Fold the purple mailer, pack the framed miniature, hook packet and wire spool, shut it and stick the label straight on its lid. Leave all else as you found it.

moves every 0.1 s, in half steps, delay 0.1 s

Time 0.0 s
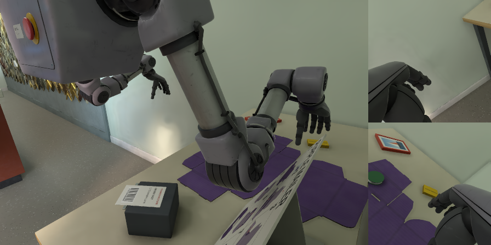C521 R595577409500600500567500574096t515488623i526605624m505606625r484606622l460602603e524558340 L465574551500600500433500426096t515512623i526395624m505394625r484394622l460398603e410547466

hold
B500502498
B501508493
B501516486
B502525479
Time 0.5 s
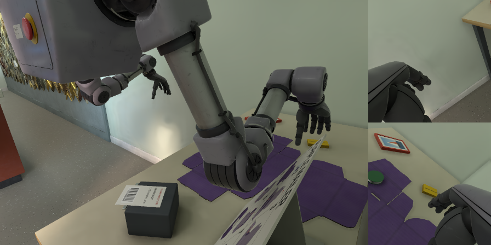C521 R595577408500600500568500573096t515488623i526605624m505606625r484606622l460602603e522558341 L466574552500600500432500427096t515512623i526395624m505394625r484394622l460398603e410547467

B503533471
B503540465
B504547459
B505553454
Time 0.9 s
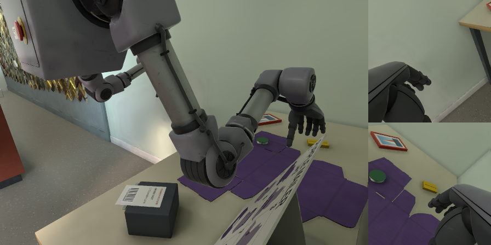C521 R588577405500600500574500567096t515488623i526605624m505606625r484606622l460602603e511558344 L473574560500600500426500433096t515512623i526395624m505394625r484394622l460398603e409547479

B506557450
B507563445
B507565443
B508569440
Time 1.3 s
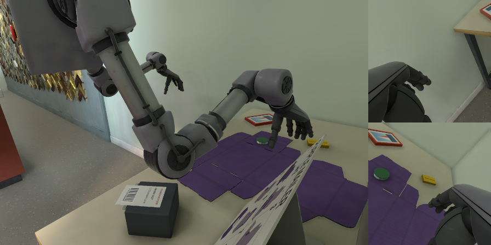C521 R573577402500600500585500552096t515488623i526605624m505606625r484606622l460602603e484558357 L488574575500600500415500448096t515512623i526395624m505394625r484394622l460398603e411547509

B508569440
B508571438
B508571438
B508568440
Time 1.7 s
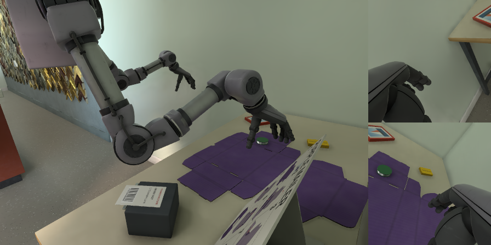C521 R559577402500600500592500538096t515488623i526605624m505606625r484606622l460602603e467558369 L503574586500600500408500462096t515512623i526395624m505394625r484394622l460398603e415547530

B508567441
B507564444
B506561447
B506556451
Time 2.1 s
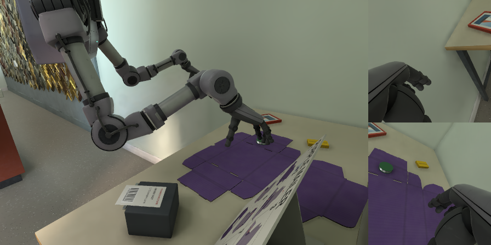C521 R545577404500600500598500521096t515488623i526605624m505606625r484606622l460602603e448558387 L521574595500600500402500479096t515512623i526395624m505394625r484394622l460398603e425547555

B505548458
B504543462
B503535469
B502529475
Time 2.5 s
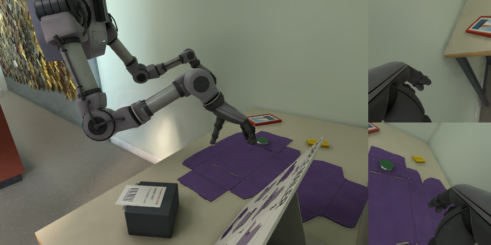C521 R535577407500600500600500509096t515488623i526605624m505606625r484606622l460602603e436558403 L535574599500600500400500491096t515512623i526395624m505394625r484394622l460398603e436547573

B501521482
B501513488
B501505495
B503503493
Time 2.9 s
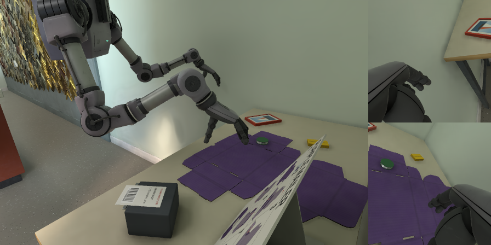C521 R531577408500600500600500504096t515488623i526605624m505606625r484606622l460602603e432558411 L541574601500600500400500496096t515512623i526395624m505394625r484394622l460398603e441547580

B508505484
B514509471
B520513460
B525516450
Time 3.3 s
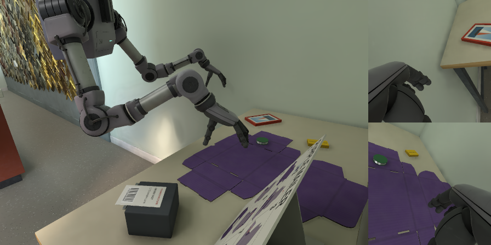C521 R530577403500600500600500498096t515488623i526605624m505606625r484606622l460602603e431558412 L551574594500600500400500502096t515512623i526395624m505394625r484394622l460398603e448547580

B530519441
B533521433
B535522429
B537522425
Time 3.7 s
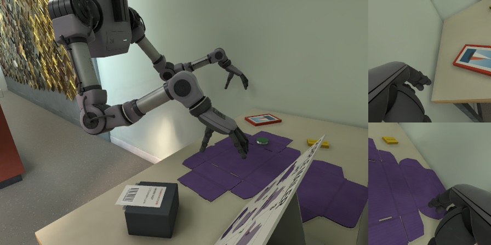C521 R524577386500600500597500477096t515488623i526605624m505606625r484606622l460602603e429558416 L586574569500600500403500523096t515512623i526395624m505394625r484394622l460398603e484547576

B539523423
B540524420
B539523422
B537522426
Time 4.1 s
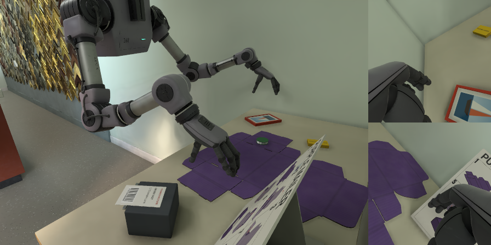C521 R514577370500600500589500455096t515488623i526605624m505606625r484606622l460602603e429558421 L617574533500600500411500545096t515512623i526395624m505394625r484394622l460398603e519547563

B535521429
B532520436
B529518443
B524515451
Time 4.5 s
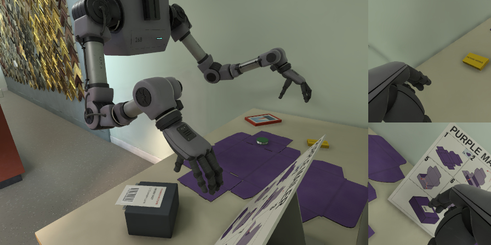C521 R504577359500600500580500440096t515488623i526605624m505606625r484606622l460602603e429558424 L633574501500600500420500560096t515512623i526395624m505394625r484394622l460398603e540547551

B518511462
B513508474
B508505484
hold
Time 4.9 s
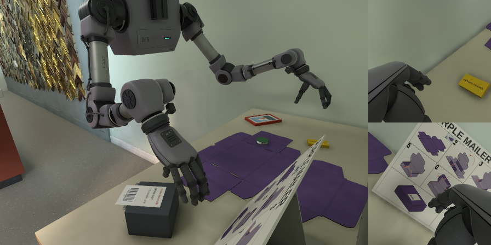C521 R497577353500600500573500432096t515488623i526605624m505606625r484606622l460602603e429558426 L641574481500600500427500568096t515512623i526395624m505394625r484394622l460398603e555547538

hold
hold
hold
hold
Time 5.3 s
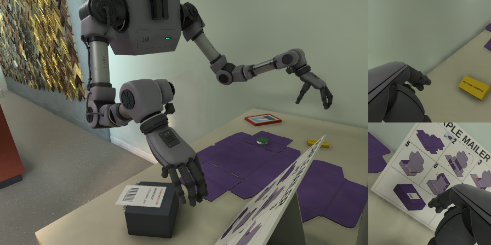C521 R497577353500600500573500432096t515488623i526605624m505606625r484606622l460602603e429558426 L641574481500600500427500568096t515512623i526395624m505394625r484394622l460398603e556547538

hold
hold
R500502500 L500502500
Re498490504 Le496490498
Re498480510 Le493482498
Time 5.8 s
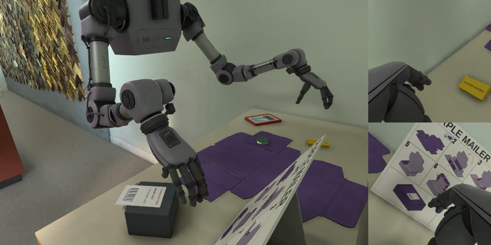C521 R497577353500600500573500432096t515488623i526605624m505606625r484606622l460602603e429558426 L641574481500600500427500568096t515512623i526395624m505394625r484394622l460398603e556547538

Re497472511 Le492474497
Re498470513 Le492472497
Re500468511 Le492470497
Re500470511 Le492472497
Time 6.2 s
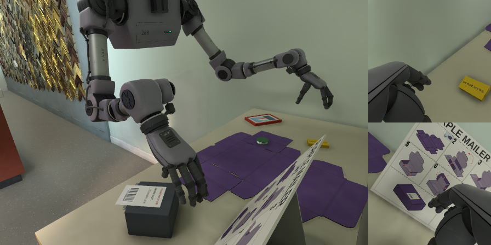C521 R497577353500600500573500432096t515488623i526605624m505606625r484606622l460602603e429552428 L641574481500600500427500568096t515512623i526395624m505394625r484394622l460398603e555542537

R500500500e500474508 L500500500e493476498
Re500480506 L500498500e496482498
R500498500 Le497490500
hold
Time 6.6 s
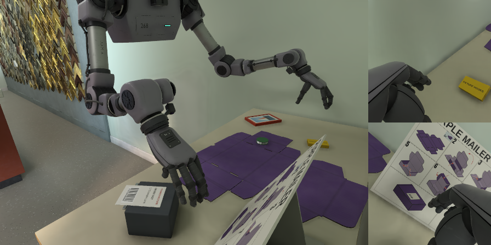C521 R497577353500600500573500432096t515488623i526605624m505606625r484606622l460602603e429546430 L641574481500600500427500568096t515512623i526395624m505394625r484394622l460398603e553536536

hold
hold
hold
L482502522500508500500
L463506548499516499500
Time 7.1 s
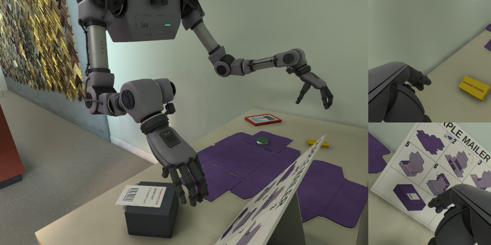C521 R497577353500600500573500432096t515488623i526605624m505606625r484606622l460602603e429546430 L640574482500600500428500570096t515512623i526395624m505394625r484394622l460398603e553536539

L447512572497522500500
L439512579497526500500
L436512581499528501500
L436512581497528503500
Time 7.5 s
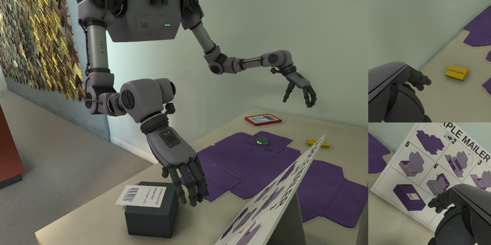C521 R497577353500600500573500432096t515488623i526605624m505606625r484606622l460602603e429546430 L629576496501600499440502580096t515512623i526395624m505394625r484394622l460398603e549536559

L436512584497530503500
L435514585496530501500
L436516584496528501500
L438520580497526503500
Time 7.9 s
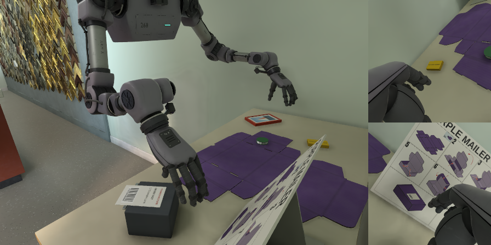C521 R497577353500600500573500432096t515488623i526605624m505606625r484606622l460602603e429546430 L615579514501600497459503591096t515512623i526395624m505394625r484394622l460398603e546521588

L447540566499524501500
R500500500 L461562550499518501500
L478570526
L493562510
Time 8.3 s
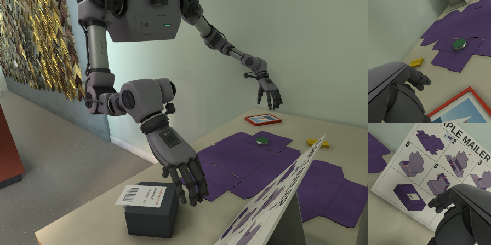C521 R497577353500600500573500432096t515488623i526605624m505606625r484606622l460602603e429546430 L605591527500600496473504596096t515512623i526395624m505394625r484394622l460398603e545509601

L499538501500502500500
hold
hold
hold
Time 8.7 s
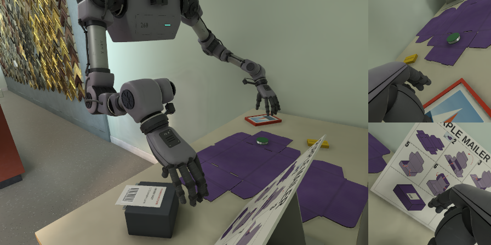C521 R497577353500600500573500432096t515488623i526605624m505606625r484606622l460602603e429546430 L605596527500600495474504597096t515512623i526395624m505394625r484394622l460398603e542514598

hold
Lt500503499i501495498m500498499
Lt500512495i501491495m500490495r499495497l500498499
Lt500519490i502478485m500482489r499490494l499494496
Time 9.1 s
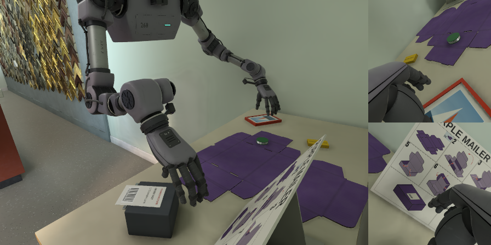C521 R497577353500600500573500432096t515488623i526605624m505606625r484606622l460602603e429546430 L605596527500600496474504596096t515514623i526392623m505392625r484393622l460398603e542514598

Lt500521486i503478483m500482487r498482488l497486489
Lt500514488i502484484m500484486r498482486l496480482
Lt500507493m500490491l496485485
Li500497497m500494494r499493494
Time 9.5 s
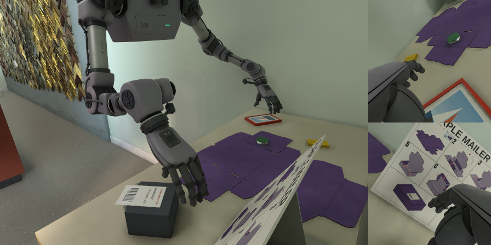C521 R497577353500600500573500432096t515488623i526605624m505606625r484606622l460602603e429546430 L605596527500600496474504596096t515536608i529370606m505371609r482374608l457382590e542514598

Lr499495495l499497496
L500504500t500498501i500501502m500502502r500501502l501503503
L500524497t500495504i499505505m500506506r501505504l501504505
L499544496t500494504i499509508m500509509r501505504
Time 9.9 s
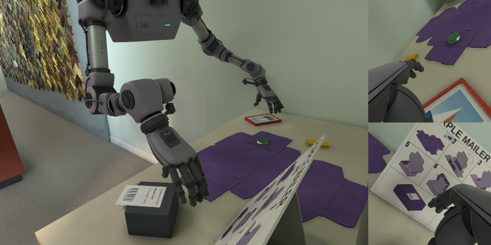C521 R497577353500600500573500432096t515488623i526605624m505606625r484606622l460602603e429546430 L605597527500600496474504596096t515536608i529368605m505368607r481370605l457382590e542515598

L495552494t500495504i499506505m500505504r501505504
L496548496t500497505i499506505m500505504r500504504
L500536497t500497502i500502501m500502500
L500526500t499500500i500501501m500501501r500500501
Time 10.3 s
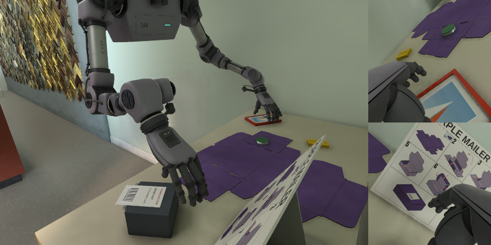C521 R497577353500600500573500432096t515488623i526605624m505606625r484606622l460602603e429546430 L604607526499600495474504596096t515530614i528377613m505376614r482376610l457383592e538524591

L500514500t500499500i500501501m500501501r500501501
Lt500500501
hold
hold
Lt500499501i500503502m500502501r500503502l500502502
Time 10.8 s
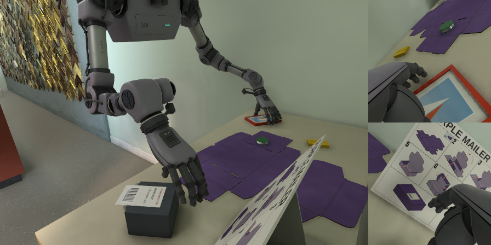C521 R497577353500600500573500432096t515488623i526605624m505606625r484606622l460602603e429546430 L604610526500600496474504596096t515530614i528378614m505378615r482378612l457383592e537527588

Lt500494503i499506504m500505504r501506504l501505504
Lt500491504i499509506m500508506r501509506l502508506
Lt500488506i499510507m500510507r501510506l502509507
Lt500496503i499511506m500511506r501511506l502509507
Lt500505498i499511505m500511504r501511504l502509506
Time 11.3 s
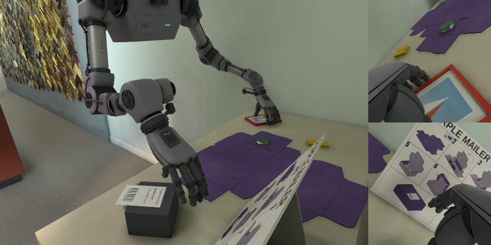C521 R497577353500600500573500432096t515488623i526605624m505606625r484606622l460602603e429546430 L604609526500600496474504596096t515525617i527387620m505386621r483387618l459391598e537527588

Li499511503m500513503r501511502l502509505
Li499510501m500514502r501510501l502508504
Li500504501r500505500
Lt500501499i500498500r500505500
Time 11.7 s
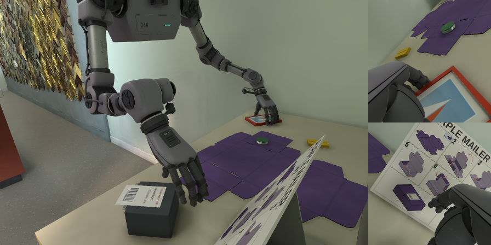C521 R497577353500600500573500432096t515488623i526605624m505606625r484606622l460602603e429546430 L605609525500600495474505596096t515529616i525400625m505393624r485401622l461403606e537527589

Li500497500
Lm500507501r500499500l500501501
Lr500499500
Lm500508501
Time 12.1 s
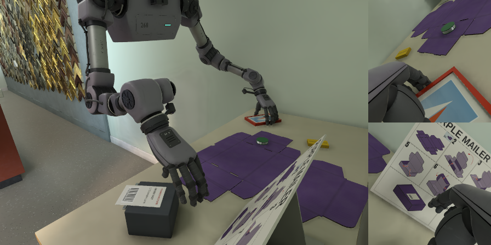C521 R497577353500600500573500432096t515488623i526605624m505606625r484606622l460602603e429546430 L605609525501600494474506596096t515530614i525399625m505396624r485403622l462405607e537526589

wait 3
Lm500507501
hold
hold
Lm500507501
hold
Lt500493503i500504501m500505501r500501500
Lt500486507i499509502m500507502r500502500
L496502504t500490505i500507501m500506501
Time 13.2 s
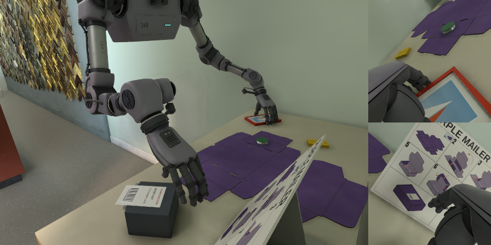C521 R497577353500600500573500432096t515488623i526605624m505606625r484606622l460602603e429546430 L605609525501600494474506596096t515529615i525399626m505398624r485403622l462408608e537526589

L496482504t500496502i500502500m500505501
L497458503m500502501
L501436501t500497502i500502500m500501500r500503501
L501428501t500496502m500501500r500502500
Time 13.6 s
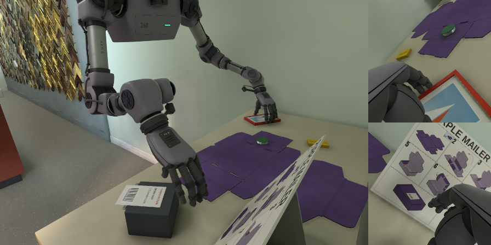C521 R497577353500600500573500432096t515488623i526605624m505606625r484606622l460602603e429546430 L604604526500600495474504596096t515524617i525403626m505403625r485405622l462408608e538523592

L500452500t500496503i500502501m500502500
Lt500504498i500500499m500502500r500499500
Lt500502498i500501499m500502500r500499500
Lt500498500
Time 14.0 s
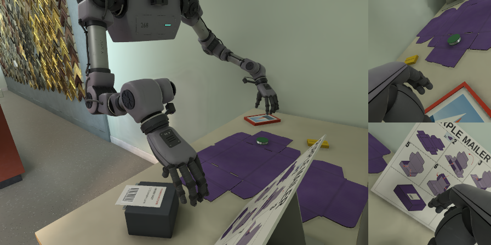C521 R497577353500600500573500432096t515488623i526605624m505606625r484606622l460602603e429546430 L604594526500600496474504596096t515521619i525405626m505404625r485406622l462408608e542514598

Lt501493503
hold
Lt500497501
Lt500498501
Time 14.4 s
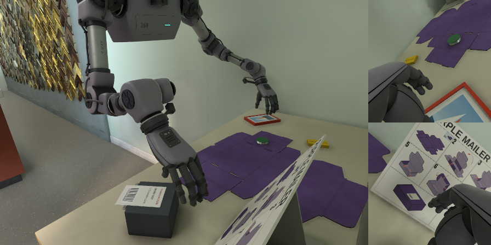C521 R497577353500600500573500432096t515488623i526605624m505606625r484606622l460602603e429546430 L604595526500600496474504596096t515517621i525406625m505405625r485406622l462408608e542514598

Lt500495502
Lt500492503
L494498497t500495502i501491500m500491500r499491500l498493497
L469492485t499500500m500488500l498490495
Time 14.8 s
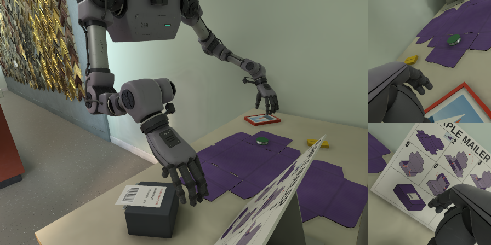C521 R497577353500600500573500432096t515488623i526605624m505606625r484606622l460602603e429546430 L604595526500600496474504596091t515512623i525406625m505405625r485406622l462408608e542514598

L443484474500502500500t500502499i501493499r499492500l498492496
L419480463i500497499r500495500
L405476457497502500500t500501500
L401476455497504500500
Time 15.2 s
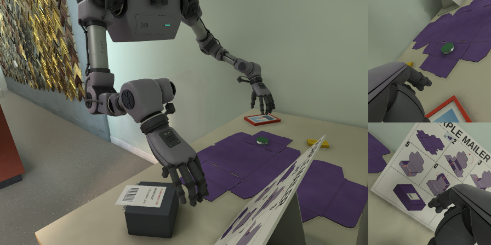C521 R497577353500600500573500432096t515488623i526605624m505606625r484606622l460602603e429546430 L591591520500600495475504597096t515512623i526397625m505394625r484394622l460399604e534514602

L400474454
L401474453499502501500
L405476454497504500500
L407476456
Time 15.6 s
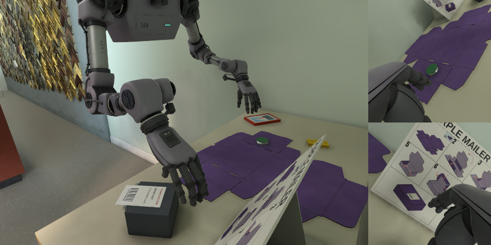C521 R497577353500600500573500432096t515488623i526605624m505606625r484606622l460602603e429546430 L572586511500600494477506597096t515512623i526396625m505393625r484393622l460399603e521521601

L407474456
L421478462499502501500
L442484472
L471492486
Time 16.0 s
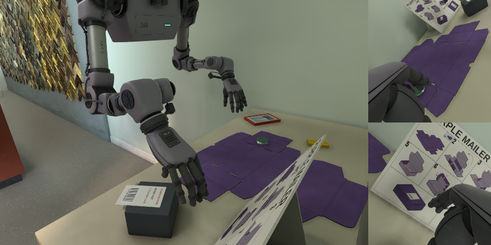C521 R496577353500600500573500432096t515488623i526605624m505606625r484606622l460602603e429546430 L551580501500600493479507597096t515512623i526396625m505393625r484393622l460399603e489535585

hold
hold
hold
B500501501
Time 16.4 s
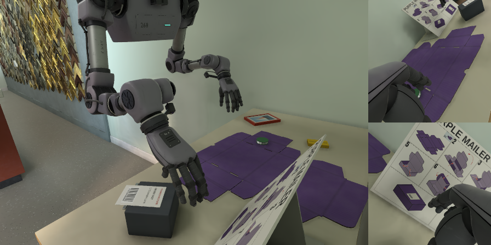C521 R497577353500600500573500432096t515488623i526605624m505606625r484606622l460602603e429546430 L549580500500600493479507597096t515512623i526396625m505393625r484393622l460399603e487536583

B500504507
B500508514
B500508513
hold
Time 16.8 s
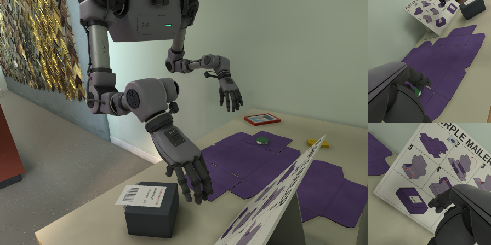C521 R501577355500600500574500433096t515488623i526605624m505606625r484606622l460602603e431546431 L550580503500600493477507597096t515512623i526396625m505393625r484393622l460399603e487536585

hold
hold
hold
hold
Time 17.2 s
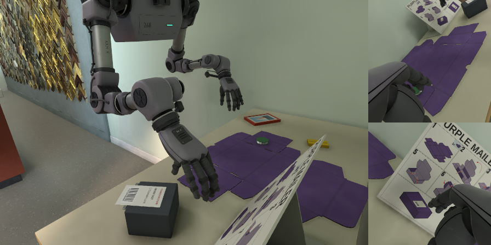C521 R503577356500600500575500434096t515488623i526605624m505606625r484606622l460602603e433546431 L550580505500600493476507597096t515512623i526396625m505393625r484393622l460399603e487536586

L527500511t500503499i500496498m500497499r500497498l499496498
L554502523t500506497i501492496m500494497r499494496l499494496
L579500535503498500500t500509495i501488494m500491495r499492495
L589502540t500511495i502486492m500490493r499491494l498492494
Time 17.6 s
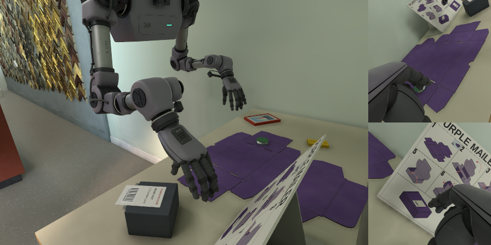C521 R503577356500600500575500434096t515488623i526605624m505606625r484606622l460602603e433546431 L558580508500600493476506597096t515517621i526394624m505389623r483389619l459394601e505529598

L592502540t500511495i502486492m500490493r499491494l498490492
L593502542500498500500i501489493r499493495
L595502543i501492493
L593502542i501493494m500499499
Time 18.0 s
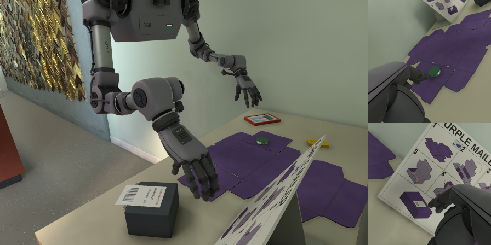C521 R503577356500600500575500434096t515488623i526605624m505606625r484606622l460602603e433546431 L576580516499600494475505597096t515528616i527382619m505379616r482380613l457385593e527515608

L593504542501498499500
L592512540503498500500i500501499
L577536535
L557558526
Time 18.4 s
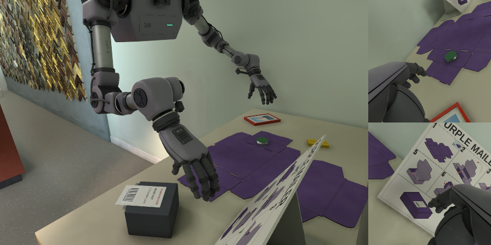C521 R503577356500600500575500434096t515488623i526605624m505606625r484606622l460602603e433546431 L596582525499600495473504596096t515528616i528377613m505378615r482378612l457384592e544502609

L528568512
L508560503
L500536500
L500512500
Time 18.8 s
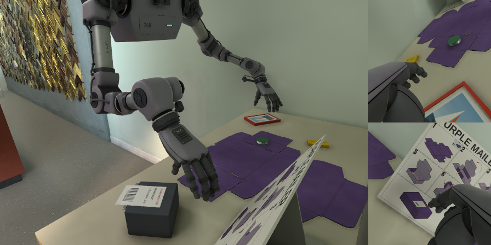C521 R503577356500600500575500434096t515488623i526605624m505606625r484606622l460602603e433546431 L604594528499600495474504596096t515528616i528379614m505378615r482378612l457384592e540517600

hold
hold
L497522497
L496546496501498499500
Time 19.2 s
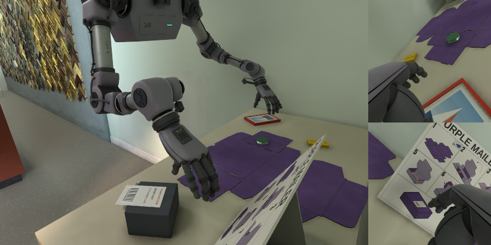C521 R503577356500600500575500434096t515488623i526605624m505606625r484606622l460602603e433546431 L604596528499600495473504596096t515528616i528379614m505378615r482378612l457384592e539519599

L495554494
L499548496
L501536499
L500526500
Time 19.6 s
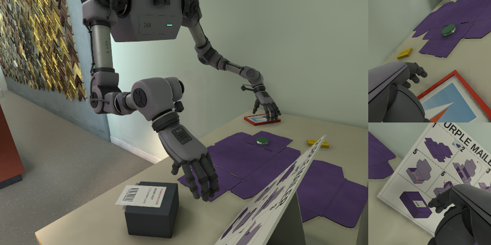C521 R503577356500600500575500434096t515488623i526605624m505606625r484606622l460602603e433546431 L603606527500600496473504596096t515528616i528379614m505378615r482378612l457384592e535528592

L499514499
L500504500
Lt500501499
hold
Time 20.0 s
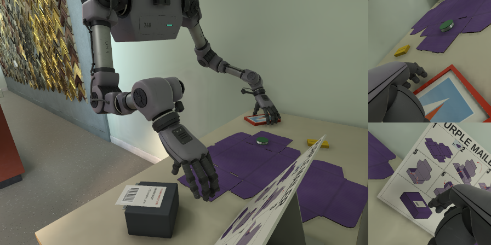C521 R503577356500600500575500434096t515488623i526605624m505606625r484606622l460602603e433546431 L603610527500600496473504596096t515530615i528379614m505378615r482378612l457384592e535530590

Lt500498501i500500501m500502502r500501501l500502502
Lt500494503i500504503m500506504r501505504l501505505
Lt500490504i499508506m500509506r501508506l502508507
Lt500488505i499510506m500510506r501510507l502509507
Lt500492504i499511507m500511506r501511506l502510507
L499502499t500506497i499510506m500512505r501511504l502509506
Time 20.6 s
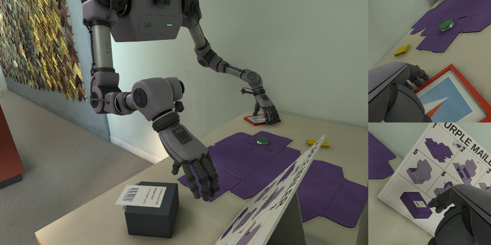C521 R503577356500600500575500434096t515488623i526605624m505606625r484606622l460602603e433546431 L603609528500600496473503596096t515524618i527386620m505385621r483386618l459392599e535530590

Li499511504m500514503r501511502l502508505
Li499511502m500514502r501510501l502508504
Lr501506500l501503502
Li500501500r500505500l501503501
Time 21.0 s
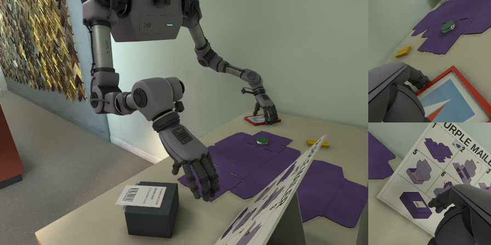C521 R503577356500600500575500434096t515488623i526605624m505606625r484606622l460602603e433546431 L604609526501600495473505596096t515529615i525399625m505393624r484400622l462404606e535530590

Li500498500
Lr500501500
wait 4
Lt500497501i500502500m500503501r500501500l500499500
Lt500490505i500507501m500506501r500502500
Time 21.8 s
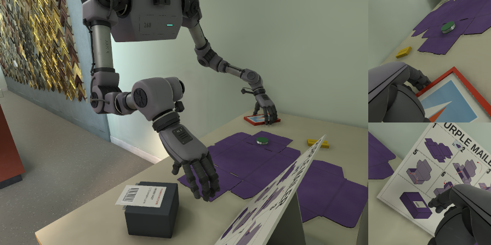C521 R503577356500600500575500434096t515488623i526605624m505606625r484606622l460602603e433546431 L604609527501600494473506596096t515530614i525400625m505395624r485403621l462407607e535529590

Lt500483508i499511502m500508502r500503501
Lt500487507i500507502
L496504504t500490505m500507501
L496484504m500507501r500503500
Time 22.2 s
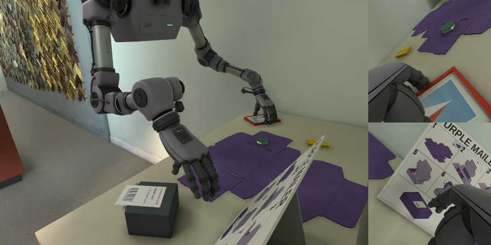C521 R503577356500600500575500434096t515488623i526605624m505606625r484606622l460602603e433546431 L604609527501600495473505596096t515526617i525402626m505396625r485403622l462406607e535529590

L497458503t500491504i499508501
L501434501t500490505i500508501m500503501r500503500
L501430501t500491504m500502500r500502500l500501500
L500454500t500490503i500505500m500508500r500502500
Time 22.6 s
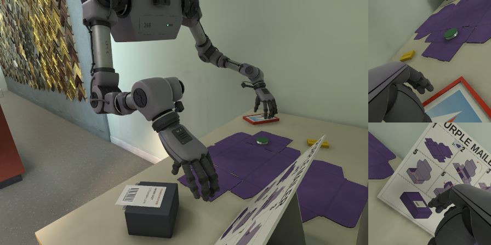C521 R503577356500600500575500434096t515488623i526605624m505606625r484606622l460602603e433546431 L603599527500600496473504596094t515516622i524410627m505403626r485406622l462406607e537524596

Lt500500499i501492498m500500499r500499500
Lt500496501i501494498m500500499r500499500
L500500500t500495501m500498500
Lt500492501
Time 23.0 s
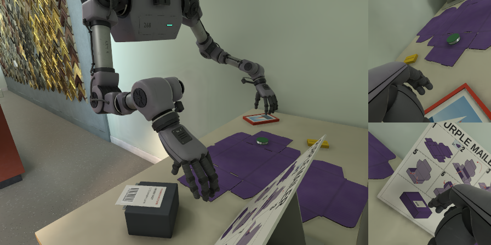C521 R503577356500600500575500434096t515488623i526605624m505606625r484606622l460602603e433546431 L603595527500600496473504596089t515510623i525406626m505405625r485406622l462407607e539519600

Lt500494501
Lt500495500
L498504507t500502500i500496499m500496499r500496499l499496499
L495508515500502500500t500515497i502485495m500485495r499486496l497488494
L495506515500504500500t500525492i503476490m500480493r498479493l496480487
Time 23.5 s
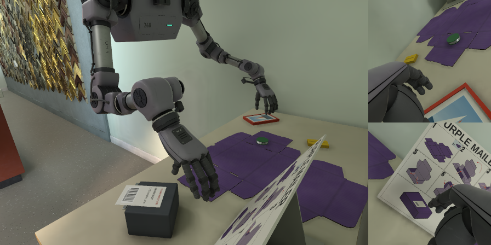C521 R503577356500600500575500434096t515488623i526605624m505606625r484606622l460602603e433546431 L603595528500600496473504596086t515504624i525403625m505403625r485403621l462404606e539518601

Lt500522491i502478490m500479491r498478491l497485490
L499502501m500486494
Lr499493496l499495496
hold
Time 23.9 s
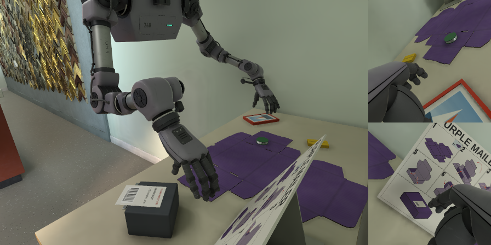C521 R503577356500600500575500434096t515488623i526605624m505606625r484606622l460602603e433546431 L602596530500600496474504597096t515528616i528379615m505380616r482380613l458387595e539517601

hold
L501522499
L501546499
L497554497
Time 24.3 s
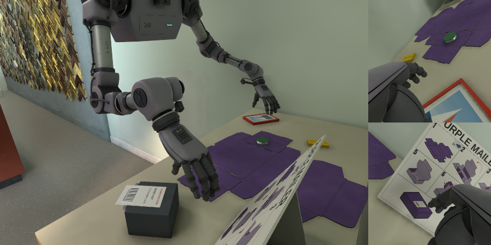C521 R503577356500600500575500434096t515488623i526605624m505606625r484606622l460602603e433546431 L603599530500600496474504597096t515529615i528378614m505378615r482378611l457384593e537522598

L499548499
L501538499500500500500
L501526499
L500514500
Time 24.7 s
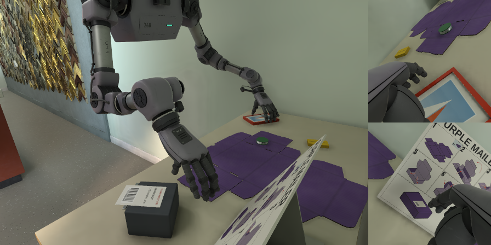C521 R503577356500600500575500434096t515488623i526605624m505606625r484606622l460602603e433546431 L602608529499600496474504597096t515529615i528378614m505378615r482378611l457384593e535527593

hold
hold
Lt500498501i500502501m500502501r500501501l500502502
Lt500493503i499505504m500505504r500505504l501505504
Lt500490504i499509506m500509506r501508506l502508506
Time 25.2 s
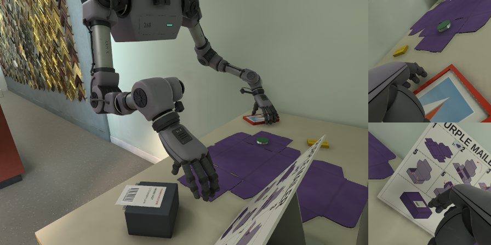C521 R503577356500600500575500434096t515488623i526605624m505606625r484606622l460602603e433546431 L602610529499600496474504597096t515529615i528379614m505378615r482378611l457385593e535528592

Lt500488506i499510507m500510507r501510507l502509507
Lt500496503i499511507m500511506r501510506l502509506
Lt500506497i499511505m500513504r501511505l502509506
Li499511503m500515503r501511502l502508505
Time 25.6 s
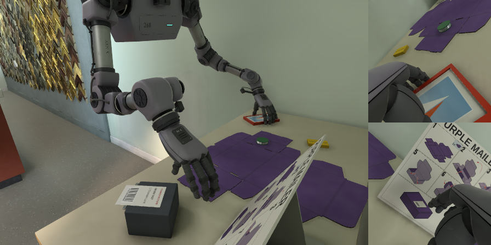C521 R503577356500600500575500434096t515488623i526605624m505606625r484606622l460602603e433546431 L602609529500600496474504597096t515523618i526389622m505386622r483389619l460395601e535528592

Li499511502m500514502r501511501l502507504
Lt500501499i500496499r500505500l501503501
Lr500505500l501502501
Lr500501500l500502501
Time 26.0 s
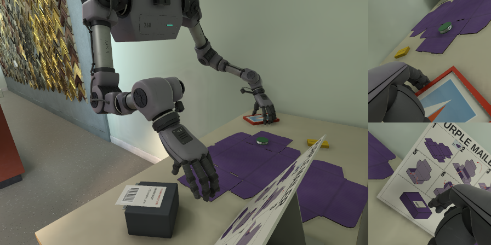C521 R503577356500600500575500434096t515488623i526605624m505606625r484606622l460602603e433546431 L603609529500600495475505597096t515530614i525399625m505394624r485401622l462405607e535528592

hold
hold
Lt500497502i500502501m500497500r500495500l499493497
Lt500490505i500507502m500499500
Lt500483508i499511503m500502501
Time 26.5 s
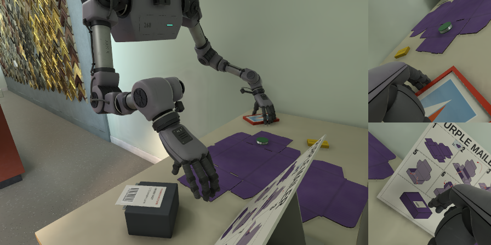C521 R503577356500600500575500434096t515488623i526605624m505606625r484606622l460602603e433546431 L603609529500600495475505597096t515528615i526394624m505393623r484399622l461403606e535528592

hold
Lt500493504i500505502r500502501
L497502500t501499501i500502501m500502501r500502500l500501500
L497482500i500503501r500501500
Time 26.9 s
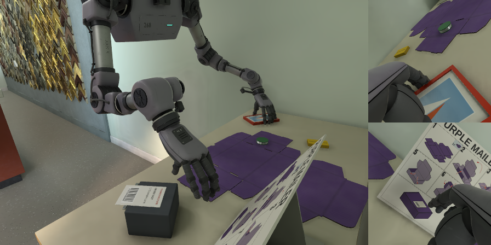C521 R503577356500600500575500434096t515488623i526605624m505606625r484606622l460602603e433546431 L603609529500600495475505597096t514523618i526396625m505392623r484398622l461401605e535528592

L497458503
L501434504t500497501r500501500
L501428501t500495502i500502501m500502501
L500454497t500504498i500500499m500499501l500502501
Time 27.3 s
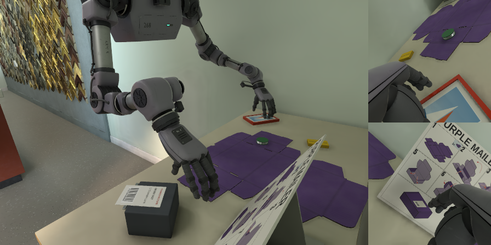C521 R503577356500600500575500434096t515488623i526605624m505606625r484606622l460602603e433546431 L602599530500600496474504597096t515521619i525399626m505394624r484399622l462405607e537521598

L499486499t500502498i500502500m500502501r500504500
Lt500498500i500503499m500505500r500505500
Lt500491504i500503498m500509500r500505500
Lt500490505i500500498m500505500
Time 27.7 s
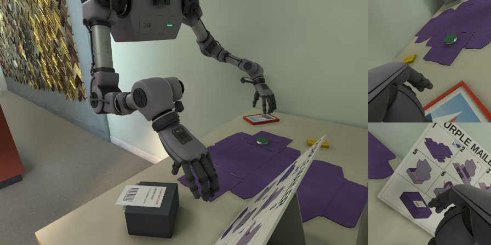C521 R503577356500600500575500434096t515488623i526605624m505606625r484606622l460602603e433546431 L602595530499600496474504597096t515518620i525406626m505400625r485404622l462407607e540516602

Lt500489504i500499499m500505500
Lt500489503i500501500m500504500
Lt500491501i500501500
Lt500497500i500497500m500498500r500497500l499497499
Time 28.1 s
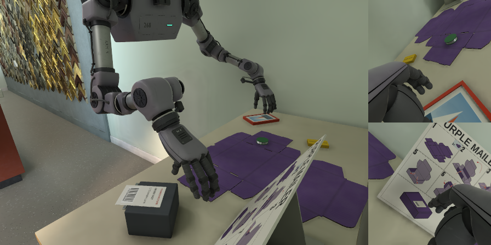C521 R503577356500600500575500434096t515488623i526605624m505606625r484606622l460602603e433546431 L602595530499600496474504597084t515505624i525406625m505405625r485405622l462407607e540516602

L500502500t500503500i501493500m500493500r499493500l499495497
L500508500500502500500t500507499i501491499m500490500r499490500l498493496
Lt500509498i501491498m500490499r499490499
Lt500510496i501490496m500490497r499490497l498490494
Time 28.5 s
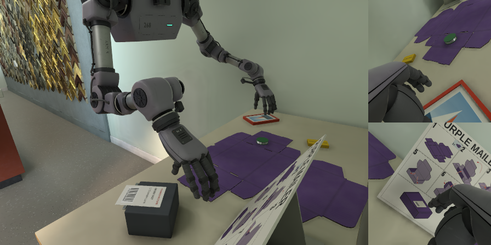C521 R503577356500600500575500434096t515488623i526605624m505606625r484606622l460602603e433546431 L602596529499600496475504597096t515509624i526397625m505397625r484397622l461403606e539517601

Lt500512494i501490495m500489495r499490495l497486492
Lt500512494i501489493m500489493r499489493l496484489
Lt500512495i501489493m500489493r499489493l498489492
Lt500508497m500493495
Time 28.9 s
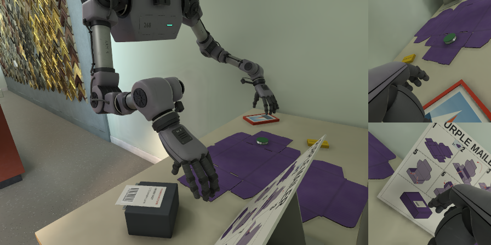C521 R503577356500600500575500434096t515488623i526605624m505606625r484606622l460602603e433546431 L602596529499600496475504597096t515525617i527382617m505381618r483381614l458387596e539517601

Lt500504498l499496496
L501502501i500499499r500499499
L501520501
L500542500
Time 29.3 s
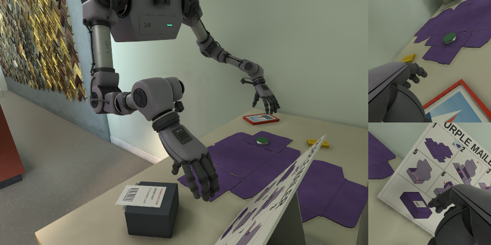C521 R503577356500600500575500434096t515488623i526605624m505606625r484606622l460602603e433546431 L603598530499600496475504597096t515529615i528378614m505378615r482378612l457385594e539519600

L499550499
L499548499
L501538499
L500530500
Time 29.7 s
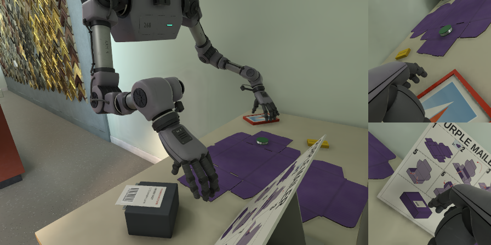C521 R503577356500600500575500434096t515488623i526605624m505606625r484606622l460602603e433546431 L602608530499600496475504597096t515529615i528378614m505378615r482378612l457385594e536527593

L500516500
L500506500
hold
hold
Lt500499501i500502501m500501501r500501501l500501501
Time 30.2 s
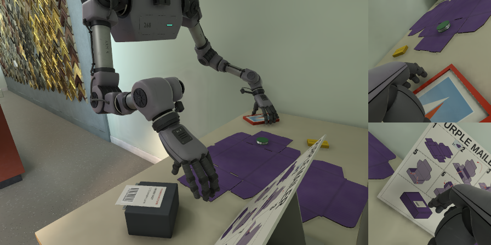C521 R503577356500600500575500434096t515488623i526605624m505606625r484606622l460602603e433546431 L602610530499600496475504597096t515530615i528378614m505378615r482378612l457385594e535528592

Lt500494503i499505504m500505504r501505503l501505504
Lt500491504i499509506m500508506r501508506l502507506
Lt500488506i499510507m500510507r501510507l502509507
Lt500489505i499511506m500511506r501511507l502509506
Lt500501500i499511505m500512504r501511504l502509505
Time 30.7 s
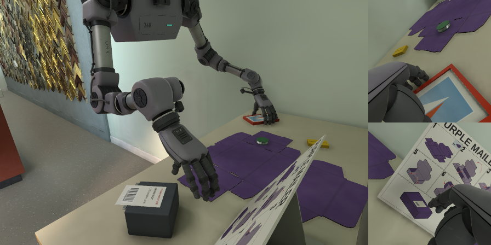C521 R503577356500600500575500434096t515488623i526605624m505606625r484606622l460602603e433546431 L602610530499600496475504597096t515525617i527387620m505384621r483386617l459393600e535528592

Lt500506496i499511503m500514503r501511502l502508504
Li499510501m500515502r501510501l501506503
Li499508501r501506500
Li500502501r500505500
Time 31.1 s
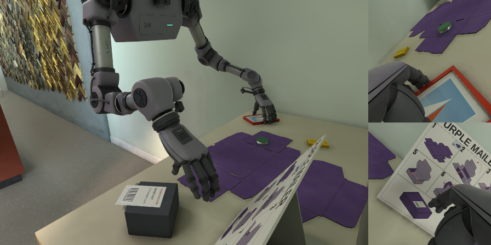C521 R503577356500600500575500434096t515488623i526605624m505606625r484606622l460602603e433546431 L603609529500600495475505597096t515525617i525400625m505392624r484400622l461403606e535528592

Lr500499500l500501501
Lm500508501
Lm500508502
Li500499500m500508502l500501501
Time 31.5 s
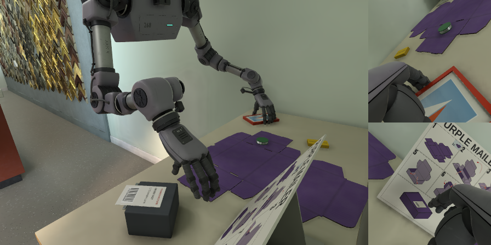C521 R503577356500600500575500434096t515488623i526605624m505606625r484606622l460602603e433546431 L603609529500600494475506597096t515530614i525401626m505396624r485401622l462406607e535528592

Lm500508502
hold
Lm500507501
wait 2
Lm500503501
Lt500495503i500503501m500504501r500501500
Lt500494503i500504501m500505501
L496506504
L496488504t500497502r500501500
L497464506
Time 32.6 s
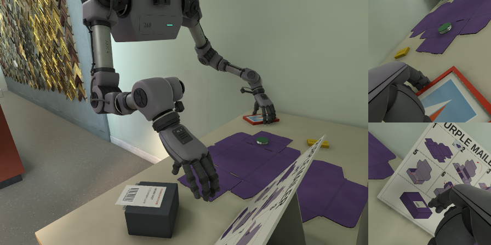C521 R503577356500600500575500434096t515488623i526605624m505606625r484606622l460602603e433546431 L603609529500600495475505597096t515527615i525401626m505397624r485401622l462406607e535527593

L500438503t500497502
L503426500t500496502i500503500m500501500r500501500
L501448499t500496502m500502500
L499478499t500505498i500497499r500501500
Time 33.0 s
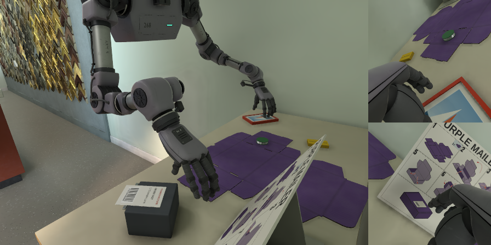C521 R503577356500600500575500434096t515488623i526605624m505606625r484606622l460602603e433546431 L602598530500600496475504597096t515523618i525404627m505401625r485402622l462406607e539519600

Lt500502499i500499499m500504500r500503500
Lt500498500i500501499
Lt500492503
Lt500492503
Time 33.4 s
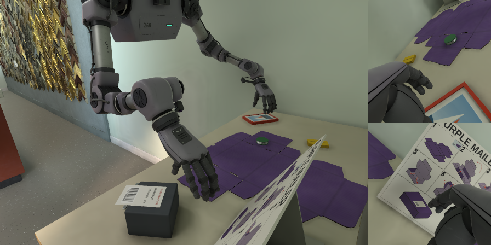C521 R503577356500600500575500434096t515488623i526605624m505606625r484606622l460602603e433546431 L602595529499600496475504597096t515524617i525405626m505405625r485405622l462406607e540516602

Lt500496502
Lt500501500
Lt500505498i500505501m500503500
Lt500497501i499509501m500505500
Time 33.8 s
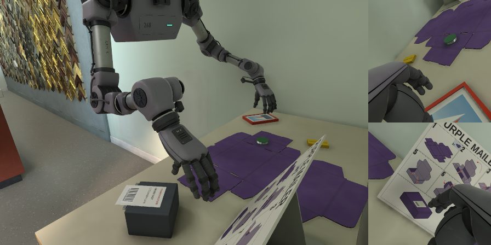C521 R503577356500600500575500434096t515488623i526605624m505606625r484606622l460602603e433546431 L602595529499600496475504597096t515518620i525406625m505406625r485405622l462406607e540516602

Lt500507497i500499500m500499500
Lt500502498
Lt500499500m500497500
Lt500494502
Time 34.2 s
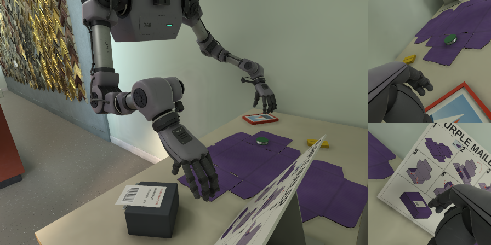C521 R503577356500600500575500434096t515488623i526605624m505606625r484606622l460602603e433546431 L602595529499600496475504597096t515523618i525408626m505406625r485405622l462406607e540516602

Lt500496502
Lt500498501
Lt500497501
Lt500494503
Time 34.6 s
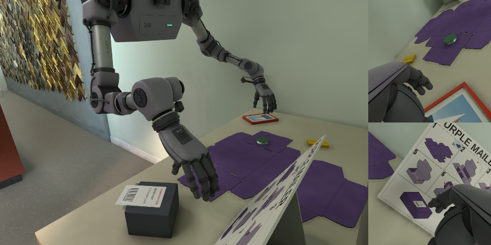C521 R503577356500600500575500434096t515488623i526605624m505606625r484606622l460602603e433546431 L602595529499600496475504597096t515517621i525406626m505406625r485405622l462406607e540516602

Lt500491503
Lt500490502
Lt500490501
hold
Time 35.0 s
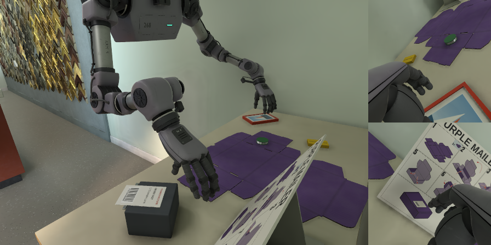C521 R503577356500600500575500434096t515488623i526605624m505606625r484606622l460602603e433546431 L602595529499600496475504597083t515504624i525406626m505406625r485405622l462406607e540516602

L500502500t500499501i500501500
L498514504t500507499i501494498m500493498r499493498l499494497
L498526510500502500500t500519495i502481494m500482495r499485496l497488494
L498530510t500524491i503475490m500474491r498475491l496481488
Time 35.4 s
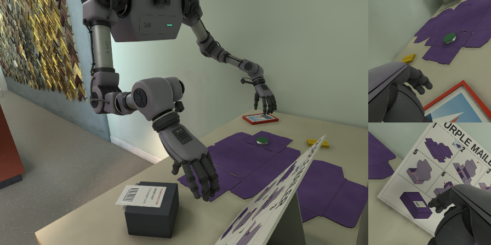C521 R503577356500600500575500434096t515488623i526605624m505606625r484606622l460602603e433546431 L602597530499600496475504597089t515507624i525403624m505402624r485401621l461403606e539517601

L500528506t500519492i502480491m500480492
L499524501r499488494
L497520500l499495496
L499520501t500501499i500499499
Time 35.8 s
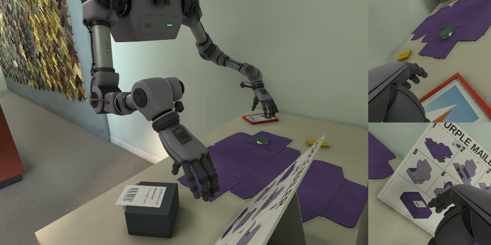C521 R503577356500600500575500434096t515488623i526605624m505606625r484606622l460602603e433546431 L602602531499600496476504597096t515529616i528379615m505378615r482378612l458386595e538521598

L500518500
L500516500
L500514500
L501516501
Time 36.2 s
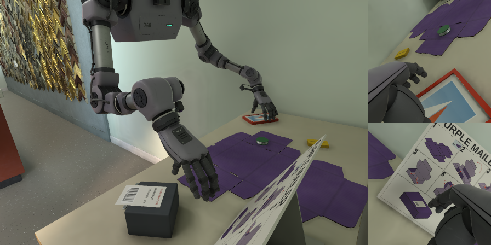C521 R503577356500600500575500434096t515488623i526605624m505606625r484606622l460602603e433546431 L602606531499600496476504597096t515529615i528379614m505378615r482378611l457385593e536524596

L500516500
L500510500
hold
hold
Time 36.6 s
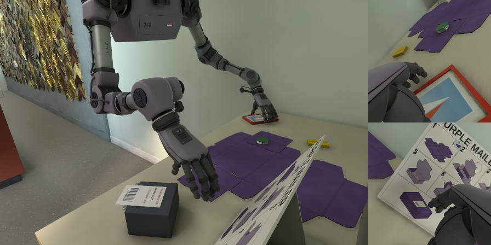C521 R503577356500600500575500434096t515488623i526605624m505606625r484606622l460602603e433546431 L602609531499600496476504597096t515529615i528379614m505378615r482378611l457385593e536526594

hold
L500502500
L500506500
L500508500
L500506500
L500506500
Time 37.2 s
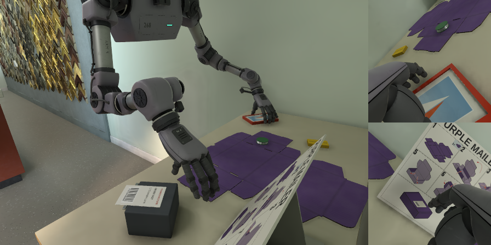C521 R503577356500600500575500434096t515488623i526605624m505606625r484606622l460602603e433546431 L602610531499600496476504597096t515529615i528379614m505378615r482378611l457385593e535527593

L500508500
L500500500
L499498501
hold
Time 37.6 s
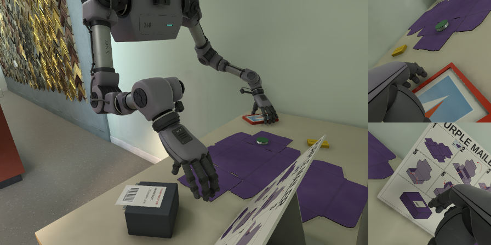C521 R503577356500600500575500434096t515488623i526605624m505606625r484606622l460602603e433546431 L602610531499600496476503597096t515530614i528379614m505378615r482378611l457385593e535527593

Lt499499501
hold
hold
L500496500500502500500t500498501i500501501m500501501r500501501l500501501
L500490500501502501500t500494502i499504503m500505503r501505504l501504504
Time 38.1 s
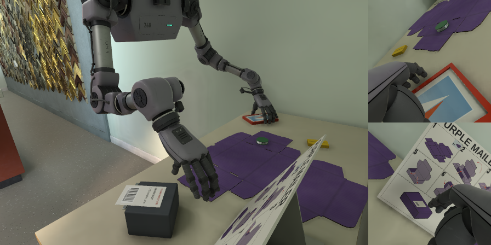C521 R503577356500600500575500434096t515488623i526605624m505606625r484606622l460602603e433546431 L602610531499600496476503597096t515529615i528379614m505378615r482378611l457385593e535527593

L500492500t500491503i499508505m500508505r501508506l502507506
Lt500489505i499510507m500510507r501510507l502509507
Li499511507m500510507r501511506l502510507
Lt500500501i499511506m500511505r501511504l502509506
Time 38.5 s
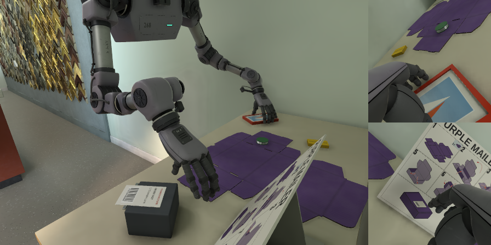C521 R503577356500600500575500434096t515488623i526605624m505606625r484606622l460602603e433546431 L602609532498600497477503597096t515521618i527386619m505386621r483385617l459392599e536526594

Lt500511494i499511504m500511502r501511502l502508505
Li500501500m500513501r501511501l502508504
Lt500508495m500511501r501506500l501503501
Lm500506500r500501500l501502501
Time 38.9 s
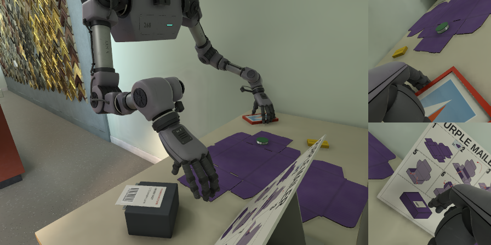C521 R503577356500600500575500434096t515488623i526605624m505606625r484606622l460602603e433546431 L602608531499600496477503597096t515524618i526396624m505399625r485401622l462405607e536526594

Lm500506500
Lt500494504i500503501m500502501r500501500l499497499
Lt500486507i500507502m500504501r500503500
Lt500480509i499510503m500506501r500503501
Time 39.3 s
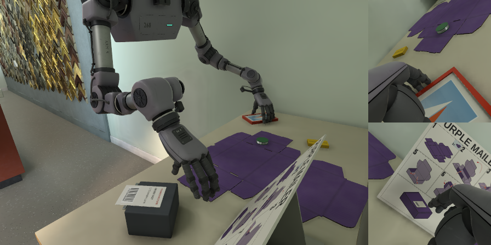C521 R503577356500600500575500434096t515488623i526605624m505606625r484606622l460602603e433546431 L602608531499600496477503597096t515526617i526394624m505402625r485402621l462405607e536526594

L499502501t500485506i500507502m500505501r500501500l500498499
L497500500t499493502i501496498m500496498r499494498l499494497
L499498501t500501499i502487494m500485495r498485495l497485491
L500500506t500505497i502486493m500486495r499486495l496483489
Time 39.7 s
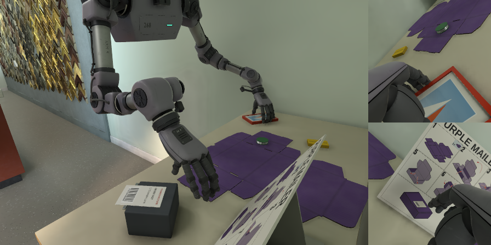C521 R503577356500600500575500434096t515488623i526605624m505606625r484606622l460602603e433546431 L602608532499600497477503597096t515519620i526396624m505397624r484397620l461401605e536526594

L500500508t500508496i501487493m500485494r499487494
Lt500504498i501493496m500492496l499496497
L500500503l500498498
hold
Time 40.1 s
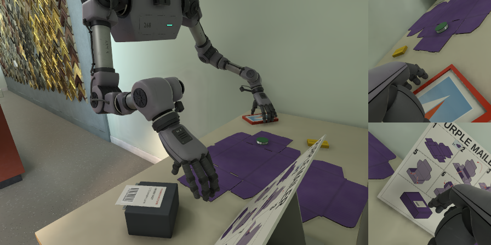C521 R503577356500600500575500434096t515488623i526605624m505606625r484606622l460602603e433546431 L602608533499600497477503597096t515526617i527382616m505381617r483382614l458387595e536525595

hold
Lt500498500i500504502m500503502r500501502l502511508
Lt500494502i499507504m500506504r501505504l503513509
Lt500491504i499510506m500509506r501508506l503513508
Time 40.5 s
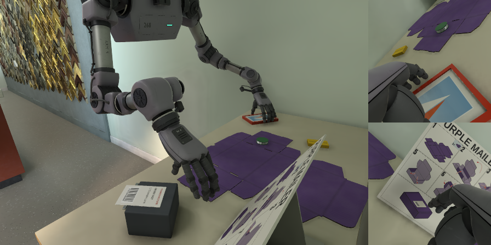C521 R503577356500600500575500434096t515488623i526605624m505606625r484606622l460602603e433546431 L602608533499600497477503597096t515524617i527383617m505382618r483381615l460395601e536525595

Lt500490505i499510506m500511506r501510506l502509505
Lt500491505i499510505m500511504r501511504l501503501
Lt500496502i500499500m500511502r501511502l501503501
Lt500511495i500501500m500499500r500505501l499495498
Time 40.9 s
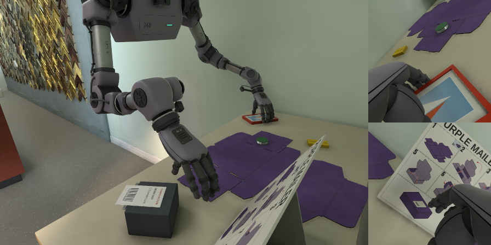C521 R503577356500600500575500434096t515488623i526605624m505606625r484606622l460602603e433546431 L602608533499600497477503597096t515516622i526393624m505394625r484394621l462405607e536525595

Lt500501499i500504501m500499500r500502501
Lt500492503i499510503m500502501r500503501
Lt500483506i499511504m500505501r500503501
hold
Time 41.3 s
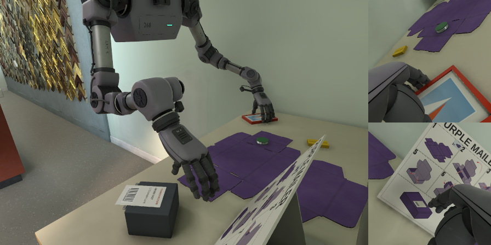C521 R503577356500600500575500434096t515488623i526605624m505606625r484606622l460602603e433546431 L602608533499600497477503597096t515519620i526396624m505396625r484397622l461401605e536525595

Lt500485504i499511503m500505501r500503501l500501501
hold
Lm500503501
Lm500503500
Lm500504500
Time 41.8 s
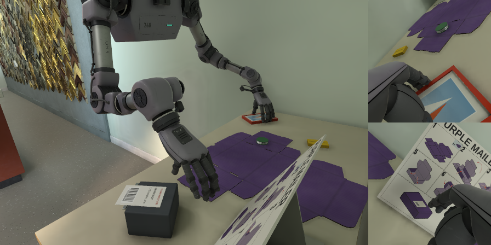C521 R503577356500600500575500434096t515488623i526605624m505606625r484606622l460602603e433546431 L602608533498600497477502597096t515518619i526396625m505397626r484397622l461402605e536525595

hold
L499500499
L499492499
L500480500
L501466499
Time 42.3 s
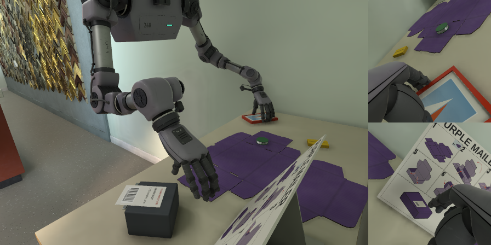C521 R503577356500600500575500434096t515488623i526605624m505606625r484606622l460602603e433546431 L602605533499600497477502597096t515514620i526398626m505398626r484398623l461402605e537523597

L512464495r500501500
L537474482t500495501
L560486471
L562496470t500525490i501494498m500501499r500500499l499497498
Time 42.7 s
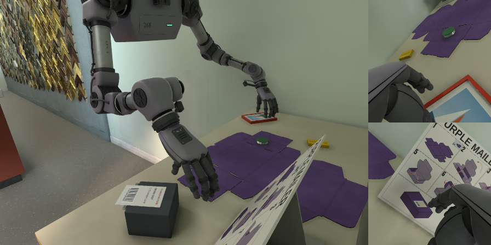C521 R503577356500600500575500434096t515488623i526605624m505606625r484606622l460602603e433546431 L609600529498600497477503597083t515501625i525406628m505401626r484400623l461402605e542523594

L536500483t500522492i500497498m500503499r500502499l500499500
Lt500512495m500504499r500503499l501503501
Lt500496501i500502499m500504500r500505500l501505503
Lt500491505i500502500
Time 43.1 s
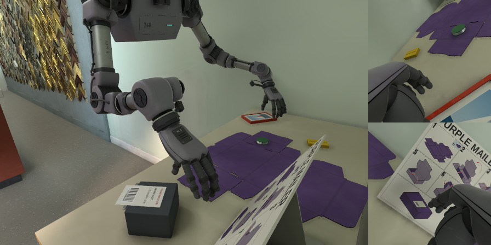C521 R503577356500600500575500434096t515488623i526605624m505606625r484606622l460602603e433546431 L613600527498600497477503597096t515521618i525404626m505404625r485402622l461403605e544526589

Lt500490505i500502500
Lt500489504
Lt500489502l500502501
Lt500491501
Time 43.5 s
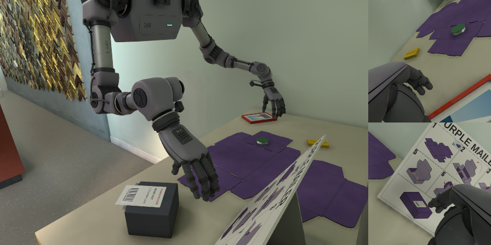C521 R503577356500600500575500434096t515488623i526605624m505606625r484606622l460602603e433546431 L613600527499600497477503597087t515508624i525406626m505406625r485405622l462405607e544526589

Lt500497500i500498500m500498500r500498500l500499499
Lt499504500i500495500m500491500r499491498l499495498
Li501491498m500491499r499491498l499497499
Li501491498m500491499r499491498l499497499
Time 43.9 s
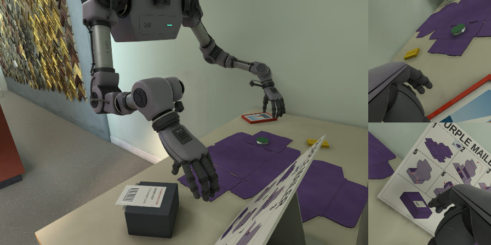C521 R503577356500600500575500434096t515488623i526605624m505606625r484606622l460602603e433546431 L613600527499600497477503597092t514507624i525401625m505399625r484398620l462404606e544526589

Li501491497m500491498r499491497l499497498
Li501491497m500491498r499491497l499497498
Li501491497m500491498r499492497
Li501491496m500493499
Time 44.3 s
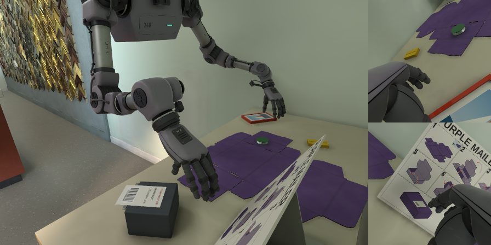C521 R503577356500600500575500434096t515488623i526605624m505606625r484606622l460602603e433546431 L613600527499600497477503597096t514507624i527388621m505388623r483387617l462404606e544526589

Li501491496m500495499r500497499
Li501491496m500496500r500498500
Lm500497500r500498500
Li500497498m500497500r500498500
Li500497498m500496499r500497500
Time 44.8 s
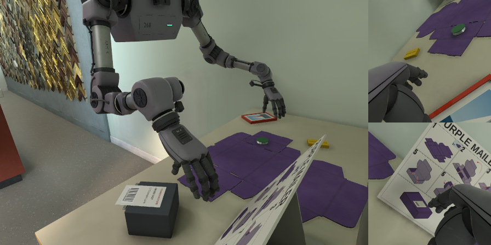C521 R503577356500600500575500434096t515488623i526605624m505606625r484606622l460602603e433546431 L613600527499600497477503597096t514508624i528378616m505380622r483382616l462404606e544526589

Lt500502499i500499500m500502501r500501501l499495497
L496500504501500501500t501507497i498514507m500512502r501510504l499494497
L487500509504500502500t501511495i499511505m500509500r501506502l498491495
L481502515506500500500t501512494i500504501m500500497r500499498l497488492
L480502516506500500500t500512495i501494495m500492494r499492495l497488491
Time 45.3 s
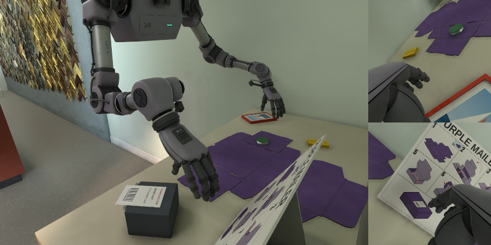C521 R503577356500600500575500434096t515488623i526605624m505606625r484606622l460602603e433546431 L612600529498600499477501597096t515515621i527388621m505389623r483388619l460397602e543525590

L480502516507500502500t500512495i501490493m500490493r499490493l498491493
L480502516507502502500t500510493i501490493m500490493r499492494l498489491
L478502518507500502500t500506494r499494495
L478502518507500502500m500497497
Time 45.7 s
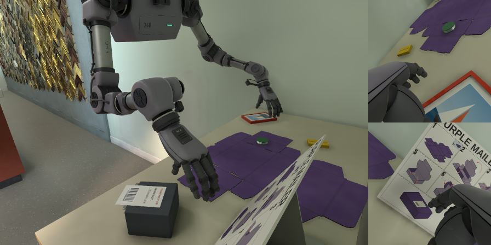C521 R503577356500600500575500434096t515488623i526605624m505606625r484606622l460602603e433546431 L607600533497600504477495597096t515531612i528376613m505375614r482376610l457384593e541522595

L480502516507500502500l499497497
L480502516507500502500
L480502516507500502500
L481502515
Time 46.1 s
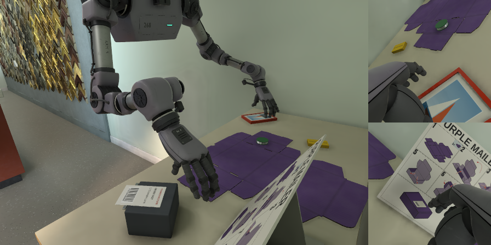C521 R503577356500600500575500434096t515488623i526605624m505606625r484606622l460602603e433546431 L603601536496600509477490597096t515531611i528375612m505375612r482375609l457381590e539521598

L487500509504502502500
L496500504
hold
hold
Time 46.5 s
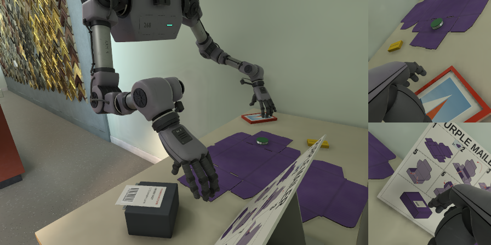C521 R503577356500600500575500434096t515488623i526605624m505606625r484606622l460602603e433546431 L600601538496599512478488597096t515531611i528375612m505375612r482375609l456381590e538519600

L499502501
L500512500500498500500
L499522499
L497524497
L499522499
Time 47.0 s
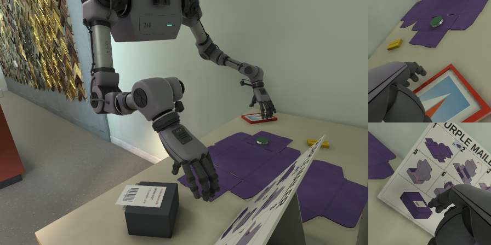C521 R503577356500600500575500434096t515488623i526605624m505606625r484606622l460602603e433546431 L600604538495599511477488597096t515531611i528375612m505375612r482375609l456381590e537522597

L500520500
L501518499
hold
hold
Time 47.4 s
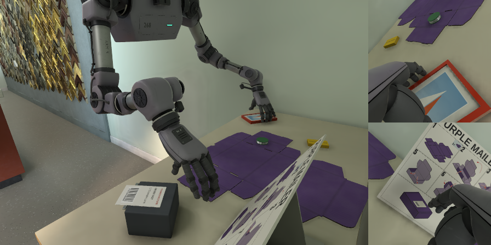C521 R503577356500600500575500434096t515488623i526605624m505606625r484606622l460602603e433546431 L600608538495599511477488597096t515531611i528375612m505375612r482375609l456381590e535525595

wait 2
Lt500502500
Lt501496504
Lt501490507
Lt501493505
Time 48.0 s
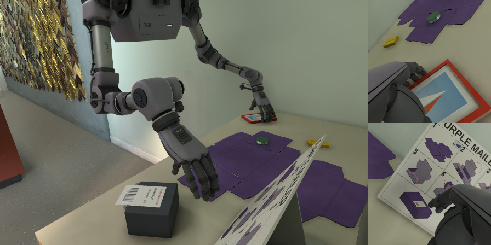C521 R503577356500600500575500434096t515488623i526605624m505606625r484606622l460602603e433546431 L600608538495599511477488597096t515530613i528375612m505375612r482375609l456381590e535525595

Lt501487507
Lt502478509
Lt502478508
Lt503477506
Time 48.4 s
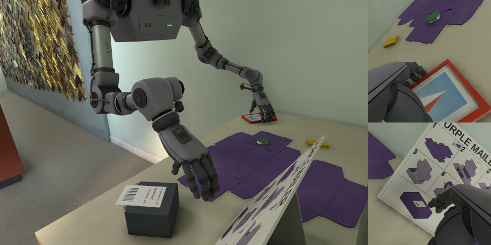C521 R503577356500600500575500434096t515488623i526605624m505606625r484606622l460602603e433546431 L600608538495599511477488597096t517515621i528375612m505375612r482375609l456381590e535525595

Lt503477504
Lt503477503
L500502500t503477501
Lt502476500
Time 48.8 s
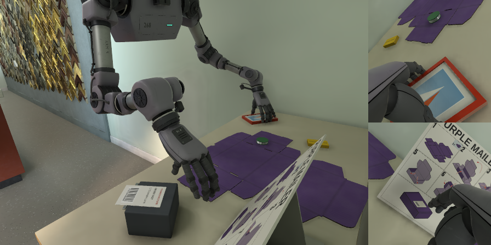C521 R503577356500600500575500434096t515488623i526605624m505606625r484606622l460602603e433546431 L600608538495599512477488597096t520493627i528373610m505373612r482374609l456381590e535525595

L499500499t502476500i499504502
L499492499t501479500
L500482500t501481500i499507504m500504502
L503470500
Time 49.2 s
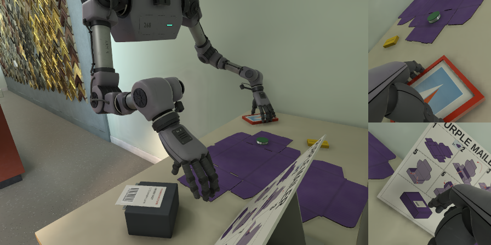C521 R503577356500600500575500434096t515488623i526605624m505606625r484606622l460602603e433546431 L600607538495599512477487597096t522488628i529370608m505370610r482372607l456381590e536524596

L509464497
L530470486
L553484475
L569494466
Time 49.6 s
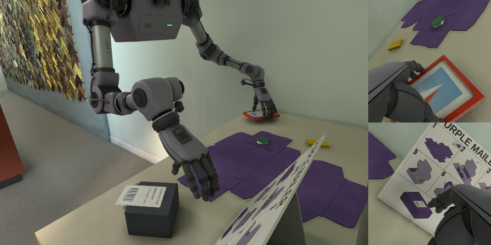C521 R503577356500600500575500434096t515488623i526605624m505606625r484606622l460602603e433546431 L604601536495599512477488597096t522489628i529370608m505370610r482372607l456381590e540523594

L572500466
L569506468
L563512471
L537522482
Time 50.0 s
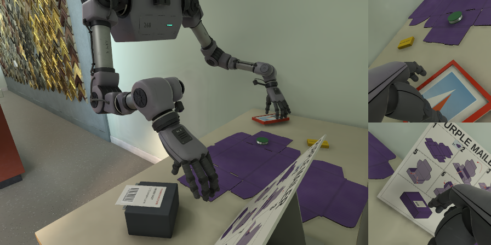C521 R503577356500600500575500434096t515488623i526605624m505606625r484606622l460602603e433546431 L618601530495599511477488597082t522472628i528377612m505374612r482374609l456381590e547529581

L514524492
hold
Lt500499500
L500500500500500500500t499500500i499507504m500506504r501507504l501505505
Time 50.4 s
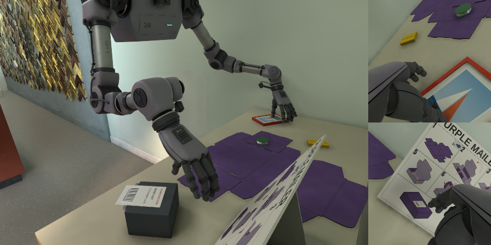C521 R503577356500600500575500434096t515488623i526605624m505606625r484606622l460602603e433546431 L623605527495599512477488597079t523470628i528377612m505375613r482375609l456381590e550532573

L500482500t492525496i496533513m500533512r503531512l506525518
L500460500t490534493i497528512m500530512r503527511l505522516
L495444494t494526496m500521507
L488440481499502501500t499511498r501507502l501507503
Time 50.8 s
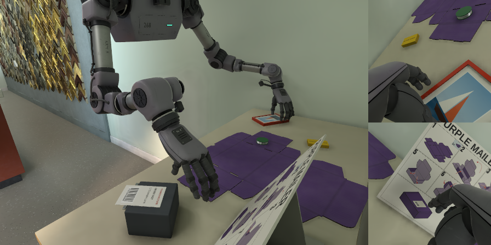C521 R503577356500600500575500434096t515488623i526605624m505606625r484606622l460602603e433546431 L623601527495599512477488597073t516489626i525402624m505401624r484399620l461401605e550530575

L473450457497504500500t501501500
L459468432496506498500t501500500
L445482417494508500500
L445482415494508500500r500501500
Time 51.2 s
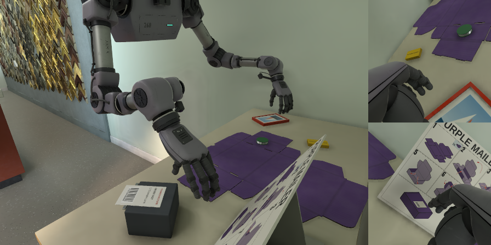C521 R503577356500600500575500434096t515488623i526605624m505606625r484606622l460602603e433546431 L617590519496599510480489597078t515500624i525407625m505406625r485406622l462407608e548530578

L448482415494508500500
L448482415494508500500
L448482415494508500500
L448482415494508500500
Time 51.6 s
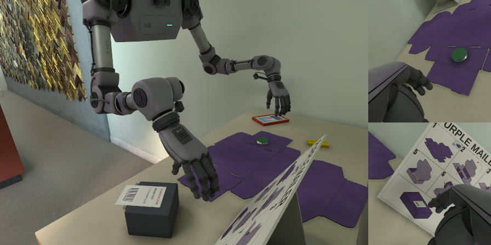C521 R503577356500600500575500434096t515488623i526605624m505606625r484606622l460602603e433546431 L606587500497600506486493599079t515500624i525407625m505406625r485407622l462407608e540539568

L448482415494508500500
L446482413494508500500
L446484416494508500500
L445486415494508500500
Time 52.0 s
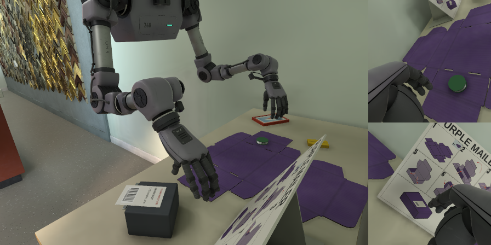C521 R503577356500600500575500434096t515488623i526605624m505606625r484606622l460602603e433546431 L594583481498600502491497600079t515500624i525407625m505406625r485407622l462407608e531546551

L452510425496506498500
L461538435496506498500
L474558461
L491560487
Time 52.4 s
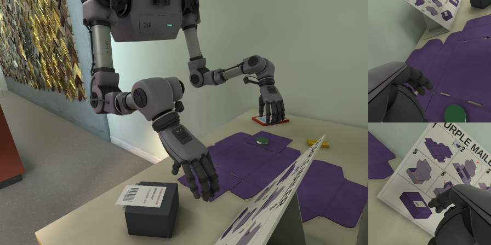C521 R503577356500600500575500434096t515488623i526605624m505606625r484606622l460602603e433546431 L584585465499600499496501600079t515500624i525407625m505406625r485407622l462407608e520549533

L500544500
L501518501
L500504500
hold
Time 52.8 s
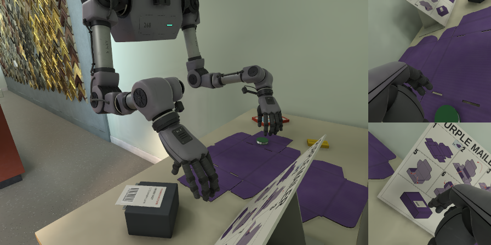C521 R503577356500600500575500434096t515488623i526605624m505606625r484606622l460602603e433546431 L583594463499600499497501600079t515500624i525407625m505406625r485407622l462407608e518549531

hold
L499516499
L496538498
L494550500
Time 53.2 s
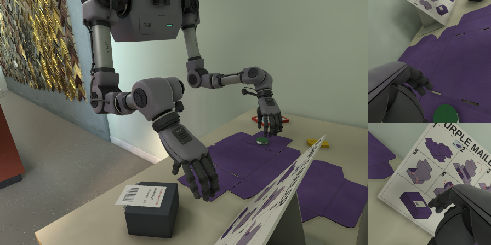C521 R503577356500600500575500434096t515488623i526605624m505606625r484606622l460602603e433546431 L583596463499600499497501600079t515500624i525407625m505406625r485407622l462407608e518549531

L496550501
L497540500
L499530499
L499516499
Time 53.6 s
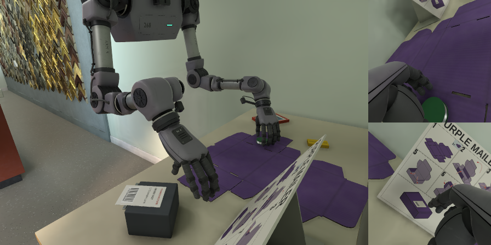C521 R503577356500600500575500434096t515488623i526605624m505606625r484606622l460602603e433546431 L582606463499600499497501600079t515500624i525407625m505406625r485407622l462407608e517549531

L500506500
hold
Lt500499501
Lt500497501m500501500r500501500l501504501
Lt500494500i500504500m500504500r500505500l502509502
Lt499490500i499508500m500508500r501508500l502512501
Lt499488500i499510500m500511500r501510500l502511501
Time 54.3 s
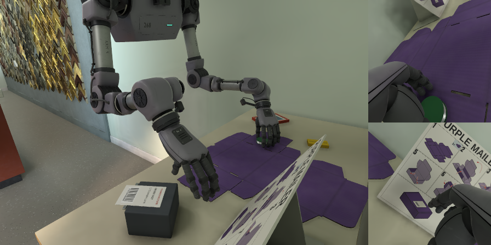C521 R503577356500600500575500434096t515488623i526605624m505606625r484606622l460602603e433546431 L582607463499600499497501600075t515499624i525409625m505408625r485410621l464414609e518549531

L499504501t500487500i499510500m500512500r501510500l502510500
Lt500488500i499510500m500512500r501510500l502510500
L497504500499500501500t500488500i499511500m500511500r501511500l502510500
Lt500488500i499511500m500511500r501511500l501504500
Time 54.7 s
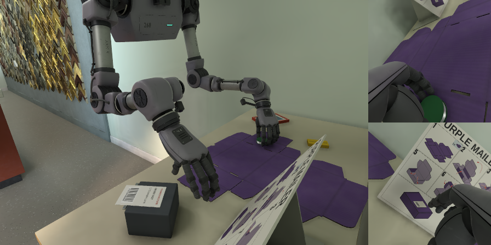C521 R503577356500600500575500434096t515488623i526605624m505606625r484606622l460602603e433546431 L582607463499600499497501600056t515492624i523421626m505421625r486421622l466427609e518549531

Lt501488500i499511500m500510500r501507500l501504500
L499506499t501488500i500505500m500505500r500505500
Lt501497500i500501500m500500499r500505500l501503500
Lt501488499i500504499m500501499
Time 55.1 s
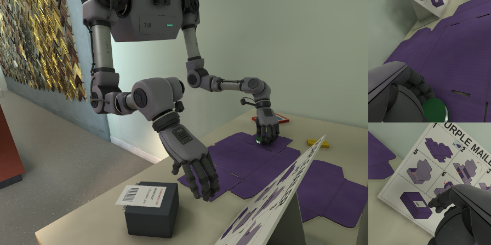C521 R503577356500600500575500434096t515488623i526605624m505606625r484606622l460602603e433546431 L582607463499600499497501600043t515489625i522431626m505431626r487433622l468433609e518549531

Lt501479497i499509497m500504498
Lt501475496i499511497m500506499
L497504500
L497488497t501475495i499512497m500508498r500503500l501503500
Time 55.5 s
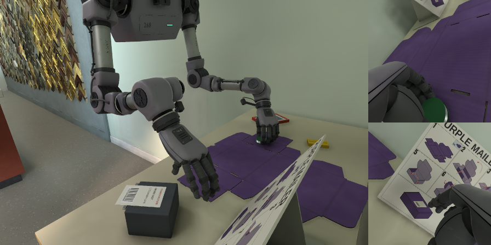C521 R503577356500600500575500434096t515488623i526605624m505606625r484606622l460602603e433546431 L582607463499600499497501600041t515487624i522432625m505431625r488436622l468435609e518549531

L499464499i499513497
L500438500t503477496m500509497
L501424501
L500442500
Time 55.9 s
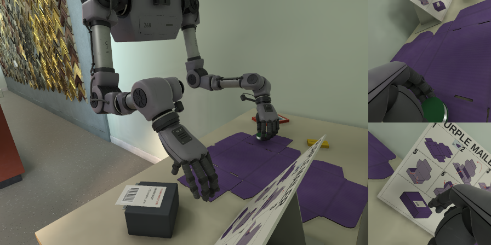C521 R503577356500600500575500434096t515488623i526605624m505606625r484606622l460602603e433546431 L582600463499600498497502600040t514486624i522431626m505430626r488438622l469438609e517549531

hold
L500496500
hold
hold
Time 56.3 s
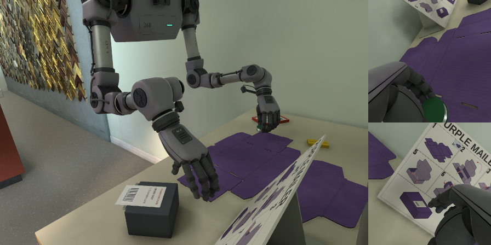C521 R503577356500600500575500434096t515488623i526605624m505606625r484606622l460602603e433546431 L582593463498600498497502600040t514486624i522431626m505430626r488438622l469438609e517549531

L521500511
L550500524
L576500538
L592500546
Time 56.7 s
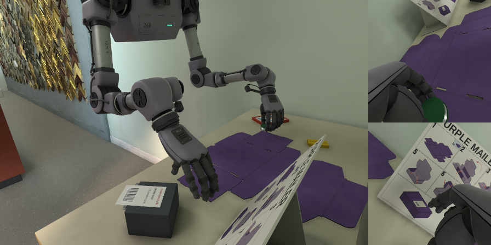C521 R503577356500600500575500434096t515488623i526605624m505606625r484606622l460602603e433546431 L588593466498600498497502600040t514486624i522431626m505430626r488438622l469438609e522549534

L599498550
L599498550
L597504549
L593510547
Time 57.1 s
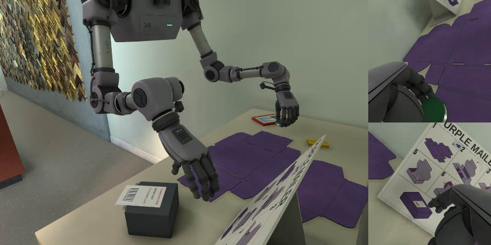C521 R503577356500600500575500434096t515488623i526605624m505606625r484606622l460602603e433546431 L612593478498600498497502600040t514486624i522431626m505430626r488438622l469438609e545541542

L572526537
L542544521
L514554509
L501548501
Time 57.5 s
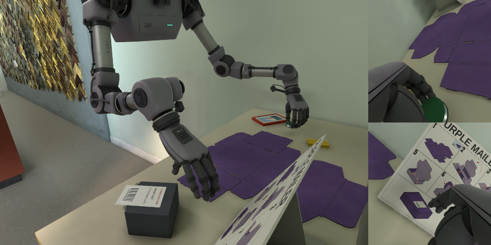C521 R503577356500600500575500434096t515488623i526605624m505606625r484606622l460602603e433546431 L623601483498600498497502600040t514486624i522431626m505430626r488438622l469438609e554536540

L500536500
L500526500
L499514499
hold
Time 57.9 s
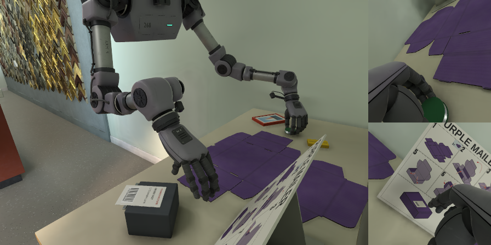C521 R503577356500600500575500434096t515488623i526605624m505606625r484606622l460602603e433546431 L623607484498600498497502600040t514486624i522431626m505430626r488438622l469438609e554536537

L500500500
hold
Lt501479497i499513497
Lt501491499i500506499m500504499
Lt501500500i500499500m500499500
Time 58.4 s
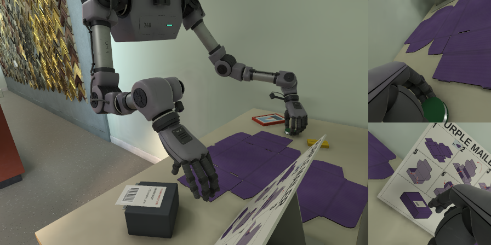C521 R503577356500600500575500434096t515488623i526605624m505606625r484606622l460602603e433546431 L622607483498600498497502600040t514486624i522431626m505430626r488438622l469438609e554536537

Lt501500500r500499500l500499500
Lt500500499i500499500m500499500r500498500
Lt499500500m500499500r500498500l500498500
Lt500501500i500499500m500498500r500497500l499497500
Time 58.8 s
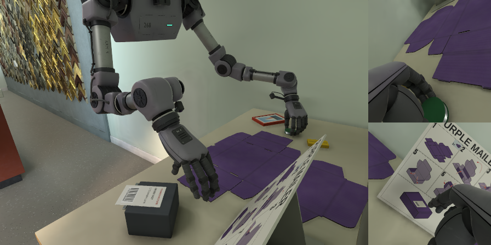C521 R503577356500600500575500434096t515488623i526605624m505606625r484606622l460602603e433546431 L622607484498600498497502600044t515488624i523429626m505428626r488437622l469437610e554536537

Lt500505500i501494499m500493499r499494500l499494500
Lt500505500i501489499m500491499r499489500l498491500
Lt500503500r499488500l498489500
Lt500499500i500496500m500497500r499489500l498488500
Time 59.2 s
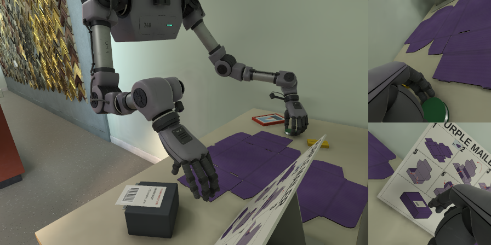C521 R503577356500600500575500434096t515488623i526605624m505606625r484606622l460602603e433546431 L622607483498600498497502600057t514492624i523421625m505420625r487428622l467429610e554536537

L500488500t501497500
L500470500t501496500
L501454501t500496500
L501442501
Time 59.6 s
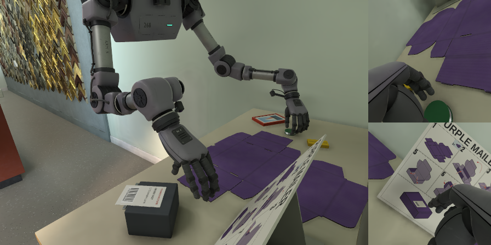C521 R503577356500600500575500434096t515488623i526605624m505606625r484606622l460602603e433546431 L623603483499600498497502600055t515489624i524419625m505419625r486420622l465419610e554536539

L500452500
hold
hold
hold
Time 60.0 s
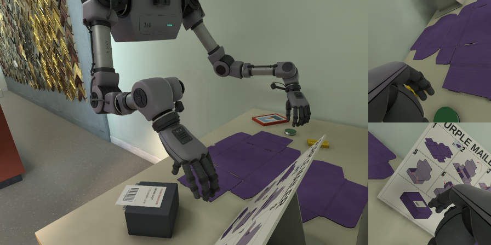C521 R503577356500600500575500434096t515488623i526605624m505606625r484606622l460602603e433546431 L623595484498600498497502600053t515488624i524419625m505419625r486420622l465419610e553537542

R501504524500486497500t500501500i500499500m500499500r500499500 L501488499t500501500i500499500m500499500r500499500l500499500
R501508548502474493500t500504501i500496501m500496500r500496500l501497502 L501474499t500503500i500496500m500497500r500496500l499496500
R501512559503466492500t500507501i499493501m500493500r501493500l501495503 L499462501
R501512559503464492500t500509501i499491501m500490500r501491500l502493504 L497456500
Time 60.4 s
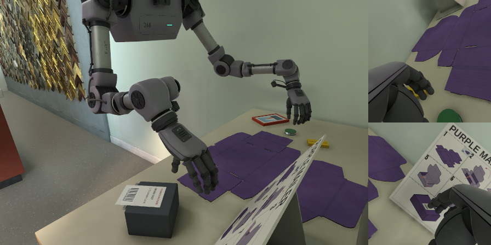C521 R503579364504600501585498447094t515492624i525601625m505602625r484602622l461599605e428547434 L623591484498600498497502600058t515490624i524416625m505417625r486416622l464415610e553537543

R502510558503466492500t500510500i499490500m500489500r501490500l502492504 L496456484497498500500
R502510561503466492500t500510500i499490500m500489500r501489500l502491503 L494462470493496501500
R502510561502464490500t500511500i499490500m500490500r501489500l502491502 L489480459491494503500
R502512561502464490500t500507500i500498500m500498500r501494500l501496501 L486496450490492501500
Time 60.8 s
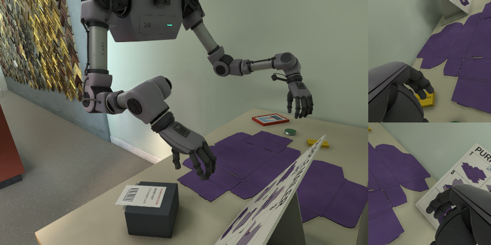C521 R504581376508600503594494467071t515503624i524589626m505590625r485590622l463588609e423548437 L622583479498600495495505600059t515490624i524416625m505416625r486416622l464415610e553537544

R502512561503464492500t501521499i499491500m500495500r500496500l500499499 L485506446490490501500
R502512561505464490500t500501500i500499500m500497500l499503499 L485510446490490501500
R504512560505464490500t500506500i500496500m500496500r500499500l499502498 L486510447490492501500
R502512561503464492500t499492500i500502500m500499500l499504499 L485510449490492501500
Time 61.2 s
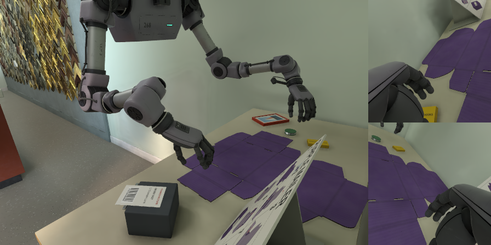C521 R505583390514599508599487496054t515514624i524583626m505584625r486584622l464583611e417548442 L618585466497599487487513598059t515490624i524416625m505416625r486416622l464415610e549539536

R503510562503464492500l499503499 L485510449490492501500
R502510561503464492500l500501499 L485510449489492500500
R502512558503466492500l500501499 L485510449489492500500
R504512560503464492500l500499500 L485510449489490502500
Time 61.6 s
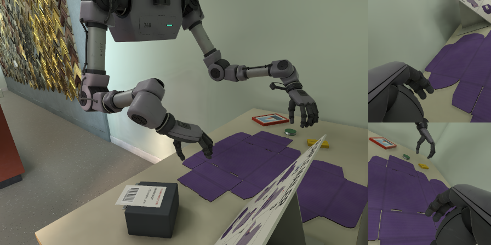C521 R505585402516598513596481519059t515510624i524584626m505584625r486584622l464585610e417548444 L615586456498598480482519596059t515490624i524416625m505416625r486416622l464415610e545540531

R504512560503464492500 L486508453490492501500
R504510560503466492500l500499500 L489506459492494500500
R502510555504468493500 L490506466493494501500
R502510550504470493500 L492504474494496500500
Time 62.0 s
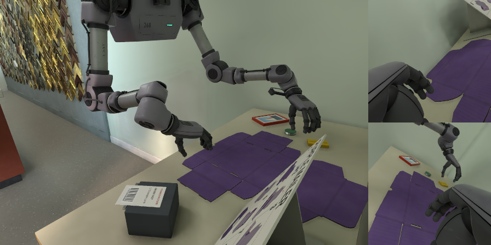C521 R506588415518596519587475543059t515510624i524584626m505584625r486584622l464585609e420549449 L612588446498596473476526594059t515490624i524416625m505416625r486416622l464415610e542541525

R502504528502482496500 L496502487497498500500
R501500510501494499500 L499502496
hold
hold
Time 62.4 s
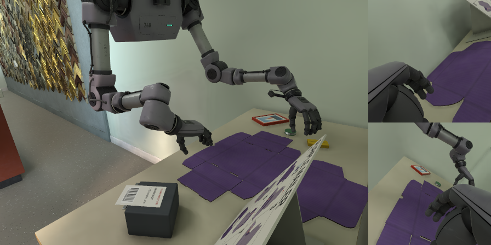C521 R506589421519596522581472552059t515510624i524584626m505584625r486584622l464585609e423550451 L611589443498596471475527593059t515490624i524416625m505416625r486416622l464415610e541541522

R501520499 L501518501
R501542499 L501540501
R501554499499502501500 L501554501
R500556497 L503556500
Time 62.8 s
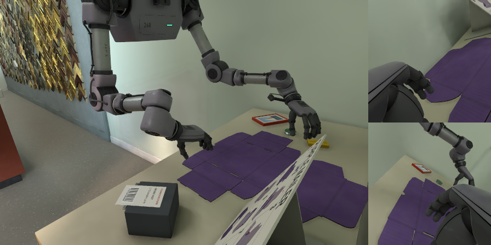C521 R507595420518596523581472551059t515510624i524584626m505584625r486584622l464585609e423550451 L612594443498596471475527593059t515490624i524416625m505416625r486416622l464415610e541541522

R499548499 L501548501
R500536500500500500500 L500536500
R500520500 L500522500
hold
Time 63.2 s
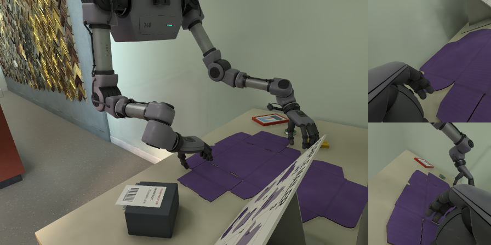C521 R507604420518596522582473551059t515510624i524584626m505584625r486584622l464585609e426550452 L612604443498596471475527593059t515490624i524416625m505416625r486416622l464415610e544539520

L500500500
R500500500
hold
hold
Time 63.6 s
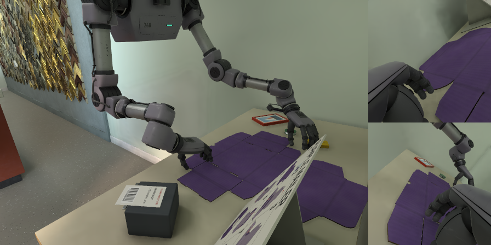C521 R506604420518596522582473551059t515510624i524584626m505584625r486584622l464585609e426550452 L612604443498596471475527593059t515490624i524416625m505416625r486416622l464415610e544539520

R507502499 L493502498
R513506499 L486504499
R514504501 L482502501
R510502505 L480500508
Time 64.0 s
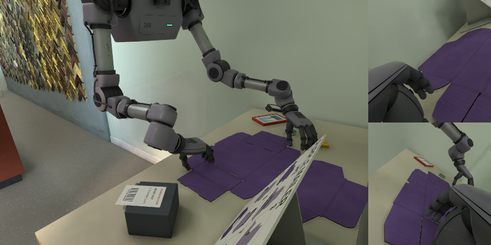C521 R508605420518596522582473551059t515510624i524584626m505584625r486584622l464585609e427550452 L610605443498596471475527593059t515490624i524416625m505416625r486416622l464415610e542540520

R494500511 L474500519
R478500520 L469502531
R465502527 L462504541
R464500528 L459504547
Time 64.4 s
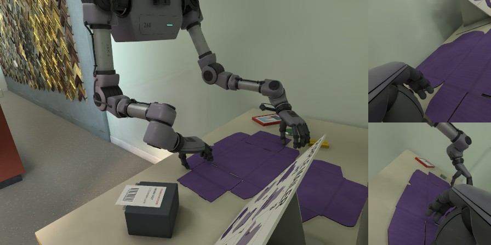C521 R505605424518596522582473551059t515510624i524584626m505584625r486584622l464585609e424550455 L603605449499596472475527593058t515489624i524416625m505416625r486416622l464415610e534545527

R464500528 L456502549
R465502530 L454502548t501503501
R464500528 L454502548
R462500527 L454504548
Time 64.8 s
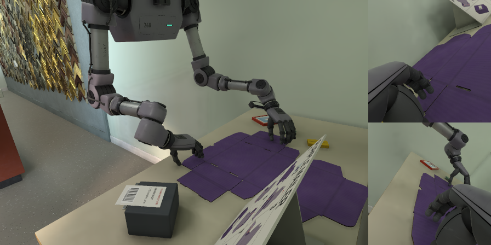C521 R498605429518596522582473551059t515510624i524584626m505584625r486584622l464585609e418549459 L595604458499596472475527593059t515490624i524416625m505416625r486416622l464415610e527548536

R462500527 L453504546
R464500526 L455504545t500503500
R471502522 L463504537
R481500515 L472504529t500504500
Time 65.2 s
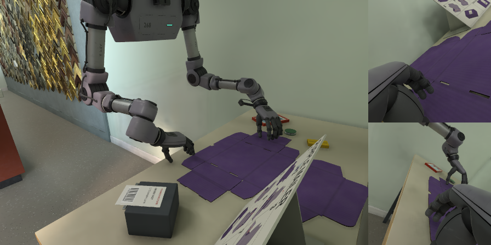C521 R490605435518596522582473551059t515510624i524584626m505584625r486584622l464585609e408547465 L585604468499596472475527593058t515489625i524416625m505416625r486416622l464415610e516550549

R491500508 L485504516
hold
Lt500505499
hold
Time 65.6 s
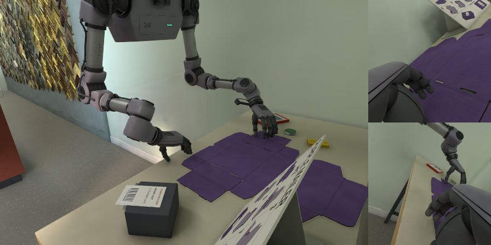C521 R489605436518596522582473551059t515510624i524584626m505584625r486584622l464585609e407546466 L583604470498596471475527593059t515490625i524416625m505416625r486416622l464415610e514550552

R499496501 L499502501
R500476500 L499490501
R503456494 L500474500
R522452477 L504462496t500499500
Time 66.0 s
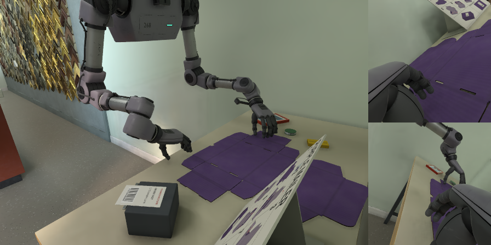C521 R489600436518596522582473551059t515510624i524584626m505584625r486584622l464585609e406546465 L583602471498596472475527593063t515494624i524416625m505416625r486416622l464415610e514549552

R543458455 L509458492t500497500
R560474438500502500500 L523466478
R569488427 L537474466
R573494426500504500500 L544486459
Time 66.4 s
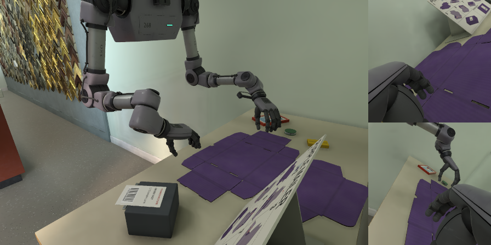C521 R500594424518596522582473550059t515510624i524584626m505584625r486584622l464585609e417549455 L587595467498596471475527593060t515491624i524416625m505416625r486416622l464415610e518549549

R573494423 L547492456
R572492425500502500500 L548494455
R572492425500502500500 L550494454
R573494426499504499500 L548492455
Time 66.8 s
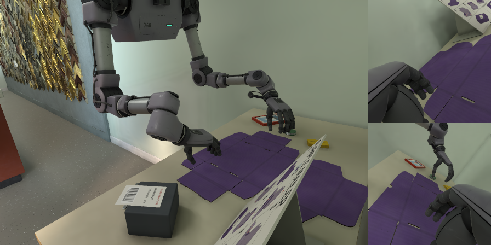C521 R514593410518596522583473549059t515510624i524584626m505584625r486584622l464585609e430549444 L596593458498596471475527593060t515491624i524416625m505416625r486416622l464415610e525548541

R573494423 L548492455
R571494426 L545494458499498499500
R569494427499504501500 L542496460
R559494440 L534496469
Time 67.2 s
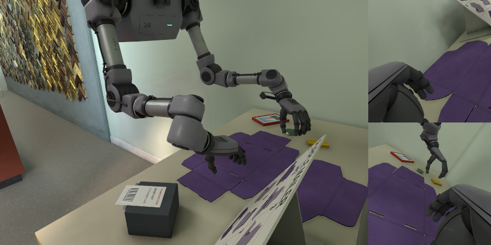C521 R532592391519596522584473547059t515510624i524584626m505584625r486584622l464585609e452543427 L607592447498596471475528593060t515491624i524416625m505416625r486416622l464415610e536544527

R546496452 L525496477
R525498474 L512498489
hold
hold
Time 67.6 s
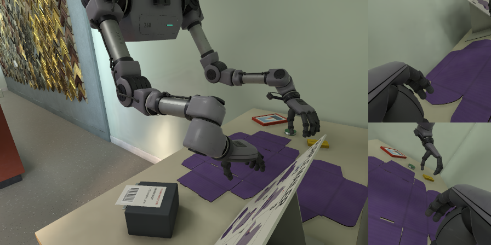C521 R538591385519596522584473546059t515510624i524584626m505584625r486584622l464585609e460538421 L611591444499596471474528593060t515491624i524416625m505416625r486416622l464415610e540542524

hold
R500526500499502499500 L501526499
R500552500500502497500 L501550499503500500500
R499558501 L500556500
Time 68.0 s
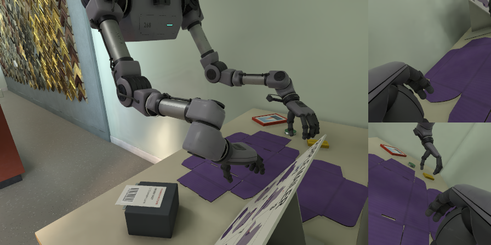C521 R538597385520596521585472546059t515510624i524584626m505584625r486584622l464585609e460537421 L611597444499596472474527593060t515491624i524416625m505416625r486416622l464415610e540541523

R499548499 L501548499500500500500
R500528500 L500528500
hold
hold
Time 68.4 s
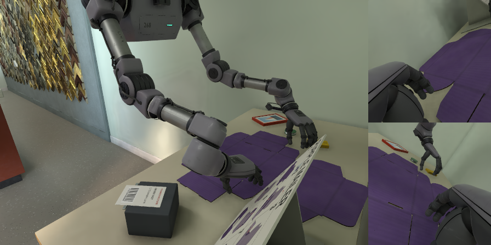C521 R538603385520596521584472546059t515510624i524584626m505584625r486584622l464585609e463535419 L611603444499596472474527593060t515491624i524416625m505416625r486416622l464415610e542540521

R499500499
L500502500
R500508500 L500508500
R501514501 L500512500
R500512506 L494510500
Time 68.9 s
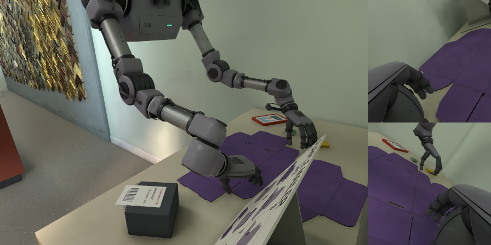C521 R538605385520596521584472546059t515510624i524584626m505584625r486584622l464585609e463535419 L611605444498596472474527593060t515491624i524416625m505416625r486416622l464415610e542540521

R501506510 L489506500
R498506518 L481504504
R495506524 L478504509t500500501
R486506529 L472504520
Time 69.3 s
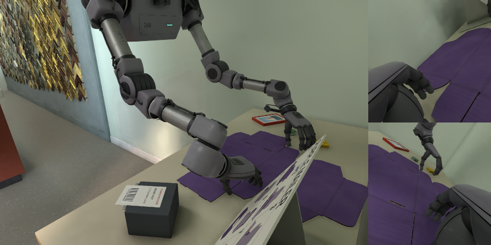C521 R538605386520596521584472546059t514509624i524584626m505584625r486584622l464585609e463536420 L609605444499596472474527593060t515491624i524416625m505416625r486416622l464415610e540541521

R481506529t502499501 L469504529
R478504526 L469504531
R479504522 L476504527t501503500
R487506515t502497500 L485504516t501504500
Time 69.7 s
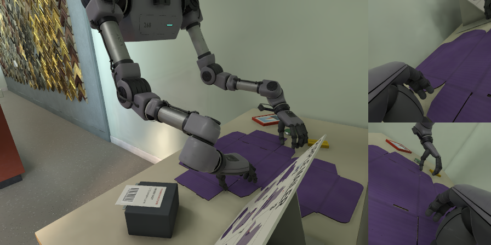C521 R535605391520596520585473546058t514511625i524584626m505584625r486584622l464585609e458540426 L603605449499596472474527593057t515488625i524416625m505416625r486416622l464415610e534545527

Lt501505500
L497504503
Rt501496500 Lt500505500
R494504505 L494504505t500506500
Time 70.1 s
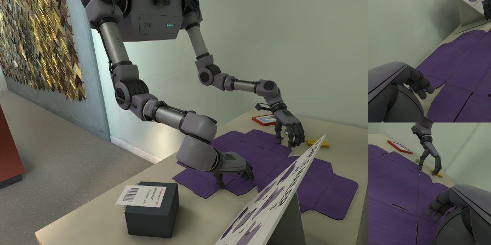C521 R534605393520596521585473546058t515511625i524584626m505584625r486584622l464585609e456541427 L602605450499596472474527593058t515489625i524416625m505416625r486416622l464415610e532546529

R488504511 L488504514
R482504519t501496500 L478504523
R475504526 L469504531t500505500
R472504529 L466506537
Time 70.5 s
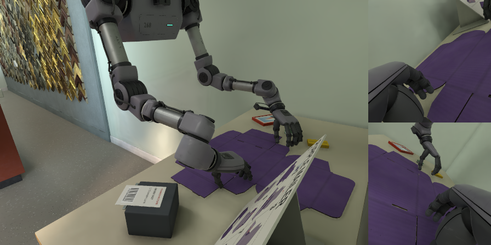C521 R533605394520596521584472546059t515509625i524584626m505584625r486584622l464585609e454543429 L600605453499596472474527593060t515491625i524416625m505416625r486416622l464415610e530547531

R472504529 L465506538
R473504530 L463506540
R472504532 L463506540
R472504532 L463506540t501503499
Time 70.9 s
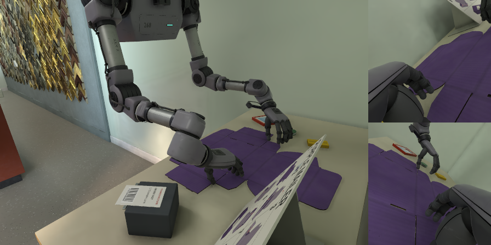C521 R527605400520596520585472546060t515508625i524584626m505584625r486584622l464585609e446547436 L592605461499596472474527593061t515491625i524416625m505416625r486416622l464415610e522549542

R472504532 L463506540
R473504530 L465506538
R476504527 L468504533t500503500
R481504523t501499499 L474504527
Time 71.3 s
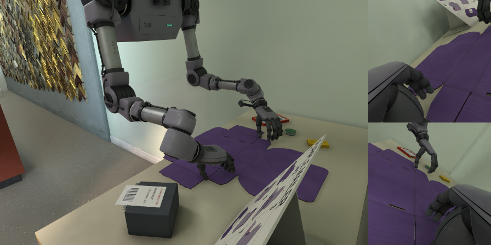C521 R522605406520596521585472546060t515508625i524584626m505584625r486584622l464585609e440549441 L585605468499596472474527593060t515491624i524416625m505416625r486416622l464415610e515550550

R487504515 L484504518
hold
Rt501499500 L497504503
hold
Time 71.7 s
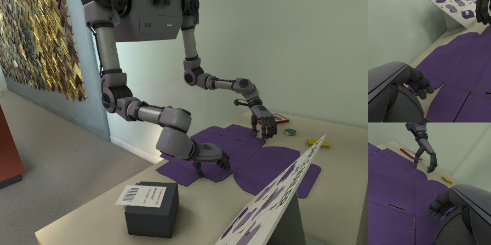C521 R520605408520596521584472546060t515508624i524584626m505584625r486584622l464585609e438549443 L583605471499596472474527593060t515491624i524416625m505416625r486416622l464415610e514550552

R497500500t500500501 L500502503t500503501
R499486493 L506488503
R501464486 L513470502
R501434486500502500500 L514440501t500499500
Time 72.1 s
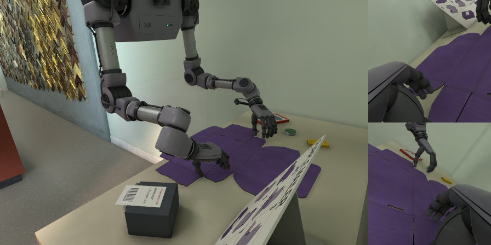C521 R519603408520596521585472546060t516508624i524584626m505584625r486584622l464585609e438549442 L583604472498596472474527593062t515493625i524416625m505416625r486416622l464415610e514550552

R493412493499504501500t500501500 L507418504t500498500
R463420507498514504500 L481420523504500499500t500497499
R433442519497526508500 L457436542508500500500t500498500
R413464527494532511500 L437458559511502500500
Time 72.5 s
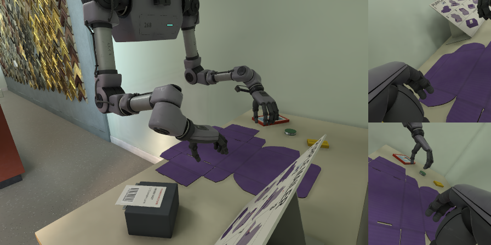C521 R512585407519597517590476537060t516509624i524584626m505584625r486584622l464585609e426549445 L580586476499597475474524594060t515491624i524416625m505416625r486416622l464415610e512548560

R413480529494534511500 L430476565513502499500
R408484528494536511500 L425482570514500501500
R407486526494536511500 L423486569514500501500
R408484528494536511500 L425484570514502501500
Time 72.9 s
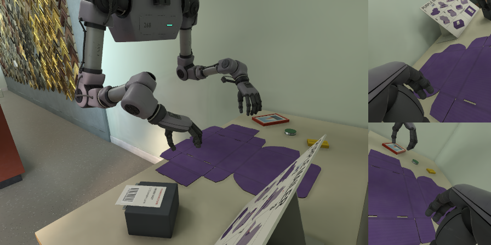C521 R495582412515599509597484516060t516509624i524584626m505584625r486584622l464585609e409547454 L567582489500599483475516595060t515491625i524416625m505416625r486416622l464415610e503545571

R414486528494534511500 L430484565513502499500
R424488524494530511500 L440488556513502499500
R437490518494524508500 L452490542508502500500
R466494510496514504500 L475494523506500500500
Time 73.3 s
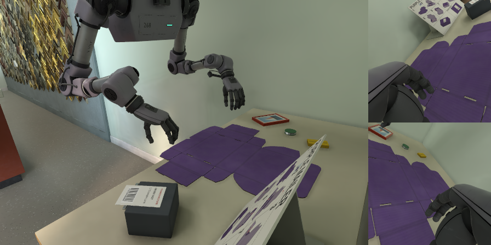C521 R477579418509600502599492493060t516509624i524584626m505584625r486584622l464585609e390539467 L552579503500600492476508597060t515491625i524416625m505416625r486416622l464415610e490538583

R489498502 L494498508503500500500
hold
R501500499
B499501500
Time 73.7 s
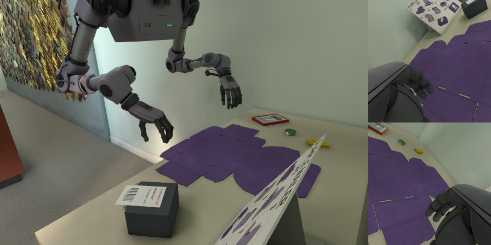C521 R475578418508600500599492489060t516509624i524584626m505584625r486584622l464585609e385535471 L551578504500600493476507597060t515491625i524416625m505416625r486416622l464415610e487536585

B492506499
B481515496
B473522494
B472522495
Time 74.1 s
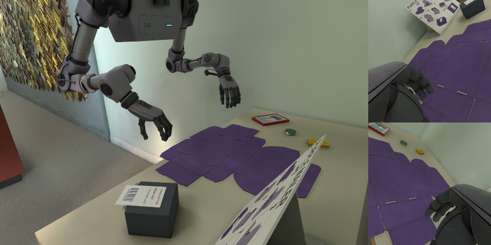C521 R472578427507600500599493488060t516509624i524584626m505584625r486584622l464585609e384535480 L549578512500600494477506597060t515491625i524416625m505416625r486416622l464415610e486536593

B481515497
hold
hold
hold
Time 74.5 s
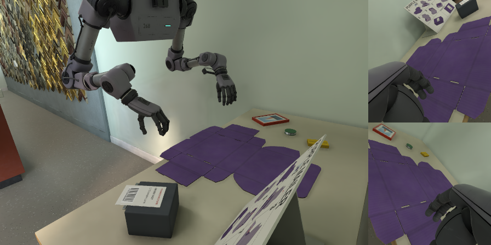C521 R471578433507600500599493487060t516509624i524584626m505584625r486584622l464585609e383536487 L548578518500600493478507597060t515491625i524416625m505416625r486416622l464415610e486536600

hold
hold
L500500500
hold
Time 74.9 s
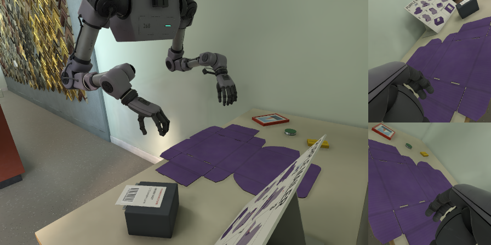C521 R471578432507600500599493487060t516509624i524584626m505584625r486584622l464585609e383536487 L548578518500600493478506597060t515491625i524416625m505416625r486416622l464415610e486536599

hold
R509506513503496494500 L522508482496500501500
R520510528505492490500 L544516465490500501500
R531514536506488486500 L564522451487498501500
R534518542508486482500 L571528445487498501500
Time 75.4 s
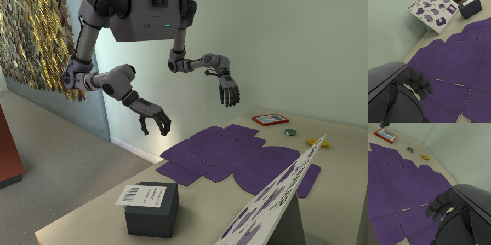C521 R474579437512599502599488491060t516509624i524584626m505584625r486584622l464585609e386537491 L554581512499599489478511597060t515491625i524416625m505416625r486416622l464415610e494540595

R532518544509484481500 L574528439484498501500
R534518545509484481500 L576528438484500501500
R537518548509486481500 L577530439484500501500
R537520548509486481500 L577530436484498501500
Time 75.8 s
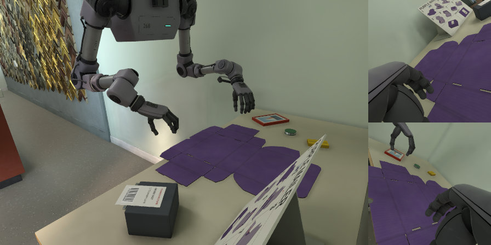C521 R480583445523597509597477500060t516509624i524584626m505584625r486584622l464585609e389537495 L568586501498598480477519595060t515491625i524416625m505416625r486416622l464415610e505545587

R535520547509484481500 L574528439484498501500
R534520545509484481500 L574530439484498501500
R537520545509484481500 L576530440484498501500
R535518544511486482500 L571528442484498501500
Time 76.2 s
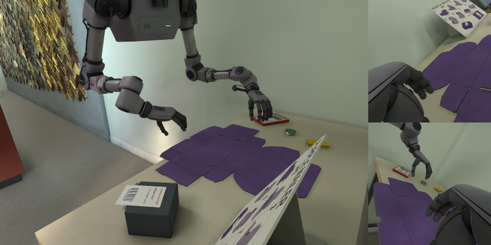C521 R489587456535592518592463509060t516509624i524584626m505584625r486584622l464585609e395539500 L585593487497595469476530592060t515491625i524416625m505416625r486416622l464415610e518547573

R528514536509488483500 L561524448487498501500
R520512528506490489500 L548518461492498500500
R509508516503494494500 L525510480
hold
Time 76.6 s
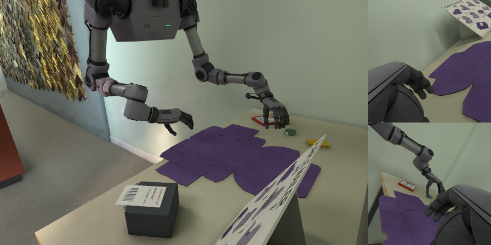C521 R496590464543586527586452515060t516509624i524584626m505584625r486584622l464585609e401541501 L598598475496591460474538589060t515491625i524416625m505416625r486416622l464415610e530546561

L497502500500500500500
hold
hold
hold
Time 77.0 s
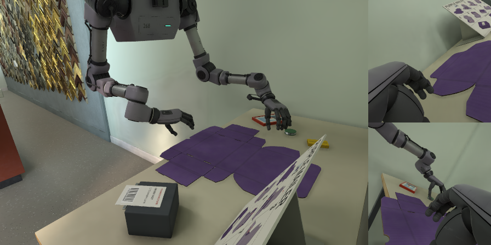C521 R496591465544585528586451515060t516509624i524584626m505584625r486584622l464585609e401541501 L599598474496591459474538589060t515491625i524416625m505416625r486416622l464415610e531546559

Lt516493501i501490499m500495501r500499500
Lt543469493i503472494m500482502r499489500l499497499
Lt553445477i505456483m500456495r497468496l497488496
Lt534430460i505456475m500442479r495451484l494473486
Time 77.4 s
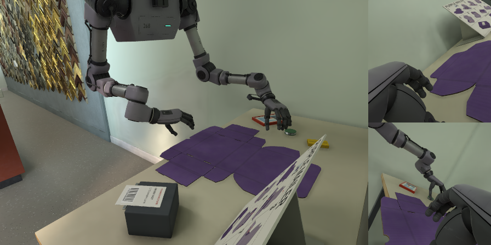C521 R496591465544585528586451515060t516509624i524584626m505584625r486584622l464585609e401541501 L599598475496591459474538589060t536481625i525403624m505409627r486413622l464414609e531546559

Lt496434457i503474483m500455477r496459481l494472482
Lt485460472r498479486l495478481
Li501495494m500492492r499490491
Lt494495497r499493493
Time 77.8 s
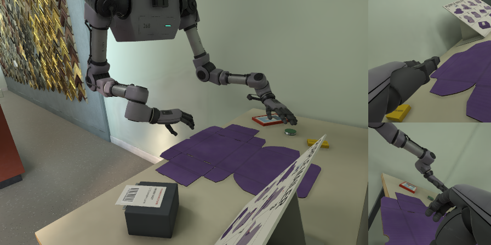C521 R496591465544585528586451515060t516509624i524584626m505584625r486584622l464585609e401541501 L599598475496591459474538589031t563402578i530361602m505350605r481362605l457383591e531546559

R500504500 L500504500t495497499m500498498l500498498
R500522500 L501528501t497498499
R501542499501500499500 L500554500
R501552499 L500562500
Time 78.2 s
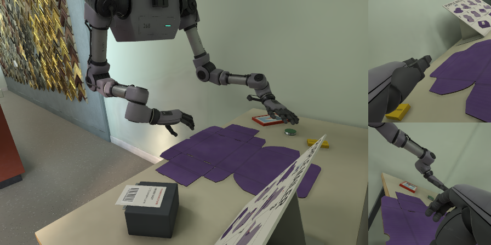C521 R496592465544585528586451515060t516509624i524584626m505584625r486584622l464585609e401541500 L599600475496591460474538589030t556397575i530357597m505347602r480355598l456378585e531546559

R499548499 L500558500
R500532500 L501540501
R500516500 L500524500
R500506500 L500514500
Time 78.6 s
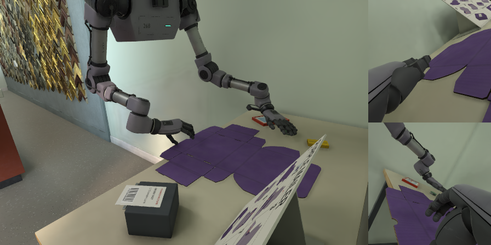C521 R496602464544585528585450515060t516509624i524584626m505584625r486584622l464585609e402543497 L599612475496591459474538589029t556396574i530357597m505347602r480355598l456378585e534545555

R500506500t499500500 L500514500
R501508501 L500516500
R501508501 L500516500
R501508501 L500516500
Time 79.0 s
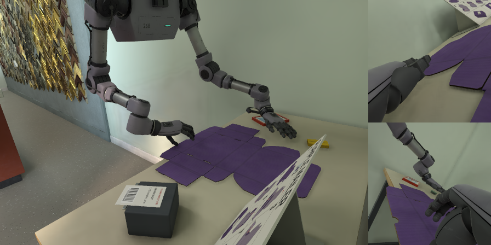C521 R496603464544585528586451515058t516510624i524584626m505584625r486584622l464585609e403543497 L599616475496591459474538589029t556396574i530357597m505347602r480355598l456378585e536545553

R501510501t499498500 L500514500
R503510500 L500512500
R503510500t498497500 L501510499
R501508501 L498506480
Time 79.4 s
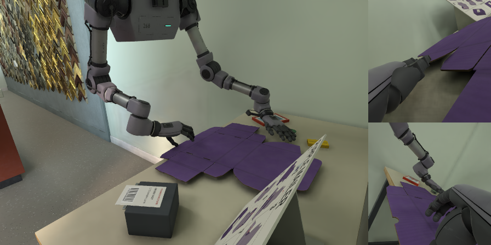C521 R496604464544585528586451515058t516511624i524584626m505584625r486584622l464585609e403543496 L599619475496591459474538589029t556396574i530357597m505347602r480355598l456378585e537544551

Rt498497500 L493502460
Rt499497500 L493500449500502500500
Rt499496500 L493502449
L493500446
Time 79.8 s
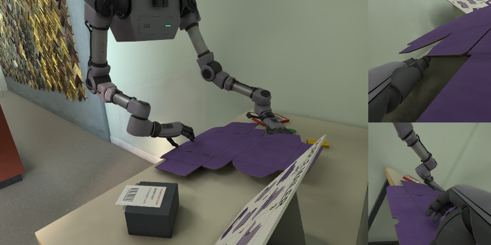C521 R496605464544585528586451515058t515511624i524584626m505584625r486584622l464585609e403543496 L598620468496591459475538589029t556396574i530357597m505347602r480355598l456378585e537543545

L490502449
Rt498495500 L492502450500502500500
R501502501 L493500454
R501498501 L497498473
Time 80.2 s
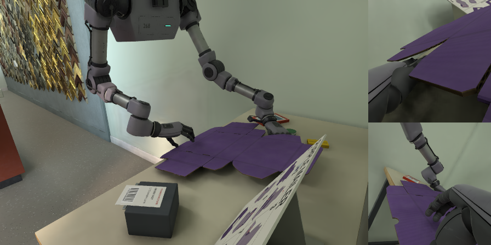C521 R496605464544585528586451515058t515511624i524584626m505584625r486584622l464585609e403543496 L596620456495591459475538589029t556396574i530357597m505347602r480355598l456378585e539541535

R500492500t498495500 L497500491
R500488500
R503482497
R516470488
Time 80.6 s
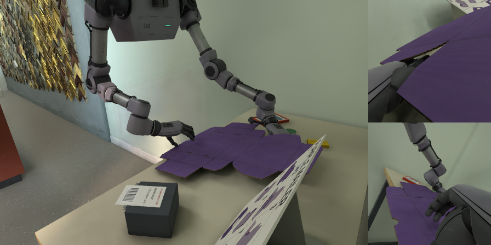C521 R496603465544585528586451515062t514507624i524584626m505584625r486584622l464585609e403543497 L595620453495591459476538589029t556396574i530357597m505347602r480355598l456378585e540539532

R531464474t500502500
R550476456t501503500 Li500500501
R563492444t501503500
R561508446t501502500
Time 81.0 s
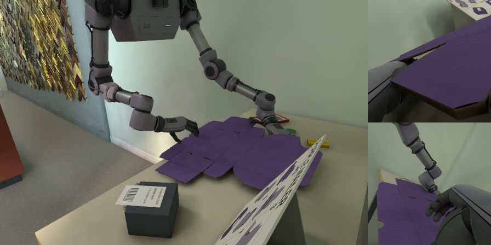C521 R502597459544585528585450515062t514507624i524584626m505584625r486584622l464585609e407545494 L595620453495591459476538589029t556396574i530357597m505347602r480355598l456378585e540539532

R547518456
R529524473 Li500499499
R516526485
R507524493 Li500501500
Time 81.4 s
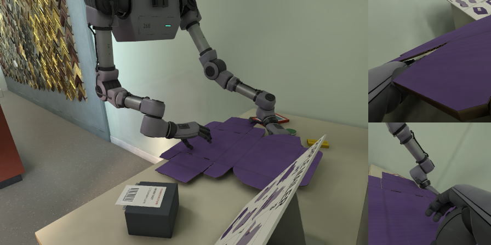C521 R513600450544585529585450515060t515509624i524584626m505584625r486584622l464585609e417549485 L595620453495591459476539589029t556396574i530357597m505347602r480355598l456378585e540539532

R501522499 Li500501501
R501518501500500500500 Li500500499
Rt496495501 Li500499499
Rt496493501
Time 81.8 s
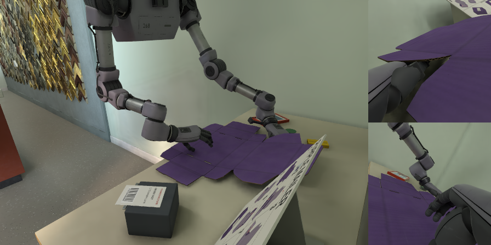C521 R513603448543586529586452515054t518514624i524584626m505584625r486584622l464585609e419549483 L595620453495591459476538589029t556396574i530357597m505347602r480355598l456378585e540539532

Rt495492501
R501500501500500500500t494490500
Rt493489500
Rt493489500
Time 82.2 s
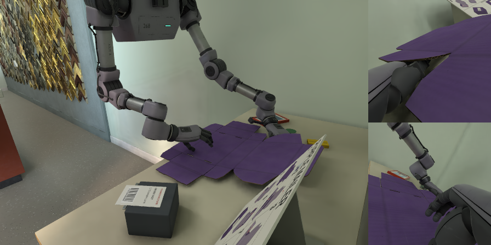C521 R513602448542586528587453515055t517513625i524584626m505584625r486584622l464585609e419549483 L596620453495591459476538589030t556396574i530357597m505347602r480355598l456378585e540539532

Rt494489500
Rt494489499
R500500500500500500500t494488499
hold
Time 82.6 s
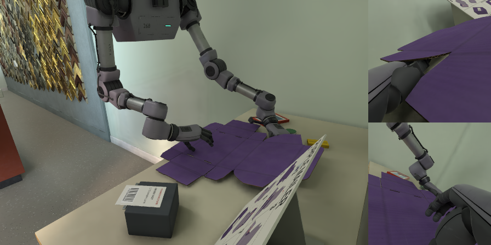C521 R514602448542586529587452514057t515512625i524584626m505584625r486584622l464585609e419549483 L595620453495591459476538589029t556396574i530357597m505347602r480355598l456378585e540539532

Rt496490499
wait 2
R500500500500500500500t498492499
hold
Rt499494499
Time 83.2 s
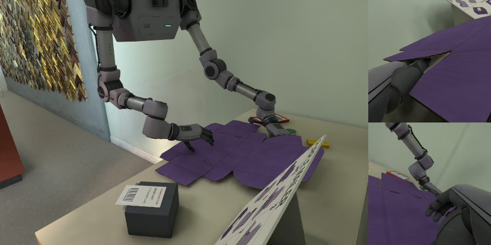C521 R514601448542586529587453514063t512506624i524584626m505584625r486584622l464585609e420549484 L595620453495591459476538589029t556396574i530357597m505347602r480355598l456378585e540539532

Rt500496500
Rt501494500i500503500m500503500r500503500l500501500
Rt501491500i501506500m500506500r499506500l499504500 L503486500500502500500
Rt501487499i501509500m500509500r499509500l499507499 L507466499500504500500
Rt501482498i501509500m500510500r499510500l498508498 L501446507500506500500
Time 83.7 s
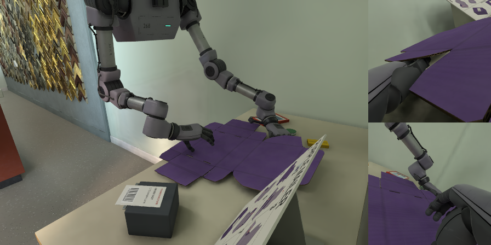C521 R514601448542586529587452514067t513505624i524587626m505587625r486587622l464587609e420549484 L596619453495591459476538589029t556396574i530357597m505347602r480355598l456378585e539540533

Rt501481498l499506498 L482430519500506500500
Rt500481497r500503500 L463430534500504500500
Rt499481496 L452434542499504501500
Rt498481495 L444440549499506501500t501500500
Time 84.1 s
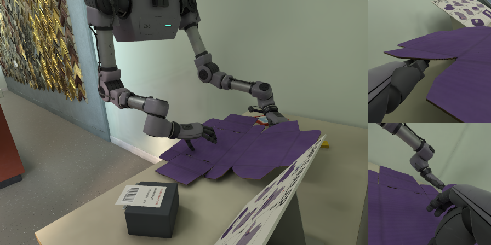C521 R515600448542586529587453514080t517501626i525596626m505596625r485597622l462595607e420549484 L593605456494591460480538590029t554396574i530357597m505347602r480355598l456378585e530545542

L440452553500508500500
Rt495482494 L442464552500510500500t504501500
Rt494482494 L447472546501510501500t503501500
Rt493482494 L472486523
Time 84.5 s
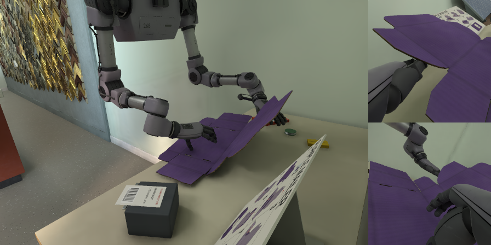C521 R515600448541586529587453514083t519498625i525596626m505597625r485597622l462595607e420549484 L580594469492592461485538591028t553395574i530357597m505347602r480355598l456378585e517549559

Rt492483494 L509506486500498500500t501500500
Rt492484494 L537520460497494500500
Rt493489496 L550528448497492500500t501500500
Rt493490496 L554538450499492499500t499500500
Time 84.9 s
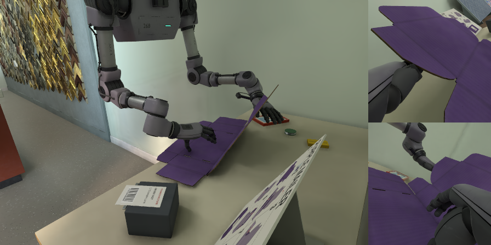C521 R514600448541587529588454514090t516491623i525596626m505597625r485597622l462595607e420549484 L583596466491591460483538591029t555396574i530357597m505347602r480355598l456378585e522549552

Rt495494497 L551546449500494497500t500501500
Rt497500499 L542548460500496497500t504502500
L532544470501496499500
R497498503499498493500t498501500 L519534482501496499500t505502499
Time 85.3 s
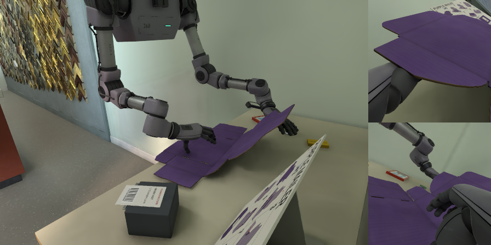C521 R514601448541587528588454514095t512486620i525596626m505597625r485597622l462595607e420549484 L592604457493591459481539590030t555396574i530357597m505347602r480355598l456378585e530546543

R496484504 Lt505501499
R490478493501506499500t500502501
R481480474501520510500t503507503 Lt501500500
R473488459501530516500t504509504 L501500499t496498501
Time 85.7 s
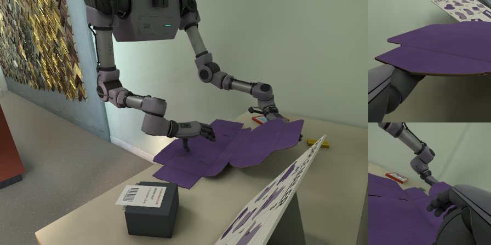C521 R512598447543586527588453511093t511488621i525596626m505597625r485597622l462595607e416549485 L594608455494591460479538590031t562398573i530357597m505347602r480355598l456378585e533544539

R470498456501532518500 Lt494498501
R471504454501532518500t502504501
R472504452501534518500
R471506454501534521500
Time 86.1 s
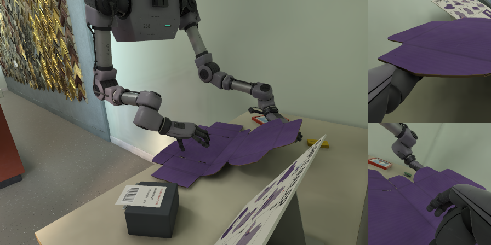C521 R506597437536591519593466489085t515496625i525596626m505597625r485597622l462595607e413548487 L594608455494591460479538590029t556396574i530357597m505347602r480355598l456378585e533544539

R472506455501534521500
R473506454499534520500
R472506452499532520500
R471506454499532520500
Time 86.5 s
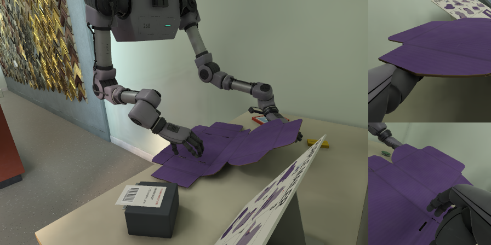C521 R499599427526596512592480466084t515497624i525596626m505597625r485597622l462595607e413548488 L594608455494591460479538590029t556396574i530357597m505347602r480355598l456378585e533544539

R472504452499534520500
R473506454501534521500
R472510452501534521500
R479522462499526517500
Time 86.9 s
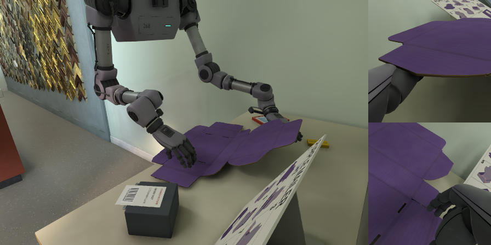C521 R494600418516598509584491447084t515497624i525596626m505597625r485597622l462595607e415548488 L594608455494591460479538590029t556396574i530357597m505347602r480355598l456378585e533544539

R487538480498514510500
R495542494
R499536499
R499522499
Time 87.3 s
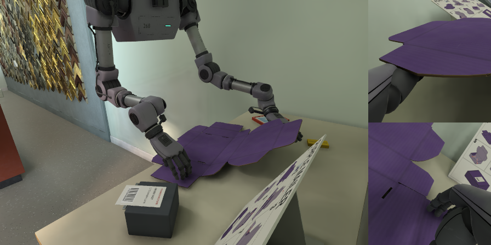C521 R490606412509599507578497437084t515497624i525596626m505597625r485597622l462595607e417549486 L594608455494591460479538590029t556396574i530357597m505347602r480355598l456378585e533544539

R497518503
R496518504501500501500t499504501m500503501
Rt499505501
R494518505i500502499m500500501l500501499
Rt499508501i500498500m500496501r500497500l500499501 L497508511500496500500
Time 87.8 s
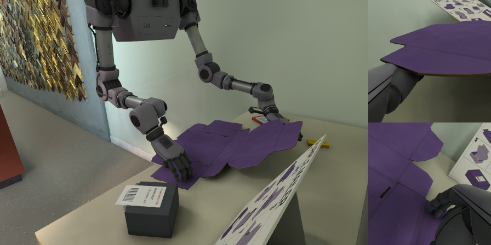C521 R491607412509599506578497437087t516493624i525596626m505594625r485597622l462595607e417549486 L595608455494591460479538590029t556396574i530357597m505347602r480355598l456378585e533544539

Rt499511501i499494500m500494501r501493500l501496502 L493522528500488500500
Rt499514501i499491500r501491500l502493503 L489534543500484500500
Rt500516501i499490500m500494501r500496500l502493503 L486536546500482500500
Rt500516501i500496500m500494501r500496500l501496501 L487536545500482500500
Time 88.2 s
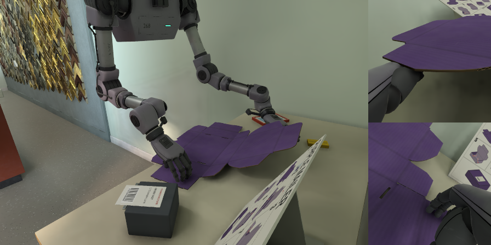C521 R491607412509599506578497437084t515494623i524590626m505595625r485590622l463592608e417549486 L594612460497591459473538588029t556396574i530357597m505347602r480355598l456378585e530546543

Ri500497500r500496500l501496500 L489534541500484500500
R496506504t499508501m500494501l500498500 L493522528500488500500
R496488504t499508501l500500499 L497510514
R497464508500498497500t500506500m500495500l499502499
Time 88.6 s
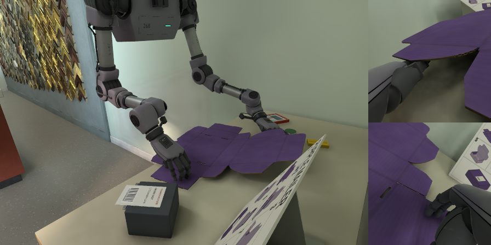C521 R490607412509599507578498437073t515501624i524585626m505594625r486585622l465582611e417549486 L592619468501591459463538585029t556396574i530357597m505347602r480355598l456378585e524548549

R498436515502494493500t500504500m500495500l499503498
R495442532503488486500t500504500m500495500l499504498
R493462551505480479500t500509500i500495500m500497500l499504498
R489480562505476476500t501524498i499487499m500495499 L499502501
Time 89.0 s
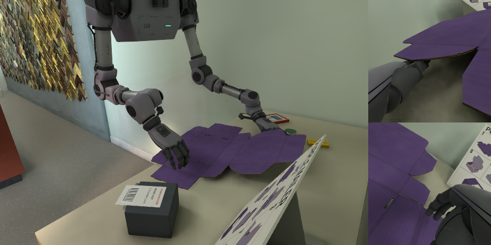C521 R490597416514599508580494441063t515507624i524585626m505586626r486585622l465581611e413548488 L592619468501591459462538584029t556396574i530357597m505347602r480355598l456378585e524548549

R491484566507476475500t500502500i500499500m500499500l499504498
R489486565508476473500t500492500i501505500l499503498
R491488563507474472500i501508500l499503498
R489492565505474473500t500494500l499503498
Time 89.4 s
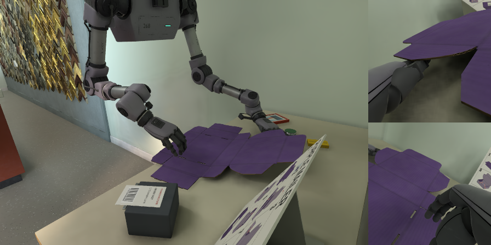C521 R489593430529595515587481455052t515515624i524581626m505584625r486585622l465581611e400543492 L592619468501591459462538584029t555396574i530357597m505347602r480355598l456378585e524548549

R491498566505474473500l499504498
R492502565507476472500l499504498
R492506562508476473500l499504498
R491510561507474475500
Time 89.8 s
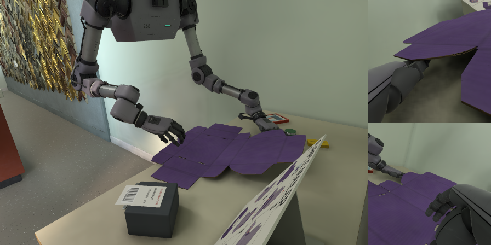C521 R487591446544586526589463472060t515509624i524584625m505584625r486585622l465581611e386537490 L591619468501591459462538584029t555396574i530357597m505347602r480355598l456378585e524548549

R491516563508474473500
R491520563508474473500
R492524565507474472500
R492524562505474473500
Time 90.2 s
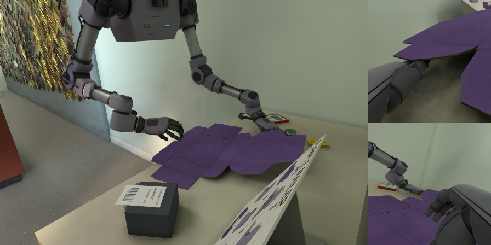C521 R485595460553575539584448487060t515509624i524584625m505584625r486585622l465581611e384536487 L591619468501591459462538584029t555396574i530357597m505347602r480355598l456378585e524548549

R494526563505474473500
R494526558507476475500
R495524554506478478500
R496516539505484485500
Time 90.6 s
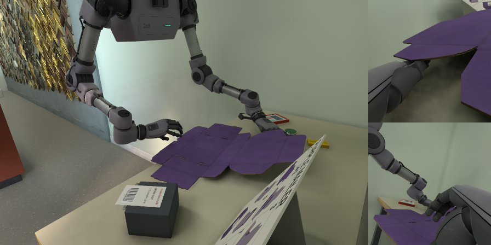C521 R484599472558565549575434498060t515509624i524584625m505584625r486585622l465581611e388539486 L591619468501591459462538584029t555396574i530357597m505347602r480355598l456378585e524548549

R498508518502492493500
hold
hold
hold
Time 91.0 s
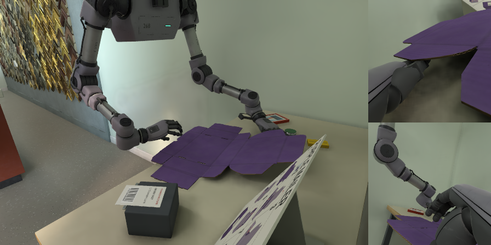C521 R484601477559560555570429502060t515509624i524584625m505584625r486585622l465581611e391540487 L591619468501591459462538584029t555396574i530357597m505347602r480355598l456378585e524548549

R508504503
R517506503500498500500 L500500503
R521508505
R521508505 L500500503500498500500
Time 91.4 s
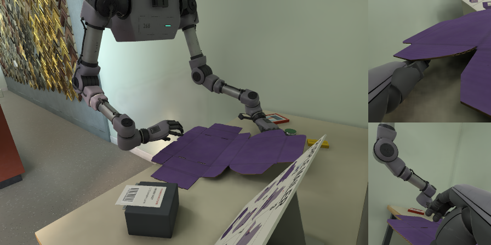C521 R486602477558560555570429502060t515509624i524584625m505584625r486585622l465581611e394542487 L591619468501591459462538584029t555396574i530357597m505347602r480355598l456378585e524548550

R520506504 L497500503
R521506499
R523504495 L501500499
R524502494 L504500496499502499500
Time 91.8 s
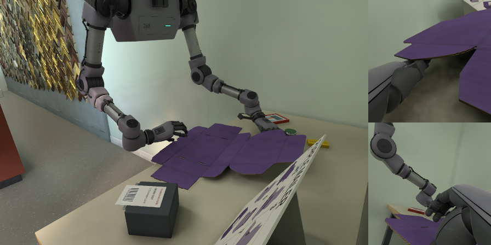C521 R490603478558560555570429502060t515509624i524584625m505584625r486585622l465581611e398543488 L591619469502591459462538584029t555396574i530357597m505347602r480355598l456378585e523548550

R526500498500504500500 L510500490500504500500
R527500505500508500500 L516500485500508500500
R528500509500510500500 L522498477500510500500
R528500509500510500500 L525498474500510500500
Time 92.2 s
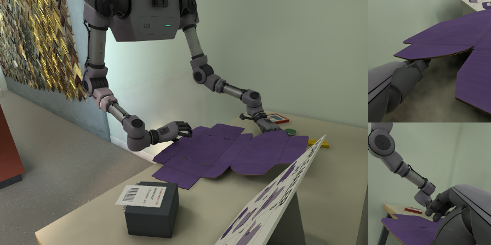C521 R496603478560559554570429500060t515509625i524584625m505584625r486585622l465581611e402544490 L593619467501591459465539585029t555396575i530357597m505347602r480355598l456378585e527547548

R528500512500512500500 L524498473500510500500
R529500514500512500500 L524500473500512500500
R531500512500512500500 L525500474500512500500
R531500510500510500500 L524500473500512500500
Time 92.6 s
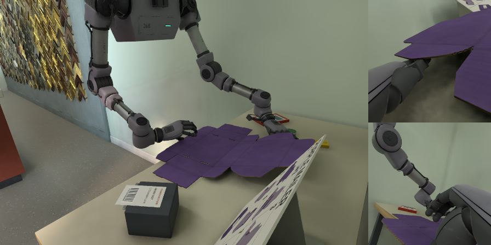C521 R502603480564559549570429494060t515509624i524584625m505584625r486585622l465581611e405544495 L598619461497591459472539588029t555396575i530357597m505347602r480355598l456378585e537543540

R525500509500510500500 L519500477500510500500
R521500508500508500500 L516500479500508500500
R514500506500506500500t499501500 L512498486500506500500e563438450
Le538460470
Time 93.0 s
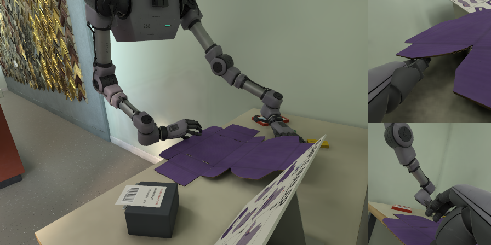C521 R508603482567559544570429489060t515509624i524584625m505584625r486585622l465581611e409544500 L602620456494591459478539589029t555396574i530357597m505347602r480355598l456378585e550532529

R501500501
R499500501 L496502501501500501500
L500500500
Rt501500500
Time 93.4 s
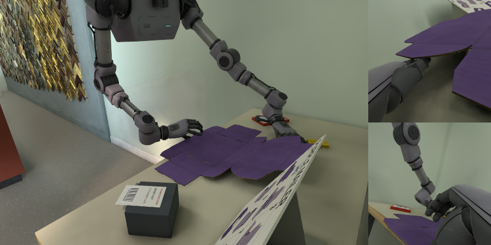C521 R509603482568559543569429488059t514510625i524584625m505584625r486585622l465581611e410544501 L603619455494591459479539590029t555396575i530357597m505347602r480355598l456378585e555527525

hold
R497498500t501499500i500501500m500502500r500501500l500500499
R486492494500502500500t500495500i500505500m500505500r500504500l499507498
R471482486t500492500i501508500m500508500r499508500
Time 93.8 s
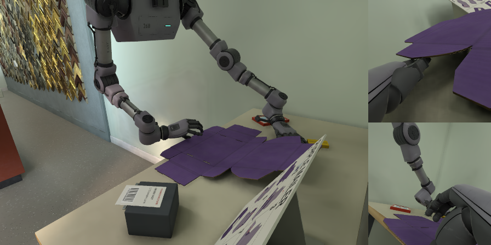C521 R509603482568559543569429488060t515509625i524584625m505584625r486585622l465581611e410544501 L603619455494591459479539590029t555396575i530357597m505347602r480355598l456378585e555527525

R463462469497500503500t500489500i501510500m500510500r499510500l497513496
R466444452493496504500t500489500i501510500m500511500r499510500
R479458451484488509500t500489499i501509500m500511499r499510500l497512495
R493480454478482515500t500492499i501508500m500509500r499508500l498508497
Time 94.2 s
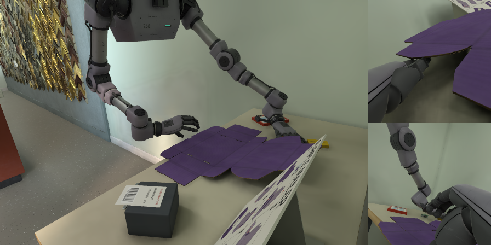C521 R501594474566563542571431492087t515496625i525598625m505598626r485598622l463591608e399541498 L603619455494591459479539590029t555396575i530357597m505347602r480355598l456378585e555527526

R500494459475480518500m500505500l499507497
R501500460474480519500l499506497
R503502462474480519500
R503502462475480518500
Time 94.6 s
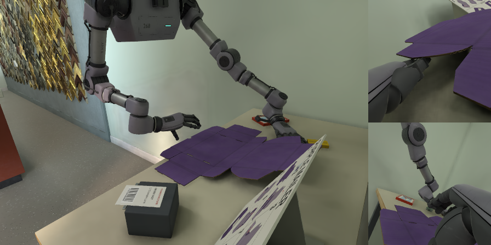C521 R500594466552576538579440513096t515490624i526604625m505604625r484604622l461599605e402543493 L603619455494591459479539590029t555396575i530357597m505347602r480355598l456378585e555527526

R503502462474480519500
R501502463474480519500
R503502465474480519500
R501504463474480519500
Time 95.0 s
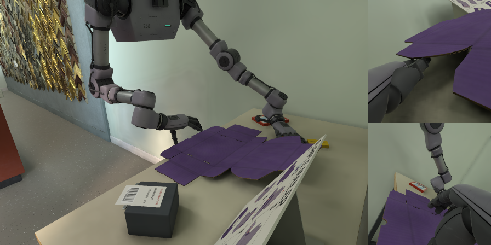C521 R500595458536589529582455535096t515490624i526604625m505604625r484604622l461599605e409547489 L603619455494591459479539590029t555396575i530357597m505347602r480355598l456378585e555527526

R501504463474480519500
R503504465474478519500
R503504465474478519500
R501506466475480518500
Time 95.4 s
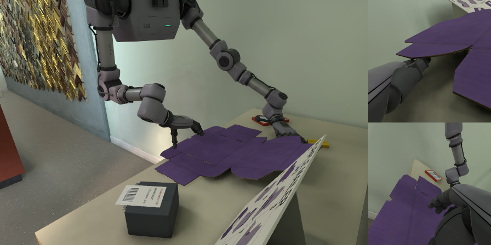C521 R499596449519597515580475555096t515490624i526604625m505604625r484604622l461599605e420549486 L603619455494591459479539590029t555396575i530357597m505347602r480355598l456378585e555527526

R500518467475482518500
R501534472480484516500
R502542485487490509500
R500544494
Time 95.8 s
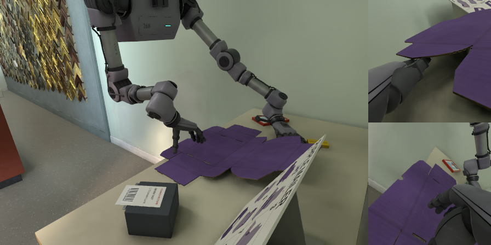C521 R499600442506600500573495568096t515490624i526604625m505604625r484604622l461599605e431550485 L603619455494591459479539590029t555396575i530357597m505347602r480355598l456378585e555527526

R499538499
R500528500
R500522500
R499526501 L499500499
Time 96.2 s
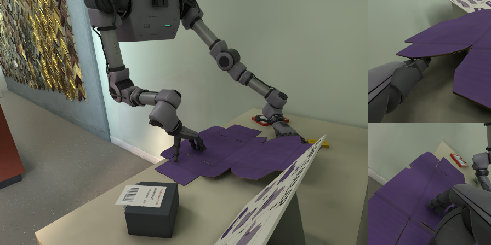C521 R499608441505600498572498569096t515489623i526604625m505604625r484604622l461599605e432550484 L603619455494591459479539590029t555396575i530357597m505347602r480355598l456378585e555527526

R499526501 L491498487e477520505
L480494472500502500500e457536507
Rt500503501m500501502 L474482475500504500500
Rm500501502 L481466488
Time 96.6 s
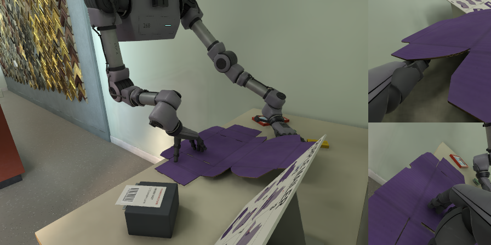C521 R499608441506600498572497569096t515488623i526604625m505604624r484604622l461599605e432550484 L600619452493591459480539590029t555396575i530357597m505347602r480355598l456378585e551531526

L479456501500502500500
Rt499503501m500501503 L473446512500504500500
Rt499504501 L469438526
Rt498504501m500502503 L463438537500504500500
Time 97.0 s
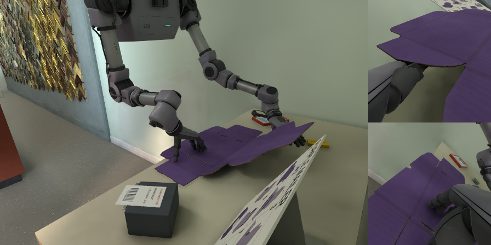C521 R500608441506600498572497569096t516488623i526604625m505604624r484604622l461599605e432550484 L595610452492591460482538591029t555396575i530357597m505347602r480355598l456378585e537541535

L460442542499504499500
Rt498504501 L456450547499504499500
Rt498505501 L452460551500506500500
L450468555503510500500
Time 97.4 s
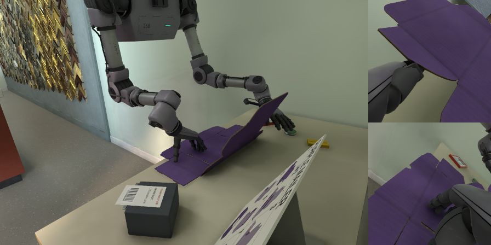C521 R499608441507600498572497569096t516488623i526604625m505604625r484604622l461599605e431550483 L587598460492591460485539591029t554396575i530357597m505347602r480355598l456378585e525548548

L451474553504514502500t502501499
L454480551504516502500t503501499
L463484543506518500500
Rt498506501m500502501 L479492525t501500500
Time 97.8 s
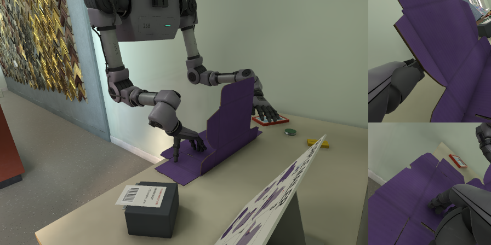C521 R499608441506600498572497569096t516488623i526604625m505604625r484604622l461599605e431550483 L575592473487592463494536593029t554396574i530357597m505347602r480355598l456378585e518549562

L493496510t501500500
Rt497506502
Rt497506501 Lt504501500
Rt497507501 L501500501503502503500t505502500
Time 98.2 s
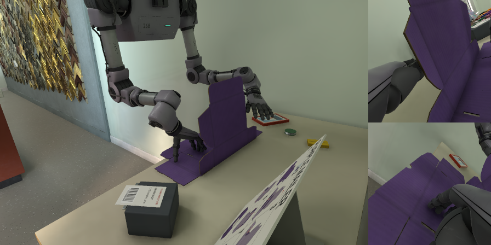C521 R499608440506600498572497569096t516489623i526604625m505605625r484604622l461599605e431550484 L573591475486593465498535594028t553395574i530357597m505347602r480355598l456378585e518549563

L500502503510510507500
Rt497506501 L500502506516518515500t504502500
L500502508521522519500t503501500
L500502508521522519500
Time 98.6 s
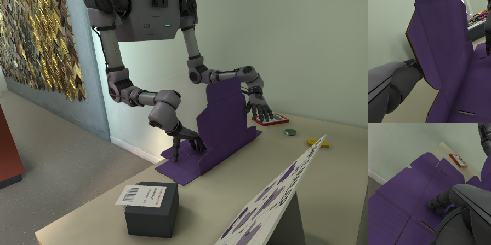C521 R499608440506600498572497569096t515489623i526604625m505606625r484604622l461599605e431550484 L572591475478593472502529596029t556396574i530357597m505347602r480355598l456378585e522549560

L498502507519522518500t502501500
L497502506521522519500
Rm500500502 L497502506521520519500t501501500
L498502507521520519500
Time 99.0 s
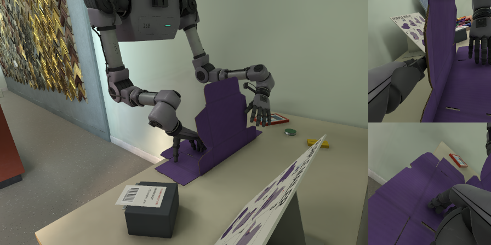C521 R499608440506600498572497569096t515489623i526604625m505605625r484604622l461599605e431550484 L571592477461592491515516598030t557396574i530357597m505347602r480355598l456378585e531546551

L498504507521522519500
L497504506521522519500t501500501
Rm500500502 L497504506519522518500t499500501
L496504507519522518500t501500500
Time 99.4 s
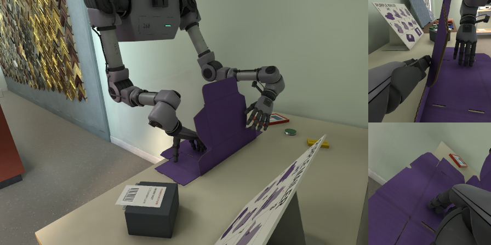C521 R499608440506600498572497569096t515489623i526604625m505605625r484604622l461599605e431550484 L570592478448585511528504596030t556397574i530357597m505347602r480355598l456378585e538542540

Rm500499502 L496504507518524516500t501500500
L496506507517526512500t501500500
L496506507506524497500t501500500
L494508508492520483500t502501500
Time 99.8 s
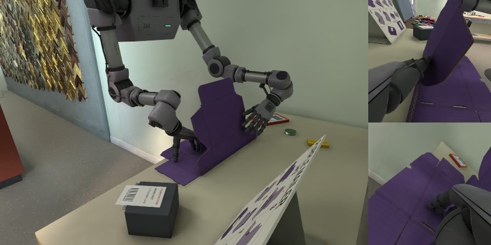C521 R499608440506600498572497569096t515489623i526604625m505605625r484604622l461599605e431550484 L568593480443575533546496589030t556396575i530357597m505347602r480355598l456378585e545534526

L492510512485518475500t503501500
Rm500499502 L495506510485514475500t501500500
L500502506491508484500
Rm500498502 Lt501500500
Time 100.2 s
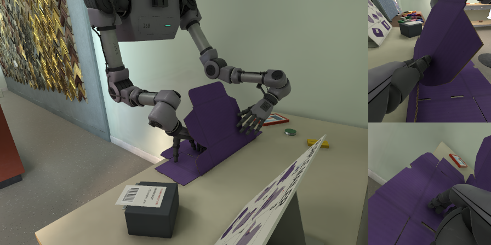C521 R499608440506600498572497569096t515489623i526604625m505605625r484604622l461599605e431550484 L568595482458585531555497583030t557397574i530357597m505347602r480355598l456378585e539538529

hold
L500500503501498501500
L503498500508494512500t499500500
L506496497515490522500t497499500
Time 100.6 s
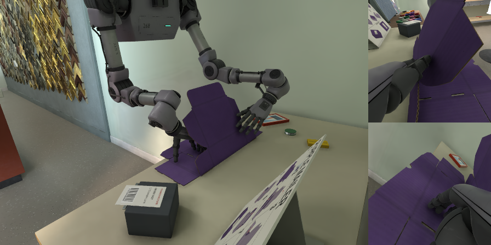C521 R499608440506600498572497569096t515489623i526604625m505605625r484604622l461599605e431550484 L568595482459586531555497583030t557397574i530357597m505347602r480355598l456378585e539539529

L510492493516482523500
L512494492511476517500t499500500
Rm500497502 L513496491497474503500
L515498489488474490500t502501500
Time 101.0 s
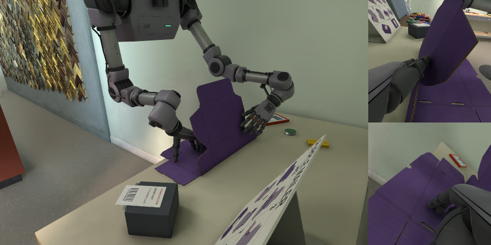C521 R499608440506600498572497569096t515489623i526604625m505605625r484604622l461599605e431550484 L569593480443575532545496589029t554396574i530357597m505347602r480355598l456378585e546534526

L513500491482474481500t500500501
Rm500497503 L512500489481476480500t500500501
L513500491478476479500t501500500
L513500491478476479500t502501499
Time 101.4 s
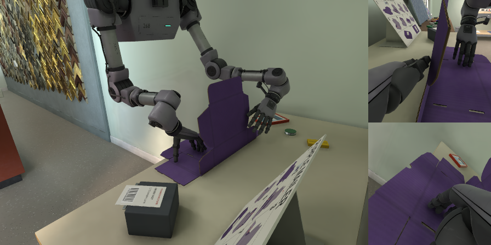C521 R499608440506600498572497569096t515489623i526604625m505605625r484604622l461599605e431550484 L572593476447584513527503596029t555396575i530357597m505347602r480355598l456378585e541540536

Rm500497502 L513500491481476480500t503501499
L512500489481476480500
L512500489480476478500t501500500
L510500490481476480500t501500500
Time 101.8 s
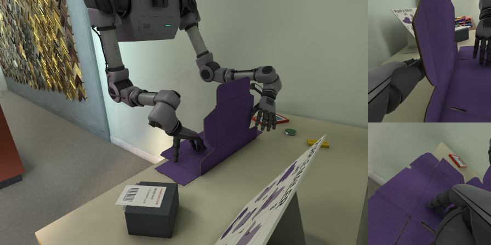C521 R499608440506600498572497569096t515489623i526604625m505605625r484604622l461599605e431550484 L575593472459591491511514598030t556396574i530357597m505347602r480355598l456378585e534545545

Rm500497502 L512502489478474479500
L513502488478474479500
L516504482480476478500
L524508475482478481500
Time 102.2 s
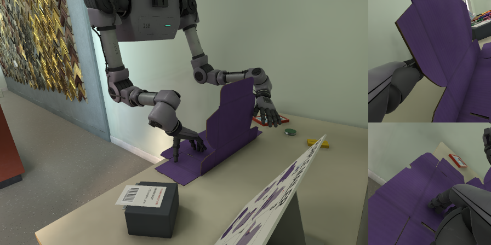C521 R499608440506600498572497569096t515489623i526604625m505605625r484604622l461599605e431550484 L578593469476593471496529596030t557396574i530357597m505347602r480355598l456378585e526548552

L540520460488482487500
L553536448495488491500
L557546444497492494500
Rm500496502 L554554450499494496500t499500500
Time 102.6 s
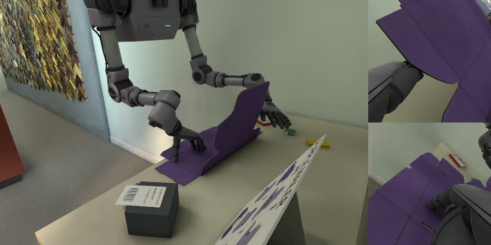C521 R499608440506600498572497569096t515489623i526604625m505605625r484604622l461599605e431550484 L586598460489591461487538592030t557396574i530357597m505347602r480355598l456378585e527547547

L541554459500496497500
L531546471501496499500
L516528488
L506508497
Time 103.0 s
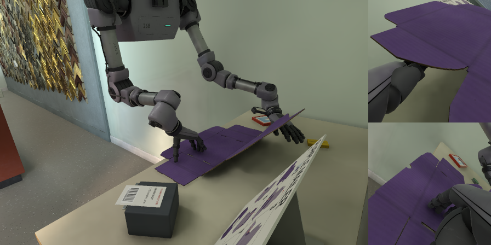C521 R499608440506600498572497569096t515489623i526604625m505605625r484604622l461599605e431550484 L596610450491591460483538591030t556396574i530357597m505347602r480355598l456378585e539540533

L500502503
hold
R498522504m500496502
R498502504 L501502501
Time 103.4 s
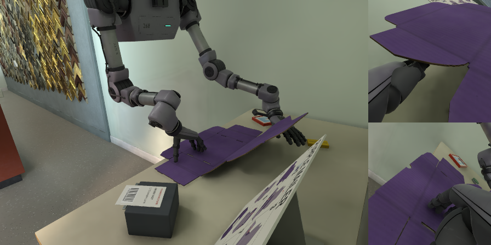C521 R499608440506600498572497569096t515489623i526604625m505605625r484604622l461599605e431550484 L596610450492591460483538591030t556396574i530357597m505347602r480355598l456378585e539540533

R499482501500502506500 L503502500
R497462497501510504500
R496452487501518501500t502498500m500502499
R492470480503528500500t502496500 L500502500
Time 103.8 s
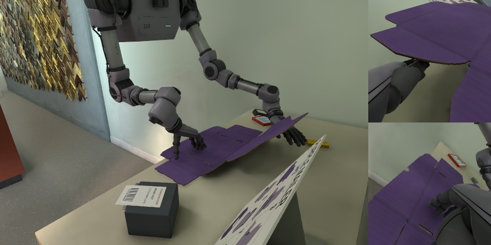C521 R499604440504600498575498567093t512494624i526604625m505601627r484604622l461599605e432550485 L597610450492591460483538591030t556396574i530357597m505347602r480355598l456378585e539540533

R491490476504534499500t502496500m500503498 L500504500
R491500476504536499500 L500504500
R492500477504536502500
R492502477504536502500 L500504500
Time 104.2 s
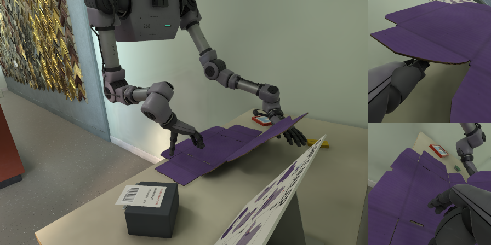C521 R497599436504600500588496547096t515490624i526604625m505604625r484604622l461599605e425550483 L597610450492591460483538591030t556396574i530357597m505347602r480355598l456378585e540540532

R492502477504536499500
R491500476504536499500
R491500476503536500500 L500502500
R491500476503538500500
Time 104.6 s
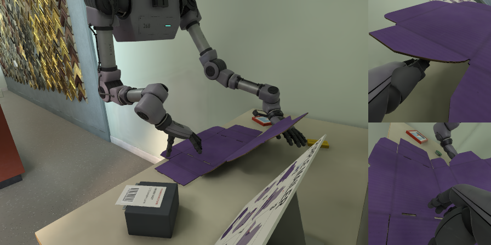C521 R496599431504600502597495522096t515490624i526604625m505604625r484604622l461599605e420549483 L597611450492591460483538591030t556396574i530357597m505347602r480355598l456378585e540539532

R492500477503536500500 L501502499
R492502477503536500500
R492502477503536500500 L500502500
R492500477504536499500 L500502500
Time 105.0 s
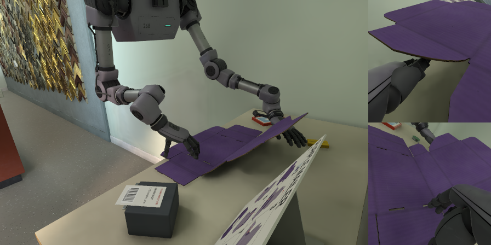C521 R494599426505600504600495494096t515490624i526604625m505604625r484604622l461599605e417549485 L597611450492591460483538591030t556396574i530357597m505347602r480355598l456378585e540539532

R492500477504536499500 L500504500
R491500476503536500500
R491500478503536500500
R491500478503534500500
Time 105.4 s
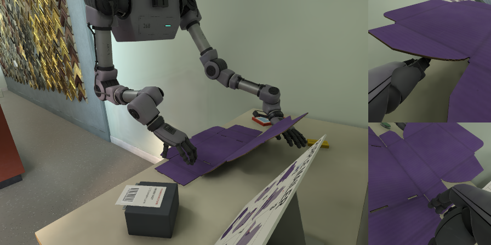C521 R492599420507600506594496467096t515490624i526604625m505604625r484604622l461599605e415548486 L597612450492591460483538591030t556396574i530357597m505347602r480355598l456378585e541539531

R492502477504534502500 L500502500
R494502476504536502500 L501502499
R492508477503534500500 L501502499
R493528484500524500500
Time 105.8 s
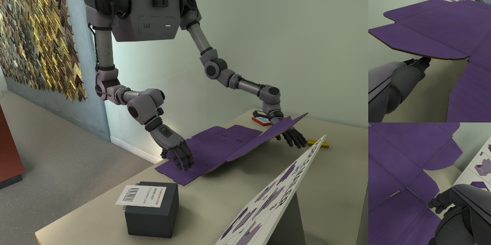C521 R490599416508599507582498443096t515490624i526604625m505604625r484604622l461599605e416548488 L597612450492591460483538591030t556396574i530357597m505347602r480355598l456378585e541538531

R496544493501514501500 L500502500
R500540497500506500500 L500502500
R501530499 L501502499
R499528501
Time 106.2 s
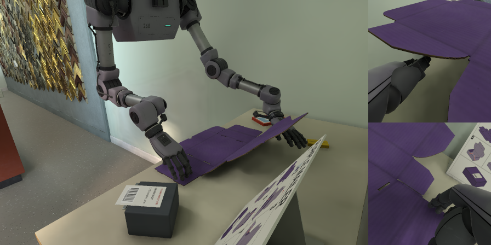C521 R490606413509599507574498433096t515490624i526604625m505604625r484604622l461599605e417548488 L597612450492591460484538591030t556396574i530357597m505347602r480355598l456378585e541538531

R497530503 L497498503
L490478512
R493528507m500504502 L476458525500502500500
Rt500506502m500505503 L463444537500504500500
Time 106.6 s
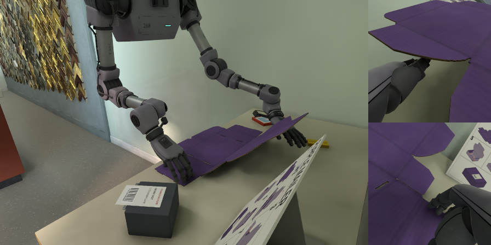C521 R491608412511599505574495433096t515485622i526604625m505600623r484604622l461599605e417548488 L597610450492591460483538591030t556396574i530357597m505347602r480355598l456378585e539540533

R491528508m500506503 L457442545500504500500t499500500
Rt500507502m500507502 L452448551499504501500
Rt500508502m500508502 L447456552500508503500t499499500
L450470549507514507500
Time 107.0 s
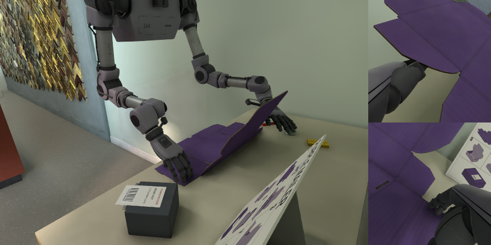C521 R490608412511599504574495433096t515486622i526604625m505601625r484604622l461599605e417548488 L586597461491591460486538591029t554396574i530357597m505347602r480355598l456378585e524548550

Rt500509502m500509501 L459480544514520515500
Rt500509503m500509501 L473488530518522519500t501501500
Rt500509503m500509501 L484494521519524520500
Rt500510503m500510501 L488498517518526522500t502501500
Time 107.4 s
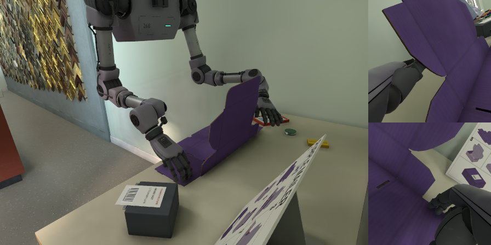C521 R490607412511599504574495433096t515487623i526604625m505602625r484604622l461599605e417548488 L579594468479593470495530595029t554395574i530357597m505347602r480355598l456378585e525548553

Rm500510500 L490498515519526520500t501500500
Rm500511500 L490498512520526522500t503501500
Rt500510503 L488498511520524522500t502501500
L488498514519524520500t503501500
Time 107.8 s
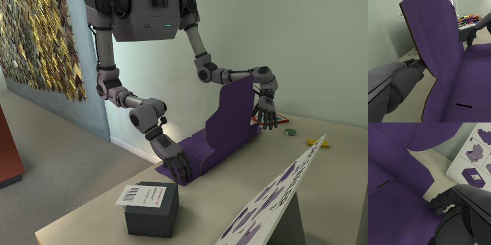C521 R490607412511599504574495433096t515488623i526604625m505603626r484604622l461599605e417548488 L575594472461591489510516598029t554395574i530357597m505347602r480355598l456378585e534545546

Rm500511500 L487500515521526519500
L488500514521526519500
Rm500510499 L487500512521524519500t503501500
Rt499510503m500510499 L485500514521526519500
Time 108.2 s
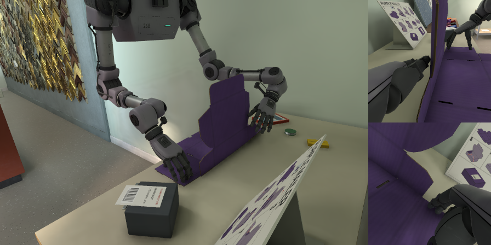C521 R490607412511599504574495433096t516489623i526604625m505604626r484604622l461599605e417548488 L572593476447584511526504596029t554396574i530357597m505347602r480355598l456378585e541540537

L487502515518528516500
L487504515511528506500t504502500
Rm500504500 L487504515500528494500
Rt499511503m500503500 L488506514491524481500t502501500
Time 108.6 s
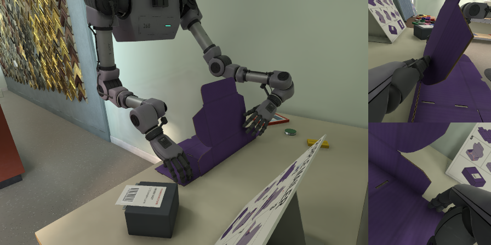C521 R490608412510599505574496433096t516488623i526604625m505609625r484604622l461599605e417548488 L569594480443576532545496589029t556396574i530357597m505347602r480355598l456378585e545534527

Rt498512503m500501501 L491508511482516475500
Rm500500501 L491512511477514472500
Rm500499501 L491516514477514472500
Rm500498502 L490520515478512474500
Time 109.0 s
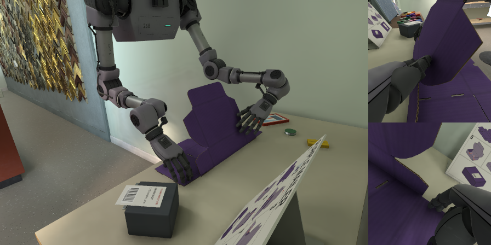C521 R490608412510599505574496433096t515488623i526604625m505610624r484604622l461599605e417548488 L568596482463589528557498582030t557397574i530357597m505347602r480355598l456378585e535541532

Rt498513503m500497502 L487522515478512474500
Rm500496502 L485524516480510475500
L487522515484508480500t499499500
Rt498514503m500495502 L493514510491506487500t498499500i500502502
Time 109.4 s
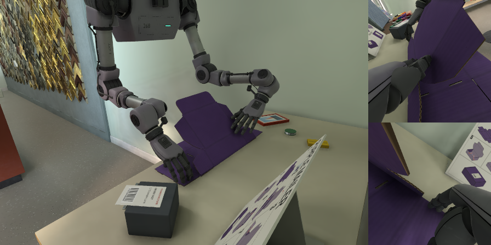C521 R490608412510599505574496433096t515488623i526604625m505609624r484604622l461599605e418548488 L566601484482597515563500578031t558397574i531355595m505347602r480355598l456378585e526546539

Rt500508502i500498500m500496501
Rt501510503i500496502m500495502 Lt499500500i499504505
Rt501513504i500495502m500494502 L496504504503500500500t499500500
Rt500512503i500497501
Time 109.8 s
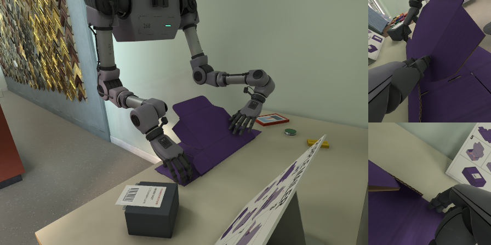C521 R490608412510599505574496433096t515486622i526602625m505608624r484604622l461599605e418548488 L566601485485598511564501577030t556396574i531354594m505347602r480355598l456378585e525547540

Rt500511503i500499500 Li499505506
Rt500510503i500501500m500495502
L498504504i499505506
Rt500509503
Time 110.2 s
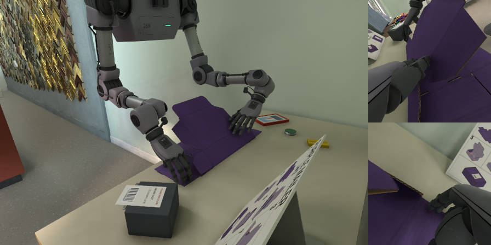C521 R490608412510599505574496433096t515486623i525599626m505608624r484604622l461599605e418548488 L565601485485598511564501577030t555396574i530355595m505347602r480355598l456378585e525547541

Rt500510503 Li499505506
Rt500509503 L498506504
Rt500508503i500501500m500496502 L499514501504500502500
Rt500507502i500502499 L499522499506500503500i499506506
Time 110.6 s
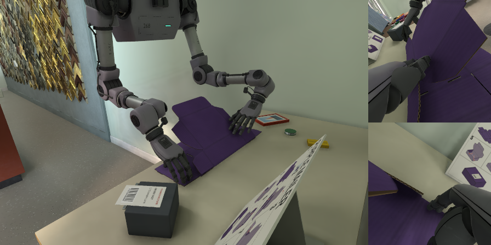C521 R490608412510599505574496433096t515486622i525600626m505608624r484604622l461599605e417548488 L565602485484598512564501577030t555396574i530356596m505347602r480355598l456378585e526546540

Rt500506502 L500524500507500502500
Rt500506502m500497501 L499524501507500502500
Rt500506502i500504499 L499522501
Rt500506502 L500522503507500499500
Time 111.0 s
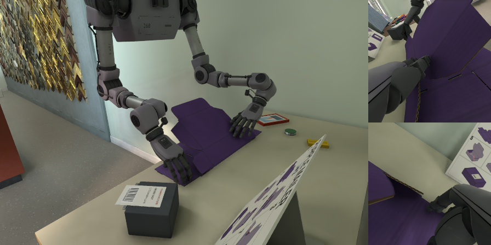C521 R491608412510599505574495433096t515486622i525598627m505607624r484604622l461599605e417548488 L566605484481597513564502577031t555396574i531354593m505347602r480355598l456378585e528546538

Rt500511503i500502499m500496502
Rt500512503i500499500
hold
Rt500510503i500501500m500495502 L496510507i499510511
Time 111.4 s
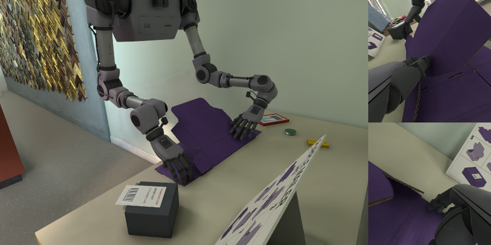C521 R491608412510599505574496433096t515485622i525600626m505608624r484604622l461599605e418548488 L566606483479597513563503577031t555396574i531353592m505346602r480355598l456378585e529545537

Rt500509503 Li499510512
Rt500508503i500501500m500496502 Li499511512
Rt500509503m500495502 Li498511513
Rt500511503i500499500 Li498513514
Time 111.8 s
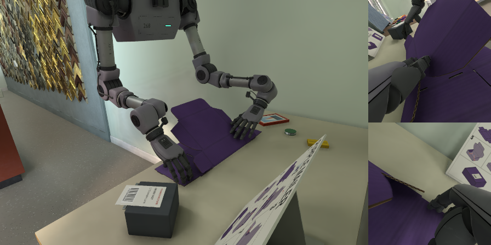C521 R491608412510599505574496433096t515485622i525601626m505607624r484604622l461599605e418548488 L566606483479597513563503577031t555396574i531353592m505346602r480355598l456378585e529545537

Rt500512503 Li498513514
Rt500511503 Li498515515
Rt500509503i500501500 Li498515515
Rt500507503 Li498516516
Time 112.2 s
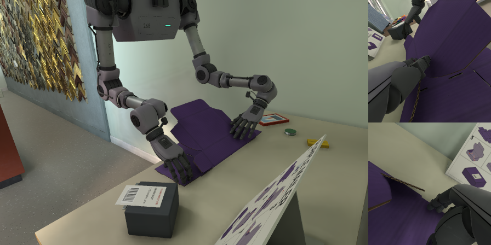C521 R491608412510599505574496433096t515487622i525600626m505608624r484604622l461599605e417548488 L566606483479597513564503577031t555396574i531354594m505346602r480355598l456378585e529545537

Rt500506503i500501500m500496502
Ri500501500 Li498516515
Rt500506502 Li498516515
hold
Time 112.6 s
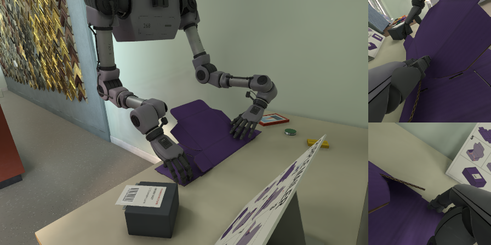C521 R491608412510599505574496433096t515486622i526602626m505607624r484604622l461599605e417548488 L566606483479597513564504577030t555396574i530356596m505346602r480355598l456378585e529545537

Rt500508503 Li498516515
Rt500511503i500499500m500495502
Rt500512503
hold
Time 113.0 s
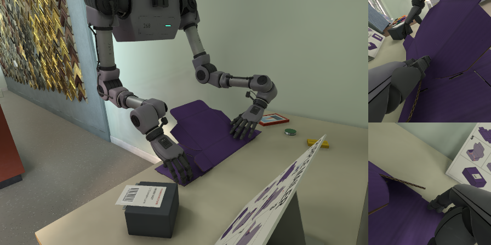C521 R491608412510599505574496433096t515486622i525600626m505607624r484604622l461599605e418548488 L566606483479597513564504577030t555396574i530357597m505346602r480355598l456378585e529545537

Rt500508503i500504499m500496502
Rt500507503
Rt500506503
Ri500502499
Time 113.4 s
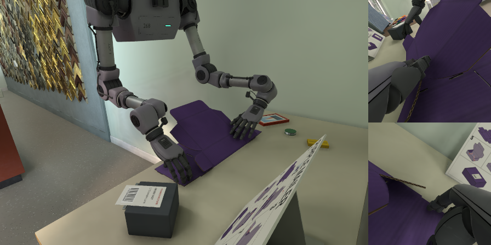C521 R491608412510599505574496433096t515486622i525600626m505607624r484604622l461599605e417548488 L566606483479597513564504577029t555396574i530357597m505346602r480355598l456378585e529545537

Rt500506502
Ri500502500
Rt500509503i500502500
Rt500512503i500501500m500495502
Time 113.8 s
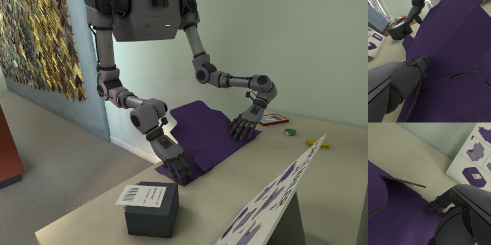C521 R491608412510599505574496433096t515486622i525601626m505607624r484604622l461599605e418548488 L566606483479597513564503577029t555396574i530357597m505346602r480355598l456378585e529545537

Rt500511503
Rt500509503
Rt499507503i500501500m500496502
Rt499506503i500502500 Li498514513
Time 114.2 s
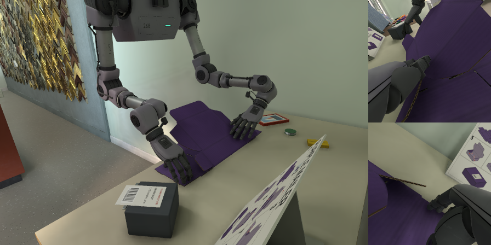C521 R491608412510599505574496433096t516487622i525600626m505607624r484604622l461599605e417548488 L566606483479597513563503577029t555396574i530357598m505346602r480355598l456378585e529545537

Rt500506502
Ri500502500 Li498514512
Rt500505502 Li498513512
L498504510507500496500
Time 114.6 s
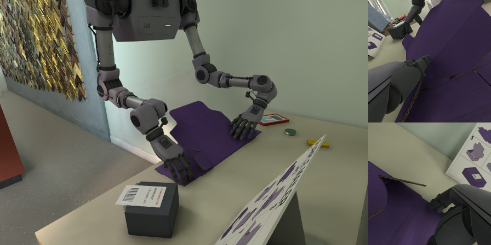C521 R491608412510599505574496433096t516486622i526602625m505607624r484604622l461599605e417548488 L566606483479597513563503577029t555396574i530358598m505346602r480355598l456378585e529545537

L498480513511496500500
L500458511514494506500i498512511
Rt499507503i500501500 L504456504519492515500i499508506
Rt500509503i500499500 L509468495525490524500i500502501
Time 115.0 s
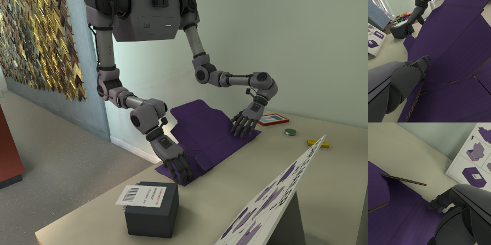C521 R491608412510599505574496433096t516486622i525601626m505607624r484604622l461599605e418548488 L566601484477596516561501579025t555396574i529367607m505346602r480355598l456378585e529545538

Rt500512504m500495502 L510478490526488528500i500498499
L507484493525488526500i500496497
Rt500511503 L506488495523486528500i500496497
Rt500508503i500501500 L509490492519484526500i500497497
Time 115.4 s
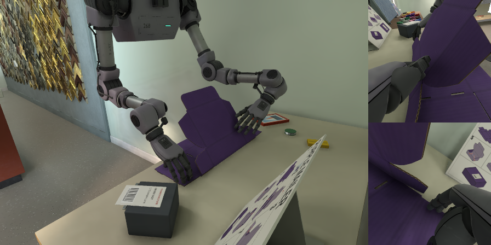C521 R490608412510599505574496433096t515487622i525600626m505608624r484604622l461599605e418548488 L567595482458586530554498584025t555396574i529366607m505346602r480355598l456378585e537540531

Rt500506502m500495502 L513492491509478516500i500497497
Rt500506502i500501500 L515494486500470506500i500496496
Rt500506502i500501500 L513498488489470494500i501495494
Rt500511503i500499500 L513500491482472484500t499499500i501495495
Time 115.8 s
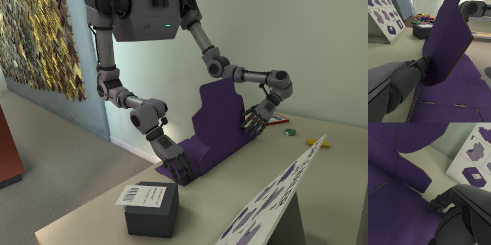C521 R491608412510599505574496433096t515486622i526602626m505608624r484604622l461599605e418548488 L569593479442577527540497592027t555396574i530362602m505346602r480355598l456378585e544537530

Rt500513504i500497501m500494502 L513500491480474478500t501500500
L510500490481474480500
Rt500513504 L512500489479474481500
L512502489478476479500
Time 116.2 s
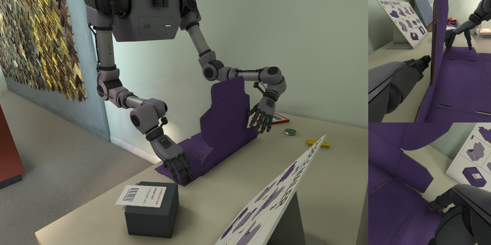C521 R490608412510599505574496433096t515487623i525598627m505608624r484604622l461599605e418548488 L573593475451587503519507598029t556396574i530357597m505347602r480355598l456378585e536543543

L512502489480476478500
Rt500510503i500501500m500494502 L509502489480474478500
Rt500508502i500502499 L510502490480474478500
Rt500507502i500503499m500495502 L512504489481476480500
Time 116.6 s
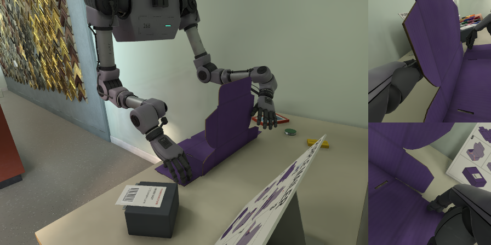C521 R490608412510599505574496433096t515487623i525599627m505608624r484604622l461599605e418548488 L576593471467593481502521598029t556396574i530357597m505347602r480355598l456378585e528547551

Rt500506502 L512504486481476480500
Rt500511503i500502500m500494502 L518508481481476480500
Rt500513504 L534518466485478484500
Ri500499500 L551526461490484490500
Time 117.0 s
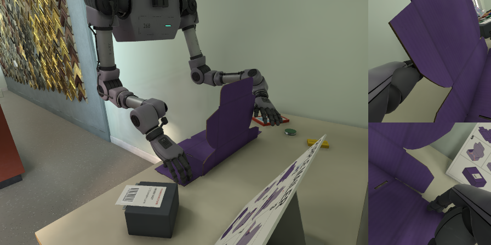C521 R490608412510599505574496433096t515487623i525599626m505608624r484604622l461599605e418548487 L580594467484592465491533594029t556396574i530357597m505347602r480355598l456378585e523549554

Rm500493502 L565520494495492494500
Rt500509503i500501500m500494502 L572508539
Rt500508503i500503500 L572498572
Rt500506502m500495502 L566492583500498500500
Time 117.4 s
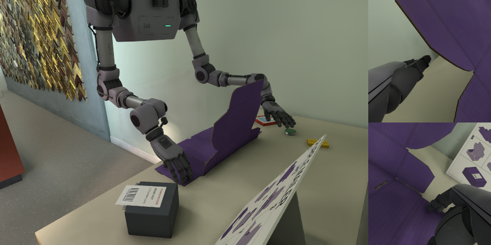C521 R490608412510599505574496433096t516487623i525600626m505608624r484604622l461599605e418548488 L595597467491591460485539591029t556396574i530357597m505347602r480355598l456378585e534545555

Ri500502500 L552490577
Rt500508503i500501500m500495502 L539492559
Rt500512503i500499500m500494502 L522496532
Rt500511503
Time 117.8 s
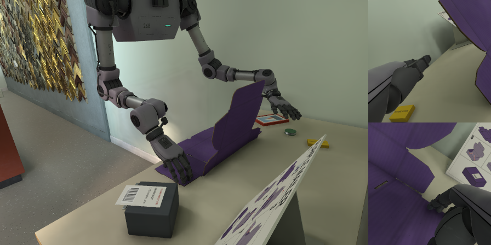C521 R490608412510599505574496433096t515487623i525601626m505608624r484604622l461599605e418548487 L605595480491591460485539591029t556396574i530357597m505347602r480355598l456378585e540542563

Rt500509503i501500500m500495502
Rt500507503i500502500
Rt500506502
Rt500505502i500501500
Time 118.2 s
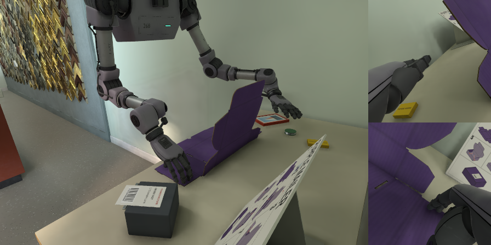C521 R490608412510599505574496433096t515487623i526602626m505608624r484604622l461599605e418548488 L606595481491591460485539591029t556396574i530357597m505347602r480355598l456378585e541542564

Rm500496502 L497502506
Rt500511503i500499500m500494502
Rt500513504
Rt500512503
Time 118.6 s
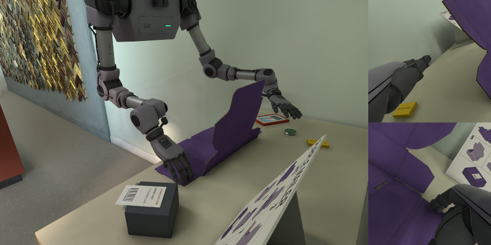C521 R490608412510599505574496433096t515486623i525600626m505608624r484604622l461599605e418548488 L605595482491591460485539591029t556396574i530357597m505347602r480355598l456378585e541542564

Rt500511503
Rt500509503r500497500l500499501
R493514510t500520505i499491501m500490502r501491500l501495503 L494500511501502499500
R491494508t500537505i499482501m500485502 L484500523501506499500
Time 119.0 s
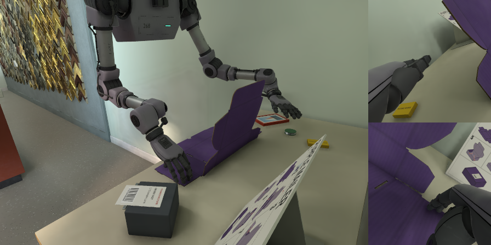C521 R490608412510599505574496433096t515487622i525600626m505608624r484603622l461599605e418548488 L605595482491591460485539591029t556396574i530357597m505347602r480355598l456378585e541542564

R493468507503498500500t501551501i498476501m500481502 L472500537504512499500
R498442504t502543497i499482500m500487501r500498500l500499500 L464500544506514497500
R492444524496492493500t502528491i499482497m500487500r500496500l500498501 L462496547506516497500
R480466552492484486500t499482499i500501498m500487500r502482500l503485501 L460498548504516499500
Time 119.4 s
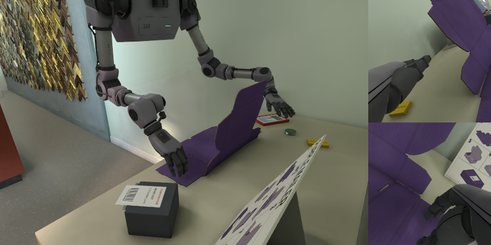C521 R489599413510599506575496434027t517539624i523573627m505589626r485595622l463591608e415548490 L599595490490593464493536593029t556396574i530357597m505347602r480355598l456378585e538541574

R481490545495488488500m500490499l503487501 L473500533503510500500
R492498515 L491502511
hold
hold
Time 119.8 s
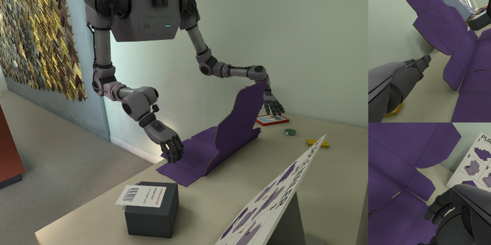C521 R487596420516599504579489440043t515518625i523576625m505577625r486578622l466578609e410545495 L595595495488593466499534594029t556396574i530357597m505347602r480355598l456378585e537540578

hold
hold
R500502500
hold
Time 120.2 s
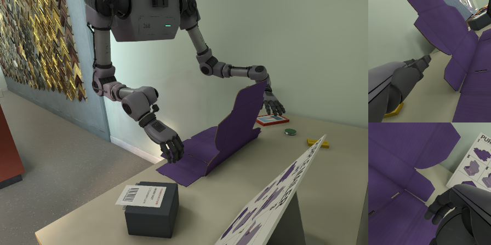C521 R487596420516599504579490440045t515517625i523576625m505577625r487577622l466578609e410545495 L595595496488593466499534594029t556396574i530357597m505347602r480355598l456378585e538540578

R499500501 L499500501
R494500517497496494500 L482496519501508499500
R486502538493490490500 L460494540506516497500
R478504553491486487500 L462498541506514497500
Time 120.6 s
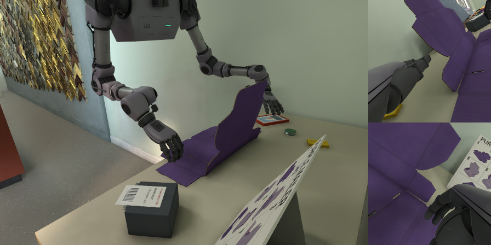C521 R486596422518598503580487442045t515517625i523576625m505577625r487577622l466578609e409545496 L592594498488594467503533594029t556396574i530357597m505347602r480355598l456378585e537540580

R478504553492486486500 L481500518
R478504559491482481500 L484496515503508497500
R475506570489478477500 L466494531506514497500
R475508576488478476500 L453494541509520497500
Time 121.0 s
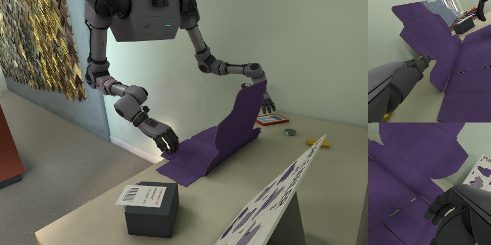C521 R482597435530595499584473453045t515517625i523576625m505577625r487577622l466578609e399538505 L587593504488595471511530595029t556396574i530357597m505347602r480355598l456378585e535538587

R479508571488478476500 L451492532510522496500
R486508565488476473500 L454488515512520495500
R491508561490476474500 L453488503512520495500
R494508555488476476500 L455486484512520495500
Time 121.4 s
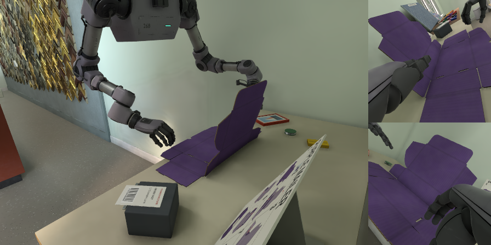C521 R479598450547588496584454471045t515517625i523576625m505577625r487577622l466578609e386530508 L576591510487597481527522594029t556396574i530357597m505347602r480355598l456378585e532536593

R500508552490476474500 L460484469512520495500
R504510551490476474500 L463482452512518495500
R508510550488476473500 L468482442512516495500
R518514554490480469500 L472482438510514496500
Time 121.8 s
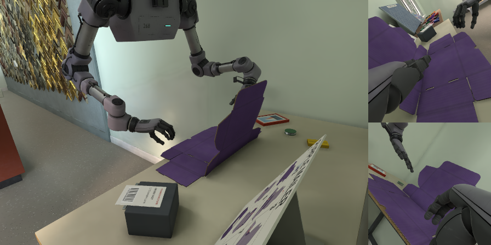C521 R479600461562578497578438490045t515517625i523576625m505577625r487577622l466578609e378528500 L567588503490599491540513591029t556396574i530357597m505347602r480355598l456378585e526543584

R526518558493486466500 L475484435510512496500
R542524559494496464500 L480484437510510496500
R552530561497504465500 L482484440509510497500
R552528556500506467500 L486488450509508497500
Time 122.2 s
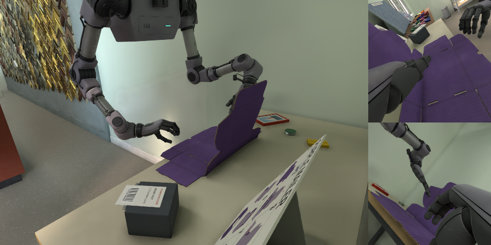C521 R488604475581558495558419498045t515517625i523576625m505577625r487577622l466578609e389535501 L562584488492600499549505587029t556396574i530357597m505347602r480355598l456378585e517550555

R546524547501504472500 L489492461507506499500
R527514526501502483500 L492494477
R511504512 L499498493
R501502504
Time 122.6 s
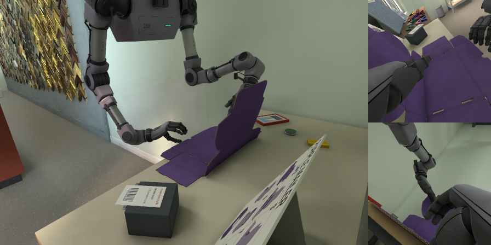C521 R494607482588547493547412497045t515517625i523576625m505577625r487577622l466578609e400540502 L561583483493600503552501586029t556396574i530357597m505347602r480355598l456378585e515549546

hold
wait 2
L500500500
L501500499
hold
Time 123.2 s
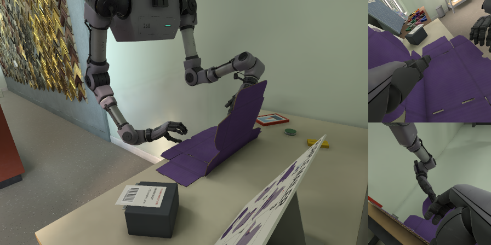C521 R494607482588547493547412497045t515517625i523576625m505577625r487577622l466578609e400540502 L561583483493600502552502586029t556396574i530357597m505347602r480355598l456378585e515549546

L501500499
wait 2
Lt501501500i500501500
Lt515514508i499507508m500505505r500501501
Lt522542526i498518517m500517514r501509508l500502503
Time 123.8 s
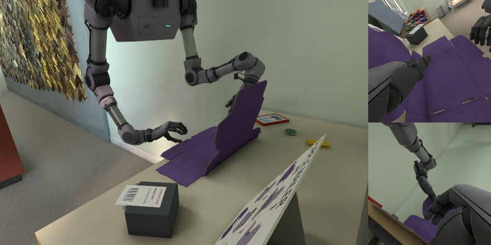C521 R494607482588547493547412497045t515517625i523576625m505577625r487577622l466578609e400540502 L561583483493600502552502586029t556396574i530357598m505347602r480355598l456378585e515549545

Lt506570542i497527521m500533520r502520516l501505506
Lt465588543i497528518m500534517r503529519l503512512
Lt441575524i498519510m500524509r502523513l504517515
Lt455545507i499510505m500515503r502517507
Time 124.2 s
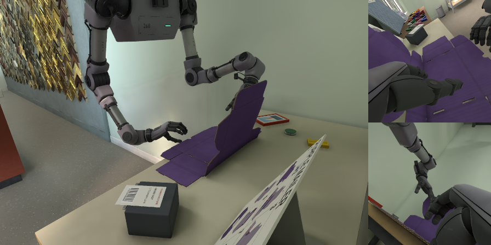C521 R494607482588547493547412497045t515517625i523576625m505577625r487577622l466578609e400540502 L561583483493600502552502586080t554480623i527387621m505383624r483381616l458387595e515549545

Lt479522497r501509504
Lt490508498
R501500499 L496508496499502499500t494500500i500503501m500504500r500505501l501503502
R504500493 L486528488499508496500t496496501m500502500r500505500l501503502
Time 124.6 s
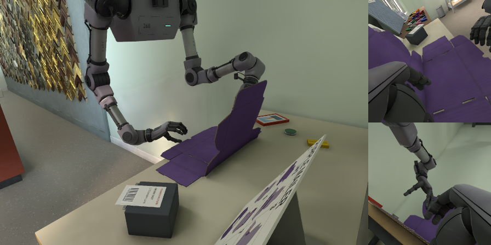C521 R494607482588547493547412497045t515517625i523576625m505577625r487577622l466578609e400540502 L561583483493600502552502586096t519511624i526395625m505393625r484393622l460397603e515549545

R509500489 L479552481497516494500t499488503i500504502m500503501
R509500489 L474568475496520493500t499499500i500500499m500502500r500501500l500501500
R510500490500498500500 L477574481496518493500t500496501i500501500
R509500489 L483570491497514494500t500505499i500498500
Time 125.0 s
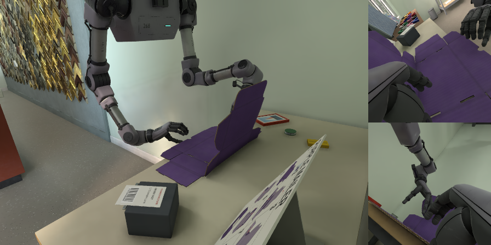C521 R496607480588547493547412497045t515517625i523576625m505577625r487577622l466578609e401541501 L557593479497600501560501580090t515504625i525400626m505396626r484397622l461401605e510549541

R509500489 L492558497499508496500l500498499
R510500490 L499540499
R510500490 L500528500499502499500
R509498489 L501520501
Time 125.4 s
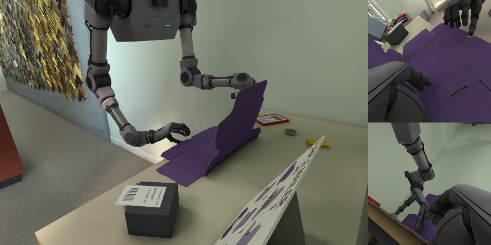C521 R498607478588547494547412497045t515517625i523576625m505577625r487577622l466578609e402542499 L555606477500600500565500576095t515508624i526398626m505397625r484397622l461403606e509549539

R509500489500498500500 L501520501
R507500490 L500524500m500501501
R509494492 L499528501
R511482498500500503500
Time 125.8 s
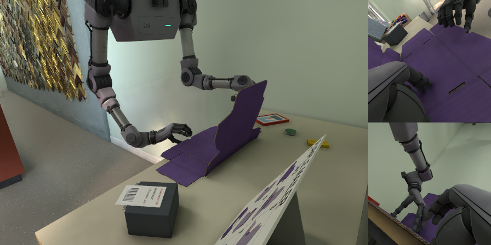C521 R500607476588547495547412498045t515517625i523576625m505577625r487577622l466578609e403542498 L555608477500600498566502575096t516509624i526398626m505397624r484397622l461402605e509549539

R513470499501500504500 Lt498499500
R511464498501500504500 Lm500501503
R515456489500500506500 L498528504t497498500i500500499
R522450482500500508500t500504499
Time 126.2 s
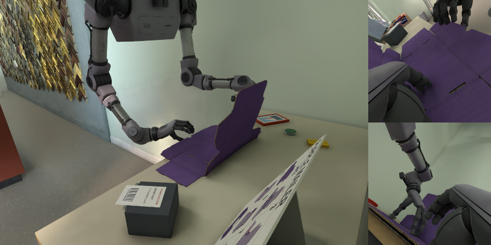C521 R503602475587549496549413497048t515513625i523576625m505577625r487577622l466578609e401541502 L555608477500600498566502575096t517510624i526398626m505398624r484397622l461402605e509549539

R532448473501500510500t500507499 Lt497497501
R542450463500502508500t499510499 Lt496496501i500499500m500500503
R547458456498502504500t499512499 Lt496496501
R551474452t498513499 Lt496496501i500500501m500501504
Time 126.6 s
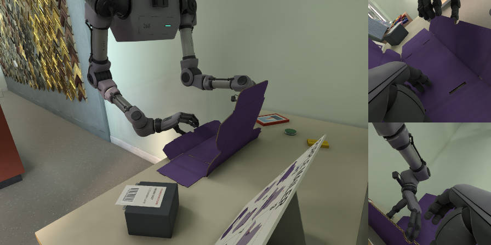C521 R508593471583556496555417497051t516510624i523576625m505577625r487577622l466578609e402538507 L555608477500600497566502575096t517510624i526398625m505398624r484397622l461402605e510549539

R554494450 Lt496496501
R554512452t498511500 Lt495496500
R545522458t498510500 Lm500501503
R531524469 Lt495496500
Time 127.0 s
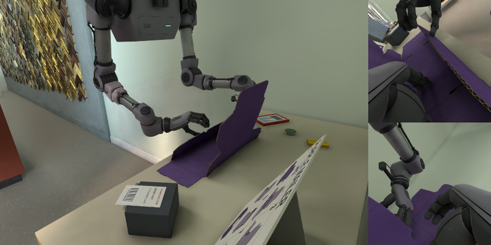C521 R519591461583556496556417497044t516518624i523576625m505577625r487577622l466578609e410543502 L555607477499600496566503575096t516509624i526398625m505397625r484397622l461402605e510549540

R519522479t497502500
R510512490t497498500 Lt495495501
Rt496495501
R509504495t495492501 Lt495494501
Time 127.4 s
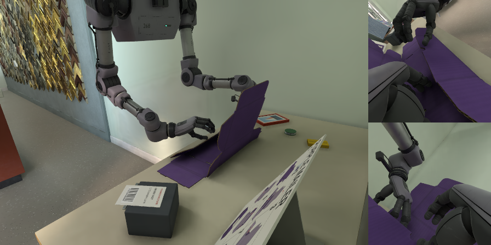C521 R522595457583556496556417497034t517527623i523576625m505577625r487577622l466578609e413545497 L556607477499600496565503576096t516510623i526398626m505397626r484397622l461402605e510549540

Rt495490501 Lm500502502
Rt495488501
Rt494486501
Rt494485502
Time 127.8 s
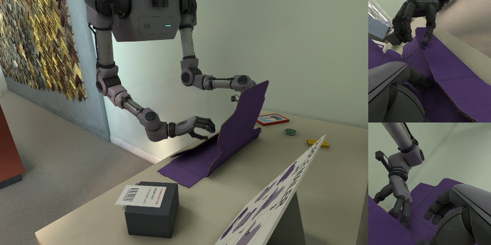C521 R523594457583556496556417496036t517526623i523576625m505577625r487577622l466578609e413545497 L556607477500600497565503576096t515509623i526398626m505397626r484397622l461402605e510549540

Rt494484502 Lm500503502
Rt493483502
Rt493482501 Lt495494500
Rt493481501 Lm500503502
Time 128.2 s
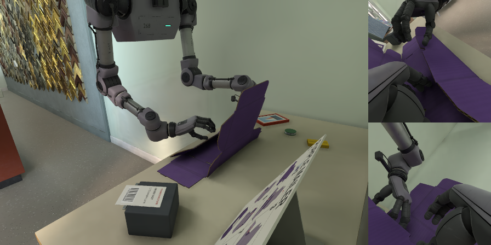C521 R523594457583556496556417496038t517524624i523576625m505577625r487577622l466578609e413545497 L556607477500600497565503576096t515509623i526398626m505397625r484397622l461402605e510549540

Rt492479501 Lt494494501
Rt492478500 Lm500504502
Rt492478500 Lm500505502
Rt492477500
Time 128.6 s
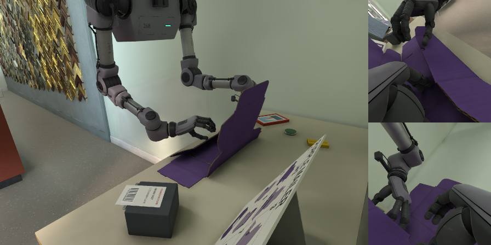C521 R523594457583556496556417496039t516522624i523576625m505577625r487577622l466578609e414545497 L556608477500600497565502576096t515509623i526398626m505396625r484397622l461402605e509549539

Rt492476500
R502514496t491475499 Lm500505502
R502518496t491474499
R500522497t491474499
Rt491473499
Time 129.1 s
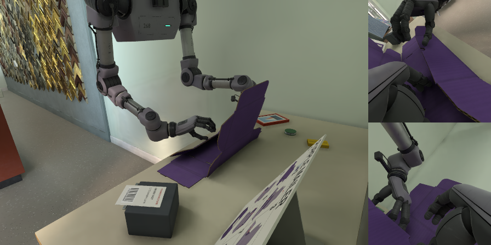C521 R523594457583556496555417496040t516522624i523576625m505577625r487577622l466578609e414545497 L556608477500600497565502576096t515510623i526398626m505397625r484397622l461402605e509549539

Rt491471499 Lm500506503
R499516496t492471499
Lt494494500
Rt492471498 Li500500499
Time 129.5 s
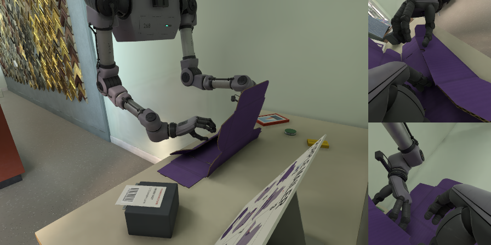C521 R524594457583555495555417496040t515522624i523576625m505577625r487577622l466578609e414546497 L556608477500600497565502576096t515509623i526398626m505397625r484397622l461402605e509549539

Rt493471498
Rt493471498 Li500500499m500507503
Lm500508503
Rt493474499 Li500500501
Rt494476499 Lm500509503
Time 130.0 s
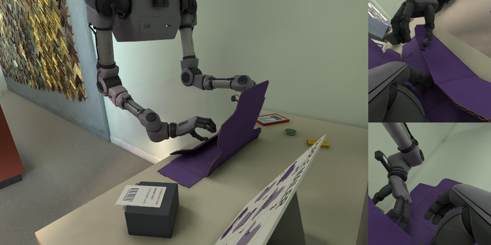C521 R524594457583555495555417496041t515520623i523576625m505577625r487577622l466578609e414546497 L556608477500600497565502576096t515509623i526398625m505396625r484397622l461402605e509549539

Rt494477499
R492508500t495479499
R480486508499496501500t495480499 Lm500510503
R464472523t496485499
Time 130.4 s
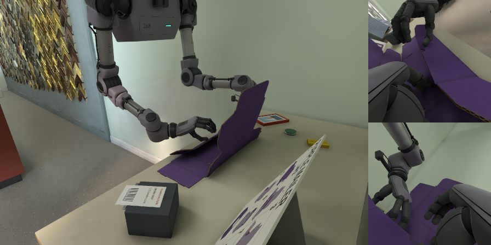C521 R523594457583555495555417496043t515518622i523576625m505577625r487577622l466578609e414546497 L556608477500600497565502576096t515509623i526398626m505396625r484397622l461402605e509549539

R448470541t498495499 Lm500510503
R436472552500498500500t500501500 Lm500510503
R436466540t502506501 Lm500511503
R445458521t503510502
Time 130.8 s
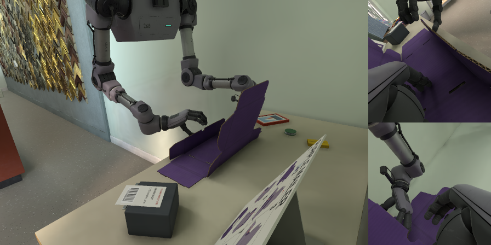C521 R513588464583556497556417498056t511505622i523576625m505577625r487577622l466578609e404540506 L556608477500600497565502576096t515509623i526398626m505396625r484397622l461402605e509549539

R459452503t503509502
R472456496 Lm500511503
R486478497t501503501
R496496498 Lm500512503
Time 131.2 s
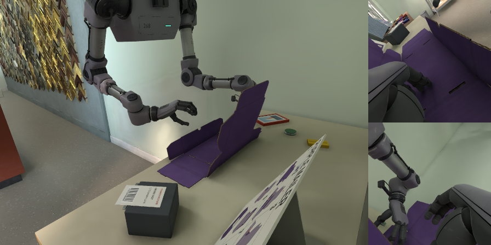C521 R504577466583556497556417498046t515515624i523576625m505577625r487577622l466578609e394534510 L556607477500600497565503576096t515509623i526398626m505397625r484397622l461402605e510549540

hold
hold
hold
hold
R494502500
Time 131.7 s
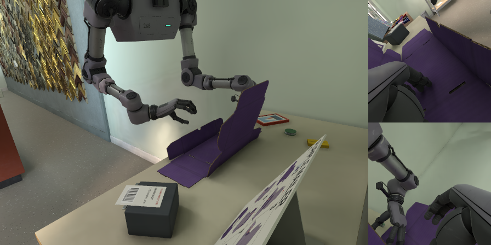C521 R504577466583556497556417498045t515516625i523576625m505577625r487577622l466578609e394534510 L556607477500600497565503576096t514509623i526398626m505397625r484397622l461402605e510549540

hold
Lm500513503
Lt496495501
hold
hold
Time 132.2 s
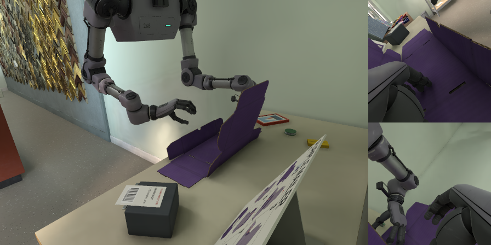C521 R504577466583556497556417498045t515516625i523576625m505577625r487577622l466578609e394534510 L556607477500600497565503576096t514509623i526398626m505397625r484397622l461402605e510549540

R497504479507504507500 Lm500511502
R495508450514506517500
R493508430516508523500
R493508422519510526500
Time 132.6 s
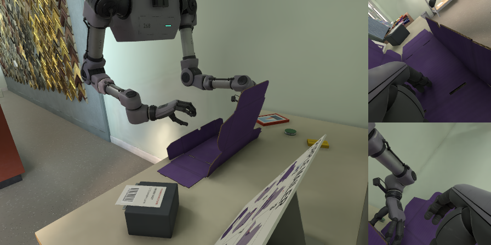C521 R503578461579561498560421493045t515516625i523576625m505577625r487577622l466578609e393535507 L555608476499600496565503576096t514511623i526398626m505399625r484397622l461402605e509549539

R494510418522512529500 Lt497493501m500510503
R495510412522514529500 Lm500509503
R496512411520514528500
R498512407519514529500
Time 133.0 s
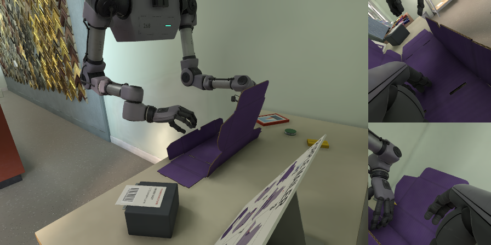C521 R502581444566575504574436477045t515516625i523576625m505577625r487577622l466578609e396539500 L555608476499600496565503576096t514510623i526398626m505398625r484397622l461402605e509549539

R503514404519512529500
R509518401519512526500 Lt497494501
R518520396518512525500 Lm500510502
R528522401513508520500
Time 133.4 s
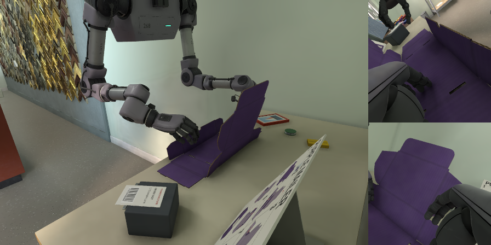C521 R503585421549586512582458461045t515516625i523576625m505577625r487577622l466578609e404547478 L556607476500600496566503575096t514510623i526398626m505398625r484397622l461402605e510549540

R536524404509506516500 Lt498494501
R540526411507506513500
R540538441503504509500
R536552477501502504500 Lm500509503
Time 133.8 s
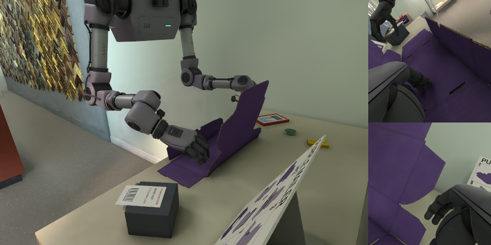C521 R510590403541590517584470455045t515516625i523576625m505577625r487577622l466578609e414549464 L555608476500600497566503575096t514510623i526398626m505398625r484397622l461402605e509549539

R527562508
R516558523
R492532532
R462502538499498499500
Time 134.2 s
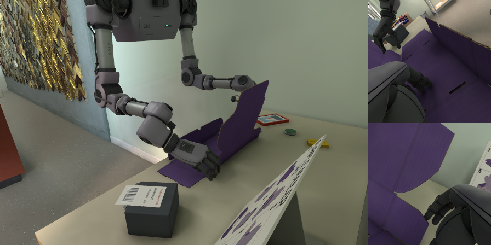C521 R516601401540590517584472454045t515516625i523576625m505577625r487577622l466578609e424550463 L556608476500600497566503575096t515510623i526398626m505398625r484397622l461402605e510549539

R450486546499500496500
R459486552499502493500
R475488564502502490500
R491490566502500487500
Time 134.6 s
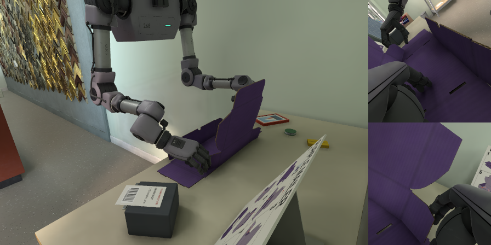C521 R509600411542589516583469454045t515516625i523577625m505577625r487577622l466578609e415549472 L556608476500600497566503575096t515510623i526398626m505398625r484397622l461402605e510549539

R509494565501498486500
R526500560499498484500
R541506552501502480500 Lm500509503
R548512540501506477500
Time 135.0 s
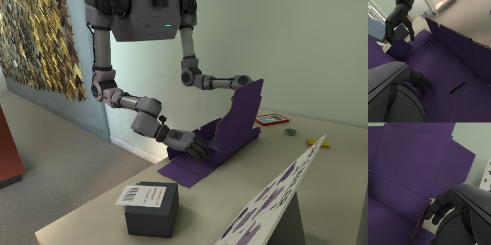C521 R511598424551584516580461454045t515516625i523576625m505577625r487577622l466578609e414548484 L556608476500600497566503575096t515510623i526398626m505398625r484397622l461402605e510549539

R551514526502510476500
R548512513504514477500i500501500 Lt498494501
R517490512499504487500
R482462519492486497500
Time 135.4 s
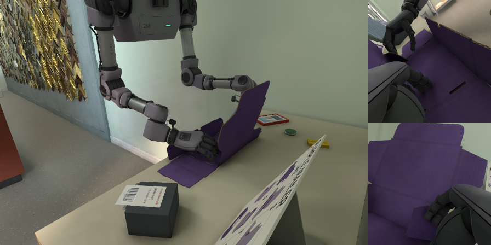C521 R522600430566574513568449448045t515516625i523576625m505577625r487577622l466578609e420549489 L556607476500600497566503575096t515509623i526398626m505398625r484397622l461402605e510549539

R451446524486472505500i500501500 L494530508t498495501m500509502
R435442527481468506500i500501500
R420444531481466506500
R411452531484466507500
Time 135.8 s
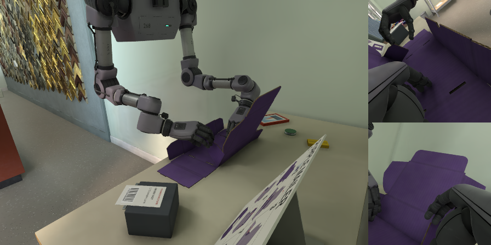C521 R515590435563576515576445465045t515516625i523577625m505577625r487577622l466578609e411547490 L556608476500600497566503575096t515510623i526398626m505398625r484397622l461402605e510549539

R399464526486472505500
R395484522490480504500i500499500
R406514514496488501500
R430540505 Lt499494501m500508503
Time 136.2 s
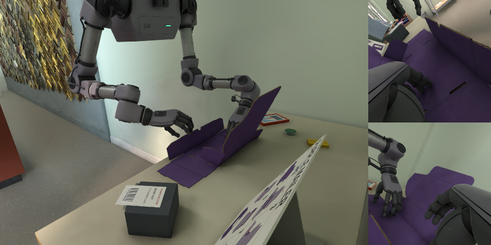C521 R492583441556581519583446488045t515516625i523577625m505577625r487577622l466578609e381535480 L556608476500600497566503575096t515510623i526398626m505398625r484397622l461402605e510549539

R463558496
R492568491
R519542474499498501500
R534508457497496500500 Lm500508503
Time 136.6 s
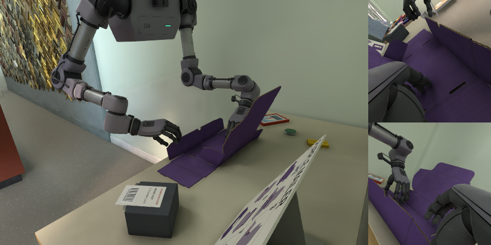C521 R486593440556580519583445488045t515516625i523576625m505577625r487577622l466578609e380535476 L556608476500600497566503575096t515509623i526398626m505397625r484397622l461402605e510549539

R547488456499494501500
R559484470499492501500
R567484490500492500500t500501500
R568486505499490499500 Lm500509503
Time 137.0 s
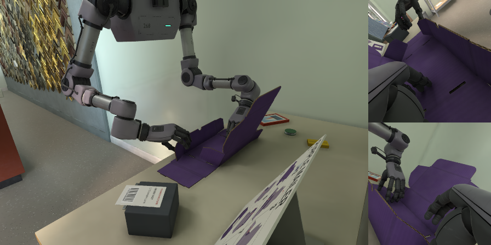C521 R496593432555581521583445493047t515515625i523576625m505577625r487577622l466578609e391542471 L556607476500600497566503575096t515509623i526398626m505397625r484397622l461402605e510549539

R564492525503488503500t500503499
R558496539505486509500t500504499
R542502551509484513500
R529508560512482513500
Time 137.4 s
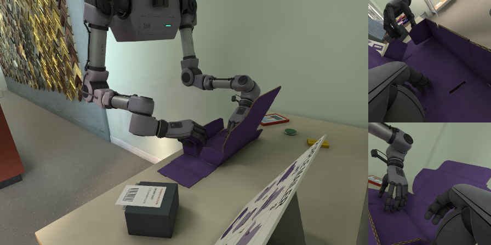C521 R510591437551581527585447499046t515516624i523576625m505577625r487577622l466578609e408548476 L556607476500600497566503575096t515509623i526398626m505397625r484397622l461402605e510549539

R512510563511486512500t501502500
R499508558510490510500 Lm500509502
R496484531507494507500 Lm500510502
R503454500503498503500
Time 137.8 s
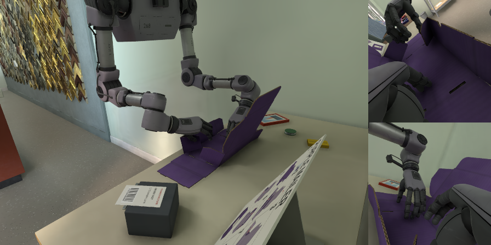C521 R514592451540583539589455505043t515518624i523576625m505577625r487577622l466578609e419549486 L556607476500600497566503575096t515509623i526398626m505397625r484397622l461402605e510549539

R490446466501510501500t501500501
R470456441501522504500
R450476429501530507500t500499500
R443488424503534509500t500499500
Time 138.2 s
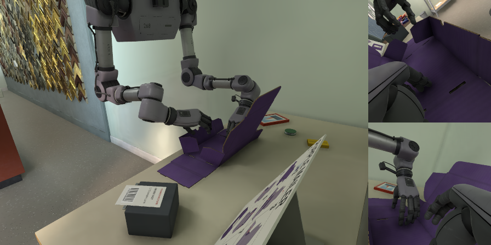C521 R512583444541583537590457497043t515518625i523576625m505577625r487577622l466578609e414549482 L556608476500600497566502575096t515509623i526398626m505397625r484397622l461402605e510549539

R439498426504536507500
R438500424503538509500
R442506426501540507500 Lm500510503
R449514427501540507500
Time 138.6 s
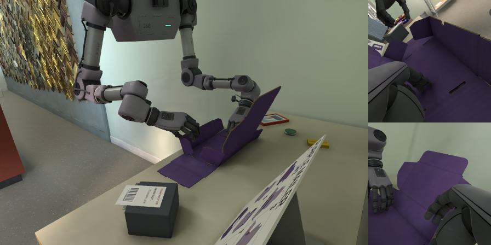C521 R500581427544585528589463473044t515517624i523576625m505577625r487577622l466578609e397544473 L556608476500600497566502575096t515509623i526398626m505397625r484397622l461402605e510549539

R457524433503538509500
R464530438501538510500
R467534438501538510500
R468536439500538508500
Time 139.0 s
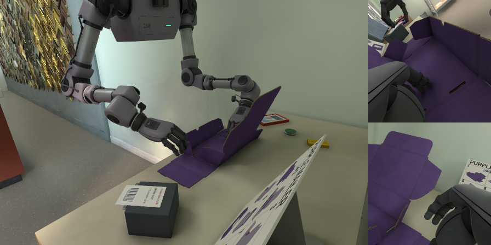C521 R491585412545588516579468448044t515517625i523576625m505577625r487577622l466578609e389541470 L556608476500600497566503575096t515509623i526398626m505397625r484397622l461402605e510549539

R471536442500536508500 Lm500511503
R475534450501534507500
R484522468500522506500
R492510488
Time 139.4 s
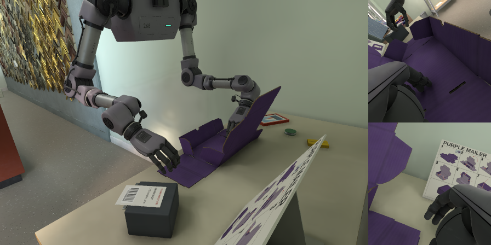C521 R485592399544590506565473429044t515517625i523576625m505577625r487577622l466578609e392542471 L556607476500600497566503575096t515509623i526398626m505397625r484397622l461402605e510549539

hold
R496502501
hold
hold
R527492500506498497500 Lm500511502
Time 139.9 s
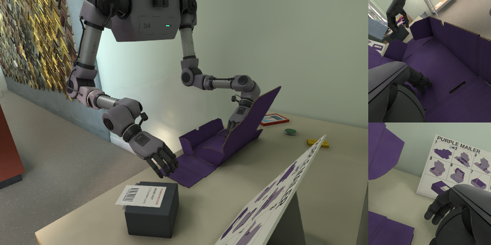C521 R484593397543590504562474427044t515517625i523576625m505577625r487577622l466578609e393543471 L556607476500600497566503575096t515509623i526398626m505397625r484397622l461402605e510549539

R558482498512494495500
R581476490517488489500
R587476485523484487500
R583478477526482484500
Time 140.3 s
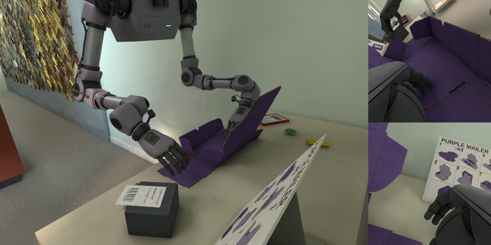C521 R495590397546588513565477427044t515517625i523576625m505577625r487577622l466578609e402546467 L556608476500600497566502575096t515509623i526398626m505397625r484397622l461402605e510549539

R573484473529480484500
R565490470529480484500 Lm500511503
R561490468529480484500
R559492470529480484500
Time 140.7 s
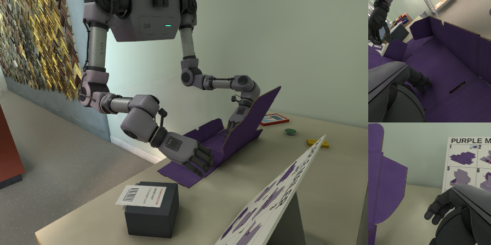C521 R514586392553575540573483434044t515517625i523576625m505577625r487577622l466578609e419546447 L556608476500600497566503575096t515509623i526398626m505397625r484397622l461402605e510549539

R559492470528482483500
R566492474528482483500
R567492484526482484500
R562494511519488491500
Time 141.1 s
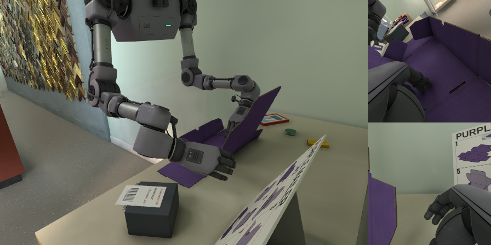C521 R527584387554560559579486441044t515517625i523576625m505577625r487577622l466578609e432542435 L556608476500600497566503575096t515509623i526398626m505397625r484397622l461402605e510549539

R550498533509494497500
R521500543 Lm500511503
R497492535
R478490529500502500500
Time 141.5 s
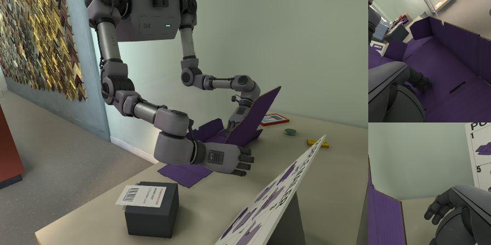C521 R537582393553552567583487445044t515517625i523576625m505577625r487577622l466578609e441541435 L556607476500600497566503575096t515509623i526398626m505397625r484397622l461402605e510549539

R472490526
R471490524t500499500
R472488523
R472488523
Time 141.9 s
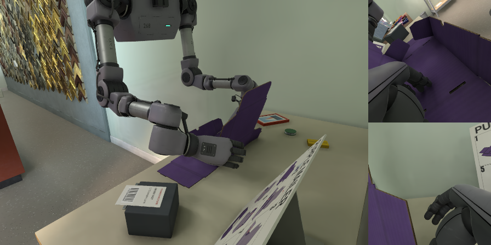C521 R533580398553552567582487444044t515517625i523576625m505577625r487577622l466578609e435544439 L556607476500600497566503575096t515509623i526398626m505397625r484397622l461402605e510549539

R474490522
R484494512
R496498498
R501500477 Lm500512503
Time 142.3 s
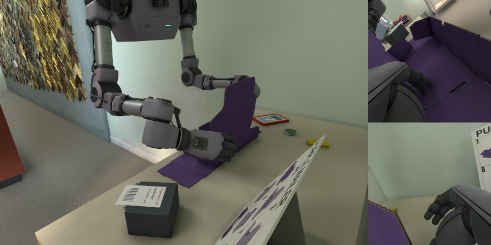C521 R528577402553552567582487444045t515517624i523576625m505577625r487577622l466578609e428545443 L556607476500600497566503575096t515509623i526398626m505397625r484397622l461402605e510549539

R491504461499500499500
R459506465492500497500
R430506481482500492500
R422508516473502489500 Lm500512502
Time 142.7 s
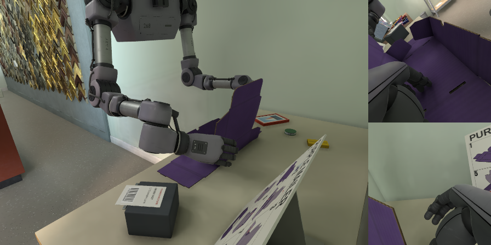C521 R524578395554554565582483445045t515517624i523576625m505577625r487577622l466578609e423543437 L556607476500600497566503575096t515509623i526398626m505397625r484397622l461402605e510549539

R430508546468502486500
R438510563467502485500
R441508563467502485500
R437508564465502486500
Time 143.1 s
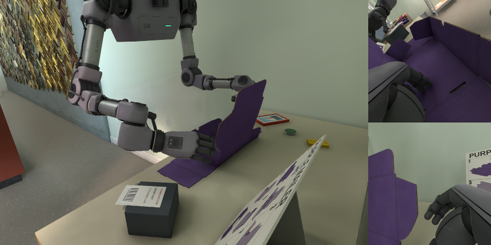C521 R511579402560561552579465449045t515517624i523576625m505577625r487577622l466578609e407543444 L556608476500600497566503575096t515509623i526398626m505398625r484397622l461402605e510549539

R437508564467502485500
R440510564467502485500
R440510564467502485500
R438510563465500483500
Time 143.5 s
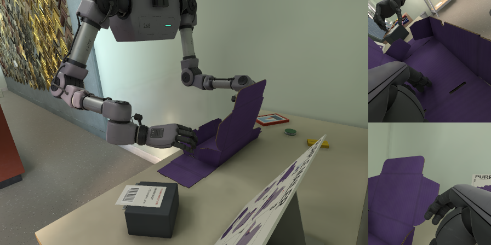C521 R499581414568565534573445460045t515517624i523576625m505577625r487577622l466578609e388537453 L556608476500600497566503575096t515509623i526398626m505398625r484397622l461402605e510549539

R440512562467500485500
R440510562467500485500
R438512563465500486500 Lm500511503
R441512560465502486500
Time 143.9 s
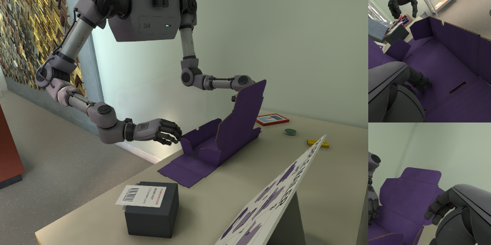C521 R486583427575564516566428476045t515517624i523576625m505577625r487577622l466578609e374529458 L556608476500600497566503575096t515509623i526398626m505398625r484397622l461402605e510549539

R448512565467502485500
R475516576471500486500
R510518584479500489500
R545520584489500494500
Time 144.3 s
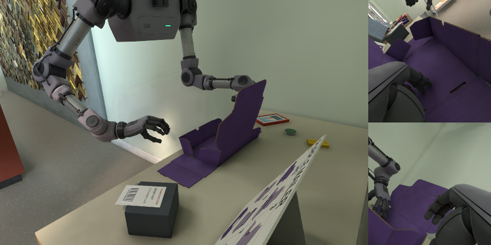C521 R477585441582558499558418494045t515517624i523576625m505577625r487577622l466578609e369526468 L556608476500600497566503575096t515510623i526398626m505398625r484397622l461402605e510549539

R568520576
R577520562
R573518546 Lm500511503
R560514523
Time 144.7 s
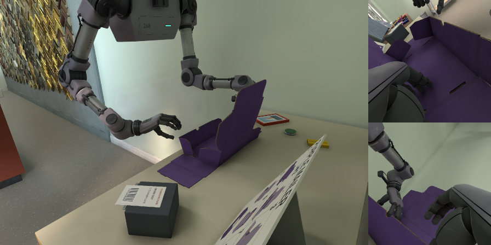C521 R492590458583555496555416498045t515517624i523576625m505577625r487577622l466578609e386536492 L556607476500600497566503575096t515509623i526398626m505397625r484397622l461402605e510549539

R549510503
R534502490500498503500
R526494484
R518490484 Lm500511502
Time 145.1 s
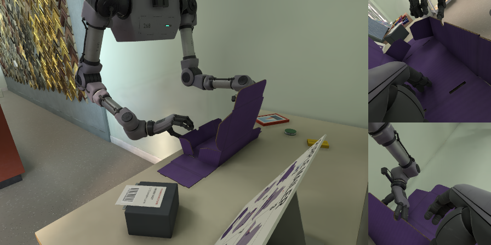C521 R502591458583556497556417498045t515516625i523576625m505577625r487577622l466578609e393540494 L556607476500600497566503575096t515509623i526398626m505397625r484397622l461402605e510549539

R510490488 Lm500511502
R485494492t499501500
R455498493
R427494475
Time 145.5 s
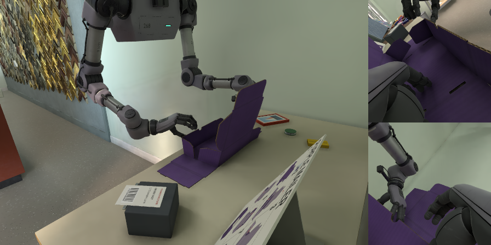C521 R503590456583556497556417498046t515516625i523576625m505577625r487577622l466578609e393540493 L556608476500600497566503575096t515509623i526398626m505397625r484397622l461402605e510549539

R415484450
R410478436
R415478435503502500500
R436486431508510506500
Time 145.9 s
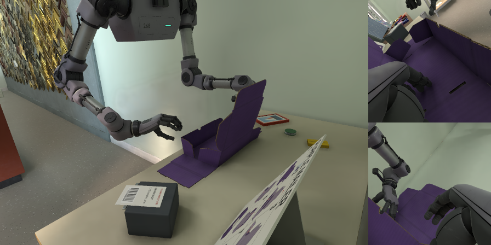C521 R487586447583556497556417498045t515517625i523576625m505577625r487577622l466578609e376532477 L556608476500600497566503575096t515509623i526398626m505398625r484397622l461402605e510549539

R459496426515516513500
R487504433521520516500 Lm500511503
R504510439523524519500
R512512445523524522500
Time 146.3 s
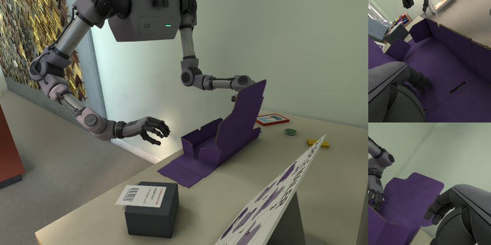C521 R477585432577563496562423484045t514517625i523576625m505577625r487577622l466578609e368524462 L556608476500600497566503575096t515509623i526398626m505398625r484397622l461402605e510549539

R512514448522522521500 Lt499495501
R510510455518520516500
R505508470511514512500
R503502483505510506500e508514526
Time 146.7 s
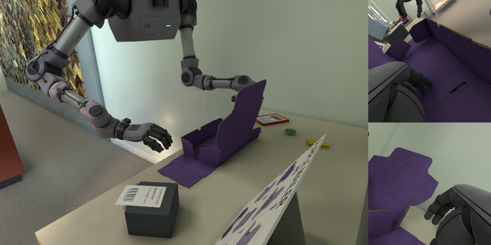C521 R479588420567574496568437463045t514517625i523576625m505577625r487577622l466578609e369524458 L556608476500600497566503575096t515509623i526398626m505398625r484397622l461402605e510549539

R502498493e505510520
Re501504510
hold
Lm500510503
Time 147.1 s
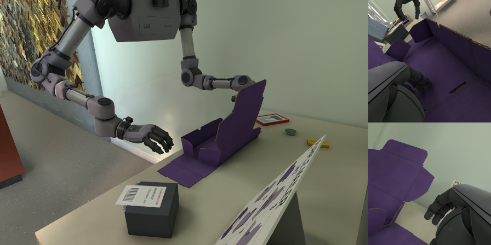C521 R480588418565576495568440458045t514517625i523576625m505577625r487577622l466578609e369526462 L556608476500600497566503575096t515510623i526398626m505398625r484397622l461402605e510549539

hold
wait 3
R497500503
Lm500509503
hold
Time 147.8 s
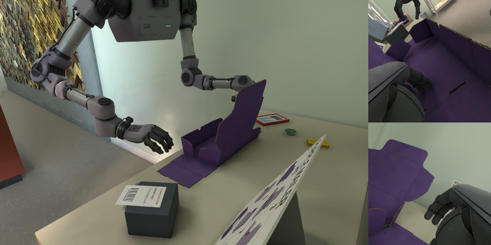C521 R480588418565576495568439458045t514517625i523576625m505577625r487577622l466578609e369526462 L556607476500600496566503575096t515510623i526398626m505398625r484397622l461402605e510549539

hold
R504508493504498502500
R510516485510496502500
R513520479513496505500
R509520478512500510500 Lm500509502
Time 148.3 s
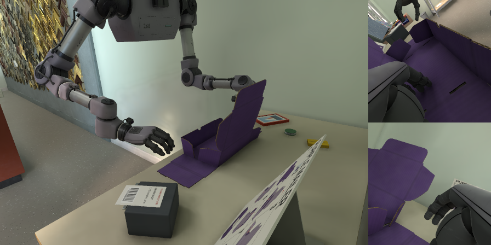C521 R481590417565576498569441458045t515517625i523576625m505577625r487577622l466578609e372529464 L556607476500600496566503575096t515510623i526398626m505398626r484397622l461402605e510549539

R508520476512502513500
R508520473512506513500
R507518469514510515500
R504516469514514517500
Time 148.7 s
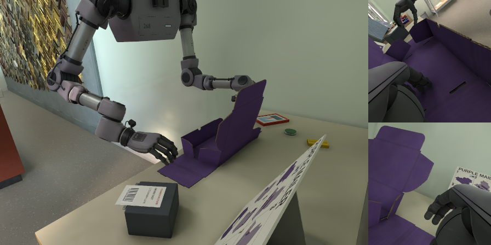C521 R484594411558581506573451452045t514517625i523576625m505577625r487577622l466578609e380535467 L556608476500600497566503575096t515510623i526398626m505398625r484397622l461402605e510549539

R503514465513520520500
R501510460513526520500 Lm500508503
R502504458511530517500
R500502462508530514500
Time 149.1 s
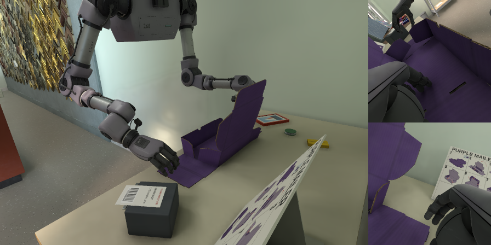C521 R485597404548587508571467437045t514517625i523576625m505577625r487577622l466578609e389541470 L556608476500600497566503575096t515510623i526398626m505398625r484397622l461402605e510549539

R499516476504520510500
R499530493
R496536501
R496534501 Lm500508502
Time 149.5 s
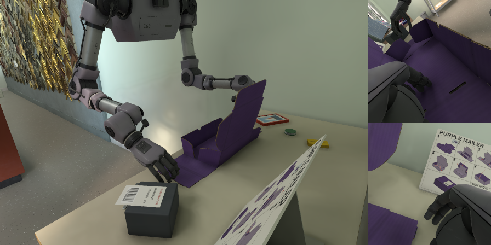C521 R485600398543590505563474427045t514517625i523576625m505577625r487577622l466578609e396544472 L556607476500600497566503575096t515510623i526398626m505398625r484397622l461402605e510549539

R499528501
R501520504
R504510510
R505508514t500499500
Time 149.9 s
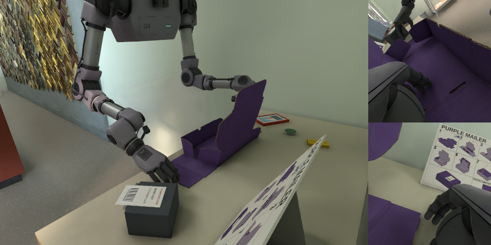C521 R485606398543590505563474427044t515517624i523576625m505577625r487577622l466578609e398545472 L556608476500600497566503575096t515510623i526398626m505398625r484397622l461402605e510549539

R508508517 Lm500507503
R508506514t501497500
R505504512t501496500
R503502509t503495501
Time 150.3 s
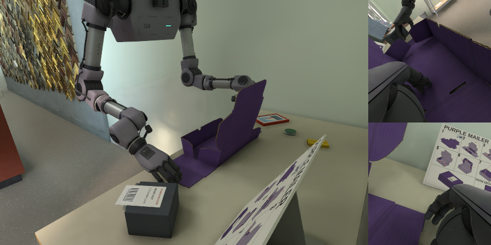C521 R487606400542591504563474427042t513520624i523576625m505577625r487577622l466578609e400546474 L556608476500600497566503575096t515510623i526398626m505398625r484397622l461402605e510549539

R501500507501502499500t505495501
R498496507t506494501 Lm500506503
R498492507t507494501
R500488508t508494501
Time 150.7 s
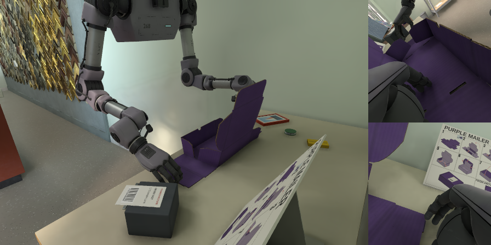C521 R487605400542590504563474427043t511519624i523576625m505577625r487577622l466578609e400546475 L556608476500600497566503575096t515510623i526398626m505398625r484397622l461402605e510549539

R501486510t508494501
R501484510t509494501
R504482513t510494501
R505480514503502500500t510494501 Lm500505503
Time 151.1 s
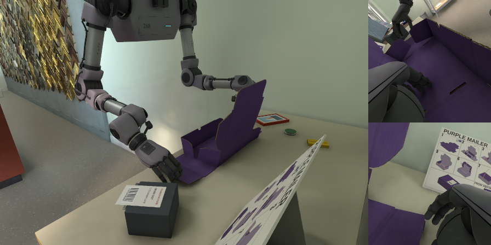C521 R487602400542591504563474427044t512518624i523576625m505577625r487577622l466578609e399545475 L556608476500600497566503575096t515510623i526398626m505398625r484397622l461402605e510549539

R508478517503504500500t510494501
R508480517503508500500t511494501
R505490514
R502500511503504497500t511493501 Lm500504503
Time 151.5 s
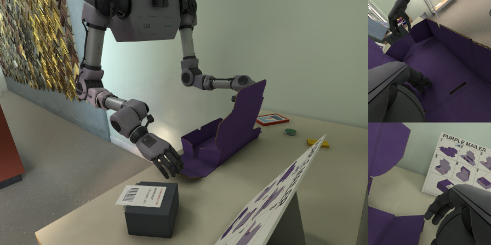C521 R488596401542591503562474426044t513518624i523576625m505577625r487577622l466578609e400545478 L556608476499600496566503575096t515510623i526398626m505399625r484397622l461402605e510549540

hold
hold
Lm500503503
R504504513506504497500
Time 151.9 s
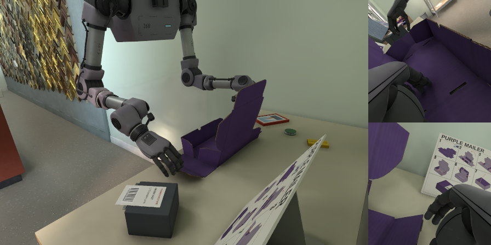C521 R488595401542591503561474425044t515518625i523576625m505577625r487577622l466578609e400545478 L556608476499600496566503575096t515510623i526398626m505399625r484397622l461402605e510549540

R509490522512512495500
R517484530520516495500
R524494535528506498500t509492500 Lt500494501
R529510534524498502500 Lm500502502
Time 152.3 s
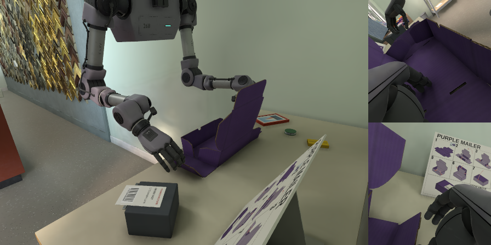C521 R492591405544589512557483420043t520519624i523576625m505577625r487577622l466578609e402546480 L556607476499600496566503575096t515510623i526398626m505398626r484397622l461402605e510549540

R523526533499498501500
R514540533477502502500t502492501
R505552528476504503500t495494501
R505546517480504499500t493497501
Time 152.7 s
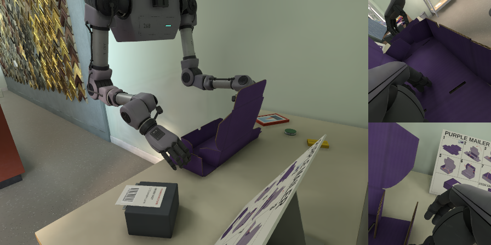C521 R495596410542590508558480421050t526511625i523576625m505577625r487577622l466578609e408547486 L556607477500600497566502575096t515508623i526398626m505397625r484397622l461402605e510549539

R500534506t496500500
R498536504t495502500
R501534504t494503500
R504528507t495504500 Lm500505503
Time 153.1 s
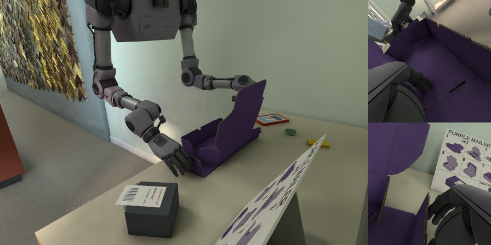C521 R496603411543590502557475422050t517512625i523576625m505577625r487577622l466578609e411547490 L556607477500600497566502575096t515508623i526398626m505396625r484397622l461402605e510549539

R508518514t497504500
R511510517t499503500
R509510519t500502500 Lm500505502
R508508514500500500500t503501500 Lm500505502
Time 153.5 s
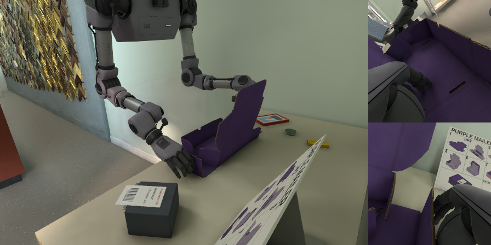C521 R498605413543590501557474422045t511517624i523577625m505577625r487577622l466578609e414547492 L556607476500600497566503575096t515509623i526398626m505397625r484397622l461402605e510549539

R507502513499498499500t505500500
R505496512499498496500t506500500
R504490510499498496500t508499501
R504486510497496494500t510499501
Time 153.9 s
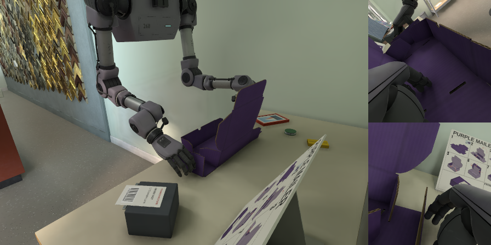C521 R499604414543590500558472424044t509518624i523577625m505577625r487577622l466578609e415547493 L556608476500600497566503575096t515509623i526398626m505398625r484397622l461402605e510549539

R505482512497496494500t511499501
R505482514497496494500t512499501
R511480517495492491500t513499501
R513480520492486491500t514499501
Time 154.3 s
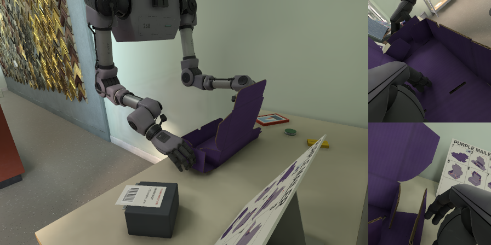C521 R499600414546589499561468427044t510518624i523577625m505577625r487577622l466578609e413546494 L556608476500600497566503575096t515509623i526398626m505398625r484397622l461402605e510549539

R513480523490482490500t515499501
R515484525493482490500t516500501
R516490523495482491500
R516496520496482493500t516500500 Lm500503503
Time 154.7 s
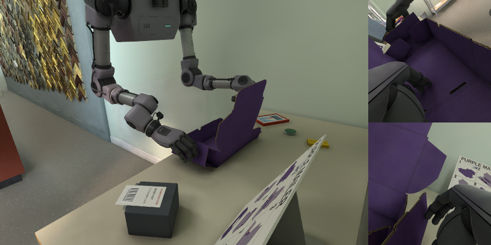C521 R501594417550586498569458441045t511516624i523577625m505577625r487577622l466578609e409546492 L556608476500600497566503575096t515510623i526398626m505398625r484397622l461402605e510549540

R516500520496482493500t517501500
R515500522496484493500t516501500
R513506520499492493500
R511512517503498494500t514502500 Lm500502503
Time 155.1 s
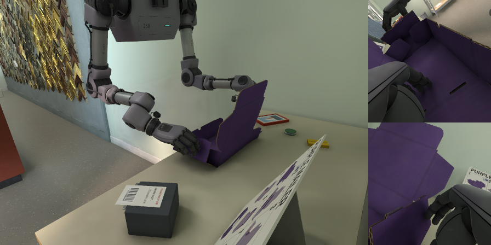C521 R502591418552586500575455451046t515516624i523577625m505577625r487577622l466578609e406546489 L556608476500600496566503575096t515510623i526398626m505399625r484397622l461402605e510549540

hold
hold
Rt513502501
Rt512502501 Lm500501503
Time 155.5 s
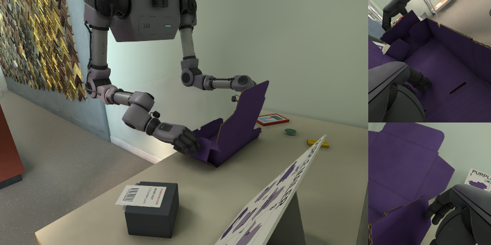C521 R502591418552585501575455452045t516516624i523577625m505577625r487577622l466578609e406546488 L556608476500600496566503575096t515510623i526398626m505399625r484397622l461402605e510549540

hold
hold
R502506523501488499500
R493494531501472501500 Lm500500502
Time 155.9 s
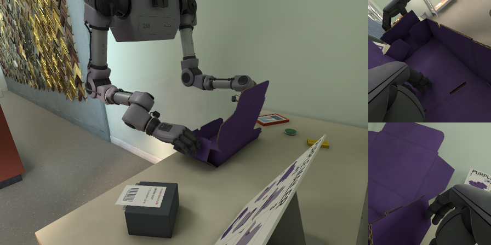C521 R502591419552586501576455453044t516518624i523577625m505577625r487577622l466578609e406546488 L556607476499600496566503575096t515510623i526398626m505398626r484397622l461402605e510549540

R483488532501466504500i500499500
R479484528500464506500t505493501
R488484517497466506500t503493500
R501490504494468505500t495496500 Lm500503502
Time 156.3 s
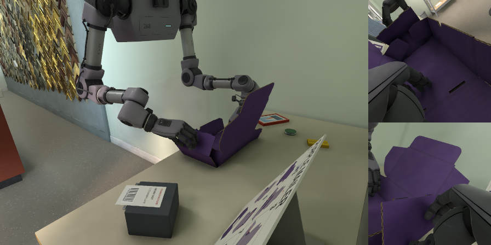C521 R500587425546588514588458477044t527517625i523576625m505577625r487577622l466578609e398545477 L556607477500600497566502575095t515508623i526398626m505396625r484397622l461402605e510549539

R506494500493470507500t491499500
R507496499493472507500t489501500
R506496500493470507500 Lm500504502
R506496500494470505500
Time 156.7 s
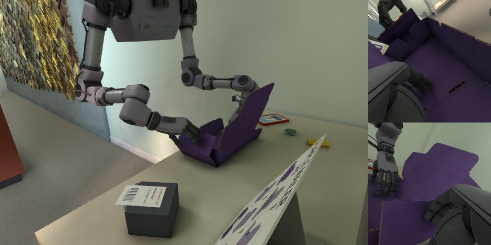C521 R501586425539591517592461496044t517517625i523575625m505577625r487577622l466578609e401546471 L556607477500600497566502575095t515508623i526398626m505396625r484397622l461402605e510549539

R507498502494472505500i500502501
R510498502491472505500
R511498503490472504500 Lt501496501m500505503
R511498503491472503500i500503500
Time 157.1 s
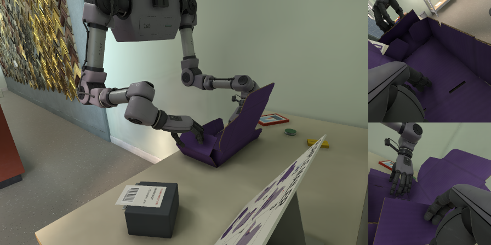C521 R503585425531593519592465519044t515517625i523575626m505577625r487577622l466578609e407547464 L556607477500600497566502575096t515508623i526398626m505396625r484397622l461402605e510549539

R510500505491472505500
R508500503491472505500 Lm500505502
R510500505490472504500
R510500505489474502500
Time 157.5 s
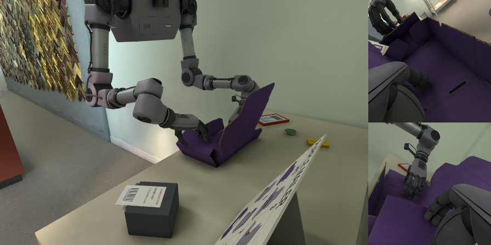C521 R506585425525595519587469540044t515517625i523576626m505577625r487577622l466578609e415549461 L556607476500600497566503575096t515509623i526398626m505397625r484397622l461402605e510549539

R511500506489476502500i500502500
R510502505489476502500
R510502505489476502500
R511502506487474501500
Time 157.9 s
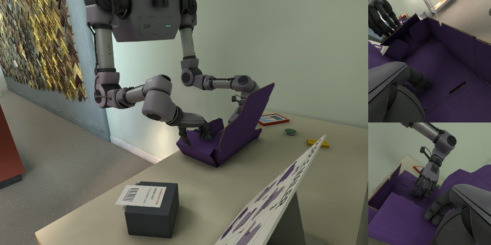C521 R509585426520597514576475560044t515517625i523577625m505577625r487577622l466578609e427550460 L556608476500600497566502575096t515509623i526398626m505398625r484397622l461402605e510549539

R515504510486474499500
R518508511486476499500i500503500
R514516509492484500500
R505522506i500501500
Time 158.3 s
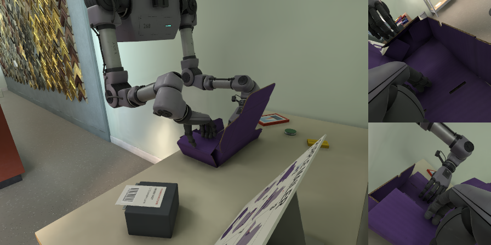C521 R512586427519598509566480573046t515517625i523579625m505577625r487577622l466578609e435550462 L556608476500600497566502575096t515509623i526398626m505397625r484397622l461402605e510549539

R500526506496500501500
R498530504493502498500i499494500 Lm500504503
R496530501490502498500i499490500
R492530497489502500500i499485500 Lm500505503
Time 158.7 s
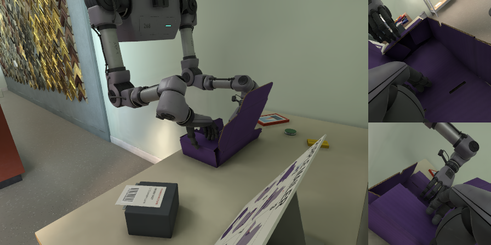C521 R514589429522597507564480574051t515517625i524589625m505579625r487577622l466578609e437550464 L556607476500600497566502575096t515509623i526398626m505397625r484397622l461402605e510549539

R492526497490502501500i498483500m500498501
Ri498482499m500497501
Ri498482498
Ri499484498m500500501
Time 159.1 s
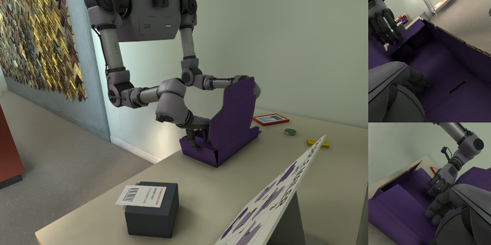C521 R514591428523597504564482575046t515517625i523580626m505576625r487577622l466578609e436550466 L556607476500600497566503575096t515509623i526398626m505397625r484397622l461402605e510549539

hold
Ri499486498m500501500
R493510496i499492499m500498499r500498500l500499500
R499516501493500501500i499493500m500494500r501494500l501496500 Lm500506502
R505524509492502500500i499491500m500495500
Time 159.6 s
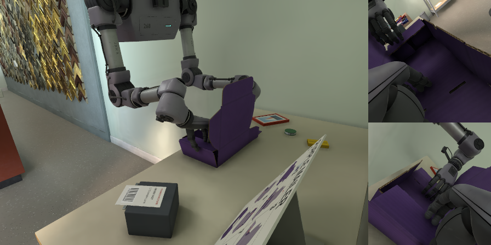C521 R514591429523597504564482575045t515517625i523579625m505575625r487576622l466577609e437550467 L556607476500600497566503575096t515509623i526398626m505397625r484397622l461402605e510549539

R508532512489502500500i499489500m500495500r501494499l501496500
R507542510485502498500t500508499i500499500m500499500r500498500l501496500
R504550507485504498500t501527494i499492499m500496498r500499500
R501554504485506498500t503544487i499485498m500492497 Lt500494501
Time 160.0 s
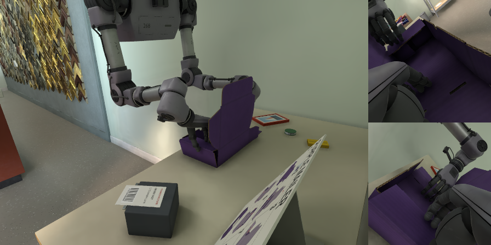C521 R516592430528596498563483576044t516513625i523575623m505570625r487570622l467572609e438550471 L556608476500600497566503575096t515510623i526398626m505399625r484397622l461402605e510549539

R496546501486504502500t504544483i498478496m500490497 Lm500504503
R497548503487504504500t504543484m500489497
Rm500488497r500499500l500499500
R498502504500500500500 L498500504500500500500
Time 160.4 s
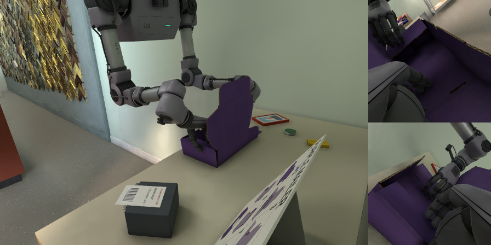C521 R516593430531595495563484576040t515519624i523578624m505572624r487570622l467571609e436550473 L556608476500600497566503575096t515510623i526398626m505398625r484397622l461402605e510549539

Lm500503503
Rt504538484i498477494m500489497r500498500l500498500
Rt503524490i499482496m500491499r500495500l501495500 Lt500499501m500498500
Rt503524489m500491499r501493500l501493500 L500506503t500499500m500497499
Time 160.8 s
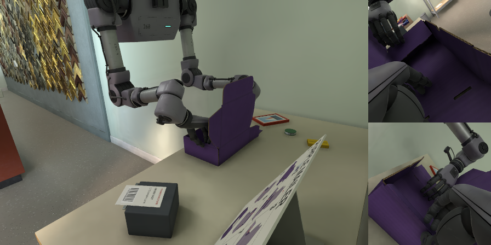C521 R516592430532595497562482576013t516538620i522568624m505564623r487569622l467569610e436551471 L556607476499600496566504575090t515505624i526398626m505402627r484397622l461402605e510550540

Rm500491498 Lt500499500
Rt502520491i499487496m500493498 Lm500496498
Rt501512496i499492498m500496500 L498510504503500500500
Rt501505499i500496499m500498500 L497520506504498502500m500497499
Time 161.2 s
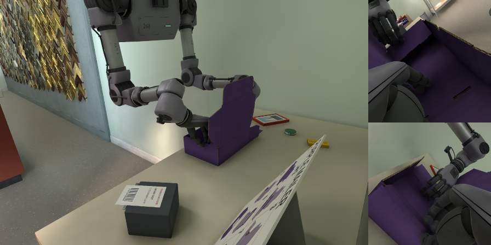C521 R516592431532595496562482576012t516537621i522566625m505563624r488562622l469563609e436551472 L556607477500600496566503575091t515505624i526398626m505399626r484397622l461402605e510549539

Rt500499501i500498500m500499501 L495526510504498502500m500499500
Rt500497501i500499500m500500501 L494530511504498502500t501499501
Rt499497501i500501500 L494532511
Rt499497501 Lt502500500
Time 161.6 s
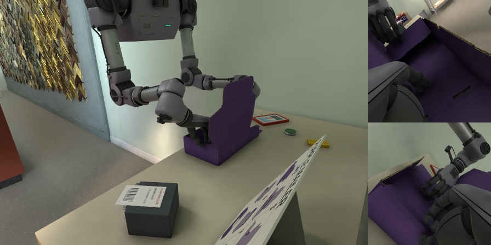C521 R517592431532595495562483576016t516533623i522566625m505563624r488562622l469563609e436550472 L556607477501600499566501575092t514505624i526398626m505397624r484397622l461402605e509549539

Rt499497501m500500501 Lm500500502
Rt500497501i500501501m500500501
Rt500496501i500500501m500504501r500505500l499505500 Lt503500500i500500499
R494504500t500494500i500503500m500508501r499509500l498508500
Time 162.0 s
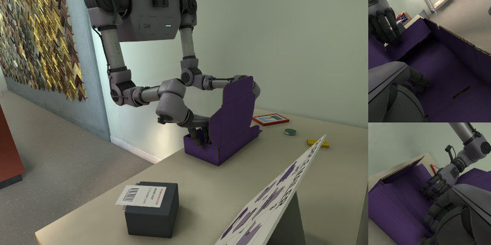C521 R517592431532595495562483576020t515530624i522567625m505563624r488562622l469563609e436550473 L556607477500600499566501575092t514505624i526398626m505397624r484397622l461402605e509549539

R496498501t500493500i500505500m500511501r499509500l498508500 Lm500500503
R498496507505502506500m500506500l499506500
R501498513511502512500i500503500m500501500 Li500500501
R504502519515500516500 Lt503500501
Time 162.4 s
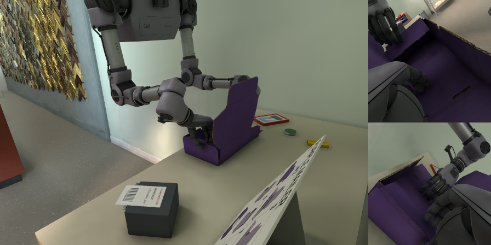C521 R517592431530595496563483576035t515523624i523572625m505573625r487571622l467571610e437550473 L556607477500600498566501575092t515505624i526398625m505397625r484397622l461402605e509549539

R505506520518500516500i500501500
R502506514514500512500 Lt504500500
R500504508507500507500t500502500i500499500 L494534511504498502500
Rt500503500i500498500
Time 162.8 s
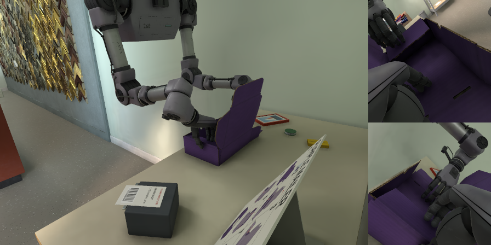C521 R518592434520598507565481574038t515520625i523574625m505572625r487572622l467573610e443550471 L556607476500600498566501575092t515505624i526398626m505398625r484397622l461402605e510549539

Rt501504500i500499500r500499500l500499500 Lm500500503
Rt501508499i500498500m500498500r500496500l501495500
Rt501509498i500497499
Rm500496499r500496500l501496500
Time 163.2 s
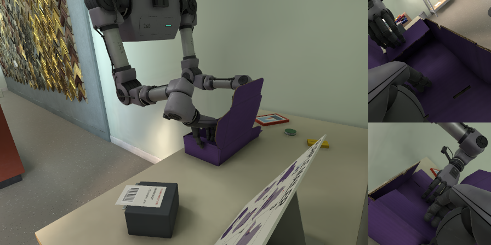C521 R518592435519598508565482574036t514521625i523573625m505573626r487570622l467571610e443550471 L556607477500600498567502575092t515505624i526398626m505397625r484397622l461402605e510549539

Rt501505499i500498500m500497499
Rt501503500i500500501 Lm500500502
Rm500499500
Rt501503500i500501500
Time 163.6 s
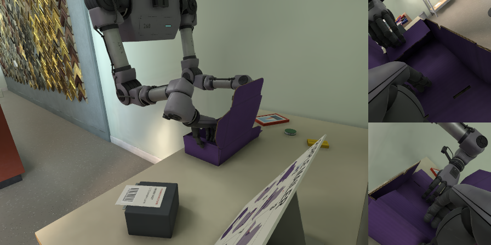C521 R518592435519598508565482574033t514522624i523571626m505570625r487566622l468567610e443550471 L556607477500600498567502575092t515504624i526398626m505397626r484397622l461402605e510549539

R497504503499500499500t501506499i500499499m500499500
R499508501494500497500t501508499i500498500
R497512500492500497500i500497500m500498500r500499500l500499500
R499514501492500497500
R499514501492500494500t501507499i500497499
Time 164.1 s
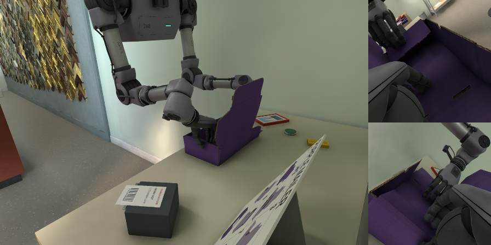C521 R518593434521598504565483574030t515525624i523570625m505569625r488566622l468567610e442550473 L556607477500600498567502575092t515505624i526398626m505397626r484397622l461402605e510549539

R497514500492502494500t501509498i500496499m500497499r500498500l500498500
R496514498490502495500t501510498 Lm500500501
R497510500t500507499m500498500
Rt500503499i500499500
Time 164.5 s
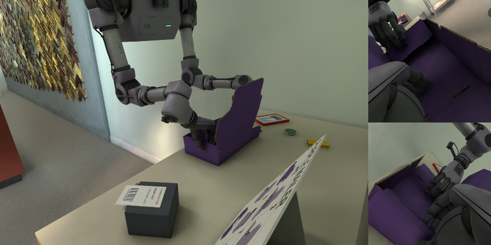C521 R518595434524597497565486575024t515528624i522568625m505567624r488564622l468565610e441550475 L556607477500600498567502575092t515505624i526398626m505397625r484397622l461402605e510549539

Rt500501500i500500501m500501500 Lm500501502
Rt500501500i500501500m500501500
Rt500500501
Rt500501500i500499500
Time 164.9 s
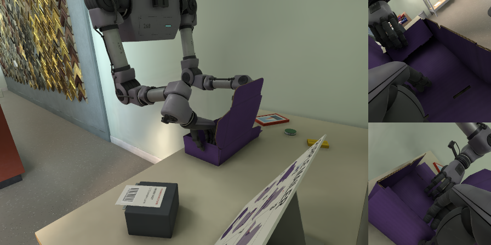C521 R518596434524597497565486575026t514527624i522569625m505567625r488564622l468565610e441550475 L556607477500600498567501575092t515505624i526398626m505397625r484397622l461402605e510549539

R497504500499500499500t501509498i500495499m500498500
R497508500494500497500t502517495i499491498m500496499
R496510498493500496500
R496510498493500496500t501517496i499491498m500495499r500499500l500499500
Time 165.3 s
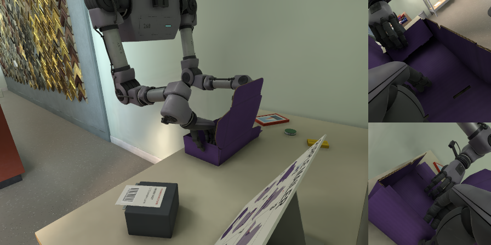C521 R518596433525597496565486575023t515528624i522568625m505567625r488564622l468565610e441550476 L556607477500600498567501575092t515505624i526398626m505397625r484397622l461402605e510549539

R496510498494502497500t501516496i499490498
R496510498493502498500t502516495i499489497m500493498l500499500
R499510499t502513496i499489497m500494498
Rt502510497i499492498
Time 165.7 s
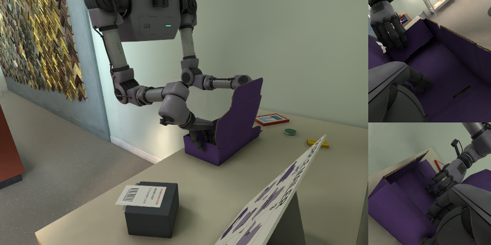C521 R517597433528596491565488575020t514532623i522568625m505567625r488563622l468564610e439550478 L556607477500600498567501575092t515505624i526398626m505397625r484397622l461402605e510549539

Rt501508498i500493499
Ri499492498m500495498
Rt501508498
Lm500501503
Rt501508498 Lt504500501
hold
R497510497499500499500t501507499i500494499m500497499 Lt504500500
R502520496490500490500t500502500i500498500m500499500 Lm500501502
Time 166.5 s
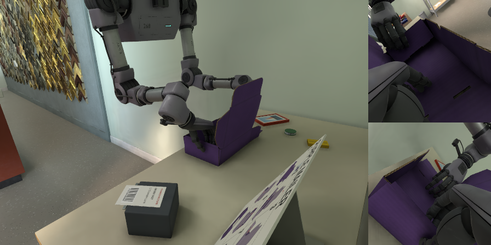C521 R517597433528595491565488575021t514531623i522567625m505566625r488563622l468564610e439550478 L556607477500600498567502575092t515505624i526398626m505398626r484397622l461402605e510549539

R504530496481500482500t500499500i500501500m500501500
R499534499477500478500r500501500l500501500
R492534500477500478500i500499500m500500499r500502500l500502500
R489534500478500479500t500501500m500500499r500502500 L491534511
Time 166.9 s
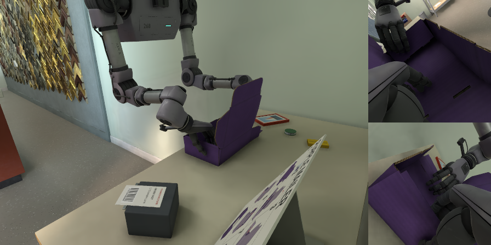C521 R519600432540590481563488577028t514527624i523572625m505569625r488563622l468564610e435550481 L556607477500600498567502575092t516504624i526398626m505397625r484397622l461402605e510549539

R489534500479502481500t500499499i500498499m500501500r500504500l499503500
R489532502476506489500t501493500i500501500m500505501r499507500l498508500
R490530504475510496500t501492500i500501500m500505501r499512499l498510500
R491524505482508501500t501493501i500499500m500504501 Lm500503502
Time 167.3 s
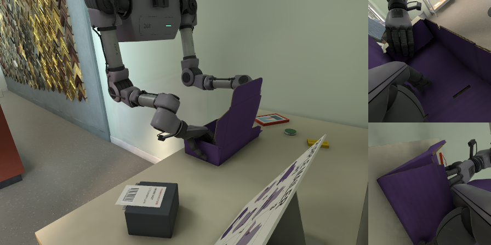C521 R519606432551579465564493576038t514523624i523578626m505576625r487570622l467571610e430549489 L556607477500600498567502575091t516504624i526398626m505397625r484397622l461402605e510549539

R491516503t501497501r500504500
Rm500499500
Rm500498499r500498500
Rm500497499r500499500
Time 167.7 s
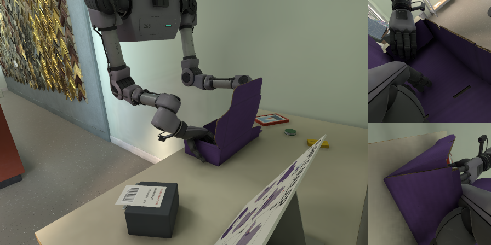C521 R519606432549578460566497575045t515518625i523577625m505579626r487576622l466576610e431549491 L556607477500600498567502574092t516504624i526398626m505397625r484397622l461402605e510549539

R491516503m500496500
Rt500502500i500498500m500499500r500499500l500499500
R491514503t500505500i500495500r500495500l501496500
R490514501t500505500m500500499
R490514498t500505500r500495500l501496500
Rt500505500i500499500r500495500l501496500
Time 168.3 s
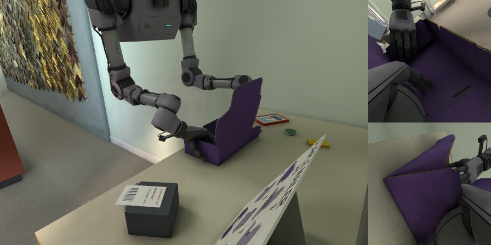C521 R519606432549578461566496575040t515523625i523577626m505579625r487572622l467572610e431549491 L556607477500600498567502574092t516504624i526398626m505397625r484397622l461402605e510549539

R489512497t500505500m500500501r500501500l501495500 Lm500504502
R487512495t500505500r500501500l501495500
Rt500505500i500499500l501495500
R487512495t500500499m500499500l500501500
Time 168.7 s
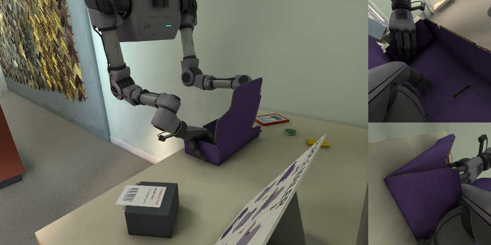C521 R519606432549578460566497575036t515528625i523578626m505581626r487573622l468566610e431549491 L556607477500600498567501574092t516504624i526398626m505397625r484397622l461402605e510549539

R486512494t501515495i499490498m500494498r500497499l498508500
Rt503530487i498481496m500489497r500495499l498508500
R485512492t505539481i498475494m500486497r501493498 Lm500505502
Ri498478494m500488497r500495499
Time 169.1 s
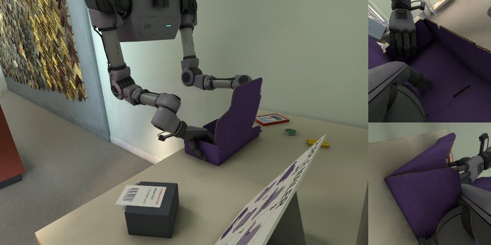C521 R519606432548578459567498574030t515532623i523575625m505578625r487572621l467573610e431549491 L556607477500600498567501574091t516504624i526398626m505396625r484397622l461402605e510549539

R485512492t505537481i498478494r500495499l500499500
R485512492 Lm500506502
R483510491
hold
R483510491 Lm500507502
Lt503501500
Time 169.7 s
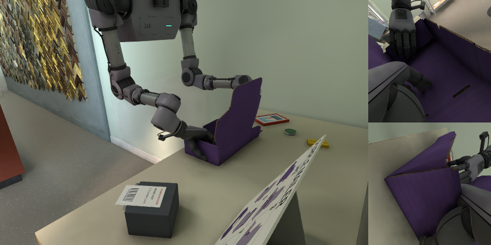C521 R518606431547578458568498573027t515534623i523575625m505577625r487571621l467572610e431549492 L556607477500600498567501574091t516503624i526398626m505396625r484397622l461402605e510549538

hold
hold
R482508489 Lm500508502
R482506489
hold
Lm500509503
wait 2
Lm500510503
Lm500510502
hold
Lm500511502
hold
R485508492t503524490i499485497m500493499r500497499
R492508500t501506499i500496500m500498500r500499500
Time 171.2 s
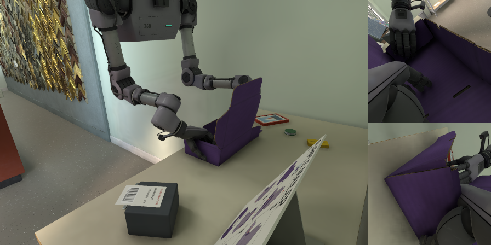C521 R518606431547578458568498573026t515534623i523575625m505577625r487571621l467572610e431549492 L556607477500600498567501575091t516504624i526398626m505396625r484397622l461402605e509549538

R496510507t500499500i500501500m500501500r500501500
R496510507l500501500 Lm500511503
Rt500501499i500502500m500501500r500501500l500502500 Lm500510503
Rt500501499i500502500m500501500r500502500 Lm500509503
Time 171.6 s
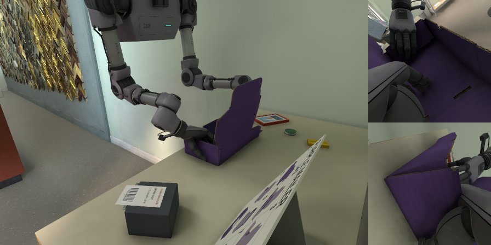C521 R519606432548578459567498574032t515530624i523577625m505578625r487572621l467573610e431548492 L556607476500600498567502574093t516506624i526398626m505399625r484397622l461402605e510549539

Rt500499499i500504500m500504500r500504500l499504500
Ri500505500m500504500
Rr500501500l500501500
Ri500503500m500501500 Lm500508503
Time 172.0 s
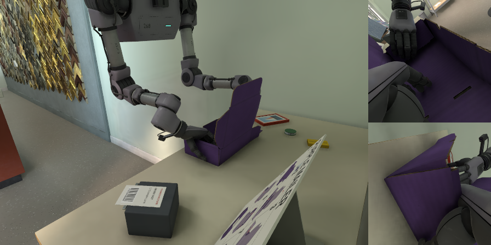C521 R519606432548578460567498575038t515529623i524581625m505583625r487576621l466577610e431549492 L556607476500600498567502575092t516506624i526398626m505398625r484397622l461402605e510549539

Rt500496500i500500501m500502500l500501500
Rt500491501i500496500m500501500r500498500l500498500
R494514503i500495500r500495500l501497500
Ri500495500r500500501
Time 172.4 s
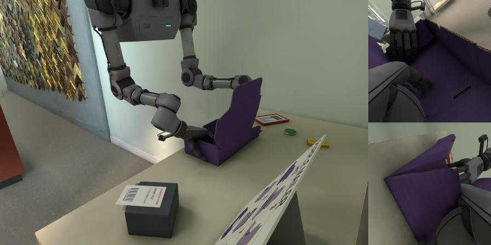C521 R519606432549578460566497575045t515522624i524580625m505584625r487574622l466575610e431549491 L556607476500600498567502575092t516506624i526398626m505398625r484397622l461402605e510549539

R492514500i500495500r500501500l501496500 Lm500508503
Rt500498500l501496500
R490514498l501496500 Lm500508503
Rt501505500i500497500m500498500r500501500l499506500
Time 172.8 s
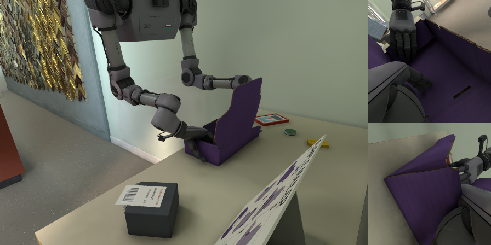C521 R519606432549578460566497575047t515519624i523579625m505584625r487576622l467570610e431549491 L556607476500600498567502575092t516505624i526398626m505398625r484397622l461402605e510549539

R489514497t502520496i499489499m500494500r500499500 Lm500508503
R487514495t503534489i498481496m500490498r500497499
Rt504535485i498477495m500489498r500496499 Lt502500501
R487512495r500499500
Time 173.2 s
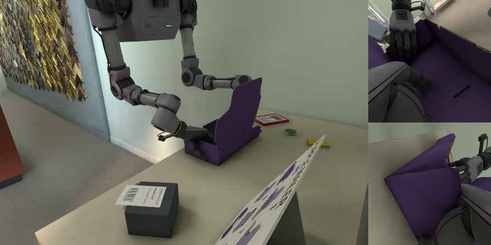C521 R519606432548578460567497574031t515532622i523576625m505579624r487574621l466577610e431549491 L556607477500600498567502574092t516504624i526398626m505397626r484397622l461402605e510549539

R486512494t504532485i498476494m500489498r500496500l501497500 Lt502500500m500508502
Rt504532485i498475494m500488498l501495500
R486512494t504533485r500495499l501495500
R485512492t505533484i498475494m500489498r500495499l501496500
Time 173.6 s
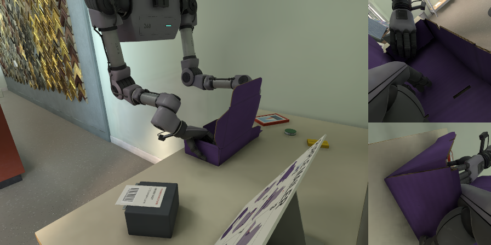C521 R518606432547578459568498573026t515533622i523575625m505575624r487571621l467572610e431549492 L556607477500600498566502575092t515505624i526398626m505397625r484397622l461402605e510549539

R483512491
hold
hold
Lm500509502
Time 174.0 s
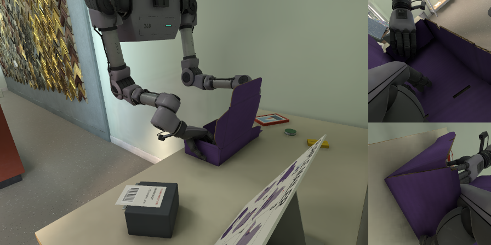C521 R518606431547578459568498573025t515534622i523575625m505574625r487570621l467570610e431549492 L556607477500600498567502575092t515504624i526398626m505397625r484397622l461402605e510549539

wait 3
R483510491 Lm500510502
R483508491 Lt503501500
R483508491t505534483i498473492m500489497r500496499l500498500
hold
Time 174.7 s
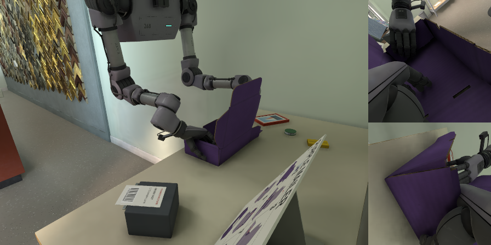C521 R518606431547578459568498573024t515535622i523575626m505574625r487570621l467570610e430549492 L556607477500600498567501575092t515504624i526398626m505397625r484397622l461402605e509549539

hold
hold
hold
R486514494 Lm500511503
R486520494
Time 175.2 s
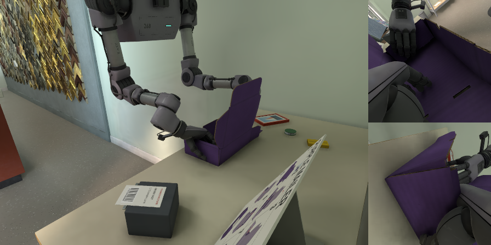C521 R518606431547578458568498573023t515535622i523574626m505573625r487569621l467568610e431549492 L556607477500600498567501575092t515504624i526398626m505397625r484397622l461402605e509549539

R487524495
R487528495
R489530497
R489532497
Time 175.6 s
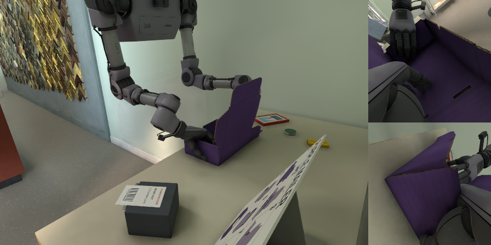C521 R518606431547578459568497573023t515535623i523574625m505573625r487569621l467568610e430548491 L556607476500600498567502575092t516505624i526398626m505398625r484397622l461402605e510549539

hold
R489534497
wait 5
Rt504531485i498476494m500492498r500497500
R490534498t504528487i498477494m500493498
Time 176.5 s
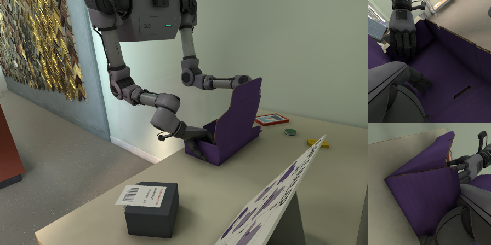C521 R518606431547578459568497573023t515534623i523573625m505572625r487568621l467568610e430549491 L556607476500600498567502575092t516505624i526398626m505398625r484397622l461402605e510549539

Rt504526488i498478495
Rt504525489i498479495m500494498
Rt503524490i498480495 Lm500509503
Rt503524490 Lm500509503
Lm500509502
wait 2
R487528495t505533484i498476493m500492498r500496499
R487524495t505535482i498474492m500491497
R486518494l500499500
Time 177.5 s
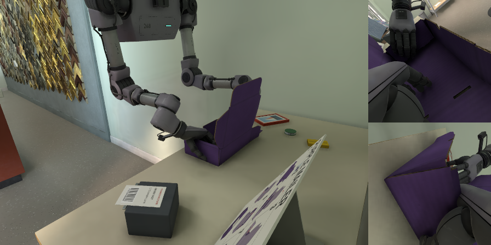C521 R518606431547578459568497573022t515535623i523573625m505571624r487568621l467568610e431549491 L556607476500600498567502575092t516505624i526398626m505398625r484397622l461402605e510549539

R486514494r500496499
R486512494
R486512494
hold
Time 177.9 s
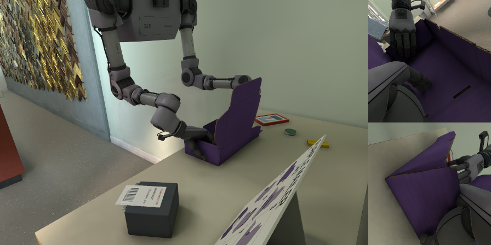C521 R518606431546578459568498573020t515536622i523572625m505570624r487567621l468568610e431549491 L556607476500600498567502575092t516505624i526398626m505397625r484397622l461402605e509549539

hold
hold
hold
Lm500509503
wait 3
R486510494
R485508492
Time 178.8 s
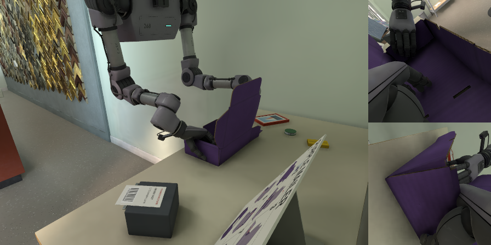C521 R518606431546578458568498573019t515536622i523571625m505570624r487567621l468568610e431549492 L556607477500600498567502575092t516504624i526398626m505397625r484397622l461402605e510549539

hold
Rt505534482i498474492m500491498r500496499l500498500 Lt502500500m500510502
R486508494
hold
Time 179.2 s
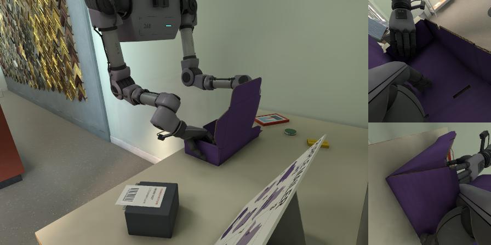C521 R518606431546578458569499573017t515537622i523570625m505569624r487566621l468567610e431549492 L556607477500600498567502575092t516504624i526398626m505397625r484397622l461402605e510549539

hold
hold
R494510503t503521491i499485496m500496499r500498500 Lm500511503
R501512510t500504499i500497500m500499500r500499500
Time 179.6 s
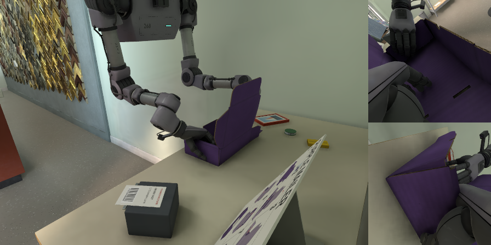C521 R518606431546578458568499573016t515537622i522569625m505568624r488566621l468566610e431549491 L556607477500600498567502575092t516504624i526398626m505397625r484397622l461402605e510549539

R501512510t500500499i500501500m500501500r500501500l500501500
Rt500501499i500502500m500502500r500502500 Lm500509502
Ri500503500m500502500r500503500l500502500
Rt500503499m500502500l500502500
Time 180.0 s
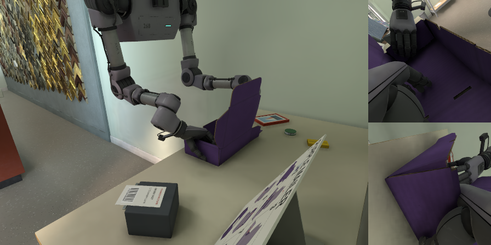C521 R518606432548578459567498574023t515532623i523571625m505569624r487567621l468567610e431549492 L556607476500600498566502575093t515506624i526398626m505399625r484397622l461402605e510549539

Rt500501499i500505500m500504500r500504500l499504500
Rt500491500i501509500m500508500r499508500l498509500
Rt500486501i501510500m500508501 Lm500508503
Rt500486501i501509500m500505501r500504501
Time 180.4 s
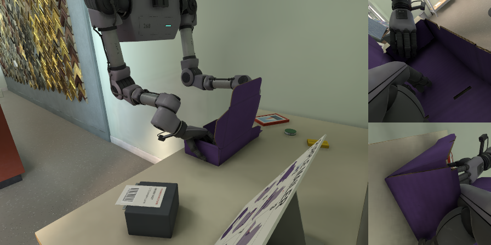C521 R519606432548578460566497575034t515527623i523577625m505575624r487573621l466574610e431549491 L556607476500600498566502575093t515506624i526398626m505399625r484397622l461402605e510549539

Rt500493501
Rt500504500i500499500r500499500
R496514504t500506500i500495500r500495500l501497500 Lm500508503
R494516503t500505500
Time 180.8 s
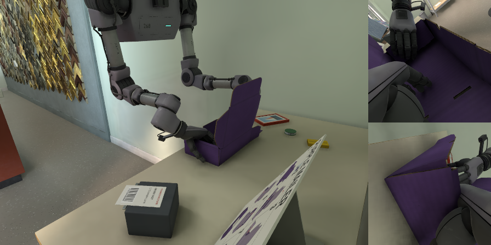C521 R519606432549578460566497575045t515520624i524582625m505579625r487575622l466576610e431549491 L556607476500600498566502575092t515506624i526398626m505398625r484397622l461402605e510549539

Rt500504500i500495500r500495500 Lm500507503
R492514500i500495500r500495500l501497500
R490514498t500503500r500500499l501497500
R490514498t500503500i500495500r500501500l501496500 Lm500507502
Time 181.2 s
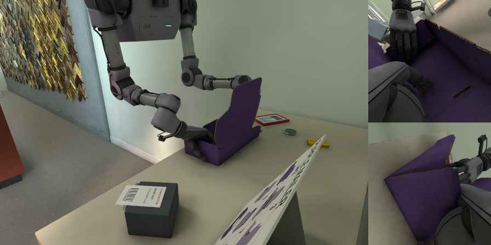C521 R519606432549578461566496575039t515525624i523580625m505579625r487570622l467572610e431549491 L556607476500600498567502575092t516505624i526398626m505398625r484397622l461402605e510549539

R490514498t500503500i500495500l501496500
R489514497t500503500l501495500
Rt500503500i500495500l501494500
R487514495t500503500i500499500l501494499
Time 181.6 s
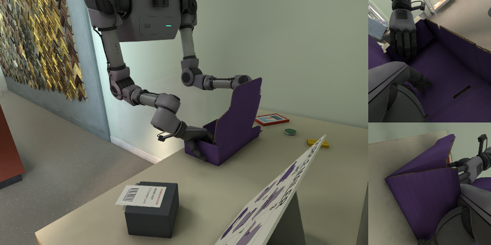C521 R519606432549578460567497575035t515529624i523579626m505579625r487572622l468566610e430549491 L556607477500600498566502575092t515505624i526398626m505397625r484397622l461402605e510549539

Rt500503500l501493499
R486514494t500503500i500499500l501494500
Rt500500501i500499500l500501500
R486514494t501514495i499491499m500495499r500501500l497512500
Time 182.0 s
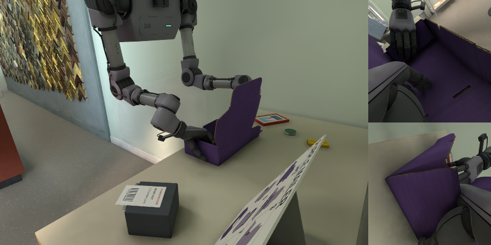C521 R518606431548578460567497574034t515531625i523580626m505579625r487572622l469562610e430549491 L556607477500600498566501575092t515504624i526398626m505397625r484397622l461402605e510549539

R485514492t503529487i499482497m500491498 Lm500509503
R485514492t505538480i498476495m500487497r500500499
Rt505535481i498478495r500498499
R486512494t505536480i498478494m500490497r500494499l500498500
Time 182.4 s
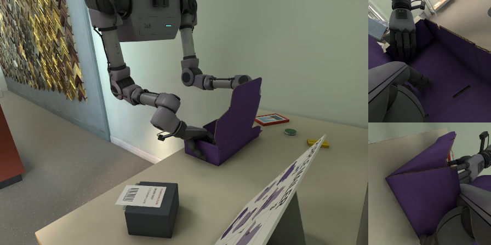C521 R518606431546578458569499573016t515538622i523570624m505569623r487572621l466573609e431549492 L556607477500600498567502575092t516504624i526398626m505397625r484397622l461402605e510549539

R487512498t506535481i499482495m500493499l500498500 Lm500509502
Rt506535481r500495499 Lm500510502
Rt506535481i499483495m500494499r500496499l500498500
Rt506535480m500494498r500496500l500498500
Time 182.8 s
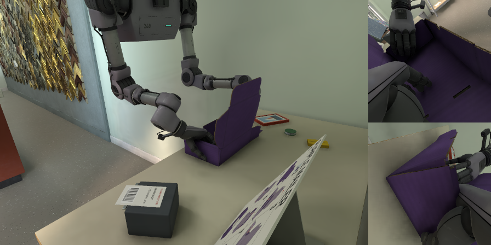C521 R518606430545579457569500572012t515539622i522567624m505567624r487567620l467571610e431548492 L556607477500600498566502575092t516504624i526398626m505397625r484397622l461402605e510549539

Rr500497500l500497500
Rr500497500
R490516501r500499500l500497500
R490520501l500497500
R490524501r500501500
R491528503l500501500
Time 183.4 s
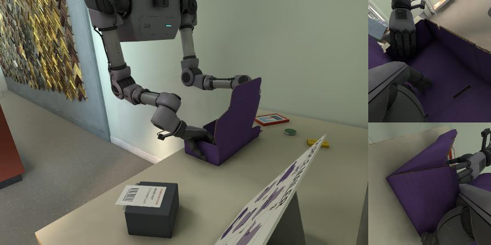C521 R518606430544579457570500572011t514539623i522566624m505566623r488565621l468567610e431548492 L556607476500600498566502575092t515505624i526398626m505397625r484397622l461402605e510549539

R491530503r500499500
R491532503r500498500
hold
R491534503r500501500l500499500
hold
hold
Rr500498500l500501500
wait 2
Rr500502500l500499500
Rt504523490i499491498m500497499r500501500l500499500
R493534504t501504499i500498500m500499500l500499500 Lm500509503
Rt500499500i500501500m500501500l500501500
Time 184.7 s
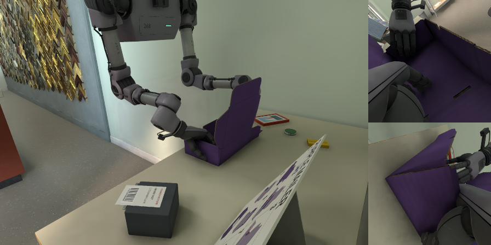C521 R518606430544579458570499571011t514539623i522566624m505565623r488566621l468567610e431548492 L556607476500600498567502575092t516505624i526398626m505398625r484397622l461402605e510549539

Rl500502500
Rr500499500l500501500
Rl500499500
Rm500499500
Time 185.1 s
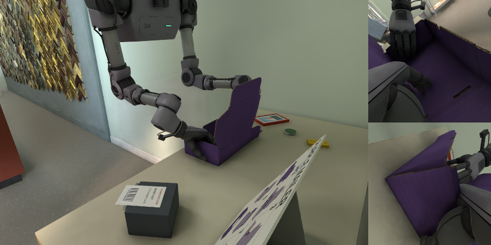C521 R518607431545579459569498573016t514535624i522565623m505566623r488566621l467568610e431549492 L556607476500600498567502575092t516505624i526398626m505398625r484397622l461402605e510549539

Rt501505499i500503501m500498500
Rm500497500
Rt501506498i500504501m500497500
hold
Rt501507498
Ri500505502m500497499
Rt501508498
R490530501t503511496i500501501m500499500r500499500l501497500
R489526500t504525489i499492498m500495499
R487520498t506538479i499484495m500491497
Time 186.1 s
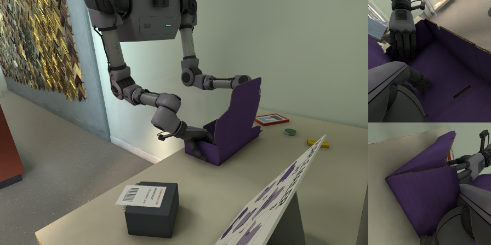C521 R518606431546579459568498573014t514535623i522565624m505564624r488565621l468565610e431549491 L556607476500600498567502575092t516505624i526398626m505398625r484397622l461402605e510549539

R487516498t506537480
R487512498t507536480i499485495m500491497r500498500l500499500
R487510498t507536480i499486495m500492497l500498500
Rr500498500
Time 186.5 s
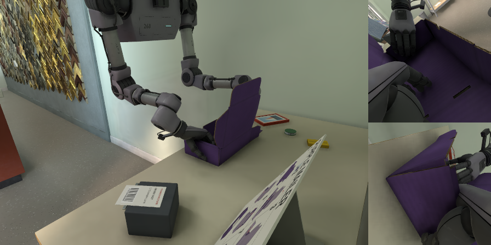C521 R518606431544579458569500572007t514539623i522561623m505561624r488564621l468564610e431549492 L556607477500600498567502575092t516504624i526398626m505397625r484397622l461402605e510549539

hold
hold
Lm500510502
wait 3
R490514498
R492518500
R490522501
R491526503
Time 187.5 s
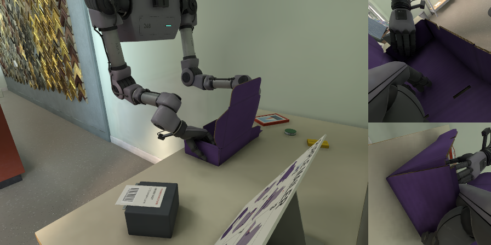C521 R518606430544579457570500572006t514539623i522560623m505561624r488562621l469562609e432548492 L556607476500600498566502575092t516505624i526398626m505397625r484397622l461402605e510549539

R491528503
R491530503
R491532503
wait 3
Lm500510503
hold
hold
R493532504t506532483i499489496
Rt503515494i500495498m500497499
Rt500500499i500501500m500501500
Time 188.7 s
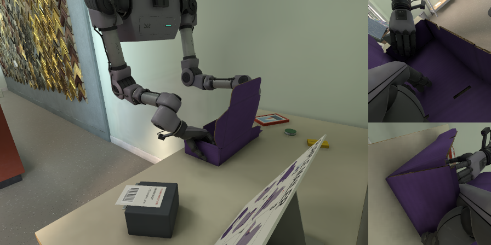C521 R518607430544579457570500571006t513539623i522560623m505560624r488562621l469562609e432548492 L556607476500600498567502575092t516505624i526398626m505398625r484397622l461402605e510549539

R493532504t500500499r500501500l500501500
Rt500501500r500502500
Rt500502500i500503501m500502500r500502500l500502500
Rt501501500i500504501m500503500r500503500l499503500
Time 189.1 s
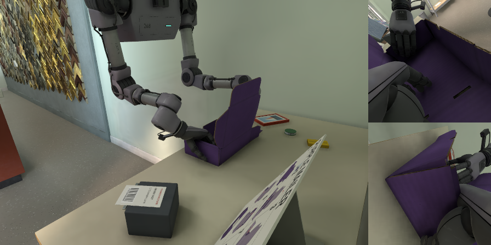C521 R518607431545579459569499572011t513534624i522559622m505561624r488563621l469563610e432549492 L556607476500600498567502575092t516505624i526398626m505398625r484397622l461402605e510549539

Rt501501499i501506501
Ri501507501m500501500r500501500
Rm500499500
Rt501502499i501506502
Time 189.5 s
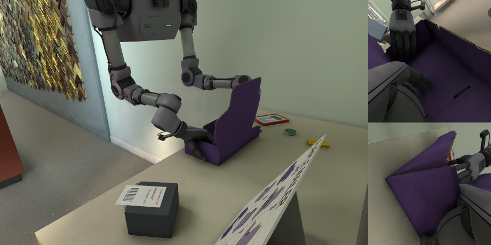C521 R518607431545579459569498573014t513534623i522562622m505564624r488565621l468566610e431549491 L556607476500600498567502575092t516505624i526398626m505398625r484397622l461402605e510549539

hold
Rt501503499i501506502
Rt502497501i501511503m500501501r500499500l501498500
R489526500t502496501i501509503m500498501r500496500l501494500
R487520498i501508503 Lm500509502
R487516498t500498501m500499501r500496500l501494500
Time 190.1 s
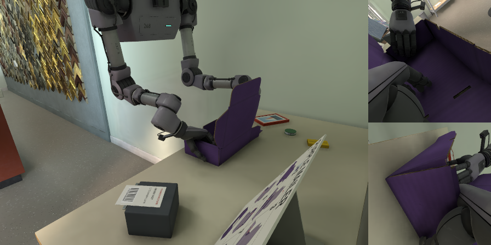C521 R518607431546579459568498573017t515531624i522564623m505563625r488564621l468564610e431549491 L556607476500600498567502575092t516505624i526398626m505398625r484397622l461402605e510549539

R486512497t501514496i500498500m500497498r500499500l500502500
R487512495t503530488i499489497m500493496r500496499
R487512495t505538480i499482494m500489495r500495498
hold
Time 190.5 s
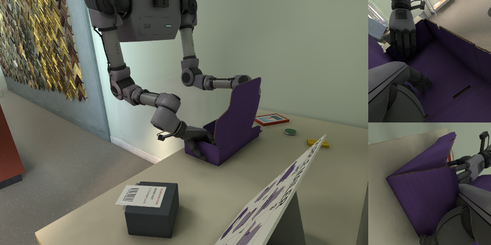C521 R518606431546579459568498573011t515536623i522563624m505562624r488561622l469562610e431549491 L556607477500600498566501575092t516505624i526398626m505397625r484397622l461402605e509549539

Rt505534482i499488496m500492498r500496499l500498500
R489512500m500492498l501497500
Rt505534481i499488495m500491497l501497500 Lm500510503
Rr500496499
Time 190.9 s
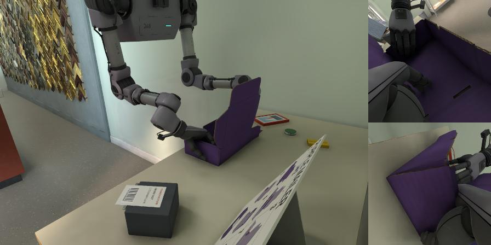C521 R517606430545579458569500573003t515539622i521558623m505558624r488559621l469561610e431549492 L556607476500600498566502575092t516505624i526398626m505397625r484397622l461402605e510549539

hold
Rr500495498 Lt501500501
hold
Ri499487495 Lm500510502
hold
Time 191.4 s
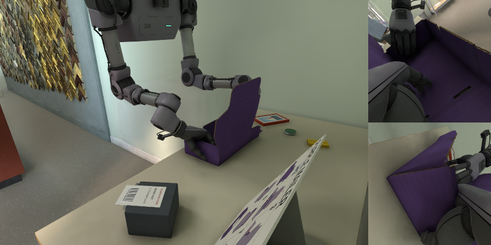C521 R517606430545579458569500573003t515539622i521557623m505558624r488559621l469560610e431549492 L556607476500600498566502575092t515505624i526398626m505398625r484397622l461402605e510549539

R490516498
R492520500 Lt502499500m500509502
R490524501
R491526503
R491530503 Lm500508502
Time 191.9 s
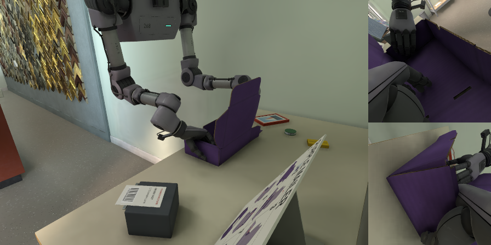C521 R518606430545579458569500572003t515539622i521557623m505558624r488558621l469560610e431548492 L556607476500600498566502575092t515506624i526398626m505399625r484397622l461402605e509549539

hold
R491532503
R491534503 Lm500507503
hold
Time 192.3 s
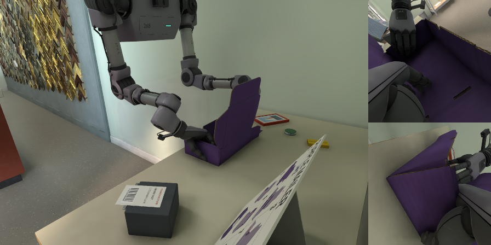C521 R518606430545579458569499572003t515539622i521557623m505558624r488558621l469560610e431548492 L556607476500600498566502575092t515506624i526398626m505399625r484397622l461402605e509549539

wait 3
Lm500507503
hold
Lm500506503
hold
Rt504527487i499491496m500494497r500497499 Lm500506502
R493534504t501510497i500497499m500498499r500499500
Rt500499500i500501500m500501500r500501500
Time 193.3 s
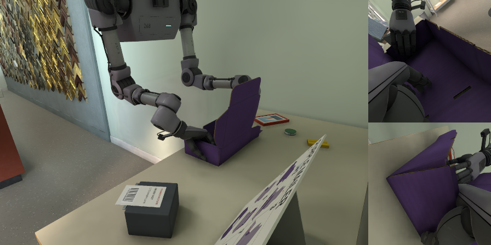C521 R518606431545579458569499572003t514539622i521557623m505558624r488558621l469560610e431549492 L556607476500600498566502575092t515505624i526398626m505398625r484397622l461402605e510549539

Rl500501500
Rt501501499i500502500m500501500r500501500l500502500
Rt501501499i500503501m500502500r500502500
Rt501500499i501506501m500503500r500504500l499504500 Lm500506502
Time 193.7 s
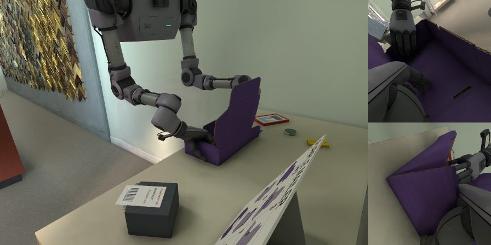C521 R518607431545579459569499573007t514535623i521556622m505559624r488559621l469561610e431549491 L556607476500600498566502575092t515505624i526398626m505398625r484397622l461402605e509549539

Rt501499499i501508502m500503500
R490530501i501509502
Ri501509503r500501500
Ri501509503 Lm500505503
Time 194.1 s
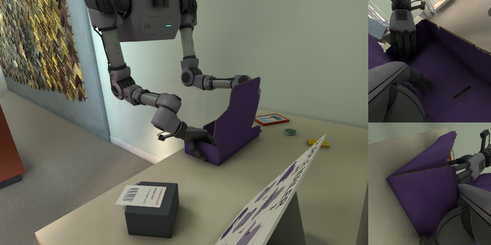C521 R518607431545579459568498573012t515533622i522558622m505562624r488563621l468564610e431549491 L556607476500600498566502575092t515505624i526398626m505398625r484397622l461402605e509549539

Ri501510503
Ri501511503
Rt500495502i501512504m500503501r500502501l500502500
R490530501493492490500t500497502i501509504r500500501l500500499
R490532501492492488500t501502500i501506503m500501501r500502501l500502500 Lm500505502
R489532500491492487500t500498501i501507503m500501501r500501500
R487532501491494487500i501508503
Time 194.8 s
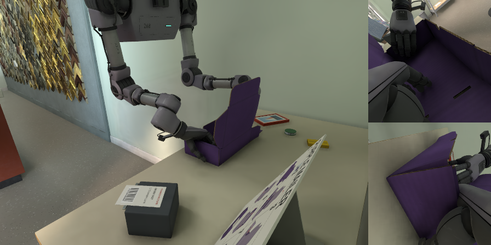C521 R518607431547578459568498573016t515531624i522559623m505564625r488564622l468565609e431549491 L556607476500600498566502575092t516505624i526398626m505398625r484397622l461402605e510549539

R487532501491494487500i501510504
Ri501510503
Ri501511503
Ri501512503
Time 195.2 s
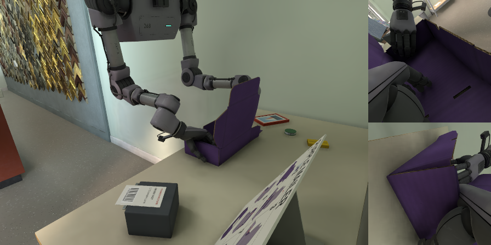C521 R518606431548577457569498573019t515528625i522560624m505565625r488565622l468567610e430549492 L556607476500600498566502575092t516505624i526398626m505398625r484397622l461402605e509549539

Ri501513503
Ri501514503
Ri501515503
Ri501516503
Rt500503500i501508503m500498500r500498500l501497500
R487532504495490491500t500506500i500500502m500495500r500495500l501494500
R487530501496490493500t500506500i500499501m500495500l501494500
R487530501t500506500i500497501m500495500r500495500l501494500
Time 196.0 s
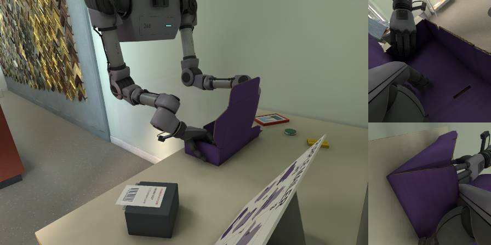C521 R518606431548577457568498573013t515532625i522560625m505562625r488562622l469562610e430549492 L556607476500600498566501575092t516505624i526398626m505397625r484397622l461402605e509549539

Rt500501500i500497501m500495500r500495500l501494500
R486530499495494494500i500496500m500495500r500495500l501494500
R486530499i499494500m500495500r500495500l501494500
Ri499494500m500495500r500495500
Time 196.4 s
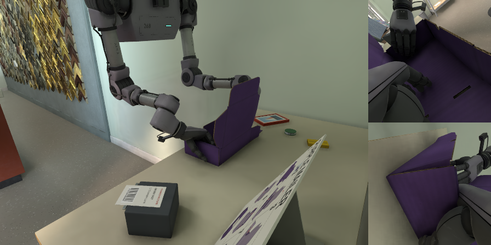C521 R519606431549576458568497574009t514532625i521557626m505556626r488556622l470556610e430549491 L556607476500600498566501575092t516504624i526398626m505397625r484397622l461402605e509549539

Ri499494499m500500499r500495500l500499499
Rt502519494i499492496m500496497r500497499l501496499
Rt504534485i499484491m500492495r500494497 L492530512t500496502m500505502r500501500l500502501
Rt506545476i498478488m500489495r501493497l500497499 L497514517504496502500t500493501i500503500m500506501r500505500l501505502
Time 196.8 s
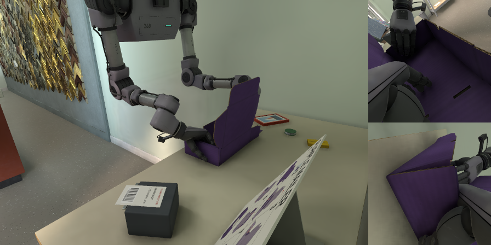C521 R519606431550576458567496574005t515533625i521553625m505554625r489554622l471554610e429549491 L556607476500600498566501575092t516504624i526398626m505397625r484397622l461402605e509549539

Rm500489495l501495498 L503494521504494502500t500491500i499507500m500509500r501508500l502507503
Rt507542477 L506470519503492503500i499509500m500511500r501510500l502508503
Rl500497499 L507444507501488504500t500495499i499509500m500510500r501510500l502508502
Rl500497499 L508420500504480507500t500493500i499509500m500509500r501511500l502508501
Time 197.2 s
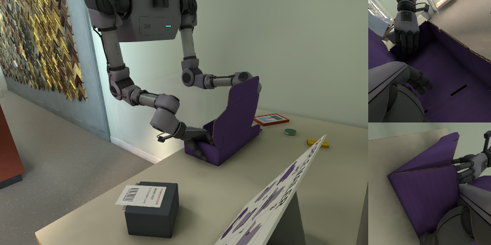C521 R518606431549576458567497574003t514535624i521553625m505553625r489553622l471553609e430549491 L558600479499600500562501578071t515494625i525408626m505407626r485409622l463412609e510550541

L511408500505474509500t500491500i499510500m500510500r501511500l502509500
L515426519501468510500t500491500i499509500m500511500r501511500l501504500
L520454545498466510500t500499500i499509500m500505500r500505500l501504500
L522484570494466511500t500498500i500504500m500505500r500503500
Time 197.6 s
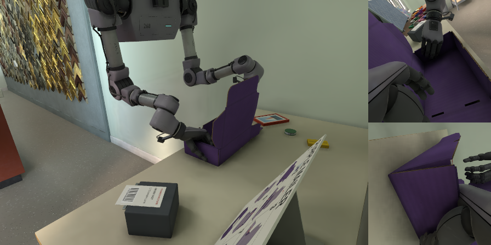C521 R518606430550576459567497574003t514535624i521553625m505553625r489553622l471553609e429549490 L561585482493600501546503589051t515485625i524419626m505419626r486421622l465420609e512550545

L524502584491466511500t500495499i500503499m500503499
L524512587491466511500t501478496i499510498m500507499
L523512580490466510500t499500500i500501500m500502500r500501500
L524510567490464510500t499505500
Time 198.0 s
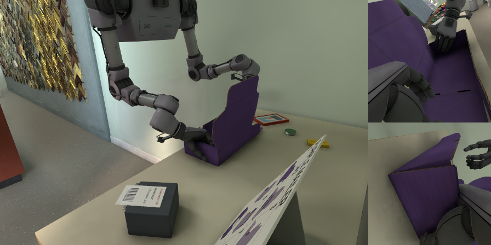C521 R518606430550576459567497575003t514535624i521553625m505553625r489553622l471553609e429549490 L567585498487599492521510597032t516474623i523428625m505425625r486422622l465422610e520547574

L525510550490464510500
L527512529490466510500t500504500m500499500
L527512511490466510500
L529510490490466510500
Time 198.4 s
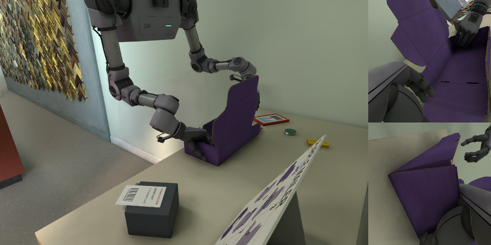C521 R518606430550576459567497574003t514535624i521553625m505553625r489553622l471553609e429549490 L574586506483597481495518598044t515483624i523424626m505423625r487423622l465422610e524538595

L529512473490466510500
L530512450491464508500
L530510439491466508500
L531510430490466507500
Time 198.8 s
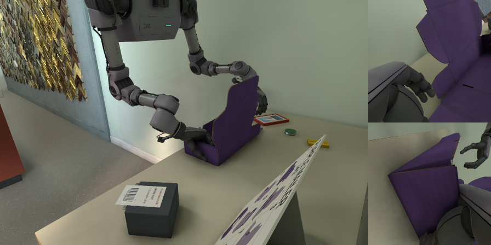C521 R518606430550576458567497574003t514535624i521553625m505553625r489553622l471553609e429549490 L581588498483594470468524592045t515483624i523424626m505423625r487423622l465422610e522541591

L529514429490466507500
L512530434493472507500
L498546445496480504500
L483558458
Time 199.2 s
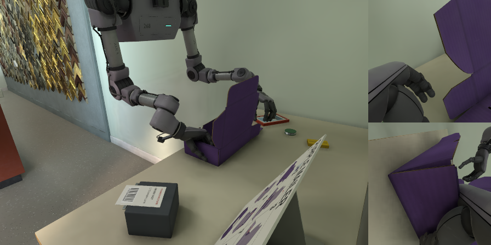C521 R518606430550576458567497574003t514535624i521553625m505553625r489553622l471553609e429549490 L586593482486590459446527580045t515483624i523424626m505423625r487423622l465422610e516549569

L473556474
L462538506
L451514535499502499500
L442502546496500498500
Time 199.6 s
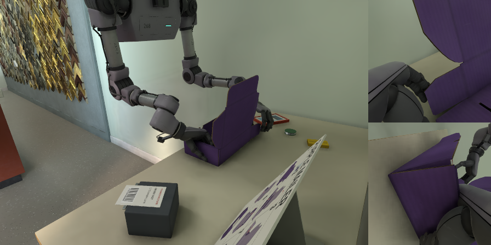C521 R518606430550576459567497574003t514535624i521553625m505553625r489553622l471553609e429549490 L581601480486590459446528579045t515483624i523424626m505423625r487423622l465422610e511550565

L436498537492498500500
L429498517489500500500
L428498502487500498500
L431500482486500499500i500501499
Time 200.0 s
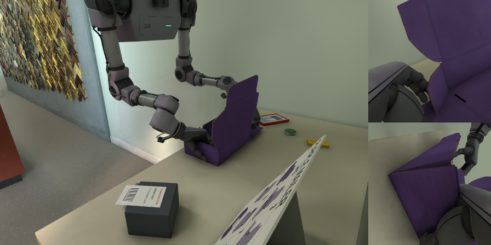C521 R518606430550576459567497575003t514535624i521553625m505553625r489553622l471553609e429549490 L568600486488588453446534577045t515483624i523423626m505423625r487423622l465422610e500548575

L439504467483502499500
L452508452479500498500
L465512445479494498500
L478510444476488501500i500498500
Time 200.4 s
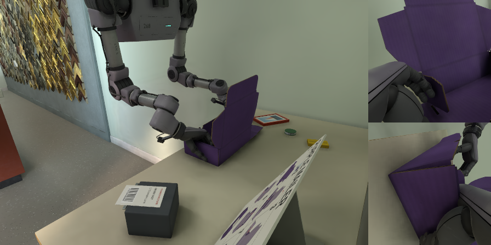C521 R518606430550576459567497575003t514535624i521553625m505553625r489553622l471553609e429549490 L556601476491580440445546570044t515483624i523425625m505423625r487423622l465422610e488548569

L486506453477486502500i500497501
L485484487489500497500
L477458519500518492500
L470442547506528486500
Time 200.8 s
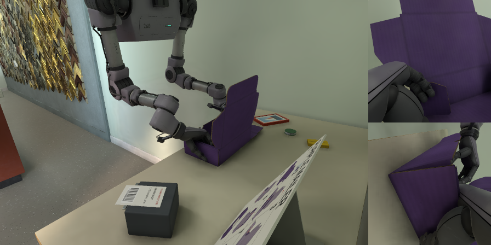C521 R518606430550576458567497574003t514535624i521553625m505553625r489553622l471553609e429549490 L553597471492574433447554566045t515483624i523423626m505423625r487423622l465422610e486548568

L465438560509532483500i500499500
L465440571509534483500
L469446581508532485500i500501500
L471466592505526487500
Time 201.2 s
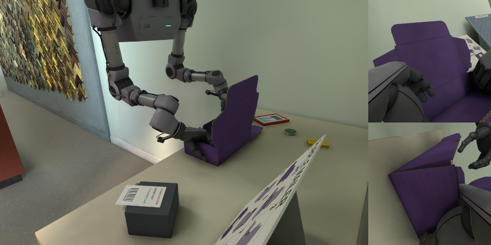C521 R518606430550576458567497574003t514535624i521553625m505553625r489553622l471553609e429549490 L547585483488579440468555577046t515483624i523422626m505423625r487423622l465422610e486545581

L471486598503520492500
L480518584
L489546562
L500564527
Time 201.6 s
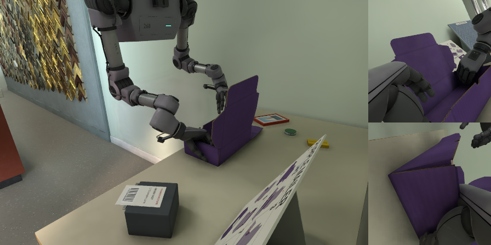C521 R518606430550576458567497574003t514535624i521553624m505553625r489553622l471553609e429549490 L543584502486581443480554582045t515483624i523423626m505423625r487423622l465422610e496534606

L511564500500502500500
L529536478501504499500
L545510466501504499500
L543496452501506499500
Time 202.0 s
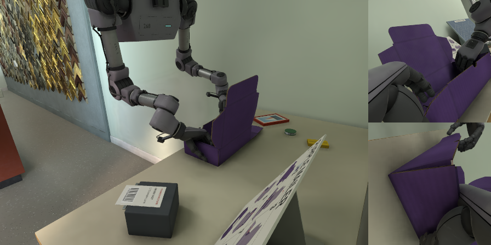C521 R518606430550576458567497574003t514535624i521553625m505553625r489553622l471553609e429549490 L548594500486581443482555582045t515483624i523423626m505423625r487423622l465422610e501536603

L530492442501508499500
L512492434500508500500
L495492433499508501500t500498500
L477496434503512503500
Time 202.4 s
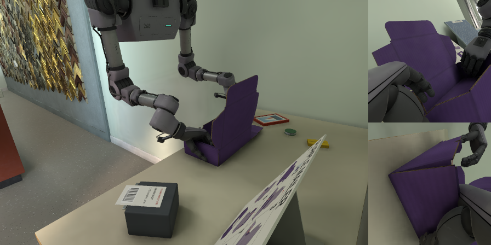C521 R518606430550576458567497574003t514535624i521553625m505553625r489553622l471553609e429549490 L554593487483581444487555583047t515485624i523423626m505423625r487423622l465422610e504544589

L461500441510516507500
L447504451512518510500t501497500
L439508467512516513500
L437508485509512513500
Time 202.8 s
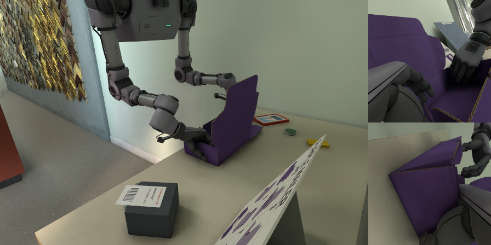C521 R518606430550576459567497575003t514535624i521553625m505553625r489553622l471553609e429549490 L545593475472583451494549587045t514483624i523423626m505423625r487423622l465422610e499549572

L442500497508510512500
L470476500
L507450499503500503500
L536448518504488502500
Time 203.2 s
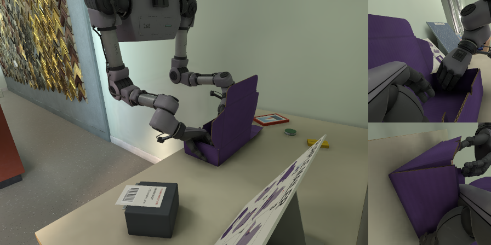C521 R518606430550576459567497575003t514535624i521553625m505553625r489553622l471553609e429549490 L538588474464583457495544590044t515482624i523423626m505423625r487423622l466422610e493549566

L552458541506476503500t501500501
L559478560506468503500
L563490570506464503500t500501500
L564498574507462504500
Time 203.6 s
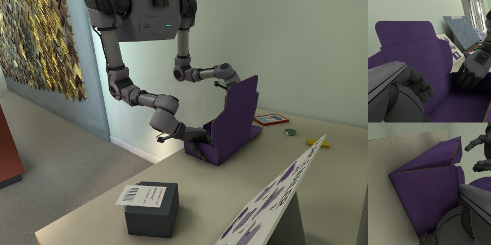C521 R518606430550576458567497574003t514535624i521553625m505553625r489553622l471553609e429549490 L549582482471584454478541589044t516482625i523423626m505423625r487423622l466422610e498548576

L564502572508462503500
L561508563508462503500
L560516556508462503500
L560524550508462503500
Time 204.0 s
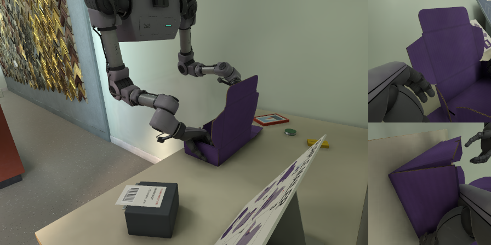C521 R518606430550576458567497574003t514535624i521553625m505553625r489553622l471553609e429549490 L564582496481586453453534581045t515483624i523423626m505423625r487423622l466422610e504541594

L556532543507462502500
L554536540507460502500
L553538536510462502500
L550536533510464502500
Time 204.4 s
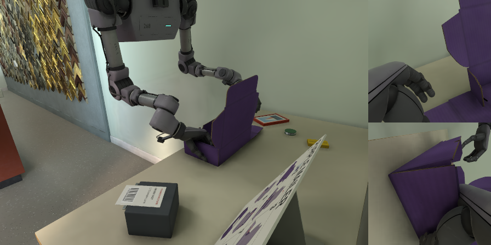C521 R518606430550576458567497574003t514535624i521553625m505553625r489553622l471553609e429549490 L579589506493589454429528565045t515483624i523423626m505423625r487423622l466422610e504540597

L543530528507470502500
L523520519506480500500
L505510509
hold
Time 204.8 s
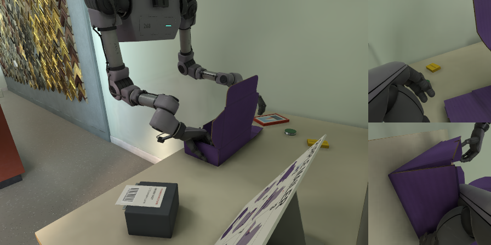C521 R518606430550576458567497574003t514535624i521553625m505553625r489553622l471553609e429549490 L586593510499590457420525555045t515483624i523423626m505423625r487423622l466422610e504541594

hold
L496502501500500500500
hold
L496510501501500499500
L496524498504502496500
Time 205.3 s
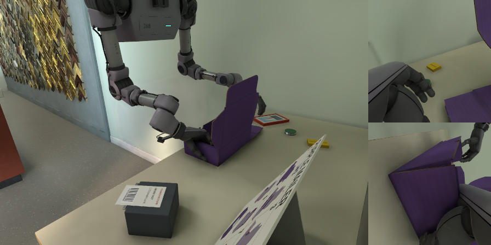C521 R518606430550576458567497574003t514535624i521553625m505553625r489553622l471553609e429549490 L586593510499590457420526555045t515483624i523423626m505423625r487423622l466422610e504542594

L495534494506502495500
L495538491509502495500
L495540494510502493500
L495538494507502493500
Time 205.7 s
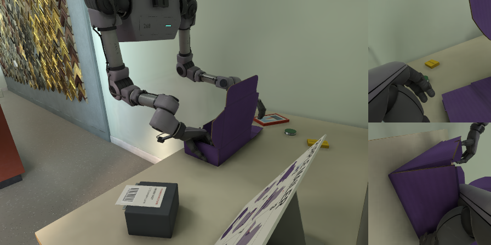C521 R518606430550576458567497574003t514535624i521553625m505553625r489553622l471553609e429549490 L586599508502592461422526557045t515483624i523423626m505423625r487423622l466422610e502544589

L493532496506500495500
L494524497
L492516497499500501500
L489508497494500505500
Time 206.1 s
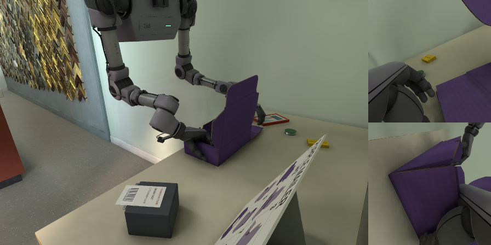C521 R518606430550576458567497574003t514535624i521553625m505553625r489553622l471553609e429549490 L586606507506593464423527558044t515483624i523423626m505423625r487423622l466422610e500546583

L486508494491500508500t500501500
L485508492491500508500
L487506495493500507500t500504501
L490504498494500505500
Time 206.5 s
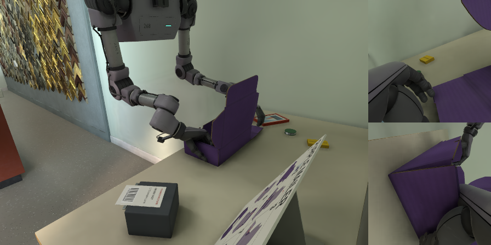C521 R518606430550576458567497574003t514535624i521553624m505553625r489553622l471553609e429549490 L584606505502592460422526557042t514480624i523423626m505423625r487423622l466422610e500546583

L492502500496500504500t503505501
L492500500t504506501
L492496500
L492492500t505504500
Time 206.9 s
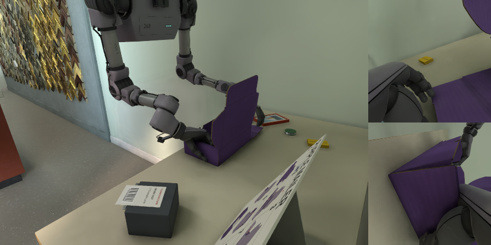C521 R518606430550576458567497574003t514535624i521553624m505553625r489553622l471553609e429549490 L584605505500591458422526557044t512482624i523423626m505423625r487423622l466422610e501546584

L492488500t506503500
L490484498t507503500
L489482497
L487480495t507502500
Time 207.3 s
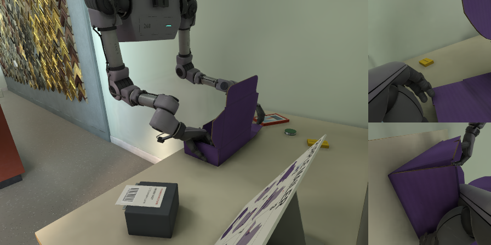C521 R518606430550576458567497575003t514535624i521553624m505553625r489553622l471553609e429549490 L584602505500591458422526557046t513484624i523423626m505423625r487423622l466422610e501545585

L485478492500496503500
L483478491500492503500t507501501
L485484492t508500501
hold
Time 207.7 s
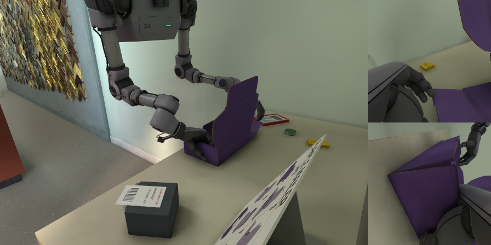C521 R518606430549576458567498574003t514535624i521552624m505553625r489553622l471553609e430549490 L582597503500591458421526555047t514485624i523423626m505423625r487423622l466422610e498545585

Lt507499500
R489528502497496494500
Lt505499500
hold
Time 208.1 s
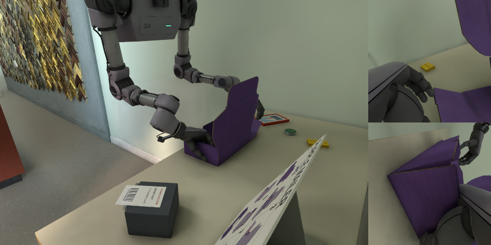C521 R518606430549576458567498574003t514535624i521552624m505553625r489553622l471553609e430549491 L582596503500591458421526555046t516484625i523422626m505423625r487423622l466422610e498545585

L486496497497492506500i500501499
L473484495492484512500t504499500i500502499
L466482487494486520500t504499500
L467492476498496530500
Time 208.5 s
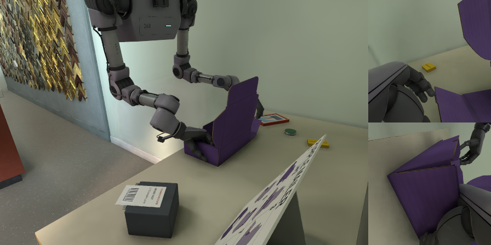C521 R518606430549576458567498574003t514535624i521552624m505553625r489553622l471553609e430549491 L581594503499589455417525550045t517483624i523423625m505423625r487423622l466422610e495545584

L471504472502502520500i500500501
L473518476504502493500t501502500i500499501
L472526485504498477500t500502500
L479532492504498477500t499502500
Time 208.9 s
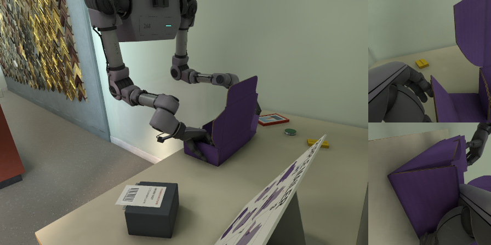C521 R518606430550576458566497575003t514535624i521553624m505553625r489553622l471553609e429549490 L574595497494590456415519550044t519483624i523423626m505423625r487423622l466422610e488547576

L489534497502498485500t498502500
L492536500
L493536501t498501500
L492536497t499500500
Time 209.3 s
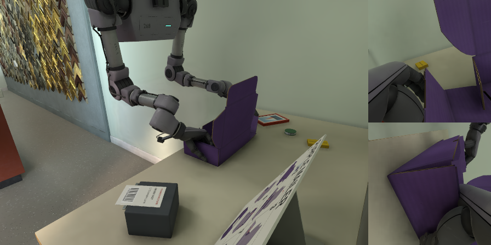C521 R518606430549576458567498575003t514535624i521552624m505553625r489553622l471553609e429549490 L573601496502590457417526549046t516484624i523423626m505423625r487423622l466422610e485547573

L488528492
L482518487
L481510485
L482508489t499501501
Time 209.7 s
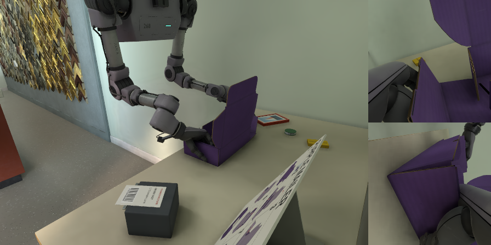C521 R518606430549576458567498574003t514535624i521553624m505553625r489553622l471553609e429549490 L572606495502590457417526549044t515483624i523423626m505423625r487423622l466422610e485547570

L485504492
L489498497499502499500t500503501
L490492498499502496500t501504501
L492486500497502494500t501503500
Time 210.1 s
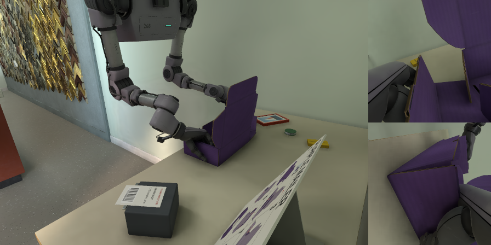C521 R518606430549576458567498574003t514535624i521552624m505553625r489553622l471553609e429549490 L570605493503590457418527550044t514483625i523423626m505423625r487423622l466422610e483547568

L490484498496504496500t501502500
L490484498496504496500
L489482497495506494500
L486478494495512491500t501500499i500502499
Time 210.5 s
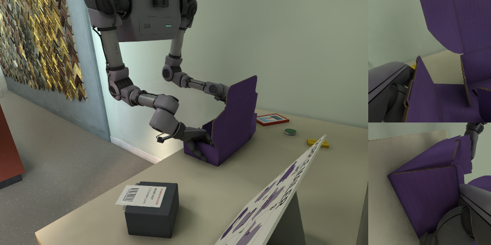C521 R518606430550576459566497575003t514535624i521553624m505553625r489553622l471553609e429549490 L569602492505589455420530551047t515485625i523422626m505423625r487423622l466422610e482547569

L483478491495518488500t500499499
L479478487492522488500
L477482484493524490500i500504500
L475490482496524493500
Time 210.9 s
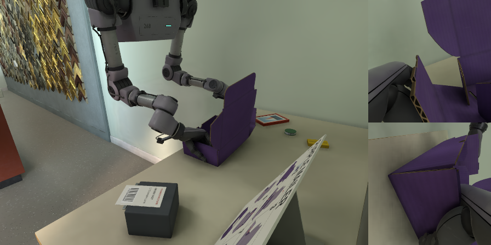C521 R518606430552575458566497575003t515533625i521551624m505551624r489550621l471551608e428549489 L568596491508586450428540557046t515484624i523422625m505423625r487423622l466422610e482546573

L474496481497524494500
L470500479497526494500i500504501
L479498487499522493500i500504500
L494496500i500502500
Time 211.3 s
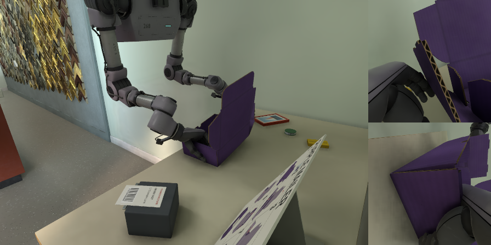C521 R518606430552574458566496575002t515533625i521551623m505551624r489550621l471551608e428549489 L565594487506584446439546565045t515484624i523424625m505423625r487423622l466422610e485546576

Li500501500
hold
hold
R490526504t503524491i499491496m500496498r500498499 Li500499500
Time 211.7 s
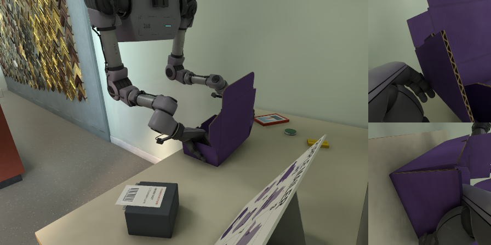C521 R518606430552574458566497575003t515533625i521551623m505551624r489550621l471551608e428549490 L564593487504584446443547568044t515484624i523425625m505423625r487423622l466422610e486546577

R487524501499498499500t500501500i500499500m500499500r500499500
R487522501t500499500i500501500m500501500r500501500l500501500 Li500498500
R487520501496498498500
R487520501494498497500t500500499i500502500m500501499r500501500l500502500
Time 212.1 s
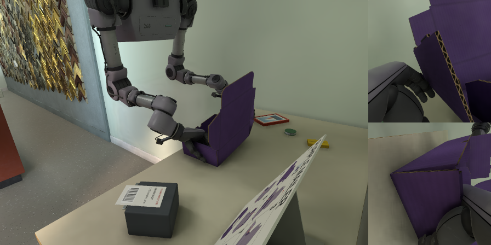C521 R518606430553574458566496575005t515531625i521551623m505552624r489551621l471551608e427549489 L565593487504584446443547568045t515484624i523424625m505423625r487423622l466422610e486546578

Rt500499500m500501500r500502500l500502500
R489520502496500496500t500496500i501506501m500505500r500505500l499505500
Rt500494500i501512502m500512501r499511500l498508500 Li500499500
R488520505494498497500t500492499i502519502m500514501r499515500l497513501
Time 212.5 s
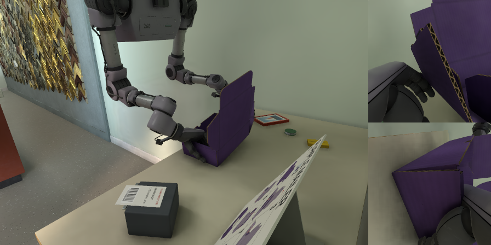C521 R517606429553573456566497575012t515528625i521555623m505556624r489555621l470555608e426549489 L565593487504584446443547568045t515484624i523424625m505423625r487423622l466422610e486546578

Rt500491499i502524502m500513501r499510500l497515501
R493520510t500488499i503530502m500511500r499511500l498511501
Rt501486499i503535501m500511500r499512500l497512500
Ri504540500m500511500r499513500l498511500
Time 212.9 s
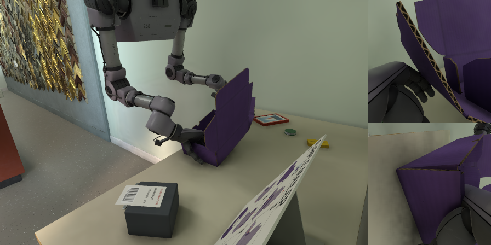C521 R516606428554572455565498576033t515519624i522562622m505571625r487568621l467570610e426549489 L564593487504584446443547568046t515484624i523423625m505423625r487423622l466422610e486546578

Rt500493500i504543498m500511500r499513500l498510500
Rt499496501i504545498m500509500r499510500l498508500
Ri504544498
R498524518501498499500i504543497
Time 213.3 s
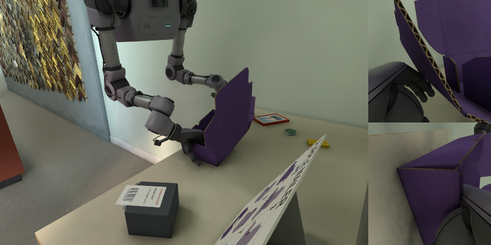C521 R516606427554571454566498575057t515507624i523572621m505586625r486586621l464584610e425549489 L564593487504584446443547568046t515484624i523423625m505423625r487423622l466422610e486546578

Ri504544496l500502500
hold
hold
Rl500501500
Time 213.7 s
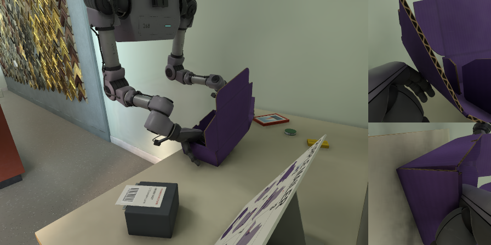C521 R516605427554570454566498575060t515506624i523575622m505587625r486587621l463587610e425549489 L564593486504584446443547568045t515484624i523423625m505423625r487423622l466422610e486546578

Li500500501
hold
hold
R503522521501496501500
R503518524 Li500500499
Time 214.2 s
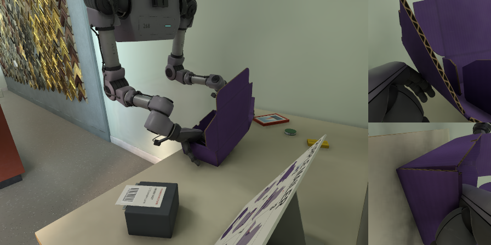C521 R516605428554571454566498575060t515506624i523575622m505587625r486587621l463588609e425549489 L564593486504584446443547568045t515484624i523424626m505423625r487423622l466422610e486546578

R503516524503496503500i504541494
R502514517i503529493
R500506508500498503500i501508498 Li500498500
R501498507499498501500i500499501
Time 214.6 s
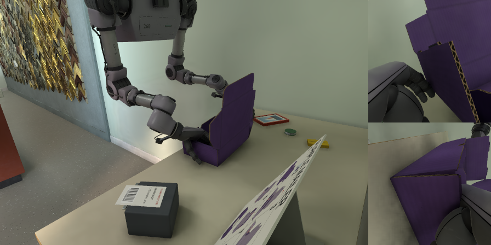C521 R517606431553573457565497576081t515506624i527618617m505587625r486587621l463588609e427549491 L565593487504584446443547568045t515484624i523424625m505423625r487423622l466422610e486546578

R503494506500498500500i499492504 Li500499500
R503492503501500501500i499486505
R504492502i498484506 Li500499500
Ri498483504
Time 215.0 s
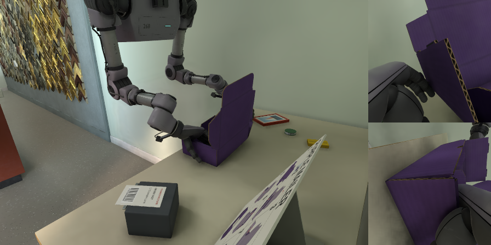C521 R517605432552575458565497576076t515506624i526606622m505587625r486587621l463588609e428549491 L564593487504584446443547568045t515484624i523423625m505423625r487423622l466422610e486546578

Ri499488502
R503504500i499492501
R503508500i499494500
R500514500t501508500i500496501m500498500r500498500l501497500
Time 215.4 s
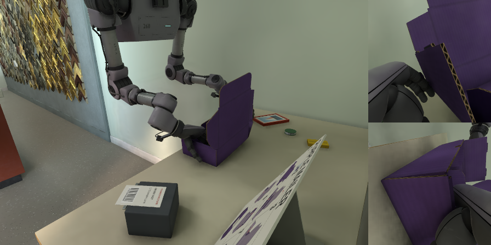C521 R518605432552574458565497576068t515506624i525591625m505587625r486587621l463588609e428549492 L564593487504584446443547568046t515484624i523423625m505423625r487423622l466422610e486546578

R500518500t501517499i500493500m500495499r500497500l501496500
R499518501499500501500t501517499i500493501
R497518500t500506500i500497500m500498500
R497520500t500503500i499493500m500495501r500496500l501497500
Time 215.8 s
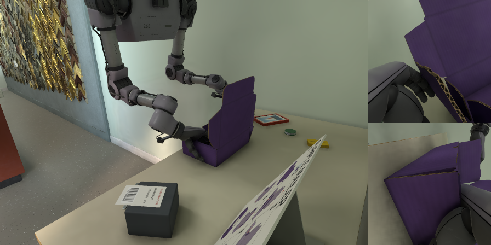C521 R518606432553574459565496576049t515520624i524587626m505583624r486584621l464584610e428549491 L564593488504584446443546568045t515484624i523424625m505423625r487423622l466422610e486546578

R497520500t500501500i500494500r501493500l501494500
Rt500500499m500496500r501493500l501494500
Rt500499500i500496500l501496500
Rt500499500r500498500
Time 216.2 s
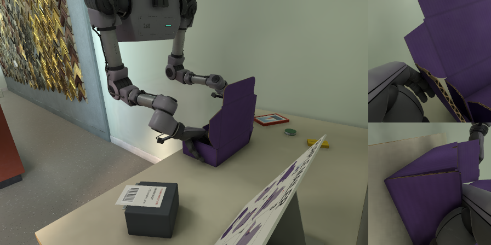C521 R518606433553574460565495576048t515519624i524586625m505578625r486577621l465578609e428549491 L564593488504584446443546568045t515484624i523424625m505423625r487423622l466422610e486546578

Rt500498500 Li500497500
Rt500498500i500497500
Rm500501500 L497496500500504500500
Rm500499500r500499500l500499500 L491490503501512499500i500497501
R496520498 L487484507504522499500i500497501
Rm500499500r500499500 L481482509506528497500
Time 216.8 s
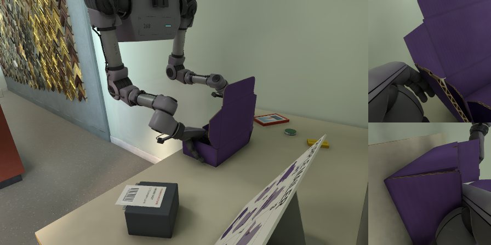C521 R518606433553574460565495576051t515516624i524586625m505578625r487576621l466577610e428549491 L564593488503585447446546570045t515484624i523423625m505423625r487423622l466422610e488546579

R496522498 L481480509506528497500
L478480509504528499500
R494524497 L480480508504530499500
L486484499506530497500i500499499
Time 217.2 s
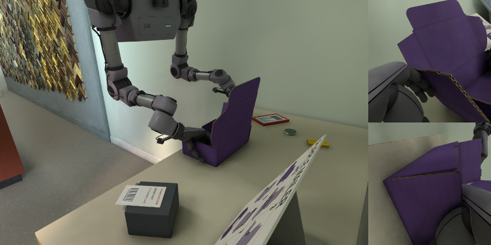C521 R518606432554574461564493576050t515516624i524586624m505577625r487575621l466576610e427549489 L560589491493587451462543582045t515484624i523423626m505423625r487423622l466422610e496544587

L492488491507532493500
L495492488506532492500
L496494490506532492500i500496500
R497522500 L499494490509532492500i500497500
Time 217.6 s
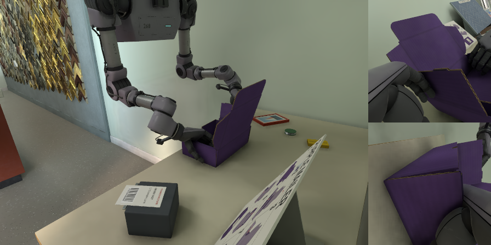C521 R518607432554575461564494576050t515516624i524585624m505577625r487575621l466576610e428549490 L559587489486589458483540590045t515484624i523423625m505423625r487423622l466422610e504546585

L502494490507530493500
L499496490506530492500
L499498490506530492500
L498498489506528492500
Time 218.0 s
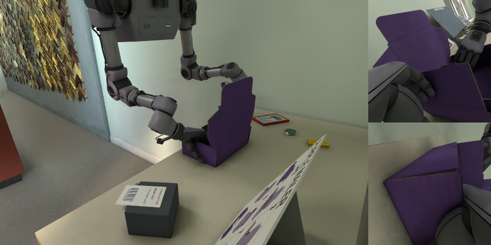C521 R518607432554575461565494576050t515515624i524585624m505577625r487575621l466576610e428549490 L559586488484592465503536593046t515484624i523422625m505423625r487423622l466422610e510547580

L499498490504528493500i500500501
L498498489503528492500
L499496487505528490500
L492496483506530489500
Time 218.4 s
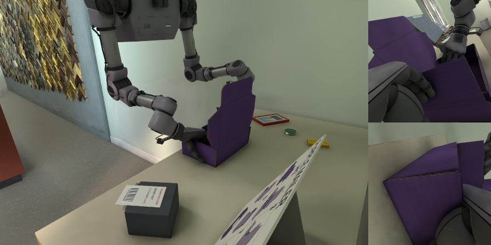C521 R518607432554575461564494576050t515515624i524585624m505577625r487575621l466576610e428549490 L559585485483594472528532590045t515484624i523423626m505423625r487423622l466422610e515549570

L488494476505532487500i500499500
L485492473503534486500
L487492474503532486500
L491496478502526487500i500498500
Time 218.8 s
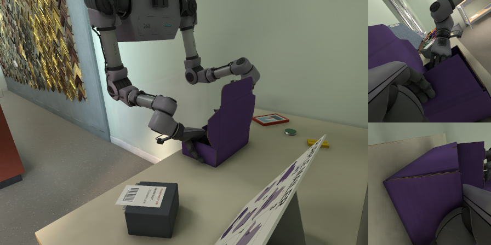C521 R518607432554575460565494576050t515515624i524585624m505577625r487575621l466576610e428549490 L556584480487597478552525582045t515484624i523424626m505423625r487423622l466422610e515550556

L492502483500520489500
L493504487500518489500
L493504484500516489500i500497500
L492510486499510493500
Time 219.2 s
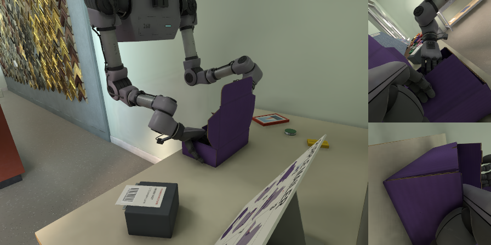C521 R518607432554575460565494576050t515515624i524585624m505577625r487575621l466576610e428549490 L555584477491598480565521573045t515484624i523425625m505423625r487423622l466422610e514550549

L489516488500504497500i500496500
L490520493
L492522494i501494500
L496522498
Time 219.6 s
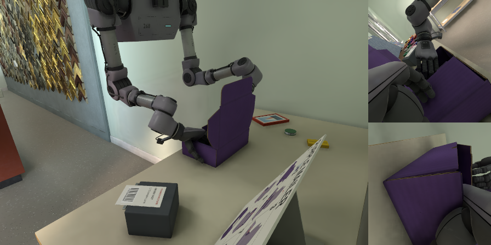C521 R518607432554575461564494576050t515515624i524585624m505577625r487575621l466576610e428549490 L554587474494598481569518570044t515484624i523425625m505423625r487423622l466422610e512550544

L497522500i500495501
L500522503
L501518504500498497500
L501512504
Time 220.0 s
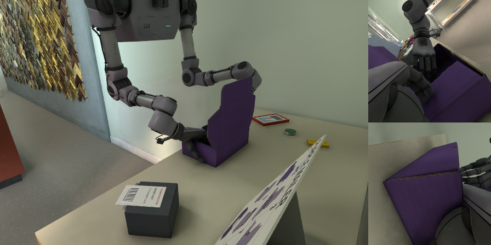C521 R518607432554575461565494576050t515515624i524585624m505577625r487575621l466576610e428549490 L553591473493598480569519570047t515484624i523420626m505423625r487423622l466422610e511550544

Li500502500
Li500504499
hold
Li500503500
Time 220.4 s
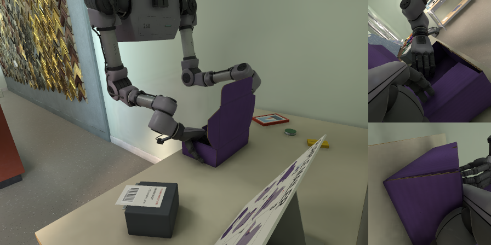C521 R518607432554575460565494576050t515515624i524585624m505577625r487575621l466576610e428549490 L553592474494598480569518570047t515484624i523421626m505423625r487423622l466422610e511550545

hold
Li500502500
Li500502500
L499502499t500497500i500504500m500503500r500504500l501503500
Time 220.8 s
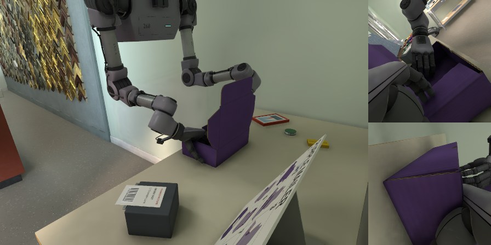C521 R518607432554575460565494576050t515515624i524585624m505577625r487575621l466576610e428549490 L553592474494598480569518570046t515484624i523422625m505423625r487423622l466422610e510550545

L494504497499500499500t500494500i499507500m500507500r500505500l501506500
L492504497499500496500t500490500i500505500m500505500r500505500l502509500
L492506497497498494500t500496500i499505500m500505500r500505500l501504500
L494508497497498494500t500497500i499505500m500505500r500505500l501504500
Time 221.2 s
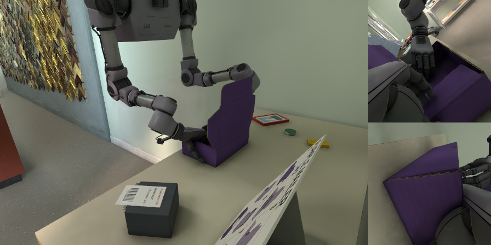C521 R518607432554575460565494576050t515515624i524585624m505577625r487575621l466576610e428549490 L553593473496598480569518570035t515478624i523427626m505429625r487428622l467428610e509550544

L497510500499500493500t500503500i499506500m500504500
L500512500497500491500t501493499i500504499m500501499r500503500l501503500
L501512501496500490500r500502500
L503512503496500490500
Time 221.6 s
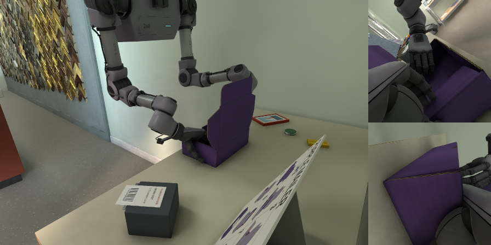C521 R518607432554575460565494576050t515515624i524585624m505577625r487575621l466576610e428549490 L552594472501597477569516570031t515478624i522430626m505432625r487433622l468432610e506550544

L503514503497498491500t500495499
L503514503497498491500t500497499i500504499
L503510503497500491500
L503508503497500491500
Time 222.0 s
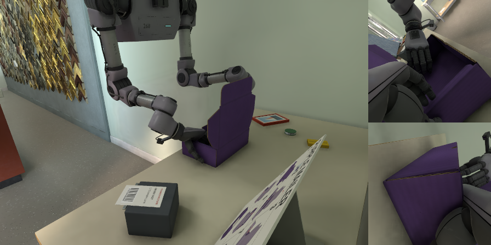C521 R518607432554575460565494576050t515515624i524585624m505577625r487575621l466576610e428549490 L553596473508596475570513570028t515473623i523430625m505432624r488434622l468433610e503550545

L504508504497500494500t500499500
L504508504497500494500
L504508504t500498500i500502500
hold
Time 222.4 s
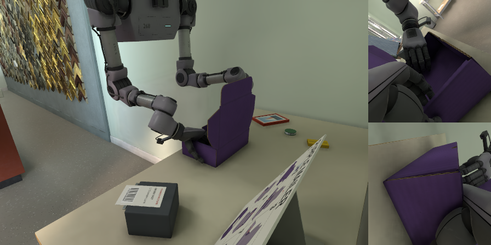C521 R518607432554575460565494576050t515515624i524585624m505577625r487575621l466576610e428549490 L553597473511596473570512570027t515473623i523430625m505432624r488434622l468433610e502550546

hold
hold
L503514500492498488500i500502500
L503526497482498478500t500503500i500500501m500498500r500497500l499497500
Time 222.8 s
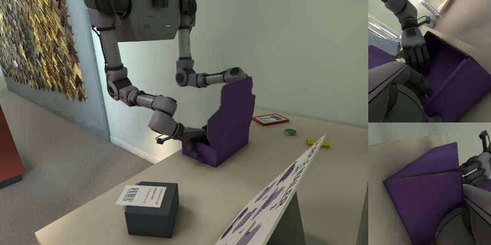C521 R518607432554575460565494576051t515515624i524585624m505577625r487575621l466576610e428549490 L554597473512595472570511570026t515471623i523430625m505431624r488434622l468433610e501550547

L499528501478500474500t500508501i500497500m500495501r499493500l499493500
L498526504477500472500t500509501i500496500m500494501r499491500l498491500
L498522507477498472500t500507501
L497520508480498472500
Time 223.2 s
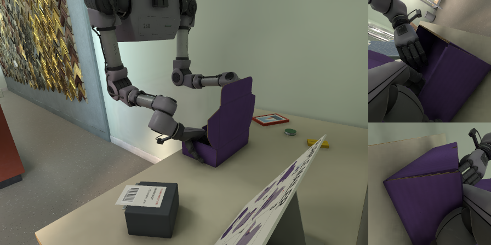C521 R518607432554575460565494576050t515515624i524585624m505577625r487575621l466576610e428549490 L554602472527587459572510569037t515478624i523425625m505427625r487428622l466427610e496550552

L494516505487494471500m500499500
L494512503491490473500
L496508501494494481500i500502500
L497506503495498488500i500503500
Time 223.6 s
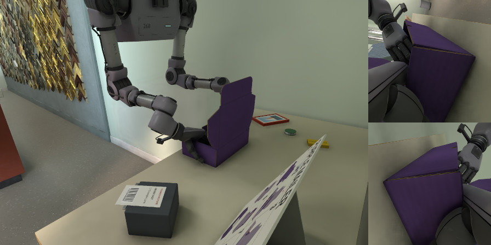C521 R518607432554575460565494576051t515515624i524585624m505577625r487575621l466576610e428549490 L554605472545575451570504571043t515481624i523423626m505425625r487425622l466424610e487549556

hold
hold
Li500503499
hold
Lt500498500i500502500m500502500r500502500l500501500
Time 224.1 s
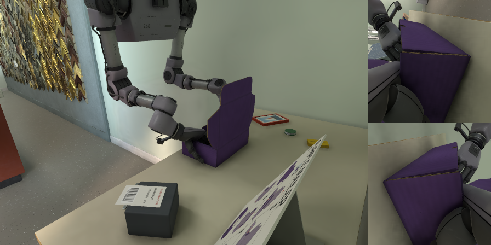C521 R518607432554575460565494576050t515515624i524585624m505577625r487575621l466576610e428549490 L554605472549571450570502572042t515482624i523424625m505425625r487425622l466424610e485549556

Lt500495500i500500501m500505500r500505500l501504500
L501502504m500505500
L501502504499500499500t500495500m500505500r500505500l501504500
Lt500496500i500501499m500501500r500505500l501504500
L501502501t500496500m500500499r500505500l501505500
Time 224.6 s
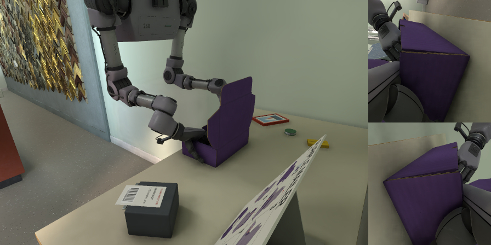C521 R518607432554575460565494576051t515515624i524585624m505577625r487575621l466576610e428549490 L554605472550571450570502572036t515477624i523423626m505429626r487430622l467428610e485549557

Lt500496500r500505500l501505500
Lt500496500r500505500l501505500
Lt500496500i500500501m500499500r500505500l501506500
Lt500494498i500503500m500501500r500495500l499496500
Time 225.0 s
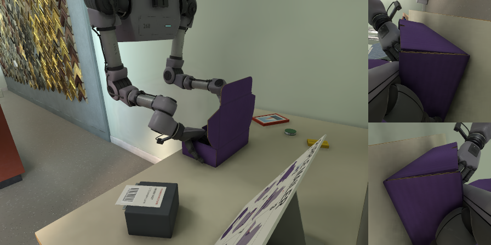C521 R518607432554575460565494576050t515515624i524585624m505577625r487575621l466576610e428549490 L554605472550571450570502572032t515472625i523423625m505428625r488436622l468435610e485549556

Lt502478492i499512498m500506499
Lt504465484i498521495m500510497r500496499
L499502501500500500500t504464483m500510497
L499500501i499516496r500502499
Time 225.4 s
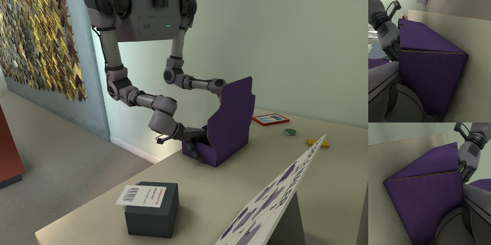C521 R518607432554575461565494576050t515515624i524585624m505577625r487575621l466576610e428549490 L554605472550571450569501572022t515468623i523428625m505432624r487431622l467430610e485549556

Lt505464482i499516496r500505499
L499500501t505462480i498519494m500510497l500501500
L500500503r500504499l501503500
L501500504i498520494r500503499
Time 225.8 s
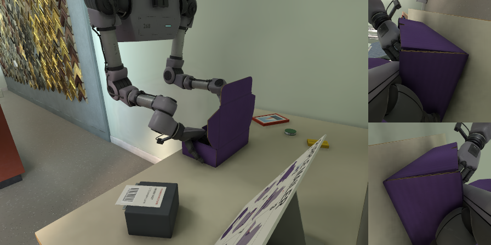C521 R518607432554575461564494576050t515515624i524585624m505577625r487575621l466576610e428549490 L555605473550571451569501572020t515466623i523429625m505432624r488435621l467431610e485549557

Lr500503500
L501500504
L503500506
L504500507m500511496r500501500
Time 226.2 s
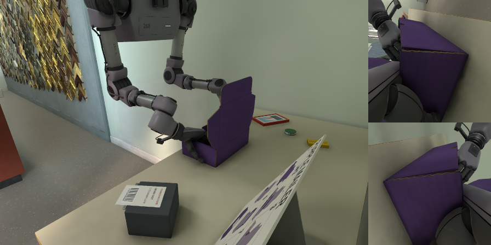C521 R518607432554575460565494576051t515515624i524585624m505577625r487575621l466576610e428549490 L555605473550571451569501573020t515466623i523429625m505432624r488436621l468433610e485549557

hold
L505500509
Lt506464481r500501500
L507500510
hold
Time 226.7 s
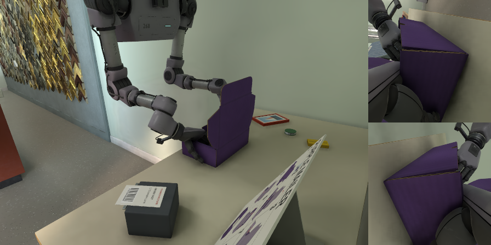C521 R518607432553575460565494576051t515515624i524586624m505577625r487575621l466576610e428549490 L555605473550571451569502573020t515465623i523428625m505432625r488435621l468433610e486549557

L507500510
hold
hold
L504500507500504500500
L503498506500504503500t505466482m500513496r500502499
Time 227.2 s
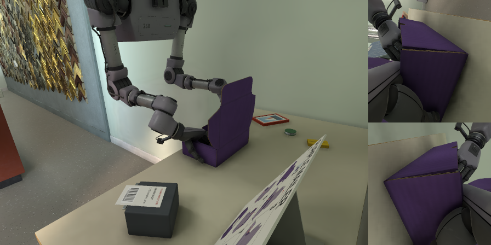C521 R518607432553575460565494576051t515515624i524586624m505577625r487575621l466576610e428549490 L555605473550572451569501573020t515464623i523428625m505431625r488435622l468433610e486549557

L501498504500504503500
L501496504500504503500
L501496504500504503500t505464481i498522493m500513495r500506498l500502500
L500496503498504504500
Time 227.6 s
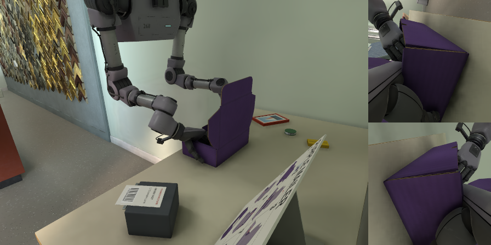C521 R518607432553575460565494576051t515515624i524586624m505577625r487575621l466576610e428549490 L555605473548573452570502572016t516464623i522431625m505434624r488436621l468433610e487549557

hold
Lt505464481i499517495m500510497l500501500
hold
hold
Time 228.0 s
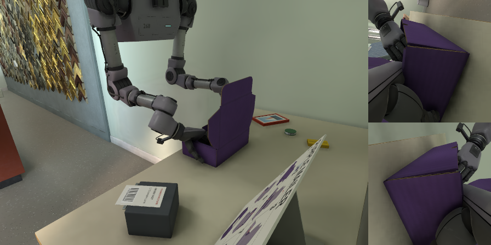C521 R518607432554575460565494576051t515515624i524586624m505577625r487575621l466576610e428549490 L555605473547574452570502571013t516463623i522434624m505436624r488438620l468435610e488549557

hold
hold
hold
L500500503498504504500
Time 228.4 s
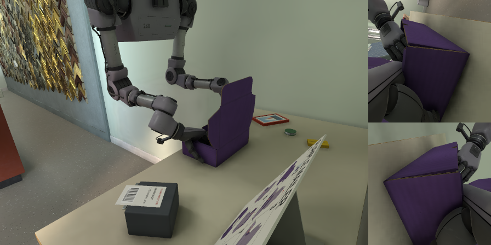C521 R518607432554575460565494576051t515515624i524586624m505577625r487575621l466576610e428549490 L555605473546574452570503571012t516463623i522435625m505437624r488439620l468435610e488549557

L500500503501504507500
L500500503504502507500
L500500503504502507500
L499500501503502506500
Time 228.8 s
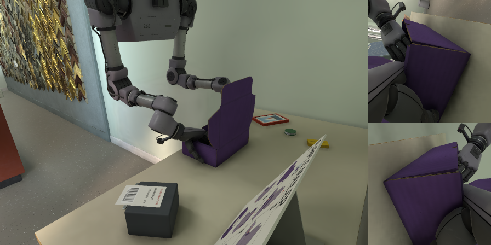C521 R518607432554575460565494576051t515515624i524585624m505577625r487575621l466576610e428549490 L556605474543577454570503571010t515461623i522436624m505437624r488439620l468435610e489549556

L497502500503502506500t505465481i499515494m500511496r500504499l500501500
Lm500511496l501503500
Li499513495r500504499
L494500500t506466481r500504499l501503500
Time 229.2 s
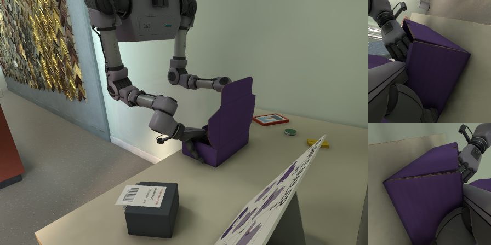C521 R518607432554575461565494576050t515515624i524585624m505577625r487575621l466576610e428549490 L556605474541579455570503571003t514459623i522441623m505441623r488440620l469437610e491550556

hold
hold
L494504500496500498500r500504499
L494506500493498493500
L493510501493498490500
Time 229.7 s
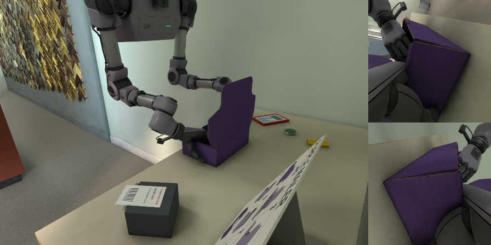C521 R518607432554575460565494576050t515515624i524585624m505577625r487575621l466576610e428549490 L556605474542579455570503571003t514459623i522441623m505440623r488440620l469439610e490550556

L493514501493500490500m500509496r500505498
L493518501492500488500r500506498
L493522501489500488500t506464479i499513495m500509497r500503500
L492524500489502488500
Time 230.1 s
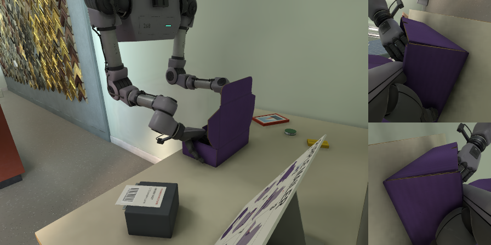C521 R518607432554575461565494576050t515515624i524585624m505577625r487575621l466576610e428549490 L556605474547576454569501573003t515459623i522440623m505440624r488440620l469439610e488549556

L492526500
L492526500r500505498
L492526500
hold
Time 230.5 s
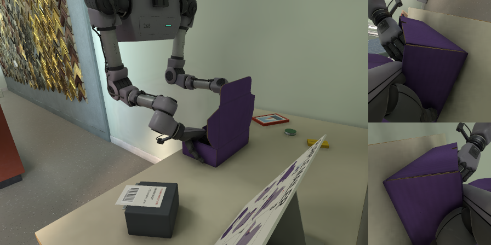C521 R518607432554575461564494576050t515515624i524585624m505577625r487575621l466576610e428549490 L556606474548575455568501573003t514459623i522440623m505440624r488440621l469439610e487549556

hold
L492526500488506490500
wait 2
L494514500496508504500t505472486i499510496m500507497r500503499
L497502497502510517500t502490496i500503499m500502499r500501500
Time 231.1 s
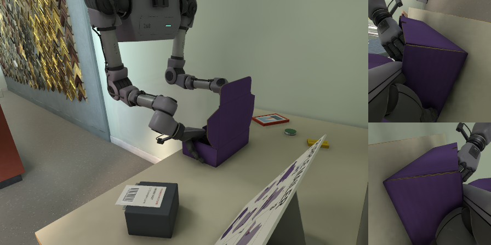C521 R518607432554575461564494576050t515515624i524585624m505577625r487575621l466576610e428549490 L556606474548575455568501573003t514459623i522441623m505440624r488440621l469439610e487549556

L500490494506510524500t501500500i500499500m500499500r500499500l500499500
L500478494510510529500t501500500
L501458499512508530500t500499499i500499500m500499500r500499500l500498500
L501442504516504532500t500498499i500499500m500498500r500498500
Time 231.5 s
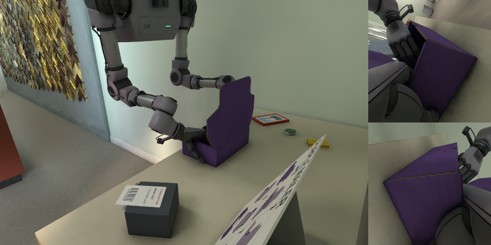C521 R518607432554575460565494576051t515515624i524585624m505577625r487575621l466576610e428549490 L556604474531586459571508570009t514463624i522440623m505439624r488439621l469438610e496551554

L497428511519502532500t500500499i500497500m500497500r500496500l499497500
L497420517519500532500t500508499i501492501m500493500r499493500l498492500
L499436531514494533500t501516500i501487502m500490501r499490500l498492500
L504460543509486533500t501517501i501484502m500488501r499489501l498491500
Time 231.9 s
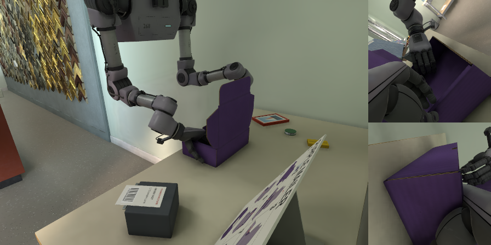C521 R518607432554575460565494576051t515515624i524586624m505577625r487575621l466576610e428549490 L555589476509595470570516570014t514465623i522436623m505436624r488435621l468434610e505551552

L507478551506480533500t501515501i501485501m500488500r499489501l498490500
L508486553505476531500t501512501i501487500m500488500r499489500l498490500
L508492553503476530500t500509501i501491500r499492500l498492499
L508492553502476531500i500496500m500496500
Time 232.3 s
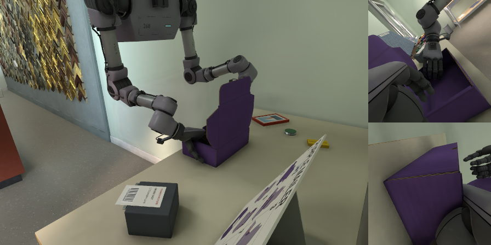C521 R518607432554575460565494576051t515515624i524586624m505577625r487575621l466576610e428549490 L555582486491596475555526580051t515484624i524417625m505420625r486421622l465421610e514549566

L508492553500476530500
L508492553502476528500i500502500l500499500
L508492553502476528500
L508492550502476528500i500503500
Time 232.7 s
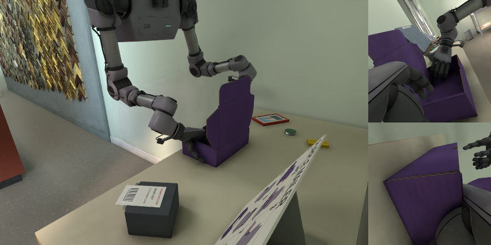C521 R518607432554575460565494576051t515515624i524585624m505577625r487575621l466576610e428549490 L557580497474593473533534588060t515490625i524413625m505416625r486416622l464417609e523542587

L508494553502476528500i500503500
L510494551500476530500
L510494548500474530500
L510494546502474528500
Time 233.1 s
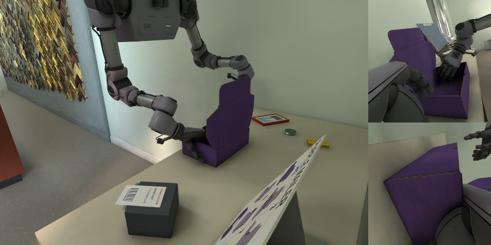C521 R518607432554575460565494576051t515515624i524585624m505577625r487575621l466576610e428549490 L559578508459585468505538592058t515490625i524417625m505416625r486416622l464416609e532527608

L510494540503476530500
L511494536502478528500
L513496532502476528500
L515496525502476528500
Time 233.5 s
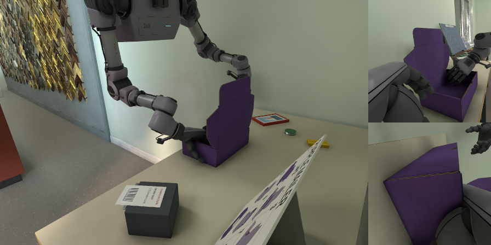C521 R518607432554575460565494576051t515515624i524586624m505577625r487575621l466576610e428549490 L560576515449577462484535592058t515490625i524417625m505416625r486416622l464416609e536518615

L519496512502476528500
L521498499502476528500
L526500475502476528500
L532502449502478528500
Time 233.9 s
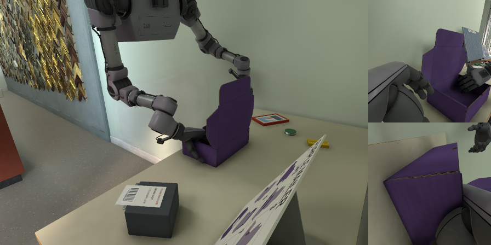C521 R518607432554575460565494576051t515515624i524585624m505577625r487575621l466576610e428549490 L565575517441564451457526587058t515490625i524417625m505416625r486416622l464416609e538516616

L538504424502482523500
L539506407501486516500
L538508399500488511500
L537508402501490510500
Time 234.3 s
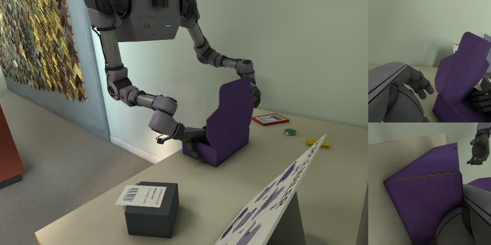C521 R518607432554575460565494576051t515515624i524585624m505577625r487575621l466576610e428549490 L572575502438556445444518581058t515490625i524417625m505416625r486416622l464416609e534530603

L543508402503492509500
L549506405503492506500
L551502411
L548500414500498500500
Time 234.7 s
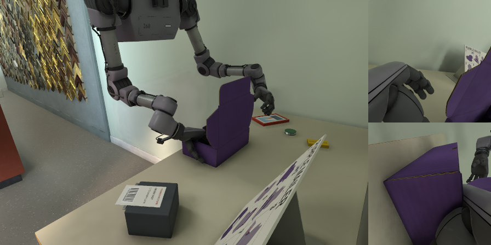C521 R518607432554575460565494576051t515515624i524586624m505577625r487575621l466576610e428549490 L583577478438551441438513577058t515490625i524417625m505416625r486416622l464416609e535543572

L514500424
L477502443
L465504478501496499500
L474502508
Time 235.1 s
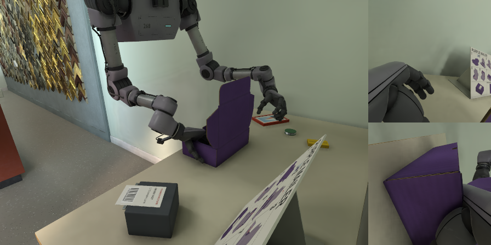C521 R518607432554575460565494576051t515515624i524586624m505577625r487575621l466576610e428549490 L585577464437551441438513577058t515490625i524417625m505416625r486416622l464416609e535545559

L478502526500496500500
L478502526499494499500
L475504523499494499500
L475506520497494500500
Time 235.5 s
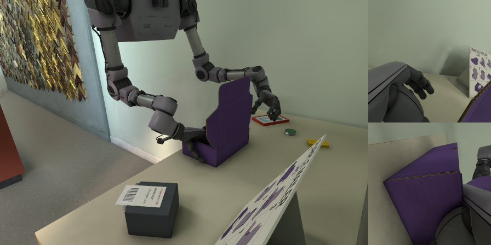C521 R518607432554575460565494576051t515515624i524585624m505577625r487575621l466576610e428549490 L579577467441552438435514575057t515489625i524417625m505416625r486416622l464416609e528547566

L472506517499492501500
L473506515500492500500t501502499
L481504506t501504499
L491502503
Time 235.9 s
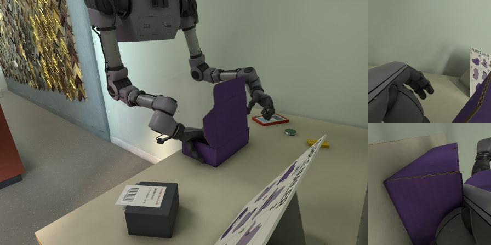C521 R518607432554575460565494576051t515515624i524585624m505577625r487575621l466576610e428549490 L574578470444551435431515571054t515486624i524417625m505416625r486416622l464416609e522548570

Lt501507500
hold
L496502501t501501501i500502500m500501500r500502500l501503500
L483506502497496500500t501496501i500505500m500505500r500505500l501506500
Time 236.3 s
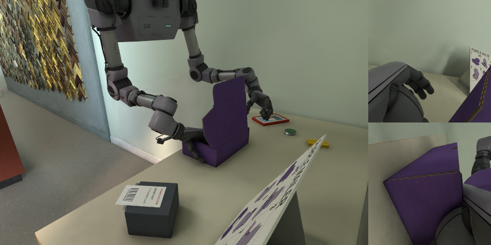C521 R518607432554575460565494576051t515515624i524585624m505577625r487575621l466576610e428549490 L574578470444551435431515571055t514487624i524417625m505416625r486416622l464417609e522548570

L469510499497492500500l501506500
L464514490498496504500t500496500i500505500m500505500r500505500l501506500
L465516480497502506500t500497500i500505500m500505500r500505500l501506500
L471514478497506506500i500505500m500505500r500505500l501506500
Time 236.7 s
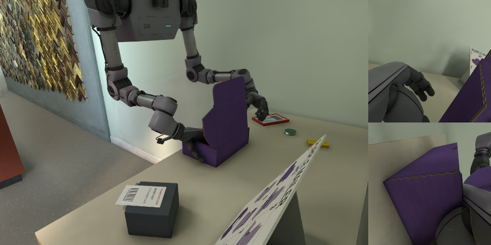C521 R518607432554575460565494576051t515515624i524585624m505577625r487575621l466576610e428549490 L569579470446550433429515569044t515481624i523422625m505421625r486421622l466423609e516549570

L473510476498506507500t501498500i500505500m500505500r500505500l501505500
L474506478498506507500t501497500i500505500m500505500r500505500l501505500
L474504478498504507500i500505500m500505500r500506500l501505500
L480504478498504507500t500498500i500505500m500505500r500506500l501505500
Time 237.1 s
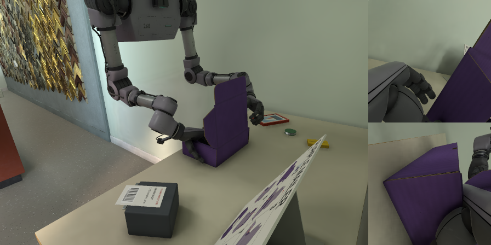C521 R518607432554575460565494576051t515515624i524585624m505577625r487575621l466576610e428549490 L564581465441546434431513571034t515477624i523428625m505428625r487428622l467430609e514550565

L484502477497506506500t500497500i500505500m500505500r501506500l501505500
L488502478497506506500t500502500i500505500m500505500r501506500l501504500
L489502477497504506500i499505500m500505500r501506500l501504500
L492504480500504506500i500501500m500505500r501506500l501504500
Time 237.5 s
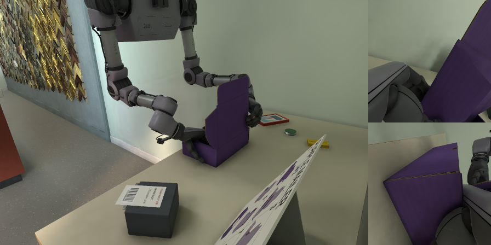C521 R518607432554575460565494576051t515515624i524585624m505577625r487575621l466576610e428549490 L560581460436542436434512574027t514476624i522434626m505434625r488436622l469437609e513550560

L496502481498504504500m500505500r501506500l501504500
L501502483500504503500m500505500
L501502486i500499500m500505500
L500502489t501494499i500504499m500500499
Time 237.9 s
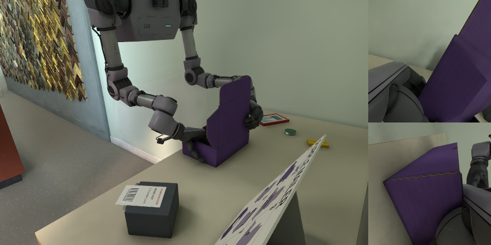C521 R518607432554575460565494576051t515515624i524585624m505577625r487575621l466576610e428549490 L559582456433540438436510576027t514480624i522435626m505440625r488443622l470441609e515550556

L500502494500500500500t501491499i500505499
Lt501491499
L499502501t501491499i500504499m500501500r500501500l500501500
Lt501491499i500504499m500503500l500502500
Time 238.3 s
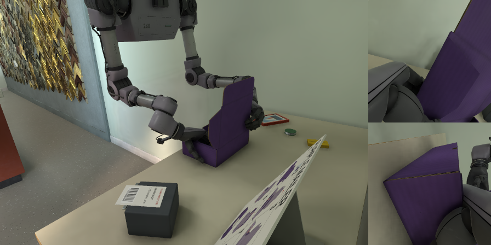C521 R518607432554575460565494576051t515515624i524585624m505577625r487575621l466576610e428549490 L560582455432540438436510576020t515475624i522439625m505441624r488443622l470442609e515550554

Li500504499r500502500
Lt501493499i500506499m500503500r500502500l501503500
Lt500493499i499506499m500503500r500503500
Li499507499m500504500l501503500
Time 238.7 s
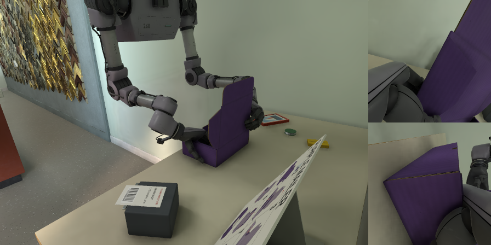C521 R518607432554575460565494576051t515515624i524585624m505577625r487575621l466576610e428549490 L559582455432540438436510576013t515470624i522441625m505443624r489445622l470444609e515550554

Lt500493498m500504499r500503500
L498500504t501492498i499506498m500504499r500503500l501503500
L497502506t501492498i500506498
Lm500503499
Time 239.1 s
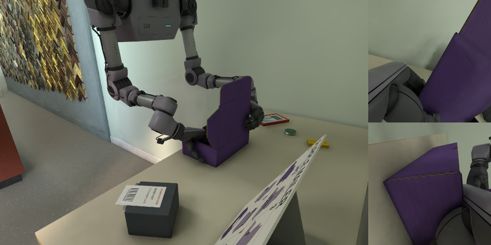C521 R518607432554575460565494576051t515515624i524586624m505577625r487575621l466576610e428549490 L559582455432540438436510576005t515466623i521445624m505447625r489449622l471448609e515550554

Li500506499m500504499r500503499l500501500
Lt501491498i499506498l500501500
Lt501490497i499507497m500504498r500503498
L503502509t500495499i500503499m500502499r500501499
L509502522t500500499i500499500m500499500r500499500l500499500
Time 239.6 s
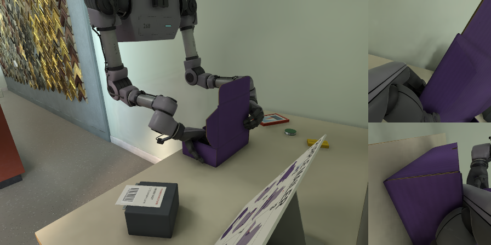C521 R518607432554575460565494576051t515515624i524586624m505577625r487575621l466576610e428549490 L559582455432540438436510576004t515466623i521446625m505448625r489450622l471449609e515550554

L518502537t500501500
L526500552i500499500m500499500r500499500l500498500
L530500562t500501500m500500499l500498500
L536500573i500500499m500500499r500501499l500498500
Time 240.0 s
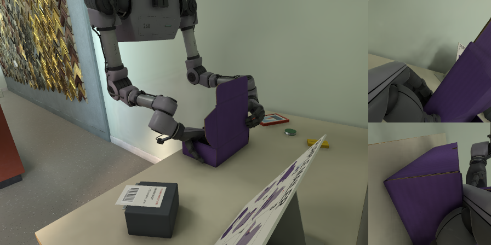C521 R518607432553575460565494576051t515515624i524586624m505577625r487575621l466576610e428549490 L563582461432540438436510576011t515469624i521443625m505444626r489446623l471448609e519549560

L538502579t500504500i500496499m500498498r500496500l499495500
L536500571t500508501i501490500m500489500r499489500l498490500
L525500548t500511501i501487501m500485501r499484500l497487500
L511500523t500511501i501488501m500486501r498483499l496483500
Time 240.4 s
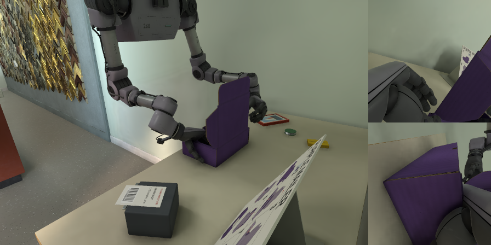C521 R518607432554575460565494576051t515515624i524585624m505577625r487575621l466576610e428549490 L571582476432540438436510576018t515472624i522438625m505440625r488443622l470443609e527546574

Lt500507500
L499500501t500503500l498492500
Lt500499500r500498500
Lt500497500i500501500m500501500r500501500l500501500
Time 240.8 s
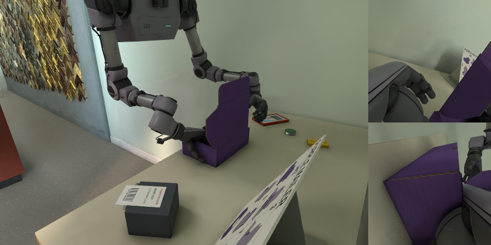C521 R518607432554575460565494576051t515515624i524586624m505577625r487575621l466576610e428549490 L572582479432540438436510576041t515482624i523426626m505426626r487426621l466425609e528545576

R493514496503498509500m500501500r500501500l500501500 L491500511497506491500t500501500i500497500m500497500r500497500l500498500
R489500488515496516500t500497500m500504500r500504500l499504500 L481500523495514477500t500505500i501493500m500494500r499494500l499494500
R486488483522496521500t500495500m500505500r499507500l499506500 L473500530494518470500t500509500i501490500m500490500r499491500l498491500
R488474478526496522500m500505500r499507500l499506500 L471500533494518467500t500508500r499492500l499495500
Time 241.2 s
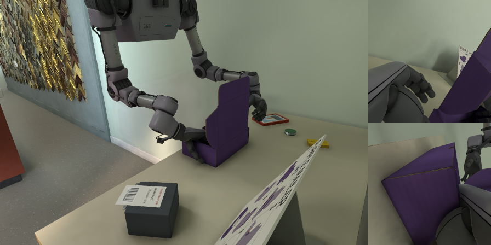C521 R518607432550579466564492577052t515515624i524585625m505579625r487577621l466577610e429550487 L571582481433544440441516579044t515483625i523423626m505423626r487423621l466423609e528544578

R491456484528496521500l499504500 L473498530494518470500l499496500
R488438490528496521500m500501500 L475498532494520470500r500498500
R483426497529498522500 L472500532493520469500i500499500
R477422499529500522500 L473500530493518469500
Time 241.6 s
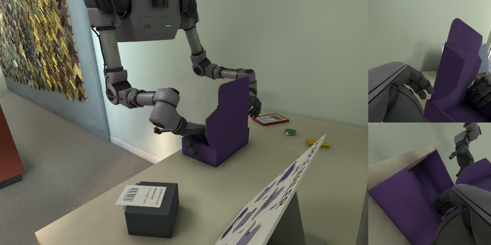C521 R514598429538591485563486576057t515511624i524583625m505583625r486583621l464584610e431551476 L565582488437557447458532585059t515490625i524416626m505416626r486415621l464416609e527542586

R456438494528506518500 L474500527494518470500
R428460485527512511500 L472500523494520470500
R424476478528518507500 L471500519494520470500
R439482470530520505500 L471500516493518469500
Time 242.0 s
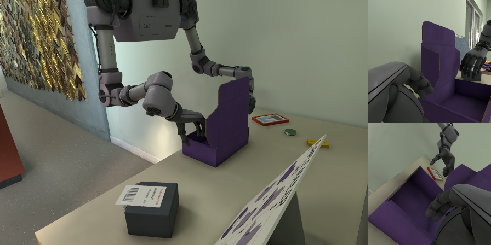C521 R505585429526597502569480570057t515511624i524583625m505583625r486584621l464584610e422550465 L559582495445569452479544587060t515491625i524416626m505416626r486415621l464415609e526539592

R463482466528522504500 L477500511493518469500
R476480462528524504500 L477500508494520467500
R486478461525522504500 L476500503494518470500
R493478460525522504500 L477500502494518470500
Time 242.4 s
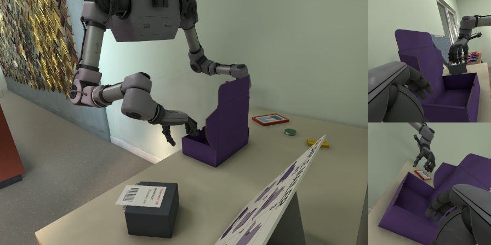C521 R495580422524595518580470552057t515511624i524583625m505583625r486584621l464584610e404544450 L554583498457578456503551586060t515491625i524416626m505416626r486415621l464415609e523539595

R499478460528524504500 L476500498494520467500
R499478460528524504500 L476500492494518467500
R501480460525522504500 L478500488494518470500
R504480461525522504500 L478500485494518470500
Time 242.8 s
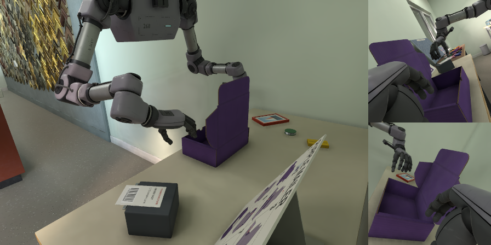C521 R494575414525591533588464531057t515511624i524583625m505583625r486584621l464584610e399538440 L549583497470585457527551582060t515491625i524416626m505416626r486415621l464415609e519540594

R505482465525522504500 L481500482494518470500
R505486468527522505500 L479500481493520469500
R508490471527522505500 L478500479494520467500
R511490473525522504500 L478502479495518469500
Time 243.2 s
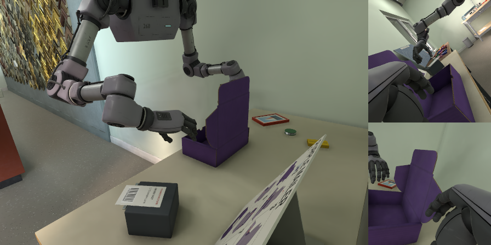C521 R495571407529584546593463509057t515511624i524583625m505583625r486584621l464584610e399535433 L545583493484588455549546574060t515491625i524416626m505416626r486415621l464415609e512544588

R512494478525524504500 L478504479495516469500
R513498482525524504500 L482508478494516467500
R516504488525522504500 L491522476494512467500
R520508489528522504500 L502542470496504466500
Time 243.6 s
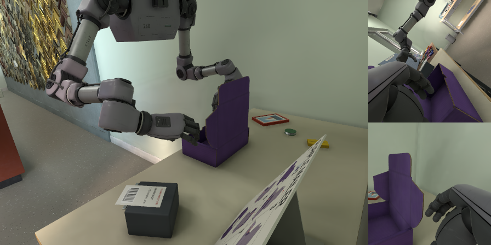C521 R498569402535575556593467486057t515511624i524583625m505583625r486584621l464584610e399534431 L542584489500588453568535564060t515491625i524416626m505416626r486415621l464415609e501547579

R523514498527524505500 L514556468496496466500
R525520504525524504500 L521560467497492467500
R529524511525522504500 L524558470498490472500
R531526510525522504500 L525552468498490474500
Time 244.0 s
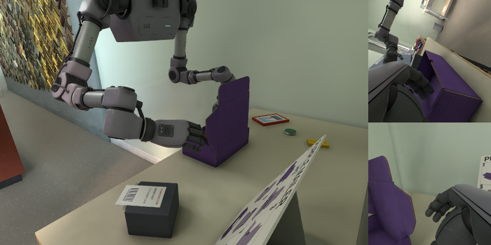C521 R503571402544564564590475464057t515511624i524583625m505583625r486584621l464584610e403537435 L545595482522584450575519564060t515491625i524416626m505416626r486415621l464415609e491549567

R541526503525522504500 L525544471498492477500
R553524489523520504500 L521536475498492483500
R570514476514514503500 L518528481499494487500
R580504469506506503500 L512520486500496492500
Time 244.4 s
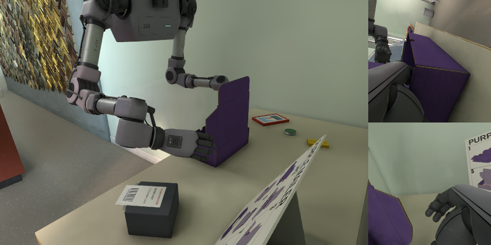C521 R512577402552552567583486446057t515511624i524583625m505583625r486584621l464584610e412542440 L550604476538578450573508568060t515491625i524416626m505416626r486415621l464415609e488549559

R577500489 L507518490500496494500
R560500521 L507518493499496496500
R527502535 L504520499499498496500
R492502527499502499500 L501520501
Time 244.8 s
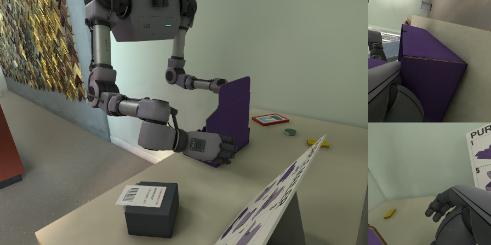C521 R528577400553551568582488444057t515511624i524583625m505583625r486584621l464584610e428545441 L553606473543576451571506570060t515491625i524415625m505416626r486415621l464415609e488549557

R470502520499504499500
R467500520499504499500 Li500501500
R471502522499506499500 Li500501500
R472504523500506500500t501497501 L500520503502500496500
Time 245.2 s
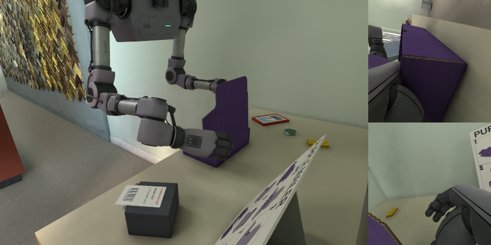C521 R524577405555551566581487442055t515513624i524583625m505583625r486584621l464584610e422546446 L553606473543576451571506570060t515491625i524415625m505416626r486415621l464415609e488549556

R475506529501508499500t501495501 L500520503
R479506530500508497500 Li500502501
R486506524499506499500t501493500
Rt500492500 Li500503501
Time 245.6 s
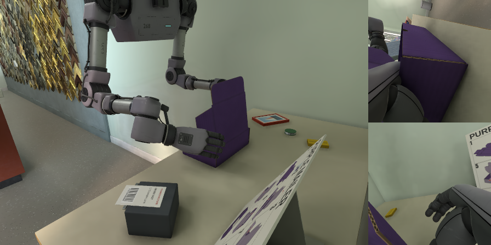C521 R520578410560551562577486438053t515515625i524583625m505583625r486584621l464584610e415547452 L553606473543576451571506570060t515491625i524415625m505416626r486415621l464415609e488549556

R498500504t500491500
Rt500491500
hold
Rt500492500
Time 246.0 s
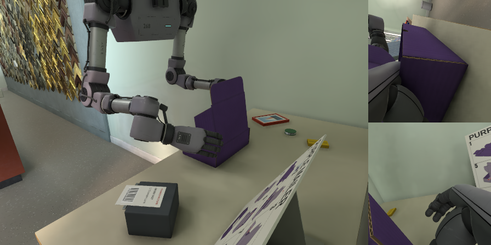C521 R519578412561551561576485437056t515512625i524583625m505583625r486584621l464584610e414547454 L553606473542576450571506570060t515491625i524415625m505416626r486415621l464415609e488549557

hold
hold
Li500503500
R498502504t500496499i500498500m500499500r500499500
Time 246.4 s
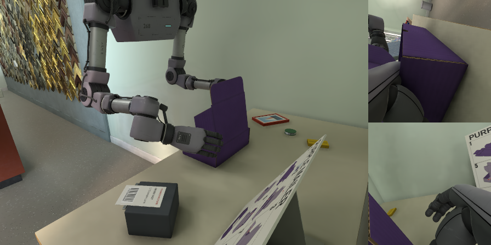C521 R519578412560551561576485437058t515510625i524583625m505583625r486584621l464584610e414547454 L553606473542576450571506570060t515491625i524415625m505416626r486415621l464415609e488549557

R500506511501506499500t500503499i499495500m500495500r500495500l501496500
R501510521501510499500t500504500i499495500
R506512530501506499500t500505500i500495500m500495500r500495500l501496500
R513514532504500499500t500504500i500495500m500495500r500495500l501496500
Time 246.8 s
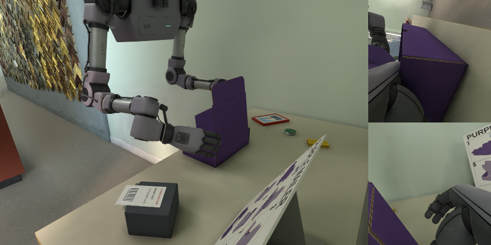C521 R519580414563550559573485434049t515514624i523578625m505579625r486579621l465580610e413548458 L553606473542576450571506570060t515491625i524416625m505416626r486415621l464415609e488549557

R519514532509496497500t500503500i500496500m500495500r500495500
R522510529509494497500t501503500i500496500m500495500r500495500l501496500
R523506528507494499500t501503500i500496500m500495500r500495500l501496500
R520504525507496499500t501503500i500496500m500495500r500495500 Li500503501
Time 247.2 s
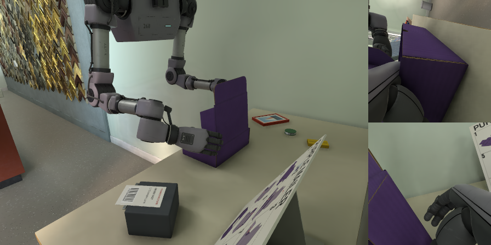C521 R523582420562546563575488435039t515518624i523573625m505573625r487573621l466575610e417549462 L553606473542576450571506570060t515491625i524416625m505416626r486415621l464415609e488549557

R520502522506496497500t500503500i500496500m500495500r500495500l501496500
R521502519504494499500t500503501i500496500m500495500r500495500l501496500
R522502515504494499500t500503501i500496500m500495500r500495500l501496500
R521502511506496497500t501498500i500496500m500495500r500495500l501495500
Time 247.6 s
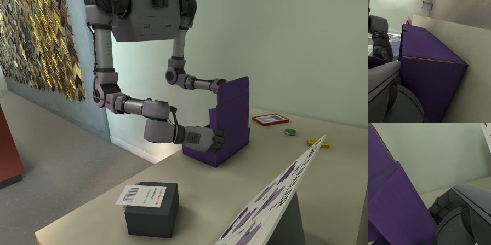C521 R528582425559543568578490438029t514522624i522567625m505566625r488566621l467570610e423550463 L553606473542576450571506570060t515491625i524416626m505416626r486415621l464415609e488549557

R520502506506496497500t501497500i500496500m500495500r500495500l501495500
R518502505506496500500i500496500m500495500r500495500l501495500
R518502502503496500500i500496500m500495500r500495500l501494500
R516502499i500496500m500495500r500496500l501494500
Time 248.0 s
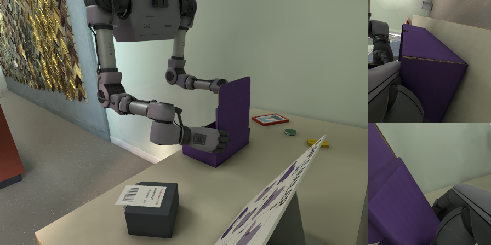C521 R531582426558540571580491440028t514518624i522563625m505560625r488560622l468564610e427550463 L553606473542576450571506570060t515491625i524416626m505416626r486415621l464415609e488549557

R511502500i500496500l501495500
R507500499i500496500
R503500500t500508499i500499499r500496500l501496500
Rt501514498i500498499m500498499 Li500503500
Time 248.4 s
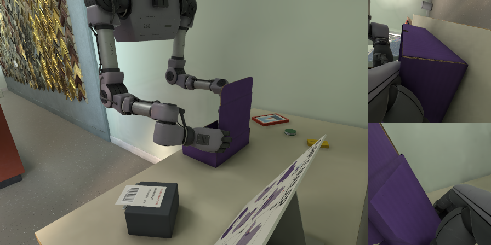C521 R533582426557539572580491441025t515517625i521558625m505556625r488557622l470558610e430550462 L553606473542576450571506570060t515491625i524416626m505416626r486415621l464415609e488549557

R500502503t501519497i500495498m500497498
Rt501515497i500494498m500496498
Rt501511498i499491498m500494498r500498500l501498500
Rm500494499r500497500l501496500
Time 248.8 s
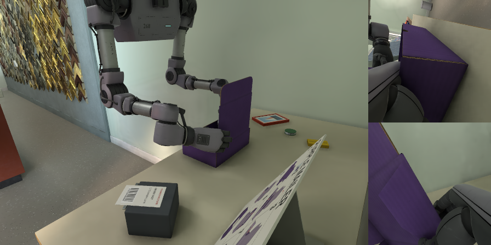C521 R533583426558539572580491441010t515530623i521556624m505555624r489554622l470556610e430550462 L553606473542576450571506570060t515491625i524415625m505416626r486415621l464415609e488549557

R497500500t500507499i499492498m500494499r500496500
Rt500507499m500495499r500497500l501496500
R489500494501498501500t500502499i500498499m500499499r500499500l500500499
R478498485t500499499i500502500m500502499r500502500l499503500
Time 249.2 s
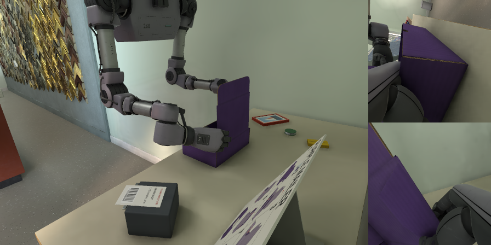C521 R533582426557539572580491441005t515532623i521553624m505551625r489550622l471551610e430550462 L553606473542576450571506570060t515491625i524415625m505416626r486415621l464415609e488549556

R464496473m500502499r500503500
R453498470t500499500i500502500m500501500l499503501
R442498464t501500500m500500499r500501499l500502500
R429500456t501498500i500501499m500501499r500502499l499503500
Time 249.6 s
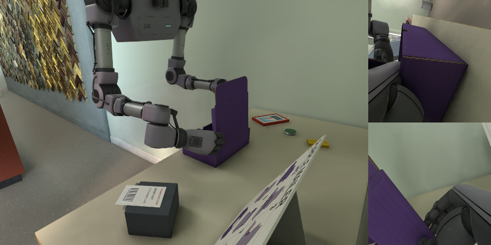C521 R526582421557539572580492441012t515530623i521557625m505556625r489554622l470555610e424549457 L553606473542576450571506570060t515491625i524415625m505416626r486415621l464415609e488549556

R427502456t500494500i501505499m500506499r499507500l499505500
R439500461t500490501i501513501m500514501r499509500l498509500 Li500504501
R460500475t500488501i501515501m500516501r498518500l497513500
Rt500492501i501511501m500512501r499514500 Li500504500
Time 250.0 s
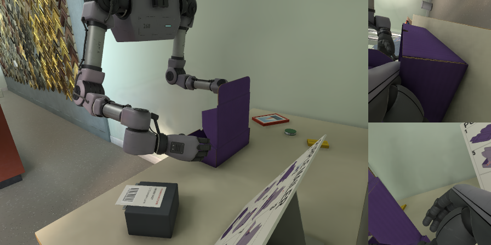C521 R512582412557540572580492441028t515522623i522566625m505565625r488562621l469562610e411545448 L553606473542576450571506570060t515491625i524416626m505416626r486415621l464415609e488549557

Rt500497501r499510500l498508500
R500500500l499506499
Rt500502500m500501500 Lt500501500i500503501m500499500r500499500l500499500
R500500500t500502500 L497508506501502499500t500504500i500499501m500495500r500496500
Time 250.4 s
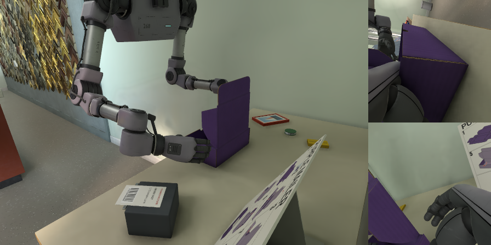C521 R511582411557539572581492441041t515517624i523574625m505574625r487575622l466573609e409544447 L553606473542576450571506570060t515491625i524416625m505416626r486415621l464415609e488549556

Rt500502500l500501500 L492492512503506503500t500508500i501494501m500492500r499493500l499497500
L482472522502510511500t500510500i501489500m500490500r499490500l499494499
L473450533502512520500t500511500i501487500m500490500r499489500l498491497
L469438540503512527500t500511499i501490499m500489499r499491500l498491496
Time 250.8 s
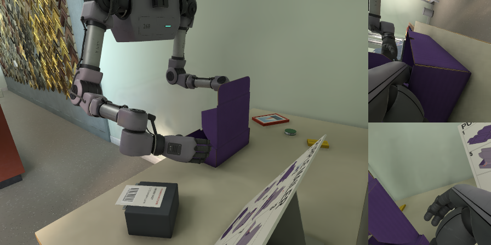C521 R511582411557539572581492441040t515519624i523574625m505574625r487575622l466575609e409544446 L550602476535579450574510567078t514500625i525407626m505406626r485406622l463410609e489549559

L470434541505512531500t501510498i501490498m500489499r499492500l498492496
L473432541504510534500r499493500l498493496
L479432542506504536500m500496500
L486448541509492530500t500502500l499494497
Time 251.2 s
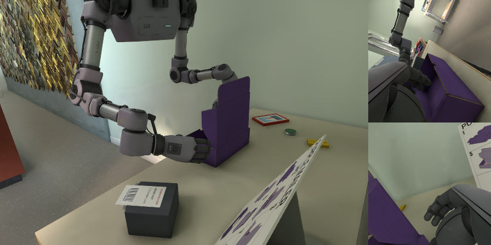C521 R511582411557539572581492441040t515519624i523574625m505574625r487575622l466575609e409544446 L543589485513586451575524562096t515511623i526395624m505394625r484395622l461403606e493549569

L496466539511480523500r500499500
L502482537511472517500
L506490536511468515500
L506494533511468512500
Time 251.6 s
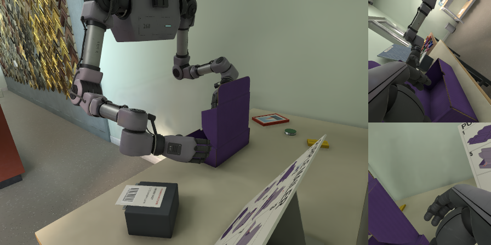C521 R511582411557539572581492441040t515519624i523574625m505574625r487575622l466575609e409544446 L542582493506591459559530575096t515513623i526395624m505393625r484394622l460398603e497546582

L506494533512468510500
L507496534512466510500
L507496534512466510500
L507494534512468510500
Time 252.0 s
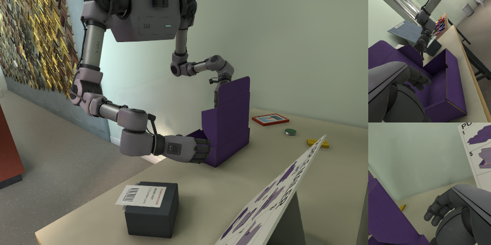C521 R511582411557539572581492441040t515519624i523574625m505574625r487575622l466575609e409544446 L544581501507595469536526590096t515512623i526395624m505393625r484394622l460398603e494543590

L507494534512468510500
L507496534512468510500
L507496534514468509500
L507494534514468509500
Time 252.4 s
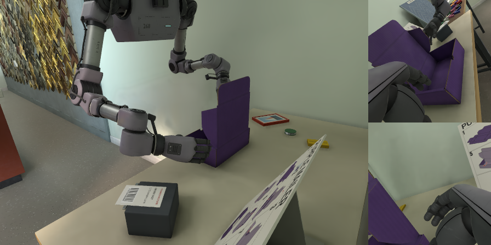C521 R511582411557539572581492441040t515519624i523574625m505574625r487575622l466575609e409544446 L545580509505598480511519597096t515512623i526395624m505393625r484394622l460398603e490539597

L509494533512468510500
L509496533512466510500
L509496533512466510500
L505498523510478507500
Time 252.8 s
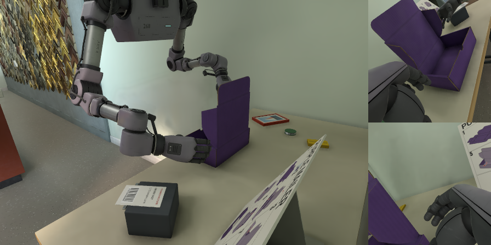C521 R511582411557539572581492441040t515519624i523574625m505574625r487575622l466575609e409544446 L547579517500600491482509598096t515512623i526395624m505393625r484394622l460398603e487535601

L502498511
hold
hold
hold
hold
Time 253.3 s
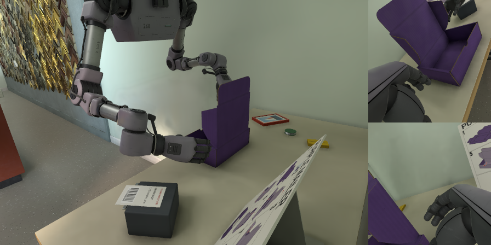C521 R511582411557539572581492441040t515519624i523574625m505574625r487575622l466575609e409544447 L547578519499600493479507598096t515512623i526395624m505393625r484394622l460398603e487535602

hold
L501500499
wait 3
B499500498
B494499491
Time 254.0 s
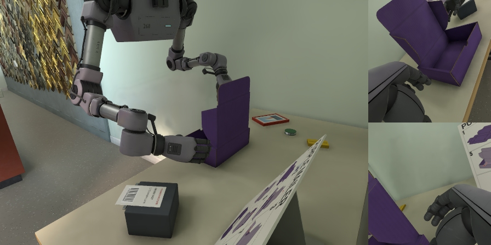C521 R511582411557539572581492441040t515519624i523574625m505574625r487575622l466575609e409544447 L548578518499600493479506598096t515512623i526395624m505393625r484394622l460398603e487535602

B487497478
B478496464
B470495451
B464495441
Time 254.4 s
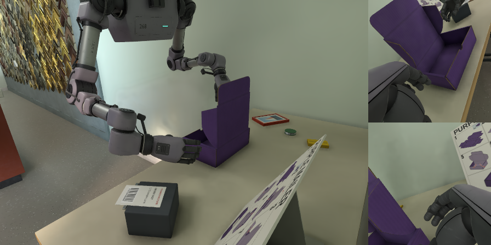C521 R496582411562539568576492435040t515519624i523574625m505574625r487575622l466575609e395544456 L542578515499600493487506599096t515512623i526395624m505393625r484394622l460398603e487535603

B459495433
B456494428
B454494424
B454494425
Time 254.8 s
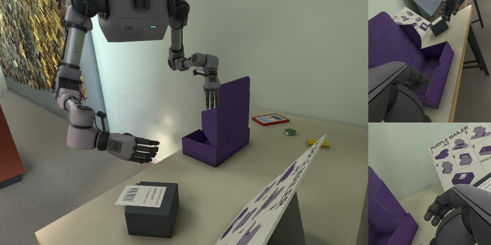C521 R459582417575539554561492421040t515519624i523574625m505574625r487575622l466575609e367544483 L524578509498600494507506600096t515512623i526395624m505393625r484394622l460398603e489535606

B457494430
B461495435
B465495442
L501500499 B471496452
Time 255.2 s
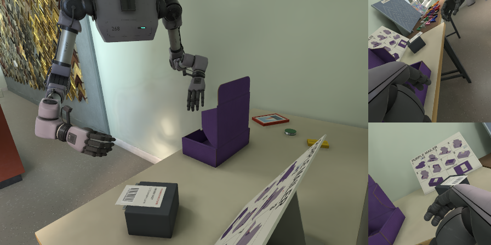C521 R423582430584540537543492410040t515519624i523574625m505574625r487575622l466575609e348544512 L506578507496600494528506596096t515512623i526395624m505393625r484394622l460398603e492535609

B479497465
B487498479
B495499492
hold
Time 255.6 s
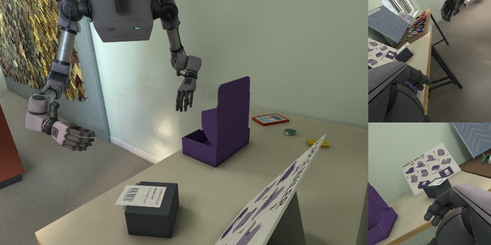C521 R408582439587539529535492407040t515519624i523574625m505574625r487575622l466575609e342544524 L498579508496600495536506593096t515512623i526395624m505393625r484394622l460398603e492535610

hold
hold
hold
L515522516504504504500
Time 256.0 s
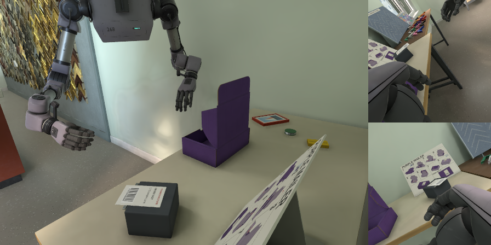C521 R408582438587539529535492407040t515519624i523574625m505574625r487575622l466575609e342544524 L498578507496600495536507593096t515512623i526395624m505393625r484394622l460398603e493535610

L530544532510508510500
L545560545514510515500
L551568551516510518500
L560566556516508518500
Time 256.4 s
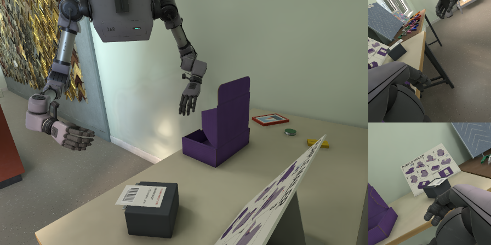C521 R408582439587539529535492407040t515519624i523574625m505574625r487575622l466575609e342544524 L504589515488599503541502591096t515512623i526395624m505393625r484394622l460398603e518523614

L569560556515504516500
L577552557515498513500
L580544554515494510500
L587534550515492508500
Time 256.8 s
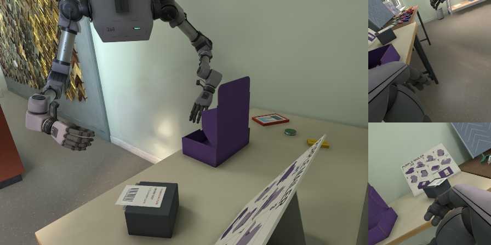C521 R408582439587539529535492407040t515519624i523574625m505574625r487575622l466575609e342544524 L517600526478597513543497590096t515512623i526395624m505393625r484394622l460398603e534513611

L592528546514488506500
L598520540513484505500
L598512535513482502500
L601504526511482498500
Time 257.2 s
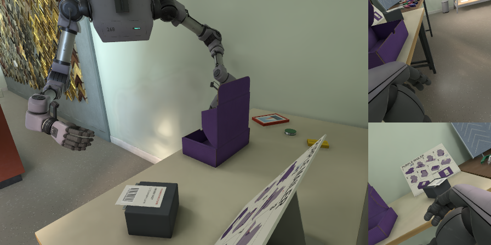C521 R408582439587539529535492407040t515519624i523574625m505574625r487575622l466575609e342544524 L537606536471594521535490593096t515512623i526395624m505393625r484394622l460398603e546503605

L604498521509480495500
L606490514507478493500
L622484504506476486500r499493498
L642476491506470480500
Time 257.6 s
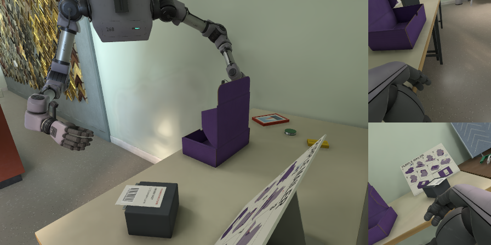C521 R406582439587540529535492407040t515519624i523574625m505574625r487575622l466575609e342544524 L554606543468592523524484596096t515512623i526395624m505393625r485407624l460398603e553496599

L652466473502468476500
L520490487499500499500t500498501i500501501m500499500r497467496l500501501 B500500500
Lr497464495
Lt500499500r496462493
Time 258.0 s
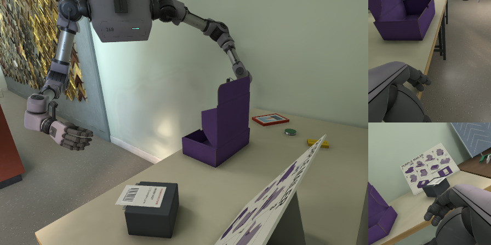C521 R407582439587539529535492407040t515519624i523574625m505574625r487575622l466575609e342544524 L561604547466590526521480596096t515511623i526395624m505395625r486419625l460399603e555494598

L513500485r496462491
Lr499485494
L497502503m500501500r501506502
L519486496500496497500t500502500i500497499m500499500r501506503l500499499
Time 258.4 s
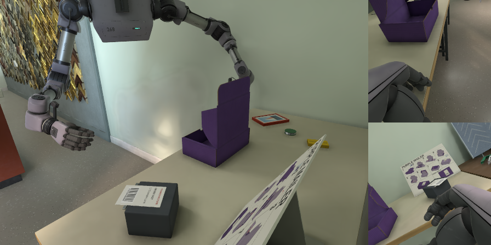C521 R408582438587539529535492407040t515519624i523574625m505574625r487575622l466575609e342544524 L563604544468592524518481597096t515511623i526398625m505395625r483382617l460399604e555493597

L539470489499492493500r501508504
L561456484499490493500r501506502
L573448481497488494500m500499500r500505502
L577454480496484496500r500502501
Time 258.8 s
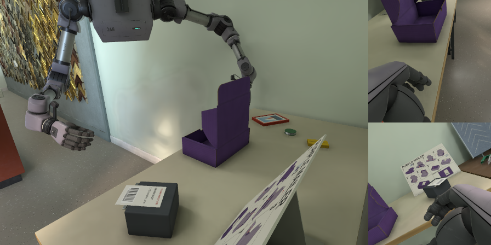C521 R408582439587539529535492407040t515519624i523574625m505574625r487575622l466575609e342544524 L571598542470593522512481597096t515513623i526395625m505394625r484391621l460398603e560485593

L581462479497482494500
L579476479499480487500
L579488479499480479500
L574498480500480473500
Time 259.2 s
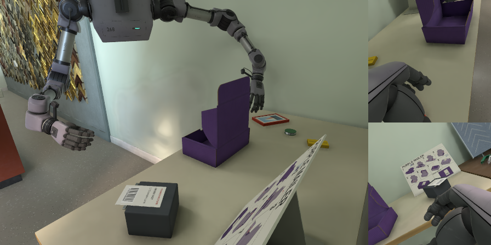C521 R408582439587539529535492407040t515519624i523574625m505574625r487575622l466575609e342544524 L588590537473595516498483599096t515513623i526395625m505394625r484393622l460398603e563480587

L574502480501478472500
L576508479498478474500
L573516479497480479500
L549534485496486484500
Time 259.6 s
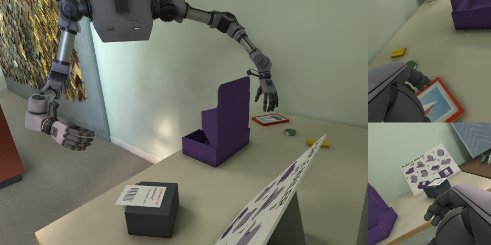C521 R408582439587539529535492407040t515519624i523574625m505574625r487575622l466575609e342544524 L606590533489599513480485597096t515513623i526395625m505394625r484393622l460398603e561485589

L522546491499492490500
L506536497
L501516499
hold
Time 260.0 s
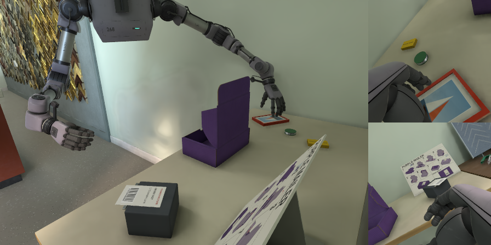C521 R408582439587539529535492407040t515519624i523574625m505574625r487575622l466575609e342544524 L612597531495599511472488595096t515513623i526395625m505394625r484393622l460398603e555501588

hold
L497500500
Lt500502499i501495498m500499499
L500500500t500510496i502486493m500491496r500496498l500498499
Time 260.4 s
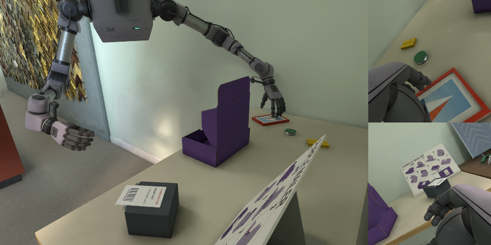C521 R408582439587539529535492407040t515519624i523574625m505574625r487575622l466575609e342544524 L613597531496599511472488595096t515513623i526395625m505394625r484393622l460398603e555502588

Lt500519490i502478486m500482489r499489493l498492495
Lt500521487i502479484m500481486r498481486l496484487
Lt500514489i502486487m500483485r498481485l496483485
Lt500507492i501492491l497486485
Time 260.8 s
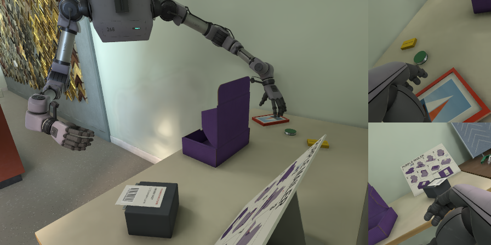C521 R408582439587539529535492407040t515519624i523574625m505574625r487575622l466575609e342544524 L613597531496599511472488595096t515530614i528376613m505377615r483382615l458389597e555502588

Lm500494495r499492493
Ll499496495
L500502500t500499501i500502502m500501501r500502502l500501502
L501516499t500495503i499505505m500505505r501505505l501504505
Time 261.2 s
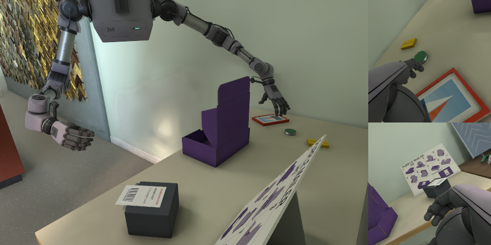C521 R408582439587539529535492407040t515519624i523574625m505574625r487575622l466575609e342544524 L613597531496599511472488595096t515536608i529368604m505367606r481368603l455375582e555502588

L502532496500502500500i499505505m500505505l501504505
L500540494i499506505m500505505r500504503l501503504
L502538493499502501500t500496503i500503502m500502501
L502524496t500501500i500502502m500502502l500502502
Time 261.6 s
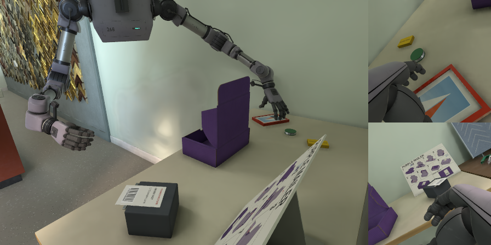C521 R408582439587539529535492407040t515519624i523574625m505574625r487575622l466575609e342544524 L613603530495599511473488595096t515531611i528373610m505372611r482373608l456379587e552509584

hold
L501500501501500499500t500502499m500501501
hold
hold
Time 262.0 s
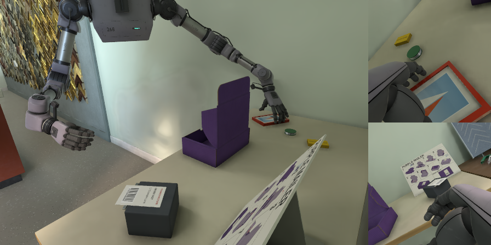C521 R408582439587539529535492407040t515519624i523574625m505574625r487575622l466575609e342544524 L613606530495599511473488596096t515532611i528375612m505374613r482375608l456381589e551512581

hold
L500504500
L500508500
L499510499
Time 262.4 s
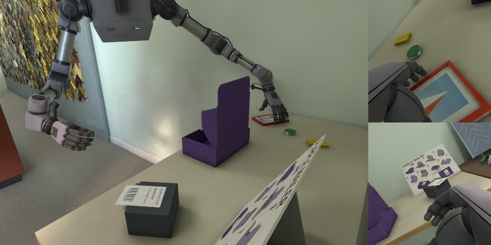C521 R408582439587539529535492407040t515519624i523574625m505574625r487575622l466575609e342544524 L613607529495599511473488596096t515532611i528375612m505374613r482375608l456381589e551513581

L500510500
L499508501
L500506500
L501506501
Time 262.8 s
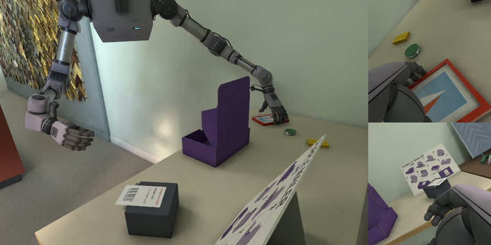C521 R408582439587539529535492407040t515519624i523574625m505574625r487575622l466575609e342544524 L613609529495599511473488596096t515532611i528375612m505374613r482375608l456381589e550514579

L500508500
L499500501
Lm500501501
hold
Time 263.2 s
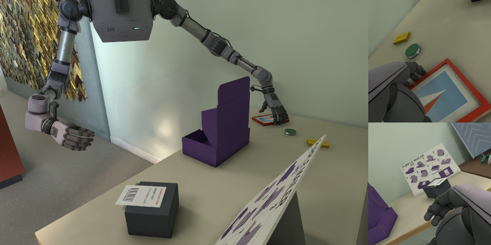C521 R408582439587539529535492407040t515519624i523574625m505574625r487575622l466575609e342544524 L613609529496599511473489596096t515532611i528375612m505374612r482375608l456381589e550515579

hold
L500500500
hold
hold
L500498500
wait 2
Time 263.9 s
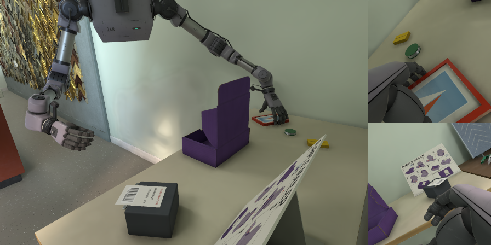C521 R408582439587539529535492407040t515519624i523574625m505574625r487575622l466575609e342544524 L613608529495599511473488596096t515532611i528375612m505375613r482375608l456381589e550514579

hold
Lt500498504
Lt501488509
Lt502480511
Lt503476509
Lt504466507
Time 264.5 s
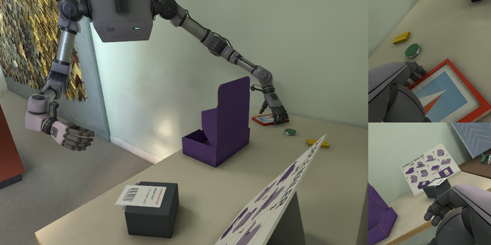C521 R408582439587539529535492407040t515519624i523574625m505574625r487575622l466575609e342544524 L613608529495599511473488596096t516521620i528375612m505375613r482375608l456381589e550514579

Lt505457505
Lt504467503
Lt502479502
Lt500485502i499506504r500502502
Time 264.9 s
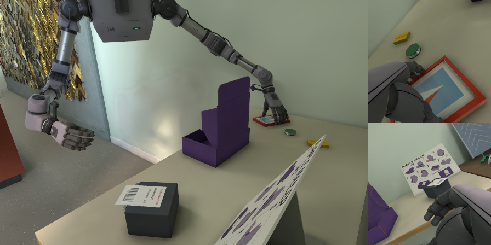C521 R408582439587539529535492407040t515519624i523574625m505574625r487575622l466575609e342544524 L613608530495599512473488596096t521491627i529370609m505371611r482372607l456381589e550514579

Lt499488501i499508505m500506502r501504503
hold
Lm500504502r501503502
Lt497507499i498514510m500512509r501512509l502510509
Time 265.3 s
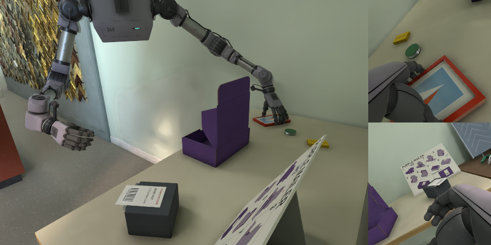C521 R408582439587539529535492407040t515519624i523574625m505574625r487575622l466575609e342544524 L613608529495599511473488596096t520491628i529372609m505372611r482373608l456381589e550514579

L500498500t493534488i498520513m500513510r501513509
L500494497497500500500t493537484i498520512m500514509r501513509
L500496497497498500500i498517508m500517508r501509505
L502498493t500504498m500515506r500502501l500501501
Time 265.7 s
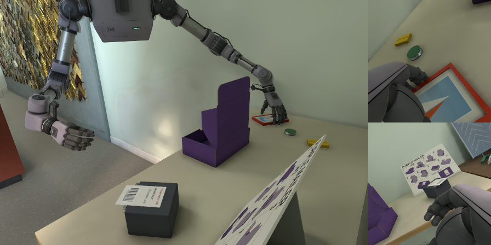C521 R408582439587539529535492407040t515519624i523574625m505574625r487575622l466575609e342544524 L614607528496599509473490596096t514521617i526393623m505386622r483388619l459391598e550513580

L502498490497498500500t501499501i500500499m500511504
L500498492497498500500t501499501i501494497r500498499
L502498490497498500500i501492496m500502500
L503498489497498500500t500499501i501494498m500499499
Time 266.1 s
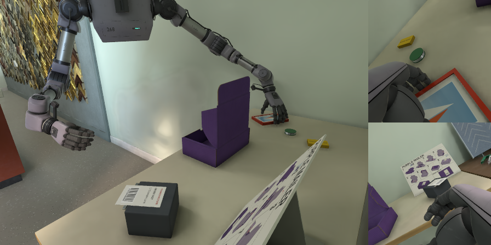C521 R408582439587539529535492407040t515519624i523574625m505574625r487575622l466575609e342544524 L614606527496600507471492596096t515520618i526392622m505396625r483387618l459391599e550514579

L503500489497498500500m500493497
L502502493499498499500m500492497
L502502496
hold
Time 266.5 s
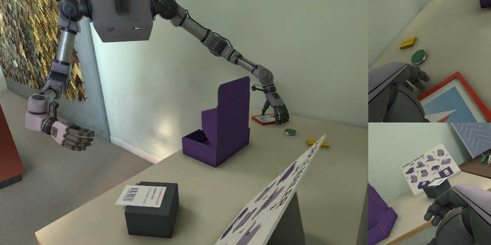C521 R408582439587539529535492407040t515519624i523574625m505574625r487575622l466575609e342544524 L615606524497600505470494595096t515520619i527387620m505389622r483387618l459391599e550514578

Lm500499499
hold
hold
L500498503497502500500
L498498507
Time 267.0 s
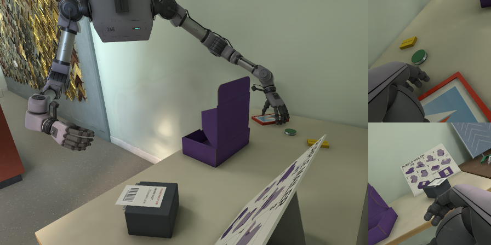C521 R408582439587539529535492407040t515519624i523574625m505574625r487575622l466575609e342544524 L615606524497600505471495595096t515520619i527387620m505387621r483387618l459391599e550514578

L499498514500504500500
L498498518500506500500
L499500517499506501500
L498502515499504501500
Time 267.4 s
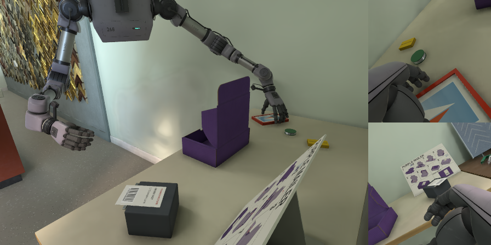C521 R408582439587539529535492407040t515519624i523574625m505574625r487575622l466575609e342544524 L614606527497600504474495596096t515520619i527387620m505387621r483387618l459391599e551513579

L498504507500502500500
L500504503
L500504500
hold
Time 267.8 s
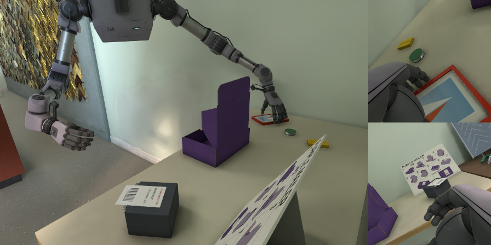C521 R408582439587539529535492407040t515519624i523574625m505574625r487575622l466575609e342544524 L614607529497600504475495597096t515520619i527387620m505387621r483387618l459391599e551513579

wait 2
L500502500
L500504500
L500506500
L500506500
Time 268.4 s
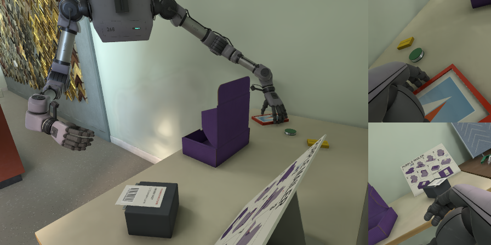C521 R408582439587539529535492407040t515519624i523574625m505574625r487575622l466575609e342544524 L614607529497600504475495597096t515520619i527387620m505387621r483387618l459391599e551513579

L500508500
L500500500m500499500
Lm500499501
hold
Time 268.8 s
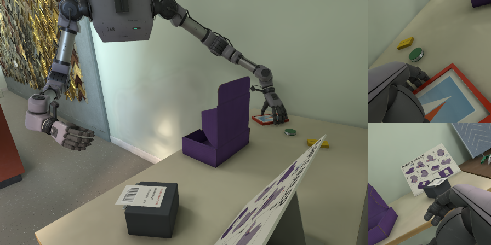C521 R408582439587539529535492407040t515519624i523574625m505574625r487575622l466575609e342544524 L614608529497600504475496597096t515520619i527387620m505386621r483387618l459391599e551514578

L500500500
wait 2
L499500501m500501500
hold
L500498500
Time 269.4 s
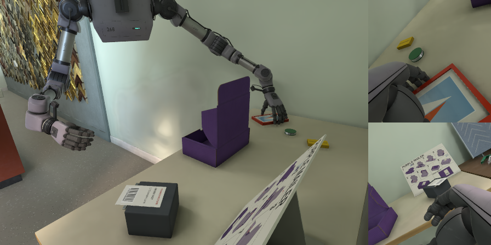C521 R408582439587539529535492407040t515519624i523574625m505574625r487575622l466575609e342544524 L614608529497600504475495597096t515520619i527387620m505386622r483387618l459391599e551513578

hold
L500500500
hold
Lt500502500
Lt501492504
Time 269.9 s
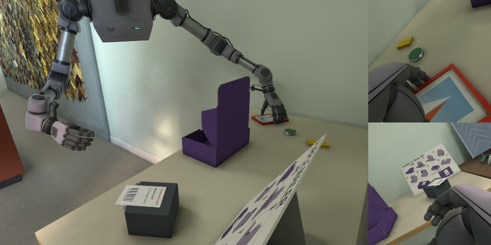C521 R408582439587539529535492407040t515519624i523574625m505574625r487575622l466575609e342544524 L614608529497600504475495597096t515520619i527387620m505387621r483387618l459391599e551513578

Lt502485505
Lt503478505
Lt504469505
Lt504465504
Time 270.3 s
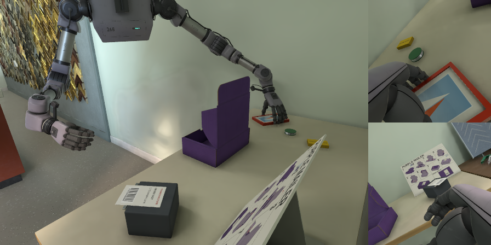C521 R408582439587539529535492407040t515519624i523574625m505574625r487575622l466575609e342544524 L614608529497600504475495597096t517506624i527386620m505386621r483387618l459391599e551513578

Lt503469503i500505502m500502501
Lt501473502i499508503m500506501r501504501
Lt499475502m500507502
hold
Li499509504r501505502
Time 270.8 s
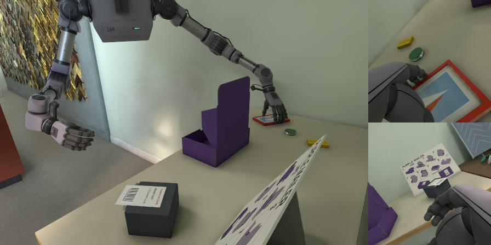C521 R408582439587539529535492407040t515519624i523574625m505574625r487575622l466575609e342544524 L615607529497600505475494597096t519501626i527382618m505383620r483384617l459391599e551513578

hold
hold
L497502500
L497500500
L499498499
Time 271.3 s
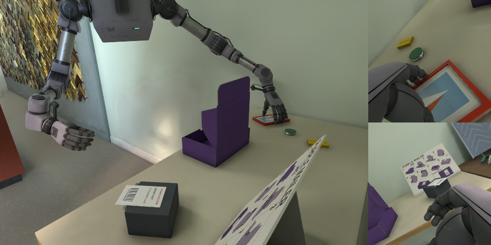C521 R408582439587539529535492407040t515519624i523574625m505574625r487575622l466575609e342544524 L614607529497600505475494597096t519501626i527382618m505383620r483384617l459391599e551513579

L499496499
L500492500
L500490500
L501490499
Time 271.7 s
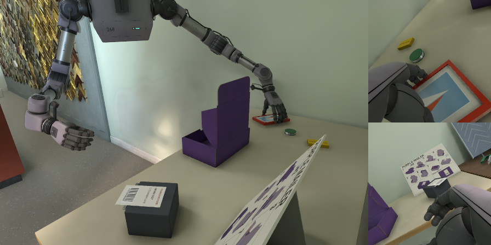C521 R408582439587539529535492407040t515519624i523574625m505574625r487575622l466575609e342544524 L614606529497600504475495597096t518501626i527382618m505382620r483384617l459391599e551512581

L500492500
L500492500
hold
hold
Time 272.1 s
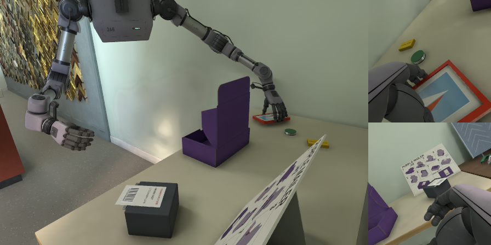C521 R408582439587539529535492407040t515519624i523574625m505574625r487575622l466575609e342544524 L614605529497600504475495597096t518501626i527382618m505382620r483384617l459391599e552511582

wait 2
L490488493
L476476486
L463476477
L450484470500498500500
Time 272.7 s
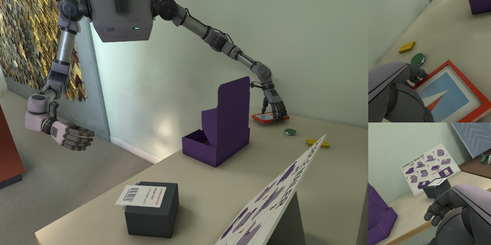C521 R408582439587539529535492407040t515519624i523574625m505574625r487575622l466575609e342544524 L612602527497600504475495597096t518501626i527382618m505382620r483384617l459391599e553508585

L445488464499496501500
L443488463499496501500
L442486461
L440486463499496499500
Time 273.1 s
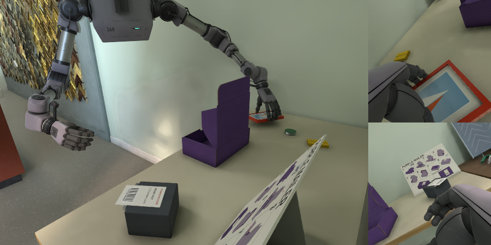C521 R408582439587539529535492407040t515519624i523574625m505574625r487575622l466575609e342544524 L601599520497600504473495596096t518501626i527382618m505382620r483384617l459391599e552504592

L439486467499494499500
L437486471499492501500
L440484477499488501500
L438480481500484500500
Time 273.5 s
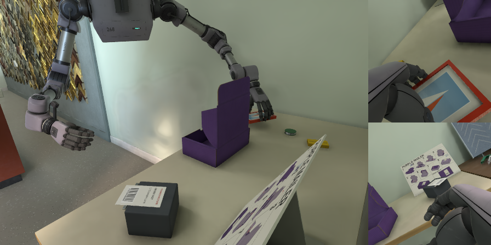C521 R408582439587539529535492407040t515519624i523574625m505574625r487575622l466575609e342544524 L586596513497600504468495595096t518501626i527382618m505382620r483384617l459391599e548506598

L435478489500482500500
L437476494499482501500
L435476495499480501500
L434476493500480500500
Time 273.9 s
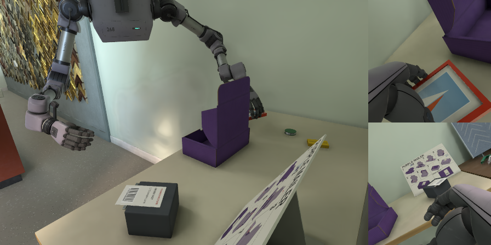C521 R408582439587539529535492407040t515519624i523574625m505574625r487575622l466575609e342544524 L574591510497600503457495590096t518501626i527382618m505382620r483384617l459391599e546506602

L435476492500480500500
L438478489499480501500
L441482481499482501500
L440486471501486501500
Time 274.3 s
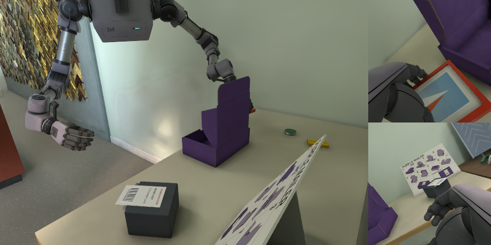C521 R408582439587539529535492407040t515519624i523574625m505574625r487575622l466575609e342544524 L560586509496600502444496582096t518501626i527382618m505382620r483384617l459391599e539511606

L442492461501488501500
L446496454500490500500
L449498452500490500500
L451496453500490500500
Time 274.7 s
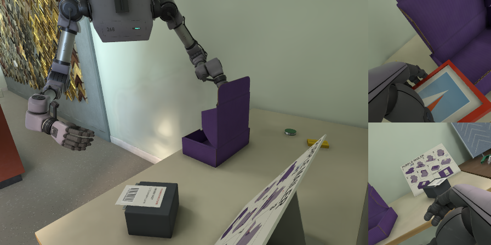C521 R408582439587539529535492407040t515519624i523574625m505574625r487575622l466575609e342544524 L546585500495600502435496576096t518501626i527382618m505382620r483384617l459391599e514537597

L449496452500492500500
L451498453500492500500
L455498452
L456498450500496500500
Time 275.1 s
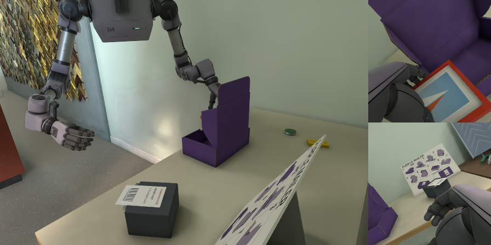C521 R408582439587539529535492407040t515519624i523574625m505574625r487575622l466575609e342544524 L536584490495600501430496571096t518501626i527382618m505382620r483384617l459391599e493548582

L461498452
L462500451
L468500451
L472500449
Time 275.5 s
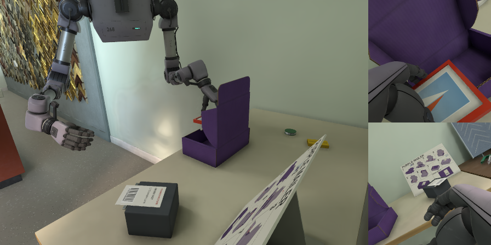C521 R408582439587539529535492407040t515519624i523574625m505574625r487575622l466575609e342544524 L528584481495600502429495570096t518501626i527382618m505382620r483384617l459391599e482550571

L481498450
L489500450
L502500455
L510502458
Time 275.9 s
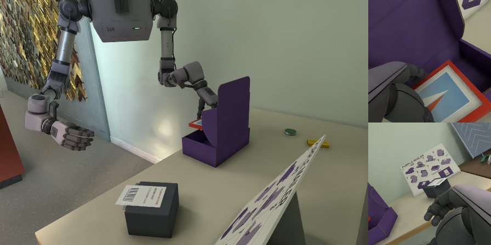C521 R408582439587539529535492407040t515519624i523574625m505574625r487575622l466575609e342544524 L524584470495600502429495571096t518501626i527382618m505382620r483384617l459391599e476550559

L516502461
L517502462
L517502465
L515506469
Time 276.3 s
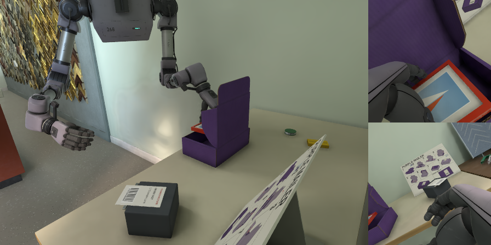C521 R408582439587539529535492407040t515519624i523574625m505574625r487575622l466575609e342544524 L526585461495600502429495571096t518501626i527382618m505382620r483384617l459391599e479550551

L512512478
L512518486
hold
L501502499
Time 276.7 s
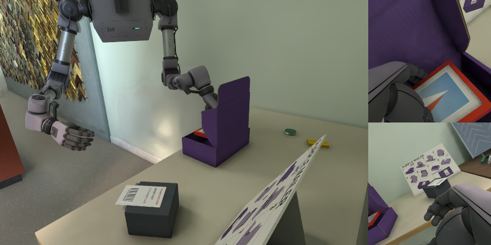C521 R408582439587539529535492407040t515519624i523574625m505574625r487575622l466575609e342544524 L529587456495600502429495571096t518501626i527382618m505382620r483384617l459391599e482549546

hold
L500500500
L500504500
L500520500
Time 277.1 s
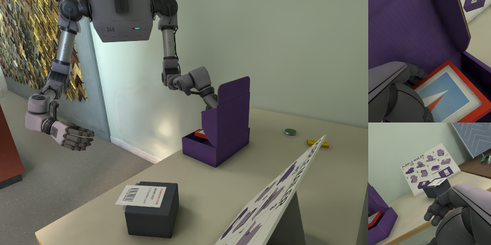C521 R408582439587539529535492407040t515519624i523574625m505574625r487575622l466575609e342544524 L529588456495600501429495571096t518501626i527382618m505382620r483384617l459391599e482549546

L500536500
L501544501
L501546501
L500542500
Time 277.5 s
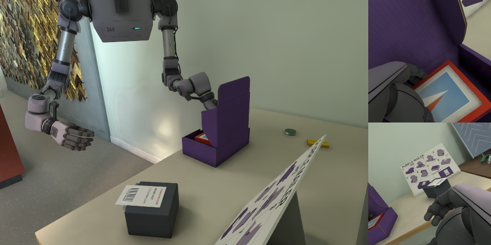C521 R408582439587539529535492407040t515519624i523574625m505574625r487575622l466575609e342544524 L530595456495600502429495571096t518501626i527382618m505382620r483384617l459391599e483549547

L500536500
L500532500
L500528500
L500516500
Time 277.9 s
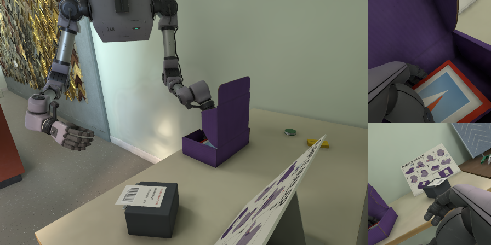C521 R408582439587539529535492407040t515519624i523574625m505574625r487575622l466575609e342544524 L530604456495600502429495571096t518501626i527382618m505382620r483384617l459391599e483549547

L500504500
hold
hold
L499500499
L499502499501500499500
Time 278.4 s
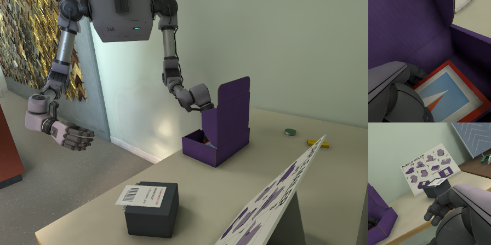C521 R408582439587539529535492407040t515519624i523574625m505574625r487575622l466575609e342544524 L529605456495600501429496571096t518501626i527382618m505382620r483384617l459391599e483549547

L500504500
L500506500
L500506500
L500498500
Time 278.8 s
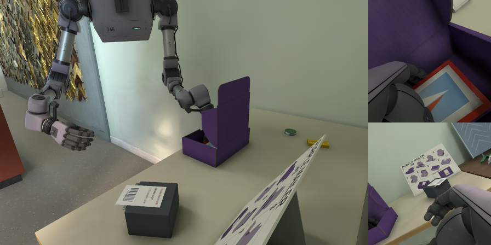C521 R408582439587539529535492407040t515519624i523574625m505574625r487575622l466575609e342544524 L529606456496600502429495571096t518501626i527382618m505382620r483384617l459391599e483549547

hold
hold
L500500500
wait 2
Lt497497501i499507504m500500501r500501503
Lt494523492m500500501r501506505
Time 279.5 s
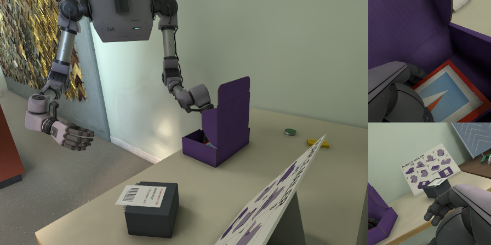C521 R408582439587539529535492407040t515519624i523574625m505574625r487575622l466575609e342544524 L529606456496600502429495571096t518501626i527382618m505382620r483384617l459391599e483549547

Lm500501500
Li499507504
L499502501501498501500t499508496i499506503m500500499r500498499
Lt499504498i500498499r500495497
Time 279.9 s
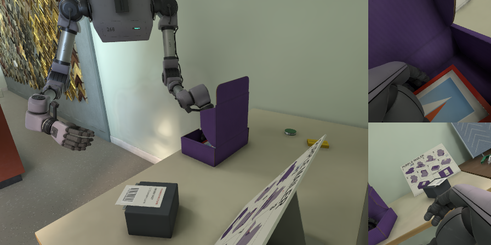C521 R408582439587539529535492407040t515519624i523574625m505574625r487575622l466575609e342544524 L529606456496600502429496571096t513521619i527389622m505383621r483389621l459391599e483549547

L500500500500500500500t500503499i501494498m500498500
Lt500502499i501493497m500497499
Lt500502499m500496499
Lt500501499m500496498
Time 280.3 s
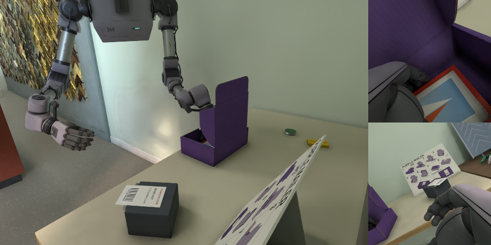C521 R408582439587539529535492407040t515519624i523574625m505574625r487575622l466575609e342544524 L529606456495600502429495570096t512521619i527385620m505383621r483384619l459391599e483549547

Lt500501500m500495498
hold
Lt502504498i499506502m500506502r501505501l500502501
Lt503501498m500508503l501503502
Lt502497500
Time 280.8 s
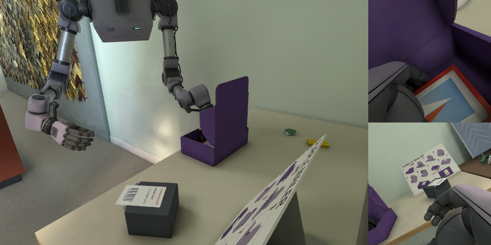C521 R408582439587539529535492407040t515519624i523574625m505574625r487575622l466575609e342544524 L529606456495600502429495570096t513522619i527388622m505385621r483387619l459393600e483549547

Lt501498501i500504502m500503501
Lt500482506i499512504m500508502
Lt500499501i500499500m500501500
L500498500t500499500i500499500r500501501
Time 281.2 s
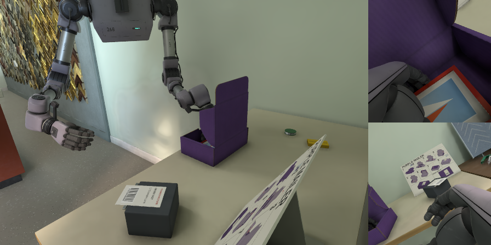C521 R408582439587539529535492407040t515519624i523574625m505574625r487575622l466575609e342544524 L529606456495600502429495570096t515514621i526396624m505393624r483389619l459394601e483549547

L500488500t500502499i500498499r500505502l501504502
L501472499i500498499m500498500r500501500l500499500
L501454499r500499499l500499499
L501440499
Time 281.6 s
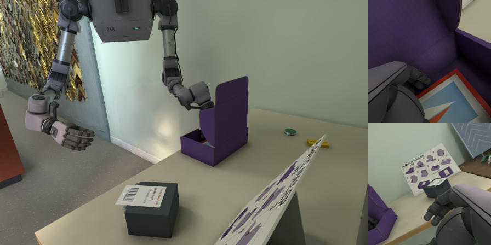C521 R408582439587539529535492407040t515519624i523574625m505574625r487575622l466575609e342544524 L530602456495600502429495570096t515516620i526392623m505390623r484392620l460395601e483549547

L499430501
L497428503
L499452501
hold
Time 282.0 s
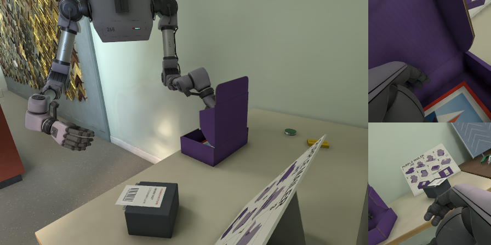C521 R408582439587539529535492407040t515519624i523574625m505574625r487575622l466575609e342544524 L529587456496600502429495570096t515517620i526390622m505390623r483390619l459395600e482549547

hold
hold
R491496517491496511500 L497488517t500499501i500503502m500502501r500501501l500500501
R483492535484492523500 L492474535t500496503i499506503m500506502r500505502l501503503
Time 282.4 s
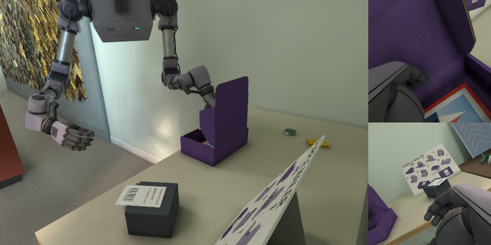C521 R408582439587540529535491407040t515519624i523574625m505574625r487575622l466575609e342544524 L529586456495600502429495570096t515517620i526390622m505390624r483390619l459394600e482549546

R479494545482490528500 L485472557500506500500t500493504i499509503m500509502r501508502l501506504
R480494543481488529500 L482474572499512499500t500490503i499511502m500511501r501510501l502508505
R480492543481488529500 L482478580497520500500t500489502i499510500m500511500r501510500l502508504
R480492543481488529500 L477486581497524500500i500505499m500510500r501510500l502507503
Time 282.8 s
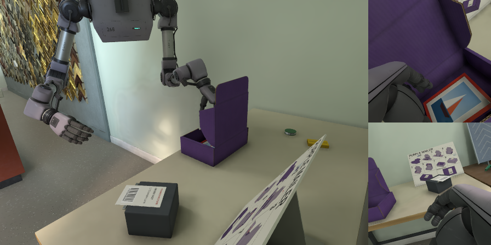C521 R403581448574562528545487412040t515519624i523574625m505574625r487575622l466575609e336542532 L526580469496600501433496574090t515508624i525405627m505401625r484400621l461401605e480551556

R480494543481488526500 L479492583496528498500t500495500m500504500r501506500l501507503
R480494543481488526500 L479494583496528498500t500496500i500498499m500503500r500504500
R481494545482490528500 L477494584497528500500t500496500i500501500r500502500
R483494543481490529500 L477492584497528500500t500498500i500500499m500501500
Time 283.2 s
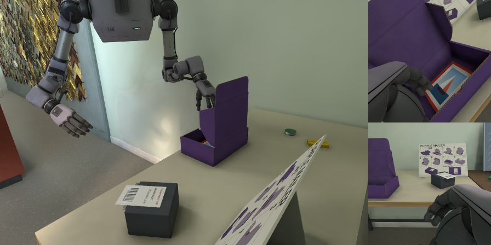C521 R397580458554581522556485418040t515519624i523574625m505574625r487575622l466575609e330539543 L521578489498600499452500588077t515500625i525407626m505408625r485408621l463409608e481548585

R483494543481488529500 L479492580496528498500t500487501i500506501m500504500
R482494542482488528500 L479494580496528498500t500498500i500501500m500501500
R482496542481490526500 L479494583496528498500t500494500i500504500m500502500
R481496545479490528500 L477492584497528500500t500505499i500498499m500498500
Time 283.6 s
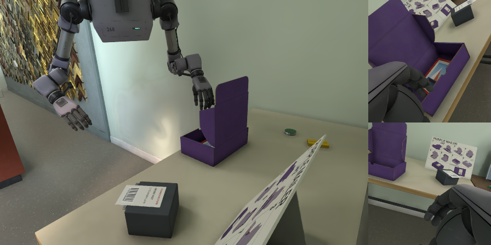C521 R393579466537592515564486425040t515519624i523574625m505574625r487575622l466575609e330537551 L517577505499600497469503595068t515493625i524411626m505411625r485409621l463410609e487540604

R483496546481488529500 L479492583497528500500
R483496543481488529500 L480494576496528498500i500498500
R483496543482490528500 L482496563497524500500
R483498538485490525500 L486496546496516501500
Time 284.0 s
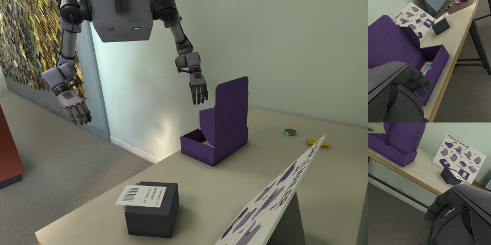C521 R388579475516599502573490432040t515519624i523574625m505574625r487575622l466575609e334536564 L512575522499600494490506599073t515497624i524409625m505409625r485409621l463410609e502518627

R489498521491494517500 L491498525499508501500
R496500507496498507500 L497500508
hold
R500500500
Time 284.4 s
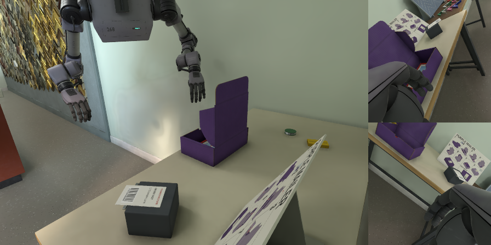C521 R386578479506600496576493435040t515519624i523574625m505574625r487575622l466575609e341535572 L511574526498600494495506600073t515497624i524410626m505409625r485409621l463410609e510507632

hold
B505503502
B515509507
B526517512
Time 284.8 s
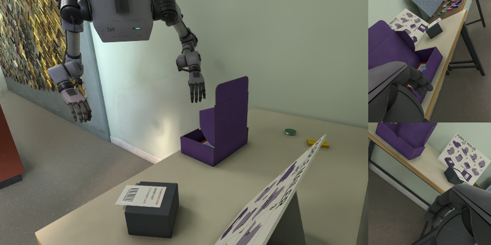C521 R388578477506600497576493436040t515519624i523574625m505574625r487575622l466575609e343535569 L512575525498600494494506600073t515497624i524410626m505409625r485409621l463410609e512507630

B536524516
B543528519
B549532522
B552534524
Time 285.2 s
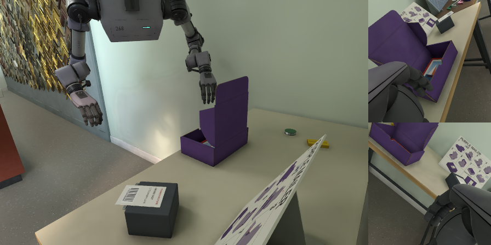C521 R406578463506600497579493439040t515519624i523574625m505574625r487575622l466575609e354535556 L528575517499600494489506599073t515497624i524410626m505409625r485409621l463410609e520507624

B553536525
B553535524
B550533523
B546531521
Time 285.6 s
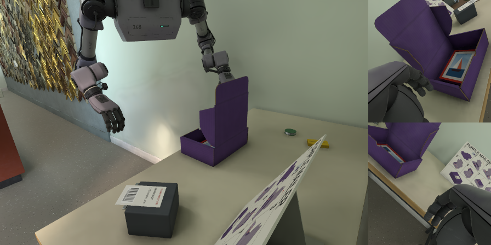C521 R437578441507600497584493446040t515519624i523574625m505574625r487575622l466575609e380535528 L554575505499600493481506598073t515497624i524410626m505409625r485409621l463410609e539507610

B539526518
B532520515
B522514510
B511507505
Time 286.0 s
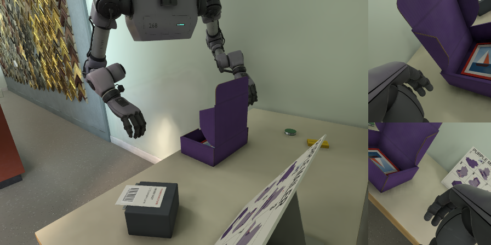C521 R455578430507600498586493450040t515519624i523574625m505574625r487575622l466575609e394535514 L569574500500600493477506597073t515497624i524410626m505409625r485409621l463410609e550507604

hold
hold
hold
hold
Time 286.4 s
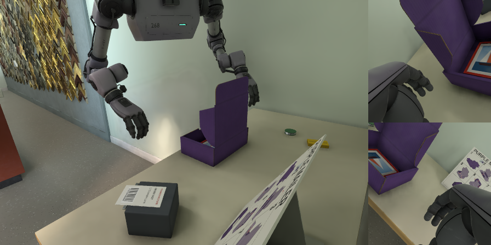C521 R455578431507600498586493450040t515519624i523574625m505574625r487575622l466575609e395535514 L569575500499600494477506597073t515497624i524410626m505409625r485409621l463410609e550507604

hold
L503504500
L520520492506504497500
L540540484510508496500
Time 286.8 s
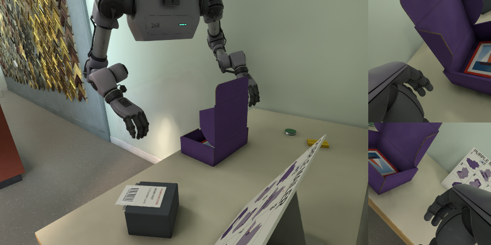C521 R455578431507600498586493450040t515519624i523574625m505574625r487575622l466575609e395535514 L570575500500600494477506597073t515497624i524410626m505409625r485409621l463410609e550507604

L557556477513512493500
L570564476517514492500
L576564470517514495500
L581556463516516496500
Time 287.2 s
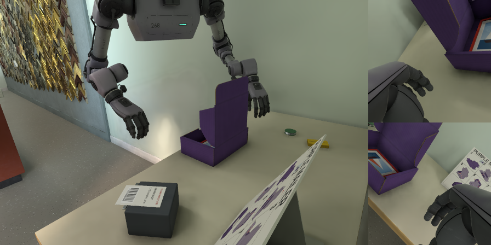C521 R455578431507600498586493450040t515519624i523574625m505574625r487575622l466575609e395535514 L583588495504600505486496599073t515497624i524410626m505409625r485409621l463410609e558516595

L584546458514518495500
L585536453513518496500
L588524448508518500500
L587508444506518503500
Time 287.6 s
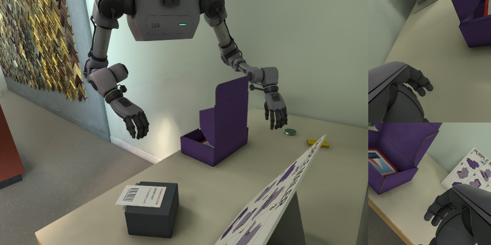C521 R455578430507600498586493450040t515519624i523574625m505574625r487575622l466575609e395535514 L604598485507599514501485599073t515497624i524410626m505409625r485409621l463410609e571529574

L588496439504520504500
L584484435500522506500
L576470435496522507500
L570458435491522508500
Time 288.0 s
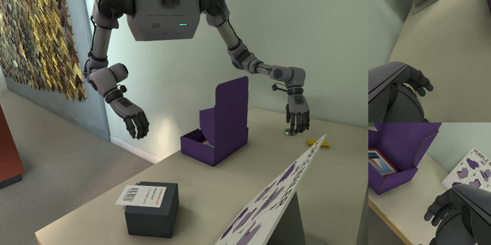C521 R455578430507600498586493450040t515519624i523574625m505574625r487575622l466575609e395535514 L620596473505599515515485598073t515497624i524410626m505409625r485409621l463410609e580531560

L565448434488520508500
L557448438486520508500
L553474442483520508500
L543508452484516507500
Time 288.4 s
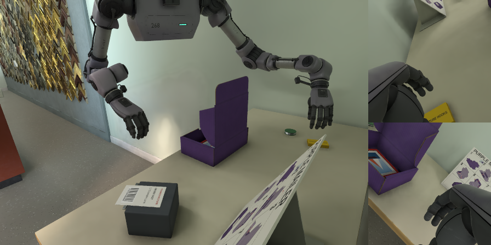C521 R456578430507600498586493450040t515519624i523574625m505574625r487575622l466575609e395535514 L633586459500600505531496595073t515497624i524410626m505409625r485409621l463410609e591529542

L522538471
L505550490497502500500
L499538501
hold
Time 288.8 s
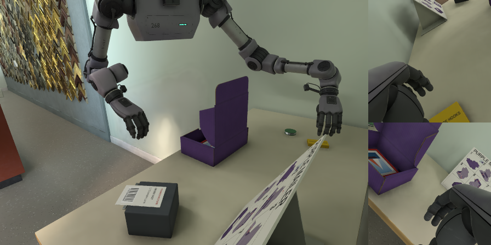C521 R455578430507600498586493450040t515519624i523574625m505574625r487575622l466575609e395535514 L637594453497600499537502593073t515497624i524410626m505409625r485409621l463410609e592529528

hold
hold
L499500501
hold
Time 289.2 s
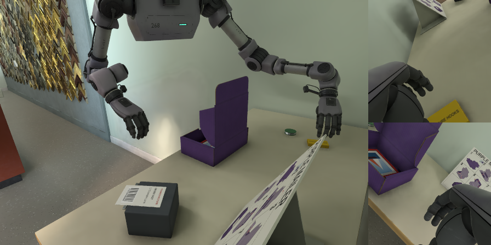C521 R455578430507600498586493450040t515519624i523574625m505574625r487575622l466575609e395535514 L637594453498600499536502593073t515497624i524410626m505409625r485409621l463410609e591529528

L500512500
L500534500
L497548500
L497550500
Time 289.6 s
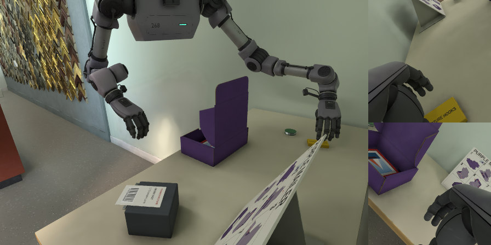C521 R455578430507600498586493450040t515519624i523574625m505574625r487575622l466575609e395535514 L637599454498600499536502593073t515497624i524410626m505409625r485409621l463410609e590530526

L499544499
L500532500
L500520500
hold
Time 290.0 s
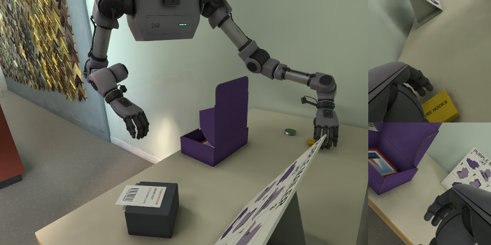C521 R455578430507600498586493450040t515519624i523574625m505574625r487575622l466575609e395535514 L637607453497600499536502593073t515497624i524410626m505409625r485409621l463410609e589530520

hold
L500502500
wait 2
Lt499496500i500503500m500503500r500504500l501503501
Lt500492500i499506500m500507500r501508500l501506501
Lt500489500i499509500m500510500r501510500l502509501
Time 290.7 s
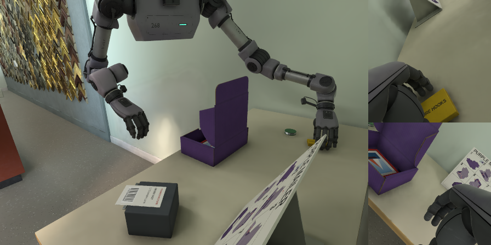C521 R455578430507600498586493450040t515519624i523574625m505574625r487575622l466575609e395535514 L637608453498600499536502593073t515497624i524410626m505409625r485410621l463410609e589530519

Lt500487500i499510500m500511500r501510500l502510500
Lt500488500i499511500m500511500r501510500l502509499
Lt500489500i499511500m500511500r501511500l502509499
Lt500490500i499511500m500511500r501511500l502509500
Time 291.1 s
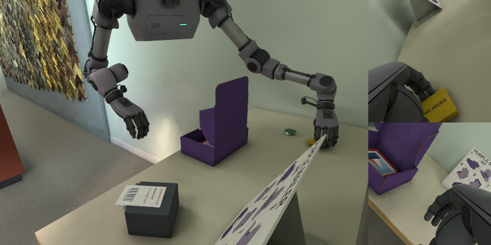C521 R456578431507600498586493450040t515519624i523574625m505574625r487575622l466575609e395535514 L637608454498600499536501593049t515487624i523422626m505422625r486422621l466423610e589530519

Lt500498500i499511500m500511500r501511500
Lt500495499i500502499m500500499r500501500
Lt501485498i500504498m500499499r500502499
Lt501474495i500506497m500500498r500502499
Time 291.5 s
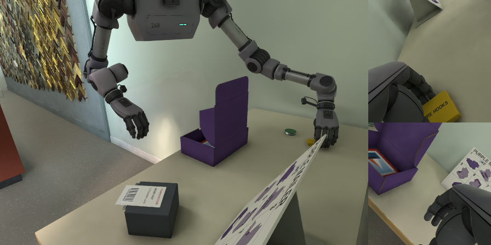C521 R455578430507600498586493450040t515519624i523574625m505574625r487575622l466575609e395535514 L637608453498600499536502593041t515488625i522431626m505431626r487432622l468432610e589530519

Li499509498m500503499r500502499
L497490500t501476495i499512497m500506498l500502500
L497466500m500507498
L501442501i499513497
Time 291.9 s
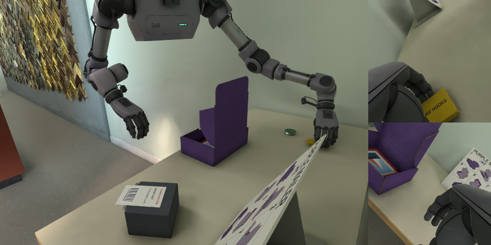C521 R455578430507600498586493450040t515519624i523574625m505574625r487575622l466575609e395535514 L637607453498600499536502593040t515483624i523428625m505428625r487429622l468433610e589530520

L503426500
L500438500
L497472500
hold
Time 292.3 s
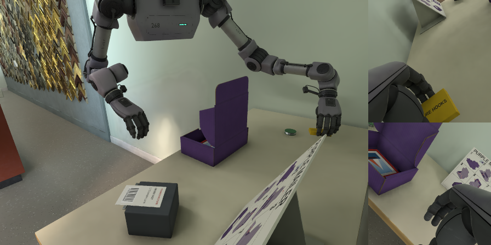C521 R456578430507600498586493450040t515519624i523574625m505574625r487575622l466575609e395535514 L637593454498600499536501593040t515483624i523429625m505428625r487429622l468434610e591529529

hold
hold
L501474499
L501448499
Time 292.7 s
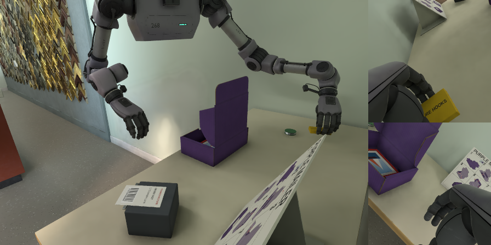C521 R455578430507600498586493450040t515519624i523574625m505574625r487575622l466575609e395535514 L637593453498600499536502593040t515483624i523429625m505428625r487429622l468434610e592529530

L501440501
L501448501
L500468500
hold
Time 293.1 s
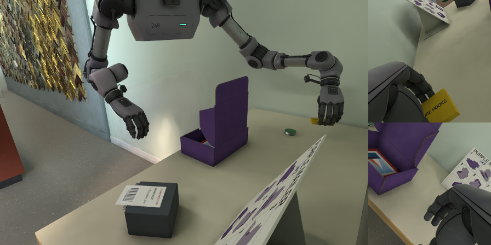C521 R455578431507600498586493450040t515519624i523574625m505574625r487575622l466575609e395535514 L637581453498600499536502593040t515483624i523429625m505428625r487429622l468434610e594526534

hold
hold
B499499500
B493496497
B482491491
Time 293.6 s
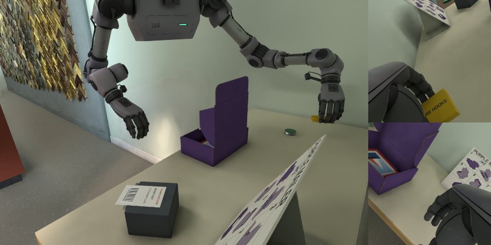C521 R455578430507600498586493450040t515519624i523574625m505574625r487575622l466575609e394535514 L637580453498600499536502593040t515483624i523429625m505428625r487429622l468434610e594526534

B470484485
B460479481
B452475478
B446472475
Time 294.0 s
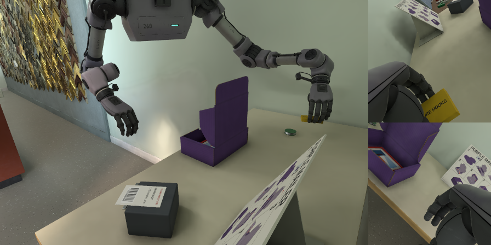C521 R442578439507600498584493447040t515519624i523574625m505574625r487575622l466575609e384535525 L624580455498600499540502592040t515483624i523429625m505428625r487429622l468434610e585526537

B444471474
B447472475
B453475477
B461480481
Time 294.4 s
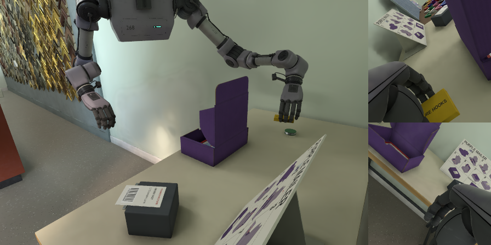C521 R413578461506600497580493440040t515519624i523574625m505574625r487575622l466575609e361535554 L595581462498600499548502588040t515483624i523429625m505428625r487429622l468434610e562526547

B472485487
B484491493
Lt503477496m500506499
hold
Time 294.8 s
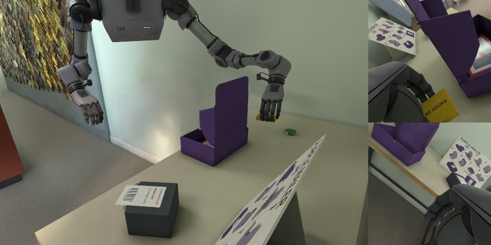C521 R401578471506600497577493437040t515519624i523574625m505574625r487575622l466575609e354535562 L584581465498600499550502586040t515483624i523429625m505428625r487429622l468434610e555526551

hold
hold
hold
hold
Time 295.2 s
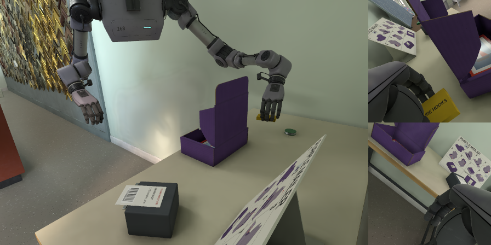C521 R402578470506600497578493437040t515519624i523574625m505574625r487575622l466575609e355535562 L585580465498600499550502586040t516483624i523429625m505428626r487429622l468434610e555526551

L484498526500498500500
L466498554500494500500
L452500578500492500500
L445498587500492500500
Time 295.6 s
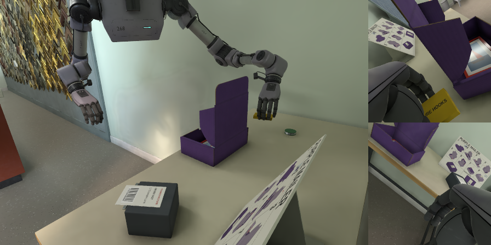C521 R402578470506600497578493437040t515519624i523574625m505574625r487575622l466575609e355535562 L581580470498600499549501587040t516483624i523429625m505428626r487429622l468434610e557525560

L440498588499492501500t501477495
L439498587500492503500
L431498581501492501500
L421498562500492500500
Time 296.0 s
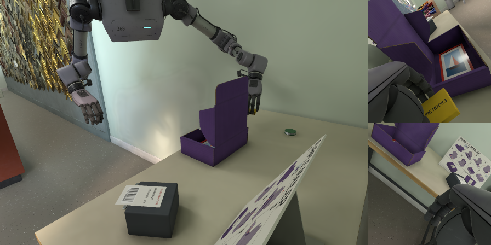C521 R402578470507600497578493437040t515519624i523574625m505574625r487575622l466575609e354535562 L569580489499600499543501590040t516483624i523429625m505428626r487429622l468434610e564507585

L401498529500492503500
L396500493498492504500
L399500462499492501500
L410498447500494500500
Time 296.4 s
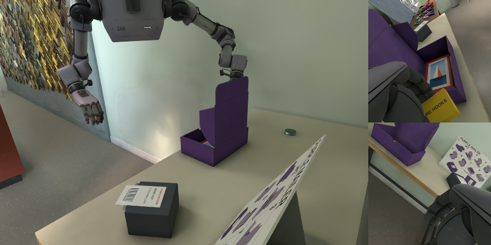C521 R402578470506600497578493437040t515519624i523574625m505574625r487575622l466575609e355535562 L549580496498600499537502593040t515483624i523429625m505428626r487429622l468434610e559507595

L420494432500494500500
L431492420
L442490412
L448490406
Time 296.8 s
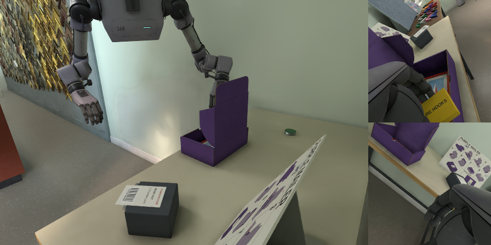C521 R402578470506600497578493437040t515519624i523574625m505574625r487575622l466575609e355535562 L532579482498600499533502594040t515483624i523429625m505428626r487429622l468434610e526540583

L452492405500498500500
L457496406
L468514418
L485536437
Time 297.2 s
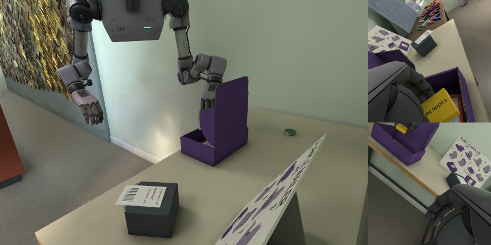C521 R402578470506600497577493437040t515519624i523574625m505574625r487575622l466575609e355535562 L521577462497600499532502595040t515483624i523429625m505428626r487429622l468434610e502550555

L497552459
L504560475500500500500
L505564487
L503560497
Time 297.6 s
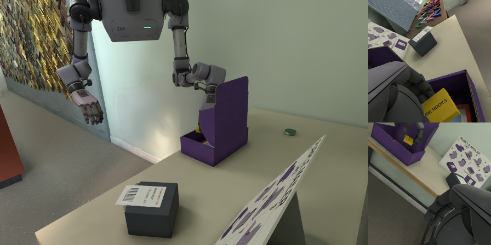C521 R402578470506600497578493437040t515519624i523574625m505574625r487575622l466575609e355535562 L519587451497600499533502594040t515483624i523429625m505428626r487429622l468434610e497550546

L501556501
L500546503t500477495i499512498
L501534501
L501524501
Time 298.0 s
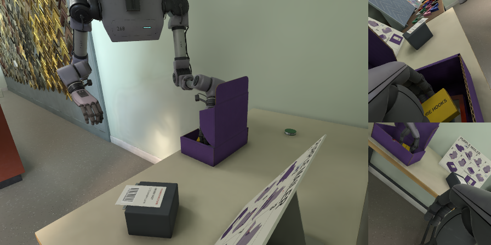C521 R402578470506600497578493437040t515519624i523574625m505574625r487575622l466575609e355535562 L520599451497600499533502595040t515483624i523428625m505428626r487429622l468434610e498550546

L500512500
hold
L500500500
hold
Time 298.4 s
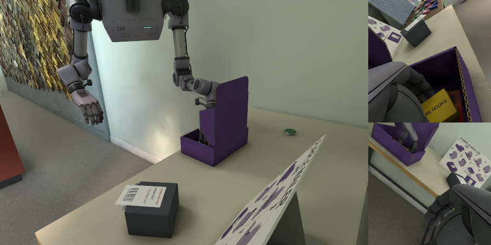C521 R402578470506600497578493437040t515519624i523574625m505574625r487575622l466575609e355535562 L520602451497600499533502595040t514483624i523428626m505428626r487428622l468434610e498550546

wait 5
Lt502478495m500507498
L501502499
L501506499
L500508500
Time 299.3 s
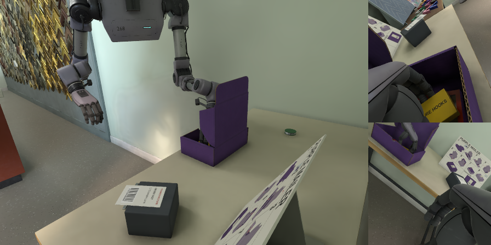C521 R402578470506600497578493437040t515519624i523574625m505574625r487575622l466575609e355535562 L520603451498600499533502595040t515483624i523429626m505428626r487428622l468434610e498550546

L499508501
L499508501
L500500500
hold
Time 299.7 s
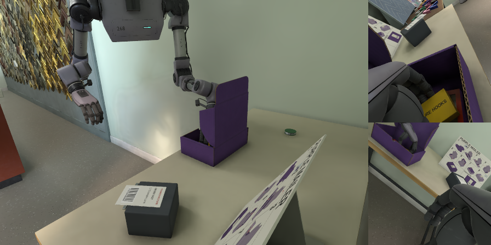C521 R402578470506600497578493437040t515519624i523574625m505574625r487575622l466575609e355535562 L520603451497600498533502595040t514483624i523429626m505429626r487428622l468434610e498550546

hold
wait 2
Lt503477495
Lt501488498i500506499m500503499r500502499
Lt499500500i500501500m500501500r500500501
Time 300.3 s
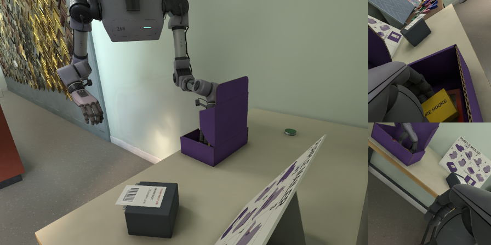C521 R402578470506600497578493437040t515519624i523574625m505574625r487575622l466575609e355535562 L520603451497600499533502595040t515483624i523429626m505428626r487428622l468434610e498550546

Lt500501500i500499500m500499500r500499500l500499500
Lr500499500
Lt500499500i500498500m500499500r500499499l500498500
Lt500501500m500498500r500498500l500498500
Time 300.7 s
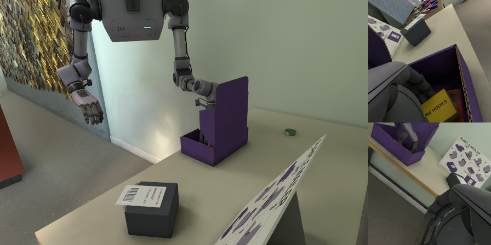C521 R402578470506600497578493437040t515519624i523574625m505574625r487575622l466575609e355535562 L520603451497600499533502595043t515486624i523428626m505427626r487427622l468433610e498550546

Lt500504500i501494500m500495500r500495500l499495500
Lt500507500i501488500m500491500r499491500l498489500
Lt500504500i501488499l498488500
Lt501500500i500495499l498491500
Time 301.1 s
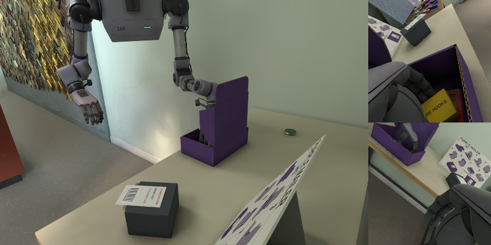C521 R402578470506600497578493437040t515519624i523574625m505574625r487575622l466575609e355535562 L520603451497600499533502595053t515489624i523421626m505422626r486422622l467427610e498550546

Li500501500l499495500
Lt500498500
L500492500i500502500m500498499
L500476500
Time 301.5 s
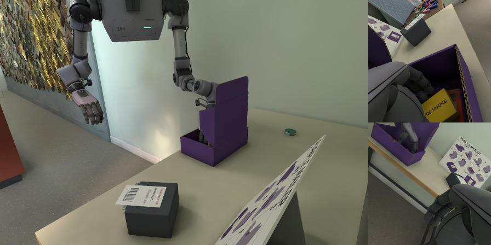C521 R402578470506600497578493437040t515519624i523574625m505574625r487575622l466575609e355535562 L520603451497600499533502595056t515489624i524417626m505419626r486418621l464417610e498550546

L500460500m500499500
L500446500
L500438500m500501500
L500434500m500501500
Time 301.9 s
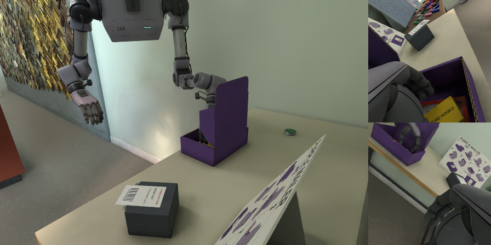C521 R402578470506600497578493437040t515519624i523574625m505574625r487575622l466575609e355535562 L520594451498600499533502595056t515489624i524418625m505417625r486418621l464417610e498550546

L500450500
L500478500
hold
hold
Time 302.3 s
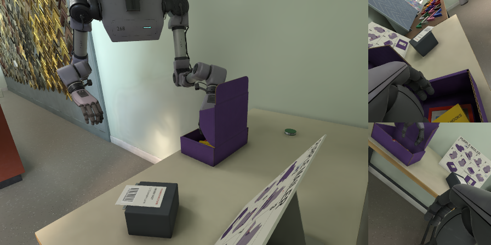C521 R402578470506600497578493437040t515519624i523574625m505574625r487575622l466575609e355535562 L520585451498600499533502595056t515489624i524418625m505418625r486418621l464417610e498550545

L503486527t500501500i500498500m500498500r500498500l500498500
L508472555t500505500i500495500m500495500r500494500l499495500
L518474584500496500500t500508500i501492500m500491500r499491500l499493499
L529482593500494500500t500509500i501491500m500491500r499491500l499494498
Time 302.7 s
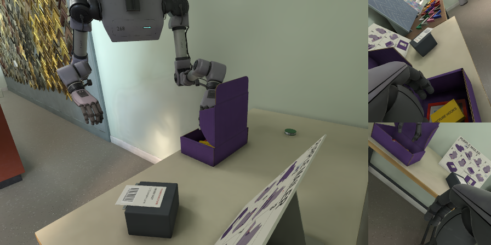C521 R402578470506600497578493437040t515519624i523574625m505574625r487575622l466575609e355535562 L522581461498600498531502595065t515493624i524413625m505413625r486412622l463412609e501551556

L538488599500492500500l499496498
L542494601500492500500
L546498596501490501500
L553498592501486501500
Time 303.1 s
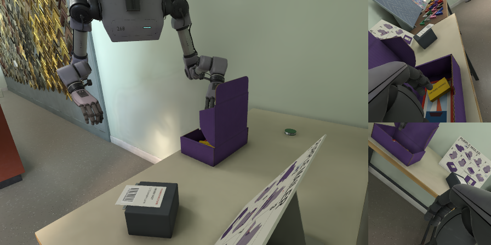C521 R402578470507600497578493437040t515519624i523574625m505574625r487575622l466575609e354535562 L529579480498600498526502596077t515499624i525407625m505407625r485407622l463411609e514546577

L566500580500478500500
L577504568500472500500
L586508560500468500500
L592508551500468500500
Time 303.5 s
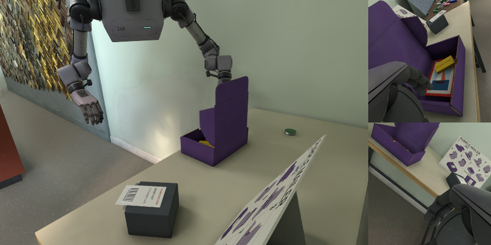C521 R402578470507600497578493437040t515519624i523574625m505574625r487575622l466575609e354535562 L544580497498600499509502600077t515499624i525407625m505407625r485407622l463411609e542522600

L592508540500468500500
L588508527499470499500
L592510513500470500500
L598510496500470500500
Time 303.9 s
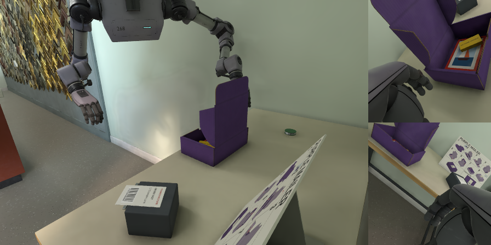C521 R402578470507600497578493437040t515519624i523574625m505574625r487575622l466575609e354535562 L564581504499600498486502599077t515499624i525407625m505407625r485407622l463411609e563494601

L607510480499470499500
L603510473499470499500
L600510470500472500500
L600512467501474499500
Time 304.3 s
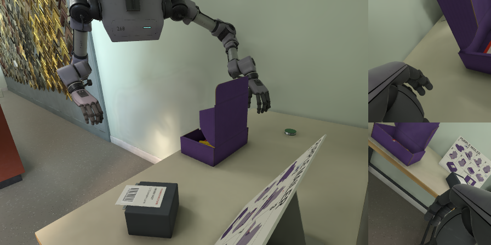C521 R402578470506600497578493437040t515519624i523574625m505574625r487575622l466575609e355535562 L586583500499600498465502594077t515499624i525407625m505407625r485407622l463411609e564497596

L599512465501474499500
L598514464500472500500
L595520461499476499500
L589530455500480497500
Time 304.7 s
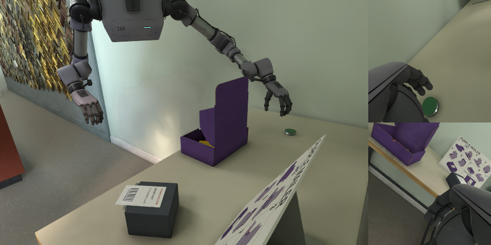C521 R402578470506600497578493437040t515519624i523574625m505574625r487575622l466575609e355535562 L609586493499600498447501585077t515499624i525407625m505407625r485407622l463411609e560512587

L570536454501488499500
L547540456
L524530470
hold
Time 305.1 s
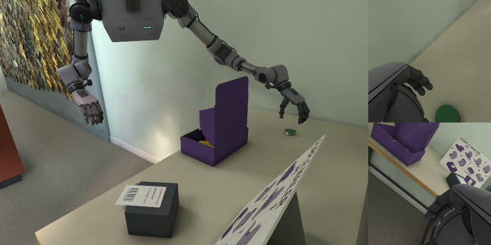C521 R402578470506600497577493437040t515519624i523574625m505574625r487575622l466575609e355535562 L623593485499600498441501581077t515499624i525407625m505407625r485407622l463411609e556525566

hold
L497502497
hold
hold
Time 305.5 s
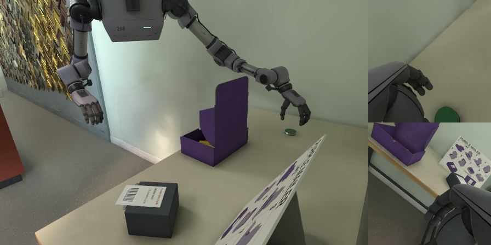C521 R402578470506600497578493437040t515519624i523574625m505574625r487575622l466575609e355535562 L623594484500600498441501581077t515499624i525407625m505407625r485407622l463411609e555526562

L499518499
L499540499499500501500
L496552498
L499550499
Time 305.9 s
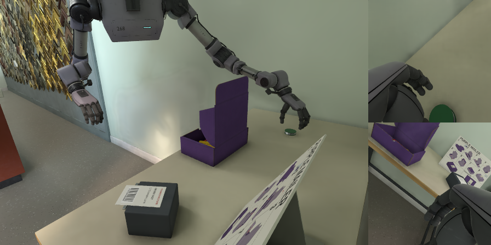C521 R402578470506600497578493437040t515519624i523574625m505574625r487575622l466575609e355535562 L623600483499600498441502581077t515499624i525407625m505407625r485407622l463411609e553528559

L500540500
L500530500
L500518500
hold
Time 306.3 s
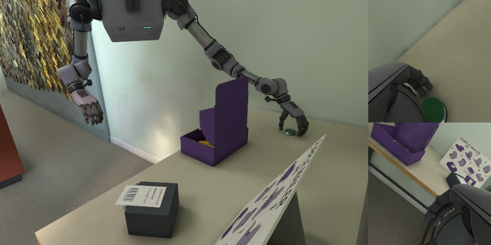C521 R402578470506600497578493437040t515519624i523574625m505574625r487575622l466575609e355535562 L622608483499600497441502581077t515499624i525407625m505407625r485407622l463411609e551530553

L500502500
hold
Li500502500m500501500r500501500l500499500
Lt501495500i500505500m500504500r500505500l501503500
Lt500492500i499508500m500508500r501508500l501506500
Lt500489500i499510500m500510500r501510500l502509500
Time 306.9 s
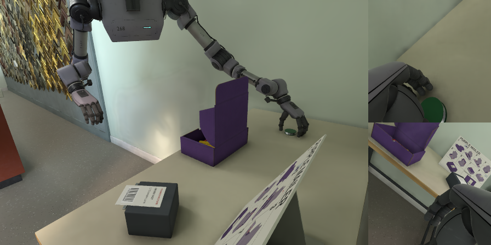C521 R402578470506600497578493437040t515519624i523574625m505574625r487575622l466575609e355535562 L623608483499600498441502581074t515499624i524410625m505409625r485410622l464414609e551530552

Lt500487500i499510500m500511500r501510500l502509500
Lt500487500i499511500m500511500r501510500l502510500
Lt500488500i499511500m500511500r501511500l502510500
Lt500489500i499511500m500511500r501511500l501506500
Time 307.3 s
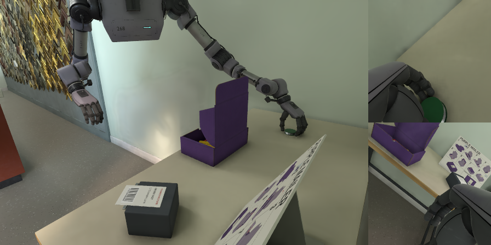C521 R402578470506600497578493437040t515519624i523574625m505574625r487575622l466575609e355535562 L623608483499600498441501581049t515488624i523424625m505423625r487423622l466426609e551530552

Lt501489500i500505500m500507500r501507500l501504500
Lt501499500i500500499m500500499r500505500l501503500
Lt501490499i500503499m500501499
Lt502482497i499508498m500504498
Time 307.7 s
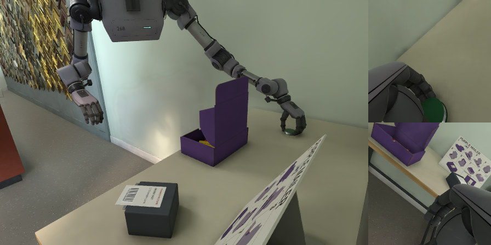C521 R402578470506600497578493437040t515519624i523574625m505574625r487575622l466575609e355535562 L623608483499600498441501581043t514486625i523429625m505427626r487432622l467431609e551530552

Lt502477496i499510498m500506498
L497486500m500507498
L499460499t502478496i499512498m500509498r500503500l500502500
L503438500t501483497i499511498
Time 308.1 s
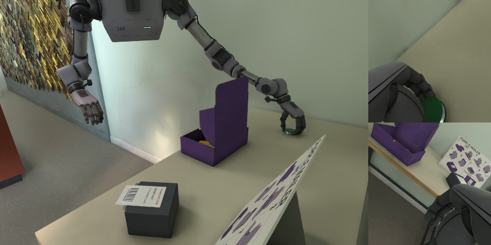C521 R402578470506600497578493437040t515519624i523574625m505574625r487575622l466575609e355535562 L622607483499600498441501581040t515483624i523430625m505427625r487433622l468433609e551530553

L504424502t501484497i499510498
L500442500t501481497i499511498r500503499
L499476499t501478496i499512497
L499498499499500501500
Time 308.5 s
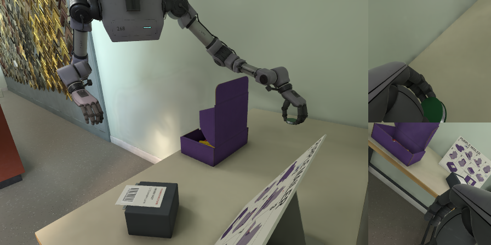C521 R402578470507600497578493437040t515519624i523574625m505574625r487575622l466575609e355535562 L623593484500600498441502581040t515484624i523430625m505428625r488435622l468434609e555526563

hold
L501498501t502478495
L500476500
L500448503
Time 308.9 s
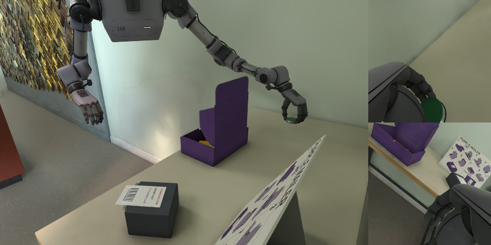C521 R402578470506600497578493437040t515519624i523574625m505574625r487575622l466575609e355535562 L622592483499600497441502581039t514484624i522431625m505428625r488435622l468434609e556525564

L478440515500504500500
L441446528500510500500
L412470535500514500500
L402490536500516500500
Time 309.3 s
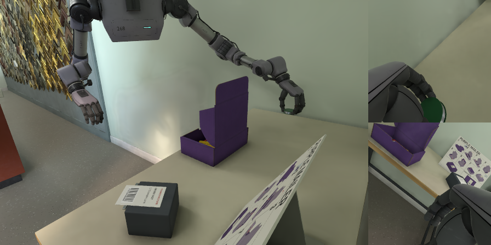C521 R402578470507600497578493437040t515519624i523574625m505574625r487575622l466575609e354535562 L614581487500600497445502584039t514484624i522431625m505428625r488435622l468434609e561514581

L398498537500516503500
L397500539500516503500
L400502539500516503500
L401502538500516503500
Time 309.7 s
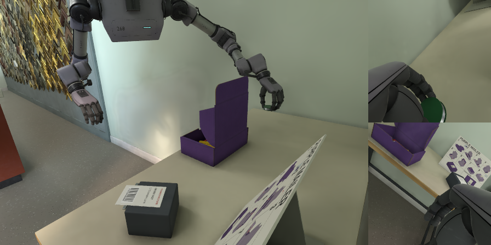C521 R402578470506600497578493437040t515519624i523574625m505574625r487575622l466575609e354535562 L593580495500600497455503589039t514484624i522431625m505428625r488435622l468434609e564501594

L398500535500518503500
L396500532500518503500
L397500519500518503500
L395498502500518500500
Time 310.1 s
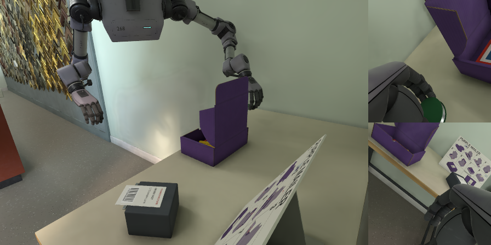C521 R402578470506600497578493437040t515519624i523574625m505574625r487575622l466575609e355535562 L571580503499600497467502594039t514484624i522431625m505428625r488435622l468434609e562496601

L396498479500518500500t503479496i499511497
L399496462501518501500t503484498i500508498m500507498r500502500
L407494450501518501500t503483497
L416494442500518500500t502480497i499510498m500508498
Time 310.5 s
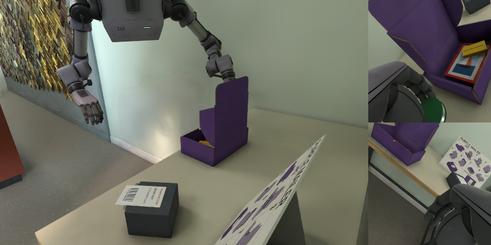C521 R402578470506600497578493437040t515519624i523574625m505574625r487575622l466575609e355535562 L549579498499600498479502598040t515484624i522431625m505428625r488435622l468434609e534527602

L429492432500514500500t501478496i499511497r500502499
L445490423500510500500t501477496
L460490419501506501500i499512497m500509498
L469492417501504501500t501480497i499510498m500508498
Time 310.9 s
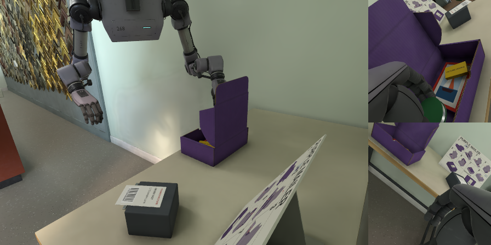C521 R402578470506600497578493437040t515519624i523574625m505574625r487575622l466575609e355535562 L536578485499600498488502599039t515484624i522431625m505428625r488435622l468434609e512543587

L481508424t501483497i499509498
L499530438t501484497i500508498m500507498r500501500
L513548455
L515556472t501481497i499509498r500502499
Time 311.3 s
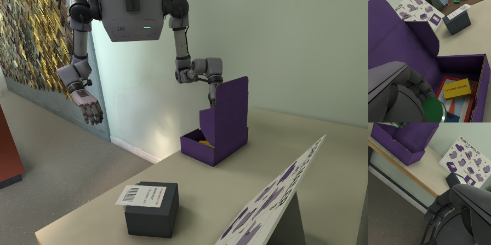C521 R402578470506600497577493437040t515519624i523574625m505574625r487575622l466575609e355535562 L532582467498600498490501599040t515484624i522431625m505428626r488435622l468434609e500550564

L512562486t502479496i499510498m500508498
L506562497499500499500t502477495i499511497
L501556501
L500550503m500509497
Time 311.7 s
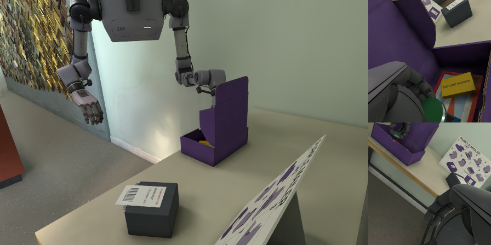C521 R402578470506600497578493437040t515519624i523574625m505574625r487575622l466575609e355535562 L534594465498600498490502599039t515483624i522431625m505428626r488435621l468435609e500550563

L501538501
L501528501t502479496
L500516500t501481497i499510498m500508498r500501500
Lt501485497i500508498m500507498
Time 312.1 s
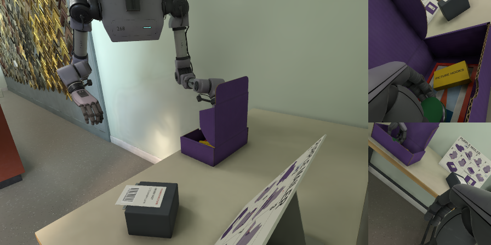C521 R402578470506600497578493437040t515519624i523574625m505574625r487575622l466575609e355535562 L534602465499600498490502599039t515483624i522431625m505428625r488435621l468435609e500550563

hold
hold
Lt501484498
L500502500
L500504500
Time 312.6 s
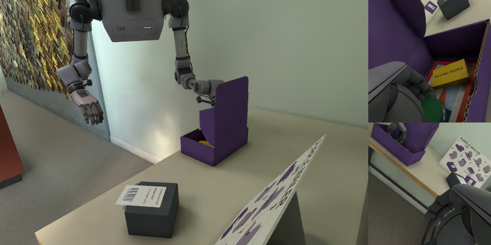C521 R402578470506600497578493437040t515519624i523574625m505574625r487575622l466575609e355535562 L534602465499600498490502599040t514484624i522431625m505428625r488435622l468435609e500550563

L500506500
L500506500
L500506500
L500506500
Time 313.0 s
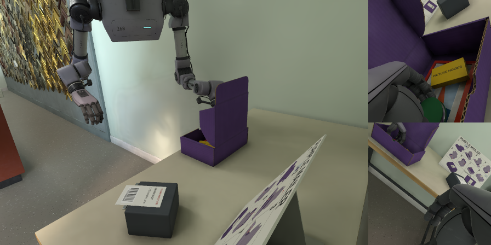C521 R402578470506600497578493437040t515519624i523574625m505574625r487575622l466575609e355535562 L534604465499600498490502599040t514484624i522431625m505428625r488435622l468434609e499550563

L500500500t501483497
Lt502480497i500509498
Lm500508498r500502499
hold
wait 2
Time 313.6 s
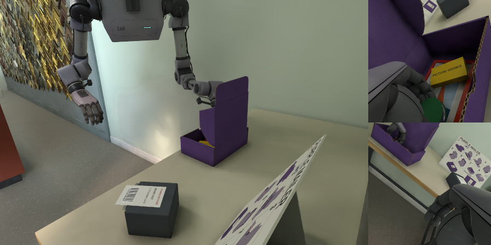C521 R402578470506600497578493437040t515519624i523574625m505574625r487575622l466575609e355535562 L534604465499600498490502599040t514484624i522431625m505428625r488435621l468435609e499550563

Lt501482497m500507498r500501500
Lt501491499i500504499m500504499
Lt500501500i500499500m500501500r500500499
Lm500499500r500499500l500499500
hold
Lt500501500i500499500m500499500r500499500l500498500
Li500499500m500498500r500498500l499498500
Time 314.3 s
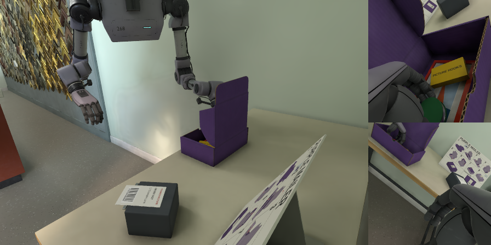C521 R402578470506600497578493437040t515519624i523574625m505574625r487575622l466575609e355535562 L534604465499600498490502599043t514486624i523429625m505426626r487434621l468434609e499550563

Lt500505500i501494500m500494500r499494500l499494500
Lt500508500i501489500m500491500r499488500l498488500
Lt501507500r499487500l497487500
Lt501503500r499490500l498490500
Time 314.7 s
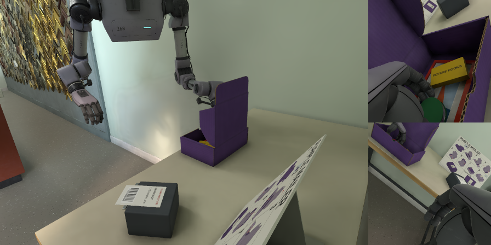C521 R402578470506600497578493437040t515519624i523574625m505574625r487575622l466575609e355535562 L534604465499600498490502599057t514491624i523420625m505419626r487424621l466424610e499550563

hold
Lt501500500
L500490500m500501500
L500476500t501499500
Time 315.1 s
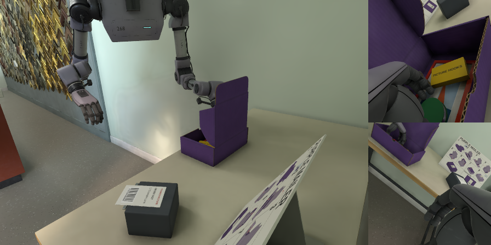C521 R402578470506600497578493437040t515519624i523574625m505574625r487575622l466575609e355535562 L534604465499600498490502599060t515492624i524418625m505417626r486417621l464417610e499550563

L500460500t500498500
L500446500t499497500
L500438500
L500434500
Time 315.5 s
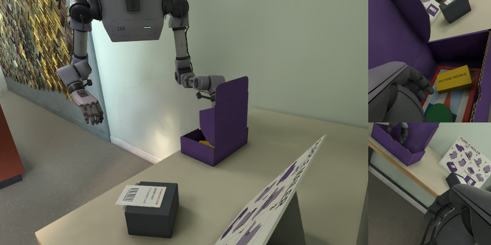C521 R402578470506600497578493437040t515519624i523574625m505574625r487575622l466575609e355535562 L534596465499600498490502599058t515491624i524417625m505418626r486417621l464417610e500550563

L501452499t500499500
L501478499
L500496500
hold
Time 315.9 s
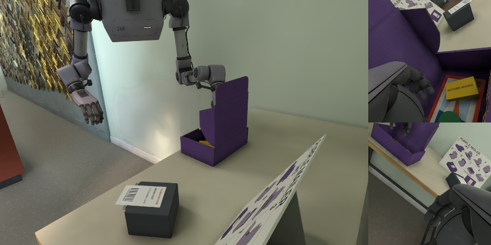C521 R402578470506600497578493437040t515519624i523574625m505574625r487575622l466575609e355535562 L534586465499600498490502599057t515489624i524417625m505418626r486417621l464417610e501550563

hold
hold
L503494524
L508488550
L512486571500498500500
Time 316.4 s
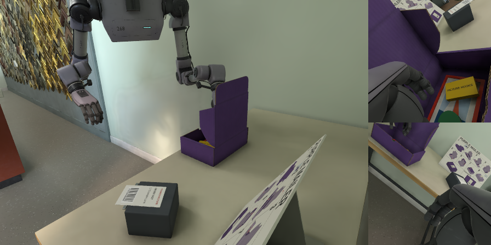C521 R402578470506600497578493437040t515519624i523574625m505574625r487575622l466575609e355535562 L534585466499600498490502599057t515489624i524417625m505418626r486417621l464417610e502550565

L514484580
L515482587500498500500
L514482583501498501500
L510484570
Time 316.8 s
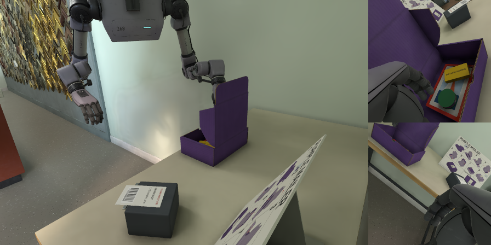C521 R402578470507600497578493437040t515519624i523574625m505574625r487575622l466575609e354535562 L537582483499600498488502599057t515489624i524417625m505418626r486417621l464417610e512544585

L508488553499498501500
L503494527
hold
hold
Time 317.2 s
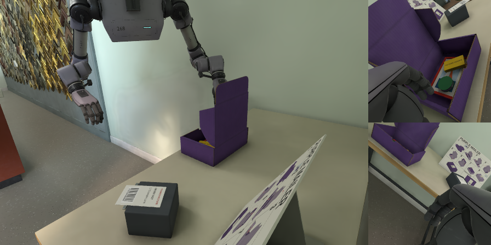C521 R402578470507600497578493437040t515519624i523574625m505574625r487575622l466575609e354535562 L539579495499600497487503599057t515489624i524417625m505418626r486417621l464417610e523533600

L500500500
L501500501
Lt500502501i500496501m500498500
Lt500509501i501490501m500492500r500496501l500499500
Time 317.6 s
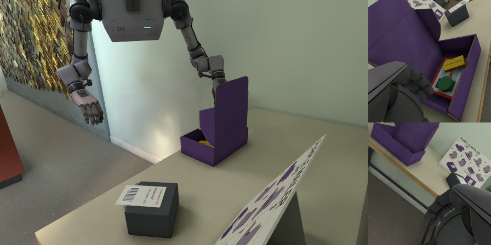C521 R402578470506600497578493437040t515519624i523574625m505574625r487575622l466575609e355535562 L539579495498600497487503599057t515489624i524417625m505418626r486417621l464417610e523533600

Lt500517500i502482500m500484500r499488501l499493499
Lt500519498i502483499m500480500r498482501l497487496
Lm500485499r499486499l497485494
Lt501506498i500496499m500492499r499489499l497488495
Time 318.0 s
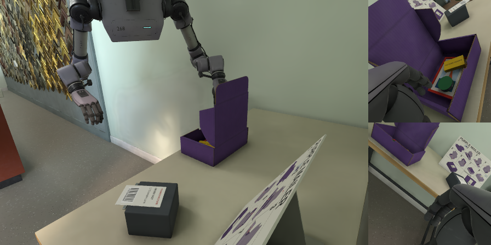C521 R402578470506600497578493437040t515519624i523574625m505574625r487575622l466575609e355535562 L539579495498600497487502599091t515506625i526399626m505402626r485405623l463409608e523533600

hold
hold
Lt500501500
hold
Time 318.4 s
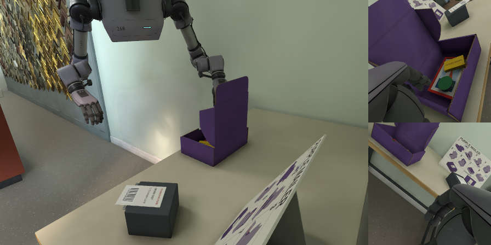C521 R402578470506600497578493437040t515519624i523574625m505574625r487575622l466575609e355535562 L539579495498600497487502599096t515512623i526395625m505394625r484394622l460398603e523533600

hold
hold
B501497504
B502492511
B503486518
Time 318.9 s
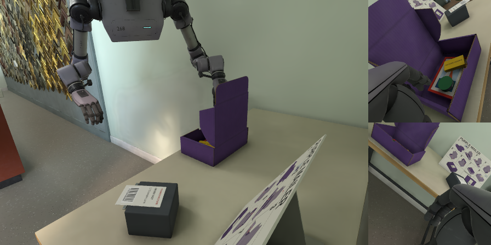C521 R402578469506600497578493438040t515519624i523574625m505574625r487575622l466575609e353535560 L539579495498600497486502599096t515512623i526395624m505394625r484394622l460398603e522533601

B505480525
B507474532
B508469539
B509465545
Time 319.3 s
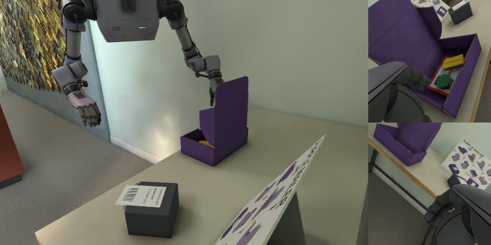C521 R400578462507600497583493444040t515519624i523574625m505574625r487575622l466575609e344535547 L535579498499600497478503598096t515512623i526395624m505394625r484394622l460398603e508533602

B511460552
B513456557
B514452562
B515449566
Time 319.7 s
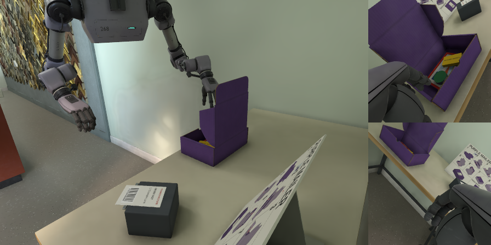C521 R400578446507600498591493459040t515519624i523574625m505574625r487575622l466575609e329535520 L526579504499600497463503593096t515512623i526395624m505394625r484394622l460398603e481533603

B516446570
B517442575
B518441577
B519439580
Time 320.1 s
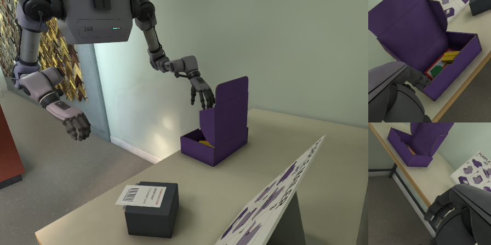C521 R402578429507600500597493476040t515519624i523574625m505574625r487575622l466575609e320535492 L515579509499600497446503584096t515512623i526395624m505394625r484394622l460398603e457533599

B520436584
B520435584
B520435585
B520436584
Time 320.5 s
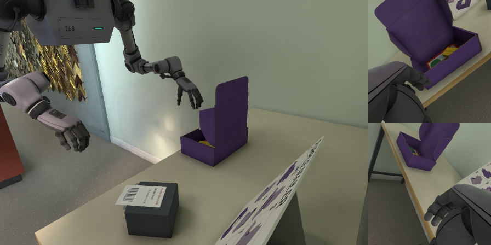C521 R411578404507600502600493504040t515519624i523574625m505574625r487575622l466575609e316535437 L498579513500600496425503566096t515512623i526395624m505394625r484394622l460398603e413533580

B520435585
B520437582
B519438581
B518440578
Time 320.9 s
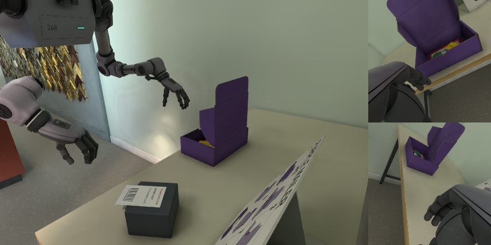C521 R423578387506600503596493526040t515519624i523574625m505574625r487575622l466575609e322535403 L484579512501600497412503548096t515512623i526395624m505394625r484394622l460398603e389533562

L501500501501500501500 B518441576
B517445572
B516447570
L500500500 B514450564
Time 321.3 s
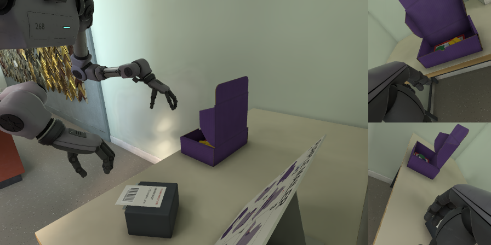C521 R442578371505600505587493549040t515519624i523574625m505574625r487575622l466575609e341535357 L469579507501600497403502524096t515512623i526395624m505394625r484394622l460398603e363533529

B513454560
B512458555
B510463548
B509467542
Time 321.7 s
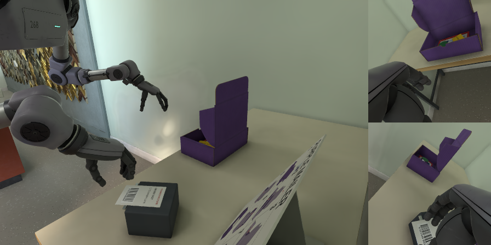C521 R455578363504600505578493562040t515519624i523574625m505574625r487575622l466575609e355535337 L460579502502600497400502509096t515512623i526395624m505394625r484394622l460398603e354533511

B507473534
B506478528
B504484521
B502489514
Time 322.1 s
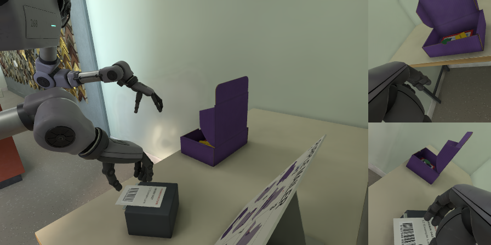C521 R464578359504600506571493570040t515519624i523574625m505574625r487575622l466575609e368535323 L455579498502600498400502498096t515512623i526395624m505394625r484394622l460398603e348533495

B501495507
hold
hold
hold
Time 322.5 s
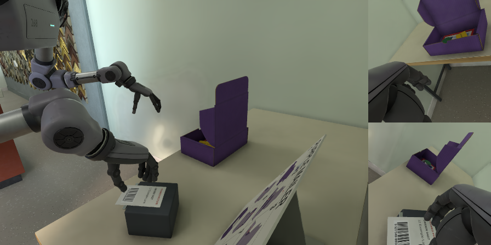C521 R467578359504600506569493572040t515519624i523574625m505574625r487575622l466575609e371535319 L453579497502600498400502495096t515512623i526395624m505394625r484394622l460398603e347533491

hold
hold
R522502512503500503500t500499500i500501500m500501500r500501500l500501500 L520484487499508496500m500501500l500501500
R546504523505500506500t500496500i500505500m500504500r500504500l499504500 L542466472495518491500t500498500i500501500r500501500l500502501
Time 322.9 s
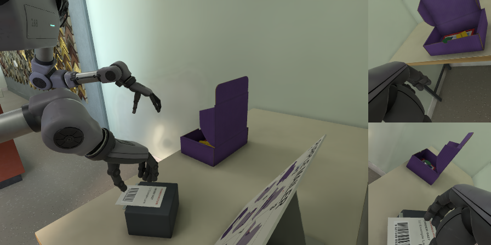C521 R467578359504600506569493572040t515519624i523574625m505574625r487575622l466575609e371535319 L453579498502600498400502495096t515512623i526395624m505394625r484394622l460398603e347533491

R571504532508502506500t500492500i501508500m500508500r499507500l499506500 L564452460492526486500t500492502i500504501m500502500
R578506537510502507500t500490500i501510500m500510500r499510500l499507500 L570446454491530484500t500498500i500501500m500501500r500501500
R581508540511502509500t500489500i501510500m500511500r499511500l499507501 L572444452491530484500t500501500
R583506543511502509500t500489500i501511500m500511500r499511500l498511499 L575442452491530484500
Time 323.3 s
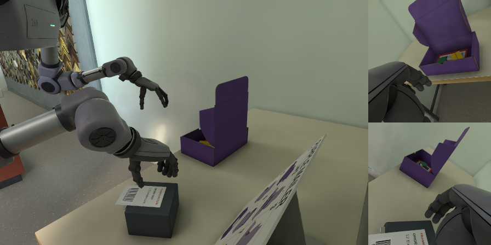C521 R479580365499599512570493571054t515512624i524582625m505582625r486582622l465581609e386544328 L465570489510599492401511512096t515507624i526398625m505396625r484395622l461399604e357539489

R582506544511502509500t500489500i501511500m500511500r499511500l498510497 L577442453491530484500t500502500
R579506547511502509500t500489500i501511500m500511500r499510500l498510496 L575444455491530484500
R577506551510502507500t500489499i501510500m500510500r499509500l498507497 L578442455491530484500
R573506555510502507500t500492499i500505500m500508500r499508500l498509496 L578442457491530484500
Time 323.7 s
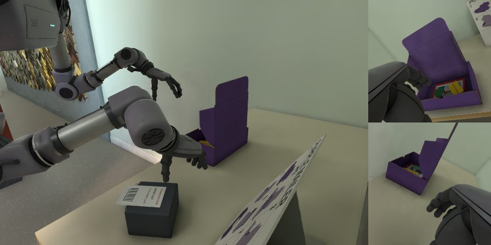C521 R497581375492598520571492570083t515498625i525596625m505596625r485596622l462592608e406550339 L481558479519597483408523532096t515511623i526396625m505396625r484395622l461399604e376546486

R569508559510500507500i500503499 L578444457491530484500
R569508562510500507500t500498500 L578444457491530484500
R566506562508502506500i500502500 L578444457491528484500
R563506564508502506500 L578446457491528484500
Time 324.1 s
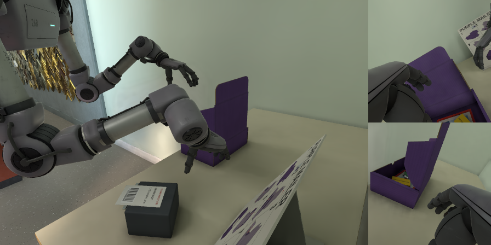C521 R514583390485595527572491569096t515490624i526603625m505604625r484604622l461601604e427549354 L500544468525592471423537552096t515511624i526396625m505396625r484395622l461399604e404546480

R561506569508502506500 L582452456491528484500
R560504570508502506500 L587460455492524486500
R558506571508502506500 L591472454495520488500
R558506571508502506500 L594486451495516491500
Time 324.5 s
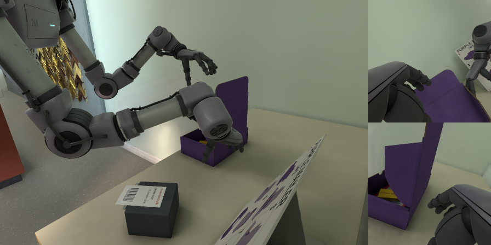C521 R525584403481593533573491568096t515490624i526604625m505604625r484604622l460601604e438545363 L516535459528588461437547562096t515511624i526396625m505396625r484395622l461399604e421543476

R557506570508502506500 L592502452497510494500
R553506566508502506500 L587514455
R543504555507502504500 L575518460499500499500
R533502541506502503500 L558516471
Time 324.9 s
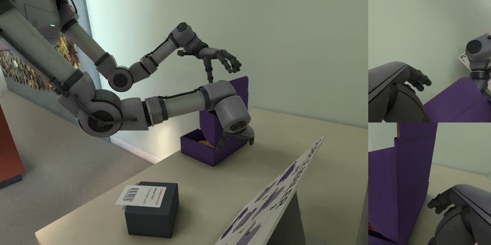C521 R537585419476589539574491566096t515490624i526604625m505604625r484604622l460601604e453536371 L536535448528586457445551566096t515511624i526396625m505396625r484395622l461399604e439534466

R518502522 L533512486501500499500
R507502507
hold
L499502501500498500500
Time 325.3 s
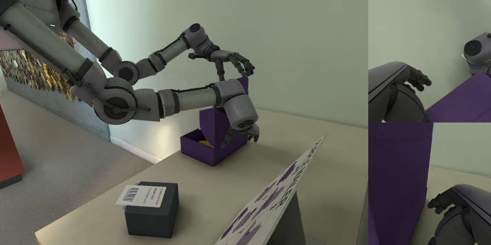C521 R542586424475588541575491566096t515490624i526604625m505604625r484604622l460601604e459532373 L544536444528585456446552566096t515511624i526396625m505396625r484395622l461399604e445529463

L500500500
hold
R501500501
hold
R503498500
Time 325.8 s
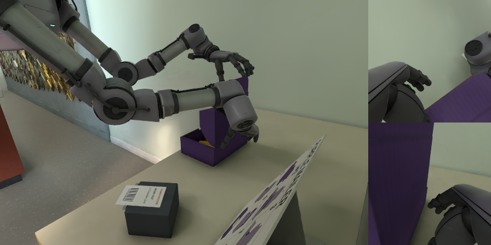C521 R542586424475588541575491566096t515490624i526604625m505604625r484604622l460601604e459532373 L544537444528585457445552566096t515511624i526396625m505396625r484395622l461399604e445530463

hold
hold
hold
R504520510 L510526485
R505538520 L522550468
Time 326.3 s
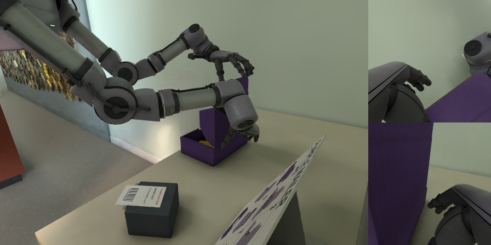C521 R542586424475588541575491566096t515490624i526604625m505604625r484604622l460601604e459531373 L544537444528585457445552566096t515511624i526396625m505396625r484395622l461399604e445530463

R502542526 L525556460
R496540528 L525552463
R491528525 L522544471
R487514518 L513532482
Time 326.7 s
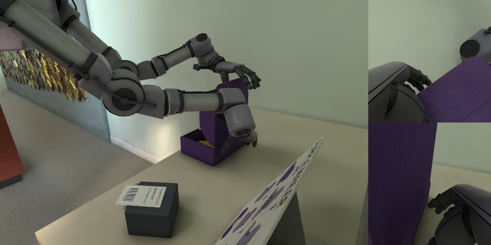C521 R542594430475588541575491566096t515490624i526604625m505604625r484604622l460601604e464527376 L549548437528585456445552566096t515511624i526396625m505396625r484395622l461399604e447528458

L496518501497500497500
R494502503 L478512518496498496500
L469510529496498496500
L469510529494500497500
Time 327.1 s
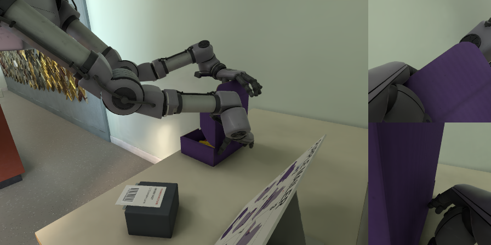C521 R541596432475588541575491566096t515490624i526604625m505604625r484604622l460601604e463527377 L549552436530584455446554565096t515511623i526396625m505396625r484395622l461399604e445529458

L468514530494500497500
L465518530494500497500
L464526531
L464534531496500501500
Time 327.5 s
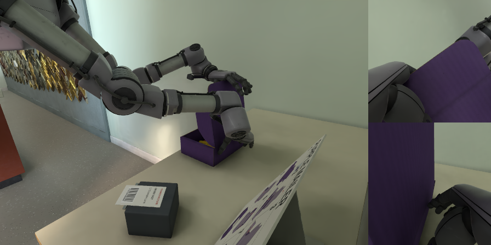C521 R541596432475588541575490566096t515490624i526604625m505604625r484604622l460601604e463527377 L542554443533582453448557563096t515511623i526396625m505396625r484395622l461399604e438535463

L462538530493500501500
L462542527491502503500
L474542516490502501500
L492540500485502498500
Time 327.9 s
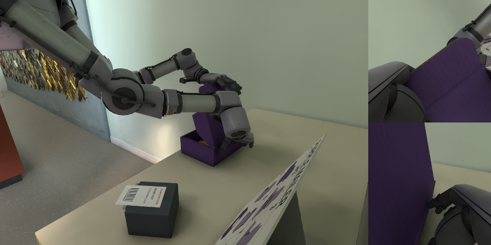C521 R541596432475588541575490566096t515490624i526604625m505604625r484604622l460601604e463527377 L535557450536581453449559563096t515511623i526396625m505396625r484395622l461399604e431539468

R499500499 L512534478480502496500
L528522466478502494500
L534514460475502488500
L531516463474500484500
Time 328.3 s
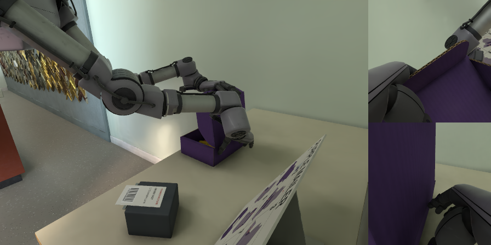C521 R541596432475588541575490566096t515490624i526604625m505604625r484604622l460601604e463527377 L538562447540574445452567556096t515511623i526396625m505396625r484395622l461399604e431539470

L528518468471500481500
Rt501500500 L522518474472500482500
L513512485482498489500
hold
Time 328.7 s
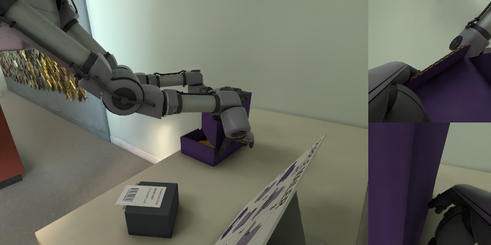C521 R541596432475588541575490566096t515490624i526604625m505604625r484604622l460601604e463527377 L544564440549556433463583542096t515511623i526396625m505396625r484395622l461399604e438534471

L499504499497500500500l500502501
hold
hold
L488496508510502510500t500498500i500503501m500502500r500501500l500498499
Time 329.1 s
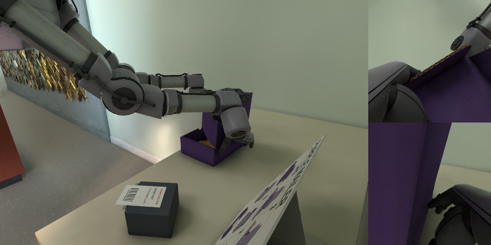C521 R541596432475588541575490565096t515490624i526604625m505604625r484604622l460601604e463527377 L545564440551553432464585539096t515510624i526396624m505396625r484395622l461400604e439533471

Rt502500500 L480484519522504521500t500494501m500506500r500505500
L476474525527504524500t500491501m500509500r501508500
L478466526529502522500t500490500m500510500r501510500
L475458532529500522500t500490500m500510500r501510500
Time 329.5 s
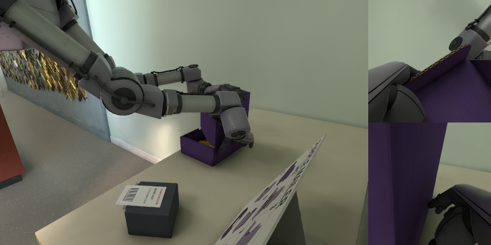C521 R541596432475588541575491566096t515490624i526604625m505604625r484604622l460601604e463527377 L541562443543567439456574551090t515505625i526399625m505401625r485401622l460398603e434537470

L470450536527500524500t500490500m500510500r501510500
Rt499500500 L473440536527502524500t500495500i500506500m500502500r500503500
L483432529529502522500t500481499i499516501m500505500r500503500l500501500
L513428496528504521500t499498500i500501500m500502500r500502500l500502501
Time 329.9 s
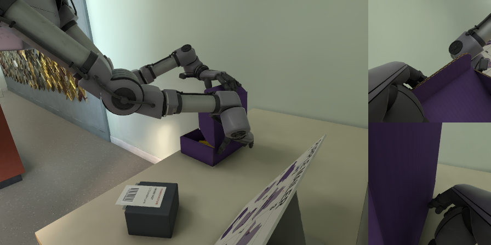C521 R540596432475588541575491566096t516490623i526604625m505604625r484604622l460601604e463527377 L535552451530584455446554565071t516493625i525401626m505412625r486412622l460398603e433538469

L541432462525504521500i500499499m500503500r500504500l501504502
L550442448519502518500t500507500i500500499l501506503
L540456458514500512500i499507500m500501500l501506503
L519478477508500506500l501505502
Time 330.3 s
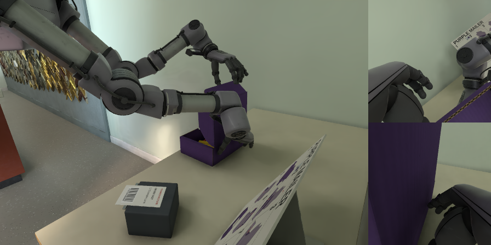C521 R541596432475588541575490566096t515490623i526604625m505604625r484604622l460601604e463527377 L540539447516594471440533573064t515490625i525406625m505415625r486415622l461402605e447527459

Lt500501500i500505500l501506502
L500500500l502507502
Li500503500l502507502
L501498499t501487499i500504500m500504500l501505501
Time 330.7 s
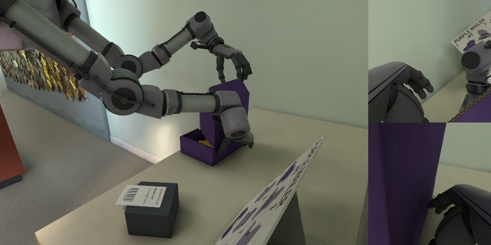C521 R540596432475588541575491566096t515490623i526604625m505604625r484604622l460601604e463527377 L543536444514596474440529574062t515492624i524414626m505415625r486415622l463411609e451524456

R497500500499502501500 L509486492t501476497i499510500m500507499
R496500501 L518476484501502501500t500501500i500501500m500499500
R496500501500502500500 L526486473504502502500t499511501
L531504466504502502500t499517501
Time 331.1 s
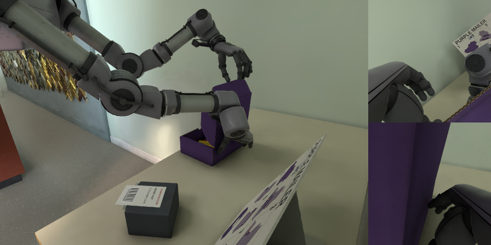C521 R540596432475588541576491565096t515490623i526604625m505604625r484604622l460601604e461528377 L545533442513596475440528575049t515482624i524419626m505418625r486415622l464415609e454520454

L522524474506502503500t499510500i500498500
L510534490507500504500
L493536507504500504500
L481530518503500503500t499498500
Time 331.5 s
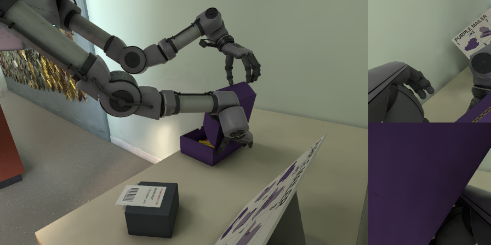C521 R540596432476588541576491565096t514490623i526604625m505604625r484604622l460601604e461529377 L549538438510597479440523576066t515497624i524416626m505415625r486415622l464415609e456517452

Rt501500500 L474526525504500502500t499496500
L471522527504500502500t499495500
L468522530503502503500t500495500
Rt502499500 L468522530503502503500t500495500
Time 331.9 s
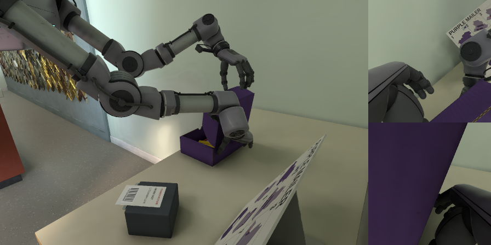C521 R540596432475588541576491565096t514490623i526604625m505604625r484604622l460601604e461529377 L544542442508598482439520577064t515495624i524416626m505415625r486415622l464415609e453521453

L468526533504500504500t500496500
L466528531504500504500t500496500
L466532531504500504500
L468534530507502504500
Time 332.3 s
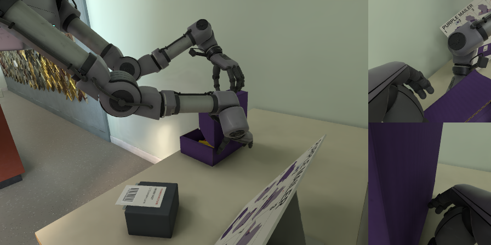C521 R540596432475588541576491565096t515489624i526604625m505604625r484604622l460601604e461529377 L537548450505599485439515578059t515490624i524416626m505415625r486415622l464415609e447527457

L469538529508502506500
L472540526508500506500
L475544523507500507500t500501500
Rt500500499 L477546522507500507500
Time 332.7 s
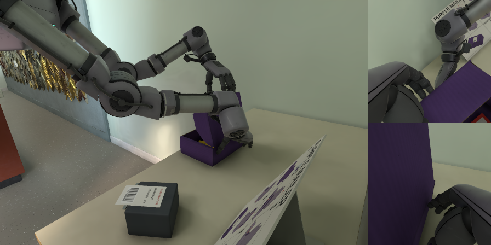C521 R540596432475588541576491565096t516489624i526604625m505604625r484604622l460601604e461529377 L531554455502599490439509579059t515490624i524415626m505415625r486415622l464415609e444530458

L478548520508500506500
L478550520
L481552518490500493500i500503499
Rt499500501 L485548514477500484500t500494500i500502500m500501500r500503500l501503500
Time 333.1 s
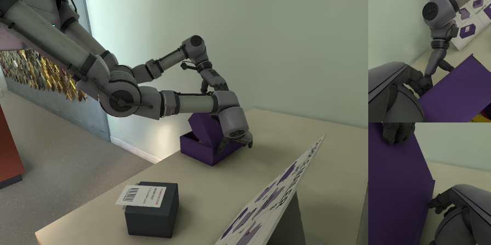C521 R540596432475588541576491565096t516489623i526604625m505604625r484604622l460601604e461529377 L526564460498600495439503579064t515494624i524414626m505415625r486415622l464415609e441533460

L491550508475500482500t500489500i500503500m500502500r500504500l501504500
L496550504477498481500
L494548505475498479500
L488542511474498481500t500493500
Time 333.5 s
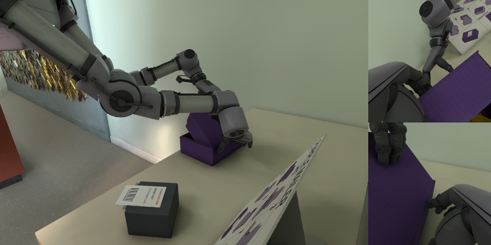C521 R540596432475588541576491565096t515489623i526604625m505604625r484604622l460601604e461529377 L525574462510597479440523577060t515491624i524415625m505416625r486419622l465419609e432538468

L490526510482498487500r500501500
L496512504i500503500m500503500l500502500
R501500499 Lt501496500i500502500m500503500r500501500
Lt501497500m500502500
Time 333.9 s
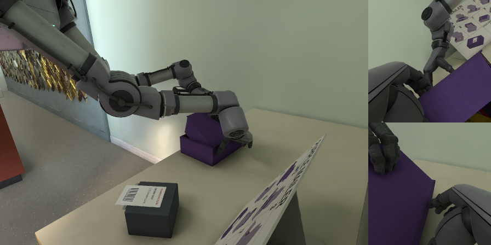C521 R540596432475588541576491565096t515489624i526604625m505604625r484604622l460601604e461529377 L523579463520592467442538572059t515489624i524415625m505416625r486419622l465420609e426541474

L500504500497500500500t501498500i500501500
L496516504489500494500m500501500
L490528510482498487500
L485532514486498488500
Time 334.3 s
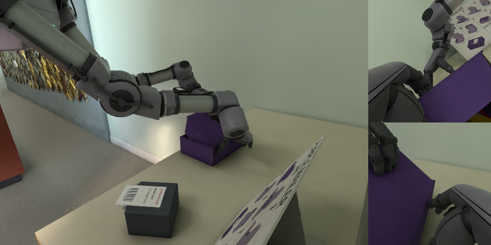C521 R540596432475588541576491565096t515489624i526604625m505604625r484604622l460601604e461528377 L523580463521591464443541571060t515490624i524415625m505416625r486419622l465421609e426541475

L485526514t501497500
Rt501500500 L487514509510500507500i500501500r500500499
L487508509521500516500t500496500i500502500
L490512507523502519500t500495500
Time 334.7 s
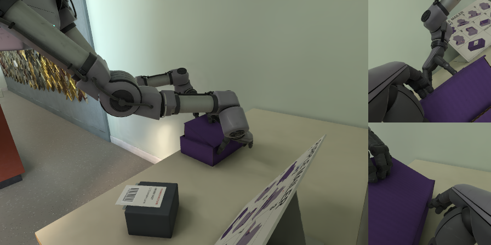C521 R540596432475588541576491565096t515490624i526604625m505604625r484604622l460601604e461528377 L521585466524589462444545570062t516492624i524414625m505414625r486418622l465421609e422541478

L491522505522502518500
L493524504515500513500t499503500m500502500r500497501l499494500
L494524503510500507500
L497522503l499496500
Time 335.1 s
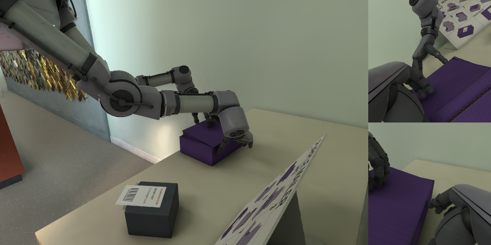C521 R540596432475588541576491565096t515490624i526604625m505604625r484604622l460601604e461528377 L519588467513596475440528575058t516488624i524416625m505414625r486417621l465419609e425541474

L499520501503500503500t500501500m500503500
L499512501503500503500
hold
Lm500504500
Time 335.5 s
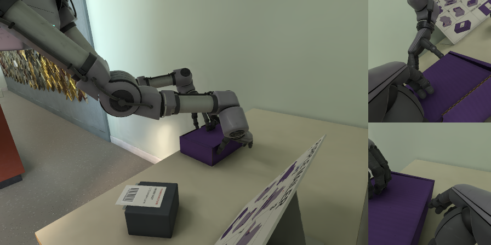C521 R540596432475588541576491565096t515490624i526604625m505604625r484604622l460601604e461528377 L518592468511597477440525576060t515491624i524416625m505414625r486415622l464415609e426541473

hold
R500496497t500504501i500498501m500498500r500499500l500499501 L499502501
R502474485t500508501i499494501m500495500r500495500l501496502 L499484501
R500452467t500511501i499491500m500492500r501492500l501494503 L496462501m500504500
R478450447499500499500t500511500i499492499m500490500r501490500l502493503 L483444499501496501500m500500501
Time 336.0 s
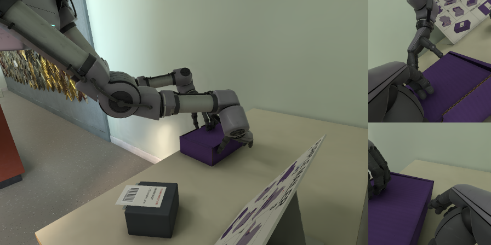C521 R540594431476588541576491565092t515494624i525600626m505602625r484602622l461599605e460530377 L518591468511597478440524576059t515491624i524416625m505417625r486415622l464415609e425541473

R450460432t500510499i500495498m500489500r501490500l502493503 L462442500501492501500m500498500
R426478427497498500500t499510499i500495499m500489500r501490500l502492503 L436464502503488503500
R419488425496498498500t499510500i499493500m500489500r501490500l502492502 L422486504504486504500
R418494426497498497500t500510500i499491500m500490500r501489500l502491501 L416496501504484504500
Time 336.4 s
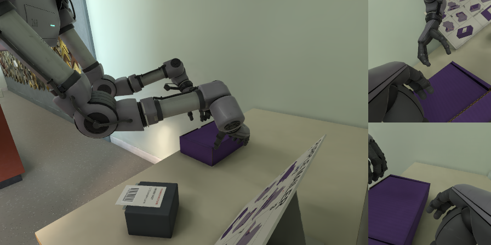C521 R531585417477589540576491565067t515507624i525591625m505588625r485589622l463590609e445540371 L510580469511597480436522573059t515491624i524416625m505416625r486415622l464415609e416545473

R418494426496498498500t500511500i499490500m500489500r501489500l502491500 L415498503504484504500
R416494425494498497500t500510500i499489500m500489500r501489500l502491499 L414498501504484504500
R420494429493498496500t500508500i499489500m500493500l502491500 L416498504504484504500
R419492428490498493500t500502500i499490500m500495500r500495500l501496500 L416498504504484504500
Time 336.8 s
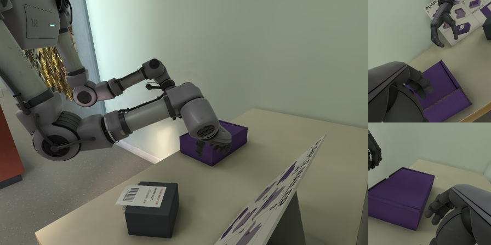C521 R514583401480591536575491565041t515520624i523578625m505575625r487575622l466577610e426549361 L492579469510598485426518565060t515491624i524416625m505416625r486415622l464415609e395550471

R418492429489496491500t500502500i500495500m500496500r500496500l501496500 L416500504504484504500
R416494428488496490500i500499500m500499500l501496500 L415500503504484504500
R416494428485496490500t501512498i500495499m500496499 L415500503504484504500
R416492428483496488500t500501500i500499500m500499500 L415498503504484504500
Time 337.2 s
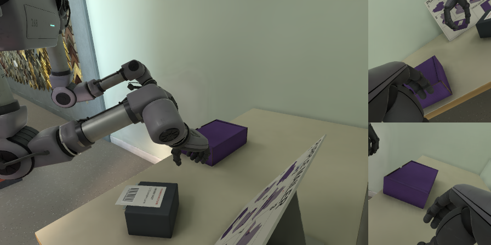C521 R496581385486595529573491567030t515524624i523570625m505569625r487569622l467571609e407551348 L473579470509599489418514556060t515491624i524416625m505416625r486415622l464415609e374549471

R415492429482496487500t500505499i500497499m500498499 L414498504504484504500
R418494429481496485500t500495501i500501500m500501500 L418498503504484504500
R419494431482496484500t500497501 L422498504504484504500
R433494442485498487500i500502501 L436500502504488504500
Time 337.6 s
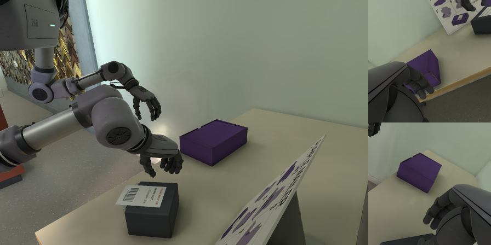C521 R478579369496599515571492570023t515529624i522567625m505567625r487569622l467569610e386545332 L455578472507599493412510546060t515491624i524416625m505416625r486415622l464415609e353542471

R449494457488498490500 L453500503503492503500
R473496476 L476500503
R489500491 L490500501
hold
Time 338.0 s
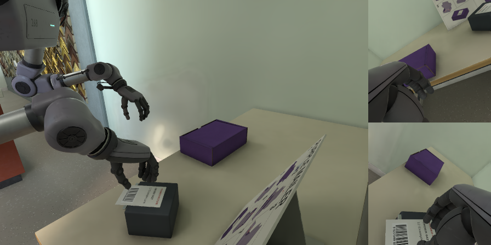C521 R467578360503600507569493572028t515526625i522569625m505568625r487569622l467569610e372536320 L444578472506600495409507540060t515491624i524416625m505416625r486415622l464415609e341536472

hold
hold
hold
R500500500499500499500
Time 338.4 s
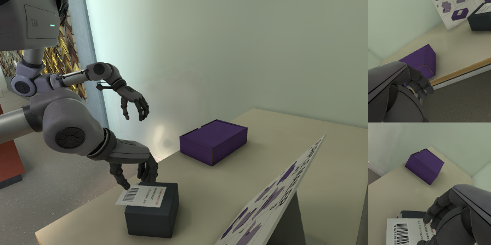C521 R467578359503600507569493572028t515526625i522569625m505568625r487569622l467569610e372535319 L444578472506600495409507540060t515491624i524416625m505416625r486415622l464415609e341536472

R500500500 L500502500
hold
hold
hold
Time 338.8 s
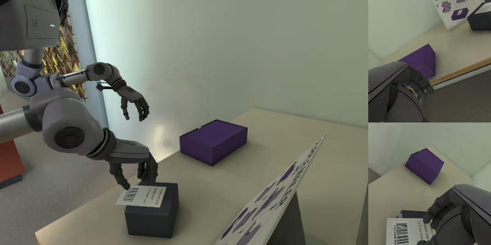C521 R467578359504600506569493572028t515526625i522569625m505568625r487569622l467569610e372536320 L444578472506600495409507540060t515491624i524416625m505416625r486415622l464415609e341536472

hold
B499501497
B498504490
B495508480
B493512469
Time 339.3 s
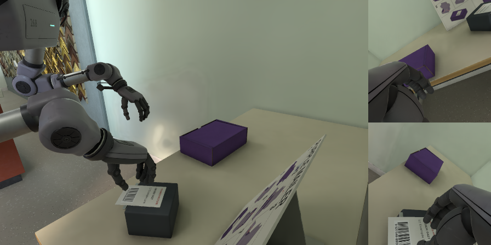C521 R466578359504600506570493571028t515526625i522569625m505568625r487569622l467569610e370536321 L445578472506600495409507542060t515491624i524416625m505416625r486415622l464415609e341536473

B490516458
B488520449
B487524441
B485527433
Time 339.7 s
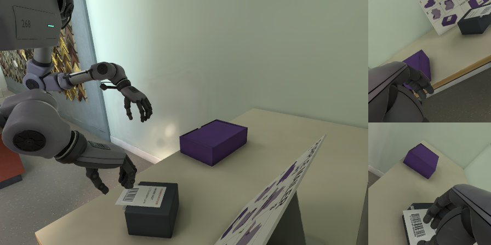C521 R453578355505600506579493561028t515526625i522569625m505568625r487569622l467569610e356536329 L448578470505600495416507553060t515491624i524416625m505416625r486415622l464415609e345536483

B484529428
B483530424
B483531422
B483532419
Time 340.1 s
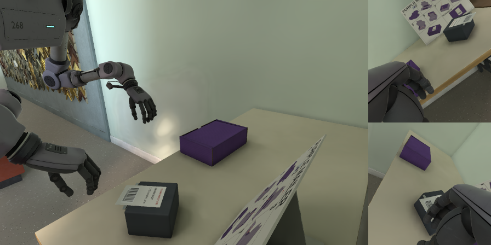C521 R433578354506600504590493542028t515526625i522569625m505568625r487569622l467569610e332535349 L452578467504600494429507570060t515491624i524416625m505416625r486415622l464415609e354536502

B483532420
B484530424
B484528428
B485527432
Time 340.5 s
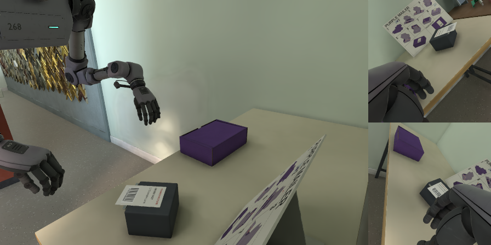C521 R411578357507600503598493520028t515526625i522569625m505568625r487569622l467569610e312535376 L457578463502600493448507585060t515491624i524416625m505416625r486415622l464415609e370536520

B486525437
B488522444
B489518453
B492513465
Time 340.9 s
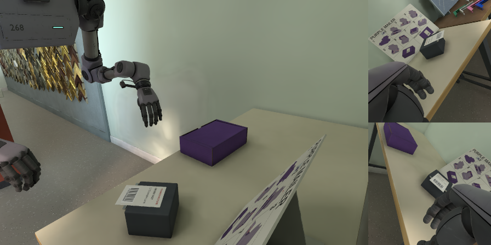C521 R395578364507600502600493502028t515526625i522569625m505568625r487569622l467569610e301535401 L459578459501600493464507593060t515491624i524416625m505416625r486415622l464415609e385536531

L499500499 B494510475
B496506486
hold
hold
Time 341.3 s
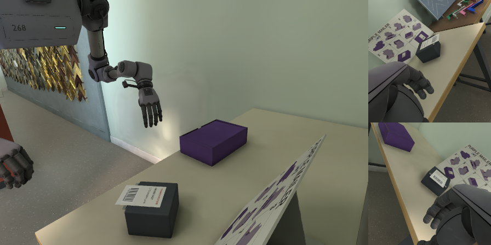C521 R390578367507600501600493495028t515526625i522569625m505568625r487569622l467569610e297536412 L460578458500600493470507595060t515491624i524416625m505416625r486415622l464415609e392536535

hold
hold
hold
hold
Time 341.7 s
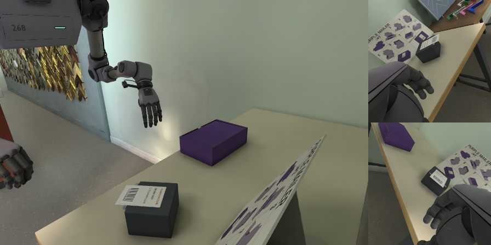C521 R390578366507600501600493496028t515526625i522569625m505568625r487569622l467569610e297536412 L460578458500600493470507595060t515491624i524416625m505416625r486415622l464415609e391536535

R520500492502494487500
R542500486505488473500
R552500479505484468500
R552502479507484466500
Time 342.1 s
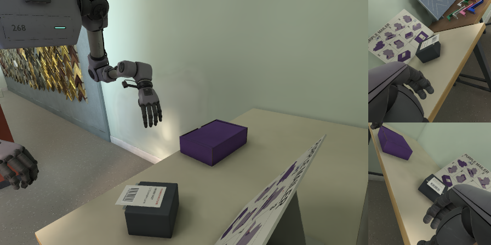C521 R397578364522598505598478503028t515526625i522569625m505568625r487569622l467569610e296535403 L460578458500600493470507595060t515491624i524416625m505416625r486415622l464415609e391536535

R553502481508486465500
R552500479507486466500
R553502478507484466500
R553502478507484466500
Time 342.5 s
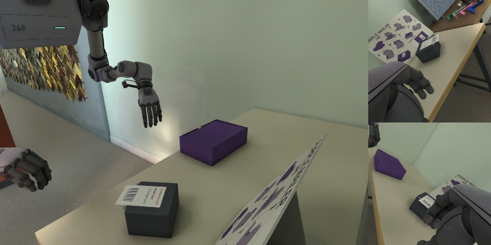C521 R408578361541590512590458510028t515526625i522569625m505568625r487569622l467569610e297535392 L460578458500600493470507595060t515491624i524416625m505416625r486415622l464415609e391536535

R553502478507486466500
R555502479507486466500
R556502478507484466500
R556502478507484466500
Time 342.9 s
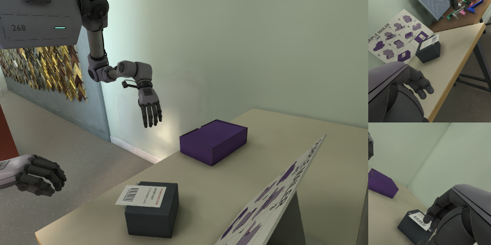C521 R420579356560577522575437517028t515526625i522569625m505568625r487569622l467569610e305538382 L460578458500600493470507595060t515491624i524416625m505416625r486415622l464415609e391536535

R556502478508484465500
R555504479507486466500
R552504479507486469500
R547502483505486473500
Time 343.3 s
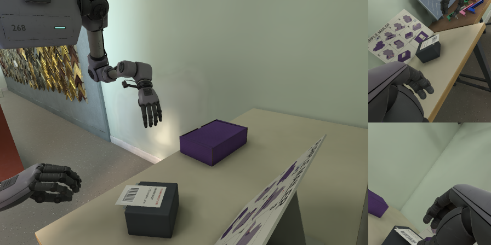C521 R433579352574558533555419521028t515526625i522569625m505568625r487569622l467569610e322543375 L460578458500600493470507595060t515491624i524416625m505416625r486415622l464415609e391536535

R529500490503492483500
hold
hold
hold
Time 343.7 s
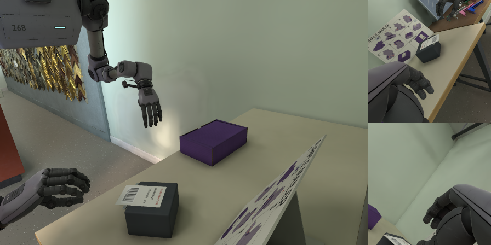C521 R438578350578550538545413522028t515526625i522569625m505568625r487569622l467569610e334544371 L460578458500600493470507595060t515491624i524416625m505416625r486415622l464415609e391536535

R517522506
R532542514
R547554521
R550554522
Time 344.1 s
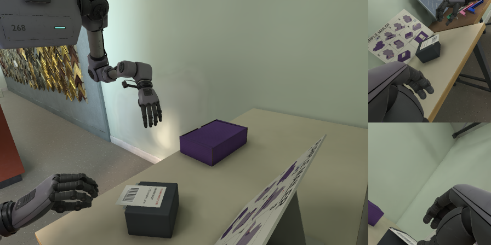C521 R442584353578550538545413521028t515526625i522569625m505568625r487569622l467569610e340545373 L460578458500600493470507595060t515491624i524416625m505416625r486415622l464415609e391536535

R547540521
R540520520
R531508515
R526504514
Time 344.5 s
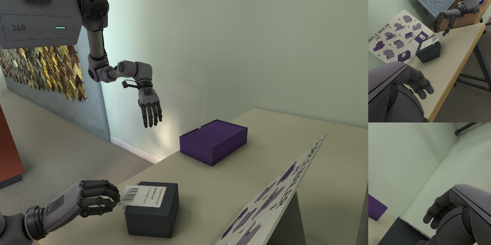C521 R452591357578549538545413521028t515526625i522569625m505568625r487569622l467569610e353545374 L460578458500600493470507595060t515491624i524416625m505416625r486415622l464415609e391536535

R525504512
R524502511
R514502506
hold
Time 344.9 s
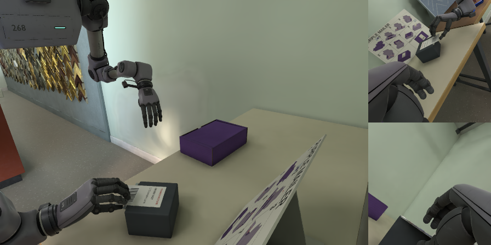C521 R457592359578550538545413521028t515526625i522569625m505568625r487569622l467569610e358545375 L460578458500600493470507595060t515491624i524416625m505416625r486415622l464415609e391536535

hold
hold
Rt500503500i500498500m500499501r500498500l500498500
Rt500506500i499495500m500496501r500495500l501495500
Rt500506500i499495500m500495500r500495500l501495500
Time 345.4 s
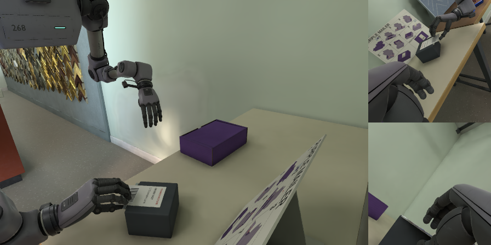C521 R457592360578550538545413521025t515527625i522568626m505568626r487568622l468568610e358545375 L460578458500600493470507595060t515491624i524416625m505416625r486415622l464415609e391536535

Rt500505500i499494500m500494500r500494500l501494500
Rt500505500i499494500m500494500r500494500l501494500
Rt500505500i499494500m500494500r501494500l501494500
Rt500505500i499494500m500494500r501494500l501494500
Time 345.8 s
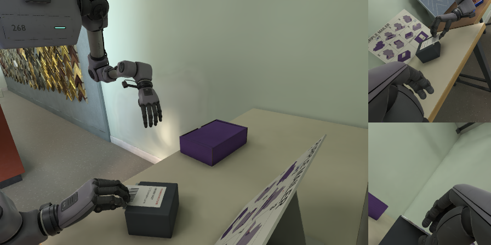C521 R457592360578550538545413521011t515534625i522560626m505560626r488560622l469560610e358545375 L460578458500600493470507595060t515491624i524416625m505416625r486415622l464415609e391536535

Rt500505500i499494500m500494500r501494500l501494500
Rt500505500i499494500m500494500r501494500l501495500
R500500500t500506499i500499499m500499499
Rt500506498i500496498m500497498r500495499l501496499
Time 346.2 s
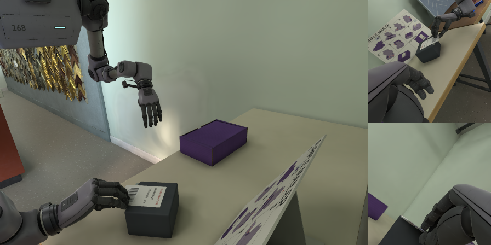C521 R457592359578550538545413521002t515538625i521555627m505555627r489553622l471553610e358545375 L460578458500600493470507595060t515491624i524416625m505416625r486415622l464415609e391536535

Rt501511496i499493497m500496498r500497499
Rt501514494i499489496m500494497r500496498
Rt501512495l500499500
Ri499489496m500494497
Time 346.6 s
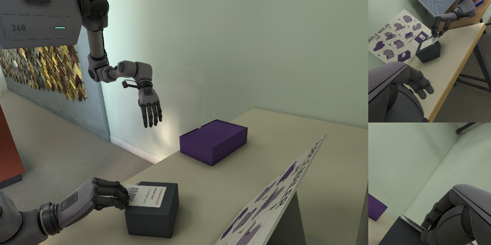C521 R457591359578549538545413521000t515542624i521555626m505555626r489552622l471550609e358545375 L460578458500600493470507595060t515491624i524416625m505416625r486415622l464415609e391536535

hold
hold
R497490500
R494472497
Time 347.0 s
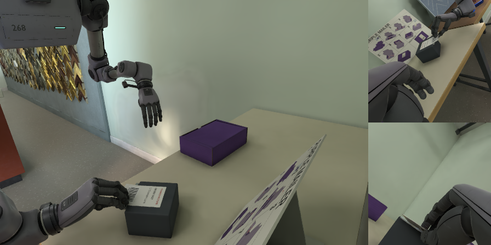C521 R458591360578549538545413521000t515541623i521554626m505553625r489551621l471550609e357546376 L460578458500600493470507595060t515491624i524416625m505416625r486415622l464415609e391536535

R490456495500500503500m500497499r500499500
R485442492498500504500
R481428491496500507500t502508498i500495498m500499500
R475414488494500508500t502506498i500496498
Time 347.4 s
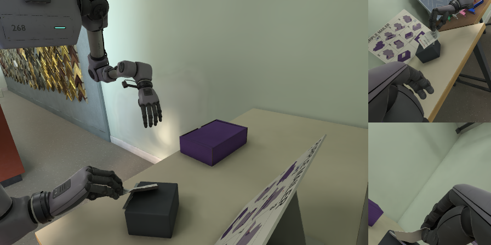C521 R454578358576553537548415523000t515542623i521552625m505553625r489550621l471550609e348547378 L460578458500600493470507595060t515491624i524416625m505416625r486415622l464415609e392536535

R472412488497500508500r500499500
R475412488497500506500
R482428492
R487446495t501508497i500494498r500499500
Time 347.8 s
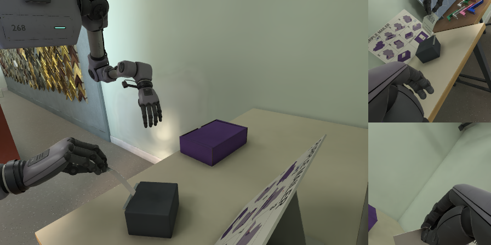C521 R449562356574558535552418525000t515542623i521552625m505553625r489549621l471550609e339547377 L460578458500600493470507595060t515491624i524416625m505416625r486415622l464415609e392535535

R494470497t502510497m500498499
Rt501506498i500495498m500499499
hold
Rr500499500
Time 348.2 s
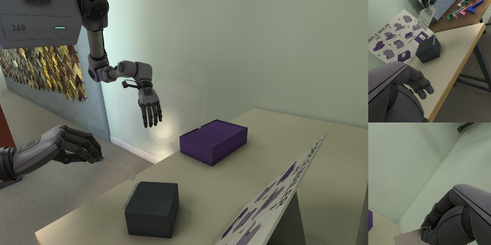C521 R448557355574557535552418525000t515542624i521552625m505553625r489548622l471550609e335546375 L460578458500600493470507595060t515491624i524416625m505416625r486415622l464415609e391536535

Rm500499500
B499504500
B496510501
B493518501
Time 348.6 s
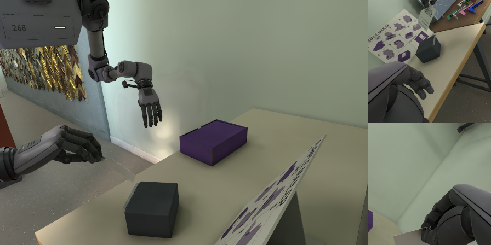C521 R449557357574557535551418525000t515542623i521552625m505553625r489548622l471550609e336546377 L460578459500600493470507595060t515491624i524416625m505416625r486415622l464415609e392536537

B491526502
R500500503 B488534502
B486541503
B483547503
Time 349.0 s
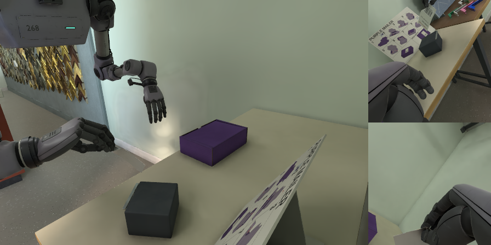C521 R454557371574557536551418525000t515542623i521552625m505553625r489548622l471550609e341546391 L464578474500600493469507595060t515491624i524416625m505416625r486415622l464415609e396536551

B481551503
B480556503
B479560503
B477563504
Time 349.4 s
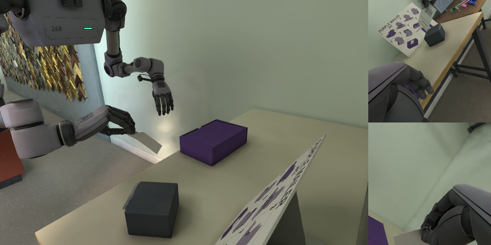C521 R462557396573557537551418526000t515542623i521552625m505553625r489548622l471550609e349546415 L472578499500600493469507595060t515491624i524416625m505416625r486415622l464415609e403536576

B476564504
B476566504
B476568504
B476567504
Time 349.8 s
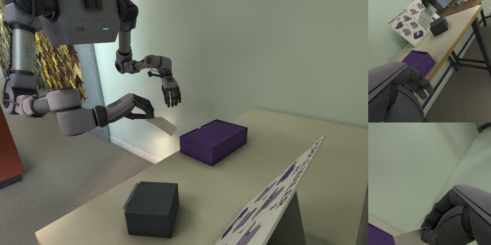C521 R471557423573557537551418526000t515542623i521552625m505553625r489548622l471550609e356546436 L479578526500600493468507594060t515491624i524416625m505416625r486415622l464415609e408536597

B476566504
B477564504
B479559504
B480555504
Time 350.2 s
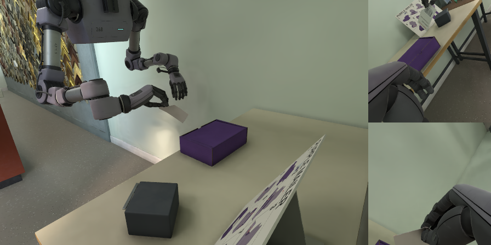C521 R480557453573557538550418527000t515542623i521552625m505553625r489548622l471550609e365546465 L488578556501600493466507594060t515491624i524416625m505416625r486415622l464415609e415536627

B482550503
B484544502
B486539502
B488533502
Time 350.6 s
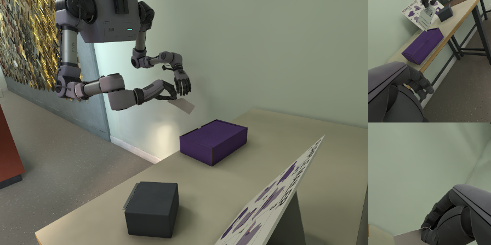C521 R487557477572557539550418527000t515542623i521552625m505553625r489548622l471550609e374546492 L494578580501600493466507594060t515491624i524416625m505416625r486415622l464415609e422536654

B491525502
B493518501
B496510501
hold
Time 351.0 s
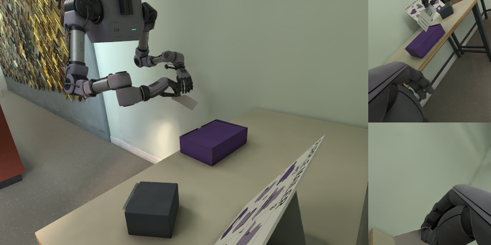C521 R490557486572557539550418528000t515542623i521552625m505553625r489548622l471550609e376546499 L496578589501600493465507593060t515491624i524416625m505416625r486415622l464415609e424535662

hold
hold
hold
hold
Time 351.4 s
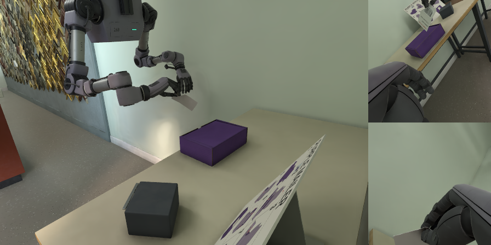C521 R490557486572557539550418528000t515542623i521552625m505553625r489548622l471550609e376546500 L496578589501600493465507593060t515491624i524416625m505416625r486415622l464415609e424536663

hold
R520500487500510500500
R543502473500522500500
R559502464500530500500t502507497
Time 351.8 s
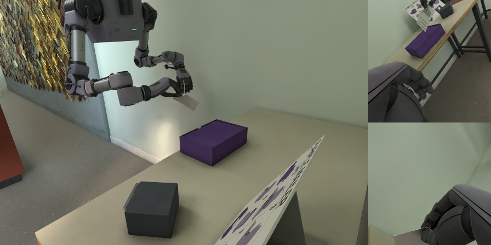C521 R493557484574557536551418525000t515542623i521552625m505553625r489548622l471550609e377546500 L496578589501600493465507593060t515491624i524416625m505416625r486415622l464415609e424536663

R564504460500532500500t503508497i500494498
R567504460500534500500t503510497m500498499r500499499
R568504459500536500500i499493498
R568504459499536501500t502510496r500499499
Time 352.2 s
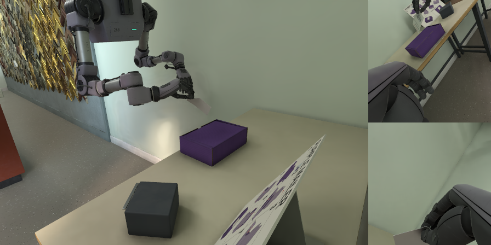C521 R507558475580557518556418512000t515542623i521553625m505553625r489547621l471550609e387548505 L496578589501600493465507593060t515491624i524416625m505416625r486415622l464415609e423536663

R571504456499536501500t502510496i499491497m500497499l500499500
R572504457499536501500t502511496
R569504460500536500500
R559504464500532500500
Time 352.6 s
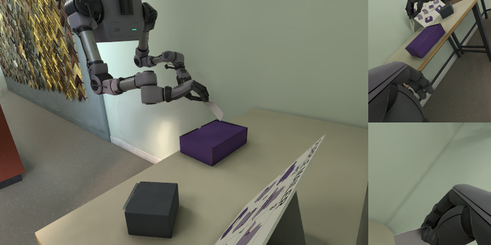C521 R522559465582557497557418498000t515543623i521552626m505552625r489547621l472549609e402547511 L496578589501600493465507593060t515491624i524416625m505416625r486415622l464415609e423536663

R549502471499526501500
R528500483
R509500495
R499502499500502500500t502508497i499492497m500498499
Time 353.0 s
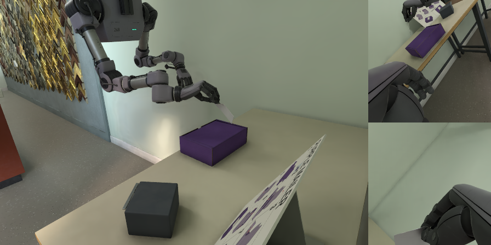C521 R530559459580558486557418490000t515543623i521552626m505552625r489547621l472549609e412545514 L496578589501600493465507593060t515491624i524416625m505416625r486415622l464415609e423536663

Rt502506498i500493497m500499500r500501500
R501502501
R501516504499502499500
R501530504
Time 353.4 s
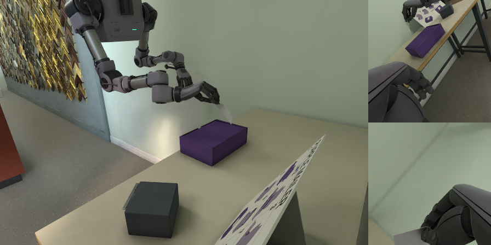C521 R531560459581557485556418489000t515542624i521552625m505552625r489548621l472549609e412545514 L496578589501600493465507593060t515491624i524416625m505416625r486415622l464415609e424536663

R500536506
R501534504
R498532504
R494530503
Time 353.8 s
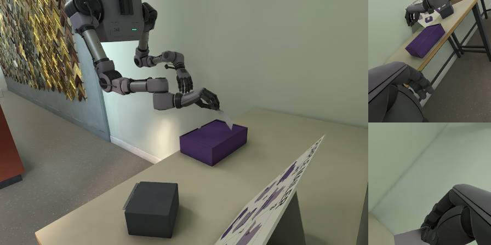C521 R531567460581557484556418489000t515542624i521552625m505552625r489548621l472549609e412545513 L496578589501600493465507593060t515491624i524416625m505416625r486415622l464415609e424536663

R486526502
R479524503
R476522503
R477522502
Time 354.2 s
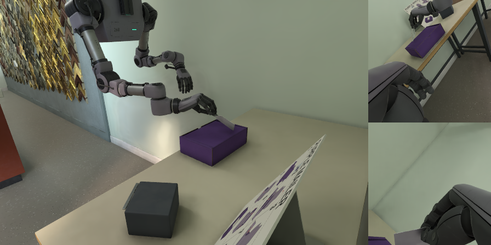C521 R527573461581557484556418489000t515542624i521552625m505552625r489548621l472549609e408546512 L496578589501600493465507593060t515491624i524416625m505416625r486415622l464415609e424536663

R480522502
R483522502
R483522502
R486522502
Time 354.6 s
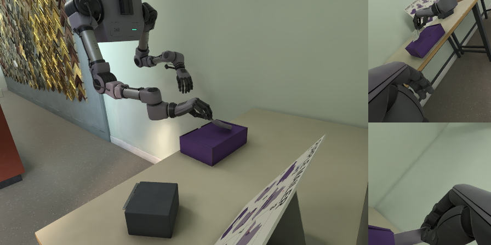C521 R523578462581557484556418489000t515542624i521552625m505552625r489548621l472549609e404547511 L496578589501600493465507593060t515491624i524416625m505416625r486415622l464415609e424536663

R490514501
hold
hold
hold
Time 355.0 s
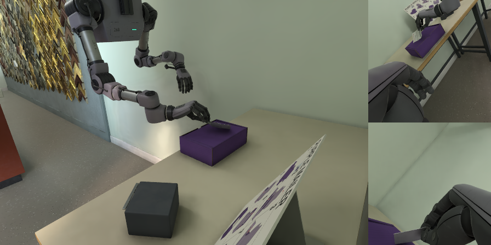C521 R521580462581557484556418489000t515542624i521552625m505552625r489548621l472549609e403547510 L496578589501600493465507593060t515491624i524416625m505416625r486415622l464415609e424536663

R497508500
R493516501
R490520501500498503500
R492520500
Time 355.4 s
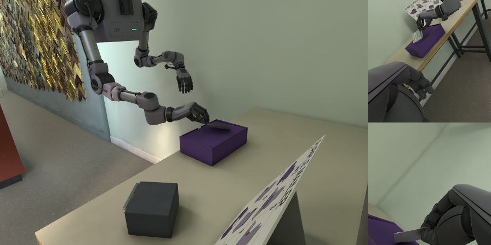C521 R520582462581557484556418489000t515542624i521552625m505552625r489548621l472549609e403547509 L496578589501600493465507593060t515491624i524416625m505416625r486415622l464415609e424536663

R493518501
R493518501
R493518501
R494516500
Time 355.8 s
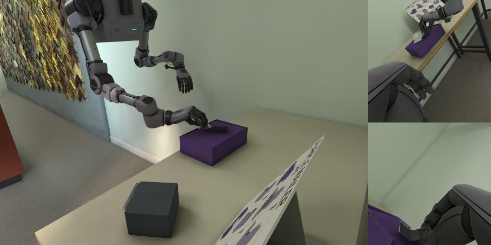C521 R519586462580558485557418489000t515542624i521552625m505552625r489548621l472549609e402547508 L496578589501600493465507593060t515491624i524416625m505416625r486415622l464415609e424536663

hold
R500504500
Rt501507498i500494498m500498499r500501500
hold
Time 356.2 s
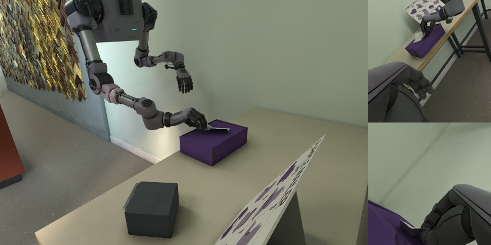C521 R518587462580558485557418490000t515542624i521552625m505553626r489548621l472549609e402546507 L496578589501600493465507593060t515491624i524416625m505416625r486415622l464415609e424536663

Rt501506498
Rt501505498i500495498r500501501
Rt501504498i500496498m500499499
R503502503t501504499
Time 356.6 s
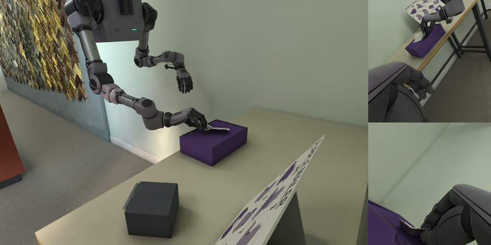C521 R518587462580558485557418490000t515541624i521552625m505552625r489550621l472549609e402546507 L496578589501600493465507593060t515491624i524416625m505416625r486415622l464415609e424536663

R504502507i500497499
R507500510t501504499r500499500
R507500510
R507500510t500503499
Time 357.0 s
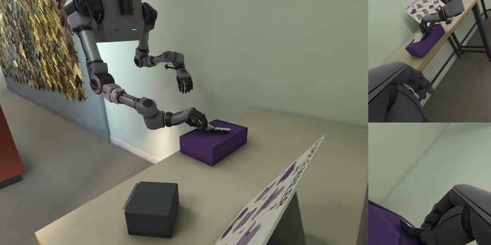C521 R519587464580558485557418489000t515541624i521552625m505552625r489549622l472549609e403547508 L496578589501600493465507593060t515491624i524416625m505416625r486415622l464415609e424536663

R507500510
R507500510
R505500509
R503500506
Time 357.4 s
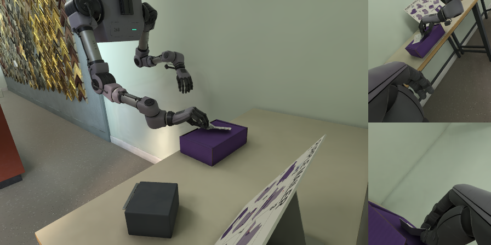C521 R521587466580558485557418490000t515541624i521552625m505552625r489549622l472549609e403547509 L496578589501600493465507593060t515491624i524416625m505416625r486415622l464415609e424536663

R503500503
hold
R501500501
hold
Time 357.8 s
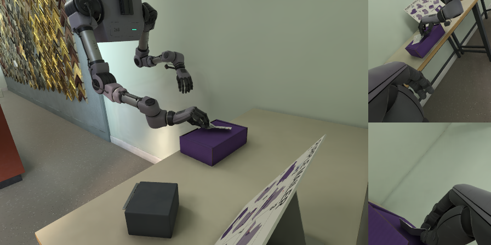C521 R521587466580558485557418490000t515541624i521552625m505552625r489549622l472549609e404547510 L496578589501600493465507593060t515491624i524416625m505416625r486415622l464415609e424536663

hold
Rt501505499r500499500 L516504474497500503500t500498500i500502500m500502500r500501500l500502500
R500498500t501508497i500495498 L534508446494500503500t500495500i499505500m500505500r500505500l501505500
L548510422490502504500t500495500i499505500l501505500
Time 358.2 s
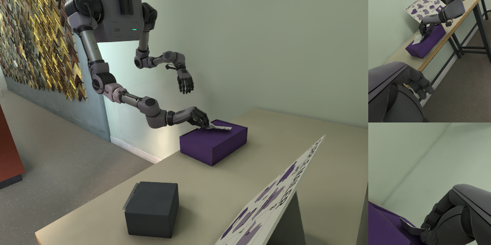C521 R521588467580558485557418489000t515541624i521552625m505553625r489548622l472549609e404547510 L498579585500600491465508593058t515490624i524417625m505417625r486416622l464417609e424537660

R500496497t501508497i500494498r500499499 L553512416490502507500t500495500i500505500m500505500r500505500l501505500
L558512413490502507500t500496500i500505500m500505500r500505500l501505500
R500498500m500498500 L558512410490500504500t500496500i500505500m500505500r500505500l501505500
R500498500 L557512409490500504500t500496500i500505500m500505500r500506500l501505500
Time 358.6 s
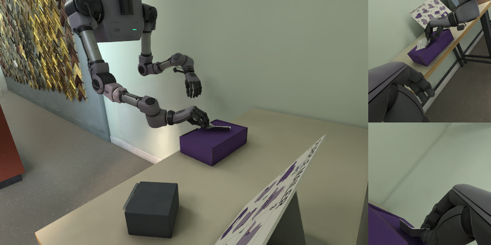C521 R521587466580558485557418490000t515542624i521552625m505553625r489547621l472549609e404547510 L510582567495599484466514593045t515484624i523424625m505424625r487423622l466424609e434548638

R500498500 L554512411488502505500t500496500i500504500m500505500r501506500l501505500
L558512410488502505500t500496500i500504500m500505500r501506500l501505500
R501498501 L557512411490500504500t500496500i500504500m500505500r501506500l501505500
R500498500 L555512413490500504500t500496500i500504500m500505500r501506500l501505500
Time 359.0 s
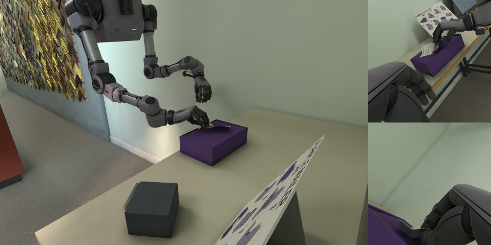C521 R521586466580558485557418489000t515542624i521552625m505552625r489547621l472549609e404547511 L522584547491597476466519592034t515479624i523430625m505430625r487430622l467430609e447551619

R500498500 L555512413488500505500t500496500i500504500m500505500r501506499l501505500
R500496500 L558512413488500505500t500495500i500504500m500505500r501506499l501505500
L557512411490500504500t500495500i500504500m500505500r501506500l501505500
R500498500 L557514411490500504500t500495500i500504500m500505500l501505500
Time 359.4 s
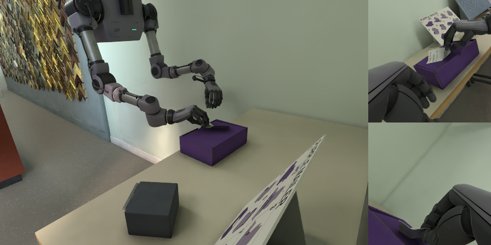C521 R521586466580558485557418490000t515542624i521552625m505552625r489547621l472549609e403547511 L534587527486594469466525591024t515474624i522435625m505436625r488438621l468436609e461548604

R500498500 L557514411488500505500t500495500i500504500m500505500r500504500l501505500
L555516413488500505500t500495500i500504500m500505500
R500498500t502508497m500499499r500501500 L550520418490500504500t500495500i500505500
Rt502509497 L529532435t500495500i500505500r500501500
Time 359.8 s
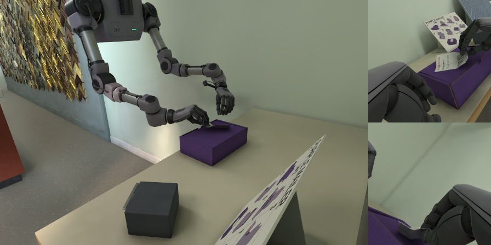C521 R521585466580558485557418489000t515542624i521552625m505552625r489547621l472549609e403547511 L545590507481590462466530589012t515468625i522440625m505443625r488443622l470442609e478539590

R500498500 L509544451497498500500t500498500i500501500
L491552467497498500500t500494498i500503499m500502499
R500498500i500494497 L485546478t500499500i500501500m500501500
R500496500 L484532482t500495499i500503500m500501500
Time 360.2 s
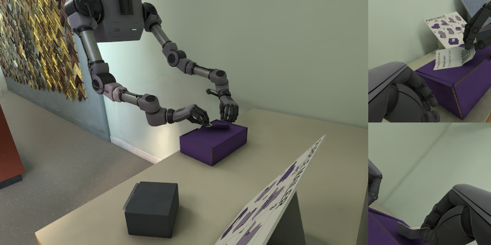C521 R521585466580558485557418490000t515542624i521552625m505552625r489548621l472549609e403547511 L546599497480589459465533588003t515463624i521444625m505445625r488443622l470442609e490528580

L484516482t501492497i500504498m500502499
R497500494m500498499 L484506485t500501500i500499500m500499500
R498500489 L485502487
R496500484 L485500487i500498501
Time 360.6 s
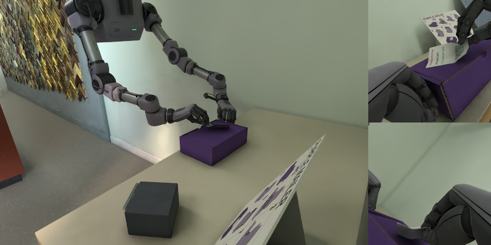C521 R521585466580558485557418489000t515542624i521552625m505552625r489548621l472549609e403547511 L543602494481589459465533588000t515460623i521445625m505445625r488443622l470442609e492525577

R496500484 L485500487
R496500484 L485500487t500500501
R496500484 L485500487i500499501
R496500484 L484500485
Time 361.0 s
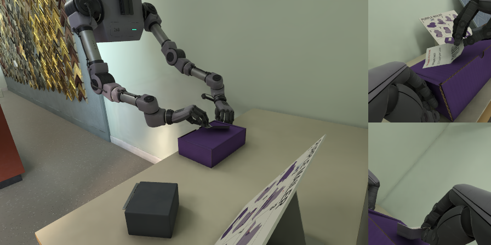C521 R520585462580558485557418490000t515542624i521552625m505552625r489548621l472549609e403547509 L540602491481589459465533588004t515463624i521445625m505444625r488443622l470442609e489526576

R496500484 L482500487i500498501
R496500484 L482500487
R496500484 L485500487
R496500484 L485500484i500499500
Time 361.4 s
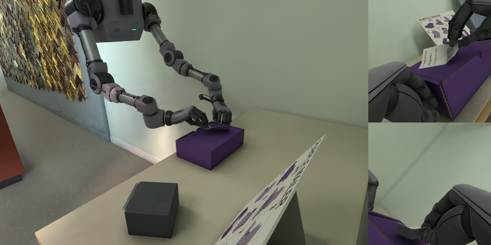C521 R519585459580558485557418490000t515542624i521552625m505552625r489548621l472549609e403546505 L536602488481589459465533588004t515462625i521444626m505444625r488443622l470442609e485527574

R498498486 L486500485
R498500486 L485500487
R496502487 L486500488
R497500491 L490500493
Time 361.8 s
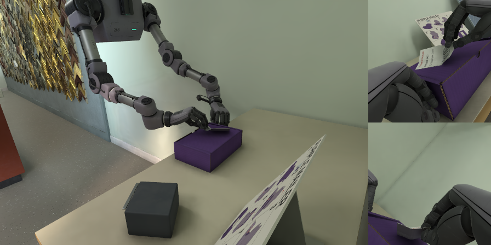C521 R519585456580558485557418490000t515542624i521552625m505552625r489548621l472549609e403545503 L533602485481589459465533588003t515462625i521444625m505444625r488443622l470442609e484527573

hold
Li500498500
Li500499500
R497500500 Li500501500
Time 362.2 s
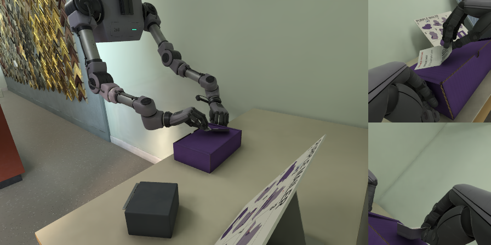C521 R519584455580558485557418490000t515542624i521552625m505552625r489548621l472549609e403545502 L533602485481589459465533588004t515462625i521443625m505444625r488443622l470442609e483527572

R493502498500506500500 L505494509
R487502495500512500500 L511486515
R486502497501514499500 L515478516
R486500494500514497500 L515470510496498501500
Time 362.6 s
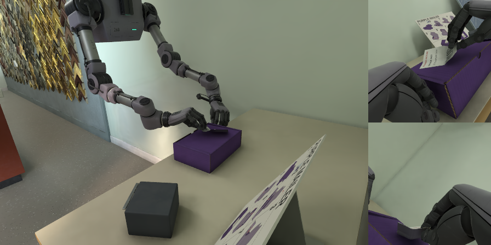C521 R517585454579558481556418486000t515542624i521552625m505552625r489548621l472549609e401546504 L534600487481589459465533588003t515462625i521444626m505444625r488443622l470442609e482529574

R486502491499514499500 L511464503494496503500
R486502494500514500500 L509458497491496503500
R487500495500512500500 L505456490490496504500
R487502495500512500500 L506456483488496505500
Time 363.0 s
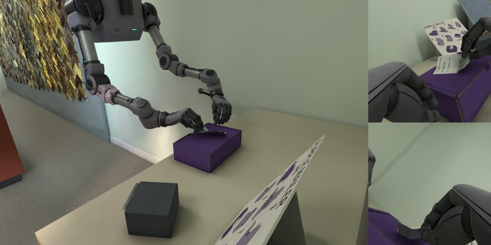C521 R513585453577557472554418480000t515542624i521552625m505552625r489548621l472549609e397547506 L537590487481586453461537585003t515462625i521444626m505444625r488443622l470442609e478532577

R489506494500510500500 L504464469486496505500
R492510497500508500500 L502470455484494507500
R497510497 L499478455486494505500
R499510499 L498486463490496504500
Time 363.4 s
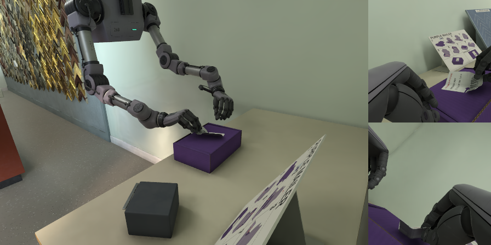C521 R512586452575557468552418477000t515542624i521552625m505552625r489548621l472549609e396547506 L537584479479581445457543580003t515462625i521444626m505444625r488443622l470442609e479531575

R500508500 L499494482494498503500
Rt501510496i499492497 L500498494497498500500
R500502500t501511496
Rt501509497
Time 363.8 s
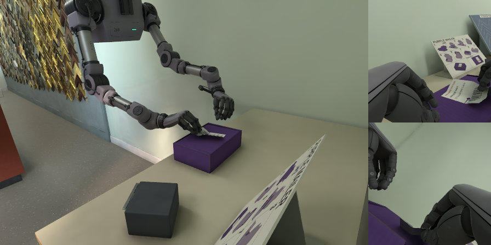C521 R512587452575557468552418477000t515542624i521552625m505552625r489548621l472549609e397547505 L537583475479578442455545577003t515462625i521444626m505444625r488443622l470442609e481528572

Rt502510496
Rt501507498i500494498r500501500
R500500500500502500500
R501500501500506503500
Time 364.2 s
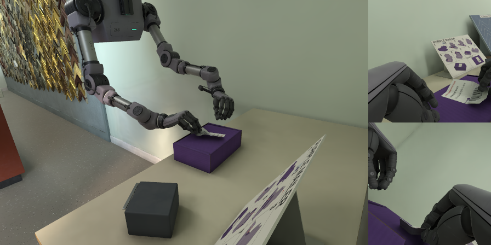C521 R512587451575557468552418477000t515542624i521552625m505552625r489548621l472549609e397547505 L537583475479578442455546577003t515462625i521444626m505444625r488443622l470442609e481528573

R500502503501510504500
R500500503503510506500
R501500501503508506500
R503500500503510503500
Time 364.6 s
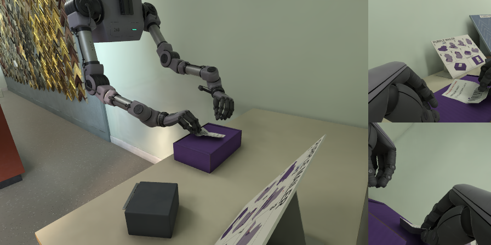C521 R511588452571560463553420472000t515542624i521552625m505552625r489549621l472549609e396548508 L537583475479578442455546577003t515462625i521444626m505444625r488443622l470442609e481528573

R501500501503510503500
R501500501501510504500
R501500501501506504500t502508497m500499500r500501500
hold
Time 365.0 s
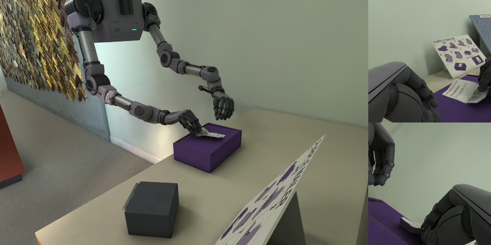C521 R512588452567562460553422467000t515542624i521552625m505552625r489549621l472549609e397548509 L537583475479578442455546577003t515462625i521444626m505444625r488443622l470442609e481528573

R500500500500502500500
hold
hold
Rr500501500
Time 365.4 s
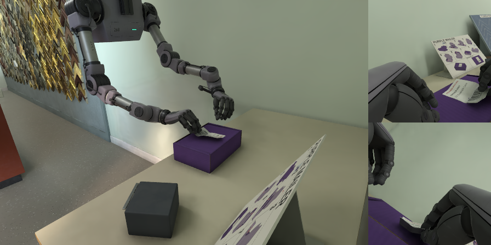C521 R511588452566563459553422467000t515542624i521552625m505552625r489550621l472549609e397548509 L537583475479578442455546577003t515462625i521444626m505444625r488443622l470442609e481528573

R501500499t501504499i500497499
R501498499t500499500i500500501m500499500r500499500
R503496497i500501500m500501500r500500501l500501500
R503494497t500499500m500502500r500501500
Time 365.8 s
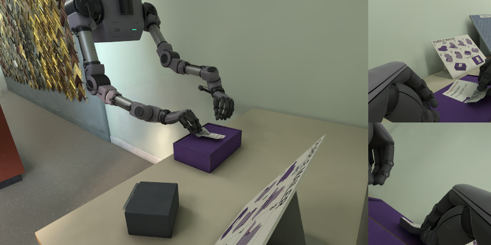C521 R512587452566563459553422467000t515541624i521553626m505552625r489550621l472549609e397548509 L537583475479578442455546577003t515462625i521444626m505444625r488443622l470442609e481528573

R504494499499494499500t500499500i500501499r500502500l500502500
R501494499497486494500t500499500i500502500m500502500r500502500l500502500
R501494499497480494500t500495500i501505500m500505500r500505500l499505500
R501496499499480499500t500490500i501509500m500509500r499509500l498512500
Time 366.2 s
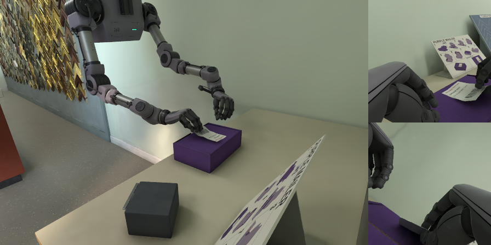C521 R512586451572560464554420473002t515538624i521555625m505555625r489553621l471552609e397548509 L537583475479578442455546577003t515462625i521444626m505444625r488443622l470442609e481528573

R503496497501482504500t500485499i501511500m500511500r499512500l497515500
R503498497503484509500t500486499r499510501
R504498499505486512500t500489499l499506500
R506502497508492517500r500503500
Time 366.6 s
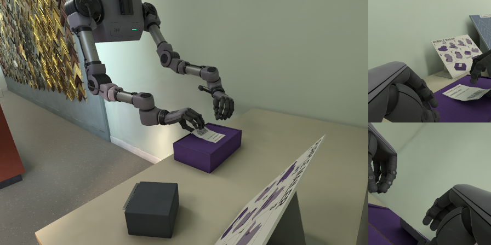C521 R513585451573563474559422479027t515524623i522566625m505566625r488565621l468566609e398548510 L537583475479578442455546577003t515462625i521444626m505444625r488443622l470442609e481528573

R506502497506496521500t501498500
R506500497508502526500t500500501r500501500
R506500497510504531500t500502501
R509500497511506536500t500505501
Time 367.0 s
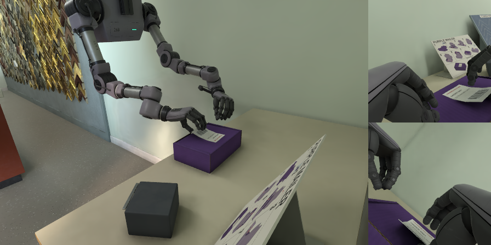C521 R514586451562576480572435476030t515521624i522566625m505566625r487567621l468567609e404547515 L537583475479578442455546577003t515462625i521444626m505444625r488443622l470442609e481528573

R509502495511508536500t500506501
R507502496509510530500
R503502497505506517500
hold
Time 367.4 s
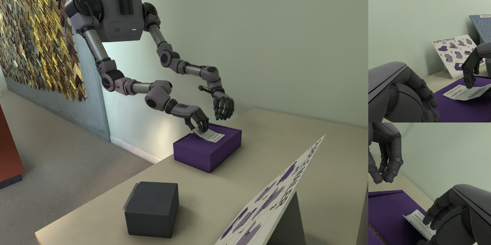C521 R515587451542589484583455467025t515526625i522566625m505566625r487567622l468567609e413545517 L537583475479578442455546577003t515462625i521444626m505444625r488443622l470442609e481528573

hold
hold
R507500499504506513500t500498500i500503500m500503500r500502500l499503500
R512500495509514527500t500494500i501506500m500506500r499506500l499506500
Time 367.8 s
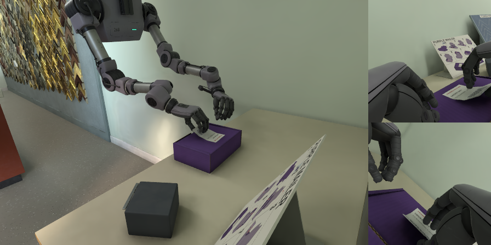C521 R514587450538591485584459465025t515526625i522567625m505567625r487567622l468568609e415544517 L536583475479578442455545577003t515462625i521444626m505444625r488443622l470442609e481528573

R516498493512516530500t500491500i501509500m500509500r499509500l498509500
R512502492512514527500t500490499i501510500m500510500r499510500l498510500
R509504492512514524500t500489499i501511500m500511500r499511500l498508500
R509502492511514523500t500489500i501511500m500511500r499511500l498509500
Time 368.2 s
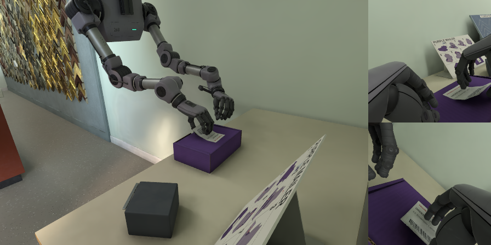C521 R516588449517598491586481453049t515515624i523579625m505579625r486579622l465579609e425540515 L537583475479578442455546577003t515462625i521444626m505444625r488443622l470442609e481528573

R509502492511514520500t500489500i501511500m500511500r499511500l498507501
R509502492509514519500t500489500i501510500m500511500r499510500l498507500
R507504493509512516500t500491500i501508500m500508500r499508500l499505499
R506504495509510513500l499506498
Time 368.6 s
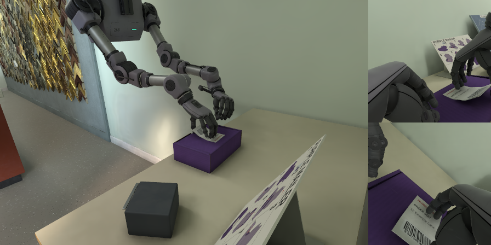C521 R518588448503600498582496443076t515501624i525592625m505593625r485593622l463589609e433534511 L537583475479578442455546577003t515462625i521444626m505444625r488443622l470442609e481528573

R502502496511504515500
R500502500511500517500
R497502503508500512500
R494504505
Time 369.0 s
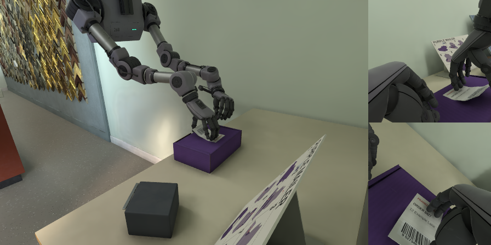C521 R518588447493600504581508442080t515499624i525594625m505594625r485594622l462593607e437530508 L537583475479578441455546577003t515462625i521444626m505444625r488443622l470442609e481528573

R490506507
R490506507
R491506505
R493506507m500497501
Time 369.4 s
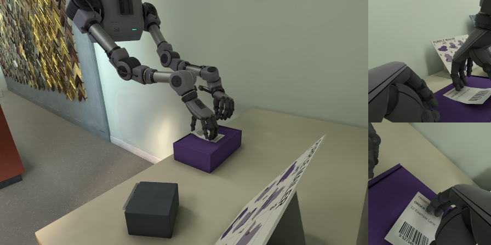C521 R517588448493600504581508442081t515499624i525594625m505596625r485594622l462593607e436531509 L537583475479578442455546577003t515462625i521444626m505444625r488443622l470442609e481528573

R493506507
R491506508
Rm500496501
R496506504
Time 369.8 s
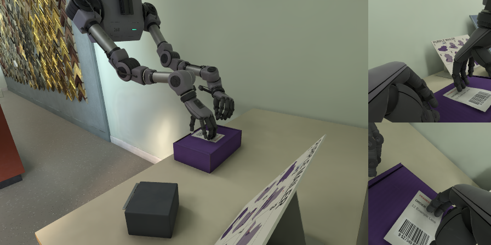C521 R516588449493600504581508442081t515499624i525594625m505596625r485594622l462593607e435532510 L537583475479578442455546577003t515462625i521444626m505444625r488443622l470442609e481528573

Rm500496500
Rm500496500
Rm500496500
hold
R500504503
R520496506496500498500
R541488511493502496500
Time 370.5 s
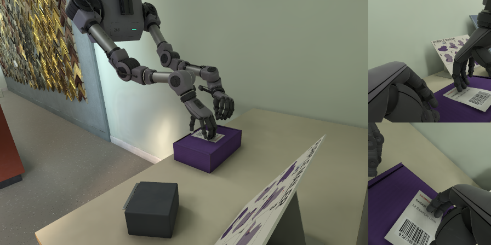C521 R516588449493600504581508442079t515499624i525594625m505593625r485594622l462593607e436532510 L537583475479578442455546577003t515462625i521444626m505444625r488443622l470442609e481528573

R552494512493502493500m500501500
R545508507493502493500m500503500
R525518507
R508520503
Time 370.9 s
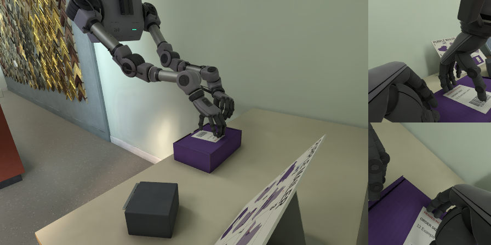C521 R526588451497600499580502440080t515499624i525594625m505593625r485595622l462593607e441527510 L537583475479578442455546577003t515462625i521444626m505444625r488443622l470442609e481528573

R500516500
Rm500504501
R496512504501500501500m500505501
Rm500506501
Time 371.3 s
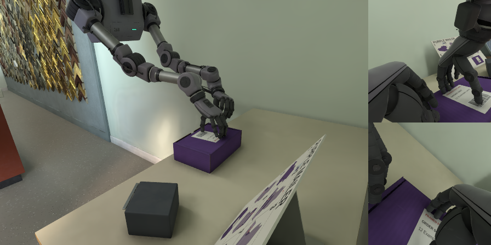C521 R527589450499600498580499440078t515499624i525594625m505591625r485595622l462593607e442527510 L537583475479578442455546577003t515462625i521444626m505444625r488443622l470442609e481528573

R496512504m500507501
R494510503
R485498492501500501500m500508501
R475486482500500500500m500508501
R471490475499500499500
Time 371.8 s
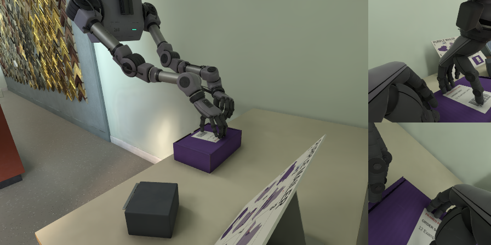C521 R526589450499600497580499440081t515499624i525595625m505595625r485595622l462593607e441528511 L537583476479578442455546577003t515462625i521444626m505444625r488443622l470442609e481528573

R477504475497500497500m500498500
R486516485m500496500
R493518496m500496500
R500512500
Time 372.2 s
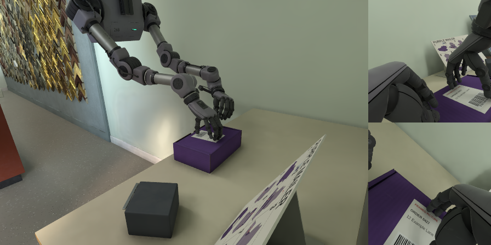C521 R521589446501600496580497440081t515499624i525594625m505597625r485595622l462593607e437531509 L537583475479578442455546577003t515462625i521444626m505444625r488443622l470442609e481528573

hold
Rt500502500m500499500
hold
R496506504m500499501 L500498500t500501500i500499500m500499500r500499500l500499500
R496484504 L500478503t500505500i500495500m500495500r500495500l499496500
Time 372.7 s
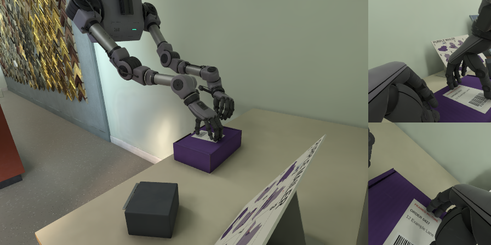C521 R521589445501600496580496440082t515498624i525594625m505595625r485595622l462593607e437530509 L537583475479578442455546577003t515462625i521444626m505444625r488443622l470442609e481528573

R493458501t500503501 L503456509t500508500i501492500m500492500r499492500l499493500
R481434491t500501500 L507446529t500510500i501490500m500490500r499490500l498490500
R462426483t500499500m500501500 L517442550t500509500i501491500m500491500r499492500
R441434478t500499500 L522448567l499495500
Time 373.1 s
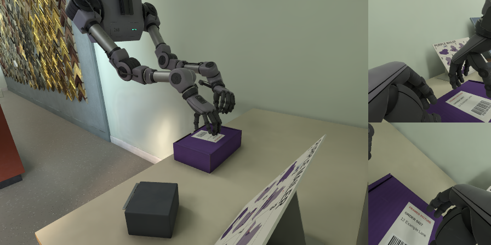C521 R519581445501600496580497440078t515500625i525594625m505594626r485595622l462593607e435532510 L538575478479578441455546577019t515470625i522436625m505436625r488435622l468435609e477532574

R432440474 L524452573
R428446469 L524454570r500499500
R432448471 L523456566
R439454475 L521464557
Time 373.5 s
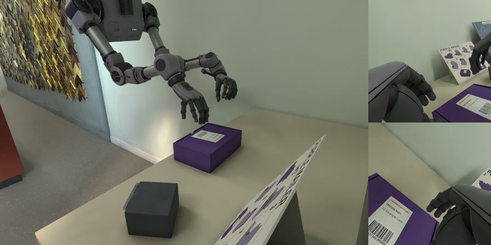C521 R504567439501600496580497440080t515499625i525594625m505595626r485595622l462593607e425538507 L543563495480579442455546577030t515475625i522431625m505430625r487431622l467430609e476538586

R454466483 L515474543
R475482491 L509486524
R493496496
L500500500
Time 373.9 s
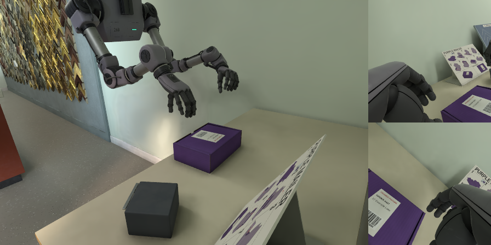C521 R496561436501600496580497440080t515499625i525594625m505595626r485595622l462593607e421539504 L546558502479578442455546577030t515475625i522431625m505430625r487430622l467430609e477540590

hold
hold
hold
hold
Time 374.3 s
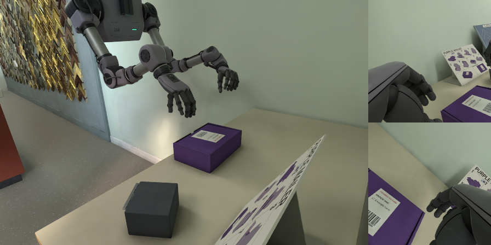C521 R496561435501600496580497440080t515499625i525594625m505595626r485595622l462593607e421539504 L546558502479578442455546577030t515476625i522431625m505430625r487430622l467430609e477540590

hold
hold
hold
hold
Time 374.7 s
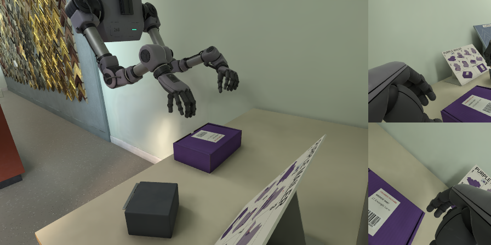C521 R496561435501600496580497440080t515499625i525594625m505595626r485595622l462593607e421539504 L546558502479578442455546577030t515476625i522431625m505430625r487430622l467430609e477540590

hold
hold
hold
hold
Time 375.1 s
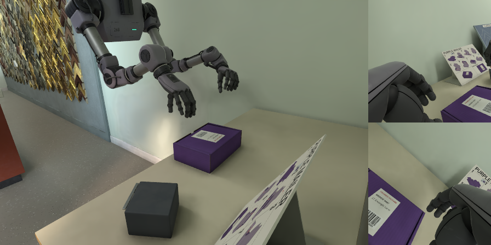C521 R496561435501600496580497440080t515499625i525594625m505595626r485595622l462593607e421539504 L546558502479578442455546577030t515476625i522431625m505430625r487430622l467430609e477540590

done
